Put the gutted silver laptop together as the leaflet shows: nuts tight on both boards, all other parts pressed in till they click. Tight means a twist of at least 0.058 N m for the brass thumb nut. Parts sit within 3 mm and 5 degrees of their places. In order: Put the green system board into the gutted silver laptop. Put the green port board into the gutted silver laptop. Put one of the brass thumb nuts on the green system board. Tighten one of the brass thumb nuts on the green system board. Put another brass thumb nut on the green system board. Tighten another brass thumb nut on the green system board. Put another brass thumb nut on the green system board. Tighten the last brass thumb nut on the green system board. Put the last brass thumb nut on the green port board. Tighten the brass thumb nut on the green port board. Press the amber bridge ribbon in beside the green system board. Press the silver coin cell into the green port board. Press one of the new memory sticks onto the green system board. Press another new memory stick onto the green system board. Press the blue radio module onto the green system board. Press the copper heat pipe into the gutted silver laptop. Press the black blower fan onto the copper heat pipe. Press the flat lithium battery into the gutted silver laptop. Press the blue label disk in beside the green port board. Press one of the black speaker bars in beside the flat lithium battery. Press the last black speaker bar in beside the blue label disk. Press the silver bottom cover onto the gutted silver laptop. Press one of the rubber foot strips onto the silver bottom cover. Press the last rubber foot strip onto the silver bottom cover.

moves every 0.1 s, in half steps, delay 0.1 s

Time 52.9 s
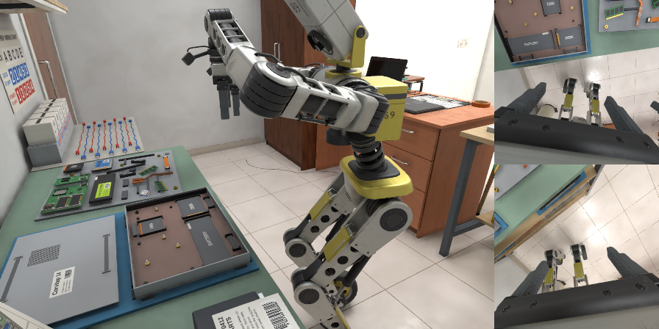C524 R488574533500600500499500600110e509550594 L484555457500600500498500600110e509529396

hold
B500500496
B500500486
B500500472
L500500502 B500500458
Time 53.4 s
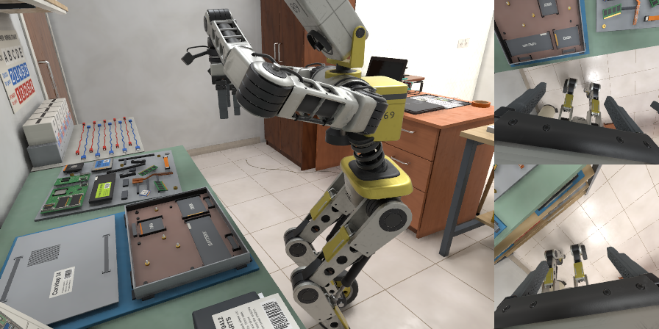C524 R490574536500600500503500600110e514550597 L483555461500600500502500600110e505529399

R502500502 B500500446
L500500502 B500500437
L500500502 B500500430
R500500502 L500500502 B500500427
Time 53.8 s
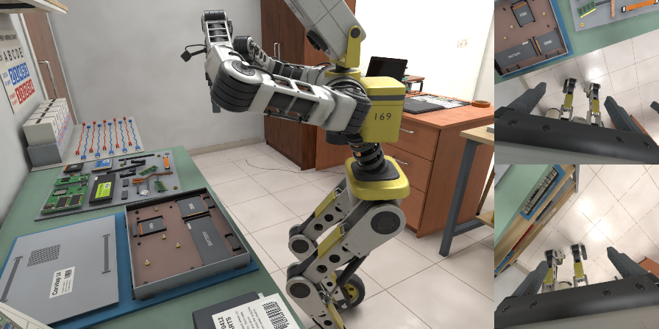C524 R500574552500600500521500598110e534550607 L479555480500600500521500598110e489529414

B500500426
B500500428
B500500434
B500500442
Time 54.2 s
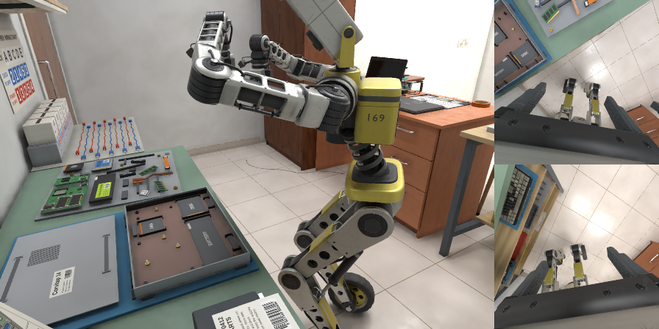C524 R515574568500600500541500591110e561551614 L479555502500600500541500591110e475529436

R500500498 B500500452
L500500498 B500500464
B500500478
R497500499 B501500491
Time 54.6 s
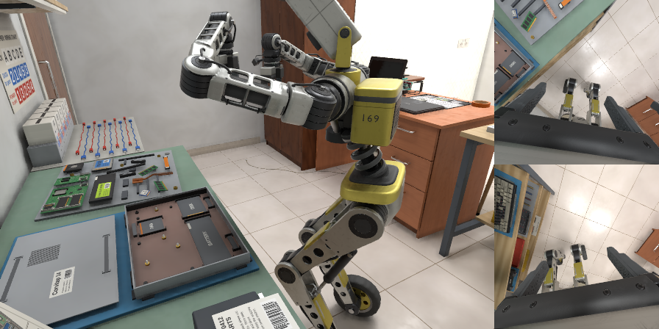C524 R524574575500600500551500586110e575551615 L481555513500600500551500586110e470529448

L499500498 B508500499
B520500501
B534500501
B546500500
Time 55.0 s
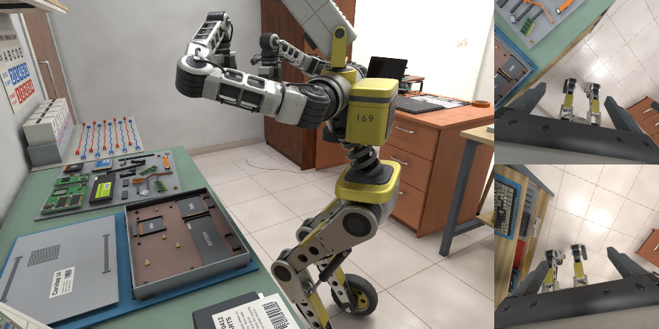C524 R518574579500600500552500586110e568551619 L475555517500600500551500586110e463529452

B555500500
B560500500
B563500500
B562500500
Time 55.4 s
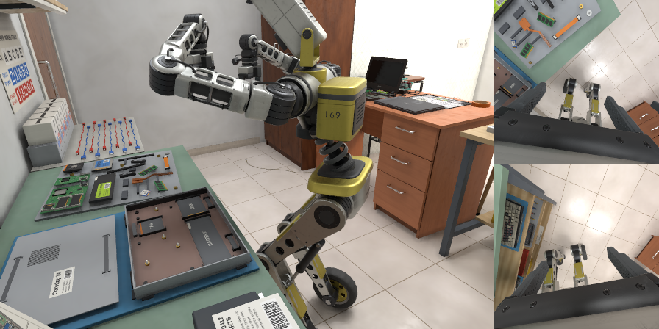C524 R496574592500600500552500586110e546551632 L453555530500600500551500586110e441529465

B558500500
B550500501
B540500501
B528500500
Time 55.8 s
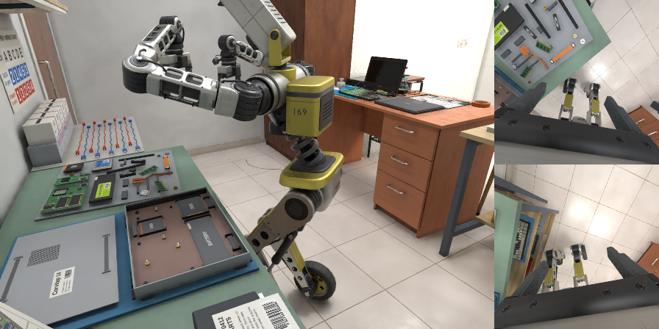C524 R476574603500600500551500586110e527551644 L433555541500600500551500586110e422529476

B515500500
B504500501
B499500505
B499500510
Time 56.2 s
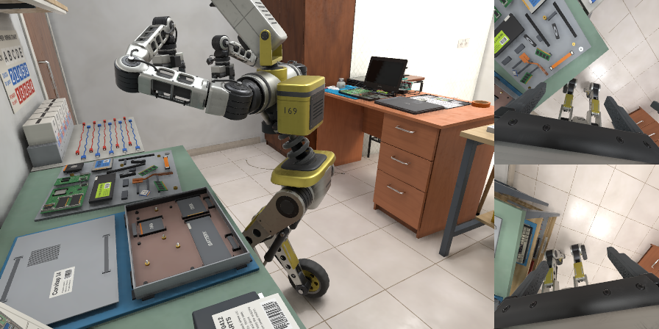C524 R473574605500600500551500586110e523551646 L431555542500600500551500586110e419529478

B500500516
B501500522
R499500498 L499500498 B501500528
L499500498 B501500533
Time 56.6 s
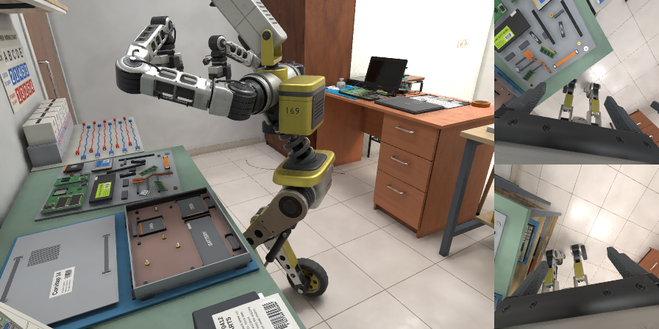C524 R468574601500600500545500589110e515551645 L429555536500600500545500589110e422529471

B500500538
B500500543
B500500548
B500500553
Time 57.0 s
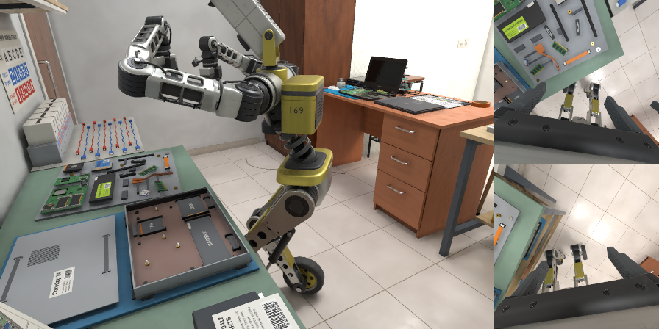C524 R458574592500600500534500594110e499551642 L428555523500600500533500594110e429529457

L500500498 B500500557
B500500561
B500500565
R498500498 B500500569
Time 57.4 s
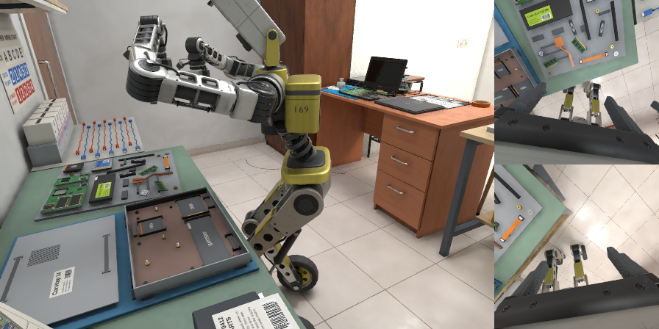C524 R446574578500600500516500599110e478551635 L429555505500600500516500599110e443529440

B500500572
B500500575
B500500577
B500500580
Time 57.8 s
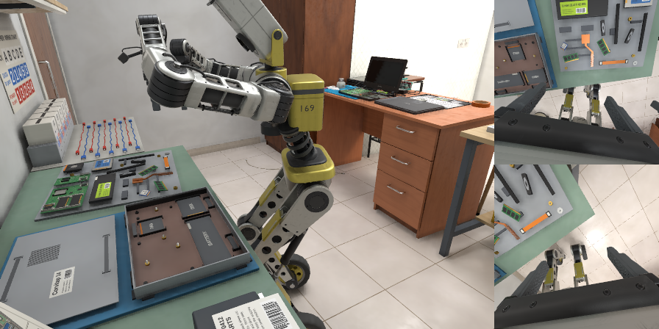C524 R435574558500600500493500600110e453550620 L435555483500600500493500600110e463529423

B500500582
B500500584
B500500585
B500500586
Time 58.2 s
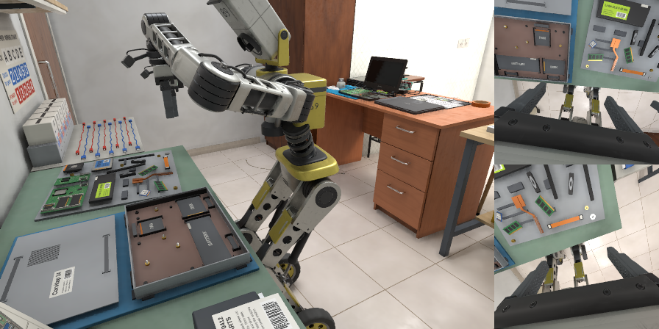C524 R429574533500600500469500595110e431550598 L448555461500600500468500595110e490529409

B500500586
B500500586
B500500586
B500500586
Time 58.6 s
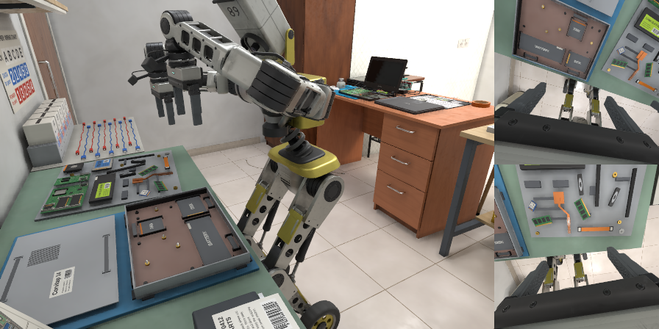C524 R429574507500600500445500584110e414550570 L466555442500600500445500584110e520529403

B500500585
B500500583
B500500581
B500500580
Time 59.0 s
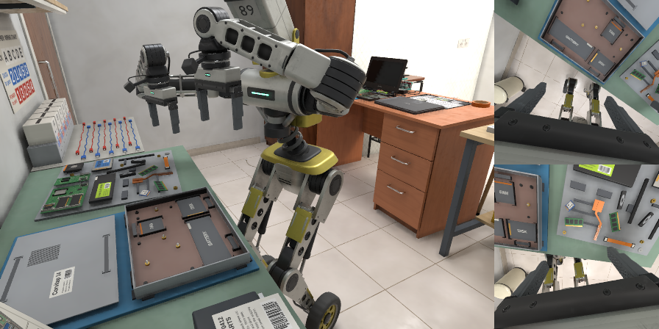C524 R436574482500600500426500567110e405550540 L488555428500600500426500567110e550529404

B500500577
B500500574
B500500571
B500500568
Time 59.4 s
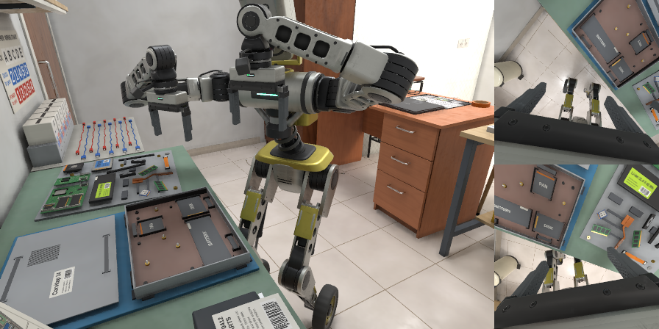C524 R447574462500600500413500549110e404550511 L510555422500600500413500549110e575529412

B500500565
B500500561
B500500556
R498500502 B500500551
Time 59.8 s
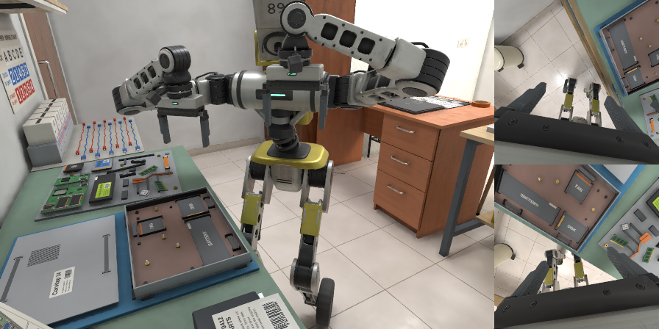C524 R459574448500600500405500532110e408550489 L529555420500600500405500532110e595529423

B500500547
B500500542
B500500537
L498500500 B500500532
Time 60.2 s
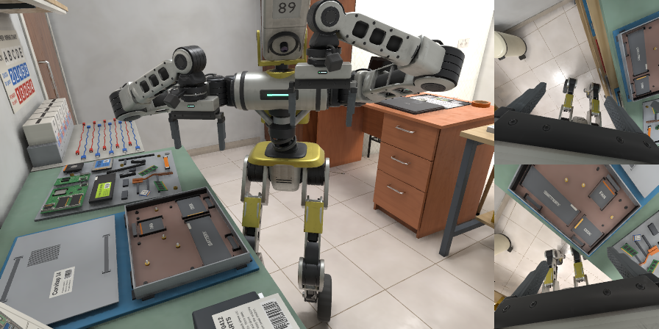C524 R469574440500600500402500519110e413551473 L542555421500600500402500519110e607529432

B500500527
B500500521
B500500515
L498500500 B500500510
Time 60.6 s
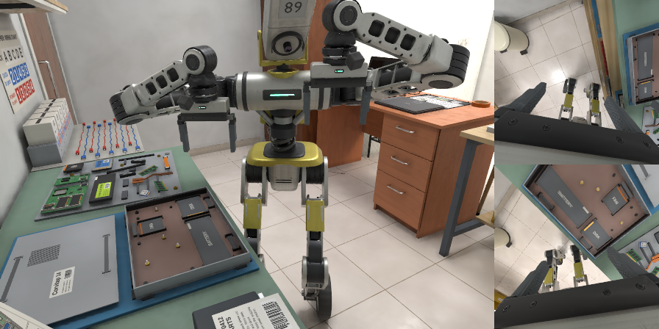C524 R474574436500600500401500513110e417551466 L548555422500600500401500513110e612529437

hold
hold
hold
E494500
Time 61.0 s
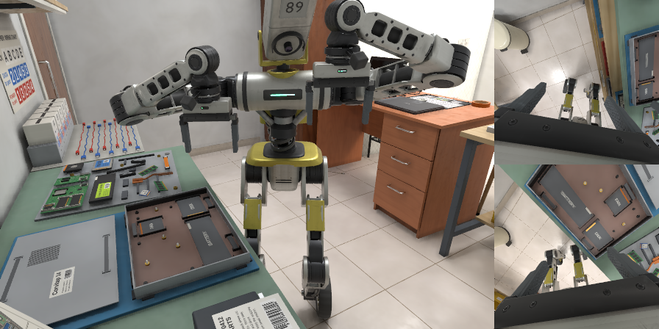C524 R475574436500600500401500512110e417551465 L549555422500600500401500512110e613529438

E473501
E441502
E407504
E380505
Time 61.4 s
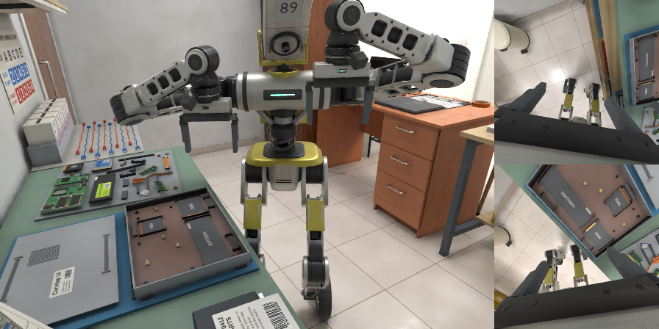C524 R475574436500600500401500512110e417551465 L549555422500600500401500512110e613529438

E366505
E366505
E382504
E411503
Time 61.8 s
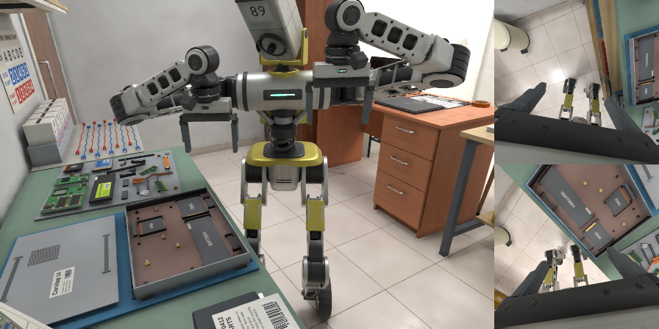C524 R475574436500600500401500512110e417551465 L549555422500600500401500512110e613529438

E447502
hold
hold
hold
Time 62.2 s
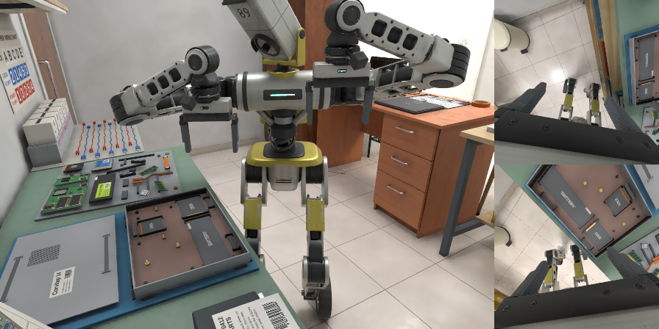C524 R475574436500600500401500512110e417551465 L549555422500600500401500512110e613529438

hold
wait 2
R493500502500508500500e491490511 L504500501500498500500
R483500504500522500460e482476524 L513500506500494500500e516490512
R458500511500548500460e462460552 L531500516500484500500e536478529
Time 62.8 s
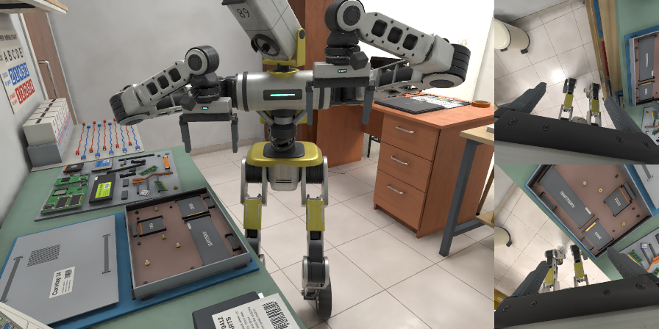C524 R474574436500600500401500516110e415548467 L549555422500600500401500511110e614529439

R431500522500576500460e447452582 L551500526500474500500e557474544
R404498531500594500469e442470603 L572500536500464500500e573490553
R389498533498600499500e446498610 L589506544500456500500e583510560
R379500535500590500500 L598522546500452500500e588530566
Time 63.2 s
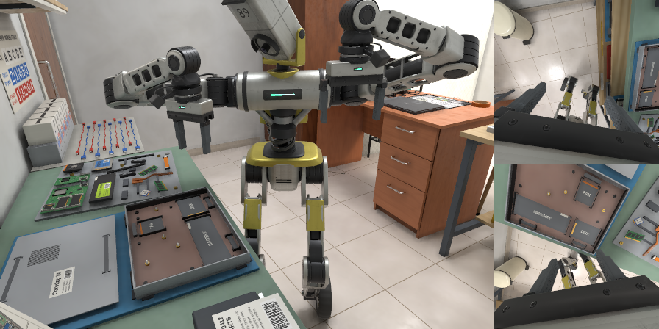C524 R457574441500600500427500568057e404542488 L562556428500600500401500489110e629527450

R376500535502574501500 L601538548500452500500e587542576
R376500535500550500500 L601560548501452498500
R376500535500528500500 L600576547501452498500
R376500535502512501500 L597586547501452498500
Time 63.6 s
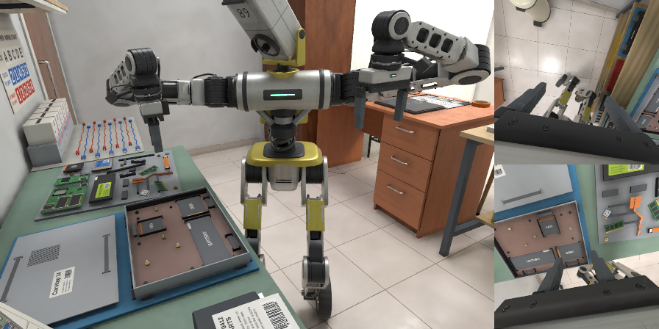C524 R431574449501600499467501594050e398548509 L584566439500600499411500454110e648539468

R380498534 L589584544500454500500
R404500528 L563564531500466500500
R430502519 L538540520501480498500
R443502514 L526528512501486498500
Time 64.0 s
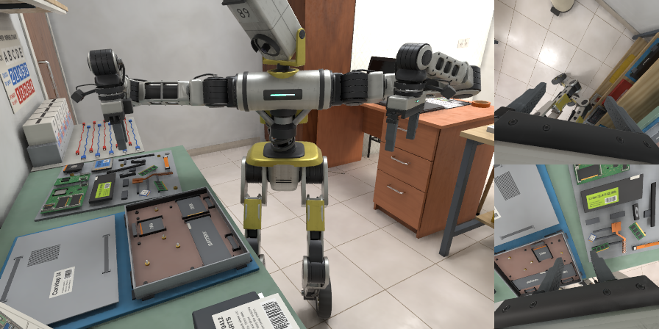C524 R408574455501600500471500596050e398550520 L600581447500600499428499431110e656550488

R447498515 L526526512501486498500
R436502519e503500521 L526526512500486500500
R410516525e504494532 L526528512500486500500e505506525
R387536532e505492536 L525524511500488500500e505520536
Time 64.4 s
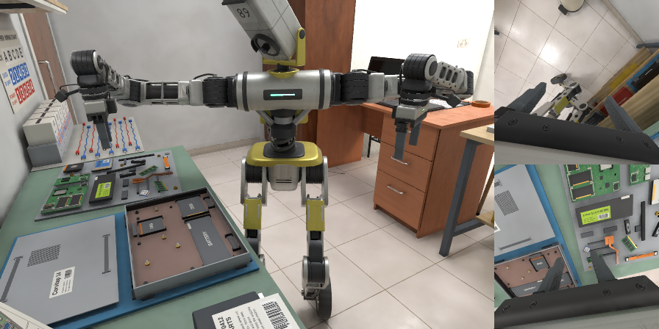C524 R395575459501600500470500595050e398550525 L606587449500600500436500423110e657553496

R376562535e505498534 L515516508500492500500
R376582535 L507506504500496500500
R379598535
R386602533
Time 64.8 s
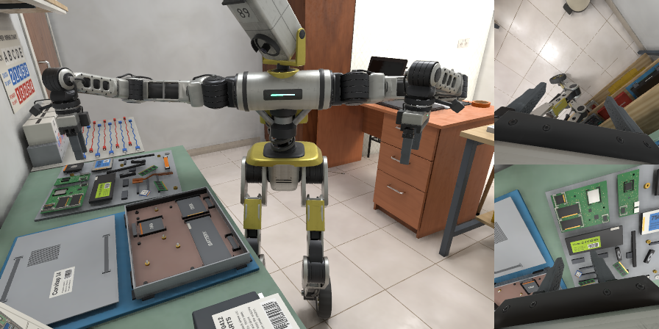C524 R369589467501600500470500595050e399550530 L608590451500600500440500420110e657556500

R398594528
R418580521
R442560515
R462540510
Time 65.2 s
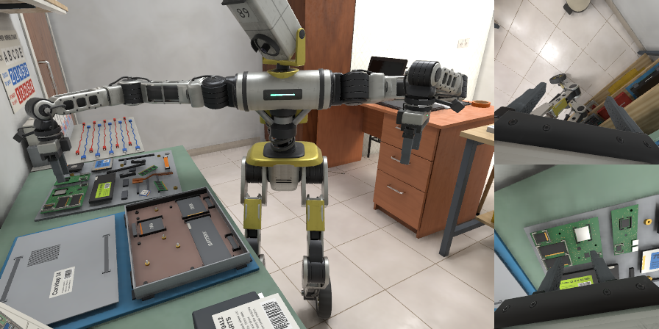C524 R349608473501600501470500595050e398551524 L608590451500600500440500420110e657556500

R479522503
R492510501
R497502500499500502500
hold
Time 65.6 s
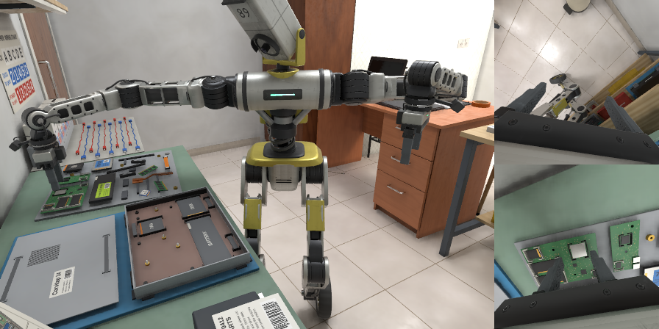C524 R345612474500600500470500595050e398552522 L608590451500600500440500420110e657556500

hold
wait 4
R500500497
hold
R501500498
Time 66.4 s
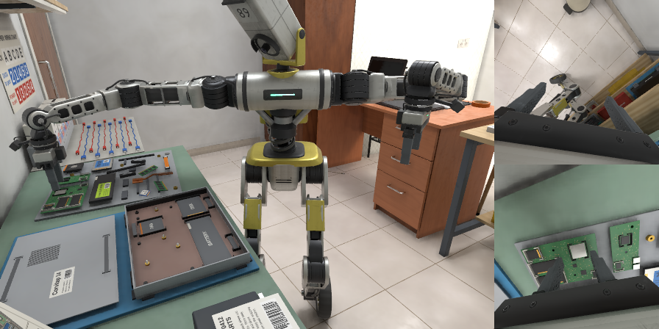C524 R345612474500600500470500595050e398552522 L608590451500600500440500420110e657556500

hold
hold
R499508504
R499516510
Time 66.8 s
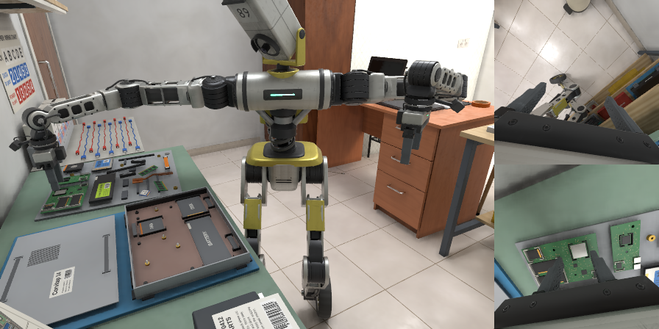C524 R345612474500600500470500595050e398552522 L608590451500600500440500420110e657556500

R498524509
R499530504
R500526500
R500514500
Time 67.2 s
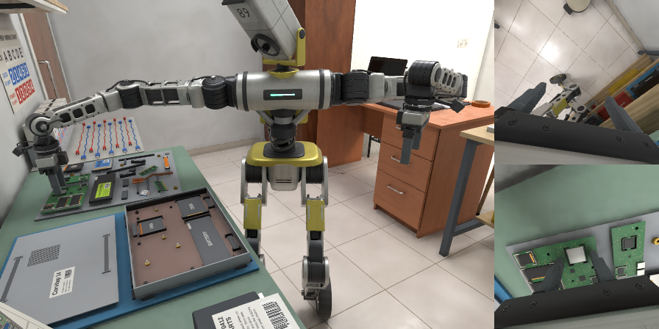C524 R345618475500600500470500595050e398552522 L608590451500600500440500420110e657556500

hold
R500502500
R500500500500502500460
R500500500500502500460
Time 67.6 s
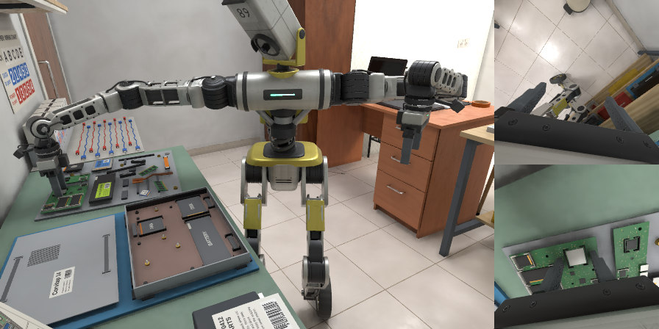C524 R345619475500600500470500596038e398552522 L608590451500600500440500420110e657556500

R500500500500500500462
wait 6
R500490500
R503478497
R512458489
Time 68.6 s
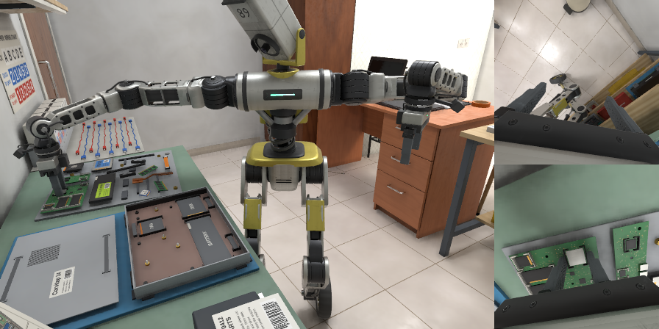C524 R345617475500600500470500596038e398552523 L608590451500600500440500420110e657556500

R526446480
R550456461
R571474443500498500500
R586488429
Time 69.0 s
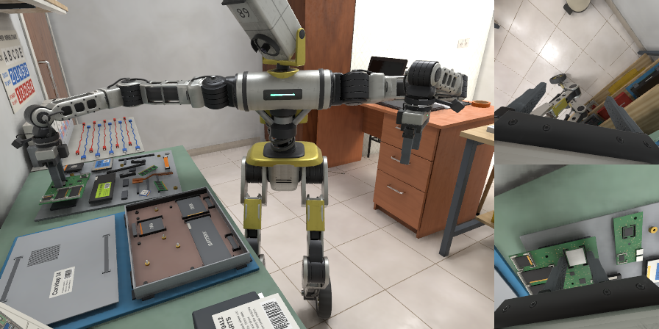C524 R353608469499600500470500595038e398551524 L608590451500600500440500420110e657556500

R594494423500498497500
R598500421500496497500
R598500421498496499500
R598500421498496499500
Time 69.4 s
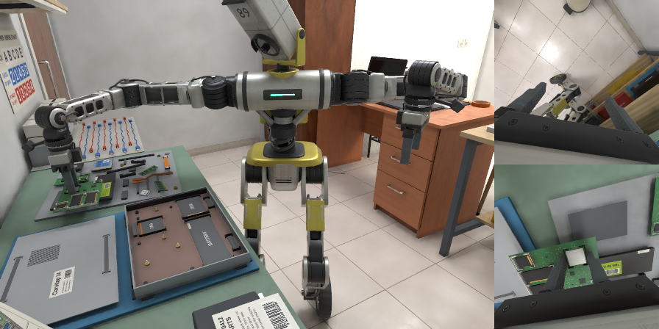C524 R373607452500600500468500595038e398553519 L608590451500600500440500420110e657556500

R598500421498496499500
R597500420500496500500
R598500421500496500500e505508427
R598498421498496499500
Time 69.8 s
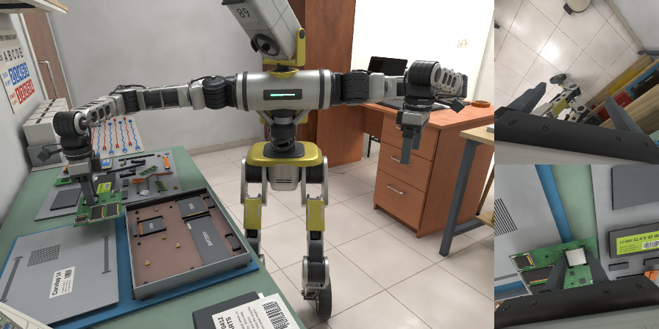C524 R394608435499600500466499594038e399556505 L608590451500600500440500420110e657556500

R597496420498496499500
R597502423
R597504423498498499500
R594506423498496499500
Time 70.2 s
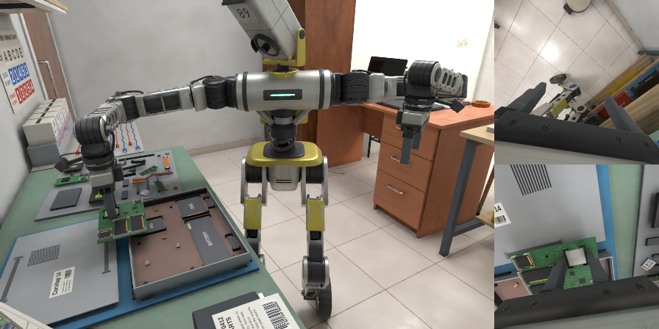C524 R415608418500600500464500593038e404558486 L608590451500600500440500420110e657556500

R591510426
R581512435
R566512446
R548508460 L500500500
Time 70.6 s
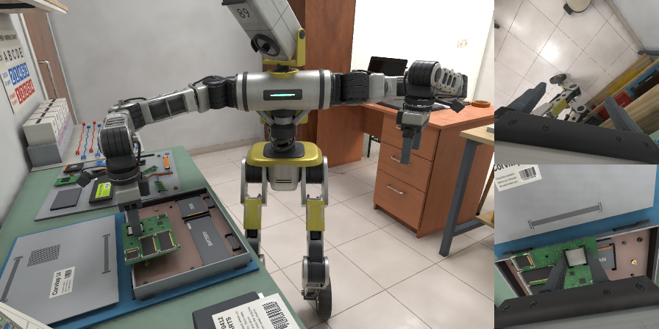C524 R433610403500600500462500593038e413560470 L608590451500600500440500420110e657556500

R535506472
R519504485
R509502492
hold
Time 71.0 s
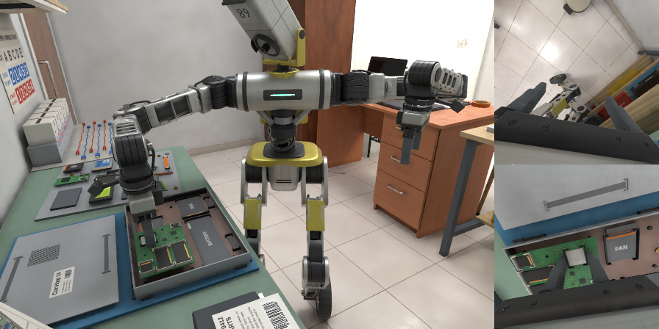C524 R440611398500600500462500593038e417561466 L608590451500600500440500420110e657556500

hold
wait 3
R496506505
R495512509
R496516507
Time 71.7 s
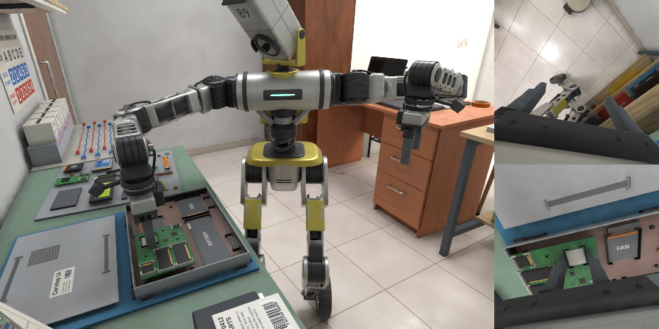C524 R440612398500600500462500593038e416561467 L608590451500600500440500420110e657556500

R497518503
R499516502
R499512502
R500508500
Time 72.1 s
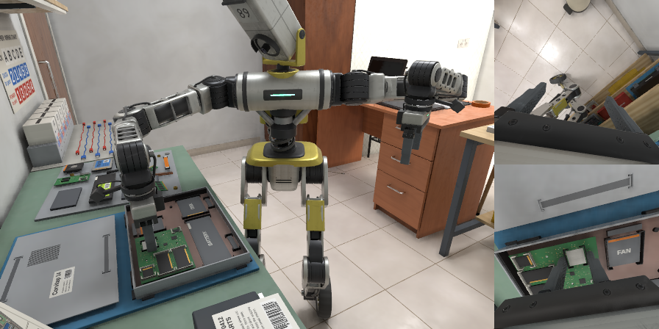C524 R439616399500600500462500593038e416563467 L608590451500600500440500420110e657556500

R500508500
hold
hold
R500504500500500500514
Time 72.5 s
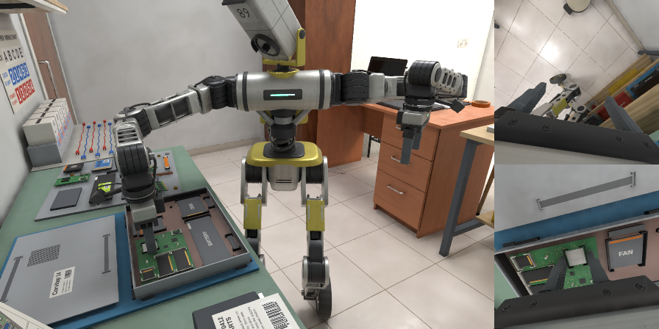C524 R439617399500600500462500593038e416563467 L608590451500600500440500420110e657556500

R500504500500500500506
hold
hold
hold
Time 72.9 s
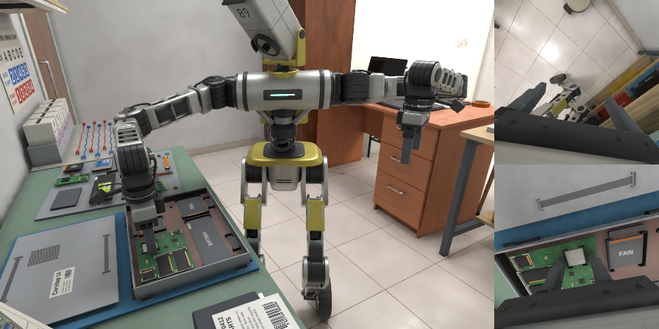C524 R439617399500600500462500593044e416563467 L608590451500600500440500420110e657556500

hold
R499498502
R499486502
R495470506498504499500
R487454512498512499500
R468458531500528500492
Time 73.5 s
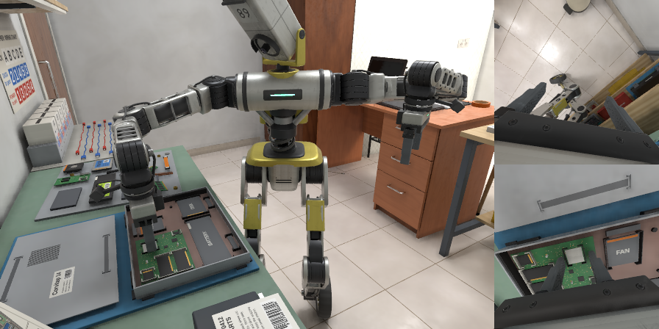C524 R438613400500600499464501593044e415561469 L608590451500600500440500420110e657556500

R445474553500548500500
R426490573500566500500
R412498585501578498500
R407500589501582498500
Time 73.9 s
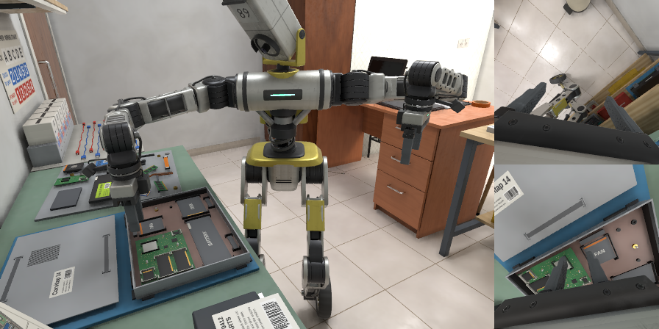C524 R425608412500600499503501600036e405559485 L608590451500600500440500420110e657556500

R405500590501584498500
R407500591503586500500
R407500591502586501500
R407500591500584500500
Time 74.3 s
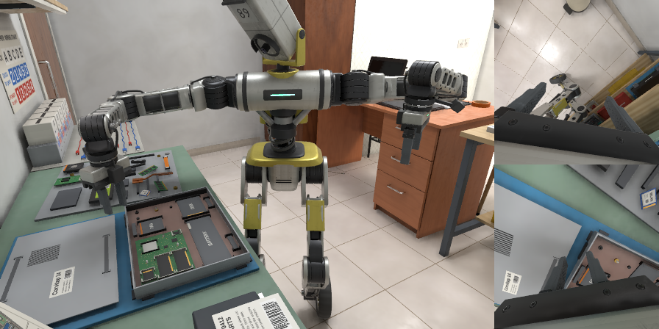C524 R405608432500600500562500578036e398556506 L608590451500600500440500420110e657556500

R405500590500584500500
R405500590501586498500
R405500590501586498500
R405500590500584500500
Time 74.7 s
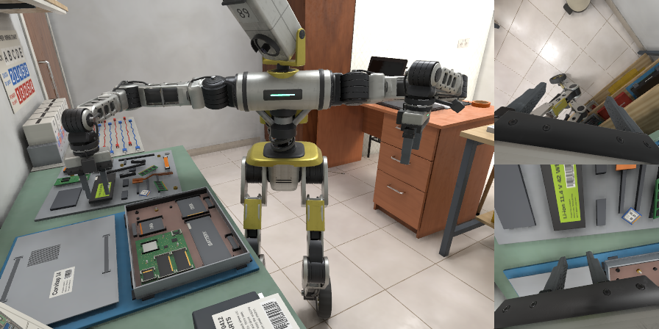C524 R385608452501600499597500525036e398551524 L608590451500600500440500420110e657556500

R407500591502584501500e508488555
R407500591502584501500
R407502589500584500500
R407506589500584500500
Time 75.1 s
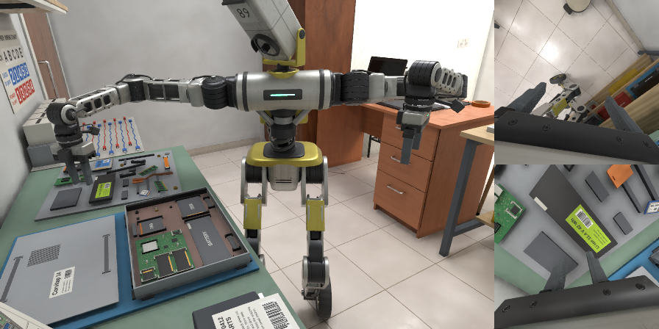C524 R364608471500600499593500463036e400548535 L608590451500600500440500420110e657556500

R410510588502584501500
R415512582502578501500
R426514573502568501500
R442514558502554501500
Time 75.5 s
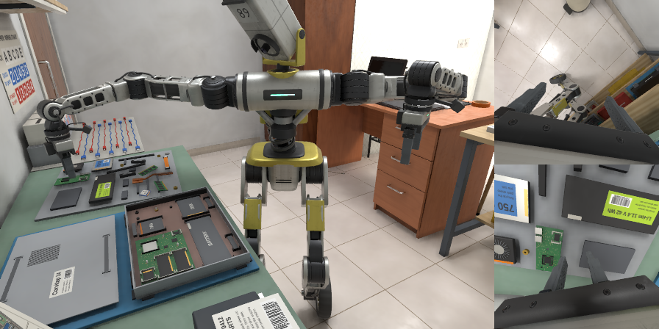C524 R345610490500600500555500416036e401548535 L608590451500600500440500420110e657556500

R457512540500540500500
R472508523500526500500
R487504512502512501500
R495502506502504501500
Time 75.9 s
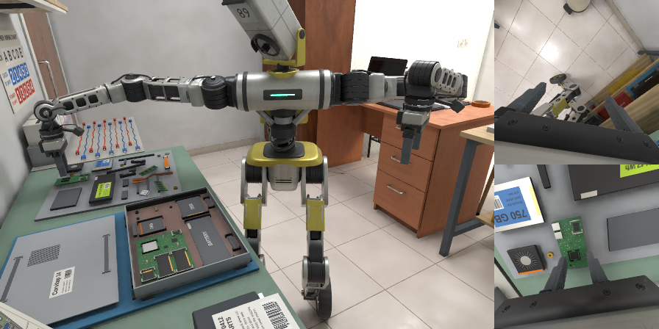C524 R337612498501600500530500405036e400549532 L608590451500600500440500420110e657556500

hold
hold
hold
hold
hold
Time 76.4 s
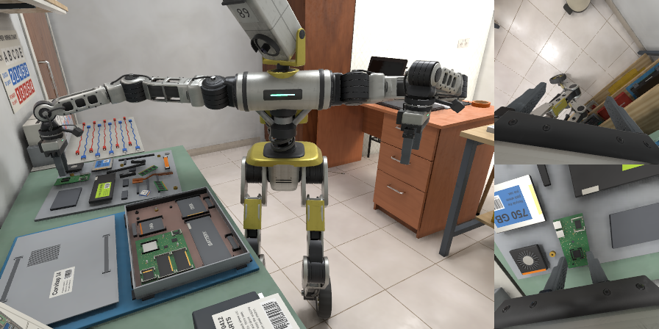C524 R337612498500600500530500404036e400549532 L608590451500600500440500420110e657556500

R498506499
R500514497
R501526498
R500530500
R500524500
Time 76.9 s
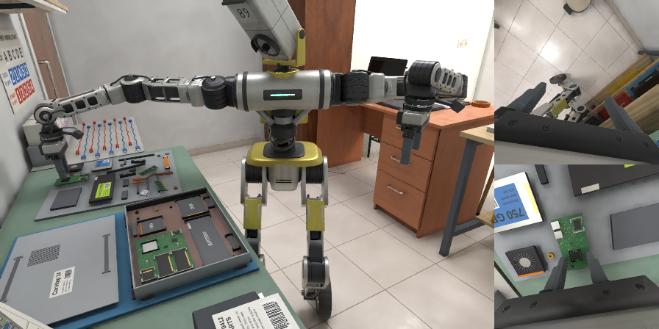C524 R337616498500600500530500405036e399549531 L608590451500600500440500420110e657556500

R500514500
hold
hold
R500500500500500500464
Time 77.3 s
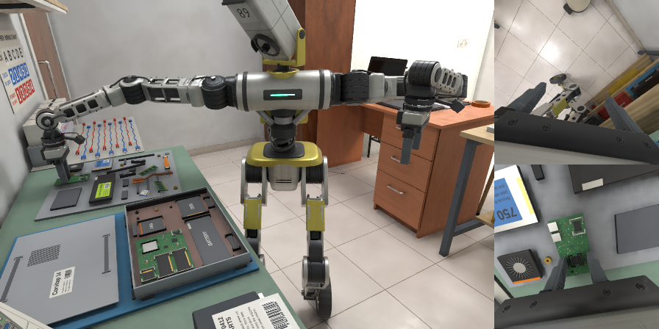C524 R337619498500600500530500405036e399550530 L608590451500600500440500420110e657556500

hold
hold
hold
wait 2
R500490500
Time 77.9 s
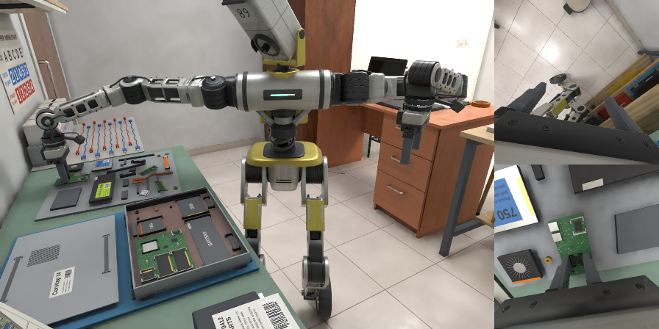C524 R337619498500600500530500405024e399550530 L608590451500600500440500420110e657556500

R501478498
R512460492
R527450481e508494528
R552458465500498500500
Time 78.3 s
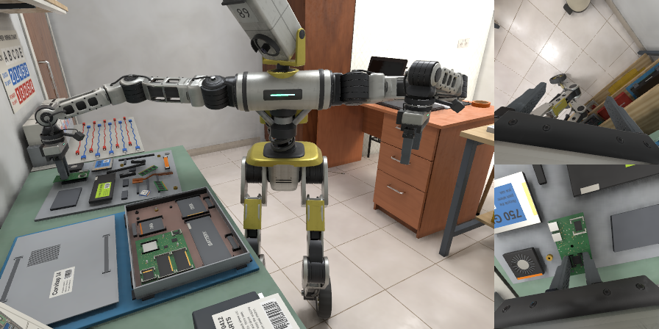C524 R339613496500600500530500405024e400548534 L608590451500600500440500420110e657556500

R573474450
R589488440
R599496432498498499500
R603500431498496499500
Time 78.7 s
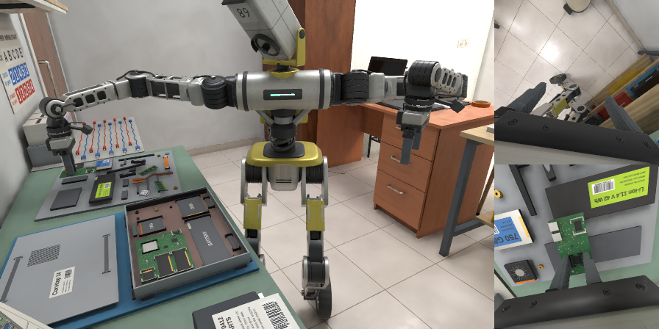C524 R355607485499600500531501405024e402546540 L608590451500600500440500420110e657556500

R604500429e498504496
R604502429500496497500e493512483
R603502428
R603502428501496498500
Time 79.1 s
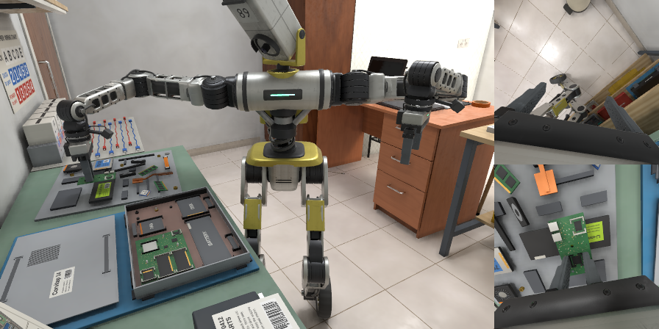C524 R377607470499600500534500406024e401547537 L608590451500600500440500420110e657556500

R604502429501496498500
R603502431
R600504431498498499500
R599508432498496499500
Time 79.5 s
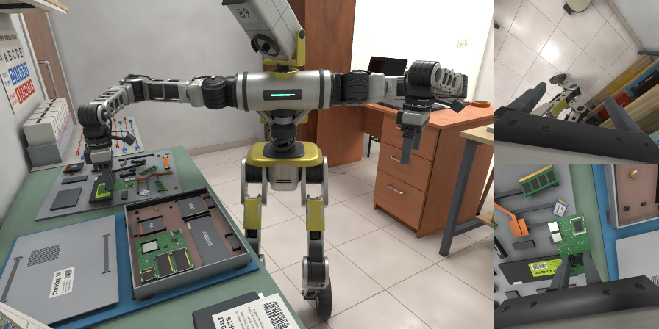C524 R399608455500600500535500406024e398551525 L608590451500600500440500420110e657556500

R595510437
R584512443
R569512451500498500500
R552510465
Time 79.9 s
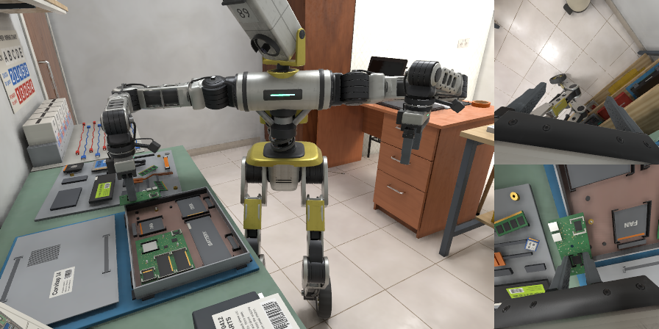C524 R419610442500600500537500407024e398556509 L608590451500600500440500420110e657556500

R534508476
R519504487
R508502494
R503500497
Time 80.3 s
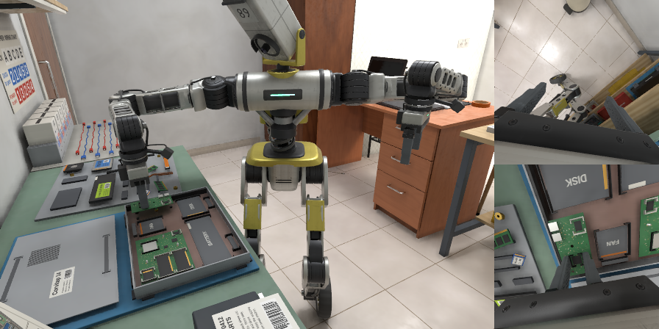C524 R425611437500600500538500407024e399558504 L608590451500600500440500420110e657556500

hold
R500500500
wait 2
R502506501
R502514501
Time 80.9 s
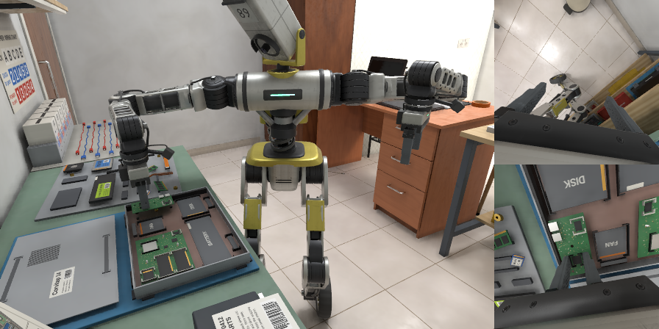C524 R425612437500600500538500407024e399558504 L608590451500600500440500420110e657556500

R500518500e499496502
R501516498
R500512500
R500512500
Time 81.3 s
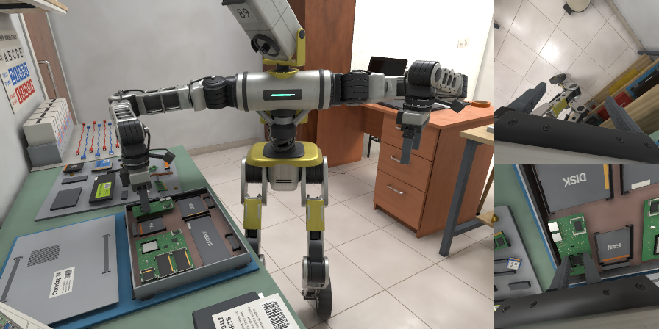C524 R426615437500600500538500407024e399558504 L608590451500600500440500420110e657556500

R500510500
R500508500
hold
hold
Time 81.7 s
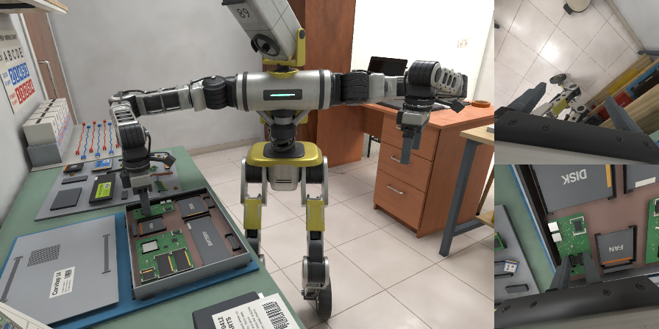C524 R426617437500600500538500407024e399558504 L608590451500600500440500420110e657556500

R500502500500500500514
R500502500500500500506
hold
hold
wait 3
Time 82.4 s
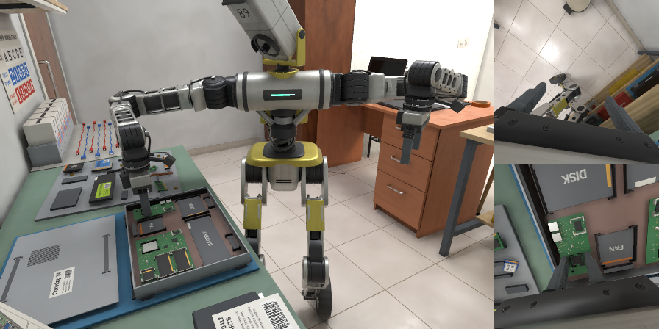C524 R426617437500600500538500407030e399558504 L608590451500600500440500420110e657556500

hold
R500496500
R500488500
R497472503
R489456509500498500500
R470458522500492500494
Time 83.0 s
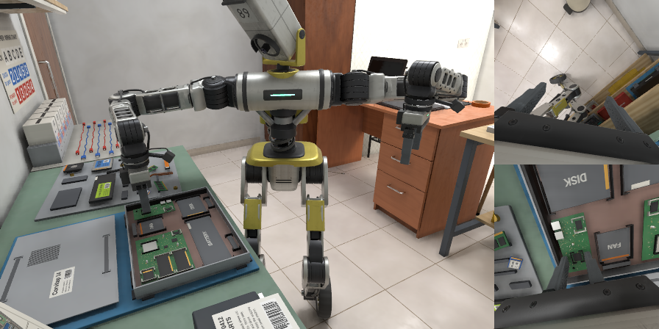C524 R425611438500600500538500408030e399557505 L608590451500600500440500420110e657556500

R449472540500484500500
R429486557500474500500
R414496571500466500500
R407500576500458500500
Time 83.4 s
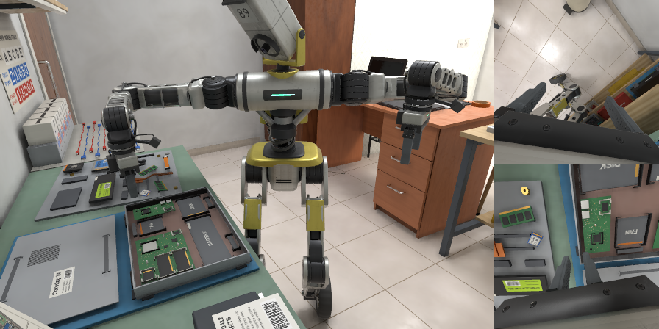C524 R410607449500600500554500416024e398552521 L608590451500600500440500420110e657556500

R406500577500450500500
R403500577500446500500
R403502577502446501500e517484563
R403500577502444501500e518490555
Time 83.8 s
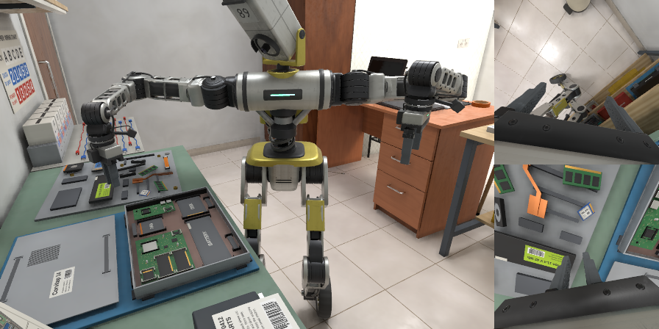C524 R390607466500600500581500442024e401547537 L608590451500600500440500420110e657556500

R404500576500444500500
R406500577500444500500
R405500579502444501500
R403500577500446503500
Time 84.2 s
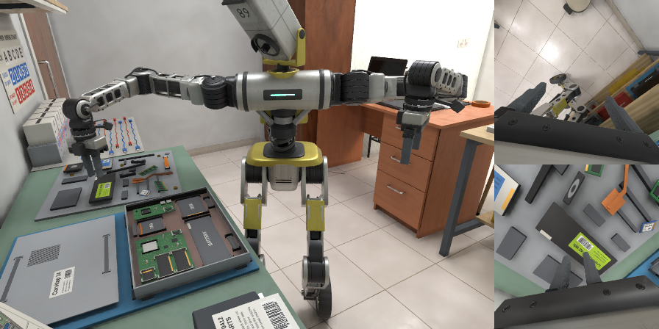C524 R369607483500600500598500480024e404545545 L608590451500600500440500420110e657556500

R404502576499450502500e502504507
R407506576500454500500e498512499
R410512573502460501500
R418514566502466501500
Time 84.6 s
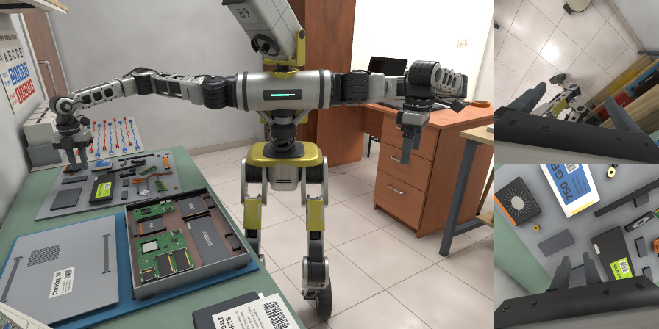C524 R349609500500600500599500513024e404546545 L608590451500600500440500420110e657556500

R429514557502474501500
R443514544502480501500
R459510528499486502500
R474506517499492502500
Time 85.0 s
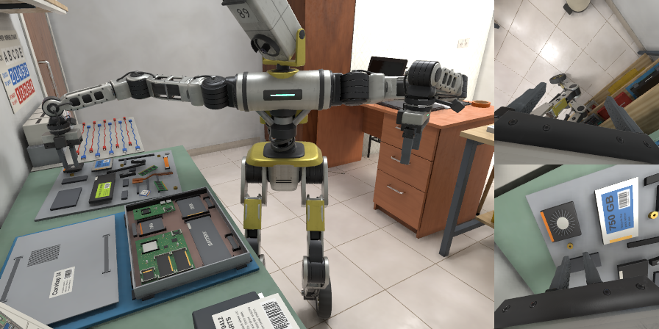C524 R336611510500600500596500528024e402548539 L608590451500600500440500420110e657556500

R486504509502496501500
hold
hold
R500500500
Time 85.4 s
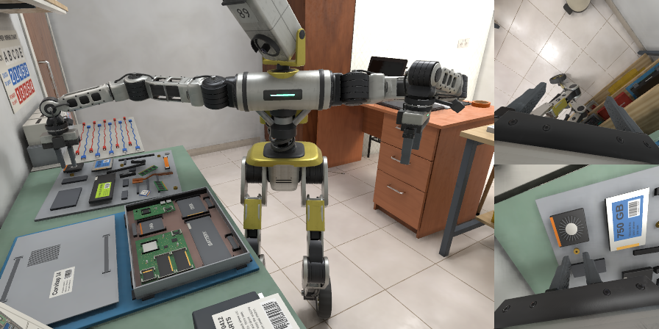C524 R334612511500600500595500530024e401549537 L608590451500600500440500420110e657556500

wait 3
R499508502
R499518502
R499530502
R500536500
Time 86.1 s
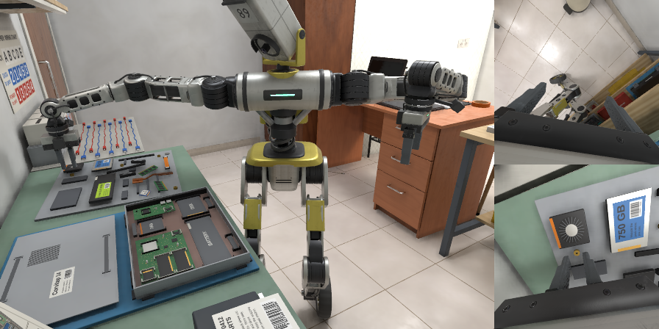C524 R334615511500600500595500530024e401549536 L608590451500600500440500420110e657556500

R500528500
R500516500
R500506500
hold
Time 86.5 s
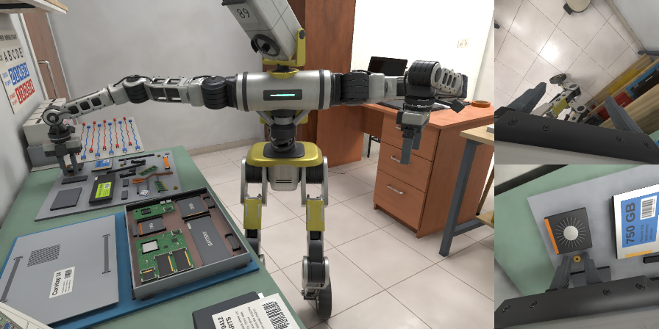C524 R334620511500600500595500530024e401550536 L608590451500600500440500420110e657556500

hold
R500500500500500500483
hold
hold
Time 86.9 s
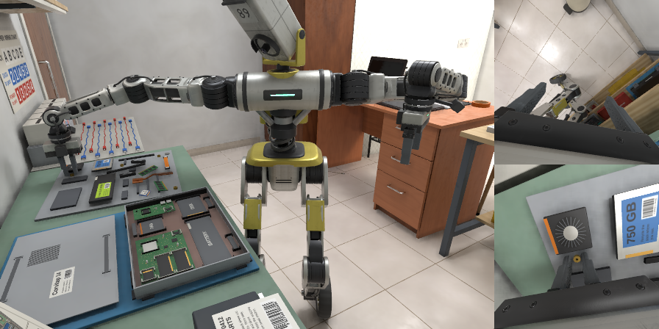C524 R334620511500600500595500530012e401550536 L608590451500600500440500420110e657556500

hold
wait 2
R500490500
R501478498
R508458494500496500500
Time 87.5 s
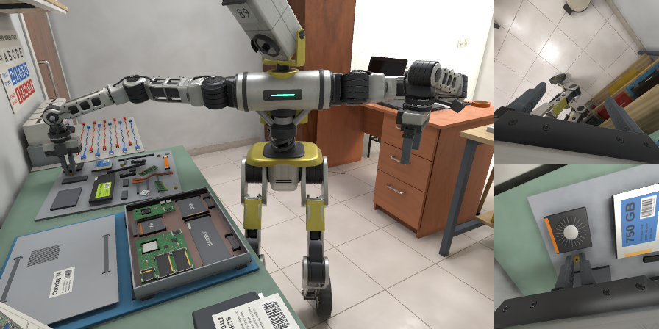C524 R334618511500600500595500530012e401549536 L608590451500600500440500420110e657556500

R517444486500492500500
R539448465500482500500e512488532
R560466443500472500500e511496533
R577484427500458500500e510498528
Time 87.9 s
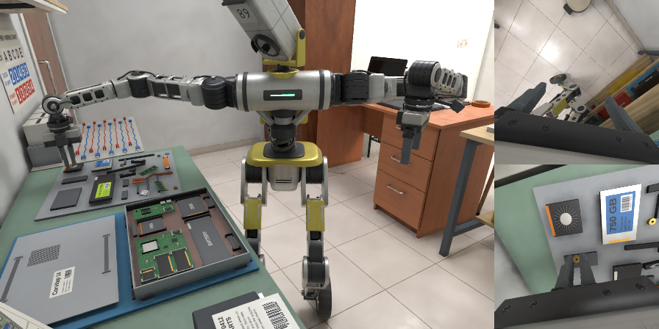C524 R342607504499600500591501542012e403547543 L608590451500600500440500420110e657555500

R588496418498446499500e508494518
R593500414500440497500
R595500413500436497500
R595502410500434497500
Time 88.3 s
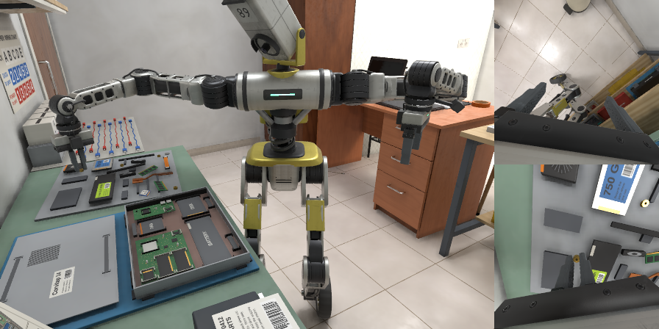C524 R362607486499600500565500576012e404546544 L608590451500600500440500420110e657555500

R595502410500434497500
R593502411500434500500
R595502413500434500500
R595500413500436497500
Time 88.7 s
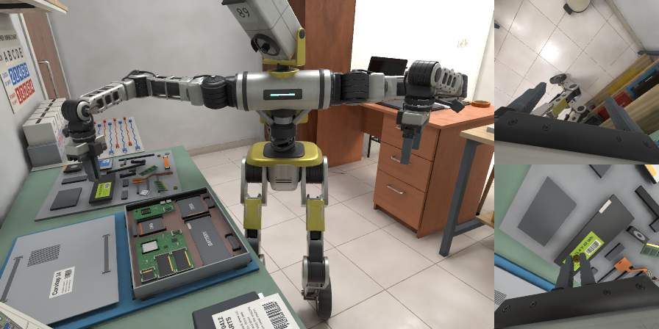C524 R382607467499600500520500598012e401548536 L608590451500600500440500420110e657555500

R593500411500436497500
R592500413500434500500
R593500414500434500500
R595500413498436499500
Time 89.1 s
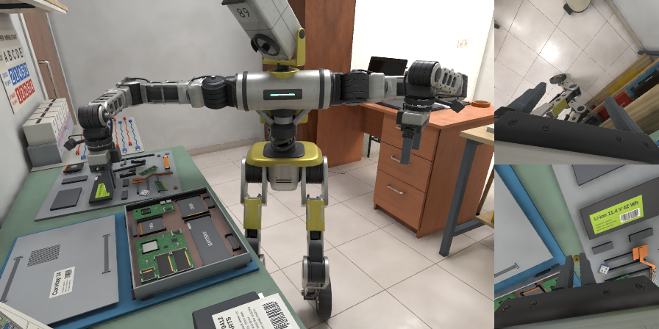C524 R402607448500600500471500596012e398552519 L608590451500600500440500420110e657555500

R595500413498436499500
R593500411500436500500e510518394
R593500411500436500500
R592500413500436500500
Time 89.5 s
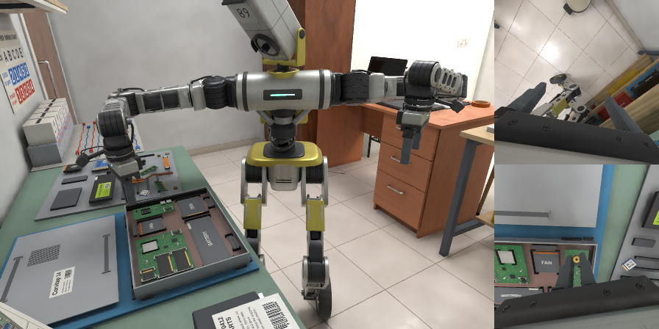C524 R423607429500600500430500571012e400557497 L608590451500600500440500420110e657556500

R593504414498438499500
R591508414498442499500
R587510419499448502500
R577512427499456502500
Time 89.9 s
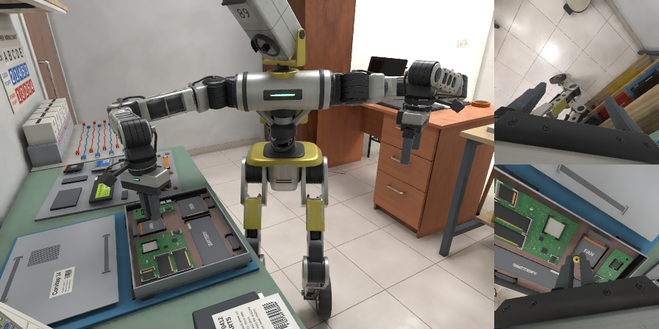C524 R442608410500600501406500535012e410560474 L608590451500600500440500420110e657556500

R567512439498466499500
R548512454498476499500
R533508468497484500500
R519504482498492499500
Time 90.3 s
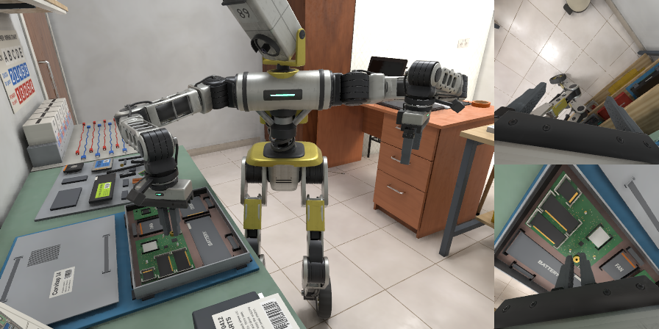C524 R453611400500600500401500515012e420561463 L608590451500600500440500420110e657556500

R508502491500496500500
hold
hold
hold
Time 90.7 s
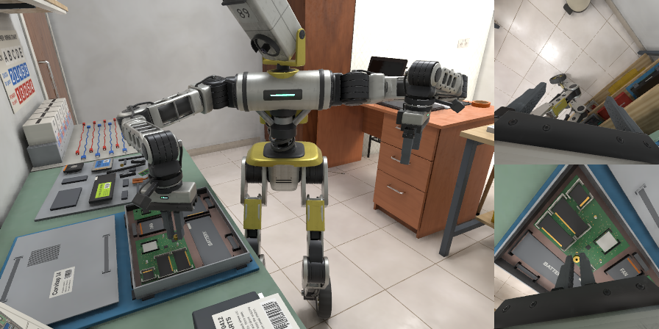C524 R454611399500600500401500513012e421561462 L608590451500600500440500420110e657556500

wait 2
R499506502
R499512502
R500516500
R500514500
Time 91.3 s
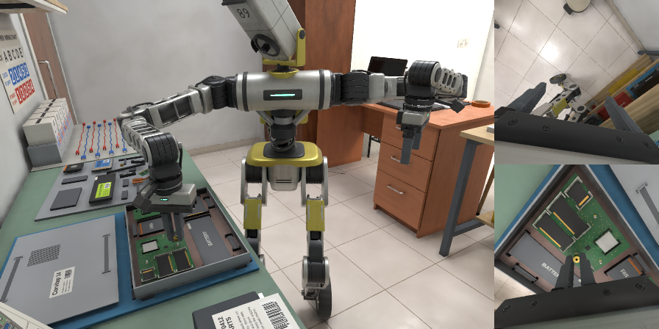C524 R454613399500600500401500513012e421562462 L608590451500600500440500420110e657556500

R500512500
R500510500
R500510500
R500508500
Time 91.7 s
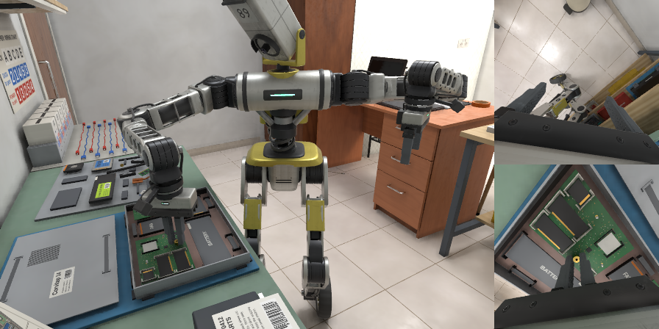C524 R455615399500600500401500513012e421563462 L608590451500600500440500420110e657556500

hold
hold
R498506499500522500500
R498506499500548500500
R498506499500578500500
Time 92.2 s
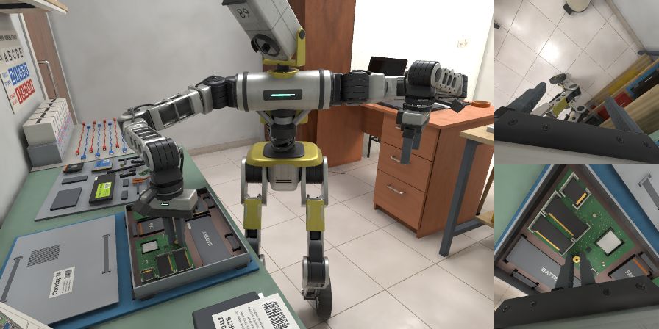C524 R454615399500600500404500529012e421563462 L608590451500600500440500420110e657556500

R498506499500600500500
R500504500500612500500
R500504500500614500500
R500504500498614499500
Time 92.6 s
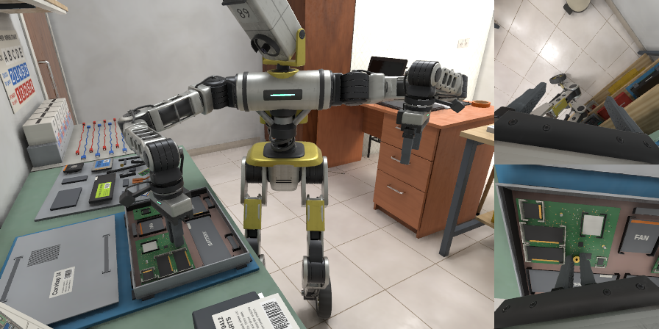C524 R454615399500600500453500588012e421564462 L608590451500600500440500420110e657556500

R500504500498614499500
R500504500500614500500
R500504500500614500500
R500504500500614500500
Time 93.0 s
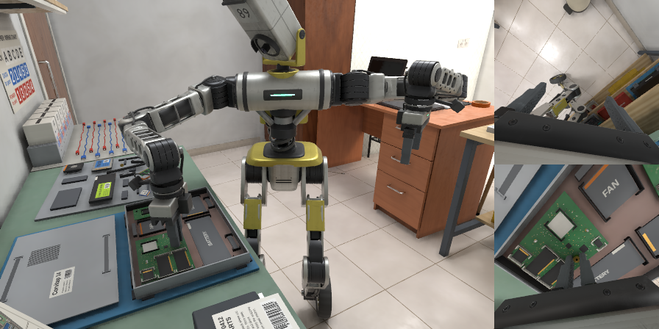C524 R454615399500600500534500594012e421566463 L608590451500600500440500420110e657556500

R500504500500614500500
R500504500500614500500
R500504500500612500500
R501504498500612500500
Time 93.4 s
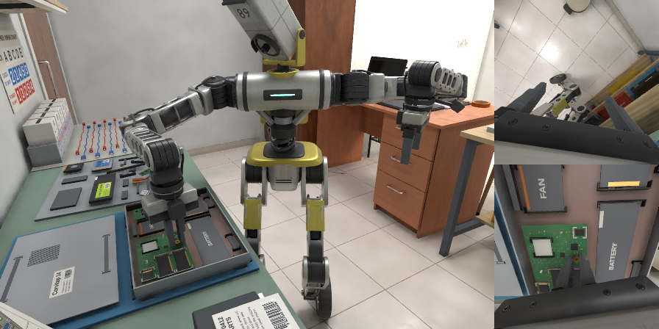C524 R454615399500600500592500538012e421567463 L608590451500600500440500420110e657556500

R501504498500614500500
R500504497500614500500
R498504499498614499500
R498504499498614499500
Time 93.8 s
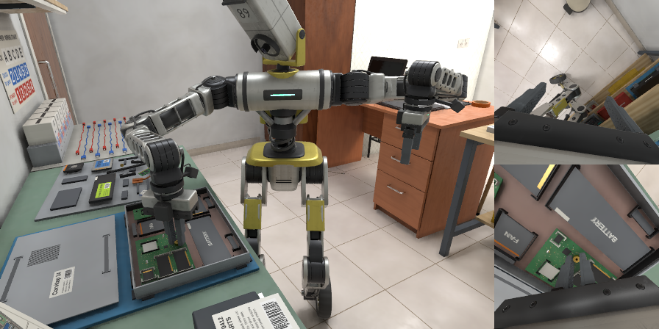C524 R454615399500600500590500457012e422569463 L608590451500600500440500420110e657556500

R500504500500614500500
R500504500503614500500e503504500
R500504500501614498500
R500504500500614500500
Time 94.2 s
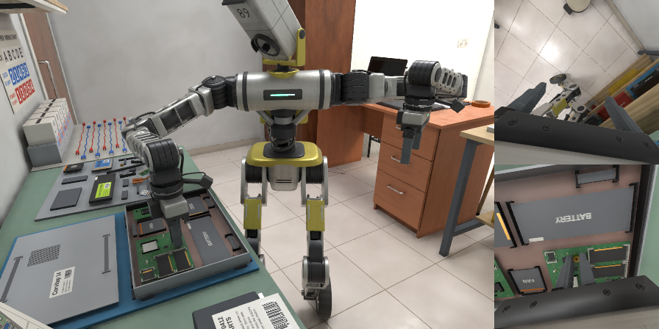C524 R454615399500600500528500404012e422570463 L608590451500600500440500420110e657556500

R500504500500614500500
R501504498500614500500
R501504498500610500500
R500504497500588500500
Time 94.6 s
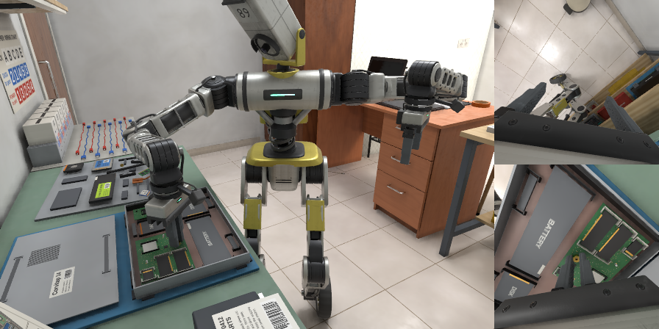C524 R454615399500600500448500414012e423572463 L608590451500600500440500420110e657556500

R500504497501562498500
R500504497500534500500
R500504497498514499500
hold
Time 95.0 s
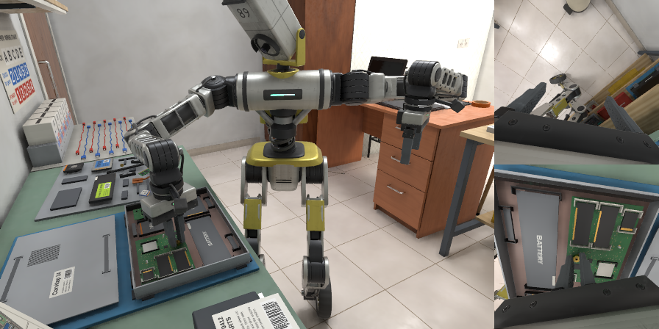C524 R454615399500600500426500433012e424573463 L608590451500600500440500420110e657556500

hold
R500504497500500500514
R500504497500500500505
R501500498499496502500
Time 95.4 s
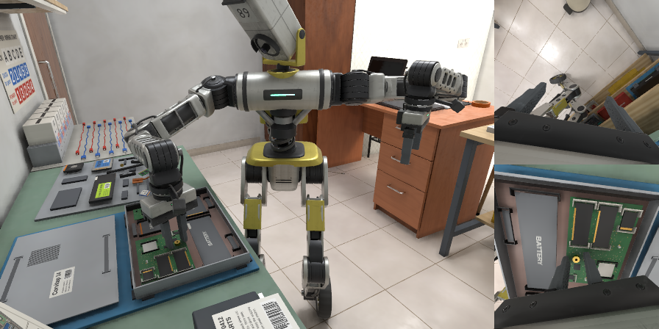C524 R454616399501600500425501433017e424573463 L608590451500600500440500420110e657556500

R502496501499478502500
R500494500500454500500
R500496500500426500500
R500500500500402500500
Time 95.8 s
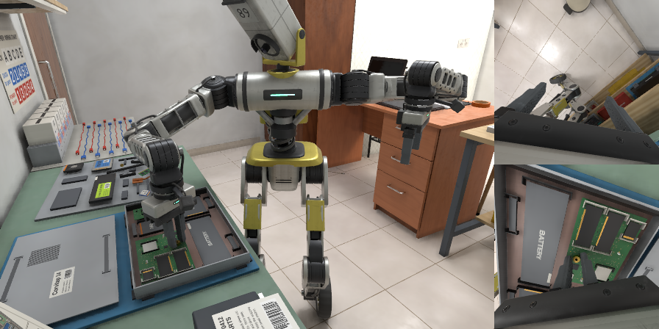C524 R455615399500600500451500413017e423572462 L608590451500600500440500420110e657556500

R500500500500390500500
R499500502500388500500
R499500502500388500500
R500500500500388500500
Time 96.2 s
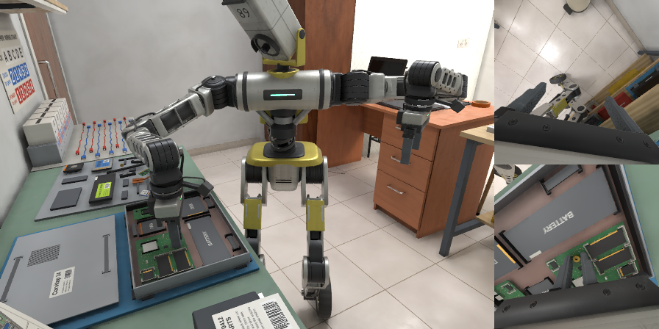C524 R454615399500600500531500405017e422570463 L608590451500600500440500420110e657556500

R500498500500388500500
R500500500500388500500
R500500500498390499500
R500500500498390499500
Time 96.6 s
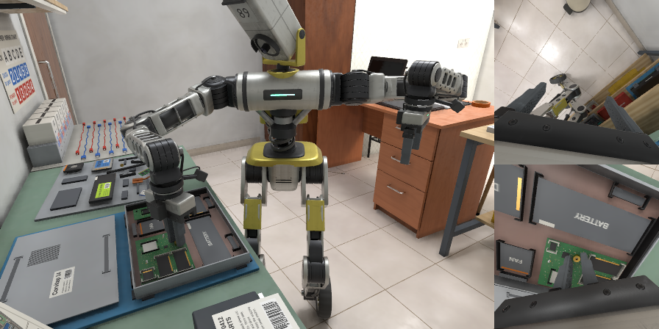C524 R454615399500600500591500458017e422568463 L608590451500600500440500420110e657556500

R500500500500388500500
R500500500499388502500
R500500500500388500500
R500500500500388500500
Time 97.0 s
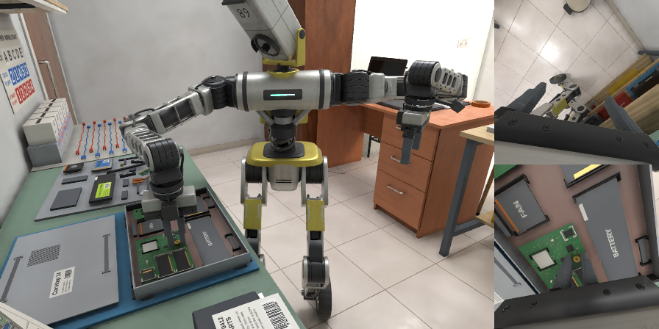C524 R454615399500600500592500539017e421567463 L608590451500600500440500420110e657556500

R501500498500388500500
R500500500500388500500
R500500500500388500500
R500500500500388500500
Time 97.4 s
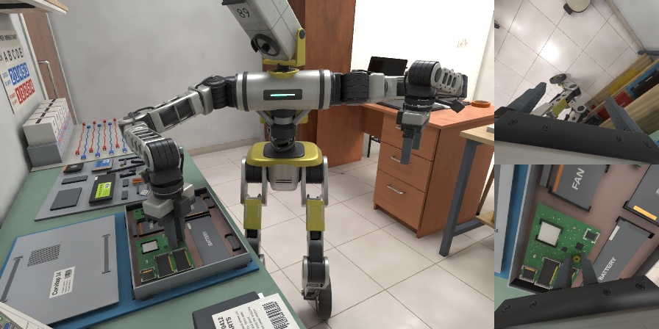C524 R455615399500600500532500595017e421565462 L608590451500600500440500420110e657556500

R500500500500388500500
R498500499500390500500
R500500500500390500500
R500500500500388500500
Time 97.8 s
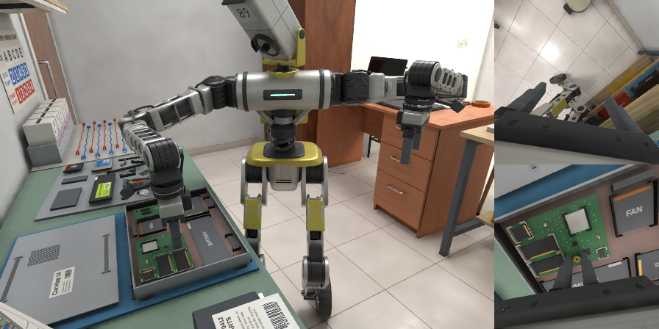C524 R455615399500600500452500588017e421564462 L608590451500600500440500420110e657556500

R500500500500388500500
R500500500500388500500
R500502500500388500500
R500502500500392500500
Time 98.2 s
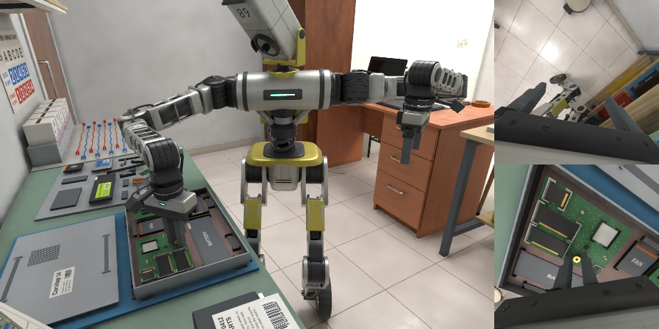C524 R454615399500600500403500523017e421563462 L608590451500600500440500420110e657556500

R500502500500412500500
R500500500500438500500
R500500500500468500500
R500500500500490500500
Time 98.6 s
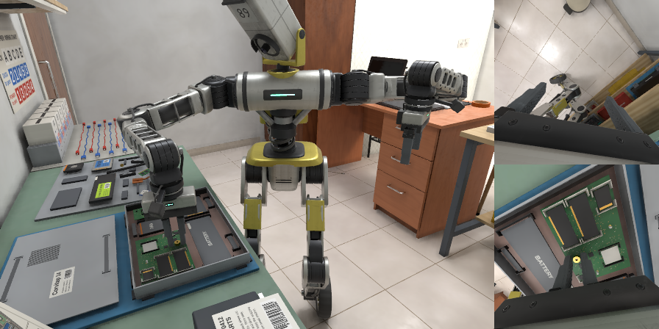C524 R455615399500600500403500476017e421562462 L608590451500600500440500420110e657556500

hold
hold
R500500500500500500491
hold
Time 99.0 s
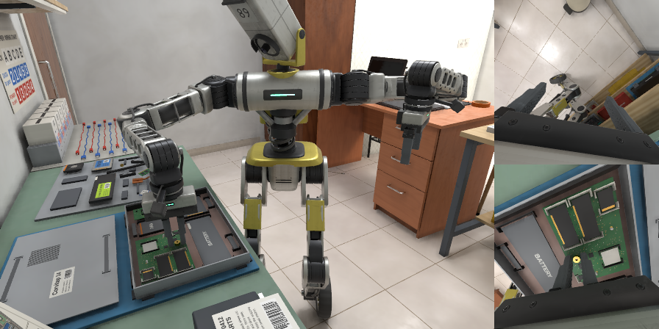C524 R455615399500600500403500475012e421563462 L608590451500600500440500420110e657556500

hold
hold
R500500500500514500495
R500500500500538500500
R500500500500568500500
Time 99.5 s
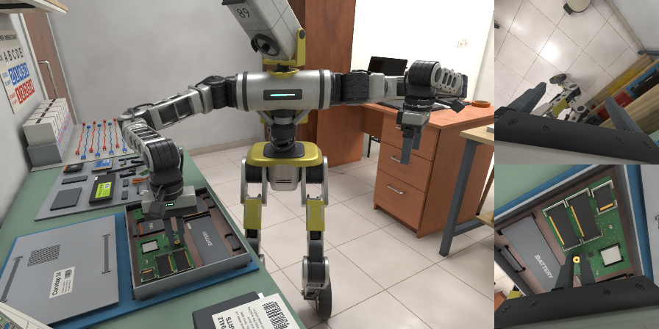C524 R455615399500600500401500488012e421563462 L608590451500600500440500420110e657556500

R500500500500596500500
R500500500500612500500
R500500500500618500500
R500500500500620500500
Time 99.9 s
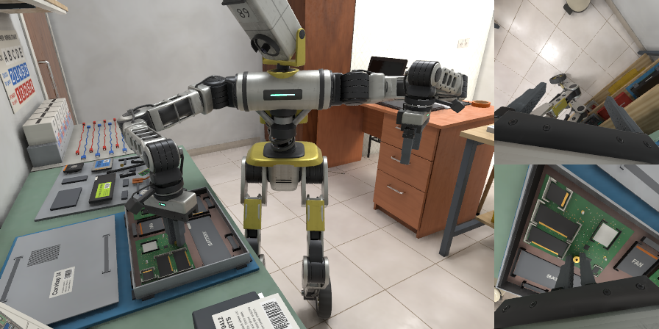C524 R454615399500600500421500561012e421564462 L608590451500600500440500420110e657556500

R500500500500620500500
R500500500500620500500
R500500500500620500500
R500500500498620499500
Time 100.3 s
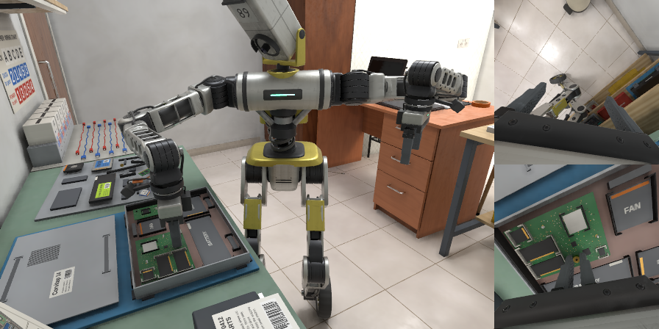C524 R454615399500600500498500600012e421565462 L608590451500600500440500420110e657556500

R500500500498620499500
R500500500500620500500
R500500500500620500500
R501500498500620500500
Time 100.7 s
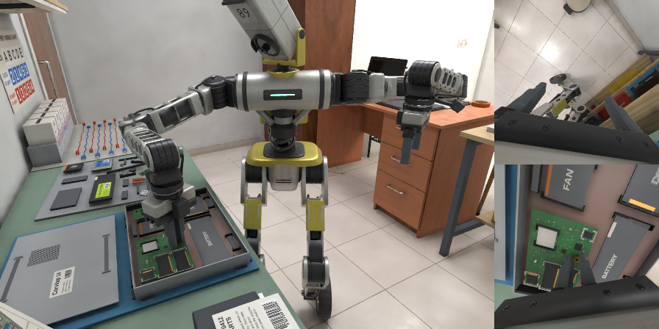C524 R454615399500600500577500564012e421567463 L608590451500600500440500420110e657556500

R500500497500620500500
R500500497500620500500
R498500499500620500500
R498500499500620500500e500500500
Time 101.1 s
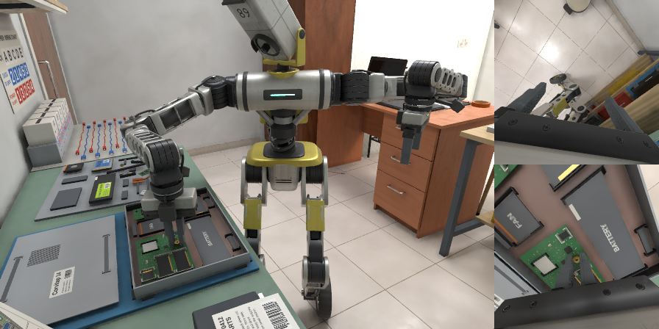C524 R455615399500600500598500480012e422569463 L608590451500600500440500420110e657556500

R498500499500620500500
R498500499499620502500
R498500499499620502500
R498500499500620500500
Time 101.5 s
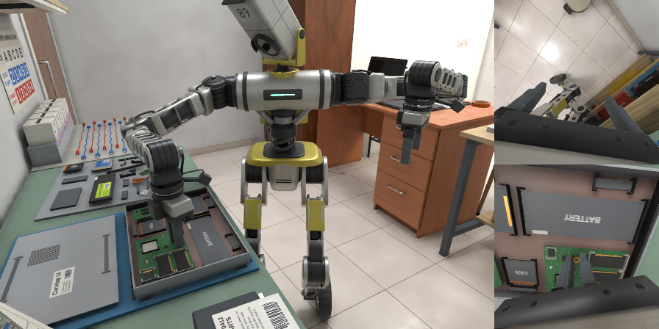C524 R455615399500600500546500411012e422569463 L608590451500600500440500420110e657556500

R498500499500620500500
R498500499500620500500
R498500499500620500500
R498500499500606500500
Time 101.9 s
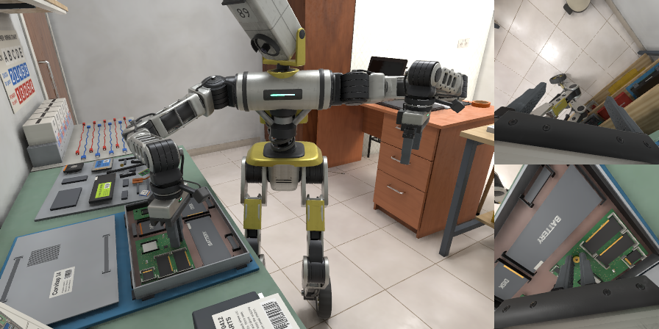C524 R455615399500600500460500408012e423572463 L608590451500600500440500420110e657556500

R498500499500584500500
R498500499500554500500
R498500499500524500500
hold
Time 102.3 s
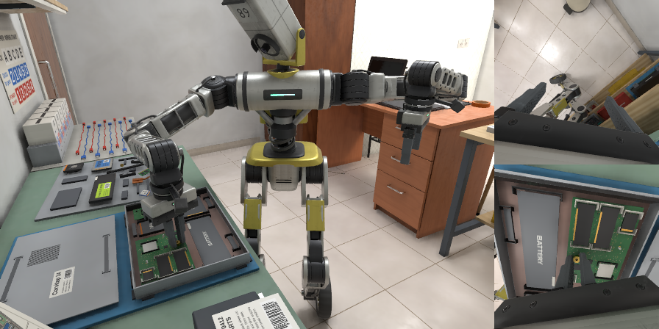C524 R455615399500600500425500433012e423573463 L608590451500600500440500420110e657556500

hold
R498500499500498500514
R498500499500498500505
hold
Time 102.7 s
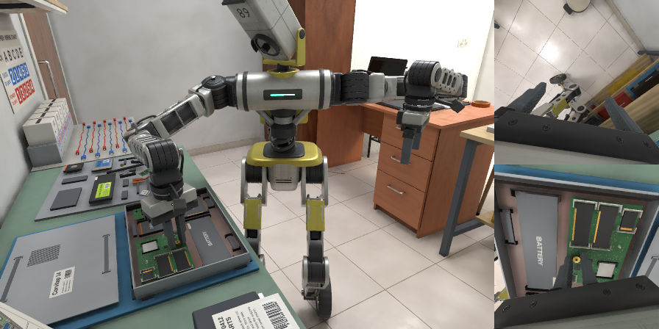C524 R454615399500600500425500433023e423573463 L608590451500600500440500420110e657556500

hold
R502500501500496500500
R502500501500478500500
R499498502500454500500
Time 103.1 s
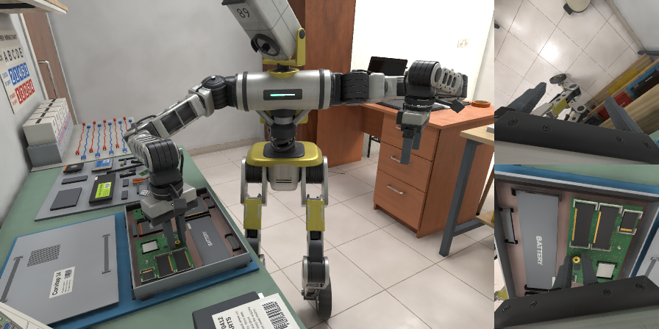C524 R455615399500600500430500428017e423573463 L608590451500600500440500420110e657556500

R500498500500424500500
R500500500500402500500
R500500500499392502500
R498500499499388502500
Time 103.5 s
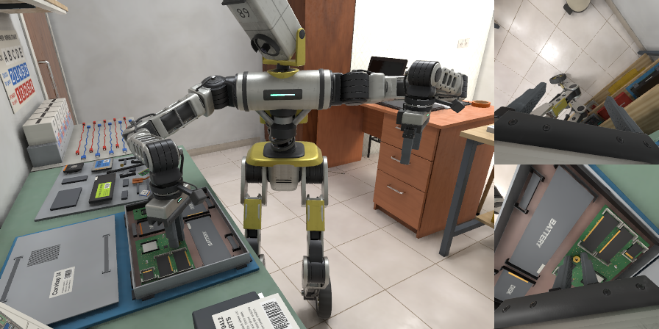C524 R454615399500600500489500401017e423571463 L608590451500600500440500420110e657556500

R500500500500388500500
R500500500500388500500
R500498500500388500500
R500500500500388500500
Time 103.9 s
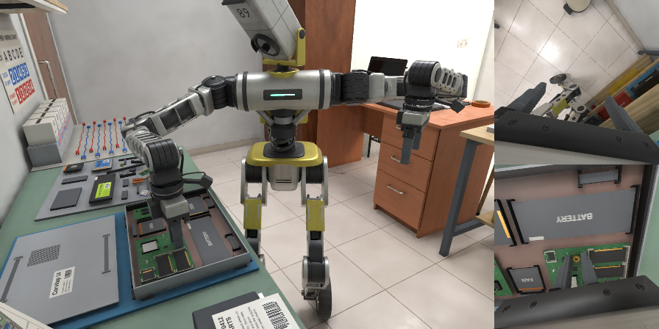C524 R454615399500600500567500426017e422569463 L608590451500600500440500420110e657556500

R500500500500388500500
R500500500500388500500
R500500500500388500500
R500500500500388500500
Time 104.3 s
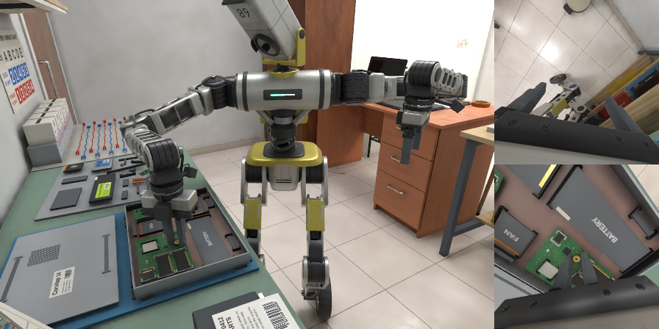C524 R454615399500600500600500500017e422567462 L608590451500600500440500420110e657556500

R500500500498388499500
R500500500498388499500
R500500500500388500500
R500500500500388500500
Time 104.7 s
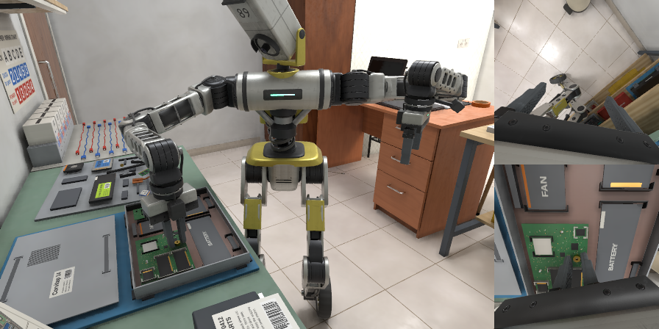C524 R454615399500600500567500574017e421566463 L608590451500600500440500420110e657556500

R500500500500390500500
R500500500500390500500
R500498500500388500500
R500500500500388500500
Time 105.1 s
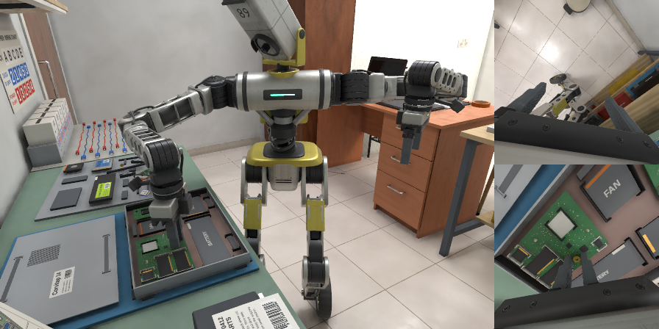C524 R455615399500600500491500600017e421564462 L608590451500600500440500420110e657556500

R500500500500388500500
R500500500500388500500
R500500500500388500500
R500502500500388500500
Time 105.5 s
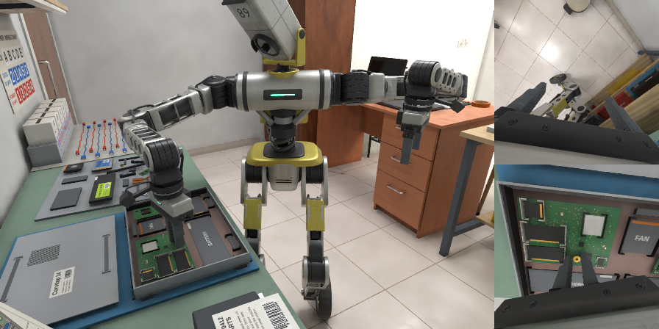C524 R455615399500600500420500560017e421563462 L608590451500600500440500420110e657556500

R500502500500388500500
R500500500500392500500
R500500500498412499500
R500502500500438500500
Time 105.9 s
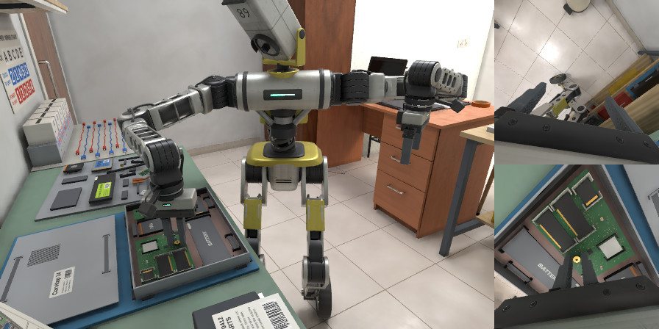C524 R455615399500600500401500488017e420563462 L608590451500600500440500420110e657556500

R500502500500468500500
R500500500
hold
R500500500500500500500
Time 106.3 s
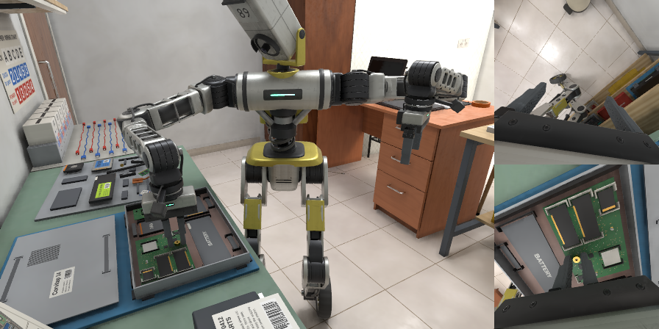C524 R454616399500600500403500474017e420562463 L608590451500600500440500420110e657556500

hold
R500500500500500500490
hold
hold
hold
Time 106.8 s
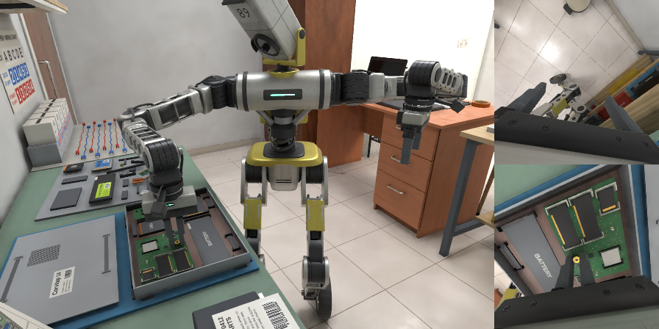C524 R455616399501600500403500474012e420562462 L608590451500600500440500420110e657556500

R500500500500504500500
R500500500500522500504
R500500500500546500500
R500500500500574500500
R500500500500598500500
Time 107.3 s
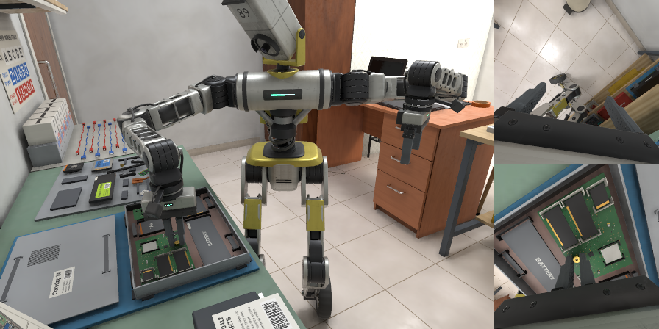C524 R454616399500600500400500498012e420563463 L608590451500600500440500420110e657556500

R500500500500610500500
R500500500500612500500
R500500500501612498500
R500500500501612498500
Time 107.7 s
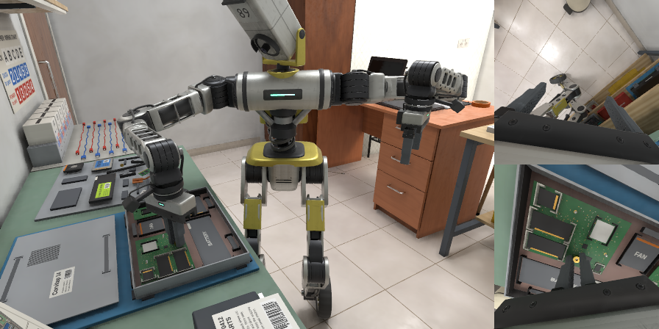C524 R454616399500600500430500571012e421564463 L608590451500600500440500420110e657556500

R500500500500612500500
R500500500500612500500
R500500500500612500500
R500500500500612500500
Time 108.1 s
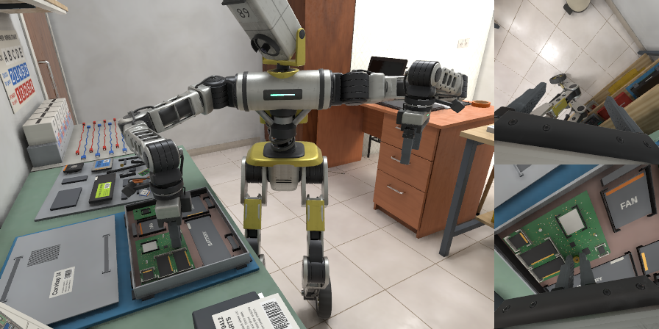C524 R454616399500600500505500600012e421565463 L608590451500600500440500420110e657556500

R501500498500612500500
R501500498500612500500
R500500500500612500500
R500500500500612500500
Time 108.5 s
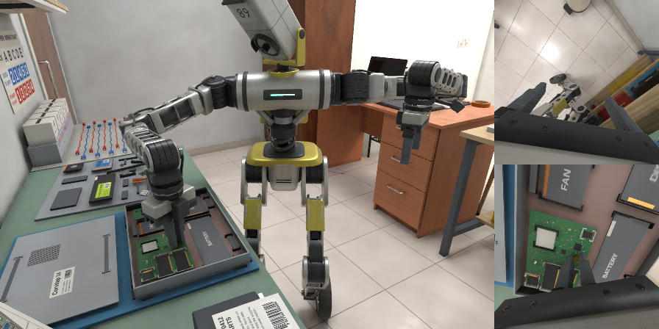C524 R454616399500600500578500563012e421567463 L608590451500600500440500420110e657556500

R498500499500610500500
R498500499500610500500
R498500499500612500500
R498500499499612502500
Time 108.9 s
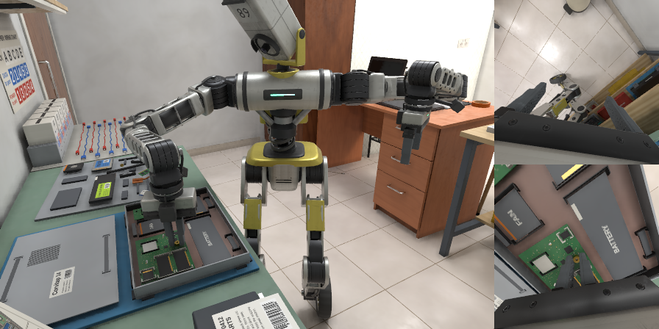C524 R454616399500600500599500486012e422569463 L608590451500600500440500420110e657556500

R498500499499612502500
R498500499500612500500
R498500499500612500500e501502498
R498500499500612500500
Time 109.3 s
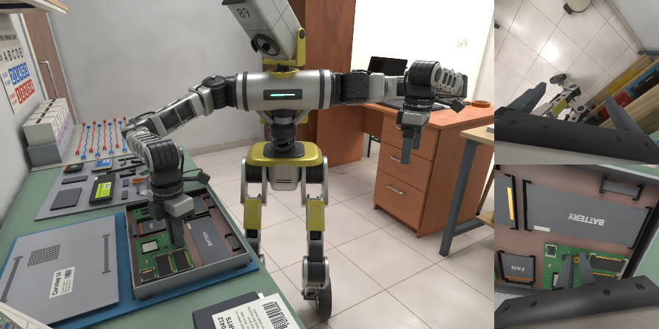C524 R455616399500600500556500417012e422570463 L608590451500600500440500420110e657556500

R498500499500612500500
R498500499500612500500
R498500499500612500500
R500500500500608500500
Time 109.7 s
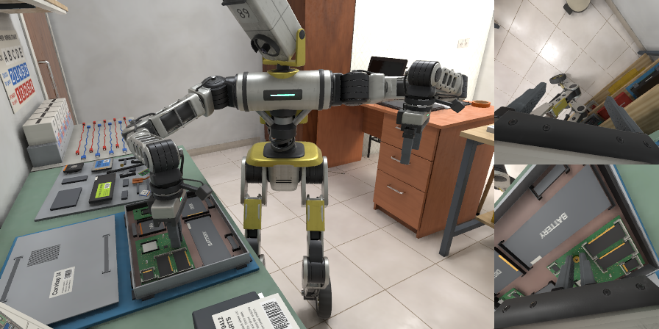C524 R455616399500600500476500403012e423572463 L608590451500600500440500420110e657556500

R500500500500588500500
R500500500500562500500
R500500500500534500500
hold
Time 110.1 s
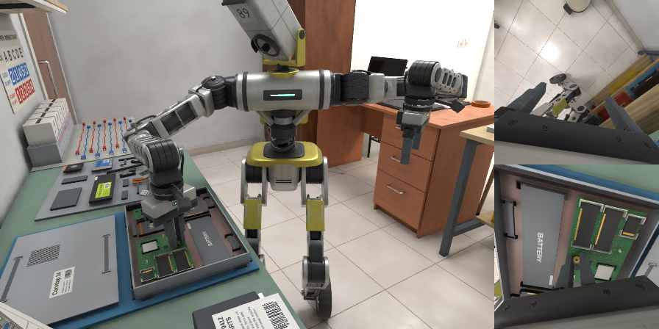C524 R455616399500600500427500432012e423573463 L608590451500600500440500420110e657556500

hold
R500500500500500500514
R500500500500500500505
R500500500500496500500
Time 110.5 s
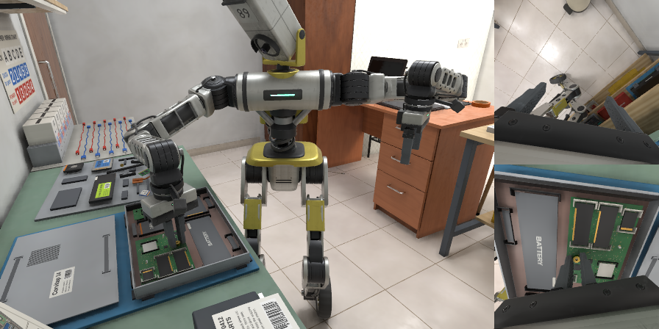C524 R454616399500600500425500434026e423573463 L608590451500600500440500420110e657556500

R500498500500478500500
R500498500500454500500
R500498500500424500500
R498500499500400500500
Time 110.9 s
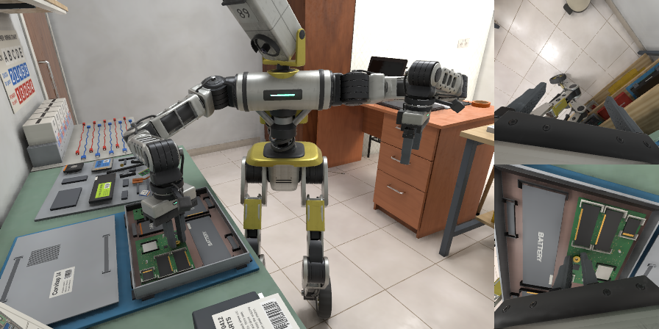C524 R455615399500600500444500417017e423572463 L608590451500600500440500420110e657556500

R498500499500390500500
R500500500500388500500
R500500500499388502500
R500500500499388502500
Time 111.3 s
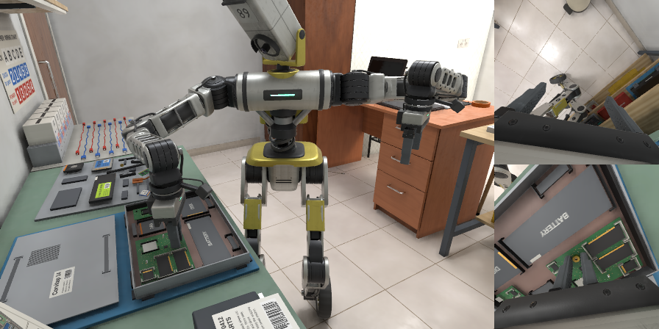C524 R454615399500600500521500402017e422570463 L608590451500600500440500420110e657556500

R500500500500388500500
R500500500500388500500
R500500500500390500500
R500500500500388500500
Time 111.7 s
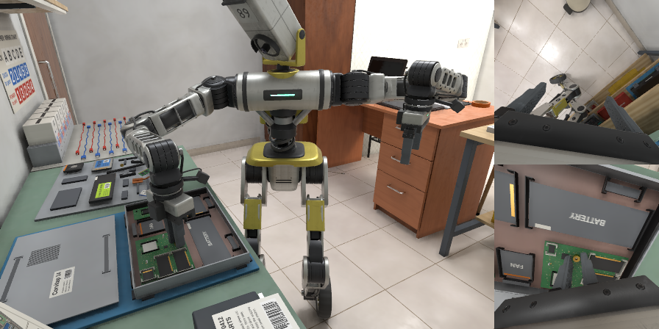C524 R454615399500600500587500450017e422568463 L608590451500600500440500420110e657556500

R500498500500388500500
R500500500500388500500
R500500500500388500500
R500500500500388500500
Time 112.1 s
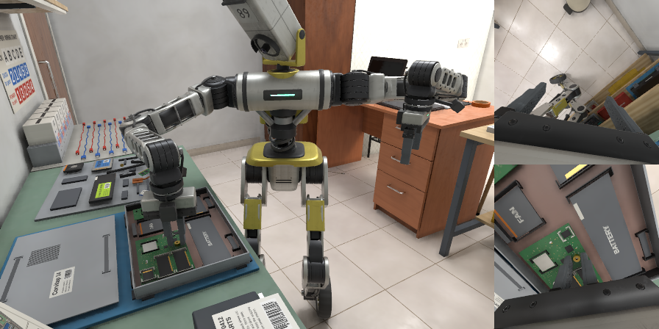C524 R454615399500600500595500531017e421567462 L608590451500600500440500420110e657556500

R500500500500388500500
R500500500498388499500
R500500500500388500500
R500500500500388500500
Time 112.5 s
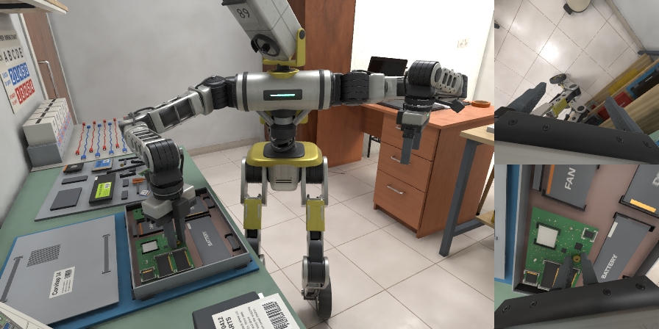C524 R454615399500600500541500591017e421565463 L608590451500600500440500420110e657556500

R500500500500388500500
R500500500500390500500
R500500500500390500500
R500500500500388500500
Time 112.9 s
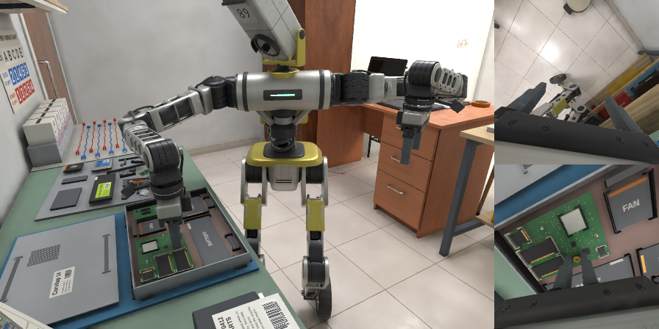C524 R455615399500600500461500592017e421564462 L608590451500600500440500420110e657556500

R499500502500388500500
R500500500500388500500
R500500500500388500500
R500502500500392500500
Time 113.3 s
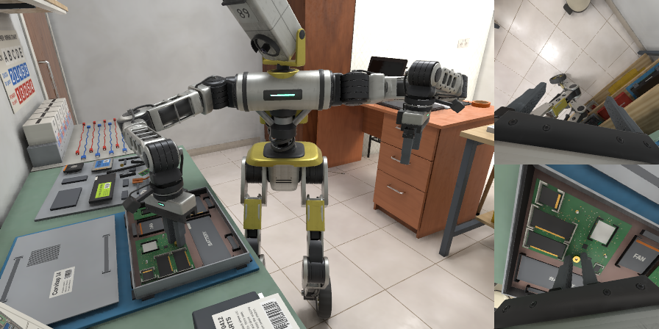C524 R454615399500600500405500533017e421563462 L608590451500600500440500420110e657556500

R500502500500412500500
R500502500500438500500
R500500500500468500500
R500500500500490500500
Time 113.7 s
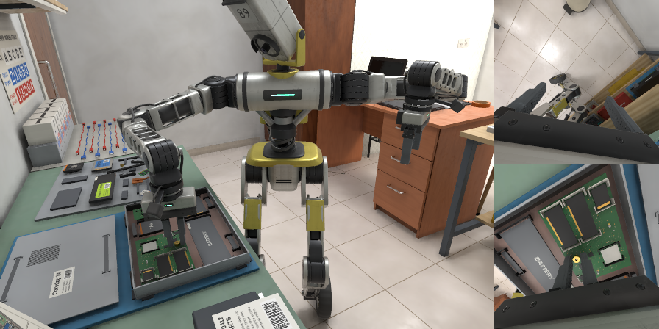C524 R454616399500600500403500476017e421563462 L608590451500600500440500420110e657556500

hold
R500500500500500500500
R500500500500500500491
hold
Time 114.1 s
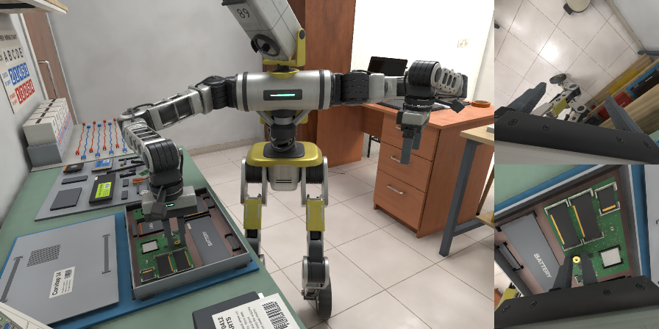C524 R454616399500600500403500474013e421563462 L608590451500600500440500420110e657556500

hold
hold
R500500500500504500495
R500500500500522500500
R500500500500546500500
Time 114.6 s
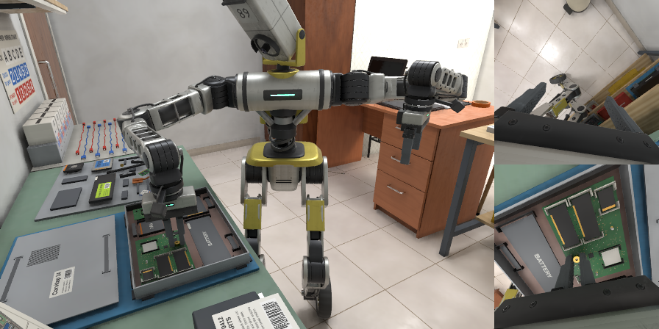C524 R454616399500600500402500481012e421563462 L608590451500600500440500420110e657556500

R500500500500574500500
R500500500500598500500
R500500500500610500500
R500500500500612500500
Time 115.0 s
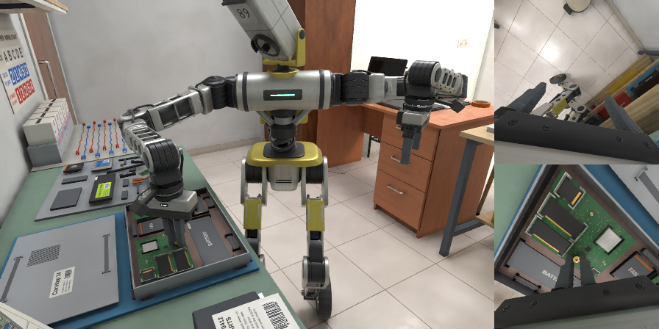C524 R454616399500600500411500546012e421564463 L608590451500600500440500420110e657556500

R500500500500612500500
R500500500500612500500
R500500500500612500500
R500500500500612500500
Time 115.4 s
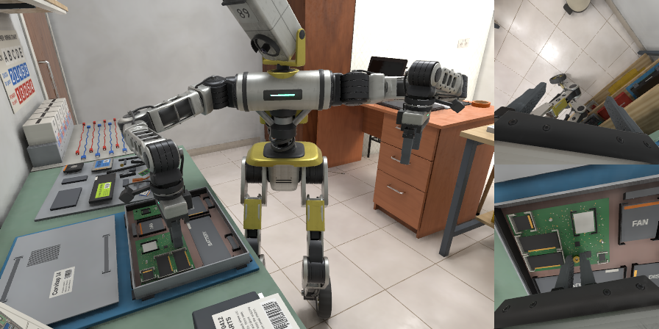C524 R454616399500600500474500597012e421565463 L608590451500600500440500420110e657556500

R500500500500612500500
R500500500500612500500
R500500500500612500500
R500500500500612500500
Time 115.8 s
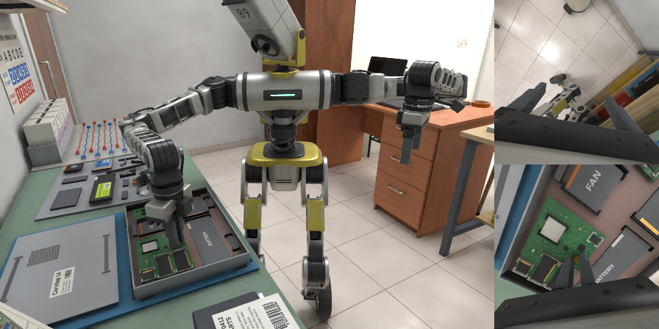C524 R454616399500600500554500584012e421566463 L608590451500600500440500420110e657556500

R500500500500612500500
R500500500498612499500
R500500500500612500500e500500500
R500500500500612500500
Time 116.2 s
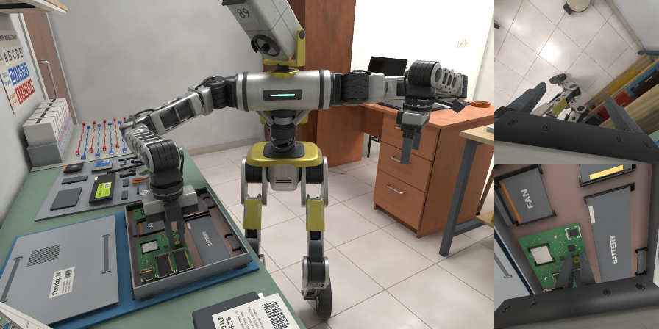C524 R454616399500600500599500516012e421567463 L608590451500600500440500420110e657556500

R500500500500612500500
R498500499500612500500
R498500499500612500500
R498500499500612500500
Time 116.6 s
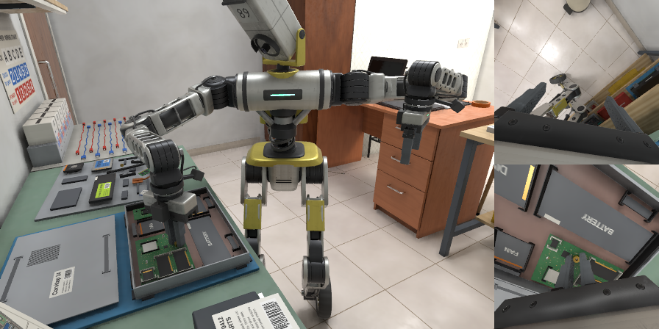C524 R454616399500600500578500438012e422569463 L608590451500600500440500420110e657556500

R500500500500612500500
R500500500500612500500
R500500500500612500500
R500500500500612500500
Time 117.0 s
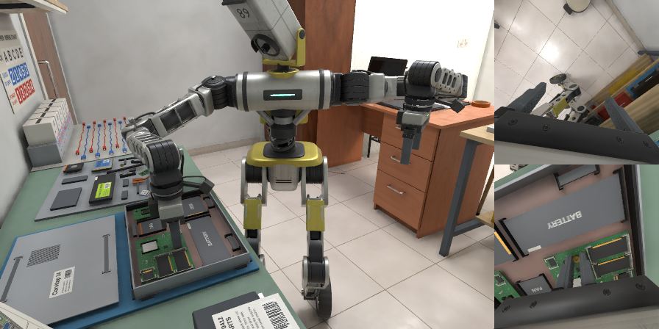C524 R454616399500600500507500400012e422571463 L608590451500600500440500420110e657556500

R500500500500610500500
R500500500500606500500
R500500500500588500500
R500500500500562500500
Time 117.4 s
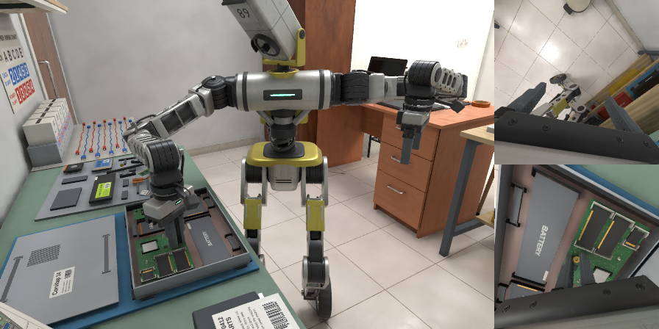C524 R454616399500600500436500423012e423573463 L608590451500600500440500420110e657556500

R500500500500534500500
hold
hold
hold
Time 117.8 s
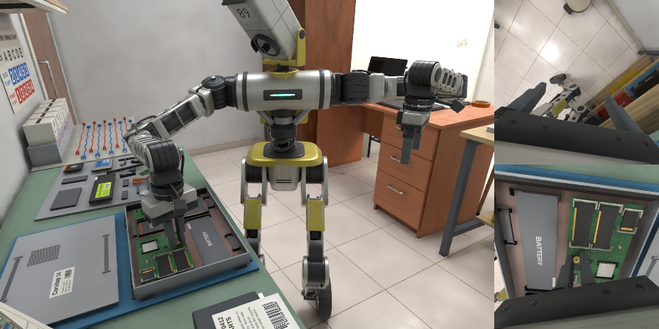C524 R454616399500600500425500433012e423573463 L608590451500600500440500420110e657556500

R500500500500500500514
R500500500500500500505
hold
hold
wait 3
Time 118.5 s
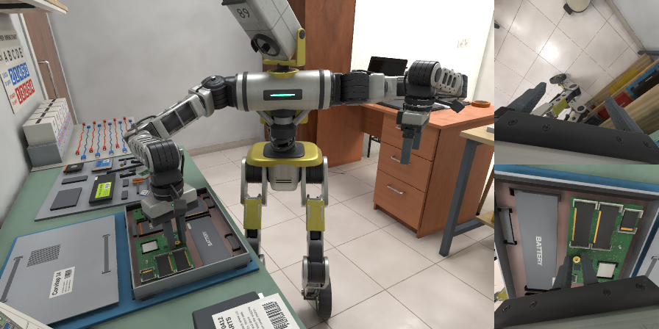C524 R454616399500600500425500433017e423573463 L608590451500600500440500420110e657556500

hold
R500500500500488500500
R500498500500466500500
R500498500500440500500
R500498500500412500500
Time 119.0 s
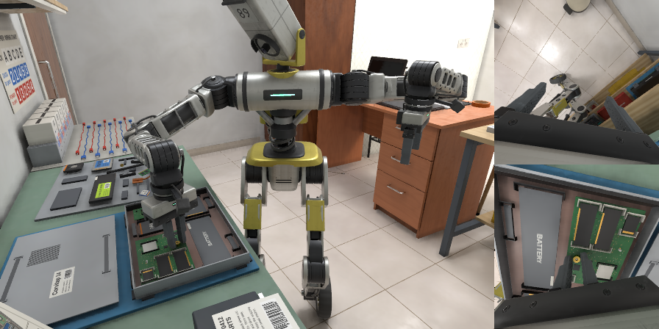C524 R454616399500600500438500422017e423572463 L608590451500600500440500420110e657556500

R500500500500394500500
R500500500500388500500
R498500499500388500500
R498500499500388500500
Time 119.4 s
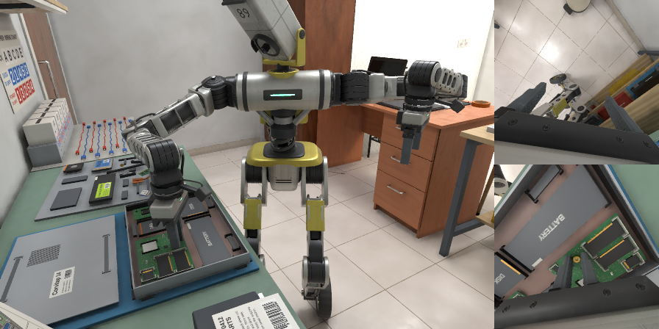C524 R455616399500600500511500401017e422570463 L608590451500600500440500420110e657556500

R500498500500388500500
R500500500500388500500
R500500500500388500500
R500500500500388500500
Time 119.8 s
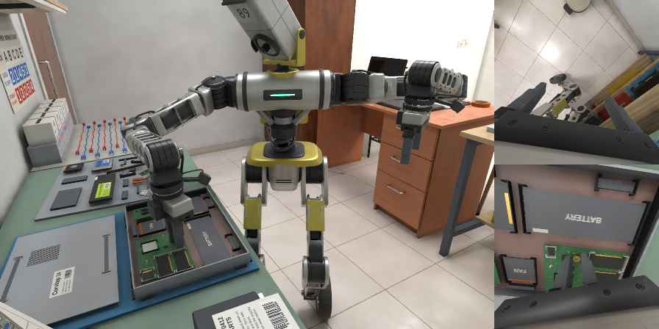C524 R454616399500600500581500441017e422568462 L608590451500600500440500420110e657556500

R500500500498388499500
R500500500500388500500
R500500500500388500500
R500500500500390500500
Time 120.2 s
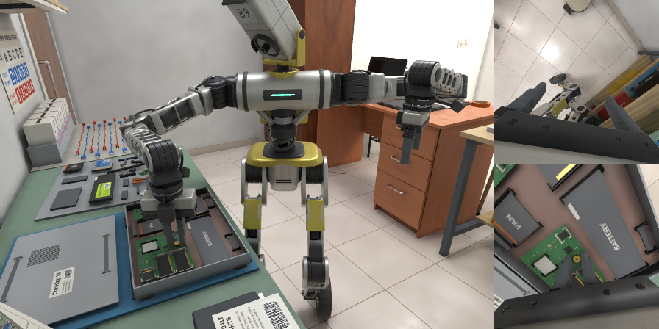C524 R454616399500600500598500521017e421567462 L608590451500600500440500420110e657556500

R500500500500390500500
R500500500500388500500
R500500500498388499500
R500500500500388500500
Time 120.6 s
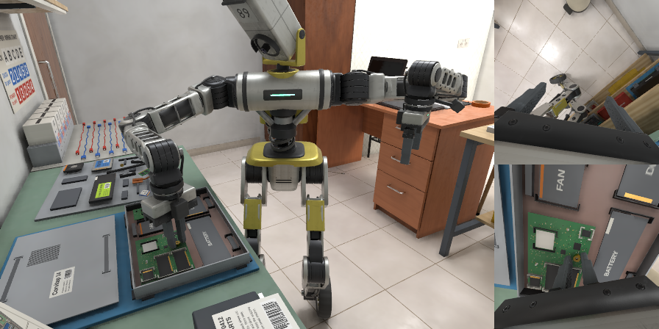C524 R454616399500600500551500586017e421565463 L608590451500600500440500420110e657556500

R500500500500388500500
R500500500500388500500
R500500500500388500500
R500500500500388500500
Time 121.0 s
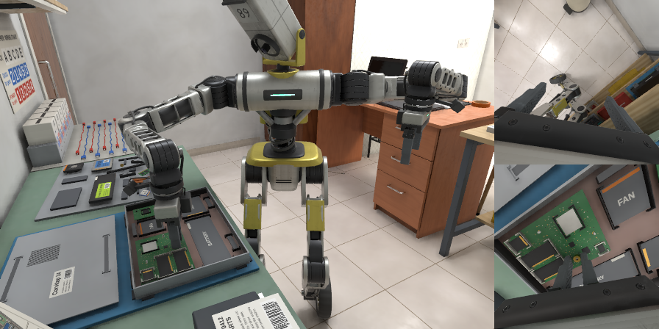C524 R454616399500600500470500595017e421564462 L608590451500600500440500420110e657556500

R500500500500388500500
R500500500500388500500
R500500500500388500500
R500502500500388500500
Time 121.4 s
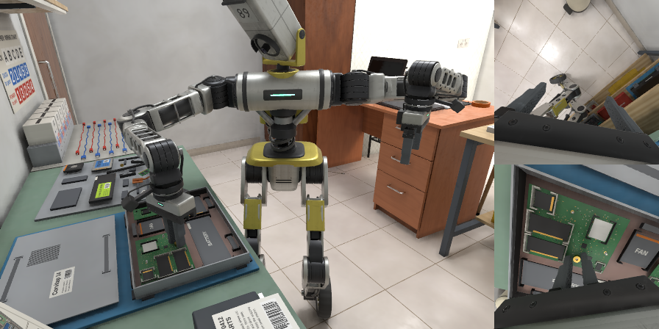C524 R454616399500600500409500542017e421563462 L608590451500600500440500420110e657556500

R500502500500402500500
R500500500500426500500
R500500500500454500500
R500500500500478500500
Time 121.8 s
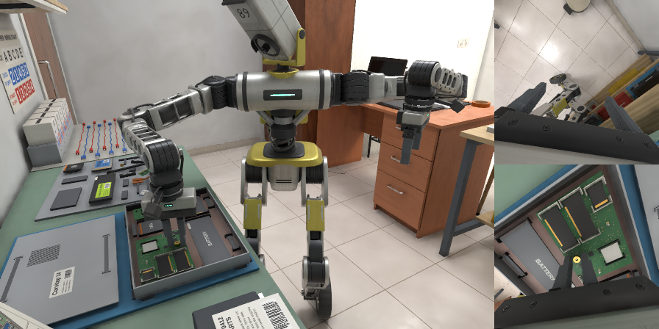C524 R454616399500600500402500479017e421563462 L608590451500600500440500420110e657556500

hold
hold
R500502500500502500483
hold
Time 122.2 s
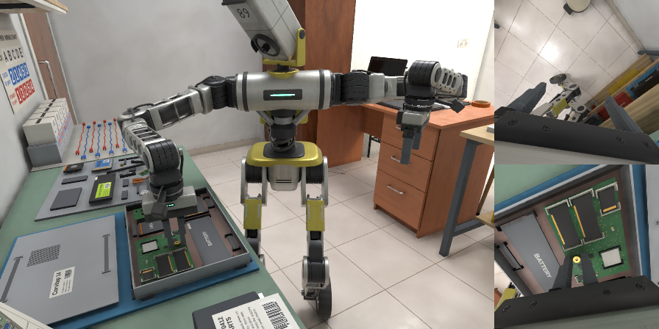C524 R454616399500600500404500474016e421563462 L608590451500600500440500420110e657556500

hold
hold
R500500500500504500500
R500500500500524500500
R500500500500552500500
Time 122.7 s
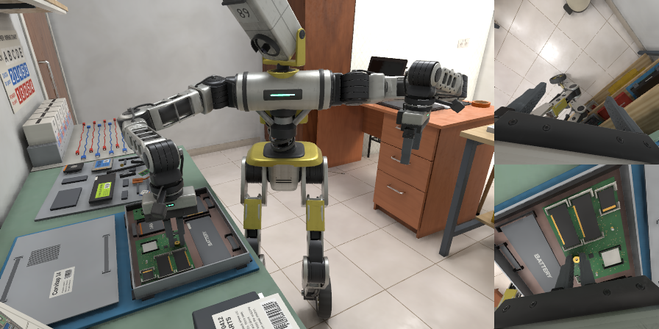C524 R454616399500600500403500477012e421563462 L608590451500600500440500420110e657556500

R500500500500582500500
R500500500500606500500
R500500500500616500500
R500500500500618500500
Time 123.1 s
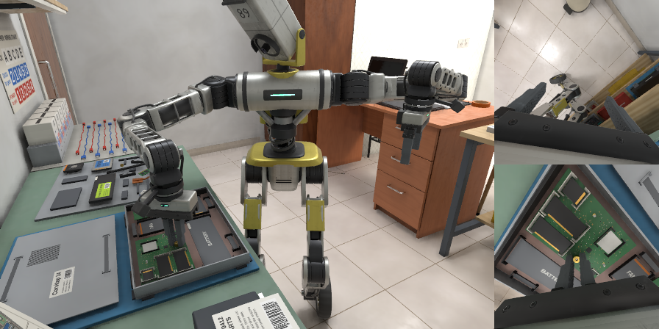C524 R454616399500600500409500541012e421564462 L608590451500600500440500420110e657556500

R500502500500618500500
R500502500500620500500
R500502500498620499500
R500502500498620499500
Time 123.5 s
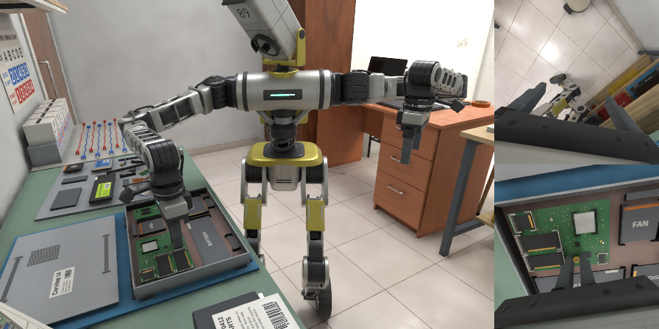C524 R454616399500600500474500597012e421565463 L608590451500600500440500420110e657556500

R500502500500618500500
R501502498500618500500
R501502498500620500500
R501502498498620499500
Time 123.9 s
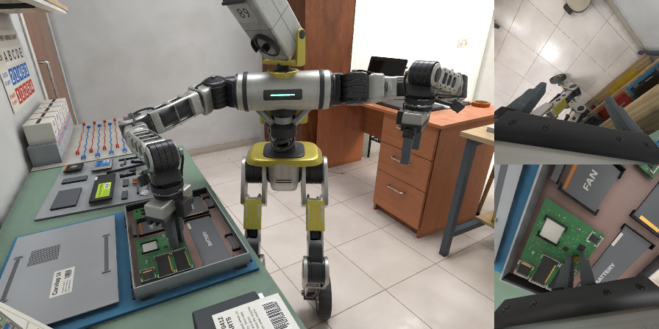C524 R454616399500600500558500581012e421567463 L608590451500600500440500420110e657556500

R501500498498620499500
R500500500500620500500e500500500
R500500500500620500500
R500500500500620500500
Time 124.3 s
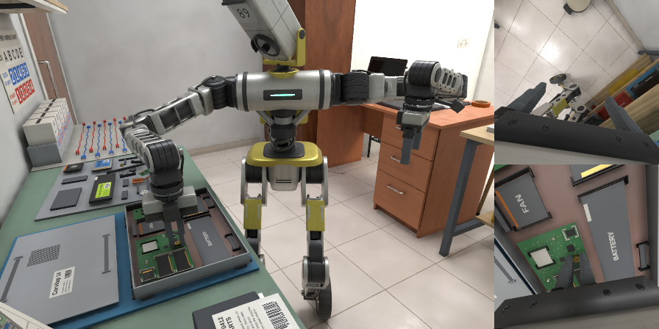C524 R454616399500600500600500506012e421567463 L608590451500600500440500420110e657556500

R500500500501620498500
R500500500501620498500
R500500500500620500500
R500500500500618500500
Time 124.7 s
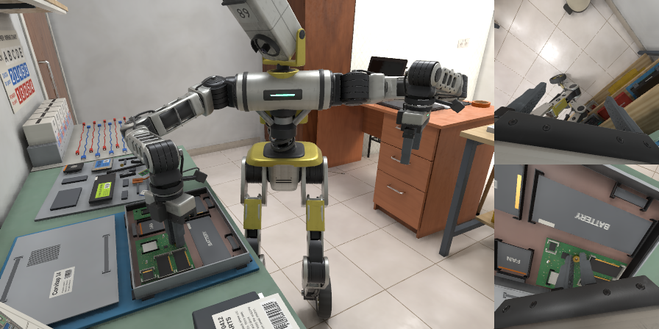C524 R454616399500600500567500426012e422569463 L608590451500600500440500420110e657556500

R500500500500620500500
R500500500500620500500
R500500500500620500500
R500500500500616500500
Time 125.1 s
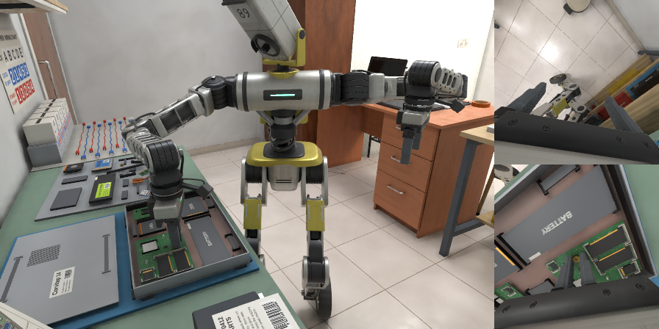C524 R454616399500600500486500401013e423571463 L608590451500600500440500420110e657556500

R500502500500596500500
R500502500500570500500
R500500500500538500500
hold
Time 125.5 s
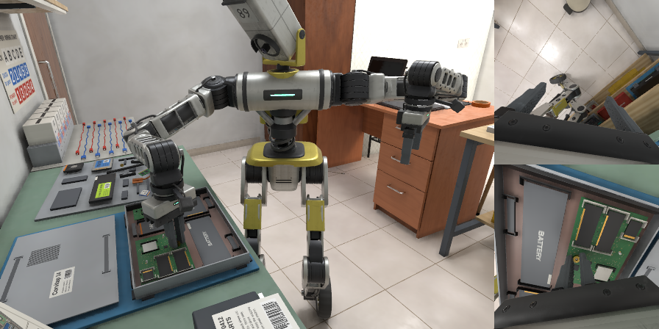C524 R454616399500600500430500429012e423573463 L608590451500600500440500420110e657556500

hold
R500500500500500500514
R500500500500500500507
hold
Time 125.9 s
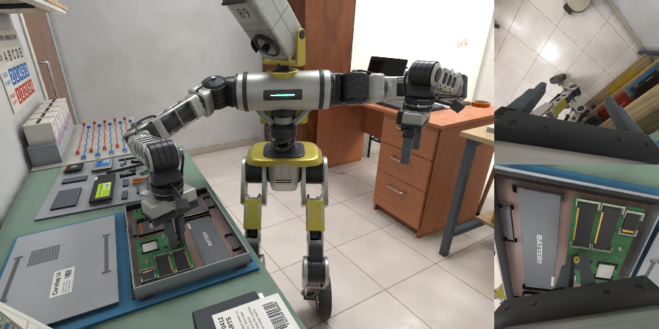C524 R454616399500600500428500430026e423573463 L608590451500600500440500420110e657556500

hold
hold
R500492500
R497480503
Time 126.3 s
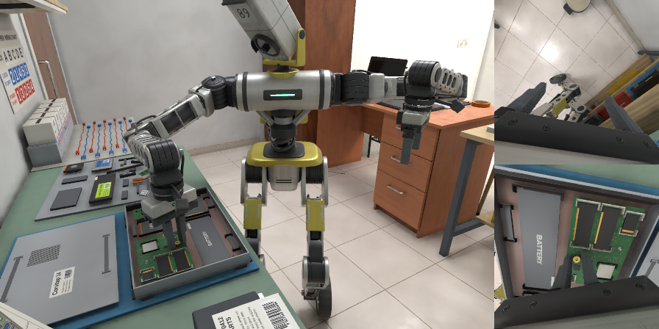C524 R454615399500600500428500430019e423573463 L608590451500600500440500420110e657556500

R491456513500496500500
R482440527500492500500
R464442551500484500500
R448454574500474500500e438472565
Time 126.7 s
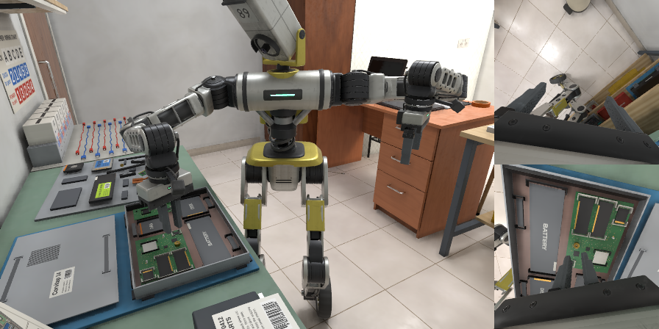C524 R450605405500600499433499426019e418569467 L608590451500600500440500420110e657556500

R437474594500462500500e428466588
R432490602501454498500
R429500605503448500500
R429500605503444500500
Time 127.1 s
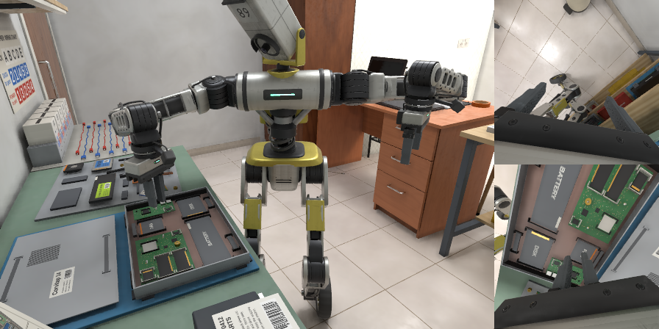C524 R436601426500600499460499408019e403563488 L608590451500600500440500420110e657556500

R430502604503442500500
R429502605500442500500
R429500605500442500500
R429498605500442500500
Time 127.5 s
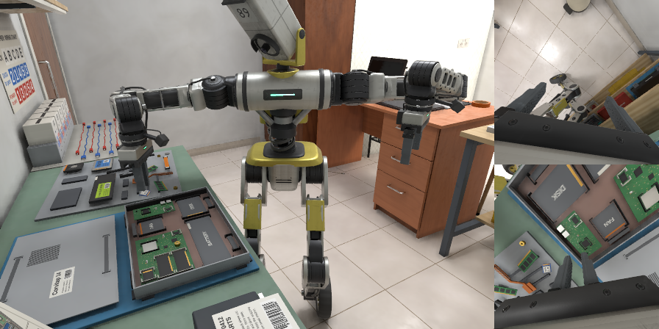C524 R421601449500600499502499400019e398553517 L608590451500600500440500420110e657556500

R431500604502442501500
R431500604502442501500
R430500604501444498500
R429500603500448500511e549462599
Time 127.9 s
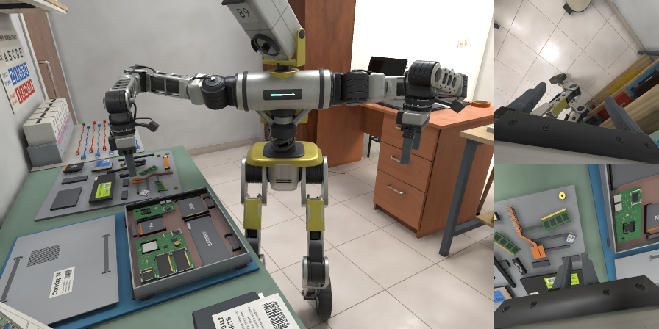C524 R406601471500600500543500410019e405539543 L608590451500600500440500420110e657556500

R430500601500454500500
R434500597502458501500
R442498585502466501500
R451498571500474500500
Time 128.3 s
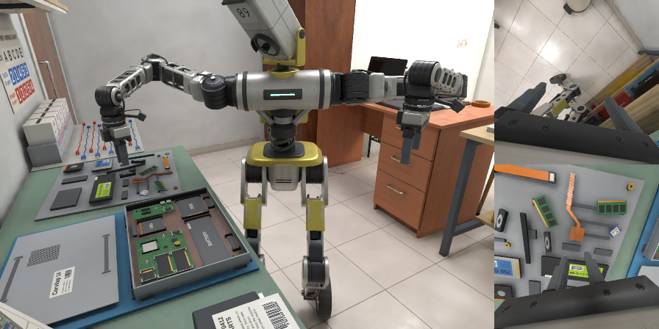C524 R392601492500600500568500427030e415534559 L608590451500600500440500420110e657556500

R464500553500482500500
R476500537502488501500
R486500522502492501500
R494500510
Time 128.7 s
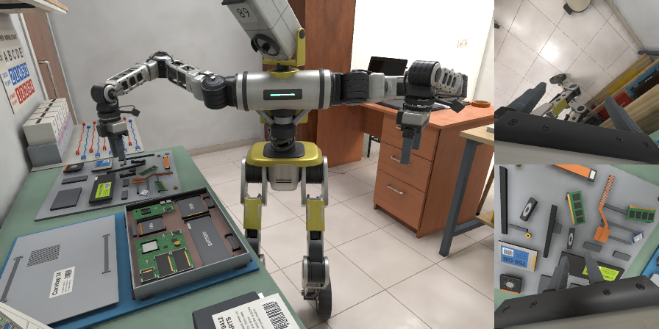C524 R386601501500600500576500435030e419533564 L608590451500600500440500420110e657556500

R497500503
hold
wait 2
B500500504
B500500514
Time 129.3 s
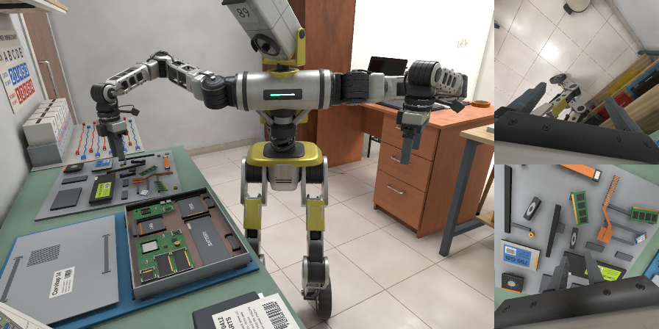C524 R386601501500600500576500435030e419533563 L608590451500600500440500420110e657556500

B500500528
R500500497 L501500501 B500500542
B500500555
R501500499 B500500564
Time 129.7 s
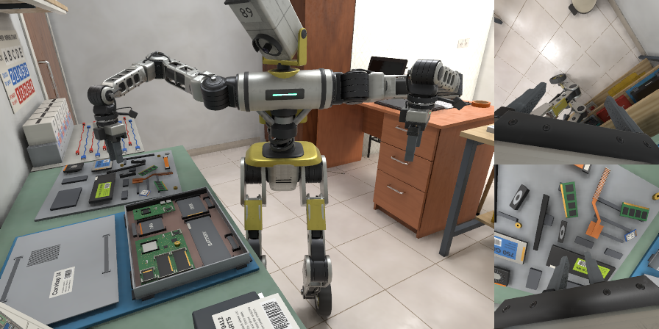C524 R388601487500600500582500442030e415533550 L615590459500600500448500415110e659556516

R501500499 L501500501500498500500 B500500570
B500500572
B500500572
B500500568
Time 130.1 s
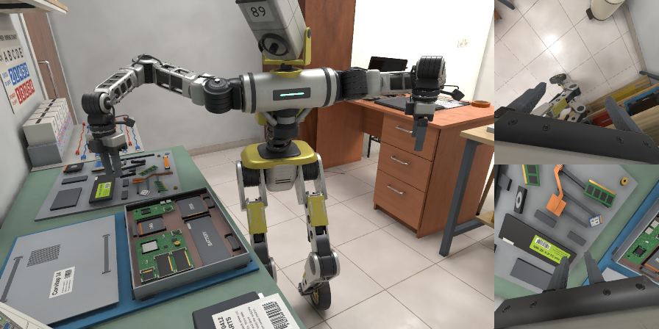C524 R399601458500600500592500461030e411533525 L626590479500600500468500405110e657556544

B500500561
B500500551
L499500498 B500500539
B500500525
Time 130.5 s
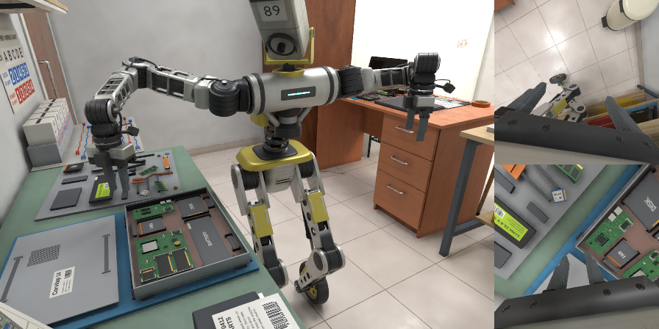C524 R412601436500600500597500477030e412533506 L632590496500600500485500401110e652556564

R499500503 B501500510
R497500503 L499500498500502500500 B507500501
B519500499
B532500499
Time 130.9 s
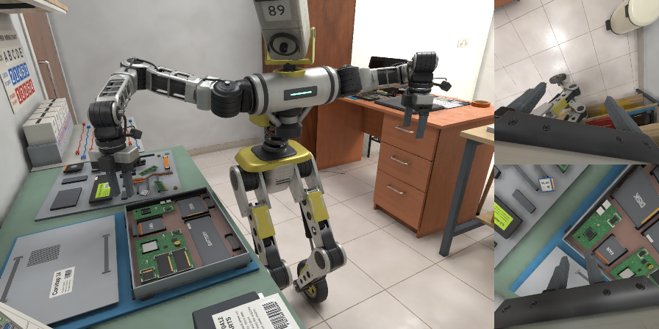C524 R415601432500600500598500480030e414533501 L633590497500600500487500401110e652556562

B544500500
B554500500
B560500500
B563500500
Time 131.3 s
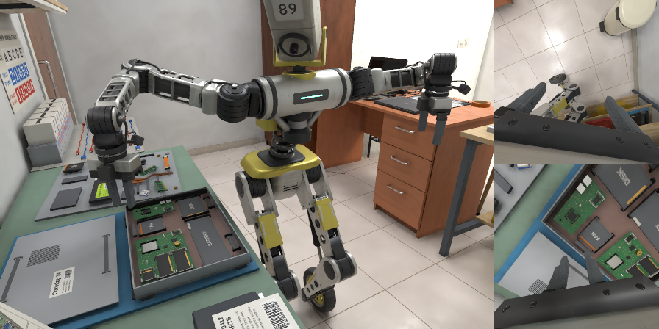C524 R422601413500600500598500480030e422533481 L641590478500600500487500401110e661556542

B562500500
B558500500
B551500499
B542500499
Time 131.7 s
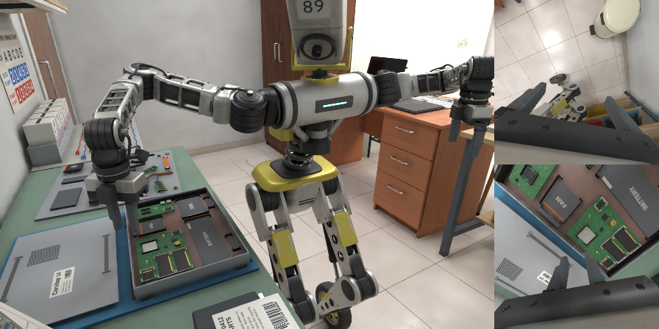C524 R432601389500600500598500480030e432533458 L651590454500600500487500401110e670556518

B531500500
B518500500
B506500499
B500500494
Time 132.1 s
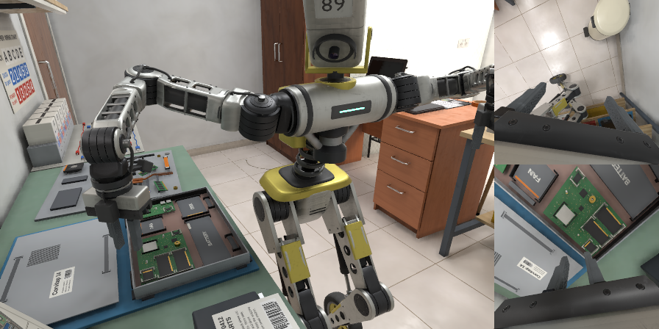C524 R437601378500600500598500480030e435533449 L656590443500600500487500401110e674556509

B499500485
B500500475
B500500467
L499500498 B500500459
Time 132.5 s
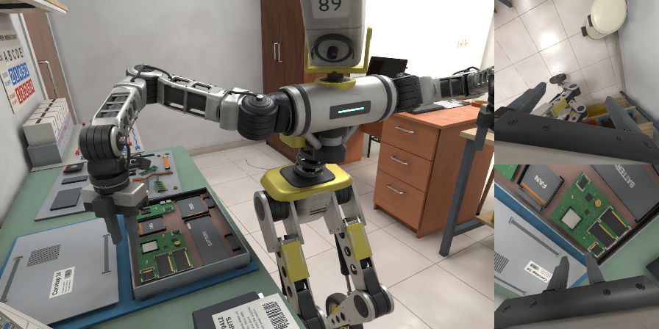C524 R432601385500600500597500475030e434533458 L654590438500600500481500402110e677556501

R499500503 B500500451
B501500443
B501500437
B500500432
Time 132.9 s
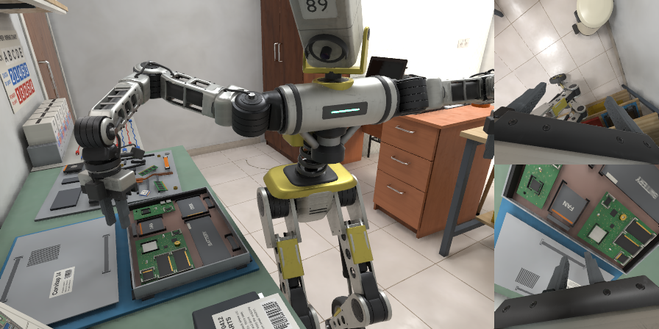C524 R421601405500600500592500460030e435533477 L648590422500600500466500406110e681555480

B500500428
L500500500 B500500424
R500500500 B500500420
B500500418
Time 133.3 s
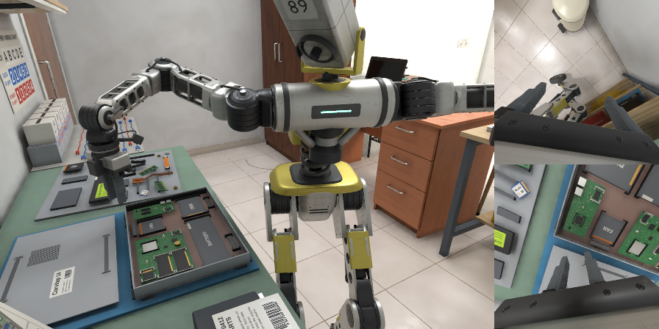C524 R410601435500600500581500441030e440533504 L636590402500600500446500416110e681555450

B500500418
B500500418
B500500419
R499500502 B500500422
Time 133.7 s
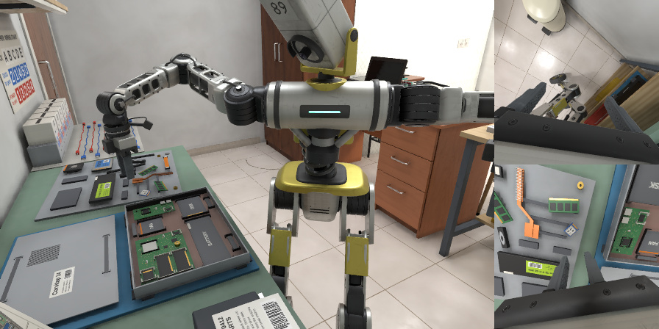C524 R407601471500600500563500423030e453533530 L618590383500600500427500432110e673555419

B500500425
R500500500 B500500429
B500500434
B500500440
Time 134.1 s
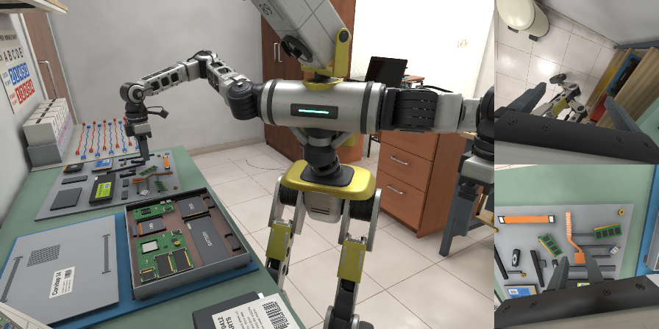C524 R412601503500600500545500411030e469533550 L598590370500600500414500449110e660555394

B500500447
R501500498 B500500454
B500500462
B500500470
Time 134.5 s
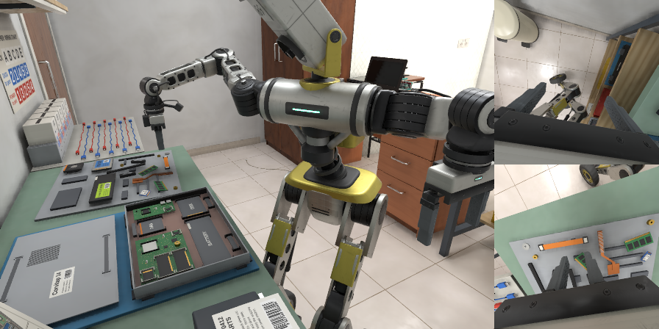C524 R419601524500600500530500405030e482533561 L582590364500600500407500463110e649555379

L502500500 B500500479
R498500500 B500500488
R498500498 L502500500
hold
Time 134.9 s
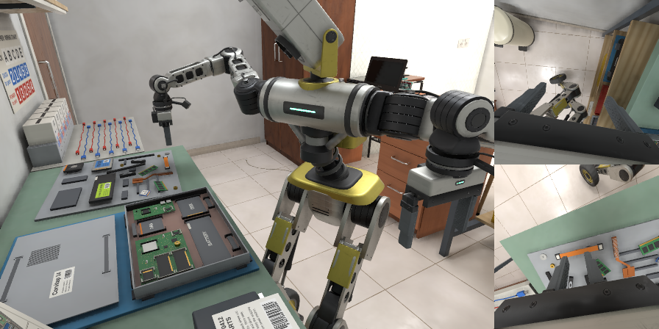C524 R423601531500600500525500403030e486533563 L577590363500600500405500468110e645556375

hold
hold
R500500496
R504500486500496500494
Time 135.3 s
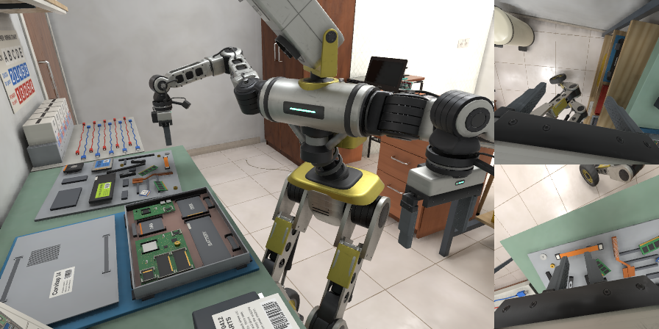C524 R422601530500600500525500403030e485533563 L577590363500600500405500468110e645556376

R510500465500490500500
R517500444500484500500
R522500418500476500500
R528500400500470500500
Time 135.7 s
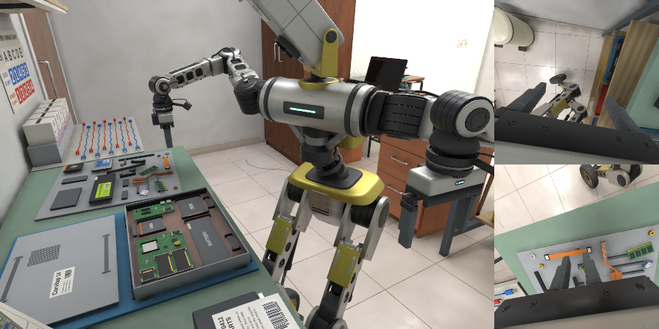C524 R426601518500600500537500407024e482533562 L577590363500600500405500468110e645556376

R531500391500466500500e443518485
R531502389500464498500e426530477
R529506391498466498500
R528512397498468500500
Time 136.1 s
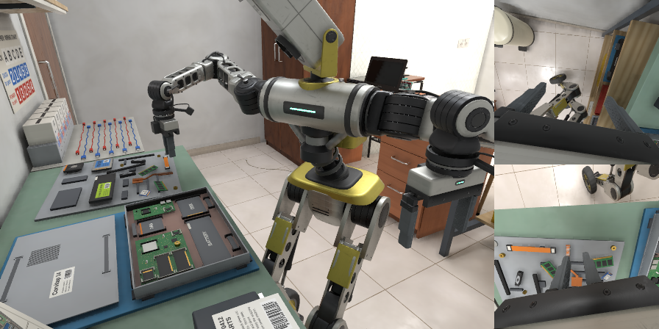C524 R432602495500600500559500419024e467538557 L577590363500600500405500468110e645555376

R524526412500474500500
R520540428500478500500
R514542447498484500500
R510536465498490500500
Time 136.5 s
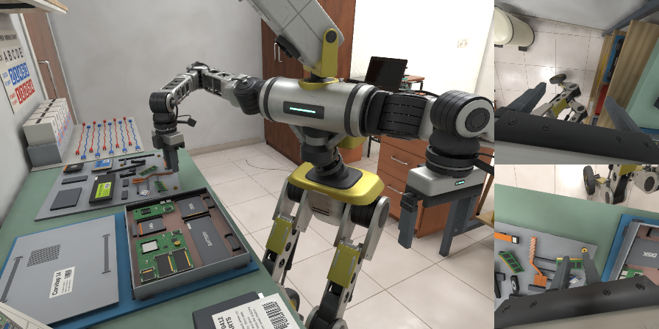C524 R436609479500600500572500431024e452545548 L577590363500600500405500468110e645555376

R506522481
R503512490500498500500
hold
hold
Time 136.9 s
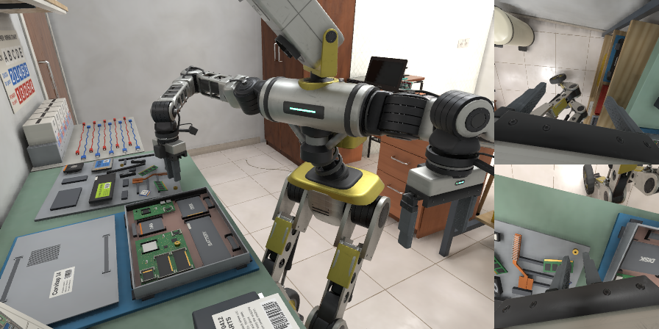C524 R437612476500600500574500432024e450547546 L577590363500600500405500468110e645555376

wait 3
R498508504
R497518506
R498530504
R500536502
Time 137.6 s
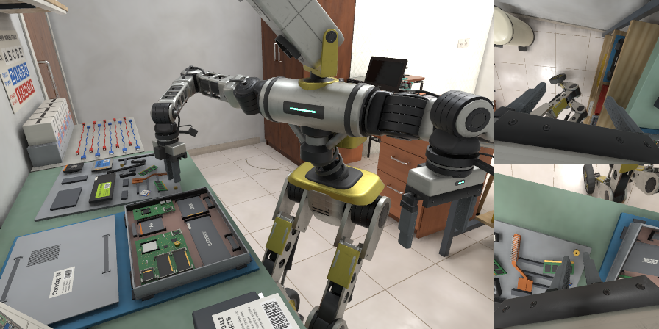C524 R437615477500600500574500432024e450547546 L577590363500600500405500468110e645555376

R500530500
R500516500
R500506500
hold
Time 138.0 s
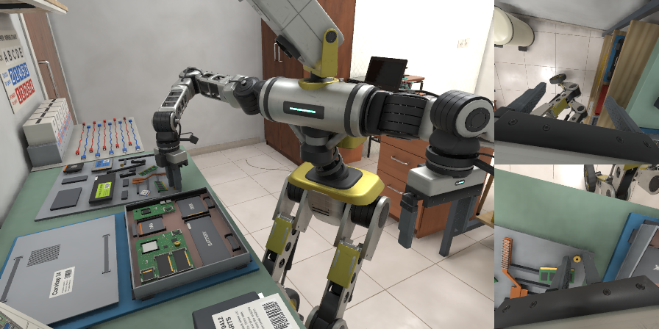C524 R437620477500600500574500432024e449547546 L577590363500600500405500468110e645555376

hold
R500500500500500500483
hold
R500500500
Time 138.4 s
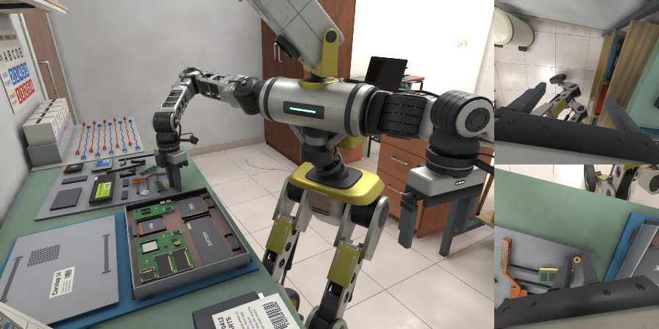C524 R437620477500600500574500432012e449547546 L577590363500600500405500468110e645555376

hold
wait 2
R500490500
R500476498500498500500
R501456490500486500500
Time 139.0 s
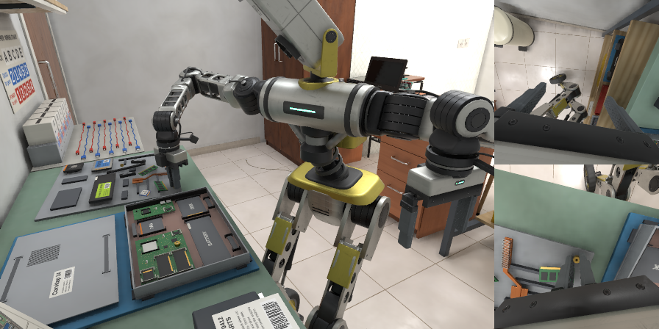C524 R437618477500600500574500433012e449547546 L577590363500600500405500468110e645555376

R501442478500468500500
R502450450500440500500
R503468420500414498500
R504486396500398498500
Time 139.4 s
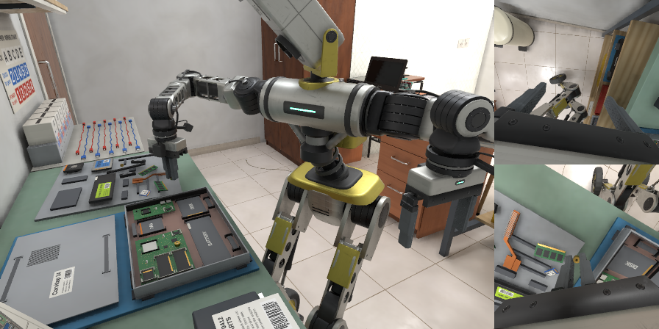C524 R437607466500600500595500469012e442553538 L577590363500600500405500468110e645555376

R506496382500390500500e432560375
R506500376500388502500e445552367
R504498374500388502500e461544367
R506502374498390500500e475530368
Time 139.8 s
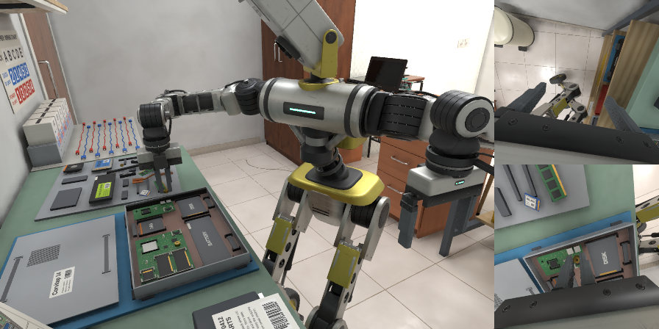C524 R438607440500600501587499549012e430565510 L577590363500600500405500468110e645555376

R506502374498390500500
R506500374498388502500
R506502376498388500500
R504508378498388500500
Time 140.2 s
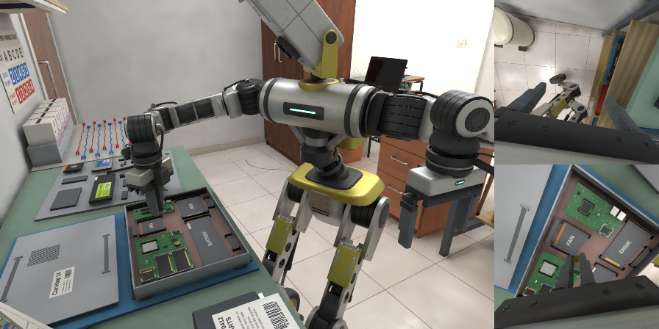C524 R440607413500600501522499597012e429567482 L577590363500600500405500468110e645556375

R504510382498390500500
R504512396498392502500
R504514414498398502500
R501514436498416500500
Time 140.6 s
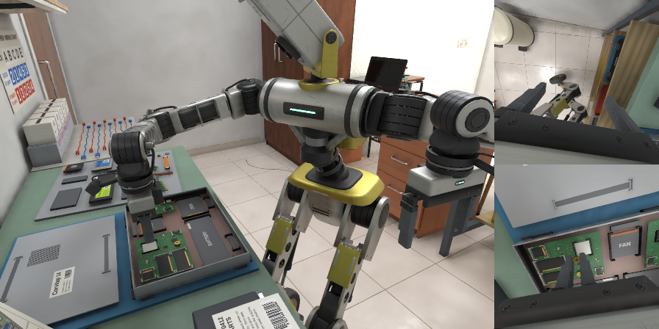C524 R441609391500600501446499584012e435565461 L577590363500600500405500468110e645556375

R499510456498436500500
R499508476498462500500
R499504488498482500500
R498500496
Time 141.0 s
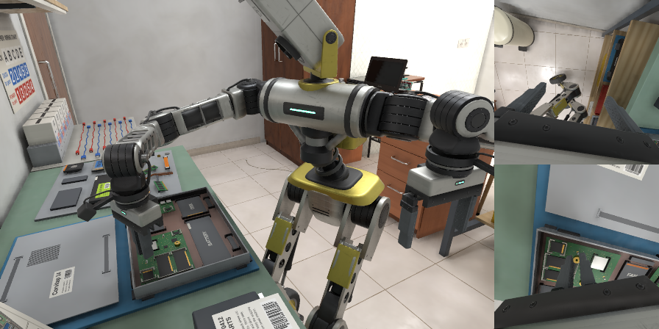C524 R441611384500600500422500562012e438564455 L577590363500600500405500468110e645556375

hold
hold
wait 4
R502502502
hold
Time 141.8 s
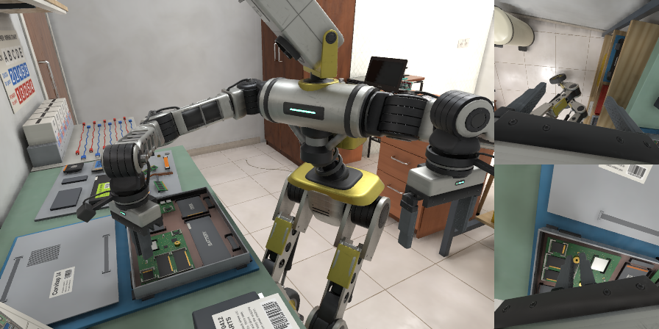C524 R441611384500600500421500562012e438564456 L577590363500600500405500468110e645556376

hold
R498500500500498500500
hold
hold
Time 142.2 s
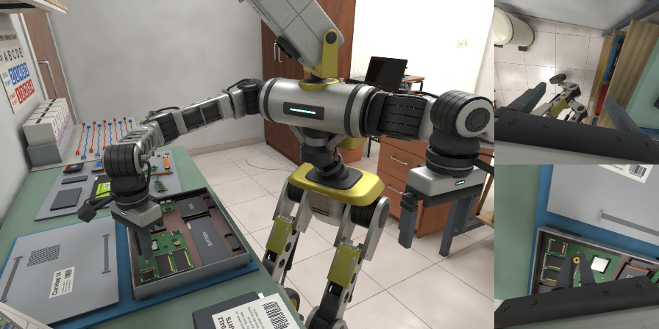C524 R441611384500600500421500561012e438564456 L577590363500600500405500468110e645556376

R498504502
R496510504
R496514504
R498514502
R500514500
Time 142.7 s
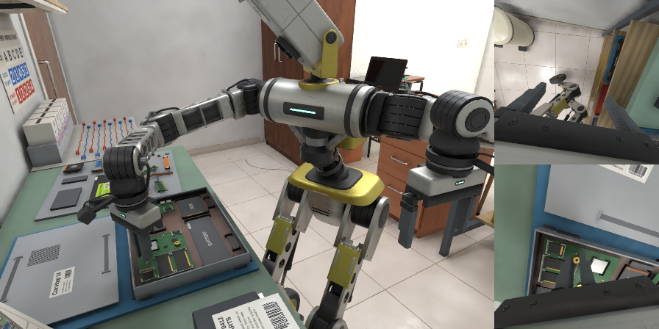C524 R440613385500600500421500561012e438565456 L577590363500600500405500468110e645556376

R500512500
R500508500
R500506500
hold
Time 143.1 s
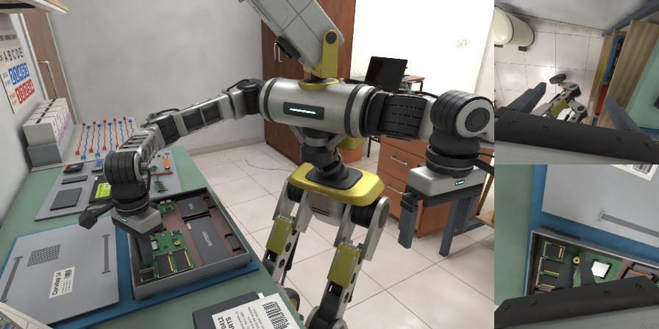C524 R440615385500600500421500561012e438566457 L577590363500600500405500468110e645556375

hold
R498502500500526500500
R498502500500554500500
R500502500500584500500
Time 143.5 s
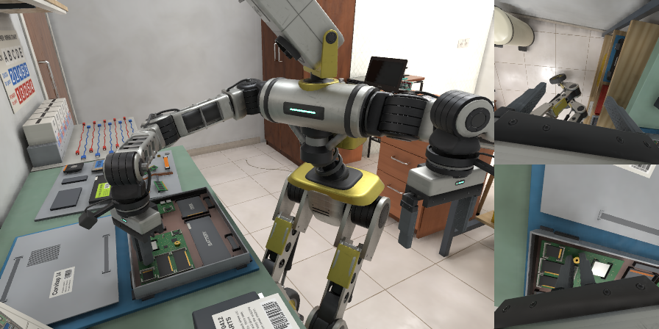C524 R440615385500600500430500571012e438566457 L577590363500600500405500468110e645556376

R500502500500608500500
R500502500500618500500
R500502498500618500500
R500502498500618500500
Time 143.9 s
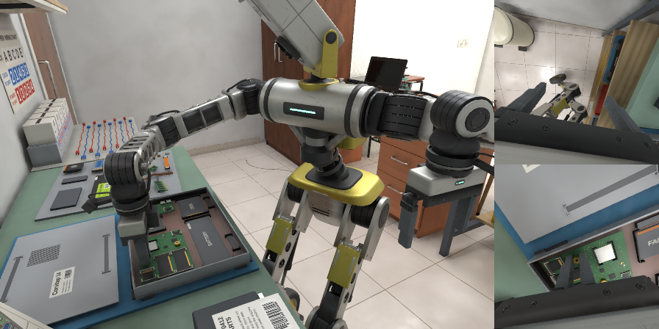C524 R440615385500600500501500600012e438568457 L577590363500600500405500468110e645556376

R500502498500620500500e506516497
R500502498500620500500
R500502496500620500500
R500502496500620500500
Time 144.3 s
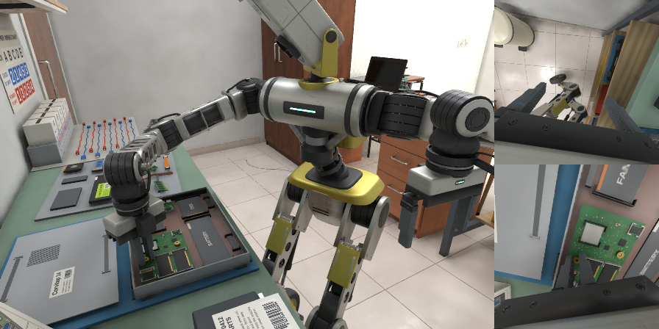C524 R440615385501600501578499562012e440570456 L577590363500600500405500468110e645555376

R498502496500620502500
R498502496498620502500
R498502496498620502500e506520499
R496502496498620500500
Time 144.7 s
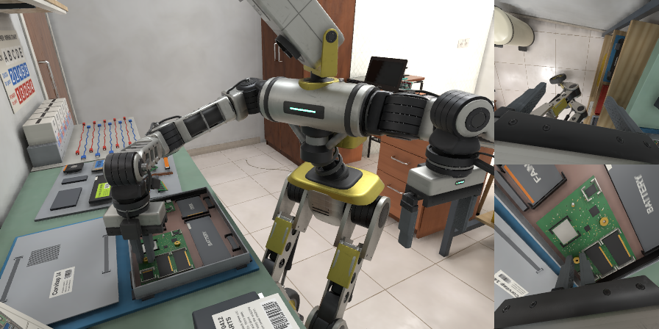C524 R440615385501600501598500478012e441573456 L577590363500600500405500468110e645556376

R496500496500620500500
R496500496500620502500
R496500496500620502500e502502500
R496500498500620502500
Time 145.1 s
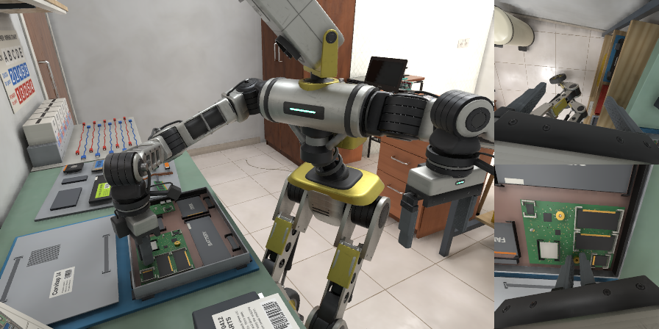C524 R441615385501600500545500411012e442576455 L577590363500600500405500468110e645556376

R494500497500620502500
R494500497500620502500e500500500
R494500497500620502500
R496500498500620500500
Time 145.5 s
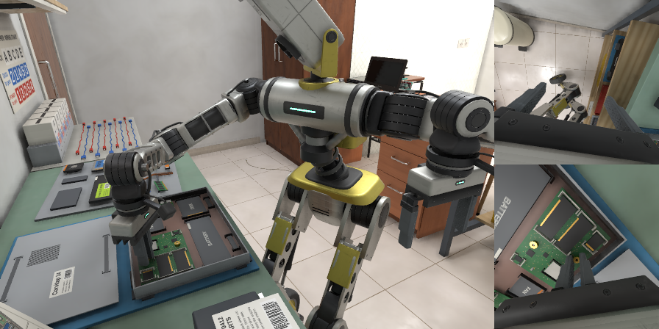C524 R441615385501600500459500409012e442576455 L577590363500600500405500468110e645556376

R496502500500616500500
R496502500500596502500
R496502500500570502500
R496502500500540500500
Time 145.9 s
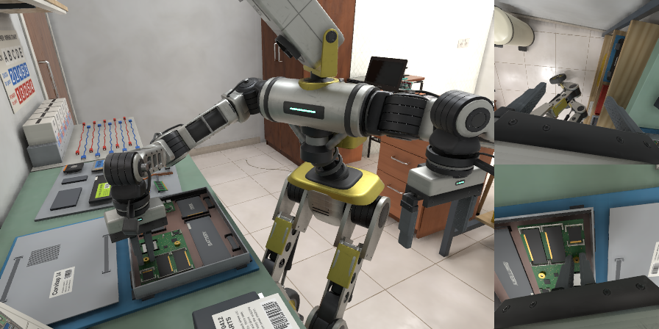C524 R440615385500600500407500463012e444579455 L577590363500600500405500468110e645556376

hold
hold
R498502500500500502514
R498502500500500502505
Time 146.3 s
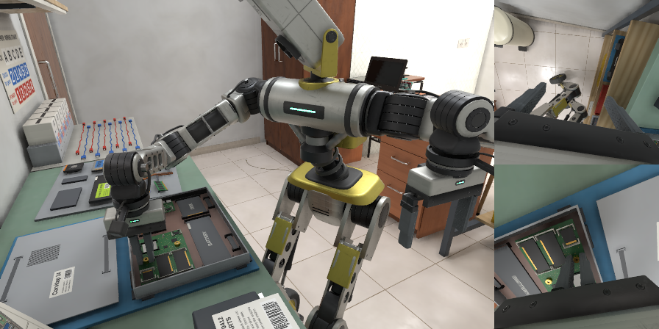C524 R440615385501600500403501474013e444579454 L577590363500600500405500468110e645556376

R500500500500494500500
R500498500500474500500
R498496500500448500500
R500494500498416500500
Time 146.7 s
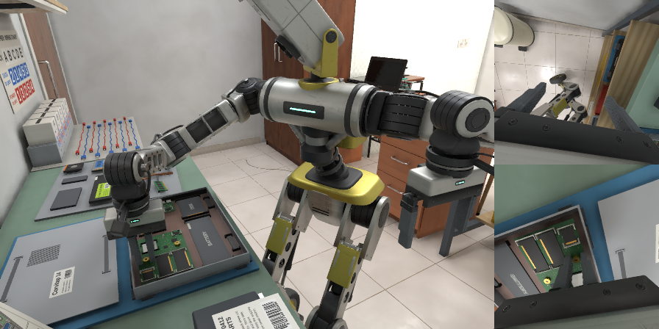C524 R440615385500600500408500462017e443578455 L577590363500600500405500468110e645556376

R500498500498394500500
R500500500500384500500
R500500500500382500500
R500498500500380500500
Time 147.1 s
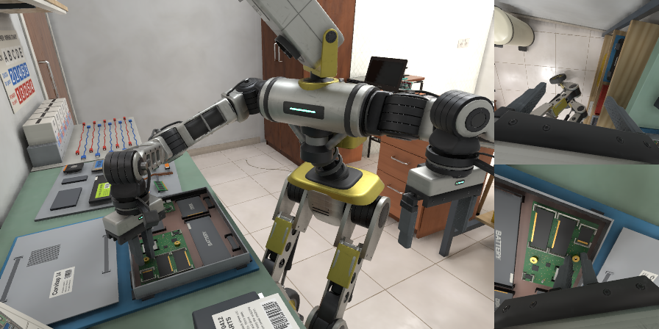C524 R440615385501600500461500408017e441574455 L577590363500600500405500468110e645556376

R500498500498380500500
R500500500498382500500
R500500500500382500500
R500500500500380500500
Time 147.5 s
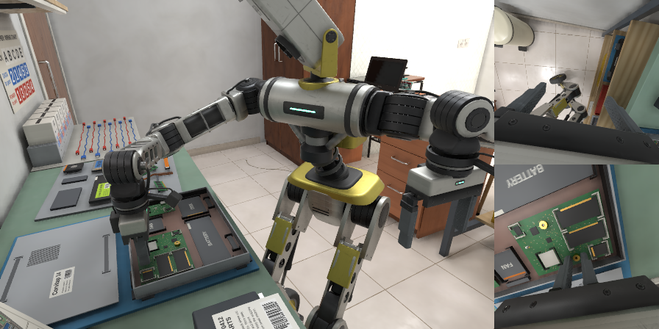C524 R440615385501600500547500412017e440571456 L577590363500600500405500468110e645556376

R500500500498380500500
R500500500498382500500
R500500500500382500500
R500500498500382500500
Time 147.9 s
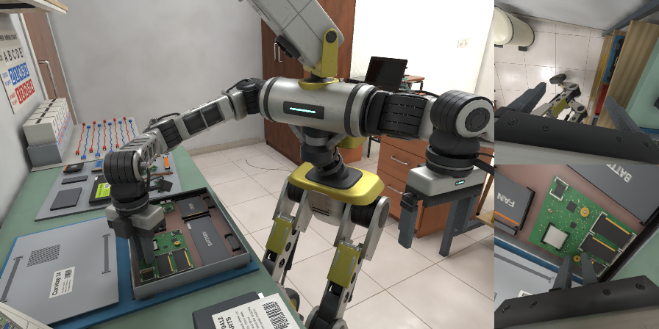C524 R440615385501600500598499481017e439568456 L577590363500600500405500468110e645556376

R500500500498380500500
R500500500498380500500
R500500500500382500500
R500500500500382500500
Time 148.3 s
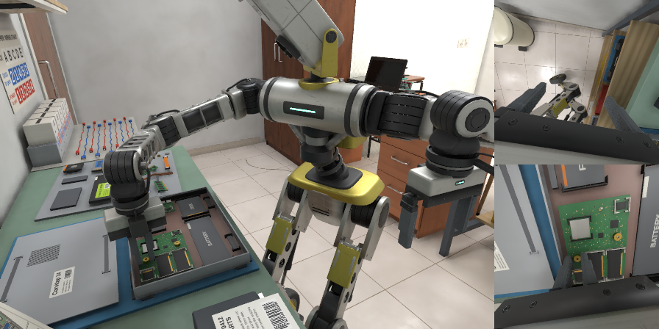C524 R440615385500600500577500564017e438566456 L577590363500600500405500468110e645556376

R500500500498380500500
R500500500498380500500
R500500500500382500500
R498500500500382500500e500498500
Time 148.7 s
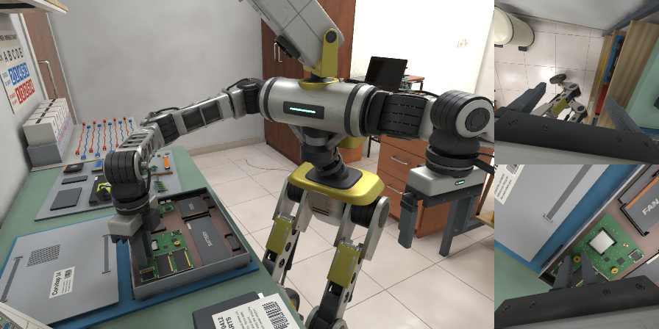C524 R440615385500600500499500600017e438564457 L577590363500600500405500468110e645556376

R500500500500382500500
R500502500500382500500
R500502500500384500500
R500500500500404500500
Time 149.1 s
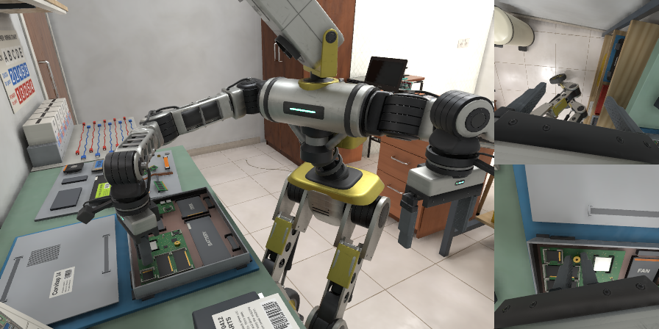C524 R440615385500600500422500563017e438563457 L577590363500600500405500468110e645556376

R500500500498432500500
R500500500498464500500
R500500500500488500500
hold
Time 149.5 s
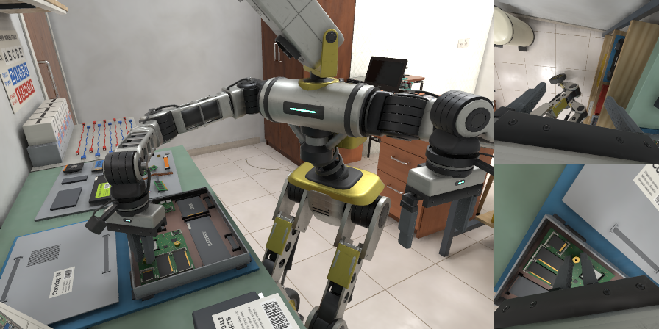C524 R440615385500600500403501525017e437563457 L577590363500600500405500468110e645556376

hold
R500502500
hold
hold
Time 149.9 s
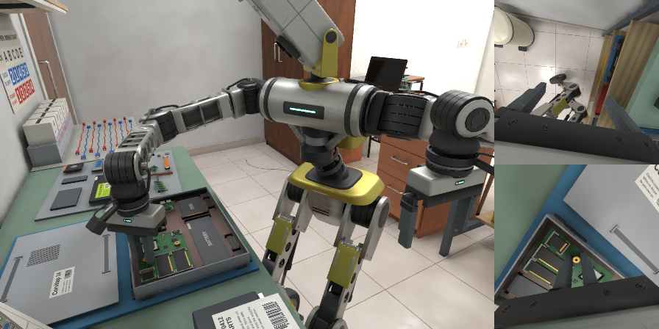C524 R440615385500600500403500525017e437563457 L577590363500600500405500468110e645556376

R500500500500500500491
hold
hold
hold
R498500500500504500495
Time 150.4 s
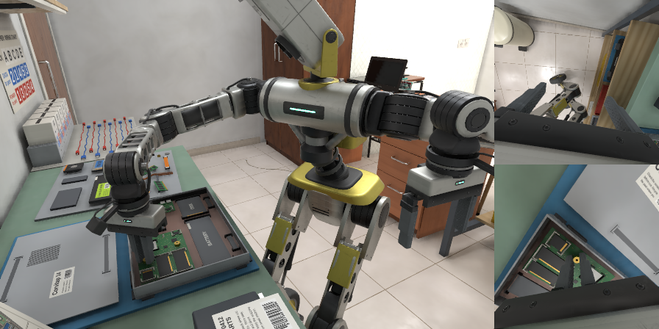C524 R440615385501600500403501525012e437563457 L577590363500600500405500468110e645556376

R498500500500524500500
R498500500500552502500
R500500500500582500500
R500500500500606500500
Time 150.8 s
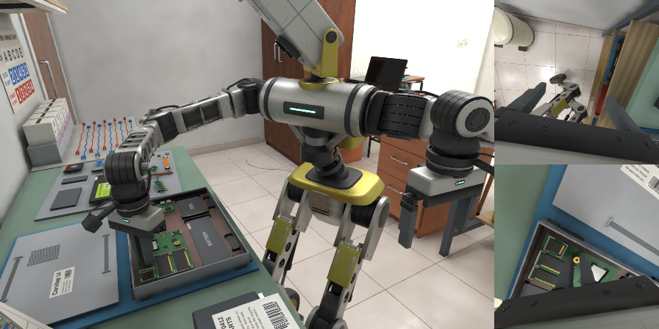C524 R440615385500600500418500558012e437563457 L577590363500600500405500468110e645556376

R500500500500616500504
R500500500500618500500
R500500500500618498500
R500500498500618498500
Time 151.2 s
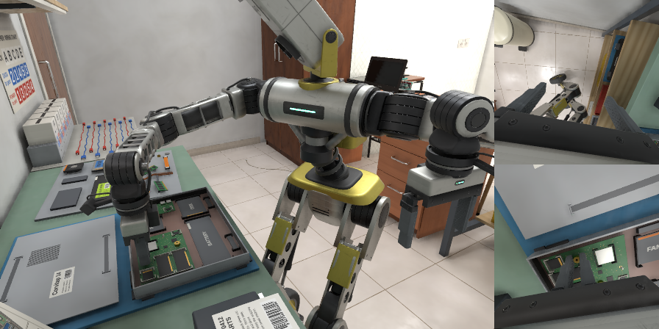C524 R440615385500600500492500600012e438564457 L577590363500600500405500468110e645556376

R500500498500618500500e504514498
R500500498500620502500
R502500496500620500500
R500500496500618500500
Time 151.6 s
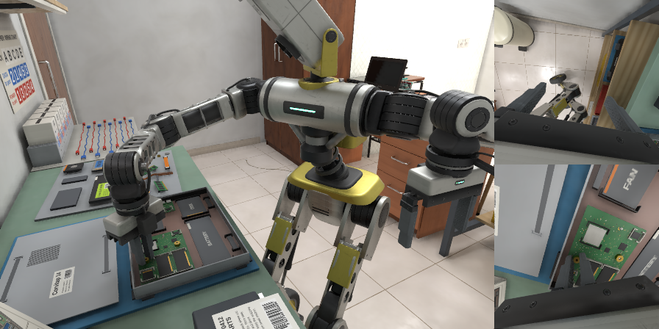C524 R440615385500600501572499569012e438567457 L577590363500600500405500468110e645555376

R500500496500618500500
R498500496498618502500
R498500496498618502500
R498500496500620502500
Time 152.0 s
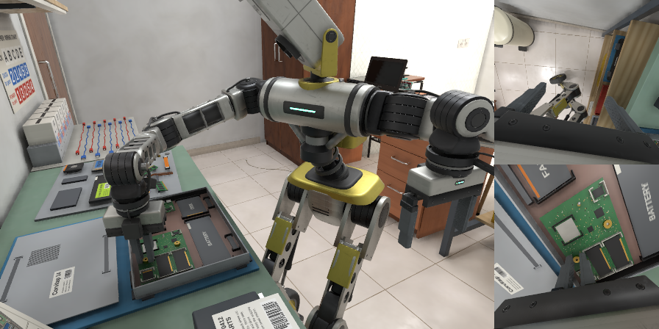C524 R440615385501600500599499489012e439569456 L577590363500600500405500468110e645555376

R498500496500620500500
R498500496498618502500
R498500498498618502500e504518500
R498500498500620500500
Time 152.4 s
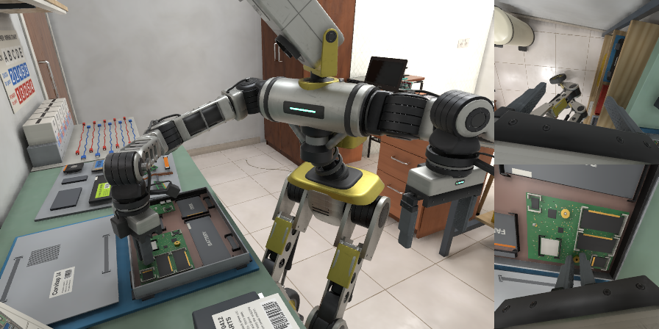C524 R440615385500600500554500416012e440571456 L577590363500600500405500468110e645556376

R498500498500620500500
R498500498500618500500
R498500498500618502500
R498500498500620500500
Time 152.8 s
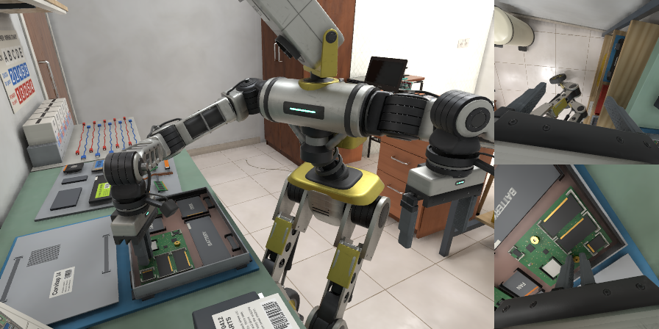C524 R440615385501600500469500405012e441574456 L577590363500600500405500468110e645556376

R498500498500620500500
R498500498500614500500e511518493
R498500498500594500500
R498500500500568500500
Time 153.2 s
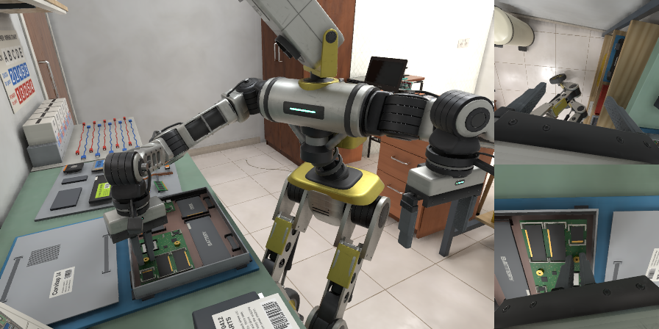C524 R440615385501600500410500457012e443578455 L577590363500600500405500468110e645556376

R498500500500538500500
hold
hold
hold
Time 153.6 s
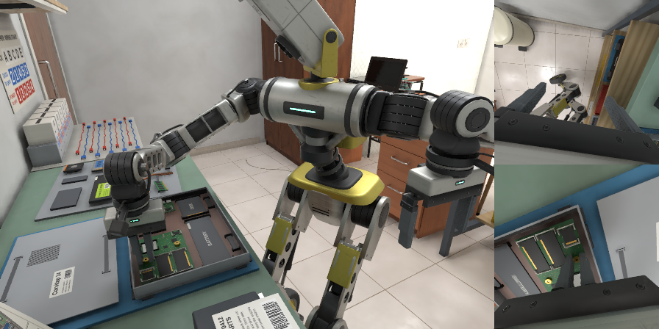C524 R440615385501600500404501473012e443578455 L577590363500600500405500468110e645556376

R498500500500500502515
R498500500500500502505
R498500500500498500500
hold
R500500500500486500500
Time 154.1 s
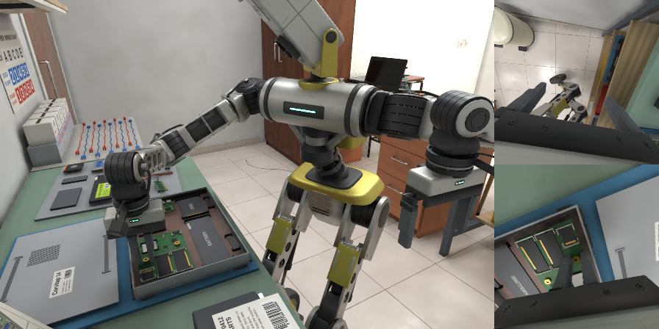C524 R440615385500600500404500473017e443578455 L577590363500600500405500468110e645556376

R502498500500462500500
R502496500500432500500
R500498500500404500500
R500498498500388500500
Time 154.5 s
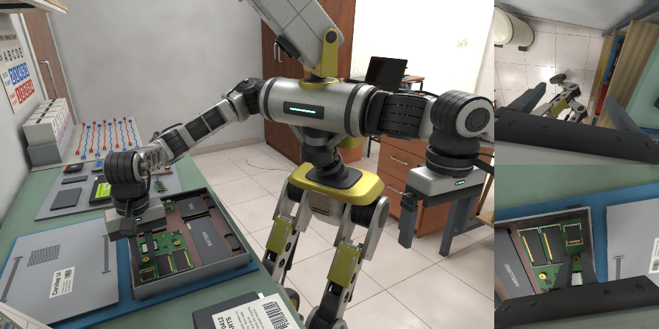C524 R440615385500600500420500440017e442576455 L577590363500600500405500468110e645556376

R500500500500382500500
R498500500498382500500
R500500500498382500500
R500500500500382500500
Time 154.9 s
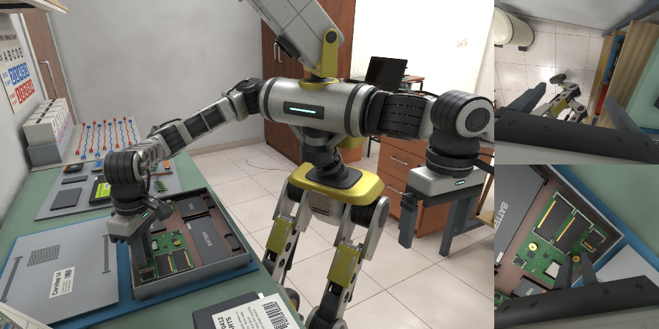C524 R440615385501600500494500400017e440573456 L577590363500600500405500468110e645556376

R500500500500380500500
R500500500498380500500
R500498500498382500500
R500500500500382500500
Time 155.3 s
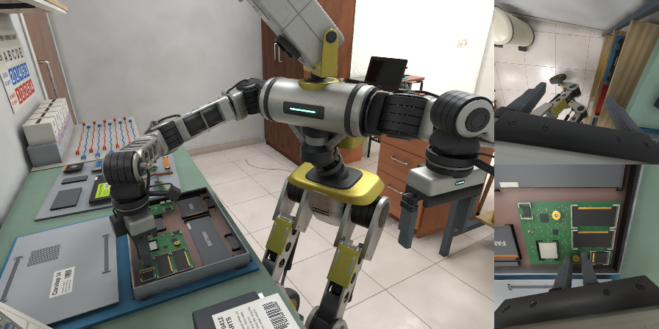C524 R440615385501600500574499433017e439570456 L577590363500600500405500468110e645556376

R500500500500380500500
R500500500498380500500
R500500500498382500500e498496502
R500500500500382500500
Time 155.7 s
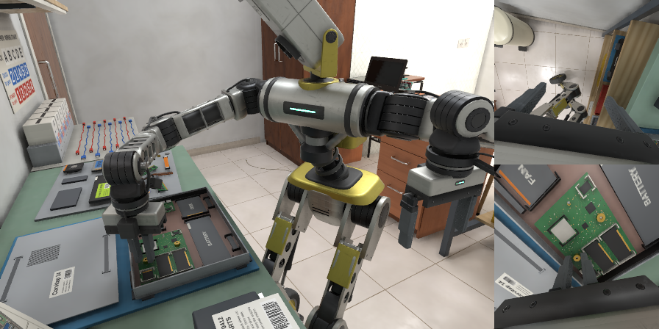C524 R440615385501600500599499515017e439568457 L577590363500600500405500468110e645556376

R500500500500380500500
R500500500498380500500
R500500500498382500500
R500500500500382500500
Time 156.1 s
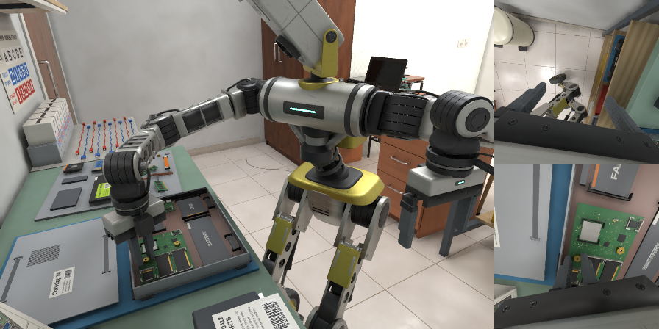C524 R440615385501600500551500586017e438566457 L577590363500600500405500468110e645556376

R500500500500382500500
R500500500500380500500
R500500500500380500500
R500500500500382500500
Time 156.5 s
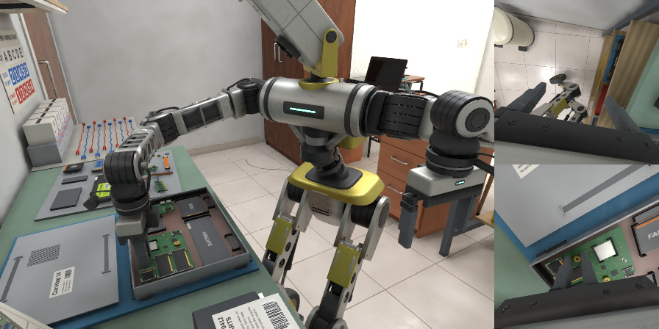C524 R440615385500600500465500594017e438564457 L577590363500600500405500468110e645556376

R500500500498382500500
R500502500498394500500
R500502500500418500500
R500502500500448500500
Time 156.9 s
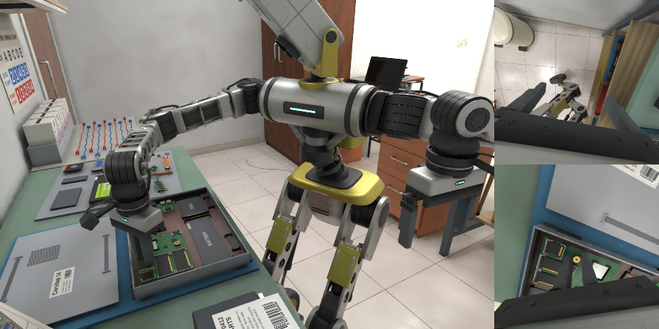C524 R440615385500600500408500540017e437562457 L577590363500600500405500468110e645556376

R500500500500476500500
hold
hold
hold
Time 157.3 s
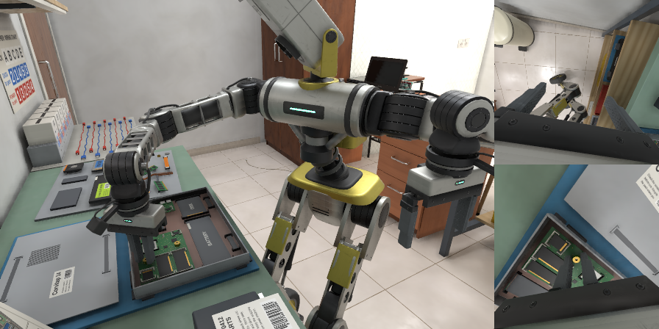C524 R440615385500600500403500524017e437562457 L577590363500600500405500468110e645556376

R500500500500500500491
hold
hold
hold
R498500500500514500495
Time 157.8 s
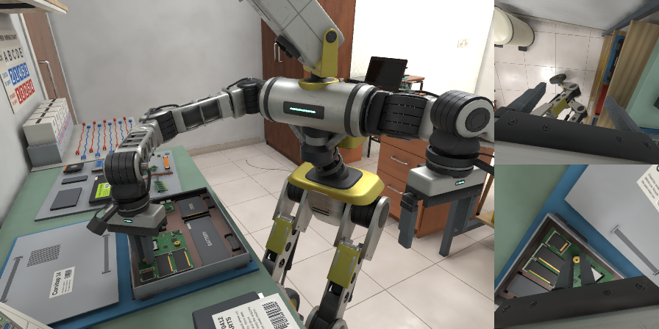C524 R440615385500600500403500524012e437562457 L577590363500600500405500468110e645556376

R498500500500538500500
R498500500500568500500
R500500500500596500504
R500500500502612500500e504514498
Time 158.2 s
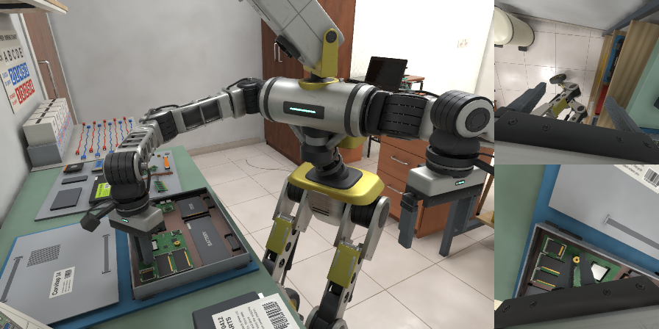C524 R440615385500600500424501565012e437563457 L577590363500600500405500468110e645556376

R500500500502618500500
R500500500500620500500
R500500498500618500500
R500502498500618500500
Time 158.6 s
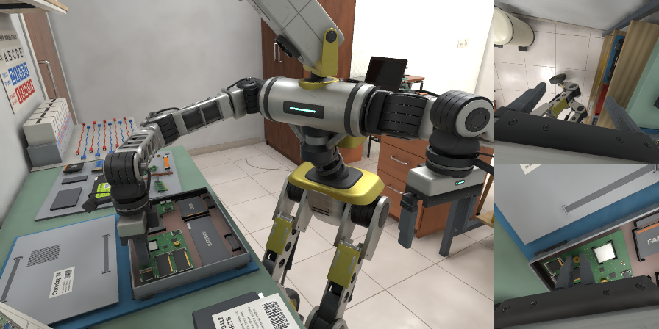C524 R440615385500600500502500600012e438565457 L577590363500600500405500468110e645555376

R500500498500620500500
R500500498500620502500
R500500498500618502500
R500500496498618500500
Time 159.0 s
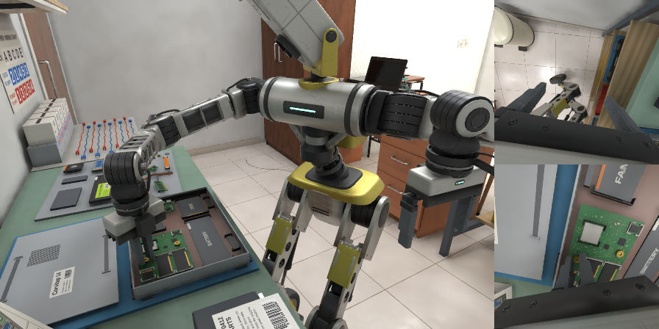C524 R440615385500600501579499561012e439567456 L577590363500600500405500468110e645555376

R500500496498618500500
R498500496500620500500
R498500496500620502500
R498500496500618502500
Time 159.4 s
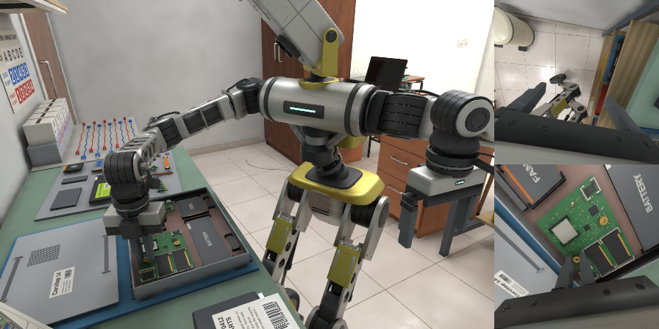C524 R440615385501600501597499477012e439569456 L577590363500600500405500468110e645555376

R498500498500618502500
R498500498500620500500e506518499
R498500498500620500500
R498500498500620500500
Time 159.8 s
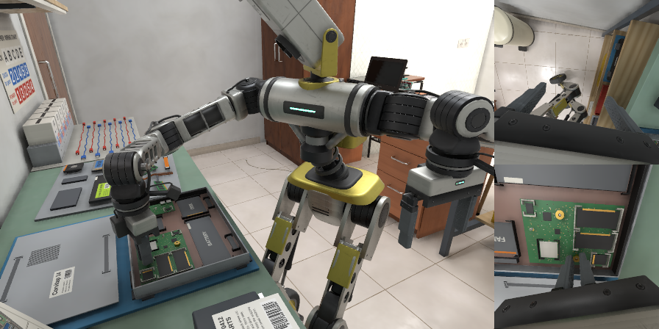C524 R440615385501600500544500410012e440572456 L577590363500600500405500468110e645555376

R498500498500618502500
R498500498500618502500
R498500498500620502500
R498500498500620500500
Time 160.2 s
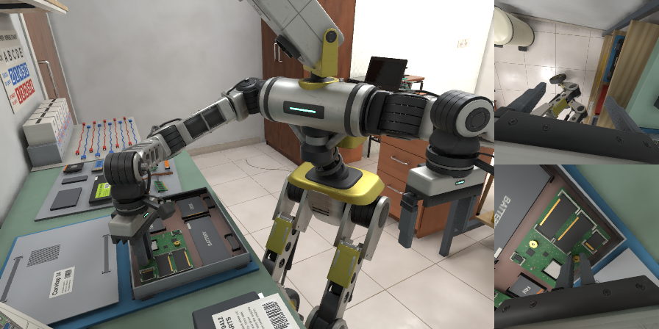C524 R440615385500600500458500409012e441575456 L577590363500600500405500468110e645555376

R498500498500618500500
R498500498500606500500
R498500498500584502500
R498500498500552502500
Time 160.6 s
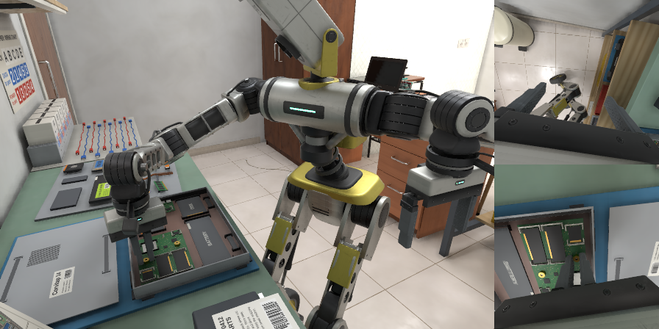C524 R440615385500600500407500463012e443577455 L577590363500600500405500468110e645555376

R498500498498522500500
R498500498498506500500
hold
hold
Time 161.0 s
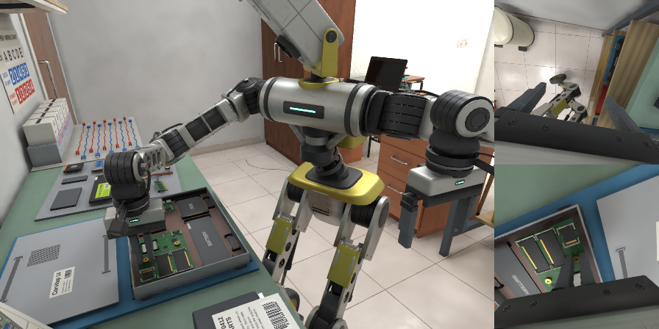C524 R440615385501600500404501474012e443578455 L577590363500600500405500468110e645555376

R498500498500498502515
R498500498500498500505
hold
hold
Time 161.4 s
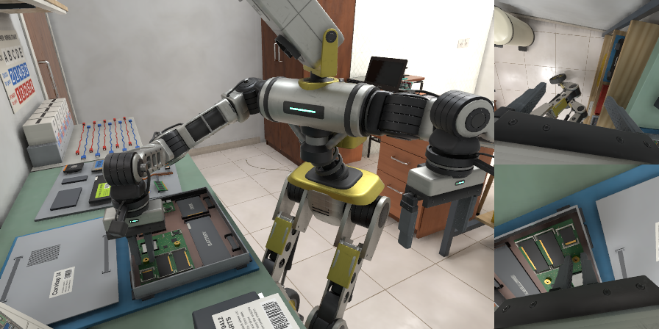C524 R440615385501600500404501473017e443577455 L577590363500600500405500468110e645555376

R500500500500486502500
R500498500500462502500
R500498500500434500500
R500498500498404500500e496496502
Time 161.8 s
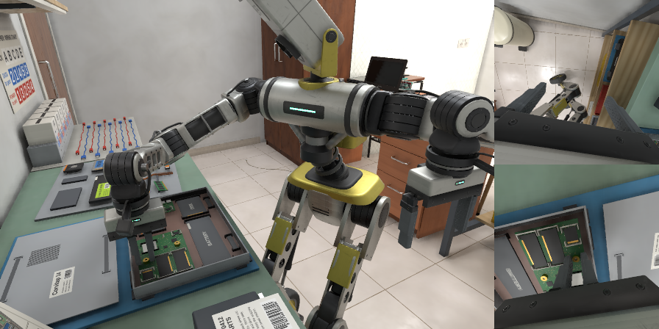C524 R440615385500600500415500448017e442576455 L577590363500600500405500468110e645555376

R500500500498388500500
R500500500500382500500
R500500500500380500500
R500500500500380500500
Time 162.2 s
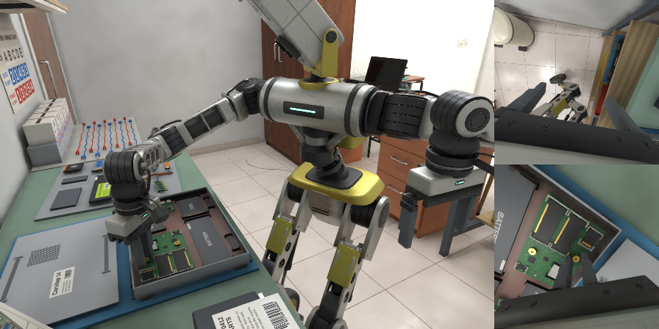C524 R440615385500600500484500401017e441574456 L577590363500600500405500468110e645556376

R500500500500382500500
R500500500500382500500
R500500500498380500500
R500500500498380500500
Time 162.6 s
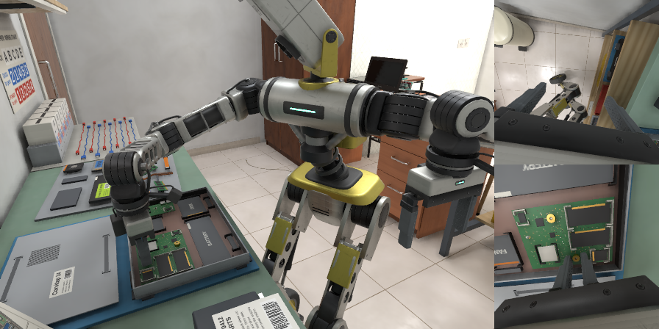C524 R440615385501600500566500425017e440571456 L577590363500600500405500468110e645556376

R500498500500382500500
R500500500500382500500
R500500500498380500500
R500500500498380500500
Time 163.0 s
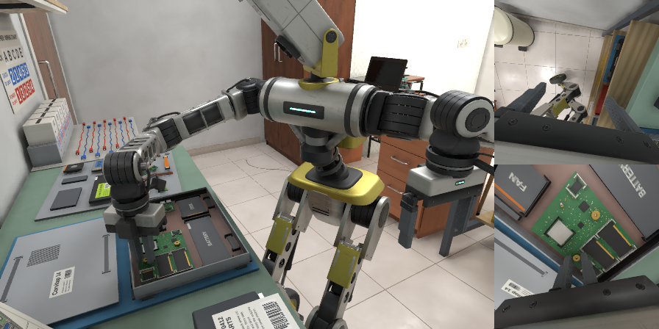C524 R440615385500600500600500504017e439568456 L577590363500600500405500468110e645556376

R500500500500382500500
R500500500500382500500
R500500500500380500500
R500500500498380500500
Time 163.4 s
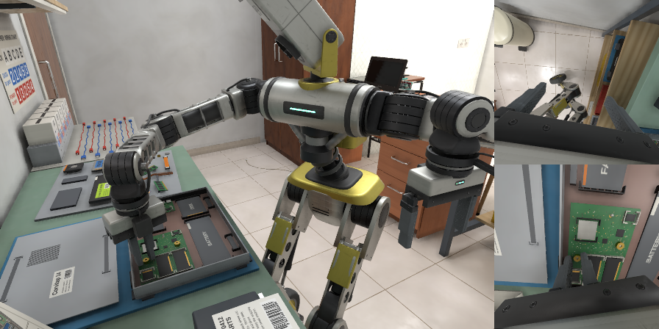C524 R440615385500600500560499580017e438566456 L577590363500600500405500468110e645556376

R500500500498382500500
R500500500500382500500
R500500500500380500500
R500500500500380500500
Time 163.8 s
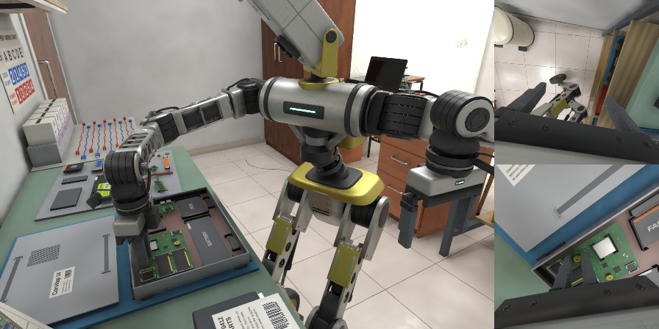C524 R440615385500600500476500597017e438564457 L577590363500600500405500468110e645556376

R500500500500380500500
R500500500500382500500
R500502500498394500500
R498502500498418500500
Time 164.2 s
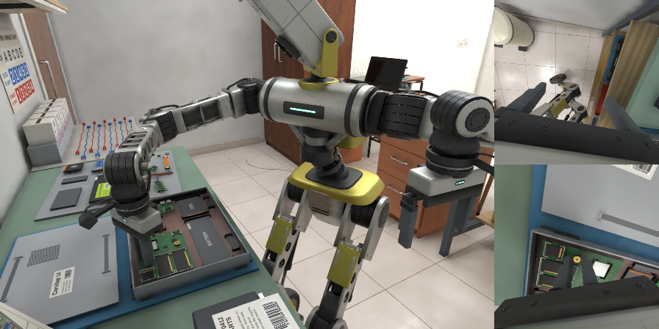C524 R440615385500600500411500546017e437562457 L577590363500600500405500468110e645556376

R500502500500448500500
R500500500500476500500
hold
hold
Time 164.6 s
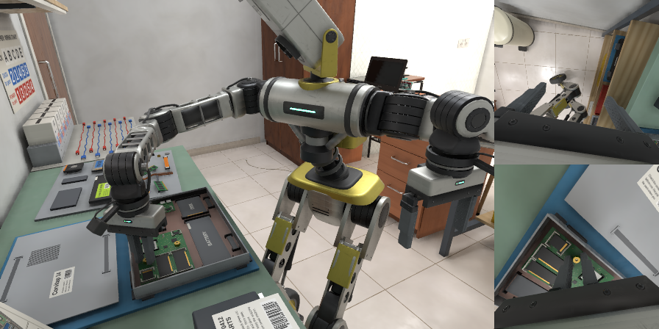C524 R440615385500600499403501523017e437562457 L577590363500600500405500468110e645556376

R500500500502502500491
hold
R500500500500500500500
hold
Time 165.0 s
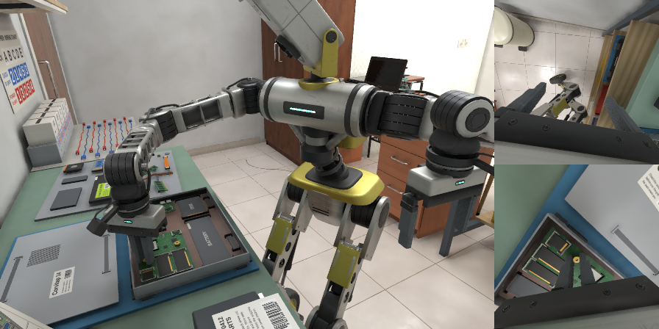C524 R440615385501600500403500523012e437562457 L577590363500600500405500468110e645556376

R498500500500504500500
R498500500500526500495
R498500500500552502500e502512500
R498500500500582502500
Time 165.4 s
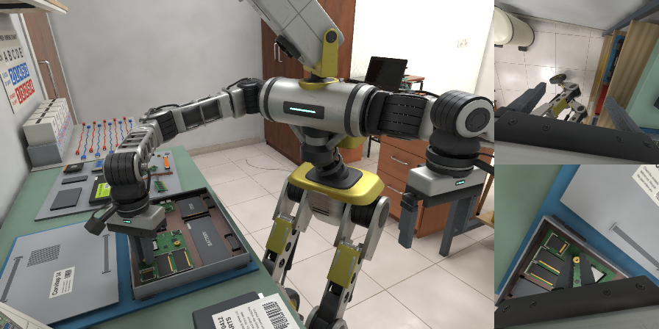C524 R440615385500600500409500541012e438563457 L577590363500600500405500468110e645556376

R500500500500606500500
R500500500500616500500
R500500500500618500500
R500500500500620500500
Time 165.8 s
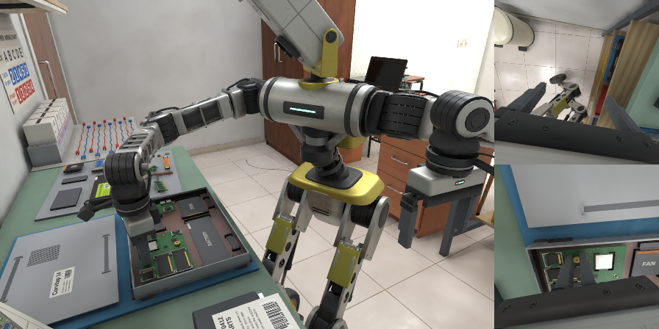C524 R440615385500600500469500595012e438565457 L577590363500600500405500468110e645556376

R500500498500620500504
R500500498500620500500
R500500498500618500500
R500500498500618500500
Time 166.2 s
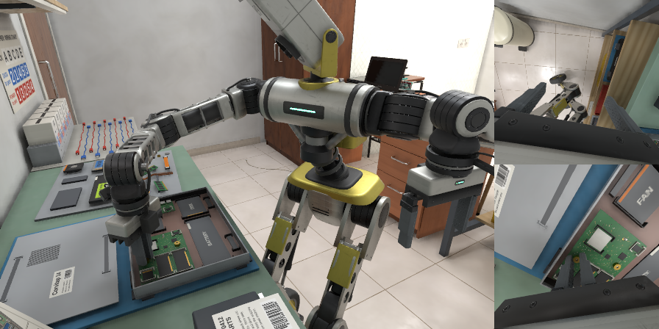C524 R440615385500600501554499584012e438566457 L577590363500600500405500468110e645556376

R502500496498620500500
R500500496498620500500
R501500494498618500500
R499500494500618502500
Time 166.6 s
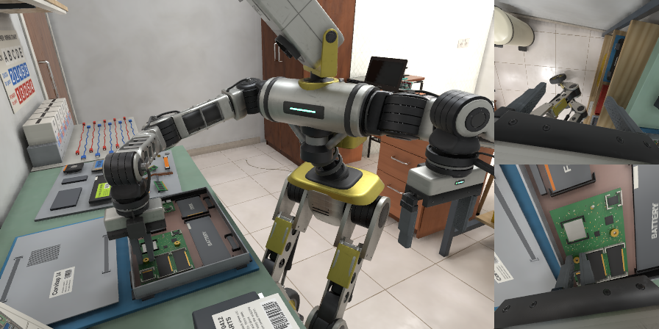C524 R440615385501600501599499511012e439568457 L577590363500600500405500468110e645556376

R498500496500620502500
R498500496500620502500
R498500496498620502500e506520499
R498500496498620502500
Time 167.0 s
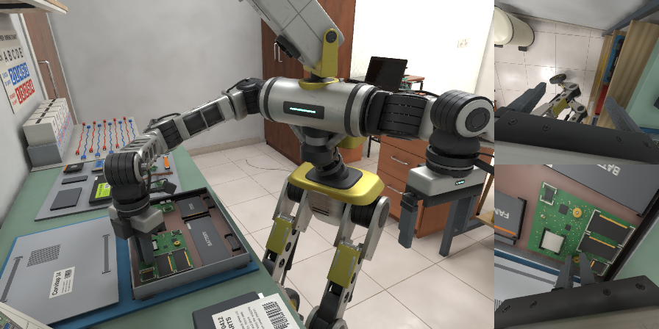C524 R440615385500600501571500430012e440571456 L577590363500600500405500468110e645556376

R498500498500620500500
R496500498500618500500
R496500498500618500500
R496500498500620502500
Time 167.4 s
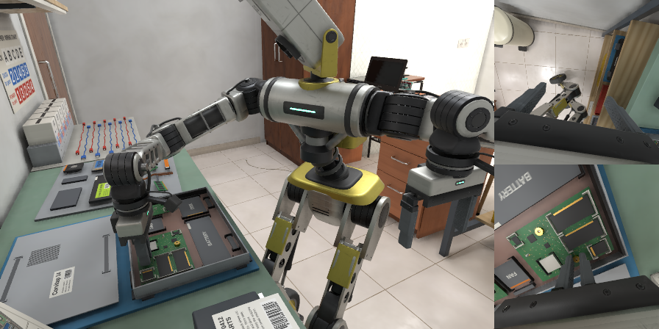C524 R440615385501600500491500400012e441574456 L577590363500600500405500468110e645556376

R498500498500620502500
R498500498500620502500
R498500498500616500500
R498500498500594500500
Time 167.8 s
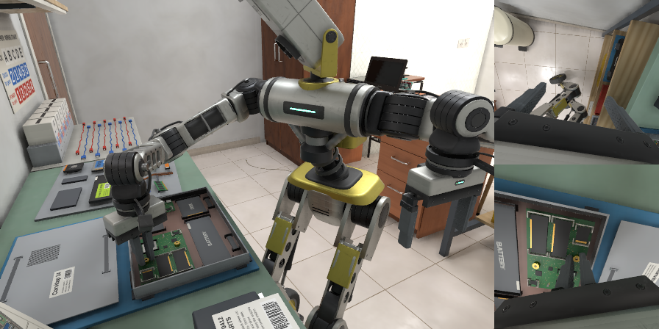C524 R440615385500600500417500444012e442576455 L577590363500600500405500468110e645556376

R498500498500568500500
R498500498500538500500
hold
R498500498498502502500
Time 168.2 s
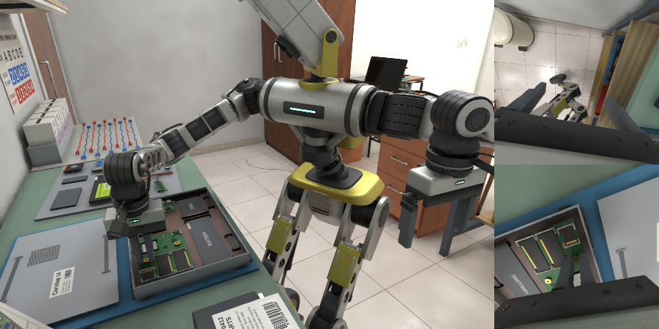C524 R440615385501600501404501473012e443578455 L577590363500600500405500468110e645556376

hold
hold
R498500498500498500515
R498500498500498500505
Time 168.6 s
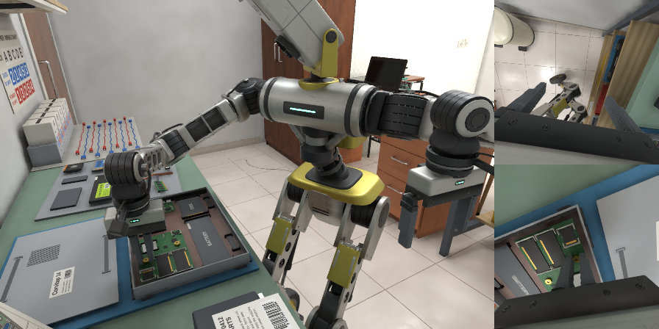C524 R440615385500600500404500474025e443578455 L577590363500600500405500468110e645556376

hold
hold
R500500500500496500500
R500500502500476500500
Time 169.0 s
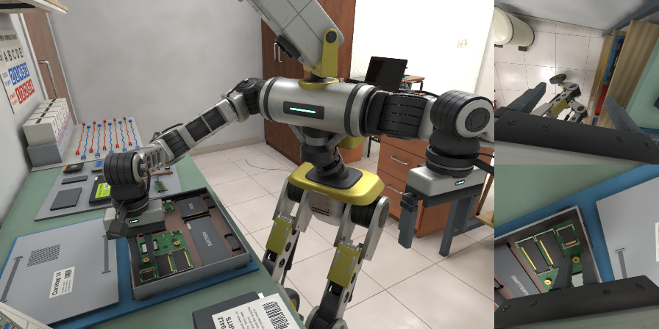C524 R440615385500600500404500472017e443578455 L577590363500600500405500468110e645556376

R500498502500448500500
R500498500498416500500
R500498498498394500500
R500500500500384500500
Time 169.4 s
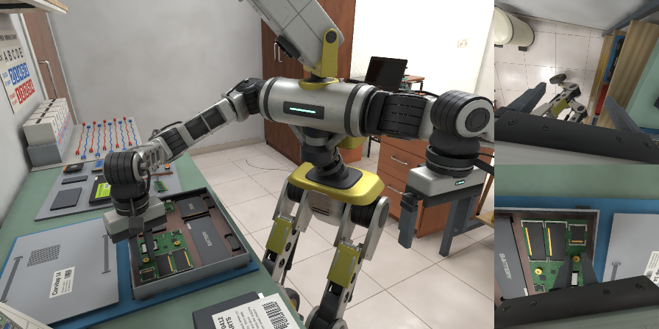C524 R440615385501600500434500425017e442575455 L577590363500600500405500468110e645556376

R500500500500382502500
R500500500500380500500
R500500500500380500500
R500500500498382500500
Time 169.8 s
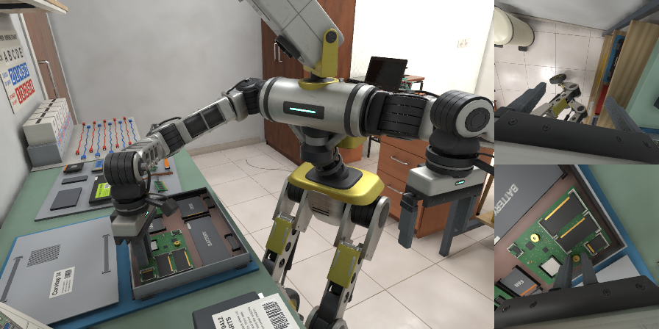C524 R440615385500600500517500401017e440572456 L577590363500600500405500468110e645556376

R500500500498382500500
R500500500500380500500e498494502
R500500500500380500500
R500500500500380500500
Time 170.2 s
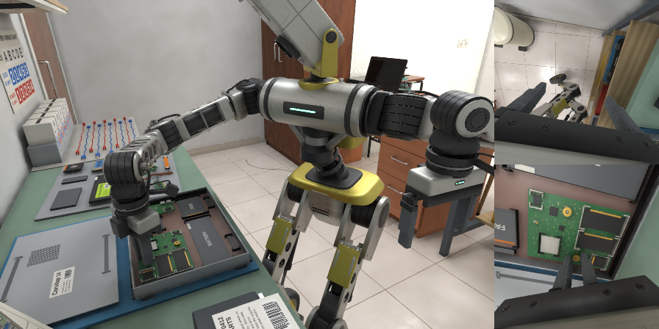C524 R440615385501600500587500451017e439570456 L577590363500600500405500468110e645556376

R498498500498382500500
R500500500498382500500
R500500500500380500500
R500500500500380500500
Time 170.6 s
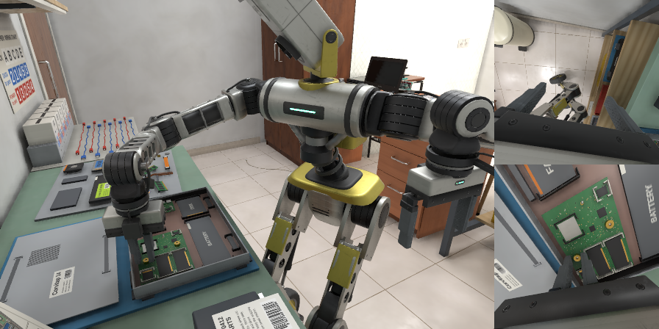C524 R440615385500600500593500536017e439567456 L577590363500600500405500468110e645556376

R500500500500380500500
R500500500500380500500
R500500500498382500500
R500500500498382500500
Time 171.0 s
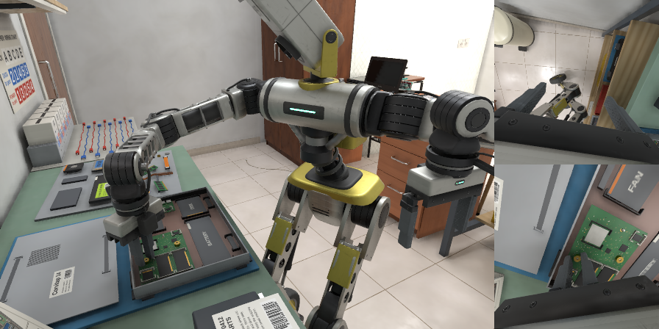C524 R440615385500600500530500595017e438565457 L577590363500600500405500468110e645556376

R500500500500380500500
R500500500500380500500
R500500500500382500500
R500500500500382500500
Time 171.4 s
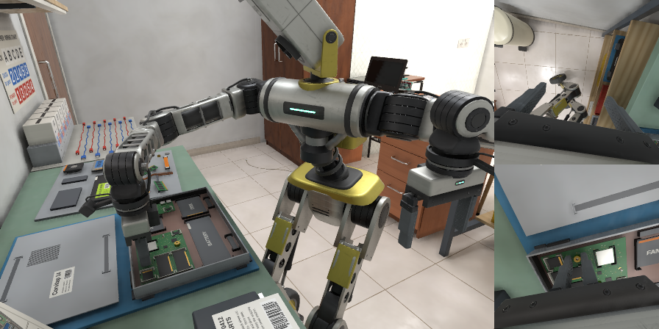C524 R440615385500600500445500584017e438563457 L577590363500600500405500468110e645556376

R500502500500384500500
R500502500500404500500
R500502500500432500500
R500500500500464500500
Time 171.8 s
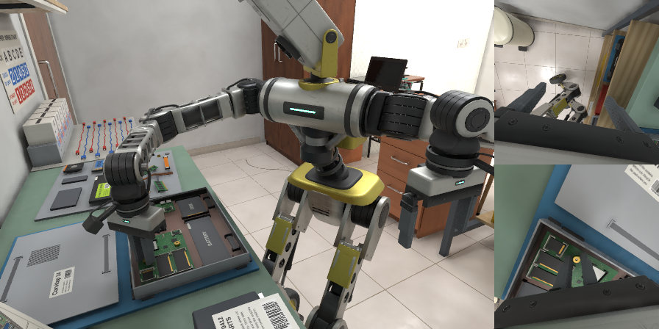C524 R440616385500600500404500528017e437562457 L577590363500600500405500468110e645556376

R500500500500488500500
hold
hold
R500500500500500500483
hold
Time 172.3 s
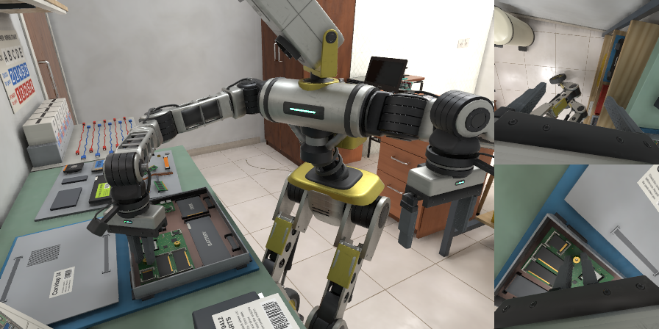C524 R440616385500600500403500523017e437562457 L577590363500600500405500468110e645556376

hold
hold
R500500502500514500500
R498500500500538500500
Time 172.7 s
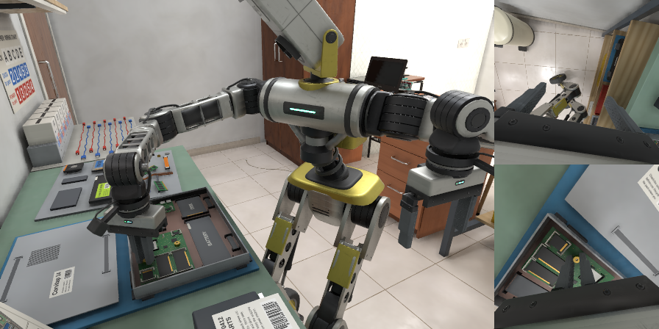C524 R440616385500600500404500527012e437562457 L577590363500600500405500468110e645556376

R498500500500566500500
R498500500500596500500
R500500500500614500500e502512500
R500500500500618500500
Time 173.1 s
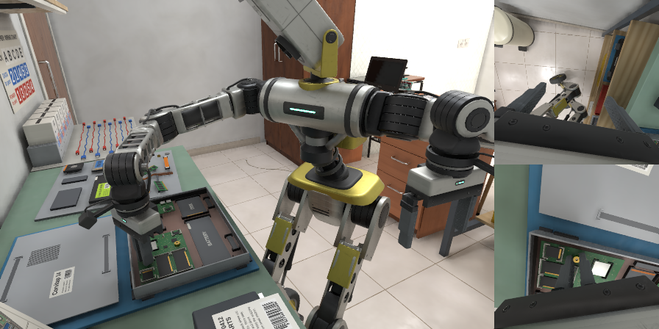C524 R440616385500600500440500580012e438564457 L577590363500600500405500468110e645556376

R500500500500618500500
R500500500500618500500
R500500498500618500500
R500500498500620500500
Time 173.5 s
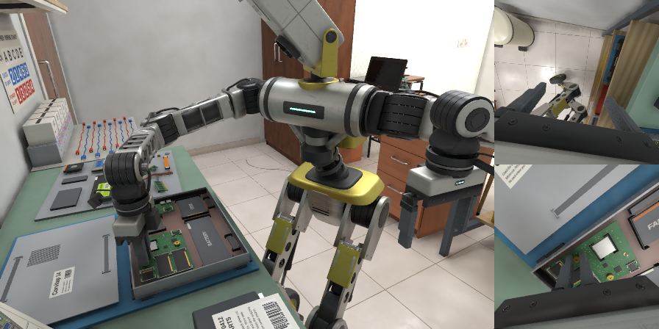C524 R440616385500600500523500597012e438565457 L577590363500600500405500468110e645556376

R500500498500620500500
R500502498500620500500
R500500496500620500500
R500500496500620500500
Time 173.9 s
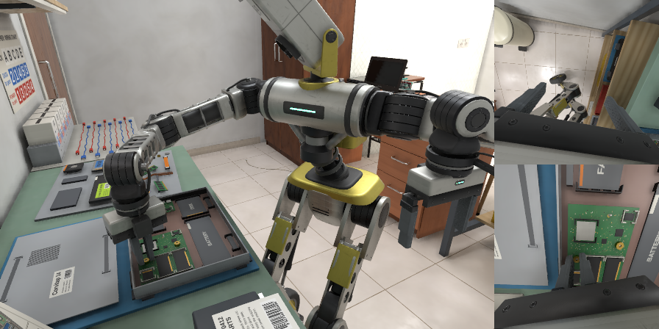C524 R440615385501600501590499543012e438567456 L577590363500600500405500468110e645556376

R498502498500618502500e504516498
R498502500500618502500
R498500500500620500500
R498502500500620500500
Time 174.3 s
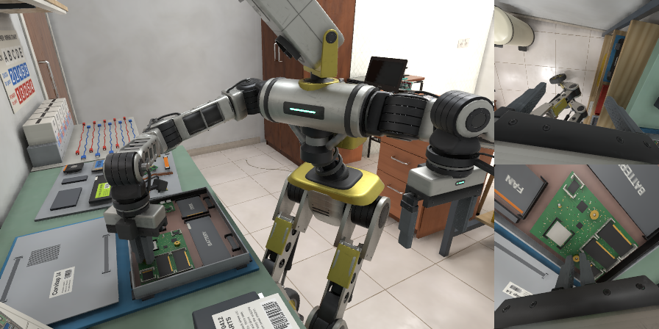C524 R440615385501600500590499457012e439570456 L577590363500600500405500468110e645556376

R500502500500618500500
R500500500502618500500
R500500500502620500500
R500500500500620500500
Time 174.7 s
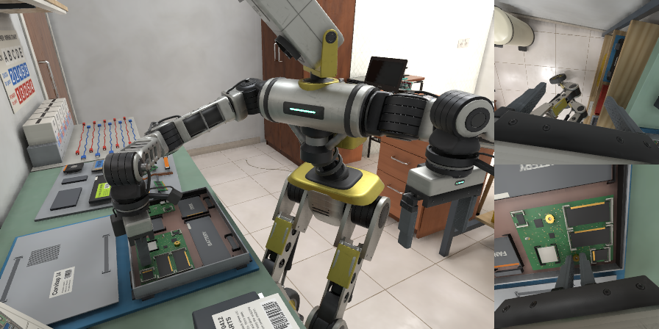C524 R440616385500600500524500403012e440572456 L577590363500600500405500468110e645556376

R502500498500620500500
R502500498500620500500e511520495
R500500498500620500500
R500502498498620500500
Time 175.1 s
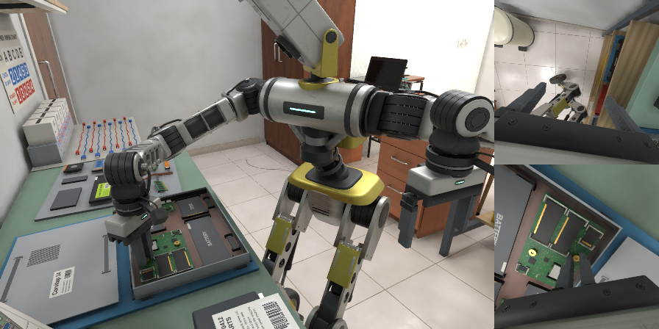C524 R440615385500600500440500420012e442575455 L577590363500600500405500468110e645556376

R498502498500606500500
R498502498500582500500
R498502498500552500500
R498502498500524500500
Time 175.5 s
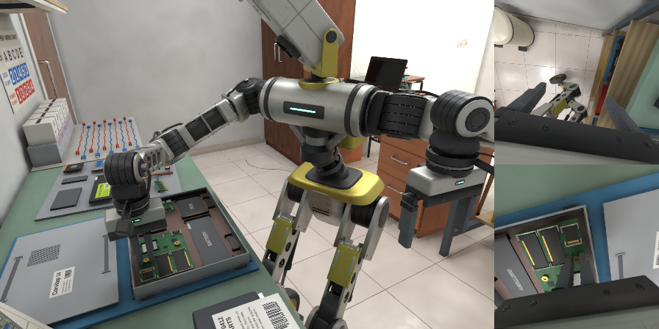C524 R440615385500600500405500469012e443578455 L577590363500600500405500468110e645556376

hold
hold
R498500498498500502515
R498500500498500502507
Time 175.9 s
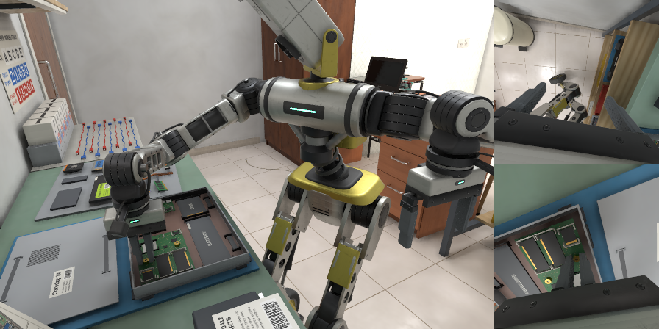C524 R440615385500600500404500473015e443578455 L577590363500600500405500468110e645556376

R498502500
hold
R500500500
R500490500
R500478504500494500500
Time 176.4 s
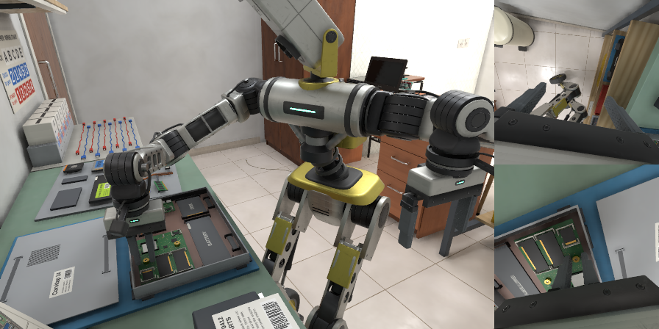C524 R440615385500600500404500473019e443577455 L577590363500600500405500468110e645556376

R496466518500476500500
R492462537500456500505e472476533
R484472567500430500500e450458569
R477486594500408500500e440446602
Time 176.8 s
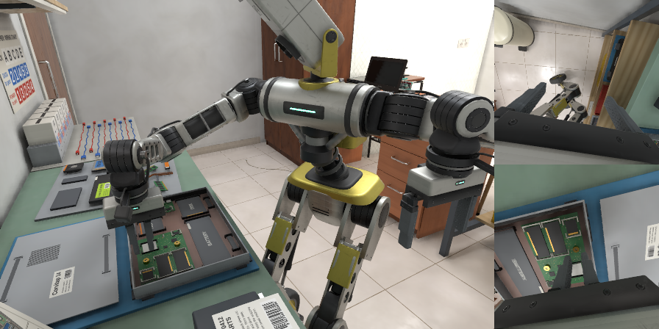C524 R439608390500600499413500451024e437572463 L577590363500600500405500468110e645556376

R475498614500404500500e450462619
R476500622500412498500e468482625
R475502626502432498500
R471500626502454500500
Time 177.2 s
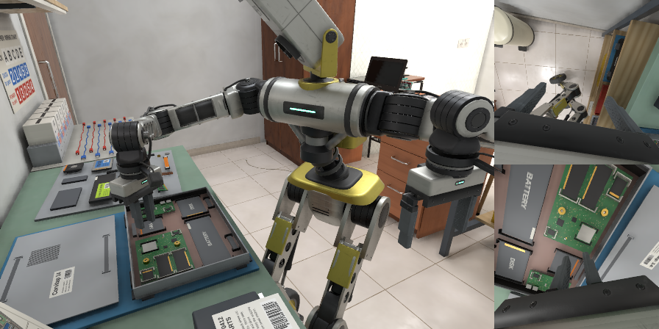C524 R434607415500600499462499408024e429566489 L577590363500600500405500468110e645555376

R471500626500474500500
R473500626500488498500
R473502626
R474500624502500500500
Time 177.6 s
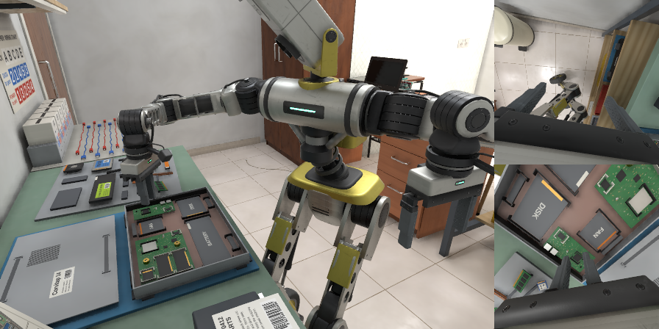C524 R428607442500600499479499402024e432562517 L577590363500600500405500468110e645555376

R474500624
R474500624
R472500624
R472500624
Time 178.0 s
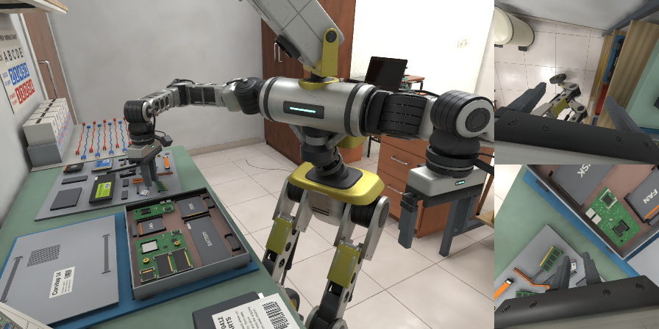C524 R422608469500600500478500402024e444551541 L577590363500600500405500468110e645555376

R474500624
R474500624e576450559
R474498624e573460549
R474498624e568470540
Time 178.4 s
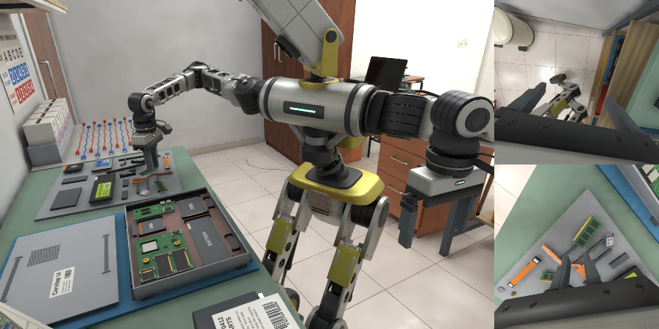C524 R416608496500600500478500402024e461540554 L577590363500600500405500468110e645556376

R472502624
R472504624
R474508622
R475512616
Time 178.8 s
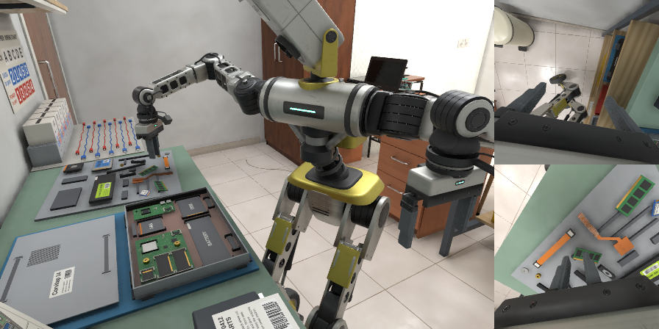C524 R410608522500600499478500402024e471535559 L577590363500600500405500468110e645556376

R478514602e515504508
R482514585e509512507
R487512563
R491508543
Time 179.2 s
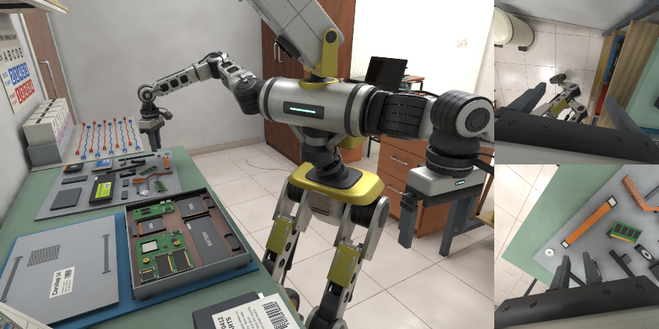C524 R406611543500600499478500402024e473537560 L577590363500600500405500468110e645556376

R493504523
R497502512
hold
hold
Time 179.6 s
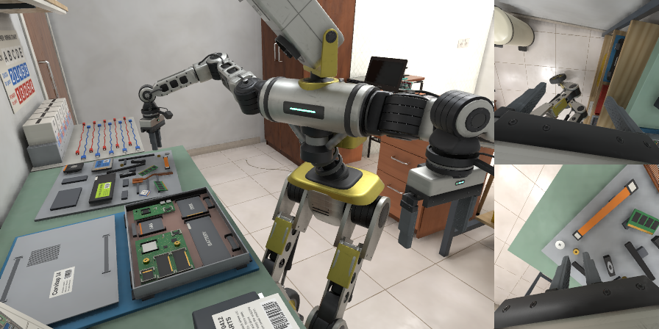C524 R405612548500600500478500402024e473537560 L577590363500600500405500468110e645556376

hold
R500500500
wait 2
R502508500
R502518500500502500500
R500530498
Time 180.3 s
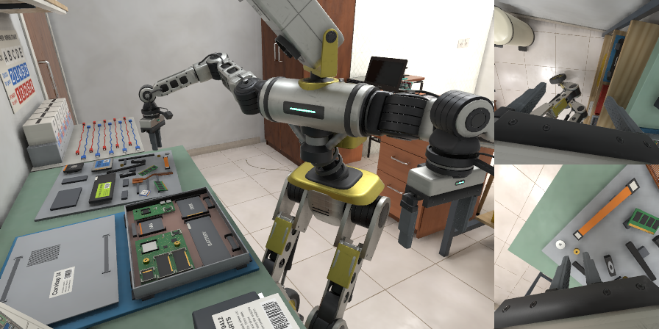C524 R405613548500600500478500402024e473537560 L577590363500600500405500468110e645556376

R500538500
R500530500
R500516500
hold
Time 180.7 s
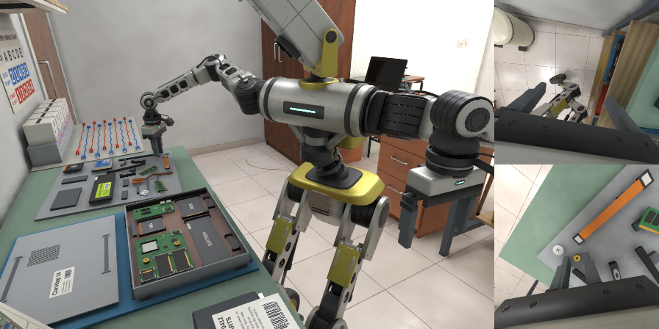C524 R405620548500600500477500403024e471538560 L577590363500600500405500468110e645556376

R500502500
R500500498500500500483
hold
R500500500
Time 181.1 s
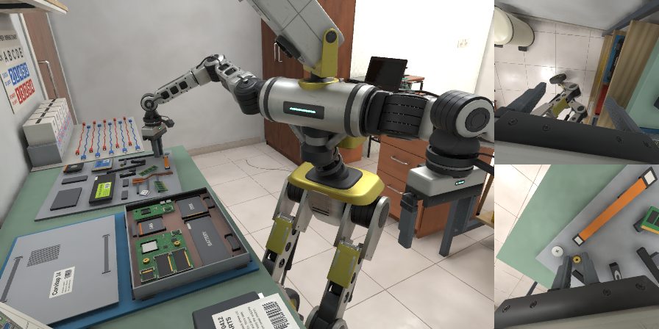C524 R405620548500600500477500403012e471538560 L577590363500600500405500468110e645556376

hold
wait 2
R500490500
R500478500500498500500
R503460492500490500500
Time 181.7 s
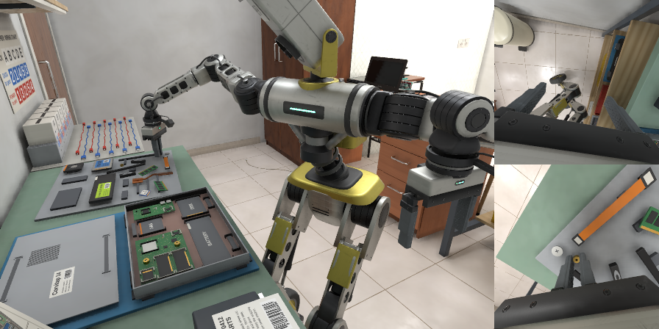C524 R405619548500600500477500403012e472538560 L577590363500600500405500468110e645556376

R506446479500476500500
R513448453500448500500e515496506
R520462428500422500500e506502503
R525482404500406500500e496506500
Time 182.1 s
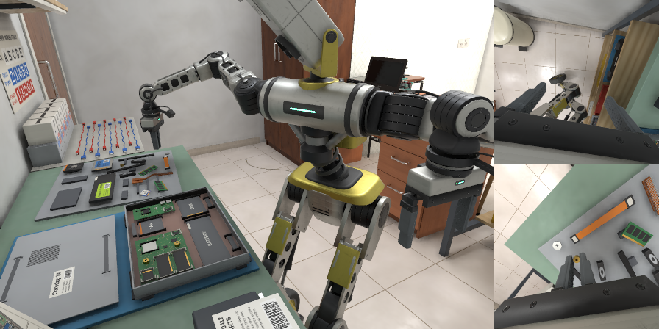C524 R407608540500600500506500400012e475536561 L577590363500600500405500468110e645555376

R531494389500400498500
R534500381498396498500
R534502379498394500500
R532500379498396500500e452524480
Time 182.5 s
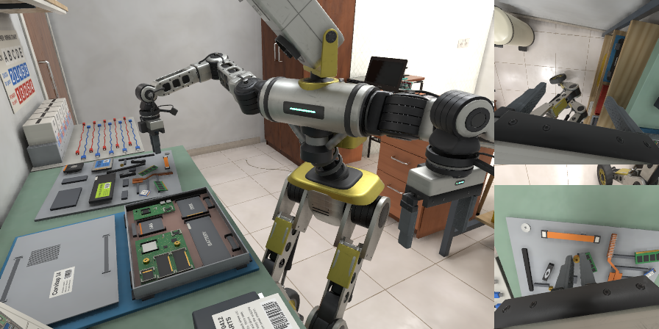C524 R414607517500600500573500432012e469538559 L577590363500600500405500468110e645556376

R532500379500396500500e443528473
R532500379500396500500e432534462
R534502379500396498500
R532500381500396500500
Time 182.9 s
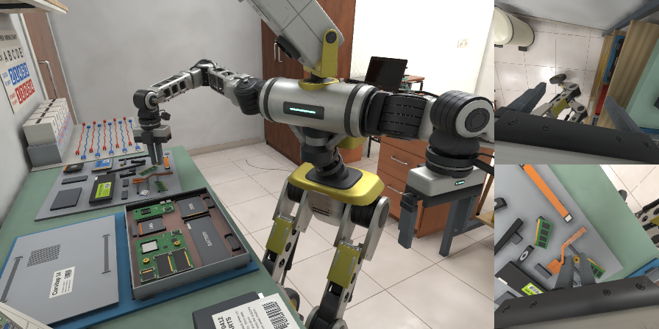C524 R421607490500600500600500504012e455545551 L577590363500600500405500468110e645555376

R534502381500396500500
R534500379498396500500
R534500379498396498500
R534500381500396500500
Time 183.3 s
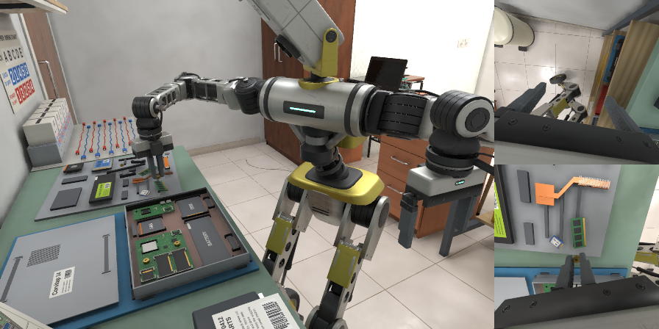C524 R428607464500600500568500574012e438555532 L577590363500600500405500468110e645555376

R532500381500396500500
R532502379500396500500e458532374
R534504379498396500500
R534506383498394500500
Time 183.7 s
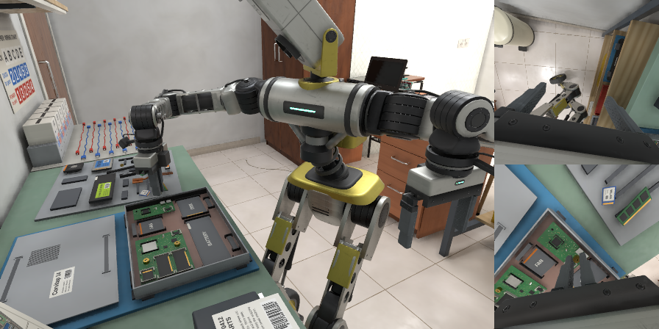C524 R435607438500600501496499600012e429563506 L577590363500600500405500468110e645556376

R531510389498396500500
R527512402498400500500
R523512418498408502500
R517512440498424502500
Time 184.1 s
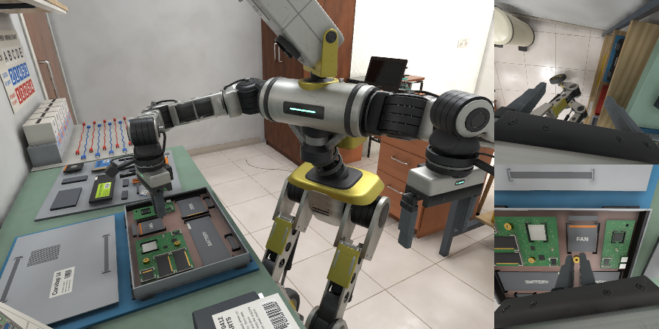C524 R442609416500600500428500570012e429566484 L577590363500600500405500468110e645556376

R511508457500444500500
R505504476500466500500
R503502490500484500500
R500500496
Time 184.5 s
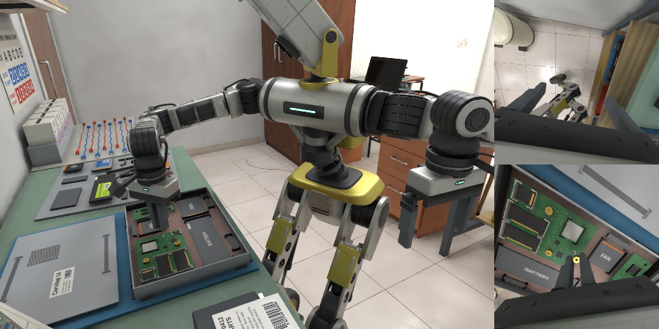C524 R444611408500600500408500539012e430566477 L577590363500600500405500468110e645556376

hold
R500500500
hold
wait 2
R500506502
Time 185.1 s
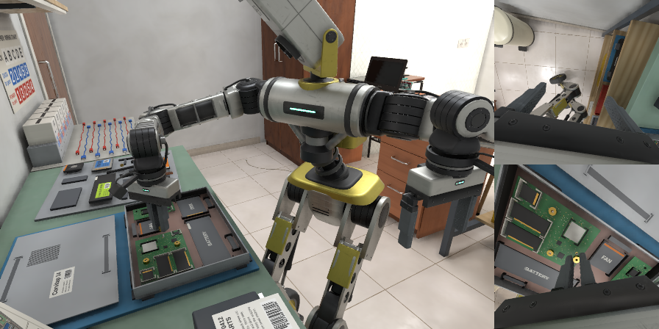C524 R444611407500600500408500539012e430566477 L577590363500600500405500468110e645556376

R500512502
R500514502
R500514500
R502514500
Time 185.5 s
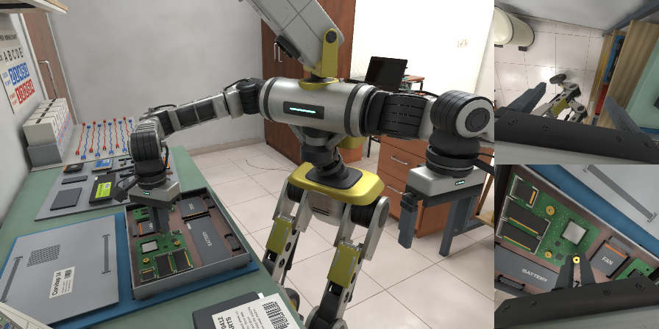C524 R444614408500600500408500539012e430567478 L577590363500600500405500468110e645556376

R502512500
R500508500
R500506500
R500504500
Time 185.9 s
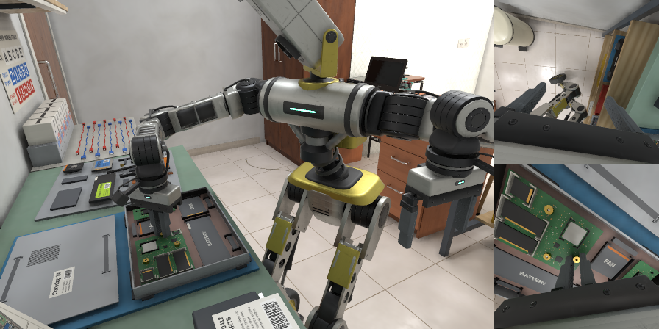C524 R444615407500600500408500539012e430568478 L577590363500600500405500468110e645556376

hold
hold
R500504500500522500500
R500504500500548500500
R500504500500578500500
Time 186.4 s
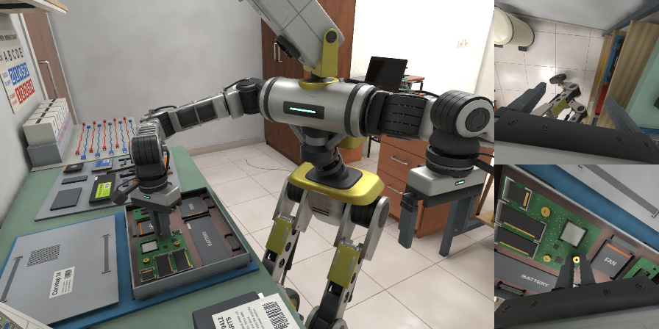C524 R444615407500600500416500554012e431568478 L577590363500600500405500468110e645556376

R500504500500600500500
R500504500500610500500
R500504500500614500500
R500504500500616500500
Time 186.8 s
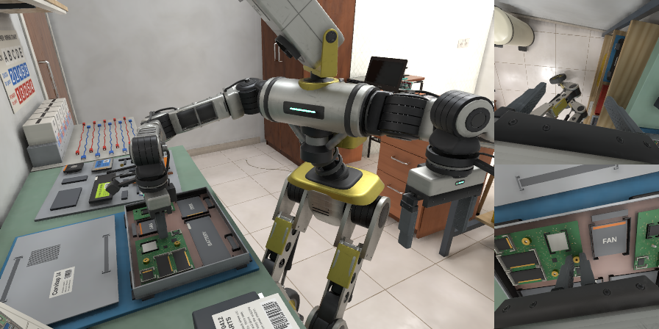C524 R444615408500600500478500597012e431570478 L577590363500600500405500468110e645556376

R500504500500614500500
R500504500500614500500
R500504500500614500500
R500502498500614500500
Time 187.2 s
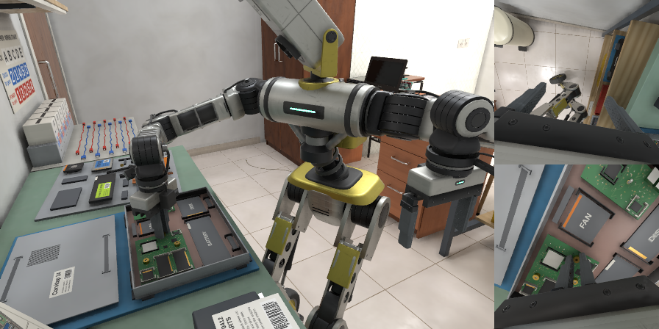C524 R444615408500600500558500582012e432572477 L577590363500600500405500468110e645556376

R500502498500614500500
R500502498500614500500
R500502498500614500500e502506500
R500502498498614500500e498496502
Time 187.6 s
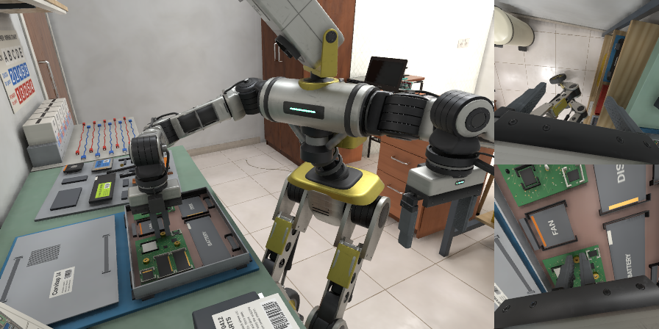C524 R444616408500600501599500511012e432574477 L577590363500600500405500468110e645556376

R498502498498614500500
R498502498500614500500
R498502498500616500500e500500500
R498502498500616500500e498492502
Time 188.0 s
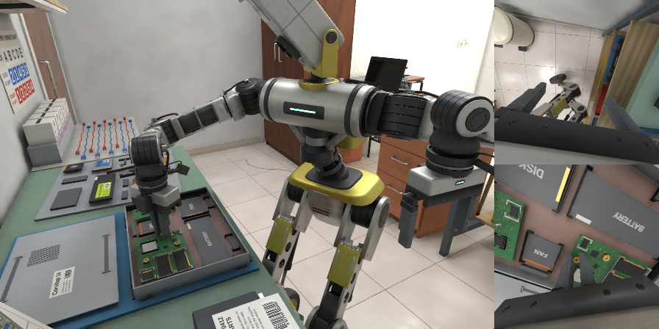C524 R444616408501600500575500433012e432574477 L577590363500600500405500468110e645556376

R498502500500614500500
R498502500500614502500
R498502500500614502500e500500500
R498502500500614500500e498492500
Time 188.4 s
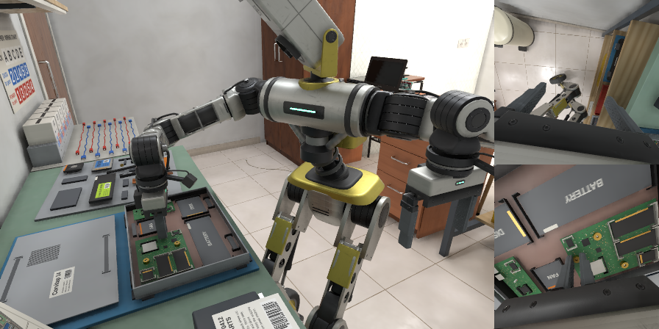C524 R444616408500600500500500400012e432574478 L577590363500600500405500468110e645556376

R498502500500614500500
R498502500500614500500
R498502500500610500500
R498502500500588500500
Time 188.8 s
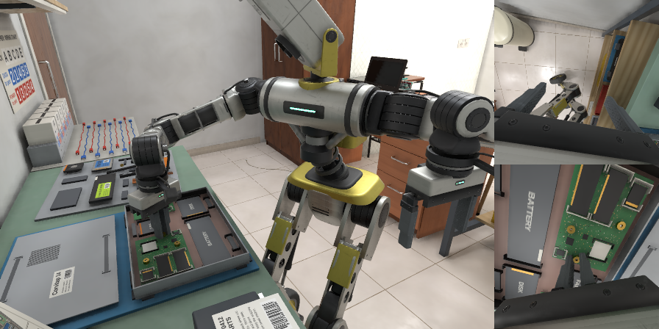C524 R444616407500600500426500433012e433576477 L577590363500600500405500468110e645555376

R498502500500562500500
R498502500500534500500
hold
R498502500500502500500
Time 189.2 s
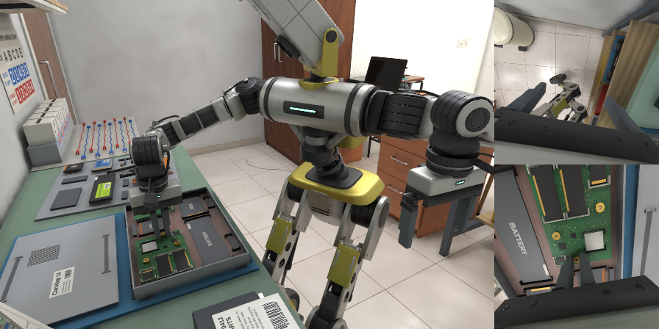C524 R444616407500600500409500458012e433577477 L577590363500600500405500468110e645555376

hold
R498502500500500500514
R498502500500500500505
hold
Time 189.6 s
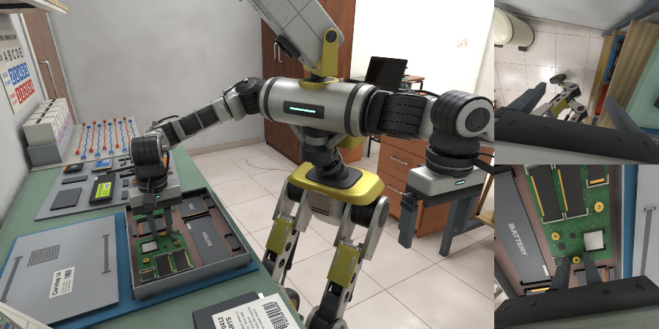C524 R444616407500600500409500458025e433577477 L577590363500600500405500468110e645555376

hold
R500500500500494500500
R502496500500476500500
R502494500500454500500
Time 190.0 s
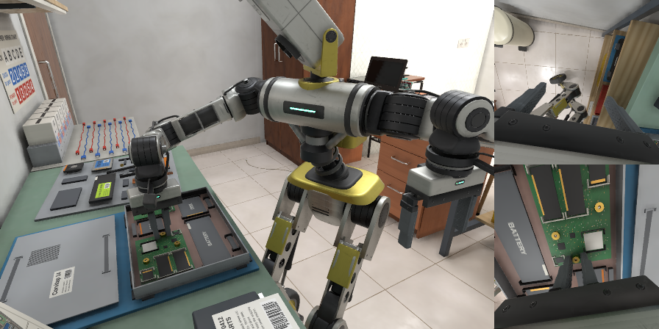C524 R444616407500600500413500452017e433577477 L577590363500600500405500468110e645555376

R500494500500426500500
R500498500500402500500
R500500500500390500500
R500500500500388500500
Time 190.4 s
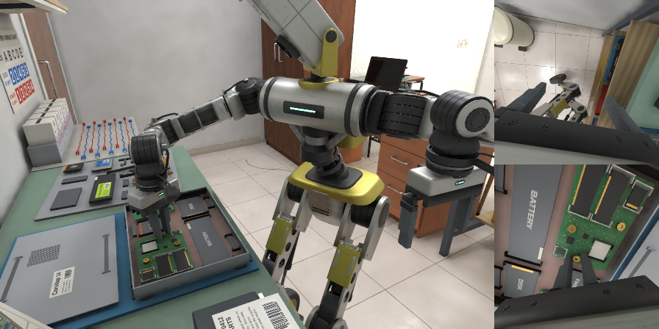C524 R444615407500600500461500408017e432574477 L577590363500600500405500468110e645555376

R500500500500388500500
R500500498498388500500
R500500500498388500500
R500500500500388500500
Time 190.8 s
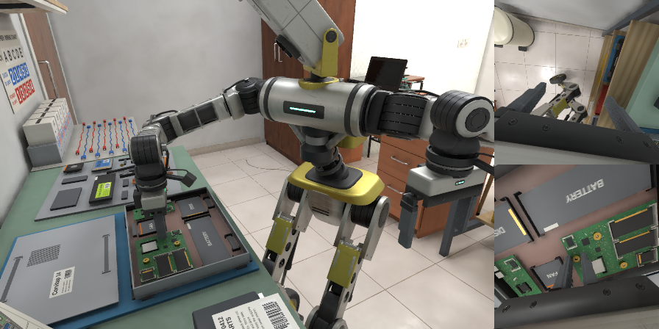C524 R444615407500600500542500409017e431572478 L577590363500600500405500468110e645555376

R500500500500388500500
R500500500500390500500
R500500500500390500500
R500500500500388500500
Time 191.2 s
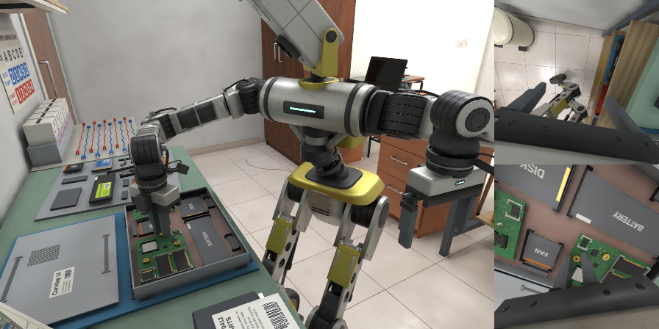C524 R444615407500600500595500470017e431569477 L577590363500600500405500468110e645555376

R500500500498388500500
R500500500498388500500
R500498500500388500500
R500500500500388500500
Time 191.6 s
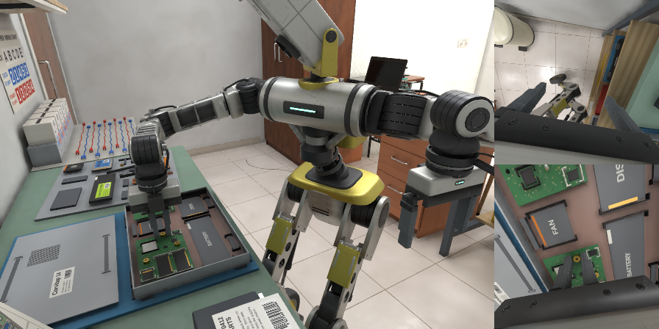C524 R444615407500600500586500551017e430567478 L577590363500600500405500468110e645555376

R500500500500388500500
R500500500500388500500
R500500500500388500500
R500500500500388500500
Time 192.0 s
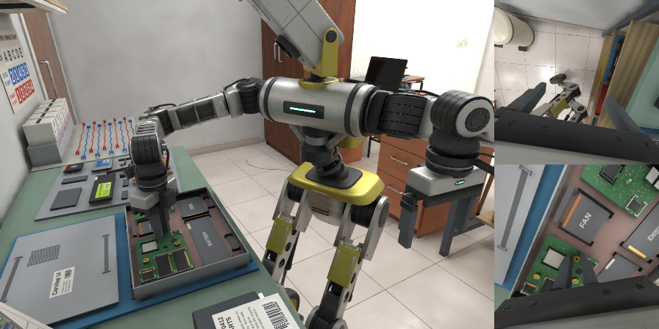C524 R444615407500600500520500598017e430566478 L577590363500600500405500468110e645555376

R500500500500388500500
R500500500500388500500
R500500500500390500500
R500500500500390500500
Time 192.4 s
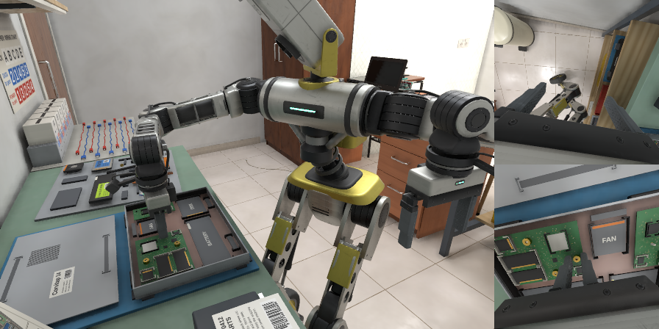C524 R444615407500600500442500581017e430564478 L577590363500600500405500468110e645555376

R500502500500388500500
R500502500500392500500
R500502500500412500500
R500500500500438500500
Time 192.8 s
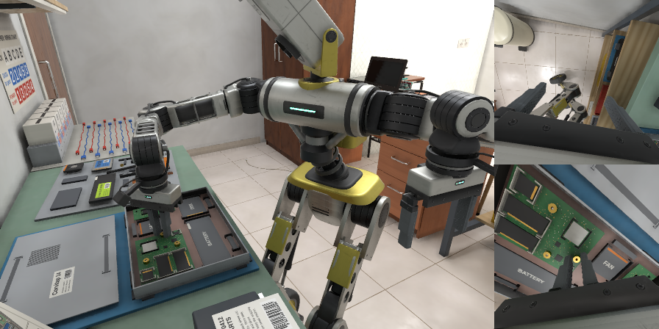C524 R444615407500600500402500518017e430563478 L577590363500600500405500468110e645555376

R500500500500468500500
R498500500500490500500
hold
R500500500
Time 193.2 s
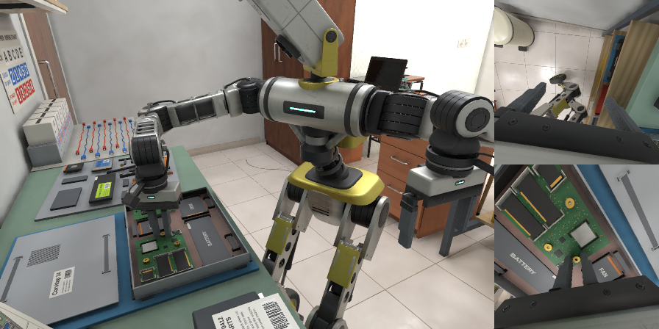C524 R444615407500600500400500504017e430563478 L577590363500600500405500468110e645555376

hold
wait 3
R500500500500500500491
hold
hold
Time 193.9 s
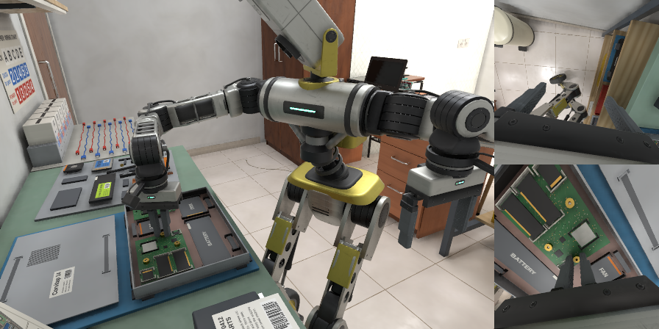C524 R444615407500600500400500504012e430563478 L577590363500600500405500468110e645555376

hold
R500500500500504500495
R500500500500524500500
R500500500500552500500
R500500500500582500500
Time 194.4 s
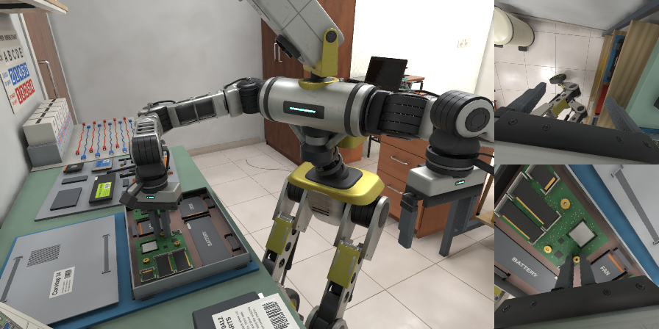C524 R444615407500600500403500523012e430564478 L577590363500600500405500468110e645555376

R500500500500606500500
R500500500500618500500
R500500500500620500500
R500500500500620500500
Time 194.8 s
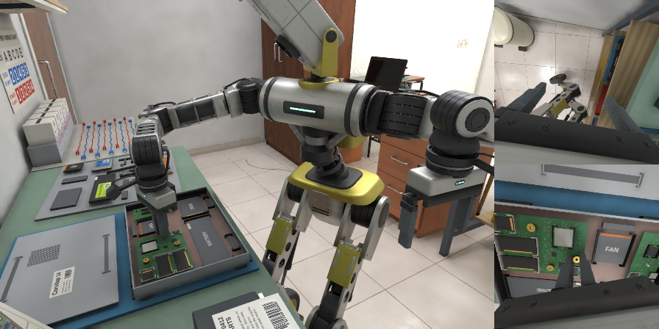C524 R444615408500600500452500588012e430565478 L577590363500600500405500468110e645555376

R500500500500620500500e500500500
R500500500500620500500
R500500500500620500500
R500500500500618500500
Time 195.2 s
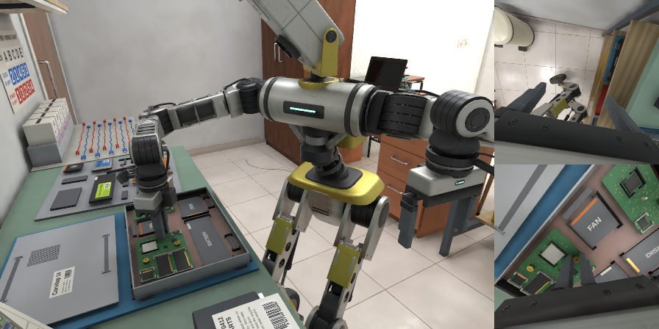C524 R444615408500600500538500592012e430566478 L577590363500600500405500468110e645555376

R500500500500618500500
R500500498500620500500
R500500498500620500500
R500500498500620500500
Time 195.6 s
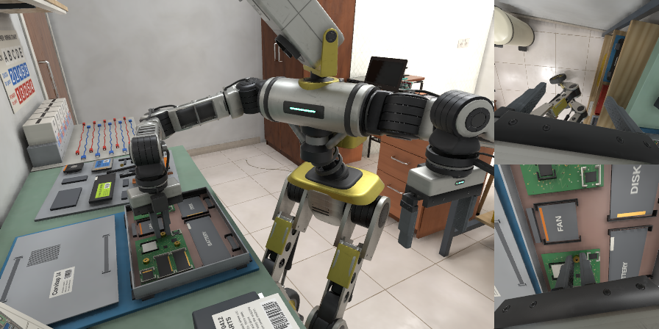C524 R444615408500600501596500529012e431568478 L577590363500600500405500468110e645555376

R500500498500620500500
R498500498500620500500
R498500498498620500500
R498500498498620502500
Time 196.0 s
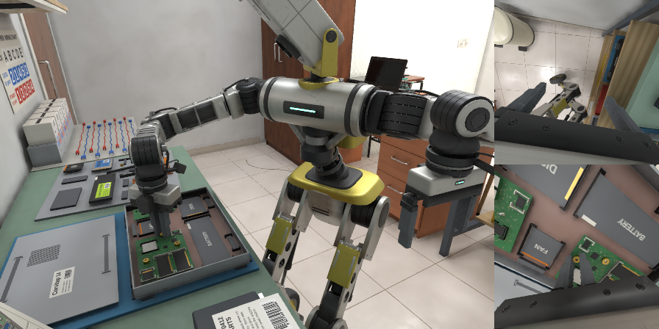C524 R444615408501600500583500444012e431570478 L577590363500600500405500468110e645555376

R498500500500620502500
R498500500500620500500
R498500500500620500500
R498500500500620500500
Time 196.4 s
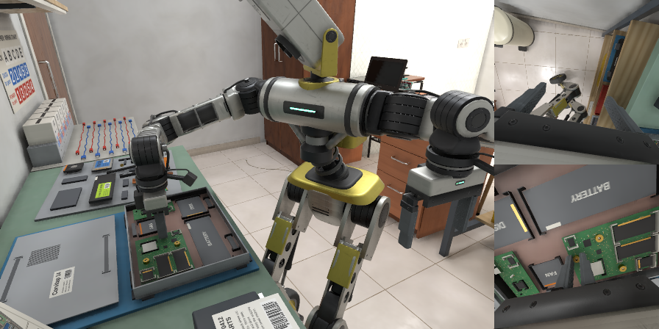C524 R444615408500600500508500400012e432573478 L577590363500600500405500468110e645555376

R498500500500620500500
R498500500500620500500
R498500500500616500500
R498500500500596500500
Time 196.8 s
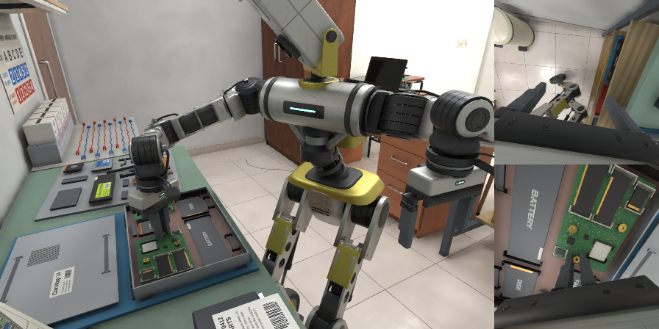C524 R444615407500600500428500431012e433576477 L577590363500600500405500468110e645555376

R498500500502570500500
R498500500502538500500
hold
hold
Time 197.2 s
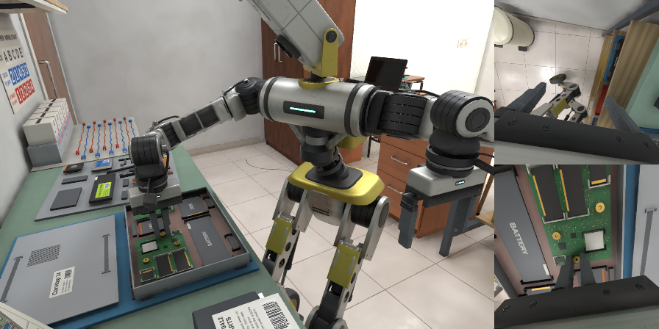C524 R444615407500600500409501458012e433577477 L577590363500600500405500468110e645555376

R498500500500498502515
R498500500500498502505
R500500500500494500500
R502498500500474500500
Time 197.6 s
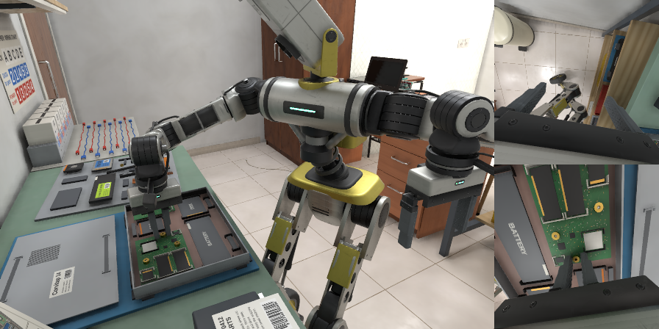C524 R444615407500600500410500456017e433577477 L577590363500600500405500468110e645555376

R500496500500448500500
R500498500500418500500
R500500500500394500500
R500500500500382500500
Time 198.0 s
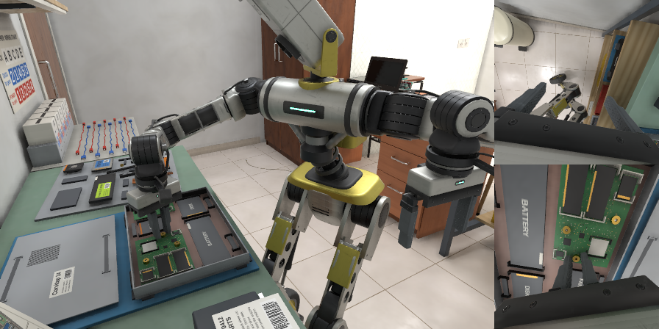C524 R444615407500600500448500415017e433575477 L577590363500600500405500468110e645555376

R500498500500380500500
R500500500500380500500
R500500500500380500500
R500500500500380500500
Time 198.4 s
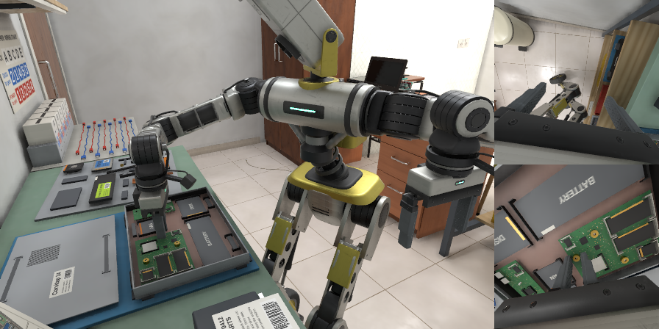C524 R444615407500600500534500406017e432572477 L577590363500600500405500468110e645555376

R500498500500382500500
R500500500500382498500
R500500500500380498500
R500500500500380500500
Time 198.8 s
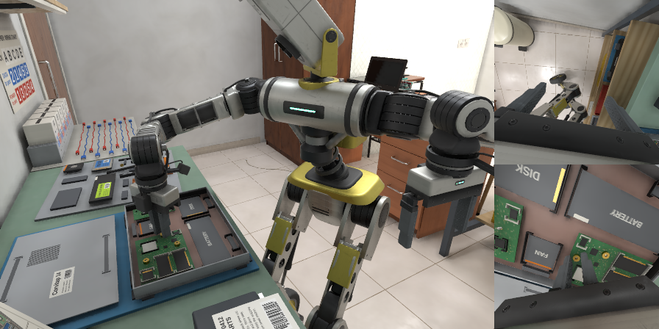C524 R444615407500600501594500467017e431570477 L577590363500600500405500468110e645555376

R500500500498380500500
R500500500498380500500
R500500500500380500500
R500500500500380500500
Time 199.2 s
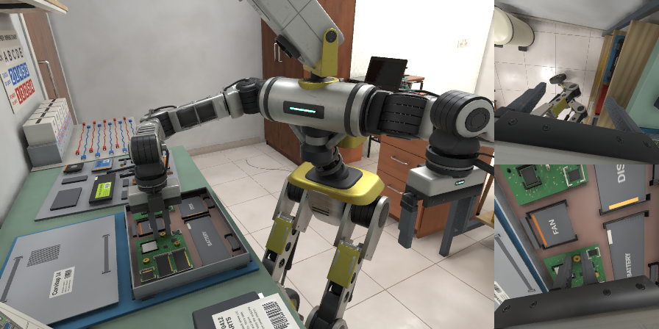C524 R444615407500600500585500553017e430568478 L577590363500600500405500468110e645555376

R500500500500380500500
R500500500500380500500
R500500500500380500500
R500500500500382500500
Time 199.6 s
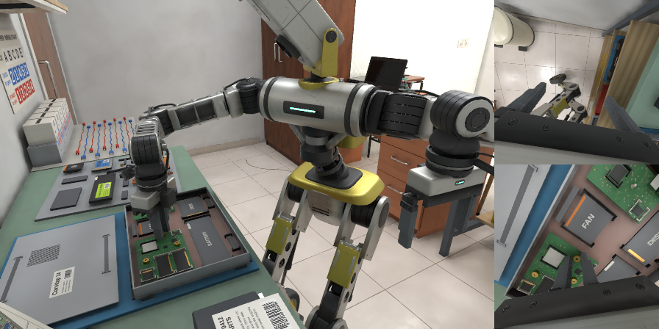C524 R444615407500600500512500599017e430566478 L577590363500600500405500468110e645555376

R500500500500382500500
R500500500500380500500
R500500500500380500500
R500500500500380500500
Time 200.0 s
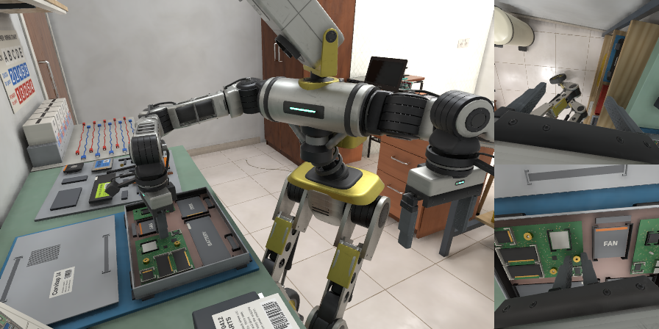C524 R444615407500600500431500572017e430564478 L577590363500600500405500468110e645555376

R500502500500384500500
R500502500500404500500
R500502500500432500500
R500500500500464500500
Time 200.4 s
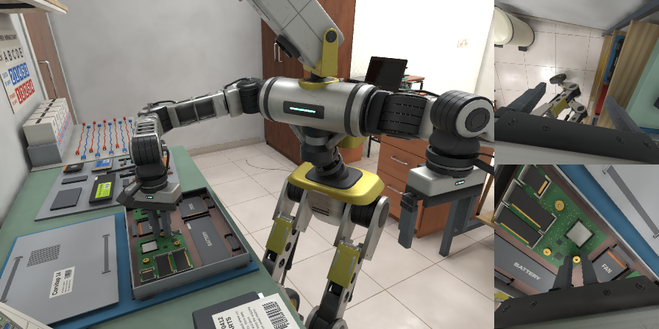C524 R444615407500600500400500510017e430563478 L577590363500600500405500468110e645555376

R500500500500488500500
R500500500500498500500
hold
R500500500500500500490
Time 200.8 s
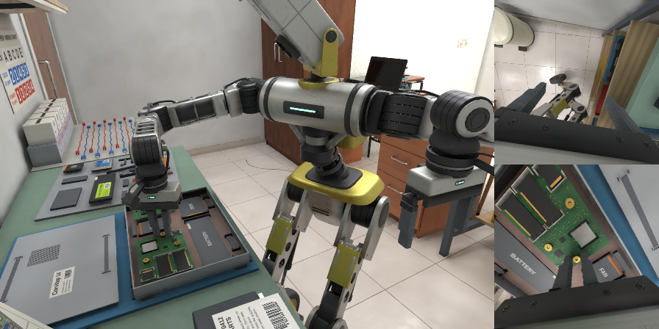C524 R444615407500600500400500504017e430563478 L577590363500600500405500468110e645555376

hold
hold
hold
R500500500500504500500
R500500500500526500504
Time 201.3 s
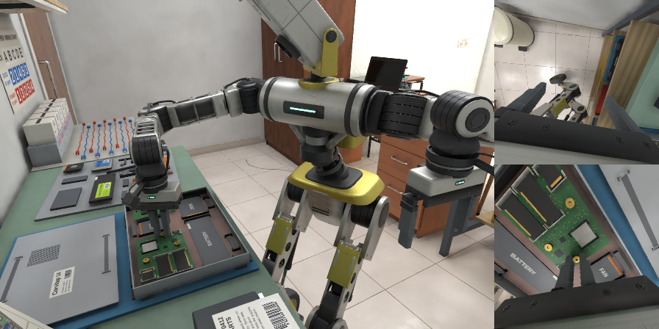C524 R444615407500600500400500504012e430563478 L577590363500600500405500468110e645555376

R500500500500552500500
R500500500500582500500
R500500500500606500500
R500500500500618500500
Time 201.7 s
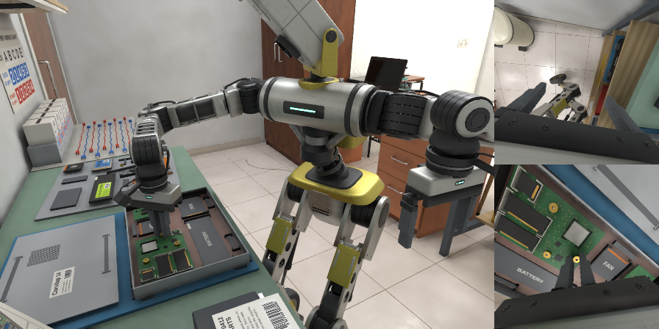C524 R444615407500600500413500549012e430564478 L577590363500600500405500468110e645555376

R500500500500620500500
R500500500500618500500e500500500
R500500500500618500500
R500500500500620500500
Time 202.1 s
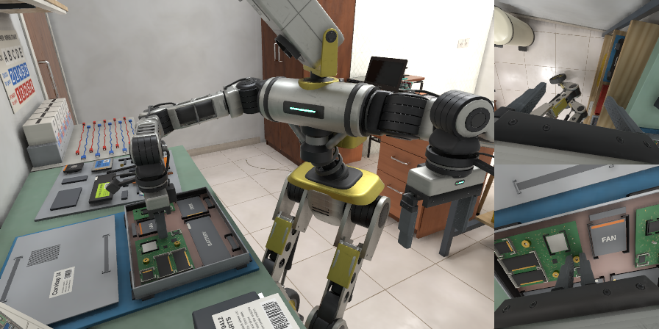C524 R444615408500600500483500599012e430565478 L577590363500600500405500468110e645555376

R500500500500620500500
R500500500500620500500
R500500498500620500500
R500500498500620500500
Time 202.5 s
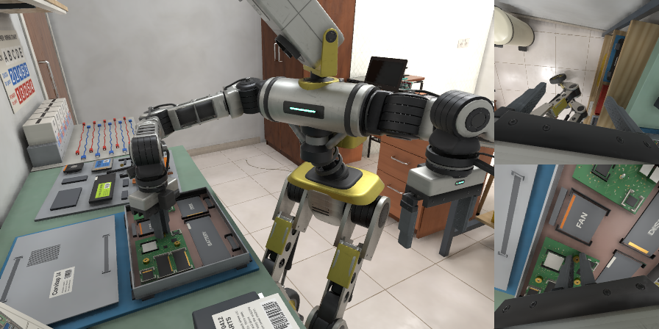C524 R444615408500600501566500575012e430567478 L577590363500600500405500468110e645555376

R500500498498620500500
R500500498498620500500
R500500500500620500500
R500500500500618500500
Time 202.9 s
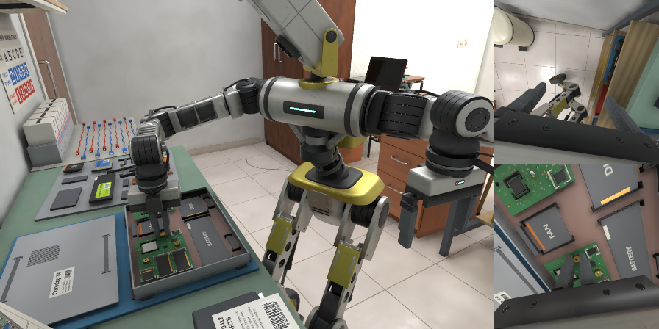C524 R444615408500600500600500496012e431569478 L577590363500600500405500468110e645555376

R500500500500618500500
R500500500500620500500
R500500500500620500500
R500500500500620500500
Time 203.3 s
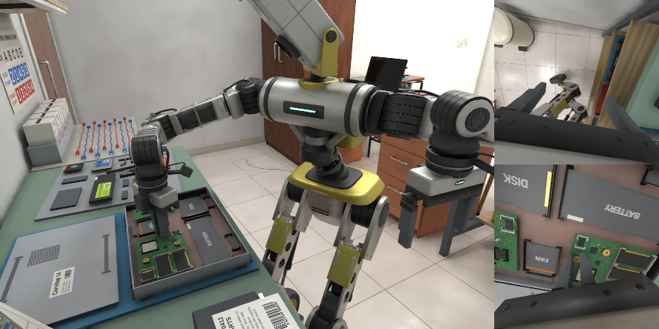C524 R444615408500600500560500420012e431572478 L577590363500600500405500468110e645555376

R500500500500620500500
R500500500500620500500
R500500500500620500500
R500500500500620498500
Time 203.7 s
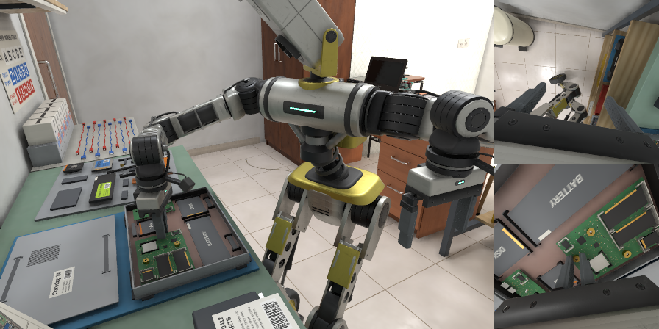C524 R444615408500600499475499403012e432575478 L577590363500600500405500468110e645555376

R500500500500616498500e502506496
R500500500500594500500
R500500500500568500500
R500500500500538500500
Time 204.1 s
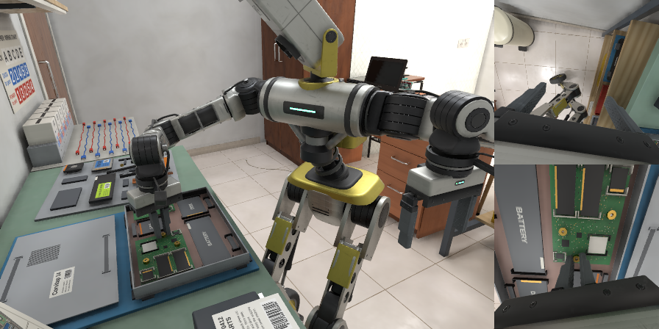C524 R444615408500600500415500447012e433576477 L577590363500600500405500468110e645555376

hold
hold
hold
R500500500500500500514
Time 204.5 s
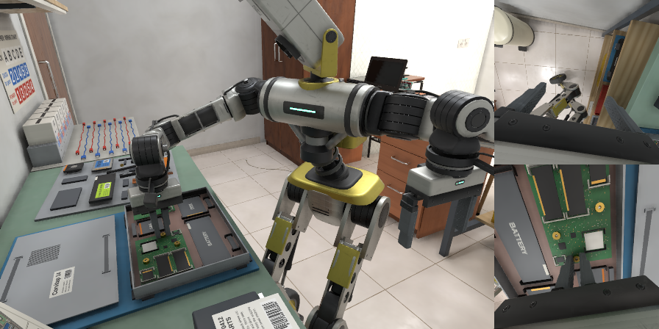C524 R444615408500600500410500457012e433576477 L577590363500600500405500468110e645555376

R500500500500500500505
hold
hold
R500498500500486500500
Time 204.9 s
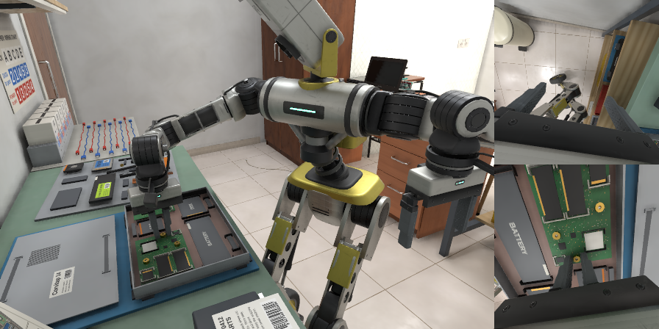C524 R444615408500600500410500457017e433576477 L577590363500600500405500468110e645555376

R500498500500462500500
R498498500500432500500
R498498500500404500500
R500498500500388500500
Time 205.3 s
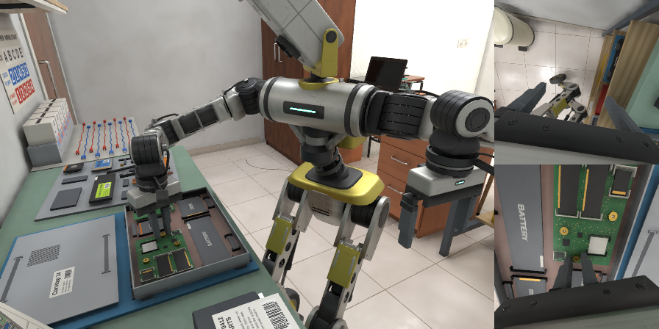C524 R444615407500600500439500420017e432574477 L577590363500600500405500468110e645555376

R502500500500382500500
R500500500500380500500
R500500500500380500500
R500500500500380500500
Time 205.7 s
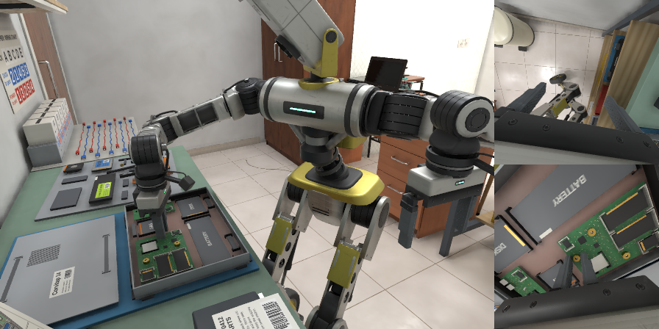C524 R444615408500600500523500403017e431572478 L577590363500600500405500468110e645555376

R500500500500380500500
R500500500500380500500
R500500500498380500500
R500500500498380500500
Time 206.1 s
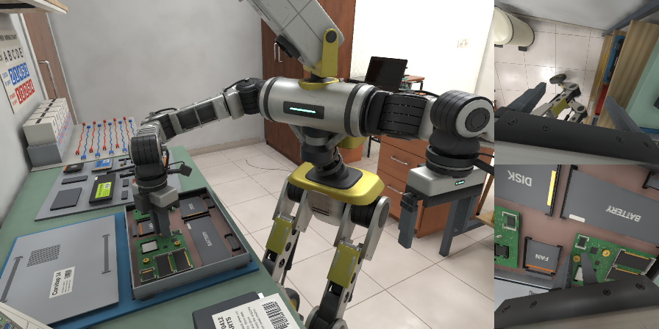C524 R444615407500600500590500457017e431570478 L577590363500600500405500468110e645555376

R500500500500380500500
R500500500500380500500
R500500500500380500500
R500500500500380500500
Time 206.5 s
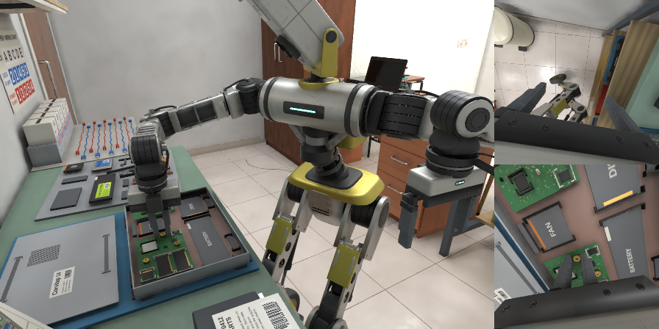C524 R444615408500600500590500544017e430568478 L577590363500600500405500468110e645555376

R500500500500380500500
R500498500500380500500
R500500500500380500500
R500500500500382500500
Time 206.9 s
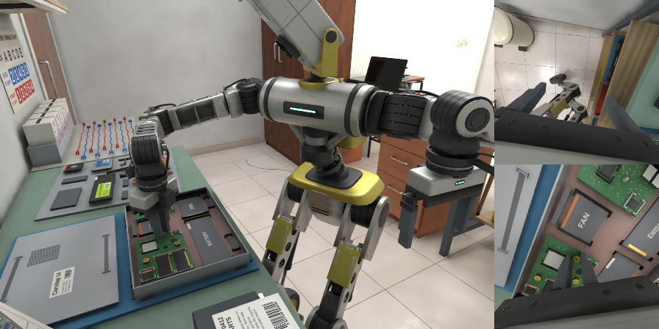C524 R444615408500600500522500597017e430566478 L577590363500600500405500468110e645555376

R500500500500382500500
R500500500500380500500
R500500500500380500500
R500500500500380500500
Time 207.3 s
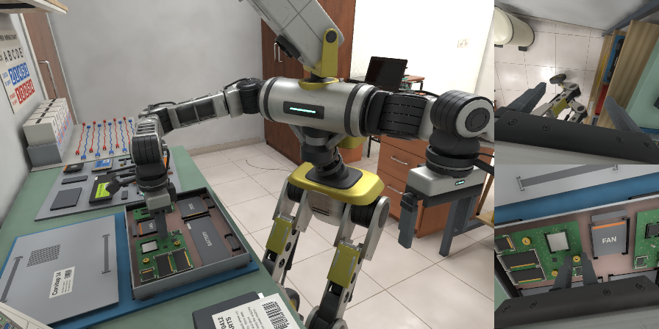C524 R444615408499600500439500579017e430564478 L577590363500600500405500468110e645555376

R500502500500380500500
R500502500500394500500
R500502500500416500500
R500500500500446500500
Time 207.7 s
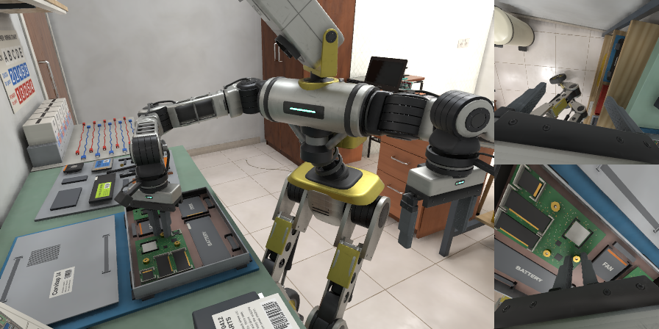C524 R444615408500600500401500513017e430563478 L577590363500600500405500468110e645555376

R500500500500476500500
hold
hold
R498500500500502500491
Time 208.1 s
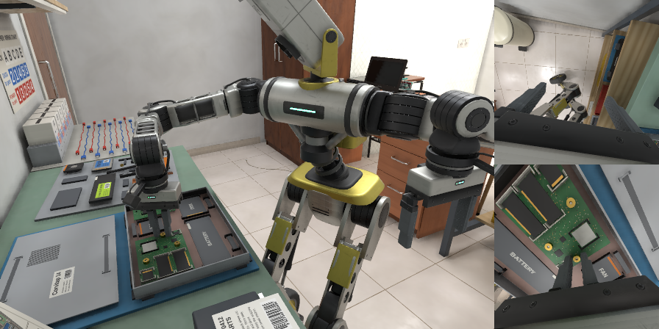C524 R444615408500600500400500503017e430563478 L577590363500600500405500468110e645555376

hold
hold
hold
R500500500500504500495
R500500500500522500500
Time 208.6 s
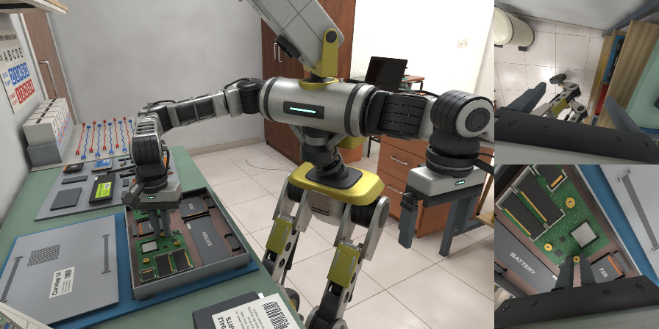C524 R444615408500600500400500504012e430563478 L577590363500600500405500468110e645555376

R500500500500544500500
R498500500500574500504
R498500500500598500500
R498500500500610500500
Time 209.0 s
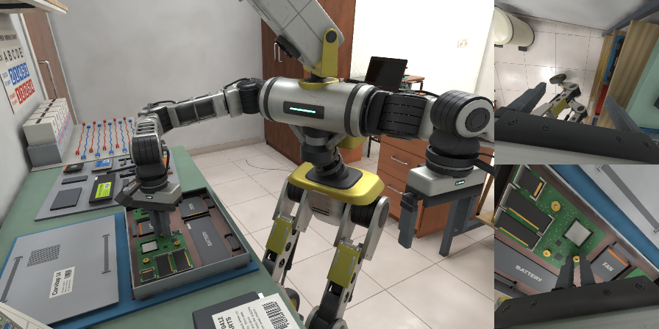C524 R444615408500600500410500544012e430564478 L577590363500600500405500468110e645555376

R500500500500612500500
R500500500500612500500
R500500500500612500500
R500500500500612500500
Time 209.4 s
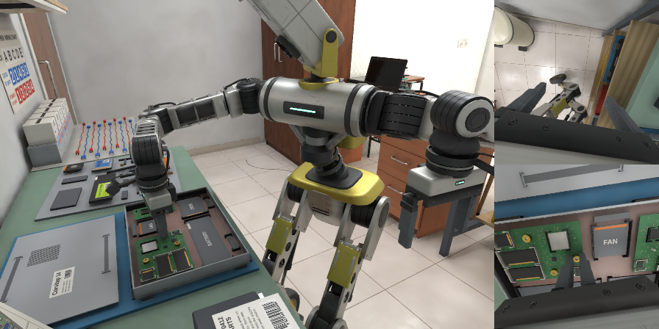C524 R444615408500600500472500596012e430566478 L577590363500600500405500468110e645555376

R500500500500612500500e500500498
R500500500500612500500
R500500500500612500500
R500500500500612500500
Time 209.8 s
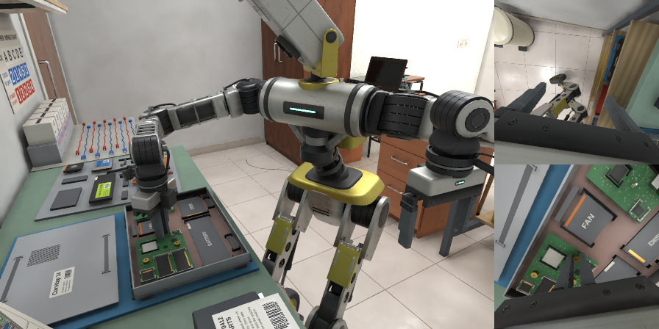C524 R444615408500600500553500585012e430567478 L577590363500600500405500468110e645556376

R500500500500612500500
R500500500500612500500
R500500500500612500500
R500500500500612500500
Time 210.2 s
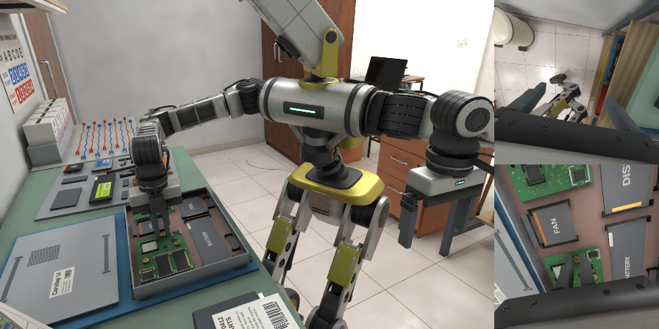C524 R444615408500600500598500518012e431569478 L577590363500600500405500468110e645556376

R500500500500612500500
R500500500500612500500
R500500500500610500500
R500500500500610500500
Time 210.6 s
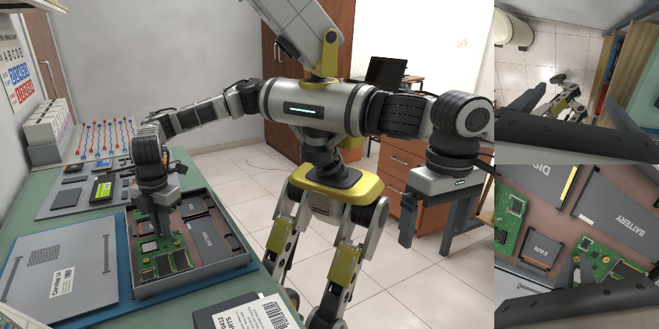C524 R444615408500600500580500439012e431571478 L577590363500600500405500468110e645556376

R500500500500612500500
R500500500500612500500
R500500500500612500500
R500500500500612500500
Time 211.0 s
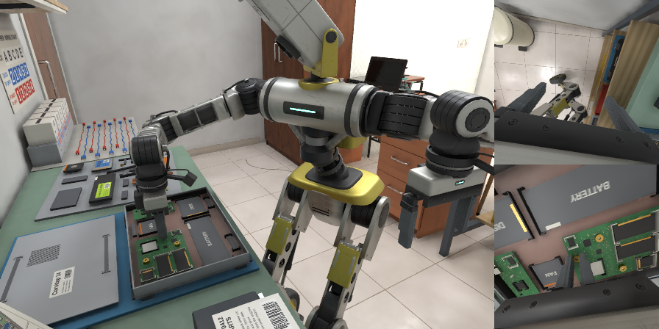C524 R444615408500600500509500400012e432573478 L577590363500600500405500468110e645556376

R500500500500612500500
R500500500500612500500
R500500500500608500500
R500500500500588500500
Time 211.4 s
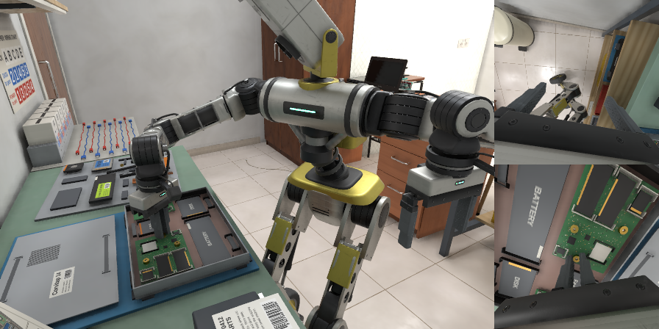C524 R444616408500600500432500426012e433576477 L577590363500600500405500468110e645556376

R500500500500562500500
R500500500500532500500
hold
R500500500500502500500
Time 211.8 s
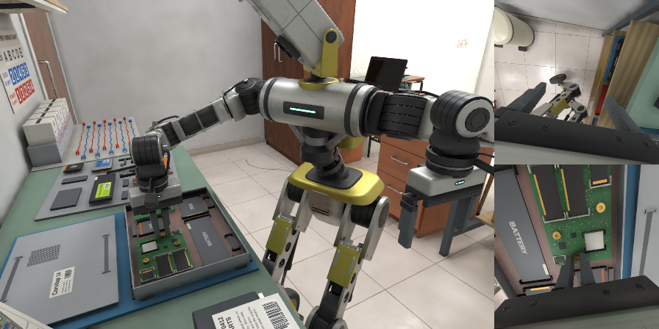C524 R444616408500600500410500457012e433577477 L577590363500600500405500468110e645556376

hold
hold
R500500500500500500514
R500500500500500500505
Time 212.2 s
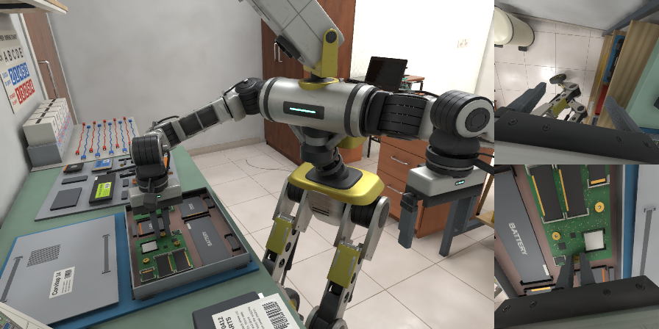C524 R444616408500600500409500458014e433577477 L577590363500600500405500468110e645556376

R500500500500496500500
R500498500500478500500
R498498500500454500500
R498498500500424500500
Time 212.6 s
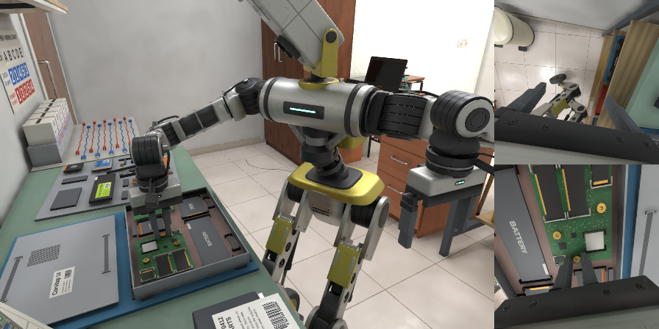C524 R444615407500600500415500448017e433576477 L577590363500600500405500468110e645556376

R500500500500400500500
R500500500500390500500
R500500500500390500500
R500500500500388500500
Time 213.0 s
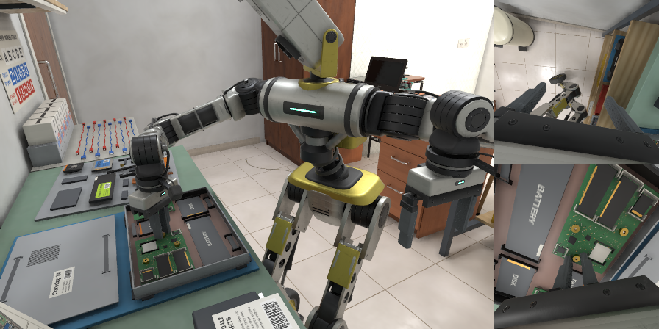C524 R444615407500600500472500404017e432574477 L577590363500600500405500468110e645556376

R500498500500388500500
R500500500500388500500
R500500500500388500500
R500500500500388500500
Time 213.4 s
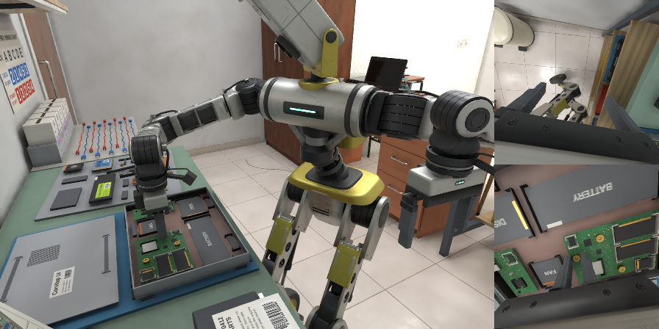C524 R444615407500600500552500415017e431571478 L577590363500600500405500468110e645556376

R500500500500388500500
R500500500500388500500
R500500500500390500500
R500500500500390500500
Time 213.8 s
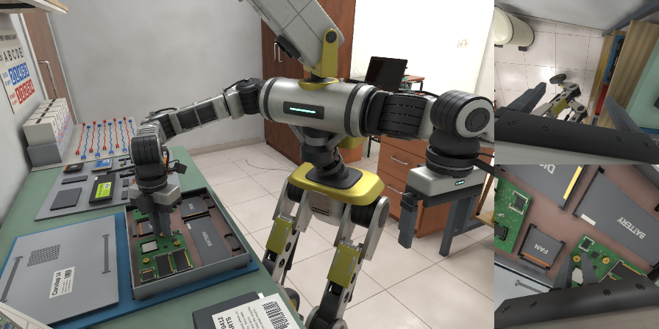C524 R444615407500600500598500481017e431569478 L577590363500600500405500468110e645556376

R500500500500388500500
R500498500500388500500
R500500500500388500500
R500500500500388500500
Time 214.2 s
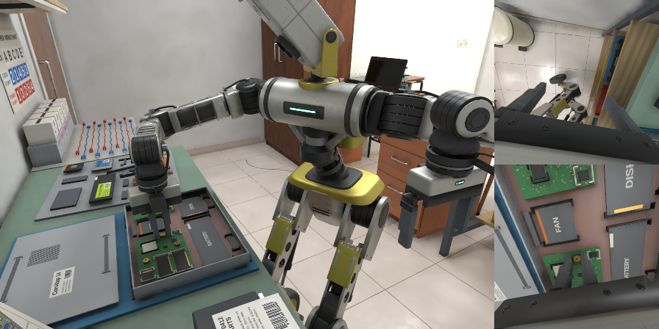C524 R444615407500600500580500560017e430567478 L577590363500600500405500468110e645556376

R500500500500388500500
R500500500500388500500
R500500500500388498500
R500500500500388500500
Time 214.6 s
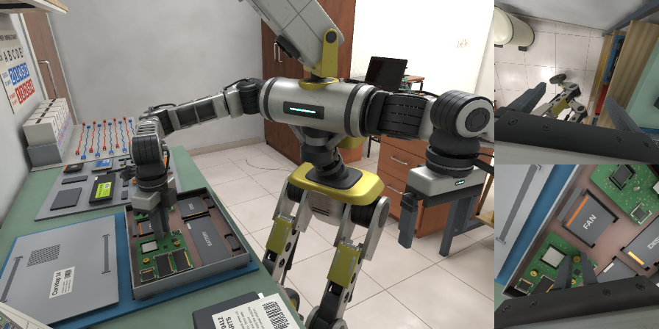C524 R444615407500600500510500600017e430566478 L577590363500600500405500468110e645556376

R500500500500388500500
R500500500500388500500
R500500500500388500500
R500502500500388500500
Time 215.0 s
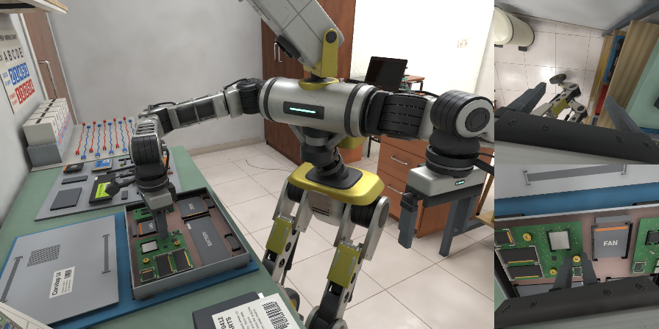C524 R444615407500600500433500574017e430564478 L577590363500600500405500468110e645556376

R500502500500392500500
R500502500500414500500
R500500500500440500500
R500500500500468500500
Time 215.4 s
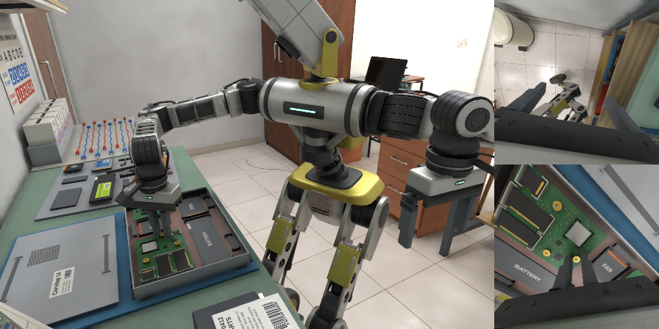C524 R444616408500600500401500513017e430564478 L577590363500600500405500468110e645556376

R500500500500488500500
hold
hold
R500500500500502500483
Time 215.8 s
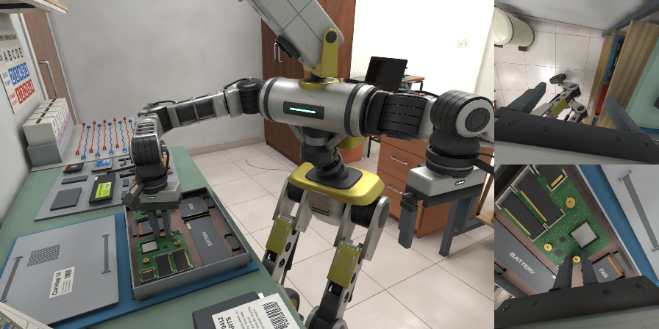C524 R444616408500600500400500503017e430564478 L577590363500600500405500468110e645556376

hold
hold
hold
R500500500500504500500
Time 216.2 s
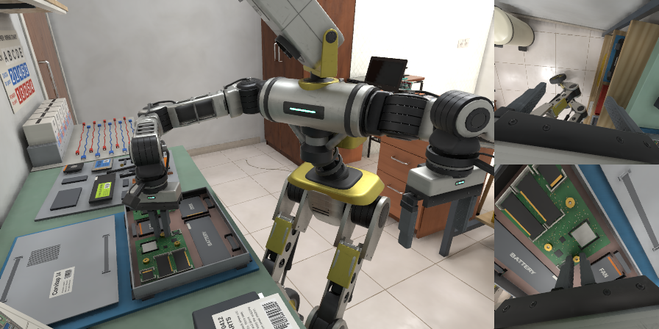C524 R444616408500600500400500503012e430564478 L577590363500600500405500468110e645556376

R500500500500524500500
R498500500500550500500
R498500498500582500500
R498500498500606502500
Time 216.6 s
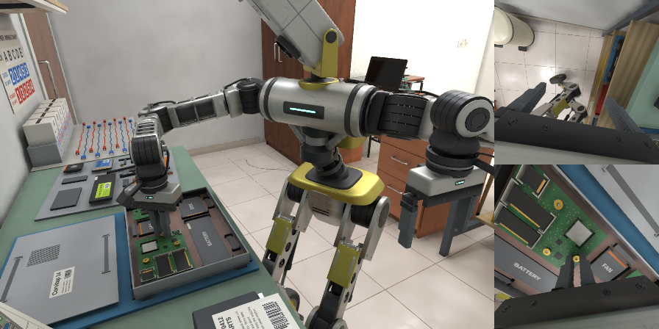C524 R444616408500600500408500538012e430564478 L577590363500600500405500468110e645556376

R498500498500618502500e500500500
R498500498500620500500
R498500498500620500500
R498500500500618500500
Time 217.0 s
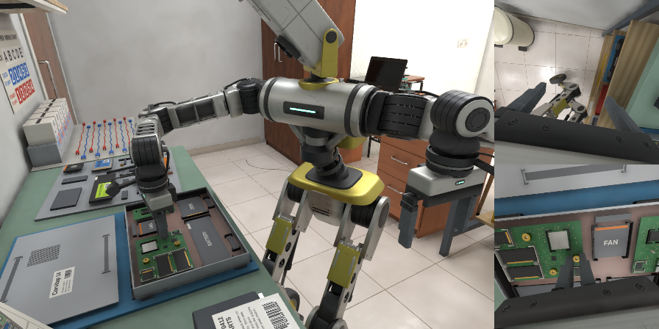C524 R444616408500600501471499596012e430565478 L577590363500600500405500468110e645556376

R498500500500618502500
R498500500500620502500
R498500500500620502500
R498500500500620500500
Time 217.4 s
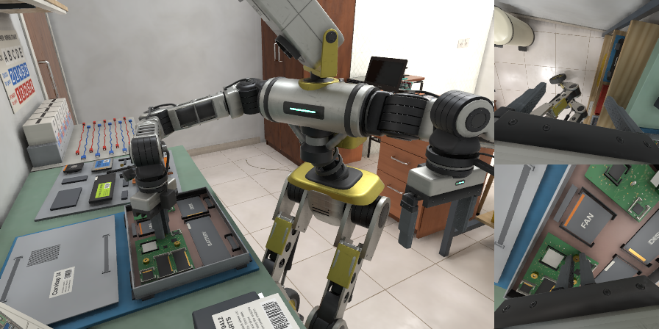C524 R444616407500600500555500583012e430567478 L577590363500600500405500468110e645556376

R498500500500620500500
R498500500500620500500
R498500500500618502500
R500500500502618502500
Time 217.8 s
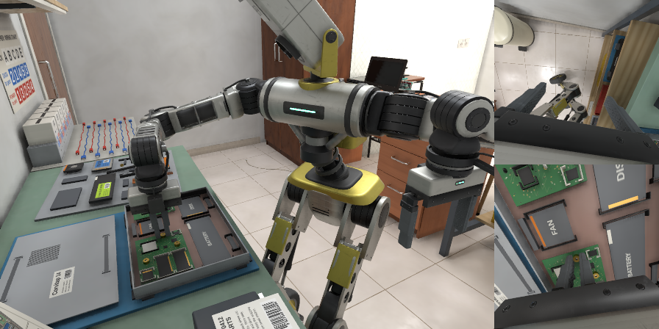C524 R444616407500600500600500510012e431569478 L577590363500600500405500468110e645556376

R500500500500620500500
R500500500500620500500
R500500500500620500500
R498500498500620500500
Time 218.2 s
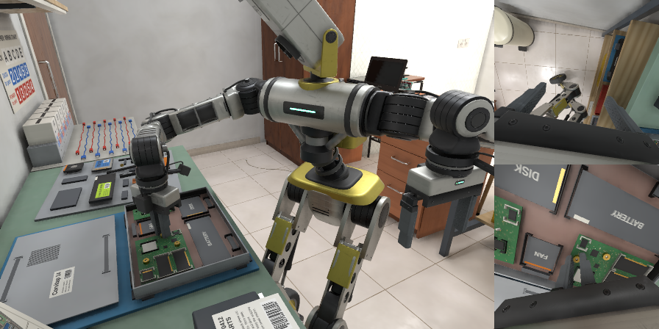C524 R444616408500600500570500429012e431571478 L577590363500600500405500468110e645556376

R498500500500618500500
R500500500500618500500
R500500500500620500500
R500500500500620500500
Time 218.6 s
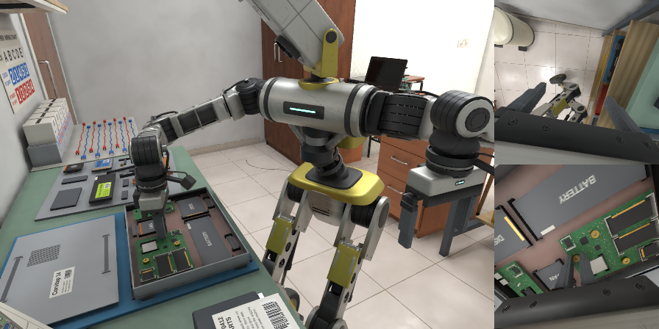C524 R444616408500600500490500401012e432574478 L577590363500600500405500468110e645556376

R502500500500618500500
R502500498500614500500e502506498
R500500500500596500500
R498500500500570500500
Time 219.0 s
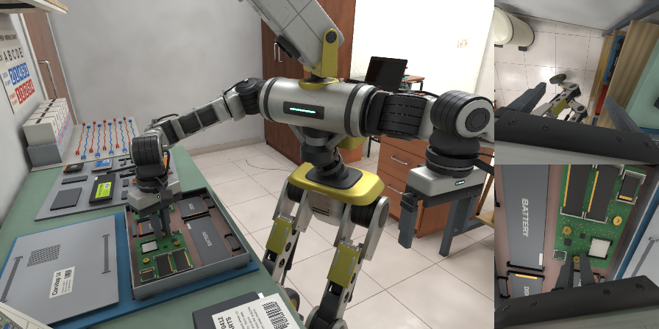C524 R444616407500600500421500439012e433576477 L577590363500600500405500468110e645556376

R498500500500536500500
R500500500500512500500
hold
hold
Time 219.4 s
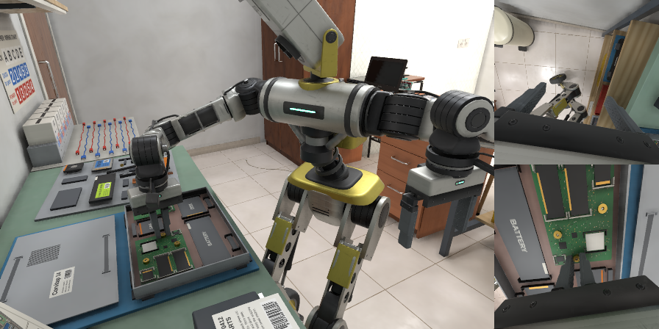C524 R444616408500600500412500453012e433576477 L577590363500600500405500468110e645556376

R500500500500500500515
R500500500500500500507
hold
hold
R500498500
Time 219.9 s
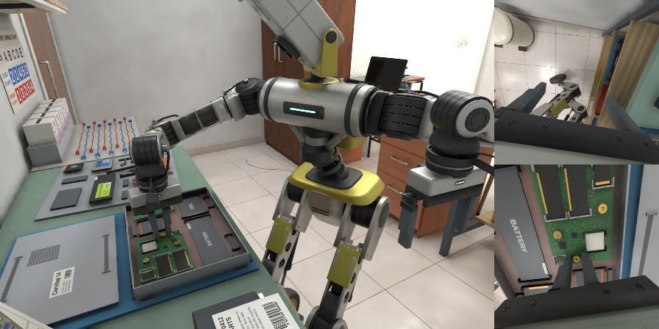C524 R444616407500600500412500453019e433576477 L577590363500600500405500468110e645556376

R498490500
R498480504
R490468517500496500500
R480460534500488500505e486474531
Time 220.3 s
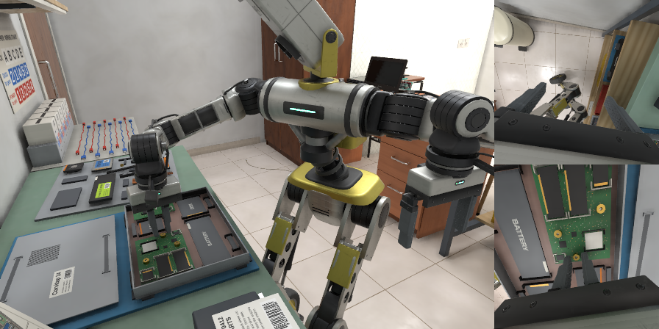C524 R444613408500600500412500452019e432574478 L577590363500600500405500468110e645556376

R465472558500476500500e483472560
R452488583500466500500
R442498600500454500500
R439500608500444500500
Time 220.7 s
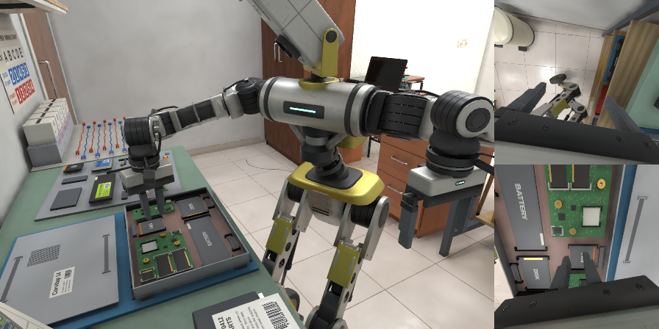C524 R435608423500600499424500436024e429569496 L577590363500600500405500468110e645555376

R437500610502440500500
R437500610502438500500
R437500610500436500500
R437500610500436500500
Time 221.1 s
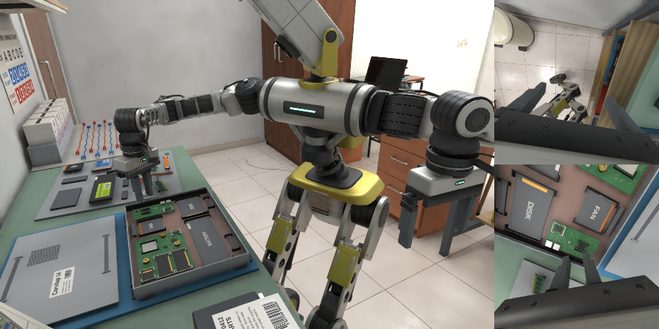C524 R422608446500600500459500409024e433563520 L577590363500600500405500468110e645555376

R437500610500436500500
R437500610502436500500
R437500610502436500500
R437500610500436500500
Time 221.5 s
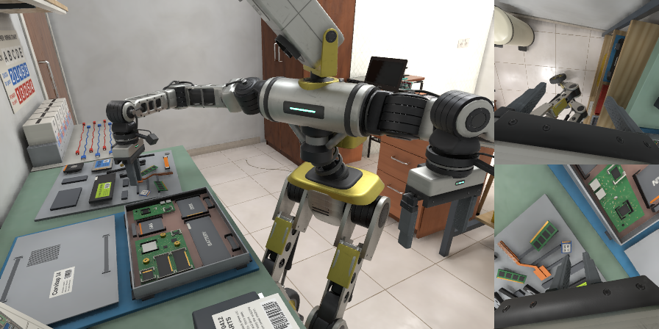C524 R408608470500600500505500400024e441554536 L577590363500600500405500468110e645555376

R437500610500436500500
R437500610500436500500
R437502610500436502500
R435504609500438502500
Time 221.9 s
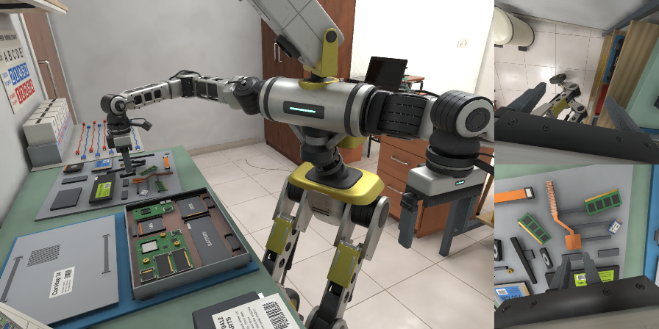C524 R394608494501600500550499413024e447548544 L577590363500600500405500468110e645555376

R438508606502444500500
R440512600502450500500
R450514589500458500500
R457514576500466502500
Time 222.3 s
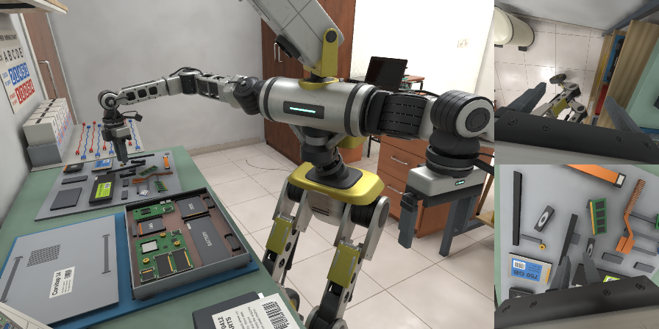C524 R381609516501600500579499439024e447548544 L577590363500600500405500468110e645555376

R467512557502476502500
R478510538502484500500
R488508521
R493504509500496500500
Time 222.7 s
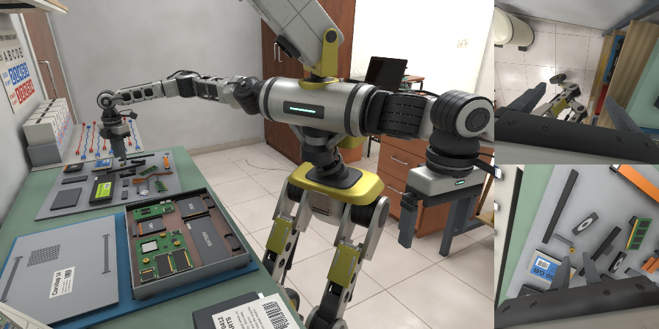C524 R375612528501600500588499453024e445550541 L577590363500600500405500468110e645555376

hold
hold
hold
hold
hold
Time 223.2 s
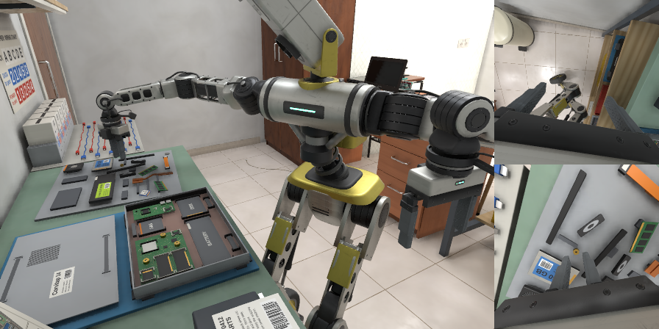C524 R374612528500600500589500454024e445550541 L577590363500600500405500468110e645555376

R500508502
R500518502
R500530502
R500536500
R500528500
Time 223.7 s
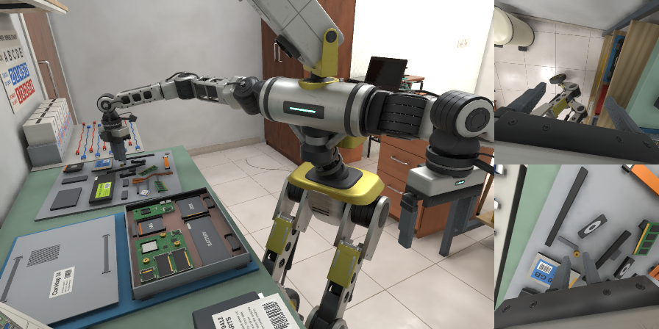C524 R374617529501600500589499454024e444551541 L577590363500600500405500468110e645555376

R502516500
hold
hold
hold
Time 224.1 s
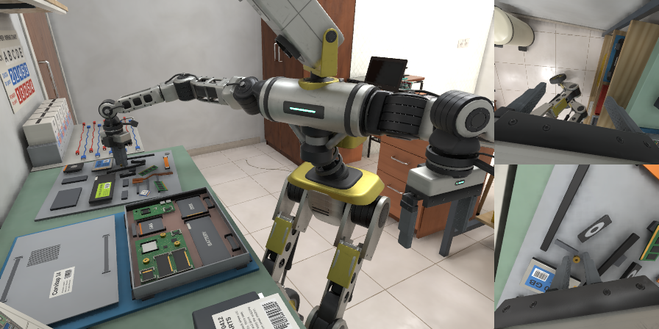C524 R375620529500600500589500454024e444552540 L577590363500600500405500468110e645555376

R498500500500500500483
hold
hold
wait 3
R502490500
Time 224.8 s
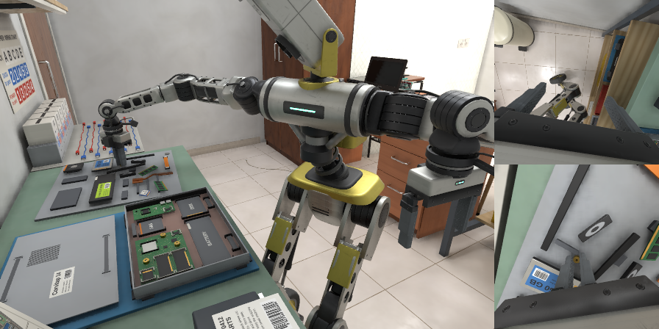C524 R374620529500600500589500454012e444552540 L577590363500600500405500468110e645555376

R502478498500498500500
R505458493500490500500
R512446481500476500500
R527450459500450500500e516488520
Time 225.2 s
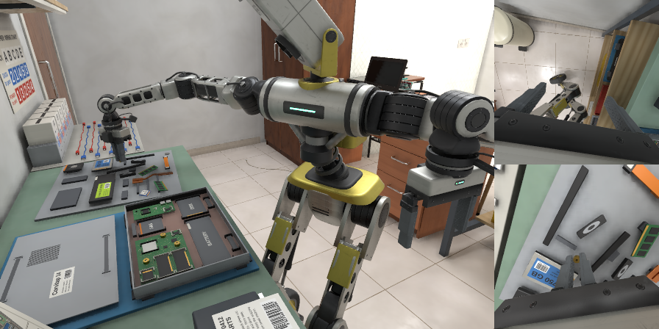C524 R376612527500600500592500461012e446549542 L577590363500600500405500468110e645555376

R542464434500426500500
R554482414500410500500
R564494403500402500500
R566500397500400498500
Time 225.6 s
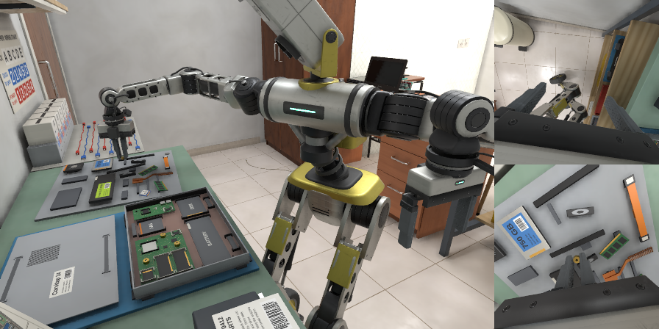C524 R387607509499600500597501524012e449547546 L577590363500600500405500468110e645556376

R566502395500398498500
R567502393498398498500
R569500393498400498500
R569500393500400498500
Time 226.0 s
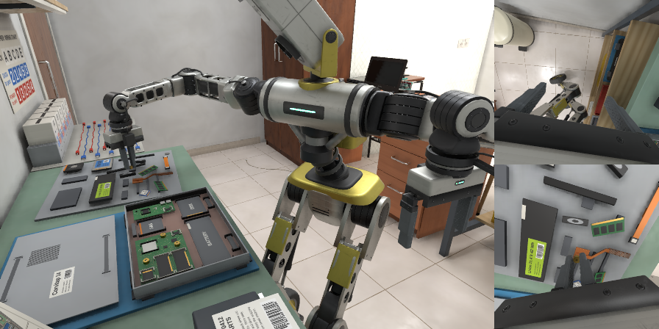C524 R401607486500600500554500584012e446549543 L577590363500600500405500468110e645556376

R566502395500398500500
R566502395498398500500
R568504395500400498500
R564508397500400500500e460538429
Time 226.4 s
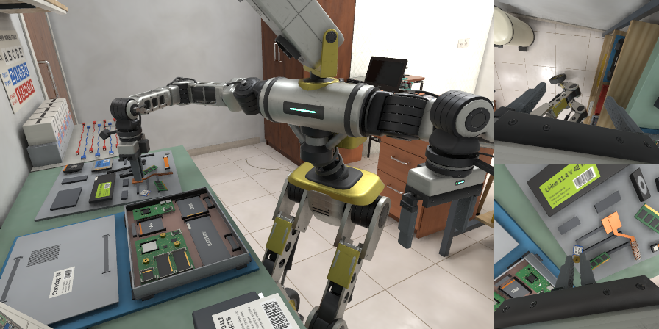C524 R416607464500600500481500598012e438558532 L577590363500600500405500468110e645556376

R562512402500400500500
R554512416500404500500
R546512429498414498500
R534510446498430498500
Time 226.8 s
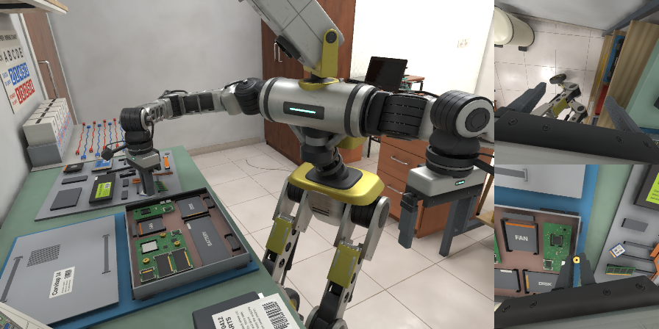C524 R428610445500600500421500562012e432564516 L577590363500600500405500468110e645556376

R524508463500450500500
R512504479500470500500
R505502491500486500500
hold
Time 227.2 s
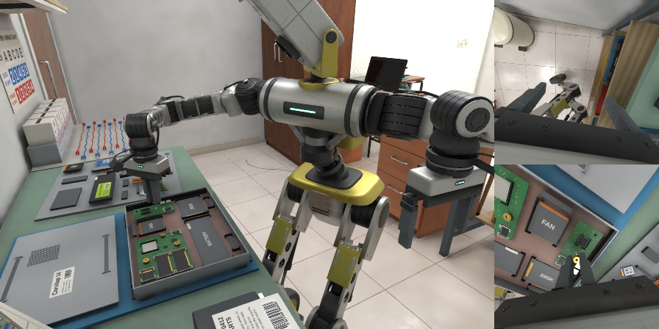C524 R431611439500600500408500539012e431567511 L577590363500600500405500468110e645556376

hold
R500500502500500500500
hold
R500500500
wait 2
R500506500
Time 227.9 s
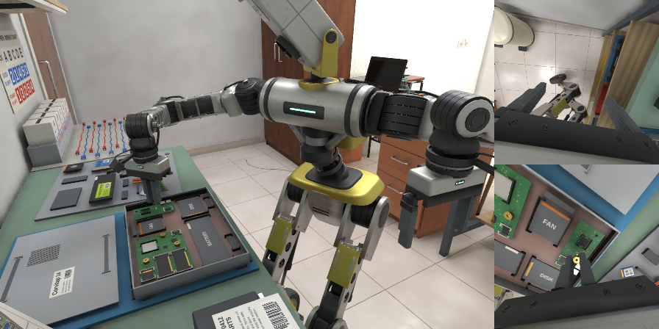C524 R431611439500600500408500539012e431567511 L577590363500600500405500468110e645556376

R500510500
R500514500
R500514502
R500512500
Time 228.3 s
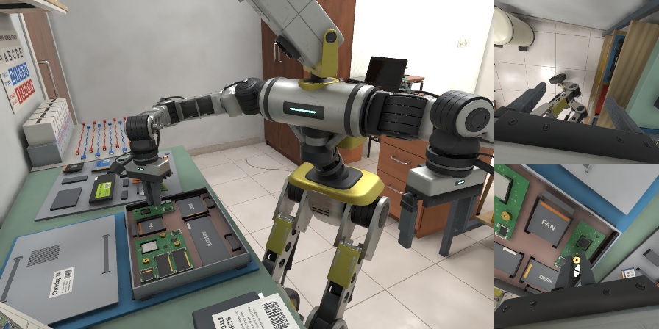C524 R431613439500600500408500539012e431567511 L577590363500600500405500468110e645556376

R500510500
R500508500
R500506500
R500502500
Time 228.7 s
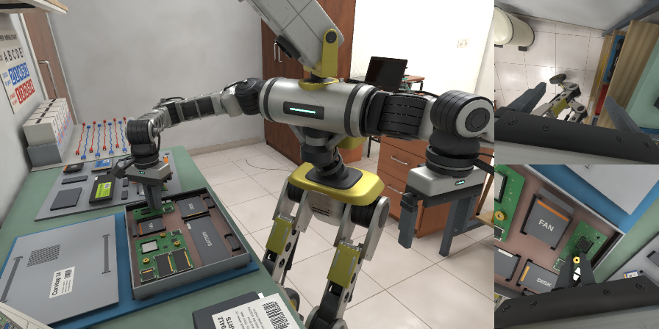C524 R431615440500600500408500539012e431568511 L577590363500600500405500468110e645556376

hold
hold
R500502500500524500500
R500502500500552500500
R500502500500580500500
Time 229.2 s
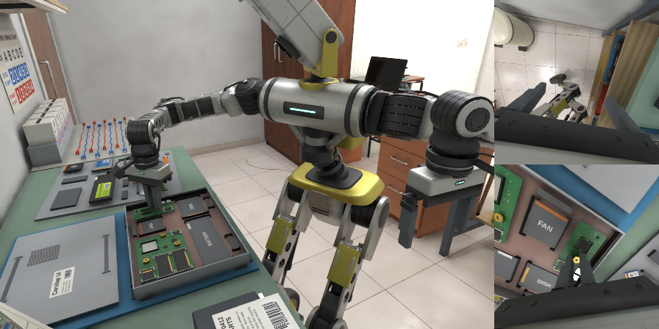C524 R431615440500600500413500550012e431568511 L577590363500600500405500468110e645556376

R500502500500602500500
R500502500500614500500
R500502500500618500500
R500502498500618500500
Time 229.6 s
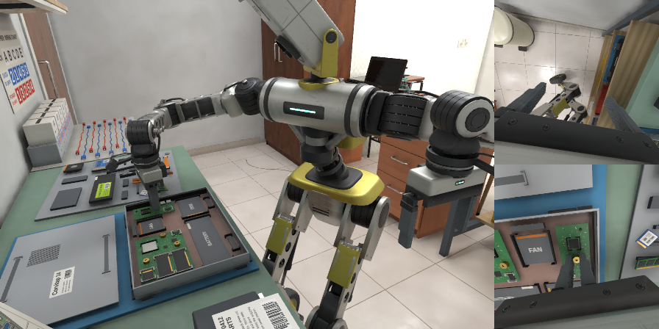C524 R431615440500600500471500596012e431569511 L577590363500600500405500468110e645556376

R500502498500616500500
R500502498500616500500
R500502498500616500500
R500502498500616500500e500498500
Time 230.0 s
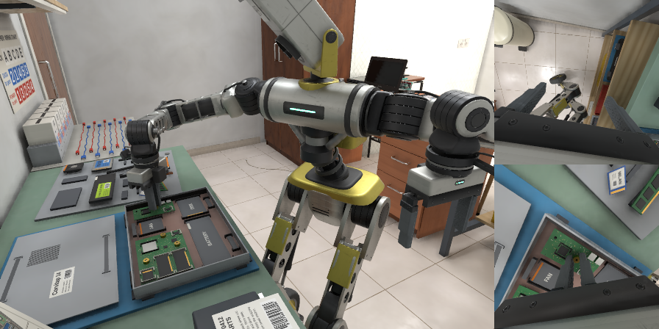C524 R431615440500600501555499584012e432570511 L577590363500600500405500468110e645556376

R500502498500616500500
R500502498500616500500
R500502498500618500500
R500502498500618502500
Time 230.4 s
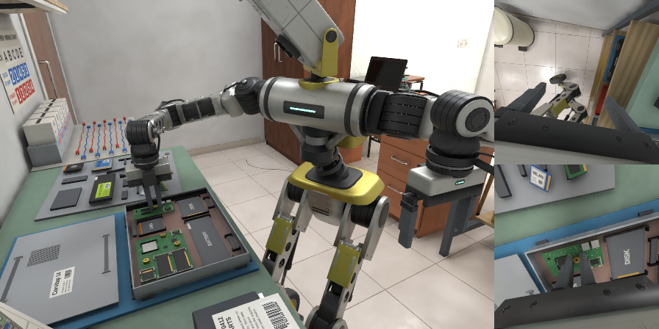C524 R431615440501600501599499512012e432571511 L577590363500600500405500468110e645555376

R500502496500616502500
R498502496500616500500
R498502498498616500500
R498502498498616502500
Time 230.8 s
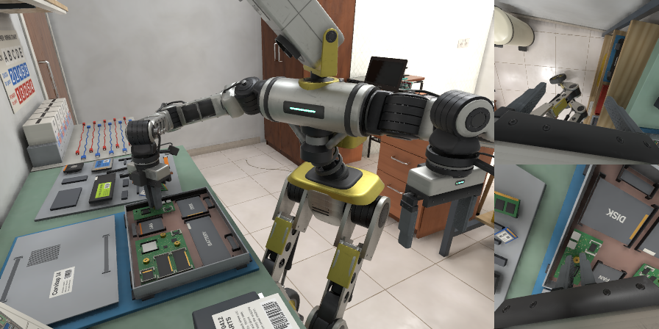C524 R431615440501600501574500432012e432572511 L577590363500600500405500468110e645555376

R498502498500618500500
R498502498500618500500
R498502498500616500500
R498502498500616500500
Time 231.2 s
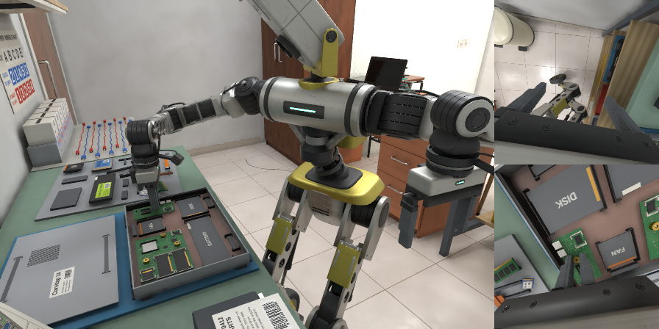C524 R431615440501600500496500400012e433574511 L577590363500600500405500468110e645555376

R498502498500616500500
R498502498500618500500
R498502500500614500500
R498502500502592500500
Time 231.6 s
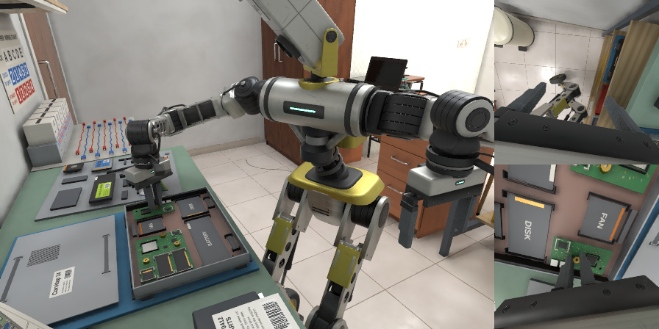C524 R431615440501600500421500439012e433576510 L577590363500600500405500468110e645555376

R498502500502566500500e498500498
R498502500500536500500
hold
hold
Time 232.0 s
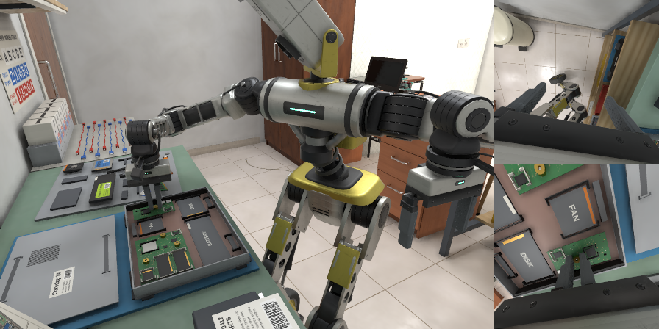C524 R431615440500600500403500476012e433576510 L577590363500600500405500468110e645556376

hold
R498502500500500500514
R498502500500500500505
hold
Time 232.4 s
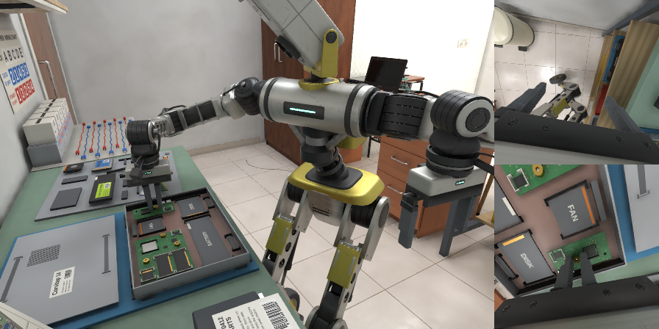C524 R431616440500600500403500476026e433576510 L577590363500600500405500468110e645556376

hold
hold
hold
R500498500500488500500
R500494500500468500500
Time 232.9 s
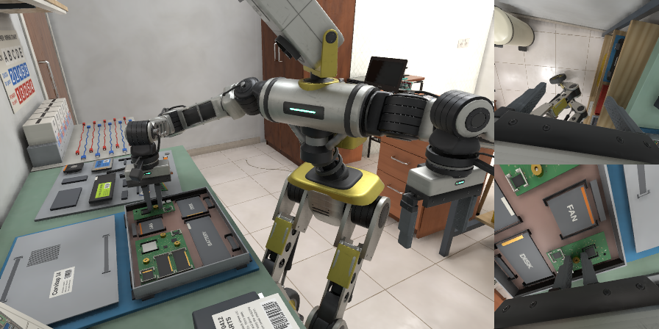C524 R431616440500600500403500475017e433576510 L577590363500600500405500468110e645556376

R500494500500440500500
R500498500500410500500
R500500500500394500500
R500500500500390500500
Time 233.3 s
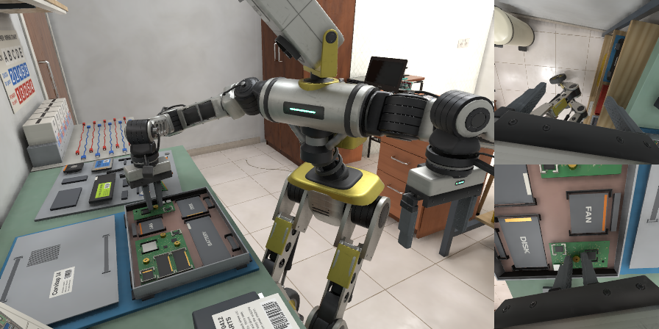C524 R431615440501600500429501430017e432574510 L577590363500600500405500468110e645556376

R500500500498388500500
R500500500498388500500
R500500500500388500500
R500500500500388500500
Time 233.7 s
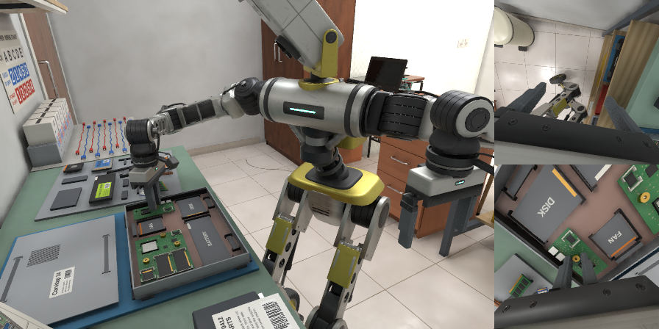C524 R431615440501600500504500400017e432573510 L577590363500600500405500468110e645556376

R500500500498388500500
R500500500498388500500
R500500500500388500500
R500500500500388502500
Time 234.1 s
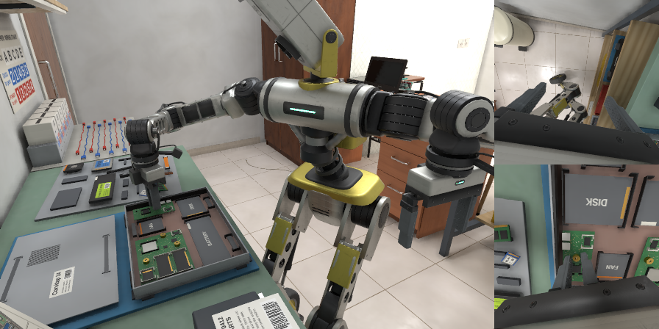C524 R431615440501600500577499436017e432572511 L577590363500600500405500468110e645556376

R500500500500388500500
R500500502500388500500
R500500500498388500500
R500498500498388500500
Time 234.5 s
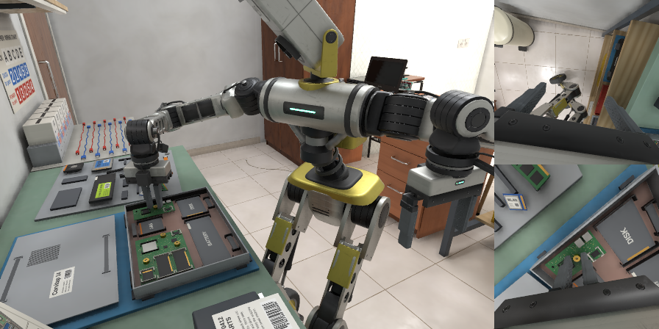C524 R431615440500600500599500514017e432571511 L577590363500600500405500468110e645556376

R500500500500388500500
R500500500500388500500
R500500500500388500500
R500500500500388500500
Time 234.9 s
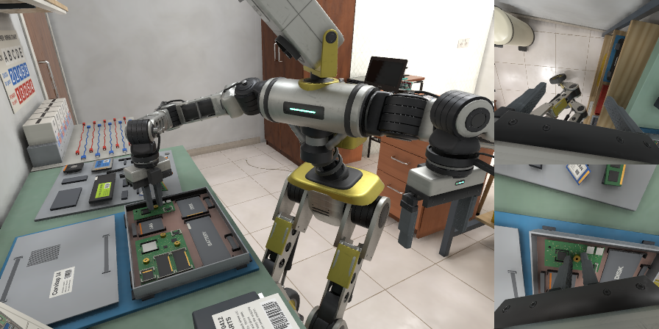C524 R431615440500600500556500583017e431570511 L577590363500600500405500468110e645556376

R500500500500388500500
R500500500500388500500
R500500500500388500500
R500500500500388500500
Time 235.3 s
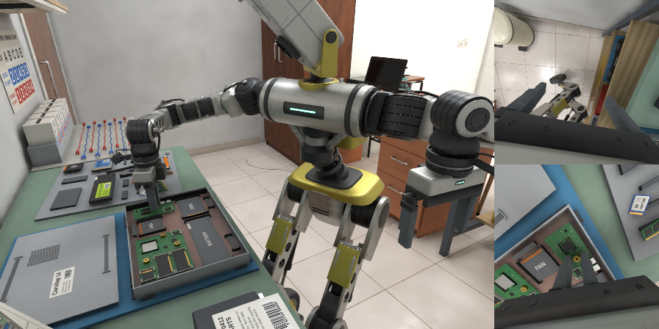C524 R431615440500600500476500597017e431569511 L577590363500600500405500468110e645556376

R500502500500388500500e498488502
R500502500500388500500
R500500500500402500500
R500500500500424500500
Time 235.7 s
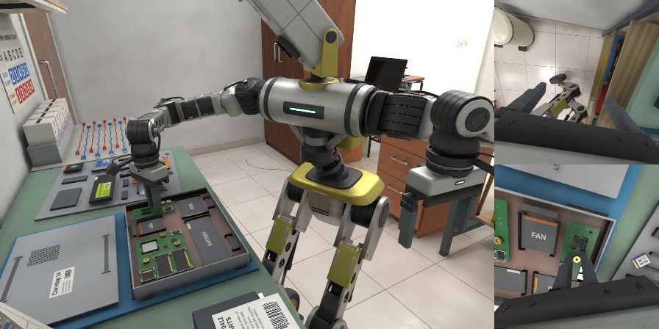C524 R431615440500600500413500549017e431567511 L577590363500600500405500468110e645556376

R500500500500452500500
R500500500500480500500
hold
hold
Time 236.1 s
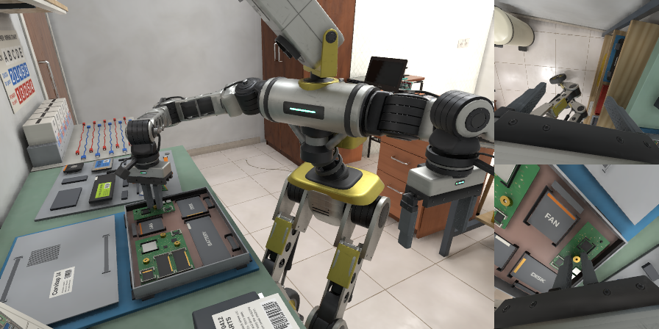C524 R431615440500600500402500521017e431567511 L577590363500600500405500468110e645556376

R500500500500500500490
hold
hold
hold
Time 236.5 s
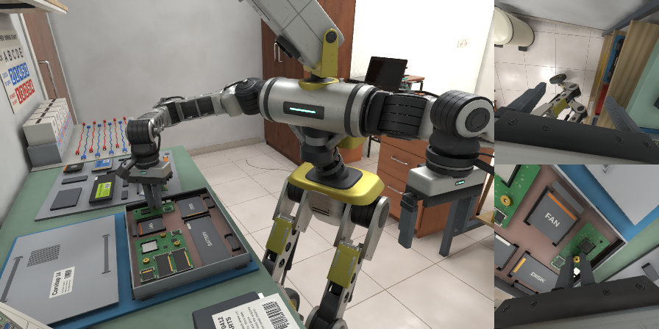C524 R431615440500600500402500521012e431567511 L577590363500600500405500468110e645556376

R500500500500504500500
R500502500500522500504
R500502500500546500500
R500502500500576500500
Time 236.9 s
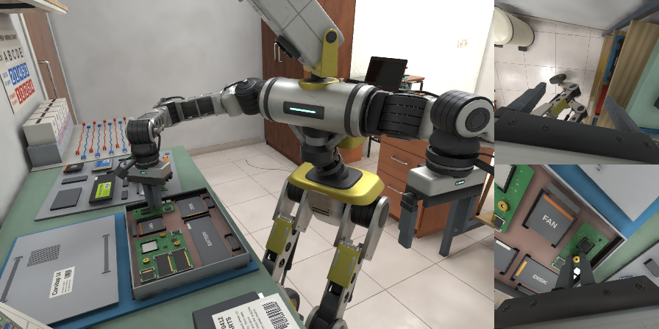C524 R431615440500600500407500538012e431567511 L577590363500600500405500468110e645556376

R500502500500600500500
R500502500500610500500
R500502500500612500500
R500502500500612500500
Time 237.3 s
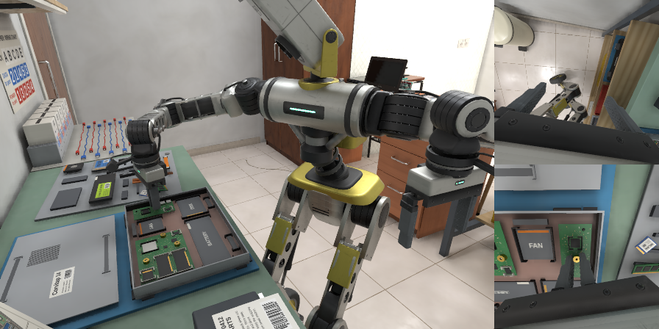C524 R431615440500600500461500592012e431568511 L577590363500600500405500468110e645556376

R500502498500612500500
R500502498500612500500
R500502498500612500500
R500502498498612500500
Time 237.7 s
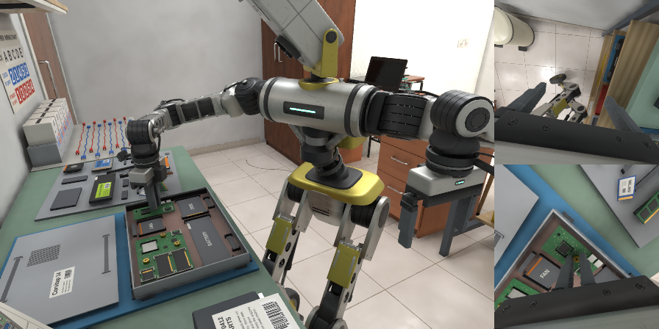C524 R431615440500600501542499591012e431570511 L577590363500600500405500468110e645556376

R500502498498612500500
R500502498500612500500
R500502498500612500500
R500502498500612500500
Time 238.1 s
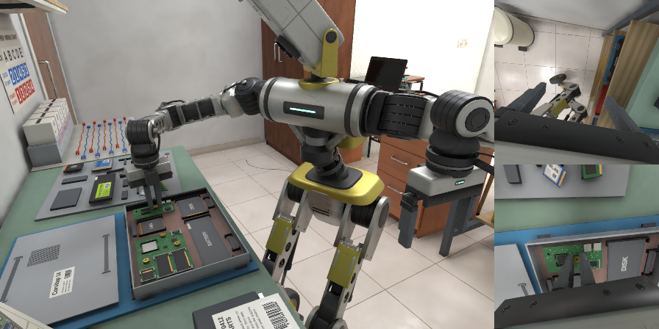C524 R431615440500600501595499530012e432571511 L577590363500600500405500468110e645556376

R500502498500612500500e500498502
R500502498500612500500
R498502498500612500500
R498502498500612500500
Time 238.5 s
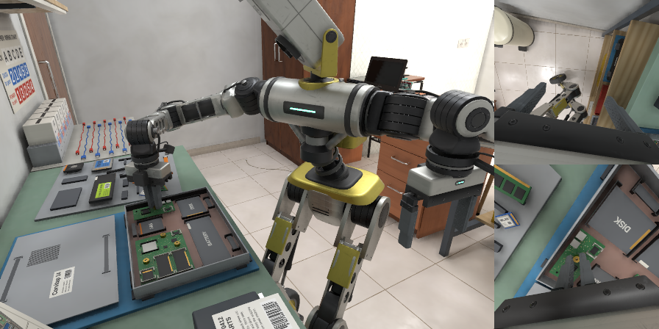C524 R431615440501600501586500449012e432571511 L577590363500600500405500468110e645556376

R498500498500612502500
R498500498500612502500
R498500498500612502500
R498502498500612500500
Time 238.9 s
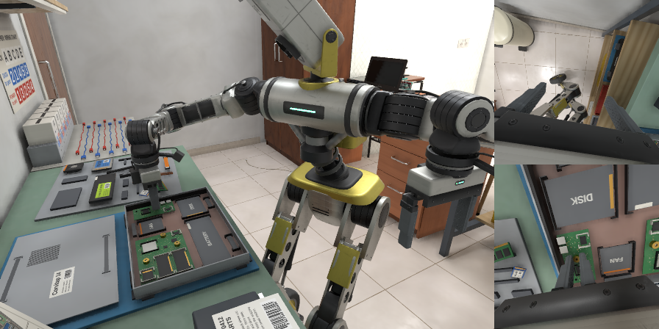C524 R431615440500600500521500402012e432573511 L577590363500600500405500468110e645556376

R498502498500612500500
R498502498500612500500
R498502498500612502500
R498502500500612502500
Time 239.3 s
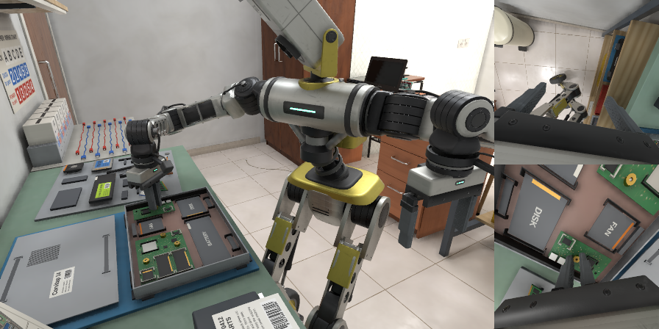C524 R431615440500600500441500419012e433574510 L577590363500600500405500468110e645556376

R498502500500608500500
R498500500500588500500
R498500500500564500500
R498500500500534500500
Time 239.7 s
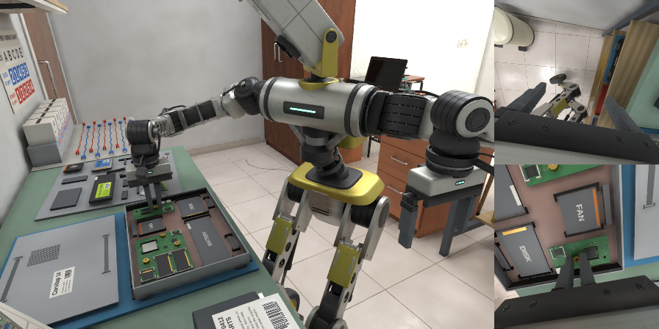C524 R431615440500600500404500471012e433576510 L577590363500600500405500468110e645556376

hold
hold
R498500500500500500515
R498500500500500500505
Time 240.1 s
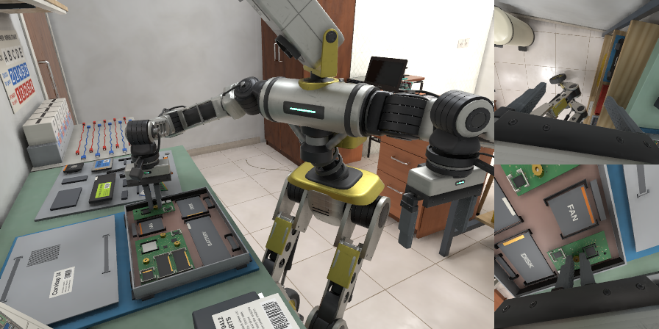C524 R431615440500600500403500476015e433576510 L577590363500600500405500468110e645556376

hold
hold
R502500500500496500500
R502498500500478500500
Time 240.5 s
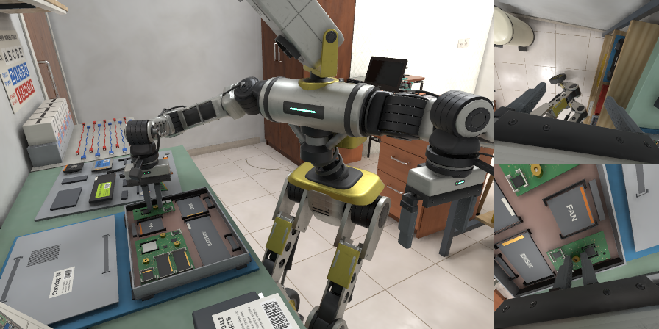C524 R431615440500600500403500475017e433576510 L577590363500600500405500468110e645556376

R500498500500454500500
R500498500500424500500
R500500500500400500500
R500500500500390500500
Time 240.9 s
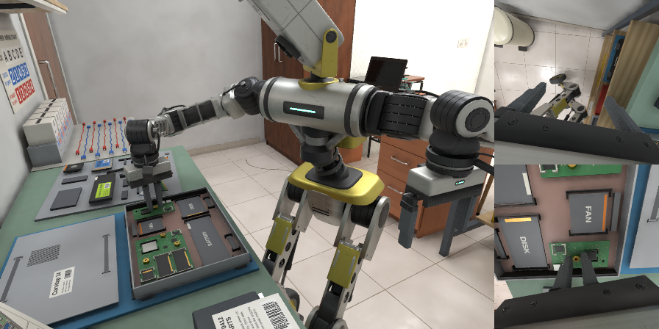C524 R431615440500600500428501430017e433575510 L577590363500600500405500468110e645556376

R500500500498388500500
R500500500498388500500
R500500500500388500500
R500500500500388500500
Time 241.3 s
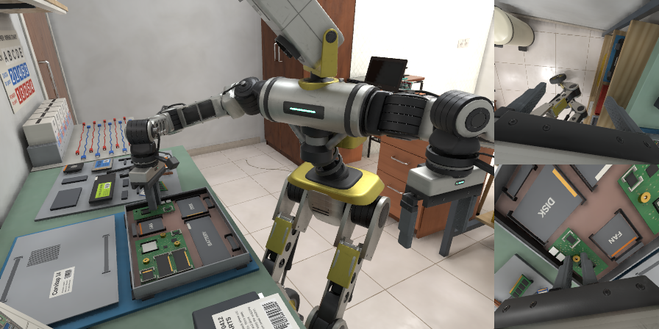C524 R431615440501600500504500400017e432573510 L577590363500600500405500468110e645556376

R500500500500388500500
R500500500498388500500
R500500500498388500500
R500500500500388500500
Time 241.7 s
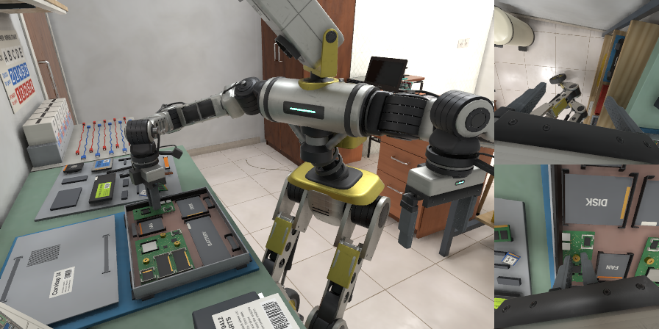C524 R431615440501600500577500436017e432572511 L577590363500600500405500468110e645556376

R500500500500388500500
R500500500500388500500
R500500500498388500500
R500500500498388500500
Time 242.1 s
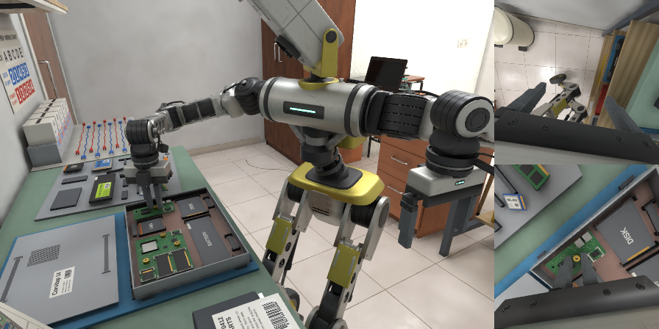C524 R431615440501600500599499514017e432571511 L577590363500600500405500468110e645556376

R500500500500388500500
R500500500500388500500
R500500500500388500500
R500500500500388500500
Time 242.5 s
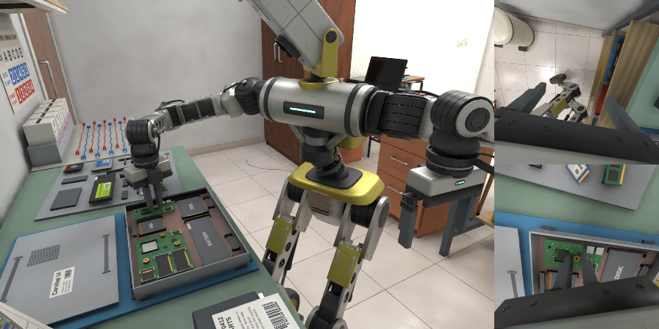C524 R431615440500600500556500583017e432570511 L577590363500600500405500468110e645556376

R500500500500388500500
R500500500500390500500
R500500500500388500500
R500500500500388500500
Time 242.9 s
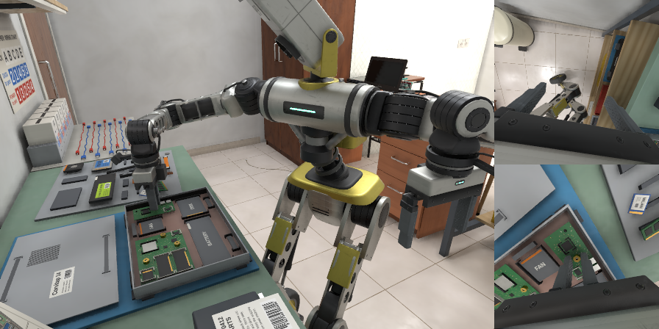C524 R431615440500600500477500597017e431569511 L577590363500600500405500468110e645556376

R500500500500388500500e498488502
R500500500500388500500
R500502500500392500500
R500502500500412498500
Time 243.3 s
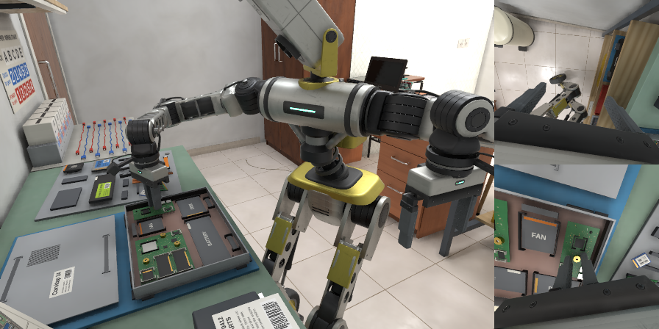C524 R431615440500600500413500549017e431568511 L577590363500600500405500468110e645555376

R500500500500438500500
R500500500500468500500
R500500500500490500500
hold
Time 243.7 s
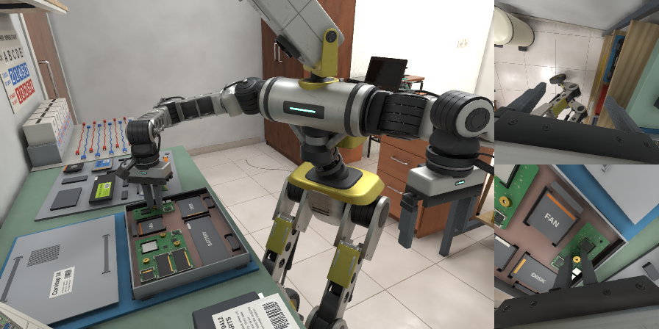C524 R431615440500600500402500522017e431567511 L577590363500600500405500468110e645555376

hold
R500500500500500500491
hold
hold
hold
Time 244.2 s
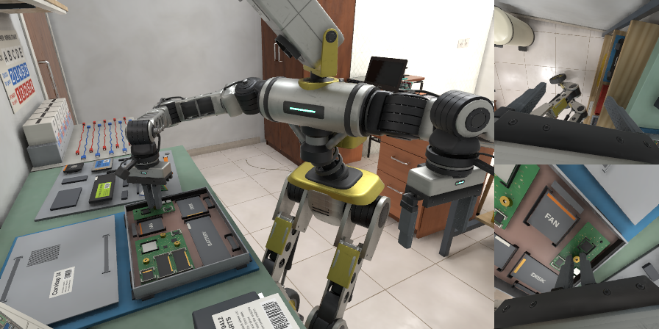C524 R431615440500600500402500522012e431567511 L577590363500600500405500468110e645555376

R500500500500512500495
R500500500500532500500
R500500500500560500500
R500500500500590500504
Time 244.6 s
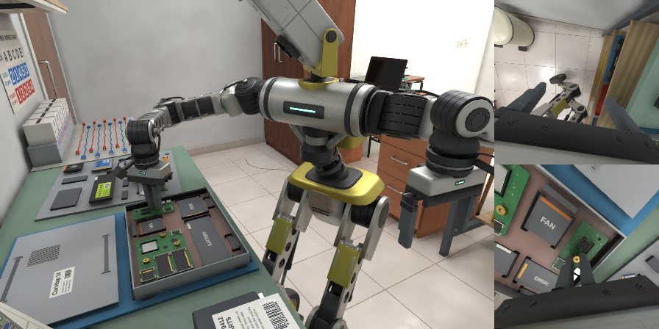C524 R431615440500600500411500545012e431568511 L577590363500600500405500468110e645555376

R500500500500606500500
R500500500500610500500
R500500500500612500500
R500500500500612500500
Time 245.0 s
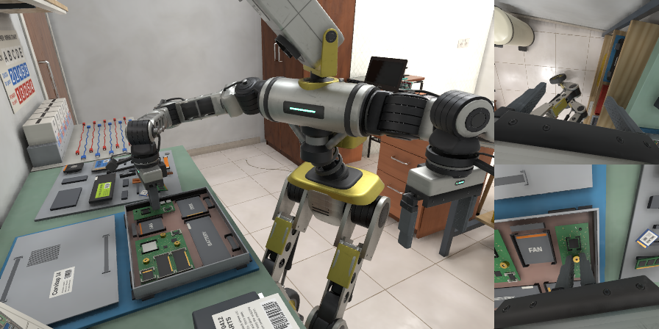C524 R431615440500600500471500596012e431569511 L577590363500600500405500468110e645555376

R500500498500612500500
R500500498500612500500
R500500498500612500500
R500500498500612500500
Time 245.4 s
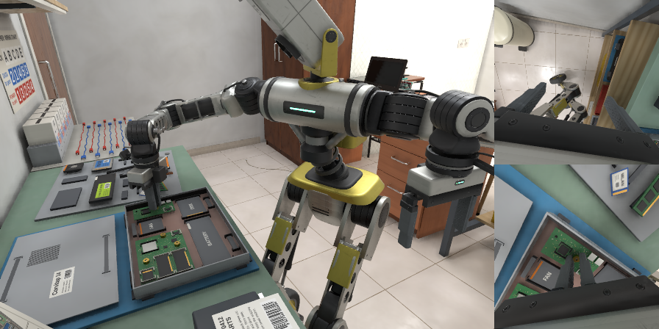C524 R431615440500600501551499586012e432570511 L577590363500600500405500468110e645555376

R500500498500612500500
R500500498500612500500
R500500498500612502500e500500502
R500500498500612502500
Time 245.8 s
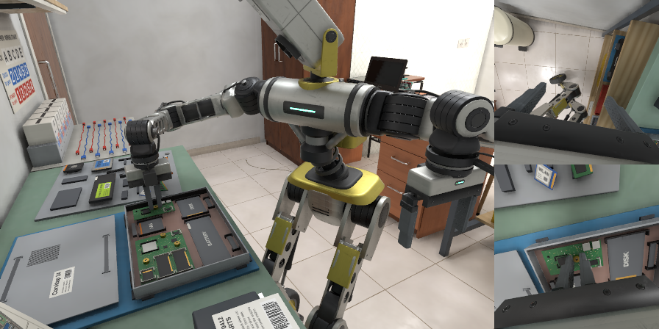C524 R431615440500600501598499520012e432571511 L577590363500600500405500468110e645555376

R500500498498612500500
R498500498498612500500
R498500498500612500500
R498500498502612500500
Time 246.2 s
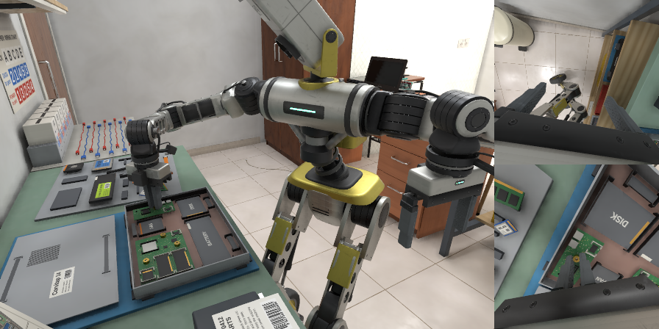C524 R431615440501600500581499441012e432572511 L577590363500600500405500468110e645556376

R498500498500612502500
R500500498500612502500
R500500500500612500500
R500500500500612500500
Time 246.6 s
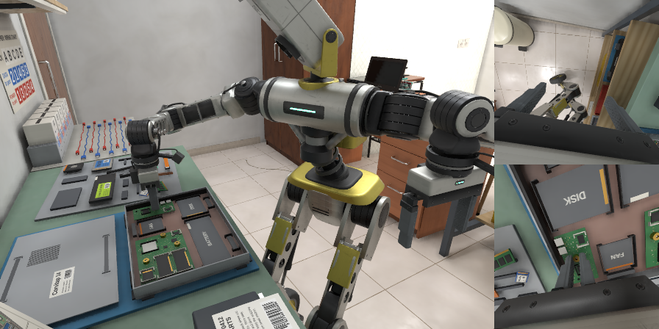C524 R431615440500600500510500401012e432574511 L577590363500600500405500468110e645556376

R500500498500612500500
R500500498500612500500
R500500498500612500500e500502500
R500500498500612500500
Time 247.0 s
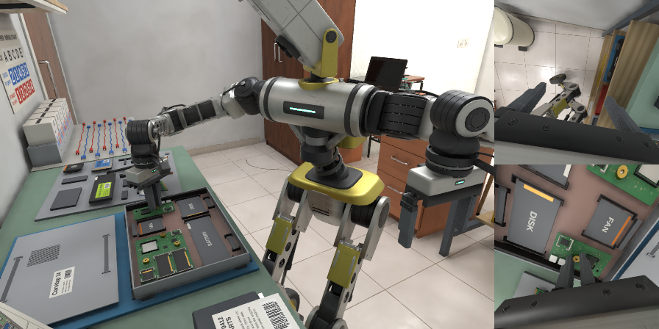C524 R431615440500600500433500426012e433575510 L577590363500600500405500468110e645556376

R500500498500598500500
R500500498500576500500
R500500498498548500500
R500500498498520500500
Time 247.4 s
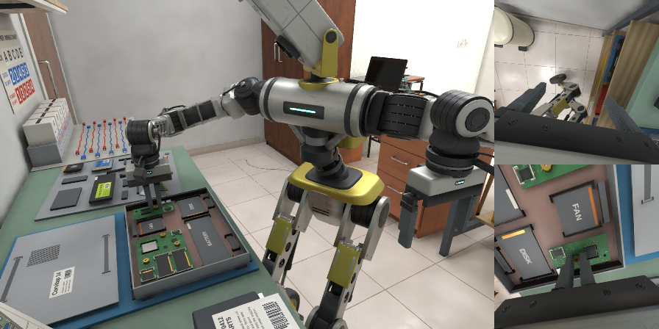C524 R431615440500600500403500474012e433576510 L577590363500600500405500468110e645556376

hold
R498500498500500500500
hold
hold
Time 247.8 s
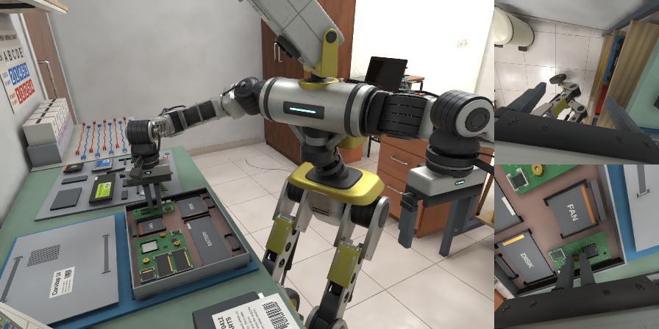C524 R431615440500600500403500476012e433576510 L577590363500600500405500468110e645556376

R500500498500500500515
R500500500500500500505
hold
hold
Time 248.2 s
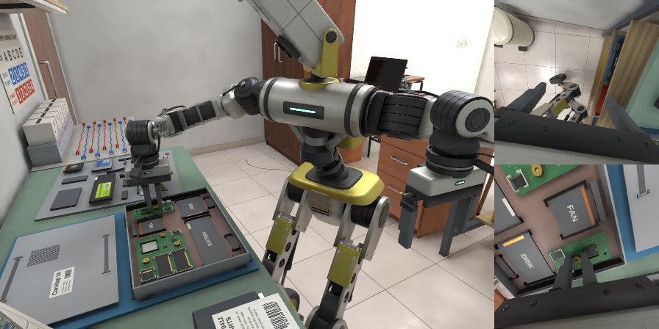C524 R431615440500600500403500476017e433576510 L577590363500600500405500468110e645556376

R500500500500488500500
R500498500500466500500
R498498500500438500500
R500498500498412500500
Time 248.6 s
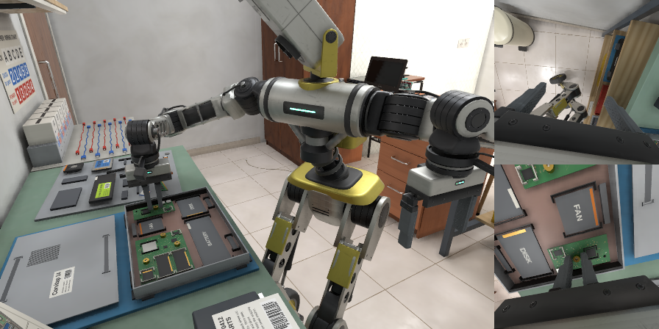C524 R431615440500600500412500453017e433575510 L577590363500600500405500468110e645556376

R500500500498396500500
R500500500500388500500
R500500500500388500500
R500500500500388500500
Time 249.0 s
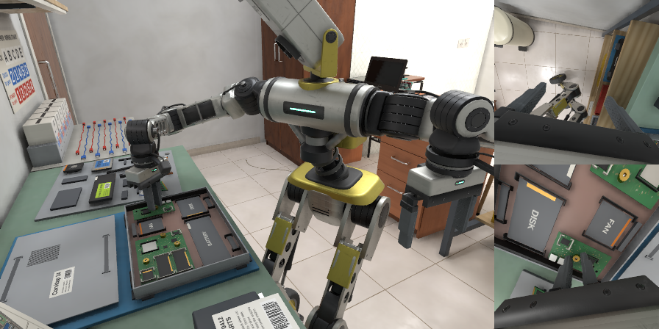C524 R431615440501600500472500404017e432574510 L577590363500600500405500468110e645556376

R500500500500388500500
R500500500498388500500
R500500500498388500500
R500500500500388500500
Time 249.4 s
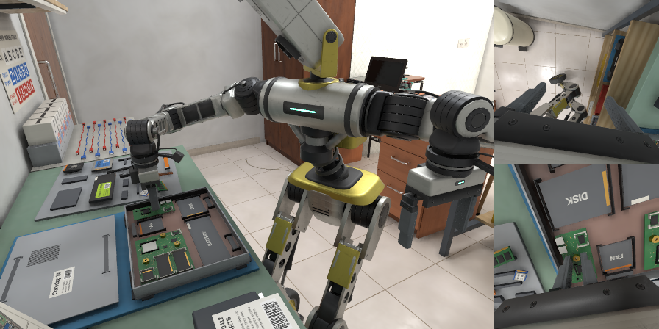C524 R431615440501600500553500415017e432573511 L577590363500600500405500468110e645556376

R500500500500388500500
R500500500498388500500
R500500500498388500500
R500500500500388500500
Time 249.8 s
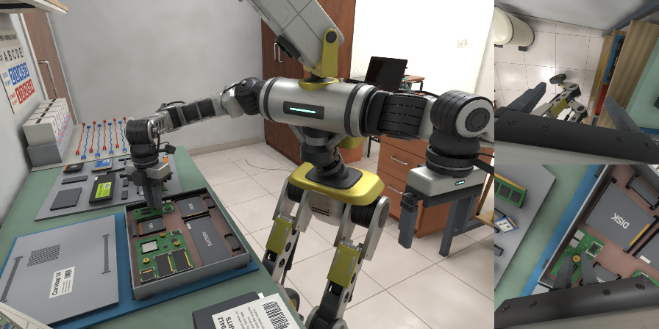C524 R431615440501600500598499482017e432571511 L577590363500600500405500468110e645556376

R500500500500388500500
R500500500500388500500
R500500500498388500500
R500500500498388500500
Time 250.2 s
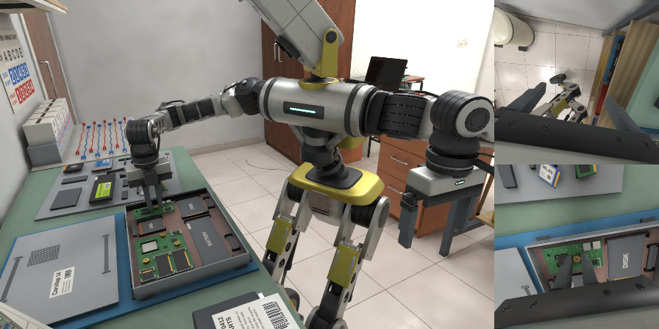C524 R431615440500600500579499561017e432570511 L577590363500600500405500468110e645556376

R500500500500388500500
R500500500500388500500
R500500500500388500500
R500500500500388500500
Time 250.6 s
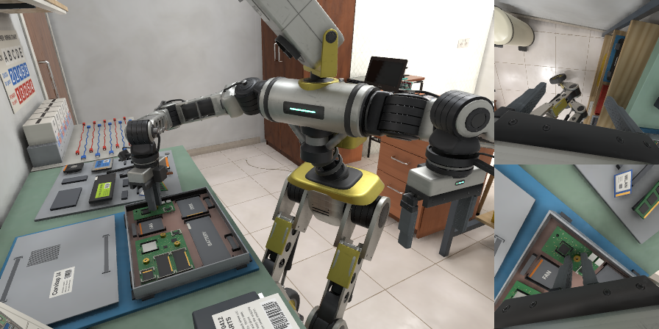C524 R431615440500600500508500600017e431570511 L577590363500600500405500468110e645556376

R500500500500388500500
R500500500500388500500
R500500500500388500500
R500502500500388500500
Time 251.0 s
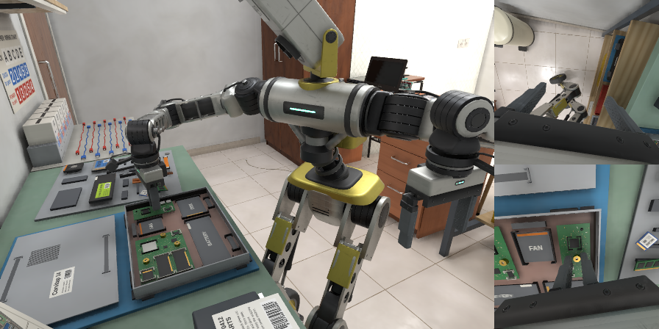C524 R431615440500600500431500573017e431569511 L577590363500600500405500468110e645556376

R500502500500402500500e498490502
R500500500500426500500
R500500500500454500500
R500500500500480500500
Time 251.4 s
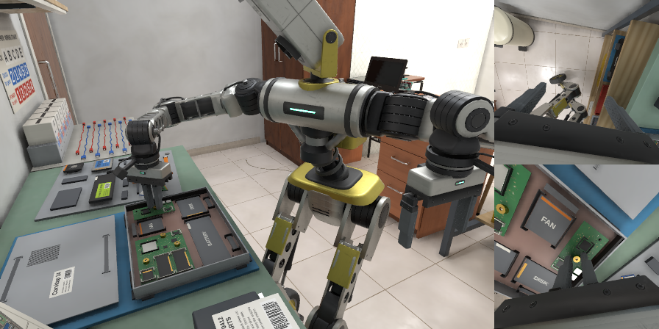C524 R431615440500600500403500524017e431567511 L577590363500600500405500468110e645556376

R500500500500494500500
hold
hold
R498500500500502500491
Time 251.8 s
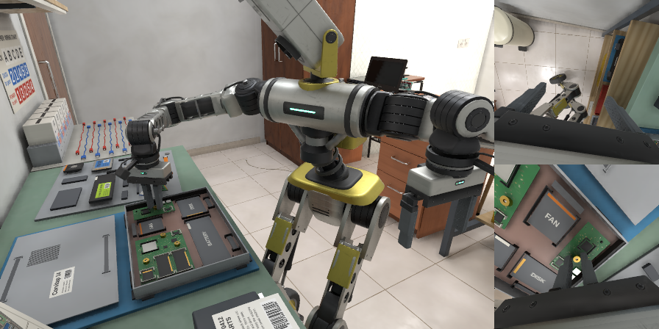C524 R431615440500600500402500522017e431567511 L577590363500600500405500468110e645556376

hold
hold
hold
R500500500500512500496
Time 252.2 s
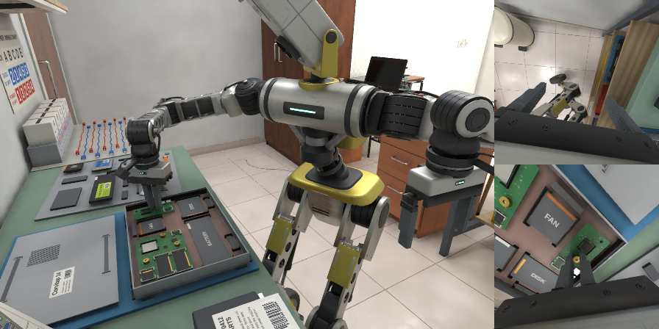C524 R431615440500600500403500522012e431567511 L577590363500600500405500468110e645556376

R500500500500532500500
R500500500500560500500
R500500500500588500500
R500500500500606500500
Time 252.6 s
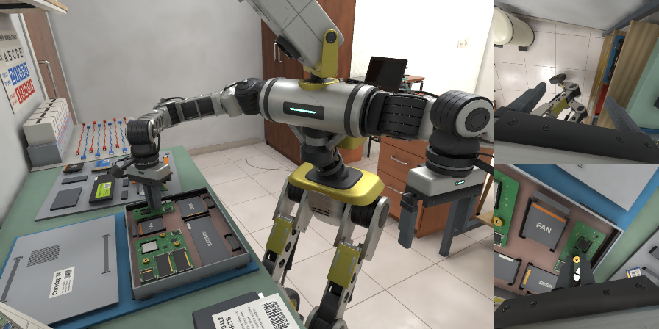C524 R431615440500600500420500561012e431568511 L577590363500600500405500468110e645556376

R500500500500610500500
R500500500500612500500
R500502500500612500500
R502502500500612500500
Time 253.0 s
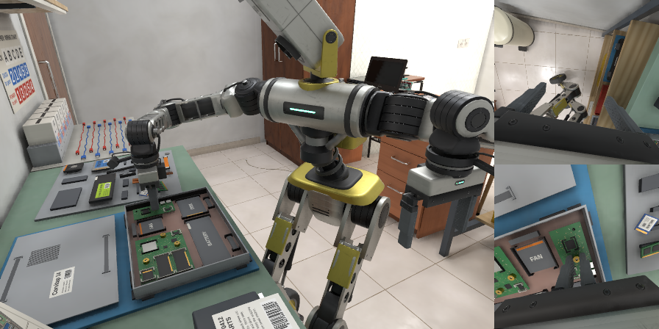C524 R431615440500600500491500600012e431569511 L577590363500600500405500468110e645556376

R502500498500612500500
R502500498500612500500
R500500498500612500500
R500500498498612500500
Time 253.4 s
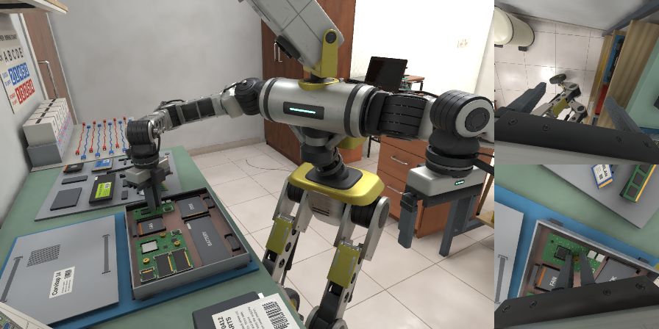C524 R431615440500600501568499573012e432570511 L577590363500600500405500468110e645556376

R500500498498612500500
R500500498500612500500
R500500498500612500500e500500498
R500500498500612500500
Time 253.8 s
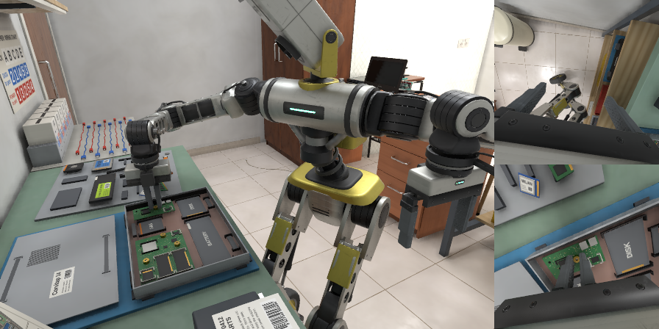C524 R431615440501600501600499499012e432571511 L577590363500600500405500468110e645556376

R500500498500612502500
R498500498500612502500
R498500498500612500500
R498500498500612500500
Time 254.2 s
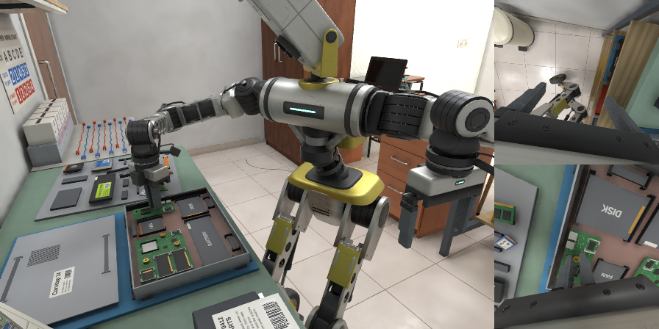C524 R431615440501600500566500425012e432572511 L577590363500600500405500468110e645556376

R498500498500612500500
R500500498500612502500
R500500498500612502500
R498500498500612500500
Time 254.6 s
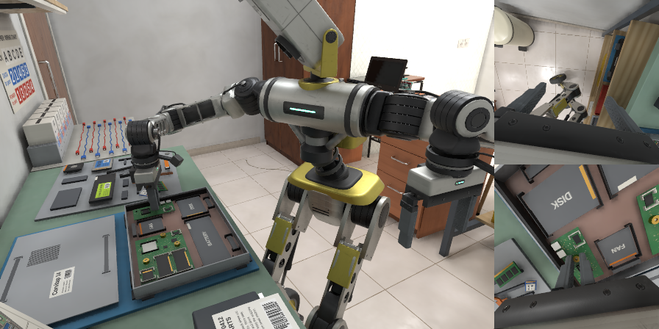C524 R431615440500600500489500401012e432574510 L577590363500600500405500468110e645556376

R498500498500612500500
R498500498500612500500
R498500500500612500500
R500500500500598500500e500498502
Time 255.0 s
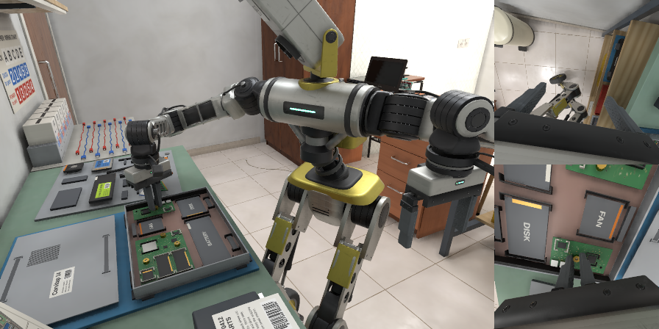C524 R431616440501600500419501441012e433576510 L577590363500600500405500468110e645556376

R500500500500576502500
R500500498500548502500
R498500498500520500500
hold
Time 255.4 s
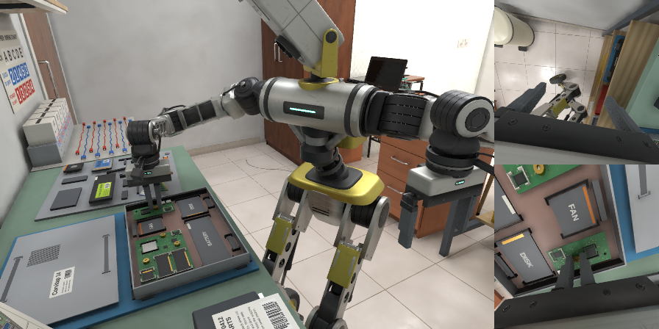C524 R431616440500600500403500476012e433576510 L577590363500600500405500468110e645556376

hold
R500500500498500500514
R500500500498500500505
hold
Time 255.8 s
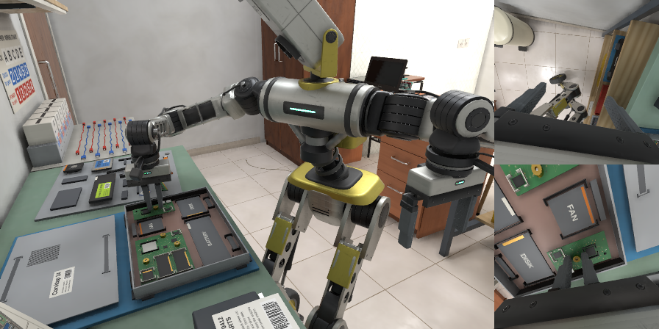C524 R431616440500600500403500476022e433575510 L577590363500600500405500468110e645556376

hold
R500500500500488500500
R500498500500464500500
R500498500500436500500
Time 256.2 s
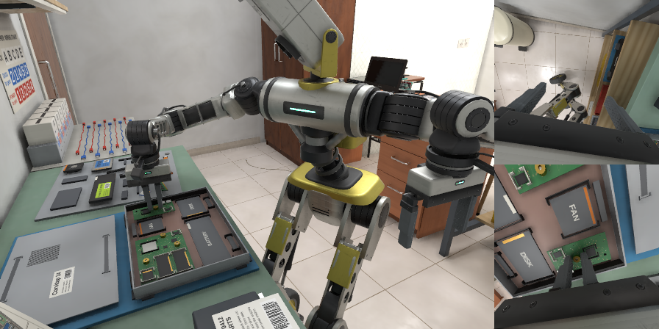C524 R431615440500600500406500465017e433575510 L577590363500600500405500468110e645556376

R500498500500408500500
R500500500500390500500
R498500500500386502500
R498500500500386502500
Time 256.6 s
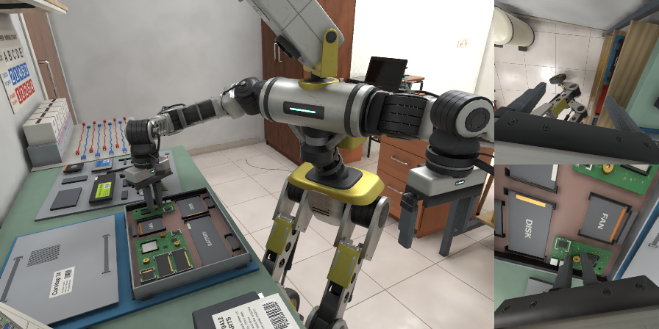C524 R431615440500600500456500410017e432574510 L577590363500600500405500468110e645556376

R500500500500384500500
R502500500500384500500
R500500500498384500500
R500500500498384500500
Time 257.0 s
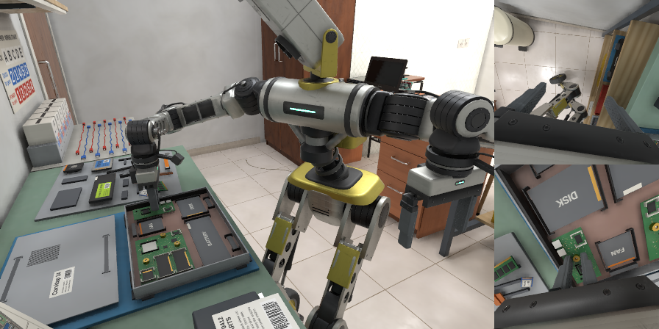C524 R431615440500600500540500408017e432573511 L577590363500600500405500468110e645556376

R500500500500384500500
R500500500500384500500
R500500500500386500500
R500500500500386500500
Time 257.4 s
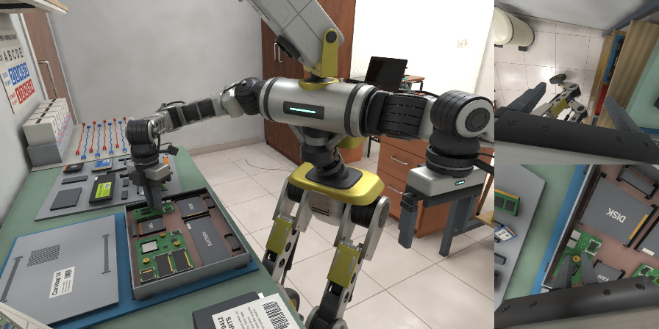C524 R431615440500600500595500470017e432571511 L577590363500600500405500468110e645556376

R500500500500384500500
R500500500500384500500
R500500500500384500500
R500500500500384500500
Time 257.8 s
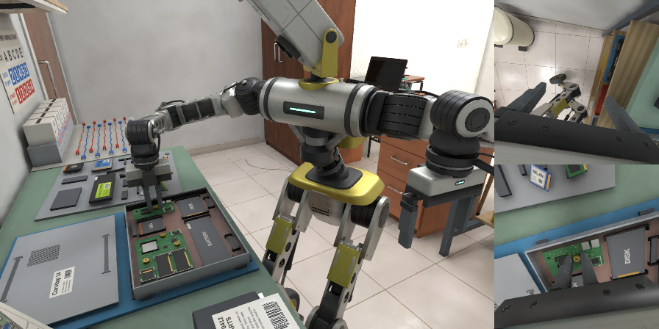C524 R431615440500600501585500553017e432570511 L577590363500600500405500468110e645556376

R500500500498386500500
R500500500498386500500
R500500500500384500500
R500500500500384500500
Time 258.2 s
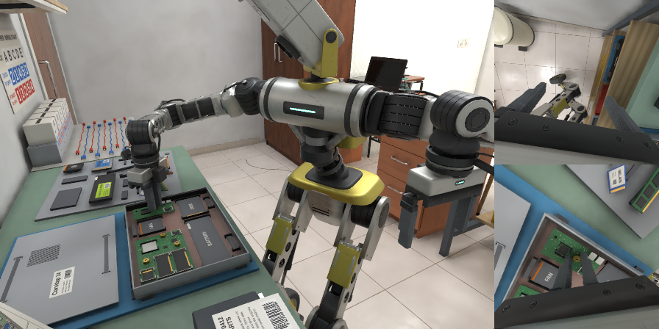C524 R431615440500600500515500599017e431569511 L577590363500600500405500468110e645556376

R500500500500384500500
R500500500500384500500
R500502500500386500500
R500502500500398500500
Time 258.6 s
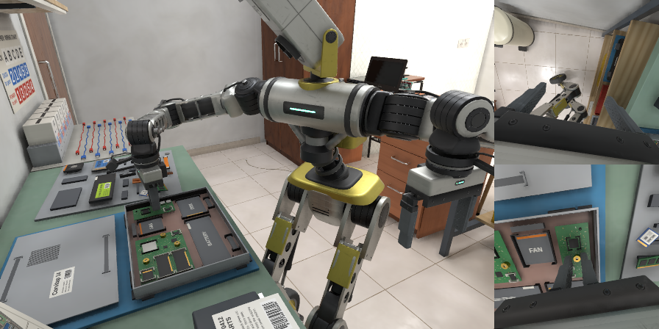C524 R431615440500600500435500576017e431569511 L577590363500600500405500468110e645556376

R500500500500420500500
R500500500500450500500
hold
R498500500500496500500
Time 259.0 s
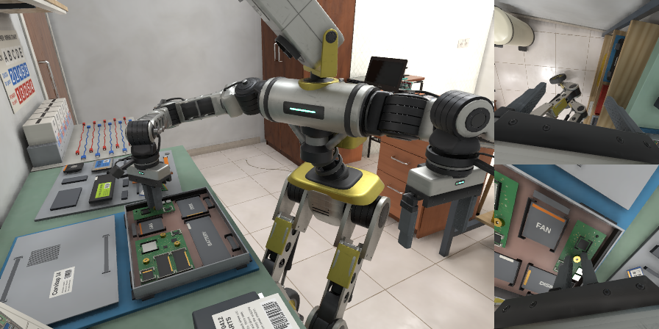C524 R431616440500600500410500545017e431568511 L577590363500600500405500468110e645556376

hold
R500500500
R500500500500500500483
hold
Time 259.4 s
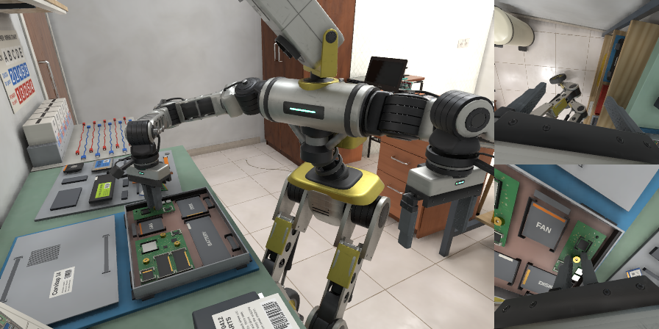C524 R431616440500600500410500544016e431568511 L577590363500600500405500468110e645556376

hold
hold
R500500500500512500500
R500500500500534500500
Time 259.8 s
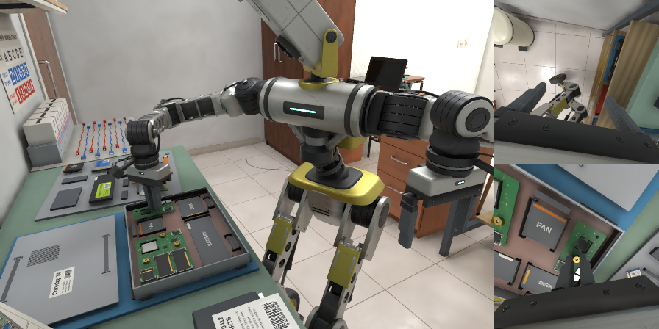C524 R431616440500600500412500547012e431568511 L577590363500600500405500468110e645556376

R500500500500564500500
R500500500502592500500e498494500
R500500500502608500500
R500500500500612500500
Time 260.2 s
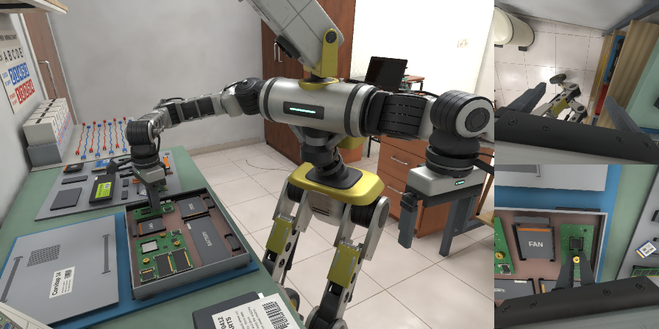C524 R431616440500600501456500590012e431568511 L577590363500600500405500468110e645556376

R502500500500614500500
R502500500500614500500
R502500498500614500500
R502500498500614500500
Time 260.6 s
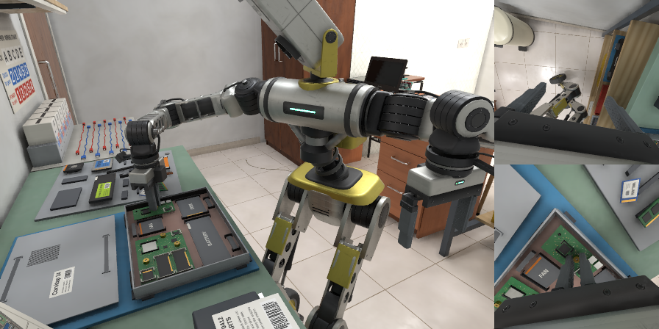C524 R431616440500600501538499592012e431569511 L577590363500600500405500468110e645556376

R500500498500614500500
R500500498500614500500
R500500498500614500500
R500500498498614500500
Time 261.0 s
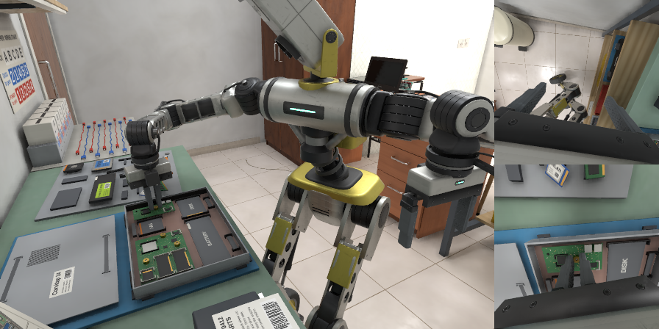C524 R431616440501600501595499532012e432570511 L577590363500600500405500468110e645556376

R500500498500614502500
R500500498500614502500
R498500498500616500500
R498500498500616500500
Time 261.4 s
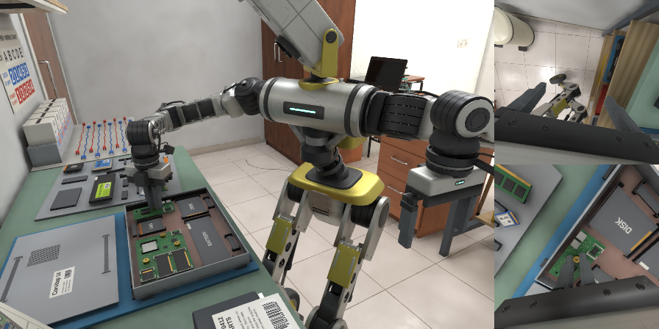C524 R431616440501600500587500450012e432572511 L577590363500600500405500468110e645556376

R500500498500616500500
R500500500500614500500
R500500500500614500500
R500500500500614500500
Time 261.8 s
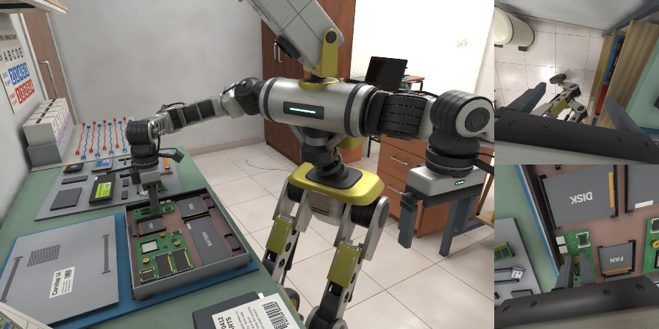C524 R431616440500600500520500402013e432573511 L577590363500600500405500468110e645556376

R500500500500614500500
R500500498500614500500
R500500498500614500500
R500500498500616500500
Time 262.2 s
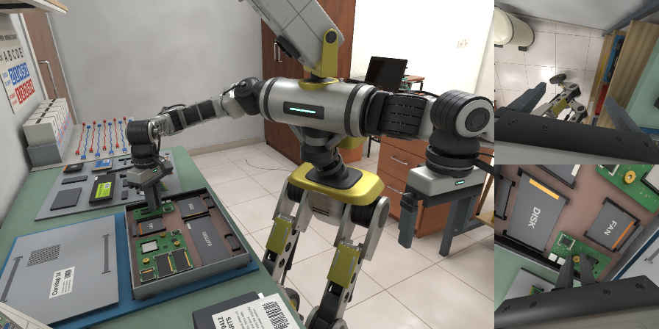C524 R431616440500600500439500420012e433575510 L577590363500600500405500468110e645556376

R500500498500602500500
R498500500500578500500
R498500500500550500500
R498500500500522500500
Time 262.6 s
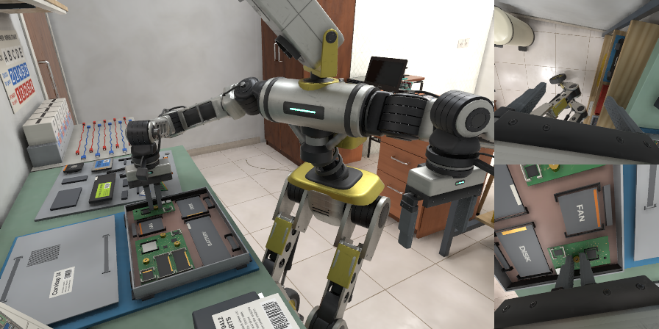C524 R431616440500600500405500468012e433577510 L577590363500600500405500468110e645556376

hold
hold
R498500500500500500514
R498500500500500500507
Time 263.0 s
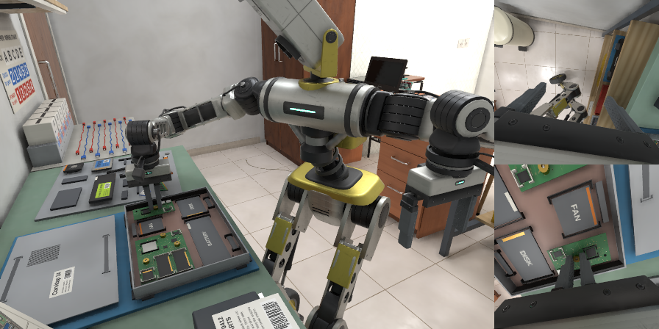C524 R431616440500600500405500470026e433577510 L577590363500600500405500468110e645556376

hold
hold
R502496500
R502486502
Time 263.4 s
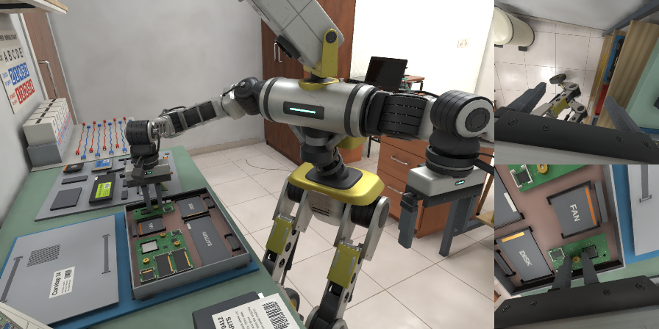C524 R431615440500600500405500470019e433577510 L577590363500600500405500468110e645556376

R499474510
R495464524
R491466547500500500506
R487478575
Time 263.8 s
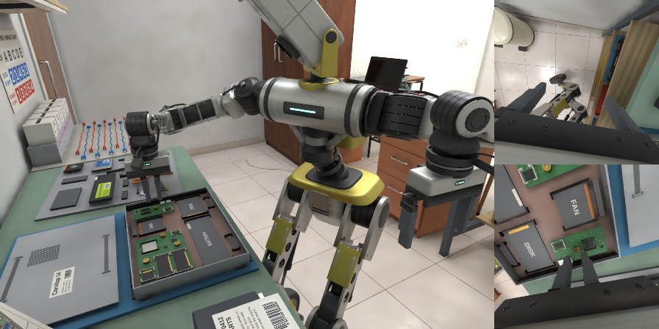C524 R430609445500600500405500470020e433572515 L577590363500600500405500468110e645556376

R485492599498500500500
R483498613
R482500619
R480500619e576364593
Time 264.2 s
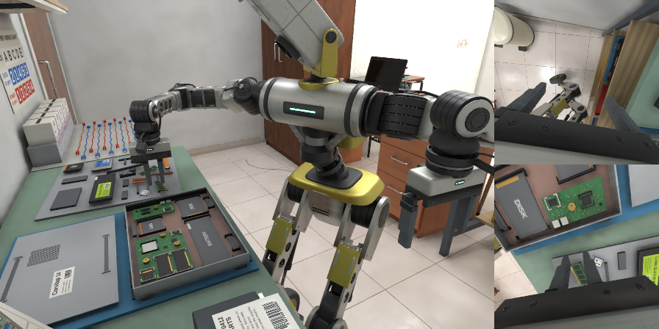C524 R427608468500600499405500470025e443552539 L577590363500600500405500468110e645556376

R480498621498500500500e585376568
R480498621
R480500621498500500500
R478502620
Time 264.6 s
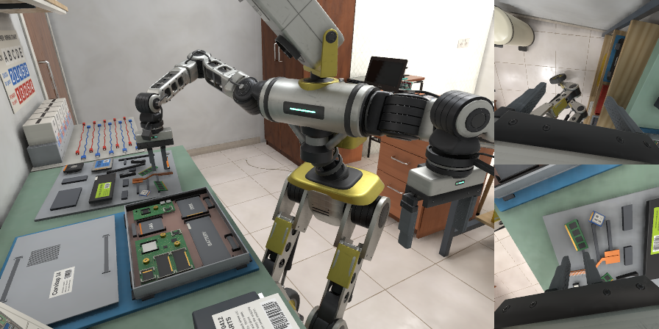C524 R422608494500600497405500470025e461529551 L577590363500600500405500468110e645556376

R480504619
R483510615500500498500
R484512605e536496516
R484514589500498500500
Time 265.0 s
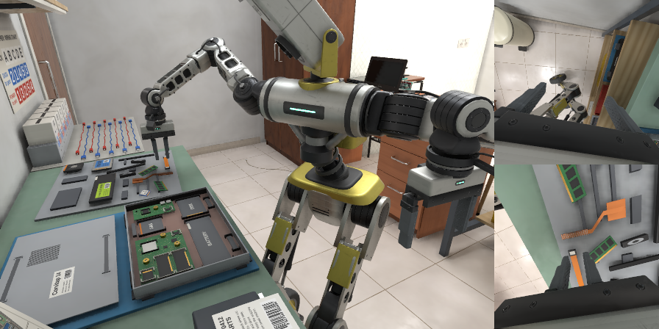C524 R418610518501600496404500470025e473524555 L577590363500600500405500468110e645556376

R488512569
R492510549500500500500
R496508532
R498504516
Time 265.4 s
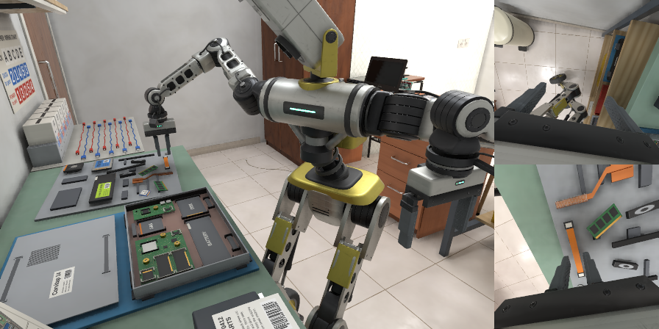C524 R417612530501600496405500470025e475524557 L577590363500600500405500468110e645556376

R497500506
hold
hold
hold
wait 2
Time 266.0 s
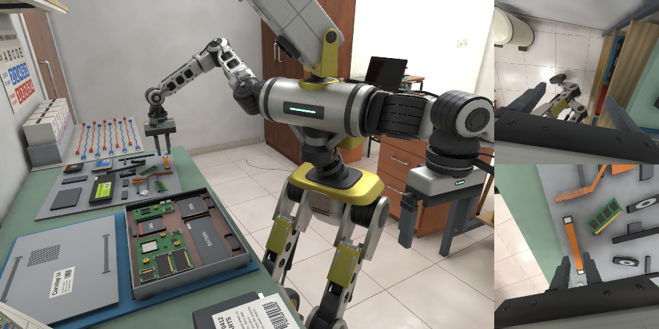C524 R416612531501600496405500470025e475524557 L577590363500600500405500468110e645556376

R502506498
R504512498500502500500
R502520500
R502524500
R500520500
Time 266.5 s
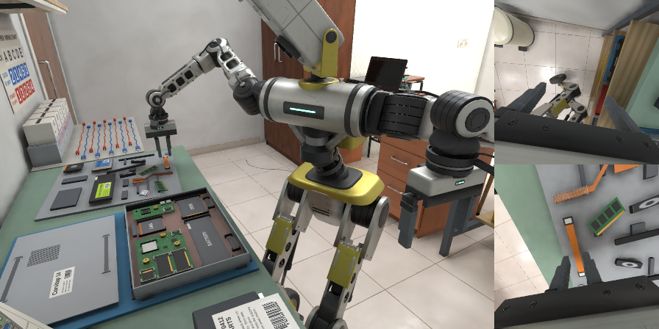C524 R417615531501600496404500471025e474525557 L577590363500600500405500468110e645556376

R500512500
R500506500
R500506500
R500510500
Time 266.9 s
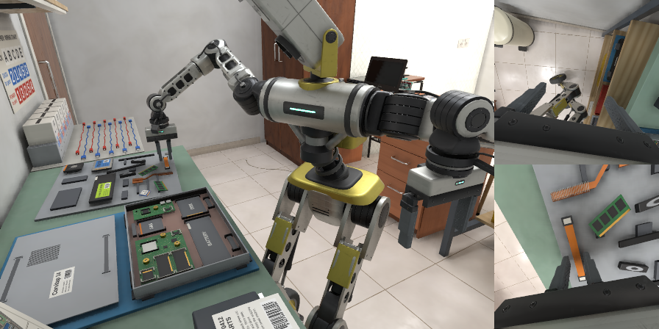C524 R417618531501600496404500471025e473526557 L577590363500600500405500468110e645556376

R500514500
R500512500
R500506500
R500502500
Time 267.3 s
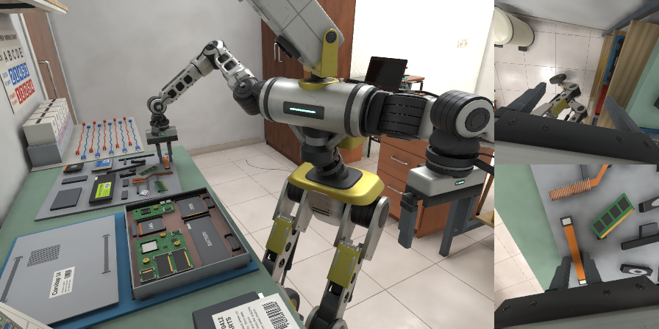C524 R417620531501600496404500471025e472526556 L577590363500600500405500468110e645556376

hold
R500500500500500500475
hold
hold
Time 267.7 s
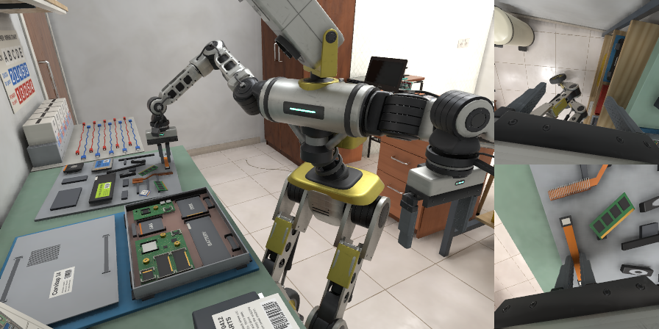C524 R417620531501600496404500471013e472526556 L577590363500600500405500468110e645556376

hold
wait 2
R500490500
R500476498500498500500
R503458488500488500500e519492506
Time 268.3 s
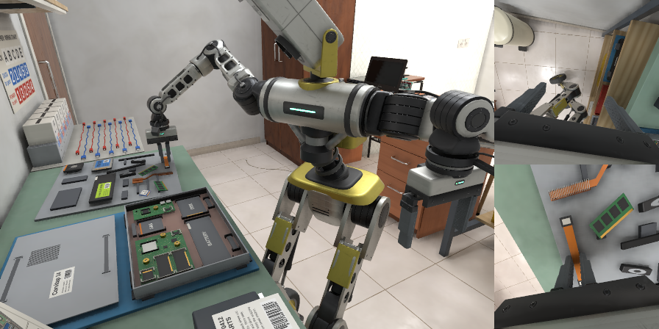C524 R417618530501600496405500470013e473526556 L577590363500600500405500468110e645556376

R507444473500472502500
R515452443500446502500
R524470416500424502500
R530488393500408502500e472518495
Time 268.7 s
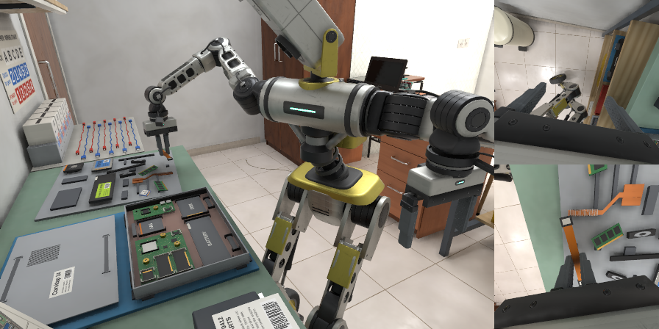C524 R420608519501600497422499437013e475524557 L577590363500600500405500468110e645555376

R534496379500402502500e455530491
R532500375500400504500e440538483
R534502375500400504500e427548473
R534502375500400502500e416564464
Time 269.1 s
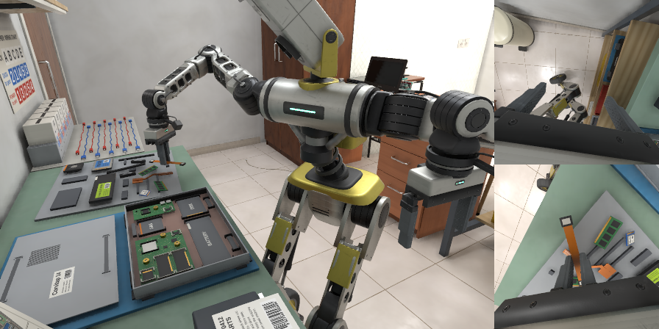C524 R427608493501600498486498401013e462532553 L577590363500600500405500468110e645556376

R534500375500400502500
R534500375500400502500
R534500375500400502500
R534502375500400500500
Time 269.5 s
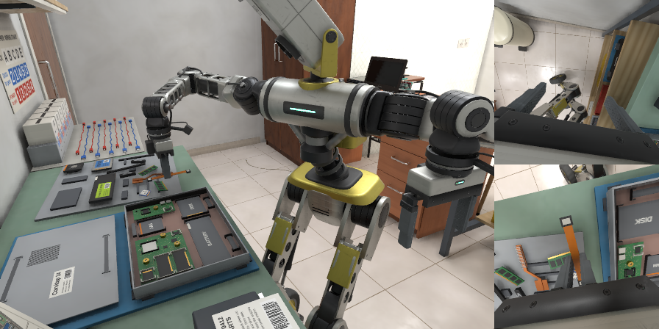C524 R435608466500600499558499418013e442553538 L577590363500600500405500468110e645556376

R534504375500400500500e435600368
R534506377500400502500e453578362
R534510381500402502500e469556366
R532514393500406500500e479524383
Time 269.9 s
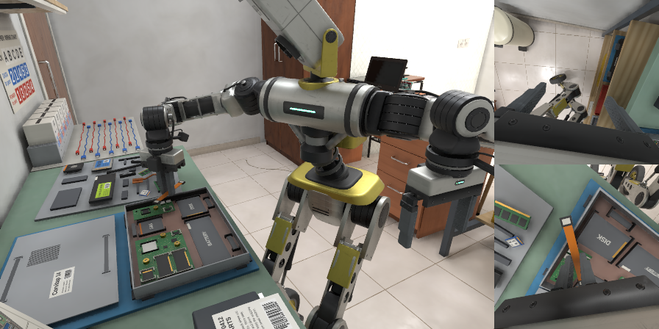C524 R442609439500600500598500479013e431571509 L577590363500600500405500468110e645555376

R526514410500414500500e489508404
R518510434498430500500e494492433
R513508453498450500500e497492457
R507506475498470500500e499494478
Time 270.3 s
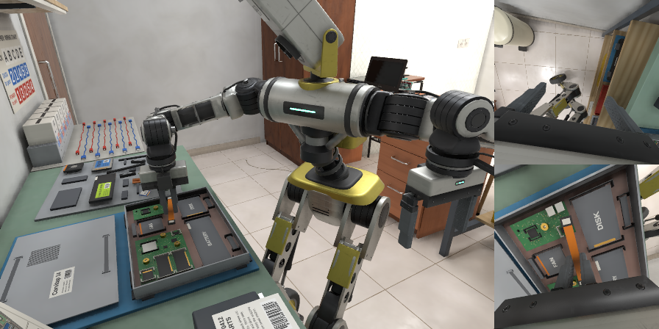C524 R446611424500600500595500532013e430571493 L577590363500600500405500468110e645556376

R503504488500486500500
R500500496500496500500
hold
hold
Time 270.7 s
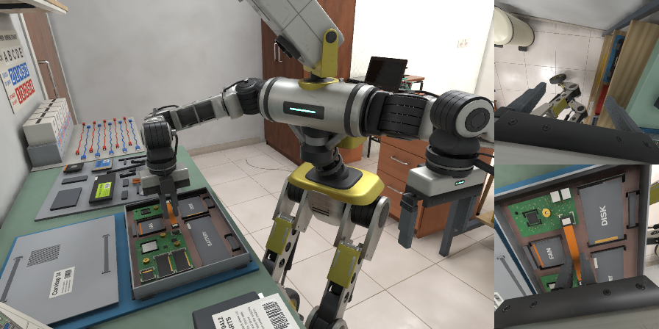C524 R447612422500600500593500538013e429571491 L577590363500600500405500468110e645556376

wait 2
R500508502
R500514504
R498518504
R498518502
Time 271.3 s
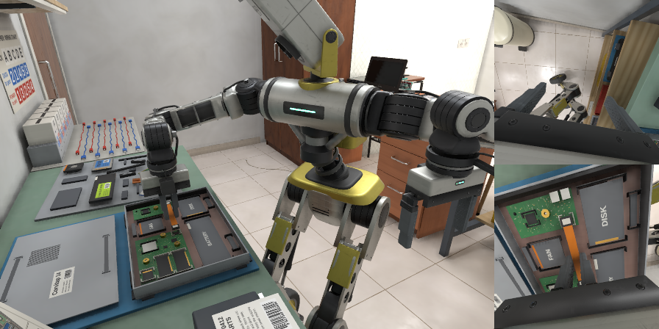C524 R446614423500600500593500538013e430571492 L577590363500600500405500468110e645556376

R500516500
R500512500
R500508500
R500508500
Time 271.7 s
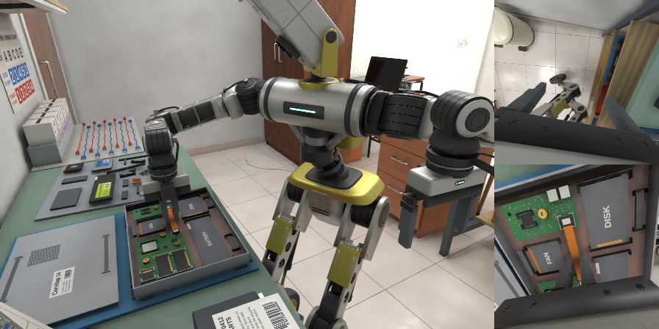C524 R446616423500600500593500538013e430572492 L577590363500600500405500468110e645556376

hold
R500508502
hold
hold
R500504502
R500500502
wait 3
R500500502500498500514
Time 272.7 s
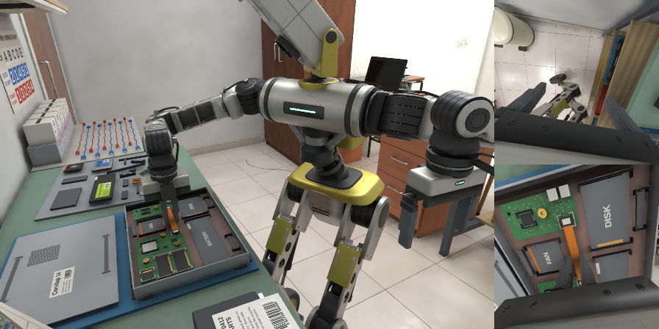C524 R446617423500600500593500538013e430572492 L577590363500600500405500468110e645556376

R500500502500498500506
hold
hold
R500494500
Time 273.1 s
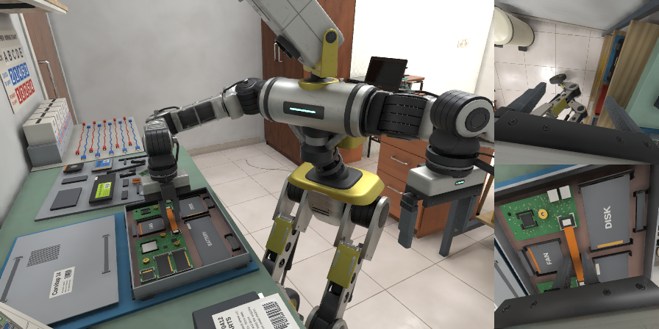C524 R446617423500600500592500538019e430572492 L577590363500600500405500468110e645556376

R500484500
R499472508
R496460520
R487462543500502500512
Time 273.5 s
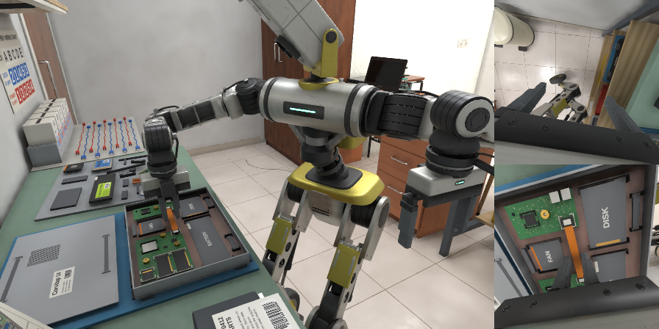C524 R446612424500600500592500538019e429570494 L577590363500600500405500468110e645556376

R482476572
R475490598
R471498611
R468500617500502500500
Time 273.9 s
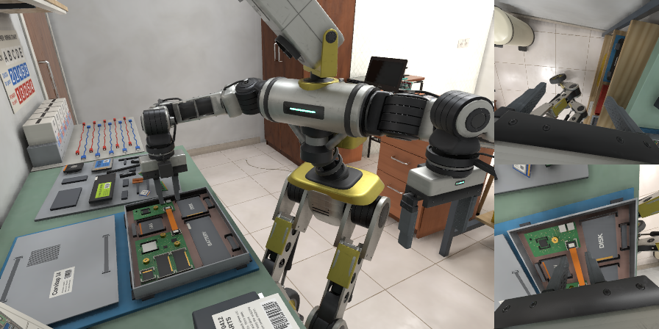C524 R442608441500600500593500538031e431564515 L577590363500600500405500468110e645556376

R468500621
R468500621502504500500
R468500621502504500500
R468500621500504498500
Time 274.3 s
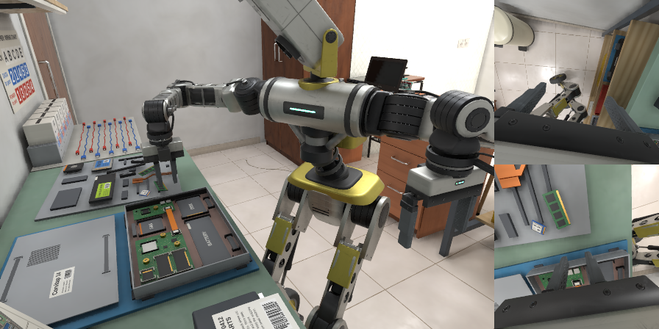C524 R435608467500600500593500536031e445550541 L577590363500600500405500468110e645556376

R468500621500504498500e593430583
R468500621500504500500e593442565
R468500621e589452550
R468500623502504500500e578464537
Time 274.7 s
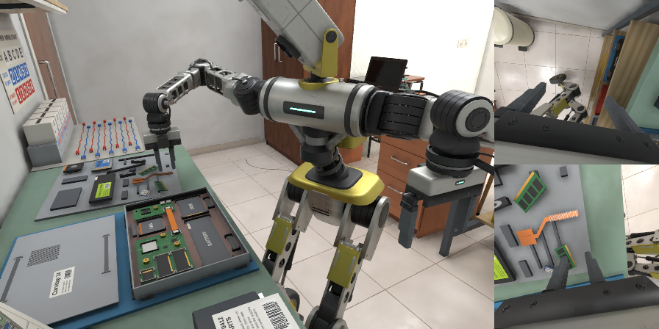C524 R428608493500600500594500533031e465537556 L577590363500600500405500468110e645556376

R468498621
R470500621500502500500
R468502621500502500500
R468506619
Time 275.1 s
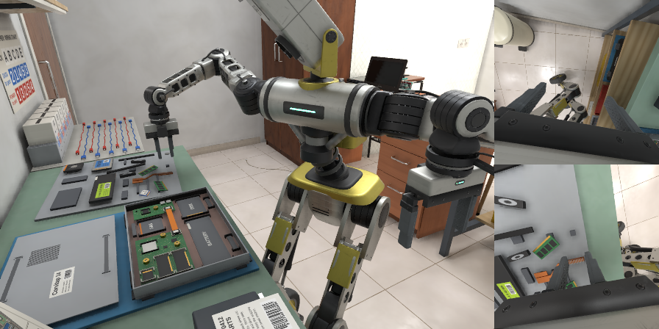C524 R421608520500600499595500531031e478532561 L577590363500600500405500468110e645556376

R471510615502502500500e521506508
R474512606
R475514592
R480514572
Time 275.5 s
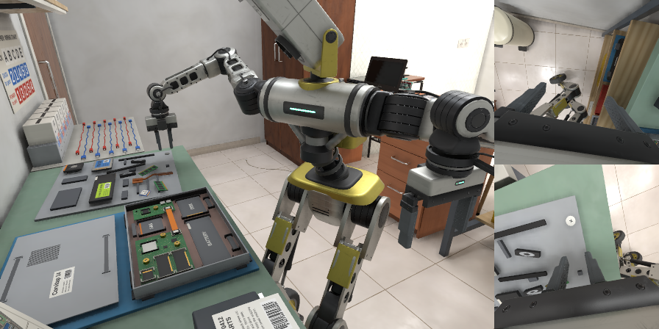C524 R415610544501600500595500530031e481534562 L577590363500600500405500468110e645556376

R486510551
R492506531
R496504516
R497502506
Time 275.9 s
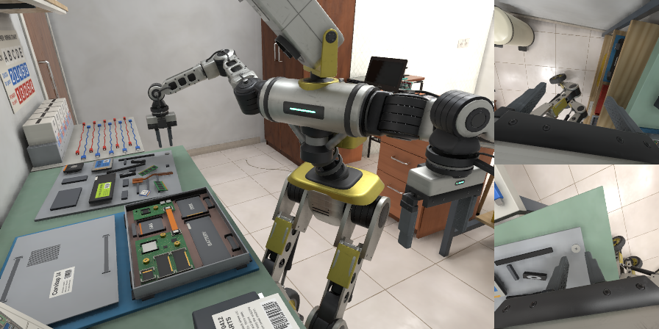C524 R413612554501600500595500530031e480535562 L577590363500600500405500468110e645556376

hold
R500500500
hold
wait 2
R500510500
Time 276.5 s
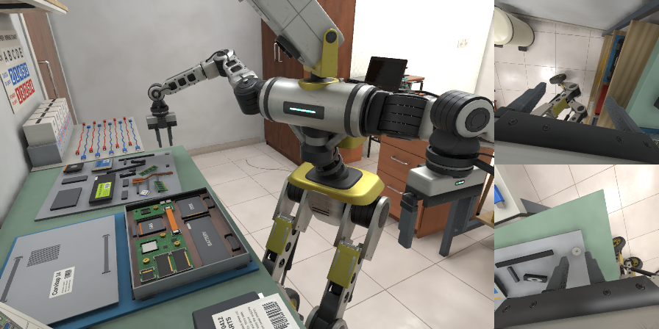C524 R412612554500600500595500530031e480535562 L577590363500600500405500468110e645556376

R500520502500502500500
R500532502
R500540500
R500532498
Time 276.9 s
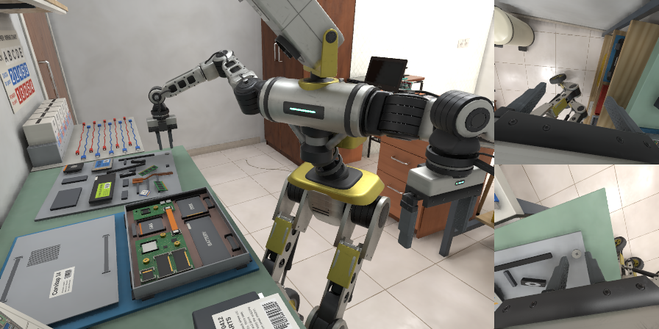C524 R412617554500600500596499529031e478536562 L577590363500600500405500468110e645556376

R500518500
hold
hold
R500500500500500502479
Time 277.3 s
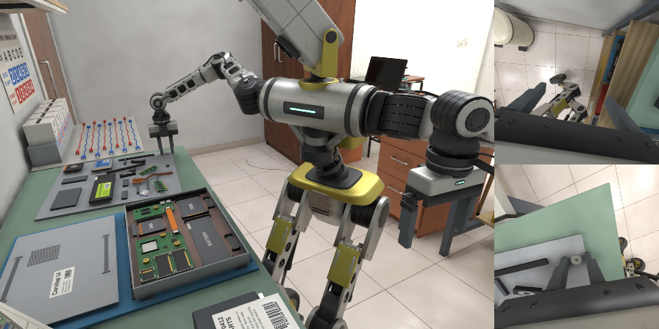C524 R412621554501600500596499529031e478537562 L577590363500600500405500468110e645556376

hold
hold
hold
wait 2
R500490498e504504502
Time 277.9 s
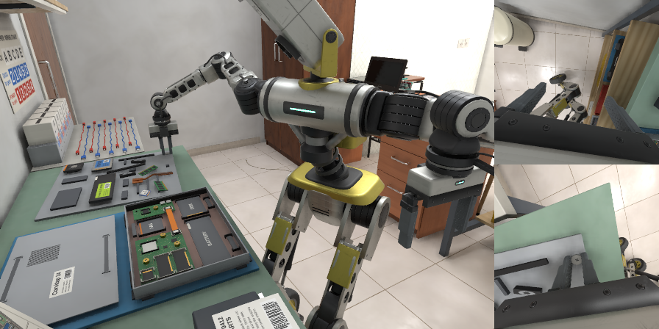C524 R413621554500600500596500529019e478537562 L577590363500600500405500468110e645556376

R500478498500498500500
R501460492500488500500
R502446480500474498500
R505450452500448498500
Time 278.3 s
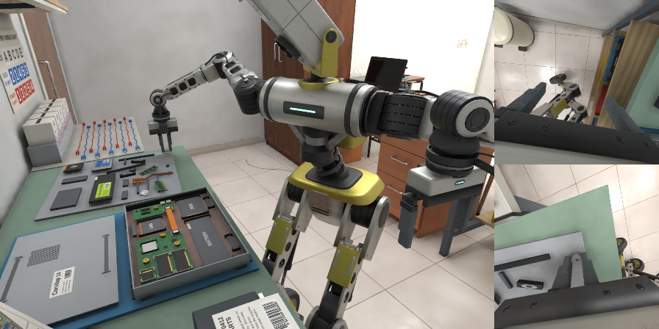C524 R413615553500600500594500535019e480535562 L577590363500600500405500468110e645556376

R509464424500422500500
R509482400500404500500e488508499
R511494385500398498500e472516495
R512500377500396500500e461516489
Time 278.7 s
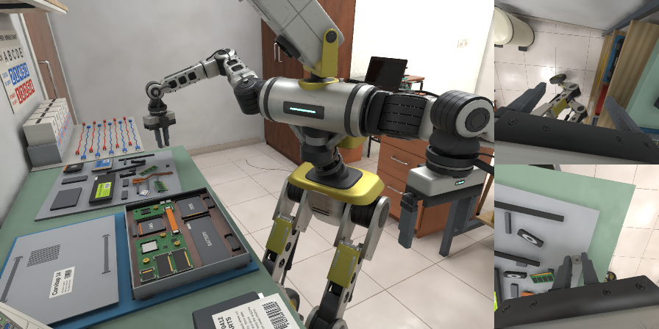C524 R414608535500600500557500582019e478536562 L577590363500600500405500468110e645555376

R514502377498396500500e451518484
R512500375498394500500e442522479
R512500375500396500500e431528470
R514500377500400500500
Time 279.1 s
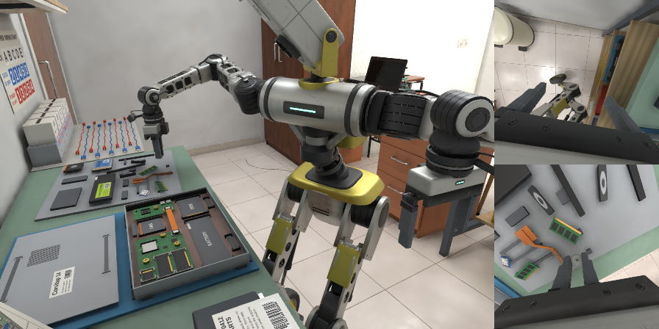C524 R417608508500600500482500598019e466540557 L577590363500600500405500468110e645556376

R514500377500408498500
R512502377500426500500
R512502377498446500500
R514502379498468500500
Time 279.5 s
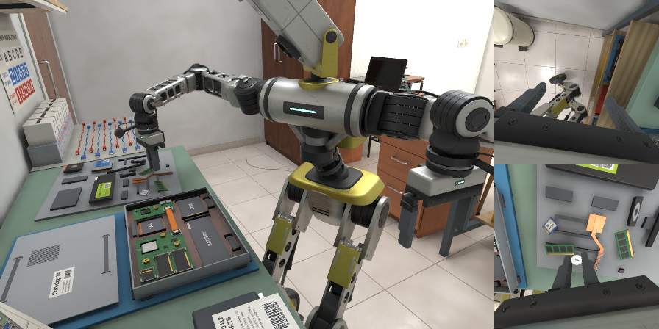C524 R420608481500600500428499569019e448549545 L577590363500600500405500468110e645556376

R514504379500486500500
R512508379500496500500
R511510385e447540397
R509512400
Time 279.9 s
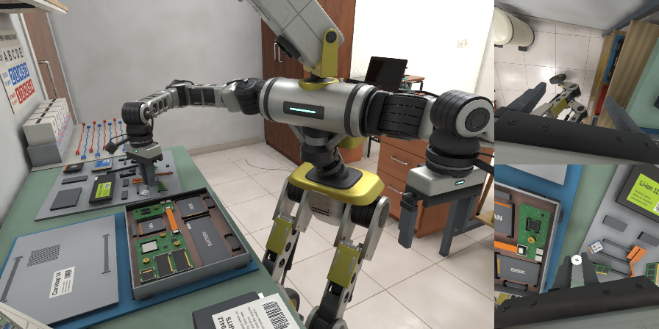C524 R423609455500600500421500561019e434560523 L577590363500600500405500468110e645556376

R510512417
R507512438
R505508456
R503504476
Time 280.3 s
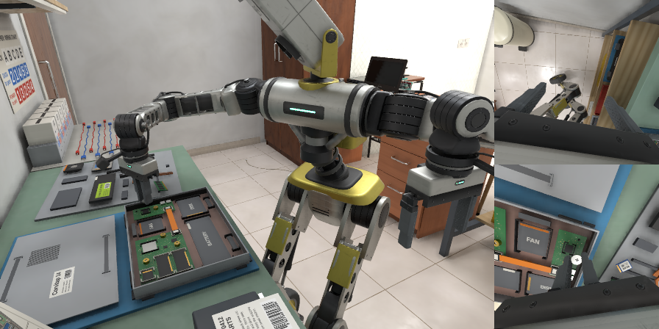C524 R424612439500600500421500561019e430564510 L577590363500600500405500468110e645556376

R501502490
R500500496
hold
hold
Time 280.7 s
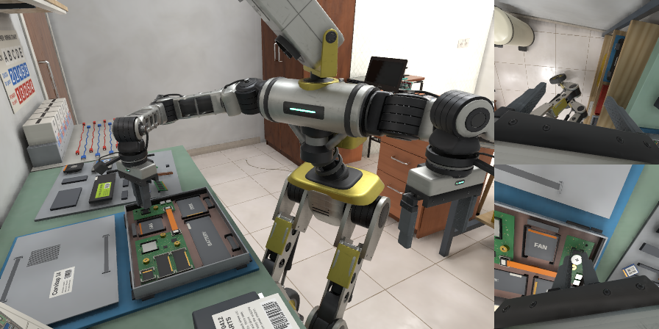C524 R425612437500600500421500561019e430564508 L577590363500600500405500468110e645556376

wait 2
R498506500
R498510500
R500514500
R500514500
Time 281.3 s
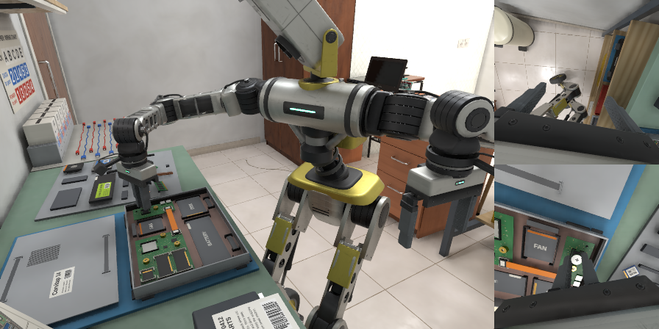C524 R424613436500600500421500561019e430565508 L577590363500600500405500468110e645556376

R500512500
R500508500
hold
hold
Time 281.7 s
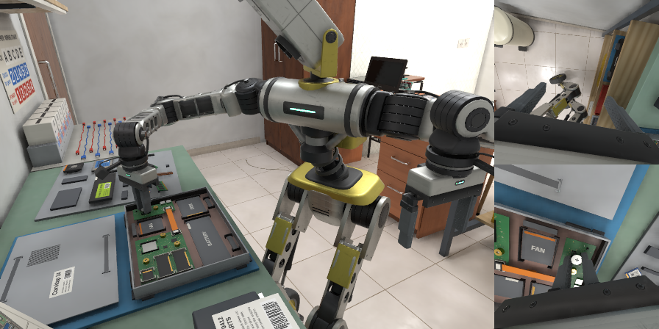C524 R424616436500600500421500561019e430565508 L577590363500600500405500468110e645556376

hold
R500500500500500500515
R500500500500500500505
hold
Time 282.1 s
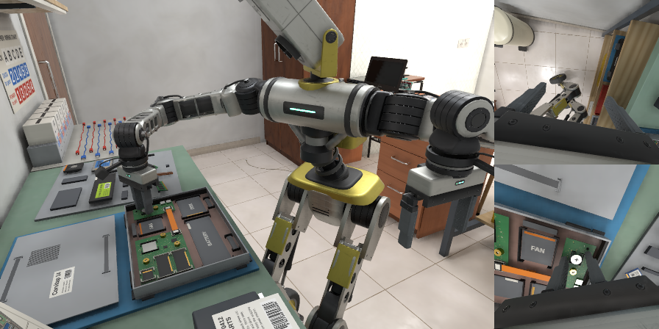C524 R424616436500600500421500561023e430565508 L577590363500600500405500468110e645556376

hold
R500498500
R500494500
R500492500
hold
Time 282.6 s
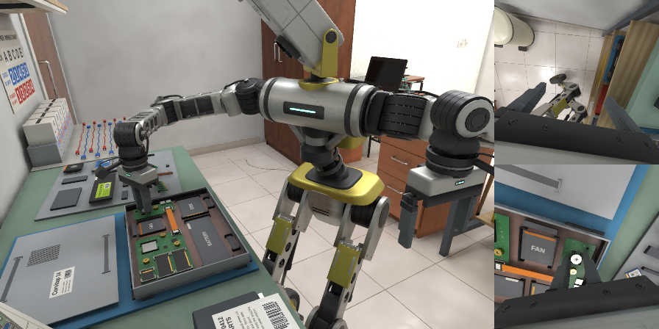C524 R424615436500600500421500561024e430565508 L577590363500600500405500468110e645556376

hold
R500500500500500500476
hold
hold
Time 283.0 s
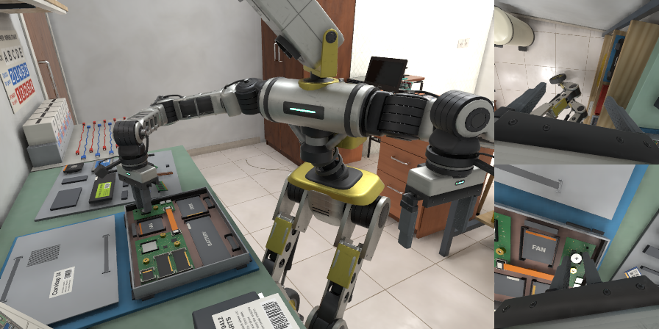C524 R425614436500600500421500561007e430565508 L577590363500600500405500468110e645556376

hold
hold
R500504500
R502508500
R502510500
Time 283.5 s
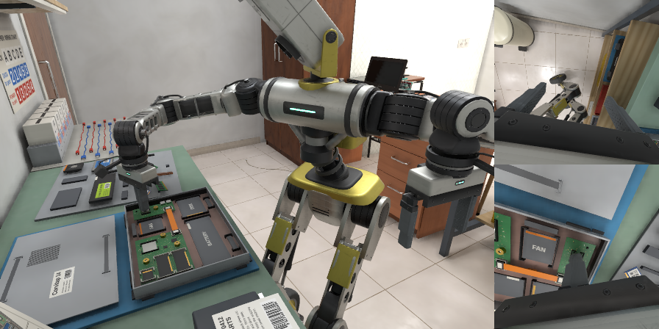C524 R425615436500600500421500561000e430565508 L577590363500600500405500468110e645556376

R500510500
hold
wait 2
R502498500
R502484502500504500500
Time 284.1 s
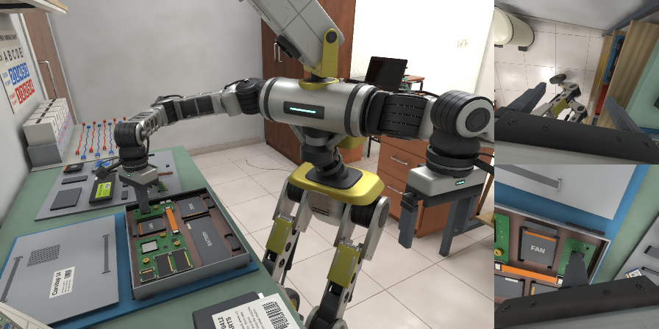C524 R425616437500600500421500561000e430565508 L577590363500600500405500468110e645556376

R499466510500518502500
R497456526497538506536
R496468550495566509500
R498484574491590511500
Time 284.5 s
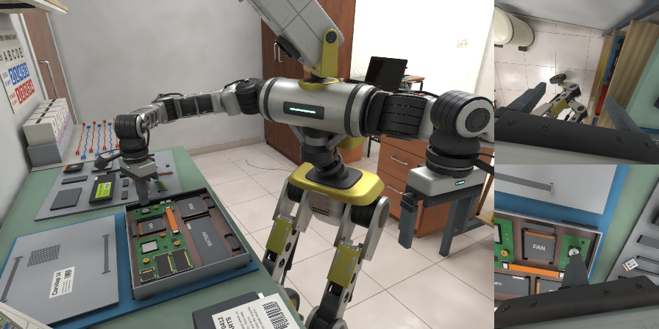C524 R424609440497600499435499576027e431562515 L577590363500600500405500468110e645556376

R497496594487604511500
R496498606485608508500
R496498608483608508500
R497500600479608508500
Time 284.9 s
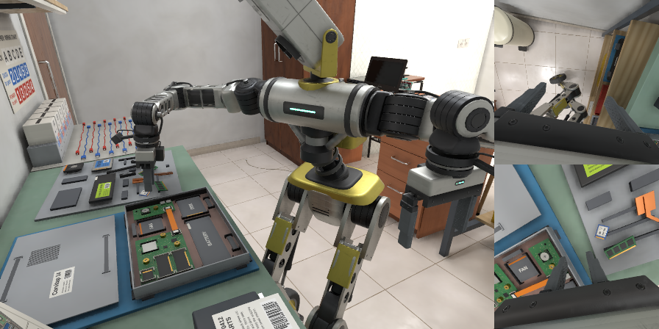C524 R424607461487599495506506600036e442553538 L577590363500600500405500468110e645556376

R496506586477604507500
R496512572477596505500e568460560
R498518552479578504500e552476540
R498518534481560504500e537484526
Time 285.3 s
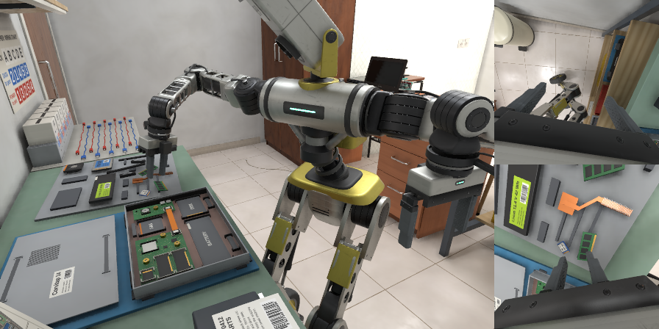C524 R423609479477597492570522567036e457544552 L577590363500600500405500468110e645556376

R500514520490536501500
R499508510496518500500
R500504504498506500500
hold
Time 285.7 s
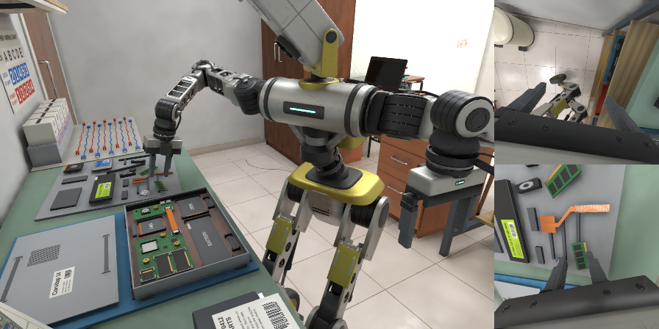C524 R423612483474596492584527547036e460542554 L577590363500600500405500468110e645556376

hold
hold
hold
R502510500502500500503
R502518502
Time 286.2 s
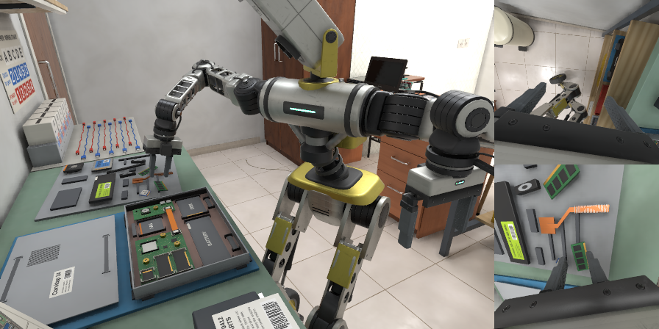C524 R423612483474596491584527547037e459542554 L577590363500600500405500468110e645556376

R502520502
R500516502
R500512500
R498508500
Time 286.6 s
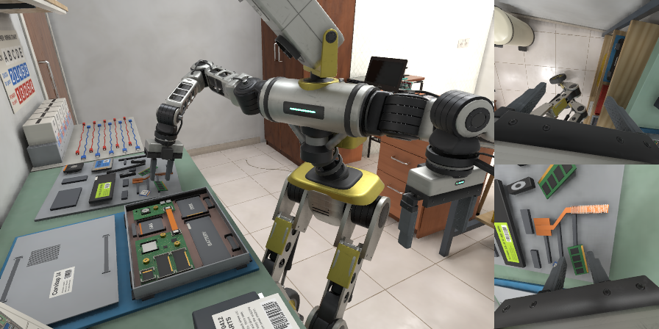C524 R423616483474596492584527547039e459542553 L577590363500600500405500468110e645556376

R498510500
R498514498
R498512498
R496506500
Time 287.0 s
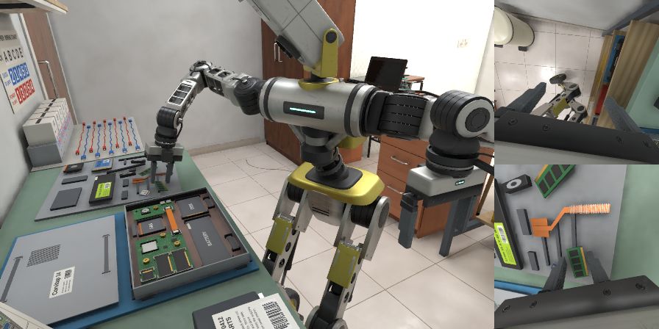C524 R423618483474596492584527547039e458543552 L577590363500600500405500468110e645556376

R498502500
hold
R500500500500500500481
hold
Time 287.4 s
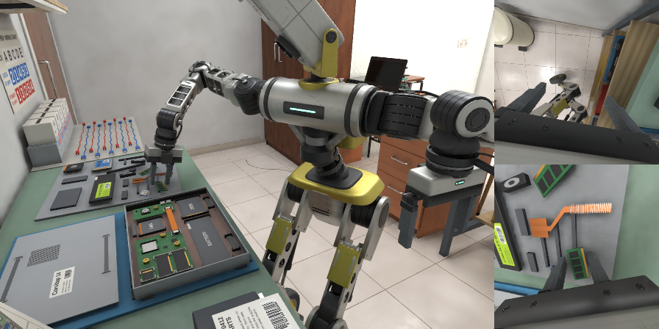C524 R422619483474596492584527547035e457543552 L577590363500600500405500468110e645556376

hold
hold
R500500500
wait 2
R500490500
R500476496
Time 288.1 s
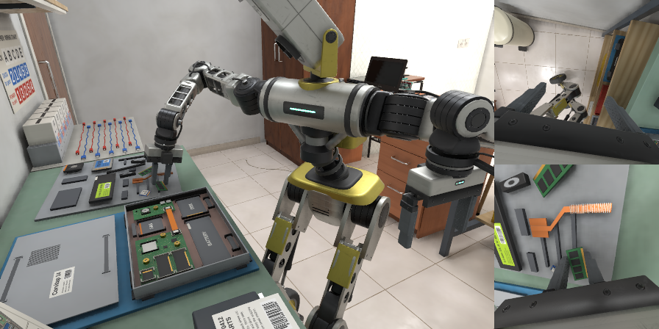C524 R422618483474596492584527547029e458543552 L577590363500600500405500468110e645556376

R504458482
R510448463500500498500
R520458434500500496500
R525476404501502494500
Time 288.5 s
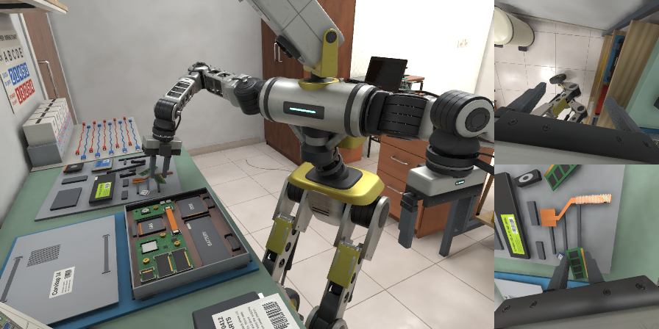C524 R425609475475596492584526547029e453546549 L577590363500600500405500468110e645556376

R531492385503504490500
R534498377503504490500
R535500373501504488500e425554361
R535502373501506488500e444544357
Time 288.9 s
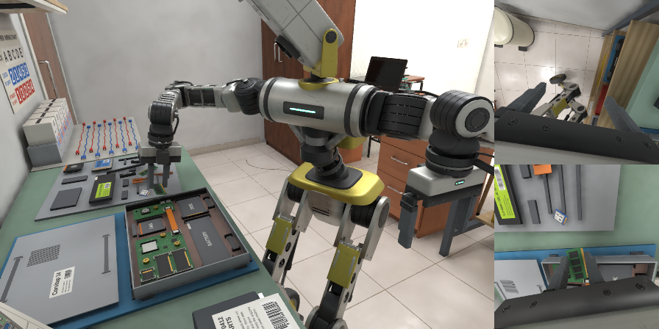C524 R432608449482598495587518545029e434559523 L577590363500600500405500468110e645556376

R537500373503506488500
R539502374502506486500
R537502373501504488500
R537502373501504488500
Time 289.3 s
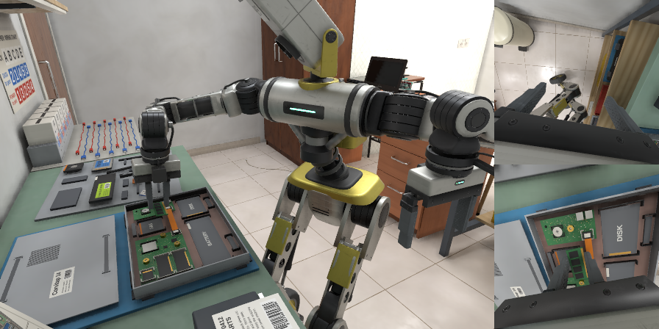C524 R439608422492600498591508541029e429566492 L577590363500600500405500468110e645556376

R536506375501504490500
R534510381501504492500
R528514393501502494500
R523514408500502496500
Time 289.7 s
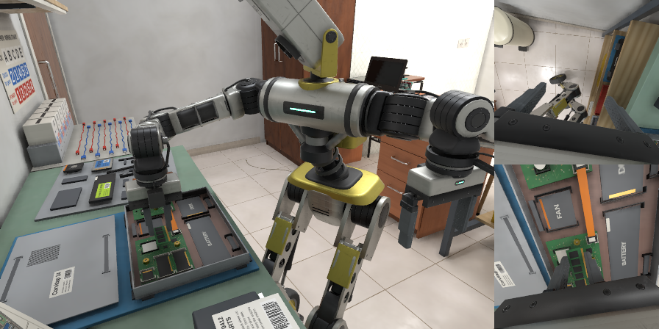C524 R447610396498600501592501539029e434568466 L577590363500600500405500468110e645556376

R518512430
R512510451498500498500
R505506472
R501502488
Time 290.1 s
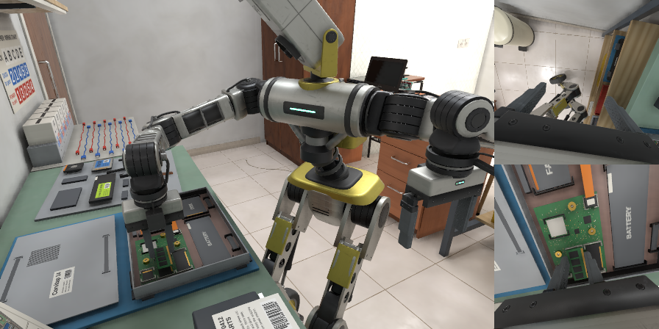C524 R450612385500600501593499538029e439568455 L577590363500600500405500468110e645556376

hold
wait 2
R500502500
hold
hold
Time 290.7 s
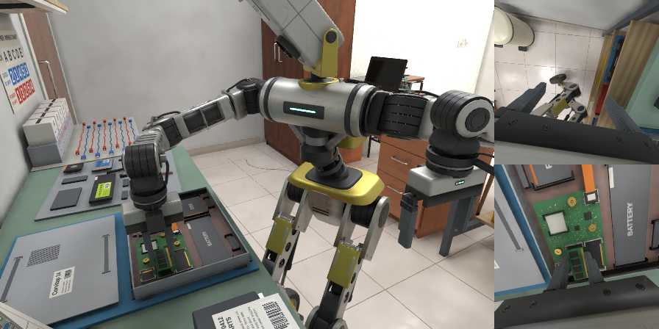C524 R450612384500600500593500538029e440568455 L577590363500600500405500468110e645556376

hold
R500504500
R498510502
R498514502
R500514500
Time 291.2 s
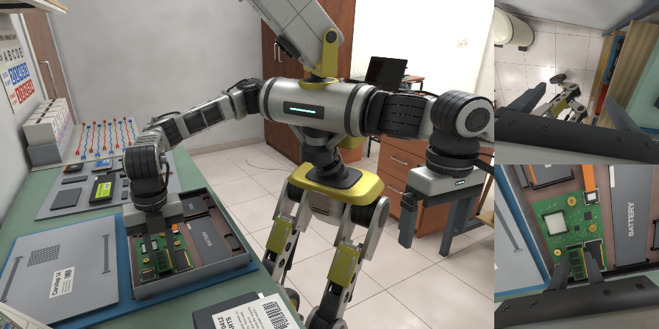C524 R449613385500600500593500538029e440568455 L577590363500600500405500468110e645556376

R500510500
R500508500
hold
hold
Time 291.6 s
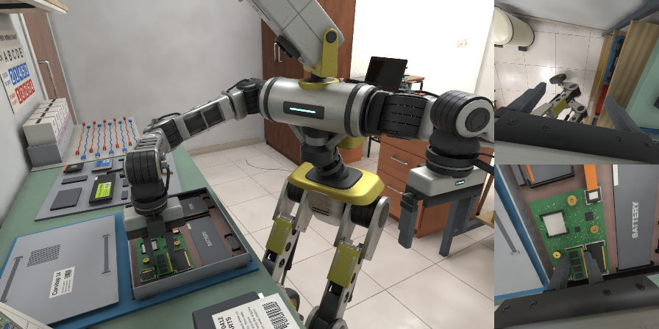C524 R449615385500600500593500538029e440569455 L577590363500600500405500468110e645556376

hold
R500500500500500500514
R500500500500500500505
hold
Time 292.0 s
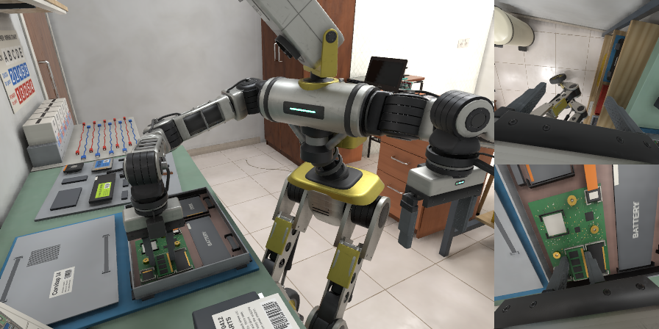C524 R449615385500600500592500538043e440569455 L577590363500600500405500468110e645556376

hold
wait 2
R500498500
R500494500
R500492500
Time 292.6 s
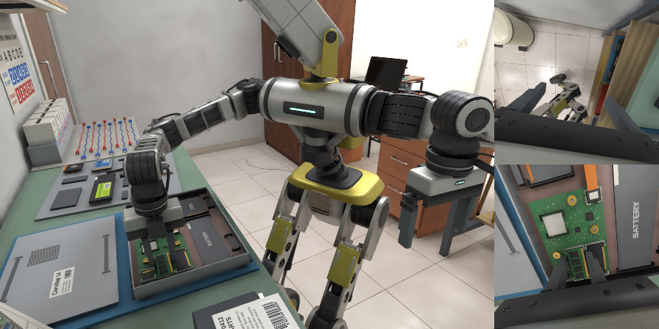C524 R449615385500600500593500538034e440569455 L577590363500600500405500468110e645556376

hold
R502500496500500500466
R505500491
R506500487
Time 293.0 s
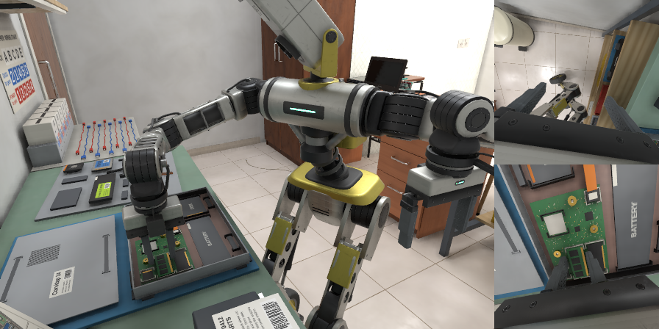C524 R450614384500600500593500538015e440569454 L577590363500600500405500468110e645556376

R506500487
R505502489
R503506494
R500508498
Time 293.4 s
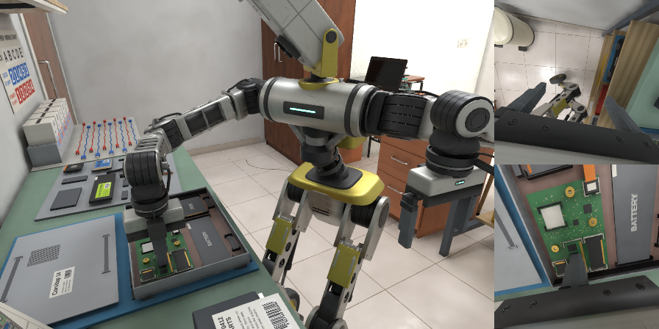C524 R451615381500600500593500538000e441568452 L577590363500600500405500468110e645556376

R500510500
R500510500
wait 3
R500498500
R498486504
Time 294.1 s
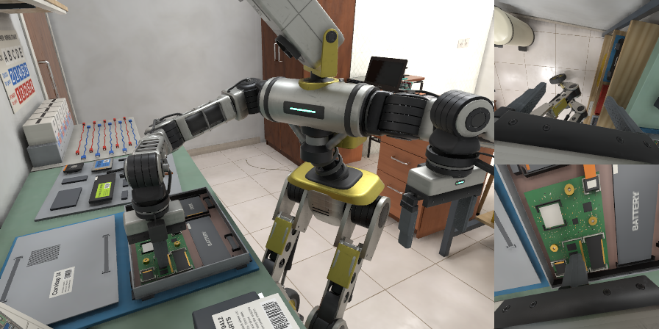C524 R451615381500600500592500538000e441569452 L577590363500600500405500468110e645556376

R494468515
R488458533500504500540
R477468560500508500540
R468486587502512498540
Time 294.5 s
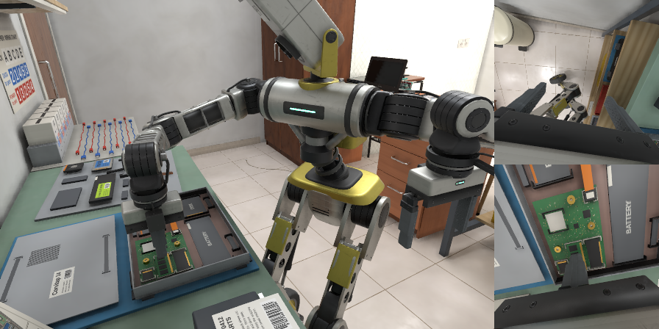C524 R449609386500600500593500536017e437566459 L577590363500600500405500468110e645556376

R462498606502518498500e458500600
R458500616502524498500e461486614
R458500620504532496500e470486619
R458500620504536496500
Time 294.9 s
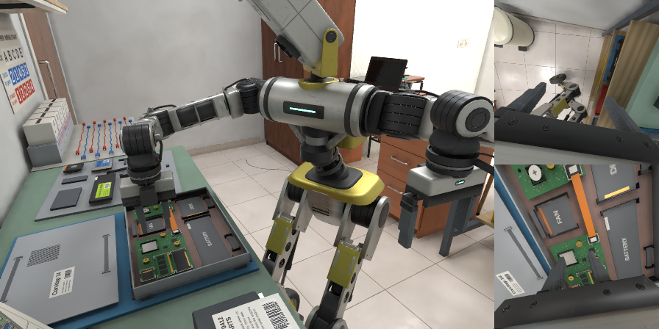C524 R441608409501600501598499522041e429565482 L577590363500600500405500468110e645555376

R458502620506540497500
R458502622506542497500
R458500622506542497500
R458500622506542499500
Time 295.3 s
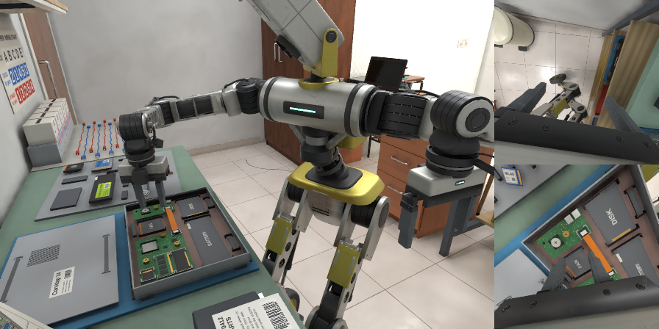C524 R432608436504600504600496492041e429562508 L577590363500600500405500468110e645555376

R458500620508542499500
R458500618508542499500
R458500618506538499500
R458500620506536499500
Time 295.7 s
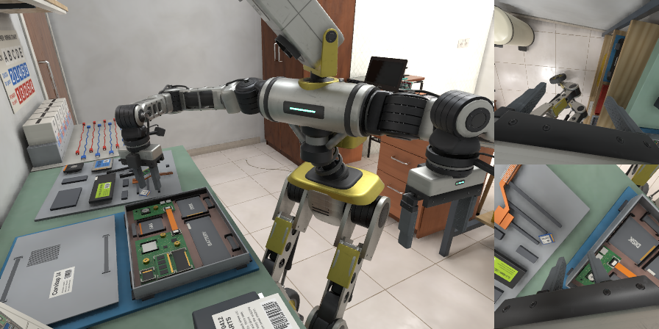C524 R423608461506600507592497461041e437556530 L577590363500600500405500468110e645555376

R456500620506532501500
R456504620506528501500
R458508616504524500500
R461512610504520500500
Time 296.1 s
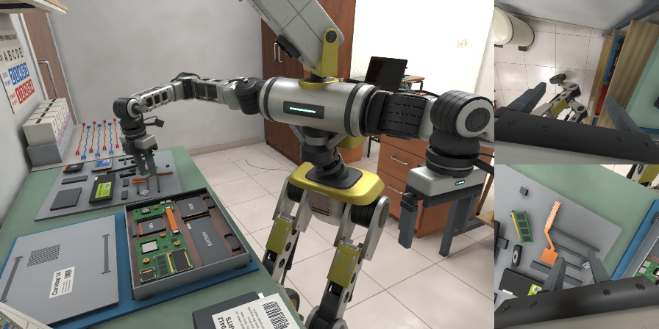C524 R413608487508599509581498441041e448548545 L577590363500600500405500468110e645555376

R465514599504514500500
R470514583502512500500
R479512562502508500500e517496514
R485508543502504500500
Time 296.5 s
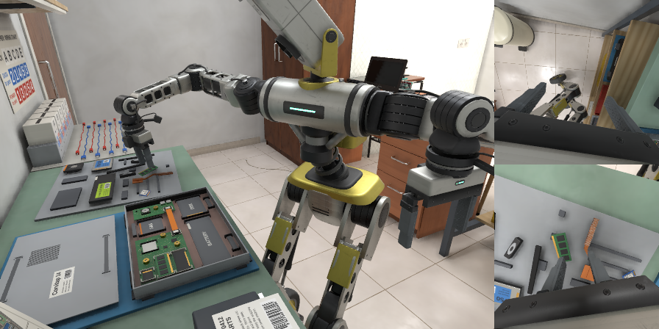C524 R406611507510599509574499432041e454545550 L577590363500600500405500468110e645555376

R489504523
R495502509
R498502502
R500502500500502500500
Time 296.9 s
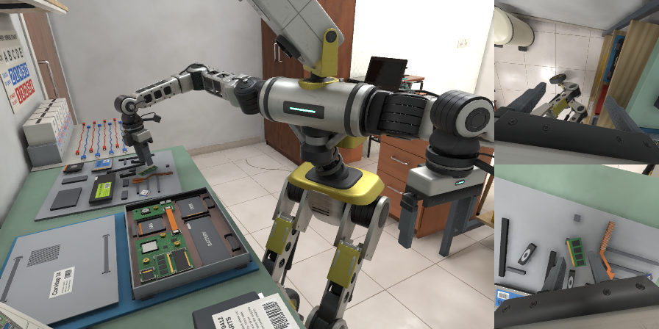C524 R405612512510599510573500432041e455545551 L577590363500600500405500468110e645555376

hold
hold
hold
R500504500500502500500
R500510498502504500500
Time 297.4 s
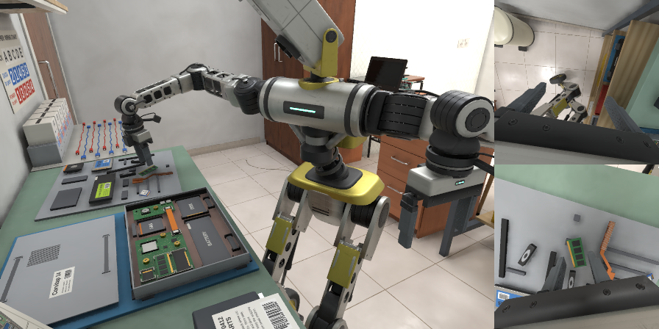C524 R405612512510599510573500431041e455545551 L577590363500600500405500468110e645555376

R500516498
R500520498
R500516500
R500508500
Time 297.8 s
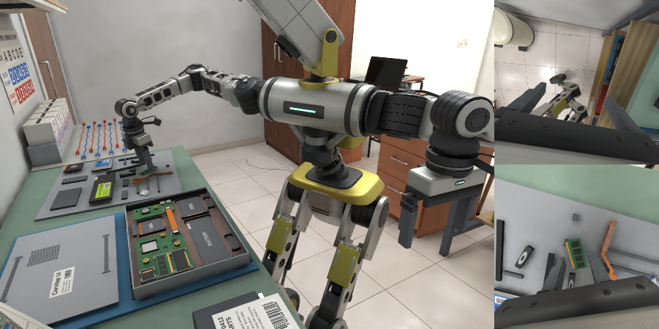C524 R405616512510599510571500430041e454545550 L577590363500600500405500468110e645555376

R500506500
R500506500
R502510502
R502514502
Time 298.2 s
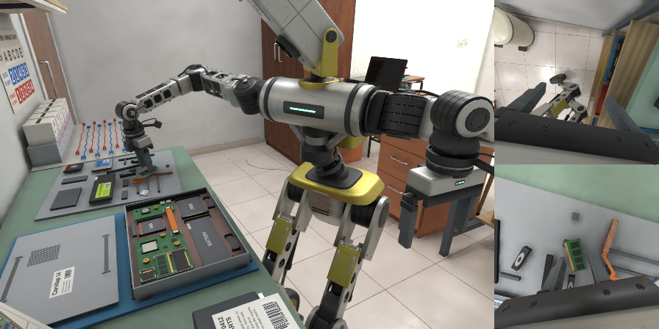C524 R405617512510599510571500430041e454545550 L577590363500600500405500468110e645555376

R502512502
R500506500
R500502500
R500502500500500500479
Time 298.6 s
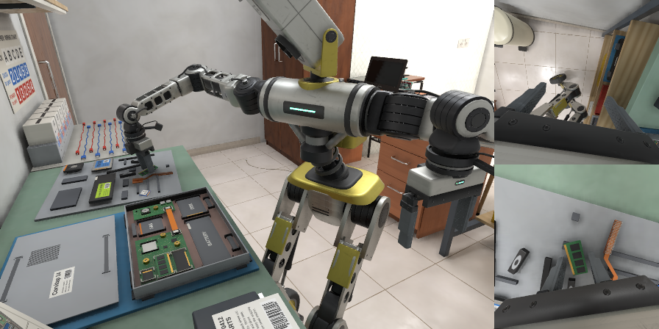C524 R405619512510599510571500430041e454545550 L577590363500600500405500468110e645555376

hold
hold
hold
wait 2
R500490500
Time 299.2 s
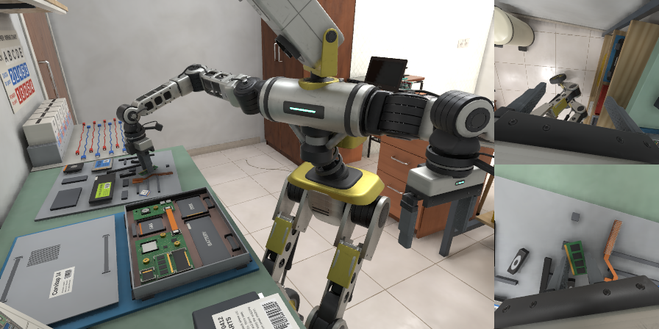C524 R405620512510599510571500430029e454545550 L577590363500600500405500468110e645555376

R500476498
R500458484
R502448464
R504456432
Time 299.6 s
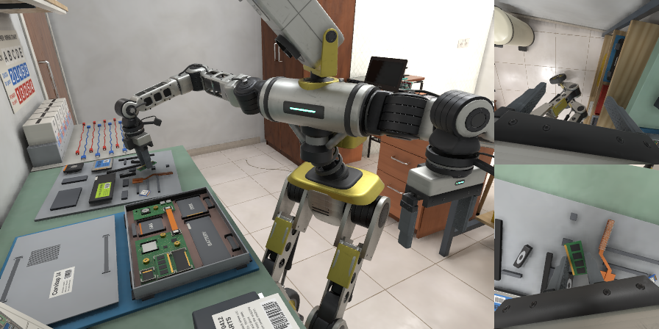C524 R405612508510599510571500430029e453545549 L577590363500600500405500468110e645555376

R507472404
R513488385
R518498375
R523500372
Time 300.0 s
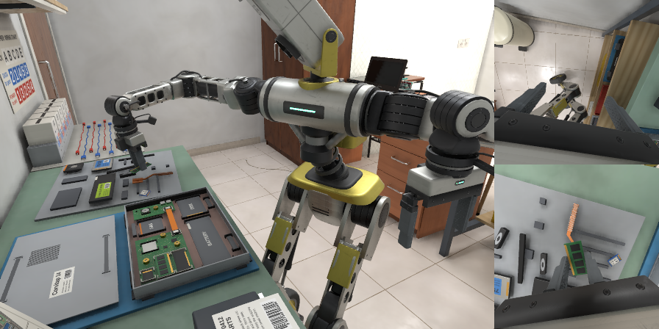C524 R408608485510599511571500430029e443552539 L577590363500600500405500468110e645555376

R527500374
R532500377498500500500
R536500377
R540500380e467524404
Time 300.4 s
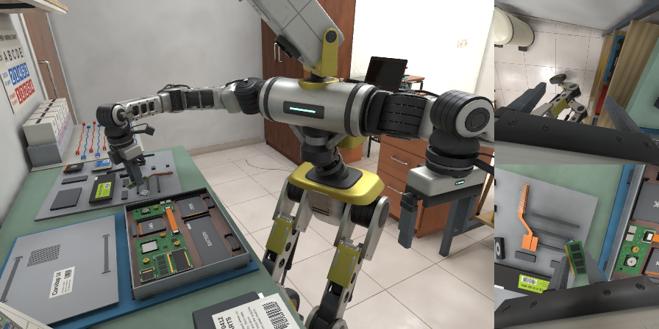C524 R414608458510599510571500430029e433561520 L577590363500600500405500468110e645555376

R546500382500504500500e473516400
R549500385500518502500
R553502387501538506500
R559502388501566510500e495506403
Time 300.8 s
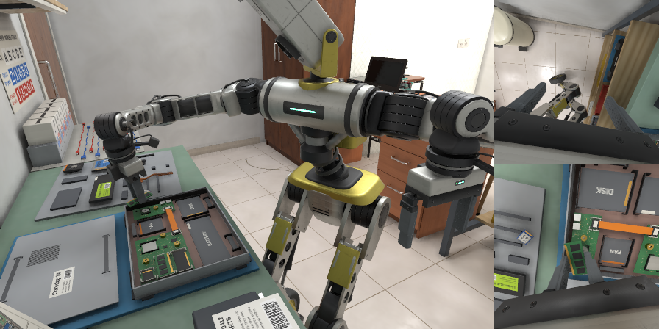C524 R425608433509599510561502421029e428565498 L577590363500600500405500468110e645556376

R563500388503590512500e501496405
R567500391501604512500e509502404
R571502393501608512500e517506403
R574508398501610510500
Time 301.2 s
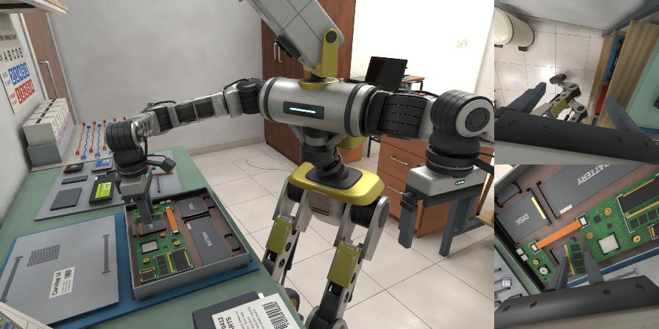C524 R439608409506600506492506400029e430565477 L577590363500600500405500468110e645555376

R574510402499610510500
R570512415497606510500
R562514431497598508500
R546512449498580504500
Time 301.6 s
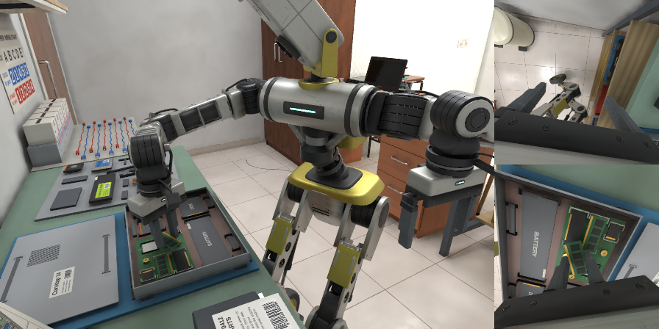C524 R454611390501600502425502434029e437567459 L577590363500600500405500468110e645556376

R532508463496560504500e539554462
R519504478496538504500e543576473
R509504493500520500500e536562482
R502502498500508500500e519530492
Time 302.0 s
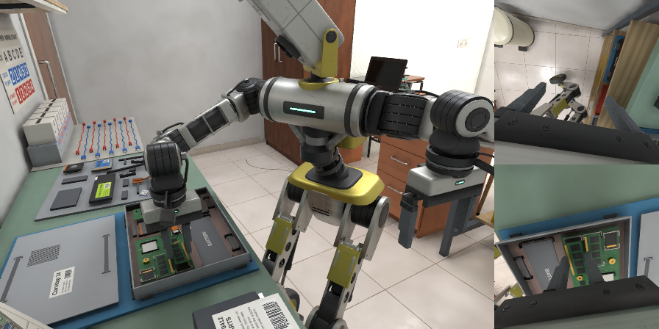C524 R459612385500600500408500461029e445579452 L577590363500600500405500468110e645556376

Re508512497
hold
hold
hold
R500502500502500496500
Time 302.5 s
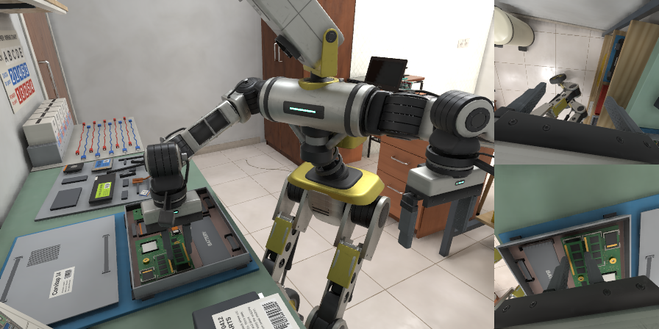C524 R459612385500600500408500462029e446581452 L577590363500600500405500468110e645555376

R500506498505500493500
R502510498
R502514500502500496500
R500514500
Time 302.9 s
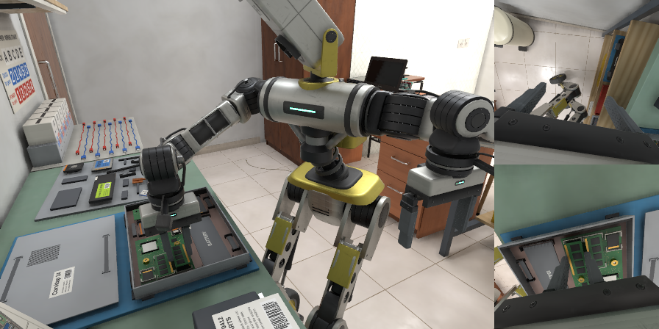C524 R459613385503600502408504462029e447581451 L577590363500600500405500468110e645555376

R498510500
R500506500
hold
hold
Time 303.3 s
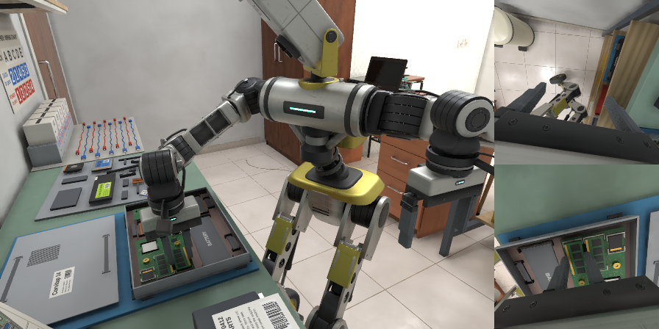C524 R459615385504600502408505462029e447581451 L577590363500600500405500468110e645555376

R500504500500500500514
R500504500500500500505
hold
hold
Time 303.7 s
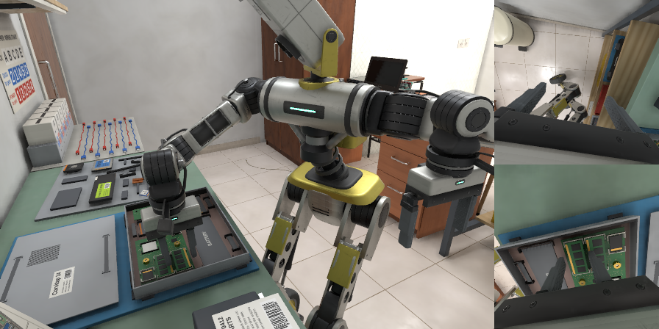C524 R459615384504600502408504462034e447581451 L577590363500600500405500468110e645555376

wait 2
R500502502
R500496502
hold
R500496500
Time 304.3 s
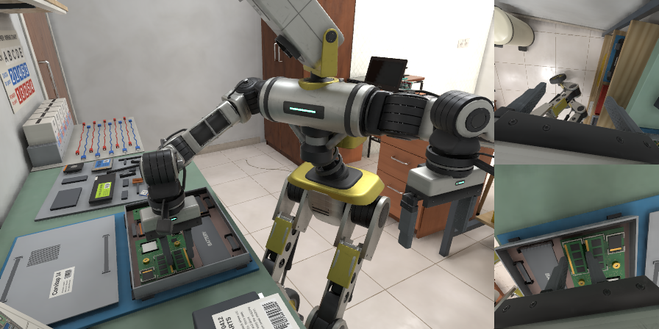C524 R459615385504600502408504462034e447581451 L577590363500600500405500468110e645555376

R500498500500500502466
R500498500495500506500
R500502502495500507500
R500506502
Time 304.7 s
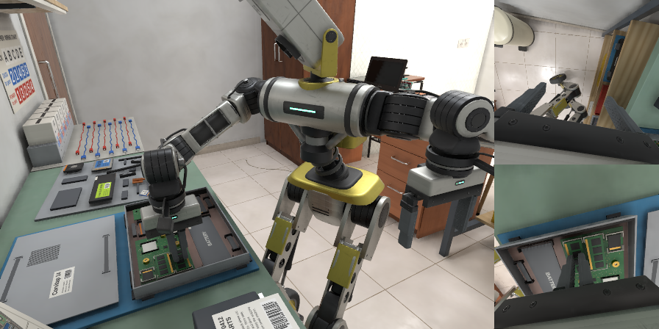C524 R459614385501600500407501462000e447582452 L577590363500600500405500468110e645555376

R500510500
R498510500
R500510500
hold
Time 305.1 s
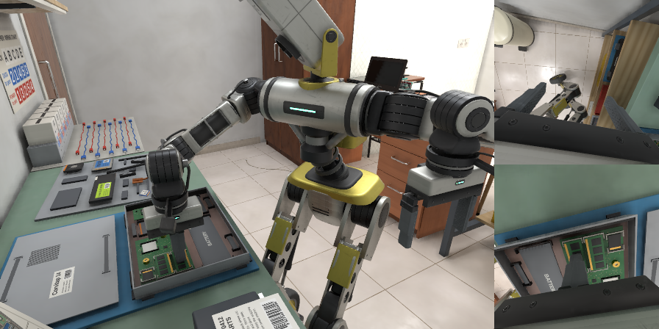C524 R459615385500600500407500462000e447582453 L577590363500600500405500468110e645555376

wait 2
R498498500
R498486500500496500500
R491468505500480500500
R480458514502462498530e471450509
R461468526504434496500e452426529
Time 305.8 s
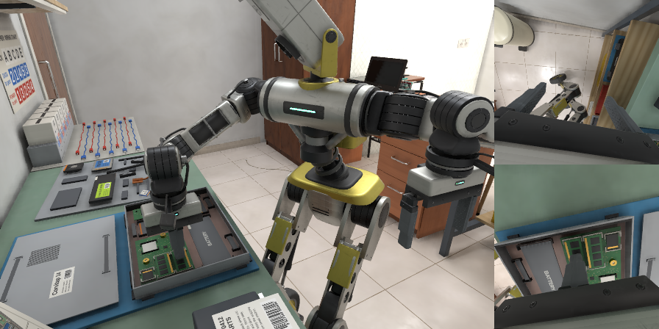C524 R458611386500600500412500453002e444577453 L577590363500600500405500468110e645556376

R443484542507410495500e446418548
R429496556507398493500e451428559
R422498568505394491500e460456566
R421498573505394489500
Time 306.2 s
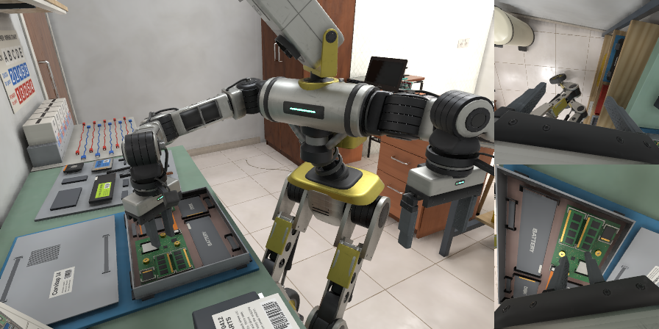C524 R445608395502600506460506409030e433563465 L577590363500600500405500468110e645556376

R427500578503392488500
R432500583504392486500
R438500585504392484500
R446500588502392484500
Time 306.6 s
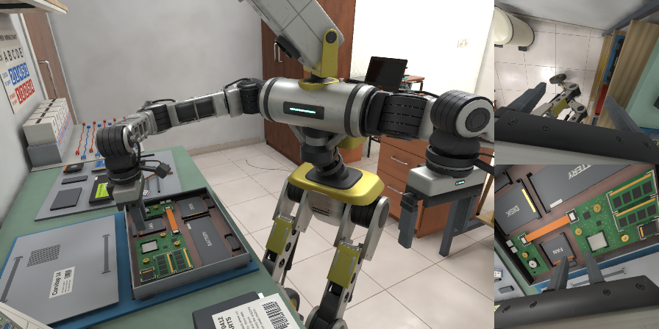C524 R429607413505599512538509408030e429561480 L577590363500600500405500468110e645556376

R451500593502392482500
R457500596502394480500
R463500598501394478500
R470500601501394478500
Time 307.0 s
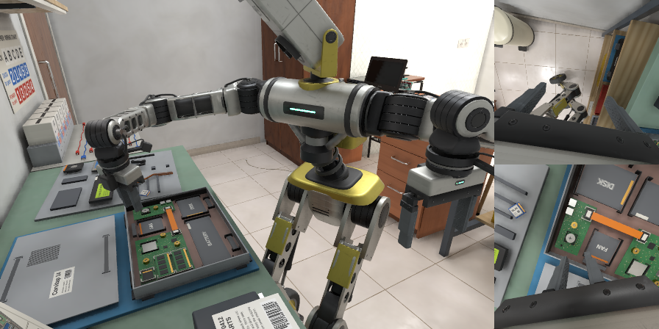C524 R419608433508598518593500463030e428560496 L577590363500600500405500468110e645556376

R476502602499394476500
R483508599499394474500
R487512593499396472500
R493512582499400472500
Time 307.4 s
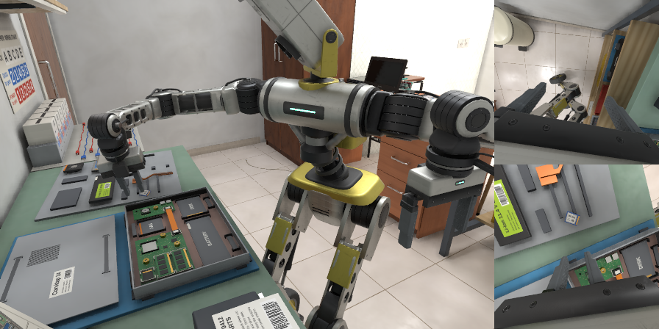C524 R415609455509597524590482539030e430559513 L577590363500600500405500468110e645556376

R496514566497406471500
R498512548499424476500
R500508532498444482500
R500506518499466488500
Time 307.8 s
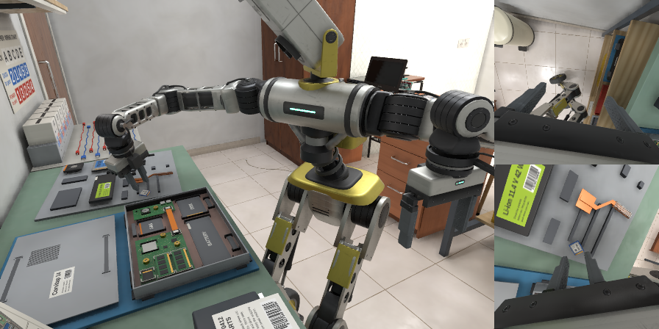C524 R414611468511595528546470584030e433558520 L577590363500600500405500468110e645556376

R499502508501484494500
R500500502500494498500
hold
R500500500
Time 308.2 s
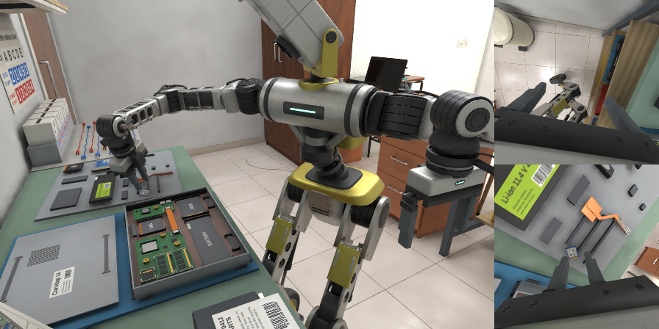C524 R414612470512595529534468589030e433558521 L577590363500600500405500468110e645556376

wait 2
R500506498498498502500
R500512496496496502500
R498520498496494502500
R498524498498496502500
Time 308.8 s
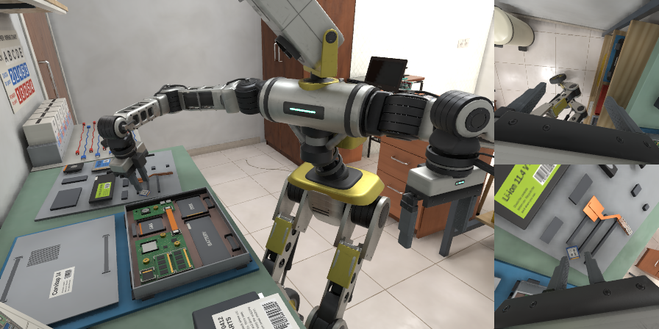C524 R414613469510596528532470590030e433558522 L577590363500600500405500468110e645556376

R500520498498498502500
R500510500
R500506502
R500506502
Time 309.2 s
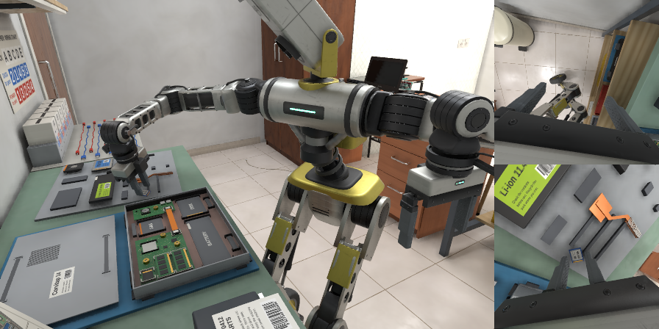C524 R414617469509596527531472591030e433559522 L577590363500600500405500468110e645556376

R502510502
R502514504
R502512504
R500508502
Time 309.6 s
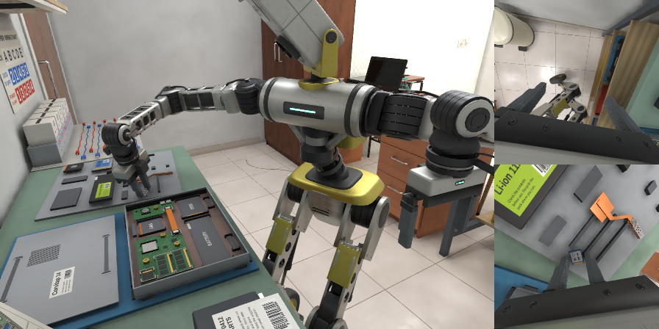C524 R414619470509596527531472591030e434559522 L577590363500600500405500468110e645556376

hold
hold
R500506500500500500484
hold
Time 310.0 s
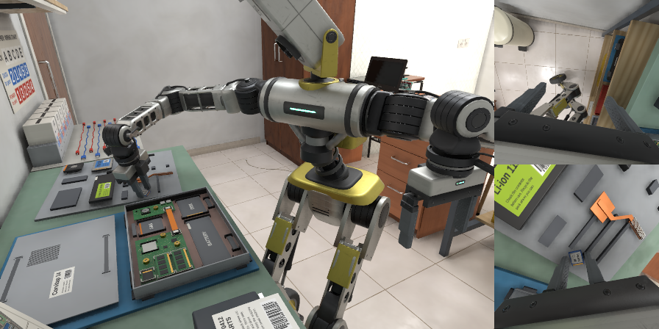C524 R414619469509596526531473591020e434559523 L577590363500600500405500468110e645556376

hold
hold
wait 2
R500502502502500498514
R500502502502500498511
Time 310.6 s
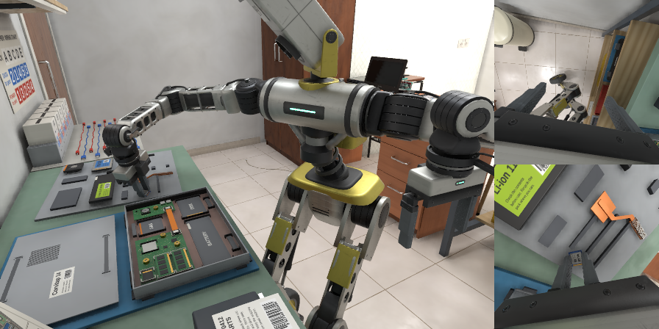C524 R414619471509596528531471590030e434559523 L577590363500600500405500468110e645556376

hold
R498506496
R498502496
R498494496
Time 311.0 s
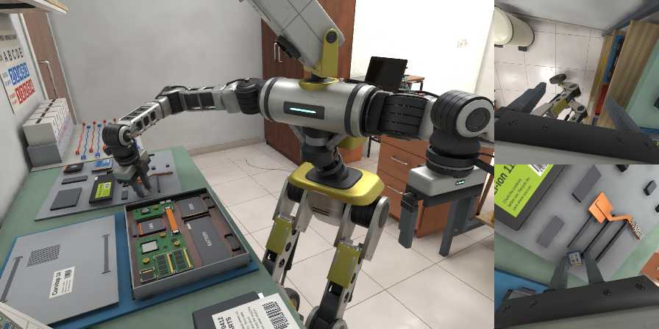C524 R414619470509596528531471590029e434559522 L577590363500600500405500468110e645556376

R500480496
R504464496
R506464499e500482504
R504476498e500486502
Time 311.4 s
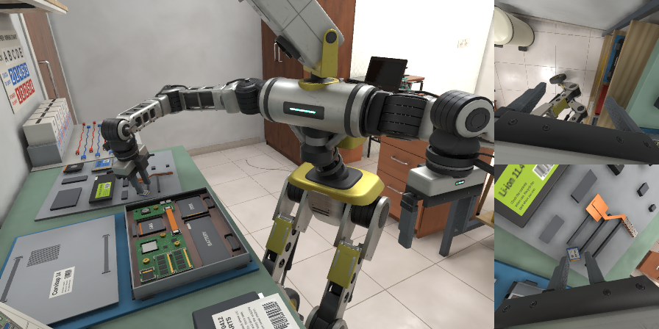C524 R415613469509596527531472591030e433557523 L577590363500600500405500468110e645556376

R502488498500498500500
hold
hold
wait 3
R498506498500502500500
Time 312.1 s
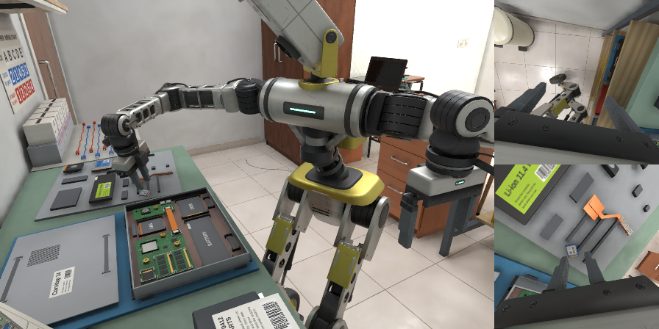C524 R415612469509596527530472591030e433557523 L577590363500600500405500468110e645556376

R499512494
R498518496
R500522498
R500518500
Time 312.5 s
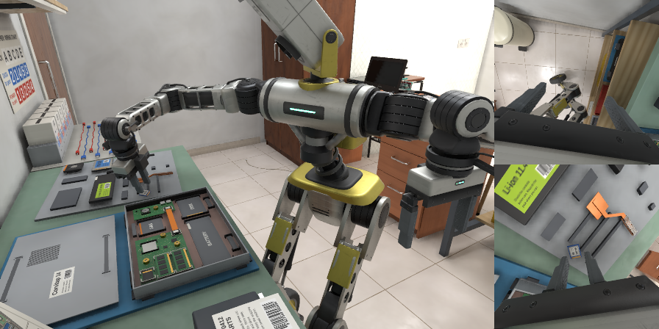C524 R415615468509596527531471591030e433558522 L577590363500600500405500468110e645556376

R500512500
R500506502
R502506502
R502510502
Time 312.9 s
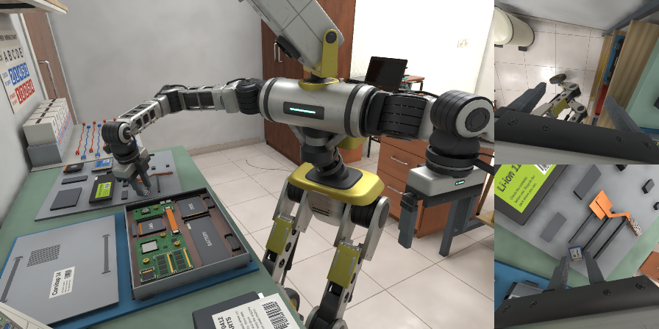C524 R415617469509596527531471591030e433558522 L577590363500600500405500468110e645556376

R502514504
R500512504
R500508502
hold
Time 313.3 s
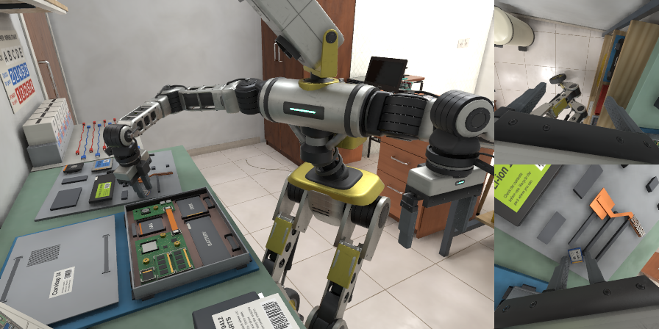C524 R415619469509596527531472591030e433558522 L577590363500600500405500468110e645556376

hold
R500504502500500500484
hold
hold
R500506500
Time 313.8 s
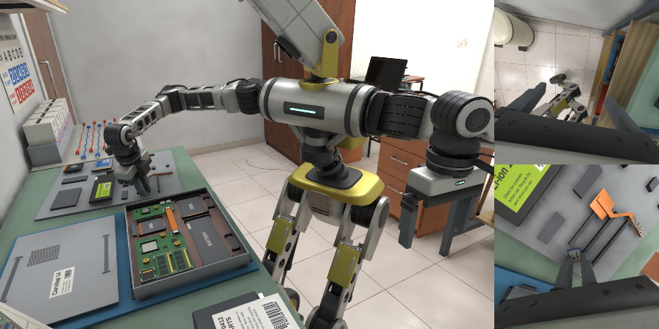C524 R415619469509596527531472591014e433558522 L577590363500600500405500468110e645556376

hold
hold
R500506500500500500516
hold
hold
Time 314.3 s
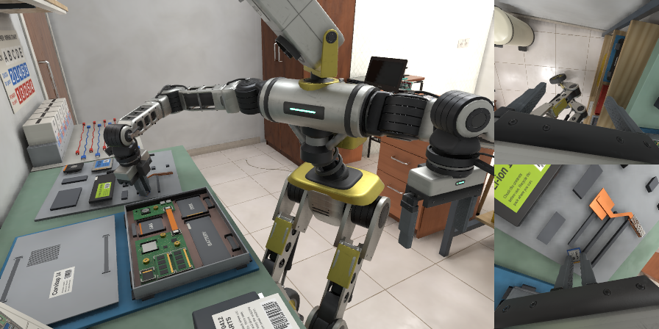C524 R415619469509596527531472591030e433558522 L577590363500600500405500468110e645556376

hold
R500500500
R500494500
R496480502
R490464503
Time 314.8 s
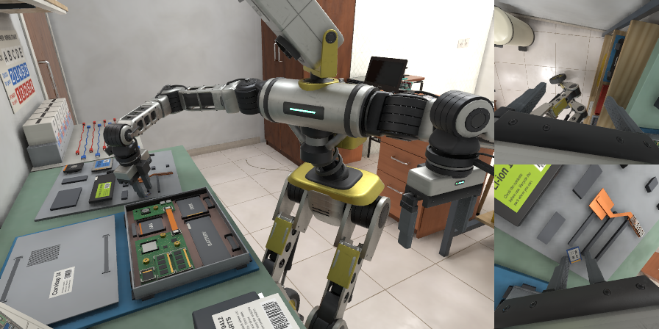C524 R415617469509596527531472591030e433558523 L577590363500600500405500468110e645556376

R488464503
R492476503
R494488501500498500500
hold
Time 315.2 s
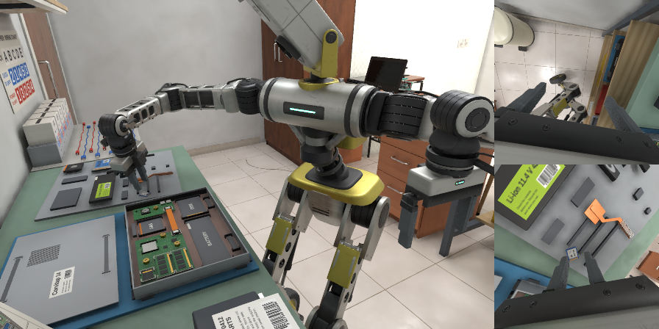C524 R413612470509596527531472591030e434557523 L577590363500600500405500468110e645556376

hold
hold
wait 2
R506496497492500501500
R515494496483502506503
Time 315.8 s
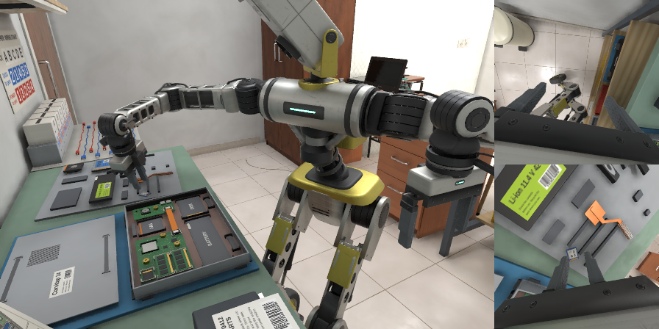C524 R413612469508597524531474592030e434557524 L577590363500600500405500468110e645556376

R521500494473502511500
R525504491464500512500
R521504490471500509500
R513502493483500504500
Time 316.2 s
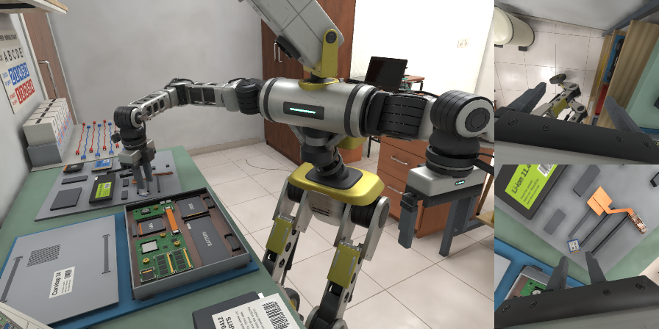C524 R418612468501600503532497595033e440554534 L577590363500600500405500468110e645556376

R504502496492500501500
hold
hold
hold
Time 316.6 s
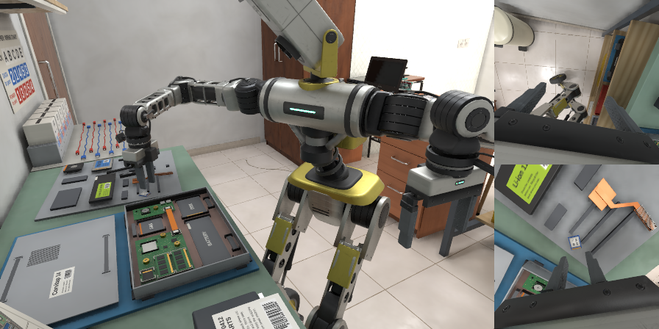C524 R418612467500600500532500595033e441554536 L577590363500600500405500468110e645556376

hold
R500510502500502500500
R500520502
R500534502500502500500
R500540500
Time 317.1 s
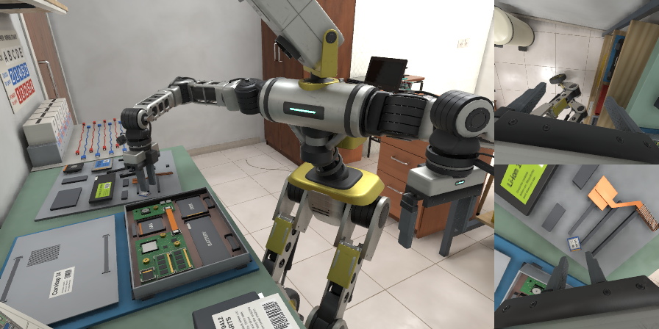C524 R419616468500600500533500594033e441554536 L577590363500600500405500468110e645556376

R500532500
R500518500
R500506500
hold
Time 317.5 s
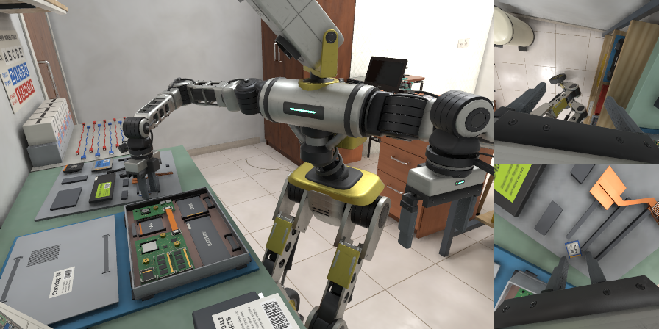C524 R418621468500600500534500594033e441555536 L577590363500600500405500468110e645556376

R500500500500500500481
hold
hold
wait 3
R500490500
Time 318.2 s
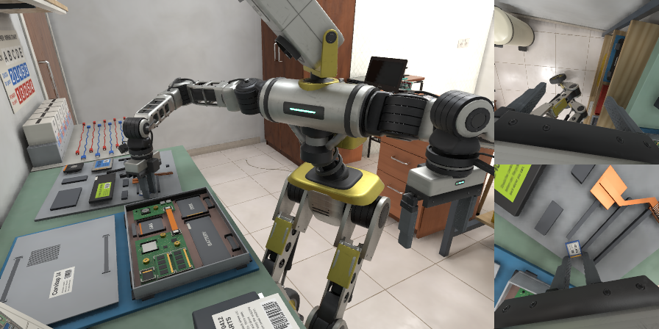C524 R418621468500600500534500594023e441555536 L577590363500600500405500468110e645556376

R500478500500502500500
R503456494500514500500
R504442486500530500500
R508450469502558500500
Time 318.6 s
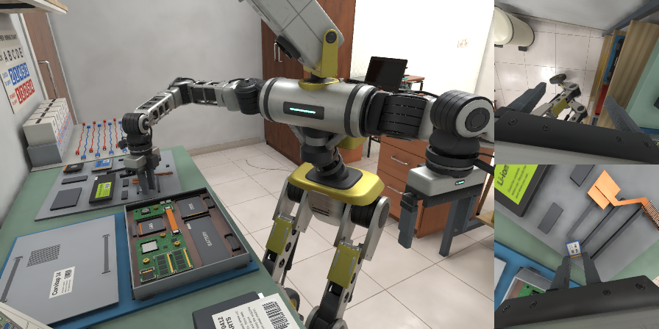C524 R419614467500600500540500591023e440554535 L577590363500600500405500468110e645556376

R514468449500584500500
R520484428500600500500
R522494412500608500500e462512425
R525500402500610500500e464512413
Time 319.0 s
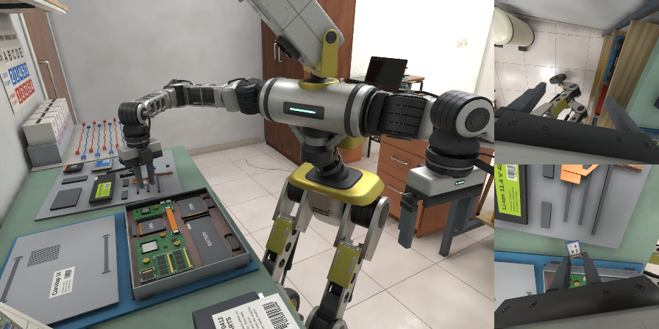C524 R422608455500600500587500550023e434557523 L577590363500600500405500468110e645556376

R528502400500610500500e469512404
R528502400500610500500
R526500398498612500500
R528498399498612502500
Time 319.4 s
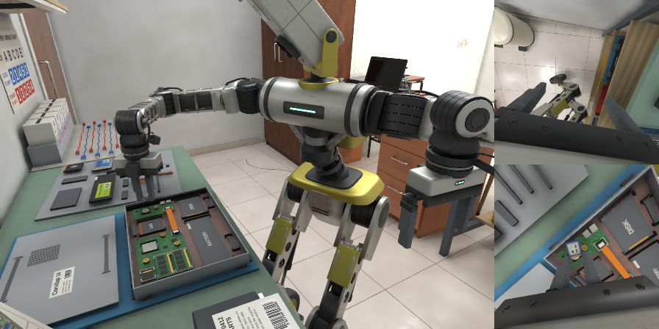C524 R428608433500600501596500470023e428560502 L577590363500600500405500468110e645556376

R528500400500610502500
R528500400500610500500
R526500400498610500500
R526500400498610500500
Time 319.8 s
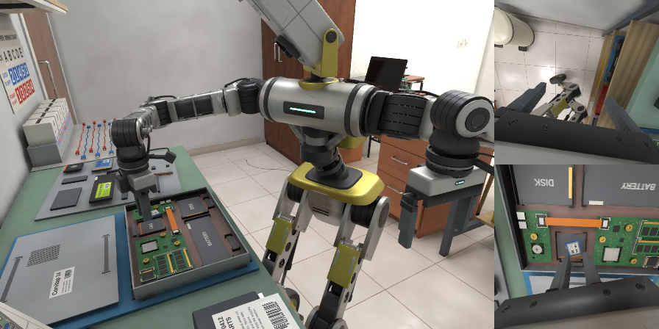C524 R434608411500600500543500410023e429562480 L577590363500600500405500468110e645556376

R527502402500610500500
R524506410500612500500
R521510420500610502500
R518512432500606502500
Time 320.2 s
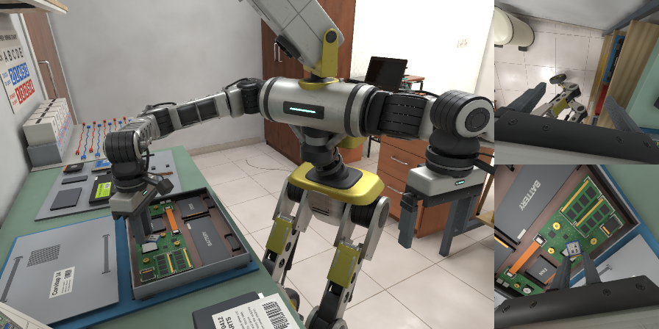C524 R439609391501600500463501407023e436563460 L577590363500600500405500468110e645556376

R514514445498600500500
R509512461498582500500
R507508475500562500500
R504504486500538500500
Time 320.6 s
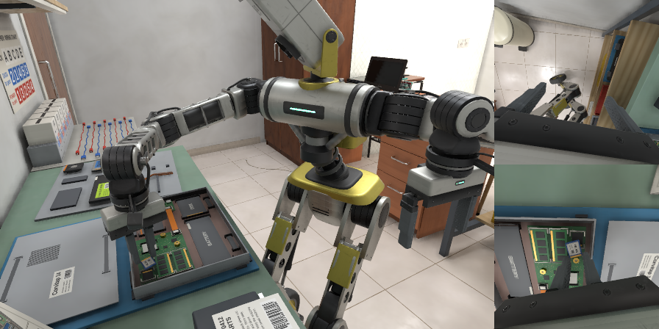C524 R442611380500600500413500450023e441564451 L577590363500600500405500468110e645556376

R503504494500518500500
hold
hold
R500500502500500500500
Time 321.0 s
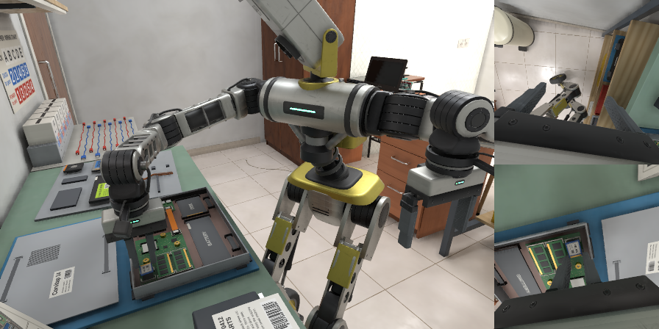C524 R442612379500600500408500462023e442564451 L577590363500600500405500468110e645556376

hold
hold
hold
R500504500498500502500
R500508500496500504500e493498511
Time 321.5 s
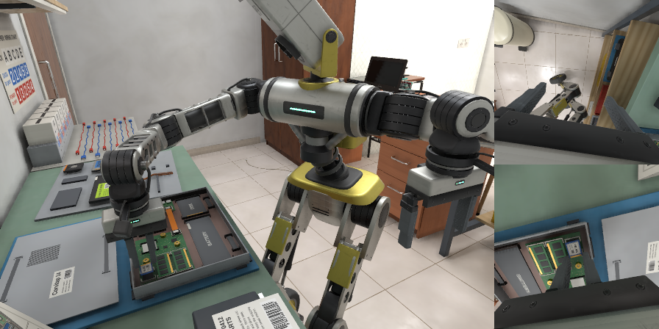C524 R442612379500600500407500462023e441565451 L577590363500600500405500468110e645556376

R500512500
R500512500498500500500
R500512500498500500500
R500508500
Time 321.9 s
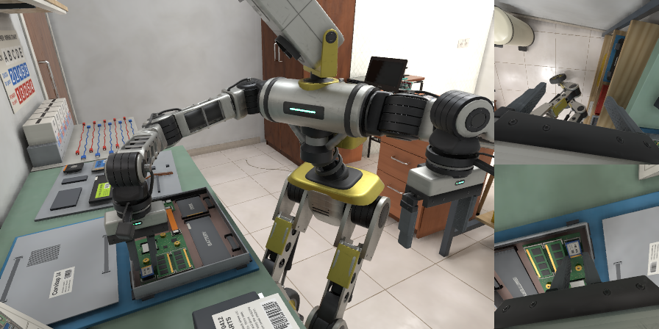C524 R442615379499600498408498462023e441565453 L577590363500600500405500468110e645556376

R500504500
hold
hold
R500502500500500500515
R500502500500500500505
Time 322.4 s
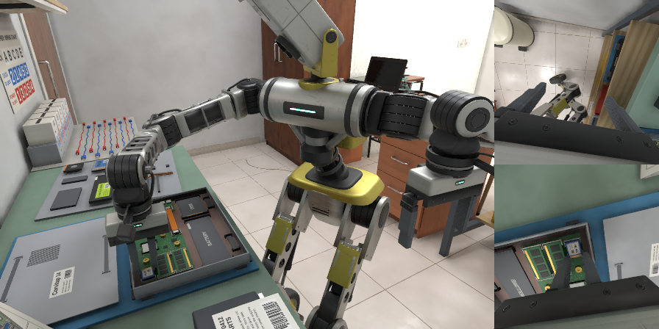C524 R442615379499600497408498462023e440565453 L577590363500600500405500468110e645556376

R500504500
hold
R498500500
R498496500
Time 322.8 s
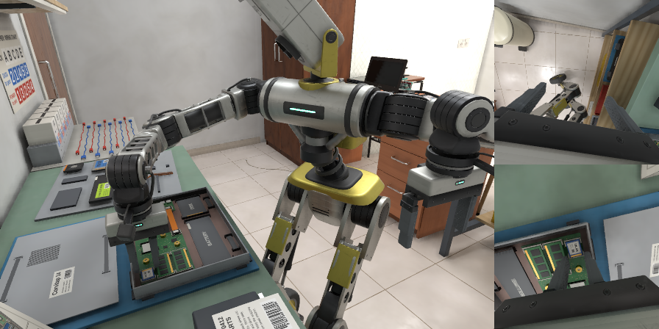C524 R442615379499600497408498462028e441565453 L577590363500600500405500468110e645556376

R498494500
hold
R503498494500500500472
R506500487502500500500
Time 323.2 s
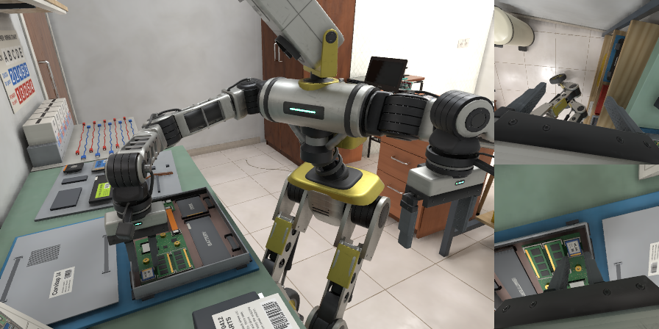C524 R442614379499600497407498462027e441565452 L577590363500600500405500468110e645556376

R508500481504500498500
R510500479504500498500
R508502485
R503506492
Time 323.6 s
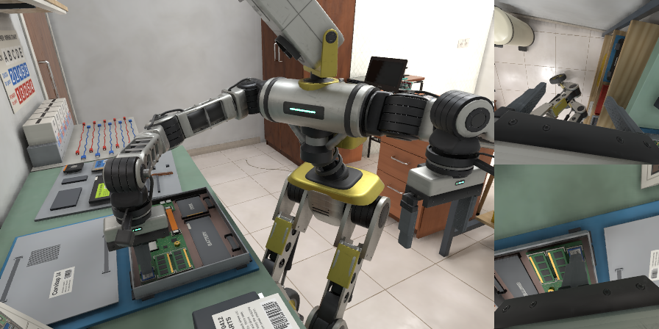C524 R444614375500600500408500462000e444564447 L577590363500600500405500468110e645556376

R498508498500500500500
R500510500
R500508500
R500510500
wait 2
R500498500
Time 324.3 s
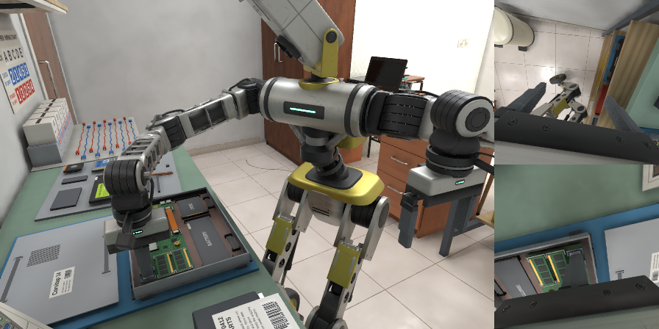C524 R444615375500600500407499462000e445564447 L577590363500600500405500468110e645556376

R500486502
R494468513500498500500
R488458531500494500519
R477468560500486500500
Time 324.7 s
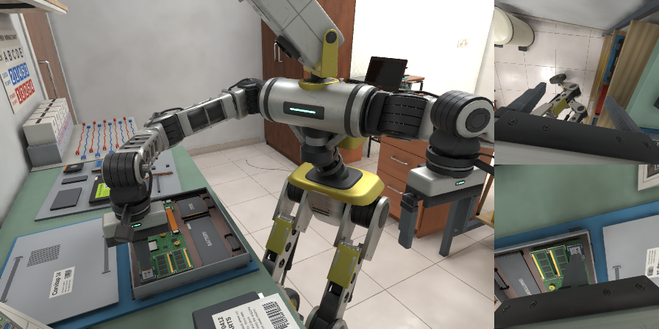C524 R443610378499600500408499460005e442562450 L577590363500600500405500468110e645556376

R470486585500478500500
R462496604500468500500
R459500614500460500500
R456500620500454502500
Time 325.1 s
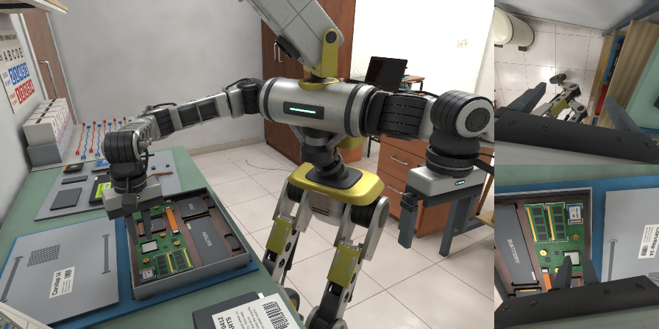C524 R435608399499600499419499441019e431563471 L577590363500600500405500468110e645556376

R456500620502448502500
R456502620502446502500
R456502620502446502500
R456500620502446502500
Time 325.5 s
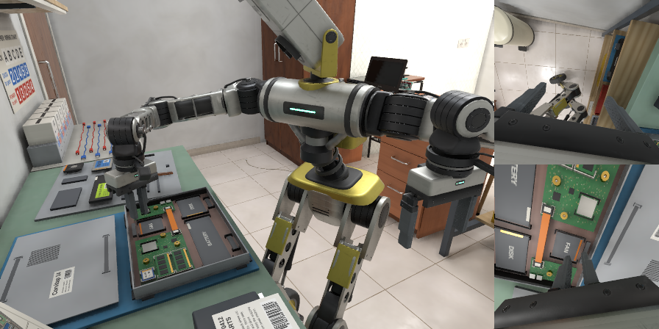C524 R426608425497600498448497415019e428562497 L577590363500600500405500468110e645556376

R458500620502446502500
R458500618502446502500
R456500618504448502500
R456502618504450502500
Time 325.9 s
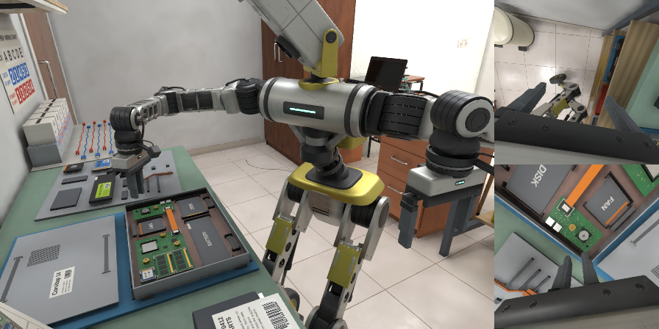C524 R416607450496600498485497401019e433558522 L577590363500600500405500468110e645556376

R456504618502454502500
R456508616502460502500
R461512610502464502500
R465514597502472502500
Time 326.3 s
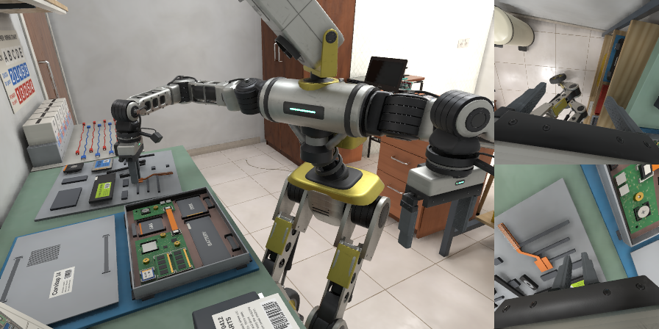C524 R407609475495600498516499401019e444552540 L577590363500600500405500468110e645556376

R470514583502478502500
R479512562502484500500
R483508542502490500500
R491506523
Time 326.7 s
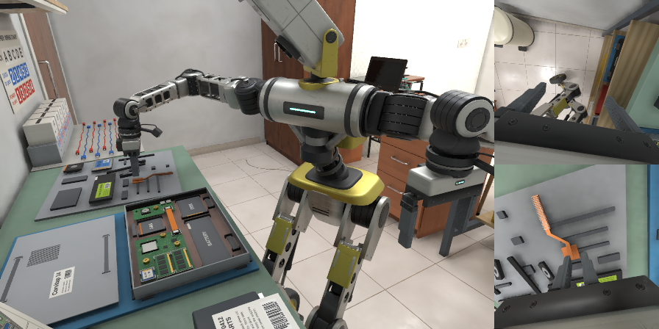C524 R402612489495600498528500404019e450549546 L577590363500600500405500468110e645556376

R497504512500498500500
hold
hold
hold
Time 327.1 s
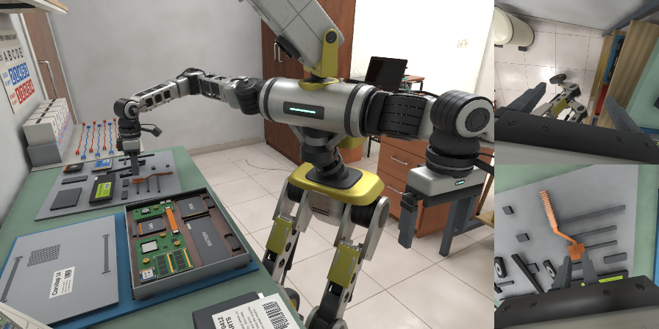C524 R402612491495600498529500404019e450548547 L577590363500600500405500468110e645556376

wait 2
R502508498500502500500
R502516496
R502518498500502500500
R502516500
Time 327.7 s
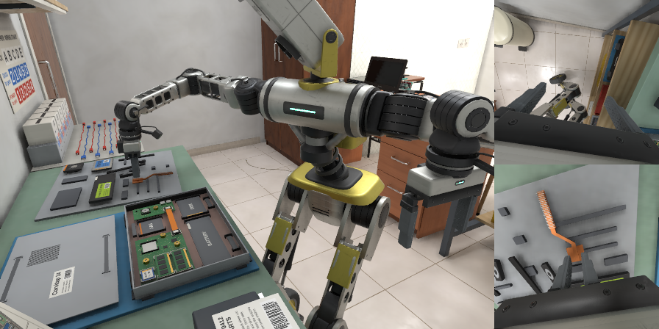C524 R402615490495600498528500404019e450548547 L577590363500600500405500468110e645556376

R500512500
R500508500
R500510500
R500512500
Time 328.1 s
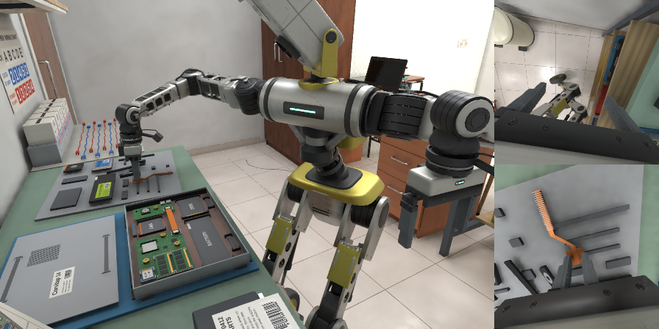C524 R402617490495600498528500404019e450549547 L577590363500600500405500468110e645556376

R498512500
R498508500
hold
hold
R500504500500500500481
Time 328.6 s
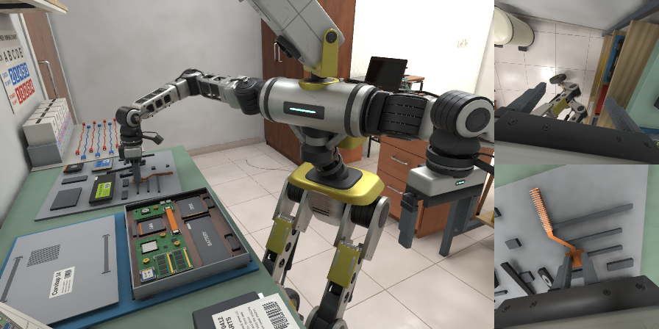C524 R402618490494600498528500404019e450549546 L577590363500600500405500468110e645556376

hold
hold
hold
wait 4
R500504498500500498514
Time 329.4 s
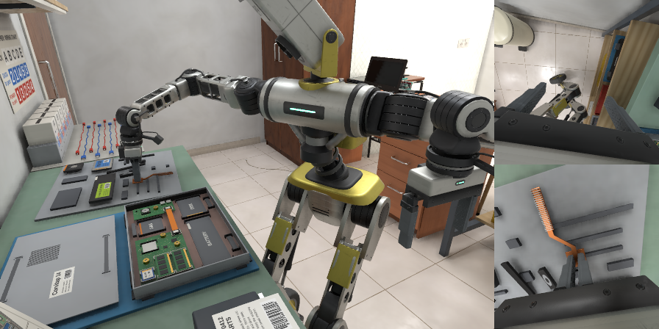C524 R402618490494600498528500404007e450549546 L577590363500600500405500468110e645556376

R500504498500500498512
hold
hold
R500500502
R500494502
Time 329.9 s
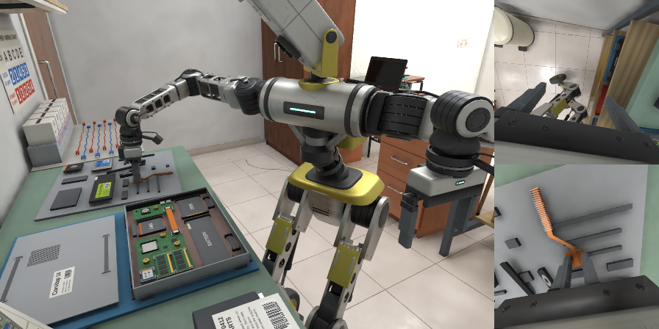C524 R402618490495600498528500404020e449549546 L577590363500600500405500468110e645556376

R500482502
R500468500
R500468500
R500480500
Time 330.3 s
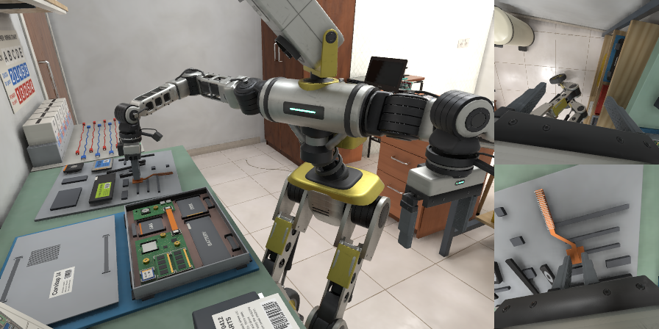C524 R402614490495600498528500404019e450548547 L577590363500600500405500468110e645556376

R500492500
hold
hold
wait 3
R500508500500502496500
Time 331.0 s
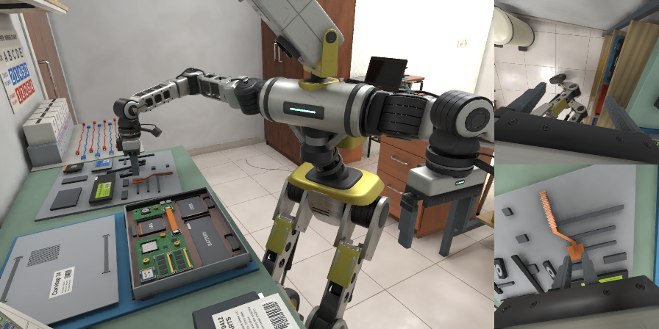C524 R402612491495600498528500404019e450548547 L577590363500600500405500468110e645556376

R500516500503504492500
R500526500503504492500
R500532500
R500524500500502498500
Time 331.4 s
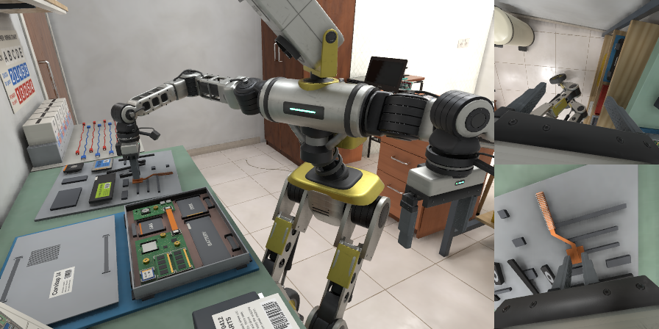C524 R402617491500600500526500403019e448549545 L577590363500600500405500468110e645556376

R498514500
hold
hold
R500504500500500500481
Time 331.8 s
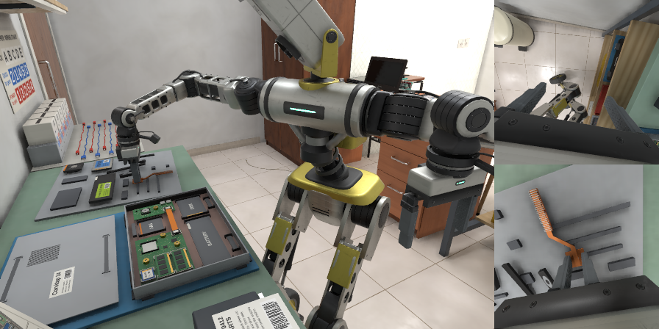C524 R402618490500600500525500403019e448550544 L577590363500600500405500468110e645556376

hold
hold
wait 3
R500494500
R502482496500498498500
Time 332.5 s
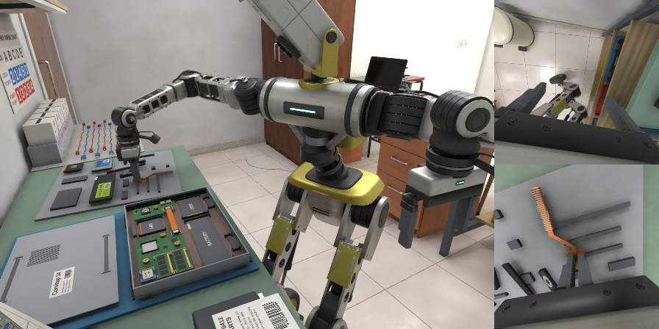C524 R402618490500600500525500403007e448550545 L577590363500600500405500468110e645556376

R506460485500492500500
R514446465500486500500
R525456438500474500500
R534474411500458500500
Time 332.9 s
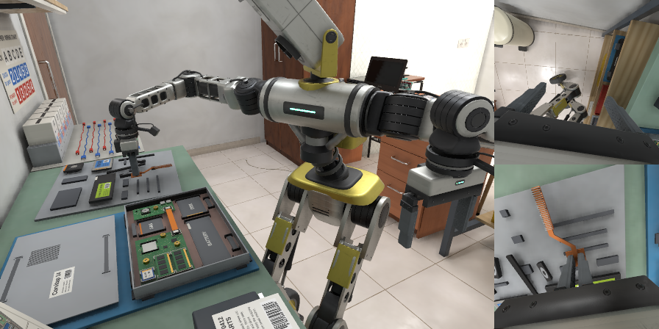C524 R405609483500600499536500407007e446551542 L577590363500600500405500468110e645556376

R541490392500444500500
R546496384500436500500e450526428
R548500381500434500500e451524418
R548500381500432500500e454522406
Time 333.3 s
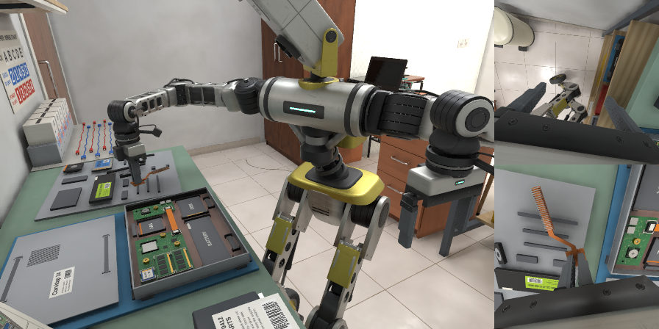C524 R414608459500600500573500432007e436556528 L577590363500600500405500468110e645555376

R548500381500430500500e460520397
R548500381500430500500
R548502381500432500500
R546504380498432500500
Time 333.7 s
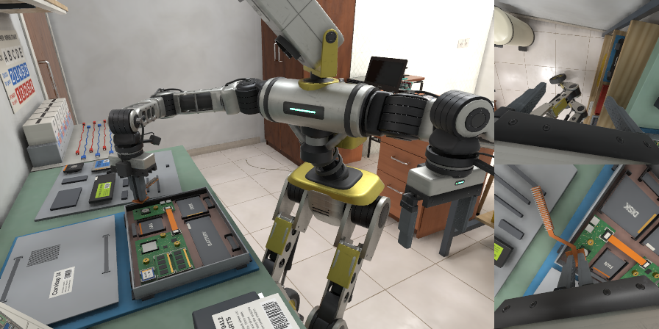C524 R425608433500600501598500478007e428561504 L577590363500600500405500468110e645556376

R545506384498436500500
R545510388500442500500
R540512400500450500500
R534512415498460500500
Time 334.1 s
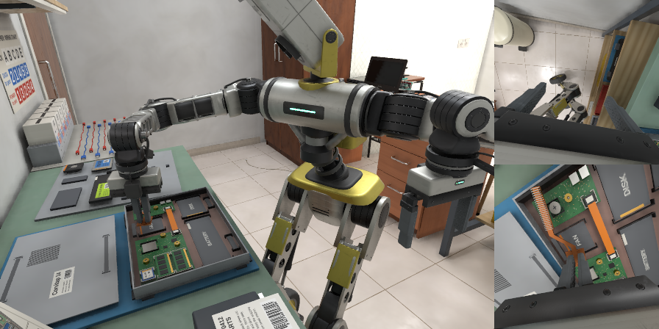C524 R434610409500600501598500522007e429563480 L577590363500600500405500468110e645556376

R523510438498472500500
R515508457498480500500
R509506477500488500500
R505504491
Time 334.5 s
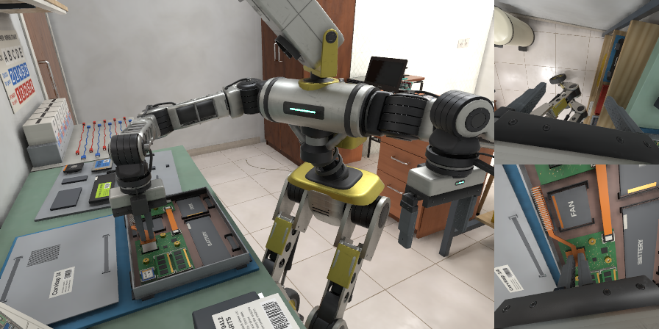C524 R438612399500600500592500538007e432564470 L577590363500600500405500468110e645556376

R502500496
hold
hold
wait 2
R498506500
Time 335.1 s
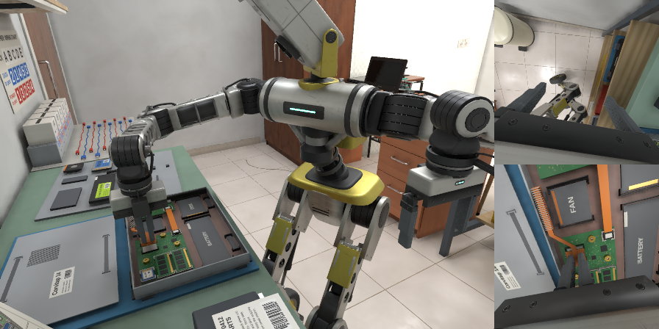C524 R438612398500600500592500538007e432564469 L577590363500600500405500468110e645556376

R498512500
R500516500
R500516500
R500514500
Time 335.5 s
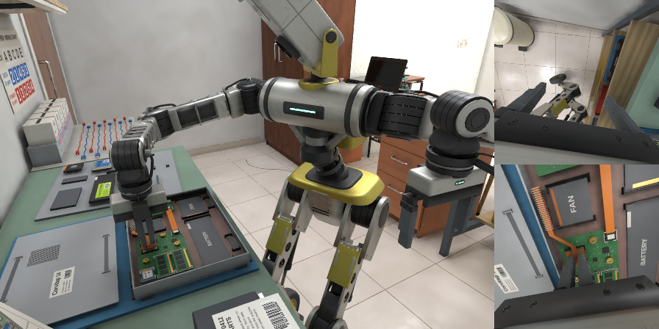C524 R438615398500600500593500538007e432565470 L577590363500600500405500468110e645556376

R500512500
R500510500
R500510500
hold
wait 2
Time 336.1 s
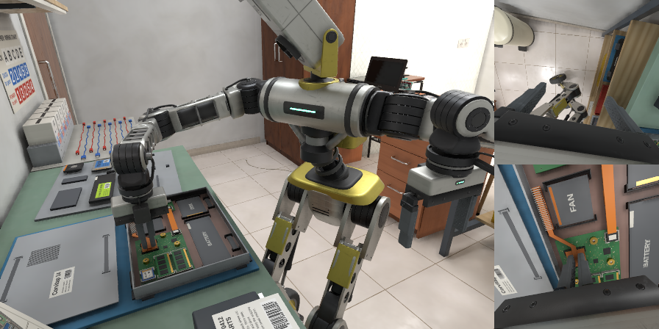C524 R438616398500600500592500538007e432565470 L577590363500600500405500468110e645556376

R500508502
R500504502
R500502500
R500500500
R500498500
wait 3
R500498500500500500514
R500498500500500500506
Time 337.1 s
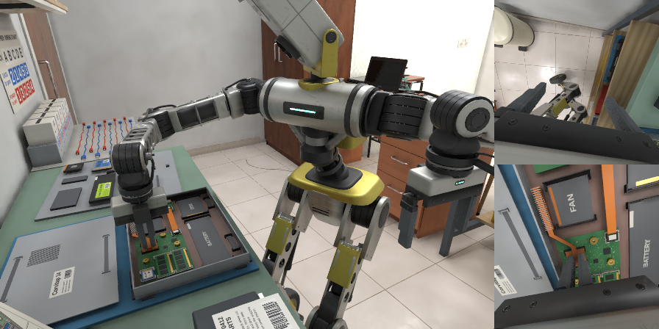C524 R438615398500600500592500538020e432565470 L577590363500600500405500468110e645556376

hold
hold
hold
R500490502
R497478506
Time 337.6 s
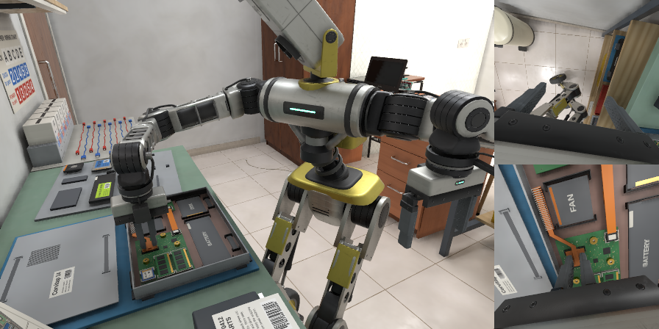C524 R438615398500600500592500538013e432565470 L577590363500600500405500468110e645556376

R494456521
R489438541500498500500
R484442573500496500500
R476460600500494500500
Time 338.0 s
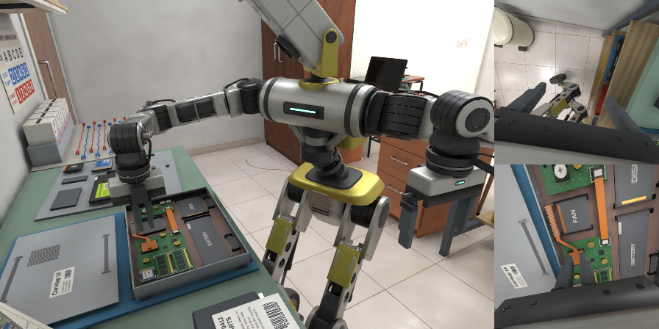C524 R436604407500600500592500539013e429560478 L577590363500600500405500468110e645556376

R470480617502492498500
R469494625502488498500
R469502627500484500500
R469502629500482500500
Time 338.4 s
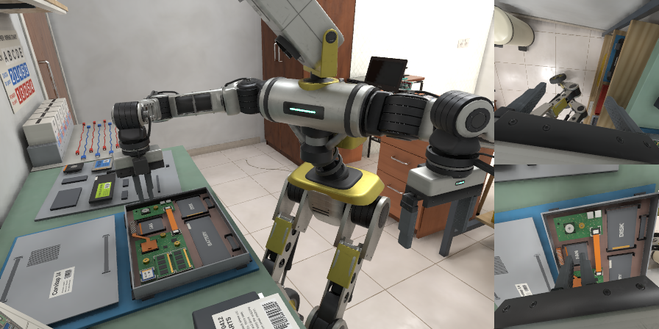C524 R430601433500600500588500547013e428559504 L577590363500600500405500468110e645556376

R469502629502480498500
R469500627502480498500
R469500627502480500500
R469500627500478500500
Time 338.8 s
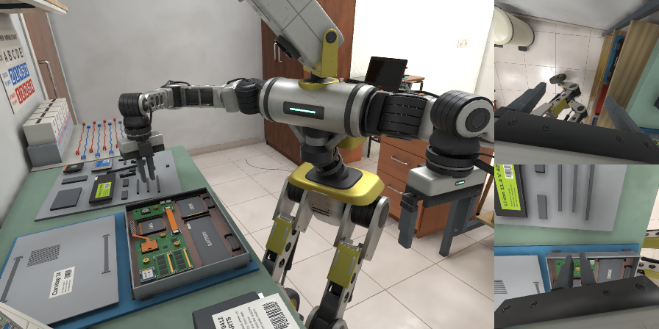C524 R423601461500600500580500560013e438554531 L577590363500600500405500468110e645556376

R469502627500480500500
R469500627502480500500
R469500627502482500500e574476571
R469500625500482500500e572484559
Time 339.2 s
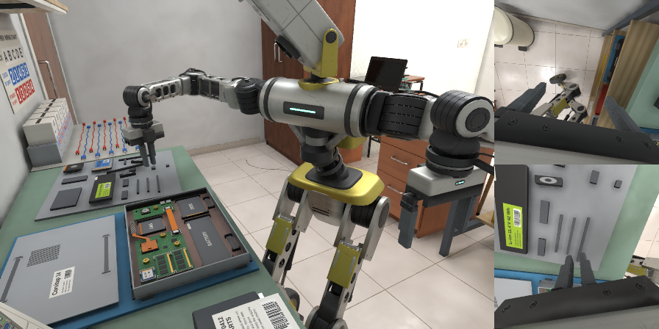C524 R416601489500600500571500571013e454548550 L577590363500600500405500468110e645556376

R469500627500484500500
R469500627502486500517
R469500625502490500500
R470500619502492500500
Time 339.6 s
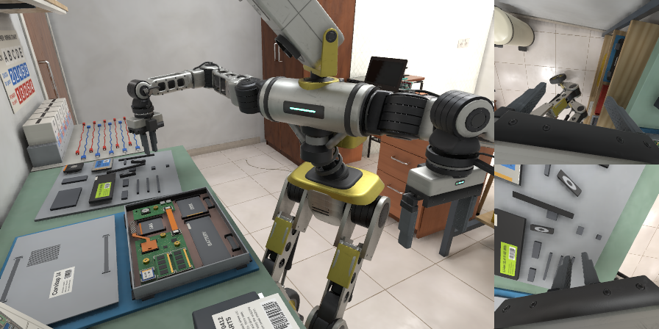C524 R410601516500600500563500577030e468545559 L577590363500600500405500468110e645555376

R474500606502492500500e527502513
R480500590500494500500
R484500569500496500500
R488500549
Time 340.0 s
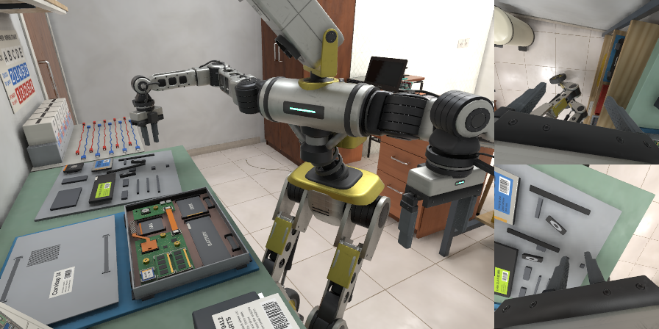C524 R405601536500600500560500580030e472545561 L577590363500600500405500468110e645555376

R493500527
R497500512
hold
hold
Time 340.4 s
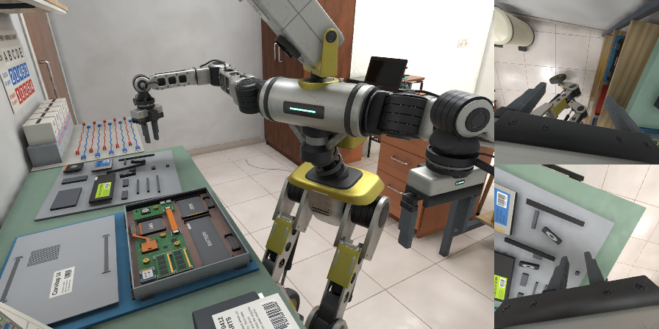C524 R404601540500600500560500580030e473544561 L577590363500600500405500468110e645555376

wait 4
R498500498
hold
hold
hold
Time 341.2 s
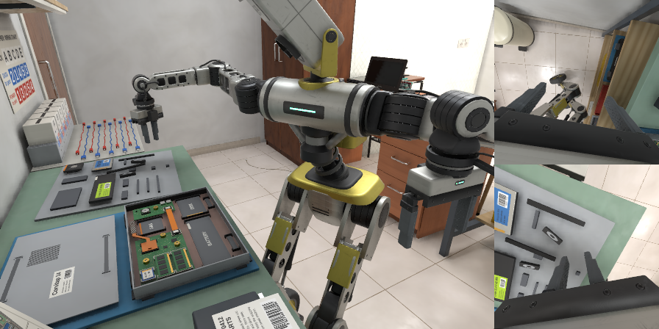C524 R404601539500600500560499580030e472544561 L577590363500600500405500468110e645555376

B500500502
B500500508
B500500517
B500500526
R500500498500498500500 B500500535
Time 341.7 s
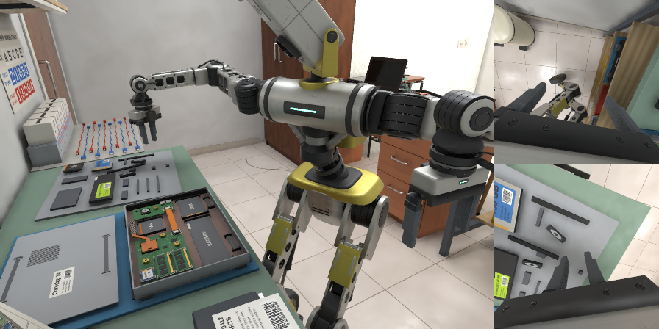C524 R402601534500600500557499582030e468544557 L581590364500600500406500465110e649555380

L502500500 B500500543
B500500551
B500500558
R498500499 B500500564
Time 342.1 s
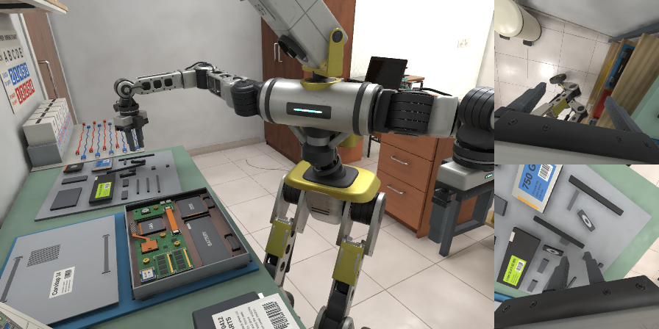C524 R394601513500600500544500590030e455544544 L595590369500600500412500453110e661556396

B500500569
B500500574
R501500498 L502500501 B500500577
B500500580
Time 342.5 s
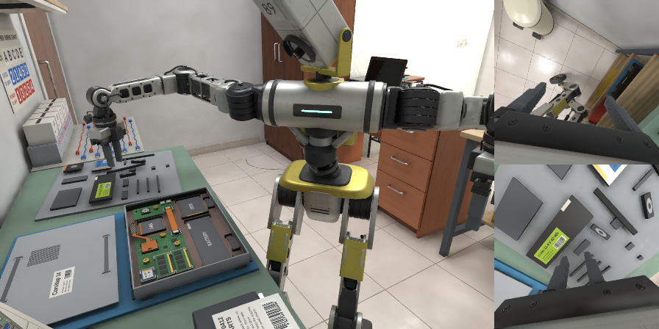C524 R387601478500600501524499597030e440544521 L614590380500600500424500435110e674556422

B500500581
B500500582
B500500582
B500500580
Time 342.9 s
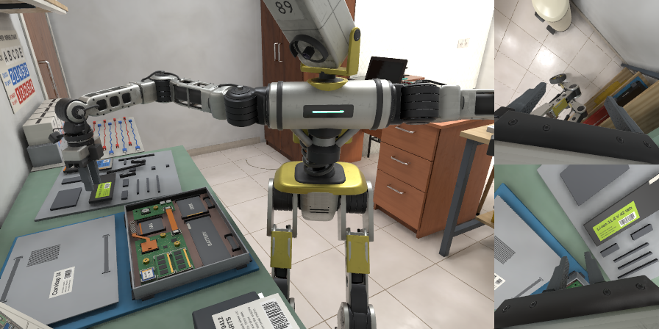C524 R389601437500600501500499600030e430544492 L634590398500600500442500418110e681556453

B500500578
B500500574
B500500570
B500500564
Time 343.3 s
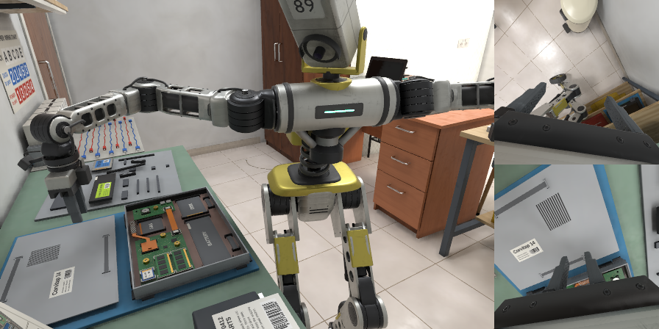C524 R400601401500600501477499597030e427544464 L647590419500600500463500407110e680556482

B500500558
L499500498 B500500551
R498500501 B500500544
B500500536
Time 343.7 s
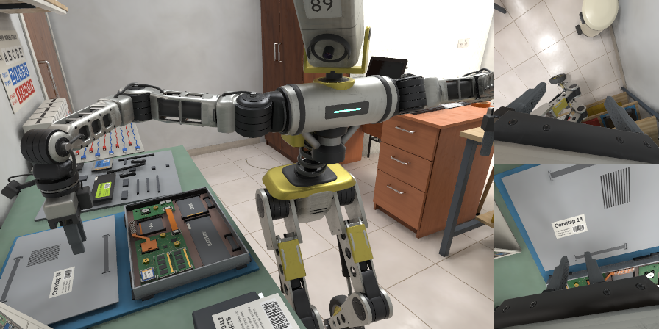C524 R413601376500600501461499592030e429544444 L653590435500600500479500402110e676556502

R499500503 B500500527
B500500518
B500500510
R498500501 L499500498 B496500503
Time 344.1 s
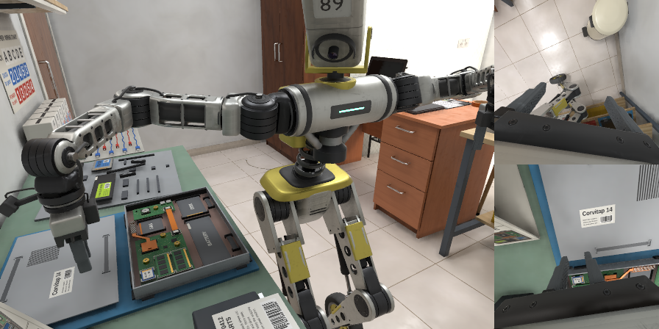C524 R420601366500600501454499589030e431544437 L655590443500600500486500401110e674556510

B487500500
B475500499
B462500500
R499498503 B452500500
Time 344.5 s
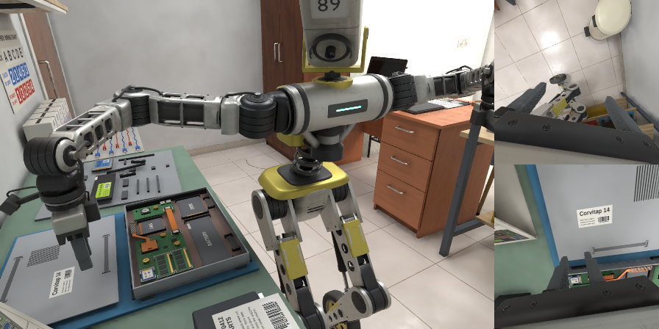C524 R417601373500600501454499589030e427544446 L653590449500600500486500401110e670555518

B444500501
B439500501
B436500500
B436500500
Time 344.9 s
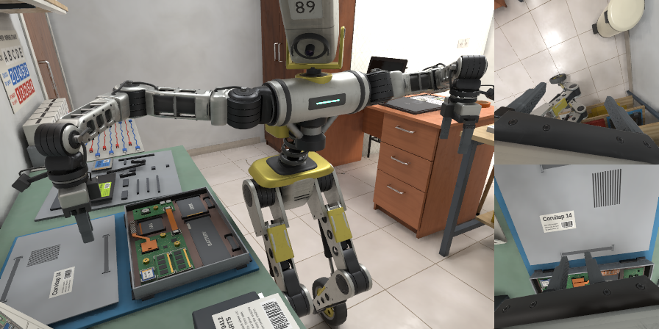C524 R408601396500600501454499589030e418544470 L643590473500600500486500401110e661555542

B440500500
B446500500
B454500500
B464500500
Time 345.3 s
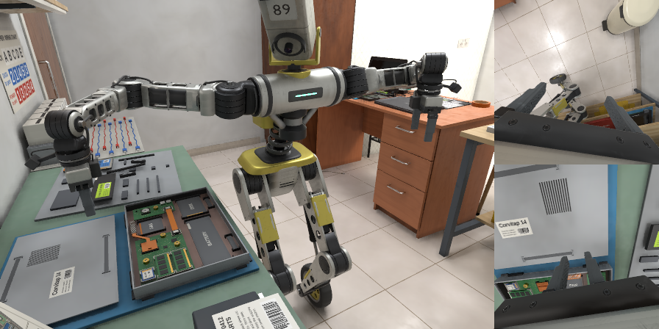C524 R398601419500600500454500589030e409544492 L634590496500600500486500401110e651555565

B476500500
B488500500
B497500496
B501500487
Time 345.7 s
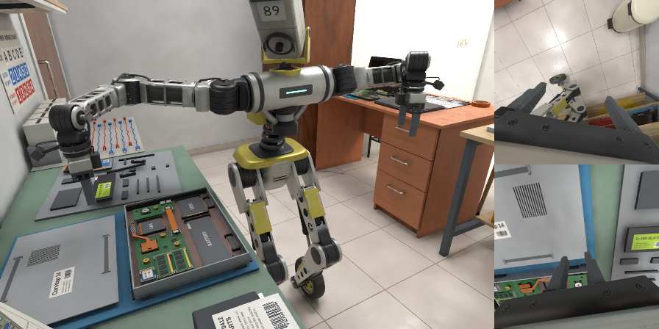C524 R395601428500600500454500589030e406544499 L630590505500600500486500401110e649555571

B501500474
R499500503500502500500 B500500462
L499500498 B499500451
R499500503 L499500498 B499500442
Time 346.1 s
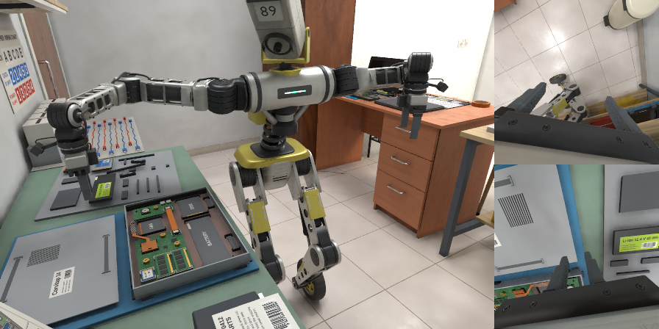C524 R387601440500600500463499593030e404544512 L628590495500600500477500403110e653555557

B500500434
B500500429
R500500500 B500500425
R498500501 B500500423
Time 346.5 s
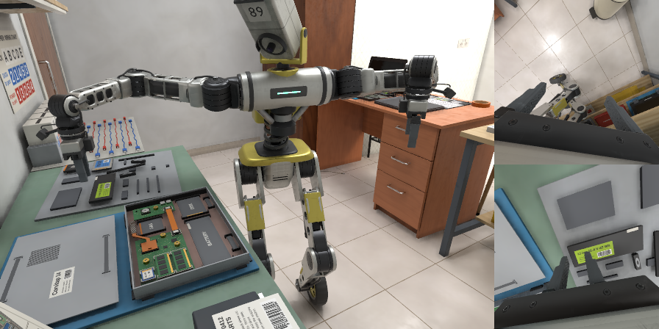C524 R372601470500600501482499598030e403544538 L619590475500600500458500409110e657555530

B500500423
B500500426
B500500430
B500500436
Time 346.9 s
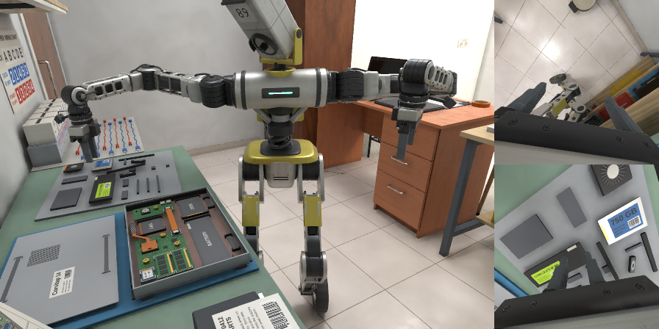C524 R363601507500600500505500600030e409544566 L605590455500600500439500421110e654555500

R501500498 B500500444
B500500454
B500500466
R499500497 B500500478
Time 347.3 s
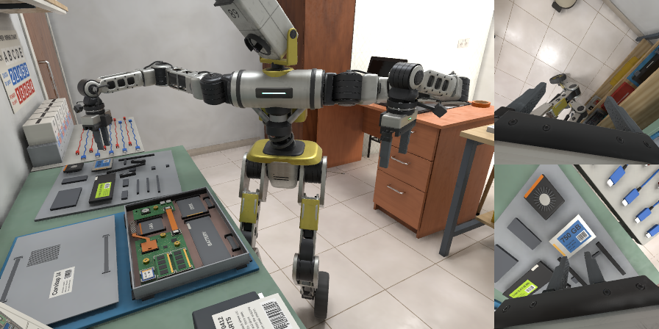C524 R362601533500600500521500598030e416544582 L593590444500600500427500432110e649555483

B500500490
R499500497 L502500501
hold
hold
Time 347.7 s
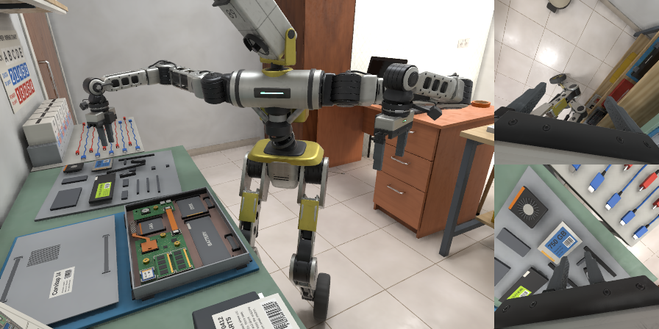C524 R362601537500600500523500597030e416544584 L591590442500600500425500434110e648555481

hold
R498500499500508500500
R495500497500520500540
R488500493500546500540
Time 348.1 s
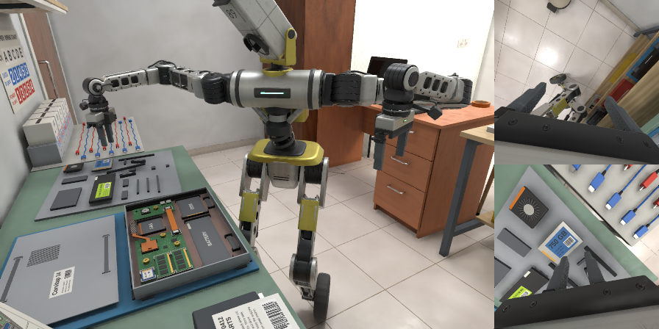C524 R362601537500600500528500596030e416544583 L591590442500600500425500434110e648555481

R478500490500574500540
R463500484500594500511e476506473
R452500479500602500500e467510461
R443500475499606502500e464512454
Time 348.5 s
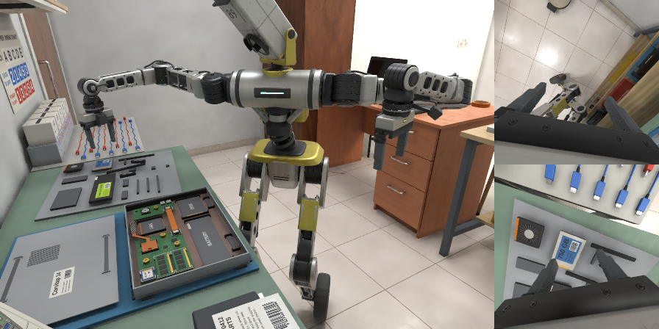C524 R356601534501600500575499566073e411545577 L591590442500600500425500434110e648555481

R440500473499608502500e462514446
R440500473500608500500
R441502474502608501500
R448502475501608503500
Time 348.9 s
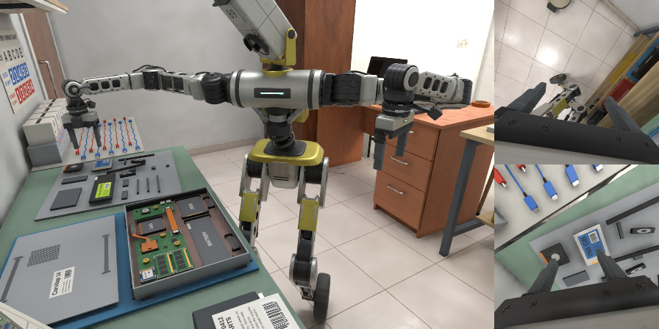C524 R343601528501600500600499491073e403548564 L591590442500600500425500434110e648556481

R455506479499606502500
R463520484499602502500
R470536488502596501500
R477544492502578501500
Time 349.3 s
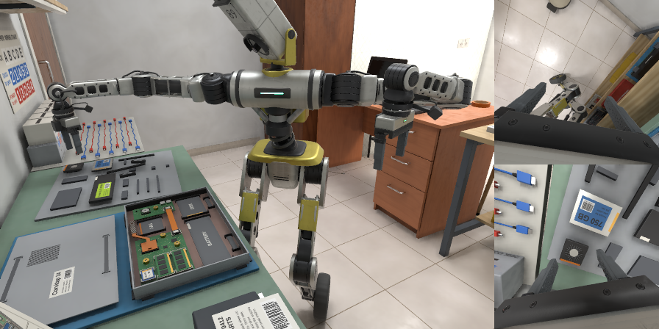C524 R334604524500600500565499424073e399552554 L591590442500600500425500434110e648556481

R485542494500558500500
R493530496500536500500
R497516498499516502500
R500506500501506503500
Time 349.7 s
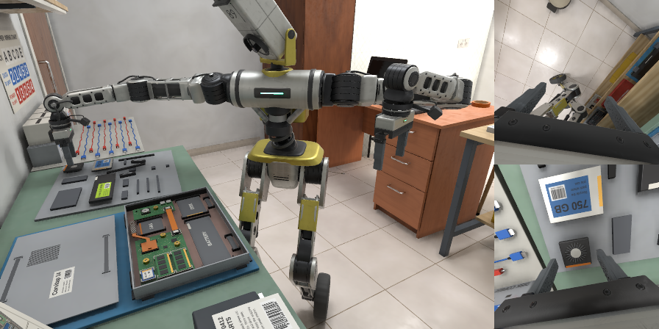C524 R331612523501600500531500405073e398553550 L591590442500600500425500434110e648556481

hold
R500500500500500500500
hold
hold
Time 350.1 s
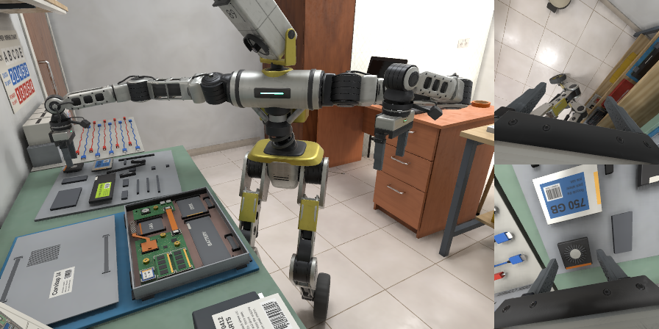C524 R331612523500600500530500405073e398553550 L591590442500600500425500434110e648556481

R498504503
R497512505
R498522503
R498528499
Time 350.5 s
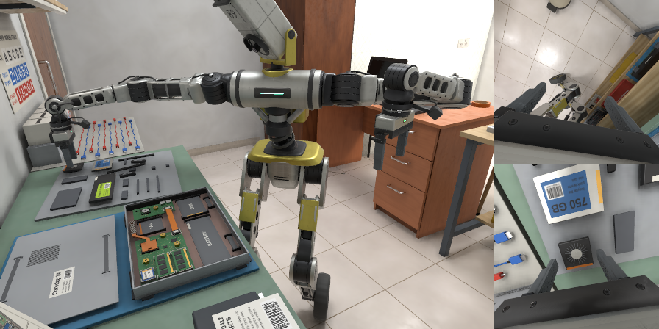C524 R331614523500600500530500405073e398554550 L591590442500600500425500434110e648556481

R498522499
R500512500
hold
hold
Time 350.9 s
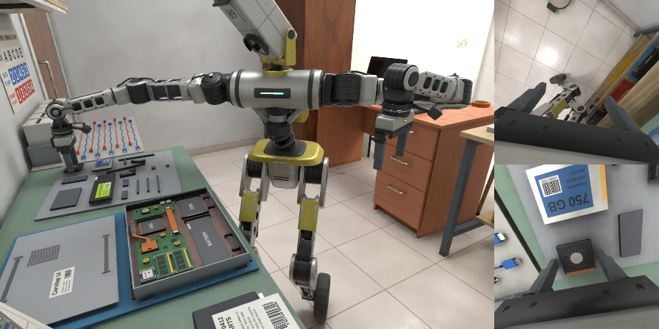C524 R331618523500600500530500405073e397554549 L591590442500600500425500434110e648556481

hold
R500500500500500500460
R500500500500500500460
R500500500500500500460
R500500500500500500490
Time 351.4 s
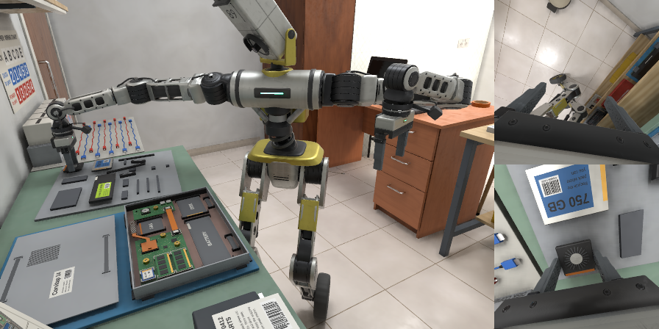C524 R331618523500600500530500405061e398554549 L591590442500600500425500434110e648556481

R500500500500500500490
R500500500500500500490
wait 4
R501490498
R504476498
R514458487
R527448472
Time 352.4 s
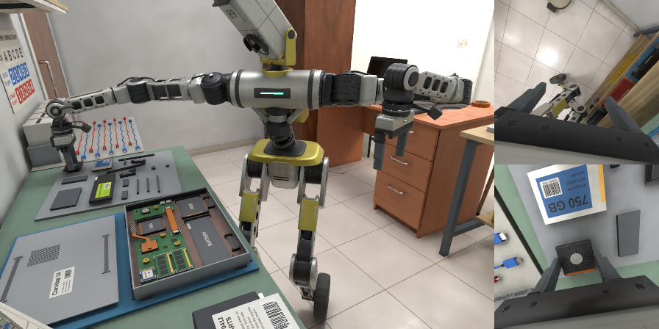C524 R331615523500600500530500405061e398553551 L591590442500600500425500434110e648556481

R550458448
R571476428
R585490415501498498500
R593498410
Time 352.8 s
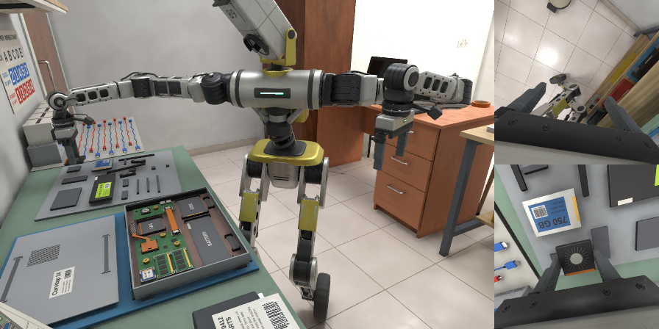C524 R343607510499600500530501405061e399550556 L591590442500600500425500434110e648555481

R595502407499498497500
R595502407498498499500
R595502407498496499500
R593500406
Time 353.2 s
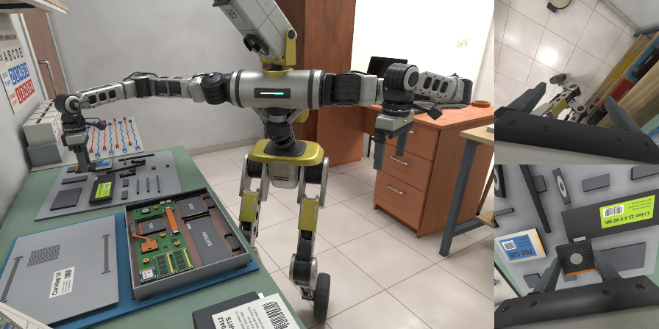C524 R364607490499600500532500405061e398552553 L591590442500600500425500434110e648555481

R592500407501496498500
R592500407e488516436 Le501500498
R594500408498496499500e490512428
R593498406498496499500
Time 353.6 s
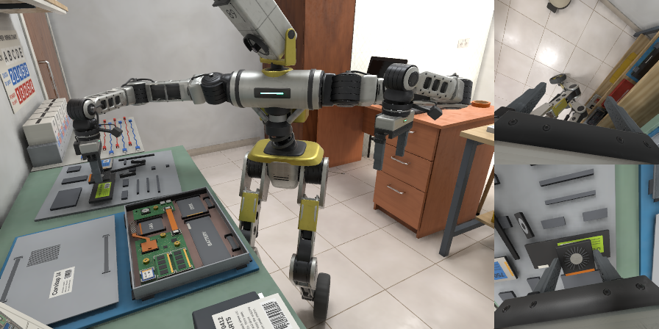C524 R383607470500600500534501406061e396556539 L591590442500600500425500434110e648556481

R594502408
R594502408500498500500
R592500407500498500500
R592502407498498499500
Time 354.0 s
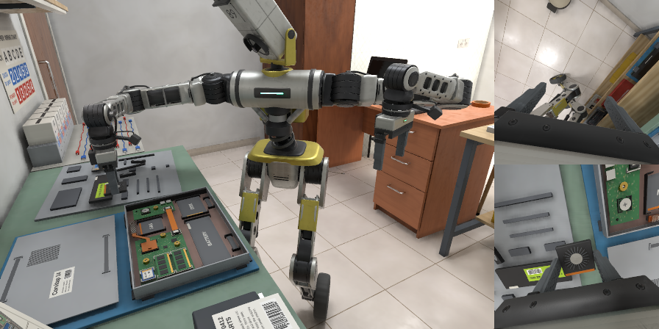C524 R404607450500600500536500407061e397560519 L591590442500600500425500434110e648556481

R591506409
R588510414500498500500
R579512423e541506413
R566512432e540500426
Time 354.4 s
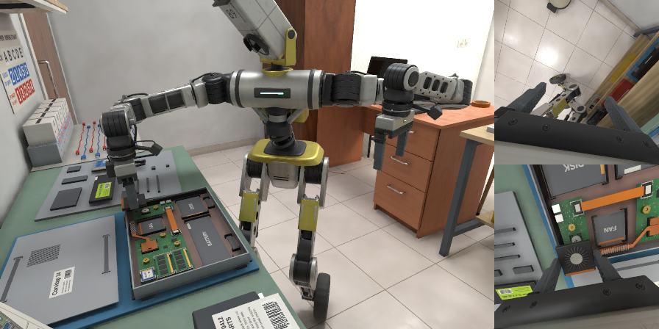C524 R423609431500600501538501407061e405563498 L591590442500600500425500434110e648556481

R549512450
R536508465498498499500
R520504481
R508502491
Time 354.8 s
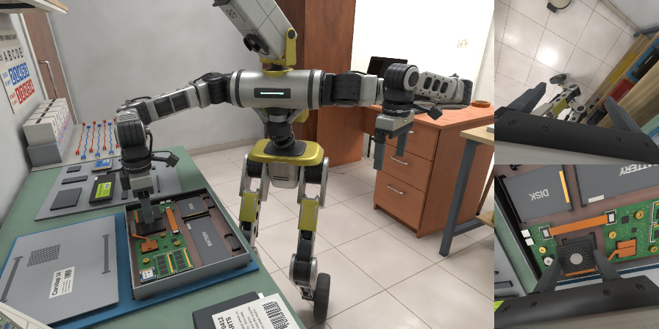C524 R433611421500600500538500408061e411563489 L591590442500600500425500434110e648556481

hold
hold
R500500500
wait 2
R498506499
R498514496
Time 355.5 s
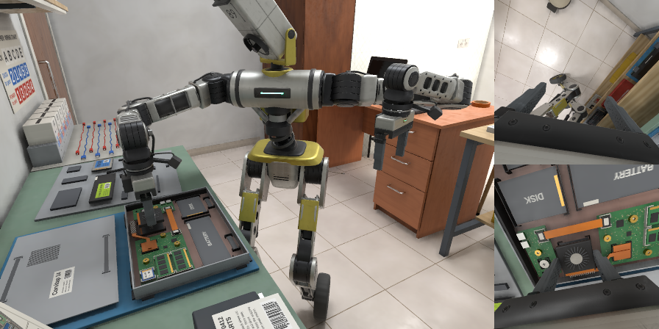C524 R433611420500600500538500408061e411563489 L591590442500600500425500434110e648556481

R499520497
R500522500
R500518500
R500514500
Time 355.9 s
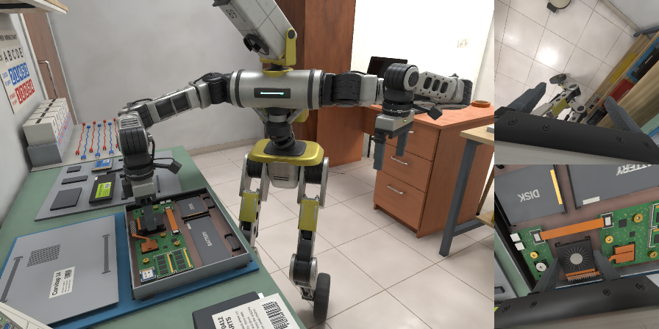C524 R433615420500600500538500408061e411565489 L591590442500600500425500434110e648556481

R500510500
R502508501
hold
hold
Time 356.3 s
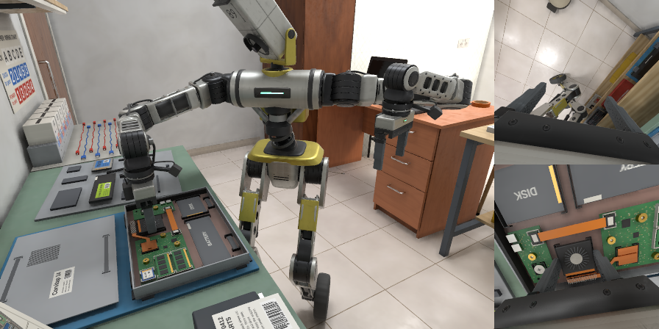C524 R433616420500600499538499408061e411565489 L591590442500600500425500434110e648556481

hold
hold
R503502499
R503500499
R503498499
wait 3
R503498499502500501515
R503498499502500501506
hold
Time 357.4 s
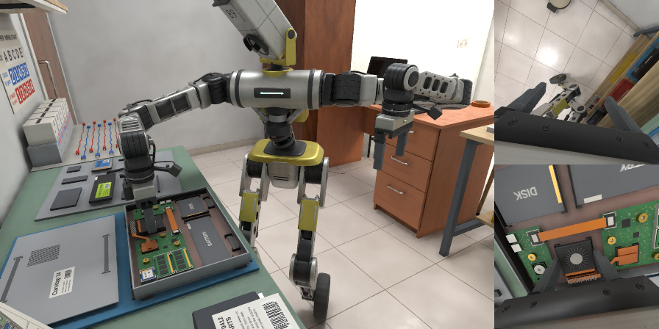C524 R433616420500600499538499408073e411565489 L591590442500600500425500434110e648556481

hold
R497494501
R499484502
R494472506500496500500
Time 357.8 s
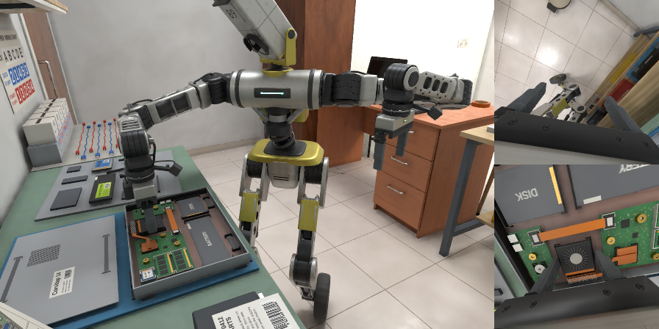C524 R433615420500600500538500408067e411565489 L591590442500600500425500434110e648556481

R484460516500490500500
R466462536501478498510
R446478559500464500500
R430494578500450500500
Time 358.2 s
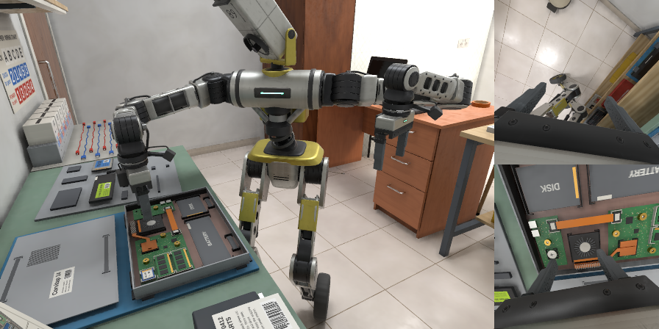C524 R426608428500600500553500415077e406562496 L591590442500600500425500434110e648556481

R420500588500438500500
R415500592500432500500
R416500595500430500500
R414500594500428500500
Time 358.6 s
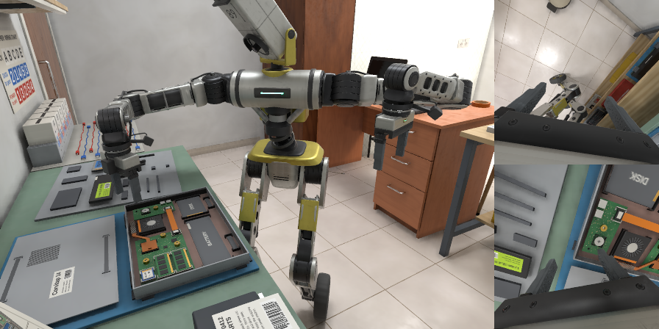C524 R408608447500600499586500450077e397560519 L591590442500600500425500434110e648556481

R414500594502428501500
R415504592502432501500
R419508590500436500500
R426512582500442500500
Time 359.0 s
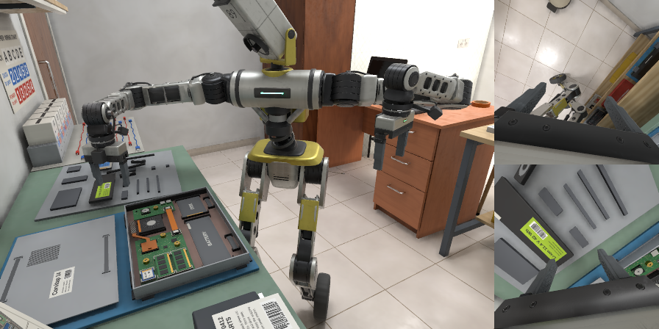C524 R390608467500600499600500498077e396556540 L591590442500600500425500434110e648556481

R434514571502450501500
R447514557502462501500
R463512541500472500500
R476510526500484500500
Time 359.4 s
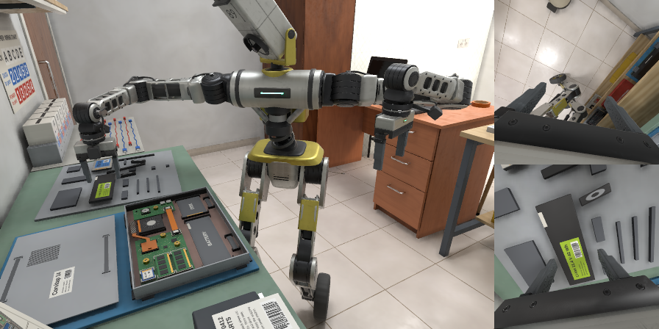C524 R379611480500600499596500528077e398553550 L591590442500600500425500434110e648556481

R489506512502492501500
R495502504
R499500502
R500500500500500500500
R500500500
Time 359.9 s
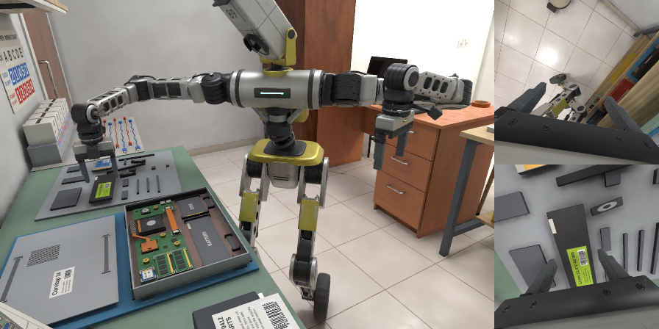C524 R377612482500600500595500531077e398553551 L591590442500600500425500434110e648556481

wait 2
R498508499500502500500
R498516496
R499524497500502500500
R500528500
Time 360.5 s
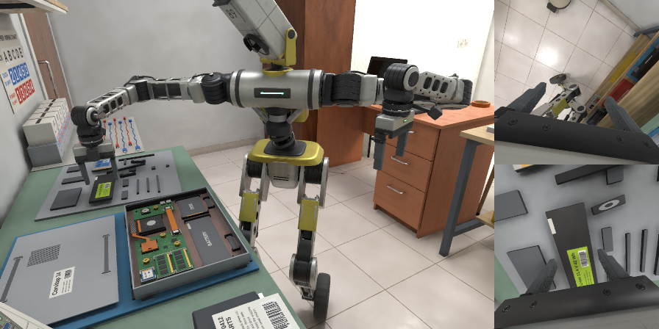C524 R377615481500600500595500530077e398553550 L591590442500600500425500434110e648556481

R500524500
R500514500
hold
hold
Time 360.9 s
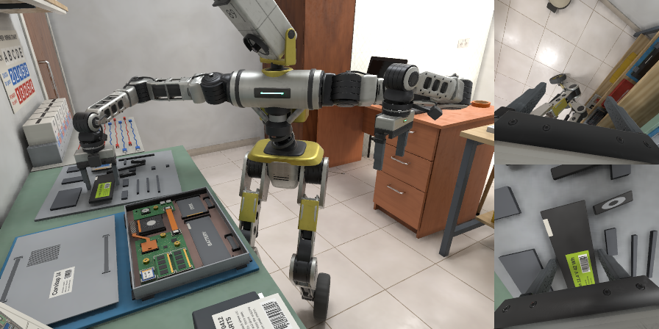C524 R377618481500600500595500530077e398554550 L591590442500600500425500434110e648556481

R500500500500500500460
R500500500500500500460
R500500500500500500460
R500500500500500500490
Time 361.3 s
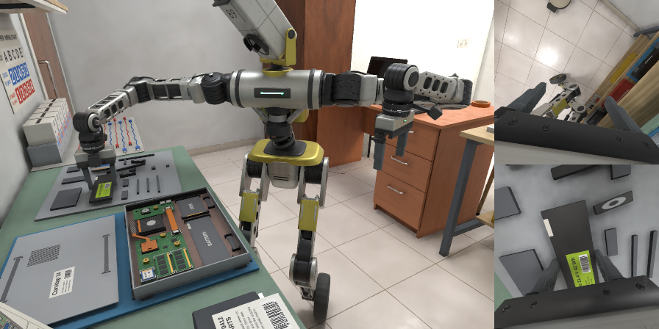C524 R377618481500600500595500530066e398554550 L591590442500600500425500434110e648556481

R500500500500500500490
R500500500500500500490
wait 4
R500490500
R502478497
R510460490
R525446480
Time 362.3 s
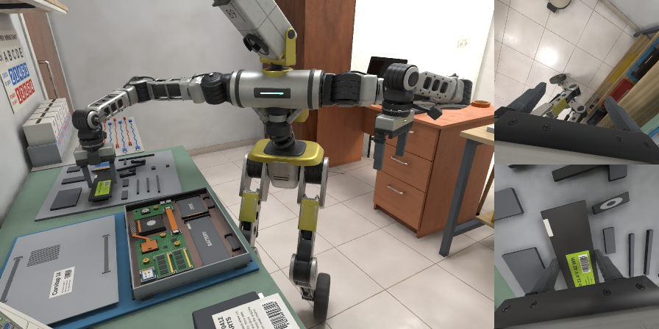C524 R378614481500600500595500530066e398553550 L591590442500600500425500434110e648556481

R548454460
R569470443
R585488431500498500500
R593496426e492510433
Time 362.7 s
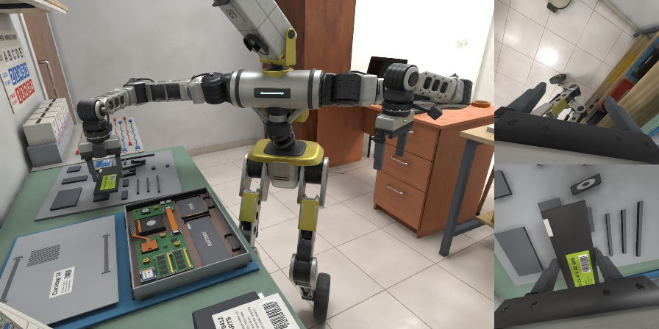C524 R391607470500600500595500530066e396556541 L591590442500600500425500434110e648556481

R596498424500496500500e497514420
R597498422e502516411
R599502423499496497500e508514410
R596498424498496499500e516514403
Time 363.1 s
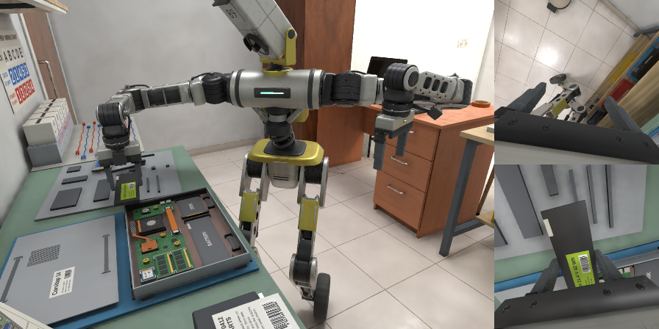C524 R412607453500600500595500533066e397559523 L591590442500600500425500434110e648556481

R596498424498496499500e523516403
R597498422498496499500e532512399
R595498423500496500500
R596500424500496500500
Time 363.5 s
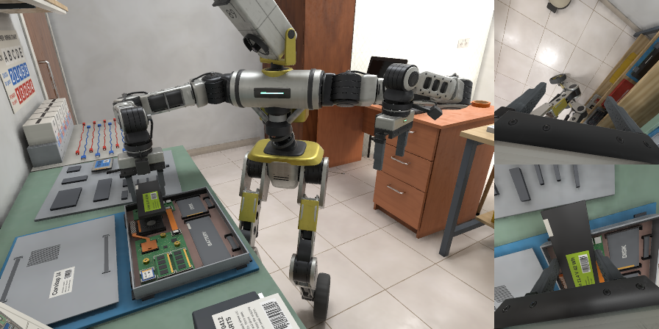C524 R433607436500600500594500535066e403561501 L591590442500600500425500434110e648556481

R596502424
R596502424498498499500
R594504424
R589508429498498499500
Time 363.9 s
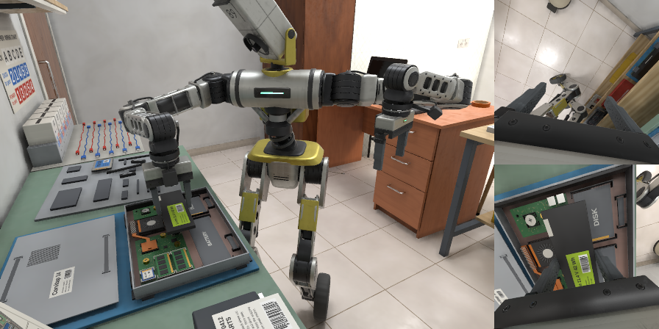C524 R454608419500600500593500537066e417562481 L591590442500600500425500434110e648556481

R577512438
R565512447499498502500
R548508460
R534506473498498499500
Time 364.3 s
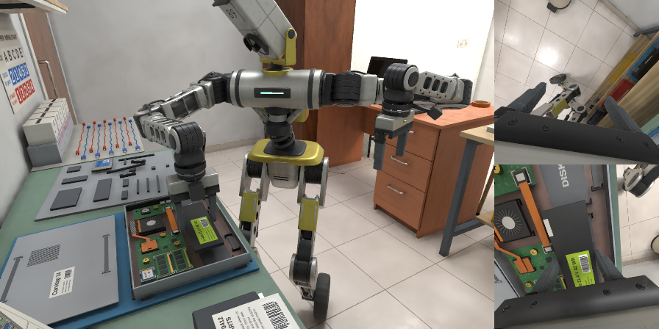C524 R468611408499600501593500538066e432562469 L591590442500600500425500434110e648556481

R515504486
R506502494
hold
R503498499
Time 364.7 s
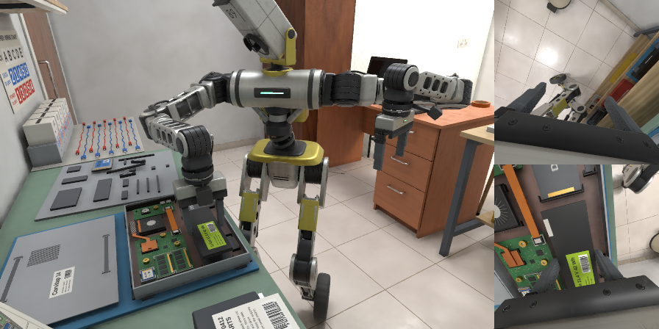C524 R471611406500600500592500538066e434563468 L591590442500600500425500434110e648556481

hold
R500498500
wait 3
R497506501
R496514502
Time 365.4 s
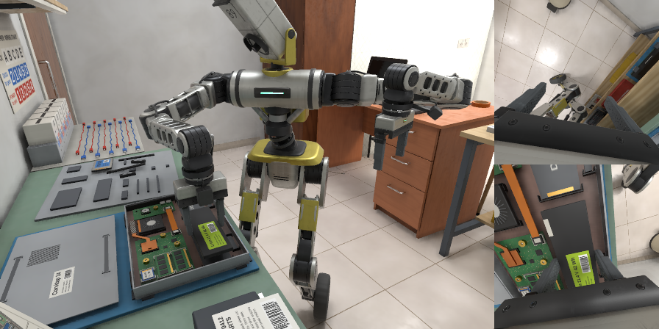C524 R471611406500600500592500538066e434563468 L591590442500600500425500434110e648556481

R496520502
R497520501
R500518500
R500514500
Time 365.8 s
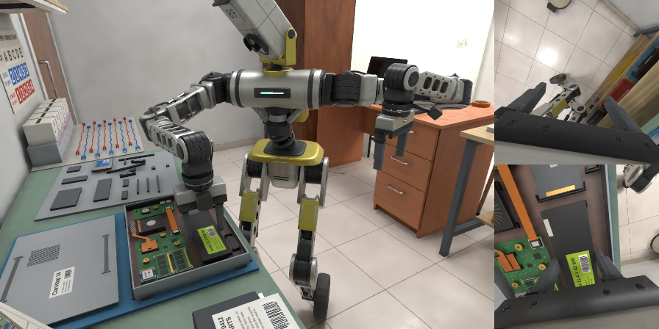C524 R470616406500600500592500538066e434565469 L591590442500600500425500434110e648556481

R500510500
R500510500
hold
hold
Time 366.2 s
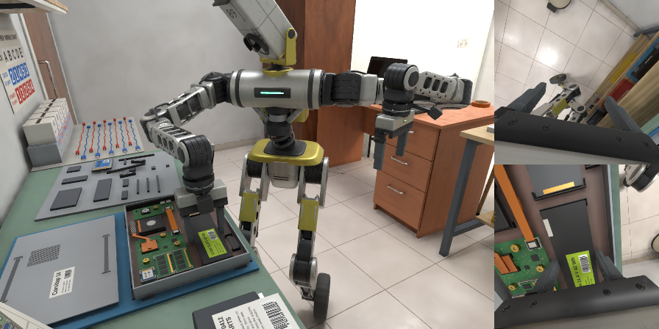C524 R470617406500600499592500538066e434565469 L591590442500600500425500434110e648556481

hold
R499506502
R499502502
R499500502
R499498502
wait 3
R499498502501502498514
R499498502501502498505
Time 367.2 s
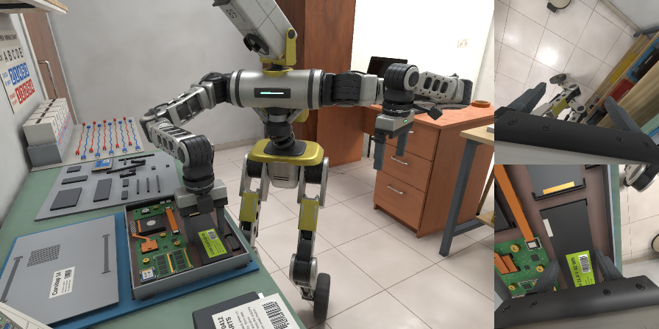C524 R470617406500600499593500538069e434565469 L591590442500600500425500434110e648556481

hold
R500500500502500501500
hold
hold
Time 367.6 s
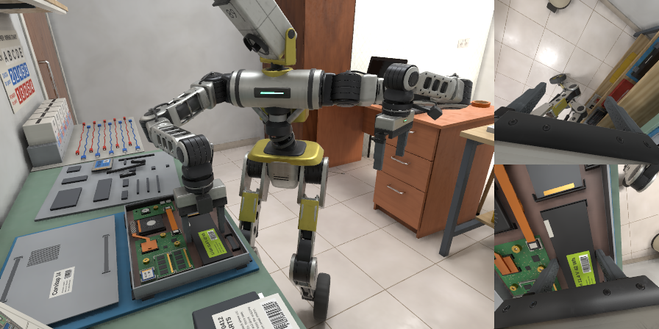C524 R470616406500600500593500538071e434565469 L591590442500600500425500434110e648556481

R500494500
R500484500
R495472504
R487460515
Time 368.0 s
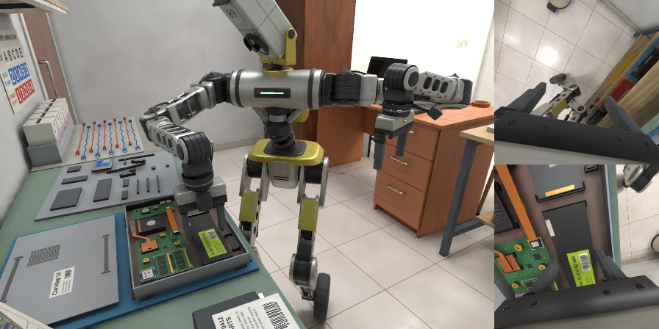C524 R470613407500600500593500538071e433564469 L591590442500600500425500434110e648556481

R467460534500500500510
R448476555
R431492573
R419498585
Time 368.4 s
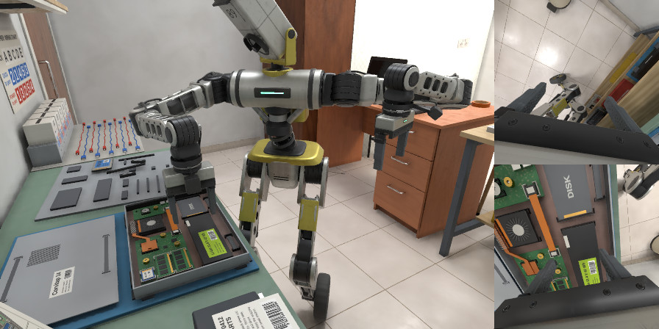C524 R459608417500600499593500538081e420562478 L591590442500600500425500434110e648556481

R414500591500502500500
R413502593
R413502593
R413500593503502499500
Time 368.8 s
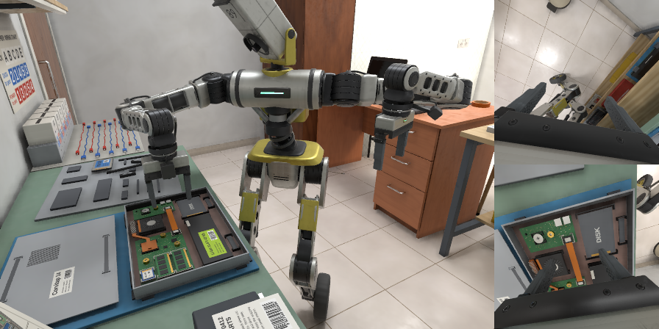C524 R441607437500600499593501537081e404562499 L591590442500600500425500434110e648556481

R413500593503504499500
R413500593
R413502593500502500500
R413502593500502500500
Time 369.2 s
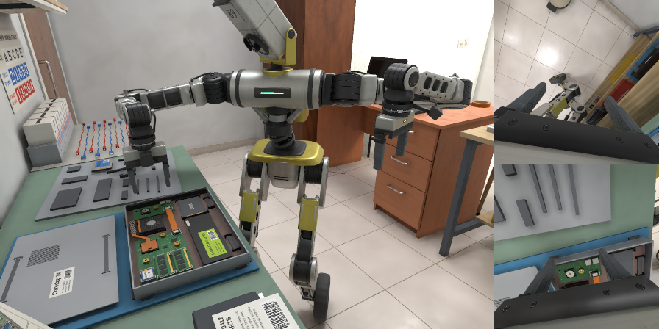C524 R422608457500600499594500535081e396559525 L591590442500600500425500434110e648556481

R413500593502504501500
R414500591
R414500591
R414500591500502500500
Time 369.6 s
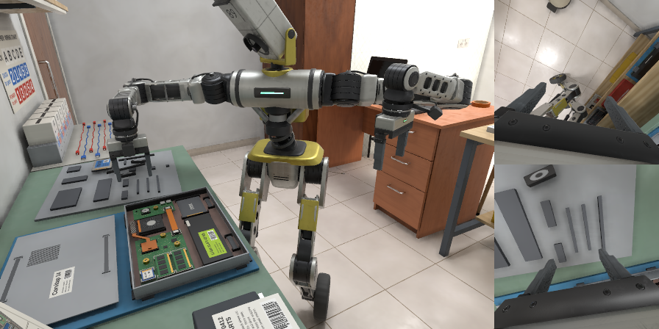C524 R403608477500600499594500533081e398553550 L591590442500600500425500434110e648556481

R413500593
R413500593502502501500e529478574
R414500591502502501500
R414502591
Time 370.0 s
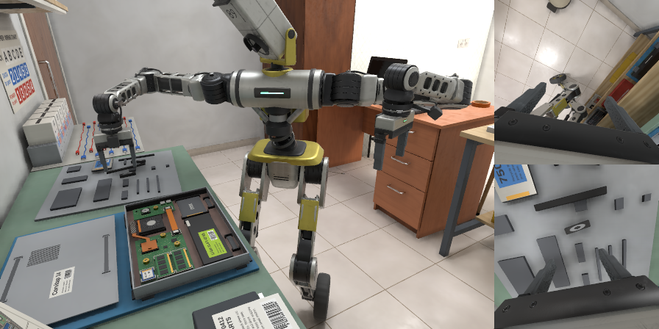C524 R384608497500600499595500532081e404547567 L591590442500600500425500434110e648556481

R414506591500502500500
R417510589
R423512583
R432514572502500501500
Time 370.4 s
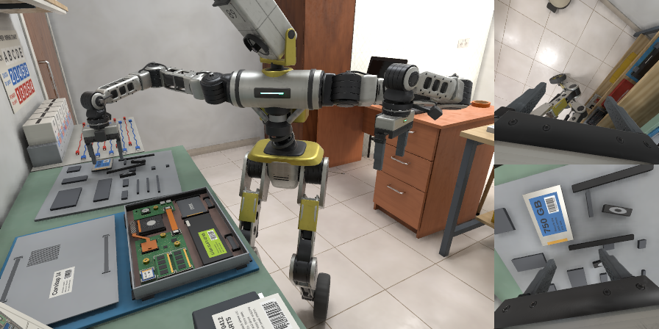C524 R367609516501600499595500531081e409544574 L591590442500600500425500434110e648556481

R448514555e505504507
R464512539
R474506525
R486502513
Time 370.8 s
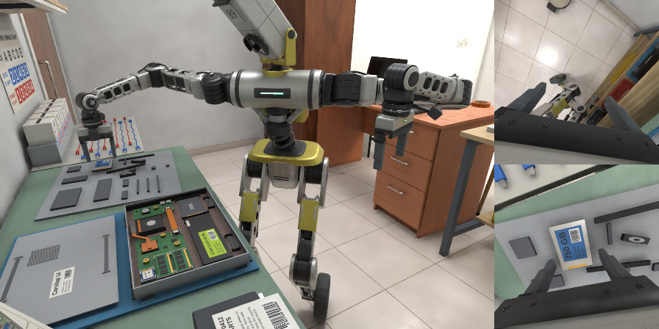C524 R358612526500600500595500531081e409544575 L591590442500600500425500434110e648556481

R495502504
hold
hold
hold
hold
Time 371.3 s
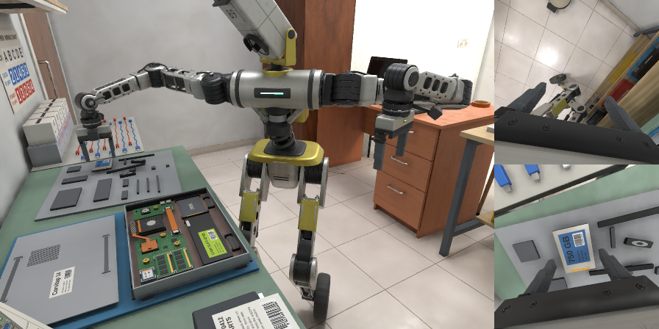C524 R357612526500600500595500531081e409544575 L591590442500600500425500434110e648556481

hold
R500506500500502500500
R500514500500504500500
R500524500
R498530499
R498524499
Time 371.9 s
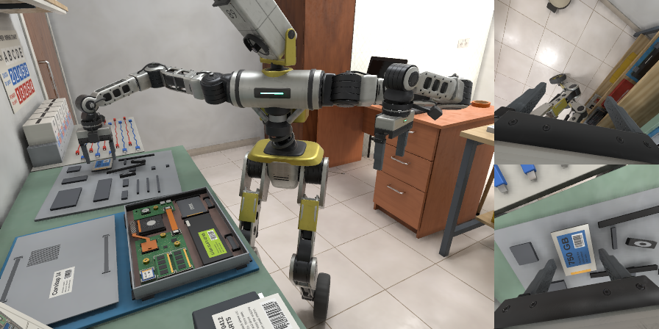C524 R357616526500600500596500529081e408545574 L591590442500600500425500434110e648556481

R500512500
R500504500
hold
hold
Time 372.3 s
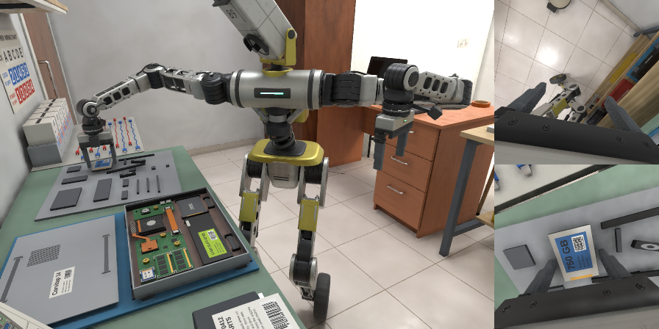C524 R357618526500600500596500529081e408545573 L591590442500600500425500434110e648556481

R500500500500500500460
R500500500500500500460
R500500500500500500460
R500500500500500500490
R500500500500500500490
R500500500500500500490
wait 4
R500490500
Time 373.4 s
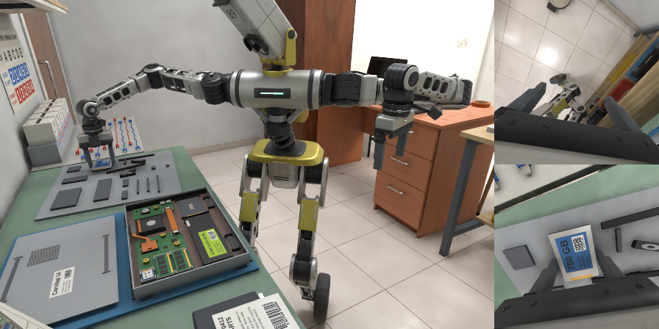C524 R357618526500600500596500529069e408545573 L591590442500600500425500434110e648556481

R504476498
R516458488
R530446476
R554456455500498500500e505500507
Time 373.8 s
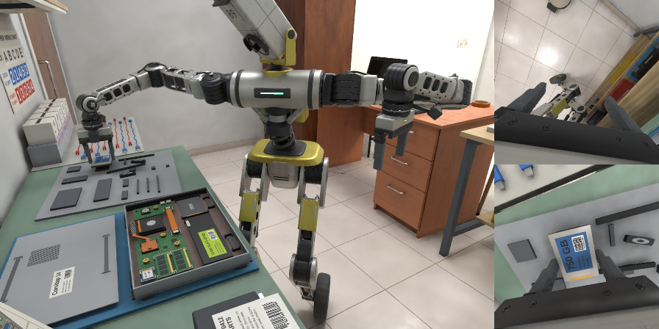C524 R360610524500600500596500529069e410543575 L591590442500600500425500434110e648556481

R576476435e498506499
R589492420
R597498415500498500500
R600500414499496497500
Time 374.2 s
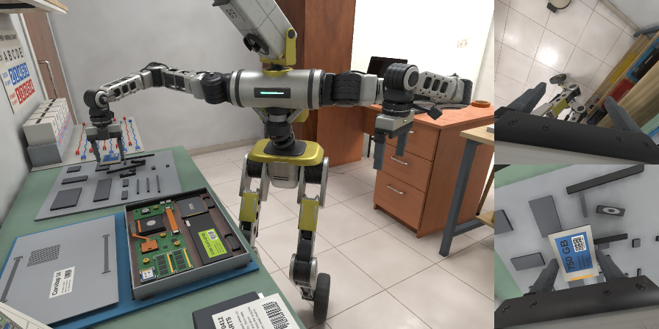C524 R378607508499600500595501530069e408544573 L591590442500600500425500434110e648556481

R599500416499496497500
R599500416
R601500415500496500500
R600500414
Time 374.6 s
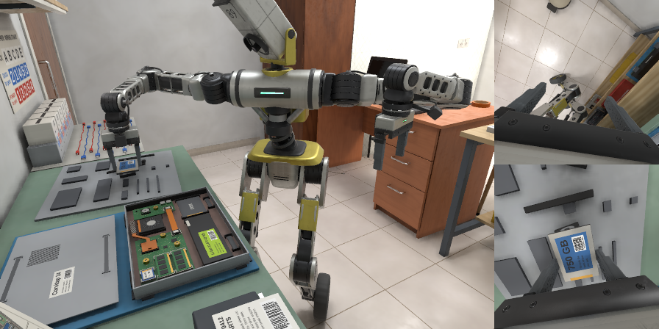C524 R400607489500600500594500533069e401548561 L591590442500600500425500434110e648556481

R600500414500496500500
R599500416498496499500
R599500416498496499500e484536383
R599500416e495532375
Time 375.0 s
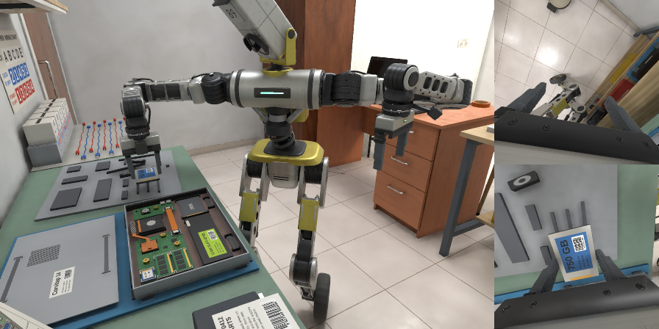C524 R421607471500600500593500536069e396557538 L591590442500600500425500434110e648556481

R599500416500498500500e507526366
R598506417501498498500e519528370 Le499500502
R593508417e531526377
R584512428498498499500
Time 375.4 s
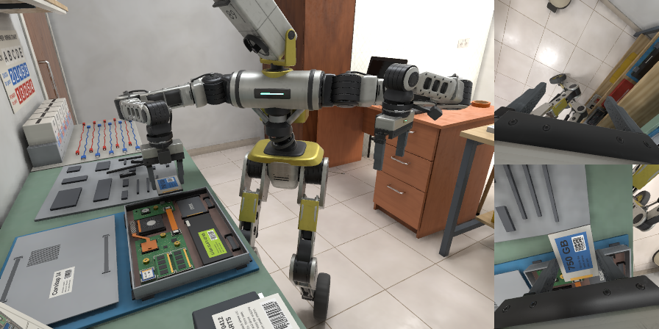C524 R442608453500600501593500537069e400563510 L591590442500600500425500434110e648555481

R571514439
R554510455
R537508468
R520506481
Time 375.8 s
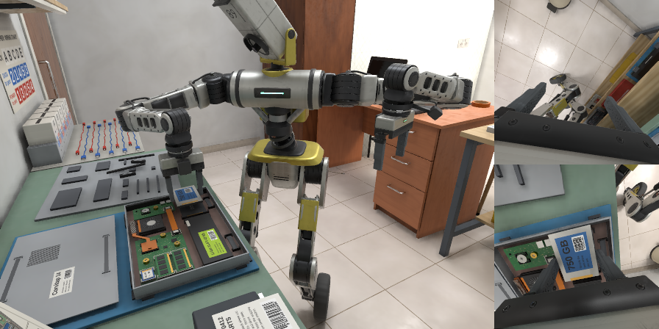C524 R454611442500600500593500537069e407565496 L591590442500600500425500434110e648555481

R509502492
R504500498
hold
hold
hold
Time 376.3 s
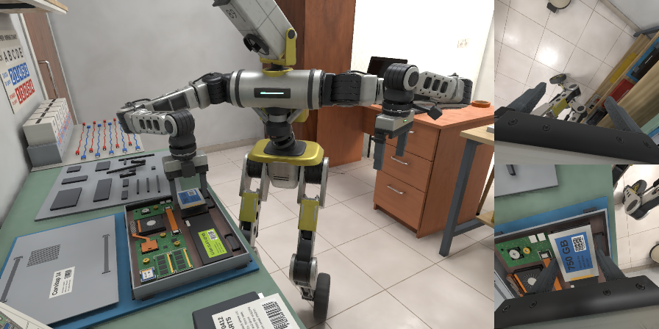C524 R456611441500600500593500537069e408566494 L591590442500600500425500434110e648555481

hold
R500506500
R500514500
R500520500
R499522502
R499518502
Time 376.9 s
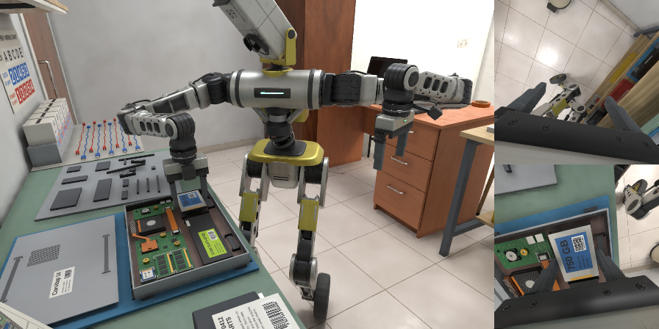C524 R456615441500600500593500537069e408567495 L591590442500600500425500434110e648555481

R500514500
R500510500
R500508500
R499508502
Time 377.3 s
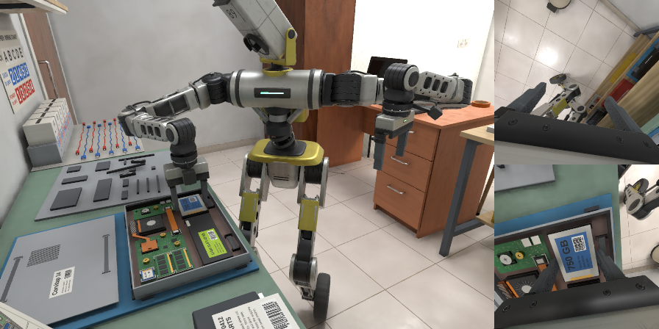C524 R456617441500600499593500537069e408568495 L591590442500600500425500434110e648555481

hold
hold
R499506502
R499502502
R499500502
R499498502
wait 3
R499498502500500500514
R499498502500500500506
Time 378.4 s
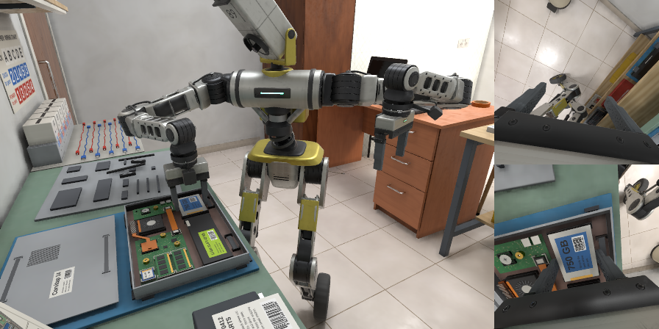C524 R456617441500600499593500537083e408568495 L591590442500600500425500434110e648555481

hold
hold
R500494500
R500484500
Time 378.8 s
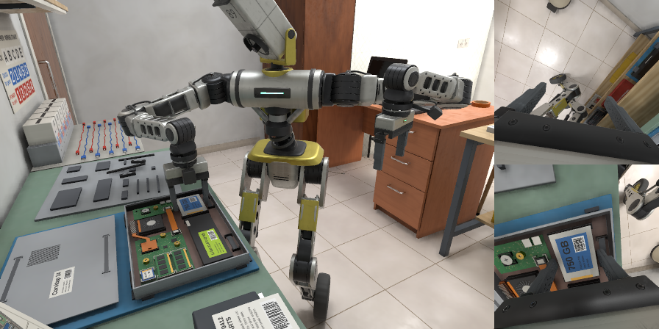C524 R456616441500600499593500537075e408568495 L591590442500600500425500434110e648555481

R495472504
R486460513
R468462528500500500491
R447476548500498500500
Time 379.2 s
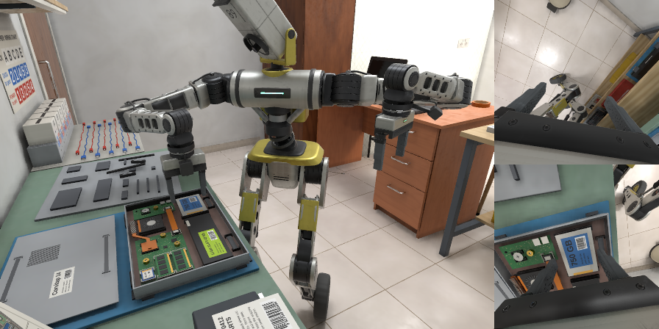C524 R452609444500600499593500537074e405565498 L591590442500600500425500434110e648555481

R429490568
R416498579
R411500583502498501500
R410500585
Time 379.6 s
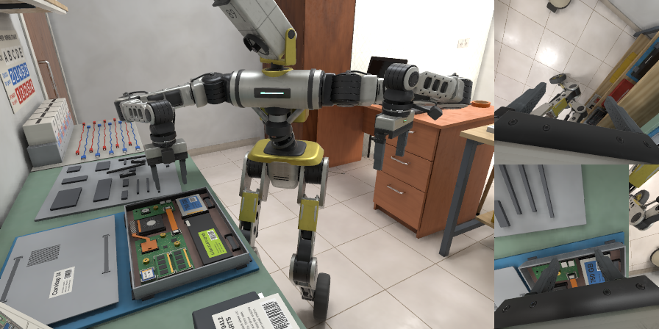C524 R435608461500600499592500539066e397561522 L591590442500600500425500434110e648555481

R410500585500498500500
R410500585500496500500
R410502585
R410502585
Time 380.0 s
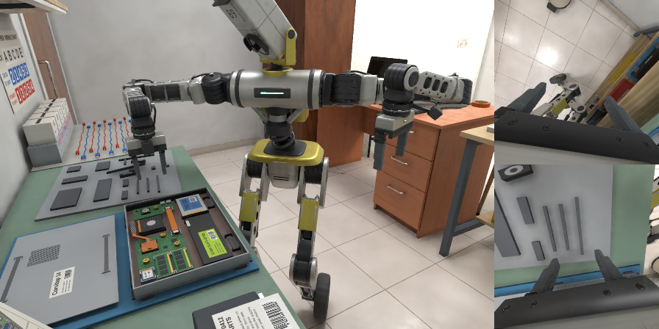C524 R416608479500600499591500541066e397553549 L591590442500600500425500434110e648555481

R411506583502498501500
R415510581e534470582
R422514573e532478564
R432514563e528482548
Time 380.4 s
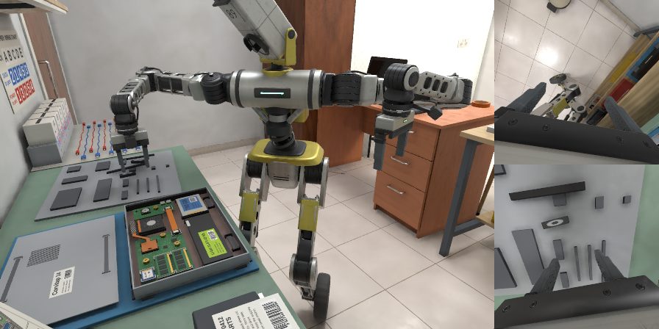C524 R398610496500600499591500542066e405546568 L591590442500600500425500434110e648556481

R446512550e521484532
R461510536500498500500e513492521
R475508523
R487504511
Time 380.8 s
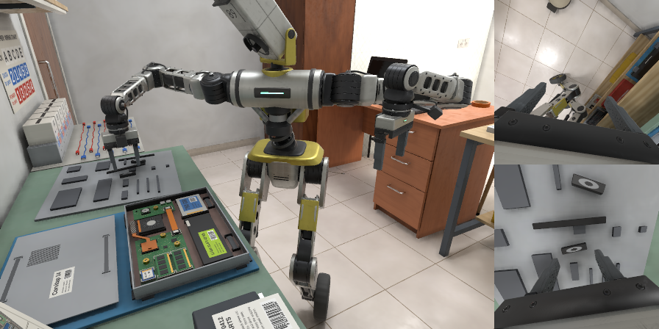C524 R389612505500600499591500542066e408544573 L591590442500600500425500434110e648555481

hold
hold
R500500500
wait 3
R500508500
R500516500
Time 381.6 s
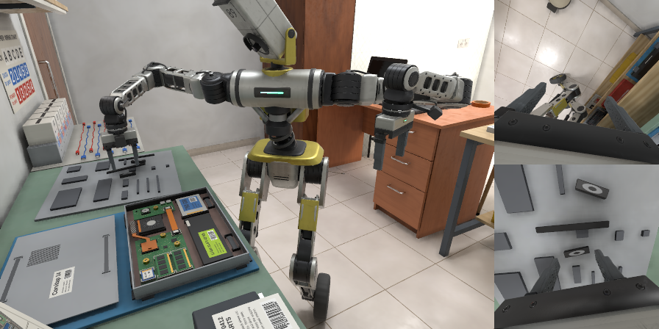C524 R388613505500600500591500542066e408544573 L591590442500600500425500434110e648555481

R500528500
R500534500
R500528500
R500516500
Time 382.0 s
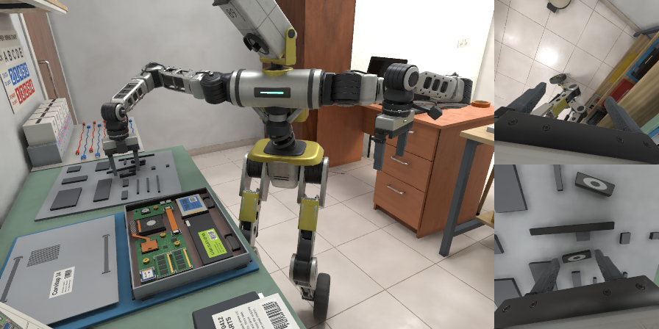C524 R388619505500600500591500542066e407544572 L591590442500600500425500434110e648555481

hold
hold
R500500500500502500460
R500500500500502500460
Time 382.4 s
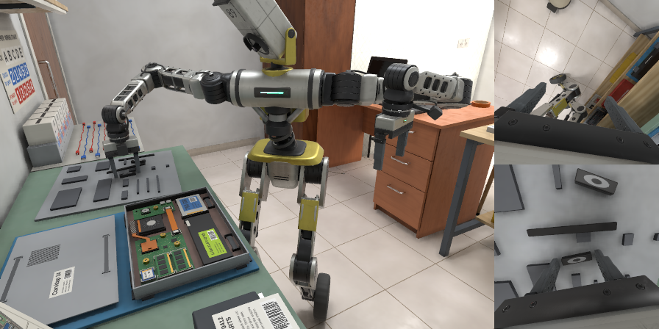C524 R388619505500600500591500542054e407544572 L591590442500600500425500434110e648555481

R499500502500500500460
R499500502500500500490
R500500500500500500490
R500500500500500500490
hold
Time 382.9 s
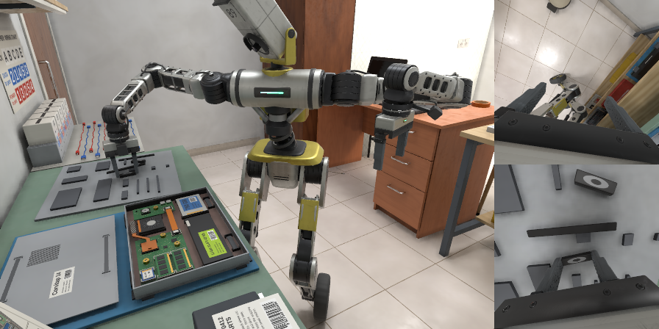C524 R388620505500600500591500542054e407544572 L591590442500600500425500434110e648555481

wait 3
R500490500
R503478499
R506460494500498500500
R513446485500496500500
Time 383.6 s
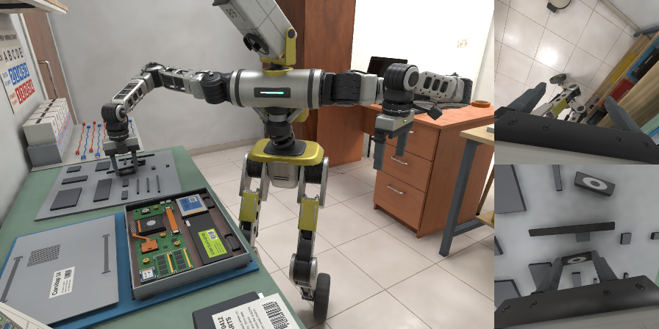C524 R388616505500600500591500542054e408543572 L591590442500600500425500434110e648555481

R534450464500492500500
R552464445500488500500
R567482427503480499500
R578494416501472498500
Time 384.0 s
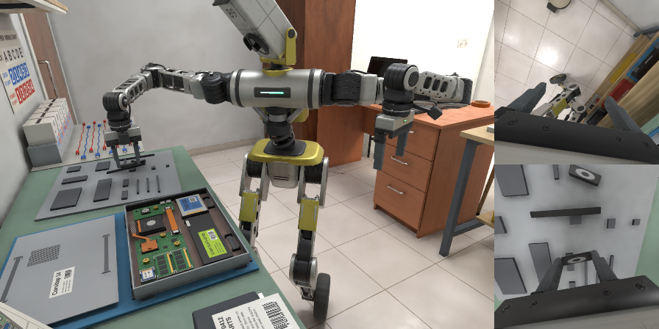C524 R397607496500600500587500548054e403546565 L591590442500600500425500434110e648555481

R584500410500464500500
R585500411500460500500
R585500411500456500500
R584500410498454499500
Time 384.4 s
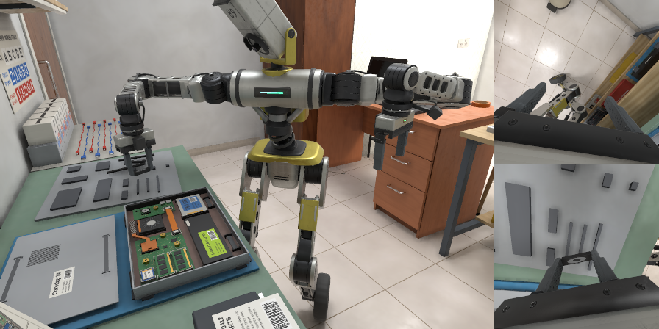C524 R415607477500600501571500570054e396555543 L591590442500600500425500434110e648555481

R584500410498452499500e498534379
R585500411498452499500e509524374
R585500411500452500500e521522374
R584500410500452500500e535520375
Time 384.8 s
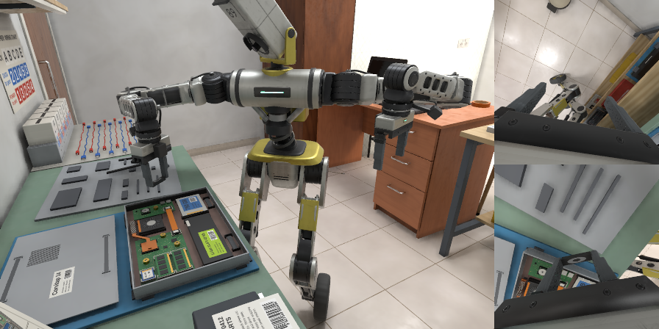C524 R433607457500600500541500591054e398562516 L591590442500600500425500434110e648555481

R584500410498452499500e545514381
R585502411498454499500e552506389
R585500411498454499500
R584500410498456499500
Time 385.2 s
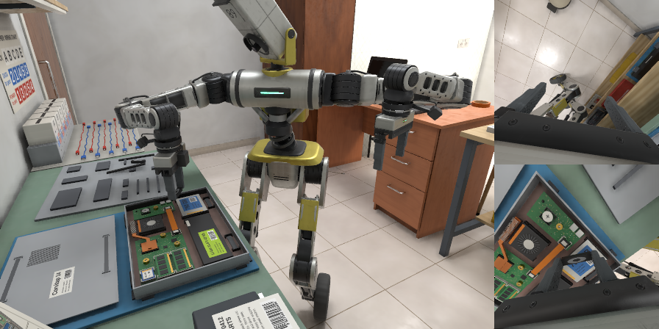C524 R451607438500600501507499600054e409563491 L591590442500600500425500434110e648555481

R584502410498460499500
R584504410498464499500
R582508413497470501500
R577510417497474501500
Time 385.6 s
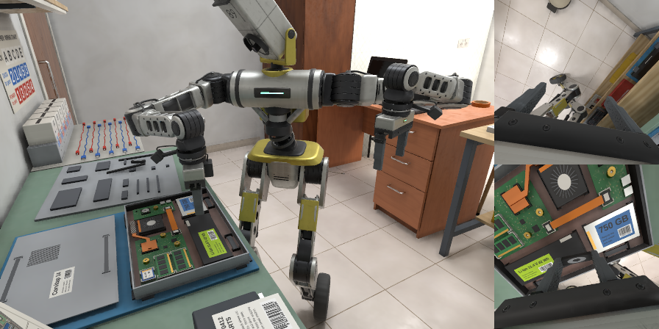C524 R469607418500600501478499598054e428562472 L591590442500600500425500434110e648555481

R568512426498480499500
R556512438498484499500
R540510454498490499500
R527508469498494499500
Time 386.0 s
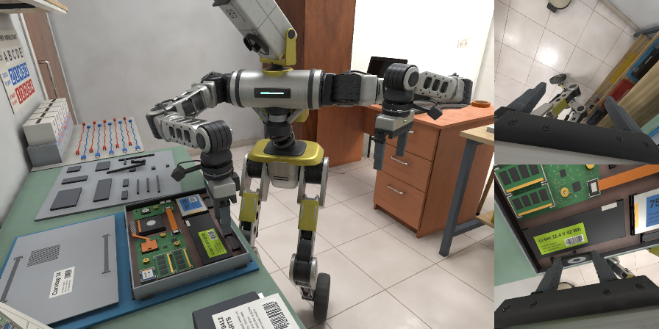C524 R484609404500600501464499593054e445561463 L591590442500600500425500434110e648555481

R513506482
R505504491
R502502497
hold
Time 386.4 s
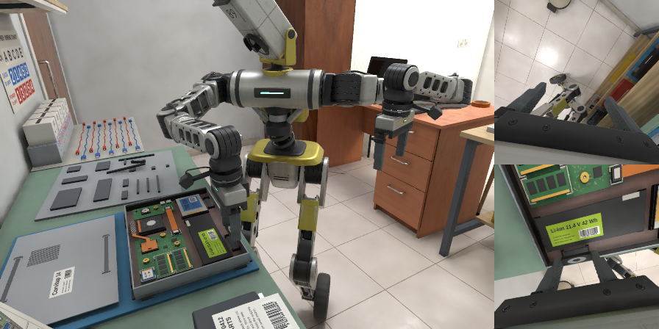C524 R486610400500600500462500593054e449560462 L591590442500600500425500434110e648555481

hold
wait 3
R498506499500498500500
R496514500
R497522501
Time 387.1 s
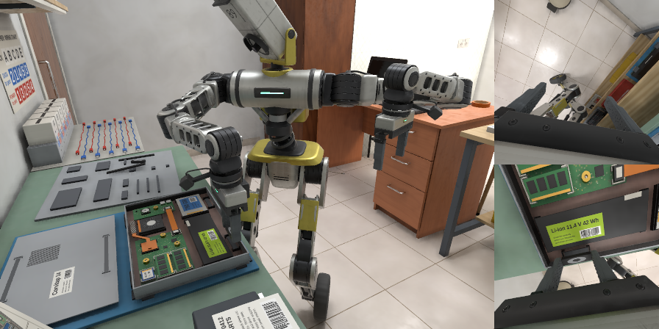C524 R486612400500600500462500592054e449561462 L591590442500600500425500434110e648555481

R498522499
R500518500
R500514500
R500512500
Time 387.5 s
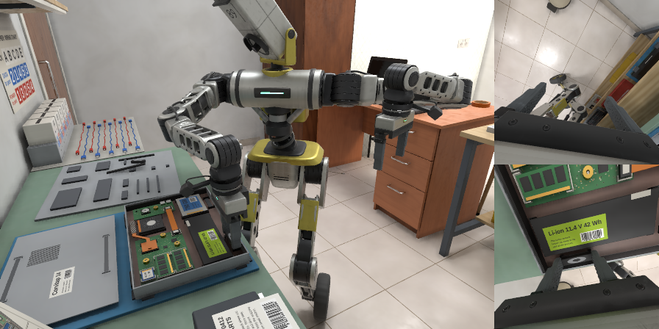C524 R486616400500600500462500592054e449563462 L591590442500600500425500434110e648555481

R500510500
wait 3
R497506501
R497504501
R497500501
R497498501
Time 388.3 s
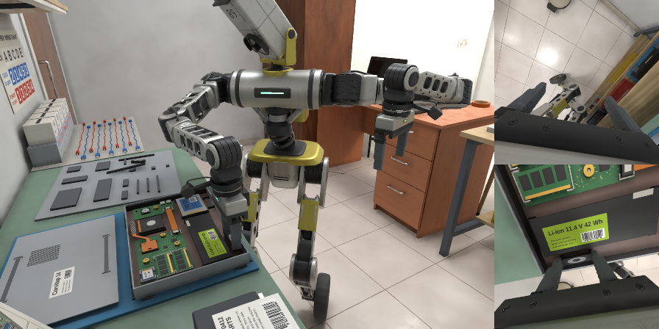C524 R486616400500600500462500592054e449563462 L591590442500600500425500434110e648555481

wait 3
R497498501500500500514
R497498501500500500506
hold
hold
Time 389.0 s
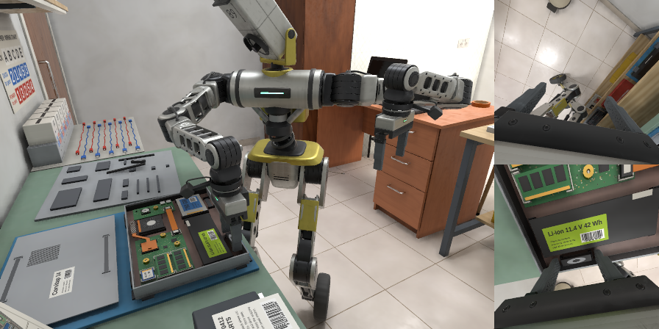C524 R486616400500600500462500592060e449563462 L591590442500600500425500434110e648555481

R502494501
R500484500
R493472508500502500500
R484462521500504500500
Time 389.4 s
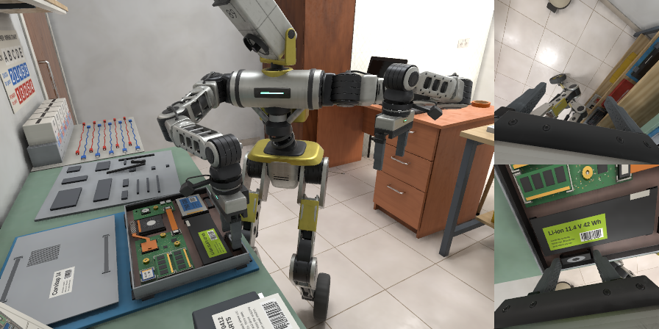C524 R486614400500600500462500592060e447562462 L591590442500600500425500434110e648555481

R469464542500510500503
R452480567500518500500
R437494586500526500500
R428500597503536499500
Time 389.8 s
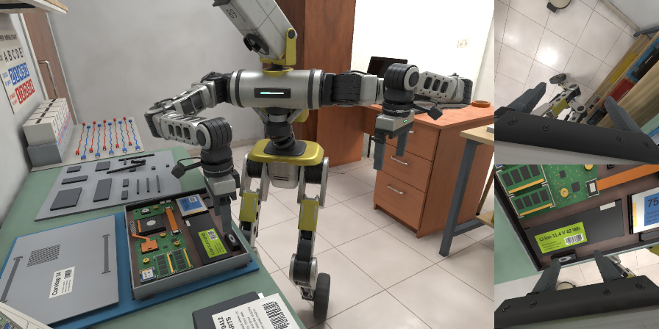C524 R478608411500600499471501596063e431562470 L591590442500600500425500434110e648555481

R426500603503544499500
R426502605503548499500
R425500604502550501500
R425502604502552501500
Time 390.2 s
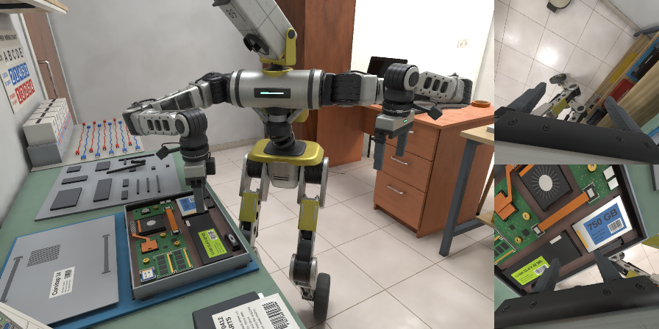C524 R462607433500600499503501600063e411564488 L591590442500600500425500434110e648555481

R426502603503554499500
R425502604503554499500
R425500604503554499500
R425500604503554499500
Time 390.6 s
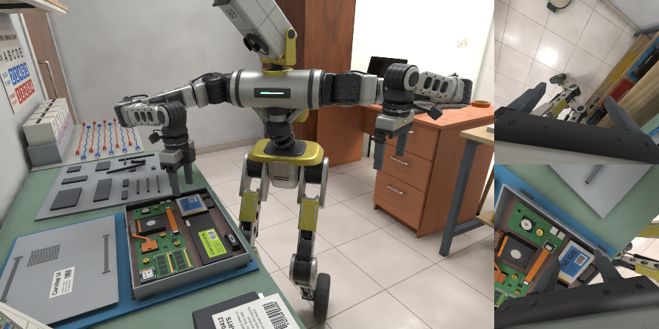C524 R446607456500600499542500591063e399562514 L591590442500600500425500434110e648555481

R426502603500554500500
R426502603502552501500
R426500603502552501500
R426500603503552499500
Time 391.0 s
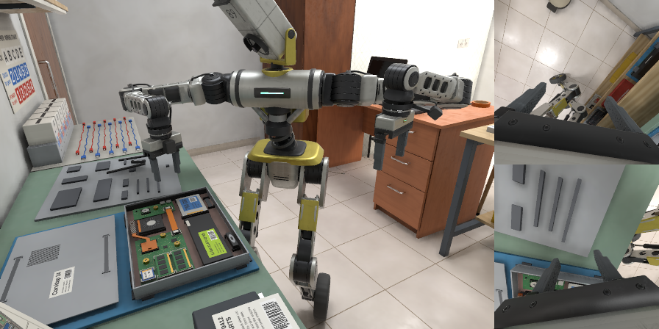C524 R430608478500600500574500568063e397554546 L591590442500600500425500434110e648555481

R426500603500552500500
R426500603500552500500
R425500604502548501500e570452616
R425502604502546501500
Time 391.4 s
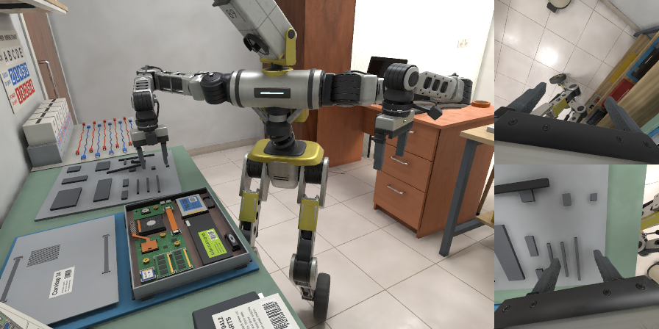C524 R414608500500600499594500534063e409542574 L591590442500600500425500434110e648555481

R426506601500542500500
R428508597500534500500
R432512590502528501500e552488546
R443514580502522501500
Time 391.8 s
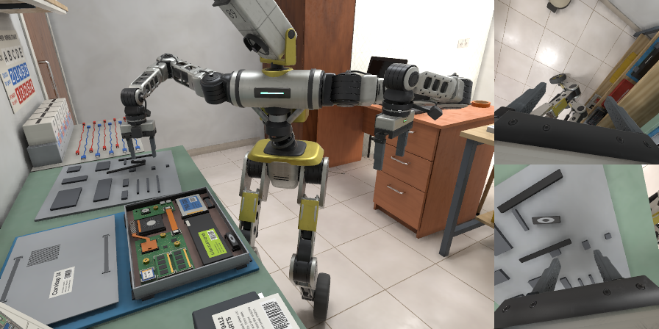C524 R398609522500600499600500506063e423536588 L591590442500600500425500434110e648555481

R455514562500516500500
R468510544500512500500
R480506528502508501500
R489504515
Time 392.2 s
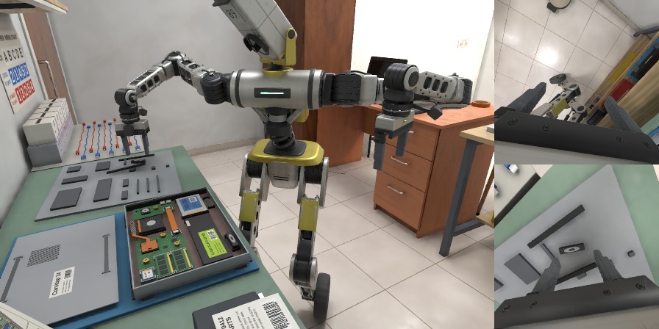C524 R389612534501600499600499494063e428536591 L591590442500600500425500434110e648555481

R494502506
hold
hold
hold
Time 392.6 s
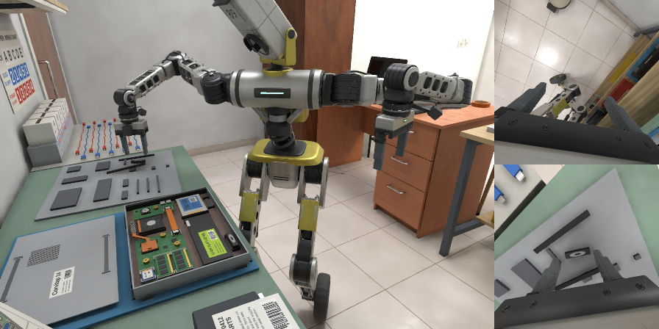C524 R388612535500600500600500494063e428536592 L591590442500600500425500434110e648555481

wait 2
R503508499500502500503
R504518498
R501528498
R501534498
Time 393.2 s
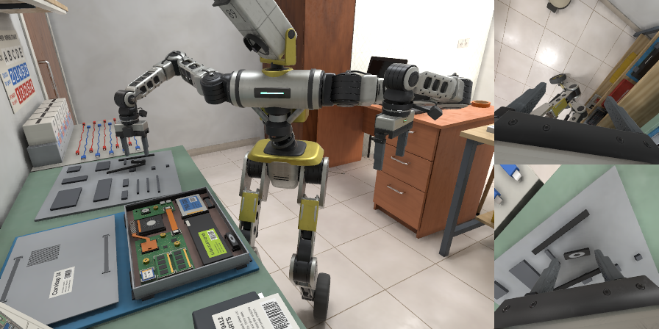C524 R389615535500600500600500493066e427536591 L591590442500600500425500434110e648555481

R500528500
R500516500
hold
hold
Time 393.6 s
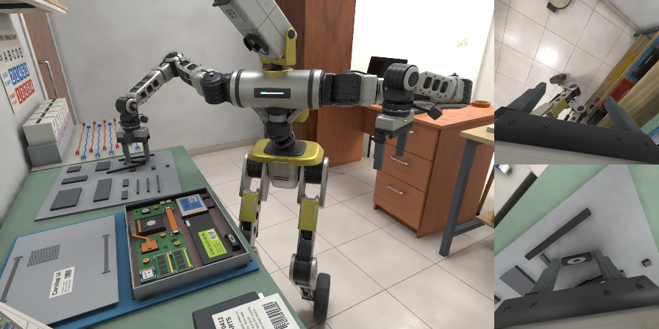C524 R389620535500600500600500493066e425536590 L591590442500600500425500434110e648555481

R500500500500500500460
R500500500500500500460
R500500500500500500460
R500500500500500500490
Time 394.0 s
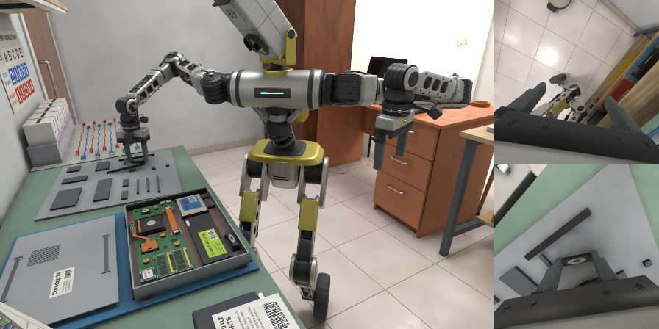C524 R389620535500600500600500493054e425536590 L591590442500600500425500434110e648555481

R500500500500500500490
R500500500500500500490
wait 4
R500490500
R503478499
R506458494500496500500e511500509
R513446485500492500500
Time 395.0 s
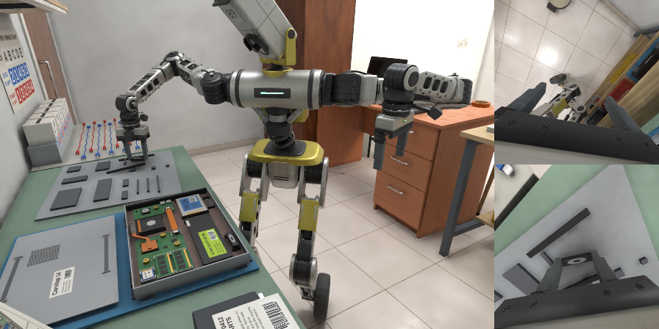C524 R389615534500600500600500494054e427536591 L591590442500600500425500434110e648555481

R531450465500482500500
R551464444500470500500
R566482425501456498500
R577494413501446498500e448518461
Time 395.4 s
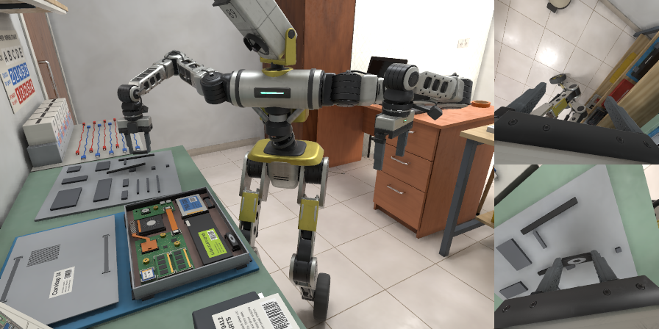C524 R399607523500600500599500516054e424535589 L591590442500600500425500434110e648555481

R580500408498438499500e438526447
R581500406498434499500e429532430
R583500407500434500500e423540413
R583500407500434500500
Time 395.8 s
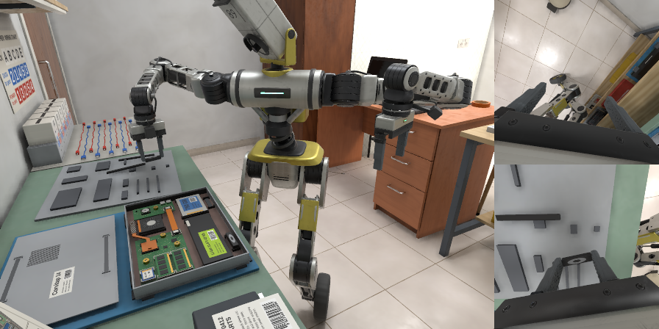C524 R417606503500600500580500560054e409543574 L591590442500600500425500434110e648555481

R583500407499434497500
R583502407499434497500
R583502407500434500500
R583500407500432500500
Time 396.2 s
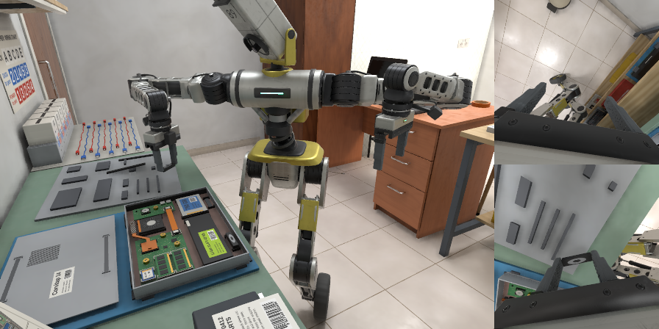C524 R434607483500600501542500591054e396556544 L591590442500600500425500434110e648555481

R583502407498434499500e500546346
R583504407498436499500
R581506410498440499500
R576510415500444500500
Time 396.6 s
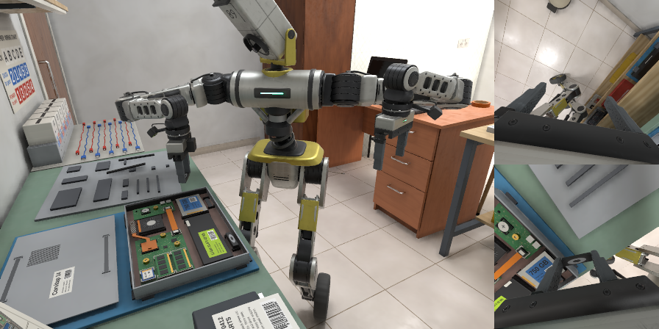C524 R452607463500600501495499600054e400565511 L591590442500600500425500434110e648555481

R569512424498454499500
R557512436498464499500
R541510452498474499500
R528508467498482499500
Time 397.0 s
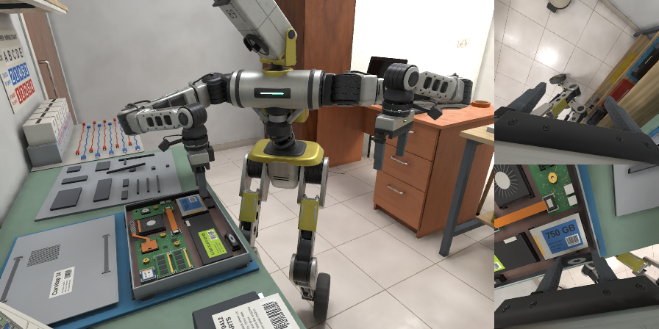C524 R464610449500600501467499594054e409568493 L591590442500600500425500434110e648555481

R514506483498490499500
R507502492
hold
R500500500500500500500
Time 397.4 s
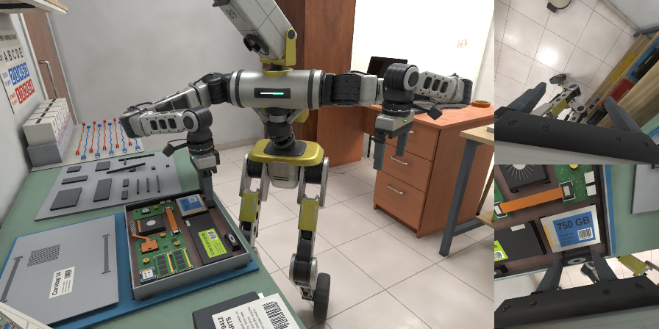C524 R467611446500600500462500593054e411568490 L591590442500600500425500434110e648555481

R500500500
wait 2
R502508501
R502516501
R502520501
R500522500
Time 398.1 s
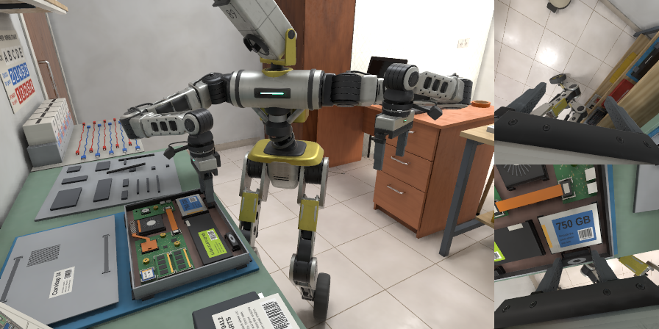C524 R467613446500600500462500593054e411569491 L591590442500600500425500434110e648556481

R500520500
R500514500
R500510500
R500510500
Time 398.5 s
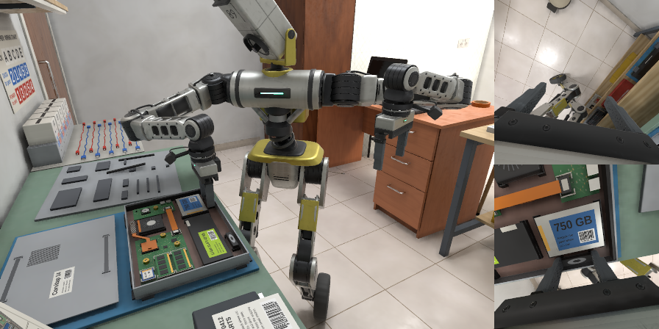C524 R467616446500600500462500593054e411571491 L591590442500600500425500434110e648555481

hold
hold
hold
R500506500
R500504500
R500500500
R500498500
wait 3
R500498500500502500515
R500498500500502500506
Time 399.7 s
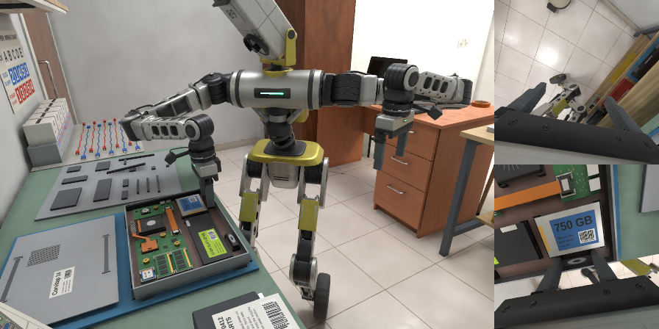C524 R467616446500600500462500593054e411571491 L591590442500600500425500434110e648556481

hold
hold
hold
hold
R500494500
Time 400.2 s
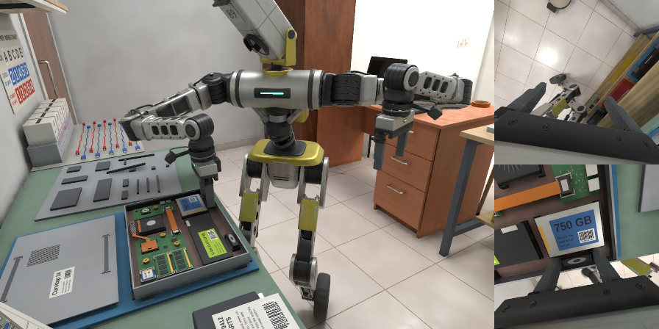C524 R467616446500600500463500593060e411571491 L591590442500600500425500434110e648555481

R500484500
R491472495500504500500
R479462488500514500500
R456466477500532500468
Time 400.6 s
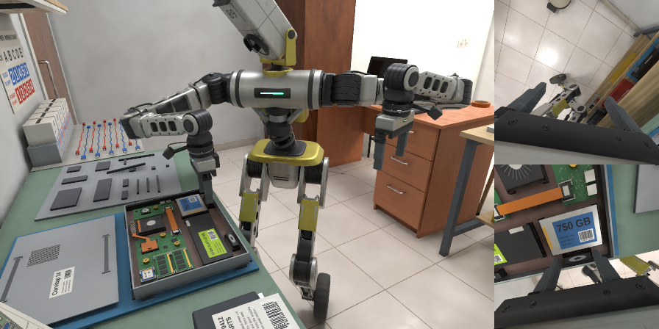C524 R465610445500600500467500595060e410568491 L591590442500600500425500434110e648556481

R429480462501550498500
R409494450501564498500
R396498443500574500500
R390500442499580502500
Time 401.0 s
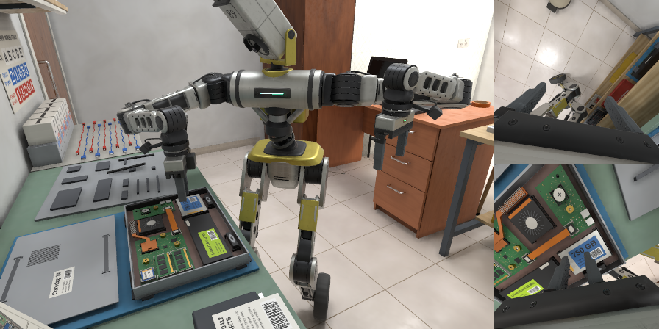C524 R447608435501600500512500599028e407566495 L591590442500600500425500434110e648556481

R389500441499582502500
R390502442500582500500
R393504441500580500500
R403510447501572503500
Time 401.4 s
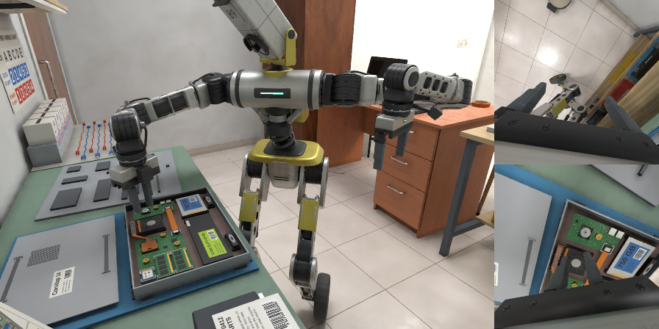C524 R423608423501600500567499574028e408564493 L591590442500600500425500434110e648556481

R416516454501564503500
R434518462499552502500
R453516473499536502500
R471512481499522502500
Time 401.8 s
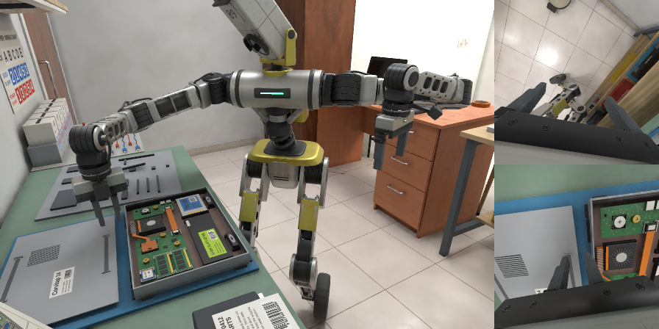C524 R408611415501600500590499543028e413563486 L591590442500600500425500434110e648556481

R485506489499512502500
R493502496
R498502499
hold
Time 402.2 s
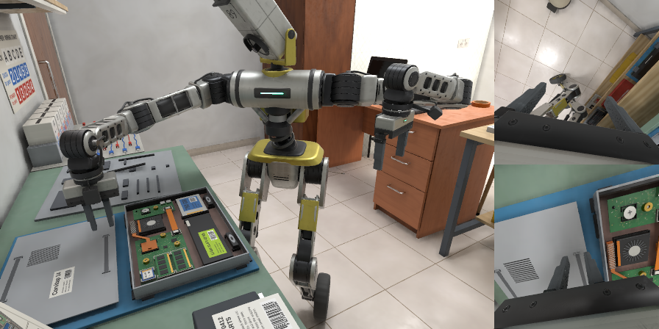C524 R406612414501600500593499538028e414563485 L591590442500600500425500434110e648556481

hold
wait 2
R500506500
R502514501
R502524501
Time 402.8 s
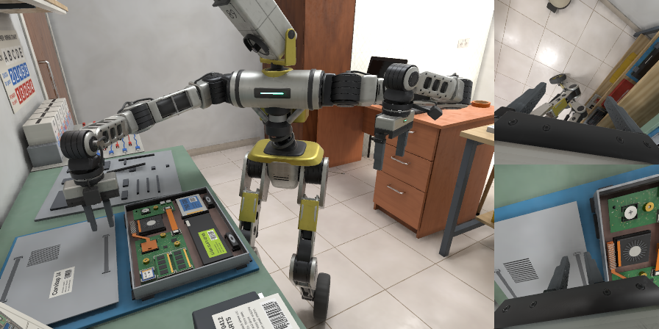C524 R406613414500600500593500538028e414564485 L591590442500600500425500434110e648556481

R500528500
R500524500
R501518498
R501510498
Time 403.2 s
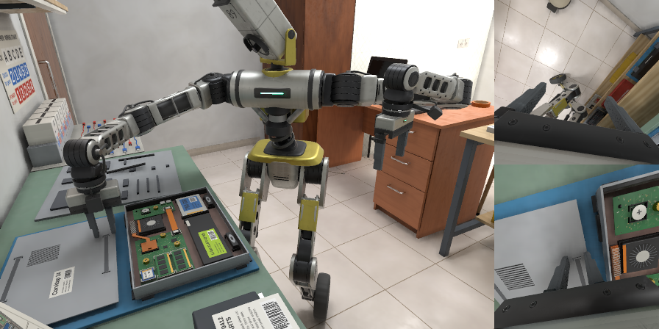C524 R406618414500600500593500538028e414566485 L591590442500600500425500434110e648555481

R500508500
hold
R502508501500500500500
R502508501500500500472
hold
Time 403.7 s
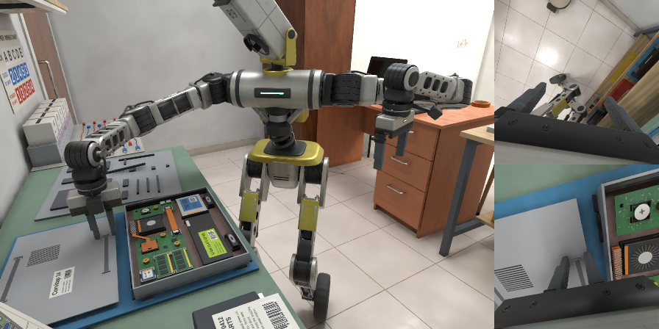C524 R406619414500600500593500538027e414566485 L591590442500600500425500434110e648555481

hold
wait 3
R500502500
R500496500501500498500
R500490500502500497500
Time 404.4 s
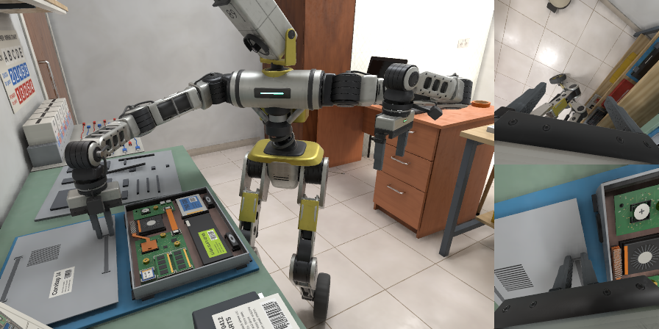C524 R406618414500600500593500538017e414566485 L591590442500600500425500434110e648556481

R500484500502500492500
R501478498503500490500
R501476498504500489500
R500476500503500490500
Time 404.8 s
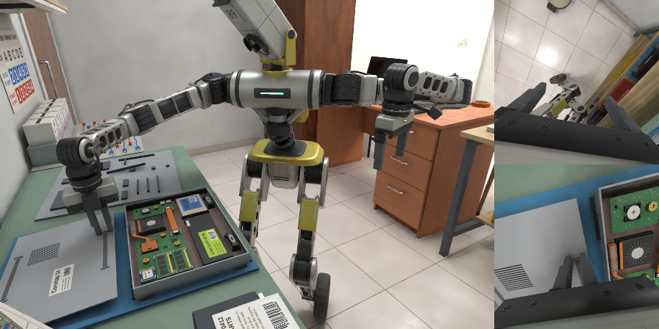C524 R406614414508600503592492538017e416563483 L591590442500600500425500434110e648556481

R500478500502500492500
R508484502503500495500
R519490506502500497500
R535494515
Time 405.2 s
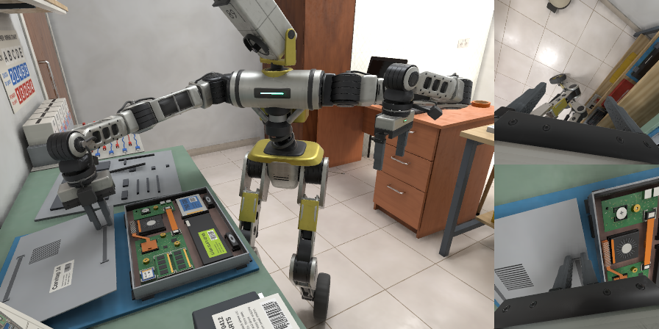C524 R408611414512599505592487537017e416562482 L591590442500600500425500434110e648555481

R550498521
R560500525
R563500527
R563500527500500500500
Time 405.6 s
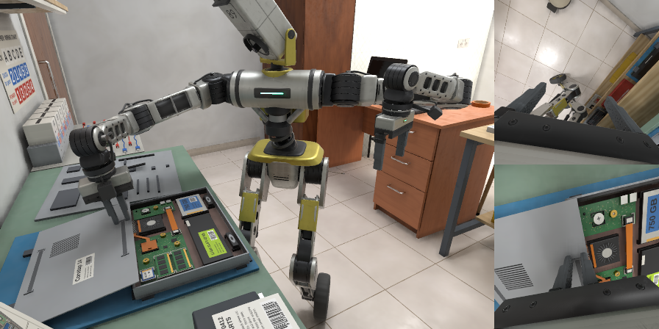C524 R420611419512599505592487537017e412565488 L591590442500600500425500434110e648555481

R563498527499500502500
R563498527497500505500
R563498527495500509500
R564500525497498510500
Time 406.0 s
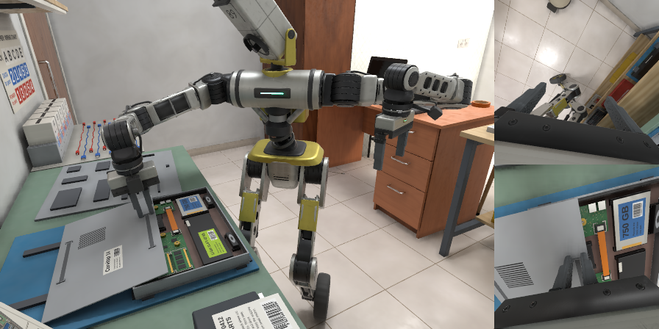C524 R434611425508600503592492537017e410568492 L591590442500600500425500434110e648555481

R564504525497498510500
R563508527497500510500
R563508527498500508500
R558506524
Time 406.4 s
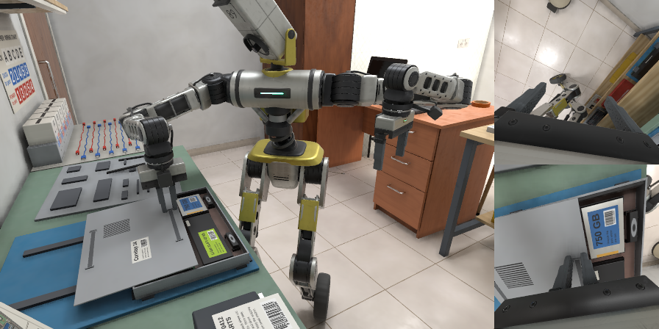C524 R447612431500600500593500538017e410570491 L591590442500600500425500434110e648555481

R551502520
R539500516500500500500
R528500511
R517500507
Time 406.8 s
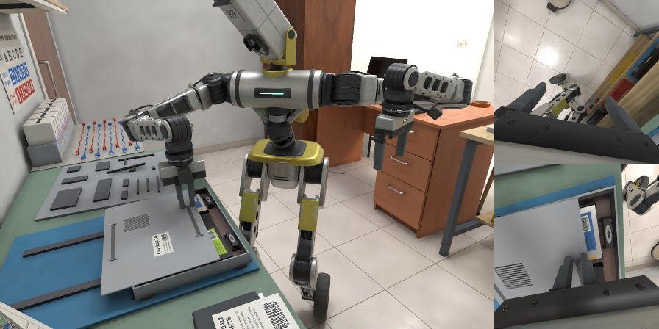C524 R456612434500600500593500537017e412571490 L591590442500600500425500434110e648555481

hold
R502500501
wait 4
R504500500
R508500502
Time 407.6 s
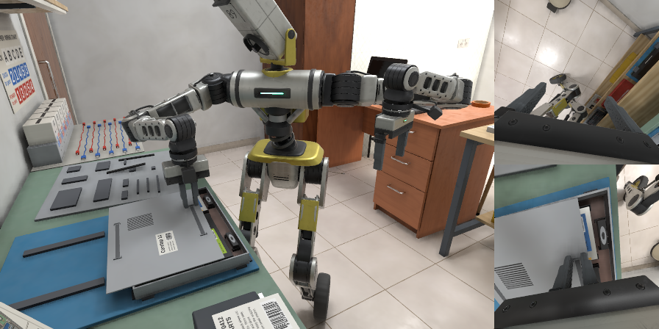C524 R457612435500600500593500537017e412571489 L591590442500600500425500434110e648556481

R518498508500498500500
R528498511
R534500513500498500500e506492490
R533500514500496500500e504482489
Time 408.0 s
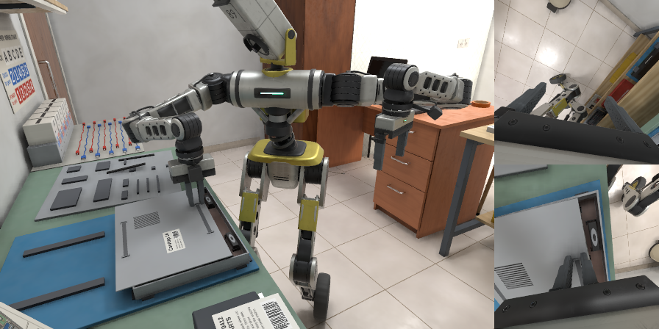C524 R463612437500600500592500538017e414571488 L591590442500600500425500434110e648555481

R528498511e502488492
R521500507e504498493
R513500505
hold
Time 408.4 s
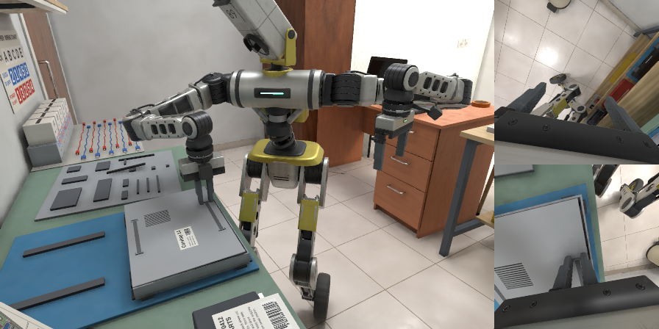C524 R467612439500600500592500540017e414569486 L591590442500600500425500434110e648556481

R502498501
hold
hold
R500502500
R501506503
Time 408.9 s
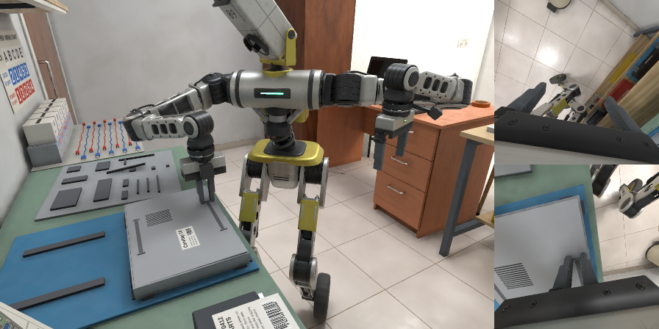C524 R468612439500600500592500540017e414569486 L591590442500600500425500434110e648556481

R501510503
R500512500
R500512500
R500512500
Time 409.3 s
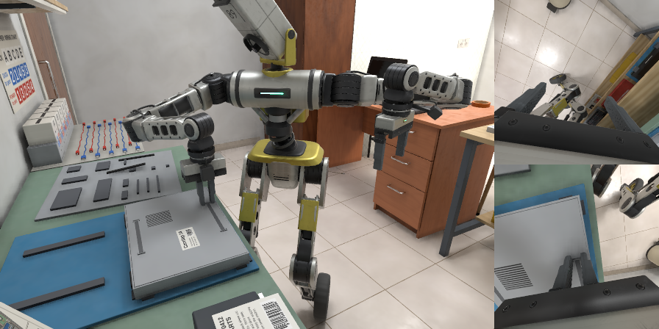C524 R468613439500600499592500540017e414570486 L591590442500600500425500434110e648556481

R502514501
hold
hold
R502510501
R502506501
R502502501
R502498501
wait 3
R502498501500500500514
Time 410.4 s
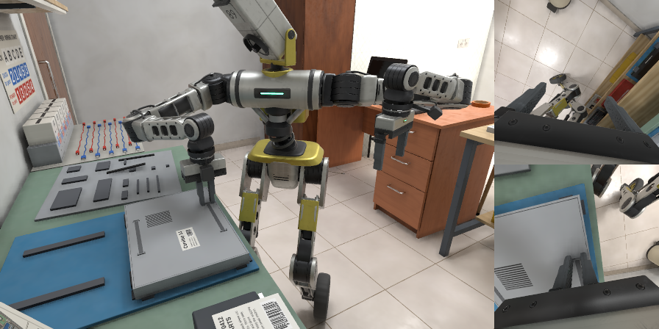C524 R468613439500600499592501539017e414570486 L591590442500600500425500434110e648556481

R502498501500500500506
hold
hold
R497494501
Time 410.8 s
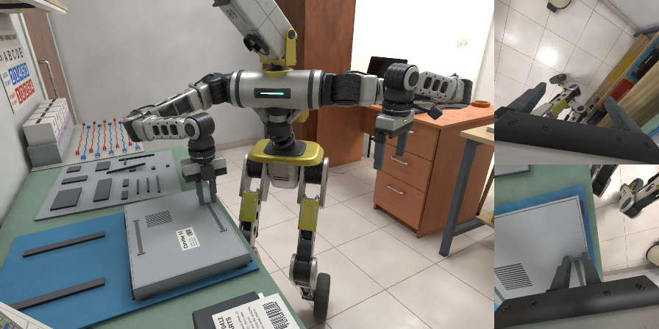C524 R468613439500600499592501540023e414570486 L591590442500600500425500434110e648556481

R493484505500498500500
R479476516500494500500
R462474534500488500500
R440480553501480498500
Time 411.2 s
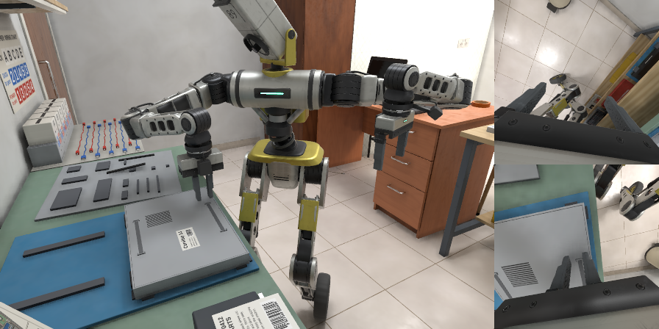C524 R463609443500600499590501544023e411568490 L591590442500600500425500434110e648556481

R421490570501470498500
R410498578500460500500
R407502583500450500500
R406500585502446501500
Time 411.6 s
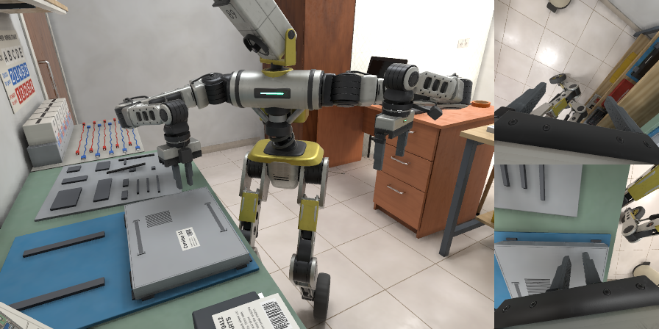C524 R445608459501600499574500568023e399564514 L591590442500600500425500434110e648556481

R406500585502444501500
R405500582502444501500
R404500584502442501500
R406500585500442500500
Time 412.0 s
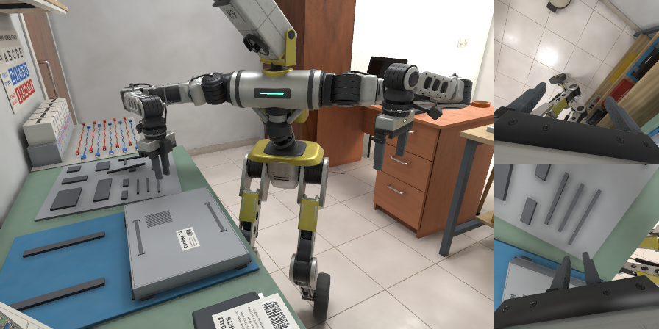C524 R425608477500600500540500592023e396556544 L591590442500600500425500434110e648556481

R406500585500444500500
R404500584502444501500
R404502584502446501500e542460588
R407506583500452500500e543470575
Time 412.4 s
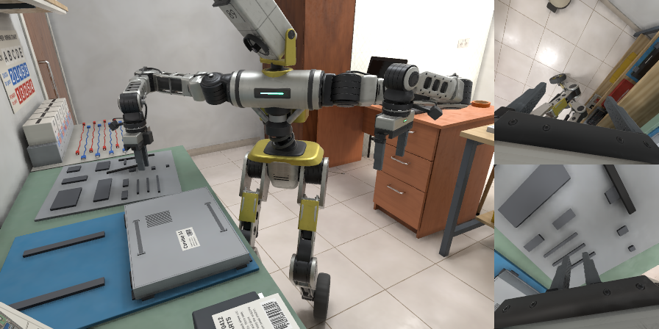C524 R404608495501600500500500600023e404545567 L591590442500600500425500434110e648555481

R409510579500458500500
R416514574502464501500
R427514564501470503500
R444512551501478503500
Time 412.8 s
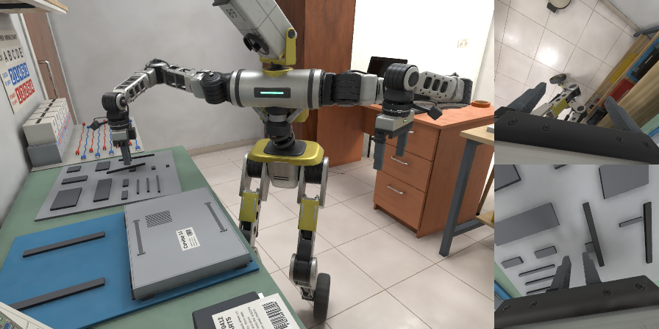C524 R386610511501600500473500596023e411540577 L591590442500600500425500434110e648555481

R459510536500486500500
R474508522500490500500
R487504511
R495502504
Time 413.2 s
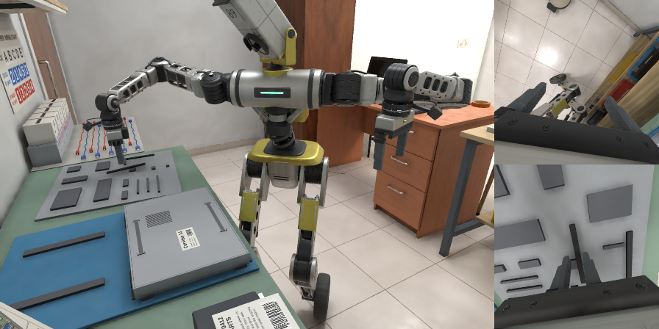C524 R380612517500600500466501594023e413540579 L591590442500600500425500434110e648555481

R499500502
hold
hold
R500500500
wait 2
R501500498505502496500
R501500498508504491500
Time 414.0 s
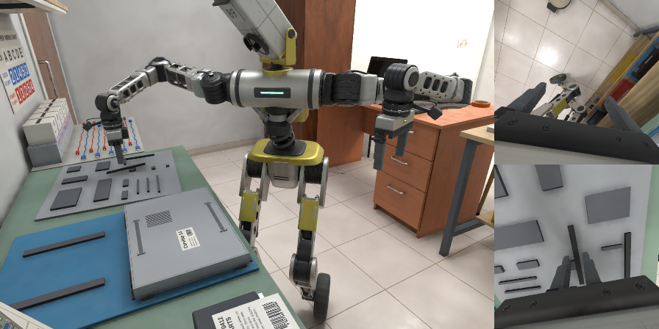C524 R380612517500600500466500594023e412540578 L591590442500600500425500434110e648555481

R499508497511506485500
R502514497512506484500
R502516497509504489500
R501514498505502496500
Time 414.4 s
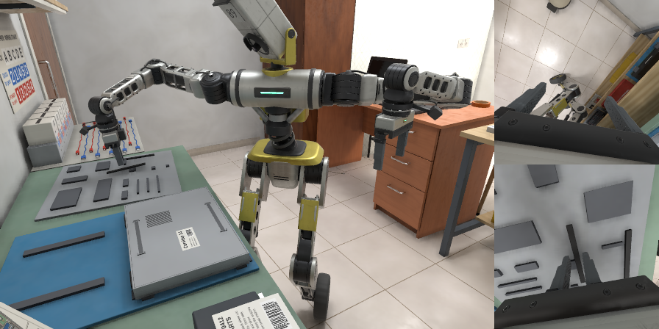C524 R380614516511599508469496595023e408542573 L591590442500600500425500434110e648555481

R499510502
R500508500
R502510501500500500500
R502514501
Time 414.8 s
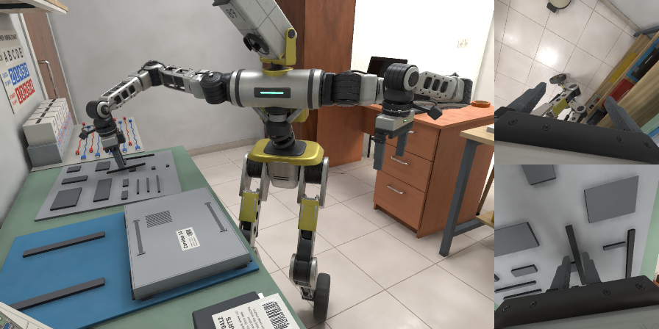C524 R380616516512599509470495595023e408542572 L591590442500600500425500434110e648555481

R502512501
R502508501
hold
hold
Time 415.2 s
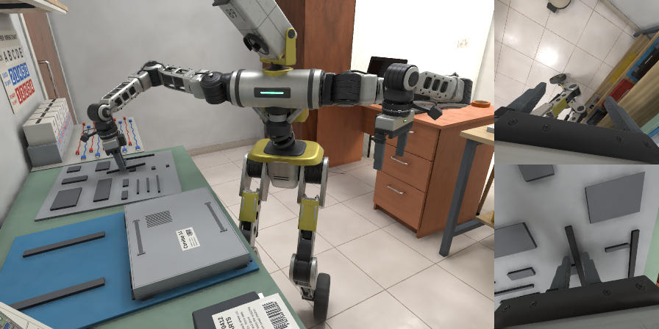C524 R380618517512599509470495595023e407542572 L591590442500600500425500434110e648555481

R500500500500500500477
hold
hold
hold
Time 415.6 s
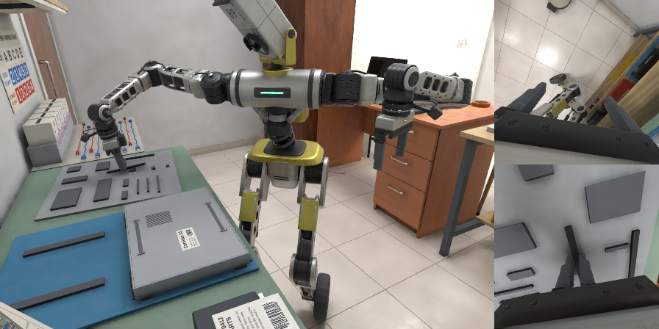C524 R380618517512599509470495595011e407542572 L591590442500600500425500434110e648555481

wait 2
R500490500
R502478497
R506462485500504500500
R512452470500508500500e496510495
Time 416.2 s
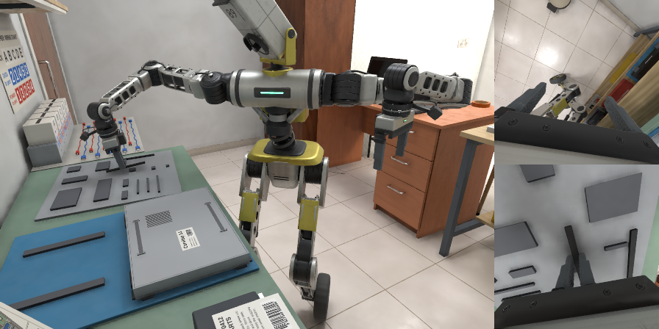C524 R381615516512599509470495595011e408542572 L591590442500600500425500434110e648555481

R525458443501514503500
R537474420502522504500
R545490401502532504500
R548498392501540505500
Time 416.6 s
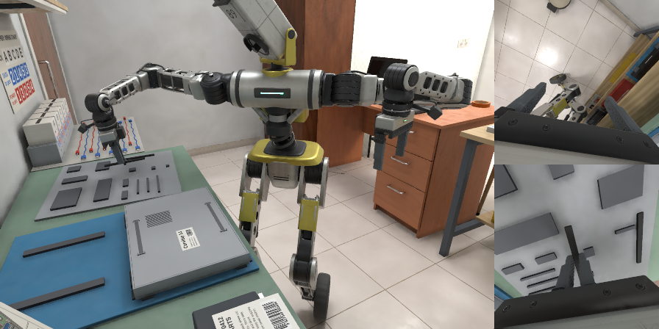C524 R387608502511599508484493598011e403547564 L591590442500600500425500434110e648555481

R550500388501546507500
R553500387501550507500
R551500386501554507500
R550500388501554507500
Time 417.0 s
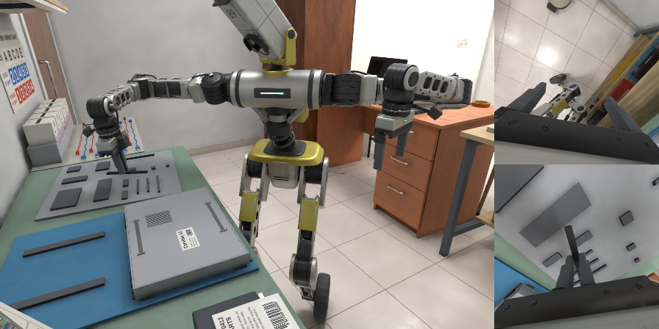C524 R398607478508599506518492598011e396556544 L591590442500600500425500434110e648555481

R550500388501554507500e496530390
R551500386498554508500
R551500386498554508500
R550502388499554506500
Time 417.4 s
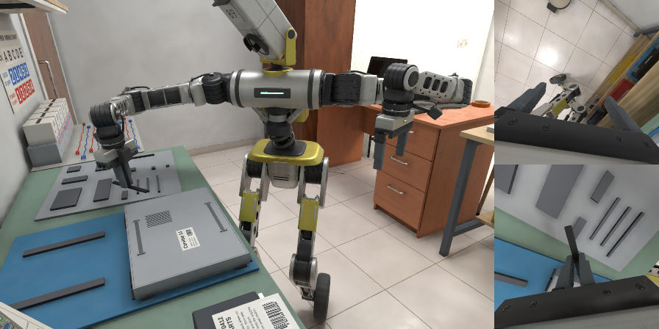C524 R409607453505600504556494583011e397562519 L591590442500600500425500434110e648555481

R550502388497550505500
R550502388497546505500
R550502393498540503500
R547504398498534503500
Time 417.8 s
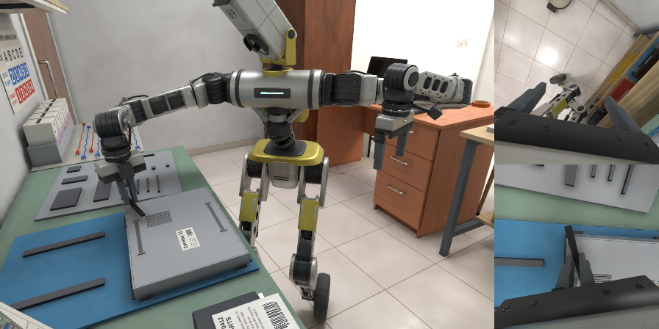C524 R420608429502600502582497558011e407564495 L591590442500600500425500434110e648555481

R540506410498528503500
R532506424496522502500
R523506444496514502500
R515504462497510501500
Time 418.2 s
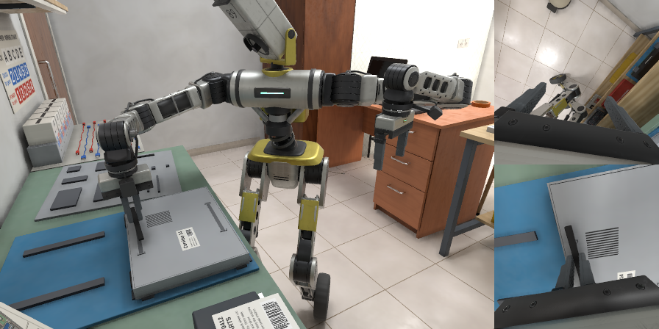C524 R428609411501600501591499541011e418563480 L591590442500600500425500434110e648555481

R507504479
R503502490
hold
hold
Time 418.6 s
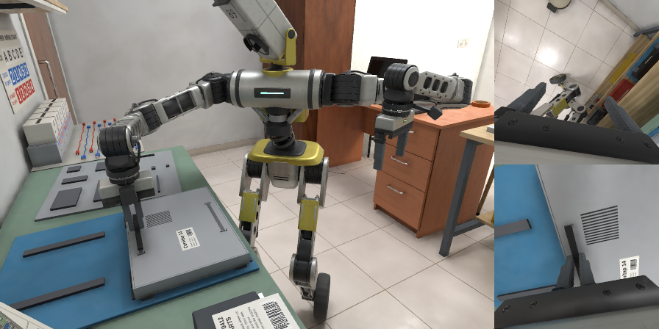C524 R430609407501600500592500538011e421563478 L591590442500600500425500434110e648555481

hold
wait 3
R501506498
R501512498
R500516500
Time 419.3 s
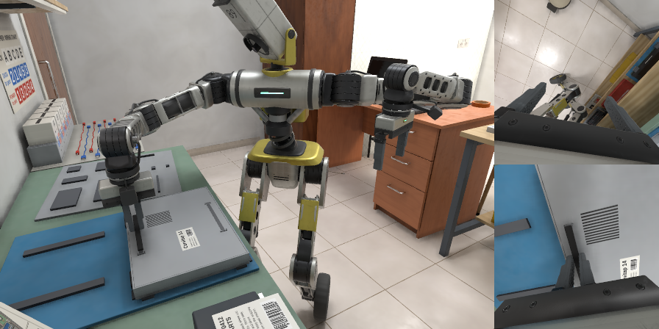C524 R430610407501600500592500538011e421563478 L591590442500600500425500434110e648555481

R500516500
R500514500
R500512500
R502512501
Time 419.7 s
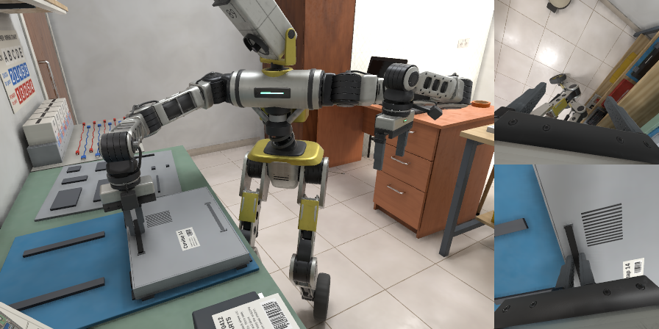C524 R430612407500600500592500538011e421564478 L591590442500600500425500434110e648555481

R502514501
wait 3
R502510501
R502506501
R502502501
R502500501
R502498501
hold
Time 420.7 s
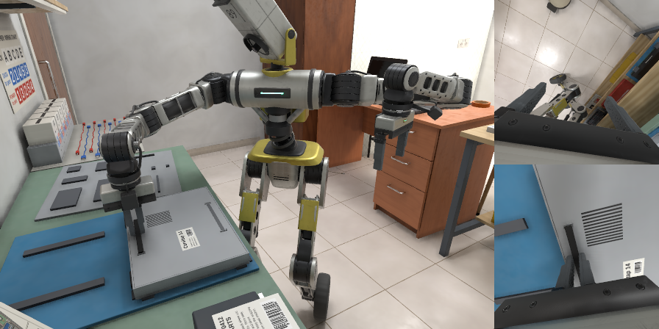C524 R430612407500600500592500538011e421564478 L591590442500600500425500434110e648555481

hold
R502498501500500500514
R502498501500500500506
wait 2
R498494503
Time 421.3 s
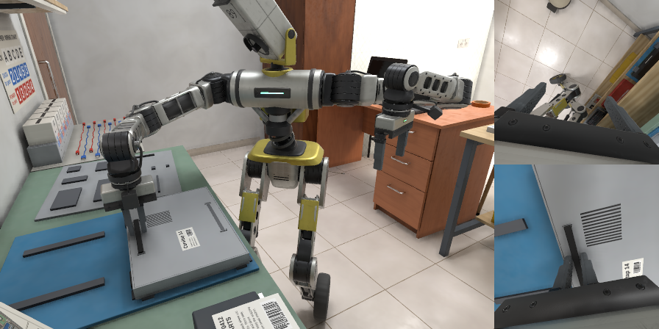C524 R430612407500600500592500538017e421564478 L591590442500600500425500434110e648555481

R497484510500498500500
R490478526500494500506
R481480554500492500500
R472488581501486498500
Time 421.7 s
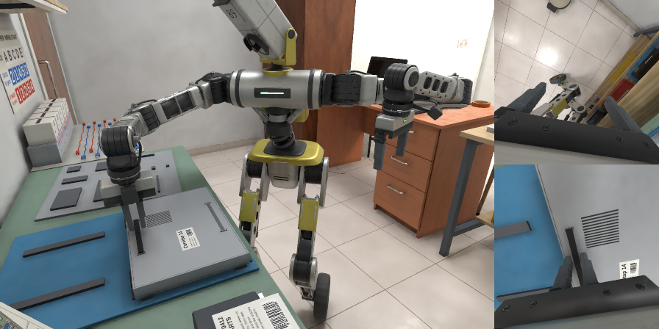C524 R428609411500600499591500541023e415564484 L591590442500600500425500434110e648555481

R464494604501478498500
R460498615500470500500
R459500621500464500500
R460502622501458498500
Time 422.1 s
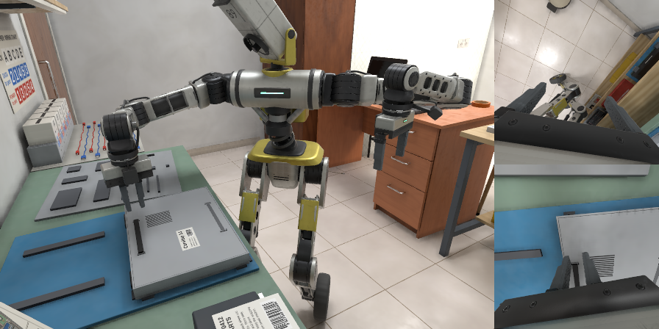C524 R421607433500600499583501556023e401564506 L591590442500600500425500434110e648555481

R460502622503454499500
R460500622502452501500
R460500622500450500500
R458500623503450499500
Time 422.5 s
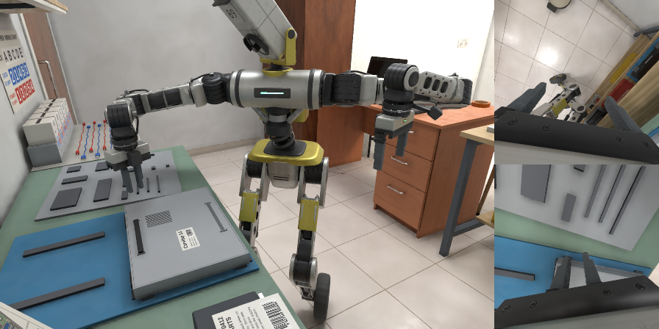C524 R412607460500600499559501581023e396559534 L591590442500600500425500434110e648555481

R459500621503452499500
R459500621501452498500
R460500622500452500500
R459500621502454501500e552446610
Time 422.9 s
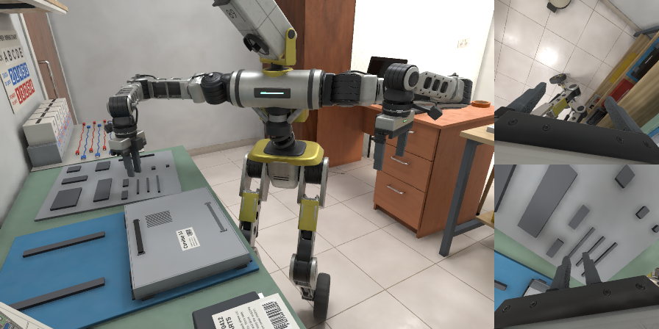C524 R403608486500600499526501596023e402547562 L591590442500600500425500434110e648555481

R460500620502454501500e562454602
R460500620500458500500e570460595
R460502622500462500500e574464581
R460506620503466499500e570472567
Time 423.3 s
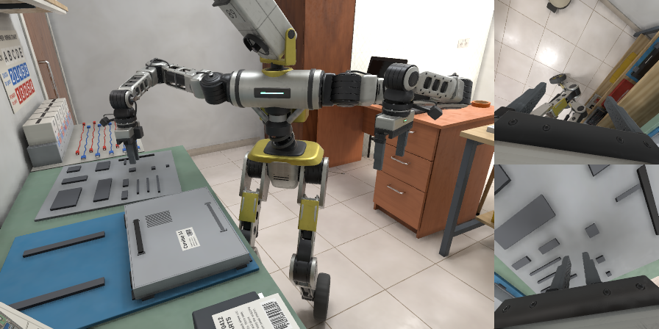C524 R395608512500600499494501600023e417538582 L591590442500600500425500434110e648555481

R460510615502470501500e567482556
R462512607500474500500
R469512595500480500500
R476512574502486501500
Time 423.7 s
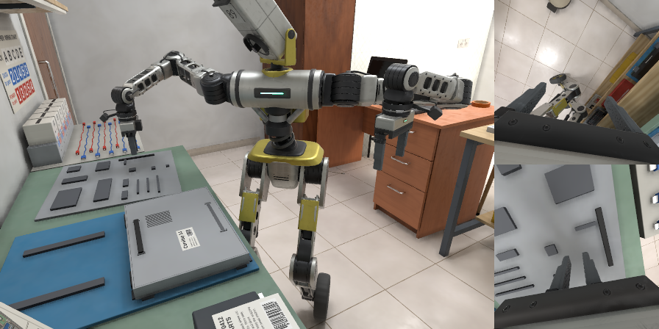C524 R386610536500600499474501597023e429535592 L591590442500600500425500434110e648556481

R482512552502492501500
R487508534502494501500
R495504518
R498500508
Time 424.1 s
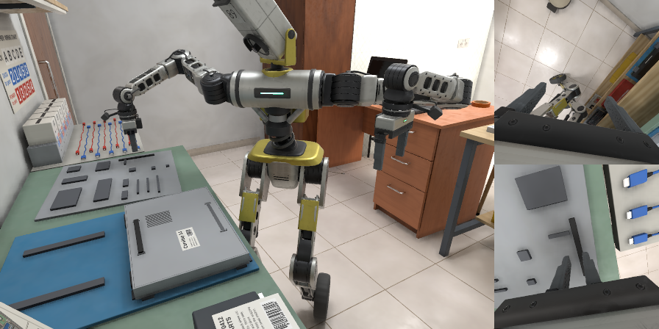C524 R383612547500600500468500595023e432535594 L591590442500600500425500434110e648556481

R499500502
hold
hold
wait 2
R500508500
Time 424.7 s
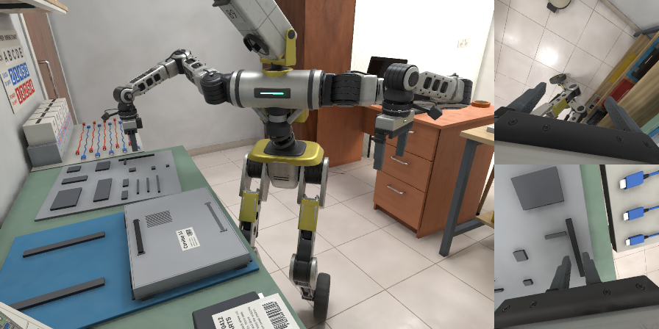C524 R383612547500600500468500595023e432535594 L591590442500600500425500434110e648555481

R500520500
R498532499
R500538500e487516495
R501532498
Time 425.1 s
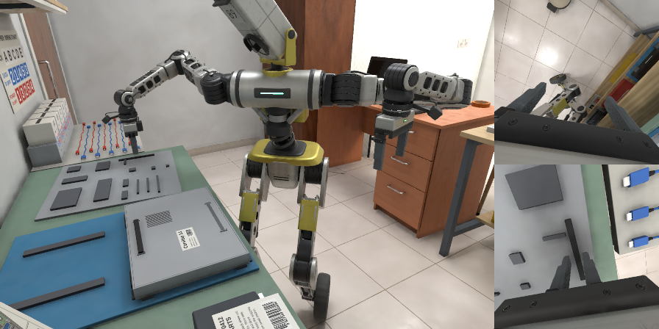C524 R383617547500600500468500595023e431536594 L591590442500600500425500434110e648555481

R500518500
hold
R500502500
R500500500500500500477
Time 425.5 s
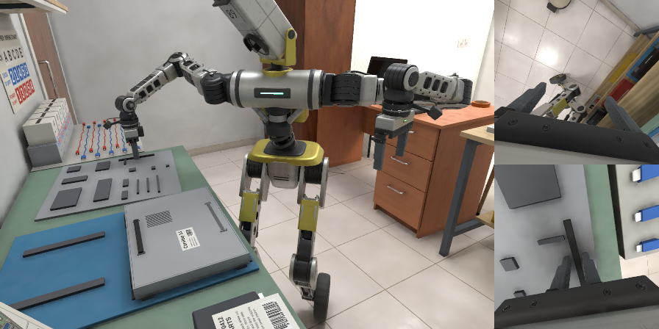C524 R383621547500600500468500595023e430537594 L591590442500600500425500434110e648555481

hold
hold
hold
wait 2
R500490500
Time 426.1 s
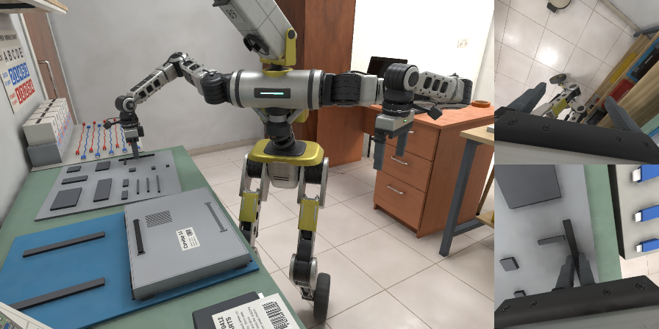C524 R383621547500600500468500595011e430537594 L591590442500600500425500434110e648555481

R501476498
R507456492
R516442479500498500500
R533450454500492500500e503492499
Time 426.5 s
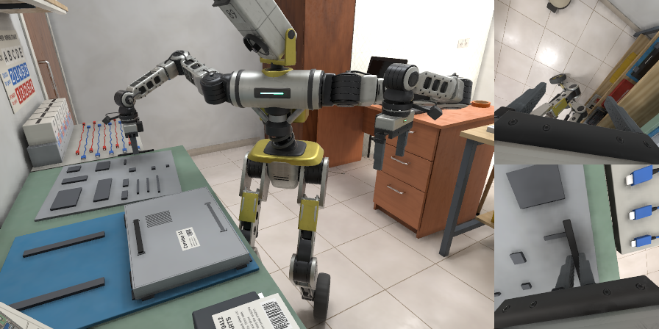C524 R384612545499600500467500595011e432534594 L591590442500600500425500434110e648555481

R550468432501484498500e488500493
R564486412501476498500
R574496399498470499500
R578500395498462499500
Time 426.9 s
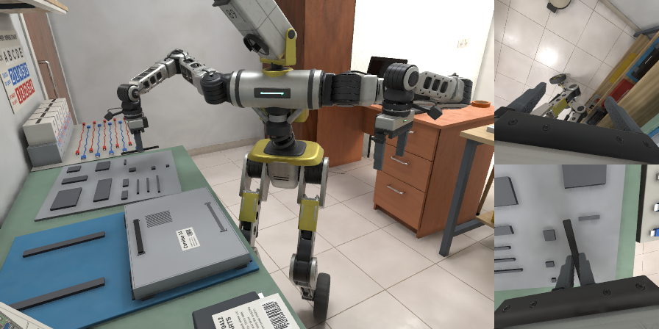C524 R397607527500600500452499588011e426535590 L591590442500600500425500434110e648555481

R578500395498456499500
R578502395500452500500e420536429
R578502395500450500500
R576500394499450497500
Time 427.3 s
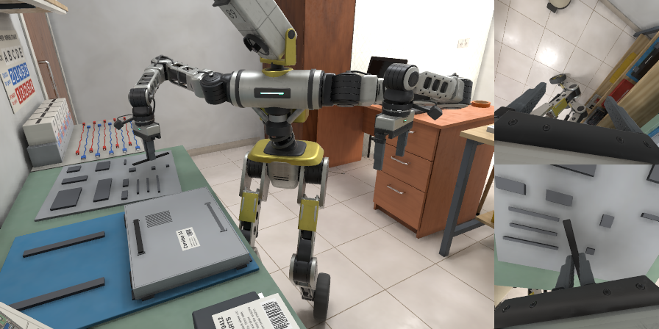C524 R414608504499600500425499566011e410541575 L591590442500600500425500434110e648555481

R575500396499450497500
R575500396498450499500
R578500395500450500500
R579500393500450500500
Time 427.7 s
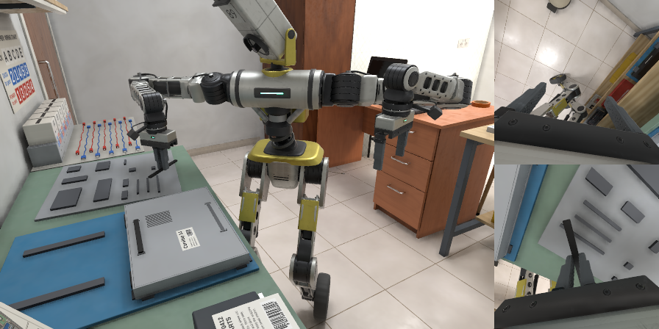C524 R431608482500600501406500534011e397555545 L591590442500600500425500434110e648555481

R579500393498452499500e499550340
R578500395498452499500
R578500395500452500500
R580502396500456500500
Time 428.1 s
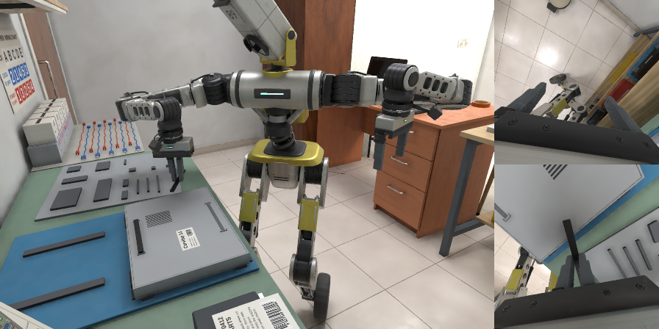C524 R447607459500600501400500498011e400565511 L591590442500600500425500434110e648556481

R579502398498460499500
R576502398498466499500e562498390
R573504401498472499500e565482401
R566504409497478501500e562482420
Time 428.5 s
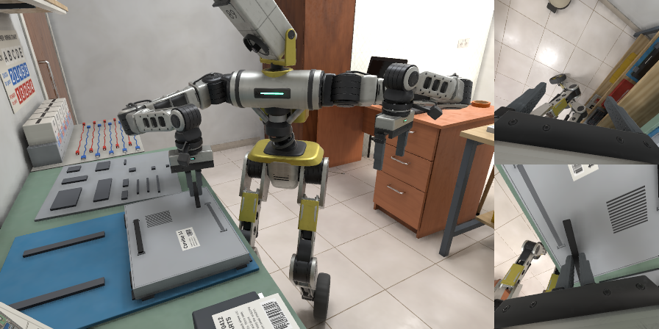C524 R464608437500600501404500472011e413565486 L591590442500600500425500434110e648555481

R557506424497482501500
R542506443498488499500
R527504460498492499500
R516502477
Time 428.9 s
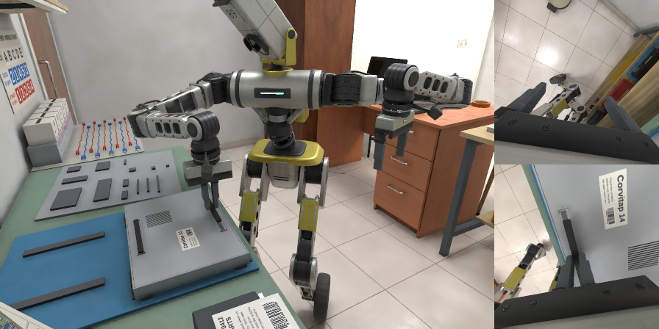C524 R474609424499600501407500463011e424563475 L591590442500600500425500434110e648555481

R508502491
R502500497
hold
hold
hold
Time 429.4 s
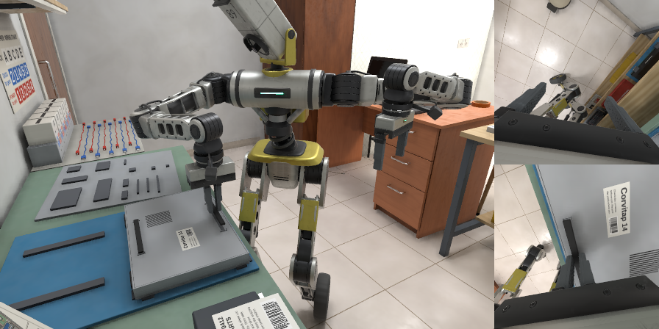C524 R475609422499600500407500462011e425563474 L591590442500600500425500434110e648555481

hold
hold
hold
R499502502
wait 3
R501504498
R499510497
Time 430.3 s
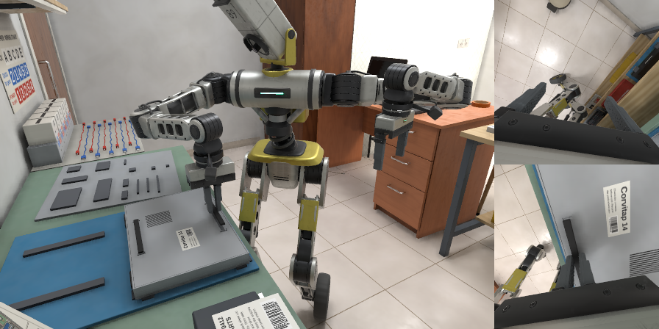C524 R474610423499600500407500462011e425564474 L591590442500600500425500434110e648555481

R499514497
R498514499
R500514500
R500512500
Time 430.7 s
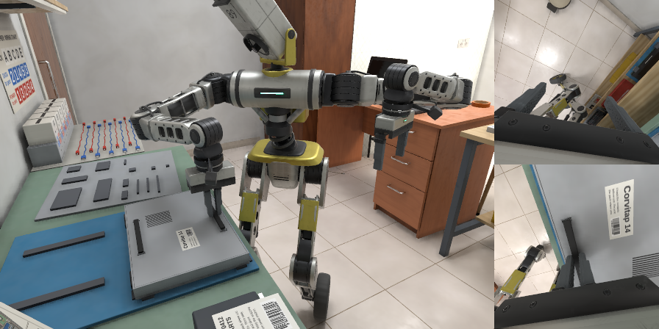C524 R474613422500600500407500462011e425565474 L591590442500600500425500434110e648555481

R500508500
R500508500
R500508500
hold
hold
R500506500
R500502500
R500500500
R500498500
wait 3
R500498500500500500514
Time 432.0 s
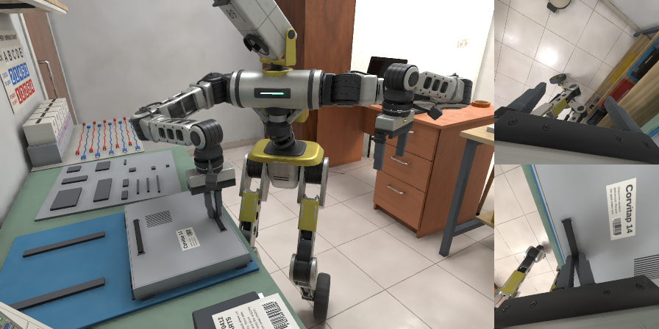C524 R474613422500600500407500462011e425565474 L591590442500600500425500434110e648555481

R500498500500500500506
hold
hold
R500496500
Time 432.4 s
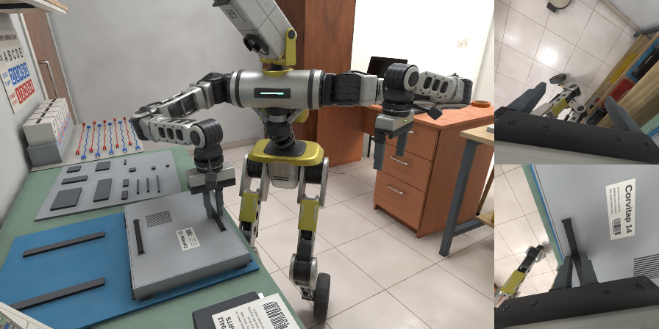C524 R474613422500600500407500462017e425565474 L591590442500600500425500434110e648555481

R500490500
R497476505
R489454515
R480436528500500500540e472458516
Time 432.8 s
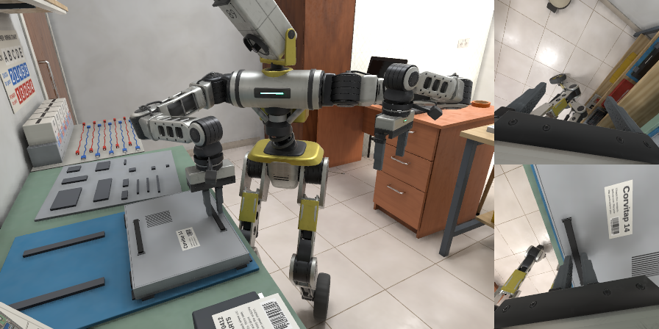C524 R474609423500600500407500462017e424562475 L591590442500600500425500434110e648555481

R470426545500500500540e457446531
R463428557500500500540e451446541
R462438559502500501540e456452544
R466456552503500499540e466464540
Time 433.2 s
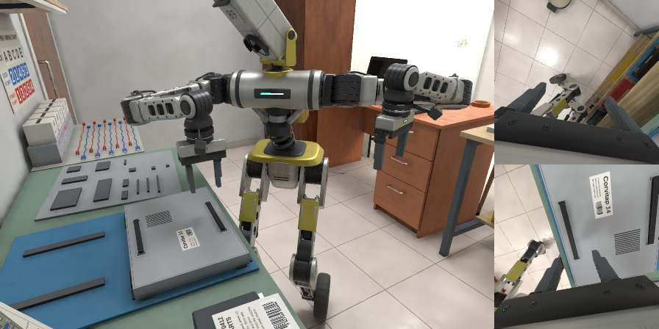C524 R467594433500600499407499462074e415551483 L591590442500600500425500434110e648555481

R473476540501500498521
R482488527
R490494513
R495500504502500501500
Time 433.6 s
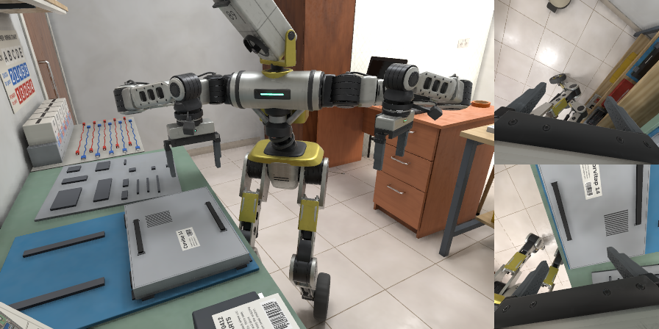C524 R462589441500600499407500462110e410549489 L591590442500600500425500434110e648556481

hold
hold
hold
hold
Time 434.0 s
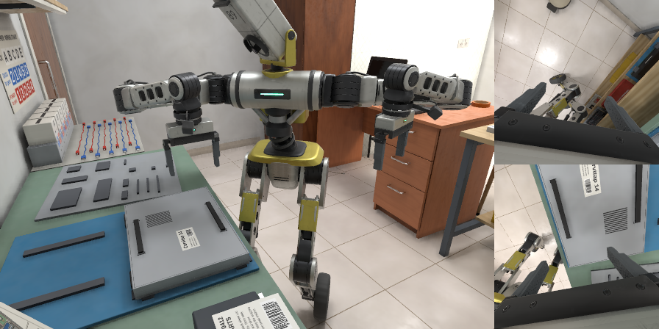C524 R462589441500600500407500462110e410549489 L591590442500600500425500434110e648556481

hold
hold
hold
hold
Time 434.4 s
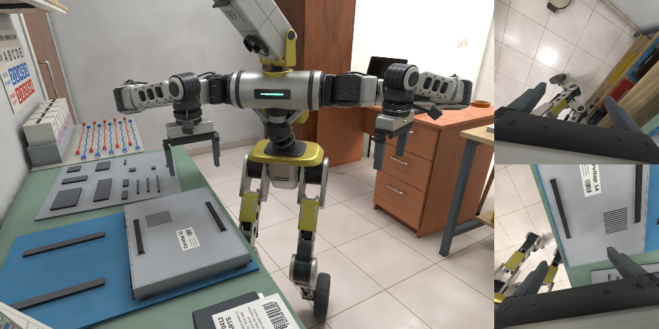C524 R462589441500600500407500462110e410549489 L591590442500600500425500434110e648556481

hold
hold
hold
hold
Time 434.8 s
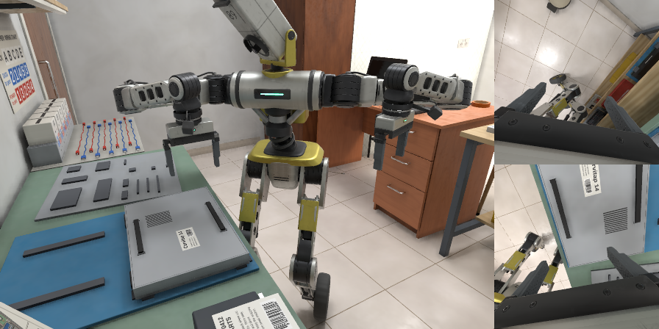C524 R462589441500600500407500462110e410549489 L591590442500600500425500434110e648556481

done
